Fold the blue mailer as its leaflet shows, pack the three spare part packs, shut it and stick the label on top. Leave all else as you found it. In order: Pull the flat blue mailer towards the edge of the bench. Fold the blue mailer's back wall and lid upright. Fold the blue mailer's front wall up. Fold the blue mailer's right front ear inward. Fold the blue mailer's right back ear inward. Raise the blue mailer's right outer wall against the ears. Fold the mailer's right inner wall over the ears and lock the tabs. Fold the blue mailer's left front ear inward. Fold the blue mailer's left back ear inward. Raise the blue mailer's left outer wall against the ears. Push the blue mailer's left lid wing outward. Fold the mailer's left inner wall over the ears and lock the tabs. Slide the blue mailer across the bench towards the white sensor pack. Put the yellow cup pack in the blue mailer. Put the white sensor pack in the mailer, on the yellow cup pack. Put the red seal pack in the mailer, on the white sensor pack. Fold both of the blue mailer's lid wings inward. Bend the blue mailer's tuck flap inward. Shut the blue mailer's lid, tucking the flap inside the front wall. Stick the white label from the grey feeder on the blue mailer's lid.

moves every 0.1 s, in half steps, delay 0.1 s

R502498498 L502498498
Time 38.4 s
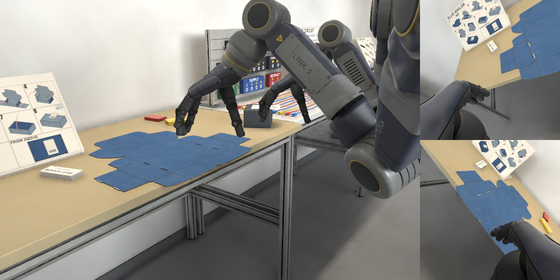C517 R546559481500600500406500535096t515488623i521606624m504606625r487607622l472604602e601569442 L497549425500600500594500465096t515512623i521394624m504394625r487393622l472396602e564551379

L500498498
L498496498502500502500
L492492500504500504500
L486488503506502504500e486502499
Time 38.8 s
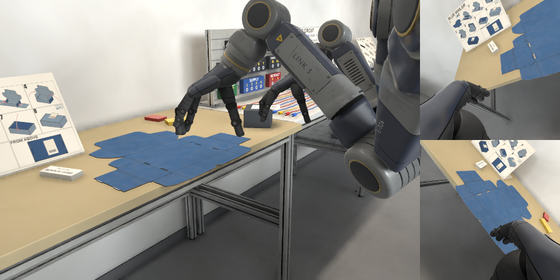C517 R546559481500600499406500535096t515488623i521606624m504606625r487607622l472604602e601569442 L496549426499600501594501465096t515512623i521394624m504394625r487393622l472396602e563551379

L482484505506502506500e480504499
L476482505508502508500e478506499
L472478507510504510500e476506499
L468472508511506515500e470506497
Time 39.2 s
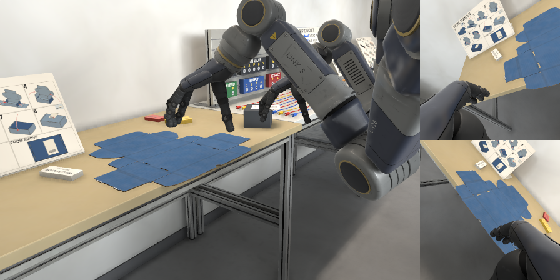C517 R546559481500600499406500535096t515488623i521606624m504606625r487607622l472604602e601569442 L491545428493600506592509463096t515512623i521394624m504394625r487393622l472396602e558552379

L466468508511506517500e466508494
L462464508513506517500e462508494
L460460508515506519500e458508492
L460458508515508521500e457508488
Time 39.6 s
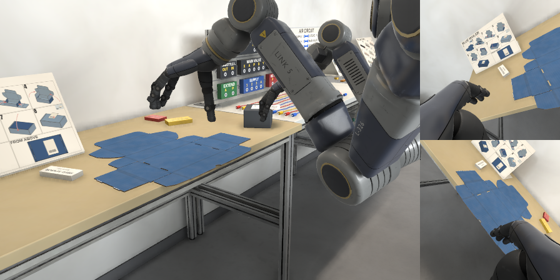C517 R546559482500600499406500535096t515488623i521606624m504606625r487607622l472604602e601569443 L480536431478596518587527460096t515512623i521394624m504394625r487393622l472396602e550554377

L460458508513508521500e453508484
L462458506513510521500e451508480
L464458506515512523500e451510474
L466458504515512525500e449512470
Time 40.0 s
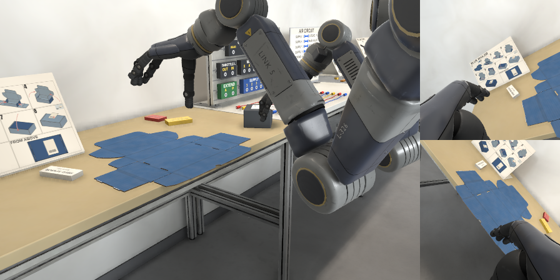C517 R546559481500600499406500535096t515488623i521606624m504606625r487607622l472604602e601569442 L472527433466590528579543457096t515512623i521394624m504394625r487393622l472396602e539556373

L470460505513512523500e450510468
L474464503511514523500e450510464
L478468503511516521500e452510456
L484476501511518519500e456510452
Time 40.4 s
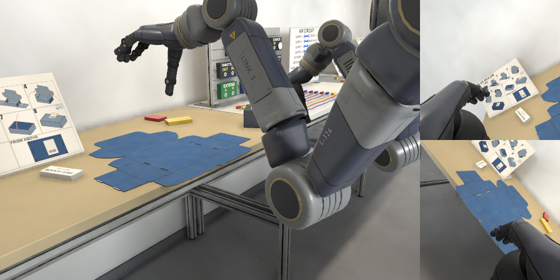C517 R546559481500600499406500535096t515488623i521606624m504606625r487607622l472604602e601569442 L465518436455579541564561453096t515512623i521394624m504394625r487393622l472396602e528558365

L488480497511518519500e458512448
L490486494509516516500e461510444
L489492487507516512500e465506442
L487494479508514510500e467504440
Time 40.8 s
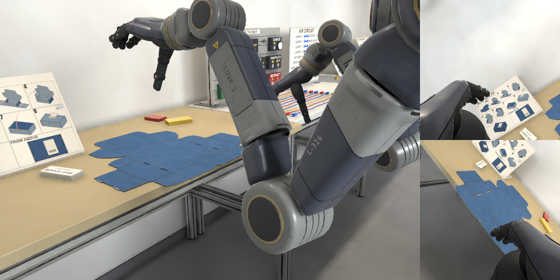C517 R546559481500600499406500535096t515488623i521606624m504606625r487607622l472604602e601569442 L462515434452571551550570450096t515512623i521394624m504394625r487393622l472396602e519559353

L483496469506510508500e469504440
L478498459502508506500e471500443
L473498447498506504500e471496441
L469498438496502504500e471492439
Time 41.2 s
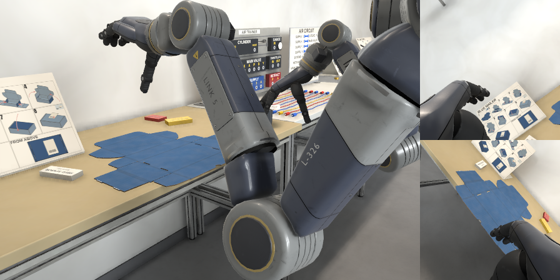C517 R546559481500600499406500535096t515488623i521606624m504606625r487607622l472604602e601569442 L457515427451569554545573448096t515512623i521394624m504394625r487393622l472396602e513560340

L467498432494500504500e475490435
L470502426492500502500e479488433
L474504425490500502500e483488431
L478508425490498502500e489488429
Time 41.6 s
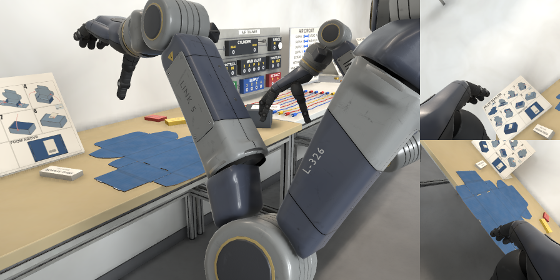C517 R546559481500600499406500535096t515488623i521606624m504606625r487607622l472604602e601569442 L449516409449571549543570443096t515512623i521394624m504394625r487393622l472396602e509557325

L482512425490498500500e495488430
L486514425490498498500e501486430
L490518425490498498500e507486428
L493520428490500496500e511486430
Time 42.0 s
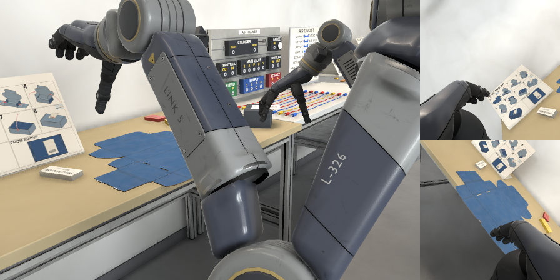C517 R546559481500600499406500535096t515488623i521606624m504606625r487607622l472604602e601569442 L446519394449574544544566439096t515512623i521394624m504394625r487393622l472396602e509555309

L499520428490500494500e517484433
L503522430490498494500e523484435
L505524432490498494500e527484439
L509526436492498492500e531486443
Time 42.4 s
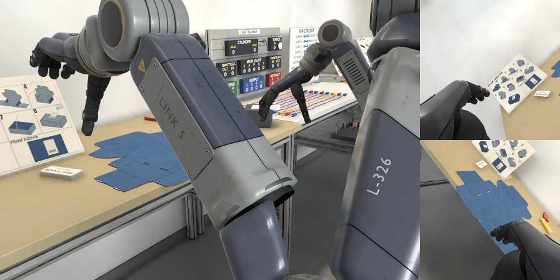C517 R546559481500600499406500535096t515488623i521606624m504606625r487607622l472604602e601569442 L447526377453580537548559435096t515512623i521394624m504394625r487393622l472396602e515552295

L513526439492498490500e533486448
L515526441492498490500e534486452
L517524445494498490500e538486456
L518522449496498490500e538486460
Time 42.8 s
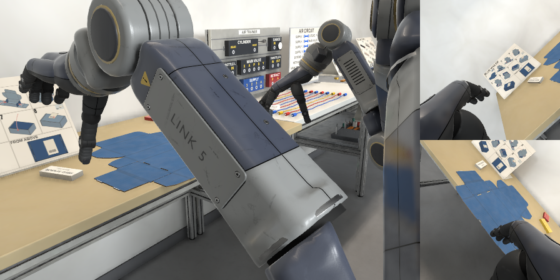C517 R546559481500600499406500535096t515488623i521606624m504606625r487607622l472604602e601569442 L450532364459585533554552433096t515512623i521394624m504394625r487393622l472396602e524549284

L520522453496496490500e538488464
L520522459496496490500e536488470
L520518463498498490500e535488474
L520516465498498492500e535490478
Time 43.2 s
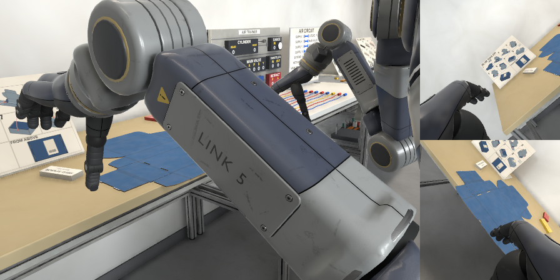C517 R546559481500600500406500535096t515488623i521606624m504606625r487607622l472604602e601569442 L454536356464588531558547434096t515512623i521394624m504394625r487393622l472396602e532547277

L520516469498498492500e531492479
L517514473500498492500e527492483
L517510479500498494500e525492487
L515508483500500494500e520492491
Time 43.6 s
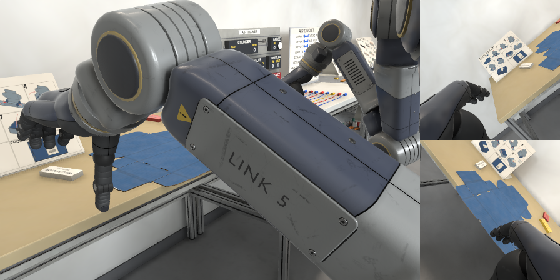C517 R546559481500600500406500535096t515488623i521606624m504606625r487607622l472604602e601569443 L458540350468590530562544435096t515512623i521394624m504394625r487393622l472396602e539546273

L513506487500500496500e514494493
L509506488500498496500e510496494
L506504492
hold
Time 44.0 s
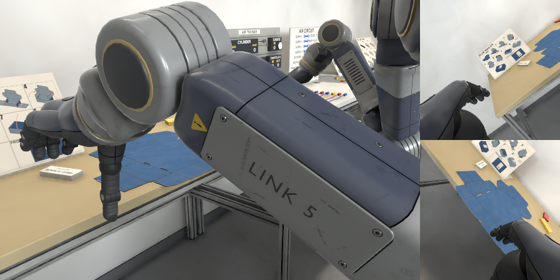C517 R546559481500600500406500535096t515488623i521606624m504606625r487607622l472604602e601569442 L460541347470591530564542435096t515512623i521394624m504394625r487393622l472396602e542545272

hold
L504498500
hold
R492494498502496504500t500506501i500494501m500493500r500493500l500495503
R464482492501488512500t500504501i500496501m500499500r500494500l500496502
R443472487503480520500t500514503i500493502m500495500r500493500l500495503
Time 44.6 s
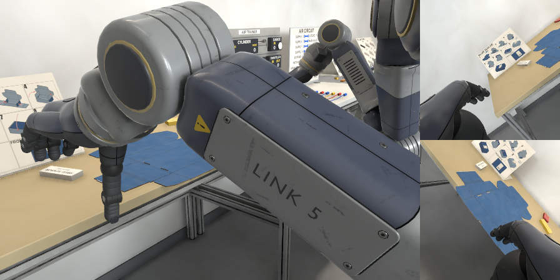C517 R543558481497600500406497533096t515491624i521602625m504603625r488603622l472602604e601568444 L460541347470591530564542435096t515512623i521394624m504394625r487393622l472396602e543545272

R437468485503478522500t500505500i500495500m500495500
R437468487503478524500m500495500r500496500l500499501
R439468487503478524500t500499499m500496500
R439468487503478524500t500510501i500497501m500496500
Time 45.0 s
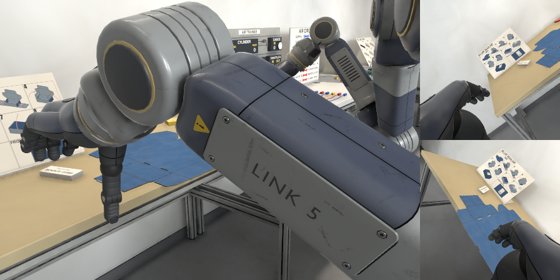C517 R528551478481598500403481516084t515498624i521596626m504598625r488597622l472597606e600567451 L460541347470591530564542435096t515512623i521394624m504394625r487393622l472396602e542545272

R437468487505478524500t500499500i500501500m500498500
R437468487505478524500t500498500i500501500
R439468487503478524500e491488530
R448474489501482520500
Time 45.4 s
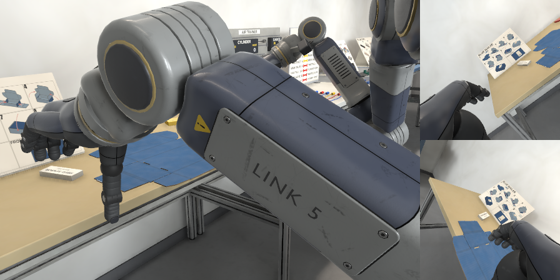C517 R511543474462593498407462497082t515498625i521596626m504596625r488596622l472596607e598565457 L460541347470591530564542435096t515512623i521394624m504394625r487393622l472396602e543545272

R474486495
R496496498502498504500
hold
hold
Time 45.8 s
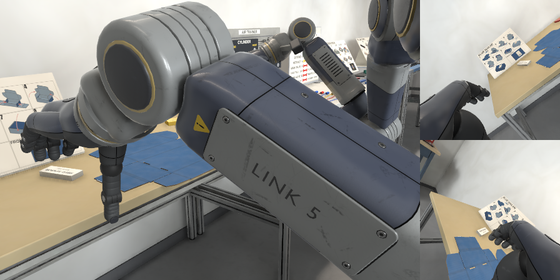C517 R508541474458591497410458493083t515498625i521596626m504596625r488596622l472596607e597564459 L460541347470591530564542435096t515512623i521394624m504394625r487393622l472396602e543545272

R502500500
hold
R502508500e500506502 L502506500e498504498
R502522500e500522502 L502522500e498520498
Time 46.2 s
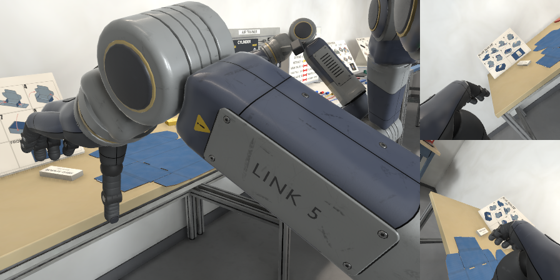C517 R508542474458591497410458493083t515498625i521596626m504596625r488596622l472596607e597565458 L460542347470591530564542435096t515512623i521394624m504394625r487393622l472396602e543545272

R502536500e500536500 L502538500e498536500
R502546500e500544496 L500546500e502546504
R502548500e500544492 L500548498e502546504
R502542498e500542498 L502542498e500542502
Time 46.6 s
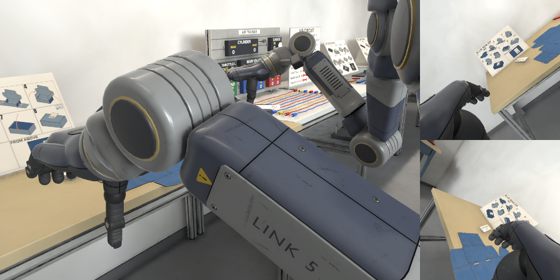C517 R508552474458591497410458493083t515498625i521596626m504596625r488596622l472596607e597574457 L460552347471591530564542435096t515512623i521394624m504394625r487393622l472396602e543555273

R502530498e499536512 L504530500e492534496
R502514500e499520514 L504512500e492518496
R502502500e500504506
Re500498498
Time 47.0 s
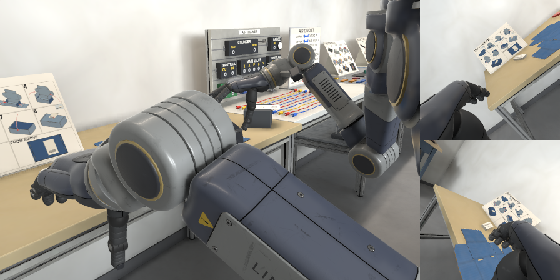C517 R508556474458591497410458493083t515498625i521596626m504596625r488596622l472596607e597579459 L460555347470591530564542435096t515512623i521394624m504394625r487393622l472396602e542559272

hold
hold
hold
B504496496
B511488487
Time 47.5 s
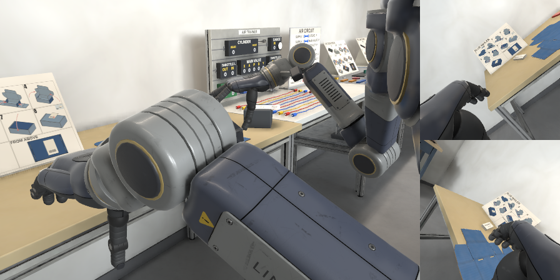C517 R508555474458591497410458493083t515498625i521596626m504596625r488596622l472596607e597579459 L460556348470591530563542435096t515512623i521394624m504394625r487393622l472396602e542559273

B519478477
B526469469
B532462462
B536457456
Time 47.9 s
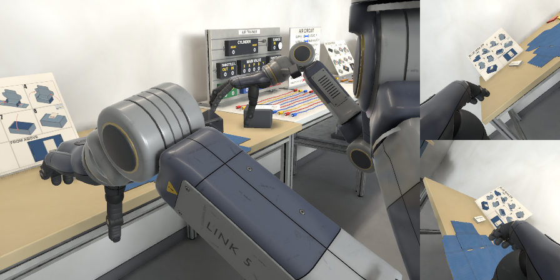C517 R511555493458591500409458500083t515498625i521596626m504596625r488596622l472596607e600579474 L454556371473591533558542431096t515512623i521394624m504394625r487393622l472396602e527559294

B539453453
B540451451
B539452452
B537455454
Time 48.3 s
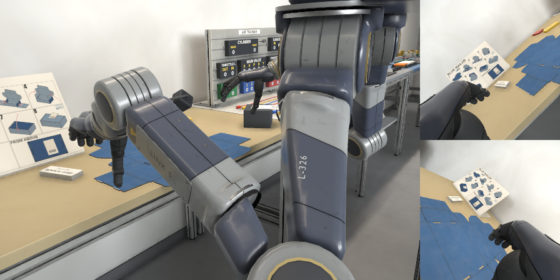C517 R523556534459591507411458515083t515498625i521596626m504596625r488596622l472596607e607579498 L447556423479591536546542422096t515512623i521394624m504394625r487393622l472396602e509559330

B534460459
B529467465
B522474473
B514483482
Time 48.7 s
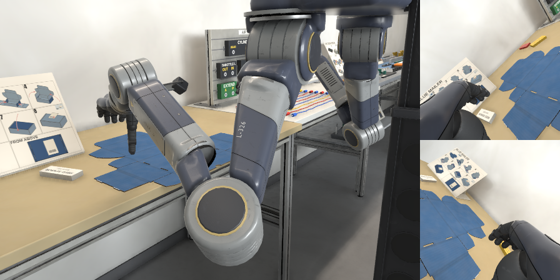C517 R535556558459591511413458524083t515498625i521596626m504596625r488596622l472596607e614579514 L447556455482591538538542417096t515512623i521394624m504394625r487393622l472396602e498559358

B507493492
hold
hold
hold
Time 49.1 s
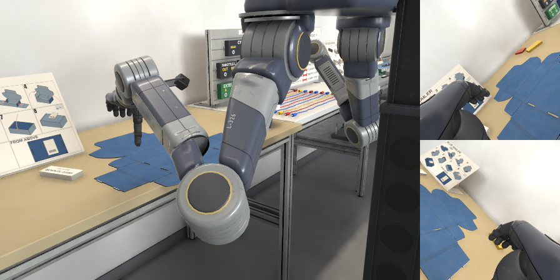C517 R537555562459591512413458526083t515498625i521596626m504596625r488596622l472596607e615579516 L447555461483591539536542417096t515512623i521394624m504394625r487393622l472396602e497560361

hold
hold
hold
hold
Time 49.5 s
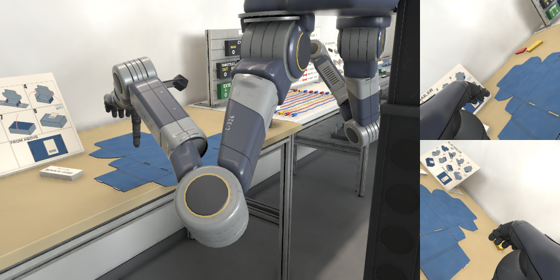C517 R537556563460591512413458526083t515498625i521596626m504596625r488596622l472596607e615579516 L447556462483591539536542417096t515512623i521394624m504394625r487393622l472396602e497559362

hold
Re518492505
Re541482512
Re553474517
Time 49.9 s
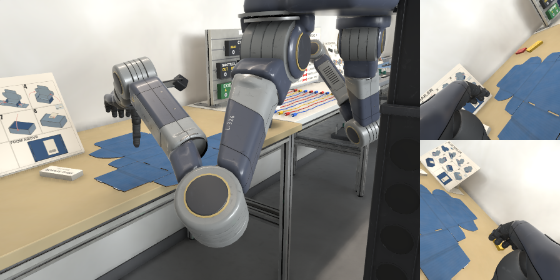C517 R537556562460591512413458526083t515498625i521596626m504596625r488596622l472596607e620577517 L447556462483591539536542417096t515512623i521394624m504394625r487393622l472396602e497560362

Re557468517
Re561460517
Re561454519
Re559450519
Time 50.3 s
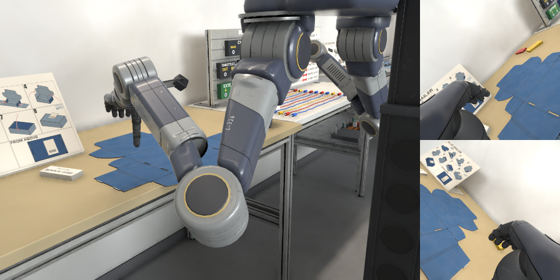C517 R537556562460591512413458526083t515498625i521596626m504596625r488596622l472596607e633568521 L447556462483591539536542417096t515512623i521394624m504394625r487393622l472396602e497560362

Re559444519
Re557436521
Re553432521
R500498498e545430520
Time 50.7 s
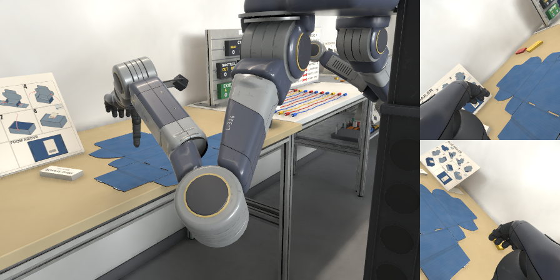C517 R537556562460591512413458526083t515498625i521596626m504596625r488596622l472596607e646554526 L447556462483591539536542417096t515512623i521394624m504394625r487393622l472396602e497560362

Re527452513
hold
hold
hold
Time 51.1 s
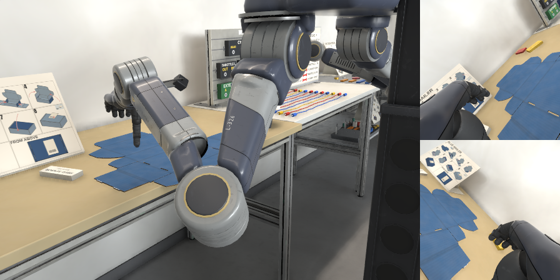C517 R537556562460591512413458526083t515498625i521596626m504596625r488596622l472596607e649548528 L447556462483591539536542417096t515512623i521394624m504394625r487393622l472396602e497560362

Lt517491502i501493497m500497500
Lt548461497i502480490m500484497r499493498l499498499
Lt559431479i504471482m500471491r498479491l496494496
Lt537412459i505469476m500463482r497474486l492488490
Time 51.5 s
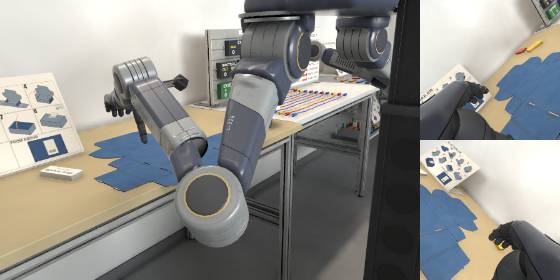C517 R537556562460591512413458526083t515498625i521596626m504596625r488596622l472596607e649548528 L447556462483591539536542417086t562478620i523377615m504377622r487384619l471394601e497560362

Lt498421456i504481482m500471481r496473481l491486488
Lt481451471m500485489l492487487
Lt481479489m500493493r498490491
Lt488493498i500497496r499496495
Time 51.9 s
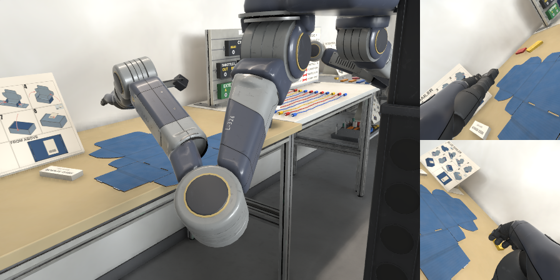C517 R537556562460591512413458526083t515498625i521596626m504596625r488596622l472596607e649548528 L447556462483591539536542417031t562400576i527360601m504348604r483357600l461379588e497560362

Lt494496498l499498497
Rt517509501i501508498m500504500r500501500 Lm501501500
Rt544533495i502520493m500515499r499509499l499504498 Lm501501500
Rt556560479i504537480m500535494r498526493l496509496 Lm500496495
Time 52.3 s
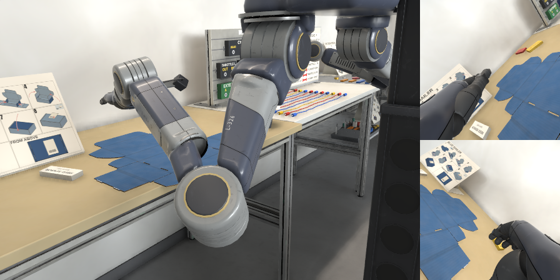C517 R537556562460591512413458526080t535508626i522605623m504601625r487599622l472596607e649548528 L447556462483591539536542417025t556396574i526360601m505352609r482355597l461380588e497560362

Rt538578460i505536476m500544485r496534487l491520486 Lt501500500
Rt502574454m500535482r496535480l489524481
Rt483548469m500517488r497522484l492517485 Lt499500500
Rt482523486i500505495m500510490r499512489 Lt497499500m500501500
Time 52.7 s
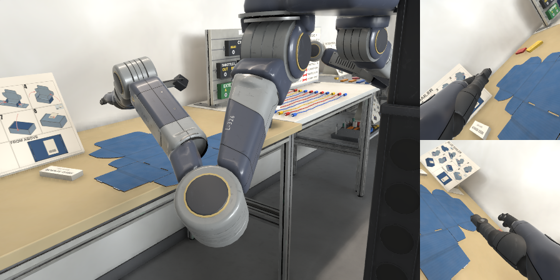C517 R537556562460591512413458526030t564599576i527641600m504647608r483642601l462618591e649548528 L447556462483591539536542417027t557397574i526360601m504350606r482355597l461380589e497560362

Rt490507496i500503497m500507493 Lt496499500
R500504494500498498500t494503500l499503496 L506504500498502500500t499500500m500496495
R492522466500488494500t497502500l499503496 L530528503492512498500m500494493
R479542435501478488500 L556554509486524497500
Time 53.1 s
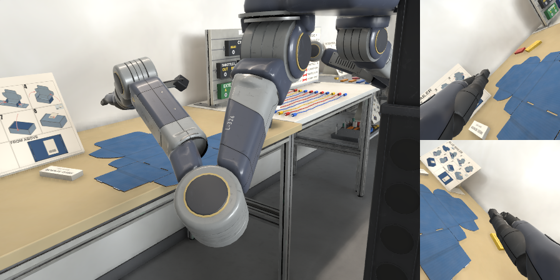C517 R536559557462592510410461521030t556604575i527643597m504654602r483645598l461619590e649549528 L452560462487592536531538413027t555396574i526359601m504350606r482355597l461380589e497560362

R474550423499476484500e485498521 L565566513482530497500
R474552423499474484500l500501498e481496527 L565566515480532497500m500501500
R472552425499474484500l499504495e472502533 L563566519480530497500
R470552422499474484500l499504495e460506536 L555568525482530497500m500496495
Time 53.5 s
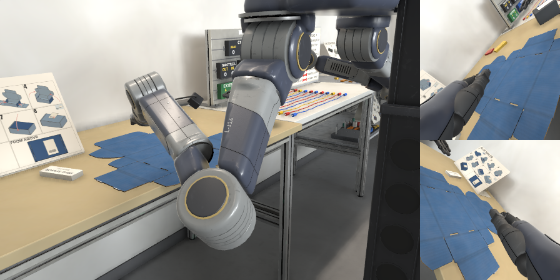C517 R530570542472596503404471505029t556604574i527643597m504654602r483645598l461619590e644549533 L465574465495597525513526404025t555396574i526359601m504352609r482355597l461380588e497561363

R466552426499474484500e450508542 L532570540482528495500m500494493
R459554436499476484500e438510545 L503570554484524497500
R446558459499480488500e428514543 L479564565
R435560485498486492500 L465554564500504500500m500501500
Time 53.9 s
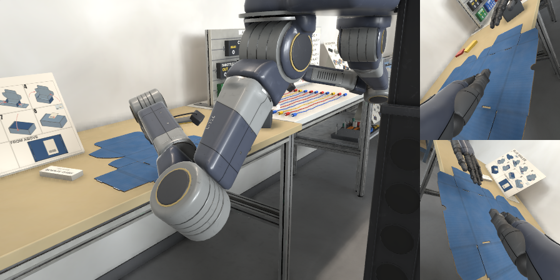C517 R519585528484599498402484486029t556604574i527643597m504654602r483645598l461620588e631551543 L465591479501599515496515401027t555396574i526359601m504349606r482355597l461380588e486561372

R430556509500492496500 L476530539
R435548525 Lm500497496
R461528518 L500496498
Lm500494493
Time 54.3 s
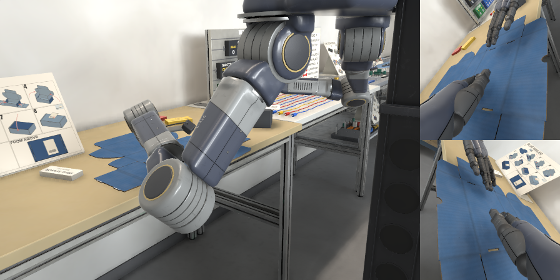C517 R508593532486599497402486484029t556604574i527643597m504654602r483645598l461620588e617554547 L463593482501599516496516401026t555396574i526359601m504351607r482355597l460379588e484562376

hold
hold
Lm500501500
hold
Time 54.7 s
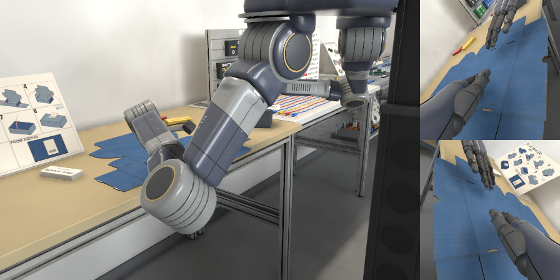C517 R508593532485599498402485484029t556604574i527643597m504654602r483645598l461620588e617555547 L463593482500599516496516401026t555396574i526359601m504351608r482355597l460379588e484562376

Lm500497496
R502496500 Lm500494493
hold
hold
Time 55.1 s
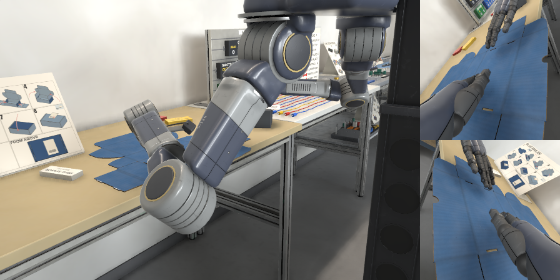C517 R508593532485599498402485484029t556604574i527643597m504654602r483645598l461620588e617555547 L463593482500599516496516401027t555396574i526359601m504349606r482355597l460379588e484562376

hold
R502532500 L502530500m500501500
R502558502 L502558502
R502548502 L502550502m500501500e512512503
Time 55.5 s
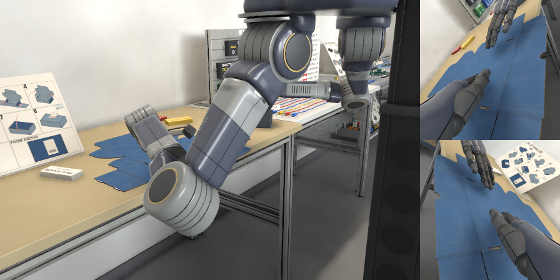C517 R508601532485599497402485484029t556604574i527643597m504654602r483645598l461620588e618557545 L463601482501599516496516401026t555396574i526359600m504352608r482355597l460379588e486565377

R502528500 L502528500m500495493e504504500
R502518498 L500520498m500495494
R502516498 L502522496496500500500m500497495
R516512497500496500500 L512516491494504500500
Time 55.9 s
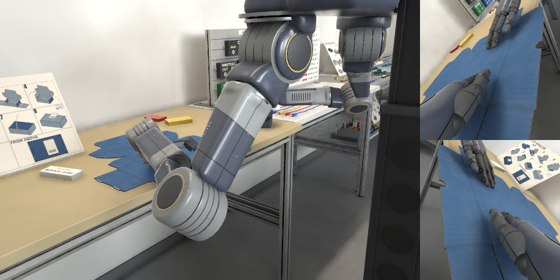C517 R508604532484599498403484484031t556604574i527644597m503656599r483645597l461620588e619559543 L463604482500598518496518402030t555396574i526358599m504346601r482355597l460379588e488566376

R532508494500490498500m501497503r499500500e526484501 L525512483494510500500i501499498m500500499
R547506488500486496500m502496505e536474504 L537510476494514500500i502499498m502503503
R559504485500482496500e542474500 L548508468494518500500m503504503
R563504483500482496500m502496505 L550506466492520500500i502500498m504504503
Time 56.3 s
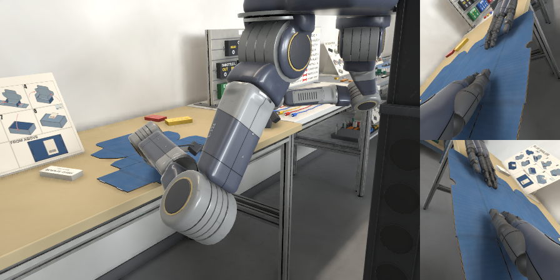C517 R517604530483598496405483475032t556604574i526645595m504656598r482646596l461620588e627555542 L470604478502598519488519403031t555396574i526356597m502345600r482355597l460379587e493566372

R559504485500482496500m502494507r501499501 L548508466492520500500i502500498m504504502
R551504486500486494500i501498502 L542508470492516500500m504501499l500498498
R543504486500490494500m502493508 L533506478492510500500i501502500m504502500
R526506491r501499501 L523506485i501501499m503501499r501501502l500500499
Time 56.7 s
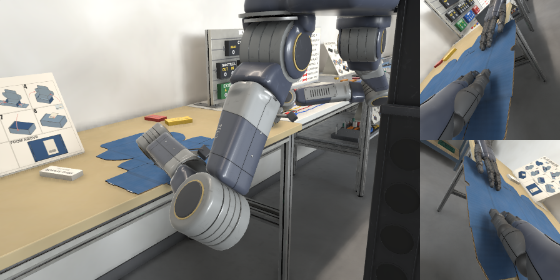C517 R528604527483598495407483466031t556604574i527644596m504656599r482646596l461620588e636552539 L479605473504598517479518404031t555396574i527356594m505344597r481354595l460377586e496565368

R512506495i500498502m502493508 L510504492494504502500m503502501r501501502l500499499
Ri500498502m502492509 Lm502503502l500500499
R504506498r500499502 Li500501502m501503504r502503504
R506506496i500498503m502491509 L504504496m500503505
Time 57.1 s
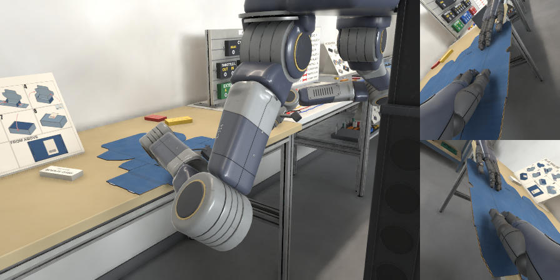C517 R528604527483598494407482466030t556604574i527643596m504655600r482646597l461621588e636551538 L479605472503599517478517404032t555396574i527356594m506344596r481353595l460378585e496564367

R521506489i500498503m502491510 L517504489496504500500i500502503
R535506482i500498502 L529504481m500504506r502504505
R541506476502500494500 L533504478i500502503
R541508476m503491510r500499500 L533506478494504500500i500502503m500504506r502504505e497478478
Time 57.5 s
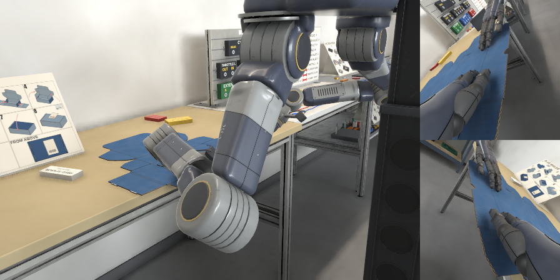C517 R533604524483598495407482467030t556604574i526643597m504654601r482645598l461621588e642550535 L484604470503598517477518404031t555396574i527356595m505344598r482354596l460378585e500564364

R541508478500500494500 L533506478494506500500i500502503m500504506r502504505e483464473
R539508478500500494500m503491509r500500499 L531506479i500502503e479462475
R527508485i501499502 L521506485i500502504r502505505e485476485
Ri500501499r500501498 Li500502504m501506507r502506506e490492498
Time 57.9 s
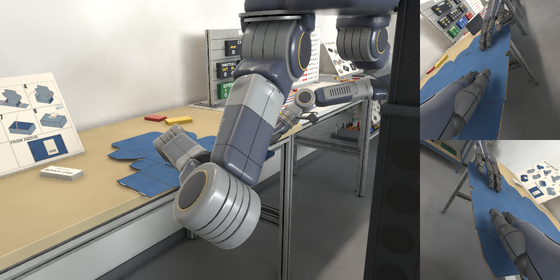C517 R540604520482598495407482469028t556604574i527642599m505652604r482644599l461621588e648548529 L490604466504598517475518405030t555396574i527358598m504345600r482354596l460378585e498557359

Rr500501497 Li500499500m501506507r502505505
Rr500501497 Li500499498r501504504
Ri500501499m499496503r500501496 Li500499499
Rr500502495 Lr500504504
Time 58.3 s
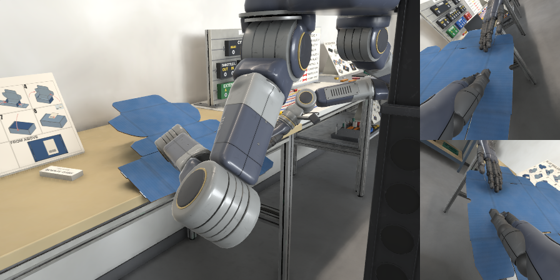C517 R540605520484599495407483468026t556604574i527643597m507648608r482645598l461621588e648548530 L490605466504598517475517405028t555396574i527358599m505349604r484355597l460378585e498557359

Rm498498502r500502495 Li499500500m499501502
Rm498499501r500501499 L498500496i500500499m499501501e486492499
Rm498500501r500498503 L486468491i500499498m499502502r499505505e460464492
Rm498500500r500498504 L471436489m499501501r499505505e452450490
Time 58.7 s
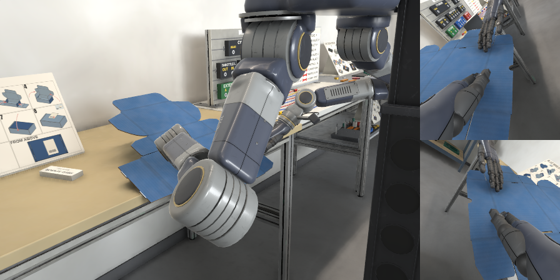C517 R540605520485599495407484467027t556604574i527643597m506649606r482646595l461621588e648548530 L489602465504599516475516405027t555396574i527358598m505352608r484358600l460378585e494554358

Rm497501499 L447438485502500500500m500497496r499499500
Rm497502498 L427458484506500498500r500497497
L415472482506498498500m500496495r500496496
Rm497501499 L411478482506498498500m500496495
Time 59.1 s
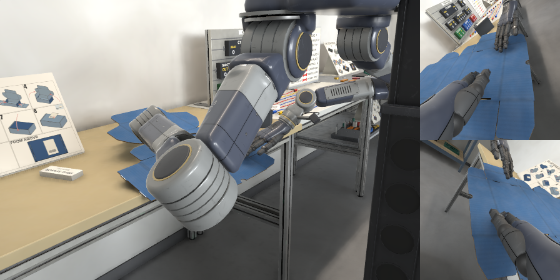C517 R540604520484599495407483467030t556604574i527643597m505654602r482645597l461621588e648547530 L471591462505598519476520405027t555396574i527357597m505351608r483356598l460378585e490548357

Rm497500500 L409480482508498498500
Rm497499501 L409480484508498498500m500496495
L410484492508498498500
Rm497497504 L410492502508500498500
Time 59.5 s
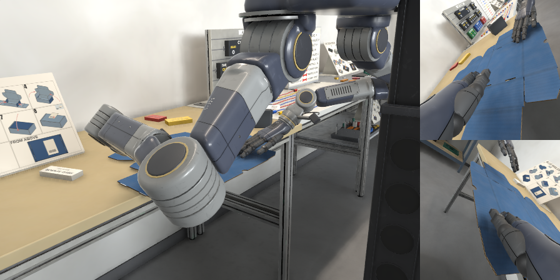C517 R540604520483598495407483467031t556604574i527644597m504656599r482645597l461621588e648547530 L451587459506596526477527406028t555396574i527357597m505351607r483355597l460378585e485549360

Rm498496504 L413502518506500498500
Rm498496505 L416508532506498498500
Rl500499500 L418512538508498498500
Rm498495506r500499502 L420512540508498500500e451494560
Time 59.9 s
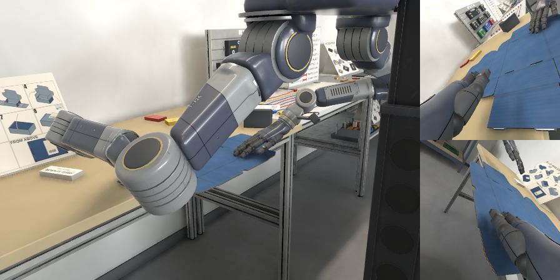C517 R540604520483598495407482467031t556604574i527644597m504656599r482645597l461620589e648547530 L432589467508595532478533408028t555396574i527357597m505351607r483355597l460378585e475550372

L420514540506498500500e451488564
Rm499495505l499504495 L420518540506498500500e454492574
Rm499495506 L442538545506498500500e466502576
Rm499494506 L466558550504498500500e483508571
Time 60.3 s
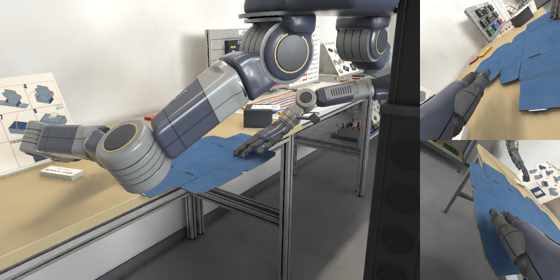C517 R540604519483598495407482467030t556604574i527643597m504655600r482645597l461620589e648548530 L417595477509593536479537410028t555396574i527357597m505350607r483355597l460378585e465548388

Rm499494507 L490570550
L510570547
Rm499494507 L527546553500500502500
Rr500499500 L539516564502500502500
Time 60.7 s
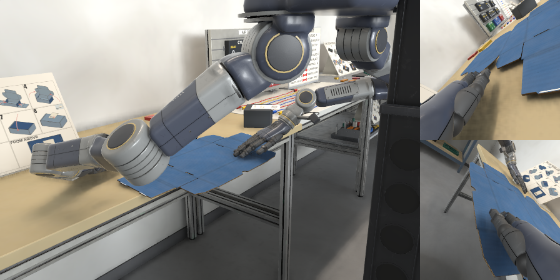C517 R540604519483598495407482467030t556604574i527643597m504654601r482645598l461621588e648548530 L419607487509593536479537410028t555396574i527357597m505350607r483355597l460378585e465552400

Rm499493507r500499500 L543502568e503510518
Rr500499499 L541500564502502500500e499504522
L536500552t503501500e501504522
Rr499500498 L526500535t501500500m500496495
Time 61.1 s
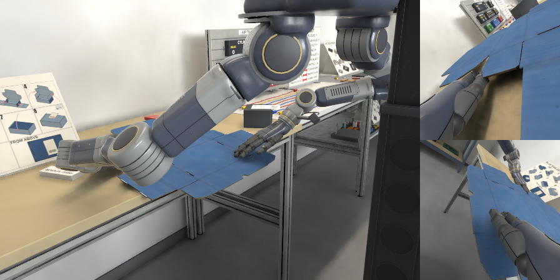C517 R540604519483598495407482468029t556604574i527643597m504652603r483644599l461621588e648548530 L427607501509592537478539410028t555396574i527357597m505350607r483355597l460378585e465554405

Rm500495505r499500497 L513500519m500497496
Rm500496505r499501496 Lm500496496
Rr499502495
Rm500496505r499500497 Lm500497496
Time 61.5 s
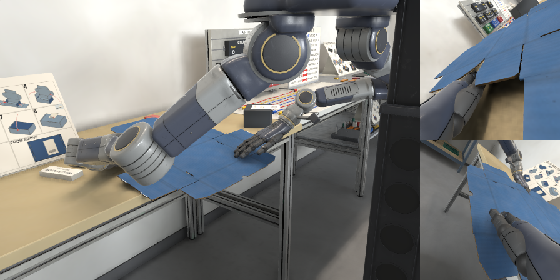C517 R540604520484598495407483468029t556604574i527643597m504653603r482645595l461621588e648548530 L429608504509592538478539410029t556396574i527357597m505347603r483355597l460378585e465554406

Rm499496504r500499503 Lm500498497
Rm499495504r501499503 Lm500500499
Rm499496504 L502498498
Rr500501500
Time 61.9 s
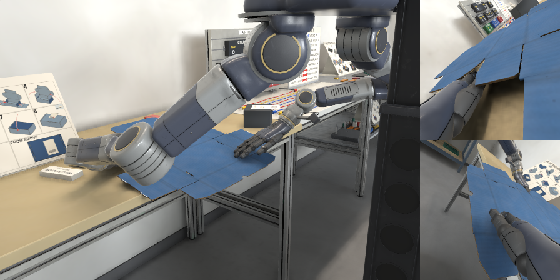C517 R540604520484599495407483468029t556604574i527643597m505653602r482645597l461621588e648548530 L429608503509592538478539410029t556396574i527357597m505347602r483355597l460378585e465554406

Rm499496505r500500501 L502498498
hold
Rr500499500
Rr500500499
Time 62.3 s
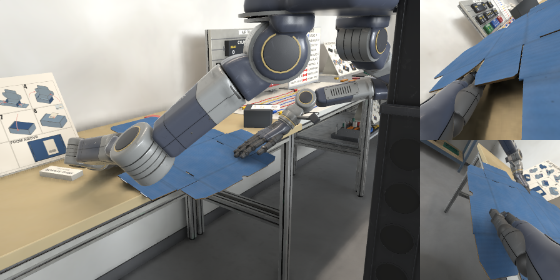C517 R540604520484599495407483468029t556604574i527643597m504653602r482646597l461621588e648548530 L429607503509592538478539410029t556396574i527357597m505347602r483355597l460378585e465554406

R502502500r500499501
R502496500m499496504
R502492498
R500492498
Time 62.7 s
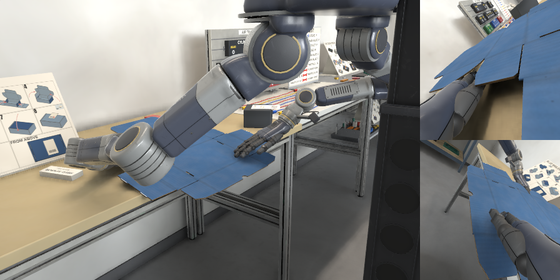C517 R540603519485599495407484468028t556604574i527643597m504651604r482645598l461621588e648547530 L429608503509592538478539410029t556396574i527357597m505347602r483355597l460378585e465554406

R482482495500496498500 Lm500501501
R453464488498488500500m499499501
R429462479494484504500m500502498 Lm500501501
R417476472494482504500m501503496 Lm500501501
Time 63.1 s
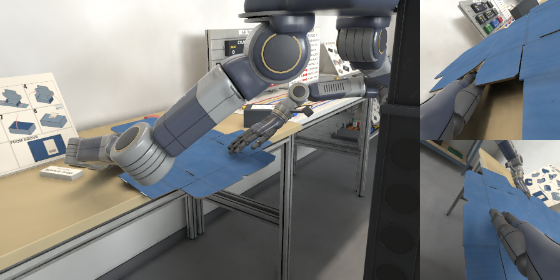C517 R531598517485598491410482461028t556604574i527643597m503650605r482645598l461621588e638550538 L429607503509592537478539410029t556396574i527357597m505348603r483355597l460378585e465554406

R419492470494484504500m501503497
R427508476496486504500l500499500e416520534
R445520487496488504500 Lm500498499
R466526496496490504500
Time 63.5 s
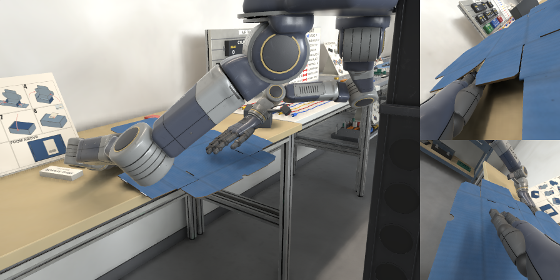C517 R515599512485598486415479451029t556604574i527643597m504653602r482645598l461619590e620555546 L429608503509592538478539410029t556396574i527357597m505348603r483355597l460378585e465555406

R486532501l499504495 L502498498
R496538502
R502542500 Lm500499498
R504550500m500499501l499503496
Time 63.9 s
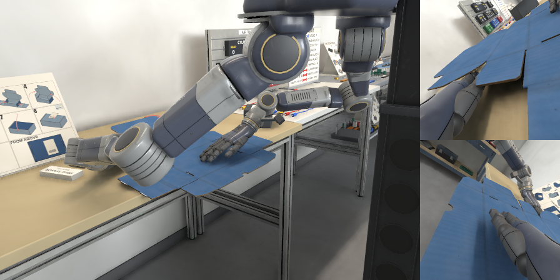C517 R512606512480597484417475450032t556604574i527644596m505657598r482648594l461622586e618559543 L429608503509592537478538410029t555396574i527357597m505346602r483355597l460378585e465555406

R504546500 Lm500500499
R504536500m499496505l499500498 Lm500501501
Li500499499
R504526498505498484500m499493509l499497502
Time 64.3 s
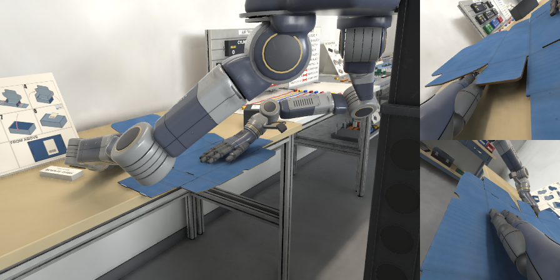C517 R512608512476596483418471451034t556604574i527647592m505659595r483650591l461624584e620561540 L429608503509592538478539410029t555396574i527357598m505347602r483355597l460378585e465555406

Ri500496506m499492510r499494507l499499500
Ri500495506m499491511r499494508l499496502 L500490510500502500500
Ri499493508m499492509r499493508l498499499 L501478526498506502500i501499498
Rm499492510r500491511 L502472540496508502500
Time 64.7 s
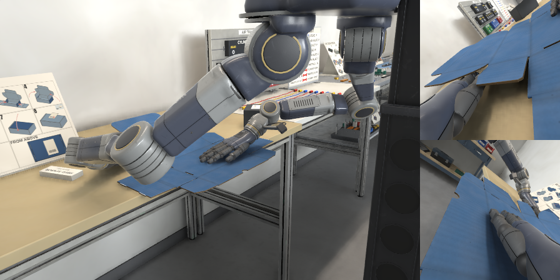C517 R511608512475595483418470451033t556604574i527646593m504658596r482649592l460624583e620562539 L429606506509592537476538411029t555396574i527357597m505347602r483355597l460378585e464553408

Ri500493508m499489513l499499500 L500470544494508502500t501500500i501498498
Ri500493508m499488513 L500478540494508502500i500499500
Ri500493508m499489512r500490511l499498502 L500494536494510502500i500499500
Ri500493508m501489513r501490512 L513492521494512502500t501500499i499501501
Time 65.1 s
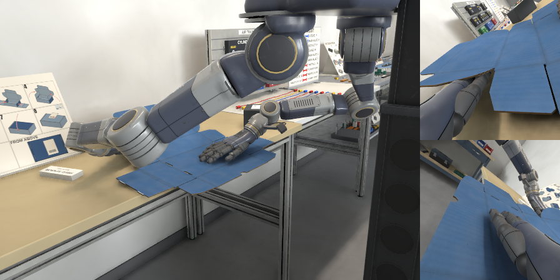C517 R511608513474595482418469452032t556604574i526645595m503657597r481649593l459624582e620562539 L429603515511594532469534411031t555396575i527355596m505347602r483355597l460378585e461548419

Ri501492508m502490512r502489513l500498503 L532470492492510502500e489484473
Rm502489513r502488513 L548460466492510504500i500501500e487486437
Ri501492509m502486515r502486514 L552470454492512504500i500501500
Rm502486515r502487513 L548480456492514504500i500501500
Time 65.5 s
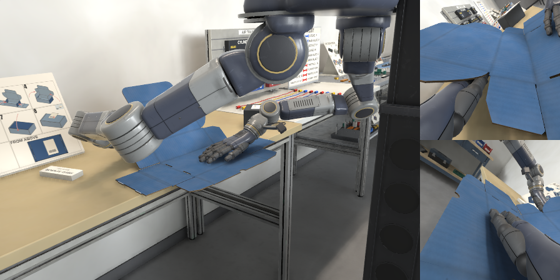C517 R511608512475595482418469452031t556604574i526645595m503656598r481647595l459622585e620562539 L437596509512596527462529412027t553395575i526359601m505347602r483355597l460378585e460546410

Ri501492509m502485515r502487513l501501501 L540482464492512506500i500497496
Ri501491509m502485515 L538486468492512506500
Rm502485515r502487513 L538488468492512506500t506502500
Rm502484515l500500499 L538492466490510506500t507502499e497486470
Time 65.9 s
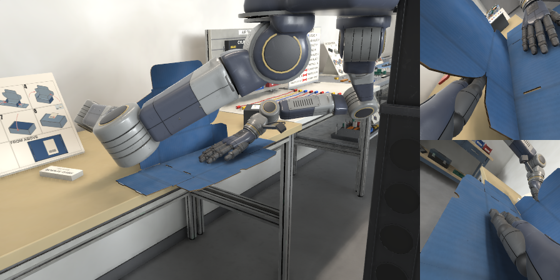C517 R511608512475595482418469452030t556604574i526644597m503655600r482646596l460623585e620562539 L445593502511597520454523414027t553395574i526360601m505347602r483355597l460378585e459544402

Rr503487513l500499500 L536498464490506506500t507502499e498484468
Ri501492508m503484515 L534506466490506508500i500501500
Rm503484515l500499501 L530510469490504508500i501497496
Rm503484515l500502498 L525514473490504506500t506503500
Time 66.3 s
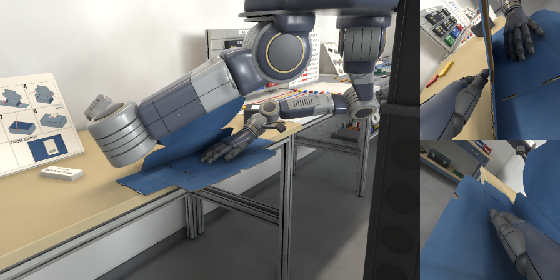C517 R510607512474595482418469453030t556604574i527643597m504654601r482645597l461621588e620562539 L453594494506599511450513414027t555395573i526361602m505347602r483355597l460378585e459542396

Rm503484516 L523520475492504506500t506503500
L521524479494504504500
Rm503483516l499502497 L521528483t506503502i500497496
Rm503484516l499502497 L521534485t509504503i500501500e507510488
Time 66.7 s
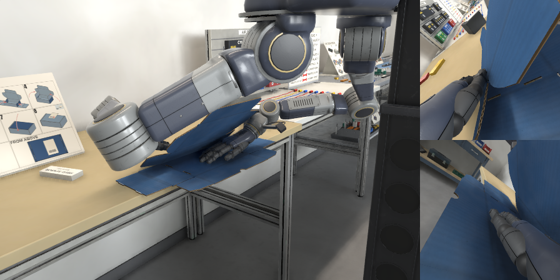C517 R510607512474595482418469453030t556604574i527643597m504654601r482645597l460623586e620562539 L456597490506599508450510414024t548392570i527359600m505347602r483355597l460378585e461543393

Ri501493507 L521538487i500497496e506508490
Rm503484515r503487512l500501498 L517538489t515508505
Rm503485515 Lt515509507i503498496
Rm503484515 Lt516510508i504499498
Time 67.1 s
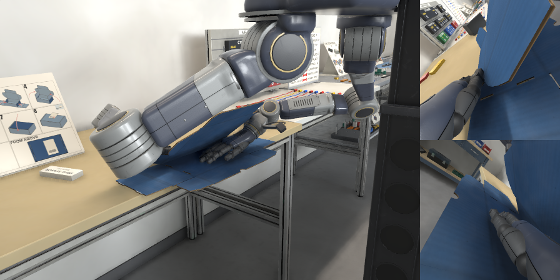C517 R510607512474595482418468453030t556604574i527643597m504655601r482645597l461622587e620562539 L457599489510599511452514413024t546391568i524357598m505347602r483355597l460378585e462544391

Ri500494507m503485514 Lt518511509i505499498
Lt521513510i505499497
Rm502484515 L510524494493508514500t521514510i506499497
Ri500494506m502482516 Lt520515511i505499497
Lt520516511i505499496
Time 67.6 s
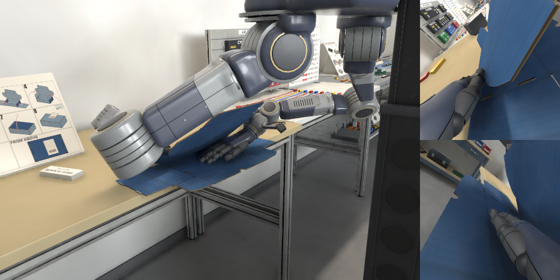C517 R510607512474595482418468453030t556604574i527643597m504654601r482645597l461622587e620562539 L457599489510599511453514413024t548391569i527357598m505347602r483355597l460378585e462544391

Ri500495506 Lt521517510i504499495
Ri500494506m502482516 Lt524518510i502500497
Ri500495506 Lt525519509i499499498
Ri499492508m502481516 Lt525520510i497500502
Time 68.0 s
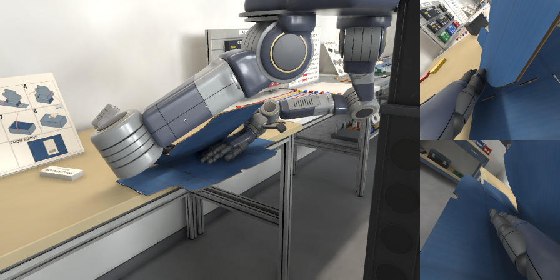C517 R511607512474595481418468452030t556604574i528643598m505654601r483645597l461622587e620562539 L457598489511599510453514413026t550392571i530356594m505347602r483355597l460378585e462544391

Ri499493506 Lt524521511
Ri499492508 Lt524522512i498502504
Ri499495505r501488512 Lt525522511i499501502
Ri499495505m501482516 Lt524522512
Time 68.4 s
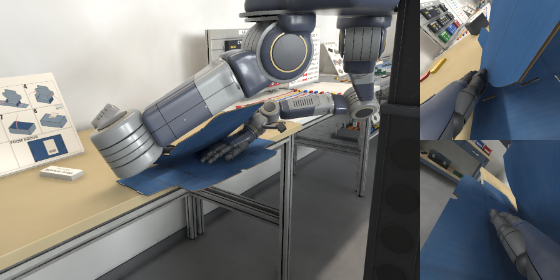C517 R511607512474595481418468452029t556604574i527643598m505653601r483645598l461622587e620562539 L457598490511599510453514413026t551393572i527357597m505347602r483355597l460378585e462544391

Lt524523512
R512534501m501482517 Lt524523512
Ri499495505 Lt525523512
Rm501480518r501488512 Lt525524512
Ri498495505m501480518 Lt522522512
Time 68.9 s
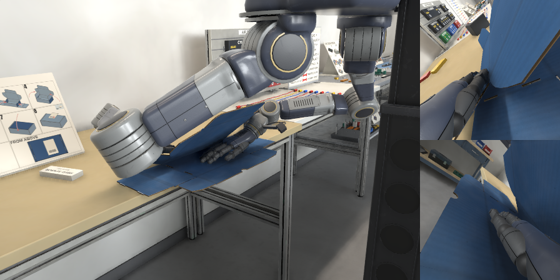C517 R511607512474595482418468452030t556604574i527643597m505654601r483645598l461622587e620562539 L457598490511599511453515413028t552394573i527357597m505347602r483355597l460378585e462544391

Rr501488511 L502520496t524523512
L492498506
Rm501480518 L479484515497510516500
Ri498495506 L469482521506506510500t519520508
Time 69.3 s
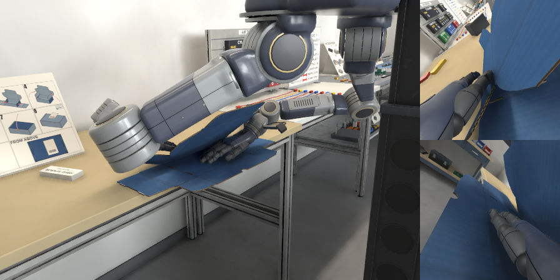C517 R511608512474595481418468452030t556604574i527643597m505654601r483645597l461622587e620562539 L454594493509599509451513414040t566407582i527357597m505347602r483355597l460378585e460542395

Rm500479519 L467486524512502505500t513513504
Rr500488512 L469492529512500501500t506505500e495500524
Ri498495505 L469498529510500498500
L473500527510500498500t499497497
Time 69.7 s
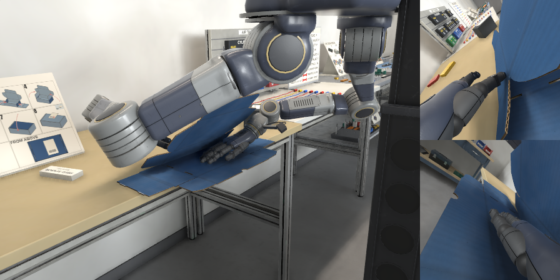C517 R511607512474595481419468452029t556604574i527643598m504654602r482645598l460622587e620562539 L449592498511598516452520414047t574414584i527357597m505347602r483355597l460378585e459542400

L479504521508498500500t497495497
Ri498496504 L483504515504496500500t493493498
Rr501489511 L488506509502496500500t492492496
Rr501489510 L490504508502496500500t493493496
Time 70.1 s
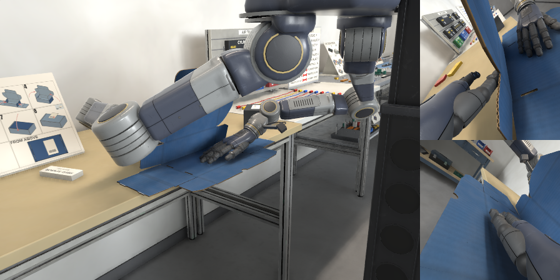C517 R511607512474595481419468451029t556604574i527643597m504654602r482645598l460622586e620562539 L444593502511597520454523414038t566405579i527357597m505347602r483355597l460378585e459544403

L490506510504496500500t494494496
Rm500479518 L487508511504496498500t493494498
L479512517504494498500
Rl500501498 L471514525506490498500t494496499
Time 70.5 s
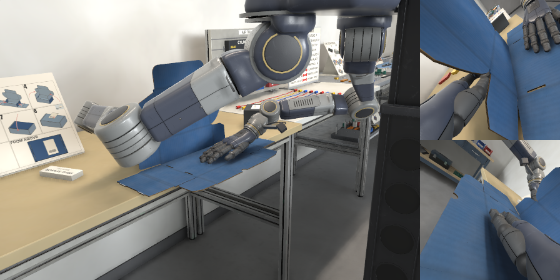C517 R511607512474595481419468451029t556604574i526643597m504654602r482644598l460622586e620562539 L442594505511597523457526413032t560399576i527357597m505347602r483355597l460378585e460545406

R514510503507496480500m501478518l499502497 L458510506
R518470503505492488500i499497504e494468532 L442498465498500502500t497498499e490480506
R538454510502492496500i500498503l499502497 L433488437494504504500t501500499e482466495
R571468521500492502500i501503497m501486510r500501499 L431482427492506504500t501500499
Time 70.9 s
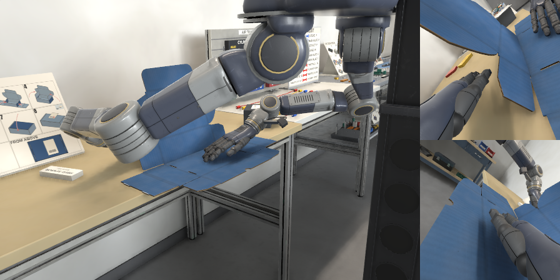C517 R514601513475595481420468448019t556604574i525640601m505635617r483634607l460622587e623559541 L429595500511597523459525413030t556397575i527357597m505347602r483355597l460378585e458542408

R595488529498492508500i501503496m500504497r499509492 L436482425492508506500
R603500533498492510500i501503496m499517487r499510491 L436482425492506506500t499499500
R579502524498494508500m499519485 L442478423492506504500
R535502512498496504500m499513488r500502497 L454472420492506504500e486462495
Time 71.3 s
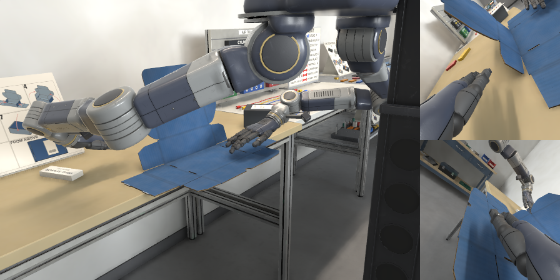C517 R534600520468592477426461445027t556604574i527643597m504650606r482644598l460621587e641558528 L413590480508598516453518414030t557396574i527357597m505347602r483355597l460378585e455536408

R508502502m500506494r500501499 L474462419490506504500t499500500
L502450418490506504500
L517458439494506504500
L511480471
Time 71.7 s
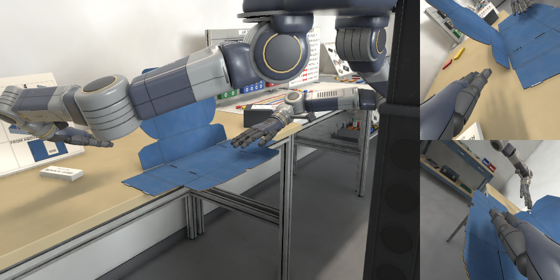C517 R534600520469592477426461445029t556604574i527643597m504654602r482645598l460621587e641557528 L413581465506599511449512415030t556397574i527357597m505347602r483355597l460378585e455530397

L504496494t499499500
Lt501500500
Lt501500500
Lt499500500
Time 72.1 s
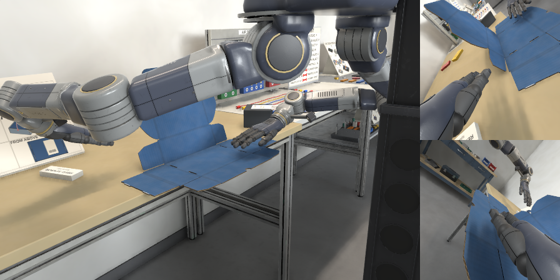C517 R534600520469592477426461445029t556604574i527643597m504654602r482645598l460621587e641557528 L413581465506599511449512415030t557396574i527357597m505347602r483355597l460378585e455530396

hold
R504502498 Lt499500500
hold
hold
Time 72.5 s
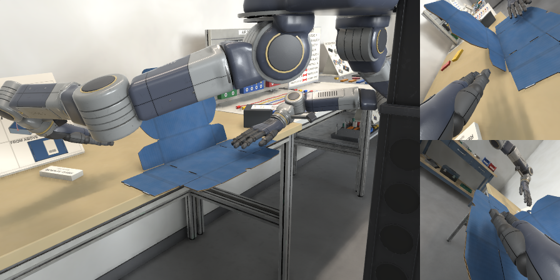C517 R534600520469592477426461445029t556604574i527643597m504654602r482645598l460621587e641557528 L413581465506599511449512415030t555396574i527357597m505347602r483355597l460378585e455530396

hold
B496500500
B484501500
R504498496500500500500 B468501500
R508496492 B455501501
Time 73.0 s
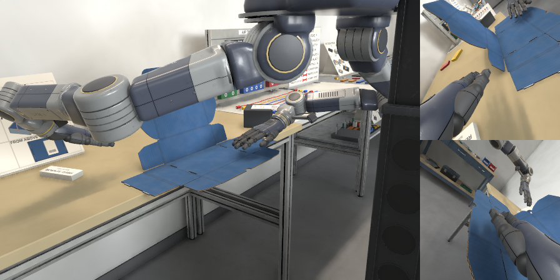C517 R539601516469592476426461445029t556604574i527643597m504654602r482645598l460621587e646557523 L417582461507599510449512415030t555396574i527357597m505347602r483355597l460378585e460530391

B450502501
B451502501
B460501500
R494504506 B474501500
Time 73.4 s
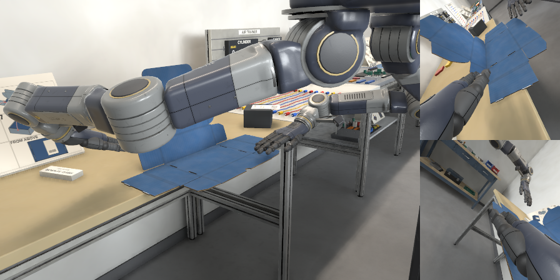C517 R555600500469592477427461444029t556604574i527643597m504654602r482645598l460621587e661557509 L434580445506599511449512415030t555396574i527357597m505347602r483355597l460378585e476530377

L498504508498500500500
L496504506
hold
hold
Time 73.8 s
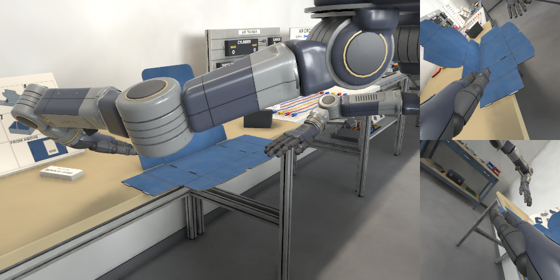C517 R556600499469592477426461445029t556604574i527643597m504654602r482645598l460621587e662558507 L434581444506599510449512415030t555396574i527357597m505347602r483355597l460378585e477530375

hold
hold
hold
hold
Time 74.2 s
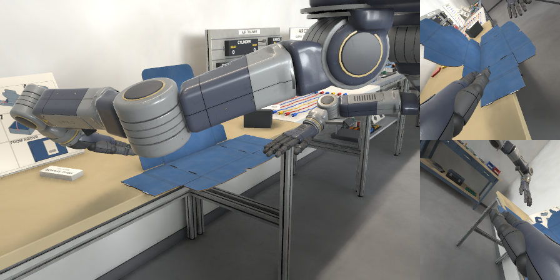C517 R556600499469592477426461445029t556604574i527643597m504654602r482645598l460621587e663557507 L435581444506599510449512415030t555396574i527357597m505347602r483355597l460378585e477530375

hold
hold
R518524493498502504500 L529508527
R531550485494504510500e522512455 L553520555
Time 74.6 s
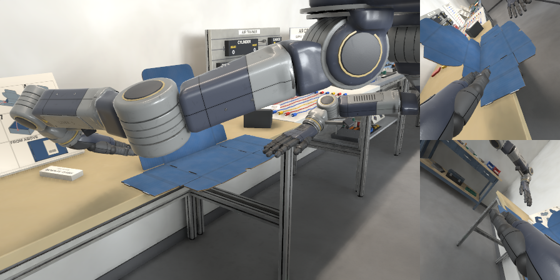C517 R556601499469592477427461445029t556604574i527643597m504654602r482645598l460621587e664558505 L435581445506599510449512415030t555396574i527357597m505347602r483355597l460378585e477531375

R519564483491506512500e513508473 L563524565502504500500
R501572486494506510500e494510492 L561524565506508500500
R486574491494504510500e478522497 L557526565508510498500
R478568497494504510500e468526504 L555528563508512496500
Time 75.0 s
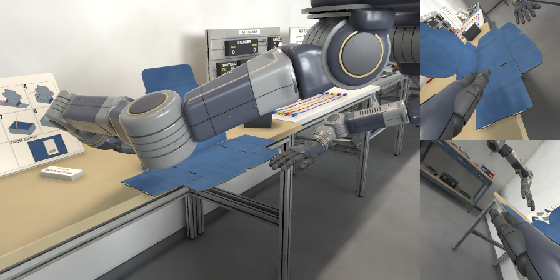C517 R558618495459587473428451451029t556604574i527643597m504654602r482645598l460621587e663562500 L450588461507599513445515418030t555396574i527357597m505347602r483355597l460378585e479537378

R461544514e455524520 L557528563510514496500
R449518528e449520530 L557526565510514498500
R465504520 L555528565510514498500
R490498508 L553528565510512498500
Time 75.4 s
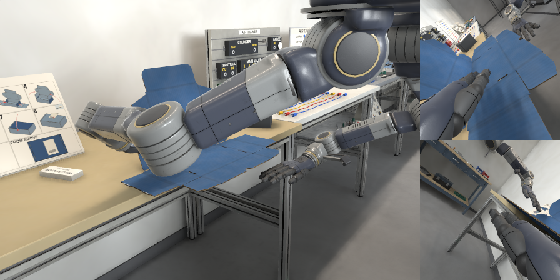C517 R549624499457586471429449452029t556604574i527643597m504654602r482645598l460621587e654566505 L461593474510598518438520425030t555396574i527357597m505347602r483355597l460378585e480543387

L553528565508512498500e510516551
R502498498 L553528565506510498500e507510554
L549526560504506500500e510512549
L547524554e512512539
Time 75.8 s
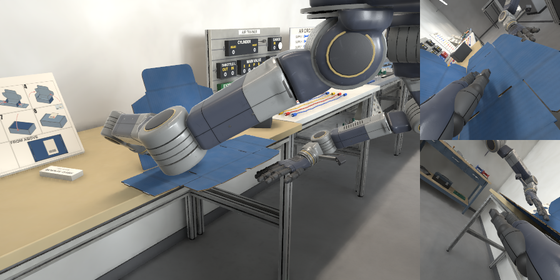C517 R549624499457586472429449452029t556604574i527643597m504654602r482645598l460621587e654566505 L473601491513597522432525431030t555396574i527357597m505347602r483355597l460378585e482546398

L538516540
L525512525
L512514511
L502520498
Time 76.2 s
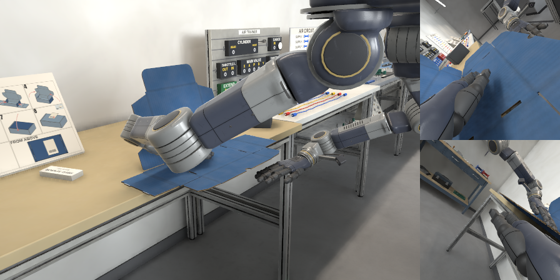C517 R549624499457586472429449452029t556604574i527643597m504654602r482645598l460621587e654566505 L479605498513597522432525432030t555396574i527357597m505347602r483355597l460378585e484548403

L494526492
L493530488
L491536486
L489540485i500503504m500504505r500503503
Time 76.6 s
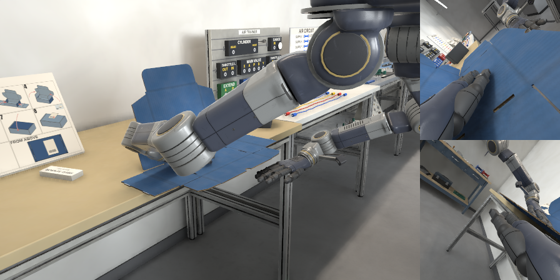C517 R549624499457586472429449453029t556604574i527643597m504654602r482645598l460621587e654566505 L478608497515596525432528432034t555396573i526352590m504341595r482352593l460378585e486550403

L491536486t499500501i501506508
L491532486t501501503m501506508
Li501510512m501507510r500504506
Li501511513m501509511r500505507
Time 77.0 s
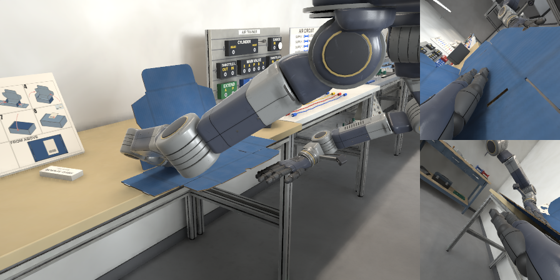C517 R549624499457586472429449453029t556604574i527643597m504654602r482645598l460621587e654566505 L478609497517595526433530433034t554394571i526350589m504340593r482350591l460377584e486551404

L491528488t498501504i501512514m501509511r500506508l500501502
Lt500502504i502512514m501510512r501507509
R496498500 Lt501503504i502513515m501511514r501508510
Lt502503505i502514516m502512514r501508510
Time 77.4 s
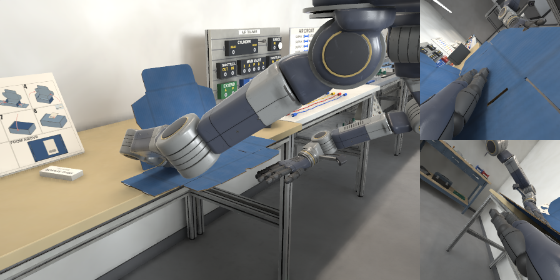C517 R549624499457586472429448453029t556604574i527643597m504654602r482645598l460621587e654566505 L478609497517595527433531433033t554394572i526351590m504341594r482351592l460377585e486551404

Li502515516m502513515r501509510
Lt502504505i502515516m502515516
Li502513514m501515516r500509509
Li502513514m501515516r500510510l500500499
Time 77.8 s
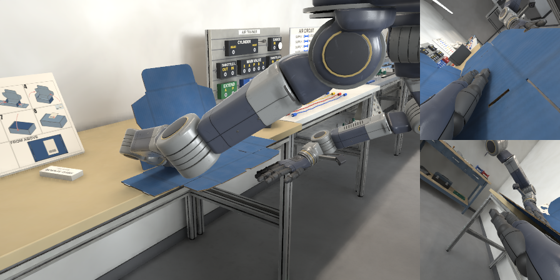C517 R549624500457586472429448453029t556604574i527643597m504654602r482645598l460621587e654566505 L479609497518595527433532433033t555396574i527353592m504343597r482353595l460377586e486551404

R494488502 L489534485489500512500t501503504i501514515m501515516r500511511
R490470508500502500500 Li501515515m501516517
R494452508502506496500 Lt500502504i501516516m501517517
R502438500504510492500 Li501516516m501517517r501510510
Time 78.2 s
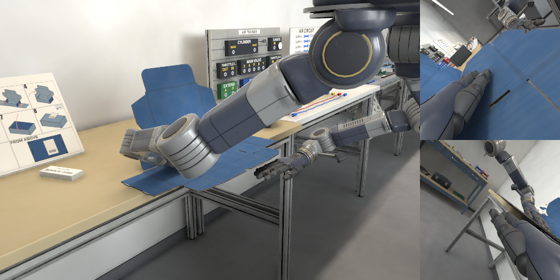C517 R548618501457586473427450454029t556604574i527643597m504654602r482645598l460621587e655564507 L479608497518594528433533433032t556397575i527355595m504344600r482355597l460378585e486551404

R504430496509510486500r500499501e534440540 Lt501502503i501516516
R500424502511510481500e521416567 Li501516515m501517516
R489424512511510481500r501499500e500410578 Lt502502502
R477432521511506485500r500501498l500503496e480420573 Lt503502502i501516515
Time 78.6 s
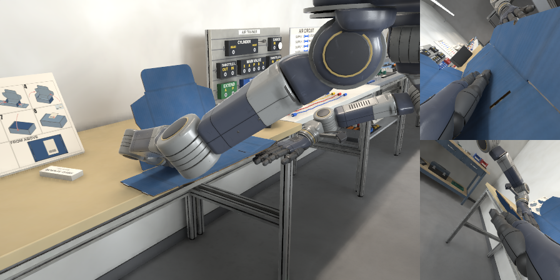C517 R549605502467592481419462456029t556604574i527643597m504654602r482644599l461619590e659547520 L478608497518594529433533434031t556397576i527356596m505346601r482356599l460378585e486551404

R469444529509504488500l499504495e465434562 Lt503502501m501517515
R464458534507504488500l497505494e457442554 Lt502502501i501516514m501517515r500507508
R462470536509504486500l495506492 Lt501501501r501507507
R462480538509504484500l495506492 Lm501517516
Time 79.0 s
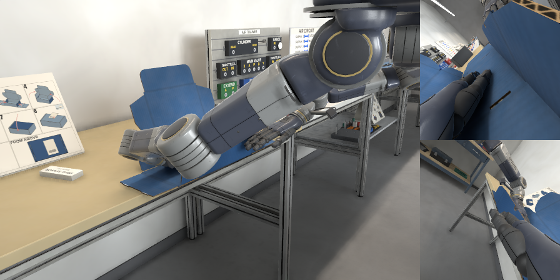C517 R544594508477597488414474456029t556604574i527643597m504654602r482645597l465618591e649533533 L478608497518594529433534433031t556397576i527356596m504346601r482356599l460378585e486551404

R466490536509504484500l494505492 Lt501500500
R468500535509504482500l494504493 Li501516514r500506506
R473506529507504484500l494504493 Lt500500499m501518516
R479512523504504490500l494503493e463480514 Lt502501500i501516515r500505505
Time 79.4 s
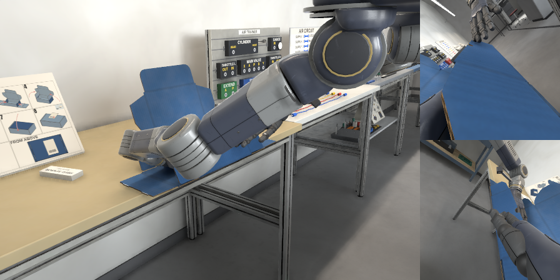C517 R537592515489599495411488455029t556604574i527643597m504654602r482645597l462622586e637525540 L478608497518594530433534433031t556397576i527356596m504346601r482357599l460378585e486551404

R487512515502504494500l494503492e480490507 Lt500500499
R494508508r500499501l494503492e494500502 Li501517515r501505505
Rl495503492e500502500
Rr497499502l501499502 Lt500499500i500517516
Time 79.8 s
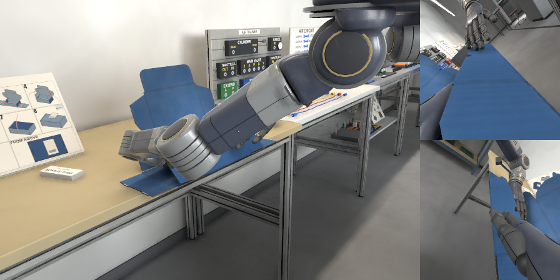C517 R535593517491600497411490456029t556604574i527643597m504654602r485645597l456626578e635524541 L478608497518594530433534434031t556397575i527356596m504346601r482356599l460378585e486551404

Rr497498502l504497507 Li500517516m501519516r501504505
Rr496499502l505495509 Lr501504504
Rr495499502l503498504 Lm501519517
R508502496 Lr501504504
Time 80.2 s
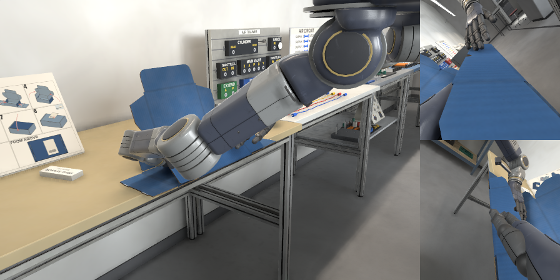C517 R535593517491599497410490457029t556604574i527643597m504654602r485645598l459625582e635524541 L478608497518594530433534434031t556396575i527356596m504346601r482356599l460378585e487551404

R523496485498502500500r494499500l502498503 Lm501520517
R533494480498502502500l501497503 Li501518516
R535496480496500502500r498496504e541498488 Li501519516m501520518r501504504
R533500486496500502500r500499500l499498502e539504486 Li501518516m501520518
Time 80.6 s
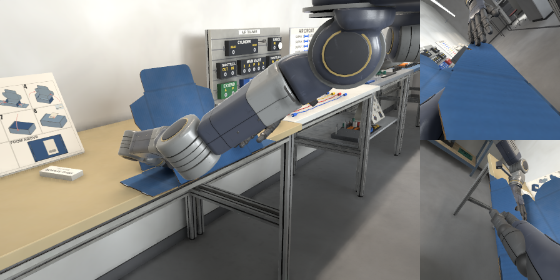C517 R540592514488599496411488457029t556604574i527643597m504654602r480642602l461623585e643523538 L478608497518594530433534434031t556396575i527356596m504346601r482356598l460378585e486551404

R531504489498500502500r502504495l499498502e539508484 Li501519516m501520518
R532508498498500504500r502506493l499498502e541510480 Lr501503503
R536508508l498499501e545516474
R539508518498500502500r501504495l498501500e545520470 Lm501521518
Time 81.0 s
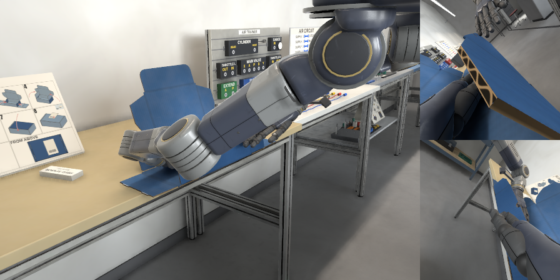C517 R549593513485599494411484457029t556604574i527643597m504654602r482641602l461621587e652526534 L478608497518594530433534434030t556396575i527356596m504346601r482356598l460378585e486551404

R543508528e548516468
R546508536498502500500l498501499e546514466 Li501519517
R550508540e542516464 Lm501521519
R539506532498500500500e531512471
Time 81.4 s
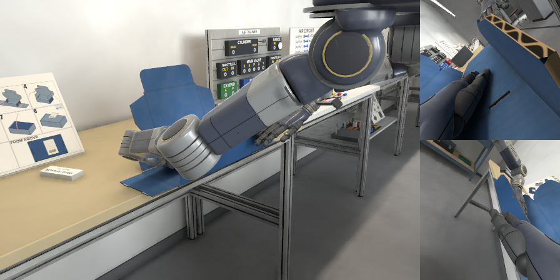C517 R558594519484598493411482458029t556604574i527643597m504654602r483642602l460622586e663530526 L478608497518594530434534434030t556396575i527356596m504346601r482356598l460378585e486551404

R517502515e513504489
Rl500501499 Li501520517
Lm501521518
Rl500501498
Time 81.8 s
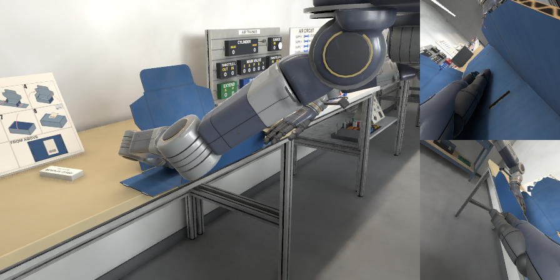C517 R562595522483598492411482458029t556604574i527643597m504654602r483642602l459622586e665531524 L478608497518594530434534434030t556396575i527356596m504346601r482356598l460378585e486552404

Rl500501498
hold
R496502498 Lm501521518
Lr500502503
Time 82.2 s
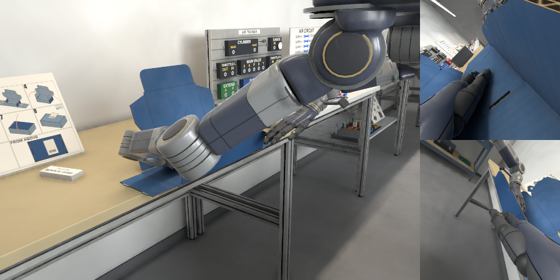C517 R562595522484598492411482458029t556604574i527643597m504654602r483642602l460621587e664531524 L478608497518594530434534434030t556396575i527356596m504346602r483356598l460378585e486552404

R496500500l500502496
Rl500502495 Lr500501502
Rl499503494
Rl499503494 Li500520517m501522518r501502503
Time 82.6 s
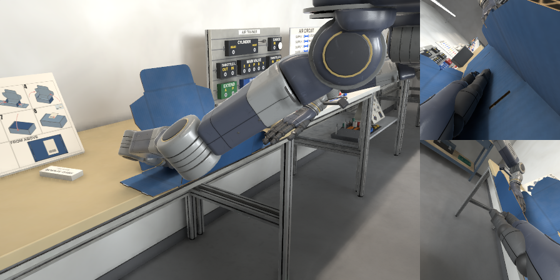C517 R562595522484598492411482458029t556604574i527643597m504654602r483642602l461622585e664531524 L478608497518594530434534434030t556396575i527356596m504346602r482356599l460378585e486552404

R498500498l499503494 Lr501504504
R500502492490508498500l499501498 Lr501501501
R505502486478514493500
R505502484472516491500l500500501 Lr500500499
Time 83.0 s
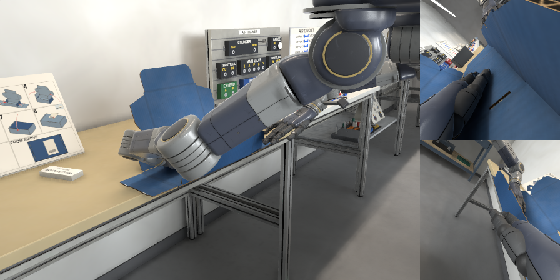C517 R563595521485598485409481464029t556604574i527643597m504654602r483642602l460625580e665531524 L478608497518594530433534434030t556396575i527357597m504347602r482357600l460378585e486552404

R505502484472516493500l500499502 Lr500500499
R505500484474516493500l500498504 Lm502521517r500499498
R503498482472516491500l500498504e502498498
R503498482472516491500l500499502e502498498 Lr501499498
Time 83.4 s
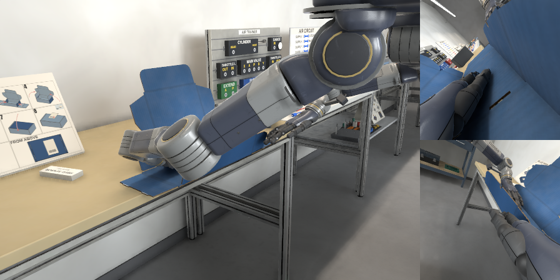C517 R564595516488593466404480480029t556604574i527643597m504654602r483642602l460623584e666532523 L478608497518594530434534434030t556396575i527357597m504347602r482356599l460378585e486551404

R501498484474516493500l500499501e504502496 Lr501499497
R501498486474516493500 Lm501521518r500499497
R501496486472516493500 Lr500499496
R501494484472516493500
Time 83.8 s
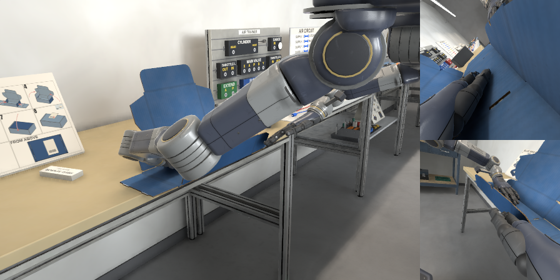C517 R565594513488585449402483496029t556604574i527643597m504654602r483642602l460622585e667533521 L478608497519594530434534434030t556396575i527356597m504347602r482355598l460378585e486552404

R501494486474516491500 Li501520517r500499496
R500496492476514491500 Lr500500499
R502498502478510493500 Lr500499501
R490494534488498495500e475498523 Lm502521519
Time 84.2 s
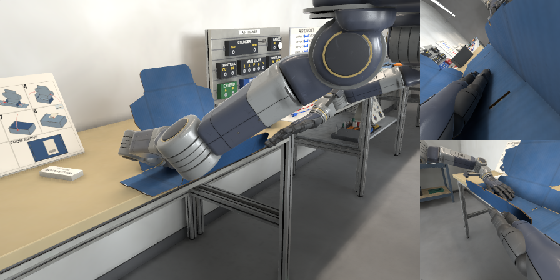C517 R566592511486575435401489509029t556604574i527643597m504654602r483642602l460622585e667534520 L478608497519594530434534434030t556396575i527356596m504346601r482355596l460378585e486552404

R473488565496484498500e442496549 Lr500500502
R454486574500476500500e415500562
R443488563500474500500m500501498e403498561 Lr500501501
R448490542500476500500m499501498e414498546 Li501521518m502521518
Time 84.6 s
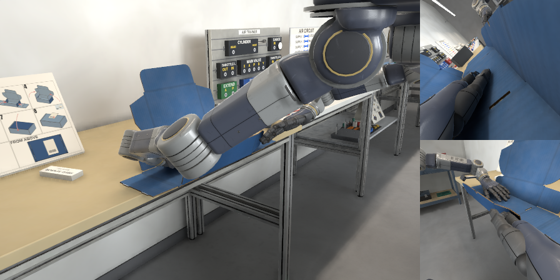C517 R558590525497574433401490493028t556604574i527643597m506651605r483642602l460622585e650533533 L478608497519594530434534433030t556396575i527356596m504346601r482355597l460378585e486551404

R457492522500480500500m498502497e430498531
R463496512500482500500m498503497e439496523
R464496508502482500500m498504496 Li500521518m501522519
R456496496502480500500
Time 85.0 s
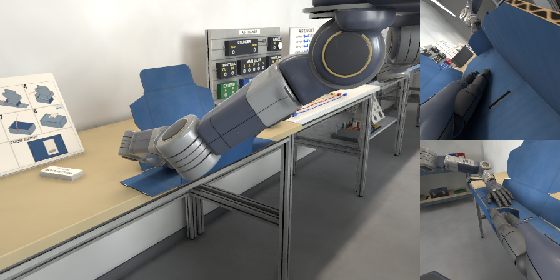C517 R550588529507574433403490478029t556604574i527643597m503653603r483642602l460622585e635533538 L478608497519594530434534433030t556396575i527356596m505346601r483355597l460378585e486551404

R451496482500476500500m500503497
R460496468500480500500
R472498457500486500500m501500499e470496505 Li500522518
R488502453500488500500m501500500 L493538486
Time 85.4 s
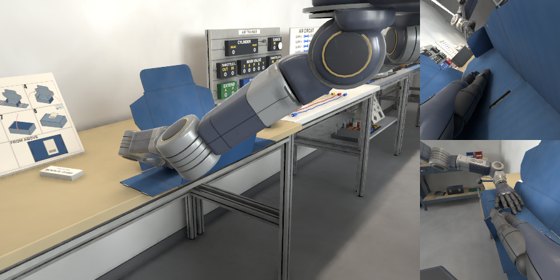C517 R542588523517574435407489464030t556604574i526643597m503655600r483642601l460622585e624533540 L478608497519594530434534434030t556396575i527356596m505346601r482355597l460378585e486552404

R498506458502490498500m501499501 Lm501523519
R499506474m500499502
R498502496500500500500m500498502 Li500522518
R499496524500506500500
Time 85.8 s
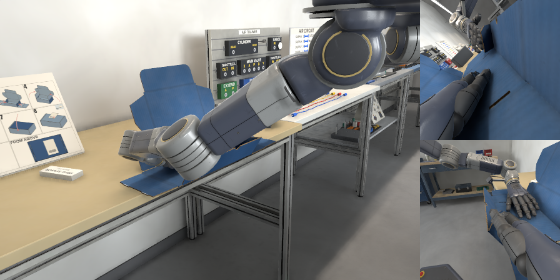C517 R542588518520574436409490460030t556604574i526643597m504654601r483642601l460622585e623533540 L478608497519594530434534434030t556396575i527357597m504347602r482355597l460378585e486552404

R502494546500510500500i501500500
R510498547500512500500
R516502537500512500500e518496499
R521502525500510500500
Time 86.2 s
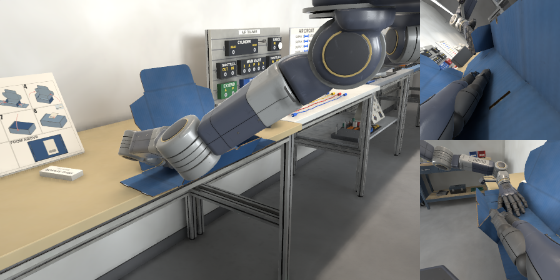C517 R544588526515574435406490467029t556604574i527643597m504653602r483642601l460622585e626533540 L478608497519594530434534434030t556396575i527357597m504347602r482355597l460378585e486551404

R523502515500512500500i499500500
R526504505500514498500
R528504499500516498500
R516502497
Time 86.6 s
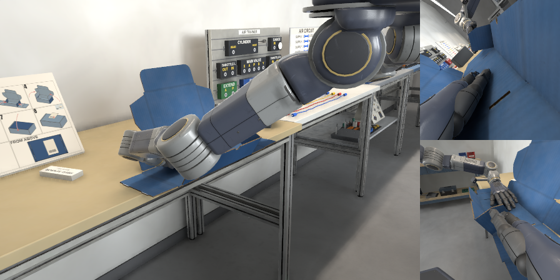C517 R550589529507574433403490478029t556604574i526643597m504653602r483642601l460622585e636533538 L478608497519594530434534434030t556396575i527357597m504347602r482355597l460378585e487551404

R504500498500504500500 Lm502522518
Li501522518m502522518
hold
R498500502500502500500
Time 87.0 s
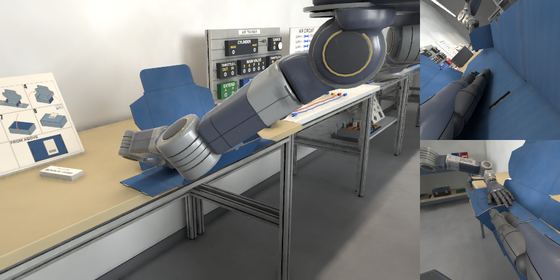C517 R551589529506574433403490480029t556604574i526643597m504653602r483642601l460622585e637533538 L478608497519594530434534434030t556396575i527357597m504347602r482355597l460378585e487551404

R507502524500514500500
R514504547500528500500e530498491
R515506557500532500500
R507506556500534500500
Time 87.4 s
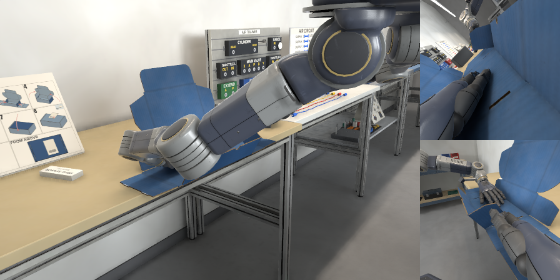C517 R553589536496574433401490494029t556604574i526643597m504653602r483642601l460622585e642534536 L478608497519594530434534434030t556396575i527357597m504347602r482355597l460378585e487551404

R482504549500534500500
R454504542500534498500e492504502
R432504533500534498500e480500509
R419502524502532500500e471502511
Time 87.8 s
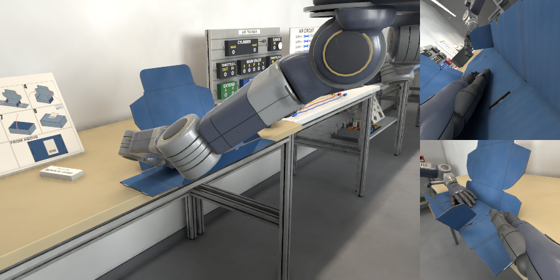C517 R544590548477574436403490523029t556604574i526643597m504653602r483642601l460622585e642535536 L478608497519594530434534434030t556396575i527357597m504347602r482355597l460378585e486552404

R409506514502522500500e453506512
R406510501502514500500e439518509
R409516480e440528503
R424516466500500500500e446522501
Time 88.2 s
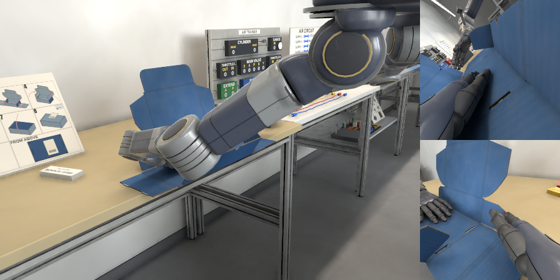C517 R525592549470574440407490535029t556604574i527643597m502654601r483642601l460622585e630538538 L478608497519594530434534433030t556396575i527357597m504347602r482355597l460378585e486552403

R477506483500484500500e464508502
R534492500500466500500m507498503e482496503 Li501521518
R562482493502458500500m509497504e500488504
R567478475502458500500m506496505e512484505
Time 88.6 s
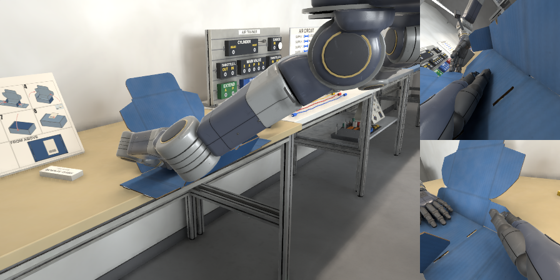C517 R528591548480574436402490518030t556604574i526643597m503655600r483642601l460622585e627538538 L477608496519593531434535433029t556396575i527357598m504348603r482355597l460378585e486552403

R544478456500460500500m504497504e502484506
R513480445500462498500 Li501520517
R481486445500470498500
R456494450498480500500m502499501 Lm503520517
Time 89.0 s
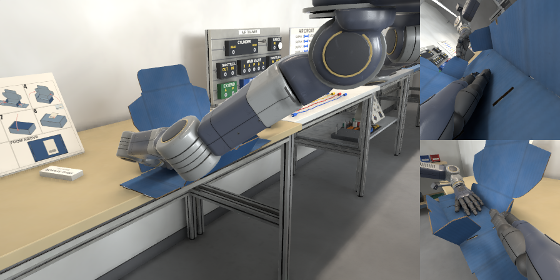C517 R534587539496575433401490494029t556604574i527643597m505653603r483642601l460622585e624535539 L477608496519593531434535433029t556396575i527357598m504348603r482355597l460378585e486552403

R444500457498496500500e460500502 Li501519516
R440504467500508500500
R447506477500512500500 Lm503520517
R459506484500510500500m499501499 Li500519516
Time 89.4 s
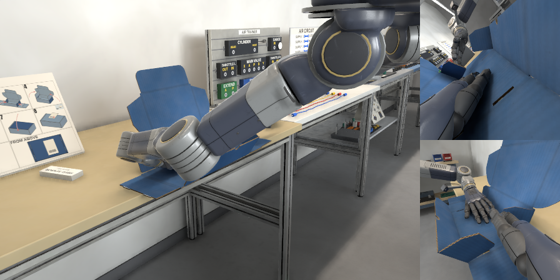C517 R521588530496574433401490494029t556604574i526643597m507652604r483642601l460622585e617536539 L477608496519593531434535433029t556396575i527357597m504347603r482355597l460378585e486552403

R478504493 Lm503519517
R496502500m498501498
R524496509500496500500
R549492518500488500500m498501498e524490503 Li500519516
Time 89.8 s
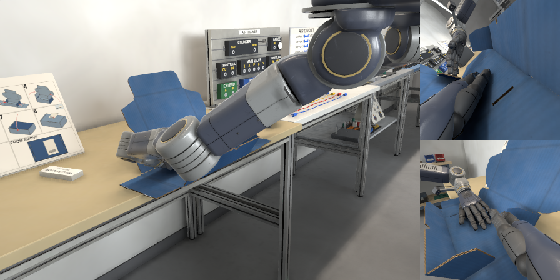C517 R520588529496574433401490495029t556604574i526643597m505652603r483642601l460622585e617537539 L477608496519593531434535433030t556396575i527357597m504347602r482355597l460378585e487552403

R557494527500486500500m499501499e522488503
R553500531500490500500m499501499e518494501 Li500519515m503519517
R539502526500498500500m500500501
R527502519500506498500
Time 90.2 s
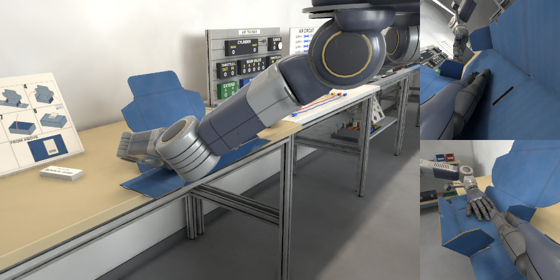C517 R531587535500574433401489489030t556604574i526643597m504654601r483642601l460622585e622535539 L477608496519593531434535433030t556396575i527357597m504347602r482355597l460378585e487552403

R521504523500510498500 Li500519516
R519504527500512500500 Lm503519516
R511504519
Li500520517
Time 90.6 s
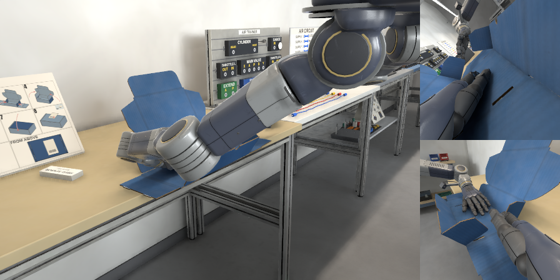C517 R536588540495574433401490496029t556604574i526643597m504653602r483642601l460622585e627536539 L477608496519593531434535433030t556396575i527357597m504347602r482355597l460378585e487552403

hold
hold
R500500500
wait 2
R502500502 Lm503518516
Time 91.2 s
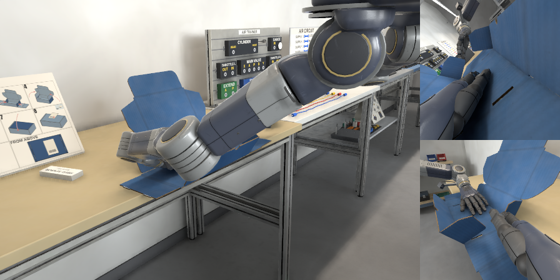C517 R536588540495574433401490496029t556604574i526643597m504653602r483642601l460622585e627536539 L477608496519593531434535433030t556396575i527357597m504347602r482355597l460378585e487552403

hold
hold
hold
R524506497512500509500e538500494
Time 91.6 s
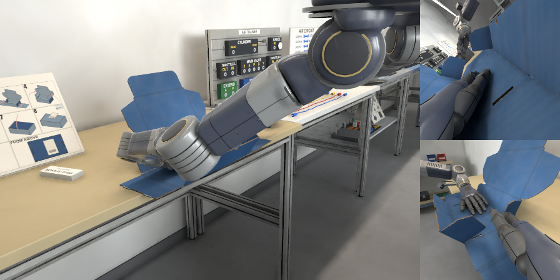C517 R536588540495574433401490496029t556604574i526643597m504653602r483642601l460622585e627536539 L477608496519593531434535433030t556396575i527357597m504347602r482355597l460378585e487552403

R552512495525498517500
R562512497529498519500
R560512497529498519500 Li500520518
R556512499529498519500e576514462
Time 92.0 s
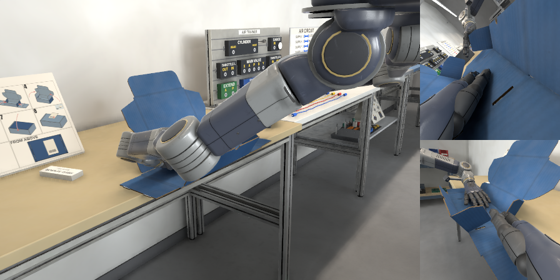C517 R548591540485585450403477491029t556604574i526643597m504653602r483642601l460622585e645539533 L477608496519593530434535433030t556396575i527357597m504347602r482355597l460378585e487552403

R554512497529496519500
R551514488529496519500 Li500519517
R545516476529498519500
R536518466529498519500e557528435 Li500518516
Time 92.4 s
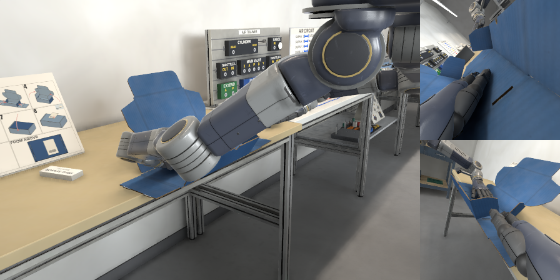C517 R559594538472591470408466483029t556604574i526643597m504653602r483642601l460622585e660544521 L477608496519593530434535433030t556396575i527356597m504347602r482355597l460378585e486552403

R526520457527498517500
R522518449523498515500
R519516441519498513500 Lm504518517
R495514430512498507500e524514453
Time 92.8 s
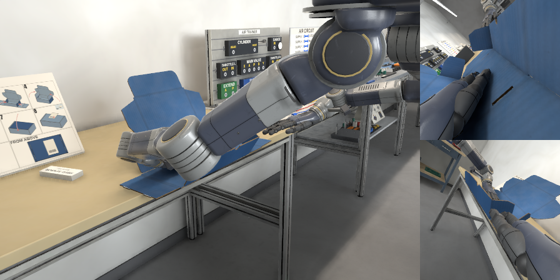C517 R564597530461591485412459475029t556604574i526643597m504653602r483642601l460622585e670551505 L477608496519593530434535433030t556396575i527356597m504347602r482355597l460378585e487552403

R466512422e505508486
R439514441e479512519 Lm504516515
R426512466e460514540 Li500518515
R444504491e466508534
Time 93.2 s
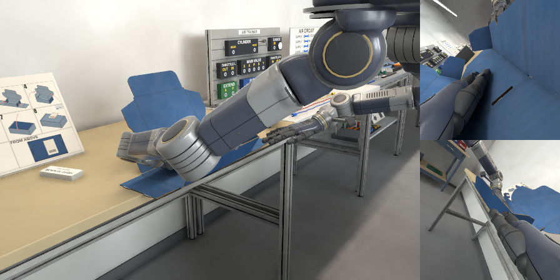C517 R553600515460591488413459473029t556604574i526643597m504653602r482642601l460622585e667553507 L477608496519593530435535433030t556396575i527356597m504346602r482355597l460378585e486552403

R472492507500500502500e481502521 Li500519516
R481490511r501504495
R481490511r501505493 Li500519516
R481492511r501506492
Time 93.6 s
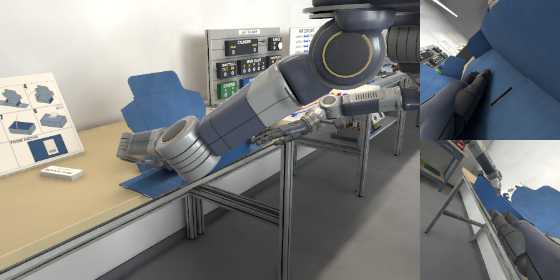C517 R548599517459591488413458474029t556604574i526643597m504653602r482640604l460622585e663553511 L477608496519593531435535433030t556396575i527356596m504346602r482355597l460378585e487552403

R486494509r501507491 Lm504516515
R488496505r499508489 Li500519516
Rr497509488 Lm504516514
R494498496r496509486 Li500519516
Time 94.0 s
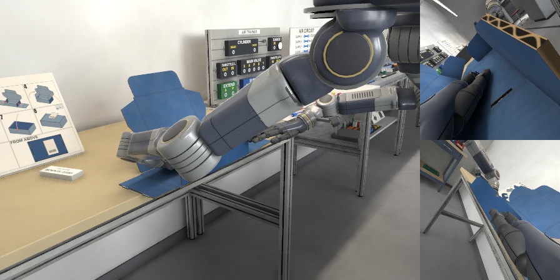C517 R547598519459590488414457474029t556604574i526643597m504653602r487638605l460622585e662554512 L477608496519593531435535433030t556396575i527357597m504347602r482355597l460378585e487552403

R498500494r495510485 Lm504516514
R500500492r495510485 Lm504517514
R502502494r496510487
R502502494r497511486
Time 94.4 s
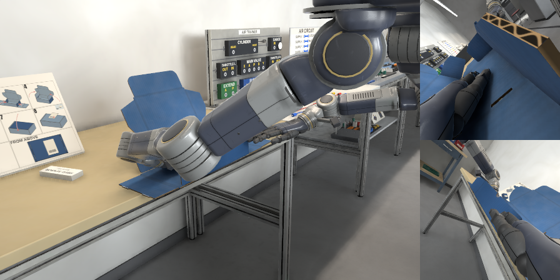C517 R548599518459590488413457474029t556604574i526643597m504653602r482643597l460622585e663554511 L477608496519593531435535433030t556396575i527357597m504347602r482355597l460378585e486552403

R508504492500500498500r499506493 Lm504517515
R531520487498504500500 Lm504516515
R553538487498508504500r501501500e543502442
R554550507500512506500r502497505e536494454 Lm504517516
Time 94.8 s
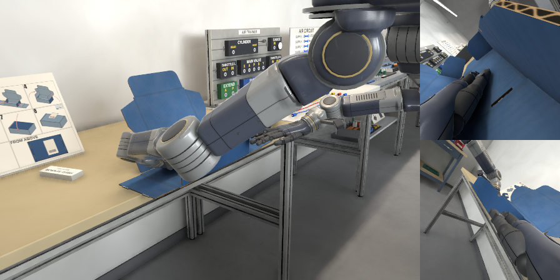C517 R554603515457590489413456477029t556604574i526643597m504653602r480650589l460622585e668555503 L477608496519593530434535433030t556396575i527357596m504347601r482355597l460378585e486552403

R544558534498512506500r502496508e519496477
R532564550498508502500r501496507e496508496 Li501519517
R517560553e480520505
R490536546500500500500r500498502e469520519
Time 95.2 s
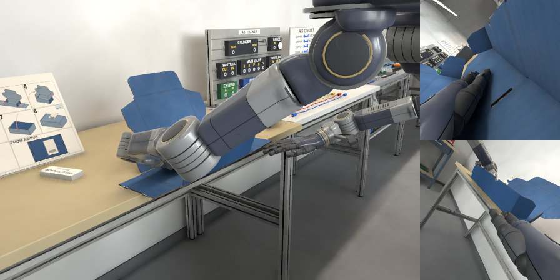C517 R562616524454588491413453483029t556604574i526643597m504653602r482646596l460622585e668557500 L477608496519593530435535433030t556396575i527356596m504346601r482355597l460378585e486552403

R466510536e466512534
R456500532e464506538
R458498530e466504534
R473498519
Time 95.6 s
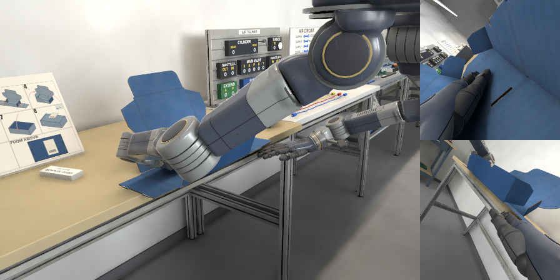C517 R553617532454588491413453483029t556604574i526643597m504653602r482645597l460622585e660559508 L477608496519593530435535433030t556396575i527356596m505346601r482355597l460378585e487552403

Lm503518516
Li500520517
R500500500
R500498500
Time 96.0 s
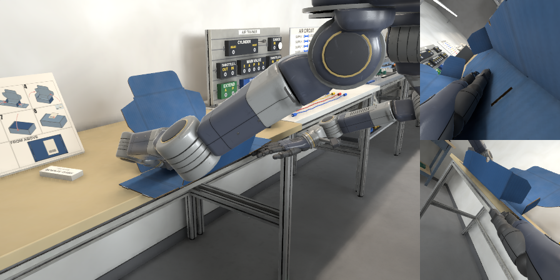C517 R552617533454588491413453483029t556604574i526643597m504653602r482645597l460622585e660559509 L477608496519593530435535433030t556396575i527356597m504347602r482355597l460378585e487552403

R502484502500502498500 Li500520517
R504468504500500496500
R504458510502492494500
R503456516502484492500m500499500e496456546
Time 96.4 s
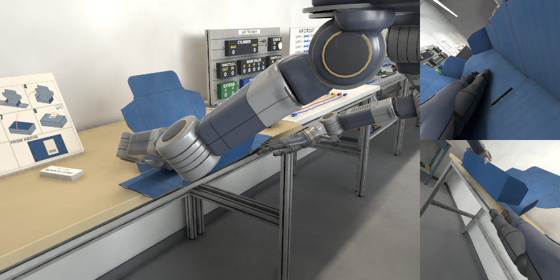C517 R553613533456589491412455482029t556604574i526643597m505653603r482645597l460622585e661554512 L477608496519593531435535433030t556396575i527357597m504347602r482355597l460378585e487552403

R499462520502480492500m499500500e485456551
R495468518502478492500m499501498
R495470516502478494500m499503496
R493470516502478494500m500503496
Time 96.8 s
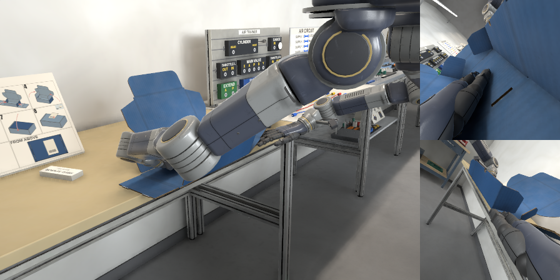C517 R553604538464592486414462466027t556604574i526643597m504649606r482645597l460622585e657546523 L477608496519593531434535433030t556396575i527357597m504347602r482355597l460378585e487552403

R489472512502478494500m500505495
R486476507502478494500m500506494
R486478505502478494500
R484476505504478492500e462468534
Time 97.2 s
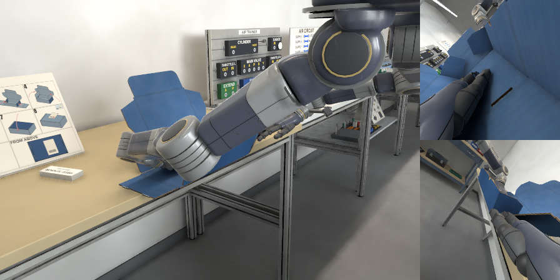C517 R551599540471594483419467452028t556604574i526643597m503651605r482645597l460622585e649540530 L477608496519593531434535433030t556396575i527357597m504347602r482355597l460378585e487552403

R478474503506476490500m501503496e454462536
R472472497506476490500m502503496e450464534
R475478489506486492500m502504495e467470522
R481482483504494496500m503506492
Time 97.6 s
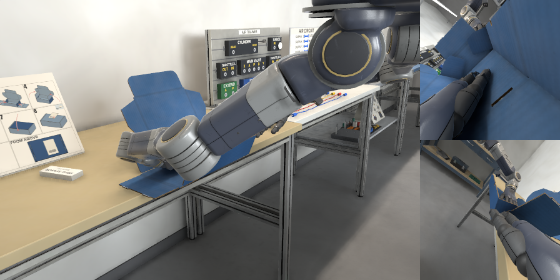C517 R547594540481597484426475438028t556604574i526643597m503651605r482645597l460622585e640532537 L477608496519593531434535433030t556396575i527356597m504347602r482355597l460378585e486552403

R491480488498498504500m502507491
R498478496489500513500m502506492
R500478500485500517500
R500476504485502517500m501503496
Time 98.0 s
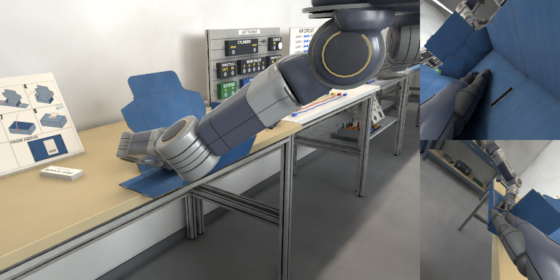C517 R545589538476595480428469438031t556604574i526643597m505656598r482645597l460622585e642534536 L477608496519593531434535433030t556396575i527357597m504347602r482355597l460378585e487552403

R505460516487508515500m500503496e518508491
R511446527489514513500m500502497e526496491
R509464518494510508500m499500499
R504488506m499499501
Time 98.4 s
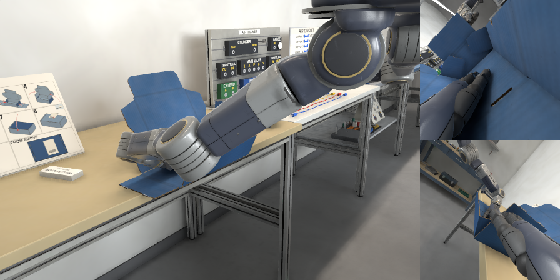C517 R546579542463589474428455447032t556604574i526643597m505659594r482645597l460622585e646535534 L477608496519593530434535433030t556396575i527357597m504347602r482355597l460378585e486552403

Rm499498502
Rm499498504
Rm499497504
hold
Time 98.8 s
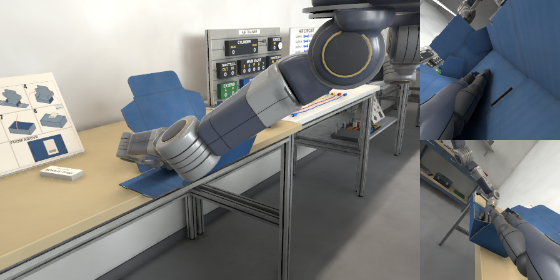C517 R546579542463589473428455447031t556604574i526643597m504657597r482645597l460622585e646535534 L477608496519593531434535433030t556396575i527357597m504347602r482355597l460378585e486552403

R498502500m500496505
Lm504517516
R498502500
R498502500m501498502
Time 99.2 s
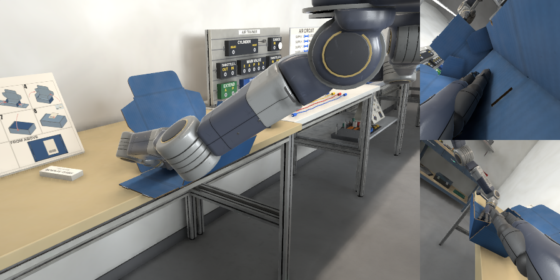C517 R546579542464589473428455447029t556604574i526643597m504653603r482645597l460622585e646535534 L477608496519593531434535433030t556396575i527356597m504346602r482355597l460378585e486552403

hold
Li501520516m503516515
L500524494
L498500494e484476497
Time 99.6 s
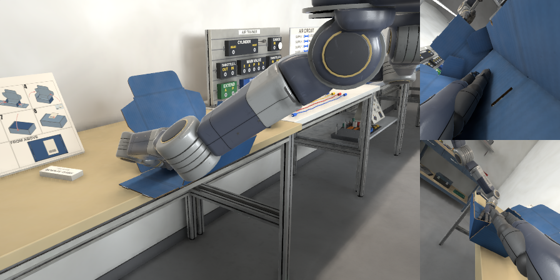C517 R546580542464589473428455447028t556604574i526643597m505651604r482645597l460622585e646535534 L477608496519593530434535433029t556396575i527358598m504347603r482355597l460378585e486551403

L496470494i500519515e478466491
Rm500501500 L494442496i500518513m503513511e475460489
L491420488490498510500i499512508m502507505e473456481
Rm500502498 L487406475492494506500i499495497m499492493e474456467
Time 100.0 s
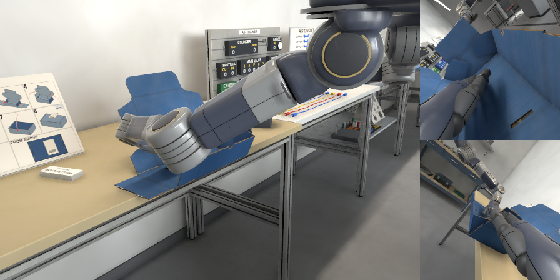C517 R546580542464589473428455447029t556604574i526643597m505652604r482645597l460622585e646535534 L476596495514596524433527431011t556396575i527378613m508362617r482355597l460378585e482545399

Rm500502497 L476416457494492502500i499485490m497486487e480462457
L463440438496490500500i499485489m497487488e486474449
Rm500500499 L451460428496490500500i500491492m498493493e493480446
L446474421496490500500i501492492m499497497e497484448
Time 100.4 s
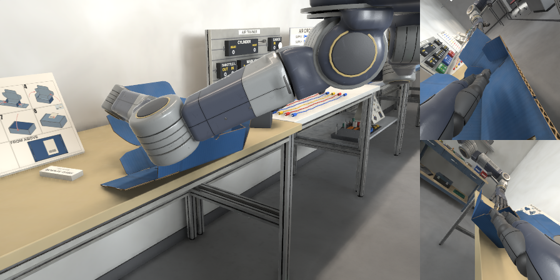C517 R546580542464589473428455447029t556604574i526643597m505654601r482645597l460622585e646535534 L468581483511597521438523425027t556396575i526362602m504347603r482355597l460377585e478538387

L446482419496490498500m500499499e500488450
L448490417494490498500e502490454
L448494417494488500500e504492456
L446498417496488500500e506492460
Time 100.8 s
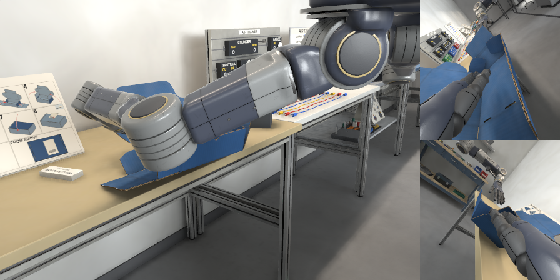C517 R546580542464589473428455447029t556604574i526643597m505653602r482645597l460622585e646535534 L455579465510598519445521419030t556396575i527356597m504346602r482355597l460377585e479536375

L446500415496490500500e506492466
L448500415494490500500e503488470
L461500436496492500500
L483500471
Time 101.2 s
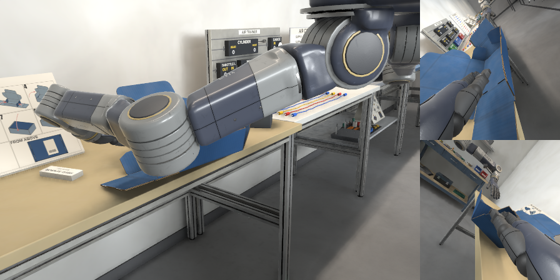C517 R546580542464589473428455447029t556604574i526643597m505653602r482645597l460622585e646535534 L444579447509598517451519415030t556396575i527356597m504346602r482355597l460378585e480534368

hold
hold
hold
hold
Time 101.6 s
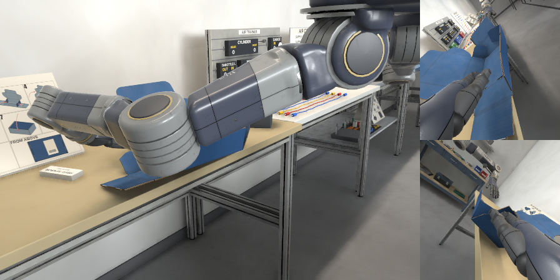C517 R546580542464589473428455447029t556604574i526643597m505653602r482645597l460622585e646535534 L444579447509598516451519415030t556396575i527356597m504346602r482355597l460378585e480534368

hold
Lt510507504i499505505m500503502
Lt522532520i497515515m500513511r501506506l501501502
Lt514562538i495524520m500528518r502515513l503503505
Lt480585545i495531521m499530517r504523517l507510511
Lt442586530i497522513m499527511r504531517l510516514
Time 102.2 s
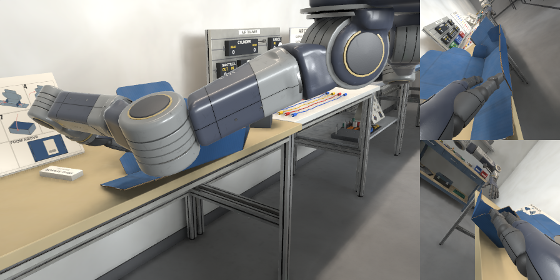C517 R546580542464589473428455447029t556604574i526643597m505653602r482645597l460622585e646535534 L444579447509598516451519415052t576439603i523375614m504367617r484365607l462379588e480534368

Li499513507m500518506r503521511l507511510
Lt471529499m500513502r501513506l504506505
Lt488510497i500502501l501503502
Ll502503502
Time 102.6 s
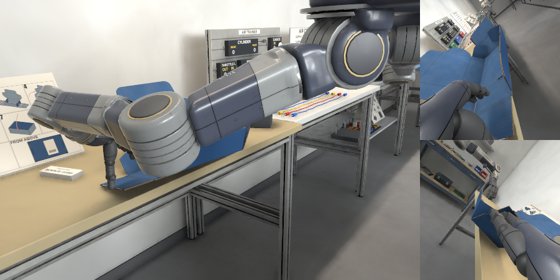C517 R546580542464589473428455447029t556604574i526643597m505653602r482645597l460622585e646535534 L444579447509598516451519415096t520510624i521394624m504392625r487391621l470393600e480534368

Lr500501500
Rt510492504i499496505m499498502 Ll501501501
Rt522467520i498486514m499488511r501494506l501499502
Rt514438538i496472523m499477517r503484514l503497505
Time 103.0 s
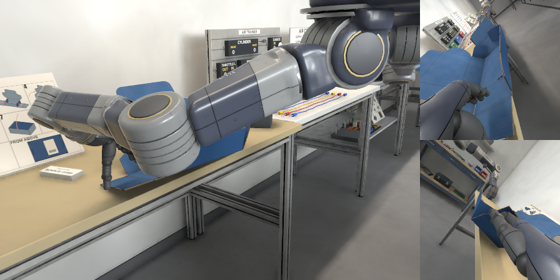C517 R546580542464589473428455447034t566594581i525638603m504649606r482643599l460622585e646535534 L444579447509598516451519415096t516512623i521394624m504394625r487393622l472395602e480534368

Rt480416544i496470520m500468517r504478517l507491510
Rt442415530i497480512m500472512r504476515l510484515
Rt450445513i498488506m500481507r502484509l508488510
Rt466472499m500487502r501485506
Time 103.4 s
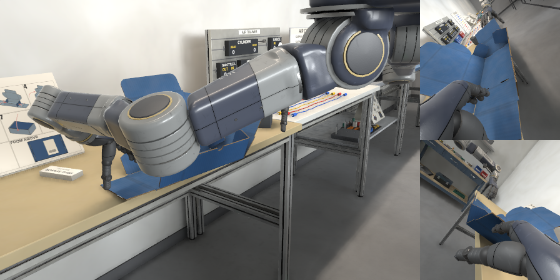C517 R546580542464589473428455447096t528499626i521609623m504614624r487616618l470608599e646535534 L444579447509598516451519415096t516512623i521394624m504394625r487393622l472396602e480534368

Rt489489497m500492501l502496503
Rt493495498m500496500
hold
hold
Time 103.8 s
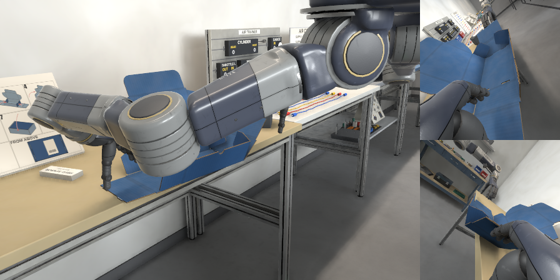C517 R546580542464589473428455447096t515488623i521606624m504606625r487607621l472604602e646535534 L444579447509598516451519415096t516512623i521394624m504394625r487393622l472396602e480534368

hold
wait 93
R504498500 L504498500 B500501500
R508498504 L508498502 B501504500
R512498509 L512500507 B501507500
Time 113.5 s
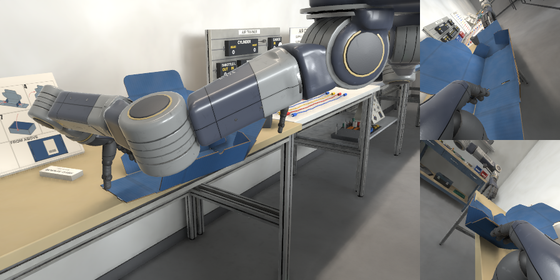C517 R546580542464589473428455447096t515488623i521606624m504606625r487607621l472604602e646535533 L444578447509598516451519415096t516512623i521394624m504394625r487393622l472396602e480534367

R514498509 L514500509 B502509500
R517498511 L519500511 B502511500
R521500513 L523500513 B503513500
R523500515 L523500515 B503514500
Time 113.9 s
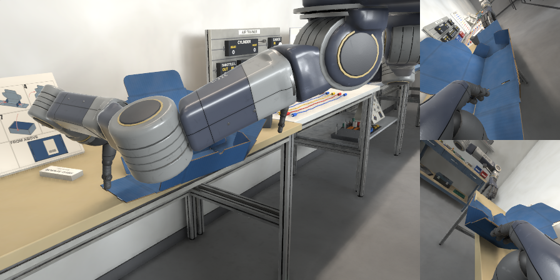C517 R546580542464589474428455447096t515488623i521606624m504606625r487607621l472604602e643536530 L444579447509598516451519415096t516512623i521394624m504394625r487393622l472396602e477536364

R523498515e504494500 L521498515 B503514501
R523498515e504494500 L523498515 B502514501
R523500513e502494502 L523498513 B502513500
R519500513 L521498511 B502511500
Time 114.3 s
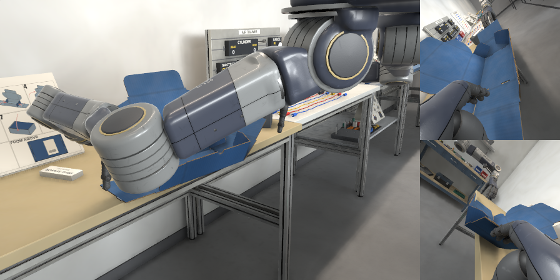C517 R546580542464589473428455447096t515488623i521606624m504606625r487607621l472604602e640534525 L444579447509598516451519415096t516512623i521394624m504394625r487393622l472396602e472537359

R515498511 L517498511 B502509500
R512498509 L513500511 B502508500
R510500504 L510500506e498494502 B501505500
hold
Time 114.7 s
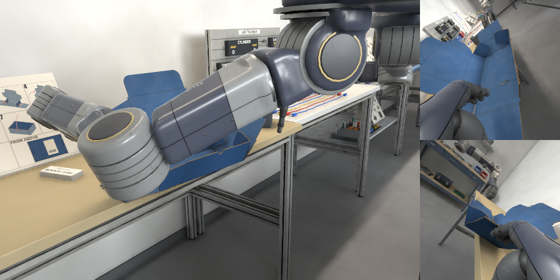C517 R545580542464589474428455447096t515488623i521606624m504606625r487607621l472604602e638534523 L444579447509598516451519415096t516512623i521394624m504394625r487393622l472396602e470537357

hold
hold
hold
hold
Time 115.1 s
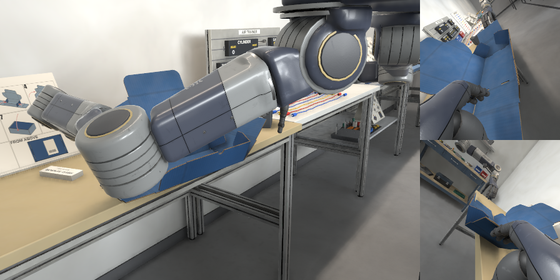C517 R546580542464589473428455447096t515488623i521606624m504606625r487607621l472604602e638534523 L444579447509598516451519415096t516512623i521394624m504394625r487393622l472396602e470537357

hold
hold
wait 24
L500498500500498498500t500498500i500501500m500502500r500501500
L490496508498490490500t499486501i500509501m500510500r500509500l500506504
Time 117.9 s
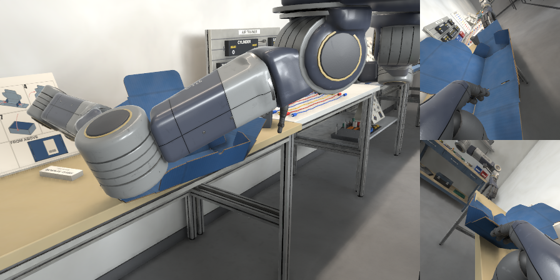C517 R546580542464589473428455447096t515488623i521606624m504606625r487607621l472604602e638534523 L444579447510598516452519414096t516511623i521394624m504394625r487393622l472396602e470537357

L479494515497480480500t499483501i500513501m500513500r500512500l500509505
L475492519495476474500t500485501i500514501m500513501r500512500
L473490519495476474500t500487500i500513500m500513500r500512500l500507503
L473492517495476474500t500487500i500512500m500512500r500512500l501509503
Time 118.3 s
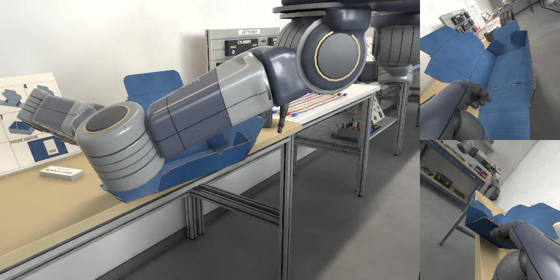C517 R546580542464589473428455447096t515488623i521606624m504606625r487607621l472604602e638534523 L439577451525596516471523407067t515493624i521411626m504410625r487408622l472405607e468536364

L475492517497476474500t500488500i500511500m500512500r500512500l501509502
L475492517497476476500t500496500i500510500m500511500r500512500l500513501
L475494517495476476500t500498500i500505500m500505500r500505500l500511500
L475494517495476476500t500498500i500504500m500504500r500505500l500504500
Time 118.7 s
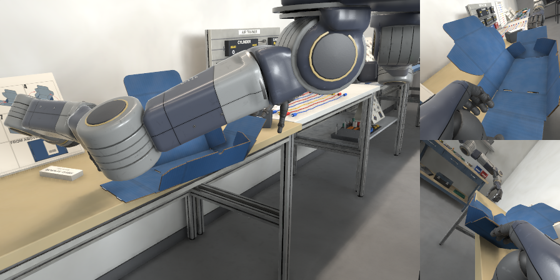C517 R546580542464589473428455447096t515488623i521606624m504606625r487607621l472604602e638534523 L433575456542588520496524403044t515483624i521424625m504424625r487422622l473422609e466535370

L477494517497478476500t500502500i500501500m500501500l500503500e492490532
L479496519497476476500t500496500i500504500m500502500
L479498521495476476500t500498500i500501500l500502500
L481498521495476474500t500495500i500503500m500502500
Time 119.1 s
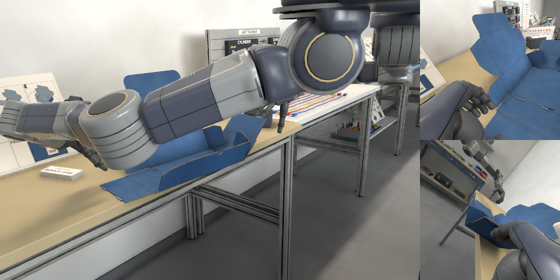C517 R546580542464589473428455447096t515488623i521606624m504606625r487607621l472604602e638534523 L428575461555580526518519403039t515480624i521427625m504426625r488425622l472423609e465534377

L485500523495476474500t499500500i500499500m501500500
L487502525495476476500t500501500m500499500
L489504525497476476500m500499500
L491506524497476476500
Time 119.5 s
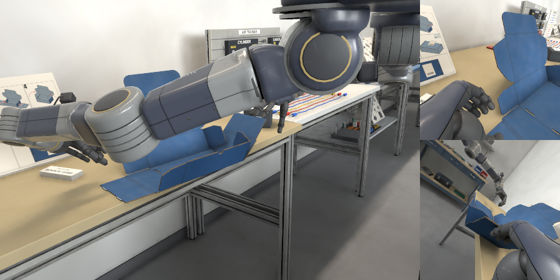C517 R546580542464589473428455447096t515488623i521606624m504606625r487607621l472604602e638534523 L425575467564569535538510408040t515481624i521426625m504425625r488425622l472423609e465534383

L495508524495476476500
L497510526495476476500
L499510526497476474500
L501510524497476474500
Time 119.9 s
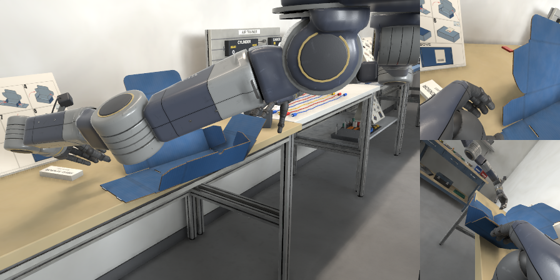C517 R546580542464589473428455447096t515488623i521606624m504606625r487607621l472604602e638534523 L425577473569558543553500415040t515481624i521426625m504425625r488425622l472423609e466537386

L505510526495476476500
L513512531495480478500e504508502
L520516537497484482500
L538520548498490490500
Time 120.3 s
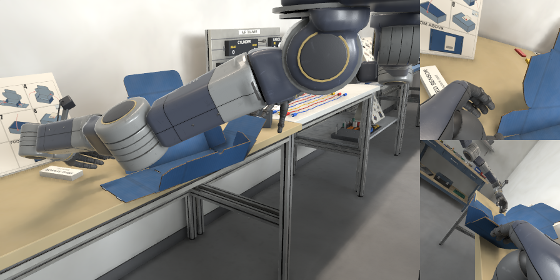C517 R546580542464589473428455447096t515488623i521606624m504606625r487607621l472604602e638534523 L427579480571547552564487425040t515481624i521426625m504425625r488425622l472423609e467540386

L552522553
L548518542
L535512528
L517506513
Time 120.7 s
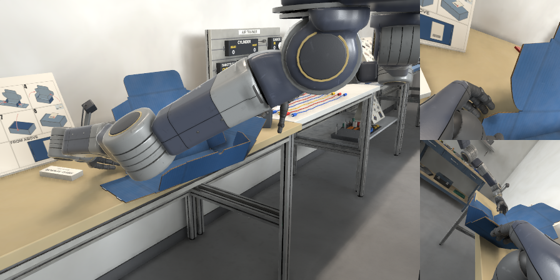C517 R546580542464589473428455447096t515488623i521606624m504606625r487607621l472604602e638534523 L436584490571547553565486426040t515481624i521426625m504425625r488425622l472423609e469544387

hold
hold
Lt500496500i500505500m500504500r500505500l500504500
Lt500495500m500505500
Lt500495500i500505500m500505500r500505500l500504500
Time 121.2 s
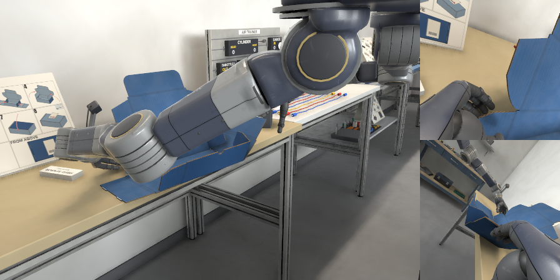C517 R546580542464589473428455447096t515488623i521606624m504606625r487607621l472604602e638534523 L437584491571547553565486426034t515478624i521430626m504429625r488429622l472426609e469545387

Lt500496500i500506500m500505500r500505500l500505500
Lt500496500i500505500m500505500r500505500l500505500
Lt500496500i500506500m500505500r500505500l500505500
Lt500496500i500506500m500505500r500505500l500505500
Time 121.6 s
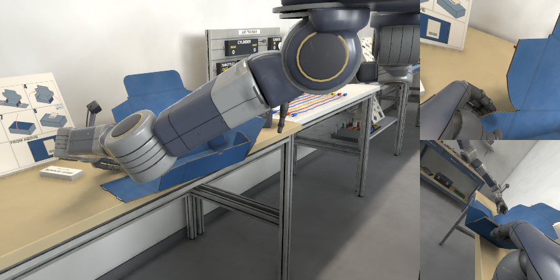C517 R546580542464589473428455447096t515488623i521606624m504606625r487607621l472604602e638534523 L437584491571547553565486426024t515474624i521435626m504434625r488434622l472431609e469545387

Lt500495500i500506500m500505500r500505500l500505500
Lt500495500i500506500m500505500r500505500l500506500
Lt500495500i500506500m500505500r500505500l500506500
Lt500495500i500506500m500505500r500505500l500506500
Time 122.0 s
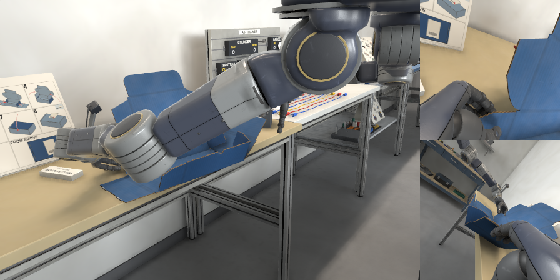C517 R546580542464589473428455447096t515488623i521606624m504606625r487607621l472604602e638534523 L437584491571547553565486426011t515468624i521443626m504441625r488441622l472439609e469545387

Lt500495500i500507500m500505500r500506500l500506500
Lt500495500m500505500r500506500l501506500
Li500502499m500505500r500505500
Lt500493498i499506498m500501499r500506500l500506500
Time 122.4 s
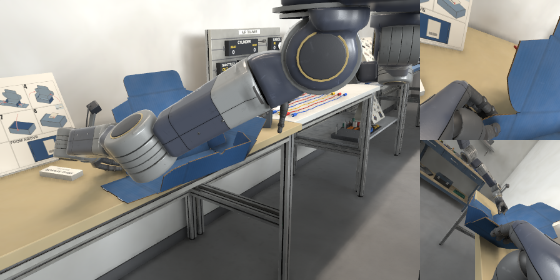C517 R546580542464589473428455447096t515488623i521606624m504606625r487607621l472604602e638534523 L437584491571547553565486426003t515464625i521447626m504446626r487447622l472445610e469545387

Lt501482492i499512495m500503497
L502498498t503472487i498518492m500505496
Lt503472486i498520491
Lt503472487i496520491m501505498r501506497
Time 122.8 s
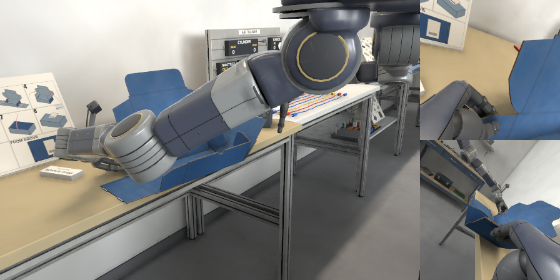C517 R546580542464589473428455447096t515488623i521606624m504606625r487607621l472604602e638534523 L437584491571547553565486426000t516461624i524448626m504449624r487451623l472450610e469545387

Lt502473487
hold
hold
hold
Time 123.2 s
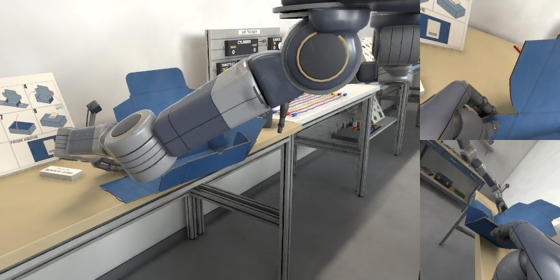C517 R546580542464589473428455447096t515488623i521606624m504606625r487607621l472604602e638534523 L437584491571547553565486426000t516461624i522448626m505449624r487452622l472451610e469545387

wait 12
Li497521490r502506497
hold
hold
hold
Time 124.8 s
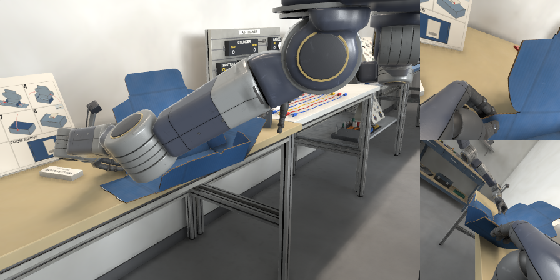C517 R546580542464589473428455447096t515488623i521606624m504606625r487607621l472604602e638534523 L437584491571547553565486426000t516461624i521448626m505450624r488453621l472451610e469545387

Lr500504498
hold
hold
hold
hold
hold
hold
hold
Lt501474488r502504498
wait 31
Lt500474488i498522490r500503498
hold
hold
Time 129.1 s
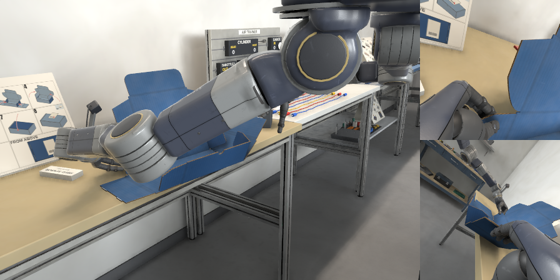C517 R546580542464589473428455447096t515488623i521606624m504606625r487607621l472604602e638534523 L437584491571547553565486426000t516461624i521448626m505450624r488453621l472451610e469545387

hold
hold
hold
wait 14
R492504494494504510500t500504501i500496501m500496500r500495500l500497502 L502498496504500502500
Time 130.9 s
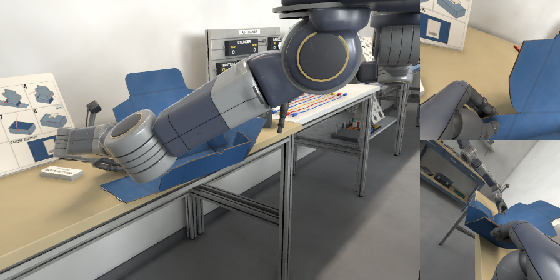C517 R545580542463589473428454447096t515488623i521606624m504606625r487607621l472604602e638534523 L437584491571546553565486426000t516461624i522448626m505450624r487453621l472451610e469545387

R483508487487510517500 L502498494506500504500
R479512485487512521500t500503501 L502498492506500506500
R475508485487512521500t500504501i500497501m500496500r500497500l500498501e491562472 L504498492506498506500
R467490484487510521500t500507501i500497501m500499500 L502498494504496504500
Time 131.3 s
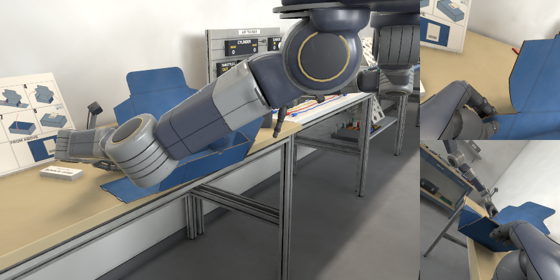C517 R540581539447578468433438459092t515493624i521601625m504600625r487601621l472600605e638545518 L437583490568547556567492426000t516461624i522448626m505450624r487453621l472451610e470547384

R459470484487510521500t500511502i500495501m500499500r500496500l500497501 L502500494504494502500e501502484
R453460484493512512500t500517502i500491501m500497500e491526488 L506500490506492504500
R453460484498514500500t500515501i500492501r500497500l500498501e494510498 L509498488508490508500
R463468488494506494500t501514500i500493501m500496500e487486515 L511498488508490510500
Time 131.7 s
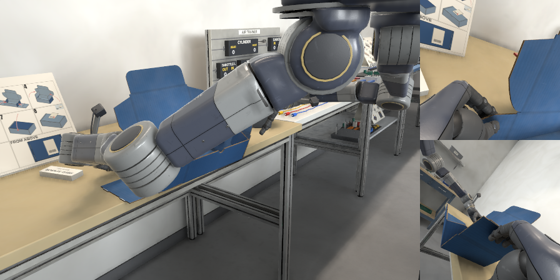C517 R530574536439573469434432468071t515509626i521592627m504597625r487598621l472598605e636551515 L437583489563547562571497430000t516461624i522448626m505450624r487453621l472451610e471549378

R472480495488496489500t500507499i500495500m500497500 L510498490508492508500
R476486501487492485500t500484498i500506498m500501500 L508500492510494508500
R478486501487492485500m500502500 L508500492510494510500
R488490497490496492500e475496513 L510498490511496515500
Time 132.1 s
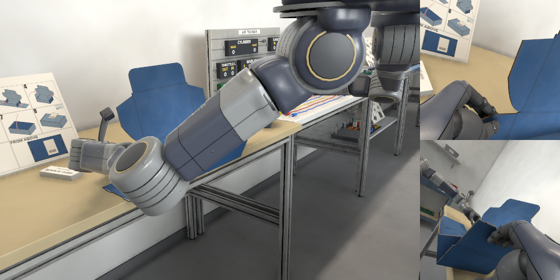C517 R524570535449575458429436471081t515500625i521595625m504597625r487597621l472597606e629545522 L439583487556547569575508434000t516461624i522448626m505450624r487453621l472451610e475553372

L514498491517500519500
R502500498i501502500 L514498491519500521500
Ri501502500 L515498489519500521500t499474488i497522489m499504498r501504498
L515500489519500521500
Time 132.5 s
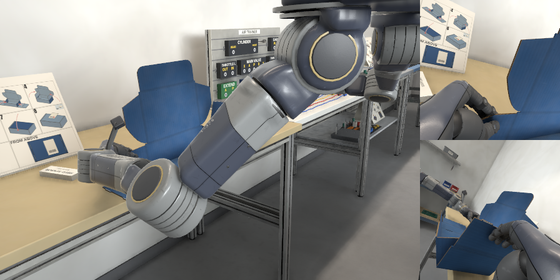C517 R524570535449575458428436472085t515497624i521596625m504597625r487597621l472597606e628546522 L441582485548545575572528437000t516461624i521448626m504450624r487453621l472451610e482562370

R500498498 L512502491517500521500
L508502494511502513500
L506502496504502504500i498523489m501502499
L504502498
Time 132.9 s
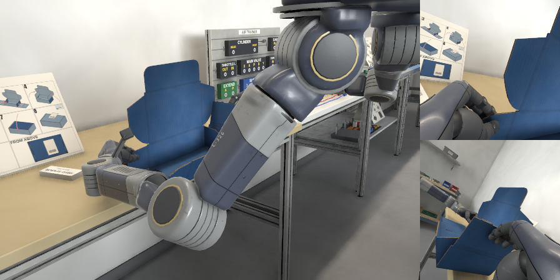C517 R524570535449575458429436472085t515497624i521596625m504597625r487597621l472597606e628546522 L442582484545543578570537439000t516461624i521447626m504450623r488455621l472451610e487567370

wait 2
Lt499475489i498524488m500503498r501502499
R502498498i499501500
R502498496
R502498496
Lr500501500
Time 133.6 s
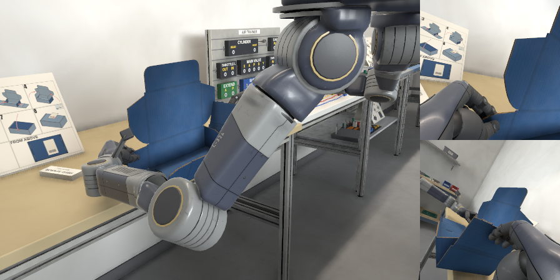C517 R525570535449575458429436472085t515497624i520597626m504597625r487597621l472597606e629546522 L442582484545543578570537439000t516461624i521447626m504450623r488454621l472451610e487567370

hold
hold
R501498484490506500500t500498500i501503500m500502500r500502500l500502499
R501500472480514497500t500496500i501506499m500504500r500504500l500503498
R504500466478516497500
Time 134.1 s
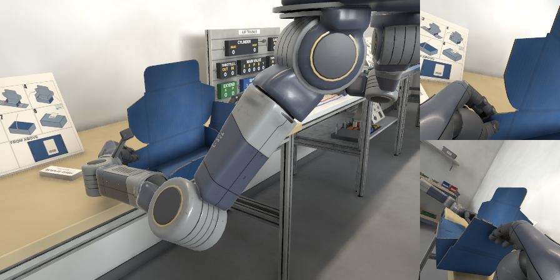C517 R524570532448572455427435481089t515495624i521599626m504599625r487599621l472599605e631548519 L442582484545543578570537439000t516461624i521447626m504450623r488454621l472451610e487567370

R504500466478516497500t500497500i500506499m500503500r500504500
R502500466478516499500t500498500i500504500m500503500l501501500e525518473
R500502464476516499500t500497500i500505499m500503500r500503500
R496502464474516499500m500503500r500503500l500501500
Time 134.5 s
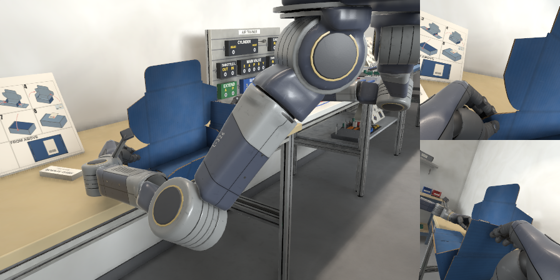C517 R525570526444566450425434499096t515491624i521604625m504602625r487603621l472601604e638553512 L442582484545543578570537439000t516461624i521447626m504450623r488454621l472451610e487567370

R490502463472516499500t500497499i501505498m500503500r500504500l499503498
R488504463470516501500
R488504463472518501500e506544452
R488504467476520501500e504542450
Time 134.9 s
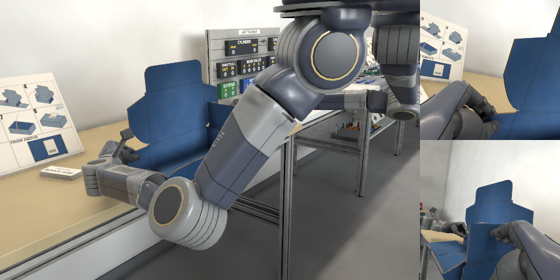C517 R522571518437554444426437523096t515488623i521606624m504606626r487607621l472601604e641561503 L442582484545543578570537439000t516461624i521447626m504450623r488454621l472451610e487567370

R487504473482520503500
R487506475484520503500
R485506473486520501500t500502501i500501500r500498500l500503499
R485504473492524502500t500506502i500497501m500499500
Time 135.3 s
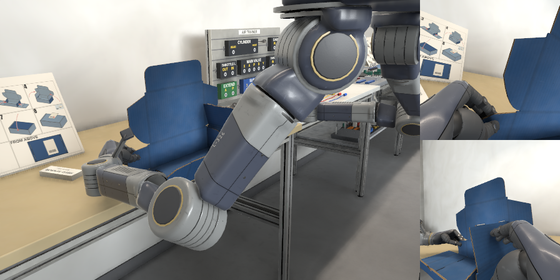C517 R519571512427544448432441544096t515488623i522606624m504606625r487607621l472601604e642567493 L442582484545543578570537439000t516461624i521447626m504450623r488454621l472451610e487567370

R485504477498524500500t500508502i499495501m500498500
R489502485500514500500t500499500i500498501
Ri500501500
Rt501497499 Lt498475489i497525488m500503499r500502499
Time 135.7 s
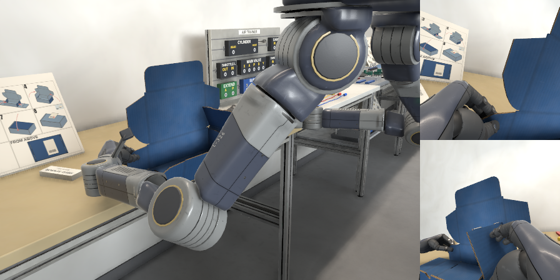C517 R516571509420542458440441555096t514490624i521604625m504604625r487605621l472603603e643570487 L442582484545543578570537439000t516461624i521447626m504450623r488454621l472451610e487567370

hold
Rm500501500
R500502496502502498500
R496500494504512496500
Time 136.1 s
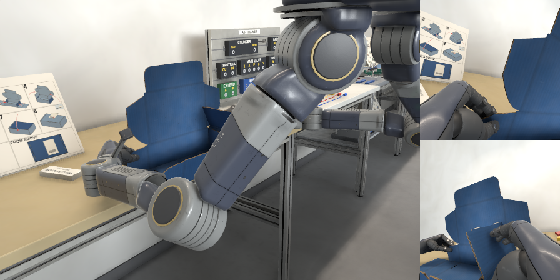C517 R516572509420543458440441555096t515488623i521605625m504605625r487605621l472603603e643570486 L442582484545543578570537439000t516461624i522447626m504450624r487454621l472451610e487567370

R492498492506518496500t500502501i500499500m500499500r500499500l500499501
R486500495506504492500
R476504501507486486500t500507502i500496501m500497500r500497500l500498501e490460588
R474506507511474483500t500510503i500495502m500499501r500494500l500495502
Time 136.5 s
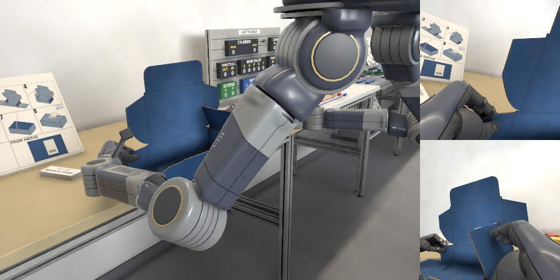C517 R514572509420548464441442556096t515488623i521604624m504604625r487604621l472603603e644566493 L442582483545543578570537439000t516461624i522447626m504450624r487455621l472451610e487567370

R476506509513470483500t500517503i500492502m500497501l500496502
R478506509511474485500t500524503i500489503m500495501
R482506505509478484500t500523502i500489502m500493501
R490502502r500499500
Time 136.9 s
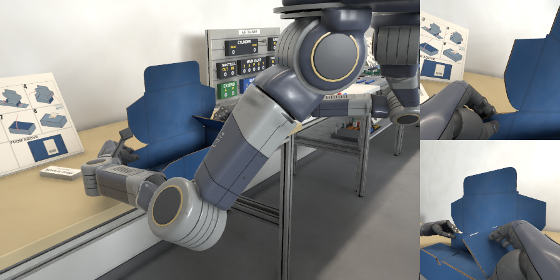C517 R510573510434560454425446538078t516505627i521595627m504602625r487599621l472598605e637556510 L442582484545543578570537439000t516461624i522447626m504450624r487455621l472451610e487567370

R496500500502496496500t500509500i500497500r500498500l500499501
Rt500503499i500501499
Rt500500499i500502499m500498500
Rt499496499i500503499r500497500l500499501
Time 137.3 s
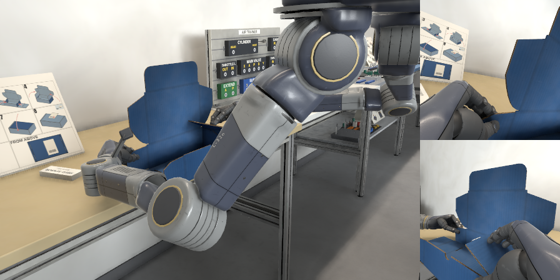C517 R509574511437562453422448535069t516511626i521590627m504600626r487598621l472596606e637555512 L442582484545543578570537439000t516461624i522447626m504450624r488455621l472451610e487567370

R502500498496504496500t499495499i500503499r500496501l500498501 Lt497475488i497525487r501501500
R504502500492508492500t499494499i500503499
R504506502491508488500t499495499r500496501
R504508504489508485500t500496499r500495500l500499501
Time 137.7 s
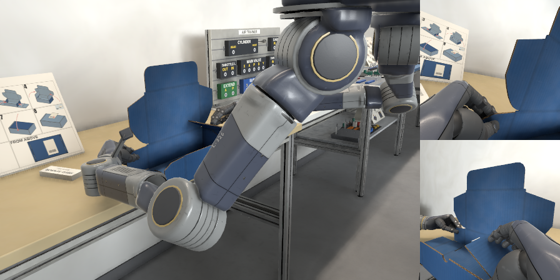C517 R509574511438563453421454541077t515505625i521594626m504599626r488598621l472594607e638550515 L442582484545543578570537439000t516460624i521447626m504450624r488454622l472451610e487567370

R502510504487508483500r499494500
R502510506487506483500t500498500
R502508504t500494500i500504499m500500499r498502501l500506497
R502506502496502496500t500492500i500505500m500501500
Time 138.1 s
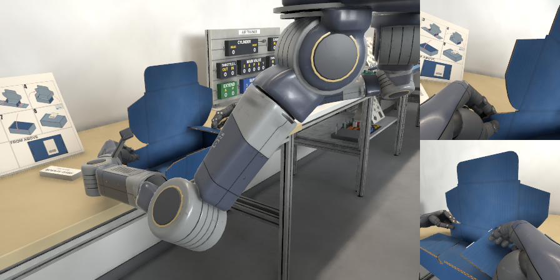C517 R509575511442565451419464547081t515500625i521595626m504598626r490597621l472595607e637541521 L442582484545543578570537439000t516460624i521447626m504450624r488454622l472451610e487567370

Ri500504500m500501500
Ri500501500m500501500r497501501
Rr496500501
R502504502500498498500i500501500
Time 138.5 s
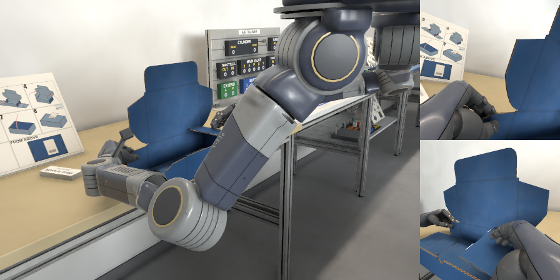C517 R509575512442565451420464548090t515494625i521599626m504599626r490601622l472599605e637541521 L442582484545543578570537439000t516460624i521447626m504450624r488454622l472451610e487567370

R502502502504490496500r496499500e490490510 Lt497476489i497526487r500501499
R500502502510482494500t500499500i500501500m500501500r496499500l500501500
R500502500512478495500r496499500
R500500498512476495500r497500501
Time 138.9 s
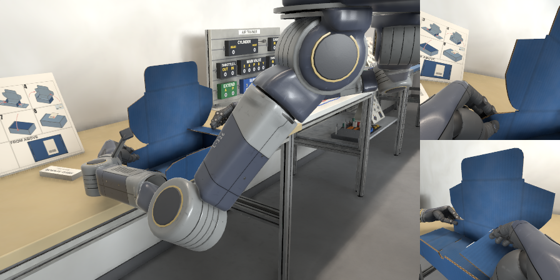C517 R510575512449569450414463536092t515493625i521600626m504600625r486602621l472601604e635539523 L442582484545543578570537439000t516460624i522447626m504450624r488454621l472451610e487567370

R500500498514476495500m500501500r498499501
R500500498514476495500t500499500i500502500m500502500r499500501l500501499
R500500500516480493500r500499501
R500502500518484493500t500498500i500502500m500502500r501500501l500502499
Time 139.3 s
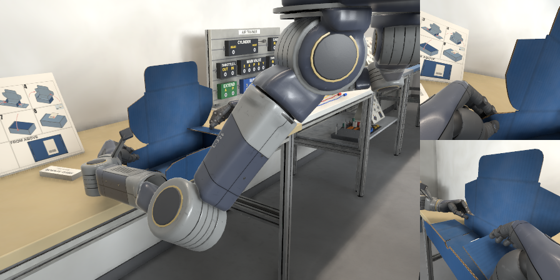C517 R510575512460577451409463517095t515492624i521602625m504602626r485604622l472599605e631537525 L442582484545543578570537439000t516460624i522447626m504450624r488454621l472451610e487567370

R500504502518486493500
R500504502518488491500t500498500i500501500m500502500r501500500l499504498e479464519
R500504502518488491500r501499500
R500504502518486491500r501498500
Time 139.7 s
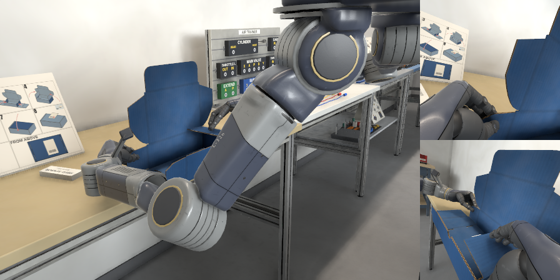C517 R510576513469586460406467501096t515490624i521603625m504604625r487605622l472603603e627530529 L442582484545543578570537439000t516460624i522447626m504450624r488454621l472451610e487567370

R498504504518484495500
R496504506520480497500t500501500i500499500m500499500r501497500l500499500
R496504508520480497500m500498500
R496506508518480499500t500502500i500499500m500499500r500498500l500499500e474488509
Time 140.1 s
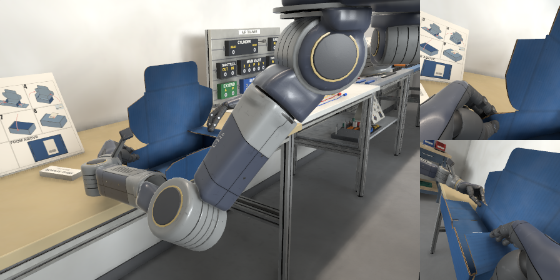C517 R510577515475592469406470486096t515491624i521602625m504603625r488602622l472602603e622528531 L442582484545543578570537439000t516460624i522447626m504450624r488454621l472451610e487567370

R496506508518480499500t500501500m500498500r500499500l501498501e474486509
R494504508518482499500t500503500i500497500m500496500r500497500l500498502e474492507
R492504506516486501500t500506502i500496501m500498501r500498500 Lt496477489r499500500
R492504504512488503500t500512502i500494501m499497501r500496500l500497502
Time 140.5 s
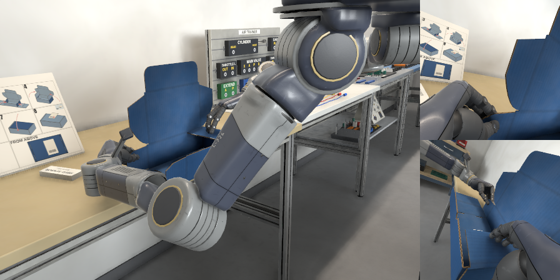C517 R508578517478595478409472468089t515496625i521599626m505601625r488600622l472600605e618526532 L442582484545543578570537439000t516460624i522447626m504450624r487454621l472451610e487567370

R492504504510490502500t500519502i500490502m499495501r500497500
R492504504508490504500t500518500i500491501m499494500r500495500l501496502 Lr501503498
R492504504508490504500t501521499i499489501m500493500
R492504506510492504500t501517498i499489500m500493500r500496500l500497501
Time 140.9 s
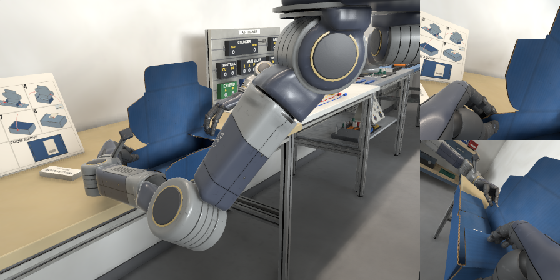C517 R506578518476596483413471459058t516519626i521589627m504595625r488595622l473595607e616528532 L442582484545543578570537439000t516461624i522447626m504450624r488455621l472451610e487567370

R492502506510492504500t501515497i499487499m500490500r500496500l500497501
R492502504508490504500t499484498i500500498m500494500r500494500l500495502
R488504503506482502500t498480498
R486506505502474500500t498482498i501502498m499496500r500494500l500495501
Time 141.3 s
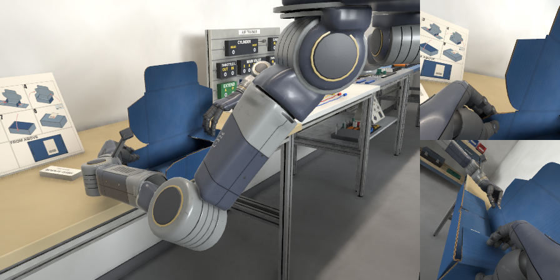C517 R504579519476596485420471448066t515506624i521587625m504588625r488589622l473590609e612530532 L442582484545543578570537439000t516461624i522447626m504450624r488455621l472451610e487567370

R488506505500472498500t500497500i500499500m499496500l500499500
R490504506500470498500t500505500i500496500m500495500r500496500l500497500e446498501
R488504503500470500500t500506501r500497500l500496500e444496499
R488504503500472500500t500505500m500501500l500496500
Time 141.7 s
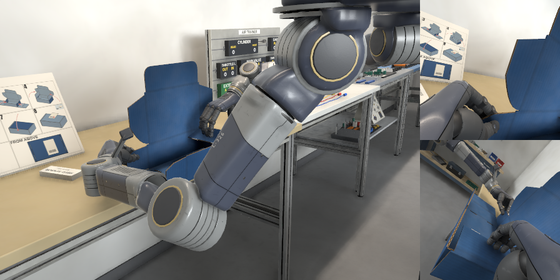C517 R501579520479596480431471433061t515507624i521583625m504583625r488584622l473586609e601530532 L442582484545543578570537439000t516461624i522447626m504450624r488455621l472451610e487567370

R494504502500482498500i500499500m500500501r500494500l500494500 Lr501501500
Rt501507500i500496500m500499500
hold
Rt500501500i500500501m500498500r500503500l500504500
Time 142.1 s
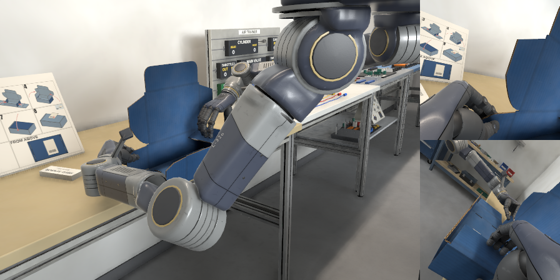C517 R500580520482596479437472428054t515513624i521581625m504584625r488578622l473580609e597530531 L442582484545543578570537439000t516461624i522447626m504450624r488454621l472451610e487567370

Rt500498500l500504500
R502500500502500500500t500502500i500499500m500499500r500498500l500498500
R500504498508500494500t500508500i500495500m500498500
R496510498515502487500
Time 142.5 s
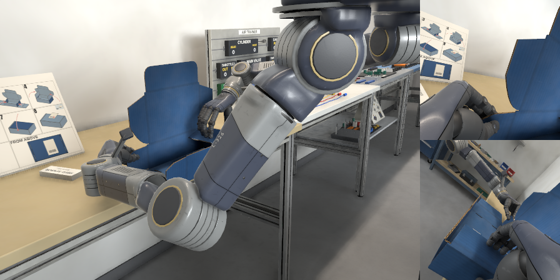C517 R500580520485597483436477427052t515515624i521581626m504583625r488578622l472580609e596529532 L442582484545543578570537439000t516461624i522447626m504450624r488454621l472451610e487567370

R494512496519502485500t500507500m500498500l500498500
R494510496519500485500t500507500i500495500m500498500r500498500l500498500
R498510498513500489500t500507499i500496499m500498500l500498500
R500508500508500492500t500507499i500496499m500498500r500497500l500498500
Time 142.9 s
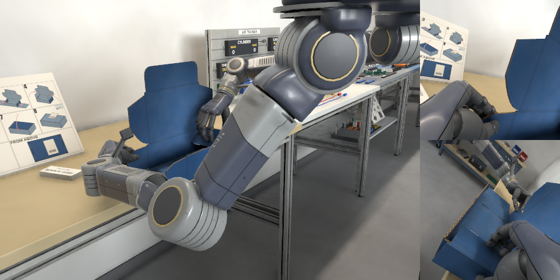C517 R500582521494600493434491426047t516517625i521577626m504581625r488576622l472578609e593524532 L442582484545543578570537439000t516461624i522447626m504450624r488454621l472451610e487567370

R504508502506500494500t500508499m500497500l500497500
R504508502506500494500e494486500
R504508504506500496500i499495500r500498500
R506506504504500496500t500505500i499494500m500498500r500497500l500499500
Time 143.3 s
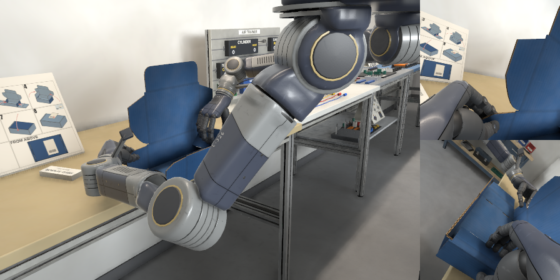C517 R501584522498600498434497425040t516522624i521576625m504578625r488574622l472575609e591522532 L442582484545543578570537439000t516461624i522447626m504450624r488454621l472451610e487567370

R506506504504500496500i499494500m500498500r500497500l500498500
R508504506m500498500r500497500
R510498508t500504499i500494499m500497499r500496500l500497500
R510492508i500494499m500497500r500498500l500497500
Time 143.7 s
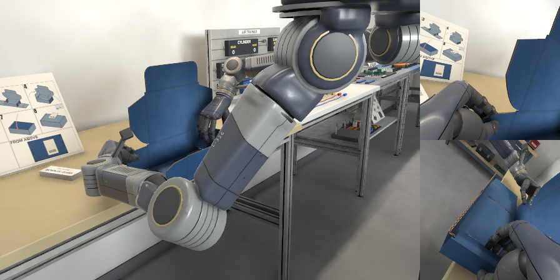C517 R502584523500600500434499425033t516526624i521573625m504575625r488571622l472572609e592521532 L442582484545543578570537439000t516461624i522447626m504450624r488454621l472451610e487567370

R508494506t500504499
Rr500498499
Rm500499500l500499500
Rt500502500m500498500l500498500
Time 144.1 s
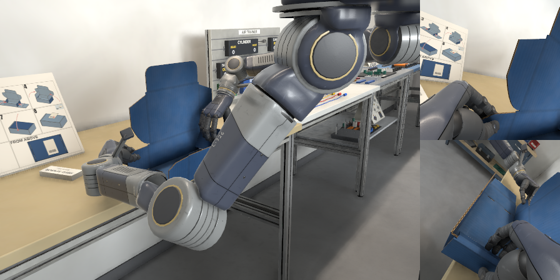C517 R503584524500600500434499425030t516528623i521572625m504574625r488570621l472570609e592521533 L442582484545543578570537439000t516461624i522447626m504450624r488454621l472451610e487567370

Ri500495500r500499500
Rt500502500
R502498500t500503500
Ri500495499m500498500l500499500
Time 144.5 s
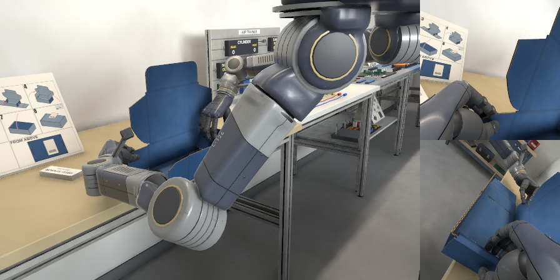C517 R503583524500600500434499425028t516529623i521571626m504572625r488570621l472569609e592521533 L442582484545543578570537439000t516461624i522447626m504450624r488454621l472451610e487567370

Rt500503500i500494499l500498500
Rt500504499i500493499m500497499
Rt500506499i500493499
Rt500508498i500493498m500497499r500499500l501499500
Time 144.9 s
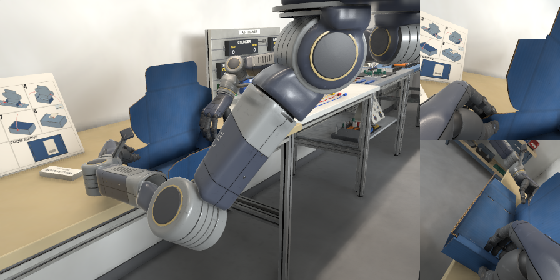C517 R503583524500600500434499425024t515530624i521569626m504570625r488569621l472567609e592521533 L442582484545543578570537439000t516461624i522447626m504450624r488454621l472451610e487567370

Rt501509498i500493498
Rt501509497i500492498m500498500r500499500l500499500
Rt501510497m500497500r500499500l500499500
Rt501511497i499492499r500498500
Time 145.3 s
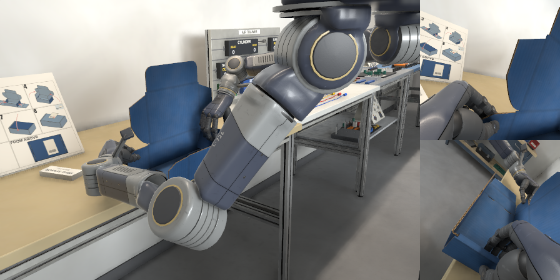C517 R503583524500600500434500425020t516532623i521566625m504568625r488568621l472566609e592521533 L442582484545543578570537439000t516461624i522447626m504450624r488454621l472451610e487567370

Rt501511497l500499500
Rt501513496i499492498m500497499r500498500l500499500
Rt501515495i500491497m500497499l500498500
Rt501515495i500491497m500497499r500498500
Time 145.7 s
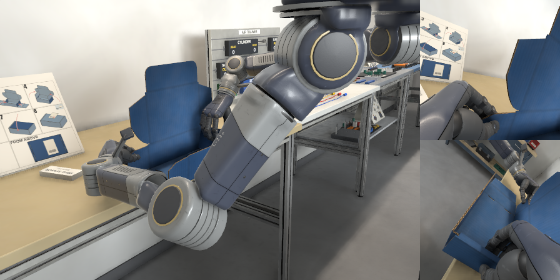C517 R503583524500600500434500425016t516534623i521564625m504566624r488566621l472565609e592521533 L442582484545543578570537439000t516461624i522447626m504450624r488454621l472451610e487567370

Rt501516495i500491498
Rt501516495i500491498m500498500r500498499
Rt501517494i500491497m500497499r500498499l500499500
R498498496500500500500t501518493i499489496m500497499
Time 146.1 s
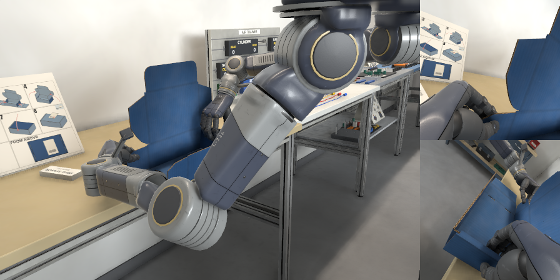C517 R503584525500600500434500425011t516537622i521562625m504564624r488564621l472564609e593521533 L442582484545543578570537439000t516461624i522447626m504450624r488454621l472451610e487567370

Rt501518493i499489496m500496499l500498500
Rt501519493i499489497r500499500
Rt502519492i500488496
Rt502521491i500487496m500496499l500499500
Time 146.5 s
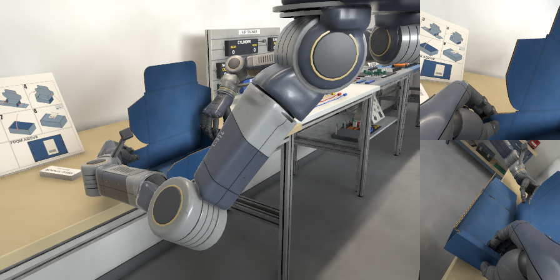C517 R503583525500600500434500425009t516538622i521561625m504562624r488563621l472562609e592521533 L442582484545543578570537439000t516461624i522447626m504450624r488454621l472451610e487567370

Rt502522490i500486495r500499500l500499500
Rt502523490m500495499
Rt502524490i499486495r500498500l500499500
Ri499487495m500496499l500498500
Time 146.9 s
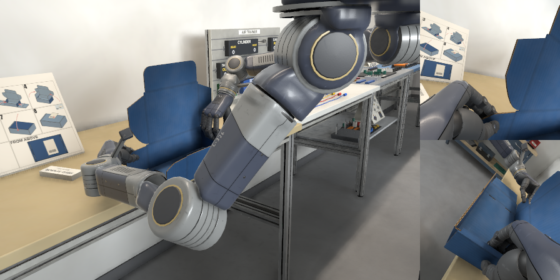C517 R503584525500600500434500425004t516540622i522559624m504560624r488561621l472561609e592521533 L442582484545543578570537439000t516461624i522447626m504450624r488454621l472451610e487567370

hold
Rr500498500
Rt501523489i498486495l501498499
hold
R498500494r500498500 Lt497477490i497526486m501502499r500502499
R496504494 L508504502
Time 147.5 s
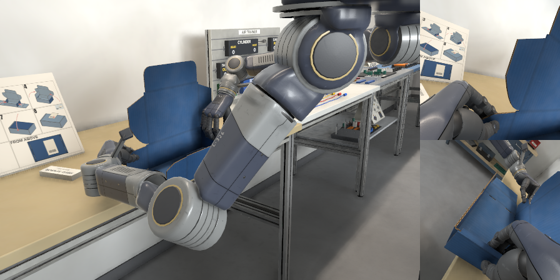C517 R504584524500600500434500425004t516540622i520558625m504560624r488560621l472559609e593521533 L442582484545543578570537439000t516461624i521447626m504450624r488454621l472451610e487567370

R496508496 L508506502
hold
Rr500497499l500500501 Lm500501500r500501499
hold
hold
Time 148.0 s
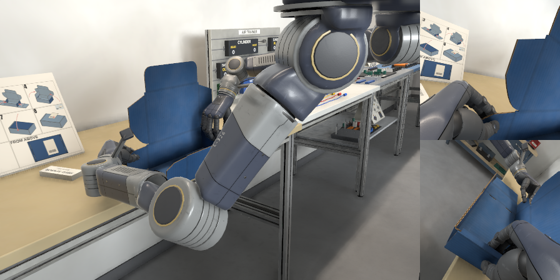C517 R504584524500600500434500425004t516540622i520558625m504559624r488559621l472560610e592521532 L442582484545543578570537439000t516461624i521447626m505450624r488455621l472451610e487567370

Lt497485494i499518492
Lt499496499i500504499m500501500r500501500
Lt500501500i501499500m500499500r500499500l500499500
Lt500503500i503498500m500498500r500498500l500497500
Lt500504500i501494501m500496500r500496500l500496500
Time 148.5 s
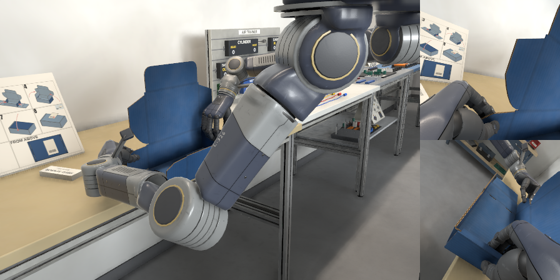C517 R503584524500600500434500425004t516540622i520558625m504559624r487559621l472560610e592521532 L442583484545544578570537439001t516463624i520445627m505448624r488454621l472449609e488567370

Lt500505500i500494499m500494500r500492500l500494500
Lt500513500i500485499m500489500r499483501l500483500
L500498498t499513500i500486499m500484500r500479501l500480500
Rt501522490l500499499 Li500491500m499487501
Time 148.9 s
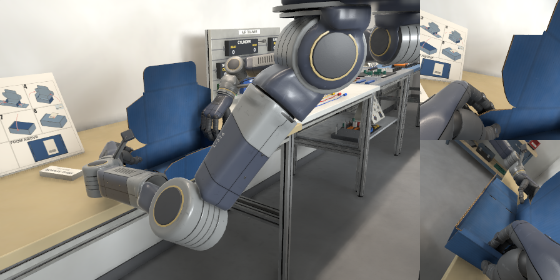C517 R503584524500600500434500425004t516540622i520558625m504560624r487559621l472560610e592521532 L442583484545543578570537439025t516474624i521431626m505437624r487437622l472433610e488567370

Lr501491500
Lr500497500
Lm500499500
hold
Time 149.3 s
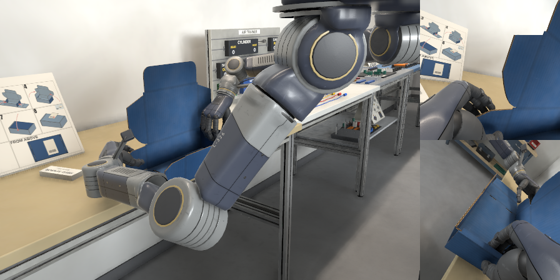C517 R503584524500600500434500425004t516540622i520558625m504560624r487559621l472560609e592521532 L442583484545543578570537439034t515478624i521429626m504429625r487428622l472427609e488567371

hold
L475482469
L451466440498500502500e477476471
L457462436492504506500e470464462
L479464447484510509500e468456464
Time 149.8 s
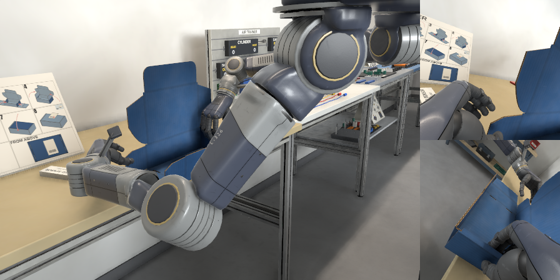C517 R503584524500600500434500425004t516540622i520558625m504560624r487559621l472560609e592522532 L435577473546548575567536436035t515478624i521429626m504429625r487428622l472427609e484563365

L498464456477514513500e468450464
R502504498 L510464460475516517500e468446464
L516464465473516517500
Rm501497499r501496498 L520466467473516517500
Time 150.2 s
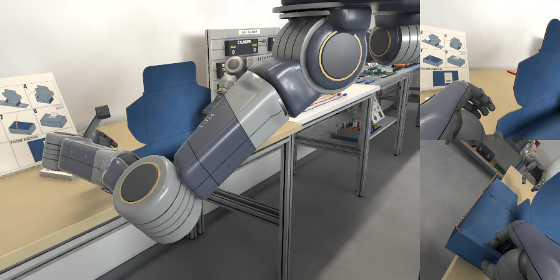C517 R503584524500600500434500425004t515540622i520558625m504560624r487559621l472560609e592521532 L436570464546567558555530422035t515478624i521429626m504429625r487428622l472427609e478551356

L520466467473516517500
L520466467473516517500
L522466467473516517500
L522466467473516515500e481434483
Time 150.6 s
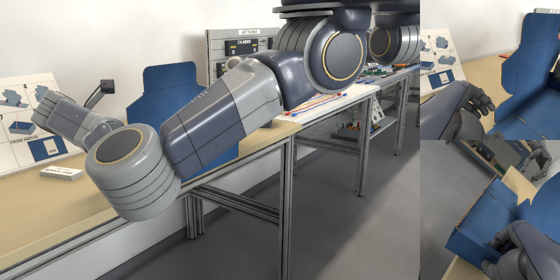C517 R503584524500600500434500425004t516540622i520558625m505560624r488559621l472560609e592521532 L440564457543581540543520412035t515478624i521429626m504429625r487428622l472427609e473538350

L522466467473516515500e483434487
L520470469475514515500e486442491
L513482481486508509500e492464496
hold
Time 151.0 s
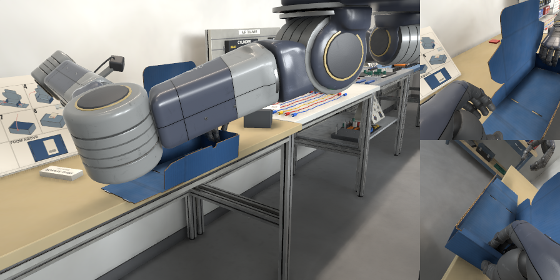C517 R503584524500600500434500425004t515540622i520558625m505560624r488559621l472560609e592522532 L443559450537590522534509406035t515478624i521429626m504429625r487428622l472427609e471526347

L502498500500502500500
hold
Li500499500
Lt515493501i501488500m500495502r500499500
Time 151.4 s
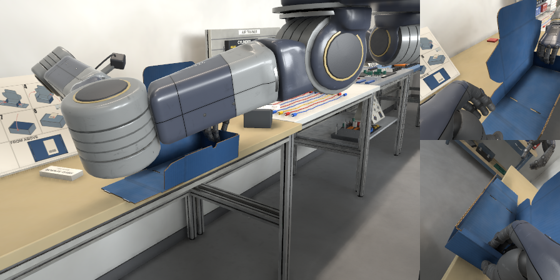C517 R503584524500600500434500425004t515540622i520558625m505560624r488559621l472560609e592521532 L443559450537590521533509406035t515478624i521429626m504429625r487428622l472427609e470526348

Lt539475493i503463495m500477504r499488502l499496500
Lt550455478i504444483m500444495r498466500l495482497
Lt536441462i505447476m500430479r497446489l491466489
Lt503440455i503469481m501446474r497446478l491463482
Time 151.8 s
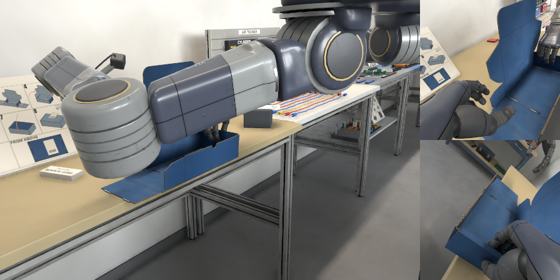C517 R503584524500600500434500425004t515540622i520558625m505560624r488559621l472560609e592521532 L443559450537590521533509406046t572426597i526367608m504363616r485383618l465400603e470526348

Lt486459469i501488490r498466481l494471480
Lt489482486i501494494m500496496l498490492
Rt501521490m500498499r500497499l500498500 Lt495497499i501500500m500510509r499495495l499497497
Lt497508510i502511510m500554523r501523514l500508506
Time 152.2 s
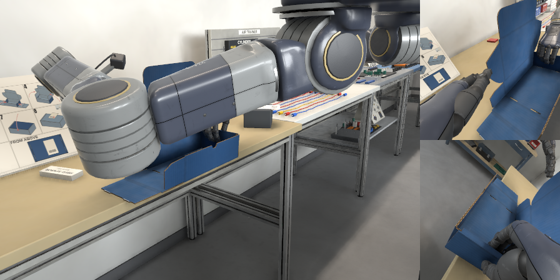C517 R503584524500600500434500425004t515540622i520558625m505560624r488559621l472559609e592522532 L443559450537590521533509406024t558398576i527361602m504357612r483360603l461383591e470526348

Lt490515516i502519515m501598499r504577512l506545514
Lt481520516i502522515m501593455r507600474l515576491
Lt479517510m500554441r506571444l516567460
Lt485508504i500510505m500513462r503525446l515532455
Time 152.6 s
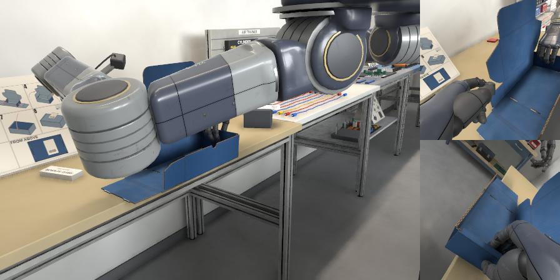C517 R503584524500600500434500425004t515540622i520558625m505560624r488559621l472559609e592521532 L443559450537590521533509406000t539417593i529383618m505460580r490461584l474459583e470526348

Lt494504500i500507503l505504472
Lt499503501m500500494l499500491
L508498500500498500500m500499495l499499497
L544498504496490502500t500502501r500500499l500500498
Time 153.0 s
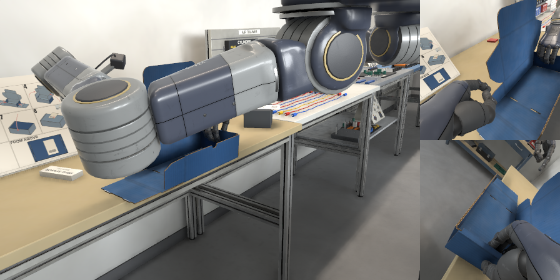C517 R503584524500600500434500425004t515540622i520558625m505560624r488559621l472559609e592521532 L445559450537590522535508407000t533422595i529390621m505460565r490462559l477462556e471526347

L582496510494484504500
L599496513492480504500e510458468
L601496513492478502500e503442480
Rt501520491r500496498l501499500 L599498515492480502500
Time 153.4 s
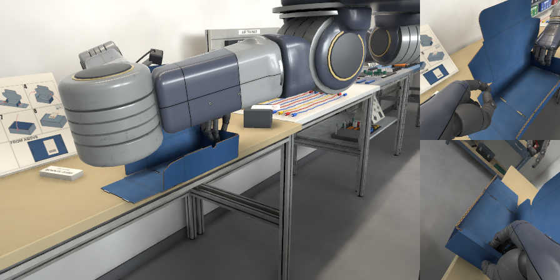C517 R503584524500600500434500425004t515540622i520558625m505560624r488559621l472559609e592522532 L463558453532592521546504412000t533422595i529390621m505460564r490462559l478463554e473517341

L597498519492480502500
L595498531492478502500
L588500544494478504500
L579502556494478504500
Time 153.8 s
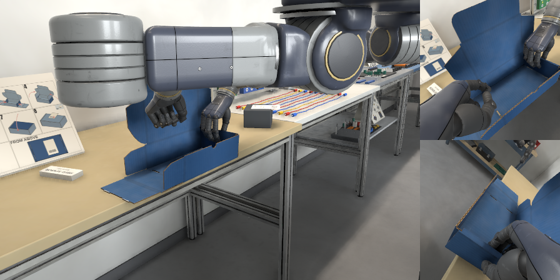C517 R503584524500600500434500425004t515540622i520558625m505560624r487559620l472559610e592522532 L486558461525595520561500421000t533422595i529390621m505460564r490462559l478463554e468506351

L573502566492478502500e460482630
L571502570492478502500e473482651
L569502571492478504500e488490658
L569504573494482502500e505494650
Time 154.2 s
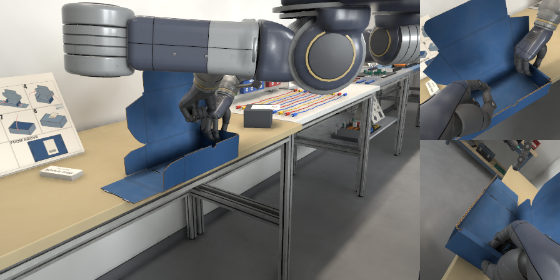C517 R503584524500600500434500425004t515540622i520558625m505560624r487559620l472559610e592521532 L499559474521596518572497431000t533422595i529390621m505460564r490462559l478463554e461503382

L567506573496488502500e519498637
L563512573e528506620
L559520573e535512604
L551532573e536524590
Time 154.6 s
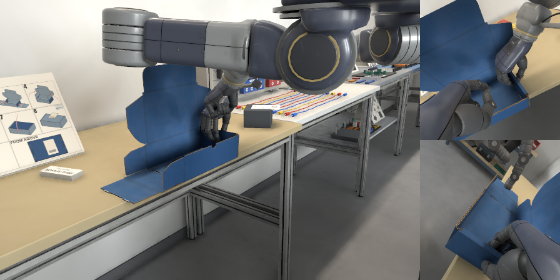C517 R503584524500600500434500425004t515540622i520558625m505560624r487559620l472559610e592522532 L513562491519597517576496435000t533422595i529390621m505460564r490462559l478463554e467503410

L543536566e536528576
L526524539e524514543
Re498500500 Le507506512
hold
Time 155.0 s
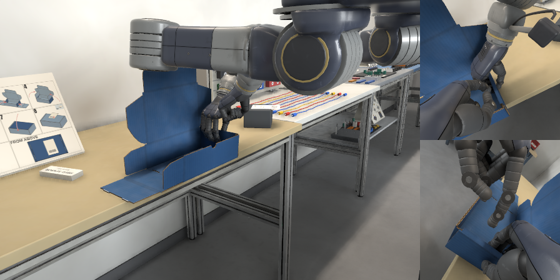C517 R503584524500600499434499425004t515540622i520559625m505560624r487559620l472559610e592521533 L519567501519597517576496435000t533422595i529390621m505460564r490462559l478463554e473507420

hold
L500500498
hold
L504508502
L510522508500502500500
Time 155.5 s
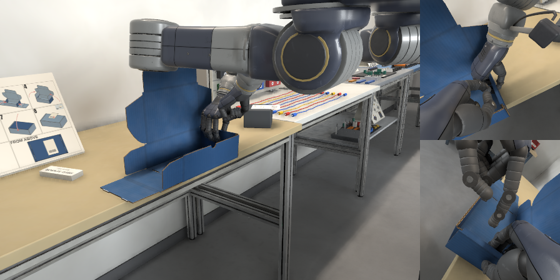C517 R503584524500600499434499425004t515540622i520559625m505560624r487559620l472559610e592521533 L519568501519597517575496434000t533422595i529390621m505460564r490462559l478463554e473508421

L510530510500504500500
L504530504
L500526500
Rt501519492i500486494m499498500r501497499l500499499 L500522498
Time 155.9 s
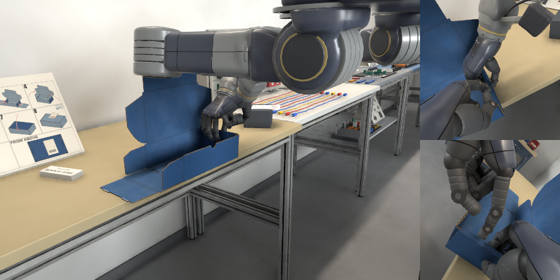C517 R503584524500600499434499425004t515540622i520559625m505560624r487559620l472559610e592521533 L520574503520597517574496433000t533422595i529390621m505460564r490462559l478463554e474512422

L500520498e502508502
L500526496e502508502
Rt501521491i500484494m500497499l500498499 L500528498i499502501
Li498502501
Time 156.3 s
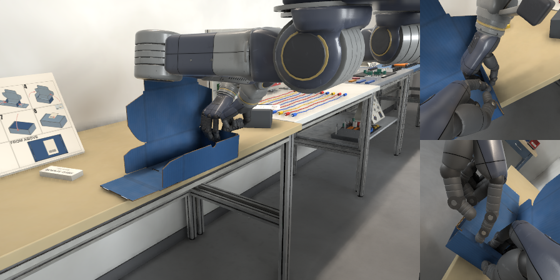C517 R503584524500600500433500425004t515539622i521558625m504560624r488559620l472558609e592521532 L520576503518596520574500433000t533422595i531388620m505460564r490462559l478463554e474513422

hold
Li497503502
Li496503502
L498520498i496504502
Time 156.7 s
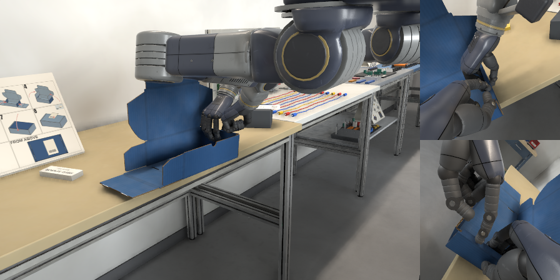C517 R503584524500600500433500425004t515539623i522558625m504559624r488559620l472558608e592521532 L520576503517596521574501433000t533422595i530387620m505460564r490462559l478463554e474513422

Li496506503
Rt501515495i498489496m500499500r500498499 Li496507503
Rt500511497i498491497m500501501r500499499l501500500
Rt500508498i499493498
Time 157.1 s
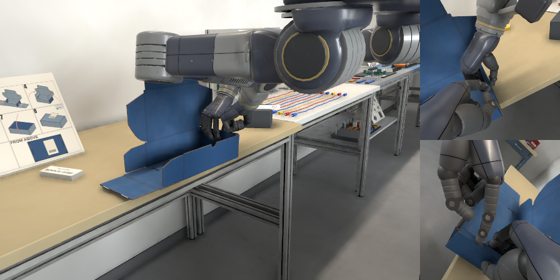C517 R503584524500600500434500425005t515539623i521558625m504560625r488559620l472558608e592521532 L520576503517596521574502433000t533422595i529387620m505460564r490462559l478463554e474513423

Rt500506499i500494498m500501501r500499500
Rt500505499i500495498m501499499r500501501l499501501 Li497507503
Rt500504499 Li497508503
Ri500496499m500500499r500502501l500501500
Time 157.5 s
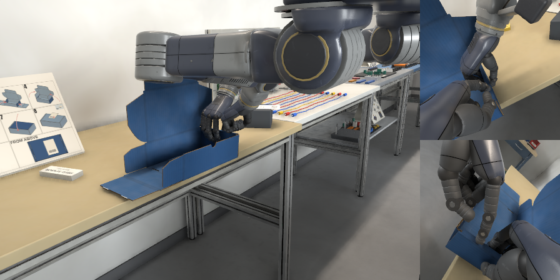C517 R503584524500600500434500425006t515538624i521558625m504560625r488560621l472559609e592521532 L520576503517596521574502433000t533422595i529387621m505460564r490462559l478463554e474513423

Rt501504499i500497499l501499500
Rt501503499 Li496509503
Rl501500500
Rt501504499m500499500 Li496510503
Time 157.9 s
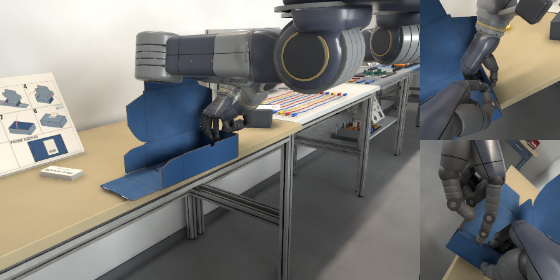C517 R503584524500600500434500425007t515537624i521558625m504560624r488561621l473559609e592521532 L520576503517596522574502433000t533422595i529388621m505460564r490462559l478463554e474513422

hold
Rl499500500 Li496511503
Rl499501500
Li497511504
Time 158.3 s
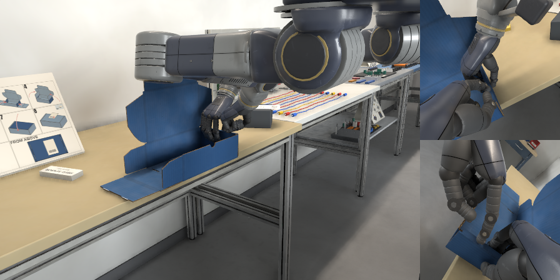C517 R503584524500600500434500425007t515537624i521559625m504560625r488561621l472559609e592521532 L520576503517596522574502433000t533422595i529389620m505460564r490462559l478463554e474513422

hold
Li497511504
Li496512504
hold
Li496513504
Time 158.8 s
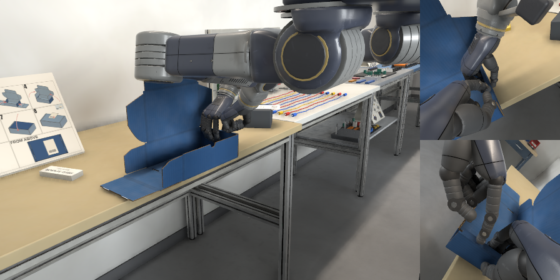C517 R503584524500600500434500425007t515537624i521559625m504560625r488561621l472560609e592521532 L520576503517596522574502433000t533422595i529389621m505460564r490462559l478463554e474513422

hold
hold
Li496513504
hold
Rt502504499 Li496514504
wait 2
Rt501502499i500499500
Rt499500500i500499500 L502522494
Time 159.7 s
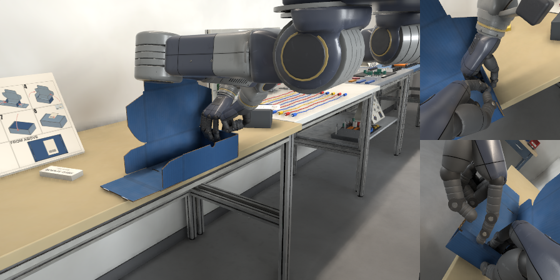C517 R503584524500600500434500425007t515537624i521559625m504560625r488561621l472560609e592521532 L520576503517596522574502433000t533422595i529389621m505460564r490462559l478463554e474513422

Rt500498500i500501500m500502500r500502500l500502500 Li496514505
Rt500497500i500503500m500503500r500503500l500503500
Rt500496500i500504500m500505500r500505500l500505500
Rt500494500i500505500m500504500l500506500 Li496513504
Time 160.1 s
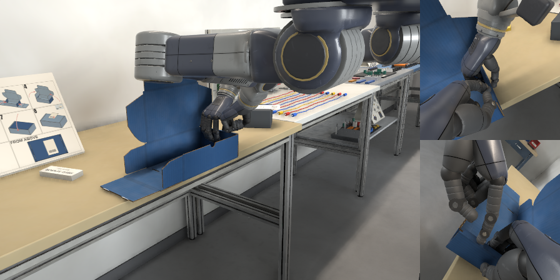C517 R503585524500600500434500425013t515534624i521562625m504563625r488564621l472563609e592521532 L520576503517596522574502433000t533422595i529390622m505460564r490462559l478463554e474513422

Rt500495500i500503500r500502500 Li496514504
Rt500496500m500501501
Ri500501500
Li496514503
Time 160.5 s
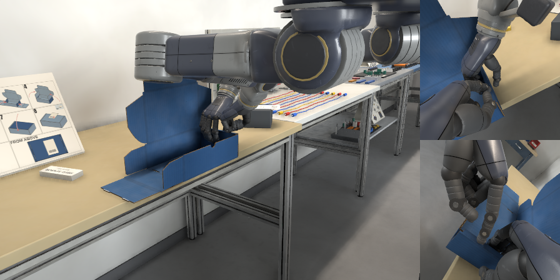C517 R503585524500600500434500425021t515529624i521565625m504565625r488566621l472567609e592521532 L520576503517596522574502433000t533422595i529390622m505460564r490462559l478463554e474513422

hold
Li496513503
Li495514504
hold
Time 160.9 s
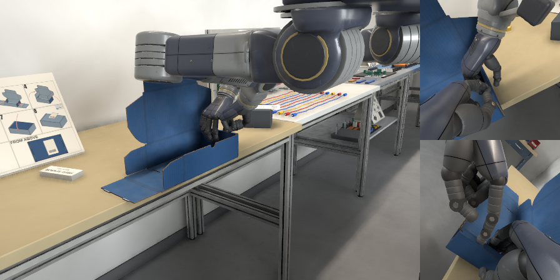C517 R503585524500600500434500425021t515529624i521565625m504565625r488566621l472568609e592521532 L520576503517596522574502433000t533422595i529389621m505460564r490462559l478463554e474513422

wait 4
Li495515504
hold
Li495515505
R500500500
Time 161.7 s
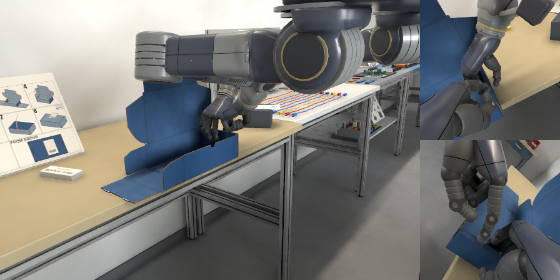C517 R503585524500600500434500425021t515529624i521565625m504565625r488566621l472568609e592521532 L520576504517596522574502433000t533422595i529390621m505460564r490462559l478463554e474513422

Li496516505
hold
L502518494i496515504
L502502494
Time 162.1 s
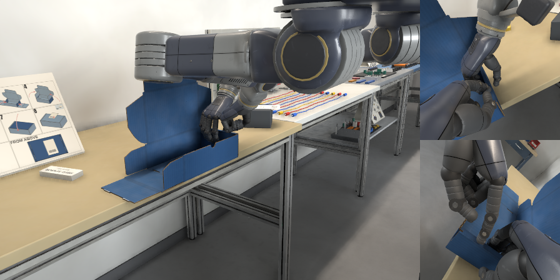C517 R503585524500600500434500425021t515529624i521565625m504565625r488566621l472568609e592521532 L520576503517596521574502433000t533422595i529390621m505460564r490462559l478463554e474513422

R500500500 L502482494i495515504
L502468494i496513503
Re496500500 L496458494i500499500e496472492
L467456488i503491498e481468469
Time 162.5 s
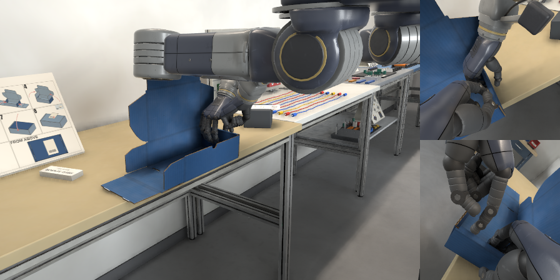C517 R503585525500600500434500425021t515529624i521565625m504565625r488566621l472568609e592521533 L520571503519597518574497433000t533422595i525404625m505460564r490462559l478463554e473509422

L431460483i503489497e469478444
L415462478i503491497e467482434
L413466474e471484433
L420468466i501497499e474486427
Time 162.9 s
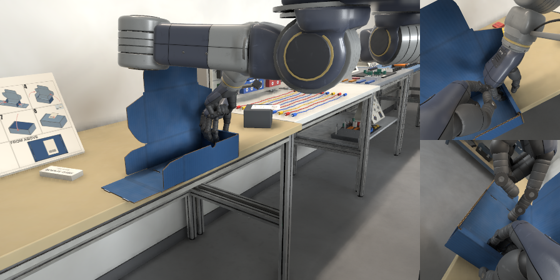C517 R503585524500600500434500425021t515529624i521565625m504565625r488566621l472568609e592521533 L502562499520597517574496433000t533422595i529391622m505460564r490462559l478463554e466504408

L426468456e476490421
L433472443e480490415
L439478433e484488407
L443480427e491492405
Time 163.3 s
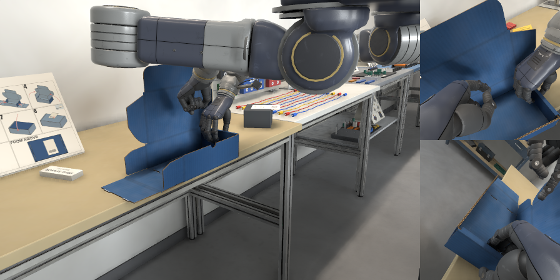C517 R503585524500600500434500425021t515529624i521565625m504565625r488566621l472568609e592521533 L487556487520597517574497433000t533422595i529390622m505460564r490462559l478463554e462501389

L449482429e496500410
L470490457e501500448
hold
L502500500
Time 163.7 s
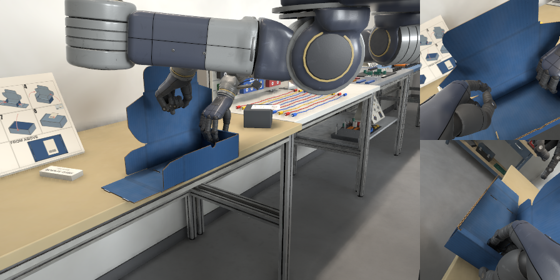C517 R503585524500600500434500425021t515529624i521565625m504565625r488566621l472568609e592521533 L480553477520596517574497433000t533422595i529390622m505460564r490462559l478463554e462501376

hold
R502496498
R500472496502502500500
R500446498
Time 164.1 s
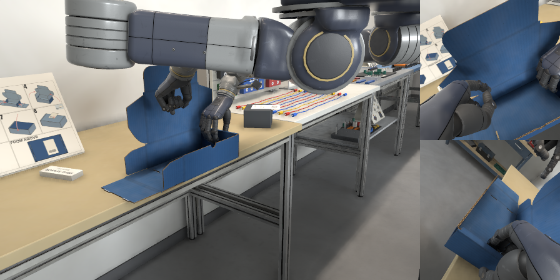C517 R503582524500600500433500426021t515529624i521565625m504565625r488566621l472568609e592520533 L480554477520597517574496433000t533422595i529390622m505460564r490462559l478463554e462501376

R502436498500502500500
R502440498
R498456506e494478500
R495474512e484482499
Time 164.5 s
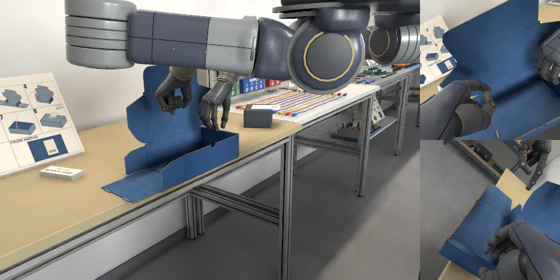C517 R502570525500600500432500426021t515529624i521565625m504565625r488566621l472568609e593514533 L480554477520597517574496433000t533422595i529390622m505460564r490462559l478463554e462501376

R496488508
hold
hold
Rt500503500i500496500m500495500r500496500l500496500
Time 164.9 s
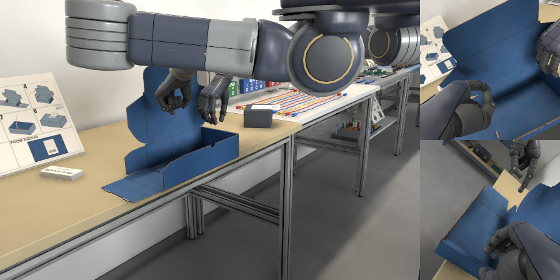C517 R502569526500600500433500426021t515529624i521565625m504565625r488566621l472568609e592512533 L480554477520597517574496433000t533422595i529390622m505460564r490462559l478463554e462501376

Rt500504500i500495500l500495500
Ri500495500m500494500r500496500l500495500
Rt500503501i500495500m500494500r500496500l500495500
Rt500503501i500495500m500494500r500496500l500495500
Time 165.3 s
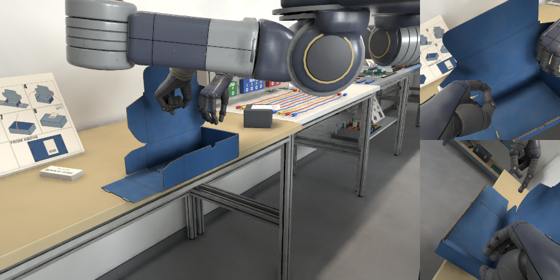C517 R502569526500600500433500426012t515532624i521560625m504560626r488562621l472562609e592512533 L480554477520597517574496433000t533422595i529390622m505460564r490462559l478463554e462501376

Rt500504500i500495500m500494500r500496500l500495500
Rt500506500i500494500m500494500r500496500l500495500
Rt500506500i500494500r500496500l500495500
R502502498t500505500r500495500
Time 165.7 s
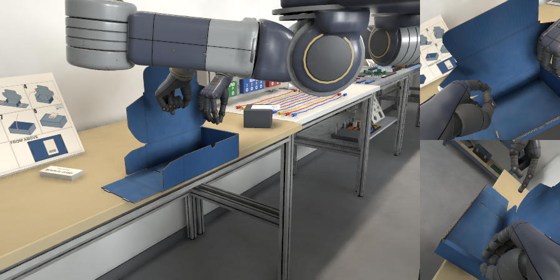C517 R502569526500600500433500426000t515538625i521553626m504551626r488556621l472555609e592512533 L480554477520597517574496433000t533422595i529390622m505460564r490462559l478463554e462501376

R502512498t500504499i499497499m500498499r500495500
R502524498t501512496i499493497m500497498
R502528498t503521491i499488495m501495497
R500526498t502516494i499491497m501496498
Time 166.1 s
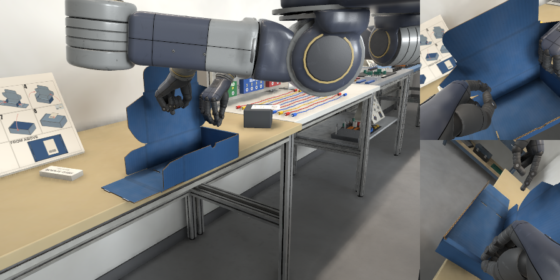C517 R502573526500600500433500426000t514542624i521551625m504550625r488551622l472553609e592515533 L480554477520597517574496433000t533422595i529390622m505460564r490462559l478463554e462501376

R500524498t501505498i499495498m500499499
R502530500t501501499i499499499m499500500
R504532504
Ri501502501m500501501
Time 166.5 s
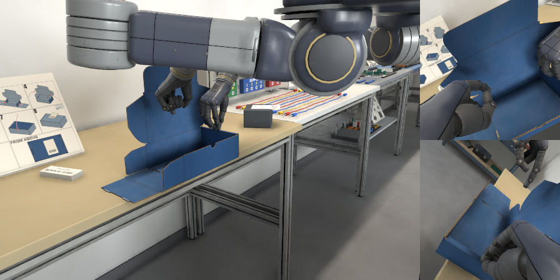C517 R501574525499600499432499426000t513539624i521547624m504548623r488551621l472553609e591517533 L480553477520597517574497433000t533422595i529390622m505460564r490462559l478463554e462501376

Rt501504498
R506528506t502515494i500497499m500499500
Rt504526488i499491496m501496498
R506526506t505531485i498489494m501495497
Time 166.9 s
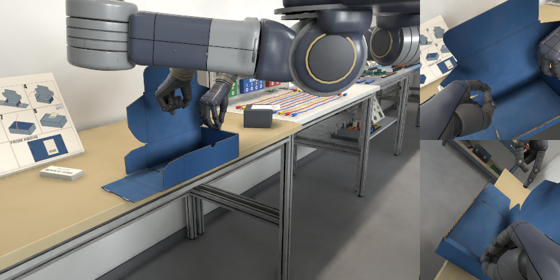C517 R501574525499600499432499426000t513540623i521546624m504547623r488551621l472553609e591517533 L480554477520597517574497433000t533422595i529390622m505460564r490462559l478463554e462501376

R508508506
R510488502t505528486i497490495e500482502
R508470500t505526487
R504458498t504521490i497490495m499493497
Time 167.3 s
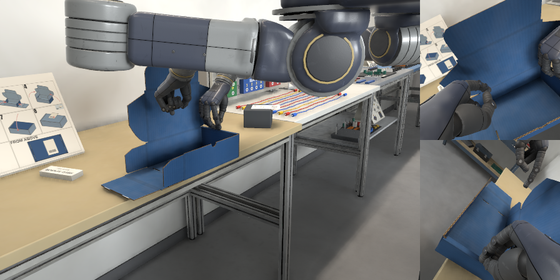C517 R502573526500600500433500426000t513547622i521549625m505551625r488551621l472553609e592514533 L479554478520597517574496433000t533422595i529390622m505460564r490462559l478463554e462501376

R502470496t504512494i501492497m499495498
Rt503503498i501497499m499498499
R500498498t501496501i499502501m500500501
hold
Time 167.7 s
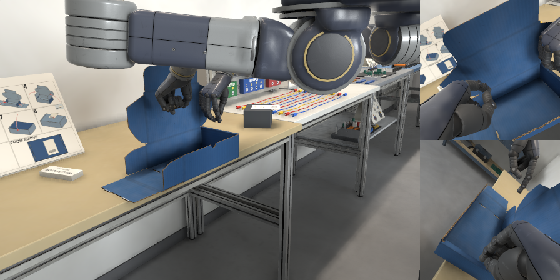C517 R502568526500600500432500426000t513545622i522550625m503551625r488551621l472553609e592512533 L480554477520597517574497433000t533422595i529390622m505460564r490462559l478463554e462500376

Rt501498500
hold
R504498498
Rm501499499
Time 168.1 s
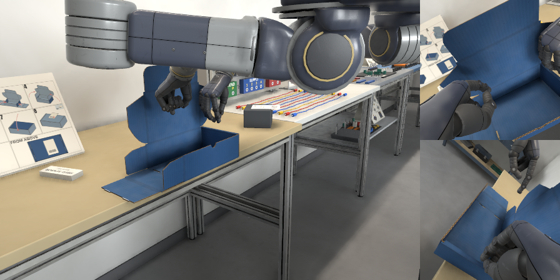C517 R502568526500600500433500426000t513543622i522550626m503551626r488551621l472553609e592512533 L480554477520597517574496433000t533422595i529390622m505460564r490462559l478463554e462500376

R502498498
hold
hold
Rt501501500i500499500 L520530499
L540562498
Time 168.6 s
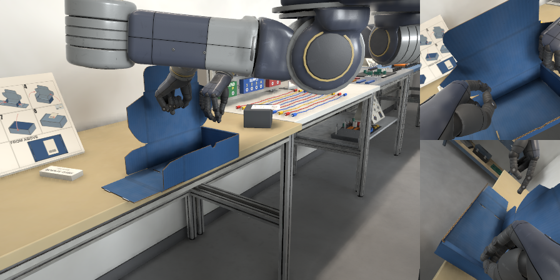C517 R502568526500600500433500426000t513543622i522551626m504551625r488551621l472553609e592512533 L483558477520597517574496433000t533422595i529390622m505460564r490462559l478463554e462502377

L544574498e497538528
L536574500e497536524
Rm500499499 L522572499
L510566496
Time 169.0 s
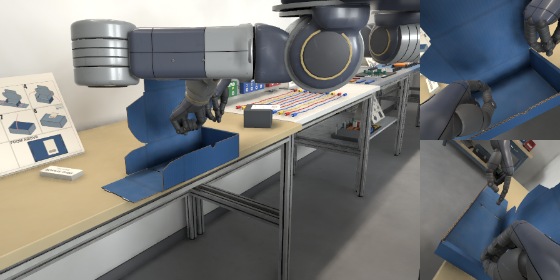C517 R502568526500600500433500426000t513543622i522550626m504551625r488551621l472553609e592512533 L489575478520597517574496433000t533422595i529390622m505460564r490462559l478463554e461511382

L504552498
L502536498
Rt501502500 L500518498
Ri499498499 Le500496504
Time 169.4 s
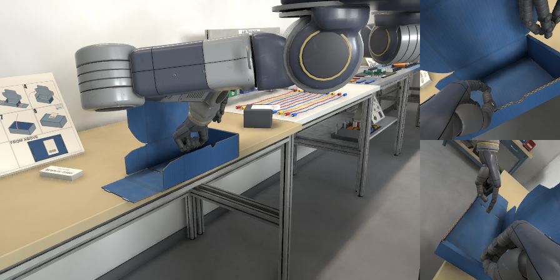C517 R502568526500600500433500426000t513543622i522550626m504551625r488551621l472553609e592512533 L489581477520597517574496433000t533422595i529390622m505460564r490462559l478463554e461517382

hold
hold
B499500500
B490500500
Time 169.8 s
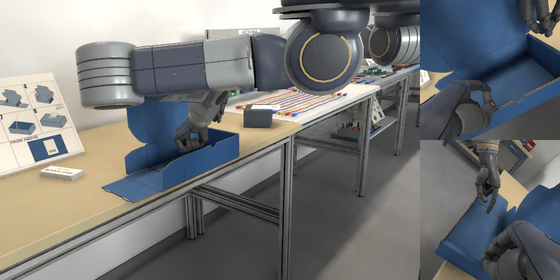C517 R502568526500600500433500426000t513543623i522551626m504551625r488551621l472553609e592512533 L489582477520597517574496433000t533422595i529390622m505460564r490462559l478463554e461516382

B476500499
B465501499
Rt501501500i500498500 B463501499
B472500500
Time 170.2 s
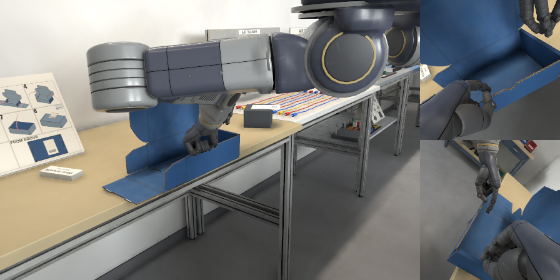C517 R515567515499600501432500426000t513543623i522551626m504551625r488551621l472553609e603512524 L501581467519597517574497433000t533422595i529390621m505460564r490462559l478463554e471516374

hold
hold
hold
hold
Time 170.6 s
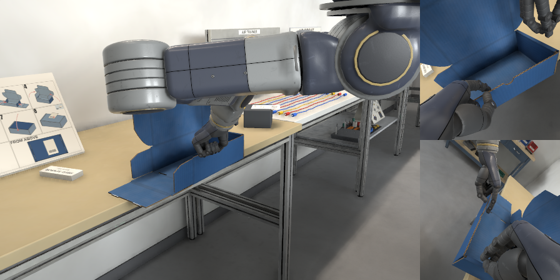C517 R513569516500600500432500426000t513543623i522551626m504551625r488551621l472553609e604513522 L500582468520597516574496433000t533422595i529390621m505460564r490462559l478463554e473516372

hold
hold
hold
hold
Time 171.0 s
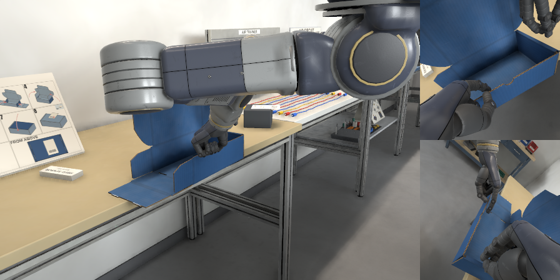C517 R515567515500600500432500426000t513543623i522551626m504551625r488551621l472553609e605512523 L501581467520597517574497433000t533422595i529390621m505460564r490462559l478463554e473516372

hold
hold
L494456500
Re496500500 L484416499e499446488
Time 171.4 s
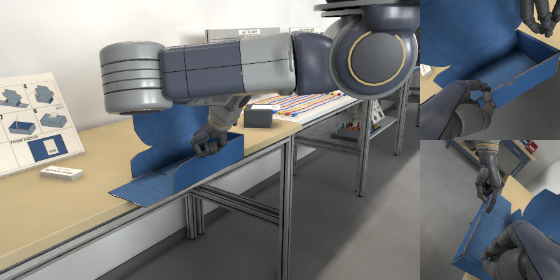C517 R514568515500600500432500426000t513543623i522551626m504551625r488551621l472553609e604512523 L500578467520597517574496433000t533422595i529390621m505460564r490462559l478463554e473514372

L465418488500508502500e500442462
R496500498500502500500 L447440477502516504500e505460442
R475502487498514504500 L439460471504524506500e507476428
R451504476496528508500 L440472467504530508500e511486432
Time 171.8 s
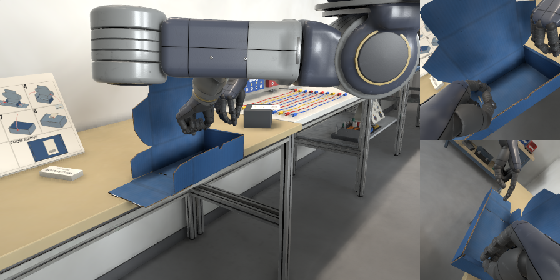C517 R512568514499600499429499430000t513543623i522551626m504551625r488551621l472553609e604512522 L490564463519597516566499425000t533422595i529390621m505460564r490462559l478463554e474504360

R441504471496534510500 L442474467504534510500e513490437
R441504471494534510500 L441476469504534510500e513500443
R441506473493534512500 L441476469504534510500e512512451
R443512473495534512500 L441478469504534510500e510526460
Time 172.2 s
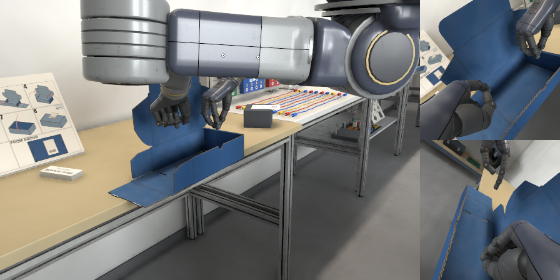C517 R498569508491600496414490450000t513543623i522551626m504551625r488551621l472553609e600513522 L476559456515598514545506411000t533422595i529390621m505460564r490462559l478463554e477504347

R453528478496534510500 L442488467504534510500e510542466
R465546482496532510500 L442500465504534510500e507552478
R482566491496522508500 L448518465504536510500e507562486
R494576496498510504500 L452532468504536510500e506558492
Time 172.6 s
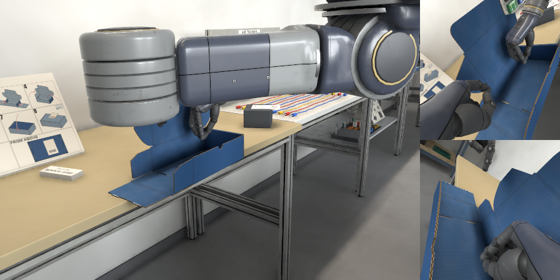C517 R489581505484599495406483472000t513543623i522551626m504551625r488551621l472553609e597516521 L461560448511598513517512402000t533422595i529390621m505460564r490462559l478463554e479515341

R500568500500504502500 L456542468504534510500
R502548500 L458544468504534510500
R504534500 L460546468504534510500
R504526498 L459546470503534512500
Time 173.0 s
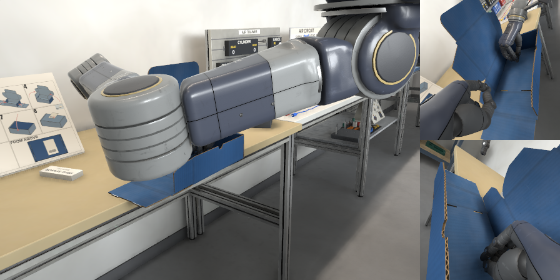C517 R489591505483598495405483473000t513543623i522551626m504551625r488551621l472553609e596525519 L452569442508599514494515401000t533422595i529390621m505460564r490462559l478463554e480527341

R502514498t501502500 L459544470503534512500
Rt502506498i499495498m501497499 L461542472502532510500e495518528
R502506500t503517493i498489495m501494497 L477526483502520506500e493504520
Rt505526486i498484492m501491495 Le496500510
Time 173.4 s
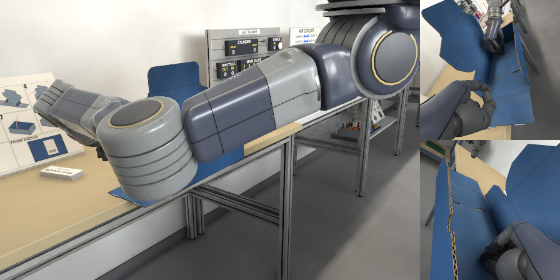C517 R489593505483598495405482473000t513546622i522550625m504551625r488551621l472553609e596526519 L444577436505599515471516406000t533422595i529390621m505460564r490462559l478463554e480532346

hold
Rt506524488i499484492 L502498500
hold
Rt507524488m501491496 Lt504497500i500494497m500501506r500501501
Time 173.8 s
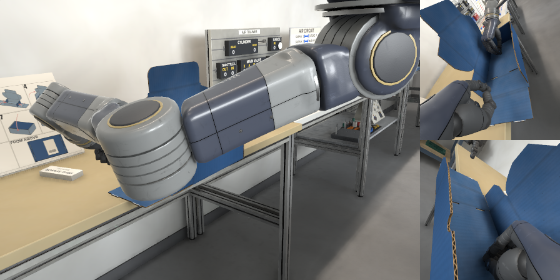C517 R489593505483598495405482473000t512548621i520550625m504551625r488551621l472553609e596526519 L444577436504599515471516405000t533422595i529390621m505460564r490462559l478463554e480532346

Lt514491496i499485492m500496534r500503515l501501504
Lt520484490i499473482m499455561r497481552l497495532
Lt518480483i498474480m499396538r494427557l487459550
Rt505522488i498484493m501492496 Lt510482482m499394502r492394522l485420530
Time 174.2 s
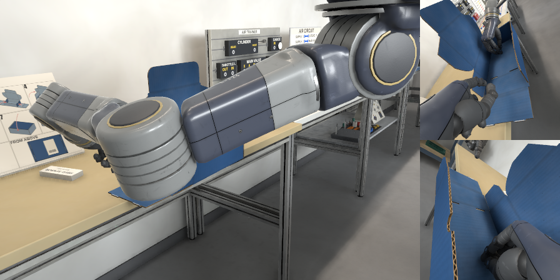C517 R489593505483598495405482473000t513548621i522550625m504551625r488551621l472553609e596526519 L444577436504599515471516405003t554408587i528364605m504416627r488444612l476457588e480532346

Ri498485493m500492496 Lt502489488i499492492r495413487l485421498
Rt505521488i499485493m500492497 Lt498495494m500479484l489455481
Rt505521488m500493497 Lt498499500m500494494r500488489
Rt505517490i503487495m501494498 L504500496500500498500i500499498m500497497l499496495
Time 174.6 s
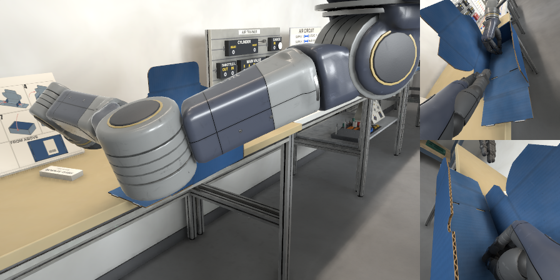C517 R489593504483598495405482473000t510547621i517551625m502550625r488551621l472553609e596526519 L444577436505599515471516405029t555396575i527356597m504348603r483356598l460379587e480532346

Rt505510494i505492497m501497499 L521514479499492488500
Rt503501498i504497500m500500501 L538528462497484476500t500500499
Rt500492502i499504502m500502502 L544532452497482470500t502500499i500499498
Rt499493501 L546530452497482470500t500500499e530524459
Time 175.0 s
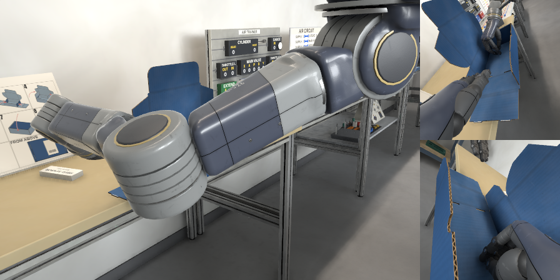C517 R489593504483598495405482473000t513546620i523550626m503550625r488551621l472553609e596526519 L453583428521597515485518403029t556396575i526358599m504347602r483355598l460378585e485537339

L546530454497482470500e532520460
L546528454497482470500e534524462
R504506500t500498501 L548526456497482470500e538528464
Rm500502501 L552522458497484470500e540524464
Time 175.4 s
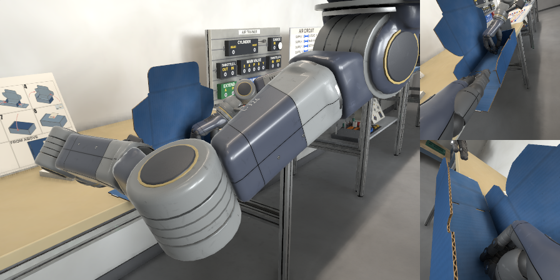C517 R489593504483598495405482473000t513543620i523550626m503550625r488551621l472553609e596526519 L462588419538591517501518402029t555396574i526359600m504347602r483355598l460378585e493542329

L560516463495484470500e544520462
L566510469495482470500e548518462
L571504481497482470500e548516464
Ri500501500 L574500496497484472500e543514470
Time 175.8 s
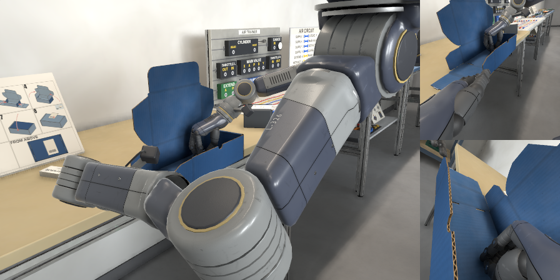C517 R489593504483598495405482473000t513543621i523550626m503550625r488551621l472553609e596526519 L479591412557579522520513403029t555396574i526359600m504347602r483355598l460378585e504546320

Rm500501501 L573496524497488480500e529514485
L570496549499492488500e512514501
L567498567500496494500e495512514
L553500573500500498500e479510527
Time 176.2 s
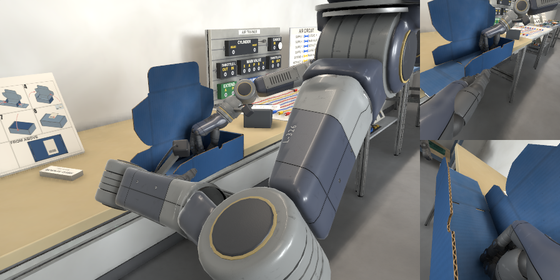C517 R489593505483598495405482473000t513542621i522548625m503550625r488551621l472553609e596526519 L493590422562574525526510404029t555396574i526359600m504347602r483355598l460378585e508549319

Rm500500501 L498500550500510500500e454502544
L443500527500518500500e435494561
L420500530500524500500e426488579
L428498541502526500500e425484593
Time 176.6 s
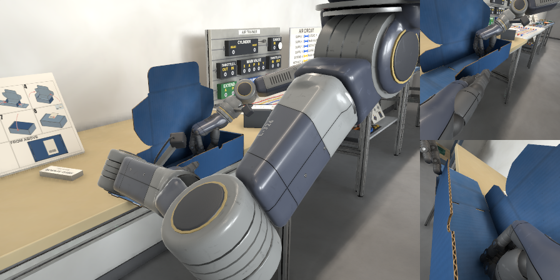C517 R489593505483598495405482473000t513542621i522548625m503550625r488551621l472553609e596526519 L485591431565574516514509401029t555396574i526359600m504347602r483355598l460377585e495548332

Ri500502501 L452496542502524500500
L472498537500520502500m499498498
Rt500501500 L482498533500516502500m499497497
L484498533500516502500
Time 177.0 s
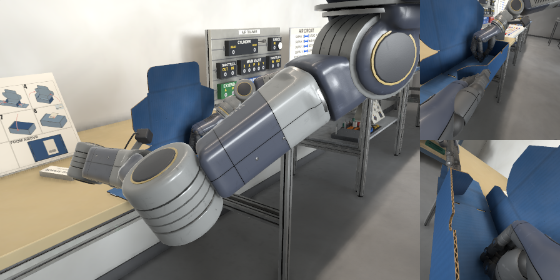C517 R489593505483598495405482473000t513542621i522550626m503550625r488551621l472553609e596526519 L476590439567574506498510401028t555396574i526359600m505348603r483355598l460377585e485545349

Rm500499500 L492498542500522500500m499497497
Ri500499500 L503498552500524500500m500498497
L520498547500520502500m500499498
L532498536500516502500i501498497m501501500e492490544
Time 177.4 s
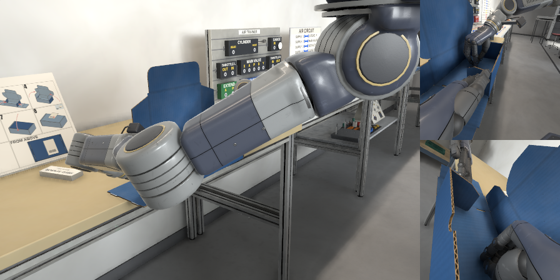C517 R489593505483598495405482473000t513542621i523550626m503549625r488551621l472553609e596526519 L478590449567574494480510402028t555396574i526359600m504347603r483355598l460377585e480543365

Ri499499500 L539496522500512500500i501498496m501500500e497494522
Rt501506499i499497499m501499500 L541496512500508500500m500501500e500500508
Rt502517494i498491496m501496498 L528498503i502497495
Rt504527488i498485493m501493497 L506500498i502497495m500501500
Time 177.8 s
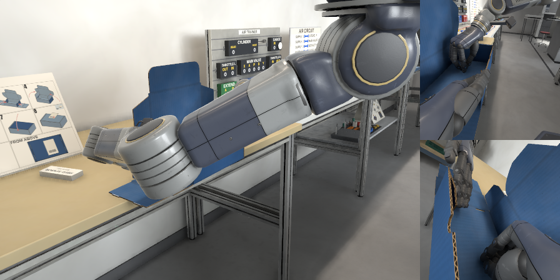C517 R489593505483598495405482473000t513544621i522549625m504549625r488551621l472553609e596526519 L484590451567574491476510404027t555396574i526359600m504351607r483355598l460377585e480542367

L478502491500496500500i502497494m500496495
Rt505524488m501493496 L457502484500490500500i502497494
Ri503483492 L459502476500488500500i501498494
L473502469500490500500i501499497
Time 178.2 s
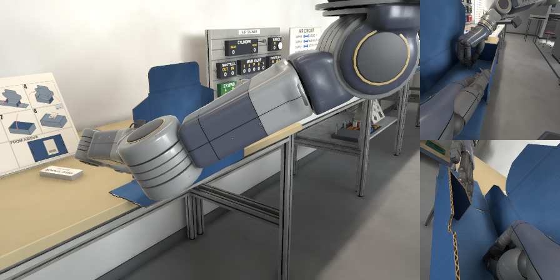C517 R489593505483598495405482473000t511547621i518551625m503550625r488551621l472553609e596526519 L476590448567574496482510402028t555396574i527356596m504350607r483355598l460377585e480542365

L487500469500490500500i500500499
Rt507523489 L495498472500488500500i499501502
Rt505515493i500488495m501494498 L501500470500486500500
Rt503507497i501493498m500497499 L505500470500484500500i500501501e513504447
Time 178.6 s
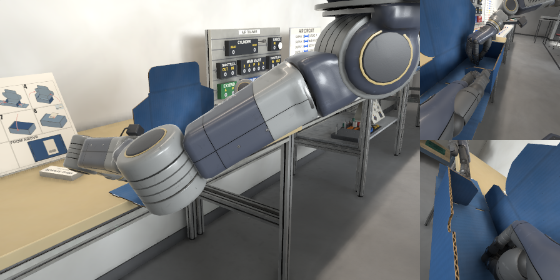C517 R489593505483598495405482473000t512548621i520550625m504550625r488551621l472553609e596526519 L475590442567574501491510401028t555396574i527357597m504350606r483355598l460377585e482544356

Rt502498500i502498500m500499500 L507498480500490500500e508500464
Rt501496501i501499500m500500501
hold
Rt501503499i499496499m500499501
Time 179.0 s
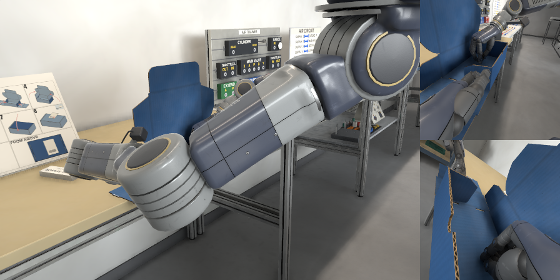C517 R489593505483598495405482473000t513544622i522551626m504550625r488551621l472553609e596526519 L476590440567574504495510401028t555396574i527357597m504350606r483355598l460377585e483544351

Rt503515494i498490496m500497499 L498498498500498500500
Rt504525487i498484492m501494496 L481498485500484500500
L463498472500472500500
Rt506523488i500484492 L455500470500468500500
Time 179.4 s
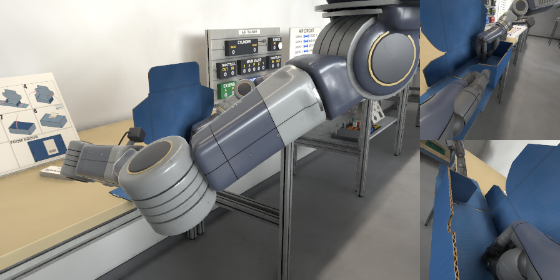C517 R489593505483598495405482473000t511547621i516552625m503551625r488551621l472553609e596526519 L470590436566574514510510401028t555396574i527357597m504350606r483355598l460377585e485545346

Rm501492497 L453500478500468500500
Rt507523489i503482492m501492496 L454500502500466500500e507498484
L455500528500466500500
Rt506519491i502485494m501493497 L459500552498468502500
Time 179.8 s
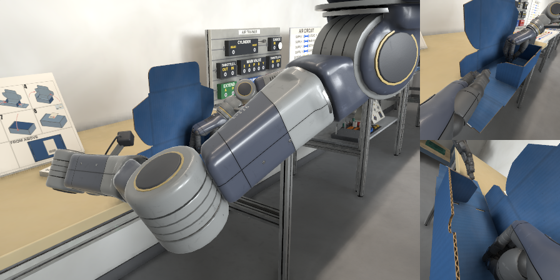C517 R489593505483598495405482473000t512549621i520551625m503550625r488551621l472553609e596526519 L460590438561574528532510406028t555396574i527357597m504350606r483355598l460377585e488546342

Rt504510495i501490496m501496499 L467502568498468502500
Rt502501499i500496499m501498500 L474500579500476500500
Rt501494501i499501501m501501501 L486498585502486500500e479494555
L514498585502492502500e482492549
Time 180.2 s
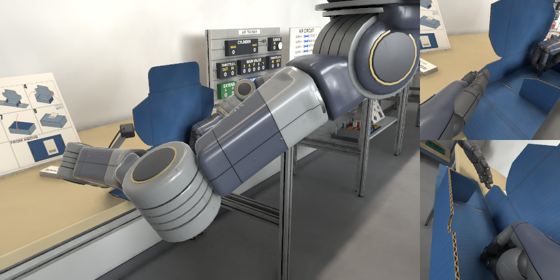C517 R489593505483598495405482473000t513545621i523550626m503549624r488551621l472553609e596526519 L453590457555574540549510414029t555396574i524356595m504350606r483355598l460377585e484546352

L539498572500500502500i501499500
Rt501503499i499497499m500501501 L531498520500518502500i504500500
Rt503514494i498492496m500497499 L512498465500532502500i504502503
Rt505524488i498486493m500494497 L513500441500538500500i502504504m503497496
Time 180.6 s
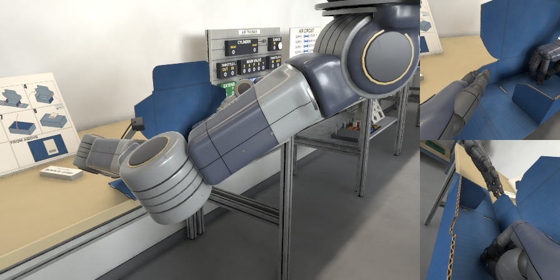C517 R489593505483598495405482473000t513547621i522549625m503549624r488551621l472553609e596526519 L458590457559574531536510407029t555396574i528355595m504350606r483355598l460377585e483545356

Rm501494497 L525498441500538500500i500502502m501500500
Rt506522489i500485493 L544498464500538500500i499501501m500497496e492490508
L554498493498536500500m500501500
Rt508523489i503483492m502492496 L553500525498530500500m500496495
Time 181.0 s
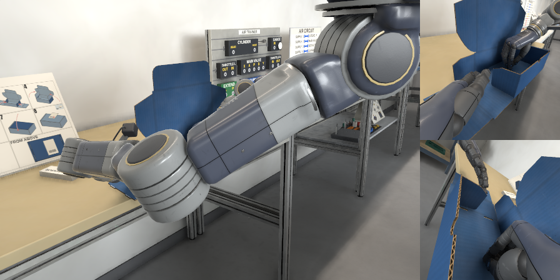C517 R489593505483598495405482473000t512548621i519550625m503550624r488551621l472553609e596526519 L466590451565574516513510401028t555396574i527357597m505351607r483355598l460377585e482544357

Ri500483492 L546498546500520500500
Rt505518491i500486494m501494497 L537498558500504500500
Rt504510495i501491497m500496499 L527496561500490500500e499500528
Rt502501499i499497499m500499500 L515496555500488500500e497496526
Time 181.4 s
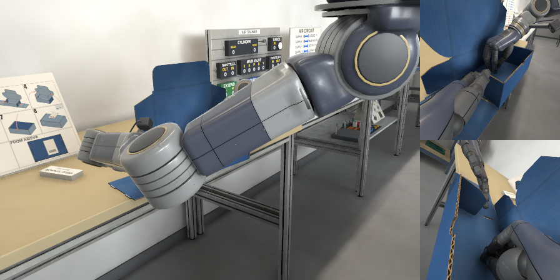C517 R489593505483598495405482473000t514549621i524548625m503550624r488551621l472553609e596526519 L475590464566574513509510401028t555396574i527357597m505349606r483355598l460377585e481544366

Rt500494501i498502501m500501501 L506498544500490500500m500501500
Ri499501500 L501498526500492500500
Rt500496501 L500498502m500496495
L499500470502506500500m500494493
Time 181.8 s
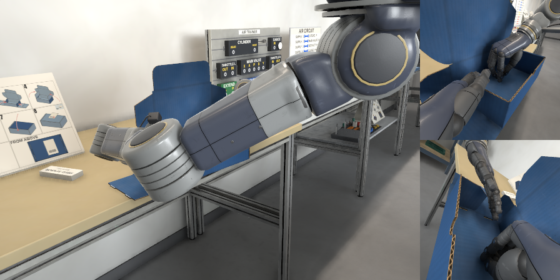C517 R489593505483598495405482473000t513546621i523551626m503550624r488551621l472553609e596526519 L475590469565574516513509401027t555396574i527357597m505352609r483355598l460377585e481544368

L497502442500512500500
L485500435500512500500
Rt500496500i501500500 L479500443500510500500m500501500e497492488
Rm499502502 L482502459500504500500m501498496e499492486
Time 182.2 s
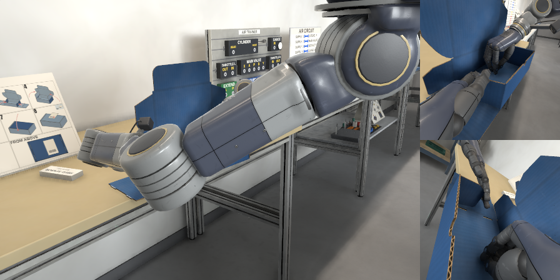C517 R489593504483598495405482473000t513546621i523550625m503549624r488551621l472553609e596526519 L472590456566574511505510401029t555396574i527357597m504349606r483355598l460377585e481544363

L485502471500496500500m501497495
Rt500497501 L483500475500490500500m501495493
L477498477500488500500i499500501m500500499
Rt500498501i499500500 L485498487
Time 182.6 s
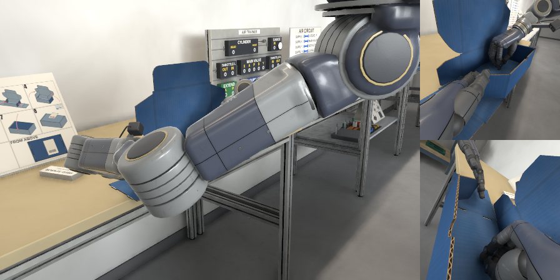C517 R489593504483598495405482473000t514544620i524551626m503549624r488551621l472553609e596526519 L467590450565574515512510401028t555396574i527356597m505351607r483355598l460377585e482545357

Lm500501500
Li500500499m500495494
Li500500499
Ri500499500
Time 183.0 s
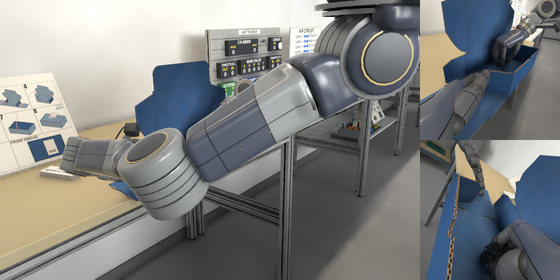C517 R489593504483598495406482473000t514544620i523551626m503548624r488551621l472553609e596526519 L466590450566574515512510401028t555396574i526357597m505350606r483355598l460377585e482544357

L502500498
Lm500501500
Lm500497496 B500501499
R502504498i499498500 L504498496500498500500 B501502497
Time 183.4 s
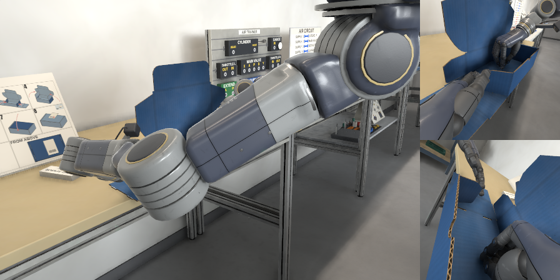C517 R489593504483598495405482473000t514543621i523551626m503549625r488551621l472553609e596526519 L467590450566574515511510401028t555396574i526356596m505351608r483355598l460377585e482545357

R502506494500498500500t499499501m500502501 L506498490500496500500 B502504494
R502506492500496500500 L507500486500496500500 B503506491
R502504490500494498500t500500501 L509500484500496500500 B504509488
R501504486500494498500 L511500483500494500500 B505510486
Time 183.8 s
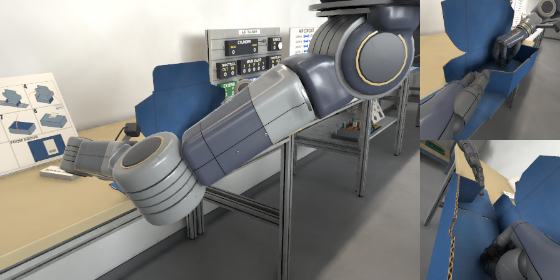C517 R489593504483598495406482473000t513543621i522550626m503549625r488551621l472553609e596526518 L467590449565574515512510401028t555396574i526356596m505350606r483355598l460377585e480546355

R501504484500494498500t501505499i499497499m500500501 L513500479500492500500 B506511484
R501504482500492500500t502516494i498491496m501497499 L513498477500492500500m500501500e510500464 B506513482
R501506482500492500500t504526488i498485493m501494497 L515498477500494500500m500497496 B506514481
R501504480500492498500m501494497 L513500475500492500500m500496495 B507513481
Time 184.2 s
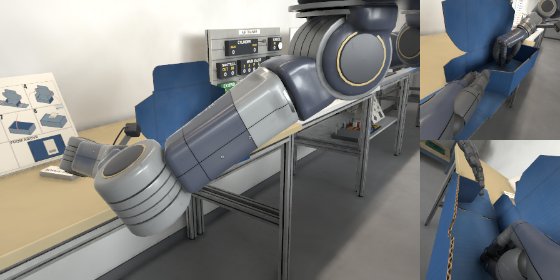C517 R489593504483598495405482473000t513546621i520550626m503549624r488551621l472553609e597527515 L467590449565574515512510401027t555396574i526356596m505352608r483355598l460377585e475547351

R501504480500492498500i500484492 L513500475500492500500 B507513481
R501504482500492500500t506523488i503482492 L515500477498494500500 B506513482
R501504484500492500500t507524489 L515498479500494500500 B505512483
R501504484500492500500m501493496 L511498481500494500500 B505511485
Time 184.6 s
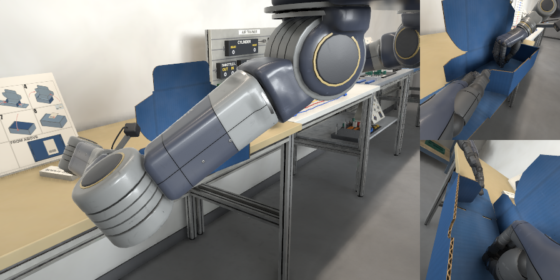C517 R489593504483598496405482473000t513548621i520551626m503549625r488551621l472553609e597528512 L466590449565574516512510401028t555396574i526356596m505350606r483355598l460377585e470548347

R501506484498494500500t505519490i500485493m501494497e492502498 L511498485500496500500 B505509487
R501506488t503510495i500490496m501496499e494502498 L509498488500496500500 B504507489
R502504492500496498500t501501499i499496499m501499500e494502498 L506500490 B502505492
R504504494t499491502i497503501m500501501 L506500494500498500500 B501503495
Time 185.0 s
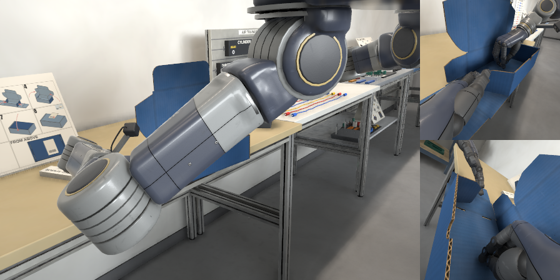C517 R489593504483598495405482473000t514551620i523548625m503549624r488551621l472553609e596528510 L466590449565574515512510401028t555396574i526356596m505350606r483355598l460377585e467549346

Rm500501501
Ri500501500
Rt499493501 Lm500501500
Ri501503501 Lm500497496
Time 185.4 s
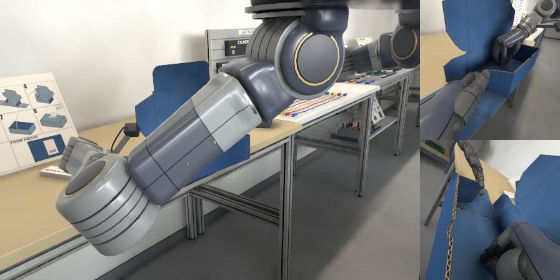C517 R489593504483598496405482473000t514548619i523548625m503549624r488551621l472553609e596528510 L466590450565574515512510401028t555396574i526356596m505351607r483355598l460377585e467549346

Ri501503501m500502501 L502498498m500496495
Rt498493501
Ri502503501m499502502
R506504498i502504501
Rm499503502
Rt497493501
R502500500500500500500 L502498498500504500500
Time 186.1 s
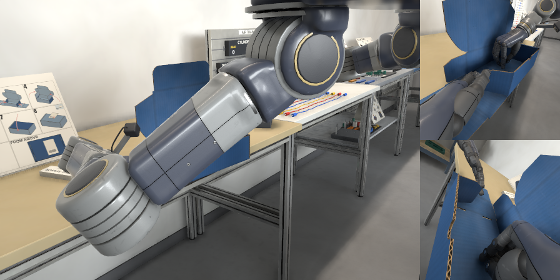C517 R489593504483598496405482473000t514546618i524548625m503548624r488551621l472553609e596528510 L466590449565574515512510401028t555396574i526356596m505350606r483355598l460377585e467549346

L504498490500512500500
Ri502505502 L507498482500520500500
L507498480500526500500
Ri500502501 L509500480500524500500
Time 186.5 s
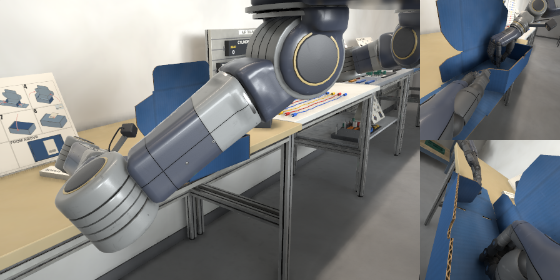C517 R489593504483598496405482473000t512542619i525552626m503549624r488551621l472553609e596528510 L467590446567574506498510401028t555396574i526356596m505350606r483355598l460377585e465548349

Rt498500500i499499499m500502501 L519500477500520500500
Rt499511496i497492497m500498499 L525500483500516500500
Rt500519491i497488495m501496498 L509500512500520500500e478486539
Rt500510496i499496498m500498499 L496498540500526500500
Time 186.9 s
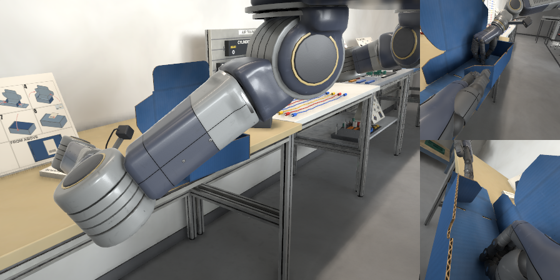C517 R489593504483598496405482473000t511544618i523544623m503549625r488551621l472553609e596528510 L470590444567574496483510402028t555396574i526356596m505350606r483355598l460377585e463547352

Rt499500500i500504501m501500500 L499498554498526500500
Rt499496502i500508503m500501501 L515498553500524500500
Rt499496501 L530496540500520502500m500496495
L539496526500514502500i500501501
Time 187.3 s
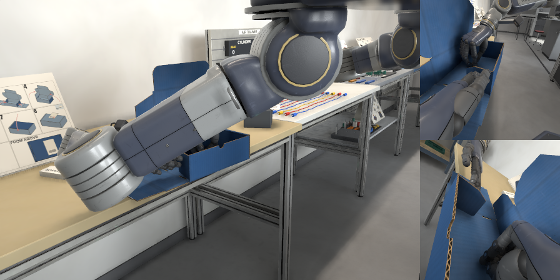C517 R489593504483598496405482473000t511543619i522547625m503549625r488551621l472553609e596528510 L473590454565574484466510407028t555396574i526357596m505350606r483355598l460377585e459544370

R502500498 L545498512500510500500i501501501m500501500
L544500504500508500500i501501501m500501500e502500506
L526500499i501500500m500501500
R502500498m500501501 Lm500494493
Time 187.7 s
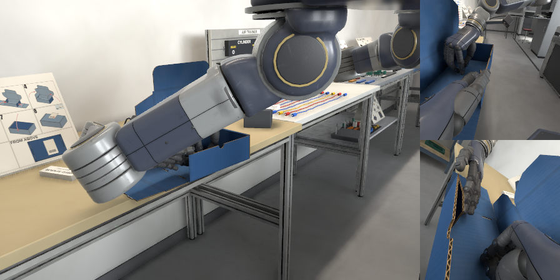C517 R489593504483598496405482473000t511541619i522548625m503549625r488551621l472553609e596528510 L480590456564574480460509409027t555396574i526357597m505353609r483355598l460377585e459544371

Ri500501500
Li502500501m500494493
Ri499501500 L502498500
Rt499500501 Lm500501500
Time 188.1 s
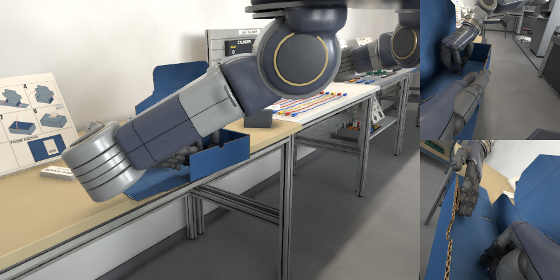C517 R489593504483598496405482473000t511541619i522546624m503549625r488551621l472553609e596528510 L480590456564574480460509409029t555396574i527356597m505349605r483355598l460377585e459545371

Ri500502501m500500501
Rm501500500 Li501501501m500501500
Rm501500500 Lm500495493
Rt499501500 L496500498
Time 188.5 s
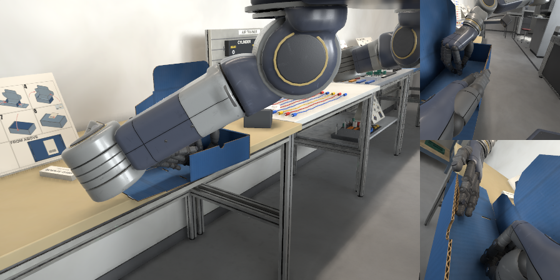C517 R489592504483598496405482473000t511541620i521548625m504550625r488551621l472553609e596528510 L480590456564574480460509409027t555396574i527357598m505353609r483355598l460377585e459545371

L474500495500494500500
Ri499499500m499500500 L456498492500490500500i500499499
L457500484500490500500
L469500476500490500500
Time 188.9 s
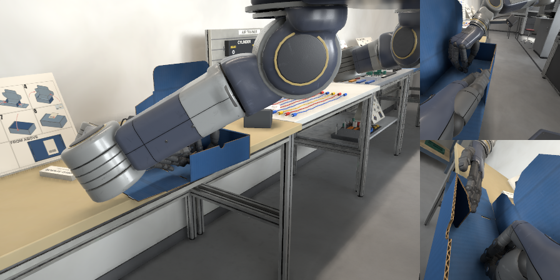C517 R489593504483598496405482473000t510541620i521548625m503550625r488551621l472553609e596528510 L474590455565574483465509407028t555396574i527356597m505350606r483355598l460377585e459544370

L481500477502492500500
L491500480502492502500i500500499m500501500e501500476
L497500480500490502500m500497496e501498472
L499498480498490500500i499500500
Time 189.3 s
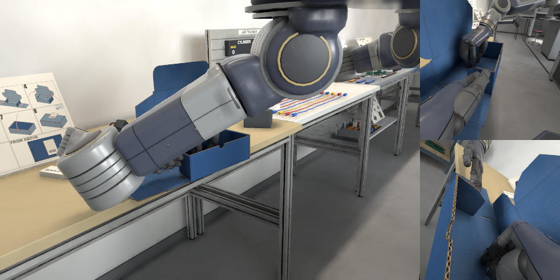C517 R489593504483598496405482473000t510541620i521548625m503550625r488551621l472553609e596528510 L470590450566574488472510405028t555396574i527356597m505352608r483355598l460377585e460545363

L501500480500490500500
L501500482500492500500
Li500501501
L502498498500498500500
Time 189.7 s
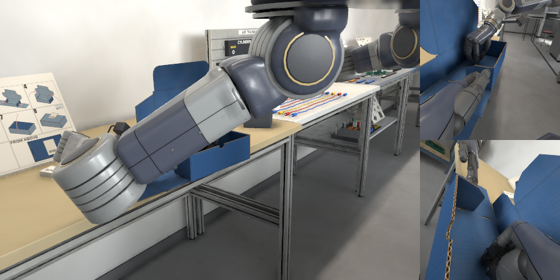C517 R489593504483598496405482473000t510541620i521548625m503550625r488551621l472553609e596528510 L469590446567574492478510403028t555396574i526356597m505350606r483355598l460377585e461546358

hold
hold
R502506500 L463498488500492500500
R502510500 L423496480500482500500
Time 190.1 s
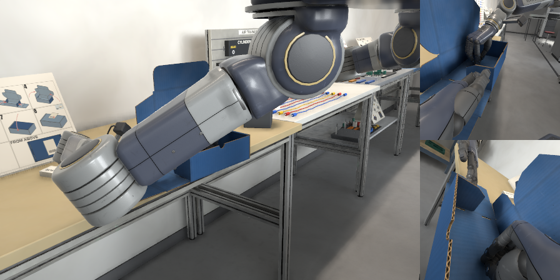C517 R489593504483598496405482473000t510541620i521548625m503550625r488551621l472553609e596528510 L468590446567574493479510403028t555396574i527357597m505350606r483355598l460377585e461546357

R502512500 L409496484500478500500e492486504
L414498496500478500500e487482515
L429500529500480500500e484486539
Rt500500499 L445500559500482502500e483490561
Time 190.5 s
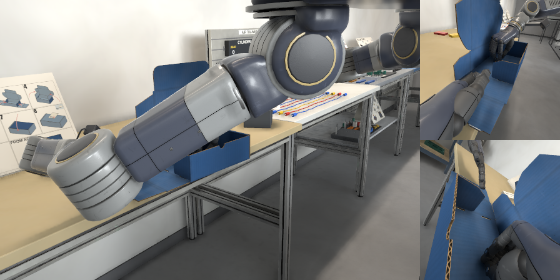C517 R488593504482598496405482473000t510541620i521548625m503549624r488551621l472553609e596529510 L449590445567574505496510401028t555396574i527357597m505350606r483355598l460377585e459543361

L466502578500486502500e486492573
L488502584500492500500
L522502577
L549500562500498502500
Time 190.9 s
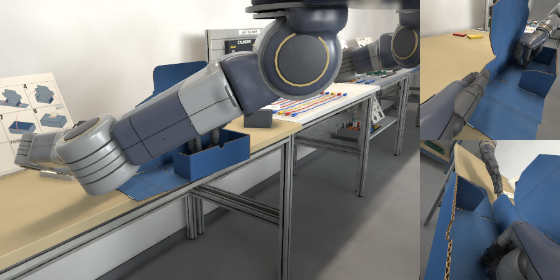C517 R488593504482598496405482473000t511540620i521547625m503549624r488551621l472553609e596529510 L443590462567574510504510401028t555396574i527357597m505350606r483355598l460377585e458542375

L541500522500500502500
L523498479e499502470
L528498453500504500500
L547498446500506500500
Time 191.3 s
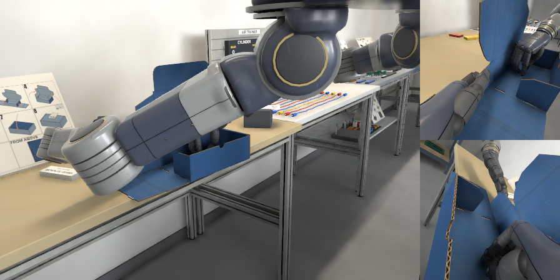C517 R488593504482598495405482473000t511540620i521547625m503549624r488551621l472553609e596529510 L450590464566574510504510401028t555396574i526356597m505350606r483355598l460377585e458543369

L564500463500510500500
L571498489500516500500e507506482
L565498519500518500500e497500518
L554498541500516500500i502501501e494498540
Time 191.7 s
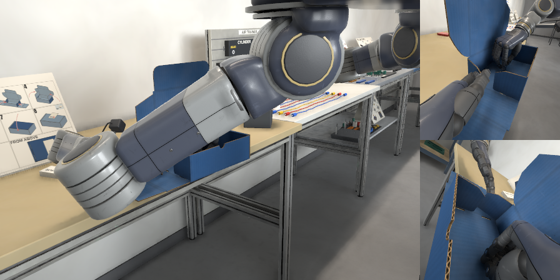C517 R488593504482598496405482473000t511540620i521548625m503549624r488551621l472553609e596529510 L464590458567574504495510401029t555396574i526356596m505350606r483355598l460377585e460546363

L545498554500504500500i502501501e496500542
L535498560500492500500m500496495e498502532
L525498555500488500500i499500500
L514498547500490500500m501496494
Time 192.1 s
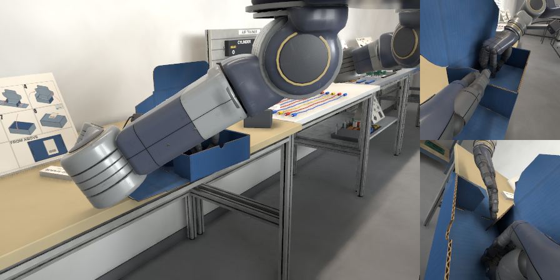C517 R488593504482598496405482473000t511540620i521548625m503549624r488551621l472553609e596529510 L473590471567574504496509401028t555396574i527357597m504349605r483356598l460377585e460546371

L505498528502494500500m500500499
Lr499499498
Lm500501500r499499498
L500500500m500495494
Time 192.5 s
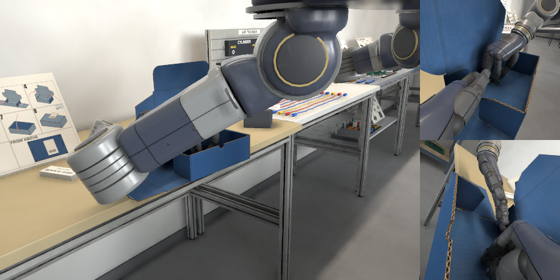C517 R488593504482598496405482473000t511540620i521548625m503549624r488551621l472553609e596529510 L474590475567574506498510401027t555396574i526357597m504352609r483357599l460377585e460546373

hold
Lr498498497
hold
Lm500501500r498497497
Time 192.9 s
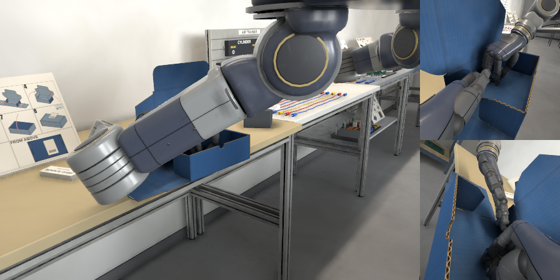C517 R488593504482598496405482473000t511540620i521548625m503549624r488551621l472553609e596529510 L474590475567574506498510401028t555396574i526357597m504349605r483357598l460377585e460546373

hold
L498500496m500501500
L495500476500504500500m500495493r498498498
L490498451500510500500r498498498
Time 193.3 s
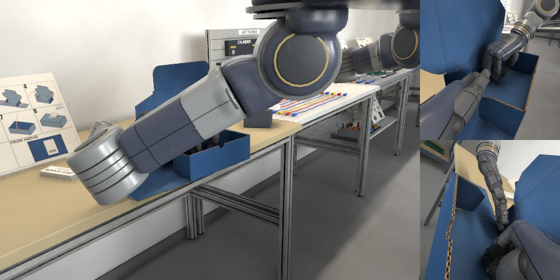C517 R488593504482598495405482473000t511540620i521548625m503549624r488551621l472553609e596529510 L473590472567574505497510401027t555396574i526357597m504353609r482355597l460377585e460547371

L481498443498512500500r498499499
L474500449498512500500e497490484
L476502461500506500500r501501501e497490486
L481500471500498500500
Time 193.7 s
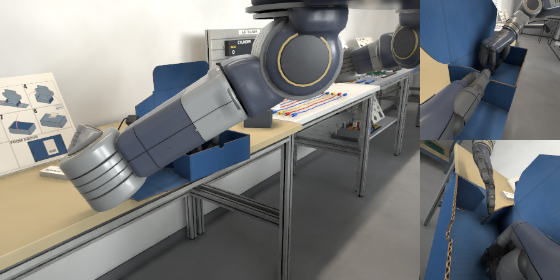C517 R488593504482598496405482473000t511540620i521548625m503549624r488551621l472553609e596529510 L467590460567574501490510401028t555396574i526357597m504350606r481354597l460377585e460545366

L485498481500496500500
L489500485500494500500
L487500487500494500500m500501500
L485500489500496500500m500497496
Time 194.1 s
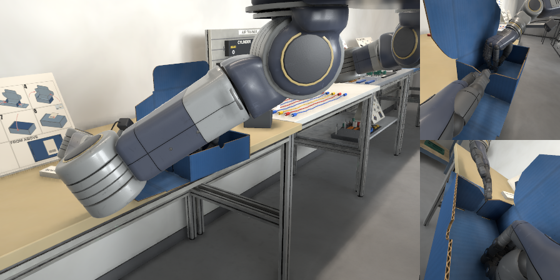C517 R488593504482598496405482473000t511540620i521548625m503549624r488551621l472553609e596529510 L464590457567574504494510401027t555396574i526357597m504352608r482355597l460377585e461546362

hold
L498498498498498500500
hold
L500500500500500500500
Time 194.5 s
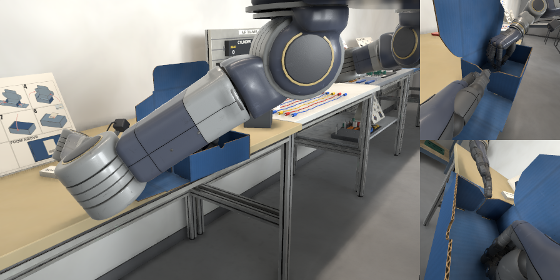C517 R488593504482598496405482473000t511540620i521548625m503549624r488551621l472553609e596529510 L463590457567574504495509401028t555396574i526357597m504350606r482355597l460377585e461546361

hold
hold
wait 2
L504498502
hold
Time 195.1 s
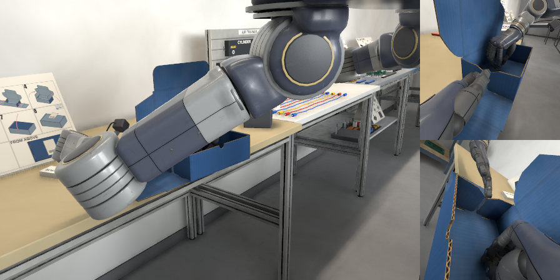C517 R488593504482598496405482473000t511540620i521548625m503549624r488551621l472553609e596529510 L463590457567574504495510401028t555396574i526357597m504350606r482355597l460377585e461546362

hold
hold
R504496500 L509504478507498512500
R506482502500502498500 L518508459515496523500e526514427
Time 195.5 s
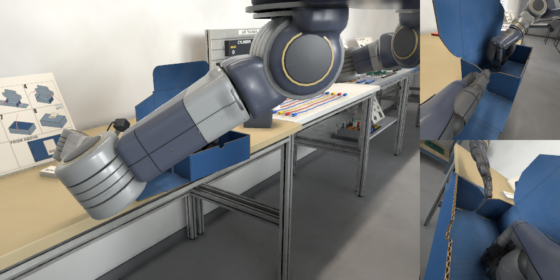C517 R489593504483598496405482473000t511540620i521548625m503550625r488551621l472553609e596528510 L464591456564576506495512401028t555396574i526357597m504350606r482355597l460377585e462547358

R517480513500516500500 L520508451519494527500
R529488523500526500500 L520506453517494527500
R523502517500520500500t499490502i501502501m500501501 L522506455517494527500
R510514506t499492502e502498500 L520508457517494527500
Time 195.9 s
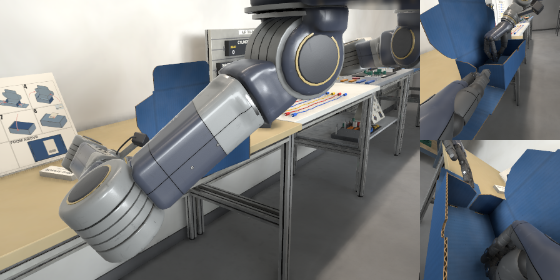C517 R493591508483598498402483486000t510539620i521548625m503550626r488551621l472553609e601523512 L467593446547586520496524403028t555396574i526357597m504350606r482355597l460377585e472551340

R502518500t501494502e496510498 L516508457517496527500
R500516498t502498501m501500499e494512498 L516510457517496527500
R502512498t503499501e496510498 L518514457517496527500e575522450
Rt503499502e496510498 L520518461517496525500e576518454
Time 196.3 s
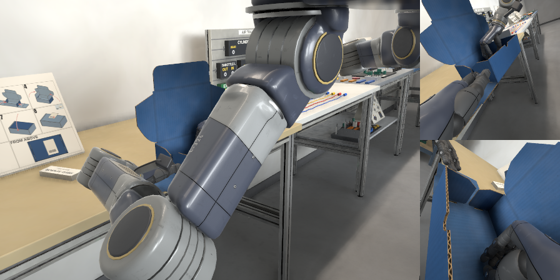C517 R493592509483598498402483487001t510534621i522549625m504551625r488551621l472553609e600523512 L470595437527591533494536407028t555396574i526357597m504350606r482355597l460377585e488557328

Rt504500501i499498499m500498499 L523524471519496525500e554492453
Rt505511497i499492496m500495498 L527534477519496525500e505440444
Rt506522492i498487494m501492497 L529548475511496521500e476424455
Rt506523491i499490495m501493497 L529562475505496514500e481454479
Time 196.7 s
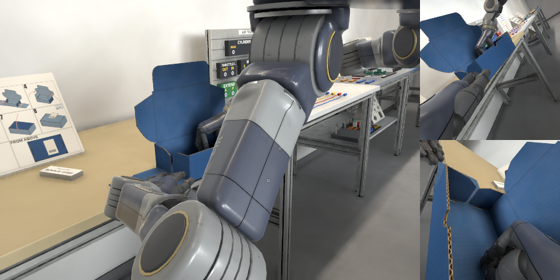C517 R493593509483599498402483487000t512538620i521542623m504547624r488551621l472553609e600524512 L475603431509589545490545412028t555396574i526357597m504350606r482355597l460377585e492548317

L522576491e498506504
Rt506521492i498493496 L510580508e507542524
Ri499492495 L491548528e490536534
L474514539e468516537
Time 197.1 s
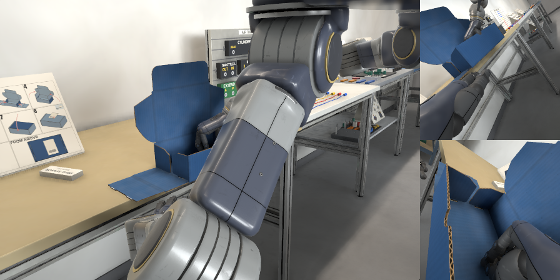C517 R493593509483598498402483487000t511541621i520543623m504547624r488551621l472553609e600524512 L477618433506589546489547412028t555396574i526357597m504350606r482355597l460377585e491553321

Rt507521491 L466500542e458508538
Ri498491495 L466498540e462506536
R502508496 L481496525e479504521
L494498508e496502506
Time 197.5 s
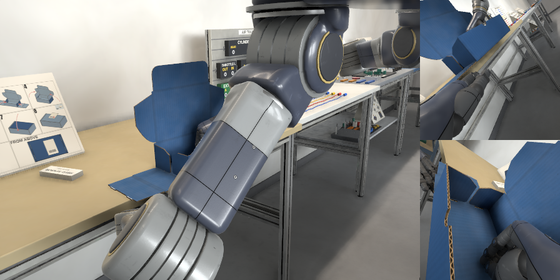C517 R493593509483598498402482487000t512543620i521545623m504547624r488551621l472553609e600524512 L471618441507589546489546412028t555396574i526357597m504350606r482355597l460377585e484554328

L500498500502498502500e502502500
hold
hold
hold
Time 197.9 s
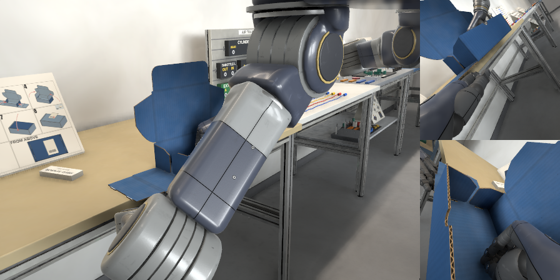C517 R493593509482598498402482487000t512543620i521545623m504548624r488551621l472553609e600524512 L470618441505588546489547412028t555396574i526357597m504350606r482355597l460377585e484554328

Rt506516493i499491495m500496497
Rt504508497i500496498m500499499 L498490498
Rt503499500i501501500m500501501 L494474494498500500500
Rt502492502i501504502m500502502 L488462491496504500500l500499500
Rt503503499i500498499m500499500 L484456493492514502500m500501500
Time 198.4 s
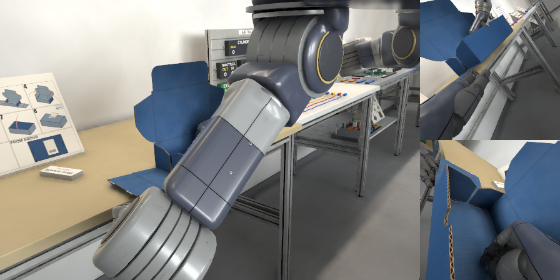C517 R493593509482598498402482487000t512541621i522547624m504549624r488551621l472553609e600524512 L469613440506589545488545412028t555396574i526357597m504350606r482355597l460377585e481549326

Rt504515494i499491496m500496498 L482458497492520502500m500497496l500500501
Rt505521491i498488494m501494497 L482464501492522502500m500496495l500501500e451452522
Ri497490495 L484468503492522502500e453454526
Rt505517492 L486468503492522504500
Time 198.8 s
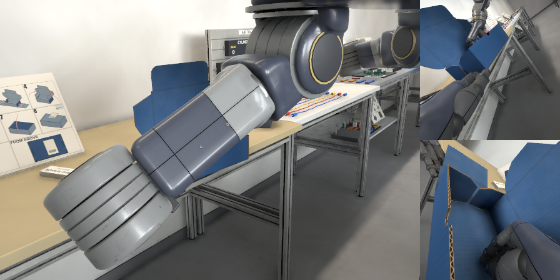C517 R492593509482598498402482487000t511544620i519546623m504549624r488551621l472553609e600524512 L465605439511592537473539412027t555396574i526357597m504352608r482356598l460378587e470538331

Rt507518492i500488494m501493497 L488470505494522504500m500494493r500499499l500501501
L492472510494522502500m501493491l500501501
L493474514494522502500m501492490l499498497
L495476516496522504500m501492489
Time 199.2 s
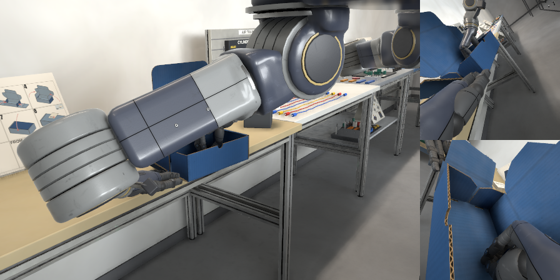C517 R492593509482598498402482487000t512545620i521545623m505549624r488551621l472553609e600524512 L462599441515595528456532416027t555396574i526357597m504353609r482355597l461380589e463531338

Rt505513494i499491496m500494498 L497476518494522504500m500491488l499496495e470470545
Rt504505497i500496498m499497499 L499470524492524506500m500491487
Rt503497500i501501500m499500500 L507472526492520508500m500492487
Rt502491502i501504502m499502502 L515480523492510506500m500492487l500498497
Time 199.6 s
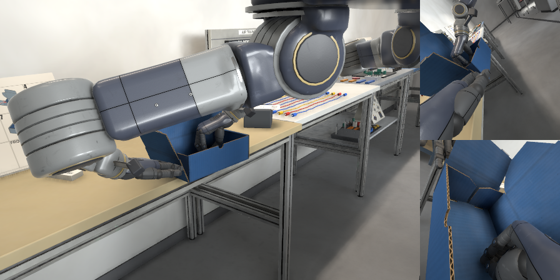C517 R492593509483598498402482487000t512542620i522545623m504548623r488551621l472553609e600524512 L462594446514597519442524422028t555396574i526357597m506351606r482355597l460379588e456524348

Rt501492502i501505502m499503502 L517480517500502500500m499493487l500501501
Rt501493502i501505502 L510478508510500492500m499491488l500498497
Rt501500500i500499499m500502501 L502476502517498489500m499491487
Rt503512496i499494497m500498499 L502476500519498485500m499494493e519548479
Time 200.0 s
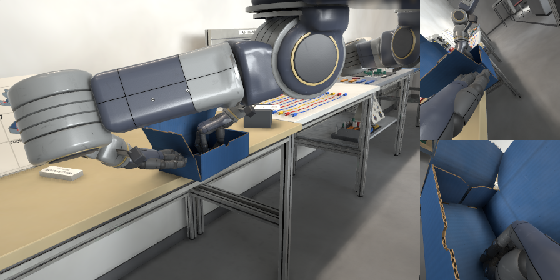C517 R493593509483598498402482487000t512538621i522547624m503549624r488551621l472553609e600524512 L464590447518595525443531424029t555396574i526357597m505347599r482355597l461380589e457525347

Rt505522491i498489494m501495498 L494466496519496487500m499495495e523546471
Rt505522491i498490494m501494497 L481446489517488489500e526536465
L479448489512488491500m499494495e524526467
L490472494506494494500m499494495
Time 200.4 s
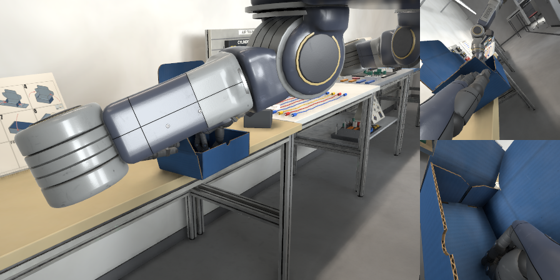C517 R492592509482598498402482487000t511542620i518544623m504548623r488551621l472553609e600523512 L460580446524590536450544425029t555396574i526357597m504348600r482355597l461379588e462533340

Rt507520492i501489494
hold
Lm499494493
Ri500489494 Lm498494493
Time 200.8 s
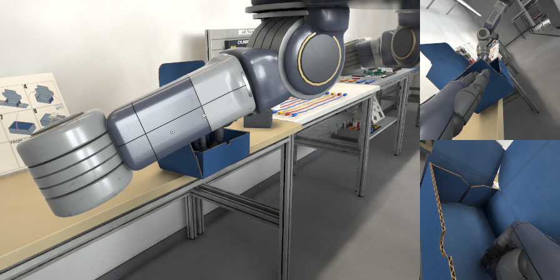C517 R492592509482598498403482487000t511544620i520545623m504549624r488551621l472553609e600524512 L460580445525590537451545425029t555396574i526357597m505347602r482355597l461379588e462533340

Lm498494494
Rm501493497 Lt504502501i500501502m499500500l500501500
Rt507518492 Lt519519511i499509510m499506506r501503503
Lt522547530i497520518m499516513r502511511l501500500
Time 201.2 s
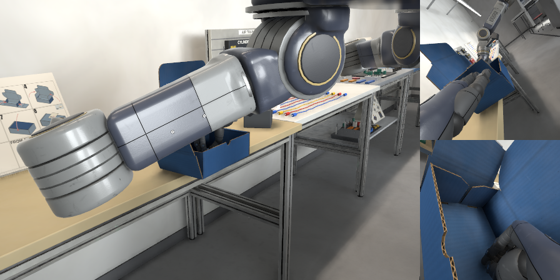C517 R492592509482598498402482487000t511544620i519546624m503549624r488551621l472553609e600524512 L460579445525589537451545425031t561401577i526359600m506352607r482355598l461382591e462533340

Rm501493497 L504500502500498500500t500575543i496528521m498533517r503522518l504504504
Rt507517491i501489494m501494497 Lt457590540i496526516m499531513r504532520l508509508
Rt506517491i501489495 Lt445571522m500523507l509512510
Rt506516491i501489495m501494498 Lt458540505i499510505m500514503r502517506l506508506
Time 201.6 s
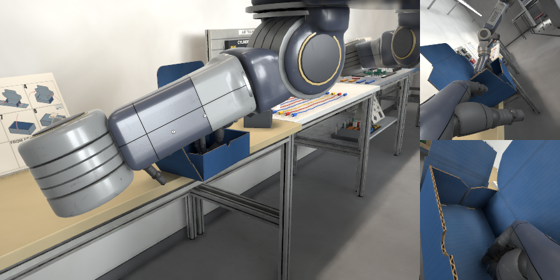C517 R492593509482598498403482487000t510544620i518547624m503550624r488551621l472553609e600524512 L460579446525589538451545425091t539494626i521390622m504387624r487387620l469391599e462533340

Rt506515491i503490495m501495498 Lt482519497m500509502r501506502l503505503
Rt506515491m500495498 Lt489507498m500506501
Rt504510494i501494497m500496499 Lm500501500
Rt501501499i499503502m500499501
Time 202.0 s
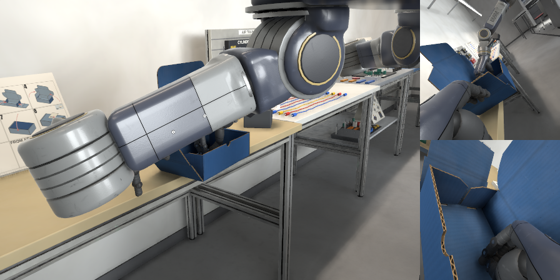C517 R492593508482598498403482487000t513547617i524543622m503549624r488551621l472553609e600524512 L460579446525589538451545425096t516512623i521396625m504396626r488393622l472396602e462533340

Rt500492503i499507504m501501502 L507490514506496498500t499496501i500505501m500504500r500505500l500503502
Rt499487504i499508503m500503502 L516472539514488493500i500504500
Rm500503502 L523460553521484489500t500495501i500503500m500504500
Ri501503501 L527458557523484487500t500495501i500496499m500499500r500503500l500502502
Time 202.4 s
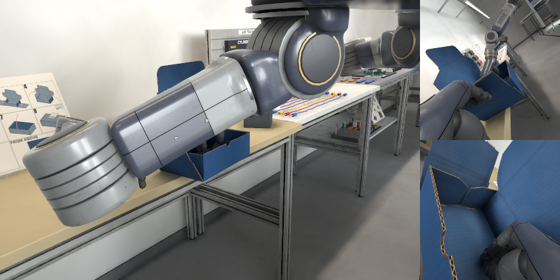C517 R492593509482598498403482487000t513538620i522548625m503549624r488551621l472553609e600524512 L463574453526584548459554426090t515507624i521404627m504400626r488398622l472399604e464538340

Rt501506498i500497498m500500501 L527468555521490489500t500487502i500499500m500501500r500505500l500503502e515552523
Rt504517494i499491496m500497499 L529484553516502491500t500476502i500506501m500500499r500505500l501504502
Rt505524490i497489494m501495497 L531496554512510493500t501466499i499513501m500503499r500504500l500503502
Rt505521491 L533502554510514494500t501472497i500512500m500501500r500503500l500503501
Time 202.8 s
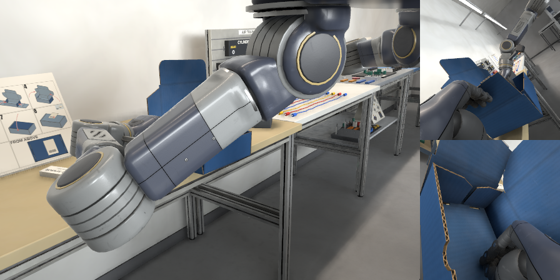C517 R492591509482598499403482487000t512542619i522541622m504547623r488551621l472553609e600523512 L468570465532574559465568435048t516478626i520414628m504416625r488404622l472404606e466547346

Rt505520492i498495497 L532502550508514496500t501488497i500508498m500497500r500505500l500504502
L526504539502512500500t499522499i501494497r500506500l500504502e494516546
Rm501495498 L521504527500512502500t499525501i500493498m499498500r500507499l500503501e496512540
L519506523500510502500t499519500m499498500r500505500
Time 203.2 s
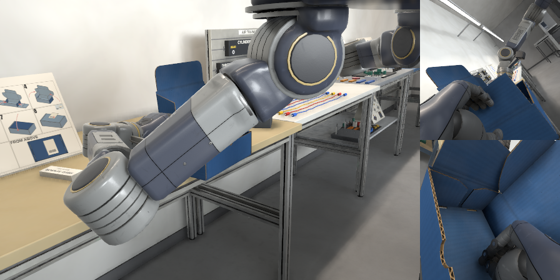C517 R493593509483598498402482487000t513545619i523542622m504549624r488551621l472553609e600524512 L473570473539571558460570441061t515491625i521416626m504414625r488413621l472410609e465552356

Rt505517493i496494497m501493498 L519508527498510500500t500503499i500499499m499502500r500504500l500502500
L519510529498510500500
Ri496493496m500493497 L519514527492508508500t500498500i500499500m500502501l500503500
Rt505513494i499491496m500495498 L521518523479504517500
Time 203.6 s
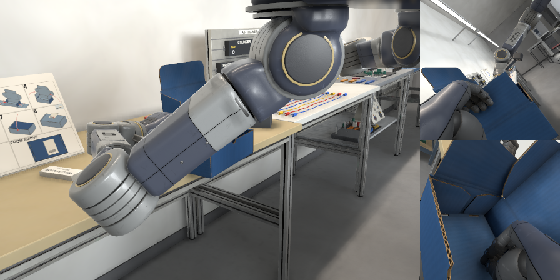C517 R493593509482598499402482487000t510545620i518545623m504549624r488551621l472553609e600524512 L476572478540574554455567440059t515491624i521417625m504418625r488415622l473413609e463551363

Rt504505497i502496498m500497499 L519522521471502523500e463440526
Rt504496500i503502501m500500501 L519522519469502525500e460430532
Rt502490502i502506502m499502501 L515520517469500523500t500497500i500502500m500499500r500502500l500501500e466432534
Rt501491502m499503502 L513516513473500521500t500492500i500505500m500500499e472434535
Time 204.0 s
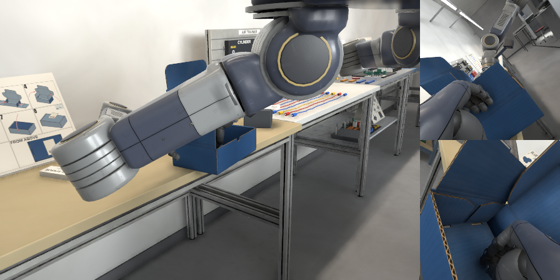C517 R493593509482598499402482487000t513541620i522548625m504548623r488551621l472553609e600524512 L478576480527589536447546429056t515489624i521416625m504421625r488416622l473414609e456538368

L510512508475502519500t500488500i500507500m500501500r500503500l500503500e478438537
Rt501499501i500499500m500502502 L510512506475502519500t500499500i500502500m500496501l500502500
Rt503512497i499492497m500498500 L510514508475500519500t500502500i500501500m500496501r499502500l500503500
Rt505523490i497486493m501495497 L512514509475500519500m500495501
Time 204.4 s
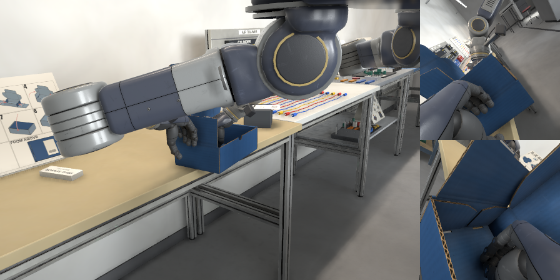C517 R492593509483598498402482487000t513541620i523546624m504547624r488551621l472553609e600524512 L479578481516597521442526423049t515485624i521420625m504423625r487420622l473417609e452526375

Rt504521491 L510512506477502517500t500497500i500502500m500499501r500503500l500503500
Rm501496498 L506512504483502513500t500491499i500504500m500502500
Rt506518492 L504514502485502511500t501485498i500507499m500504499r500504500l500504500
L502512502488500509500t501478495i500512498m500506498
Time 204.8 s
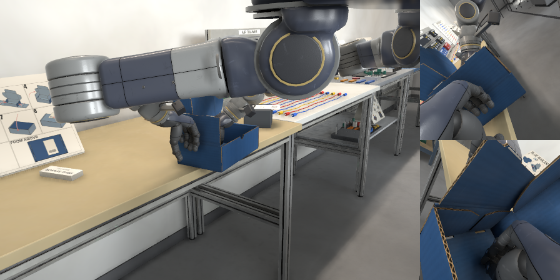C517 R493593509482598498402482487000t511543620i519546624m504549624r488551621l472553609e600524512 L479580481508599511440514421037t515477624i521425625m504426625r488423622l472420609e452519381

Rt507518492i500488494m501493497 L504512502488500509500t501484496m500505499r500504500l500505500e501468528
L504512502488500509500t500491498i500506499m500504500e502470532
L502510502490502510500t500501501i500502500m500502501r500505500l500505500
Rt504511496i499493497m500496499 L500510498492502506500t499514504i500497502m500497502
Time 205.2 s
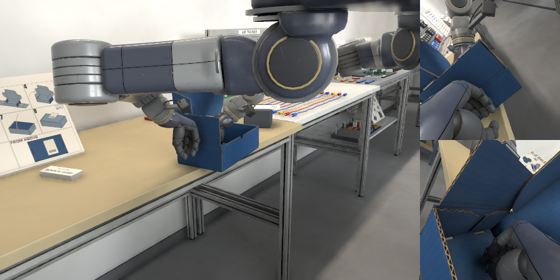C517 R492593509482598498402482487000t513544620i521546624m504548624r488551621l472553609e600524512 L479583481502600504440504420015t516463621i521434624m504434624r487428622l472426609e452514385

Rt503502499i500498499m500499500 L500508496494500504500t499511504i500495502m500497502r500505500l500505500
Rt502494502i500502501m499502501 L498506496496500504500t499503502i500499501m500499501r500504500
Rt501492502i500503501 L498504496496500504500t501489498i500505499m500503499r500505500l500505500
Rt501493502m499502502 L498504498t502478493i500512497m500507498r500504500
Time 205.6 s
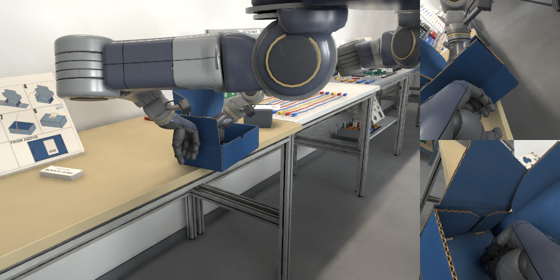C517 R493593509482598498402482487000t513541621i521547624m504549624r488551621l472553609e600524512 L478584480501600501440501420021t515469624i521432625m504433625r487433622l472431609e452513387

Rt502504499i500497499m500499500 L500504498498500502500t502477492i500512497m500507498
Rt504515494i499491496m501496499 Lt501487495
Rt505521491i498488494m501495498 Lt498517506i500495503m499496502
Rm501495497 L500500500i500495502
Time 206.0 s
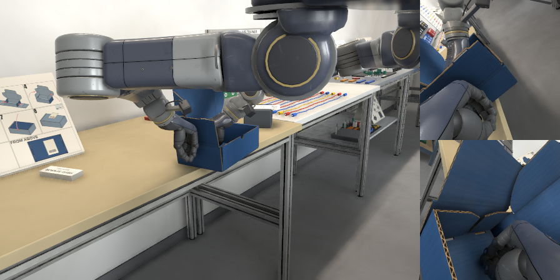C517 R492593509482598498403482487000t513544620i522546624m504548624r488551621l472553609e600524512 L478584480500600500440500420000t516454619i521440624m504440624r487435622l472433609e452513387

Lm499493503
Ri498487494m501494497
Ri499487494 L500498498t500495500i500504500m500505500r500505500l500505500
L496498496
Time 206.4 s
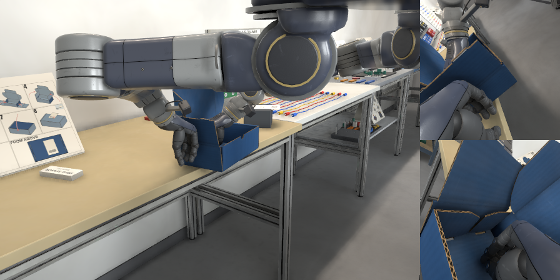C517 R492593509482598498403482487000t513545620i521546624m504548624r488551621l472553609e600524512 L478584480500600500440500420014t515467625i521438625m504439626r487438622l472436609e452513386

Rt505517492 L496496494t500494500i500504500m500507499r500505500l500505500
Rt504510496i500492496m500496498 L498498496t500496500i500504500m500506500r500505500l500505500
Rt503502500i501497499m500499500 Lt500496500i500504500m500505500r500505500l500505500
Rt502493502i501502501m500501501 Lt500496500i500505500m500505500r500506500l500505500
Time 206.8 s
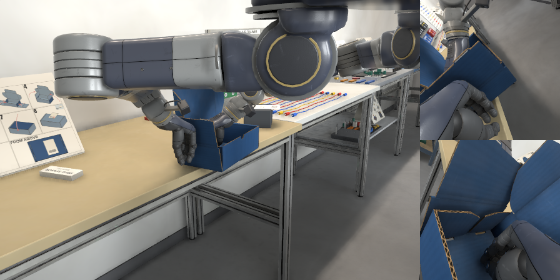C517 R492593508482598498403482487000t513544620i522546624m504548624r488551621l472553609e600524512 L477584479500600500440500420003t515462624i521443625m504445626r487443622l472441609e452513386

Rt501491502i500504502m500502502 Lt500495500i500505500m500504500r500506500l501505500
Ri500503501m499502502 Li500505500l501504500
Rt502504498i499496498m500499500 Lt500496499i500502499m500502499
Rt503516494i499489495m500497499 L502496500t501487495i500507497m500504498
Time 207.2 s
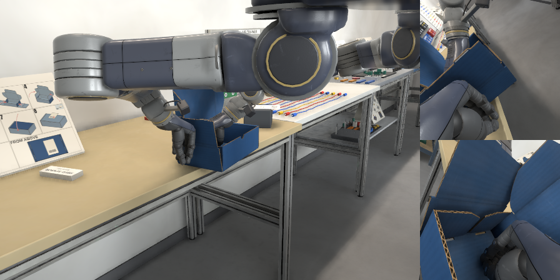C517 R492593508482598498403482487000t513541620i522547624m504548624r488551621l472553609e600524512 L477584479500600500440500420000t515458624i521447625m504449625r487449622l473447609e452513386

Rt504521491i498487494m501495498 L502494500t503476490i499512495m501507497l500501500
L502494500t502484494i499508497m501504498
Ri497491495m501495498 L502494500t501495498i499504498m500501499
Ri501489494 L502494500t501499500i500503499m500501500
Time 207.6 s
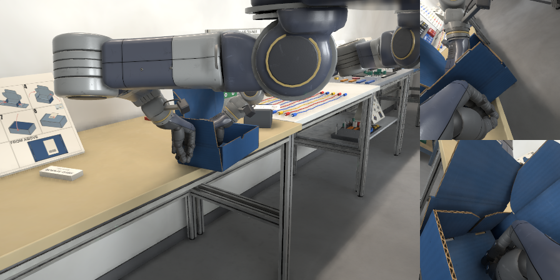C517 R492593509482598498403482487000t511543620i519545623m504548624r488551621l472553609e600524512 L477583479500600500440500420000t515454624i521446625m504450625r487449622l473447609e452513385

Rt507519492i501489494m501494497 L502494500t500499499i500502499m500501500
hold
hold
Rt505514493i501490495m499495497 Lt500498499
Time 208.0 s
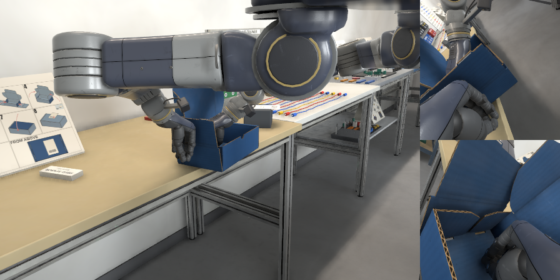C517 R493593509482598498402482487000t512544620i520546624m505549624r488551621l472553609e600524512 L477583479500600500440500420000t515456624i521446625m504450625r487449622l473447609e452512385

Rt504506497i501495498m499497499
Rt502497501i500501501m499500501
Rt500490503i498506503m500503502
L500500500t500497499
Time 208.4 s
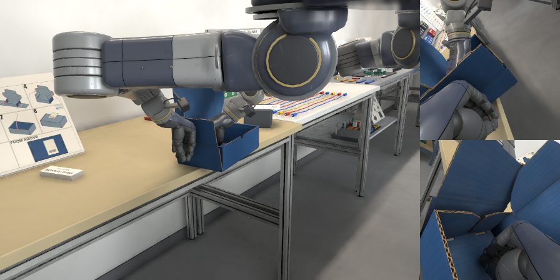C517 R493593508482598498403482487000t513542621i522547625m504548624r488551621l472553609e600524512 L478583479500600500440500420000t515457624i521446625m504450625r487449622l473447609e452512385

R500508498t501492502 L498500500 B500499501
Rt502504498i499496498m500499500 L498500500 B499497502
R498508498498502500500t503515494i499490495m500497499 L496500502500502500500 B498495504
R498508498t504521491i498488494m500495498 L494498502i500503499 B498493505
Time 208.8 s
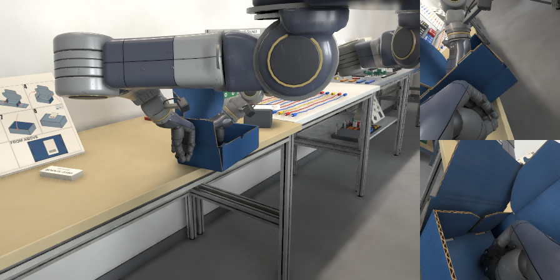C517 R492593508482598498403482487000t513542620i523544623m504547623r488551621l472553609e600524512 L477583479500600500440501420000t515457624i521446625m504450625r487449622l473447609e453513385

R498508498500502498500 L494498502500502502500 B498492506
R496508498500502498500i498491495 L492498502498504502500 B497491506
R494508500500502500500i501490495 L490500504498504500500 B497490507
R494508500500502500500t508519492i501491495m502494498 L490500504500504500500 B496488508
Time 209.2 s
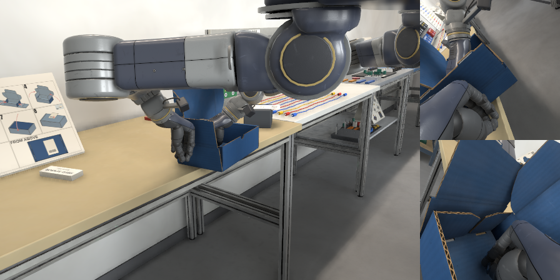C517 R492593508482598498403482486000t510543620i519543623m503548624r488551621l472553609e600523514 L477583479500600500439500420000t515457624i522447625m504450625r487449622l473447609e457514385

R492508500500504498500 L488500503 B496487509
R492508500500504498500m502494497 L488500503500504500500 B496487510
R490508498500504500500i498491495 L486498503500504500500 B496486511
R490508498498504500500t504510496i498495498m500496499 L484498503500504500500 B496485511
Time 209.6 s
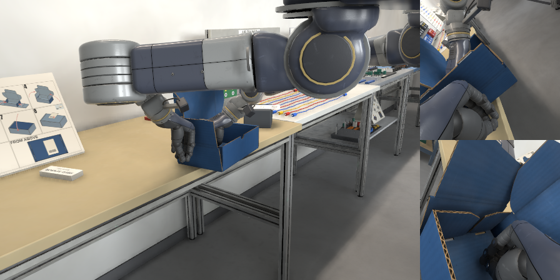C517 R492593509482598498402482487000t513545620i522544623m505549624r488551621l472553609e600522517 L477583479500600500440501420000t515457624i522447625m504450625r487449622l473447609e463516385

R490508498t503501499i499499499m499499500 L484500503500504502500 B495485511
R488508497500504498500t502493502i501503501m499501501 L486500505498504502500e503500514 B495485511
R488508497500504498500t501491502i501504502m499503502 L486500503498504500500e503500516 B495485511
R488508497500504500500t501492502 L484500503500506500500e503502514 B496485511
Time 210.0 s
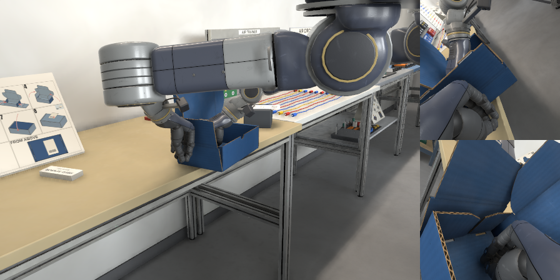C517 R492593508483598498403482486000t512541620i522546624m504548624r488551621l472553609e599521519 L477583479500600500440500420000t515457624i522447625m504450625r487449622l473447609e471516385

R490508498500504500500t501493502 L484500503 B496485511
R490508500500504500500t502499500i500501500m500502501 L484498505500504500500 B496485511
R490508500500504498500t503511496i499494497m500498499 L486500503500504500500 B496486510
R492510498500504498500t505521491i498487494m501495498 L486500503500504500500 B496487509
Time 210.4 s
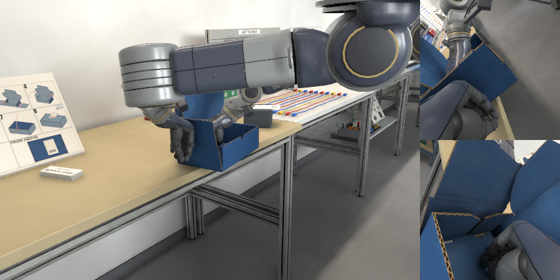C517 R491593508482598497403482487000t513541620i522548624m504548624r488551621l472553609e598520521 L476583479500600500440500420000t515457624i522447625m504450625r487449622l473447609e477517387

R492508498m501495498 L488498501 B496488509
R494508500500502500500t505518492i500488494 L490498502500502500500 B496489508
R496508500500502500500t506519492 L490500504500504502500 B497490507
R496508498500502498500t507519492i502486493m501494497 L492500502 B498492506
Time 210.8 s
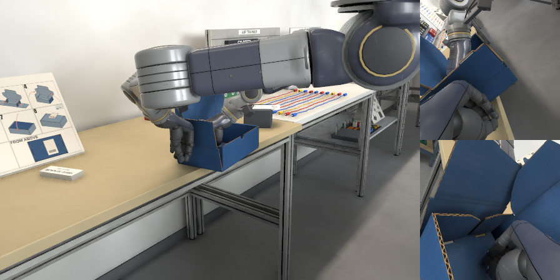C517 R491593508482598497403482486000t511543620i517548624m504548624r488551621l472553609e598520523 L476583479500600500440500420000t515457624i522447625m504450625r487449622l473447609e483518388

R496510498500502498500 L494500502498502500500 B498493505
L496500502 B498494504
R500508496t504510496i500491496m500497499 L498500500 B499496503
R502508496500500498500t502502499i499496498m499499499 L500498500
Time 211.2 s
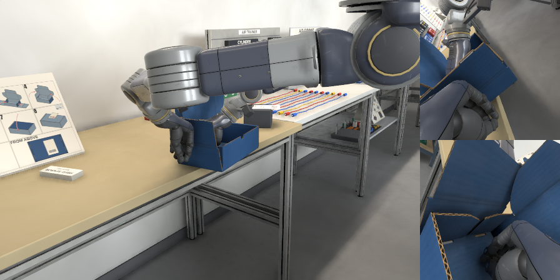C517 R491593508482598497403482486000t514544620i523547624m504548624r488551621l472553609e597519524 L476583479500600500440500420000t515457624i522447625m504450625r487449622l473447609e485518389

Rt501493502i499501500m499501501
Rt501491502i499502501m499502501
Rt501493502m500502502
R502508498500500500500t502500500i500499500m500501501
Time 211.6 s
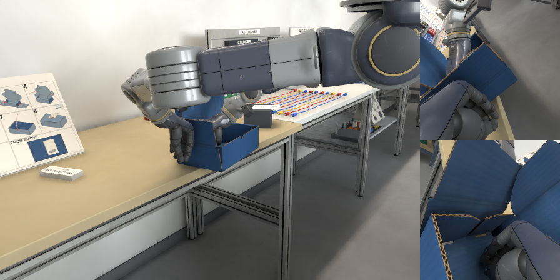C517 R491593508483598497403482486000t513540621i522548625m503548624r488551621l472553609e597519524 L476583479500600500440500420000t515457624i522447625m504450625r487449622l473447609e485518390

Rt503512496i499493497m500498499
Rt504521490i498487493m501495497
Rt504520491
hold
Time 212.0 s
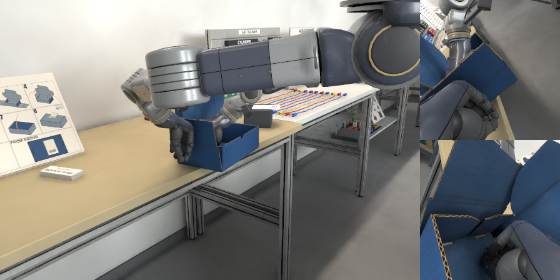C517 R491593508482598497403482486000t513544620i520547624m504548624r488551621l472553609e597519523 L476583479500600500440500420000t515457624i522447625m504450625r487449622l473447609e485518390

Rt506518493i499487494
R504508500m501494497
R502500498500500500500 L498500494r500499500l500499500
R502506496 L482500467t500503500i499497500m500495500r500494500l499495501
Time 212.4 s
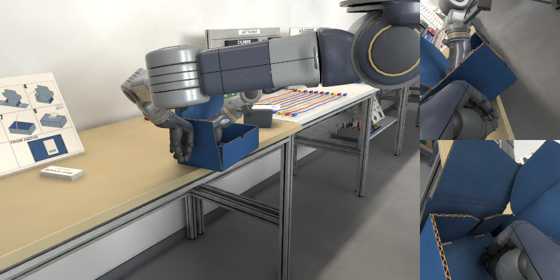C517 R491593508482598497403482487000t514546620i523547624m505549624r488551621l472553609e597519524 L476583478500600500440500420000t515457624i522447625m504450625r487449622l473447609e485518389

R502510496t503512494i497490496m499495498 L467498438t500513501i500490500m500488500r500490500l498488501
R502512496t502504498i497495498m499498500 L461492428t500519501i500486500m500484501r500487500l499486500e496496454
Rt501496501i498500500m499500501 L459486432i500487501m500489500r500491499l501487499e498488458
Rt500491502i498503501m500503502 L459474438i500493500m500491500r500491500
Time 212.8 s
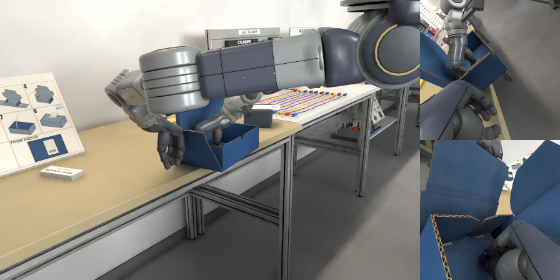C517 R490593508481598498403481487000t514543621i522547625m504547623r488551621l472553609e597520523 L467581464500600500440500420024t515473625i521433625m504436626r487436621l471433609e485517379

Rt501498500i499499499m500502501 L463466446500498498500r500494500l501495500
Rt503510496i498492496m500499499 L474462467500490492500l500498500
Rt504520491i498487493m500496498 L483464483501482486500
L488468493503478482500
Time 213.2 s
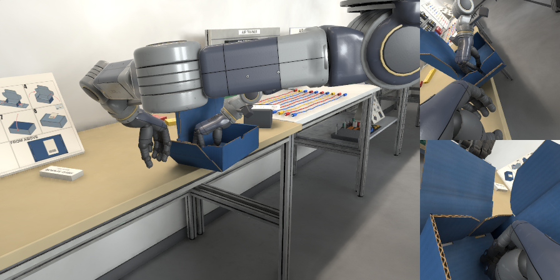C517 R490593508482598497403481487000t512543620i520546624m504547623r488551621l472553609e597520523 L461573456506600501446504416030t515476625i521431625m504431625r487431622l472428609e485516373

R506506498i499488494m501495498 L492474500503474478500e500500496
R506486500i502488494 L494478504503472478500e502500492
R508472508500496498500 L494478502505472478500e500504490
R528476535500484500500e542546510 L496476500505472478500
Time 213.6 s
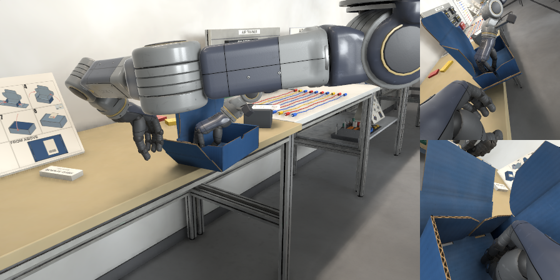C517 R492590509483598497403483483000t512545620i520546624m504549624r488551621l472553609e598518524 L459568456524597508469515406030t515476625i521431625m504431625r487431622l472428609e485516370

R553492565500472500500e558574511 L498476500503472478500
R564502581500468500500t506517492 L498476504503472478500
R557504573500470500500 L498476504505472478500
R532510542500482500500 L496478502505472478500
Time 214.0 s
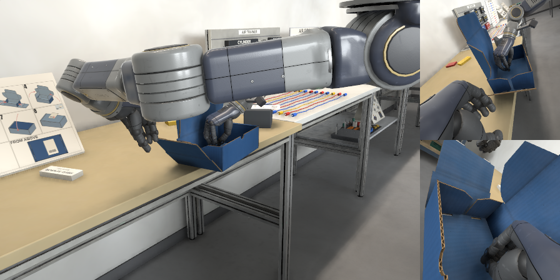C517 R504590525484598493409482464000t512545620i520547624m504549624r488551621l472553609e609531526 L459562457537591518493522403030t515476625i521431625m504431625r487430622l472428609e486517366

R510516510t505514494i499490495m501494497 L496480500505472478500
R500516498t504505498i500495498m500497499 L498478504505474478500
R500514498t503496501i501499500m500499500 L498478506505474478500e505518488
R502510500t502491502i502502501m500501501 L500482510503472478500
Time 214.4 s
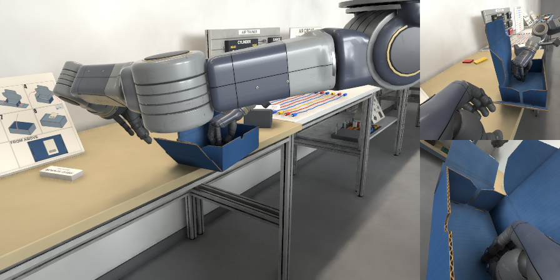C517 R504593525484598493409482462000t513544620i521548625m504548624r488551621l472553609e609533525 L458558458546584528514524404030t515476625i521431625m504431625r487430622l472428609e487520362

Ri501502501 L501486514503472478500
Rt501493502 L501488518505472478500
Rt501501500i500498499m500501500 L501490518505472478500
Rt502512496i499491496m500498499 L503494518503472478500
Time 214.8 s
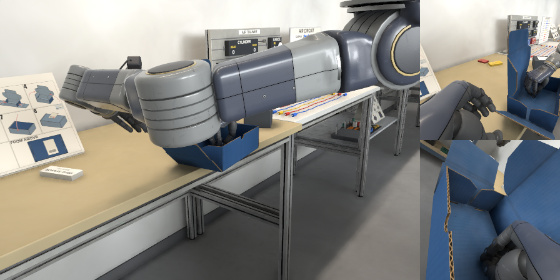C517 R503593525483598493409482462000t514540621i522549625m504548624r488551621l472553609e609534525 L458555462552575541538522410030t515476625i521431625m504431625r487430622l472428609e488522358

Rt504522490i498486492m500495497 L505496520503472478500
Rt504520491i497486493 L505496520505472478500e508524490
L507498520505472478500
Rt506517492 L507498522505472478500
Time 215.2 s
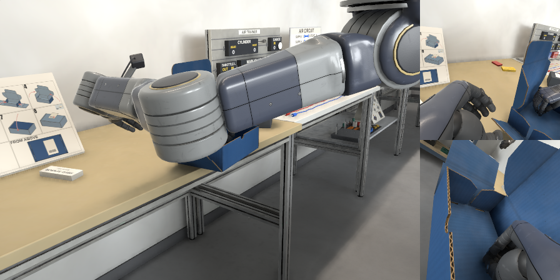C517 R504593525483598493409482462000t511544620i517549625m503548624r488551621l472553609e608533524 L459554468554562557563515424030t515476625i521431625m504431625r487430622l472428609e490526355

Rt506518492i502485493m502494497 L507500522503472478500
L505498520503474478500
Ri501484493 L505498520505472478500
R506508496500498498500t503508496i498491496m501496498 L507498520505472478500
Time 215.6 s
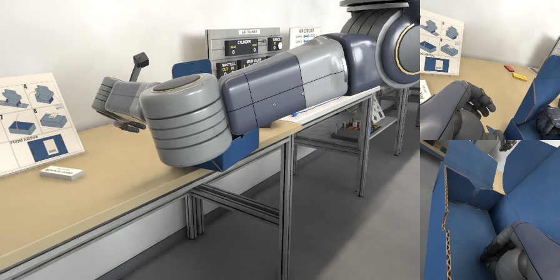C517 R503593525483598493409482462000t513546620i521548624m504549624r488551621l472553609e608533524 L460553473550551570579505439030t515476625i521431625m504431625r487430622l472428609e491525352

Rt502500500i499496499m500498500 L507498518503476482500
Rt501492502i501500500m500501501 L505500512500486490500
Rt501491502i500501500m499501501 L504498504
Ri500501500
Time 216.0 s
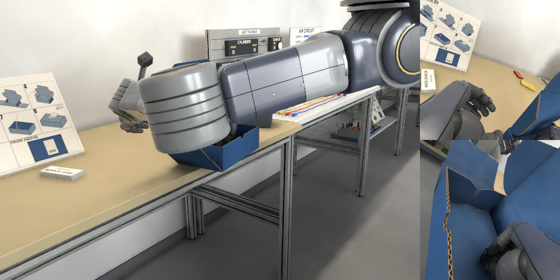C517 R504593525484598493409482462000t513541621i522547625m504549624r488551621l472553609e608534524 L460553476547547574584500446030t515476625i521431625m504431625r487430622l472428609e490522352

Rt502501500i500499499m500500501 L502498500500500500500
Rt503512496i499493497m500497499
R504504500t504516494i499492496r500501500
R508490498t503504499i500505501m500507501r499509502l499508502
R512476497t502482503i500522503m499523503r499518501l498519502
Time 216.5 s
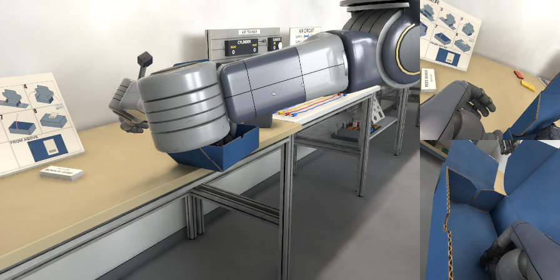C517 R504593525484598493409483462000t513543620i522545624m503548624r488552621l472554609e609533525 L460553476547547574584500446030t515476625i521431625m504431625r487430622l472428609e490522352

R510478496502492496500t502470504i498535501m499532502r500527500l500528500
R508492498506484492500t501471504i499529500m501521500r501519499
R506500498506482490500i499518499m502513499l502512498
R506502500506482490500r500507499l501505499e468484494
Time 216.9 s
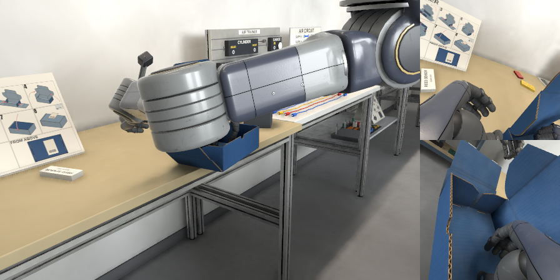C517 R506590525488599495412487454048t515515624i521579626m503578626r488578622l472581610e607530525 L460553476547547574584500446030t515476625i521431625m504431625r487430622l472428609e490522352

R506500500506480490500i500502500m500504500
R506500500506480490500
R506500500504482490500r500501500
R506500500504484490500 L506500500
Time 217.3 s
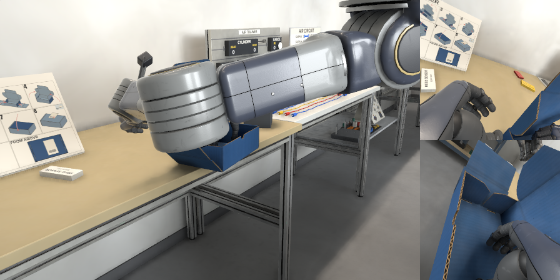C517 R507590525496600498419496441056t515512625i521582626m504582626r488583621l472585609e600527523 L460553476547547574584500446030t515476625i521431625m504431625r487430622l472428609e490522352

R504498498504490494500 L520508507e498496504
R504498498 L531514514e496496510
R504500500 L537516516e495498512
L537514520e495498512
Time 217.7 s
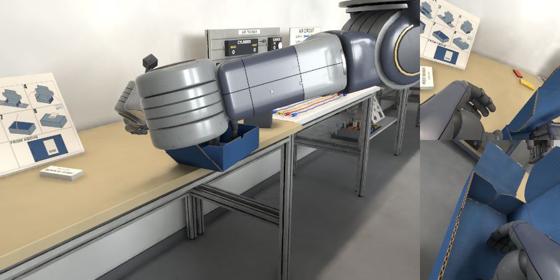C517 R507590525500600500423500437056t515512625i521582626m504582626r488583621l472585609e598526522 L465556478547547574584500446030t515476625i521431625m504431625r487430622l472428609e490521353

L533514524e493496518
R502500498 L529514527e491496526
R502508498 L527512531e491498530
R502516500 L525512531e490496532
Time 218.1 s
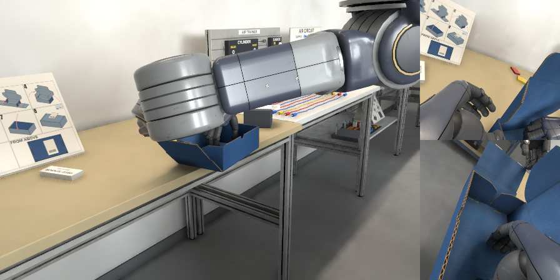C517 R507591525500600500423500437056t515512625i521582626m504582626r488583621l472585609e598527522 L471559483547547574584500446030t515476625i521431625m504431625r487430622l472428609e488520358

R502518500 L521510529e490494534
R504518500 L511506531e492500532
R504518500m500501500 L476504541e494520544
L446502545500500500500e495532552
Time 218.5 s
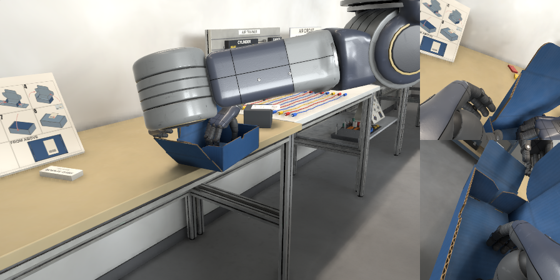C517 R507592525499600500422499437055t515511625i521582626m504582625r488583621l472585609e597528522 L474560490548547574584500446030t515476625i521431625m504431625r487431622l472428609e486520366

L448502532e500530536
Ri499501500 L461500514e501522524
L470500509t500499500e501516518
L471500513e501514522
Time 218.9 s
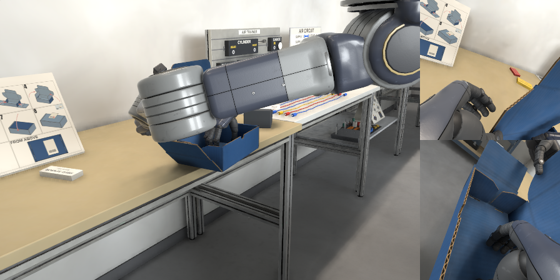C517 R507592525500600500423500437056t515511625i521582625m504582625r488583621l472585609e597528522 L463561496548547574584500446031t515477625i521431625m504431625r487430622l472428609e486526372

L471500519e501512530
Rm500502501 L475500521t500497499e500510532
L487500513e501506518
Lt501496499e500502508
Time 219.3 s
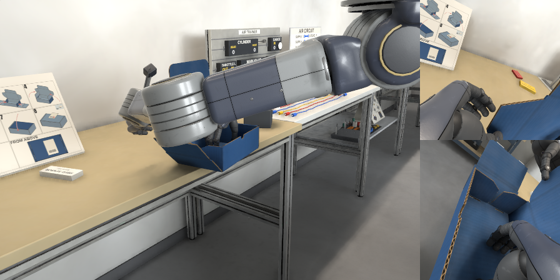C517 R507592525500600500423500437056t515511625i521582625m504582625r488583621l472585609e597528522 L458561500548547574584500446031t514477625i521431625m504431625r487430622l472428609e487528377

Ri499502500 L500498500
Rt501500500
hold
Rt501500499
L495500512
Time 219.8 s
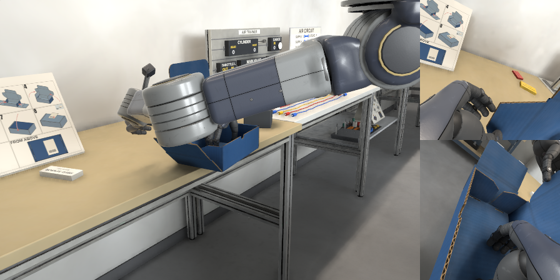C517 R507592525499600500423500437056t515511624i521582625m504582625r488583621l472585609e597528522 L457561500548547574584500446030t515476624i521431625m504431625r487430622l472428609e487528377

L485502527t501497500
L482504535
Rt500501501 L488504535
Ri500501500m500503501 L495502524
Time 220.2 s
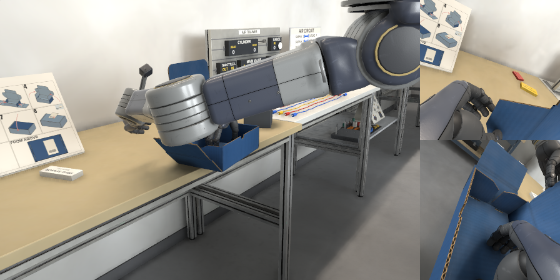C517 R507593525499600500423499437056t515511623i521582625m504582625r488583621l472585609e597528522 L454562505548547574584500446030t515475624i521431625m504431625r487430622l472428609e487530385

L500500510
R506518498 L502500504t502498500
hold
Lt502499500
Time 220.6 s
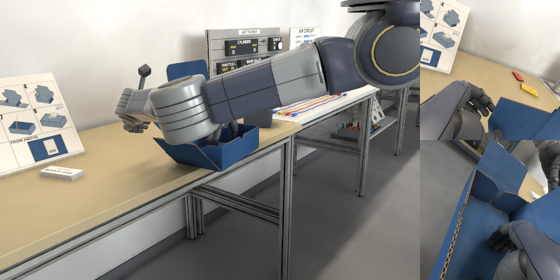C517 R507592525499600500422500437056t515511624i521583625m504582625r488583621l472585609e597528522 L454562507548547574584500446029t515475624i521431625m504431625r487430622l472428609e487530386

hold
Ri501501501
hold
L504500494
L507498480
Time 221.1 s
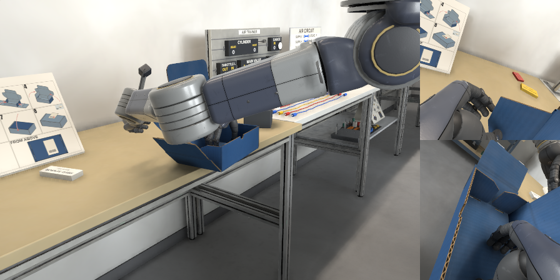C517 R507592526499600500422499437056t515512624i521583626m504583625r488583621l472585609e597528522 L454562506548547574584500446029t515475624i521431625m504431625r487430622l472428609e487530386

Ri501500500 L511498471t502500500
L516496467e496492462
L521496471e496488466
L527496475e498488468
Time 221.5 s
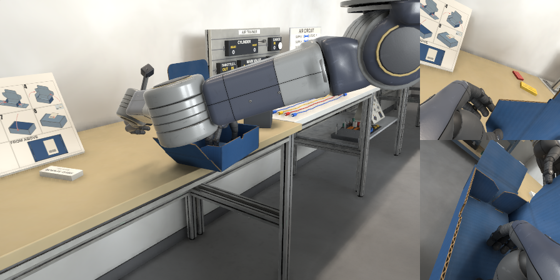C517 R507592526499600500422499437056t515512624i521583626m504583625r488583621l472585609e597528522 L457561500547547574584500446029t517475624i521431625m504431625r487430622l472428609e486528377

L533498480t499500500e499490470
Rm499502501 L535498486e499486476
Rt499500501 L524496491e499488488
L510498496t499501500e500496494
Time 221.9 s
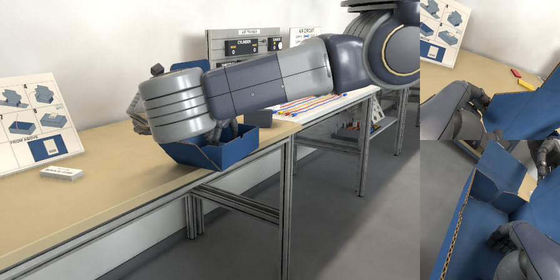C517 R507592525499600500422499437056t515512625i521583626m504582625r488583621l472585609e597528522 L464560497547547574584500446029t516475624i521431625m504431625r487430622l472428609e486525371

Rt499500500 Le500502502
hold
hold
Rt499500500
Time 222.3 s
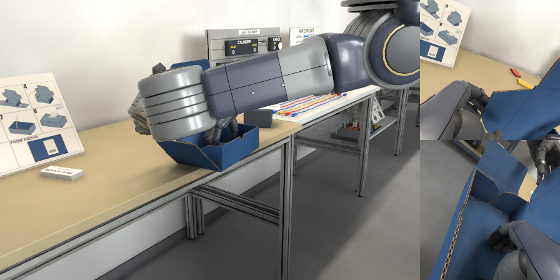C517 R507592525499600500422499437056t515511624i521583626m504582625r488583621l472585609e597528522 L464561497548547574584500446030t515476624i521431625m504431625r487430622l472428609e486525371

Ri500499500 L496496494t500505500i500494500m500495500r500494500l500495500
L480484461t500514500i500486500m500486500r500488500l501488500
Rm500503501 L463472432500502502500t500521500i500479500m500484500r500480500l500481499
L465476430504508508500t500524500i500476500m500480501r500483501l500479496e515518449
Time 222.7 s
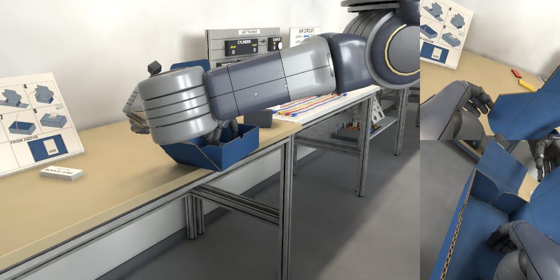C517 R507592525499600500422499437056t515511624i521582625m504582625r488583621l472585609e597528522 L458557486548548574584502445063t515492625i521413625m504416626r487414622l472412609e487525365

L477486443505514516500t500518500m500482500r500484500e516532465
L484494457505518522500r500489500l500492497
L488498465507520526500r500493499l500497499
Rm501503501 L488498467507522526500
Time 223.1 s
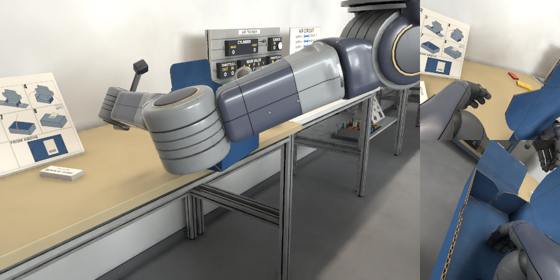C517 R507592525499600500422499437056t515511624i521582625m504582625r488583621l472585609e597528522 L455556477549553570574518435090t515506625i521401625m504401626r487401622l472400605e491533359

L490498467507522526500
Ri499499500 L490498467509522528500
L490500467509522528500
L492500468507522528500
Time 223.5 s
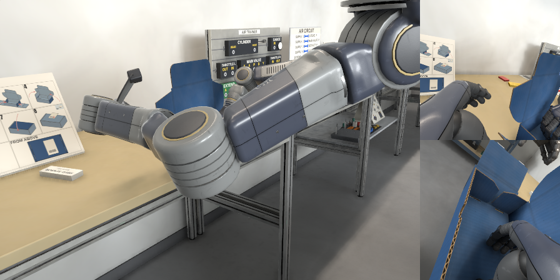C517 R507592525499600500422499437056t515511625i521582625m504582625r488583621l472585609e597528522 L452556469548559565556537425091t515506625i521401625m504401626r487400621l472401605e493539359

L493500470507522526500
Rm501504501 L495504470507522526500e498500508
L499510470507520526500e498498504
L503516472507520526500
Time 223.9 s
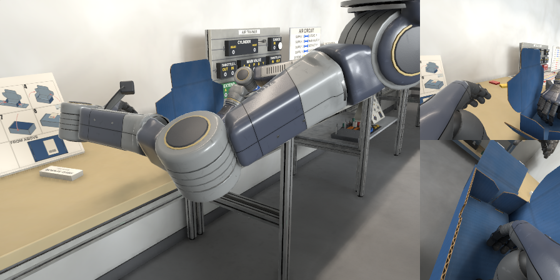C517 R507592525499600500422500437056t515511625i521582625m504583625r488583621l472585609e597528522 L451557461545565561534550421091t515506625i521401625m504401626r487400621l472401605e493540360

Rm500503500 L509522478507522526500
Rt500500499 L515528485507522528500
L515528487507522528500
L517528487507522528500
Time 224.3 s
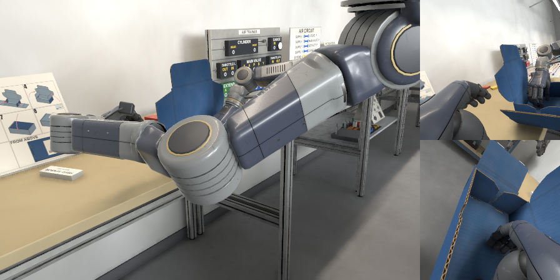C517 R507592525499600500422499437057t515511624i520582625m504583625r488583621l472585609e597528522 L453563458541571558512559420091t515506625i521401625m504401626r487400621l472401605e494542362

Rt500501500m500502501 L517530487507522528500
Rt500501501i501500500 L517530487507522526500
L517530487507522526500
L519528487507522526500
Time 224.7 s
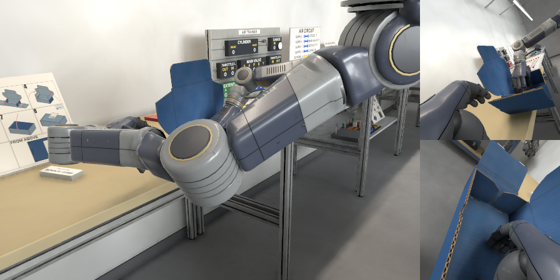C517 R507592525499600500422499437057t515511624i521582625m504583625r488583621l472585609e597528522 L456570454535575556486563424091t515506625i521401625m504401626r487400621l472401605e494544364

Rm499501501 L519530487507520526500
L522540493505516522500e502506502
L530544503503514516500
L540534536502508508500
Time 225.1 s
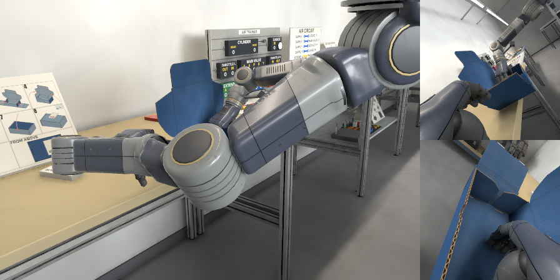C517 R507592525499600500422500437057t515511624i521582625m504583625r488583621l472585609e597528522 L462579454528579555464562430091t515506625i521401625m504401626r487400621l472401605e496546365

Rm499501501 L549518562502502502500
Rt501502500 L543494558506496496500
L532472542510492494500e512516493
Rm499500501 L528462535506490498500e507506484
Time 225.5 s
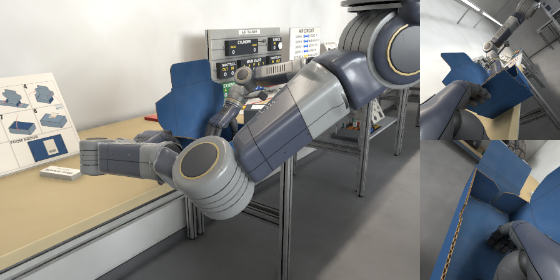C517 R507592525499600500423500437057t515511624i521582625m504583625r488583621l472585609e597528522 L470578465528576559467565432091t515506625i521401625m504401626r487400621l472401605e498551366

L530462540496490502500i500501500r500501500e501496488
L534464548492494504500t500495501i499504501m500501500e492488502
Rt501502501 L536468552t500490502i499506501m500502500r500503500l500502501e487486515
Ri500500501 L537482556504504498500t500482502i499510501m500505500r500502500
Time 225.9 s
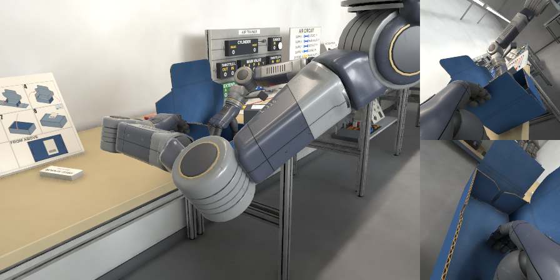C517 R507592525499600500423500437057t515511625i521582625m504583625r488583621l472585609e597528522 L478569476525578558469563429080t515500626i521406626m504403626r487402621l472402605e497549365

L531494554510508494500t500479501i500511501m500506500
L518500533508506496500
Rm500500501 Lt500514498i501492499m500497500
Rt502502500m500499501
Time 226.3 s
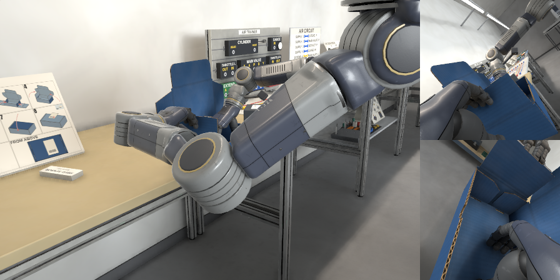C517 R507592525499600500423500437056t515511625i521582626m504583626r488583621l472585609e597528522 L481569482529574560468567433069t515492626i521410626m504406626r487403621l472402606e497551371

Lt500517498m500494500
Ri500501500 Li500495499m500499500
Rt502502499 Li500496499
Ri500501499 L502502504t500497500i500501500m500504500r500503500l500503501
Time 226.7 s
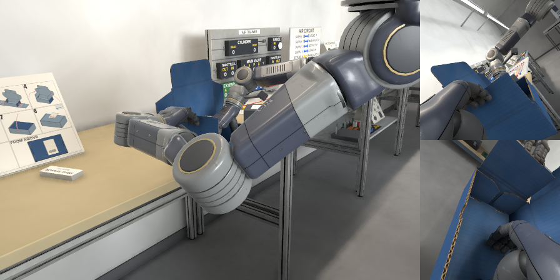C517 R507592525499600500423499437056t515511625i521582626m504583626r488583621l472585609e597528522 L481569482529574560468567433084t515503625i521404625m504403626r487403621l472402606e497551371

L505504512502504500500m500501500
L511504523502508498500t500488501i500508501m500502500r500505500l500504502
L513506527502508498500t501478500i500513501m500505500r500504500
L513506527502508500500t501478499i500512500m500506499r500504500l500503501
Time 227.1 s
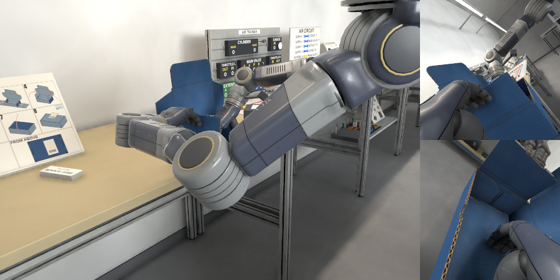C517 R507592525499600500423499437057t515511624i521583625m504582625r488583621l472585609e597528522 L483570486533573560465568436059t516486626i521415626m504408625r487408621l472407608e497551376

Rm500499501 L513508525500510500500t501477497i499513499m500509499r500504500l501504501
Rt501503501 L513506527500510500500t501481495i500513498m500513499r500506500l500505501
L513506527502508500500t499515500i500496500m500504501l500504501
L513510525498508502500m500501501e492486532
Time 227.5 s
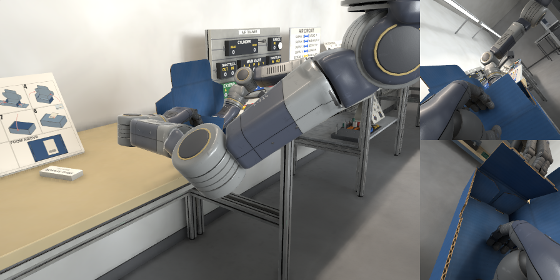C517 R507592525499600500423499437057t515511624i521583625m504582625r488583621l472585609e597528522 L485571491536572559462569439032t516470622i521426625m504420624r487414621l472412609e496550384

L513512523486506507500i500488501m500497502
Rt501503500 L513514521475502517500t500506500i500493500m500500501r500502500l500502500
L513516519469500521500t500502500i500495499m500498500r500501500l500501500
L511516517469498521500t500499500i500501499m500499500r500502500l500501500
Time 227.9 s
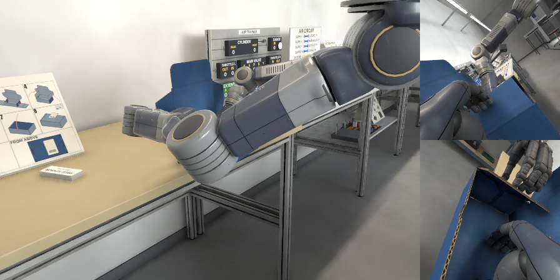C517 R507592525499600500423499437056t515511625i521583625m504583625r488583621l472585609e597528522 L488575495529586543453552429059t515490624i521414625m504418625r487416621l472414609e493543388

Rt501503500m500499500 L509514512473498519500i500502500
L506510508475500517500t500498500i500504500m500501500r500502500l500502500e485458517
L504510506477500515500t500495500e485454521
L506510508477500515500t500490500i500504500m500503500r500503500l500502500e491460526
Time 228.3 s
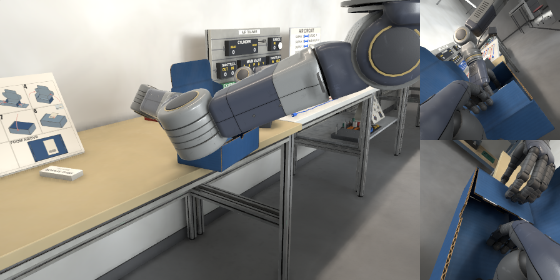C517 R507592525499600500423500437056t515512624i521583625m504583625r488583621l472585609e597528522 L488578496517595526448532421053t515487624i521418625m504419625r488418621l472416609e489534391

Ri500499501 L506510506477500515500t501484498i500507500m500505500
L504510506477500515500t501484498i500508500m500506500r500504500l500503500
L502510504483500511500t501486497i500509499m500507499l500503500
Ri499499500 L502510502488500507500t499504501i500499500m500500501r500504500l500504500
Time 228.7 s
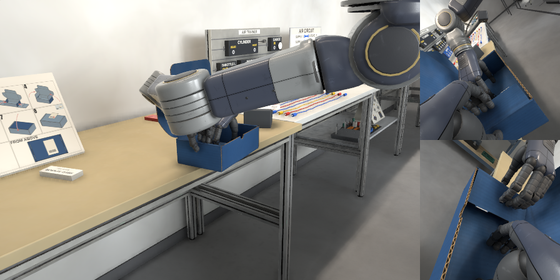C517 R507592525499600500423499437056t515512624i521583626m504583625r488583621l472585609e597528522 L488579496508599512446515417036t516475623i521425625m504423625r488422621l472420609e489528396

Rt500502500 L502512500490500508500t499499500i500501500m500499500r500506500l500506500
L502514502490500508500t499498500m500499500
Rm500498501 L502514502490500508500i500502500r500503500
L502514500490500506500t500496500i500503500m500502500r500502500l500502500
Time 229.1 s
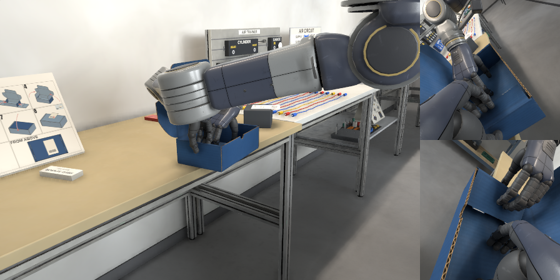C517 R507592525499600500423499437056t515512624i521583625m504582625r488583621l472585609e597528522 L489581496503600506445506416038t515476624i521425625m504422625r488427621l472425609e489525399

L500512498494500504500i500503500
Ri500499500 L498510496496500504500t501496500i500503500m500502500r500502500l500502500
L498510496t501495499i500503500m500502500r500502500l500502500
L498510496496502502500i500504500m500502500r500502500l500502500
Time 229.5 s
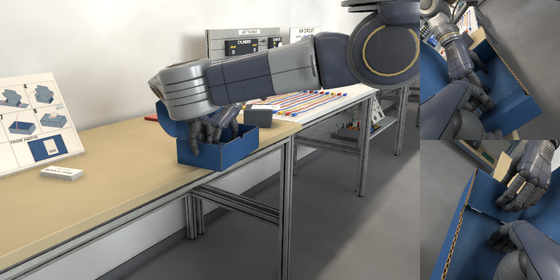C517 R507592525499600500423499437056t515511624i521582625m504582625r488583621l472585609e597528522 L488583496501600502445502416032t515473624i521427625m504425625r488429621l472427609e489524401

L498510496m500502500r500502500l500502500
L498508496i500503500m500502500r500502500
Rm500499500 L496506492498500500500t500497500i500503500r500502500l501502500
L494502490r500501500
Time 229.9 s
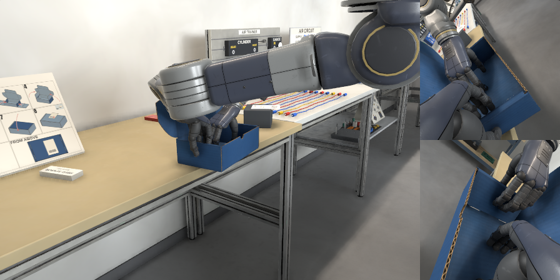C517 R507592525499600500423499437056t515511624i521582625m504582625r488583621l472585609e597528522 L488584495500600500445500417028t516471623i521429625m504427625r488431621l472429609e489525401

Lt500498500m500501500
Lt500498500i500504499m500502500l500502500
Li500505499
Rm500499501 Lt500498500m500502500
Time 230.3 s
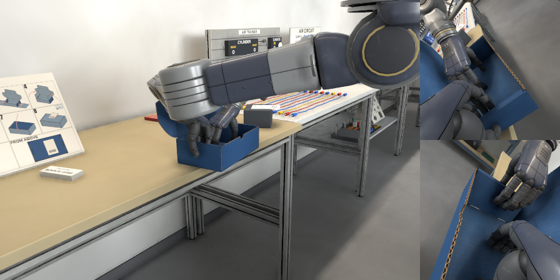C517 R507592525499600500423499437056t515512624i521583625m504582625r488583621l472585609e597528522 L487584494500600500445500417025t516468623i521429625m504428625r487430622l473431609e489524400

Lm500502500l500501500
hold
L498498498t500498500i500505500l500501500
L498496498
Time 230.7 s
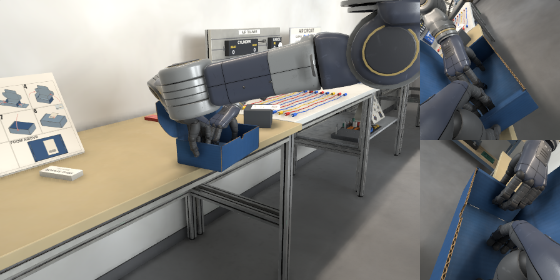C517 R507592525499600500423499437056t515512624i521583625m504582625r488583621l472585609e597528522 L487584494500600500445500417023t516467623i521429626m504429625r488431622l472432609e489524400

L498496498i500506499m500502499l500501500
Rt500502500 L498494498t500496499i500507499m500503500l500502500
Ri500498500 L498494498t500495498i500508498m500504499r500501500
L498494498t500494498
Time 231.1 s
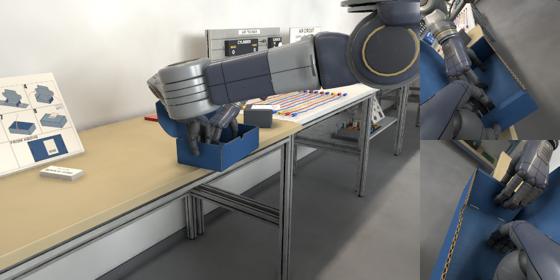C517 R507592525499600500423499437056t515511624i521582625m504582625r488583621l472585609e597528522 L487583494500600500445500417020t516466623i521432625m504431625r488431621l472434609e489524400

Rt500501501 Lt500493498i500508498m500503499r500501500l500501500
L500498498t500492498r500501500
Lt500492497i499508498r500502500
Ri501500500 Lt501491497i499509498m500503500
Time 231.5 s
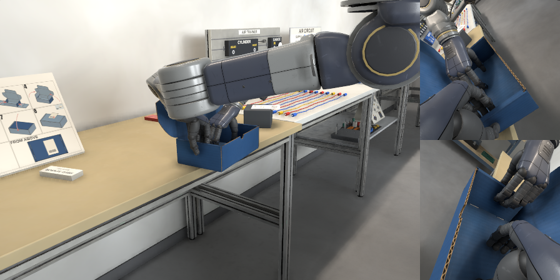C517 R507592525500600500422500437055t515511625i521581625m504582625r488583621l472585609e597528522 L487583494500600500445500417016t516464623i521433625m504432625r488433621l472435609e489524400

Lt501490497r500502500
Ri500501500m499500500 Lt501490497i500509498m500503500l500501500
Rt500501499 Lt501488496i500510498m500504499r500502499
L502496500t501486495i500511497r500502499l500502500
Lt502485495i500512497m500505499
Rm500500501 L500494500t502483494i499512496m500505498
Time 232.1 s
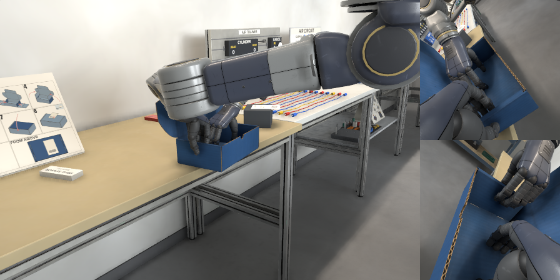C517 R507592525499600500423500437055t515511624i521581625m504582625r488583621l472585609e597528522 L487583494500600500445500417015t516464623i521434625m504434625r488435621l472436609e489524400

Ri500501501 L500492500t502482493i499513496m500505498
Lt502481492i499514496m500506498l500501500
Lt502479492
Ri499502500 Lt502478491i500515495m501506498
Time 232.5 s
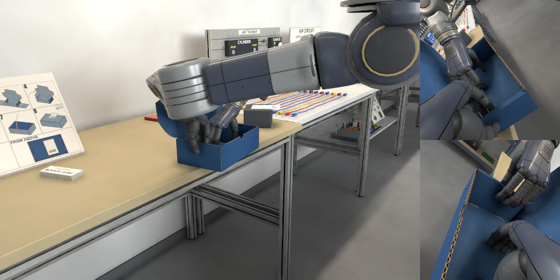C517 R507592525499600499423499437055t515512624i521582626m504582625r488583621l472585609e597528522 L487582494500600500445500417014t516463623i521435625m504434625r488435621l472438609e489524400

Lt503477490i500516495m501507498
Rt501501501 Lt503476489i499517495l500501500
Lt503475488i499517494r500502500
Lt503473488i499518494m500508497
Ri500502500 L502496500
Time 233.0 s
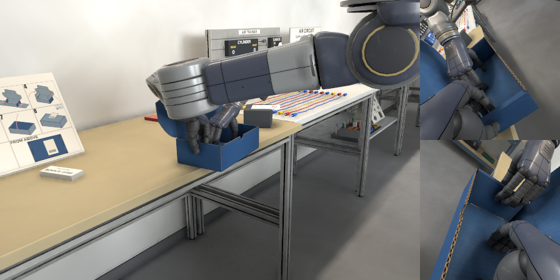C517 R507592525499600500423499437055t515512625i521582626m504582625r488583621l472585609e597528522 L487582494500600500445500417013t516463623i521435626m504435625r487436621l472439609e489524400

hold
L502494500e500492502
L502492500e500490502
L502490500e500492502
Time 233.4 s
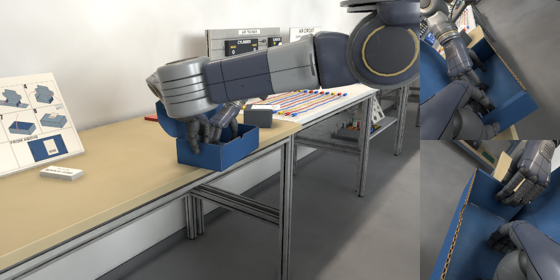C517 R507592525499600500423499437055t515512625i521582625m504582625r488583621l472585609e597528522 L487582494500600500445500417013t516463624i521436626m504435625r487436621l472439609e488523400

L502490500
hold
Ri500503500
Rt500500499
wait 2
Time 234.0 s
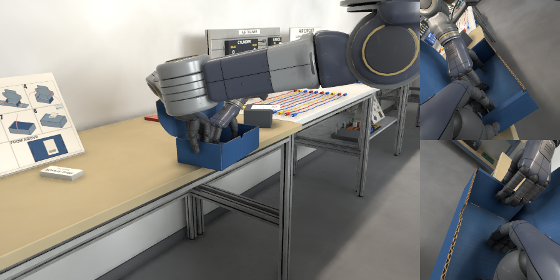C517 R507592525499600500423499437056t515511624i521582625m504582625r488583621l472585609e597528522 L487581494500600500445500417012t516463624i521436626m504435625r487436621l472439609e488522400

hold
Rt500500501 L502500500
Rm500501501 L502506500t502479491i499514496m500506498
Lt501493498i500505499m500502500
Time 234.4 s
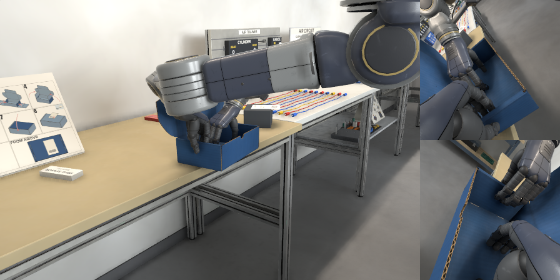C517 R507592525499600500423499437056t515511624i521583625m504582625r488583621l472585609e597528522 L487582494500600500445500417013t516463624i521436626m504436625r487436621l472439609e488523400

Ri500499500 Lt500501500i500499500m500499500r500499500l500499500
Lt500502500i500498500m500498500r500497500l500497500
Lt500502500i500496500m500496500r500496500l500496500
Ri500498500 Lt500503500i500496500m500496500r500495500l500495500
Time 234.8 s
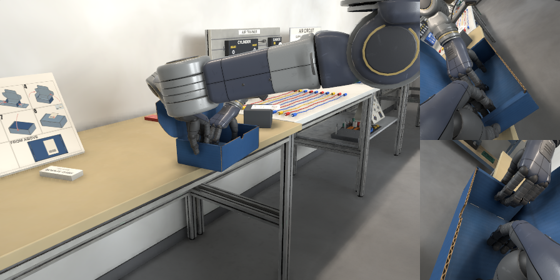C517 R507592525499600500423500437057t515511625i521584625m504582625r488583621l472585609e597528522 L487582494500600500445500417019t516467624i521433626m504433625r487434621l472437609e488523400

Lt500507500m500495500r500498500l500493500
Lt500508500i500498499
Ri500497500 L500504500t500505500i500500499m500497500
Lm500499500
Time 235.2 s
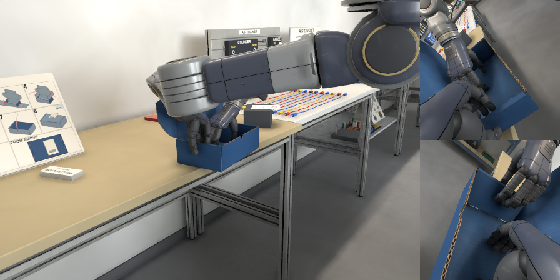C517 R507592525499600500422500437057t515511625i521584625m504582625r488583621l472585609e597528522 L487582494500600500445500417031t515474624i521429625m504428625r487431621l472430609e489523400

Ri500497500 L500504500m500501500
Ri500497500 L500512500i500501500m500504500r500501501
L502522500i500502500m500505500
L502528500
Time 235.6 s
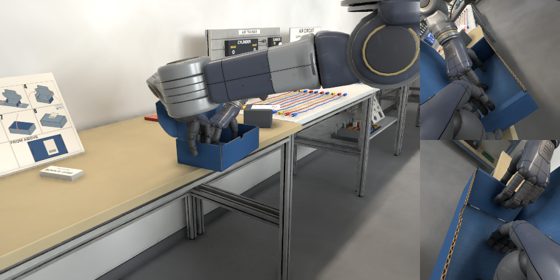C517 R507592525499600500422500437056t515511625i521583625m504582625r488583621l472585609e597528522 L487585494500600500445500417030t515474624i521429625m504430625r487431622l472429609e489524400

Ri500497500m500502501 L500526502m500503500
L500516500m500503500
Li500501500
Lr500501499
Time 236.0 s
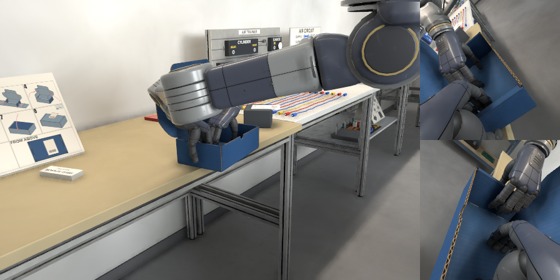C517 R507592525499600500422500437056t515511625i521582625m504582625r488583621l472585609e597528522 L488588495500600500445500417029t515475624i521430625m504431626r487432622l472429609e490527401

Lt500497500i500499500r500506499l501505500
Lt500496500m500501499r500501500
Lt500496500l500505500
Lt500496500m500501500l500506500
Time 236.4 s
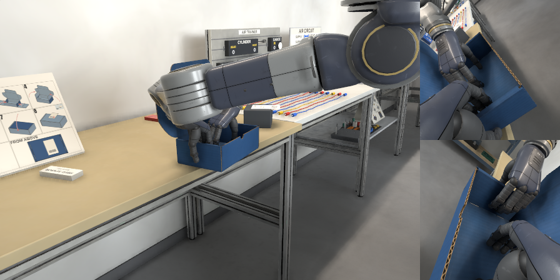C517 R507592525499600500422500437056t515511625i521582625m504582625r488583621l472585609e597528522 L488588495500600500445500417026t516471624i521429625m504431625r487432622l472435610e490527401

Lt499496500m501500500l500506500
Ll500506500
Lt500501500m500501500l500496499
Lt501490497i500506499m500504499r500503499
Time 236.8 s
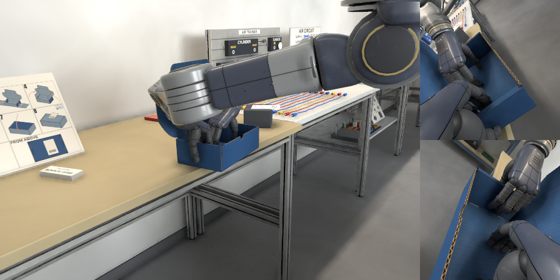C517 R507592525499600500422500437056t515511625i521582625m504582625r488583621l472585609e597528522 L488588494500600500445500417024t515469624i521429625m504430626r487432622l472436609e490527401

Rm499502501 Lt503478492i499512498m500507498r500504499l501496499
Rt500500499 Lt503471488i499515496m500510497r501505498l500499500
Lt503473488l500501500
L500498500t503473488i500515495m500511496
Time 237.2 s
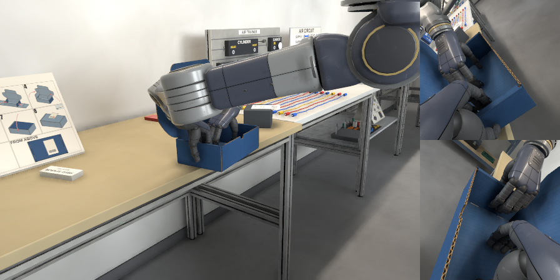C517 R507592525499600500423499437056t515511624i521582625m504582625r488583621l472585609e597528522 L488588494500600500445500417019t515466623i521432625m504431625r488433621l472434609e490527401

L500496500i500515496
Rt500501501 L500494502m501510497r500504499l500501500
Ri500499501 Li499513496
Rm500503501 L502490502
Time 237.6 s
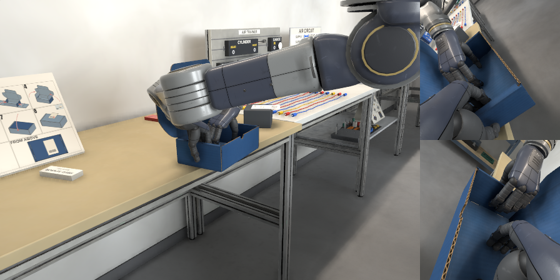C517 R507592525499600500422499437056t515511624i521582625m504582625r488583621l472585609e597528522 L487588494500600500445500417014t516464623i521435624m504435625r488435621l473435609e490526401

hold
hold
Lt503475489i500511497m500507498r500503500l500501500
L504490504
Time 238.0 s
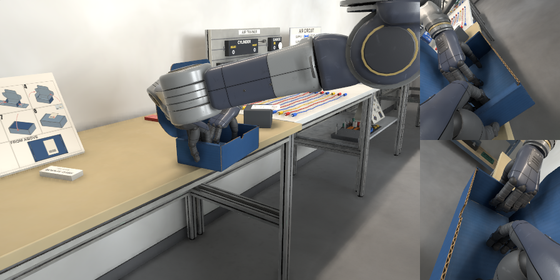C517 R507592525499600499422499437056t515511624i521582626m504582626r488583621l472585609e597528522 L487588494500600499445500417012t515463623i521436624m504436625r488436621l473436609e489526401

Li500511497
Lt503474489i499512497m500508498r500504499l500501500
Ri500500499 Lm500507497
Rt499501500 Lm500507497
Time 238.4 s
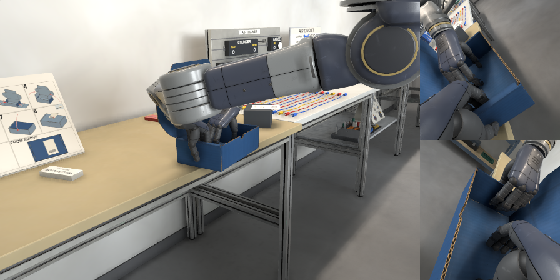C517 R507592526499600500422499437056t515510624i521581626m504582625r488583621l472585609e597528522 L487588494500600499445499417005t516459623i520440624m504439624r488439621l473437609e489526401

Lt502476489i500510497m500506498
Ri500502500 Li500511496l500501500
Rm500503501 Lm500507498
Rt500503500 Lt502475488
L504498504i500511496
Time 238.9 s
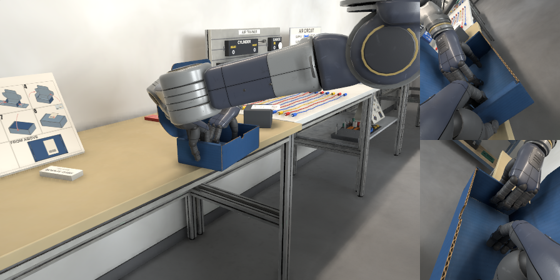C517 R507592526499600500422500437057t515510624i521581625m504583625r488583621l472585609e597528522 L487588494500600499445500417004t515459623i521440624m504440625r488439620l473438609e489526401

Rt500503500i500503501 L504504502
Rt500503500 L504508502r500502500
Rt500503500 L504512502
hold
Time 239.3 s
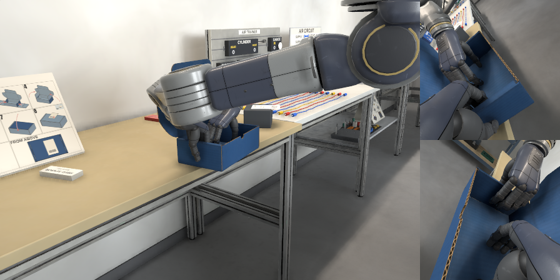C517 R507592526499600500422499437056t514511624i521582626m504583625r488583621l472585609e597528522 L487588494500600500445500416004t515459623i521440624m504440624r487439621l473438609e490527401

Rt501503500
Ri501503500 Lr501503499
Rm501501501
hold
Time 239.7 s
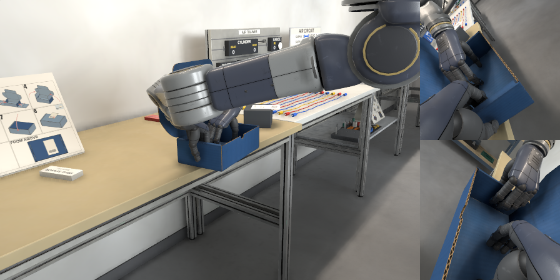C517 R507592526499600500422499437056t515511624i521582625m504583625r488583621l472585609e597528522 L487588494500600500445500417004t515459623i521440624m504440624r488440621l473438609e490527401

hold
L504506500
L504502500t501481492i499508497m500505498r500502499
Rm500500501 Lt500493498i500503499m500502499r500501500
Rt501504500i500504500 Lt500501500i500499500m500499500r500499500l500499500
L502502500t500502500i500498500m500498500r500498500l500497500
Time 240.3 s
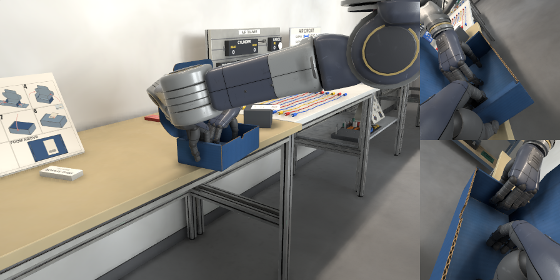C517 R507592526499600500422499437057t515511624i521582625m504583625r488583621l472585609e597528522 L487588494500600500445500417007t515461624i521439624m504439624r488439621l473437609e490527401

Lt500502499i500496500m500496500r500496500l500496500
L502502500t500503499i500496500m500495500r500495500l500495500
Lt500509501i500495501
Ri500501500 Lt500510501i500498501m500498501
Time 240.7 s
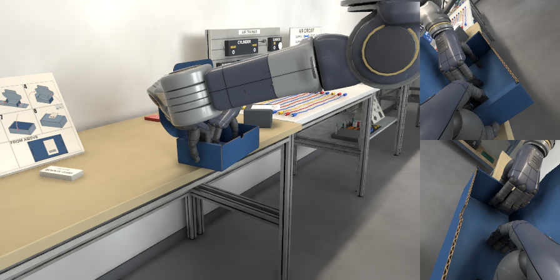C517 R507592526499600500422499437058t515511624i521584625m504583625r488583621l472585609e597528522 L487588494500600500445500417019t515467623i521434625m504434624r488434621l473432609e490527401

L500496500t500507501r500499501
Rm500499501 L500480502e498484502
Ri500500501 L498462504e496474504
Rt501505501i500500501 L496454506500498500500e496472504
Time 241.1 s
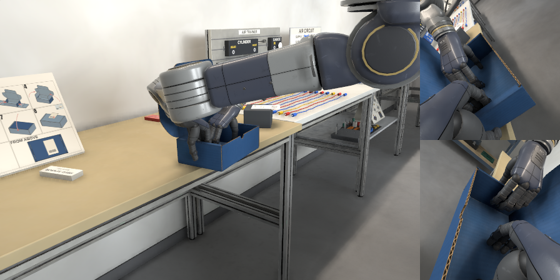C517 R507592526499600500422499437058t515511624i521584625m504583625r488583621l472585609e597528522 L487584494500600500445500417023t515472624i521434625m504434625r488433622l473432609e489524401

L498450506
Ri500500499 L498446504
Rt501503500i500502499m500499500 L498444502
Rt500506499i500499499m500498499 L498464502
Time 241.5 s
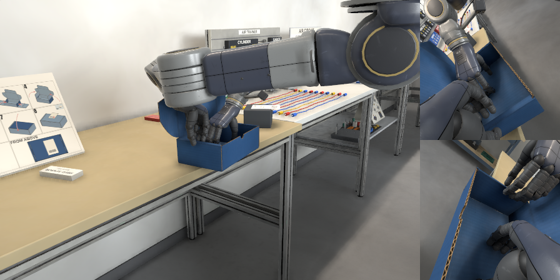C517 R507592526499600500422500437057t515511625i521583625m504582625r488583621l472585609e597528522 L486572495500600500445500416023t515472624i521434625m504434625r488433622l473432609e488518401

Rt501510499i500497500m500497500 L500490500
Ri500496500m500497500
Rt501510499m500498500
Rt501507499i500497500
Rt500505500i500498500m500499500
Rt500502500
Rt500501500
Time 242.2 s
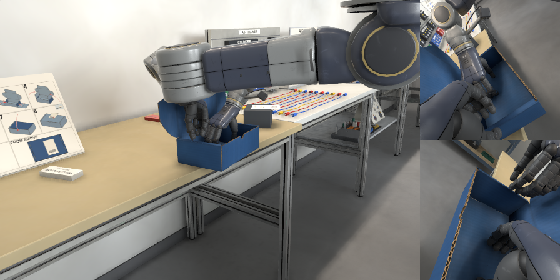C517 R507593525499600500422500437055t515513624i521583625m504581625r488583621l472585609e597528522 L486571495500600500445500416023t515472624i521434625m504434625r488433622l473432609e488517401

L500500500
Ri500499500m500500501
Rt500500501 L500500500
hold
L502496498
L502490494
L502488492t500496500i500504500m500505500r499505500l500504500
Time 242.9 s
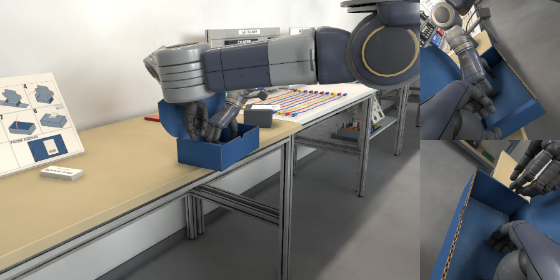C517 R507592525500600501422500437054t515513625i521583625m503581625r488583621l472585609e597528522 L486570495500600500446500416023t515472624i521434625m504434625r488433622l473432609e488517400

hold
L502498500t500496500i500505500m500505500r500506500l500504500
Rt500499500 Lt500497500i500505500m500505500r500506500l500504500
Lt500497500i500505500m500505500r500506500l499504500
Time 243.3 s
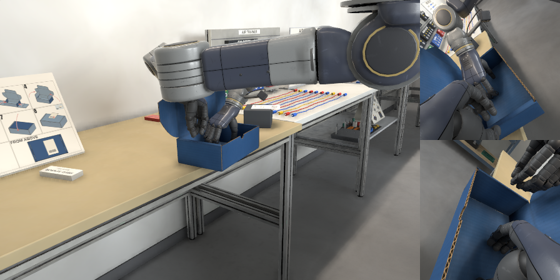C517 R507592525500600501422500437054t515513625i521583625m503581625r488583621l472585609e597528522 L486569494500600500446500416013t515468624i521440625m504440626r487440622l473437609e487517400

Lt500497500i500505500m500506500r500506500l499504500
Lt500497501i500505500m500506500r500506500l500504500
Lt500497501i500505500m500506500r500505500l500504500
Lt500496500i500505500l500504500
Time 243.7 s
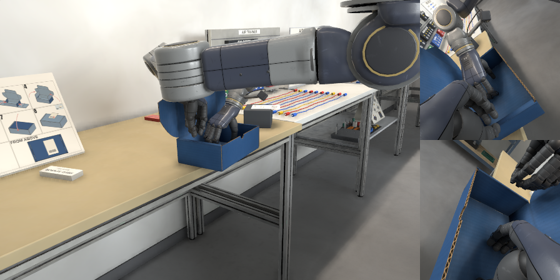C517 R507592525499600500422500437054t515513624i521583625m503581625r488583621l472585609e597528522 L486569494500600500445500416003t515464625i521446626m504447626r487448622l473442609e487517400

Lt500494500i500504500l500504500
L500508500t500494500l500504500
L500520500t500495498i500503499m500502499
L502528500t501488495i499507497m500503498e502506504
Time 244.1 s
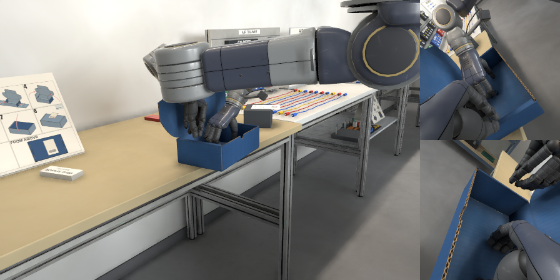C517 R507592525499600500422500437054t515513624i521583625m503581625r488583621l472585609e597528522 L486572494500600500446500416000t515459624i521449626m504450625r487449622l472447609e488518400

L502528500t501488495i499508497e502506504
L500524500t501493498i499505498m500501499e504516502
L498532498t501497499i500502499m501500500e504520504
L498536498i500501500
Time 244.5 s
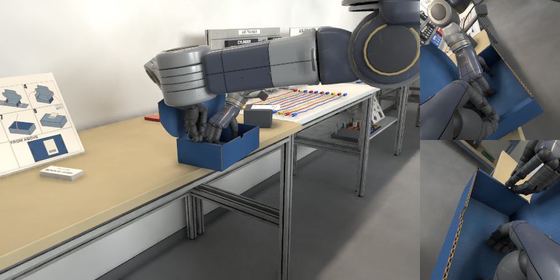C517 R507592525499600501422500437054t514513624i521583625m503581625r488583621l472585609e597528522 L487574495501600501446501416000t514459624i521450625m504452623r487449622l472447609e488519400

Li500501500
Lt501492497i500503499m500502502r500504500l500504500
L496530494t501491497i500502499m500499502r500500499l500500501
Lt502489497i499503499m500499502l500499500
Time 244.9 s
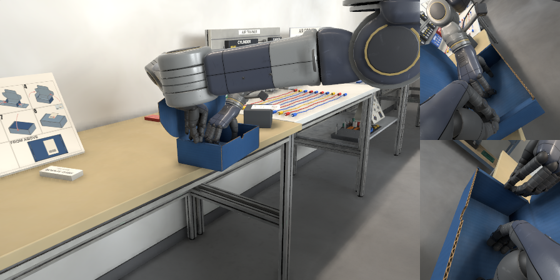C517 R507592525499600501422500437054t514513624i521583625m503582625r488583621l472585609e597528522 L487574496500600502445501416000t514461624i521453624m505454622r487451622l472449609e488519401

Lt502487496i499502499r500498500
L494518492t502486496i499503499m500499502
L494500492t502486496i500505498
L496482494t502486495m500501501
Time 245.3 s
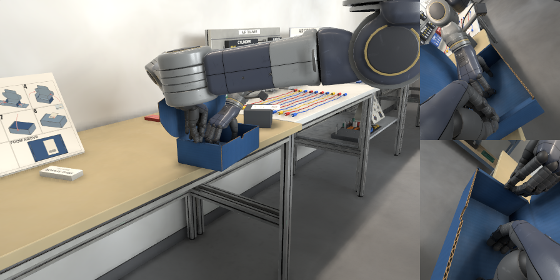C517 R507592525499600500422500437054t514513624i521582625m503581625r488583621l472585609e597528522 L487574495500600500445500416000t514458624i521450626m505451624r487449622l472447609e488519400

L498466496
L502464500t502489496i499507497
L502480500t502488496
Lt502487494i498508496
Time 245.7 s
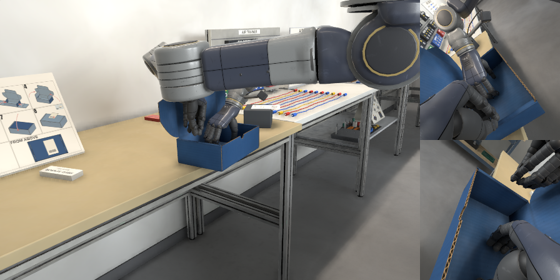C517 R507592525499600500422500437054t515512624i521582625m503581625r488583621l472585609e597528522 L486568494500600500445500416000t514457624i522450626m504451625r487449622l472447609e487516400

Lt502484493i498510496m500503498
Lt503483492i498511495m500504498
Lt503481492i499513495m500505498
R508498498 L506502498504500506500t503485493i500509496m500502499r500499500l500499500e497492488
R510460496 L516504493511500517500t502498497i501496500m500493500r500492500l499493501
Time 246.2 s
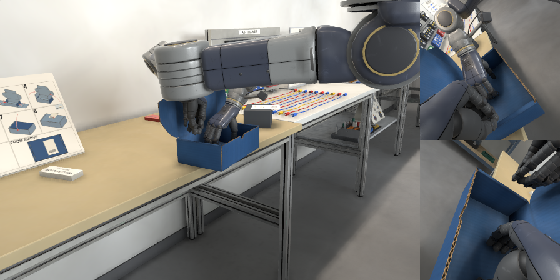C517 R507592525500600500423500437055t514512624i521582625m503582625r488583621l472585609e598527522 L486568494498600501445500416000t514456623i521449626m504451625r487449622l472447609e487515399

R510422494m501501500e515460517 L523504487515500525500t500514500i501487500m499487501r501491500l499488501
R510406492e515448515 L527502483517500527500t500520501i501485501m499482502r500487500l500486500
R514412493498504504500e525460515 L527504483517500525500t500517502i500487500m500487501r500489500
R518420499494514510500e543470520 L525508487517500525500l501495499
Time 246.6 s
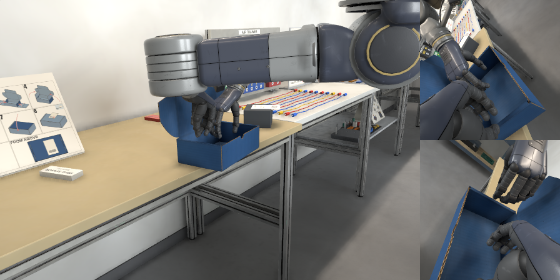C517 R509574524499600500422499438056t514512625i521582625m504582625r488583621l472585609e603518526 L491569492479597513446499416023t514472624i522434626m503434626r487435622l472432609e485513388

R527432513493522514500 L518506493513500519500
R541446526491524516500 L510502496l500499500
R550460534491524518500 L504514498502500502500
R556474541491524518500 L500536500t500499501i499501500m500501500
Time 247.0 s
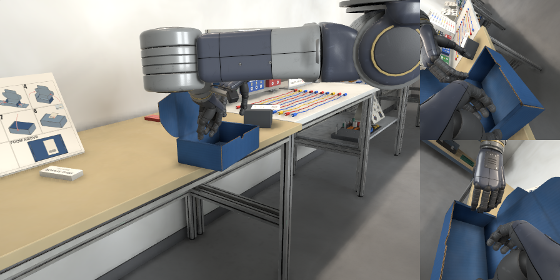C517 R517562529486599495413486453056t514512625i521582625m504583625r488583621l472585609e620516531 L493571491471594519446500416028t515475624i522432626m504432626r487432622l473430609e484512385

R558482545491524516500e586516502 L498552500
R558484545491524516500e578516498 L498556500
R558484543491524516500e576522492 L498542500
R558484543491524518500e575528486 L500518500
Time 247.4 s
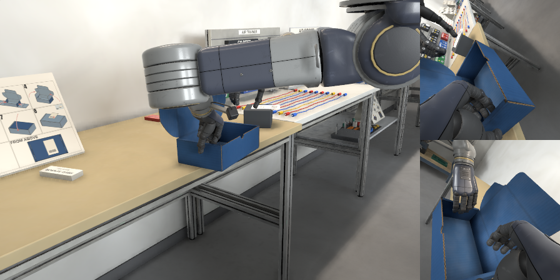C517 R529558540473596493408472471056t514512625i521582625m504583625r488583621l472585609e639520530 L492582492471594519446500416026t515474625i521433626m504433626r487432622l472430609e485519386

R544486532493518514500
R521494513498508506500
R504500500500502500500
hold
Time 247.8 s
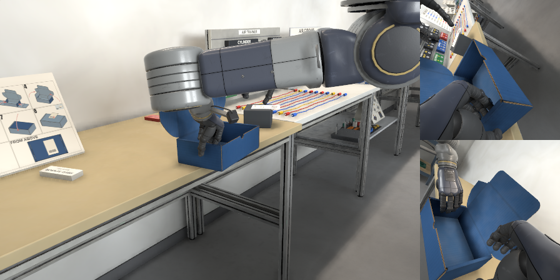C517 R535556544466594493408466480056t514512625i521582625m504583625r488583621l472585609e647523529 L492583492471594519446500416026t515474625i521433626m504433626r487432622l472430609e485519386

L500500498t500494500i500506500m500506500r500505500l500505500
hold
Lt500494500i500506500m500506500r500505500l500505500
Lt500494500i500506500m500506500r500505500l500505500
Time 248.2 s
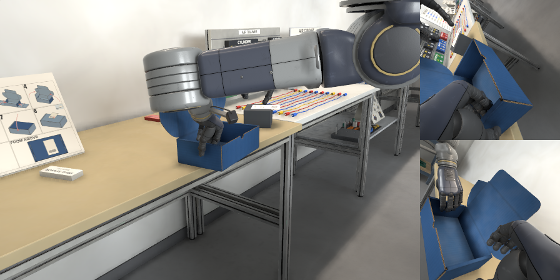C517 R535556544467594493408466480056t514512625i521582625m504583625r488583621l472585609e647523529 L492583492471594519446500416015t515468625i521438626m504439626r487437622l472435609e485519386

Lt500494500i500506500m500506500r500505500l500505500
Lt500499500i500506500m500506500r500505500l500505500
Li500507499m500501499r500506500l500505500
Lt501487496i500506498m501504498r500508500l500508500
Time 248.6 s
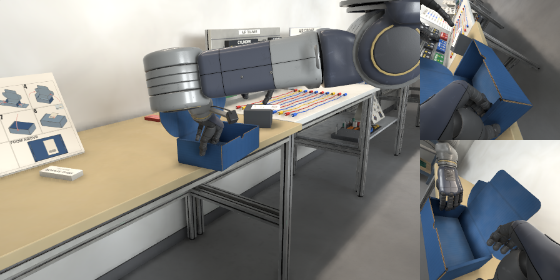C517 R535556544467594493408466480056t514512625i521582625m504583625r488583621l472585609e647523529 L492583492471594519446500416008t515467625i521444626m504444626r487443622l472441609e485519386

Lt503473490i500510495m501505497
Lt504465484i499514493m501508496r501505498
Lm500508496r501507497
Li498517493m500509496
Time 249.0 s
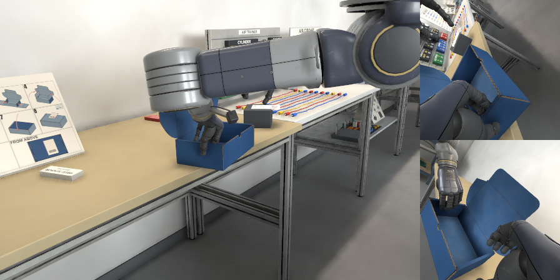C517 R535556544467594493408466480056t514512625i521582625m504583625r488583621l472585609e647523529 L492583492471594519446500416004t516462624i521443626m504444625r487447622l472447609e485519386

Lt502471486i499519492r501505498
Lr501505498
hold
hold
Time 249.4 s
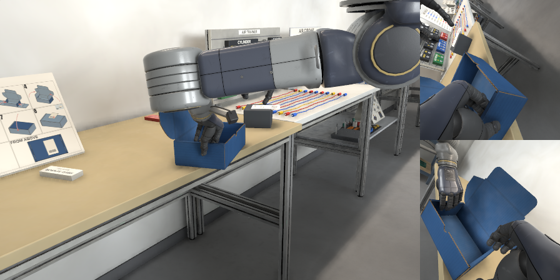C517 R535556544467594493408466480056t514512625i521582625m504583625r488583621l472585609e647523529 L492583492471594519446500416003t517462624i522442626m504445625r487448622l473448609e485519386

hold
L502498494
Lt500471486
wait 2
L486498499500502500500
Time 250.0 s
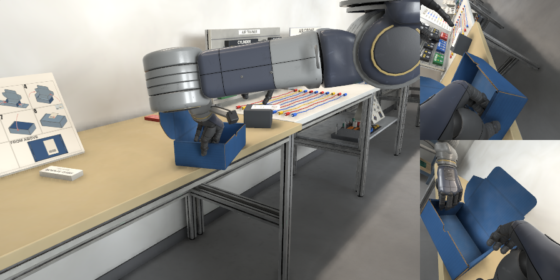C517 R535556544467594493408466480056t514512625i521582625m504583625r488583621l472585609e647523529 L492583492471594519445500416003t517462624i522442626m504445625r487448622l473448609e485519386

L470496499500504500500
L454496498500506500500t499471486i498520491
L440498499500508500500
L430500501500510500500e505520516
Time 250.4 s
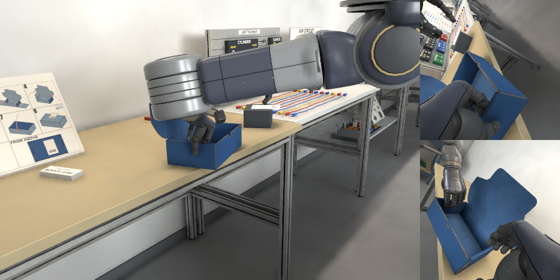C517 R535556544467594493408466480056t514512625i521582625m504583625r488583621l472585609e647523529 L482582492472594520442500419003t516462624i519442626m504445625r487448622l473448609e486523386

L428498503500512500500e507516524
L432498501500512500500e506512532
L440498499500510500500
L454498500502506502500t499472487r501504498
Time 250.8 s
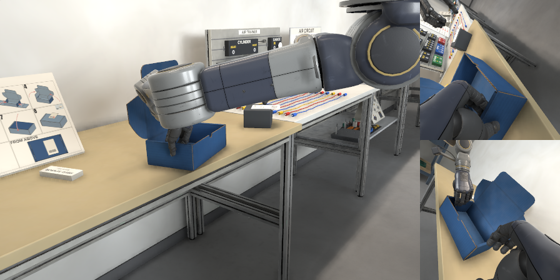C517 R535556544467594493408466480056t514512625i521582625m504583625r488583621l472585609e647523529 L467582493475594522435500424003t516462624i518442626m504445625r487448622l473448609e487525392

L470498501502504502500
L486498499
hold
hold
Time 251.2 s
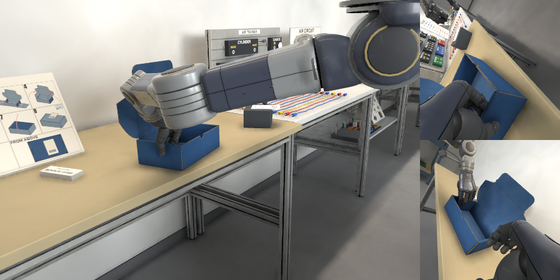C517 R535556544467594493408466480056t514512625i521582625m504583625r488583621l472585609e647523529 L463582493474594523434500425003t516462624i518442626m504445625r488448622l473448609e488526394

L500498496t498478491i501516494m501506497r500503499
Lt499492497i501505498m500502499r500501500
Lt500501500i500499500m500499500r500499500l500499500
Lt500502500i499498500m500498500r500498500l500497500
Lt500503500i499497500m500497500r500496500l500496500
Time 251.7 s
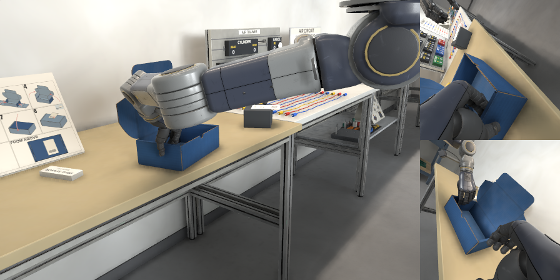C517 R535556544467594493408466480056t514512625i521582625m504583625r488583621l472585609e647523529 L463582493474594523434500425007t516464624i518440626m504443625r487447622l473446609e488526394

Lt500503500i499496500m500496500r500495500l500495500
Lt499509500i501492500m500491500r501490500l500491500
Lt499507500i502495500r501493499l499489500
Li503497500r500492500l500490500
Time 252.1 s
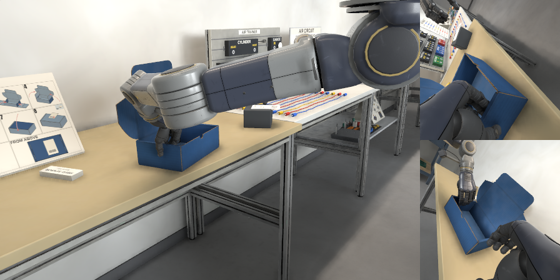C517 R535556544467594493408466480056t514512625i521582625m504583625r488583621l472585609e647523529 L463582493474594523434500425023t515472624i519433626m504435625r488438621l472435609e487526394

hold
L502492498
L510460494500498498500
L517428489500496498500
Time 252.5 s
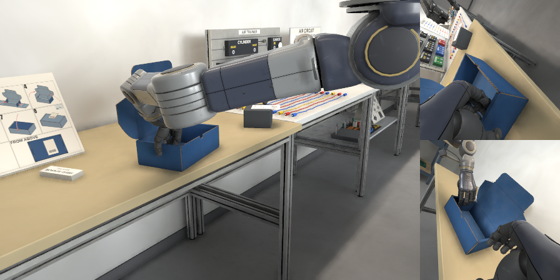C517 R534556544467594493408466480056t514512625i521582625m504583625r488583621l472585609e647523529 L464576492475594523435501424024t515473624i521433626m504434625r487434622l473431609e487524393

L513438489504486494500e489468475
L506466490509474488500
L504478492509470486500
L502480492509470486500
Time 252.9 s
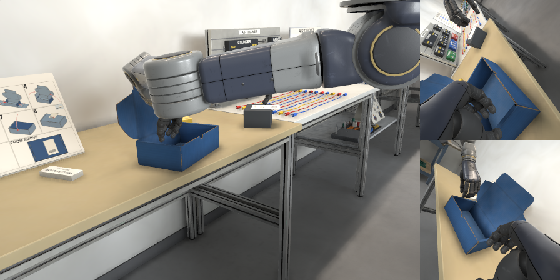C517 R535556544467594493408466480056t514512625i521582625m504583625r488583621l472585609e647523529 L465568491478595523450510414024t515473624i521433626m504434625r487434622l473431609e485520385

L502480492509470486500
L502480490509470486500
L503480488511470487500
L503480486511470487500e497484472
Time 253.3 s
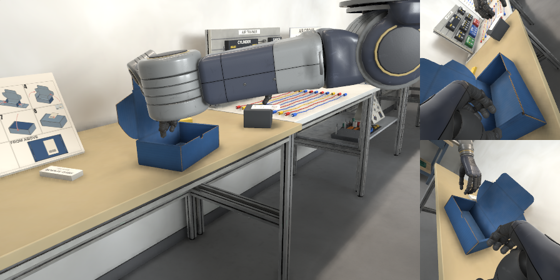C517 R535556544467594493408466480056t514512625i521582625m504583625r488583621l472585609e647523529 L466564489482595526473520406024t515473624i521433626m504434625r487434622l473431609e485519378

L503480486509470486500
L503482486509470486500
L503482486509470486500
L501482486509470486500
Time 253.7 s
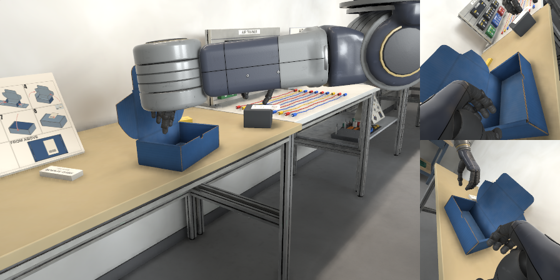C517 R535556544467594493408466480056t514512625i521582625m504583625r488583621l472585609e647523529 L466560486486595528498528404024t515473624i521433626m504434625r487434622l473431609e485513371

L499482486509470486500e501460484
L501482484509468486500e503450486
L501482484509468486500e504444490
L503484486509472486500e506448494
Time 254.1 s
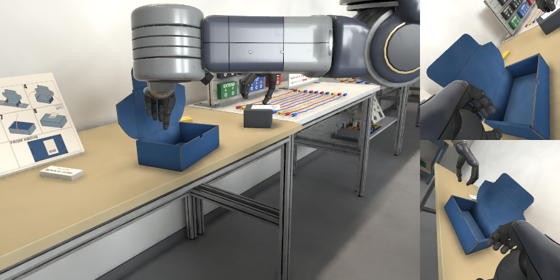C517 R535556544467594493408466480056t514512625i521582625m504583625r488583621l472585609e647523529 L466557483488594531521533408024t515473624i521433626m504434625r487434622l473431609e486502367

L502488492506484492500e504468500
hold
hold
hold
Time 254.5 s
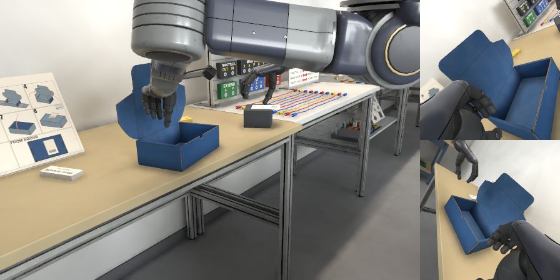C517 R535556544467594493408466480056t514512625i521582625m504583625r488583621l472585609e647523529 L466556483489594533528534410024t515473624i521433626m504434625r487434622l473431609e486498367

Re496514498
Re490538494
Re480554491
Re479558487
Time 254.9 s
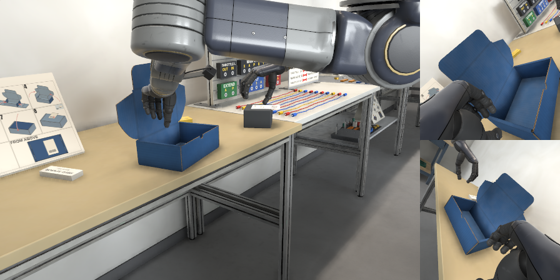C517 R535556544467594493408466480056t514512625i521582625m504583625r488583621l472585609e645530527 L466556483489594533528534410024t515473624i521433626m504434625r487434622l473431609e486498367

Re475558485
Re471554485
Re469552482
Re465548480
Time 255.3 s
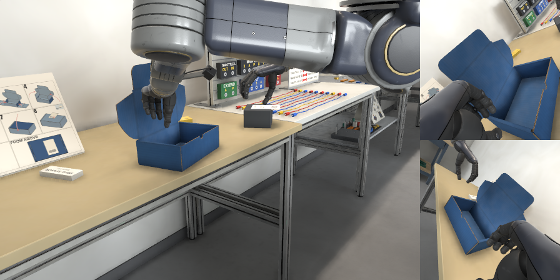C517 R535556544467594492408466480056t514512625i521582625m504583625r488583621l472585609e640542524 L466556483490594533528534410024t515473624i521433626m504434625r487434622l473431609e486498367

Re461546480
R502498500e459542478
Re457538478
Rt501497500i500502501m500502500r500502500l500503500e459534478 L502498496t500502500i500499499m500498500r500498500l500498500
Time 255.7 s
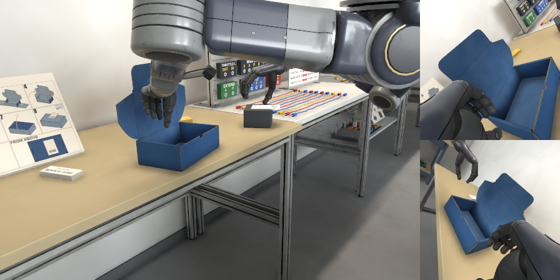C517 R535556544466594492408466480056t514512625i521582625m504583625r488583621l472585609e632552518 L466556483489594533528534410024t515473624i521433626m504434625r487434622l473431609e486498367

R500500504500510498500t501489500i500511501m500511500r500511500l500509498 L495504480496506500500t500510500i500490499m500490500r500490500l500490500
R497502514498520496500t500486500i500513500m500514500r500513500l500511497 L490506459490516500500t500518500i500482500m500482500r500483500l500482500e502542466
R495502520496526494500r500510500 L487506445488524499500t500521500i500480500r500484500l500481499e502574460
R493504522496528492500e492500500 L485508437486528501500m500486500r500487500
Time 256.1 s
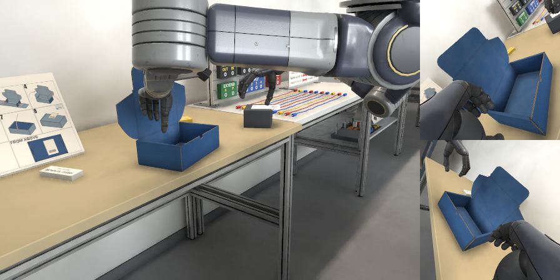C517 R534557548469595495405469495083t515498625i521595625m504596625r488596622l472596606e629554517 L463557473494596527516527405062t515492625i521414626m504416625r487416622l473411609e487506360

R493504522498530492500m500501500l500501499e492504502 L483512433486530501500t500507500r500492500l500495499
R495506524496532492500i500501500 L483512433484532501500i500498500l500499500
R495502528496534494500 L483508433484532501500m500499500
R495504526496534494500l500499501 L485508433484532499500e504510492
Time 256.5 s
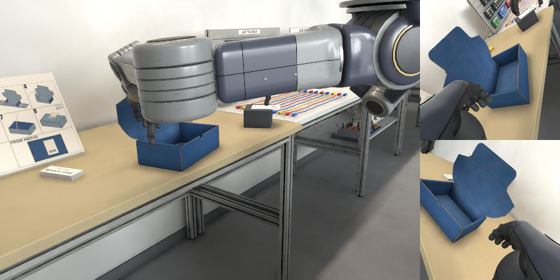C517 R532558553474597499405474517084t515497625i521596625m504597625r488596622l472597606e628554517 L460560460497598518496518402071t515496625i521411625m504410625r487410622l473408608e489515354

R495504526498532492500 L483510431484530499500e500502500
R495504526498532492500 L481510431484530501500e498498504
R495504524496532492500l500501500 L483510433484532501500e498494506
R495504526496532492500 L483510433484530501500e496492510
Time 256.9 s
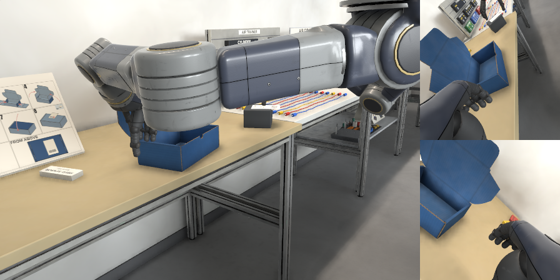C517 R531559559480598502411481541084t515497625i521597625m504597625r488596622l472596607e625552518 L456563444500600507472506404071t515496625i521410625m504410625r487410622l473409608e489515353

R495506526496532494500 L487508441486526501500e496492510
R495504526496532494500 L494504468492514502500e493492512
R495504526496532492500 L498500492496504500500
R495506526496532492500
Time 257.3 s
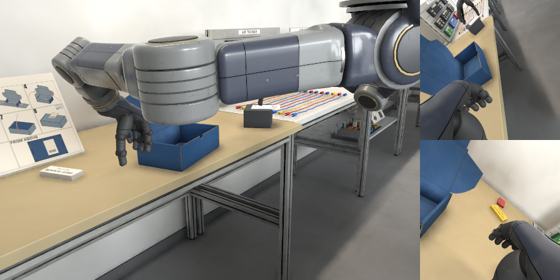C517 R530561565487599503423488562084t515497625i521597625m504597625r488596622l472596607e621549520 L454564436500600500461500408071t515496625i521410625m504410625r487410622l473409608e489514354

R495506526496534492500
R495504526496534492500
R495504526498532492500
R495504526498530492500
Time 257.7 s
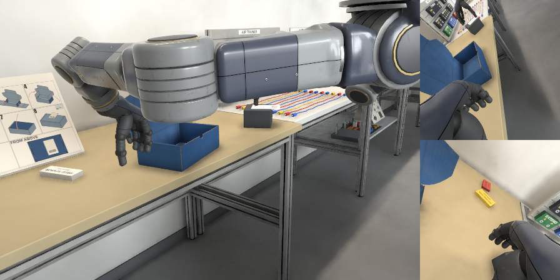C517 R528563572495600502443495582084t515497625i521597625m504597625r488596622l472596607e614545521 L454564437501600500461500408071t515496625i521410625m504410625r487410622l473409608e489514354

R495504526496532492500
R495504528496532494500
R495504524496528494500
R497502512498516496500
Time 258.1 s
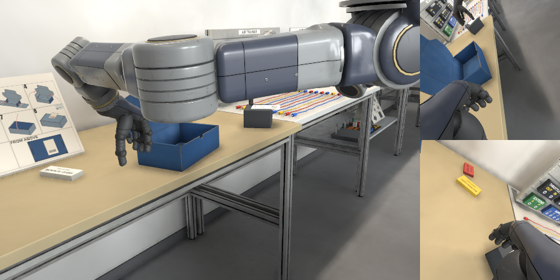C517 R527564578500600499462501592084t515497625i521597625m504597625r488596622l472596607e605538521 L454564437501600500461500408071t515496625i521410625m504410625r487410622l473409608e489514354

hold
L504498498
hold
hold
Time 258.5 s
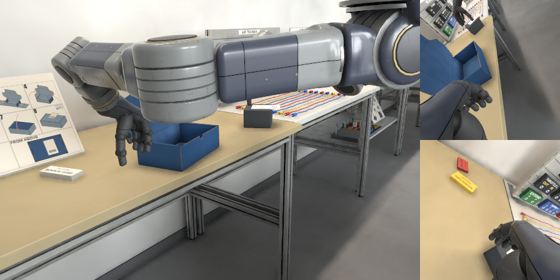C517 R527564578500600500462500593084t515497625i521597625m504597625r488596622l472596607e604538521 L454564436501600500461500408071t515496625i521410625m504410625r487410622l473409608e489514354

hold
L502500502
hold
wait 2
B502500500
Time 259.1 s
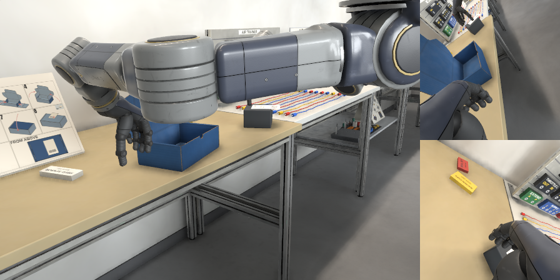C517 R527564578500600500462500593084t515497625i521597625m504597625r488596622l472596607e604538521 L454564437501600500461500408071t515496625i521410625m504410625r487410622l473409608e489514354

B508500500
B516501500
B523501501
B529501501
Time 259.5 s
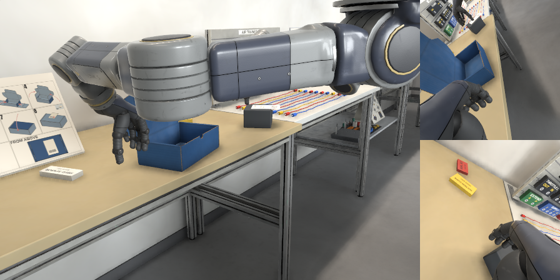C517 R520564583500600500462500593084t515497625i521597625m504597625r488596622l472596607e599538525 L448564442501600500461500408071t515496625i521410625m504410625r487410622l473409608e484514359

B535502501
B540502501
B545502501
B548502501
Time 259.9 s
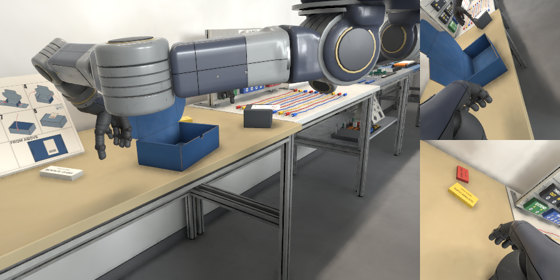C517 R506564594500600500462500592084t515497625i521597625m504597625r488596622l472596607e585538536 L434564453501600500461500408071t515496625i521410625m504410625r487410622l473409608e470514369

B551502501
B552502501
B553503501
B553503501
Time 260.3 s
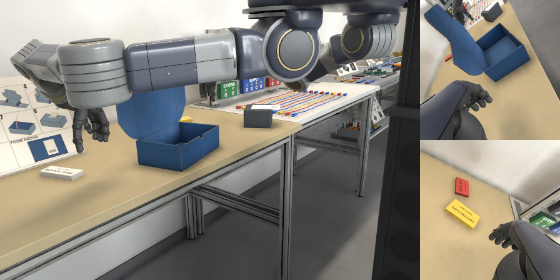C517 R487564609500600500462500592084t515497625i521597625m504597625r488596622l472596607e567538551 L415564467501600500461500408071t515496625i521410625m504410625r487410622l473409608e453514383

B551502501
B549502501
B546502501
B541502501
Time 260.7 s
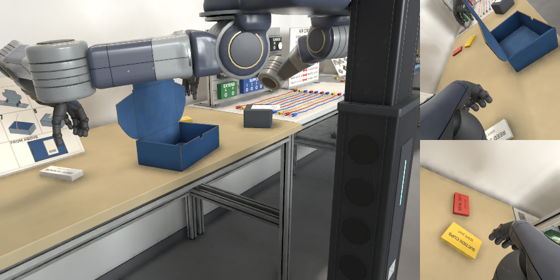C517 R470564622500600500461501592084t515497625i521597625m504597625r488596622l472596607e550538565 L399564481501600500462500408071t515496625i521410625m504410625r487410622l473409608e436514397

B536501501
B530501500
B524501500
B517501500
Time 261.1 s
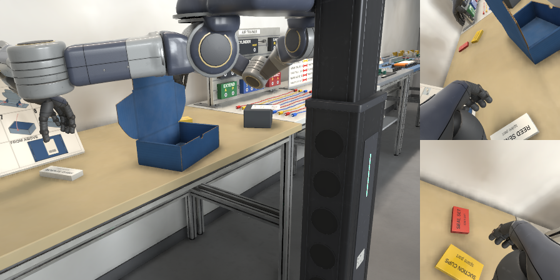C517 R461564630501600500461501592084t515497625i521597625m504597625r488596622l472596607e539538574 L390564488501600500462500408071t515496625i521410625m504410625r487410622l473409608e425514405

B510501501
hold
hold
hold
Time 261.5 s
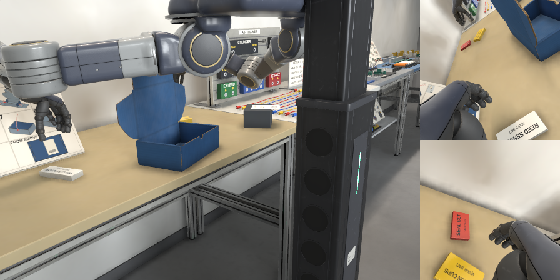C517 R459564630500600500461500592084t515497625i521597625m504597625r488596622l472596607e537538575 L388564488501600500462500408071t515496625i521410625m504410625r487410622l473409608e423514406

hold
hold
hold
hold
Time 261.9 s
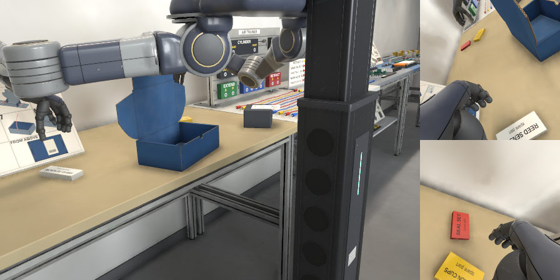C517 R458564631500600500461501592084t515497625i521597625m504597625r488596622l472596607e537538575 L388564489501600500462500408071t515496625i521410625m504410625r487410622l473409608e423514407

hold
R506534494
R509570488
R509582488
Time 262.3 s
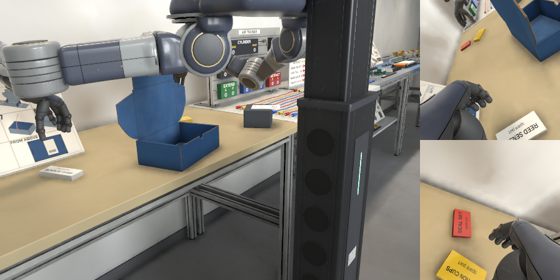C517 R459574629500600500461501592084t515497625i521597625m504597625r488596622l472596607e538543574 L388564489501600500462500408071t515496625i521410625m504410625r487410622l473409608e423514407

R508578492
R506574494
R504564496
R502548498
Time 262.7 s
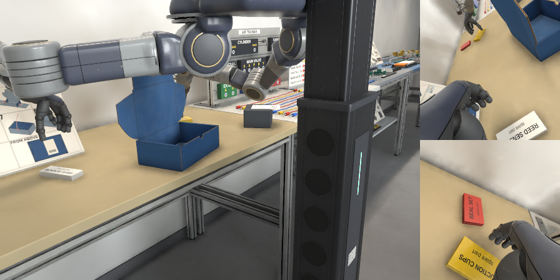C517 R460588628500600499461501592084t515497625i521597625m504597625r488596622l472596607e541550570 L388564489501600500462500408071t515496625i521410625m504410625r487410622l473409608e423514407

R502532500
R502516498
hold
hold
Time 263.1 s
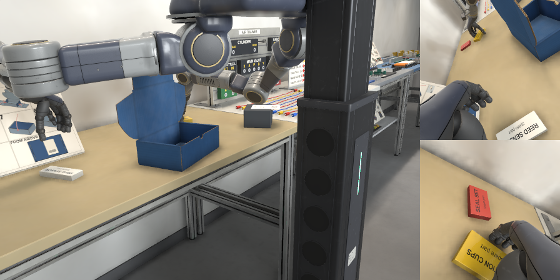C517 R460593628500600500461500592084t515497625i521597625m504597625r488596622l472596607e541552569 L388564489501600500462500408071t515496625i521410625m504410625r487410622l473409608e423514407

R502498500t500503500i500495500m500496500r500496500l500496502
Rt500504500m500495500r500495500l500495502
Rt500504500i500495500m500495500r500495500
Rt500504500i500495500m500495500r500495500l500496501
Rt500504500i500494500m500495500r500495500l500494501
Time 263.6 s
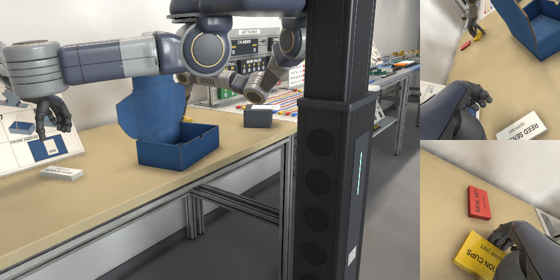C517 R460593628500600500461500592073t515502625i521590625m504591625r488590622l473590609e541552569 L388564489501600500462500408071t515496625i521410625m504410625r487410622l473409608e423514407

Rt500504500i500495500m500495500r500495500
Rt500504500i500495500m500495500r500495500l500495500
Rt500504500i500495500m500495500r500495500l500496500
Rt500504500i500495500m500495500r500495500l500496500
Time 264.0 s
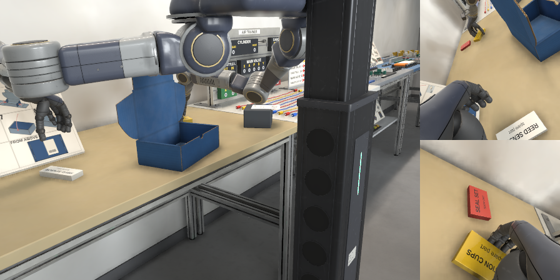C517 R460593628500600500461500592061t515507625i521583625m504583625r488583622l473582609e541552569 L388564489501600500462500408071t515496625i521410625m504410625r487410622l473409608e423514407

Rt500504500i500495500m500495500r500495500l500496500
Rt500504500i500495500m500495500r500495500l500496500
Rt500499500i500495500m500495500r500495500l500496500
Rt500501500i500499500m499500500r500495500
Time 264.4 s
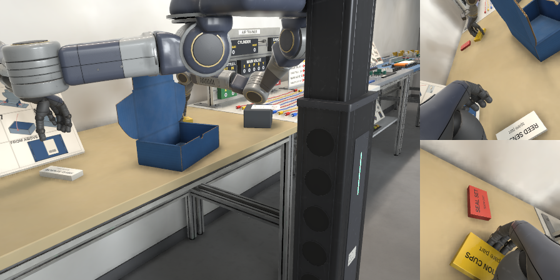C517 R460593628500600500461500592056t515508625i521579625m504579626r488579622l473578609e541552569 L388564489501600500462500408071t515496625i521410625m504410625r487410622l473409608e423514407

Rt501514499i500495499m500498499r500499500
Rt502528496i500490498m500495498r500498500
Rt502535493i500485497m500492498r500497499
Rt501532494
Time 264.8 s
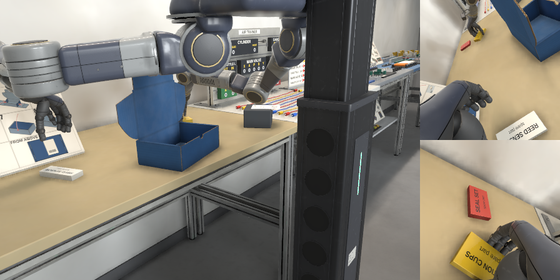C517 R460593628500600500461501592052t516512624i521579625m504579625r487578622l473577609e541552569 L388564489501600500462500408071t515496625i521410625m504410625r487410622l473409608e423514407

Rt501533493i499481497m500489498r500495499l500497500
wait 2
Rt500533493
R502492498e502492506
R502454498
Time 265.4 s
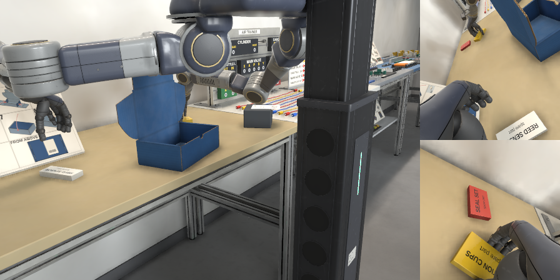C517 R460593628500600500461501592051t516512625i520578625m503578625r487578621l473574609e541551569 L388564489501600500462500408071t515496625i521410625m504410625r487410622l473409608e423514407

R502414500
R502396500
R504398496500498500500
R508414490500486500500
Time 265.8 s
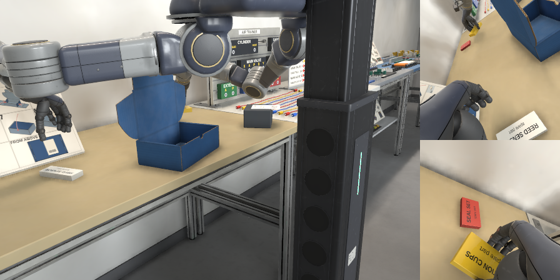C517 R460574628500600500461500592051t515512625i520578625m503578625r487578621l473574609e540544573 L388564489501600500462500408071t515496625i521410625m504410625r487410622l473409608e423514407

R515432485500472500500e519480517
R523448473500466500500e531494514
R530464461500466500500e536508506
R534480452500466500500
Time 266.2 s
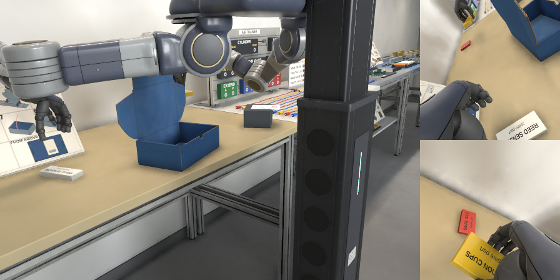C517 R463561624500600500443500582051t515512625i520578625m503578625r487578621l473574609e546543576 L388564489501600500462500408071t515496625i521410625m504410625r487410622l473409608e423514407

R537490448498464500500
R539496448498464500500t499533493i500482497r501496499
R539500448498464500500
R539500448498466500500
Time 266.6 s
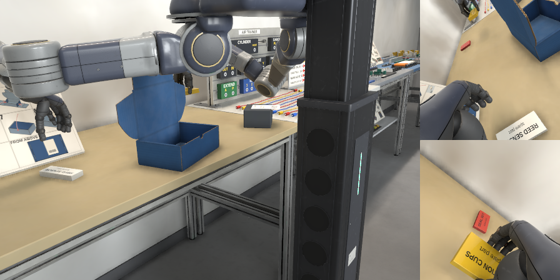C517 R472559611500600500421499561051t514512624i520578625m503578625r487578621l473574609e555550574 L388564489501600500462500408071t515496625i521410625m504410625r487410622l473409608e423514407

R539500448500466500500
R537500448500464500500e534516492
R539500448498464498500
R539500448498464498500
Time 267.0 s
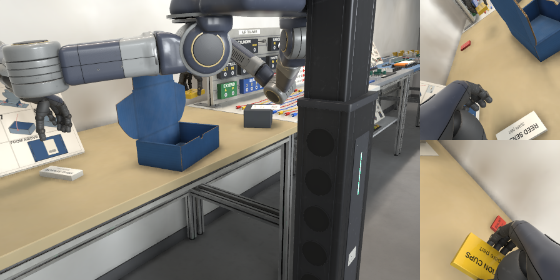C517 R479559601500600501409499540051t514512624i521578625m504578625r488578621l473574609e563554571 L388564489501600500462500408071t515496625i521410625m504410625r487410622l473409608e423514407

R539500446498464500500
R539500446498464500500
R539498446500466500500
R539498448498466498500
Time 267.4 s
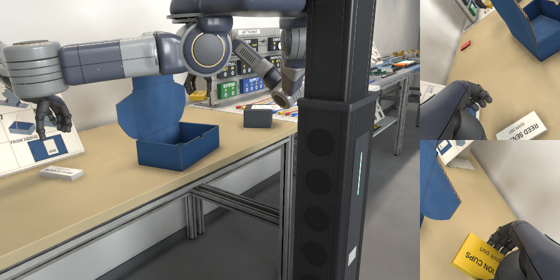C517 R487559589499600501401499514051t514512624i521578625m504578625r488578621l473574609e569558568 L388564489501600500462500408071t515496625i521410625m504410625r487410622l473409608e423514407

R539500448498464498500
R537500448498464500500
R535498448498466500500e518506491
R531498445500466498500e520500497
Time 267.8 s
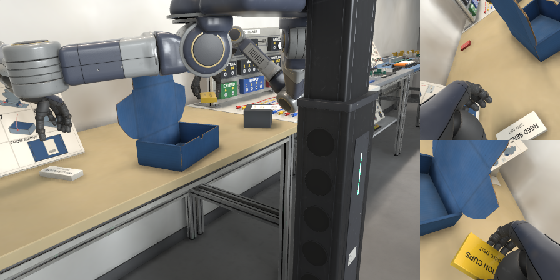C517 R495558577499600500401499487051t514512624i521578625m504578625r488578621l473574609e573561565 L388564489501600500462500408071t515496625i521410625m504410625r487410622l473409608e423514407

R527500443500466498500t502533493e526490503
R515500441498466500500e529480511
R503500438498464500500e513482515
R489502439500464500500e487490513
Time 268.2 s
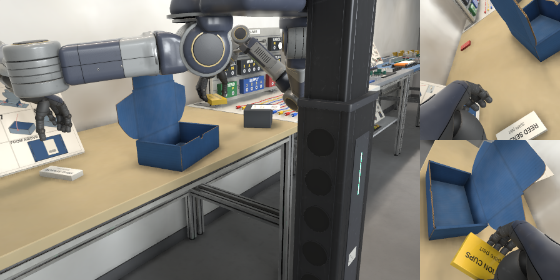C517 R500558564500600500408500461051t514512624i521578625m504578625r488578621l473574609e578558567 L388564489501600500462500408071t515496625i521410625m504410625r487410622l473409608e423514407

R479502441500466500500e469492513
R471502443498466500500e461492514
R469502444498466500500
R469502446500466500500
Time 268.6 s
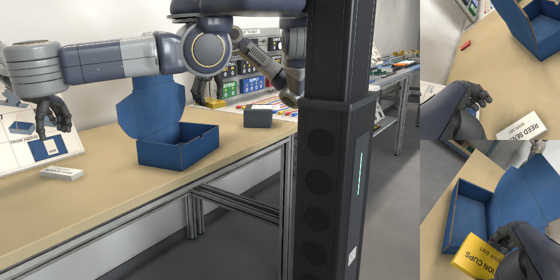C517 R493559550500600500424500435051t514512624i521578625m504578625r488578621l473574609e570556570 L388564489501600500462500408071t515496625i521410625m504410625r487410622l473409608e423514407

R469502446500464500500
R469502444500464500500
R467502442500466500500
R463502440500472502500
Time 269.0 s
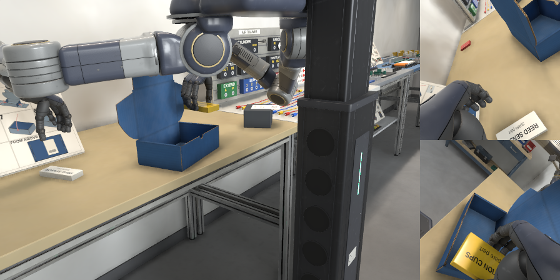C517 R487560539501600500442501419051t514512624i521578625m504578625r488578621l473574609e558554572 L388564489501600500462500408071t515496625i521410625m504410625r487410622l473409608e423514407

R461502436500478502500e444486501
R457502428e440486497
R456502426e440490491
R472502453
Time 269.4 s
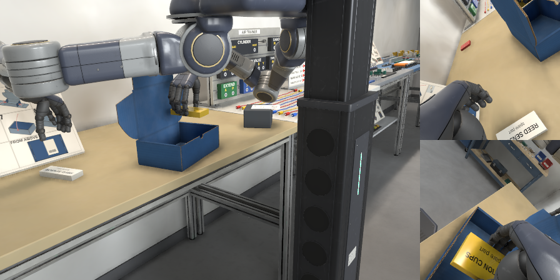C517 R476561522500600501453501412051t514512624i521578625m504578625r488578621l473574609e544551571 L388564489501600500462500408071t515496625i521410625m504410625r487410622l473409608e423514407

R493500484
R504498498498500502500
hold
R502506502
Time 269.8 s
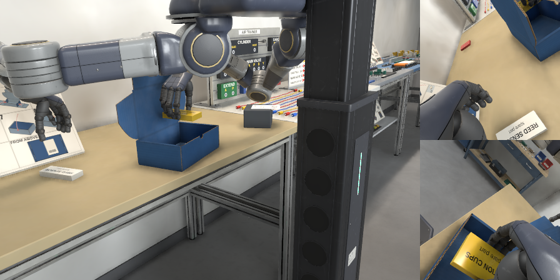C517 R475561520500600500453500412051t514512624i521578625m504578625r488578621l473574609e543551570 L388564489501600500462500408071t515496625i521410625m504410625r487410622l473409608e423514407

R494536506
R486568507
R486584507
R494584506
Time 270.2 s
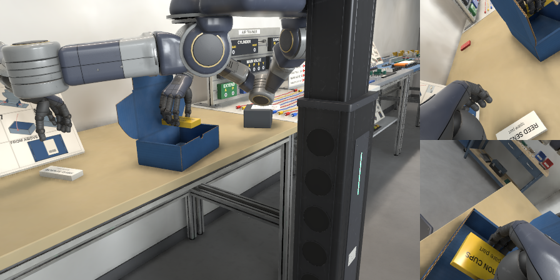C517 R472571521500600500453500412051t514512624i521578625m504578625r488578621l473574609e546557567 L388564489501600500462500408071t515496625i521410625m504410625r487410622l473409608e423514407

R500578502e525528481
R502568500
R502552502
R502536500500500500500t501525496i500486498m501492499r500497500
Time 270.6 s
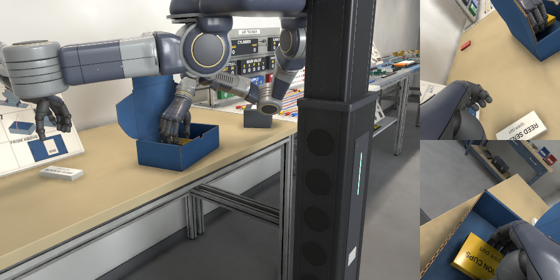C517 R471589522500600500453500412051t514512624i521578625m504578625r488578621l473574609e551563562 L388564489501600500462500408071t515496625i521410625m504410625r487410622l473409608e423514407

R502518500t500509500i500495500m500497500r500499500
R502504500t500499500i500501500m500501500r500501500l500501500
R502500500t500498500i500502500m500502500r500502500l500503500
Rt500498500i500503500m500503500r500503500l500504500
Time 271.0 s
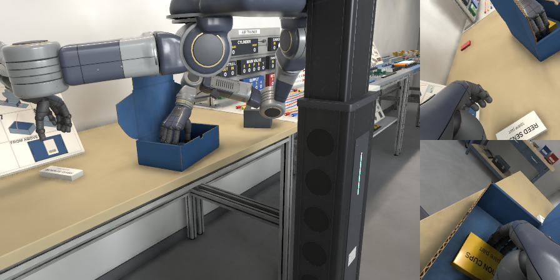C517 R471592522500600500453500412057t515509625i521580626m504580626r487580621l473576610e552564561 L388564489501600500462500408071t515496625i521410625m504410625r487410622l473409608e423514407

Rt500497500i500504500m500504500r500504500l500505500
Rt500492500i500510500m500510500r500510500l500514499
Rt500494500
Rt500497500
Rr500502500
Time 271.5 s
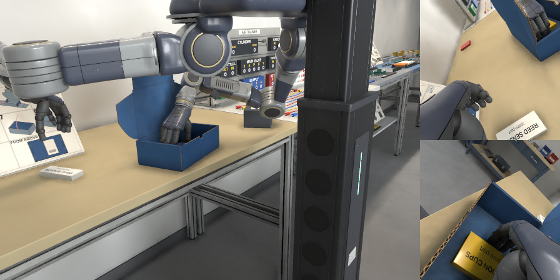C517 R471592522500600500453500412072t515502625i521590626m504590626r487590622l473590609e552564561 L388564489501600500462500408071t515496625i521410625m504410625r487410622l473409608e423514407

R504492500l500501500
R506460498
R510424496t500501500l500502500
R512408493
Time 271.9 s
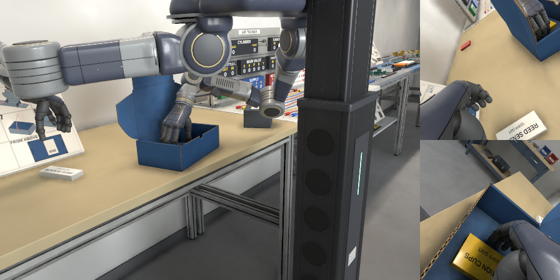C517 R472586521500600500453500412073t515502625i521590626m504590626r487591622l473591608e550561564 L388564489501600500462500408071t515496625i521410625m504410625r487410622l473409608e423514407

R512406493
R512408495e470452531
R512414495
R510448496
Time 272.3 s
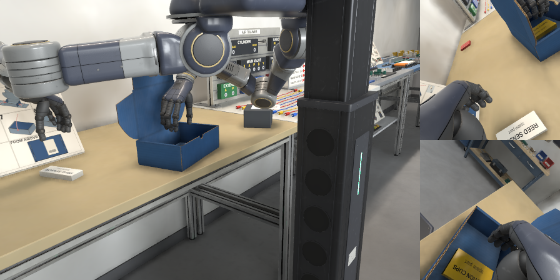C517 R474565520500600500453500412072t515503625i521590626m504590626r487591622l473591609e544552570 L388564489501600500462500408071t515496625i521410625m504410625r487410622l473409608e423514407

R504484498
hold
R502500500
hold
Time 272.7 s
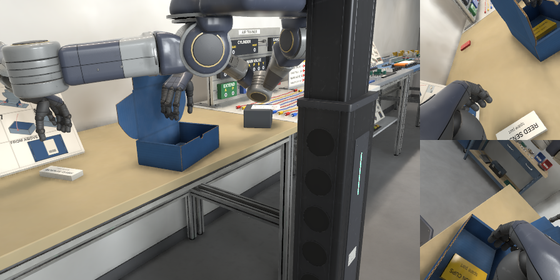C517 R475561520500600500453500412072t515503625i521590626m504590626r487591622l473591609e543551570 L388564489501600500462500408071t515496625i521410625m504410625r487410622l473409608e423514407

hold
hold
R504500502
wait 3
R539498520
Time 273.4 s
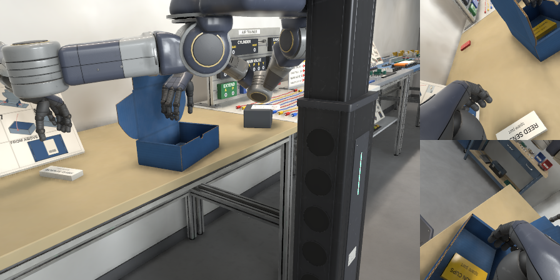C517 R476561521500600500453500412072t515503625i521590626m504590626r487591622l473591609e543551570 L388564489501600500462500408071t515496625i521410625m504410625r487410622l473409608e423514407

R574496540
R588494548
R588494548e586504508
R586494546e599478521
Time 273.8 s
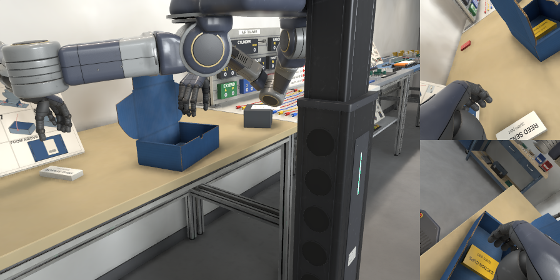C517 R492560530499600500453499412072t515503625i521590626m504590626r487591622l473591609e560555571 L388564489501600500462500408071t515496625i521410625m504410625r487410622l473409608e423514407

R586494546e605470517
R586496546e608464507
R586496546e610460497
R586494546e609456487
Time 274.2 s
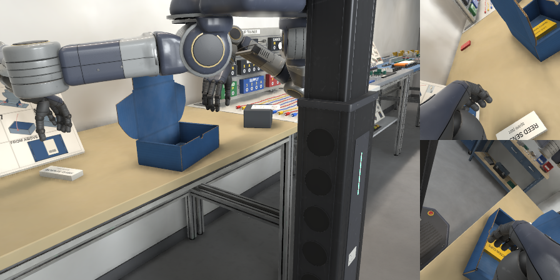C517 R513559541499600500453499412072t515503625i521590626m504590626r487591622l473591609e584548572 L388564489501600500462500408071t515496625i521410625m504410625r487410622l473409608e423514407

R580494542e599452483
R549498524e559466489
R516500507
hold
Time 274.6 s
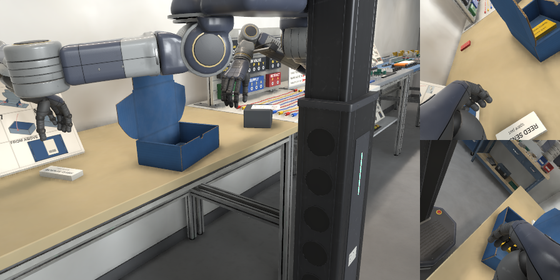C517 R521559546499600500453499412072t515503625i521590626m504590626r487591622l473591609e599541569 L388564489501600500462500408071t515496625i521410625m504410625r487410622l473409608e423514407

R500498500
L502504498
L506534494
L508566492
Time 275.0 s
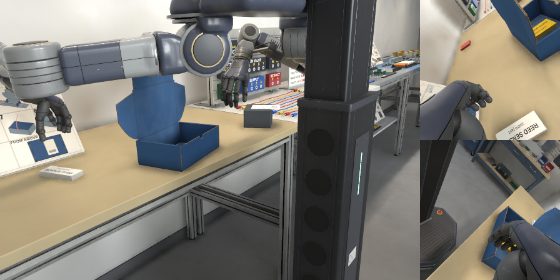C517 R521558546500600500453500412072t515503625i521590626m504590626r487591622l473591609e598541570 L388567488501600500462500408071t515496625i521410625m504410625r487410622l473409608e423516407

L508580492e506542498
L506578494500500502500e506536500
L504570496e506534502
L502562496e504532508
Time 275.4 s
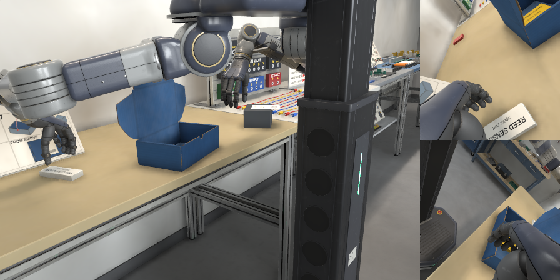C517 R521558546500600500453500412072t515503625i521590626m504590626r487591622l473591609e598541570 L389586487500600500462500407071t515496625i521410625m504410625r487410622l473409608e425525406

L502548498e504524508
L502532500
L502516500
hold
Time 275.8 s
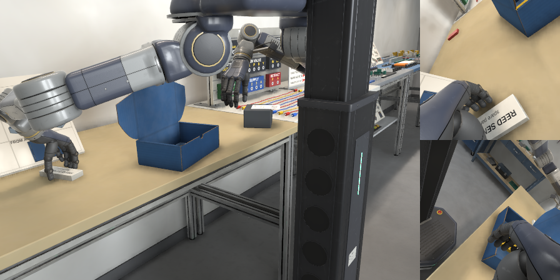C517 R521558546500600500453500412072t515503625i521590626m504590626r487591622l473591609e598541570 L389593487500600500462500407071t515496625i521410625m504411625r487410622l473409608e426529408

hold
Lt500496500i500504500m500504500r500503500l500504501
Li500505500m500505500r500504500l500505501
Lt500496500i500505500m500505500l500505500
Lt500496500i500505500m500505500r500504500l500504500
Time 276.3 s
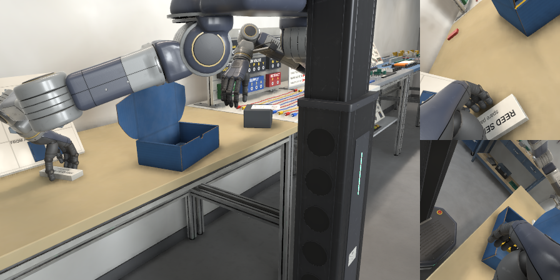C517 R521558546500600500453500412072t515503625i521590626m504590626r487591622l473591609e598541570 L389593487500600500462500407062t515492625i521416625m504415625r487414622l473415609e426529408

Lt500496500i500505500m500505500r500505500l500504500
Lt500496500i500505500m500505500l499505500
Lt500496500i500505500m500505500r500505500
Lt500496500i500505500m500505500r500505500l500504500
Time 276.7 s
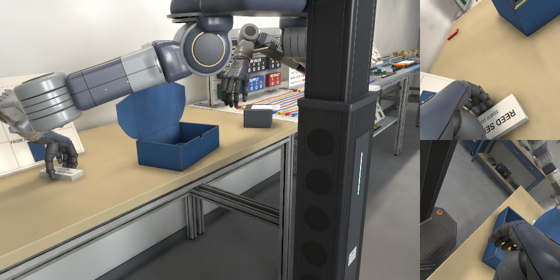C517 R521558546500600500453500412072t515503625i521590626m504590626r487591622l473591609e598541570 L389593487500600500462500408052t515488625i521421625m504421625r487419622l472420609e426529408

Lt500496500i500505500m500505500r500505500l500505500
Lt500496500i500505500m500505500r500506500l500505500
Lt500496500i500505500m500505500r500506500l500505500
Lt500501500i500505500m500505500r500506499l500505500
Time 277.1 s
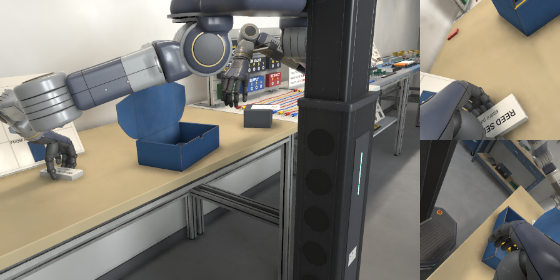C517 R521558546500600500453500412072t515503625i521590626m504590626r487591622l473591609e598541570 L389593487500600500462500408043t515485625i521427626m504427626r487427622l473426609e426529408

Lt500493499i500503499m500501499r500506499l500504500
Lt501480496i500507498m500503498r500503500
Lt502468492i500512497m500505498r500502500
Lt502467491i500515496m500507498r500504499
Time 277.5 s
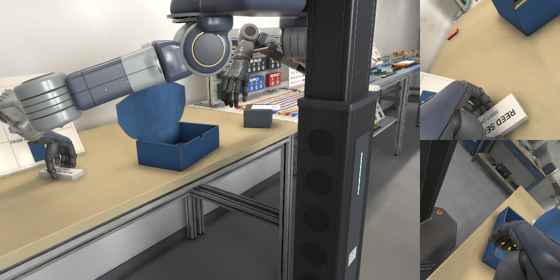C517 R521558546500600500453500412072t515503625i521590626m504590626r487591622l473591609e598541570 L389593487500600500462500407040t516482624i521428625m504428625r487428622l473429609e426529408

Lt501468491i500518496m500510498r501505499l500502500
hold
Ll500502500
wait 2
L502456498
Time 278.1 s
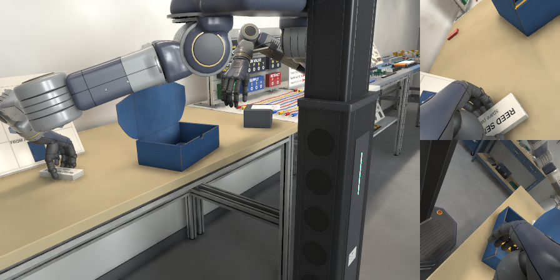C517 R521558546500600500453500412072t515503625i521590626m504590626r487591622l473591609e598541570 L389593487500600500462500407039t516482624i521428625m504428625r488429622l473431609e426529408

L502414498e492456490
L502400498e492444490
L504402498e494452494
L514404497e498456490
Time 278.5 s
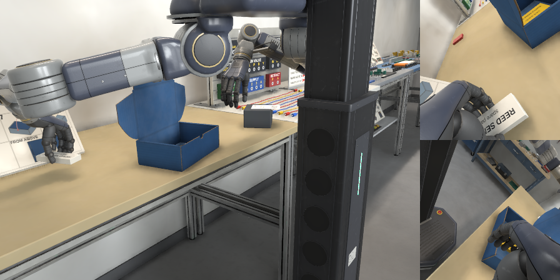C517 R521558546500600500453500412072t515503625i521590626m504590626r487591622l473591609e598541570 L389575487500600500462500408039t516482624i521428625m504428625r488429622l473432609e424518405

L528410493500502500500e505458480
L553426487e514464465
L575446480500502498500e522470451
L585462476500504498500e526482449
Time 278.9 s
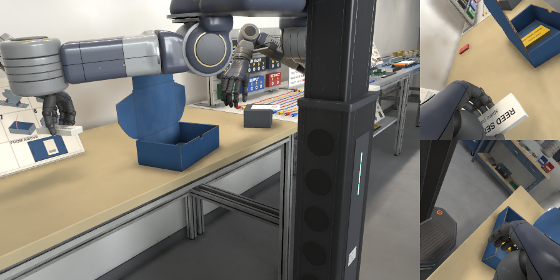C517 R521558546500600500453500412072t515503625i521590626m504590626r487591622l473591609e598541570 L398558485499600500461499408039t516482624i521428625m504428625r488429622l473432609e428510397

L589472476e528486453
L591476476e530486455
L591476476500502500500e532488456
L591474476t500468491m501509497e532486461
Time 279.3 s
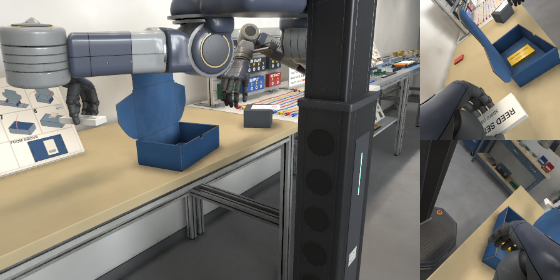C517 R521558546500600500453500412072t515503625i521590626m504590626r487591622l473591609e598541570 L420551479499600500459499409039t516482624i521428625m504428625r488429622l473432609e435507386

L591474476500504498500e532488461
L591476476e534488462
L591478478500502498500e534484468
L593482490500502500500e523484481
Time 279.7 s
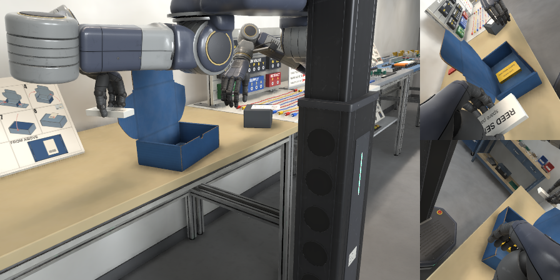C517 R521558546500600500453500412072t515503625i521590626m504590626r487591622l473591609e598541570 L440546474500600500457500410039t516482624i521428625m504428625r488429622l473432609e443503378

L592490508500504500500e506480494
L578506536e477476525
L563518563500502498500e447476558
L548526576500502498500e436474581
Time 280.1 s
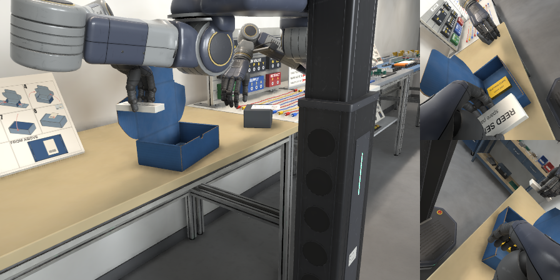C517 R521558546500600500453500412072t515503625i521590626m504590626r487591622l473591609e598541570 L456546480499600500456499410039t516482624i521428625m504428625r488429622l473432609e438498383

L540530582
L538530582502502500500e437508603
L538530582502504500500
L538530584
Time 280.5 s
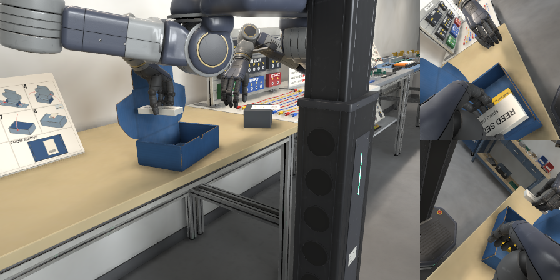C517 R521558546500600500453500412072t515503625i521590626m504590626r487591622l473591609e598541570 L465552498500600499454499411039t516482624i521428625m504428625r488429622l473432609e425497406

R502500498 L536530584
L534530582e482494613
L532528576e491500604
L520518547e497502564
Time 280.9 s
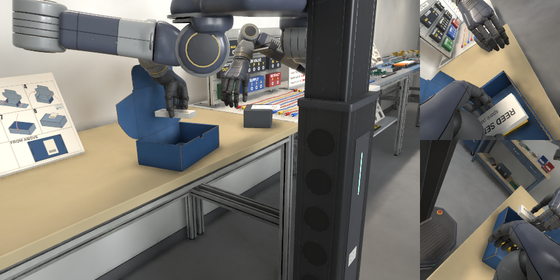C517 R521558546500600500453500412072t515503625i521590626m504590626r487591622l473591609e598541570 L473559516500600499453499412039t516482624i521428625m504428625r488429622l473432609e420496431

hold
L498500498
hold
hold
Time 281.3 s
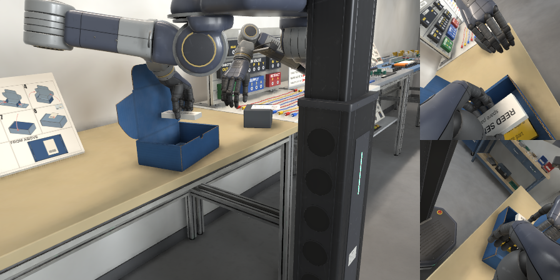C517 R521558546500600500453500412072t515503625i521590626m504590626r487591622l473591609e598541569 L475561520500600500453500412039t516482624i521428625m504428625r488429622l473432609e420496433

hold
hold
L498498498
L498498498
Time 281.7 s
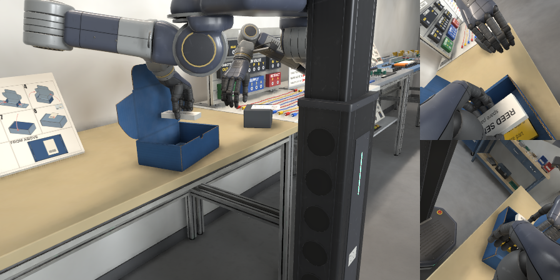C517 R521558546500600500453500412072t515503625i521590626m504590626r487591622l473591609e598541570 L475561520500600500453500412039t516482624i521428625m504428625r488429622l473432609e420496433

hold
hold
L494530506
L486564509500498500500
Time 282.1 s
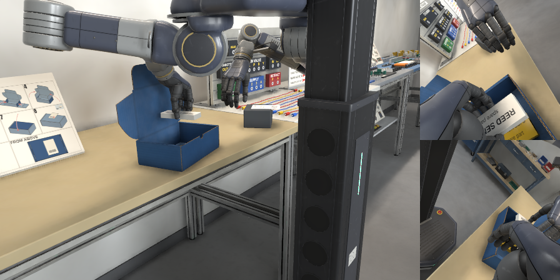C517 R521558546500600500453500412072t515503625i521590626m504590626r487591622l473591609e598541570 L473566521500600500454500411039t516482624i521428625m504428625r488429622l473432609e420498434

L488576507e495538514
L494574504e497534516
L498566500e498536510
L502556496e500532510
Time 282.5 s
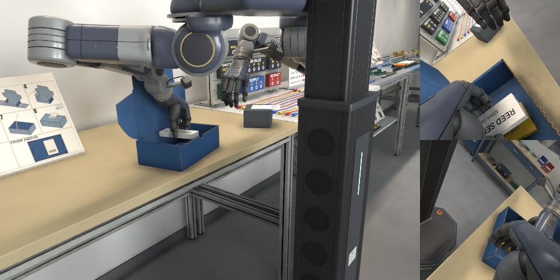C517 R521558546500600500453500412072t515503625i521590626m504590626r487591622l473591609e598541570 L472580522500600499454500411039t516482624i521428625m504428625r488429622l473432609e419506437

L502542498e498526508
L502530498t499476494i499513497m500507498r500504499e500518504
L500516498t500492499i500504499m500502499r500501500
L500504498t500501500i500499500m500499500r500499500l500499500
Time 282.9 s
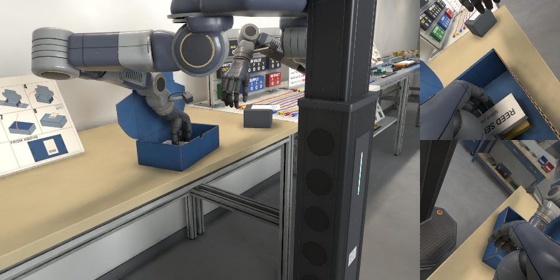C517 R521558546500600500453500412072t515503625i521590626m504590626r487591622l473591609e598541570 L472587522500600500454500411040t516482624i521428625m504428625r488428622l473432609e419510438

Lt500502500i500498500m500498500r500498500l500497500
Lt500502500i500497500m500497500r500496500l500496500
Lt500503500i500496500m500496500r500495500l500495500
Lt500508500i500491500m500490500r500489500l500485500
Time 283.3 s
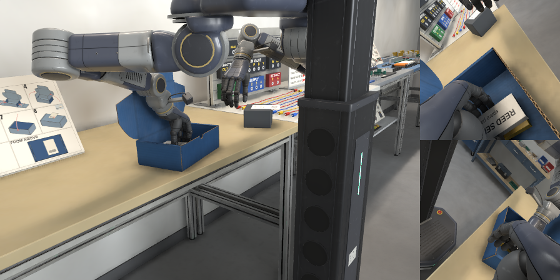C517 R521558546500600500453500412072t515503625i521590626m504590626r487591622l473591609e598541570 L472587522500600500454500411046t516486624i521424625m504424625r488424622l473427609e419510438

Lt500506500m500492500
Lt499503500r500494499
hold
L500494498t500499500
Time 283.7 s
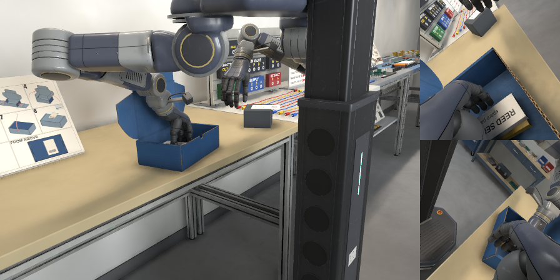C517 R521558546500600500453500412072t515503625i521590626m504590626r487591622l473591609e598541570 L472587522500600500454500411059t515491625i521417625m504417625r488416622l473414609e419510438

L504464496t500499500
L510434492
L512420493e501450488
L512420493e504450492
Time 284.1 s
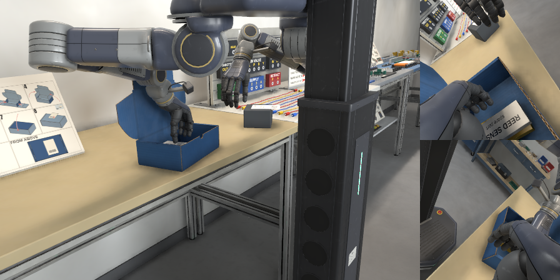C517 R521558546500600500453500412072t515503625i521590626m504590626r487591622l473591609e598541570 L474573521500600500454500411059t515490624i521417625m504417625r488415621l473414609e419503436

L510422492e505454488
L510428494500500500500
L506454496
hold
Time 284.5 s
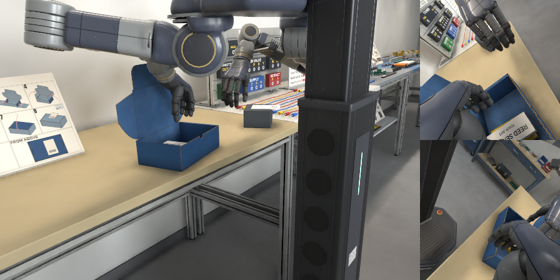C517 R521558546500600500453500412072t515503625i521590626m504590626r487591622l473591609e598541570 L475561521500600500454500411059t515490624i521417625m504417625r488415621l473414609e420495434

hold
hold
hold
B500499501
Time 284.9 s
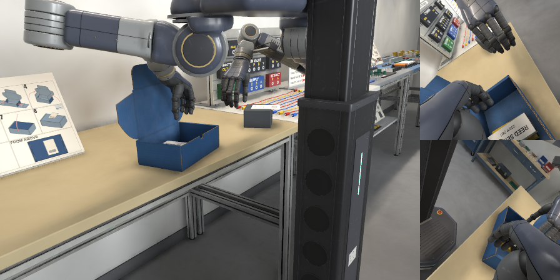C517 R521558546500600500453500412072t515503625i521590626m504590626r487591622l473591609e598541570 L475561521500600500454500411059t515490624i521417625m504417625r488415621l473414609e420495434

B500498503
L500498496500502500500 B500496505
L500498496500504500500 B500495506
B501494508
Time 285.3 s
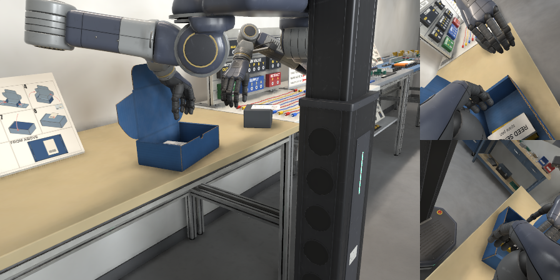C517 R521558547500600500454500411072t515503625i521590626m504590626r487591622l473591609e598541571 L475561521500600500454500411059t515490624i521417625m504417625r488415621l473414609e421496433

L500500496500504500500 B501493509
L500500494500504500500 B501491510
L500500494500504500500 B500490512
L500500494500506500500 B501490513
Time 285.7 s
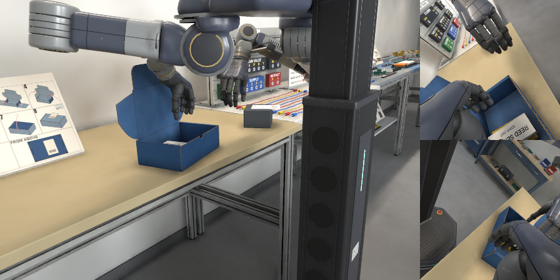C517 R520558549500600500457500410072t515503625i521590626m504590626r487591622l473591609e596541576 L475561521500600500454500411059t515490624i521417625m504417625r488415621l473414609e424497431

L500500494500506500500 B501489514
L498500494500506500500 B501488515
L498498494500506500500 B501487517
L500498494500508500500 B501486517
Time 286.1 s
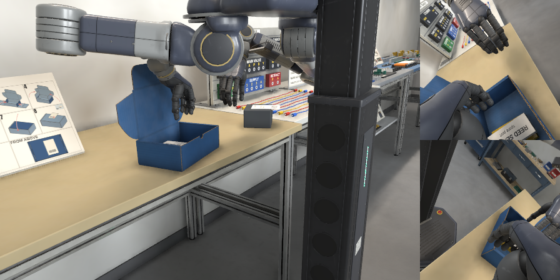C517 R519558553500600500462500408072t515503625i521590626m504590626r487591622l473591609e594541583 L475561521500600500454500411059t515490624i521417625m504417625r488415621l473414609e428499429

L500500494500508500500 B501486518
L500500494500508500500 B501485519
L498498492500508500500 B501485520
L498498492500508500500 B501484520
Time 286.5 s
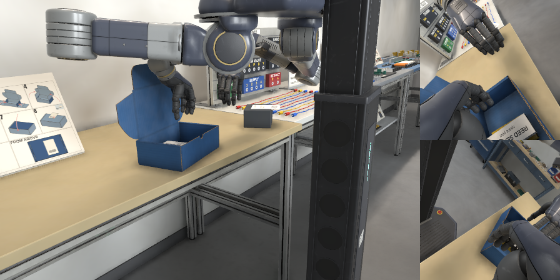C517 R518558556500600500467500405072t515503625i521590626m504590626r487591622l473591609e591541591 L475561521500600500454500411059t515490624i521417625m504417625r488415621l473414609e434501426

L498500492500508500500 B502484520
L498500492500508500500 B502484520
L498500494500508500500 B501484521
L498498494500508500500 B501483521
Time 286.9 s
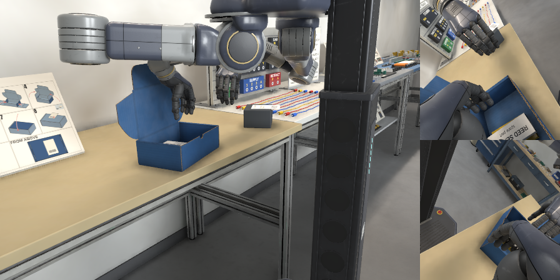C517 R515558561500600500474500404072t515503625i521590626m504590626r487591622l473591609e586541599 L475561521500600500454500411059t515490624i521417625m504417625r488415621l473414609e441504424

L500498492500508502500e500500498 B501483521
L500500492500508502500e500502496 B502484521
L500500492500508500500e500508496 B502484520
L498498492500508498500e500508496 B501484520
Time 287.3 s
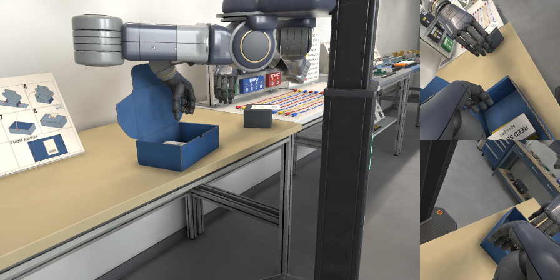C517 R514558564500600500479500402072t515503625i521590626m504590626r487591622l473591609e581541608 L475561521500600500454500411059t515490624i521417625m504417625r488415621l473414609e448505423

L498500492500508500500 B501484520
L500500492500508500500 B501485519
L500498494500508500500 B501486518
L498498494500506500500 B501487517
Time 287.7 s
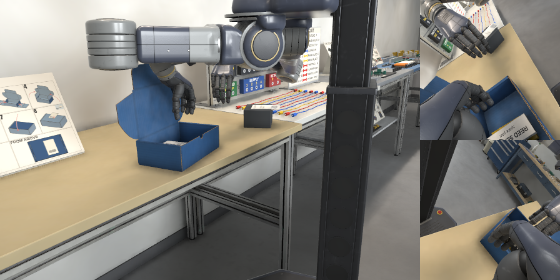C517 R511558568500600500486500401072t515503625i521590626m504590626r487591622l473591609e576541615 L475561521500600500454500411059t515490624i521417625m504417625r488415621l473414609e454506422

L498500494500506500500 B501487516
L500500494500506500500 B501488515
L502498494500506500500 B501489514
L500498494500506500500 B501489513
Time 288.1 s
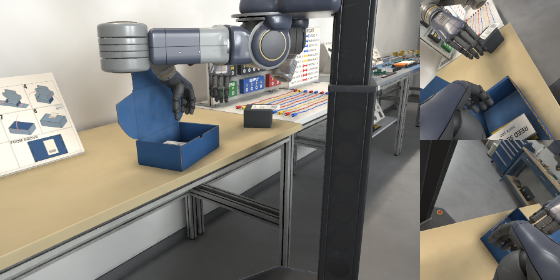C517 R509558571500600500490500400072t515503625i521590626m504590626r487591622l473591609e572541621 L475561521500600500454500411059t515490624i521417625m504417625r488415621l473414609e459507422

B501490512
L500500496500504500500 B501492511
B500493509
L500500494502502500500 B500494508
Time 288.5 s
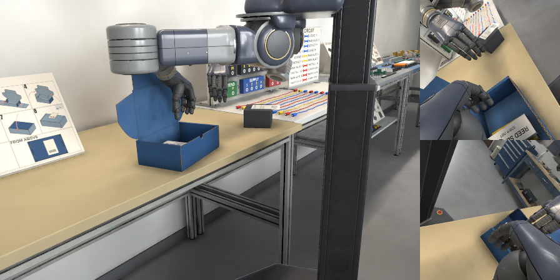C517 R508558572500600500493500400072t515503625i521590626m504590626r487591622l473591609e569541625 L475561521500600500454500411059t515490624i521417625m504417625r488415621l473414609e463508422

L502498496500502500500 B500495506
L502498496500502500500 B501496504
L500500498 B500498503
hold
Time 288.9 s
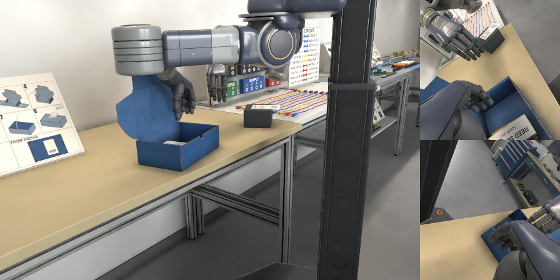C517 R507559573500600499494499400072t515503625i521590626m504590626r487591622l473591609e568541627 L475561521500600500454500411059t515490624i521417625m504417625r488415621l473414609e465509422

hold
hold
hold
hold
L504498458
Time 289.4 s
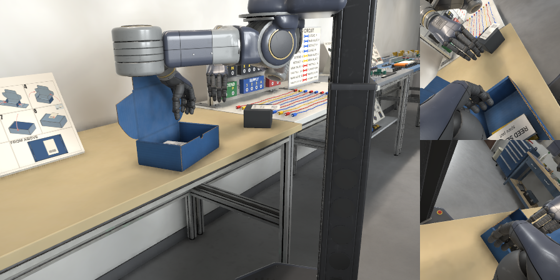C517 R508558573500600500494500400072t515503625i521590626m504590626r487591622l473591609e568541627 L475561521500600500454500411059t515490624i521417625m504417625r488415621l473414609e465509422

L506496416e548506424
L507494400e564508415
L507494400e572510417
L505494404e576508428
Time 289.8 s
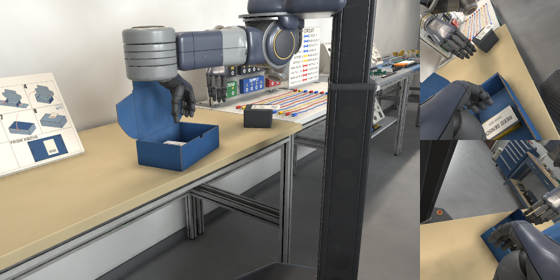C517 R508558573500600500494500400072t515503625i521590626m504590626r487591622l473591609e568541627 L476560504500600501455500411059t515490624i521417625m504417625r488415621l473414609e478511404

L505494406e581512434
L507496404e587510440
L507496404e589504448
L507494404e586508460
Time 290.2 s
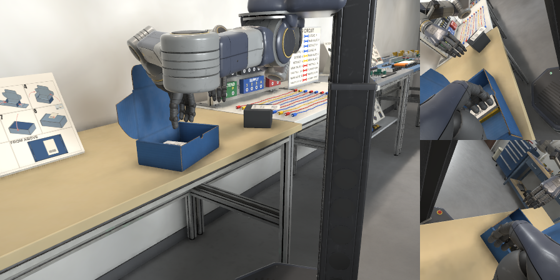C517 R507559573500600500494500400072t515503625i521590626m504590626r487591622l473591609e567541627 L477559483500600501455501411059t515490624i521417625m504417625r488415621l473414609e498513390

L504494412e578504470
L503498446
hold
hold
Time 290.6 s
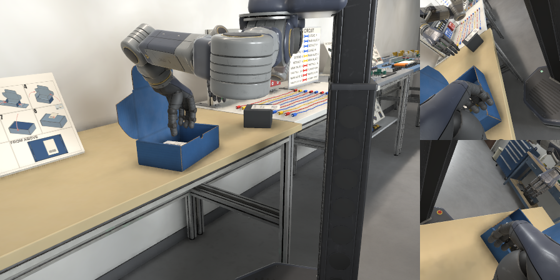C517 R508558572500600500494500400072t515503625i521590626m504590626r487591622l473591609e567541627 L478558468500600501454501411059t515490624i521417625m504417625r488415621l473414609e510514386

hold
R472498531502508504500t500496500i500504500m500504500r500504500l499505498
R445498559504516510500
R434500571503518512500e490490506
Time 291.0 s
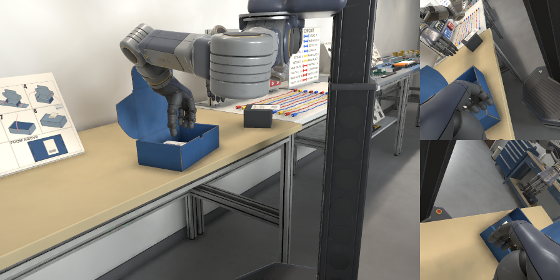C517 R501558579497600501488500401078t514500625i521594626m504593626r487594622l473593608e567541627 L478559468500600500454500411059t515490624i521417625m504417625r488415621l473414609e509514386

R432500573504518510500e484488507
R432500571506518510500r500501500e482488507 L502498498
R435500569505518512500e482488505
R435498569505518512500e480490505
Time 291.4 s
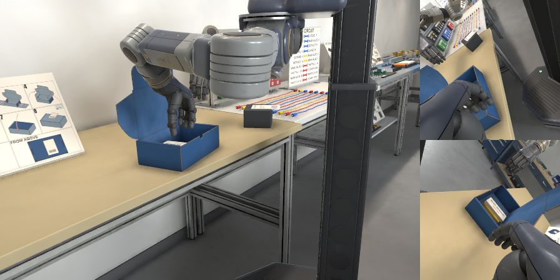C517 R487559593490599504476502403080t514499625i521594626m504594626r487595622l472594608e563538628 L478558468500600500454500411059t515490624i521417625m504417625r488415621l473414609e510514386

R434498571505518512500e476488505
R434500571505518512500e472488505 L502500500
R435500569505518512500e470488505
R433498569505518512500e468488502
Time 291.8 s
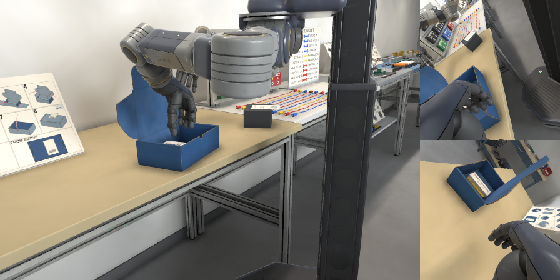C517 R472559609483598509463502407080t514499625i521594626m504594626r487595622l472594608e557535629 L478559468500600500454500411059t515490624i521417625m504417625r488415621l473414609e510514386

R433498569505518512500e464484502
R433500569505518512500
R433498569505518512500
R433498569505518512500
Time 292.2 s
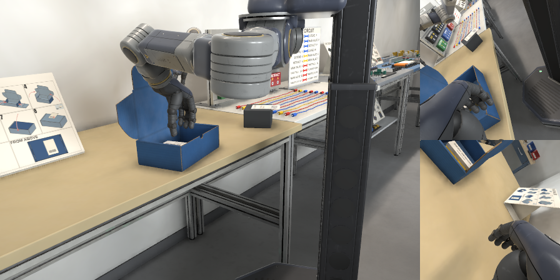C517 R456559625476596515450501413080t514499625i521594626m504594626r487595622l472594608e548532629 L478559468500600500454500411059t515490624i521417625m504417625r488415621l473414609e510514386

R435502569503518512500
R435510569e438474491
R439526561e429470485
R458554540
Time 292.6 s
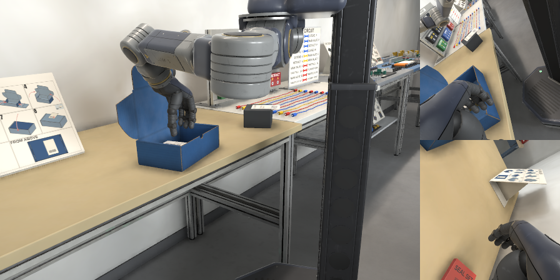C517 R440562643473594519442499419080t514499625i521594626m504594626r487595622l472594608e534527627 L478558468500600500454500411059t515490624i521417625m504417625r488415621l473414609e510514386

R481574517
R496552506
R502516500
hold
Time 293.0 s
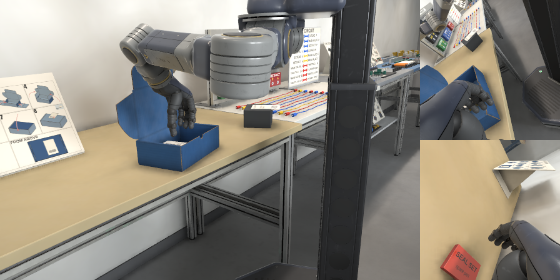C517 R437572646472594519442500419080t514499625i521594626m504594626r487595622l472594608e531531624 L478558468500600500454500411059t515490624i521417625m504417625r488415621l473414609e510514386

hold
hold
hold
hold
R502498496
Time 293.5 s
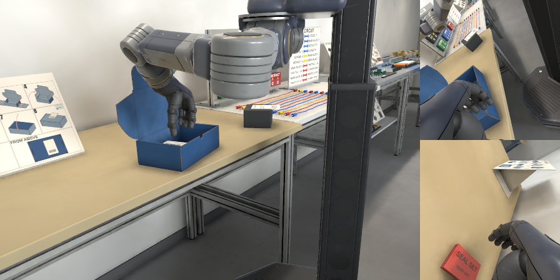C517 R437572645472594520442500419080t514499625i521594626m504594626r487595622l472594608e531531624 L478558468500600500454500411059t515490624i521417625m504417625r488415621l473414609e510514386

hold
hold
hold
R502534500
R502568500
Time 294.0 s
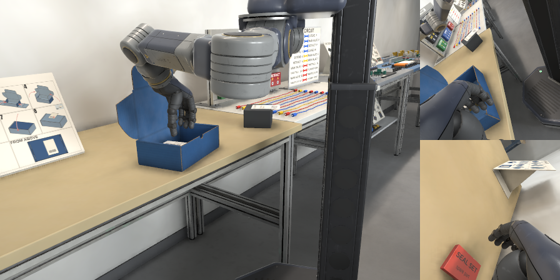C517 R437573645472594520442500419080t514499625i521594626m504594626r487595622l472594608e531532624 L478558468500600500454500411059t515490624i521417625m504417625r488415621l473414609e510514386

R502576498
R500564498
R502548500
R502532498e494504494
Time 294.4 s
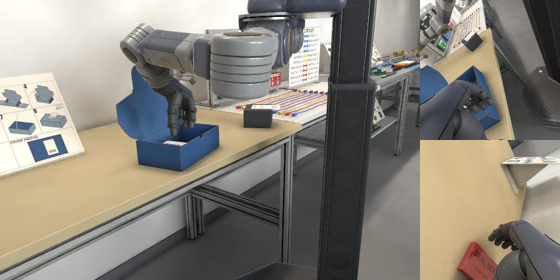C517 R437589645472594519442500419080t514499625i521594626m504594626r487595622l472594608e529538621 L478558468500600500454500411059t515490624i521417625m504417625r488415621l473414609e510514386

R502516498
hold
hold
Rt501503500i500497500m500496500r500496500l500495502
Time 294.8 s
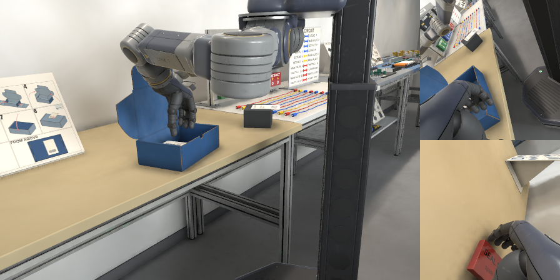C517 R437592645472594520442500419080t514499625i521594626m504594626r487595622l472594608e529538621 L478559468500600500454500411059t515490624i521417625m504417625r488415621l473414609e510514386

Rt501504500i500496500r500495500l500494502
Rm500495500r500495500
Rt500504500i500496500m500495500r500495500l500496500
Ri500496500m500495500r500495500l500497500
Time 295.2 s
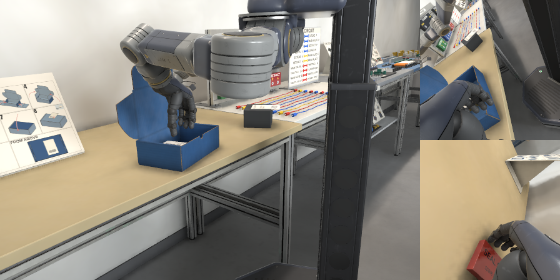C517 R437592645472594520442500419071t515503625i521590626m504589626r487589622l473587610e529538621 L478558468500600500454500411059t515490624i521417625m504417625r488415621l473414609e510514386

Rt500504500i500496500m500495500r500495500l500497500
Rt500503500i500496500m500495500r500495500l500496500
Rt500504500i500496500m500495500r500495500
Rt500504500i500496500m500495500r500495500l500497500
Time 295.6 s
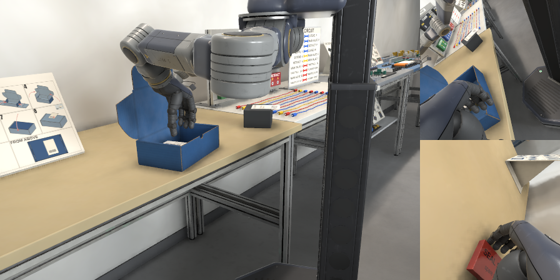C517 R437592645472594520442500419061t515508625i521585626m504582626r487583622l473582610e529538621 L478558468500600500454500411059t515490624i521417625m504417625r488415621l473414609e510514386

Rt500504500i500496500m500494500r500495500l500497500
Rt500504500i500495500m500494500r500495500l500497500
Rt500504500i500495500m500494500r500495500l500497500
Rt500499500i500495500m500500499r500495500l500497500
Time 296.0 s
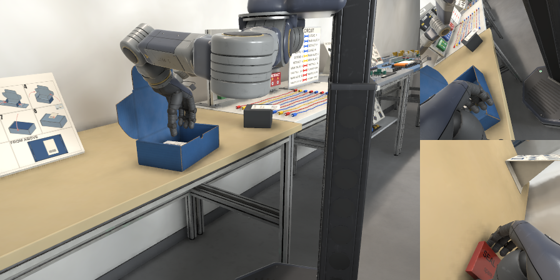C517 R437592645472594520442500419053t515510625i521579626m504577626r487576622l473578610e529538621 L478558468500600500454500411059t515490624i521417625m504417625r488415621l473414609e510514386

Ri500495500r500495500l500497500
Rt500502500i500499500m500498500l500496500
Rt501515498i500495499m500494499
Rt502528496i500489498m500492499
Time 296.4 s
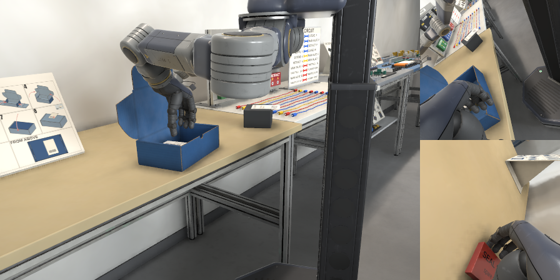C517 R437592645472594520442500419051t515510625i521577626m504577626r487572622l473574610e529538621 L478558468500600500454500411059t515490624i521417625m504417625r488415621l473414609e510514386

Rt502534493i500484497m501490498
Rt501531493m501489497
Rt501532493i500481496m501486497r500497500l500497500
Ri499480496
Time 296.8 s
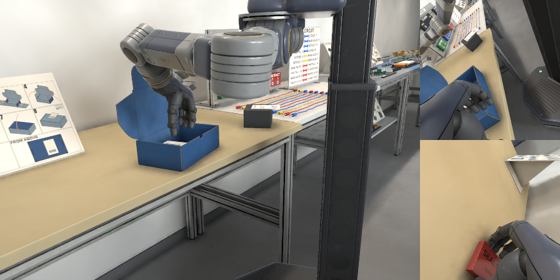C517 R437592645472594520442500419048t516514624i521577626m504577626r487571622l473573610e529538621 L478558468500600500454500411059t515490624i521417625m504417625r488415621l473414609e510514386

hold
hold
R502456500
R502412500
R502396498
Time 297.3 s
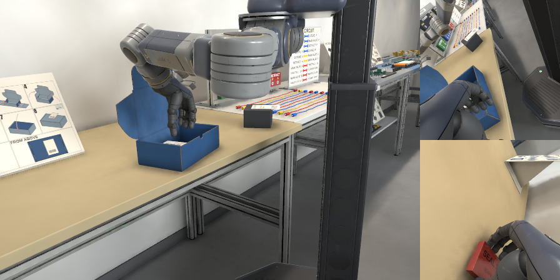C517 R437583645472594520442500419048t516513625i521576626m504576626r487569622l473571610e530535623 L478559468500600500454500411059t515490624i521417625m504417625r488415621l473414609e510514386

R504400496
R513404487e513464519
R525412473500498500500e531470522
R542434454
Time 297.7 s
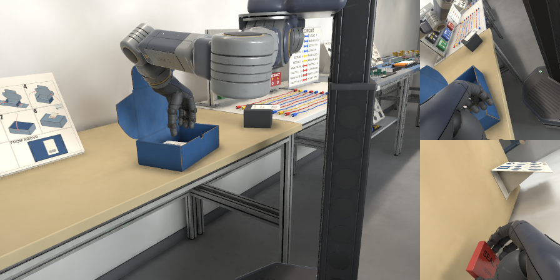C517 R439562642472594520442500418048t515513625i521576626m504576626r487569622l473571610e535528627 L478559468500600500454500411059t515490624i521417625m504417625r488415621l473414609e510514386

R555456437500498500500
R562472427500496500500
R564480425e562520507
R564486425498498500500e558516505
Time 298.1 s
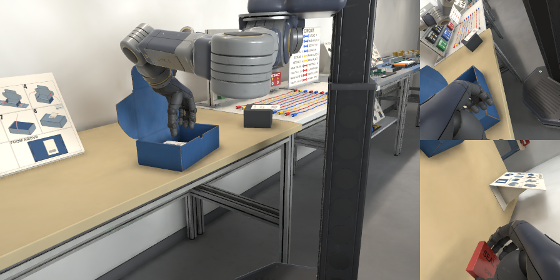C517 R452554627471594520444500417048t515513625i521576626m504576626r487569622l473571610e549532630 L478558468500600500454500411059t515490624i521417625m504417625r488415621l473414609e510514386

R564486425498496500500
R564484423
R566484423500496500500
R566486425e542510496
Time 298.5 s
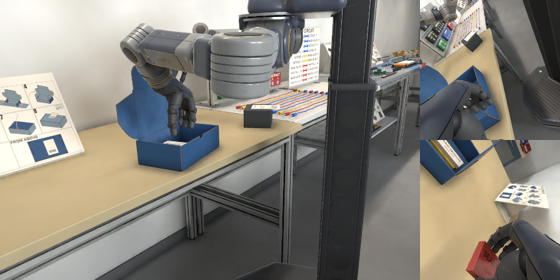C517 R466551610471594519446500416048t515513625i521576626m504576626r487569622l473571610e561536629 L478558468500600500454500411059t515490624i521417625m504417625r488415621l473414609e510514386

R564484427498496500500e538504496
R564484425e532508494
R564484423e526506493
R564484425500496498500e524502497
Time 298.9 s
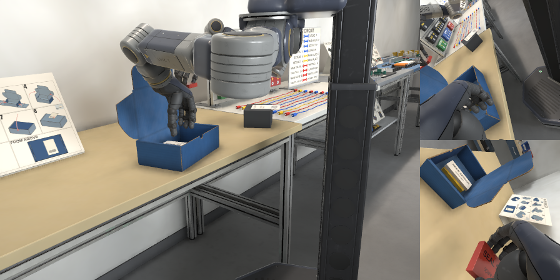C517 R479548596470594518447500415048t515513625i521576626m504576626r487569622l473571610e569538628 L478559468500600500454500411059t515490624i521417625m504417625r488415621l473414609e509514386

R564484427e522498499
R564484425498496500500e520496499
R562484423e512492501
R554490419e496486506
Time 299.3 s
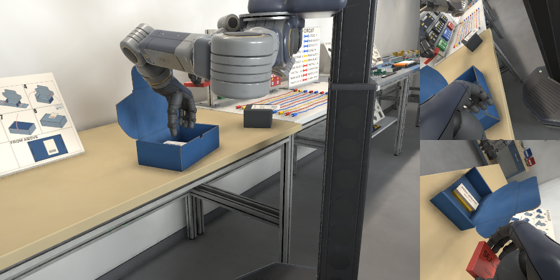C517 R494544577470594517450500414048t515513625i521576626m504576626r487569622l473571610e573537628 L478558468500600500454500411059t515490624i521417625m504417625r488415621l473414609e509514386

R540498416500496500500e473480511
R514508411e437472517
R490518407498496500500e405468515
R472526411
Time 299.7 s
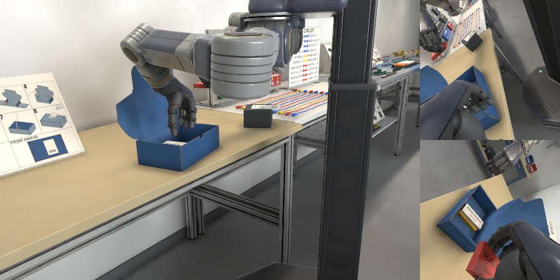C517 R498545560470594517451500413048t515513625i521576626m504576626r487569622l473571610e560531631 L478558468500600500454500411059t515490624i521417625m504417625r488415621l473414609e509514386

R462530414498498500500
R460530416500496500500
R458530416t503532492i500482496m500486495
R458532416498498502500
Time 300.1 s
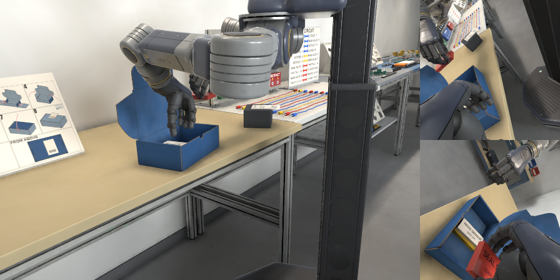C517 R490552540470594516454501411048t515513625i521576626m504576626r487569622l473571610e531526626 L478559468500600500454500411059t515490624i521417625m504417625r488415621l473414609e509514386

R460532416
R460532418e407506431
R462528424e421504432
R476518453
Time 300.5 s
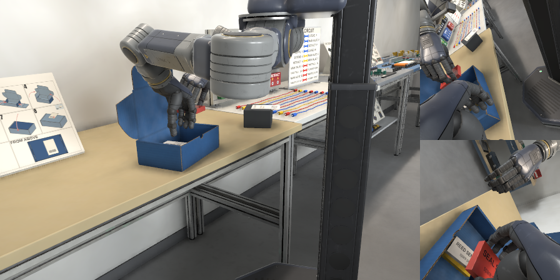C517 R480560520470594516454500411048t517513624i521576626m504576625r487569622l473571610e510528611 L478559468500600500454500411059t515490624i521417625m504417625r488415621l473414609e510514386

hold
R500500502t500532493m500487496
hold
hold
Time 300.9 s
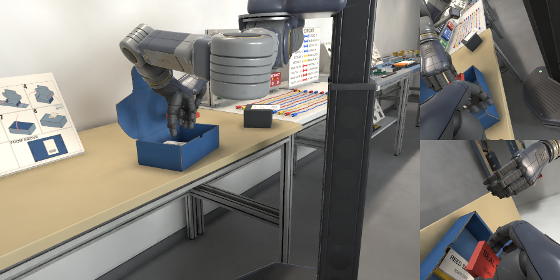C517 R479561518470594515454500411048t516513624i521576626m504576625r487569622l473571610e509528610 L478558468500600500454500411059t515490624i521417625m504417625r488415621l473414609e510514386

hold
R500500502
R500500504
hold
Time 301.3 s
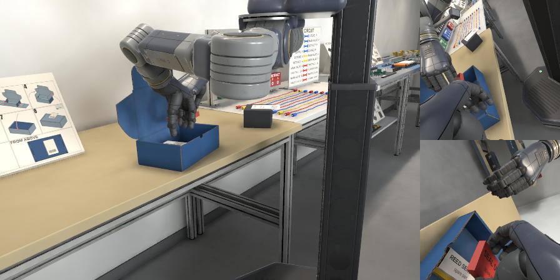C517 R479561518470594515454500411047t516514624i522577626m503574625r487569622l473571610e509529610 L478559468500600500454500411059t515490624i521417625m504417625r488415621l473414609e510514386

hold
hold
R488534505
R478570509500502500500
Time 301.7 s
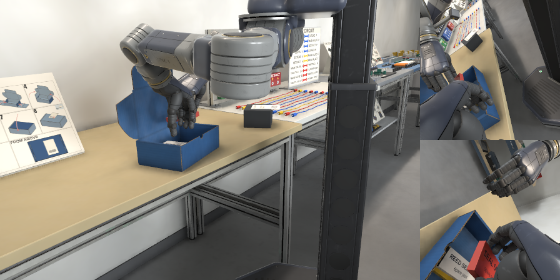C517 R478562518469594515454500411047t516514624i522577626m503574625r487569622l473571610e510531610 L478559468500600500454500411059t515490624i521417625m504417625r488415621l473414609e510514386

R484582507e528542507
R496576504e524536503
R502558500
R504540500t501524495i499485497m501492498
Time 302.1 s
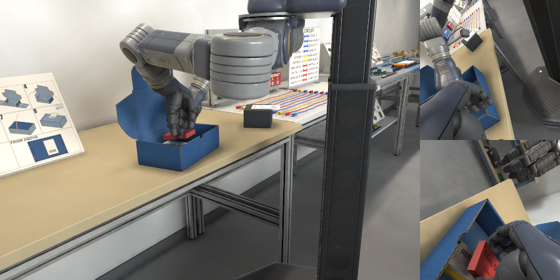C517 R475580519470594516453500412047t516514624i522577626m503574625r487569622l473571610e515539611 L478559468500600500454500411059t515490624i521417625m504417625r488415621l473414609e510514386

R504520500t500508499i500495499m500497499
R502506502t500499500i500501500m500501500r500501500l500501500
Rt500498500i500502500m500502501r500503500l500503500
Rt500498500i500503500m500504501r500504500l500504500
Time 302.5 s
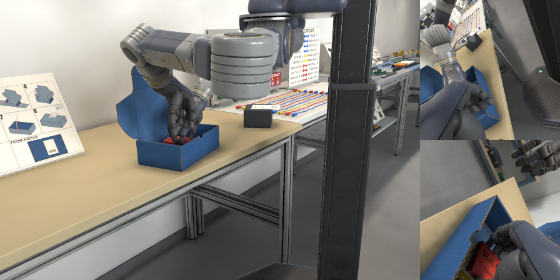C517 R475583519469594515453499411050t516511624i522579626m503574624r487570622l473572610e517541611 L478559468500600500454500411059t515490624i521417625m504417625r488415621l473414609e509514386

Rt500497500i500504500m500506501r500505500l500505500
Rt500491500i500511500m501513501r500513501l500517499
Rt500493500i500508500m501514500r500513500l500514500
Rt500497500m501508500r500513500
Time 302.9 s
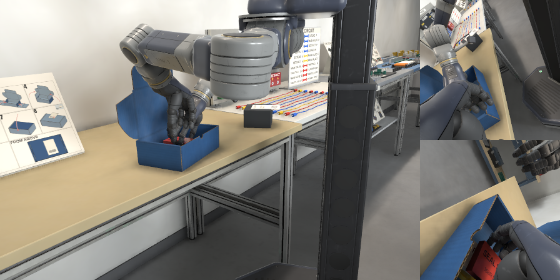C517 R475583520470594516453500412069t516504624i522588626m504587625r487582622l473588609e517541611 L478559468500600500454500411059t515490624i521417625m504417625r488415621l473414609e509514386

Rm500502500
R504492500l500502499
R508456496i499500500m500499500
R514418495t500501500
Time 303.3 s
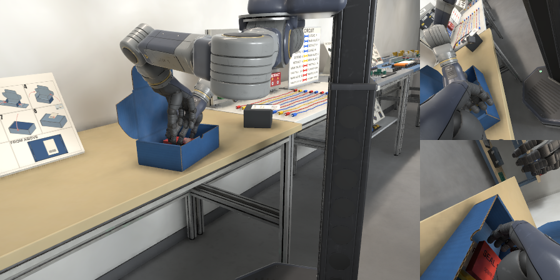C517 R475581519470594516453500412070t515504624i522588626m504589625r487589622l473589609e515539611 L478559468500600500454500411059t515490624i521417625m504417625r488415621l473414609e510514386

R516402493e462446490
R516406493l499503499e463444488
R512442495
R506482498
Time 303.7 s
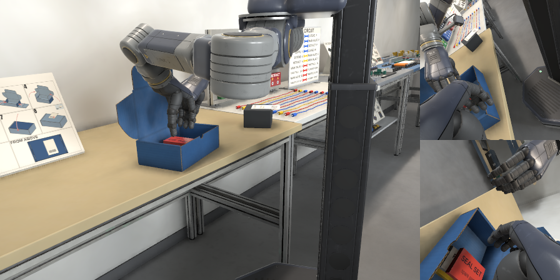C517 R478562518469594515454500411069t515505624i521589626m504589625r487589622l473588610e508529609 L478559468500600500454500411059t515490624i521417625m504417625r488415621l473414609e510514386

hold
hold
hold
B499501499
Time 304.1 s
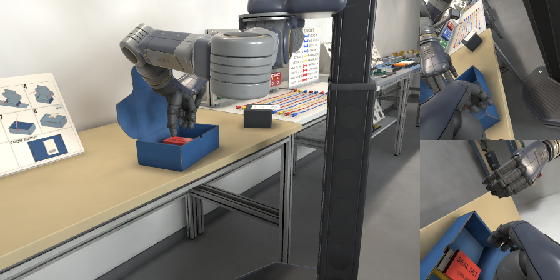C517 R478561518470594516453500412069t515505624i521589626m504589625r487589622l473588609e508529609 L478559468500600500454500411059t515490624i521417625m504417625r488415621l473414609e510514386

B494505492
B485514479
B476524465
B468533454
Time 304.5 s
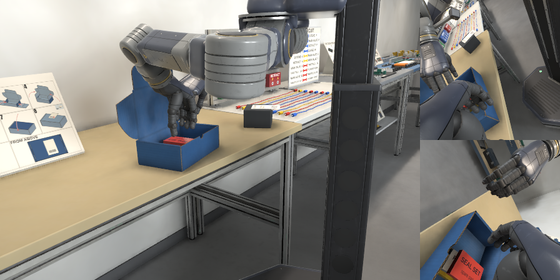C517 R483561517471594517448500415069t515505624i521589626m504589625r487589622l473588609e519529605 L480559467500600500449500414059t515490624i521417625m504417625r488415621l473414609e507514382

B462538447
B459541443
B460540443
B464537447
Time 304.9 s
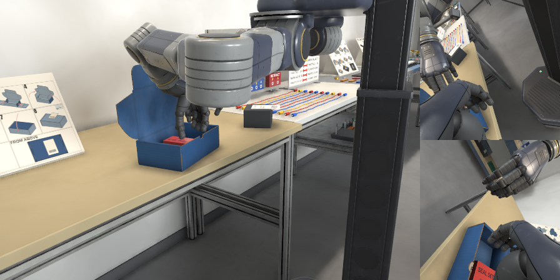C517 R500561505475594523433500426069t515505624i521589626m504589625r487589622l473588609e548529589 L487558457500600500434500425059t515490624i521417625m504417625r488415621l473414609e498514372

B470531456
B478522468
B487512482
hold
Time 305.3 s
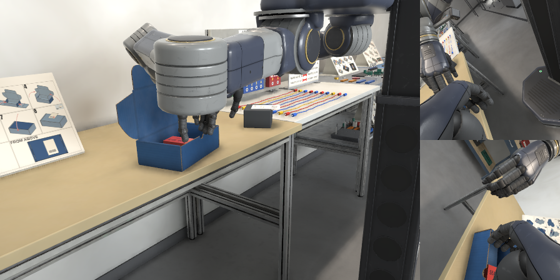C517 R505561500477594525427500432069t515505624i521589626m504589625r487589622l473588609e564529578 L489559453500600500428500431059t515490624i521417625m504417625r488415621l473414609e491514367

hold
hold
hold
hold
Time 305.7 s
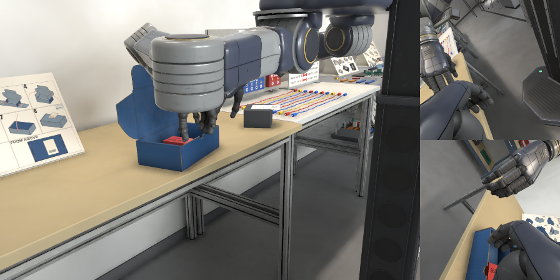C517 R505561502477594525427500432069t515505624i521589626m504589625r487589622l473588609e564529578 L488559455500600500428500431059t515490624i521417625m504417625r488415621l473414609e491514367

hold
hold
hold
hold
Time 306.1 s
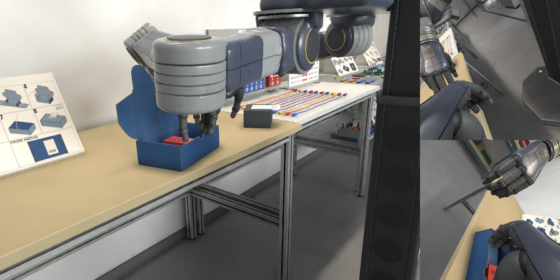C517 R505561501477594525427500432069t515505624i521589626m504589625r487589622l473588609e564529577 L488559454500600500428500431059t515490624i521417625m504417625r488415621l473414609e491514366

Le498528504
Le498560510
Le497572516
Le497572522
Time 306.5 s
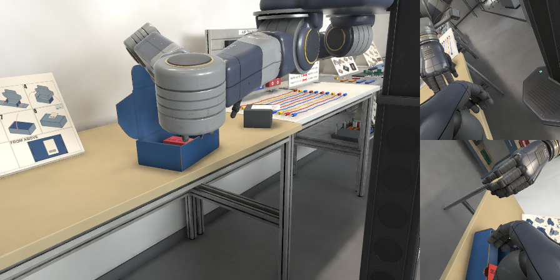C517 R505561501477594525427500432069t515505624i521589626m504589625r487589622l473588609e564529577 L488559454500600500428500431059t515490624i521417625m504417625r488415621l473414609e491525368

Le499570524
Le499568528
Le498564532
Le499542524
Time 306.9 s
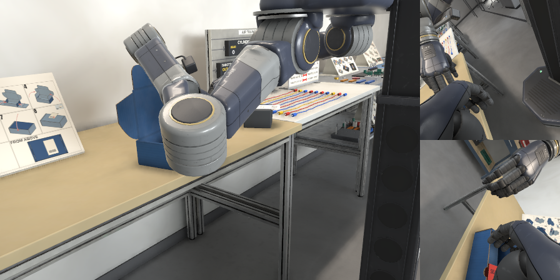C517 R505561501477594525427500432069t515505624i521589626m504589625r487589622l473588609e564529577 L488559454500600500428500431059t515490624i521417625m504417625r488415621l473414609e492540374

hold
hold
R497496520488508499500t500503500i500499500m500497500r500498500l499500500 L488498505502488492500t500498500i500502500m500503500r500503500l500502500e500490494
R490494542474516499500t500511500i500490500m500489500r500490500l499492500 L471496511503476482500t500489500i500511500m500511500r500511500l500510500e499478488
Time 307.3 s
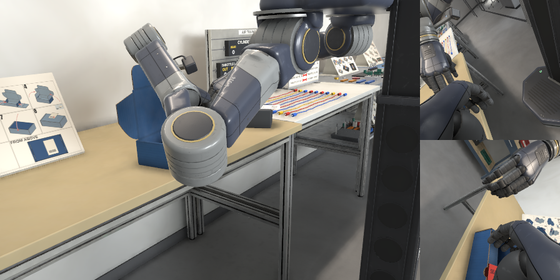C517 R505561502477595522425498434068t516505624i521588626m504588625r487589622l473588610e566530578 L487559454503600501430503428058t515490625i521417625m504417625r488416621l473415609e492541375

R487494553468520496500t499512500i500489500m500488500r500489500l500491500 L465494514503472478500t500488500i500512500m500512500r500512500l500511500e496484494
R487492551468520496500t499512500i500489500m500488500r500488500l500493499 L467494516505470478500t500489500i500512500m500512500r500512500l500511500
R486492549470518499500t500510500i500488500m500488500r500488500l500492499 L467496514505470480500t500495500i500506500m500505500r500505500l500504500
R486494549470518499500t500509500i500492500m500495500r500494500l500491499 L467496510505472482500t500497500i500504500m500504500r500504500l500504500
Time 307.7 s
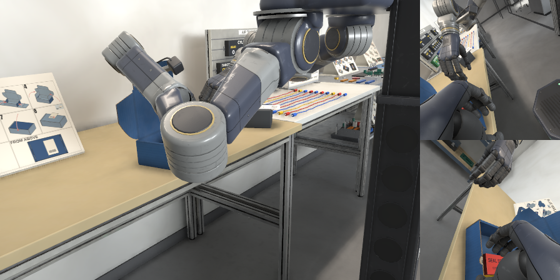C517 R501559514481598499415484449036t515521624i521572626m504571625r487572622l473575609e582538581 L479557458520598507452516414031t515477625i521431626m504431626r488430621l473427609e492540374

R487494551470520499500t500502500i500494500m500495500r500494499l500496500 L467496512505472480500t500496500l500503500
R487494551470520499500t500503500i500497500m500497500l500497500 L467496512505472480500t500496499i500503499m500502499r500502500
R488494549470520497500m500499500r500497500 L467496512505472480500t500498500i500501500m500501500e502506502
R490494548470518497500t501509498i500494498m500498499 L469496513505472480500
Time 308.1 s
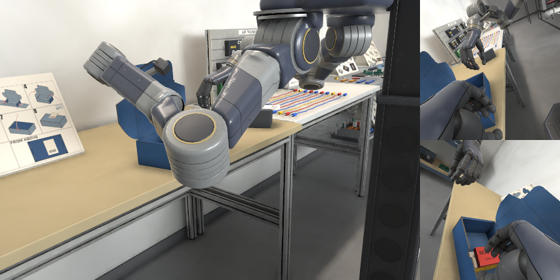C517 R498558523482597481409476466029t515524625i521568626m504568625r487568621l473571609e593545579 L472557461532594516472525407025t515474624i521434625m504433625r488432621l473430609e492543375

R488494549470518499500t500502500i500498500m500499500 L469498511503472480500i500499500e504518510
R488496549470520499500i500501500 L469498511505472480500
R490496548470520497500 L469496513505472480500
R490496546470518497500e514514491 L469496511503472480500m500499500
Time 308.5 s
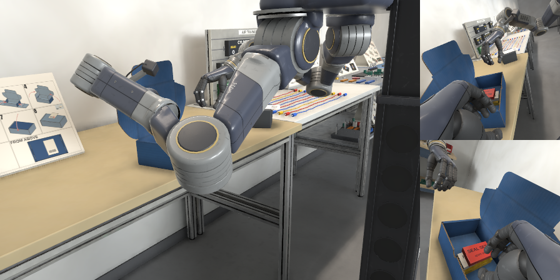C517 R495557535479589460405472488026t515526624i521567625m504567625r487568622l473570609e599551575 L465556464543586528500531405026t515474625i521433625m504433625r488432621l473430609e494546377

R488496547470518499500 L469498511505472480500
R488496547470518499500 L469498511505472480500
R490498548470520497500 L469496511505472480500
R490498548470520497500 L469496511505472480500
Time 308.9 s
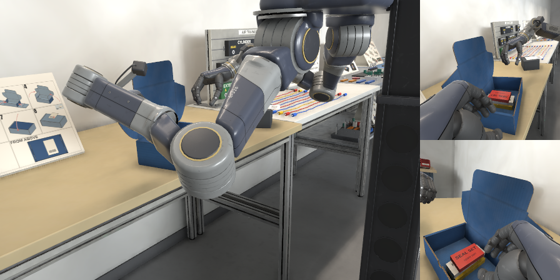C517 R492556544475580445404473506026t515526624i521567625m504567625r487568622l473570609e601554573 L458555467548578539522532408027t515474625i521433625m504432626r488432621l473430609e495549378

R490496548472520499500 L469498511503472480500
R490496548472518499500 L469498513503472480500e504504498
R490496548470518497500 L471498513505472480500e506504498
R490498546470520497500 L471498511505470480500
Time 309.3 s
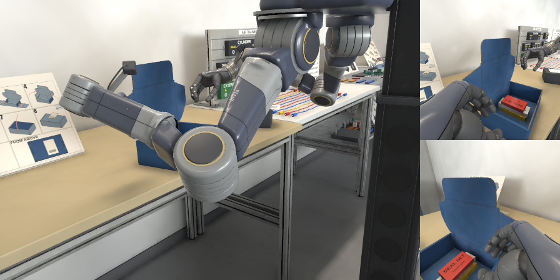C517 R489555554467566433405479525026t515526624i521567625m504567625r487568622l473570609e601557571 L451554470550569552546529416027t515474625i521433625m504432626r488432621l473430609e496550378

R490498546470520499500 L471498511505472480500
R490498546470518499500e498504498 L473496511505472480500
R488496549472518499500 L471496511503472480500
R485494557478516497500 L471498511503472480500
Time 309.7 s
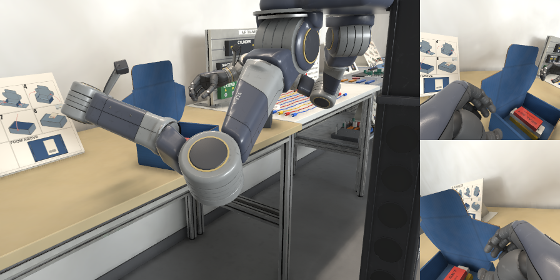C517 R485554566457549424411489544026t515526624i521567625m504567625r487568622l473570609e601558570 L443554473547558566570521432027t515474625i521433625m504432626r488432621l473430609e498552378

R476490573488508499500 L473498513505472480500
R470488577 L473496511505472480500e504500496
R461490528500500500500 L473498511505472480500e502494494
R457492474 L469496515505472482500
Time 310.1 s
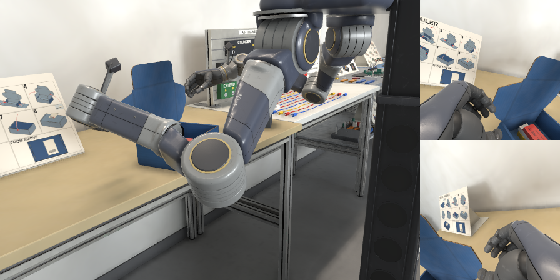C517 R478552577456546423412491546026t515526624i521568625m504567625r487568622l473570609e592553574 L437553476541550576584513447027t515474625i521433625m504432626r488432621l473430609e499552378

R466496452 L451492528503482488500
R480498457 L440490545
R491500478e498498502 L473492563e448482532
L517496571e471488519
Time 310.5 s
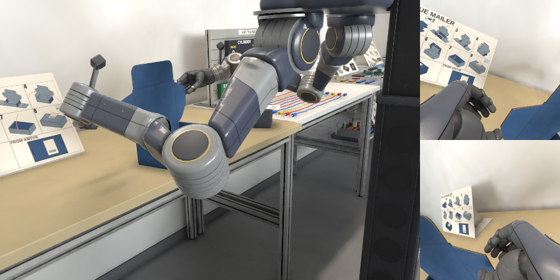C517 R472552569456547423412492546026t515526624i521568625m504567625r487568622l473570609e590553573 L427552486538546580588508454027t515474625i521433625m504432626r488432621l473430609e489549383

L535496558
R506496498 L530496538
L517498517
hold
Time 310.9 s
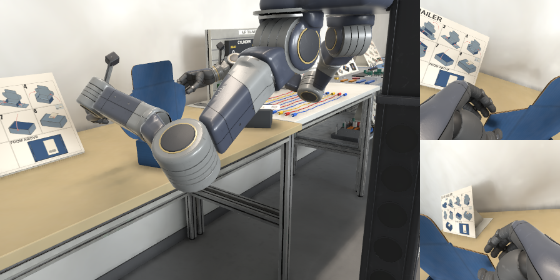C517 R473551569455546423412491546026t515526624i521568625m504567625r487568622l473570609e590553574 L433551495538547580588509454027t515474625i521433625m504432626r488432621l473430609e487548384

L502500500
hold
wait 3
R504498498 L504498498
hold
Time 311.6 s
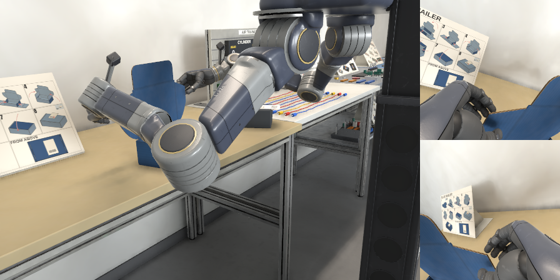C517 R473551569455546423412491546026t515526624i521568625m504567625r487568622l473570609e590553574 L433551495538547580588509454027t515474625i521433625m504432626r488432621l473430609e487549384

hold
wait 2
R504498498t500504500i500496500m500496500r500495500l500496500 L504498500t500495500i500503501m500505500r500504500l500504500
Rt500505500i500495500m500495500l500495500 Lt500494500i500504501l500505500
Rt500505500m500495500r500494500l500495500 Lt500494500i500505500m500506500r500505500l500505500
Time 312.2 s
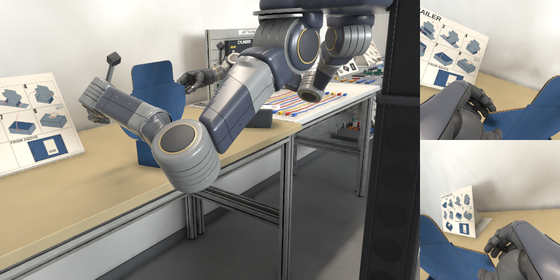C517 R473551569455547423412491546020t515529625i521564625m504564625r487564622l473567609e591553573 L433551495538547580588509454020t515471625i521435626m504436626r488435621l473433609e488549384

Rt500505500i500495500m500495500r500494500l500495500 Lt500495500i500507500m500506500r500505500l500505500
Rt500505500i500495500m500495500r500494500l500495500 Lt500495500i500507500m500506500l500506500
Rt500505500i500495500m500495500r500494500l500495500 Lt500495500i500506500m500506500r500505500l500506500
Rt500505500i500495500m500495500r500494500l500495500 Lt500495500i500507500m500506500r500505500l500506500
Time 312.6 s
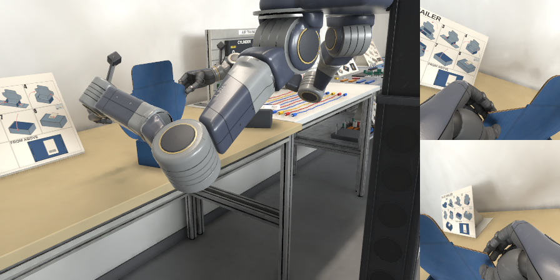C517 R473551569456546423412491546010t515534625i521559625m504559625r487558622l473562609e591553573 L433551495538547580588509454008t515465625i521442626m504442626r488440621l473439610e488549384

Rt500505500i500495500m500495500r500494500l500495500 Lt500495500i500507500m500506500r500505500l500506500
Rt500505500i500495500m500494500l500495500 Lt500495499m500505499r500505500l500505500
Rt500505500i500494500l500495500 Lt500494498i499506498m500502499r500508500l500507500
Rt501511496i500494497m500498498r500497500l500495500 Lt501482493i499510496m500503498r500508500
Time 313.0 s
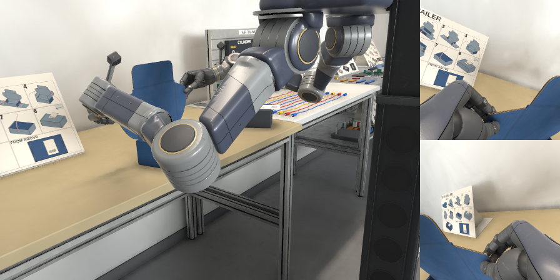C517 R473551569455546423412491546000t515539625i521555626m504553626r487551622l473555609e591553573 L433551495538547580588509454000t515463625i521448626m504448626r488446622l473446610e488548384

R502500498t502522490i499489495m501496497 Lt503471486i498514493m500506496
Rt504531484i499485492m501493495 Lt504467484i498515493m500507496r501504498
Rt503528485i499483492 Li499514493r501505498
Rt503528486i499481491m500490495r500498499l500498500 Lm501505498
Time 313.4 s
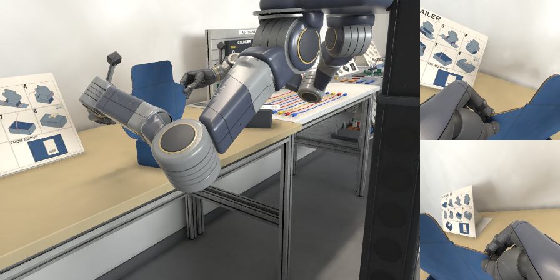C517 R473551569456547424412491546000t516542624i522554626m504554625r487549622l473551609e591553573 L433551495538547580588508454000t517462625i524450626m504450624r488451622l473451610e488548384

Rt503527486 Lt502469485r500503498
Rl500499500 Lt503470485i500517492m501505497r501505498
hold
R504498500500502500500t503525488i500484493m501492496 L504498496500498500500t502473487i501516493r501503499
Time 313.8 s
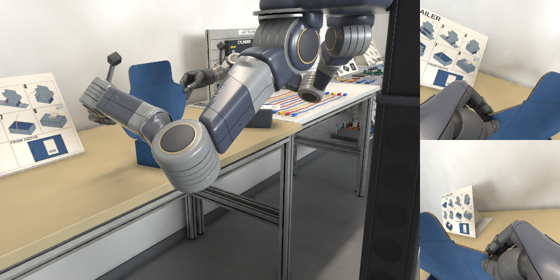C517 R473551569455547424412491546000t516542624i519555625m503553625r487548622l473550609e591553573 L433551495538547580588509454000t517460624i520448626m505449624r487452622l473451610e488549384

R510500496500508500500t502521490i500486494m501493497 L514498491500492500500t500476489i498514494m500504498
R518500491500514500500t501519492i501487495 L525498485500484500500t499479491i498512495m500503499
R525500485500524500500t501517493i501488495m501494497 L531498485500476500500t499481492i500511495e526480459
R527500481500532498500t501516494 L533498488498470500500t499483493i501511496e522468457
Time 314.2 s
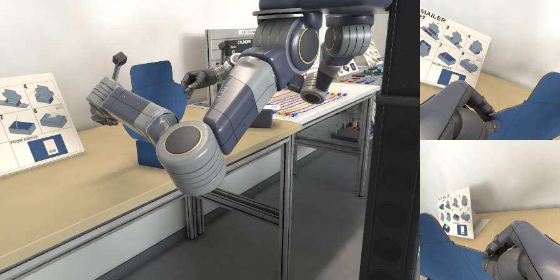C517 R475551568449547427416491553000t516542624i521555626m503553625r487548622l473550609e597556572 L437551494530547583592509462000t516460624i519448626m505449625r488451622l473451610e492547378

R525498477500532500500t500515494m501494497r501498499 L534498494500468500500t499484493i501510496m500503498e521484471
R521498477500530500500t500515494i499490496r501497499 L534498500502470498500t499484494i500509497e532534500
R515500471498530500500i499491497m501495498 L534498504502472498500t498485494m499502499e546584532
R514498465498530500500t501514495 L534496508500468500500i499509497r500501499e553604559
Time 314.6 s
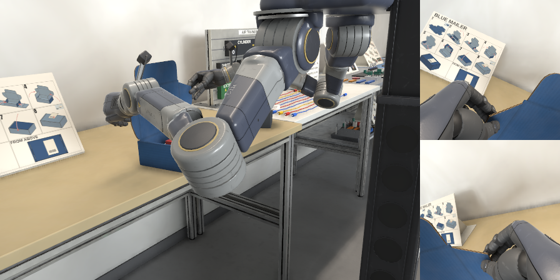C517 R480551564431547445434491575000t515541624i522554625m504554625r487549622l473550609e605561567 L443551492507547588599509487000t516461624i521447626m504449624r488453621l473451610e501553377

R512498461498532500500 L535498512500466500500m500501500e554602575
R508498460498534502500 L535498516500464500500e550592587
R502498458498534502500t501513495 L535498520500466500500t498486495
R498498460498532502500r501498499 L535500524500470498500t497486495m500501500
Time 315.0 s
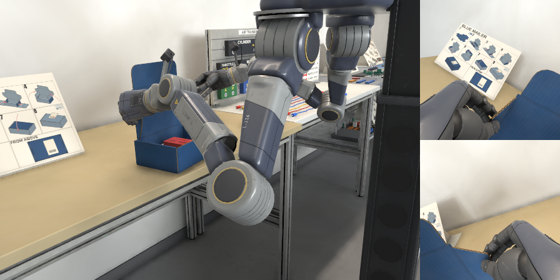C517 R482551558419547464455491589000t516541624i522555626m504553625r488547621l473550609e601573553 L448550494482547587598510515000t517461624i521445627m504449624r488453621l473451610e512573394

R498500462500532500500t500513495r500501500e460528450 L533502526500470498500
R496502462500532500500m500498499r500501500e460518464 L529502525500470500500
R494502464500530500500 L527502525500472500500
R490502463498526500500 L525504527500474498500
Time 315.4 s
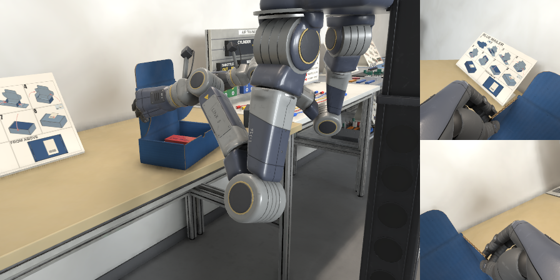C517 R481551553413546484477491597000t517539625i521556626m504552625r488547621l473550609e593578544 L452550497464546581593510536000t516461624i521445627m504449625r488453621l473451610e518581411

R486502465498520500500 L521506527498478498500
R486502467500514498500 L519506529498484498500
R485502469500512498500t496515494 L517504529500488500500
R483502471500510500500 L515504529500492500500
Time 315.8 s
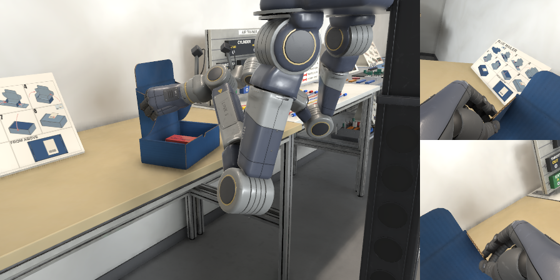C517 R479551548411546501496491600003t518539625i521560627m504554626r488547621l473550609e584577543 L455550502449546572584509553000t517461624i521443627m504448625r488453621l473451610e510580420

R485502475500504500500 L513504525500496498500t496487495i499513495
hold
R496502490t500511496i499488496
Rt502508497i499493497m500497499r500502500l500503500 Lr501504498
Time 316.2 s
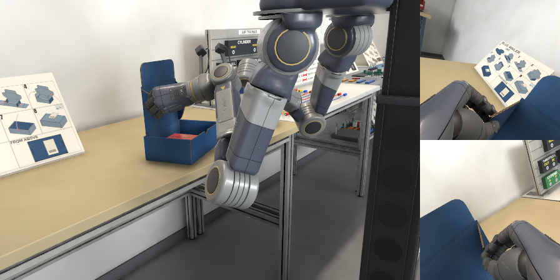C517 R477551546411546503499491600000t514546622i522553626m504552625r488547621l472550609e580576544 L456551505447546571583508555000t514461624i521447626m504448625r487450622l473451610e507579423

Rt502509497 L502500498498500500500i499508497
hold
Ri499492497
hold
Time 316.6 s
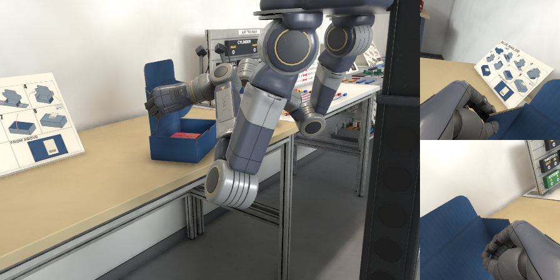C517 R477551545411546502498491600000t515546622i521554626m504551625r488549621l473553609e580576544 L456551505448547571583509555000t514461624i521447626m504448625r487450622l473451610e506579423

R508500506500494498500 L498500492500506500500
R515500517500486498500t501500500i500496499m500499500r500501500 L495500478500514500500
R519500525500476500500t500498500i500497499m501500500 L491500470500524498500
R519500531500470500500i500497499e560508501 L486500467500530498500e586518470
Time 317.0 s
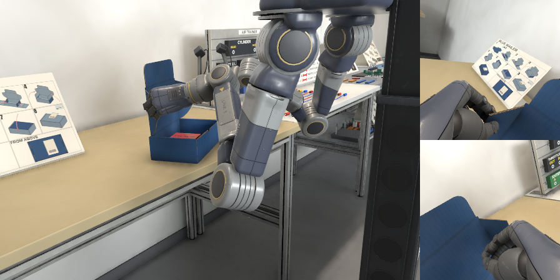C517 R479551549412547493488492599000t515544623i522554626m504551625r488550621l473553609e587578543 L455551501456547576588508546000t514461624i521447626m504448625r487450622l473451610e515581417

R515498529500470500500e550500508 L483498471500530500500t500487495e571512481
R509498524500474502500r500501500e537496514 L485498479502524502500e533502480
R503498518500478500500m499500500 L485498483502522502500e503496472
R503498518500480500500 L487498485500522500500t500488496e488490465
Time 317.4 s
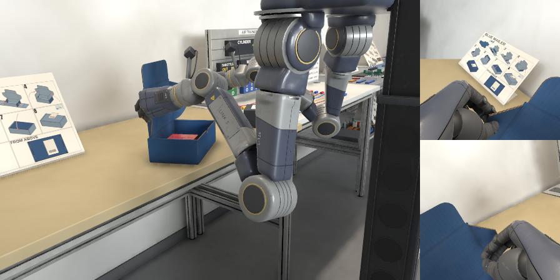C517 R481551553415547477470492595000t515543623i522553626m505551625r488550621l473553609e596577546 L452551497470547583595509530000t515461624i521447626m504448625r487451622l473451610e524583412

R503498512500484500500t500499501i500499500m500501500r500502501l500502500 L491498488500516500500t500494498i500504498m500501499r500502499e485490471
R504500506t500494501i500504500m500507500r500507501l500506500 Lt499500500i500499500m500499500r500499500e493494486
Rt500488502i500510501m500513502r500511500l500512500 Lt500502500i500498500m500498500r500498500l500498500
Rt500487501i499511500m500512501r500508499l500508500 L502498498t500503500i500498500m500497500r500496500l500496500
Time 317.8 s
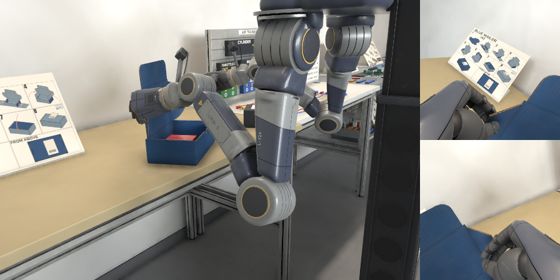C517 R482551555417547469461492592005t515538624i522557626m504558625r488557622l473559609e598576549 L450551496478547586597509520002t514463624i521445626m504447625r487450622l473450610e523581408

R502498498m500507500r500508500l500507500 Lt500504500i500497500m500496500r500496500l500495500
Rl500505500 Lt500508500i500490500m500490500r500490500l500487501
Lm500490500r501492499l500489500
Rl500502500 Li500494499m500493500r500492500
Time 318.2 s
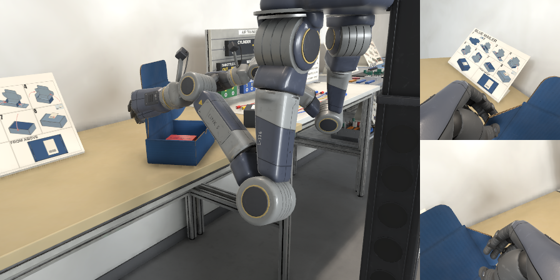C517 R482551555417547469461492592021t515529625i521565626m504565626r488564621l473567609e598576548 L450551495478547586597509521017t514470624i521437626m504438625r488441621l473439610e523581408

Lr500493500l500495499
Ll499496500
R516500501 L509500486e525506511
R536500504 L518498469e546508502
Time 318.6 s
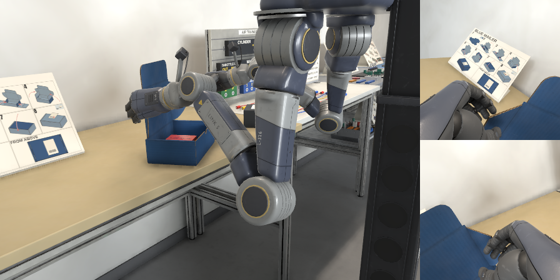C517 R482551555417547469461492592021t515529625i521565626m504565625r488565621l473567609e599576548 L451551495478547585597509521021t515471624i521435625m504435625r488435621l473434610e525582409

R550498502 L526494457e534494464
R546496506500496500500t500496500i500504500m500504500r500505500l500504500 L522498457500504500500t500504500i500495500m500495500r500496500l500495500e507476428
R519498519500482498500 L496504468498518496500e472466421
R494500534498468496500m500504500 L469504480498530494500
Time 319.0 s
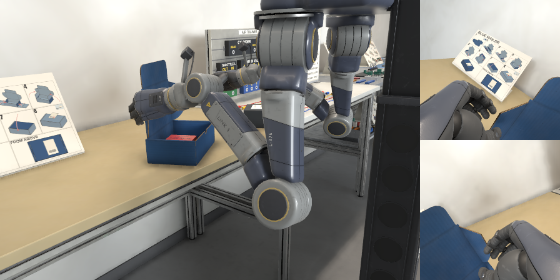C517 R491550557419547465456492590027t515526625i521568626m504568625r488568622l473570609e607576546 L454551486483547586599508515028t514474624i521432625m504432625r488431621l472429610e527578397

R486502543496464496500 L456500490498536496500m500499500
R486500543496464498500l500501500 L456498490500536496500
R486498539496464498500 L458496490500536496500
R480500535496464496500 L460500494500536496500
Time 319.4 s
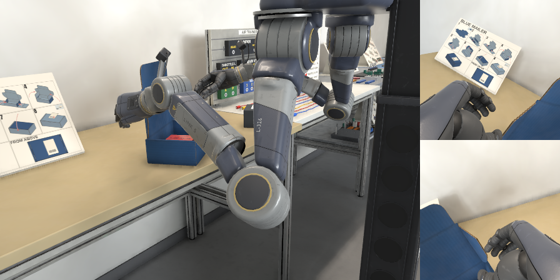C517 R488551565431548445436495577029t515525624i521569626m504570626r488570622l473572609e610562565 L446551485506548587599505491030t514475624i521430625m504430625r488430621l472428610e510562380

R471504529496464496500 L460506506500534494500
R461510520496464498500 L459510518502534494500
R457514514496464498500 L465512526502536496500
R462512508496468500500e435474521 L473512527500532496500e440484535
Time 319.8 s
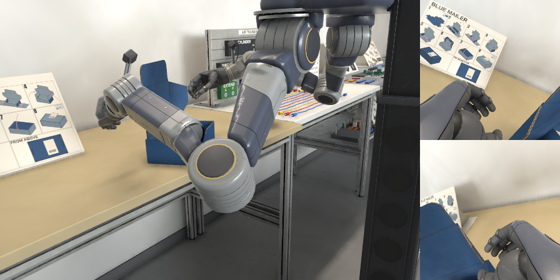C517 R481553571450547427417500556029t515525625i521569626m504570626r488570622l473572609e598554574 L438553487531548582593501464030t514475624i521430625m504430625r488430621l472428610e496554382

R480504501498482500500 L487506515500518498500e465488520
hold
L506496498
hold
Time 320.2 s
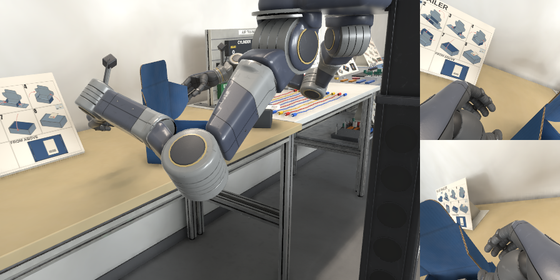C517 R478554571459547421411500546029t515525625i521569626m504570626r488570622l473572609e594551575 L435554489541547578589500453030t514475624i521430625m504430625r488430621l472428610e491552384

hold
B500499501
R502500496 L500500500500502500500 B501497503
R506498494500502502500 L500498498 B502494505
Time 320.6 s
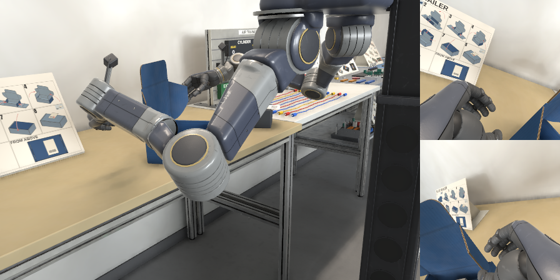C517 R477554571459547421411501546029t515525625i521569626m504570626r488570622l473572609e594551576 L435554489541547578589500454030t514475624i521430625m504430625r488430621l472428610e492552384

R508498496500504502500 L500498498500502500500 B502492506
R508500496 L500498500500504500500 B502491507
R508498492500504500500 L498498500500504502500 B502490509
R509498488 L496498498500504502500 B503488510
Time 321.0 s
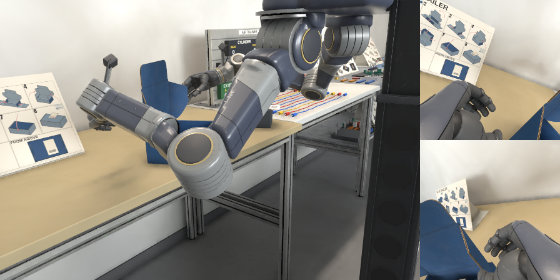C517 R478554571459546421411500546029t515525625i521569626m504570626r488570622l473572609e595553579 L435554490541547578588500453030t514475624i521430625m504430625r488430621l472428610e494552387

R511498488500504500500 L496498496500504500500 B504487511
R510500490500506500500 L496498498500504500500 B504486512
R510500490500506500500 L496500498500504500500 B504485512
R512498491500504500500 L496498498500506500500 B504485512
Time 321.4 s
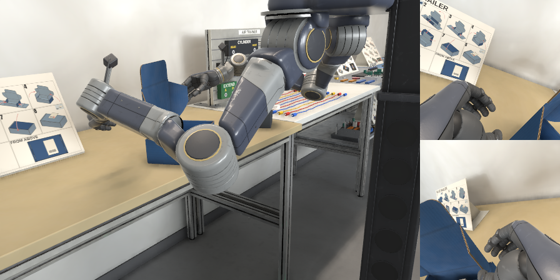C517 R477554571459547422412500547029t515525625i521569626m504570626r488570622l473572609e596554584 L435554490541547578589500454030t514475624i521430625m504430625r488430621l472428610e497552391

R511498488500504500500 L496498496500506500500 B503485512
R509498488500504500500 L494498496500504500500 B503485512
R511498488502504500500 L496498496500504500500 B504486512
R510500490500504500500 L496498498500504500500 B504487511
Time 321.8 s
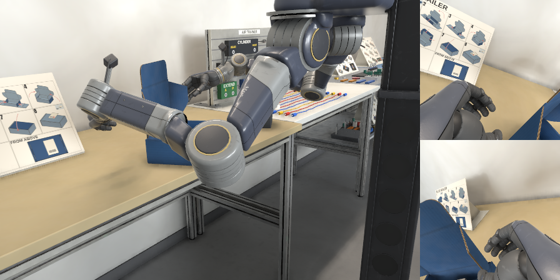C517 R478554571459547422411500546029t515525625i521569626m504570626r488570622l473572609e596555590 L435554490541547578588500453030t514475624i521430625m504430625r488430621l472428610e500551395

R506500490500504500500 L494500498500504500500 B503488510
R506498492500504500500 L496500498500504500500 B502490509
R508498492 B502491508
R506498492500502500500 L500498496500502500500 B502493506
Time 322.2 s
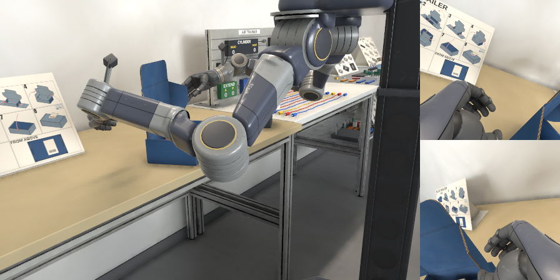C517 R478554571459547422411500546029t515525625i521569626m504570626r488570622l473572609e596556595 L435554490541547578589500454030t514475624i521430625m504430625r488430621l472428610e503550398

R504498494 L500498498 B502495504
B501497502
R502500498
hold
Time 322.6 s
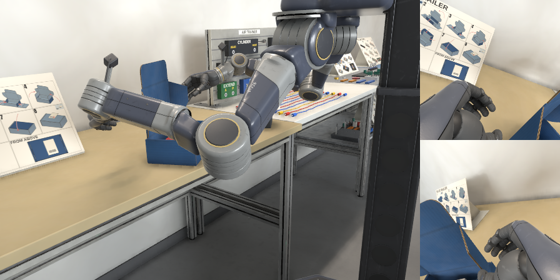C517 R477554571460547421411500546029t515525625i521569626m504570626r488570622l473572609e596557596 L435554490541547578589499454030t514475624i521430625m504430625r488430621l472428610e503550399

L502498498
hold
hold
R504500500502498502500
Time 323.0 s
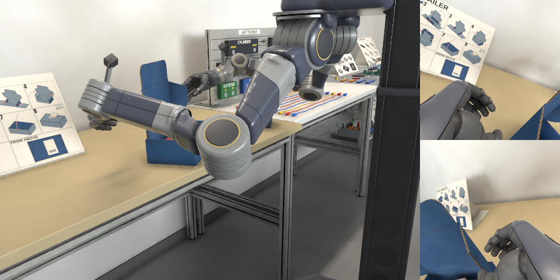C517 R478554571460547421411500546029t515525625i521569626m504570626r488570622l473572609e596557596 L435554490541547578589499454030t514475624i521430625m504430625r488430621l472428610e503550399

R510502504506490510500
R516504509511480519500
R518506509513476521500
R518506509513478521500
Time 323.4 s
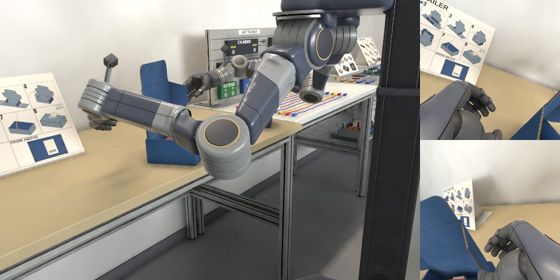C517 R480555572463548420408489537029t515525625i521569626m504570626r488570622l473572609e596560593 L435554490541547578589499454030t514475624i521430625m504430625r488430621l472428610e503550399

R518506509513478523500
R518506509515476523500
R516504509515476523500
R516504509513478523500
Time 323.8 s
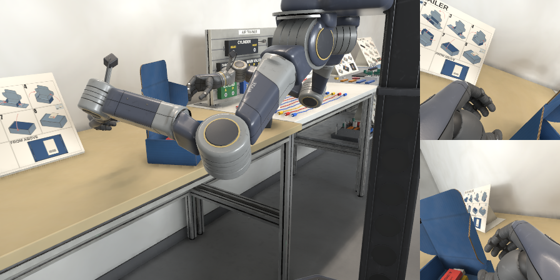C517 R483557574469551420406471518029t515525625i521569626m504570626r488570622l473572609e594563590 L435554490541547578589499454030t514475624i521430625m504430625r488430621l472428610e503550399

R516506509513478521500
R516506507513476521500
R514506505513476523500
R514506503513478523500e482488509
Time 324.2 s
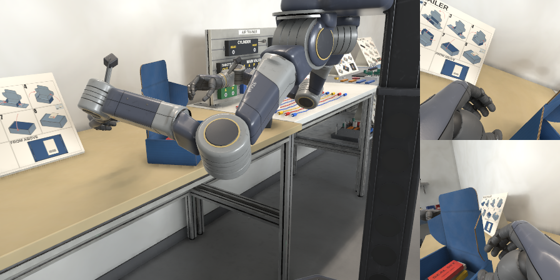C517 R487558576474554420411454498029t515525625i521569626m504570626r488570622l473572609e591563590 L435554490541547578589499454030t514475624i521430625m504430625r488430621l472428610e503550399

R512506501515478521500e481486511
R512508499515476521500
R510508494513476521500
R508508494513478521500
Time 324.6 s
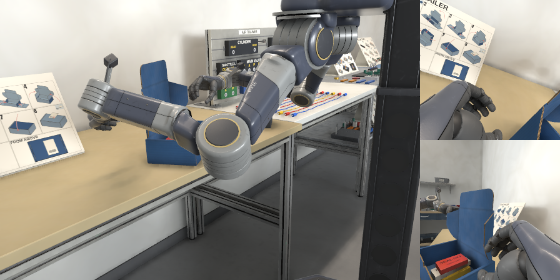C517 R489561576479559422424440475029t515525625i521569626m504570626r488570622l473572609e586560592 L435554490541547578589499454030t514475624i521430625m504430625r488430621l472428610e503550399

R506508492513478523500
R504508490513476523500
R503508488515476521500
R503506488515476521500
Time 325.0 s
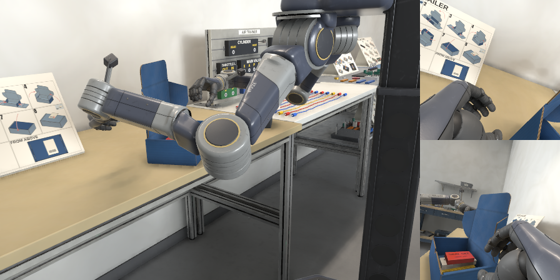C517 R490563575482563425438433459029t515525625i521569626m504570626r488570622l473572609e580558593 L435554490541547578589499454030t514475624i521430625m504430625r488430621l472428610e503550399

R503506488513476521500
R503506488513478523500
R503508488513478523500
R503506488513478521500e472476507
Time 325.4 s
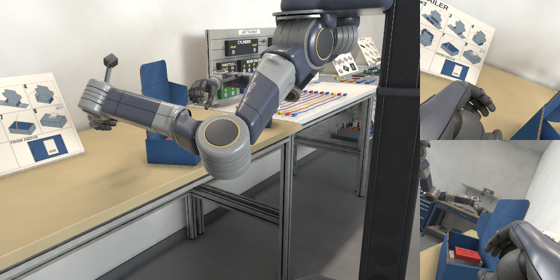C517 R490565572484569429462429440029t515525625i521569626m504570626r488570622l473572609e574554593 L435554490541547578589499454030t514475624i521430625m504430625r488430621l472428610e503550399

R501506486513478521500
R501510484513478521500
R503526474509484514500
R504540464506492506500 L504500500500498500500
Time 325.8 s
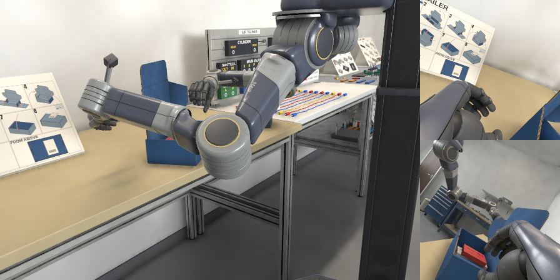C517 R490569568484572433482431430029t515525625i521569626m504570626r488570622l473572609e569552593 L435554490541547578589499454030t514475624i521430625m504430625r488430621l472428610e503550399

R502542466 L510500506500486500500
R499536478 L515500515500474500500
R501534488 L517500517500468502500
R502532496 L517498519500470502500
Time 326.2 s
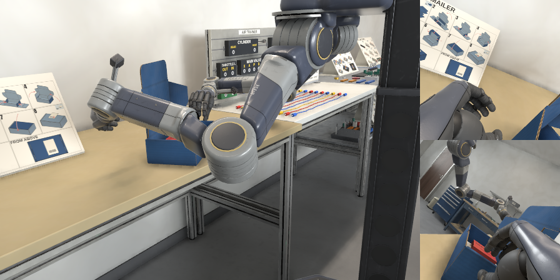C517 R490576563484573433483432429029t515525625i521569626m504570626r488570622l473572609e569556590 L437555492530547583594499466030t514475624i521430625m504430625r488430621l472428610e509553396

R502520500 L517498523502482500500e511498488
L515498523e498496496
Rm500496499 L507498512
Rm500495499 L504500504
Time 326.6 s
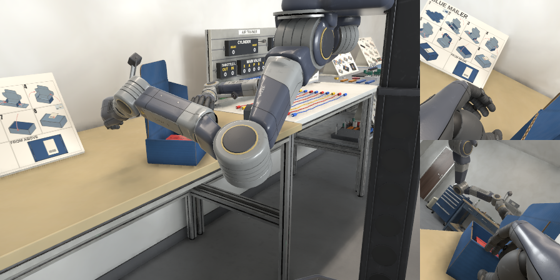C517 R490579563484572433484431430032t515525625i521571626m504573626r488570622l473572609e569556589 L439554497520547586597500477030t514475624i521430625m504430625r488430621l472428610e510553395

Ri501497499m500494499
Rm500493500
hold
Ri500497499m500493499
R502510498m500492499 L500500500
L498500500
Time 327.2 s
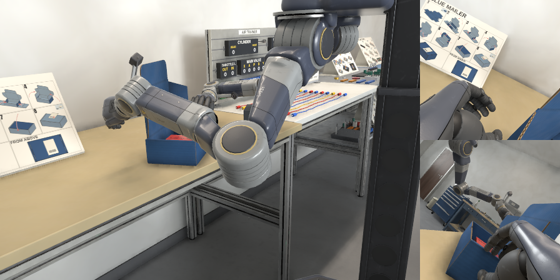C517 R490579563484572433484431430031t515525625i522570625m504572626r488570622l473572609e569556589 L439554497520547586597500477030t514475624i521430625m504430625r488430621l472428610e510553395

Rm500491499
Rm500491498
Ri499498500m500490498
hold
L506498502
Rm501489497 L514498507
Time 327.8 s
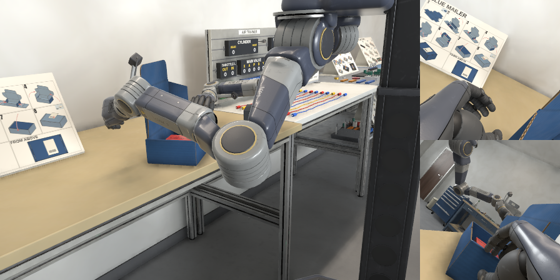C517 R490578563484572432484431430031t515525625i521569625m504572626r488570622l473572609e569556589 L439554497520547586597500477030t514475624i521430625m504430625r488430621l472428610e510553395

Ri500498500 L522500509
L525500511
Rm500488497 L527498515
L525498519
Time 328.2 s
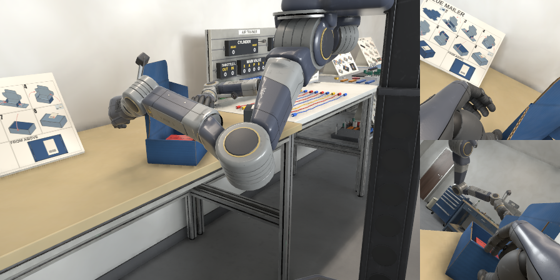C517 R490578563484572432484430430030t515525625i521569625m504571626r488570622l473572609e568556589 L444554499520547586597500477030t514475624i521430625m504430625r488430621l472428610e512554395

Ri500499500 L521498525t501501500
Rm501488496 L515500531
L514500535t501498500r500501500l500501500e482494507
L516500535t501493499i500503500m500501500e484494509
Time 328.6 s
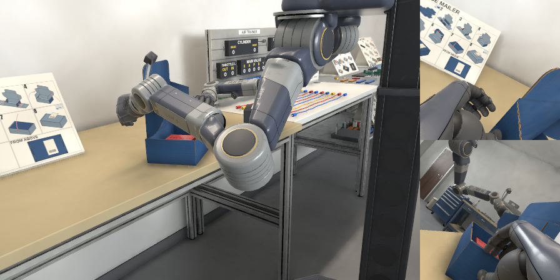C517 R490578563483572432484430430029t515525625i521568625m504570625r488570622l473572609e568556589 L448554505520546586597500477029t514474624i521430625m504430625r488431621l472428610e510553396

Ri500500501 L516500535t502489498i500505499m500503499r500503500l500503500
Ri500501501m500489497 L514500535t502485496i499509498m500505499
L511500531t502490497r500504500l500505500
Ri500502500 L507500528t502489496i500508498m500504499r500504500
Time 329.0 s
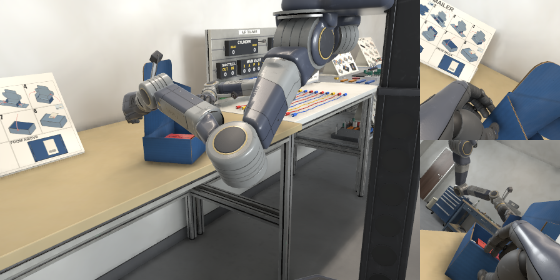C517 R490578563483572432484430430029t515524625i521568626m504569624r488570622l473572609e568556589 L449554511520547586597500477013t515463621i521435624m504434624r488434621l472432610e508554398

Rm500490498 L503502526t502491497
L499502522i500507498m500505499r500502500l500502499
Rm500491499 L499502516
L501504512t501494498i499507498m500505499l500502500
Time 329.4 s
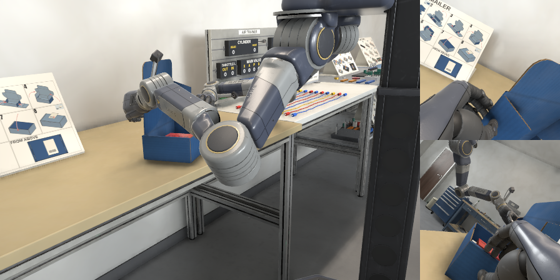C517 R490578563483572432484430430029t515525625i521570626m504567624r488570622l473572609e569556589 L449554514520547586597500477008t516459620i521437624m504435624r487437621l473435609e505554401

Rm500492500l499500500 L502504510t501493498r500501500
L502502510i500506499
Rm500493500 L502502508r500501500l500501500
Rl499501499 Lt500492498i500506499l500501500
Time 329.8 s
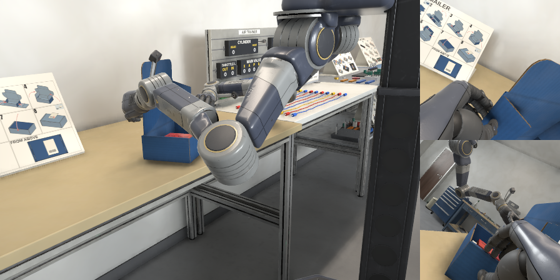C517 R490578563483572432484430430029t515525625i521570626m504567625r488570622l473571609e569556589 L448554514520547586597500477006t516459621i521438624m504437624r487438621l473437609e504554401

Rm501494500 Lm501504499l500502500
Li500507498m501505499
Rm500494501 Lt500492497i500508498r500501500
Rm500495500 Lm500506499l500501500
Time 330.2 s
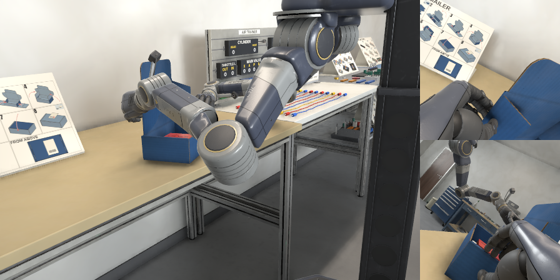C517 R490578563483572432484430430029t515524625i521570626m504568625r488570622l473571608e569556589 L447554514520547586597500478005t516458621i521439624m504437625r487438621l473439609e504554401

Rm500495500 Lt500492497l500501500
Rl499501501 Lt500491497i499508498m500506498
Rm500495500 Ll500501500
Li500508498l500501500
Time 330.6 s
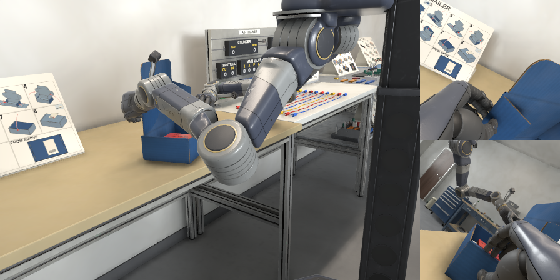C517 R490578563483572432484430430029t515525625i521570626m504568625r488570622l472572609e569556589 L447554514520547586597500478004t515458622i520440624m504438625r487439621l473440609e504554401

Lt500490496
Rm500496500 Lm500506498l500501500
Lr501501500
Li499508497
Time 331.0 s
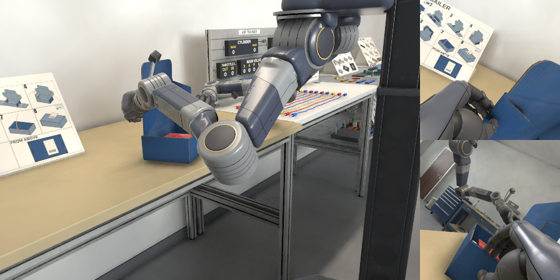C517 R490578563483572432484430430030t515524625i521570626m504569625r488570622l472572609e569556589 L448554515520547586597500478003t515457621i521440624m504439624r488439621l473441609e504554401

hold
Rm500496501 L506500506500502500500
Li500507498r500501500
Rm500496501
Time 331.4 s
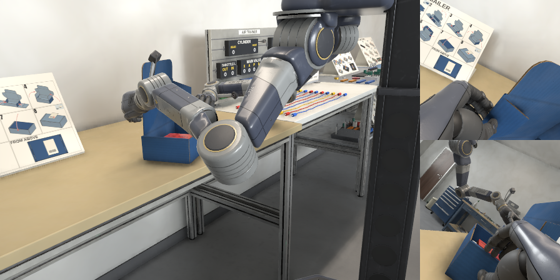C517 R490578563483572432484430430030t515525625i521570626m504569625r488570622l472572609e569556589 L447554515520547586597500477002t515457621i520441624m504439624r488439621l473441609e504554401

hold
Rm500497501 Lt501490496l500501500
hold
Rl499500499
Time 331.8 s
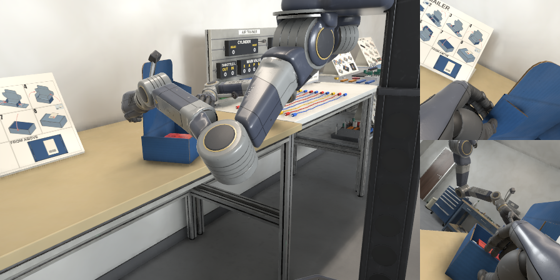C517 R490578564483572432484430430030t515525625i521570626m504569625r488570622l472572609e569556589 L448554515520547586597500477001t515457621i521442624m504440624r488438621l473442609e504554401

Rm500497500
L506500504
Lr500502500
Rl501500500 L506500504
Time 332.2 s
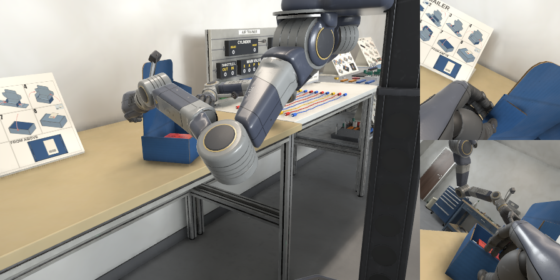C517 R490578563483572432484430430030t515524625i521570626m504569625r488570622l472572608e569556589 L448554515520547586597500477001t515457621i521442624m504440624r488439621l473442609e504554401

hold
Rl501499501 L504500502
R502500498502502494500l500500501 L502502500r500503499
R504480504499508488500i500499499 L500502500
R503466512493516482500e521498513
R503466514489520477500m500501500 L502498498t501492498i500505499m500503500r500501500
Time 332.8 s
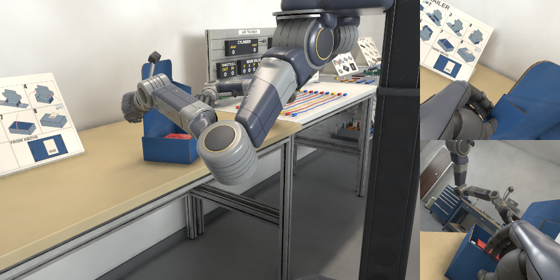C517 R490576564485572432477431432028t515525625i521569625m504567625r488570622l473572609e572556590 L447555515521547586597500477001t515457621i521442624m504441624r488440621l473442609e504554401

R501474514487522475500m500503500 Lt500495498i500503499m500502500
R499480514487522475500i500501501 Li500504499l500501500
R497480516487522477500 Lt500493498i500505499m500503499l500502500
R497482518487524477500
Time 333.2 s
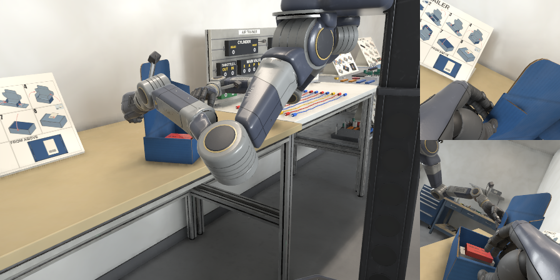C517 R490570568486567427451432446030t515525625i521570626m504569625r488570622l473572609e576558591 L447555515521547586597500477002t515458622i521442625m504441625r488440621l473443609e505554401

R497484518487524475500 L502498500
R495486518487522475500 Lt500492497i499506498m501504499
R495486518487522475500 Ll500501500
R497486518487522475500e520500507 Lt500491497
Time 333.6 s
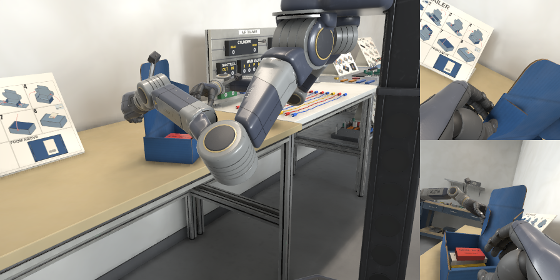C517 R488566572486562423430439463030t515525625i521570626m504569625r488570622l473572609e581559591 L447555515521547586597500477002t515458623i520442625m504441625r488440621l473444609e505554401

R497484518487522477500e522498507
R495484520487524477500
R495486518487522475500
R495486516487522475500
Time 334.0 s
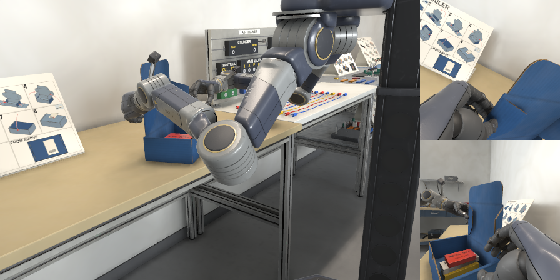C517 R487563576483557420415451483030t515525625i521570626m504569625r488570622l473572609e585559592 L447555515521547586597500477001t515457623i520442625m505441625r488440621l473445609e505554401

R491486516487524477500
R489486513487522475500 Lt501491496i500507498m500505498
R487486511487522475500
R486486509489522477500e509486512
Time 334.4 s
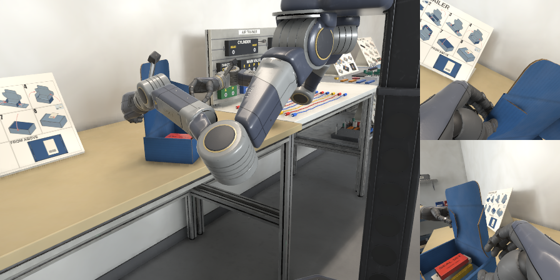C517 R484560579480553417406467502030t515525625i521570626m504569625r488570622l473572609e588558594 L447555515521547586597500477000t515457623i520442625m504441625r488440621l473445609e505554401

R484488505489522477500e509484514
R482490503487522475500
R480490499487522475500
R480492497487524477500
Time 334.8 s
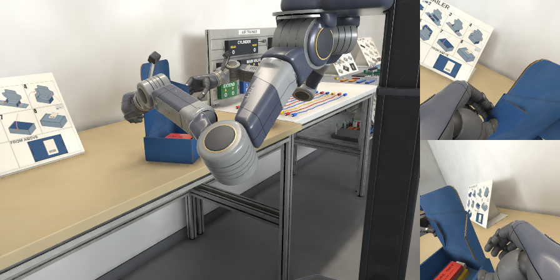C517 R479557580475549416403487521030t515525625i521570626m504569625r488570622l473572609e590555597 L447555515521547586597500477000t515457623i520442625m504441625r488441621l473445609e505554401

R470490495489520479500
R452486490493514486500
R451488482496508492500
R469492470498504496500e476486505
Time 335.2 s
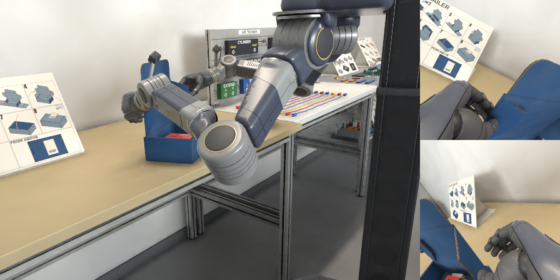C517 R470555578472547416405500532030t515525625i521570626m504569625r488570622l473572609e584551599 L447555515521547586597500477000t515457623i520442625m504441625r488441621l473445609e505554401

R487496471e490494504
hold
hold
hold
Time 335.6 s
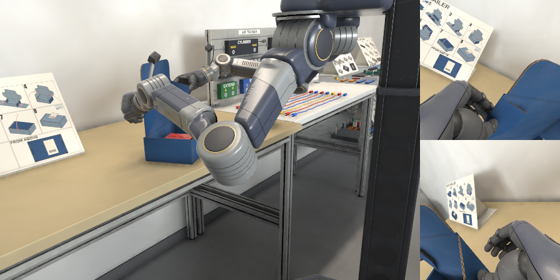C517 R468555574471547416405500533030t515525625i521570626m504569625r488570622l473572609e583550599 L447555515521547586597500477000t515457623i520442625m504441625r488441621l473445609e504554401

hold
R489498481500496500500
R478496465500492500500t500501500i500499500m500499500r500499500l500499500
R480496453t501501500
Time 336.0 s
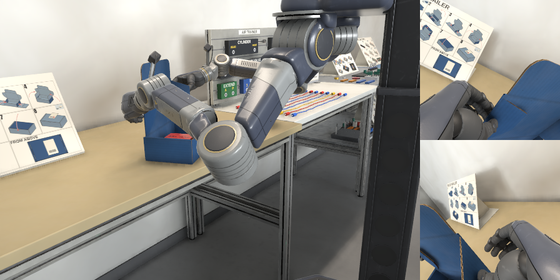C517 R465554570474547415404500529029t514525624i521569626m504569625r488569621l473571609e580549599 L447555515520547586597500477000t515457623i520442625m504441625r488441621l473445609e504554401

R488498451t501503500i500496500m500497500r500497500l500497500
R494498456t502505499i500496499m500499499e492498498
R496498462t502510498i500494499m500497499r500496500l500495500e492496500
R493500470t502510498i500495499r500494500l500494500e490498498 Lt501488495
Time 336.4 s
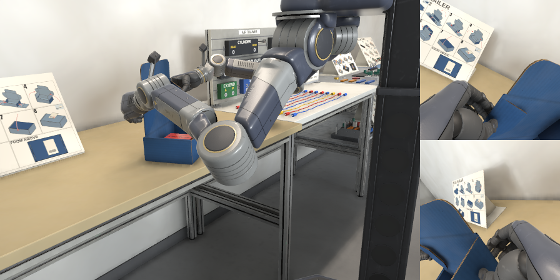C517 R463554562474547415404500529021t514530624i521565625m504567625r488566622l473568609e578549598 L447555514520547586597500477000t515457622i520442625m504441625r488441621l473445609e505554401

R489500475t502504499i500497499 Lt502486494i500507497m500505498r500501500
R489498481t501501500i500497499r500496500 Lt502485493i500508497
R491498488t501502500i500497499m500499500r500499499l500499500
R492500494t501505499r500499500 Lt502485494r500501500
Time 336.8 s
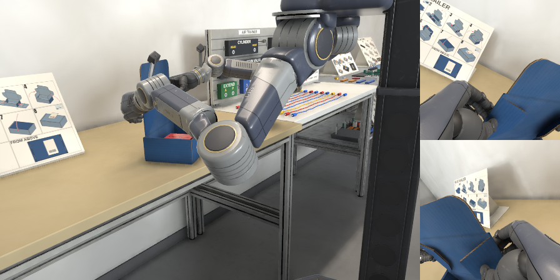C517 R460554558474547415404500529015t514533623i521562624m504565624r488562621l473563609e575549598 L447555514520547586597500477000t515456622i521442625m504441625r488441621l473445609e505554401

R496500498t502507499i500497500m500498500l500499500 Lt502486494i500509497
R498498500t501507499i500497500m500498500r500499500
R498498500t501503500l500498500
Rt500499500l500498500 Lt501488495i499507497
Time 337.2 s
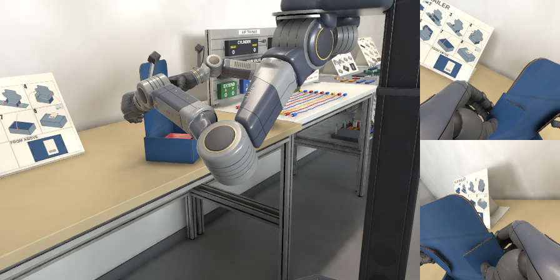C517 R459554558474547415404500529010t515537623i521560625m504563624r488561621l473562609e574548598 L447555514520547586597500477000t515457622i521442625m504441625r488441621l473445609e505554401

Rt500499500m500499500l500497500 Lt501490496i499506498m500504498
Lt501488495i499507497m500505498
Rt501502500 Lt501491496i500506498m500504498
Rt501503499m500499500 Lm500504499
Rt501505499i500498500
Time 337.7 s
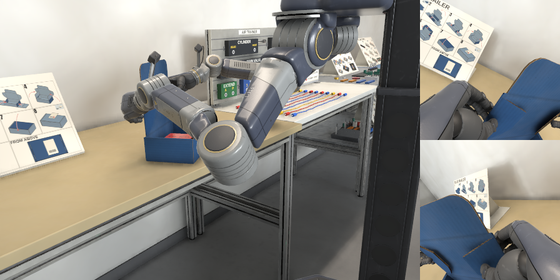C517 R459554558474547415404500529011t514534623i521560624m504562624r488561621l473560610e574548598 L447555514521547586597500477000t515457622i521442625m504442625r488441621l473445609e505554401

Rt501506498i500497499m500499500
hold
Rt500505499i500497499m500499500l500498499
Rl500499500
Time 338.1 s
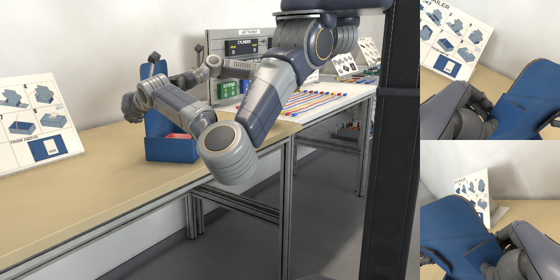C517 R459554558474547415404500529008t515537623i521559624m504561624r488561621l473560610e574548597 L447555515521547586597500477000t515457622i521442625m504442625r488441621l473445609e505554401

Rt500502500
Rt500503499
hold
Rt500504499i500497499m500499500l500498499 L502498500t501492498i500504499m500503499
L496498502500506500500t500497499i500501499m500501499
L488498505500512500500t500501500i500499500m500499500r500499500l500499500e474476503
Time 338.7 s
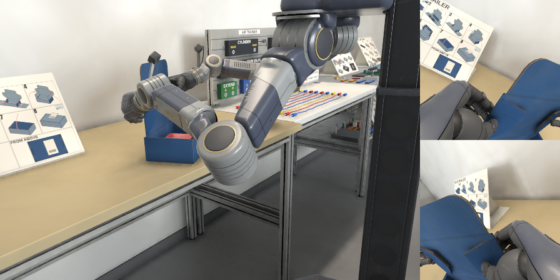C517 R459554558474547415404500529006t514538623i521558624m504560624r488561621l473558609e574548598 L447555515522547586597500475001t515458623i521442625m504441625r488441621l473445609e504553401

Ri499497500l501500500 L492496504t500502500i500498500m500498500r500498500l500498500
Rl500501500 L502496500500502500500t500499499i500501500m501500500r500499500l500499500
R502498498t500501500i500499500 L510498496t501500500i500499500m500499500r500498500l500498500
Ri500498499 L512498495t501502500i500497500m500497500r500496500l500496500
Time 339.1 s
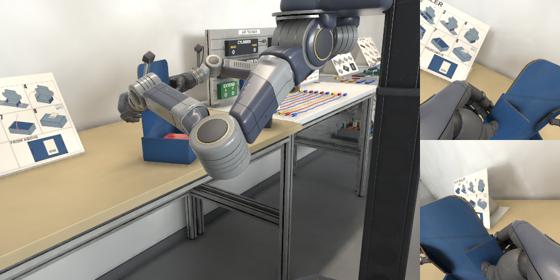C517 R459554558474547415404500529006t514538623i520558625m504559624r488561621l473558609e574549598 L446555515525547585596500471006t514461623i521439625m504439626r487440621l473443609e502551401

L510498492t502513501i500490500m500491499r500491500l500489500
Rt500501500i500499500 L508498492t502510501i500495500m500496499r500498500l500493500
L506500496t502517500i500491499m500492499r500493500l500488500
Rt500499500i500501500m500501500r500501500l500501500 L504500500t501515500i500497500m500496500
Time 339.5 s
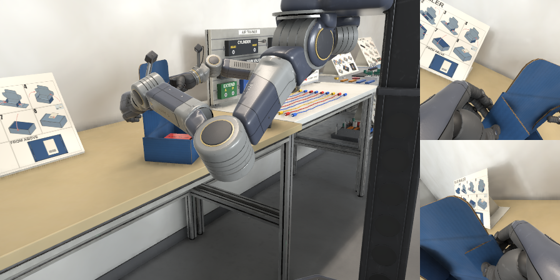C517 R459554558474547415404500529007t514537623i521559625m504559624r488561621l473559609e574548598 L448554514525547585596500471027t515473624i521431625m504432625r487434621l473433609e504551400

Rt500498500i500502500m500503500r500503500l500502500 Lt501513499
R504498500t500501500i500500499m500501500r500499500l500501500 Lt500502500l499498500
R510498500t500500499i500501500m500501500r500501500l500501500 L502498500t499496501
R514500505t500497499i500503500m500503500r500503500l500504500 Lt499494501
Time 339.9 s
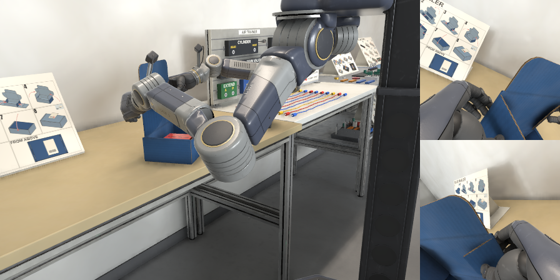C517 R460554558474547416404500529012t513535624i521561625m504561625r488562621l473560609e575549598 L448555514525547585596500471039t516482624i521429625m504429625r487429621l472427609e503551400

R515500511t501491500i500508500m500508500r500507500l500510500 Lt499495501
R517498519i500506500m500506500r500504500 Lt500496500
R517498527t502489501i500509500m500508501r500506500l500510500 Lt500498500
R515498531t502491500i500505500m500504500r500505500 Lt500500499i500499500m500499500r500499500l500499500
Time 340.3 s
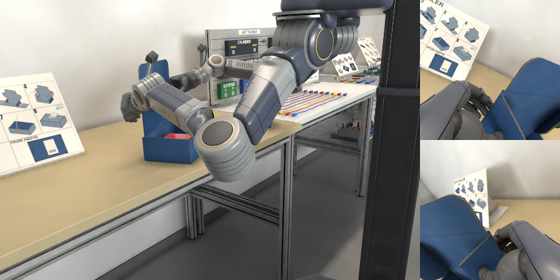C517 R463554562474547416404500529030t514524624i521569625m504569625r488568621l473571609e578550598 L448554514525547585596500471034t515478625i521429625m504429625r487429621l472427609e503551400

R511500529t502492500m500503500 L498500492t500501500
R507500522t500498500m500501500r500502500e502494504 L497498484r500499500
R505498516t499502500r500501500e502492504 L495498480
R507498516t499504500 L495500480
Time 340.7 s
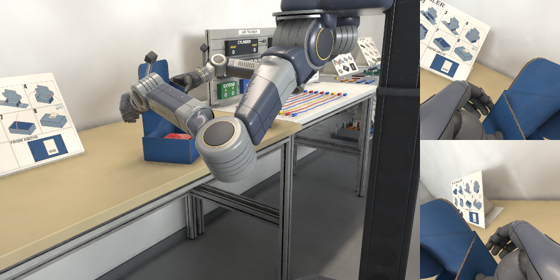C517 R464554567474547415404500529040t516518624i521573625m504572625r488572621l473574609e579549599 L447554512525547585596500471036t515479624i521428625m504428625r487428621l472426609e505551399

R509498520 L495500478
R511498531t500502500i500499500m500499500r500499500l500499500 L493498470t500499500r500501500
R517498553t500503500 L485498447i500501500m500501500
R521500569t500501500 L479498431e523502481
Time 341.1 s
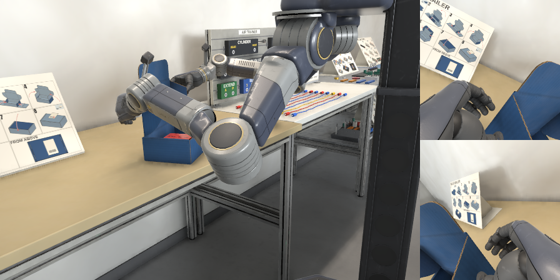C517 R467554575474547415404500529035t515522624i521572625m504572625r488572621l473574609e580549599 L444555503525547585596500472035t515478624i521428625m504428625r487428621l472426609e509552397

R516498547t500504500i500499500m500499500 L486498451e513498487
R507498514t500499500i500501500m500501500
Rt500503500i500499500m500499500
Rt500498500m500500501
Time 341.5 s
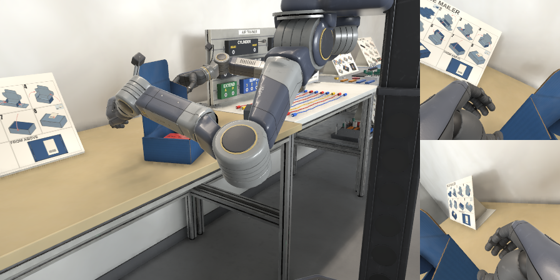C517 R468554582474547415404500529033t515524624i521572625m504572625r488572621l473574609e581548600 L442554497525547585596500471034t515478624i521429625m504429625r487428621l472426609e511552395

Ri500499500
hold
Rm500500499 L504498498
hold
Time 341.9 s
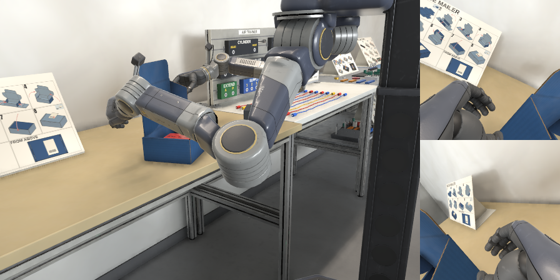C517 R468554582474547415404500529034t515522624i521571625m504571626r488572621l473574609e581548600 L443554497525547585596500471034t515478624i521429625m504429625r487428621l472426609e511552394

hold
hold
R514456503516500499500i500501500r500497500l500497500e507464522 L510504498501510512500t500497500i500501500r500502500l500502500
R528412507530498495500t500506499i500498500m500499500e516428541 L518508497503520526500t501492499i500504500m500502500
R534396508536500494500t500503500m500497500e514410543 L520508495503522528500t500497500i500501500m500501500
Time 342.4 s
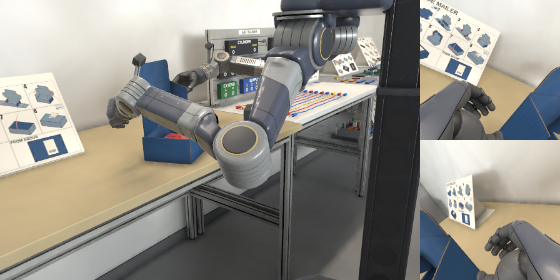C517 R470548582475554420404499529034t515522624i521571625m504571625r488570621l473572609e583541604 L444555497527548584594506466032t515476624i521429625m504429625r487429621l472427609e513556396

R530398501536500494500t500504500i500499500m500499500e508410534 L520510495503520528500t500494499i500504500m500503500
R515402489534498494500t501510498i500495499m500497499e491404526 L518510495503520528500t499503500i500499500m500501500
R497408472534498494500t500501500i500499500m500500501e471400515 L516510495503522526500t500503500
R478414451536500494500t500506499i500496500m500498500e458394504 L516510495503522526500
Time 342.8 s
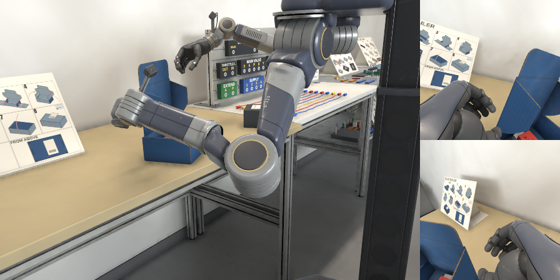C517 R475527582479575437404496528022t516531623i521567625m504569624r488569621l473571609e582519610 L448558496529552580584526453026t515473624i521432625m504431625r487430621l472428609e516561400

R465422438536500496500t499498501i500502501m500501501e438394489 L518510495503520528500
R461432430534498496500t499496501i500501500m500499500e433402477 L518508497503522528500
R460442424534500496500i500501500 L516506497503522526500
R456466416532500496500t500496501 L518508497503520526500
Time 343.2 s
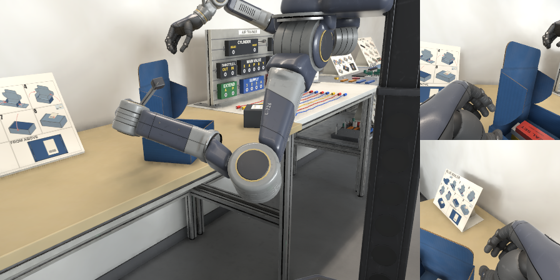C517 R467511569483590460404493525025t515528624i521568625m504568625r488569621l473571609e568497606 L451560495530557576568544441030t515475624i521430625m504431625r487430621l472428609e517564403

R456490410528500495500e423438444 L518508497503520526500
R456506410518500497500e431462447 L516506499503522528500
R462520420e442490457 L516506499503522528500
R478550453e469514482 L518506499503520526500
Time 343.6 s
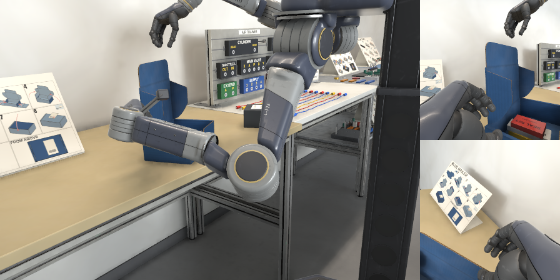C517 R456511548486596476403492524027t515526625i521567625m504568625r488569621l473571609e553488595 L455562494530562572544558432030t515475624i521430625m504431625r487430621l472428609e516566405

R495572484 L518506501503520526500
R502566498 L518504501503522528500
R504546502 L518504501503522528500
R504524500 L518504499503520526500
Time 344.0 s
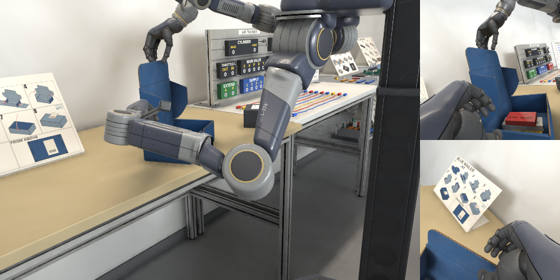C517 R455525546485596476403491524027t515526625i521567625m504568625r488569621l473571609e552494596 L458564494527567569519567428030t515475624i521430625m504431625r487430621l472428609e514566407

L518506499503520526500
L518504499501522528500e482488501
L518502501501522528500e480488499
L518504503503522526500e484492503
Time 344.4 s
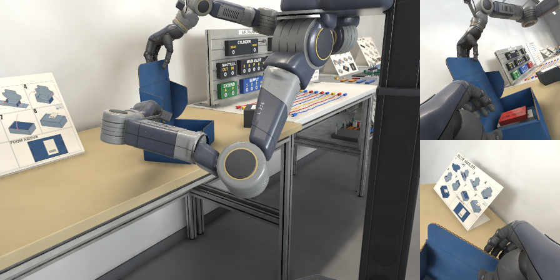C517 R455526546485596476403491524027t515526625i521567625m504568625r488569621l473571609e552495596 L462565494523571566493569428030t515475624i521430625m504431625r487430621l472428609e511564408

L520508503503520524500e490496506
L532524510501512516500e510510506
L543542518e530526509
L533544522e525524513
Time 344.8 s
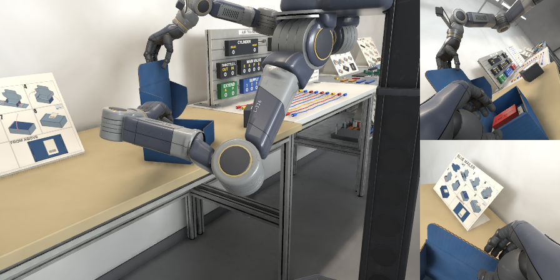C517 R454526546485596476403491524027t515526625i521567625m504568625r488569621l473571609e552495596 L467570495521573565478568430030t515475624i521430625m504431625r487430621l472428609e513567409

L515536519e511514513
L506534510e504508510
L502534504
L502520500
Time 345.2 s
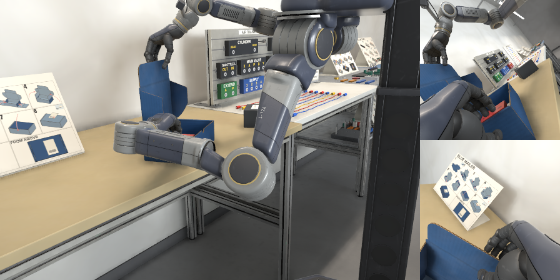C517 R455526546485596476403491524027t515526625i521567625m504568625r488569621l473571609e552495596 L470578499521573565478568430030t515475624i521430625m504430625r487430621l472428609e516569411

Li500502500
Rt500506500i500496500m500495500r500496500l500495500
Li500504500m500504500
Rt500506500i500496500m500495500r500496500l500495500 Li500505499
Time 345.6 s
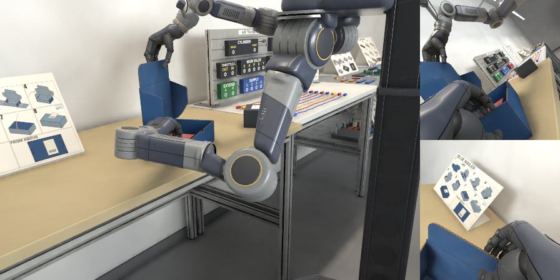C517 R455526546485596476403491524020t515530625i521565625m504564625r488566621l473567609e552495596 L470579498521572566478569431033t515475624i521428626m504428625r487430621l472428609e516569412

Rt500505500i500496500m500495500r500496500l500495500 Li500506499m500505500
Rt500505500i500496500m500495500r500496500 Li500506499
Rt500505500i500496500m500495500r500496500l500495500 Li500506499m501506499
Rt500505500i500496500m500495500r500495500l500496500 Li500507499
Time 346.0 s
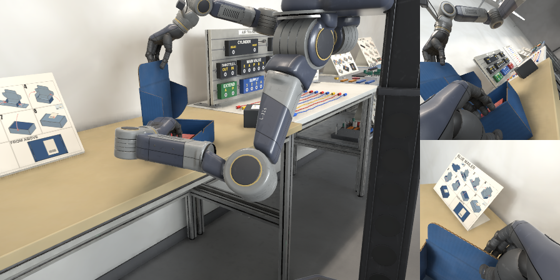C517 R455526546485596476403491524008t515536625i521560625m504558625r488561621l473562609e552495596 L470579498521572566478569431032t515475624i521428626m504429626r487430621l472428609e516570412

Rt500505500i500496500m500495500r500496500l500496500 Lm501506499
Rt500505500i500496500m500495500r500495500l500495500 Li500507499m500506499
Rt500505500i500496500m500495500r500495500l500495500 Lm500506499
Rt500501499i500495500m500500499r500495500l500495500 Li499507499m500506499
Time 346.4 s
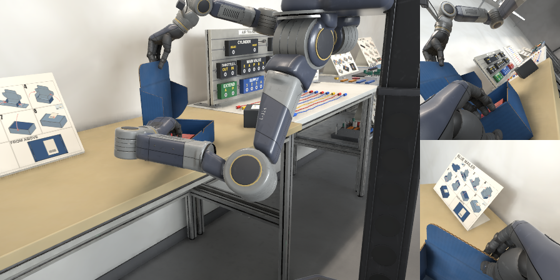C517 R455526546485596476403491524000t515539625i521556625m504554626r488555622l473556609e552495596 L470579499521572566478569431031t515475624i521430625m504430625r487430621l472428609e516570412

Rt500505498i500499499m500498498r500494500l500495500 Li499507499m500506499
Rt501513495i500496498m500496498r500495500
Rt502521492i499493496m500494498r500497499 Li500507499m500506499
Rt502523491i499491497r501496498
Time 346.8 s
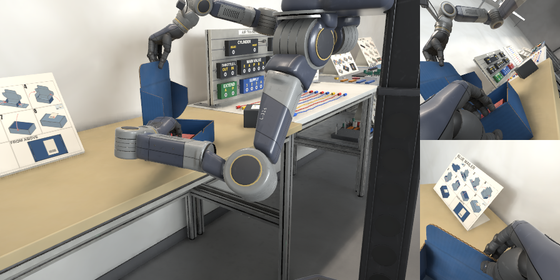C517 R455526546485596476403491524000t515541625i520554625m504553626r487552622l472551609e552495596 L470579499521572566478569431030t515475624i521430626m504430625r487430621l472428609e516570412

Rt502522491
Rt502521491m501494497 Li500508498m500506499
R500500502i500491496l501499500
hold
Lm500506499
hold
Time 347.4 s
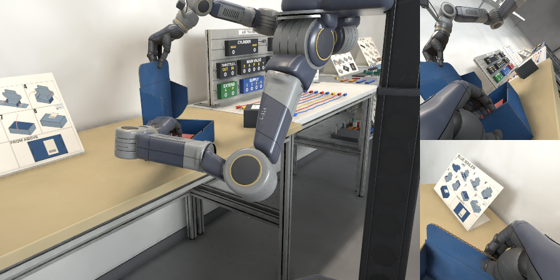C517 R455526546485596476403491524000t516541624i521554625m504553625r488552622l473551610e552495596 L470579499521572566478569431030t515475624i521431625m504431625r487430621l472428609e516570412

hold
R516502493505502516500
R535504488511502531500e539496526
R539508486510500535500e543502528
R533512488510500535500e535514524 Lm501506499
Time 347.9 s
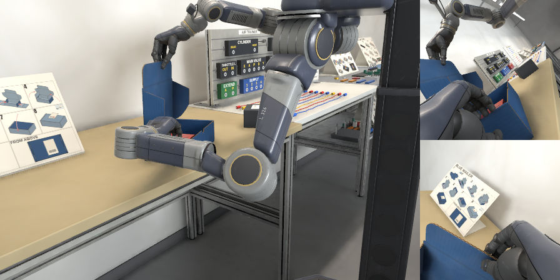C517 R460526544465592483408469523000t516541624i521555625m504553625r488552622l473552610e559495601 L470579499521572566478569431030t515475624i521431625m504431625r487430621l472428609e516569412

R529516489510500535500t501520492l500498499e529526521 Li500507499
R529520489510500533500
R525524489510500533500
R520528491508500534500 Li499507499
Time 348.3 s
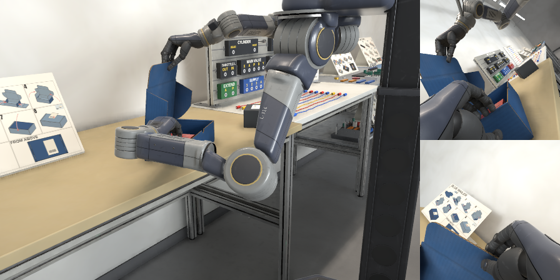C517 R465528543442581490419444518000t516542624i521556625m504553625r488552622l472552610e564503605 L470578499521572566478569431030t515475624i521431625m504431625r487430621l472428609e516569412

R516530493508502532500e512586507 Le498500500
R512534495508502532500e510590498
R508538494510502533500e512594495
R506540496508502532500
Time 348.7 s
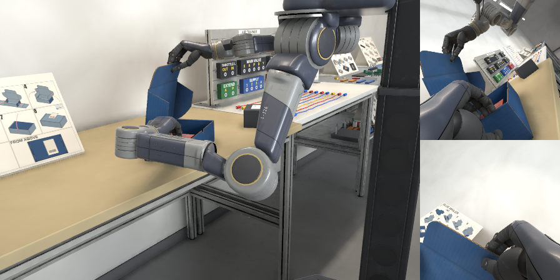C517 R468530542424565496435425513000t516544624i521557626m504555626r488553622l472554610e568520606 L470578499521572566478569431029t515475624i520431626m504431625r487430621l472428609e515569412

R504542496508502532500 Lm500505499
R502542498509502530500
R500540498508500532500e529586475 Li501506499
R502536498508500534500i499490496r500495498l500498499
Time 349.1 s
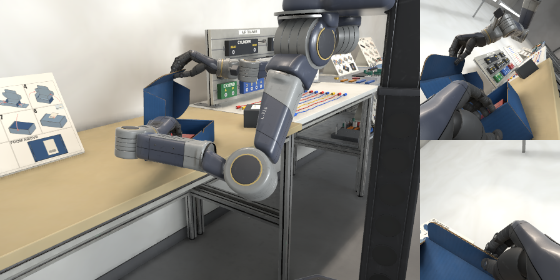C517 R469535541410543500457410506000t516543624i521556625m504555626r487554623l472552610e574540602 L470578499521572566478569431030t515475624i521431626m504431625r487430621l472428609e516569412

R502534498508500532500
R500532498508502532500t502519492l500499500 L502512500i500506498
R498534500508502532500
R496534498509500530500
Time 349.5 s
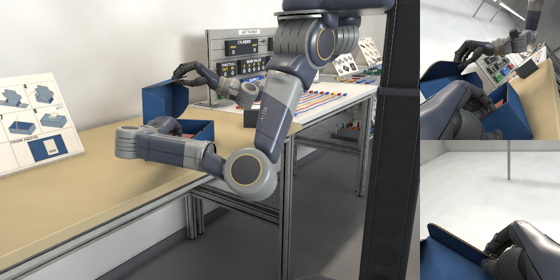C517 R469540541402518504481402499000t516543624i521556625m504555626r486554623l472552610e578551597 L470579499521572566478569431030t515475624i521431625m504431625r487430621l472428609e516569412

R498524498505498518500 Lm500505499
hold
R498506498
Li499506499
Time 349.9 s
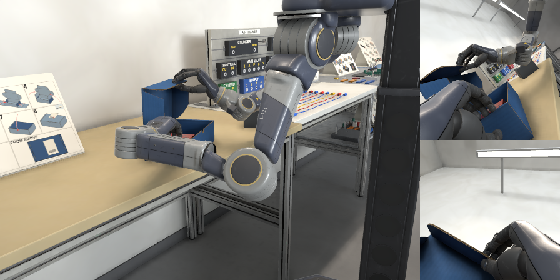C517 R469542541401510503490401496000t516542624i521555625m504555626r486554623l472552610e577552596 L470579499521572566478569431030t515475624i521431625m504431625r487430621l472428609e516569412

R498506498498500500500
Lm500504499
hold
Rt502520491i499492497r502494497
hold
Li500506500
R498504500498500496500t502516493i500494498m500494497r500496498l500499500 Lm501504500
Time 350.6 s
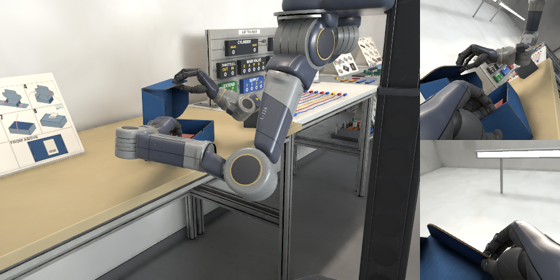C517 R469542541400509504491400496000t516542624i521555625m504555626r488554623l472552610e576552596 L470579499521572566478569431030t515475624i521431625m504431625r487430621l472428609e516569412

R498500500495502484500t501505498i500498499m500498499r500499500l500499500
R500494502491506474500t500499500i500501500m500501500r500501500l500501500
R502490502490508467500t500498500i500502500m500502500r500502500l500502500e508500502
R500486502490508463500t500499500i500501500m500501500r500501500e496490506 Lm500505499
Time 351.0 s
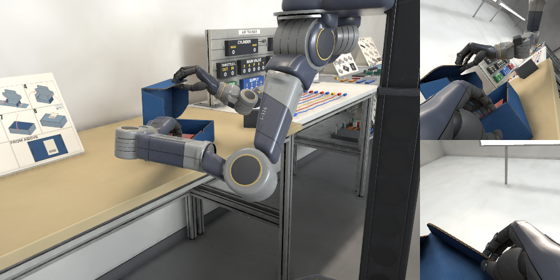C517 R469541541404526506474403501002t516540624i521557625m504557626r487556623l472553610e578553596 L470579498521572566478569431031t515475624i521430626m504430626r487430621l472428609e516569412

R498482502490506463500t500499500i500501500m500501500r500501500l500502500e482480507 Li500507498
R496480500492506466500t500495500i500504500m500503500r500504500l500505500e467466512 Lm500506499
R496482500492506464500t500489500i500512500m500509499r500509499l500513500e459454514 Li500508498
R496486500492504464500t500495500i500507500m500504499r501506499l500507500e457446514
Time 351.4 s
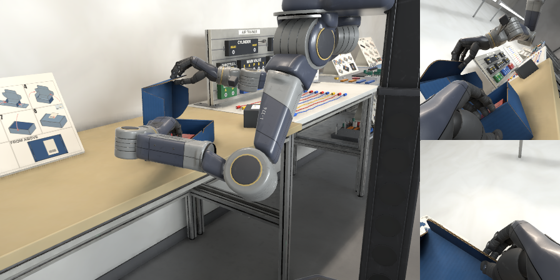C517 R469537542415551508449414509012t516535624i521563625m504562626r487561623l472559610e572545599 L470579499521572566478569431030t515475624i521431625m504431625r487430621l472428609e516569412

R492488502490502463500t499490500i500510500m500509498r501508499l501508499e459442512
R488488503488502465500t499495500i500503500m500505498r500503499l501506499e461438510
R488492503490500465500t500491500i500504500m500509498r500506500l501508500
R488498503490500465500t500495500i500501500m500503500l500507500
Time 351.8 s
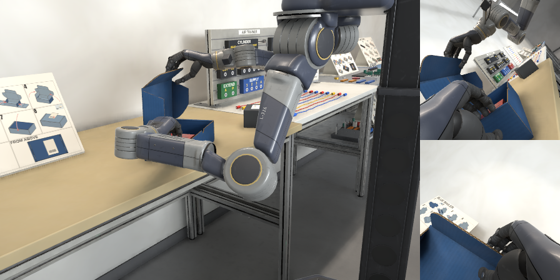C517 R467536542431573504429432516029t515527624i521571625m504571624r487569622l473569609e564532601 L470579499521572566478569431030t515475624i521431625m504431625r487430621l472428609e516569412

R486500505488500465500t500494500i500502500m500503501r500505500l499507500
R486502505488500465500t500495500i500503500m500502501r500505500l499506500 Lm500505499
R486502503490500467500t500494500i500504500m500503501r500505500l500505500
R486504503489500469500e478460495
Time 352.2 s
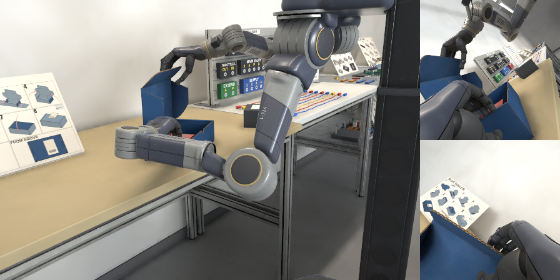C517 R464537543455589496412457521041t515519624i521575625m504576625r488576622l473578609e558522601 L470579499521572566478569431030t515475624i521431625m504431625r487430621l472428609e516569412

R486506505491500474500t500494500i500505500m500504500r500505500l500505500
R486506505493500478500t500496500i500503500r500503500l500503500
R490508504495500482500t500495500i500505500m500505500r500505500l500505500
R496510502495500486500i500503500m500503500
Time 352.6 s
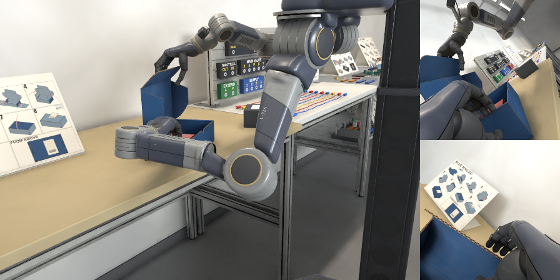C517 R462539544469595492407471523050t515514624i521579625m504579625r488580622l473582610e554517599 L470579499521572566478569431030t515475624i521431625m504431625r487430621l472428609e516569412

R504518500496500490500t500494500i500506500m500506500r500506500l500505500
R512522497496500492500t500497500i500503500m500503500r500503500
R516520495496500492500t500495500i500505500m500505500r500505500l500504500
R518516493498500490500i500503500
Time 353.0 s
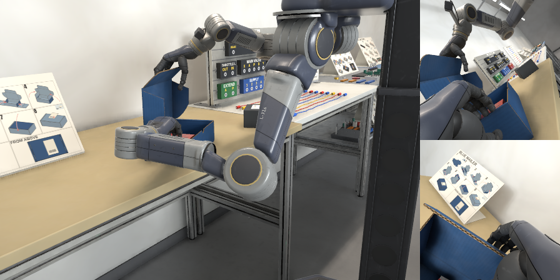C517 R464543543476596489405479523060t515509624i521585625m504585625r488585622l473588609e554518599 L470579499521572566478569431030t515475624i521431625m504431625r487430621l472428609e516569412

R522510491498500490500t500494500i500507500m500506500r500506500l500504499e502496502
R522506491498500492500l500503499e502494502
R514504495i499504500e502498502
Re500500500 Lm501504499
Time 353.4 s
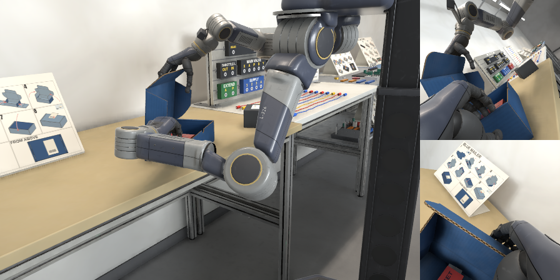C517 R468545542481598488404485524073t515504624i521593625m504591625r487591622l473592608e555518599 L470579499521572566478569431030t515475624i521431625m504431625r487430621l472428609e516569412

hold
Ri500498500
R504500498498500500500t500496500i501501500m500503500r500504500l500504499
R516500491498500496500
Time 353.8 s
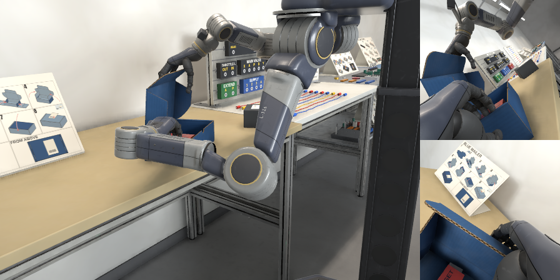C517 R469545542482598487404485524077t515502624i521594625m504593625r487593622l473593608e555518599 L470579499521572566478569431030t515475624i521431625m505431625r487430621l472428609e516569412

R529502485498500492500t500495500i501503500m501505500r500504500l500504498 Li500507499m499504500
R535504482496500492500t500496500i500503500m501505500r500504500l499504498
R539508480496500492500t500496500i500504500m501505500r500504500l500502499
R541510480496500492500t501496500i500503500m500505500r500504500l500503499e502498500 Lm500505499
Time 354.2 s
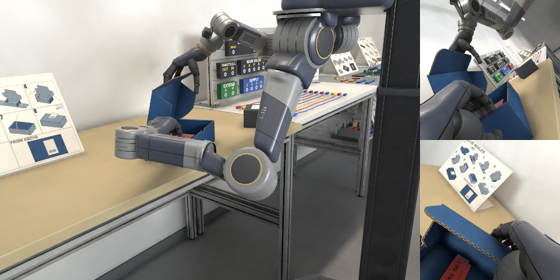C517 R477546538488598485403492524089t514496624i521600625m505600625r487598622l473594607e555518599 L470579499521572566478569431030t515475624i521430626m504430625r487430621l472428609e516569412

R539512480496500490500t501496500i500504500m500506500r500504500l499509496e500494500
R539514480497500486500r500503500 Li500507498
R539516478495498484500r500502500l499505498
R533520480493498480500i500498501m500499500
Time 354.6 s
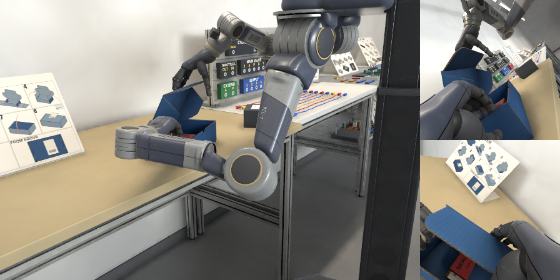C517 R486549533498598482403503524096t515493624i521605625m504606625r487603622l472602604e555518599 L470579499521572566478569431030t515475624i521431625m504430625r487430621l472428609e516569412

R527522481493500478500i500497501m499498500r501499500l500499500
R521520487495500480500i500497501m499497500 Li499507499
R514516493495500484500t500502500i500499500m500499500r501500500
R506510496496500490500t500508502i500496501m500498501r500499500l500498502
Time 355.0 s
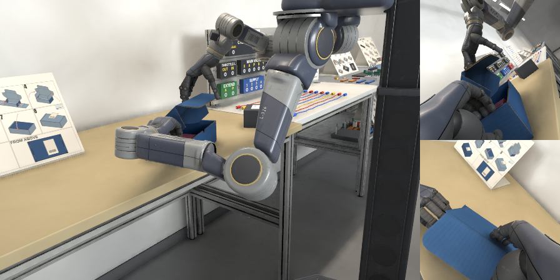C517 R490553531510597478404516524095t515493624i521603625m503605625r488603622l472601604e553519598 L470579499521572566478569431030t515475624i521431625m504430625r487430621l472428609e516569412

R500504500m501498501
Rt500508501i500495501m501496500
R498500500t500506500i500496501m500496500r500499500 Lm501506499
Rt500506500i500496501r500499500 Li500507499
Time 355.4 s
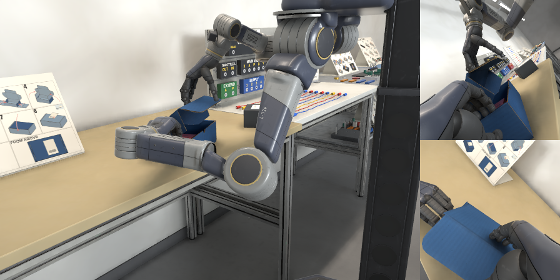C517 R489553531512597478404517524083t516503626i521599626m504602625r488602622l472599605e553520598 L470579499521572566478569431030t515475624i521431625m504430625r487430621l472428609e516569412

Rt500506500i500495501m500496501r500498500
Rt500506500i500494501m500496501
R506500496500502500500t499489498i500500499m500497500r500498500
R508502494500506500500t499490499i500500499m500496500r500496500
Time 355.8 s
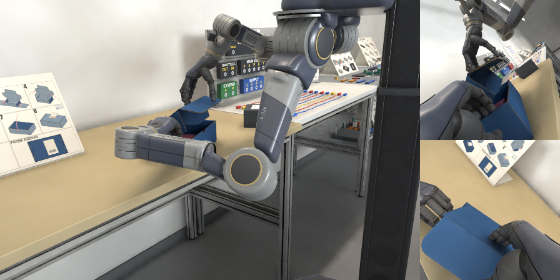C517 R490553530512597478405517524076t515507626i521596626m504600626r488600622l472599605e553520598 L470579499521572566478569431030t515475624i521430625m504430625r487430621l472428609e516569412

R504504494t500492499i500499499m500496500r500496500l500499501 Lm500506499
R498506498t500501499i500496500m500495500r500495500l500496502
R494506500t500502499i500496500m500495500r500495500l500498501e500494502
R494506502500500504500t500503500i500496500m500492500r500495500l500496502e504496504
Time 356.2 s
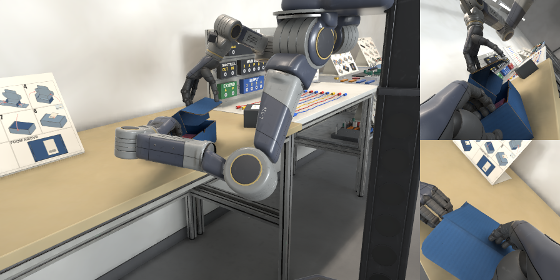C517 R489554530511597478405517526078t515501624i521593626m504596625r488593622l472596607e552519597 L470579499521572566478569431030t515475624i521431625m504430625r487430621l472428609e516569412

R496506502503500512500t500505500i500496500m500495500r500495500l500496502e506506502
R496510502507500518500t500505500i500496500m500495500r500495500
R496512502509500522500i500496500m500495500r500495500l500495501
R498512502509500524500t500504500i500496500m500500501r500495500l500495501
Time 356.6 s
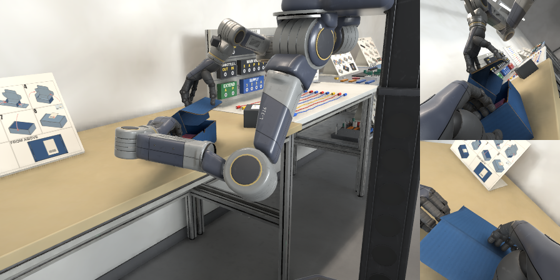C517 R487556531496599483404501527068t515505624i521588626m504590625r488587621l473588610e554521598 L470579499521572566478569431030t515475624i521431625m504430625r487430621l472428609e516569412

R500510500509500526500t500504500i500496500
R500512500509500528500t500505500i500496500m500502500r500497500
R500512500511500529500t500501500i500501500l499502499e514514507 Li500508498m500507498
R500512500511500529500t500507500i500498500m500497500l499502498e510512502
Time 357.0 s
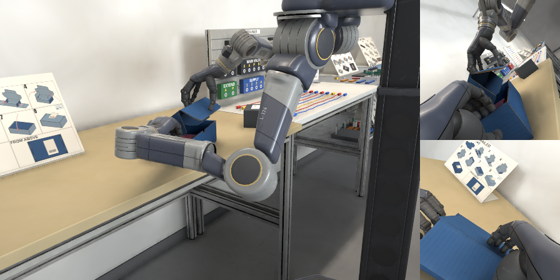C517 R487558531478597490405481526066t515507624i521584626m504592625r488584621l473583611e557524600 L470579499521572566478569431030t515475624i521431625m504430625r487430621l472428609e516569412

R498512500511502529500t500508500i500497500l499502498e508520500
R498512500511502531500t500509500i500496500m500497500r500499500e510528498 Lm500506499
R496512500511500531500i500496500m500497500r500497500l500499499e512528499
R496512500510500533500t501507500i500496500m500497500l500498500e512528499 Li500507499
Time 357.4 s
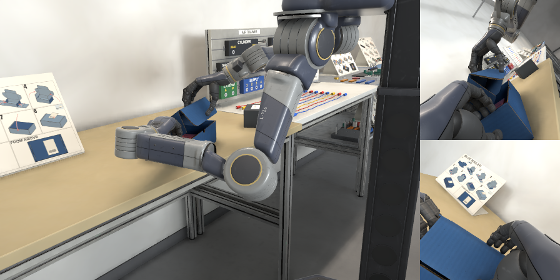C517 R486560531457590497412459524059t514511624i521582626m504588625r488582622l473584609e560529600 L470578499521572566478569431029t515475624i521431625m504431625r487430621l472428609e516569412

R496510502510500533500t501507500i500496500m500497500r499497500l500497500
R496510502511500531500t501507500m500497500r499497500 Li499506499m500506499
R496512502511500531500t501507499i500496499m500497499r500497500l500497500
R496514500511500531500t501507499r500497500
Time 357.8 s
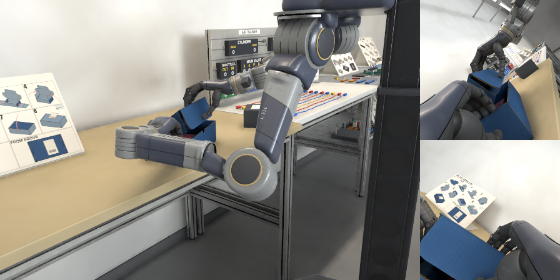C517 R485562532437577504425437520052t514515624i521579625m504584625r487579622l473581609e563536599 L470579499521572566478569431030t515475624i521431625m504431625r487430621l472428609e516569412

R500518500511502529500t501508500i500495500m500497500r500497500l500497500e502526490
R504524498511502527500t501506500
R506526498509500522500t501506500i500495500m500498500r500499500l500498500 Li500506499
R506524498505500516500t501506499i500494499m500497500r500499500l500497500
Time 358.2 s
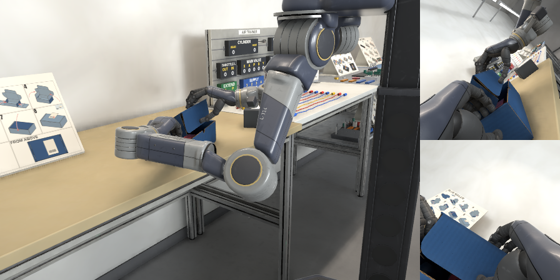C517 R485566531422562509440422514047t514517624i521578625m504581625r487577622l473577609e564541597 L470579499521572566478569431030t515475624i520431625m504431625r487430621l472428609e516570412

R504522498504500510500t501507499 Li501506499
R504518498
R502512498m500499500r500498500l500499500
Rr500499500
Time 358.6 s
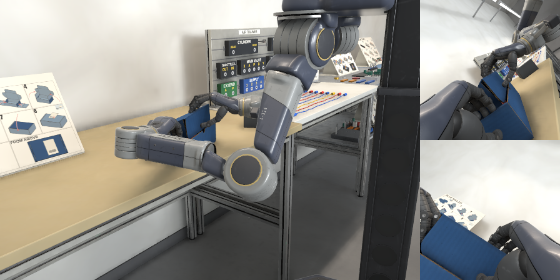C517 R486569531420559510442420514044t515519624i521577625m504579625r487576622l473575609e564544596 L470579499521572566478569431030t515475624i521431625m504431625r487430621l472428609e516570412

Ri500495500m500499500l500499500
Rr500499500
R500502500500500498500t500503500i500497500
R500502502497500488500t500501500i500499500r500499500
R502502500493498476500t500499500i500501500m500501500r500501500l500501500 Li499506499m501505498
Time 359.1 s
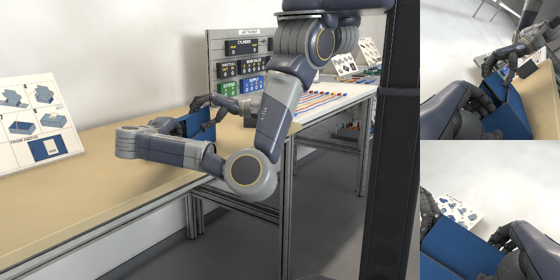C517 R486569531422562509439422515044t515518624i521577625m504578625r487576622l473574609e564543596 L470579499521572566478569431030t515475624i521431625m504431625r487430621l472428609e516570412

R506504498491498474500t500499500i500502500m500503500r500502500l500503500e504484510
R508508498491500476500t500501500i500500499m500501500r500501500l500501500 L502510500
R510512496491500476500t500499500i500500499m500501500r500501500l500502500 L502502500
R514518497491500476500t500496500i500502500m500504500r500503500l500504500 L500492498
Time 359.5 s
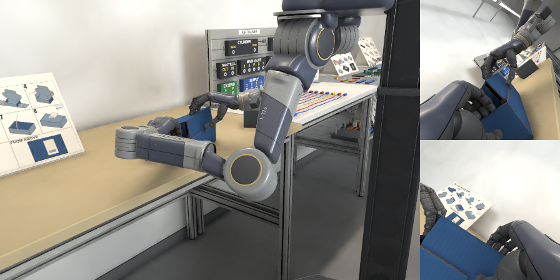C517 R488570530435576504426436519049t515517624i521581625m504582625r487580622l473576609e565541598 L470578499521572566478569431029t515475624i521431625m505431625r487430621l472428609e516569412

R516522495491500476500t500492500i500505500m500507500r500508500l500512500e498492502 L495480484
R516526495493500476500t500492500i500504501m500505500l500510500 L490470465m499504498
R512530499495500478500i500502500m500502500r500504500 L484464453500500502500i500504499
R508530498495500484500r501500500 L484468453i500502499m499504497
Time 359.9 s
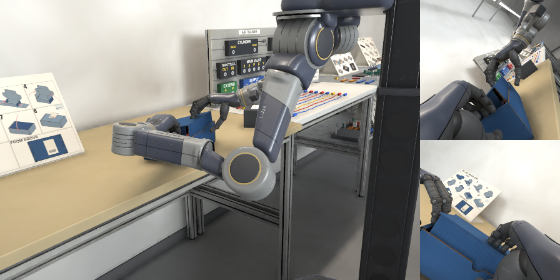C517 R492575529449586500416450521065t515509624i521588625m504590625r487588622l472588609e565540598 L468574493521573565477568431025t515475624i521436624m504435624r487430621l472428609e515567409

R506522498495502488500i500499500m500498500r500499500 L493482474i500496501m500497501
R506518498496500490500i500498500r500498500 Li500495501m500495501
R504510500498500494500m500496500r500498500 L502498500i500496501m500496501
Rm500496500 Lm500498501
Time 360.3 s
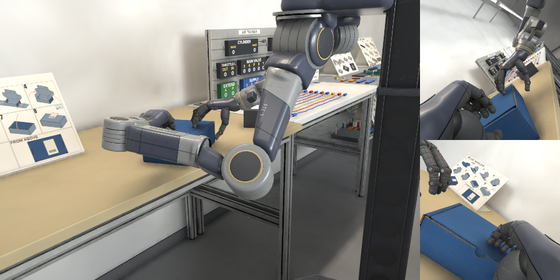C517 R493579529455589497413457523065t515508624i521586625m504590625r488587622l472588609e565541598 L466571489521573565477568431029t515475624i521432625m504431625r487430621l472428609e514566408

Rm499496500
Rm499495500
hold
hold
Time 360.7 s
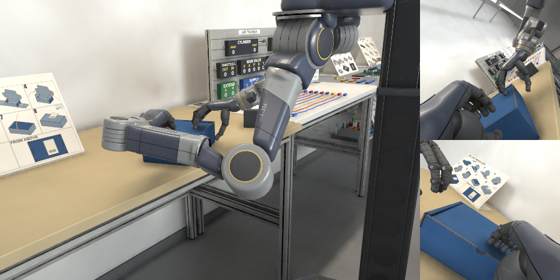C517 R493579529455589497413457523064t515508624i521586625m504588625r488586622l472588609e565541598 L466571489521573565477568431029t515475624i521431625m504431626r487430621l472428609e514566408

R502462504502498496500m500496500e488474507 L500486502494486500500e511500488
R499424512506498494500e481448513 L498474502490474500500e523502481
R487422529506496492500e497438522 L498468500488470501500
R469440553506496492500m501500500e519438529 L498468500488468501500
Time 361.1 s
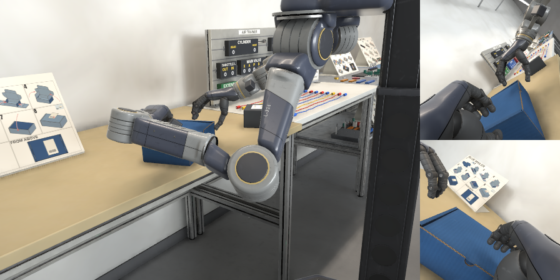C517 R491567532459591500411460520062t515508624i521586625m504584625r488586622l472588609e564531601 L465567489511577562489563423029t515475624i521431625m504431626r487430621l472428609e518566405

R459452568506496492500e527438527 L498468502488468501500
R458458572506498492500m500501500e527436525 L498468504488470499500
R458460572506498492500e525440519 L498468502488470499500
R461462566506496494500e521444513 L498468500490470502500
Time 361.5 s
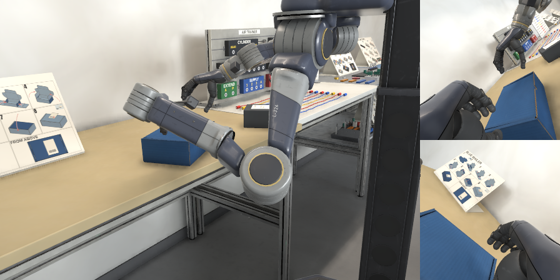C517 R480557550465594504408465515062t515508624i521586625m504585625r488586622l472588609e569517607 L463559489495584555511555417029t515475624i521431625m504431626r487430621l472428609e522565401

R478476539504498496500e514468509 L498468502490470502500
R495492512e504494502 L498470502490472502500
Re500504500 L498482500494482502500
L502494500498494500500
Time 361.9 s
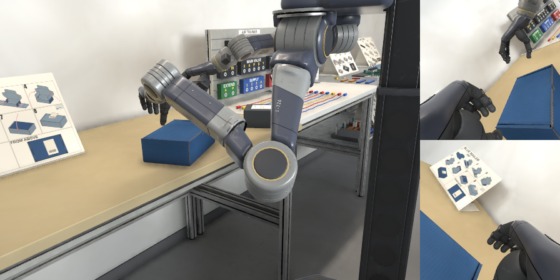C517 R479555553466594505407466515062t515508624i521586625m504585625r488586622l472588609e571513608 L462555489486587548524550417029t515475624i521431625m504431626r487430621l472428609e523562398

hold
hold
L502500500
R502498500
B499498500
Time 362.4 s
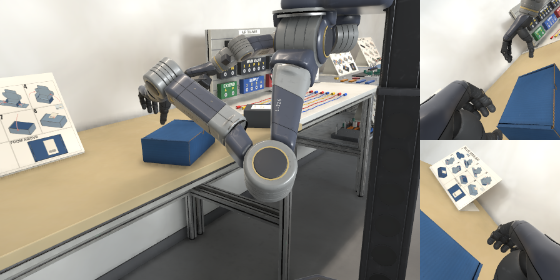C517 R479555553466594505407466515062t515508624i521586625m504585625r488586622l472588609e571514608 L462555489486587548524550417029t515475624i521431625m504431626r487430621l472428609e523562398

B496493500
B491486500
B485479501
B481472501
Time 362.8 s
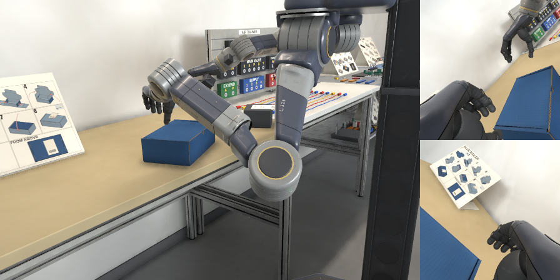C517 R484555556467594505407466515062t515508624i521586625m504585625r488586622l472588609e577513611 L468555492486587548524550417029t515475624i521431625m504431626r487430621l472428609e529562401

B477466501
B473461501
B470456501
B467451502
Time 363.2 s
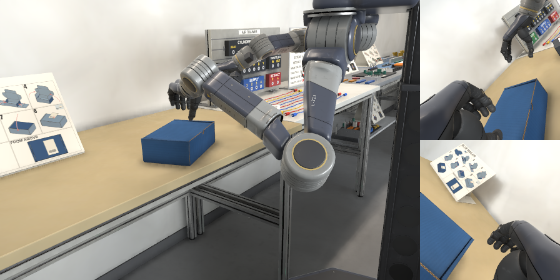C517 R505555567467594505407466514062t515508624i521586625m504585625r488586622l472588609e595513621 L489555503486587548525550417029t515475624i521431625m504431626r487430621l472428609e547562411

B465448502
B463446502
B462444501
B462443501
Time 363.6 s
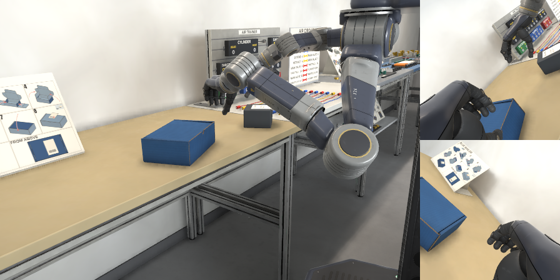C517 R531555580466594505407466514062t515508624i521586625m504585625r488586622l472588609e619513634 L516555517486587548525550417029t515475624i521431625m504431626r487430621l472428609e573562424

B462443502
B463445502
B465447501
B467450501
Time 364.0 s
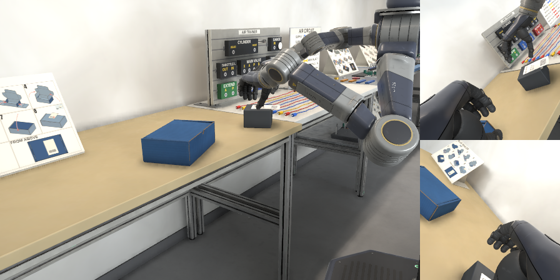C517 R556555594466594505407466513062t515508624i521586625m504585625r488586622l472588609e645514648 L541555530485587548525550417029t515475624i521431625m504431626r487430621l472428609e600562438

B469454502
B472459502
B475464501
B480470500
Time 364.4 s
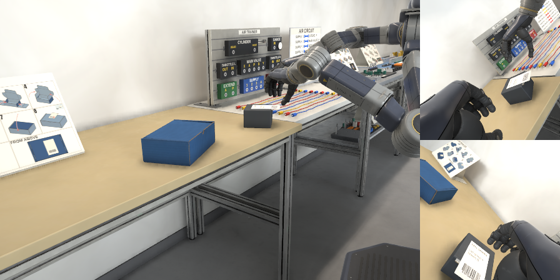C517 R575555604466594504407466513062t515508624i521586625m504585625r488586622l472588609e664514659 L560555540485587547526550417029t515475624i521431625m504431626r487430621l472428609e620562449

B484477500
B489484501
B494491501
hold
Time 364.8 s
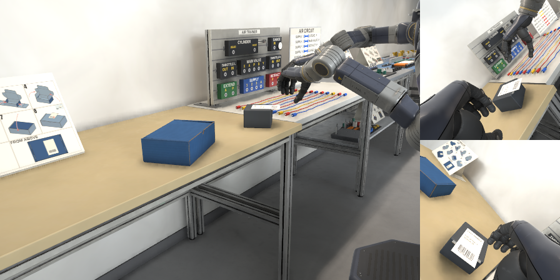C517 R581555607466594504407466513062t515508624i521586625m504585625r488586622l472588609e672514664 L566555544485587547526550417029t515475624i521431625m504431626r487430621l472428609e628562453

hold
hold
hold
hold
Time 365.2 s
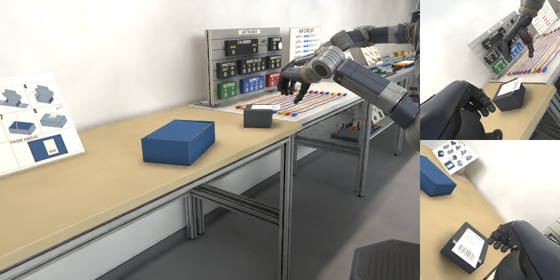C517 R581555607466594504407466513062t515508624i521586625m504585625r488586622l472588609e672514664 L566555543485587548526550417029t515475624i521431625m504431626r487430621l472428609e628562453

hold
hold
hold
hold
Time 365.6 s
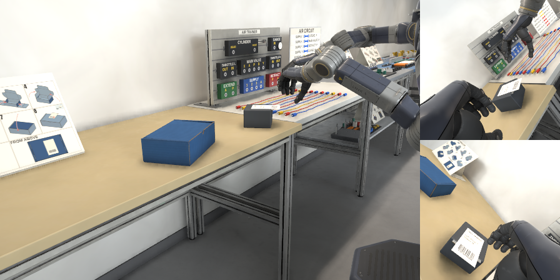C517 R581555607466594504407466513062t515508624i521586625m504585625r488586622l472588609e672514664 L566555543485587548526550417029t515475624i521431625m504431626r487430621l472428609e628562453

Rt500496501i499504501m500491498r500496499
Rt500489501i497512501m501474485r500480492l502486501
Rt500484499i495516499m502464467r501460473l505463492
Rt500485498i495514498m502470456r502462455l507452466
Rt500490498m502485467r502478455l504468453
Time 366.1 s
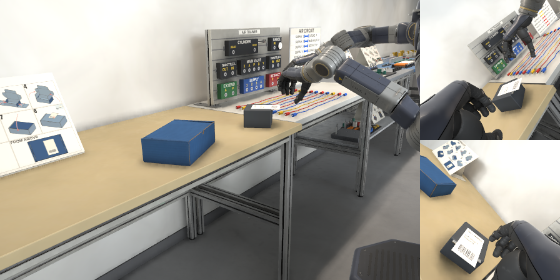C517 R581555607466594504407466513066t515495625i517600625m505552600r489553604l476560606e672514664 L566555543485587548526550417029t515475624i521431625m504431626r487430621l472428609e628562453

Ri499503499r501493477
Rm500499494r501499494
Rr500500498l500502495
Rr500501496l500501497
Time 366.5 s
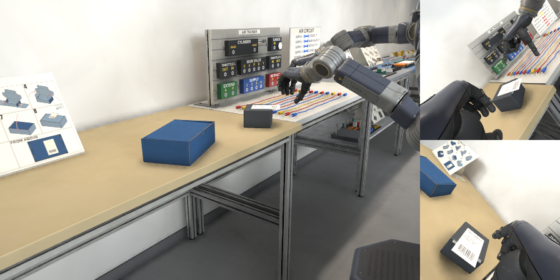C517 R581555607466594504407466513071t515488623i515605624m506543575r490540570l479538563e672514664 L566555543485587548526550417029t515475624i521431625m504431626r487430621l472428609e628562453

R504502498502500506500t500511501i500493501r500500496
R510508494503502518500t500516501i500488501
R514514493505504528500t500515501i500488501
R514514491506504532500t500512500i500492499
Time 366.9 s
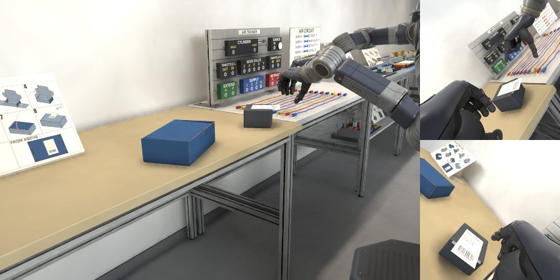C517 R582556606458591506410458513053t515500624i515594626m506543574r490540566l478539560e674521664 L566555543485587548526550417029t515475624i521431625m504431626r487430621l472428609e628562453

R515514489506504532500t500513500i500491499e519568489
R515516489506504532500t500513500i500489500e525566489
R513516489504504532500t500512500i500488500e527568483
R512516491506504532500t500510500i500488500
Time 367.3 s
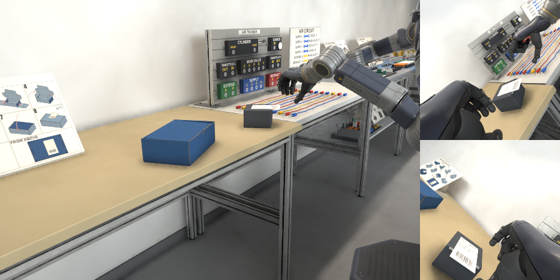C517 R584560604435575512426434513030t515517625i515580625m506543574r490540566l478539560e680537661 L566555543485587548526550417029t515475624i521431625m504431626r487430621l472428609e628562453

R512516491506504532500t500508500i500488500
R513516489506502532500t500502499i500495499l501500499
R513518489506502532500t500499500i500499500l501500500
R515520487507504530500t500502499i500496499
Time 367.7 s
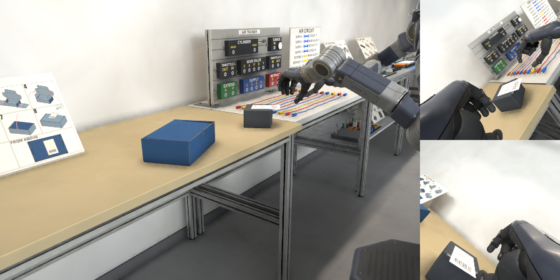C517 R585563602421559517442420512019t515523624i515571625m506543574r490540566l479539560e685549656 L566555543485587548526550417029t515475624i521431625m504431626r487430621l472428609e628562453

R505524488505502524500t501515497i502484497m500500498r500500498l500500498
R480536499501500514500t500503500i500497500m500501500r499500500l499500500
R462542508t501508499i501494499m500500499r500500499l500500499
R459538510t500494502i499507502m500500501r500500501l500500501e473506489
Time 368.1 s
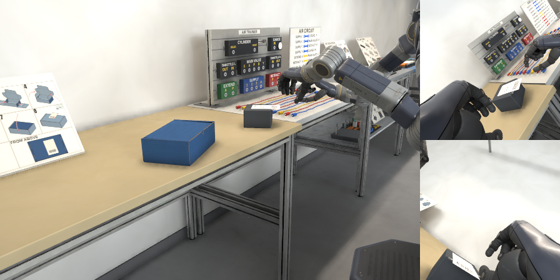C517 R583569601414547519454412511008t515530623i516563624m506544573r490540565l478539559e684554651 L566555543485587548526550417029t515475624i521431625m504431626r487430621l472428609e628562453

R468530506t500496501i499504501
R478522505
R486514503
hold
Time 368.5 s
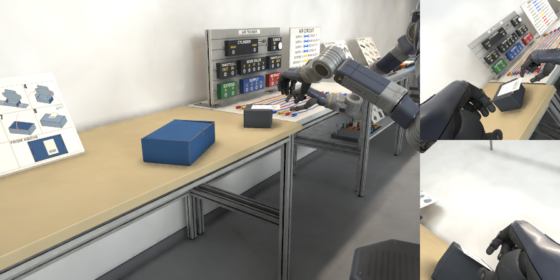C517 R576576603414547519454412511014t515526624i515567625m506543574r490540566l478539559e680555649 L566555543485587548526550417029t515475624i521431625m504431626r487430621l472428609e628562453

hold
hold
hold
R486506507
R471510513
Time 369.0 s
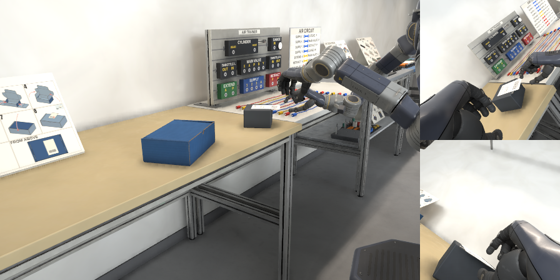C517 R575576603414547519454412511014t515526624i515567625m506543574r490540566l478539560e679556649 L566555543485587548526550417029t515475624i521431625m504431626r487430621l472428609e628562453

R469506513
R476500507
R478498505
R480498505
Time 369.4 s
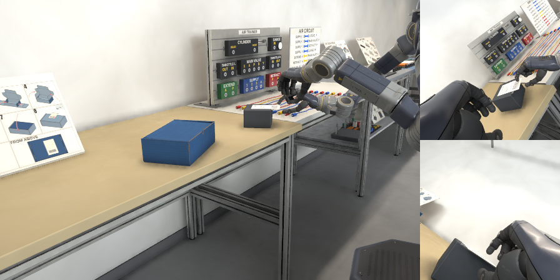C517 R568578605414547519454412511014t515526624i515567625m506543574r490540566l478539560e676555648 L566555543485587548526550417029t515475624i521431625m504431626r487430621l472428609e628562453

R488498503
hold
hold
Rt500504500i500497500
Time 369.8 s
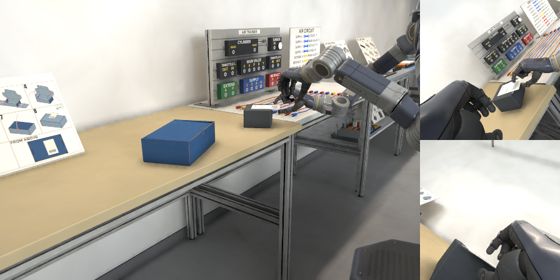C517 R566578606414547519454412511014t515526624i515567625m506543574r490540566l478539560e675555647 L566555543485587548526550417029t515475624i521431625m504431626r487430621l472428609e628562453

Rt500505500i500496500
Ri500496500
Rt500504500i500496500
Rt500504500i500496500
Ri500495500
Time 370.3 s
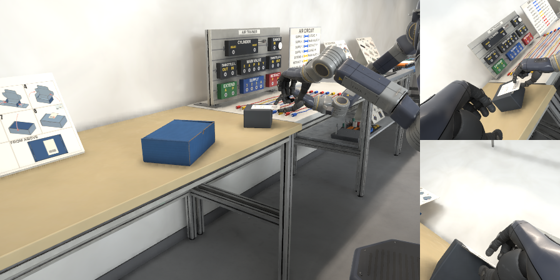C517 R566578606414547519454412511005t515533624i516562625m506543574r490540566l478539560e675555647 L566555543485587548526550417029t515475624i521431625m504431626r487430621l472428609e628562453

Rt499504500i500495500
Rt500504500i501495500
Rt500504500i501495500
Rt500504500i501495500
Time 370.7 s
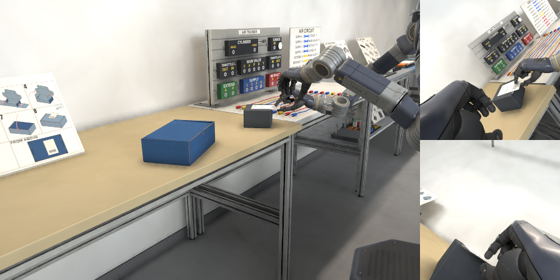C517 R566578606414547519454412511000t515537624i516556626m506543574r490540566l478539560e675555647 L566555543485587548526550417029t515475624i521431625m504431626r487430621l472428609e628562453

Rt500504500i500495500
Rt500505500i500499500
Rt500502499i500497499
Rt501506497i502492497m500500499r500500499l501500499
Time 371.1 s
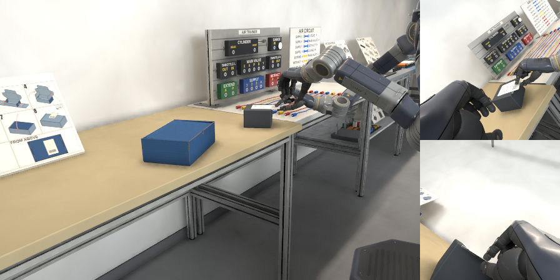C517 R566577605414547519454412511000t515539625i516555626m506543574r490540566l478539560e675555647 L566555543485587548526550417029t515475624i521431625m504431626r487430621l472428609e628562453

Rt501510496i502486495m500500497r500500497l501500497
Rt501513495i502485494
Rm500500497r500500497l501500497
Rm500500497r500500497l501500498
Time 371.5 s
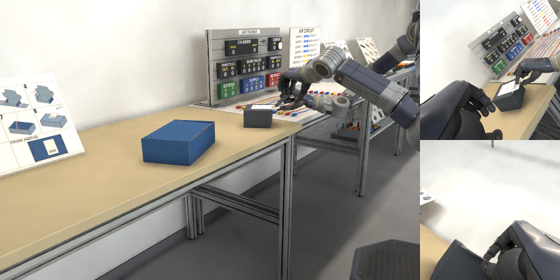C517 R566577606414547519454412511000t515540624i516553626m506543571r490540563l479539557e675555647 L566555543485587548526550417029t515475624i521431625m504431626r487430621l472428609e628562453

Rt501511496m500500497l500500498
Rm500500497r500500497l500500498
Rm500500497l500500498
R504498500m500500497r500501497l500501498
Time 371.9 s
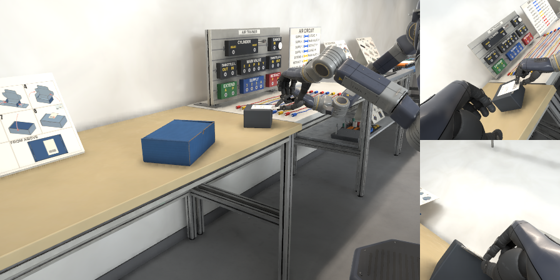C517 R566577606414547519455412511000t515540624i516553626m506544568r490540560l479539554e675555647 L566555543485587548526550417029t515475624i521431625m504431626r487430621l472428609e628562453

R508478498502500502500
R516456497502500504500m500500497l500501498e505488512
R524444495502500506500m500501498r500501499e509484516
R526442497502500508500e511488515
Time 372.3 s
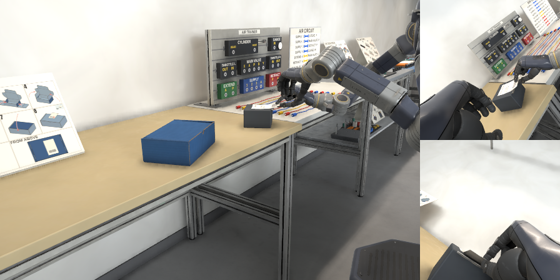C517 R568570605412544520457410510000t515541624i517551625m506544564r490541557l478541552e676553650 L566555543485587548526550417029t515475624i521431625m504431626r487430621l472428609e628562453

R524446495502500508500e511490513
R524448495502500508500t501511496m500501499r499501499l500501499e511490513
R526448495502500506500e512490511
R526452495502500506500e512492511
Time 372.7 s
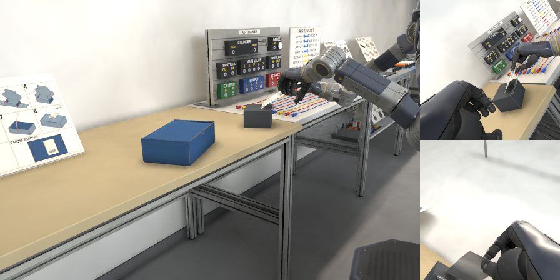C517 R573558604410539520461408508000t515541624i517551625m506545563r490542556l478541551e679551652 L566555543485587548526550417029t515475624i521431625m504431626r487430621l472428609e628562453

R516470497
hold
R502498500
hold
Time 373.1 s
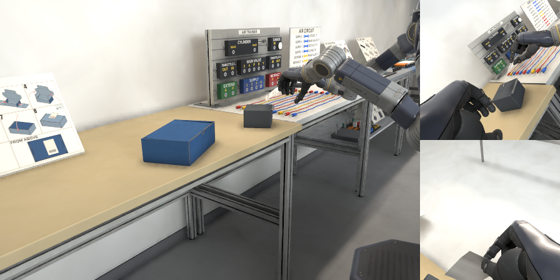C517 R575554604410538520463407508000t515541624i517551625m506545563r490542556l478542551e679550653 L566555543485587548526550417029t515475624i521431625m504431626r487430621l472428609e628562453

hold
hold
hold
hold
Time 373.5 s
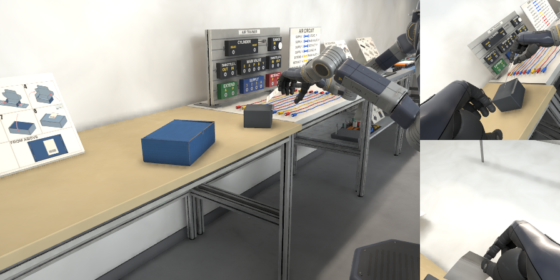C517 R575554604410538520463407508000t515541624i517551625m506545563r490542556l478542551e679550653 L566555543485587548526550417029t515475624i521431625m504431626r487430621l472428609e628562453

hold
B501502500
R504498500 B505508502
B510516504
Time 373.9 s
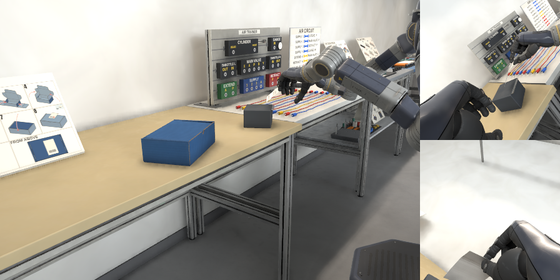C517 R574554603409538520463407508000t515541624i517551625m506545563r490542556l478542551e678550652 L565555542485587547526550417029t515475624i521431625m504431626r487430621l472428609e627562452

B516525506
B521533508
B525540509
B528545510
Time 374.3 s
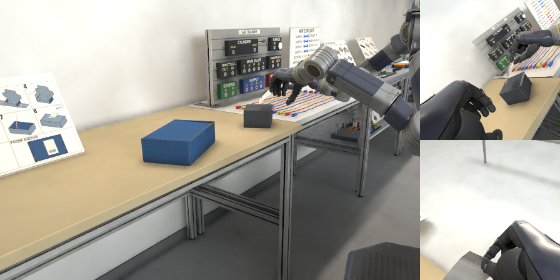C517 R561554593409538518463407507000t515541624i517551625m506545563r490542556l478542551e661550643 L553555533484587547528550418029t515475624i521431625m504431626r487430621l472428609e615562442

B531550512
B533554513
B534556513
B535556513
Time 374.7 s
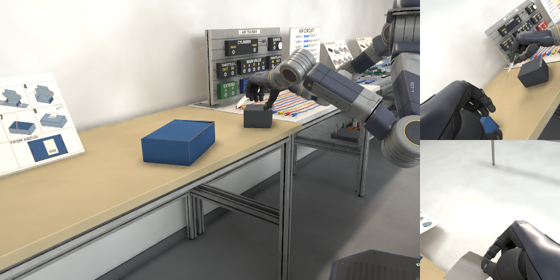C517 R533554572409538514463407506000t515541624i517551625m506545563r490542556l478542551e634550627 L527555511482587546531550419029t515475624i521431625m504431626r487430621l472428609e595562424

B534556513
B533554513
B531551512
B529547511
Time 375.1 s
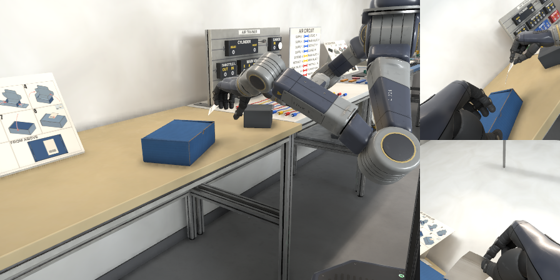C517 R510554552408538511462407504000t515541624i517551625m506545563r490542556l478542551e606550610 L507555491481587546534550420029t515475624i521431625m504431626r487430621l472428609e576562406

B526541510
B521534508
B516527506
B512519505
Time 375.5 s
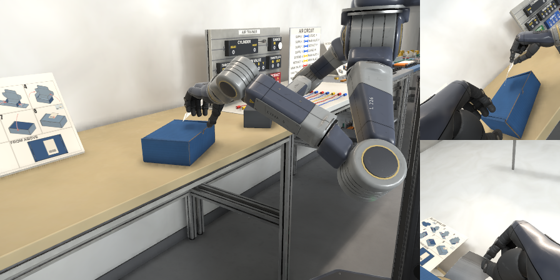C517 R493554536408538509462408503000t515541624i517551625m506545563r490542556l478542551e589550598 L491555475480587546536550421029t515475624i521431625m504431626r487430621l472428609e563562393

B507510503
hold
hold
hold
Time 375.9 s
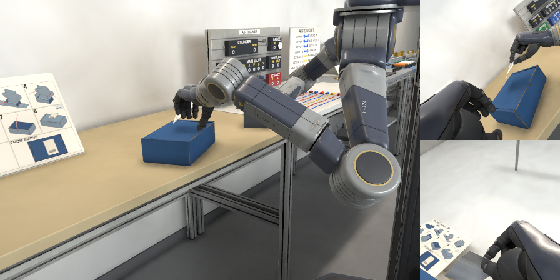C517 R489554533408538508462407503000t515541624i517551625m506545563r490542556l478542551e586550596 L488555472479587545537550421029t515475624i521431625m504431626r487430621l472428609e561562391

hold
hold
hold
hold
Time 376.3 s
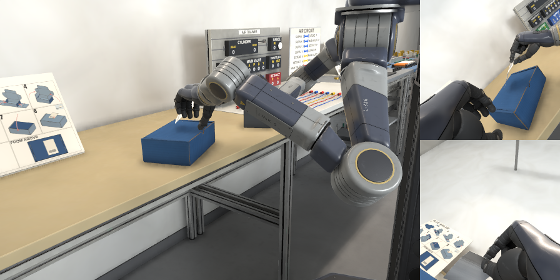C517 R489554533408538508462407503000t515541624i517551625m506545563r490542556l478542551e586550596 L488555472479587545537550421029t515475624i521431625m504431626r487430621l472428609e561562391

hold
R508502502502512508500 L483502527488508497500t500504500i500496500m500497500r500497500l500497500
R510506502503524514500 L461506552474516495500t500507500i500492500m500493500r500493500l500494500
R490512498503528516500 L453506562470518495500t500507500
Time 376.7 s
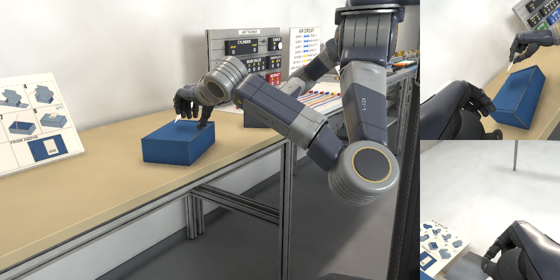C517 R490554534407533516468405505000t515541624i517551625m506545563r490542556l478542551e585555592 L484556477484591538532541415036t515478624i521428625m504428626r487427621l472425610e549556390

R470514497501526516500 L455504562472518495500
R468514496501520512500 L457502562472518495500e388424541
R472510497502512506500 L457502564470518495500e395422555
R484504499 L457504566470518497500e406428572
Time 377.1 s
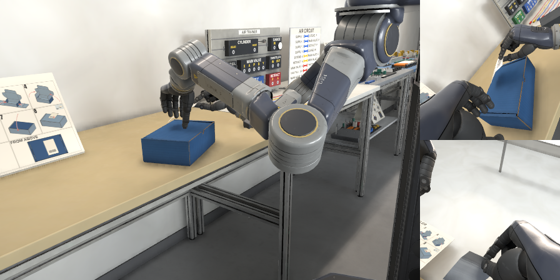C517 R484557533408525530477403508000t515541624i517551625m506545563r490542556l478542551e578561581 L475557489492597521523522405044t515483624i521424625m504424626r487423621l472422609e524539398

L459504566472518497500e420434584
L459504566472518497500
L457504566472518495500
L457504568472518495500
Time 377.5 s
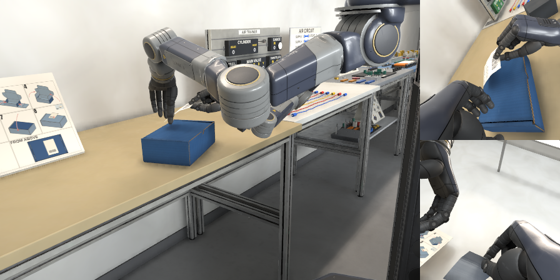C517 R482557533408524531477403508000t515541624i517551625m506545563r490542556l478542551e578561581 L465559502498600499509500400044t515483624i521424625m504424626r487423621l472422609e508525420

L459504562474518497500
L476502537484510499500
L495498512
L502498496500500502500
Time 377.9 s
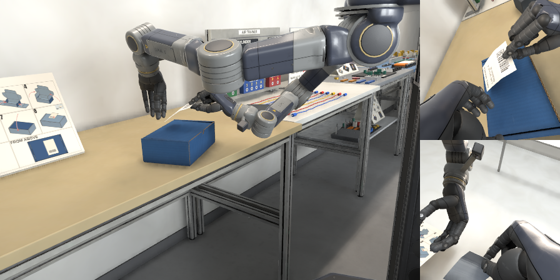C517 R482558534408524531477403508000t515541624i517551625m506545563r490542556l478542551e578561581 L458560513500599484498484401044t515483624i521423625m504424626r487423621l472422609e504518438

hold
hold
hold
hold
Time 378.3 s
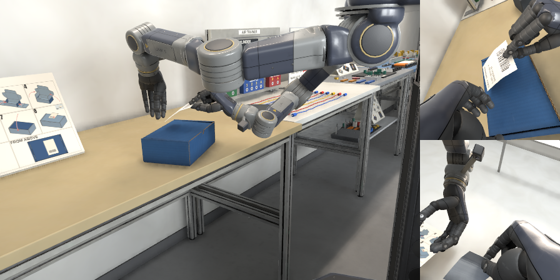C517 R482558533408524531477403508000t515541624i517551625m506545563r490542556l478542551e578561581 L458560512500599484498484401044t515483624i521423625m504424626r487423621l472422609e504518437

R502508498494500502500
R502516498488500501500
R502520498486500499500
R502522498486500499500 L504500506
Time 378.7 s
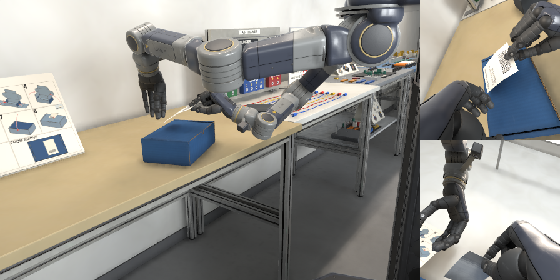C517 R482561533408526529477404515000t515541624i517551625m506545563r490542556l478542551e579562579 L458560512500599484498484401044t515483624i521423625m504424626r487423621l472422609e504518437

R508526496 L516512535
R512532495 L527526563e502506540
R514534497 L532534578e503508552
R514532497 L528536575e505510558
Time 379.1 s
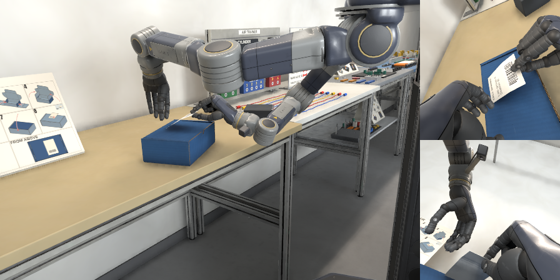C517 R484567532408527528477404518000t515541624i517551625m506545563r490542556l478542551e580565577 L461564522500599484498484401044t515483624i521423625m504424626r487423621l472422609e504519445

R510520498 L522534551
L513528525
L506524508
L502522500
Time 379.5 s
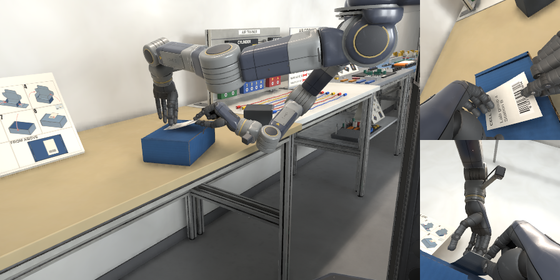C517 R485570532408527528477404518000t515541624i517551625m506545563r490542556l478542551e581566577 L465572532500599484498484401044t515483624i521423625m504424626r487423621l472422609e505522451

L502520498
L502522498
Rt502511496i502489496r500501499 L500522496
Li501497501m500497501
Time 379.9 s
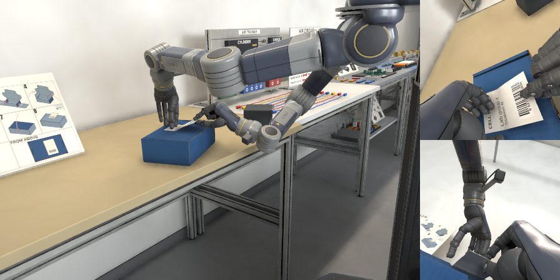C517 R485570532408527529477404518000t515541624i517551625m506545563r490542556l478542551e581566577 L465573533499599486498486401041t515483624i521427624m504427624r487423621l472422609e506523451

Li501496501m500496501
Li501495501m500495501
Rt501508497i501492497 Li500494501m500494501
Rt500503499i500497499 Li500493502m500494502
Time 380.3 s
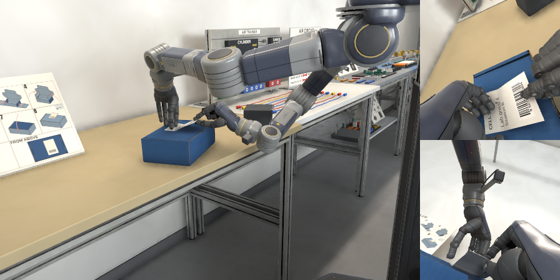C517 R485570532408527528477404518000t515541624i517551625m506545563r490543556l478542550e581566577 L465573533499599487498487401041t515483624i521427624m504426624r487423621l472422609e506524451

Rt500499500i500501500 Li500493502m500494502
Rt500498500i500502500 Li500492502m500494502
Rt500497500i499503500 Lm500494502
Rt500496500i499505500 Li500491501m500493502
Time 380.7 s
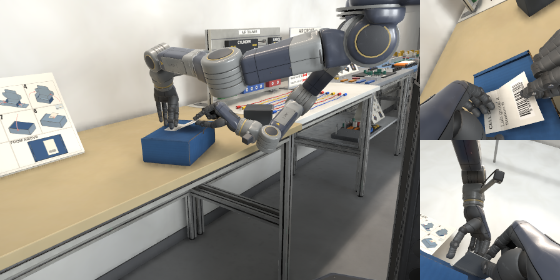C517 R486570532408527528477404518000t515538624i517552625m506545563r490543556l478542550e581566577 L465573533499599487498487401042t515483624i521426625m504425625r487423621l472422609e506524451

Rt501489500i499511500m500499505r500498504l501498502
Rt501488500i499510500m500499504r500499503l501498505 Li500491501
Rt501489500m500500505r500498507l500499504 Li500490501
Rt501493500m500500502r500499504l500499506
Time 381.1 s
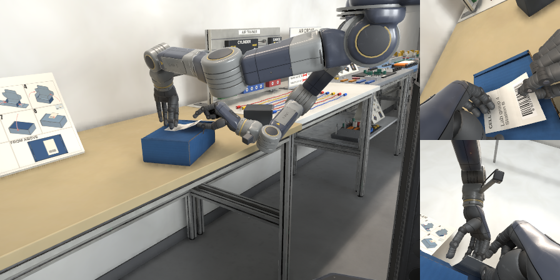C517 R486570532408527529477404518011t515528624i515563625m506544567r490541560l478540554e581566577 L465573532499599487498487401043t515483624i521426625m504424625r487423621l472422609e506524451

R500500498t501494500m500498505 Lm499493502
R508498496t501494501r500500502l501500504 Li499489501
R518496493m500500505r500500502
R525496489m500500502r500500502
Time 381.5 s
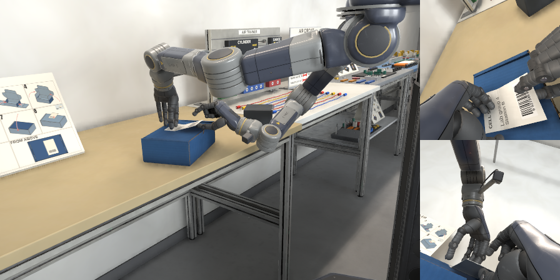C517 R486569532408527529477404518015t516523625i515564625m507543572r490540564l479539559e581566577 L465573532500599487498487401043t515483624i521426625m504424625r487423621l472422609e506524451

R531498485t500499500m500501502r500500502 Li500488501m500492502
R535500484t500501499e508502500
R537498484t500503499 Li499487501
R535498486498500500500t500504499 Lm499493502
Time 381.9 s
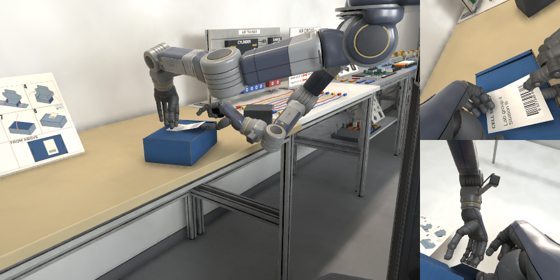C517 R492569530408527528478404518017t516522625i515564625m507544574r490540566l479539560e583566577 L465573533499599487498487401045t515483624i522423626m504422625r487423621l472422609e506524451

R533498490t500505499
R522502493t499505500 Lm499496502
R520508495500500496500 L498524496i499491500
R520524499501498484500 Li499491500m499497502
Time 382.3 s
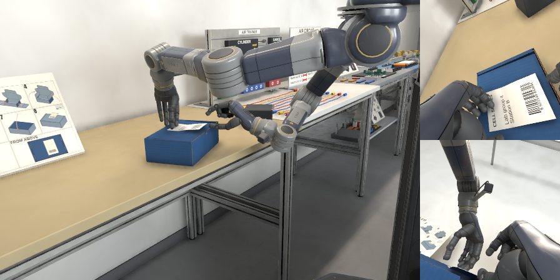C517 R498569528408528529477404519012t515527624i515564625m507544574r490540566l479539560e586568577 L465572532499599487498487401046t515483624i521422626m504421625r487423621l472422609e506524451

R518542505501498472500 Li499491500
R516552507502498468500 Li499492500m500498502
R510552506504498468500
R490542510503500480500
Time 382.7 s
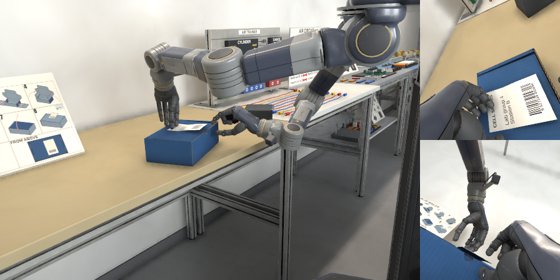C517 R502581529416547528456412516010t515529624i515564625m507544574r490540566l479539560e590568580 L465573533499599487498487401046t515483624i521422625m504422625r487423621l472422609e506524451

R471530511500500492500 Li499493500
R478518507
Ri499503501 Lm499498501
Ri499505501 Li500495501m500498502
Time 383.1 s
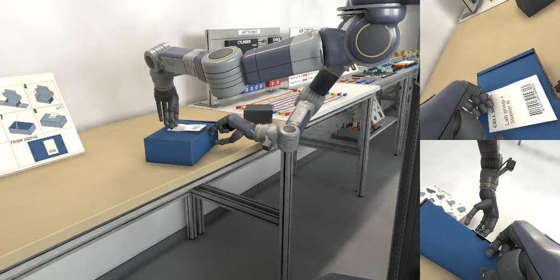C517 R499585530418550528453413516008t515529624i516560624m507544574r490540566l479539560e589568580 L465573533499599487498487401046t515483624i520421625m504423625r487423621l472422609e506524451

Ri499506502 Li501496501
Ri499507502 L500520494
Ri498508502 L500506492i501496500
Ri498509502 L500492494i501497500
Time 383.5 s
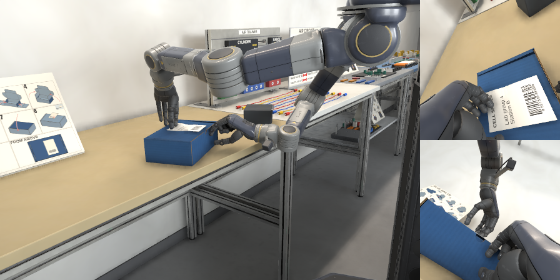C517 R499585530418550527452414516009t515529624i516561625m507544574r490540566l479539560e589568580 L465572532499599487498486401048t515483624i521419626m504422626r487423621l472422609e506523451

L490492500i501501500m500500501
Ri499506501 L482496505i500505500m500501500
L488506503i500505500m500502499
Ri500501500 L504514500m500502498
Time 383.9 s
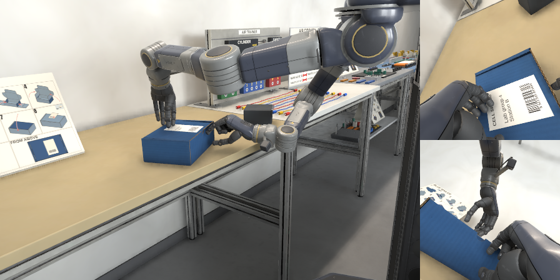C517 R498585530418550528452414516013t515529624i514569626m507544574r490540566l479539560e589568580 L462572533500599485498485401046t515483624i521422626m504423626r487423621l472422609e506522455

Ri500497499 L525514489
Ri501496499 L545512478e496516450
L557510475e497516446
Ri500498500 L561510477e500518452
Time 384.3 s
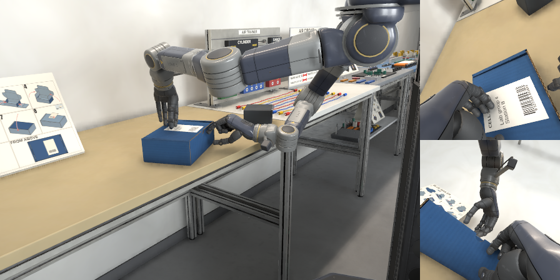C517 R498585530418550528452414516011t515528624i515566626m507544574r490540566l479539560e589568580 L468573531499599485499485401044t515483624i521424625m504424625r487423621l472422609e505524446

L559508477e500512458
L559508477
L559508479
L557504481
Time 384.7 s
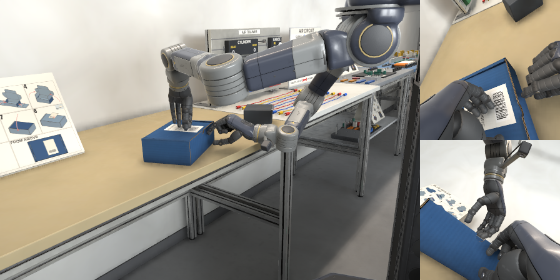C517 R498585530418550528452414516011t515528624i515565626m507544574r490540566l479539560e589568580 L480573527499599485499485401044t515483624i521425625m504424625r487423621l472422609e506527436

L537492486i501498500
L514482493
L504482498
Li499501500
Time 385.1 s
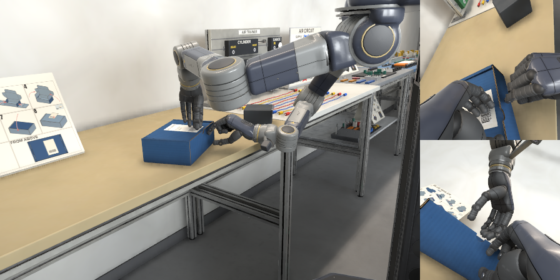C517 R498585530418550528452414516011t515528624i515565626m507544574r490540566l479539560e589568580 L486571525499599484498484401045t515483624i522423625m504424625r487423621l472422609e506527434

hold
hold
R529486517t500497500i500504500 L497462488t500504500i500495500m500495500r500495500l500495500
R556470539t500488500i500512500e526472551 L491428474t500509500i500491500m500491500r500491500l501493500e493462486
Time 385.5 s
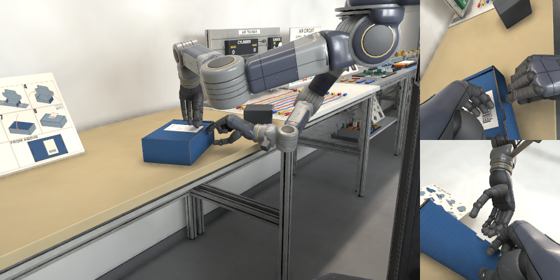C517 R500584532418550528452414516012t515528624i515566626m507544574r490540566l479539560e591567582 L485567524500599484498484401046t515484624i521423625m504423625r487422621l472420610e506525433

R555462557t500480500i500520500e527458563 L482428451e498464468
R541460566e529450563 L473446431m500495500e504478456
R531458570e533444562 L466458420l499497500e508486450
R527458571e537438558 L464464416e510488450
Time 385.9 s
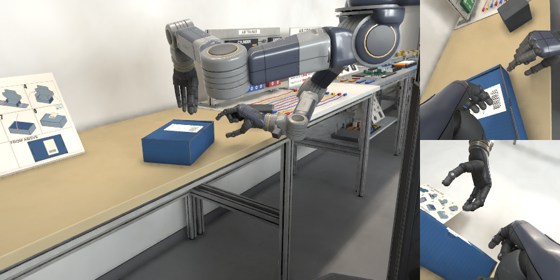C517 R509576544418550528453413516039t515510625i515584626m507544574r490540566l479539560e598556596 L480555512499599484498484401062t515492624i521415625m504415625r487415621l473414609e506519424

R527458571 L466466416e510490456
R527460565 L470466422e510488462
R516476539 L482480453e505490480
R505492512 L495492486
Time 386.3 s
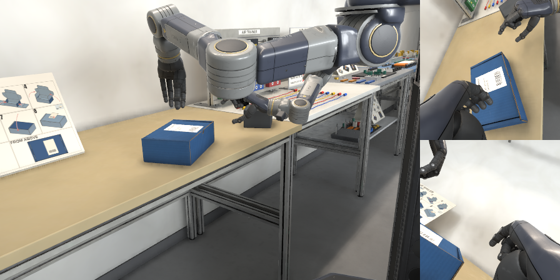C517 R514568558418550528452414516042t515508624i515585626m507544574r490540566l479539560e606543606 L473548495499599485499485401062t515492624i521415625m504415625r487414621l472412609e508517415

L500500498
hold
R502500500
hold
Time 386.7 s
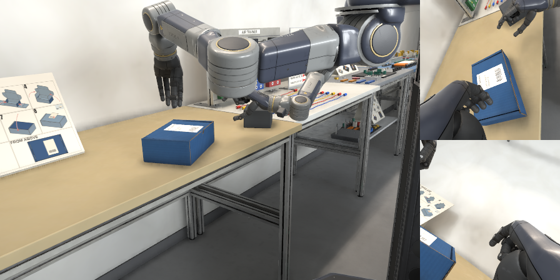C517 R514568559418550528452414516042t515508624i515585626m507544574r490540566l479539560e606543606 L473548495500599484498484401062t515492624i521415625m504415625r487414621l472412609e508517415

hold
hold
hold
hold
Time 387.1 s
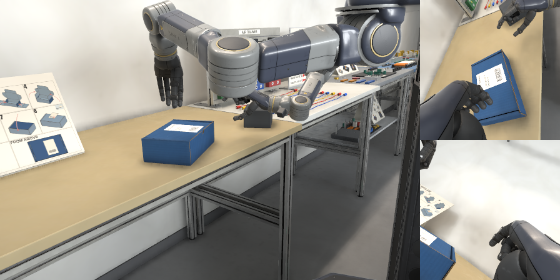C517 R514568559418550528452414516042t515508624i515585626m507544574r490540566l479539560e606543606 L473548495499599484498484401062t515492624i521415625m504415625r487414621l472412609e508517415

hold
hold
hold
hold
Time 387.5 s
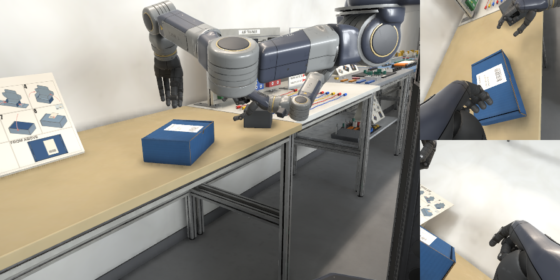C517 R514568559418550528452414516042t515508624i515585626m507544574r490540566l479539560e606543606 L473548495499599484498484401062t515492624i521415625m504415625r487414621l472412609e508517415

done
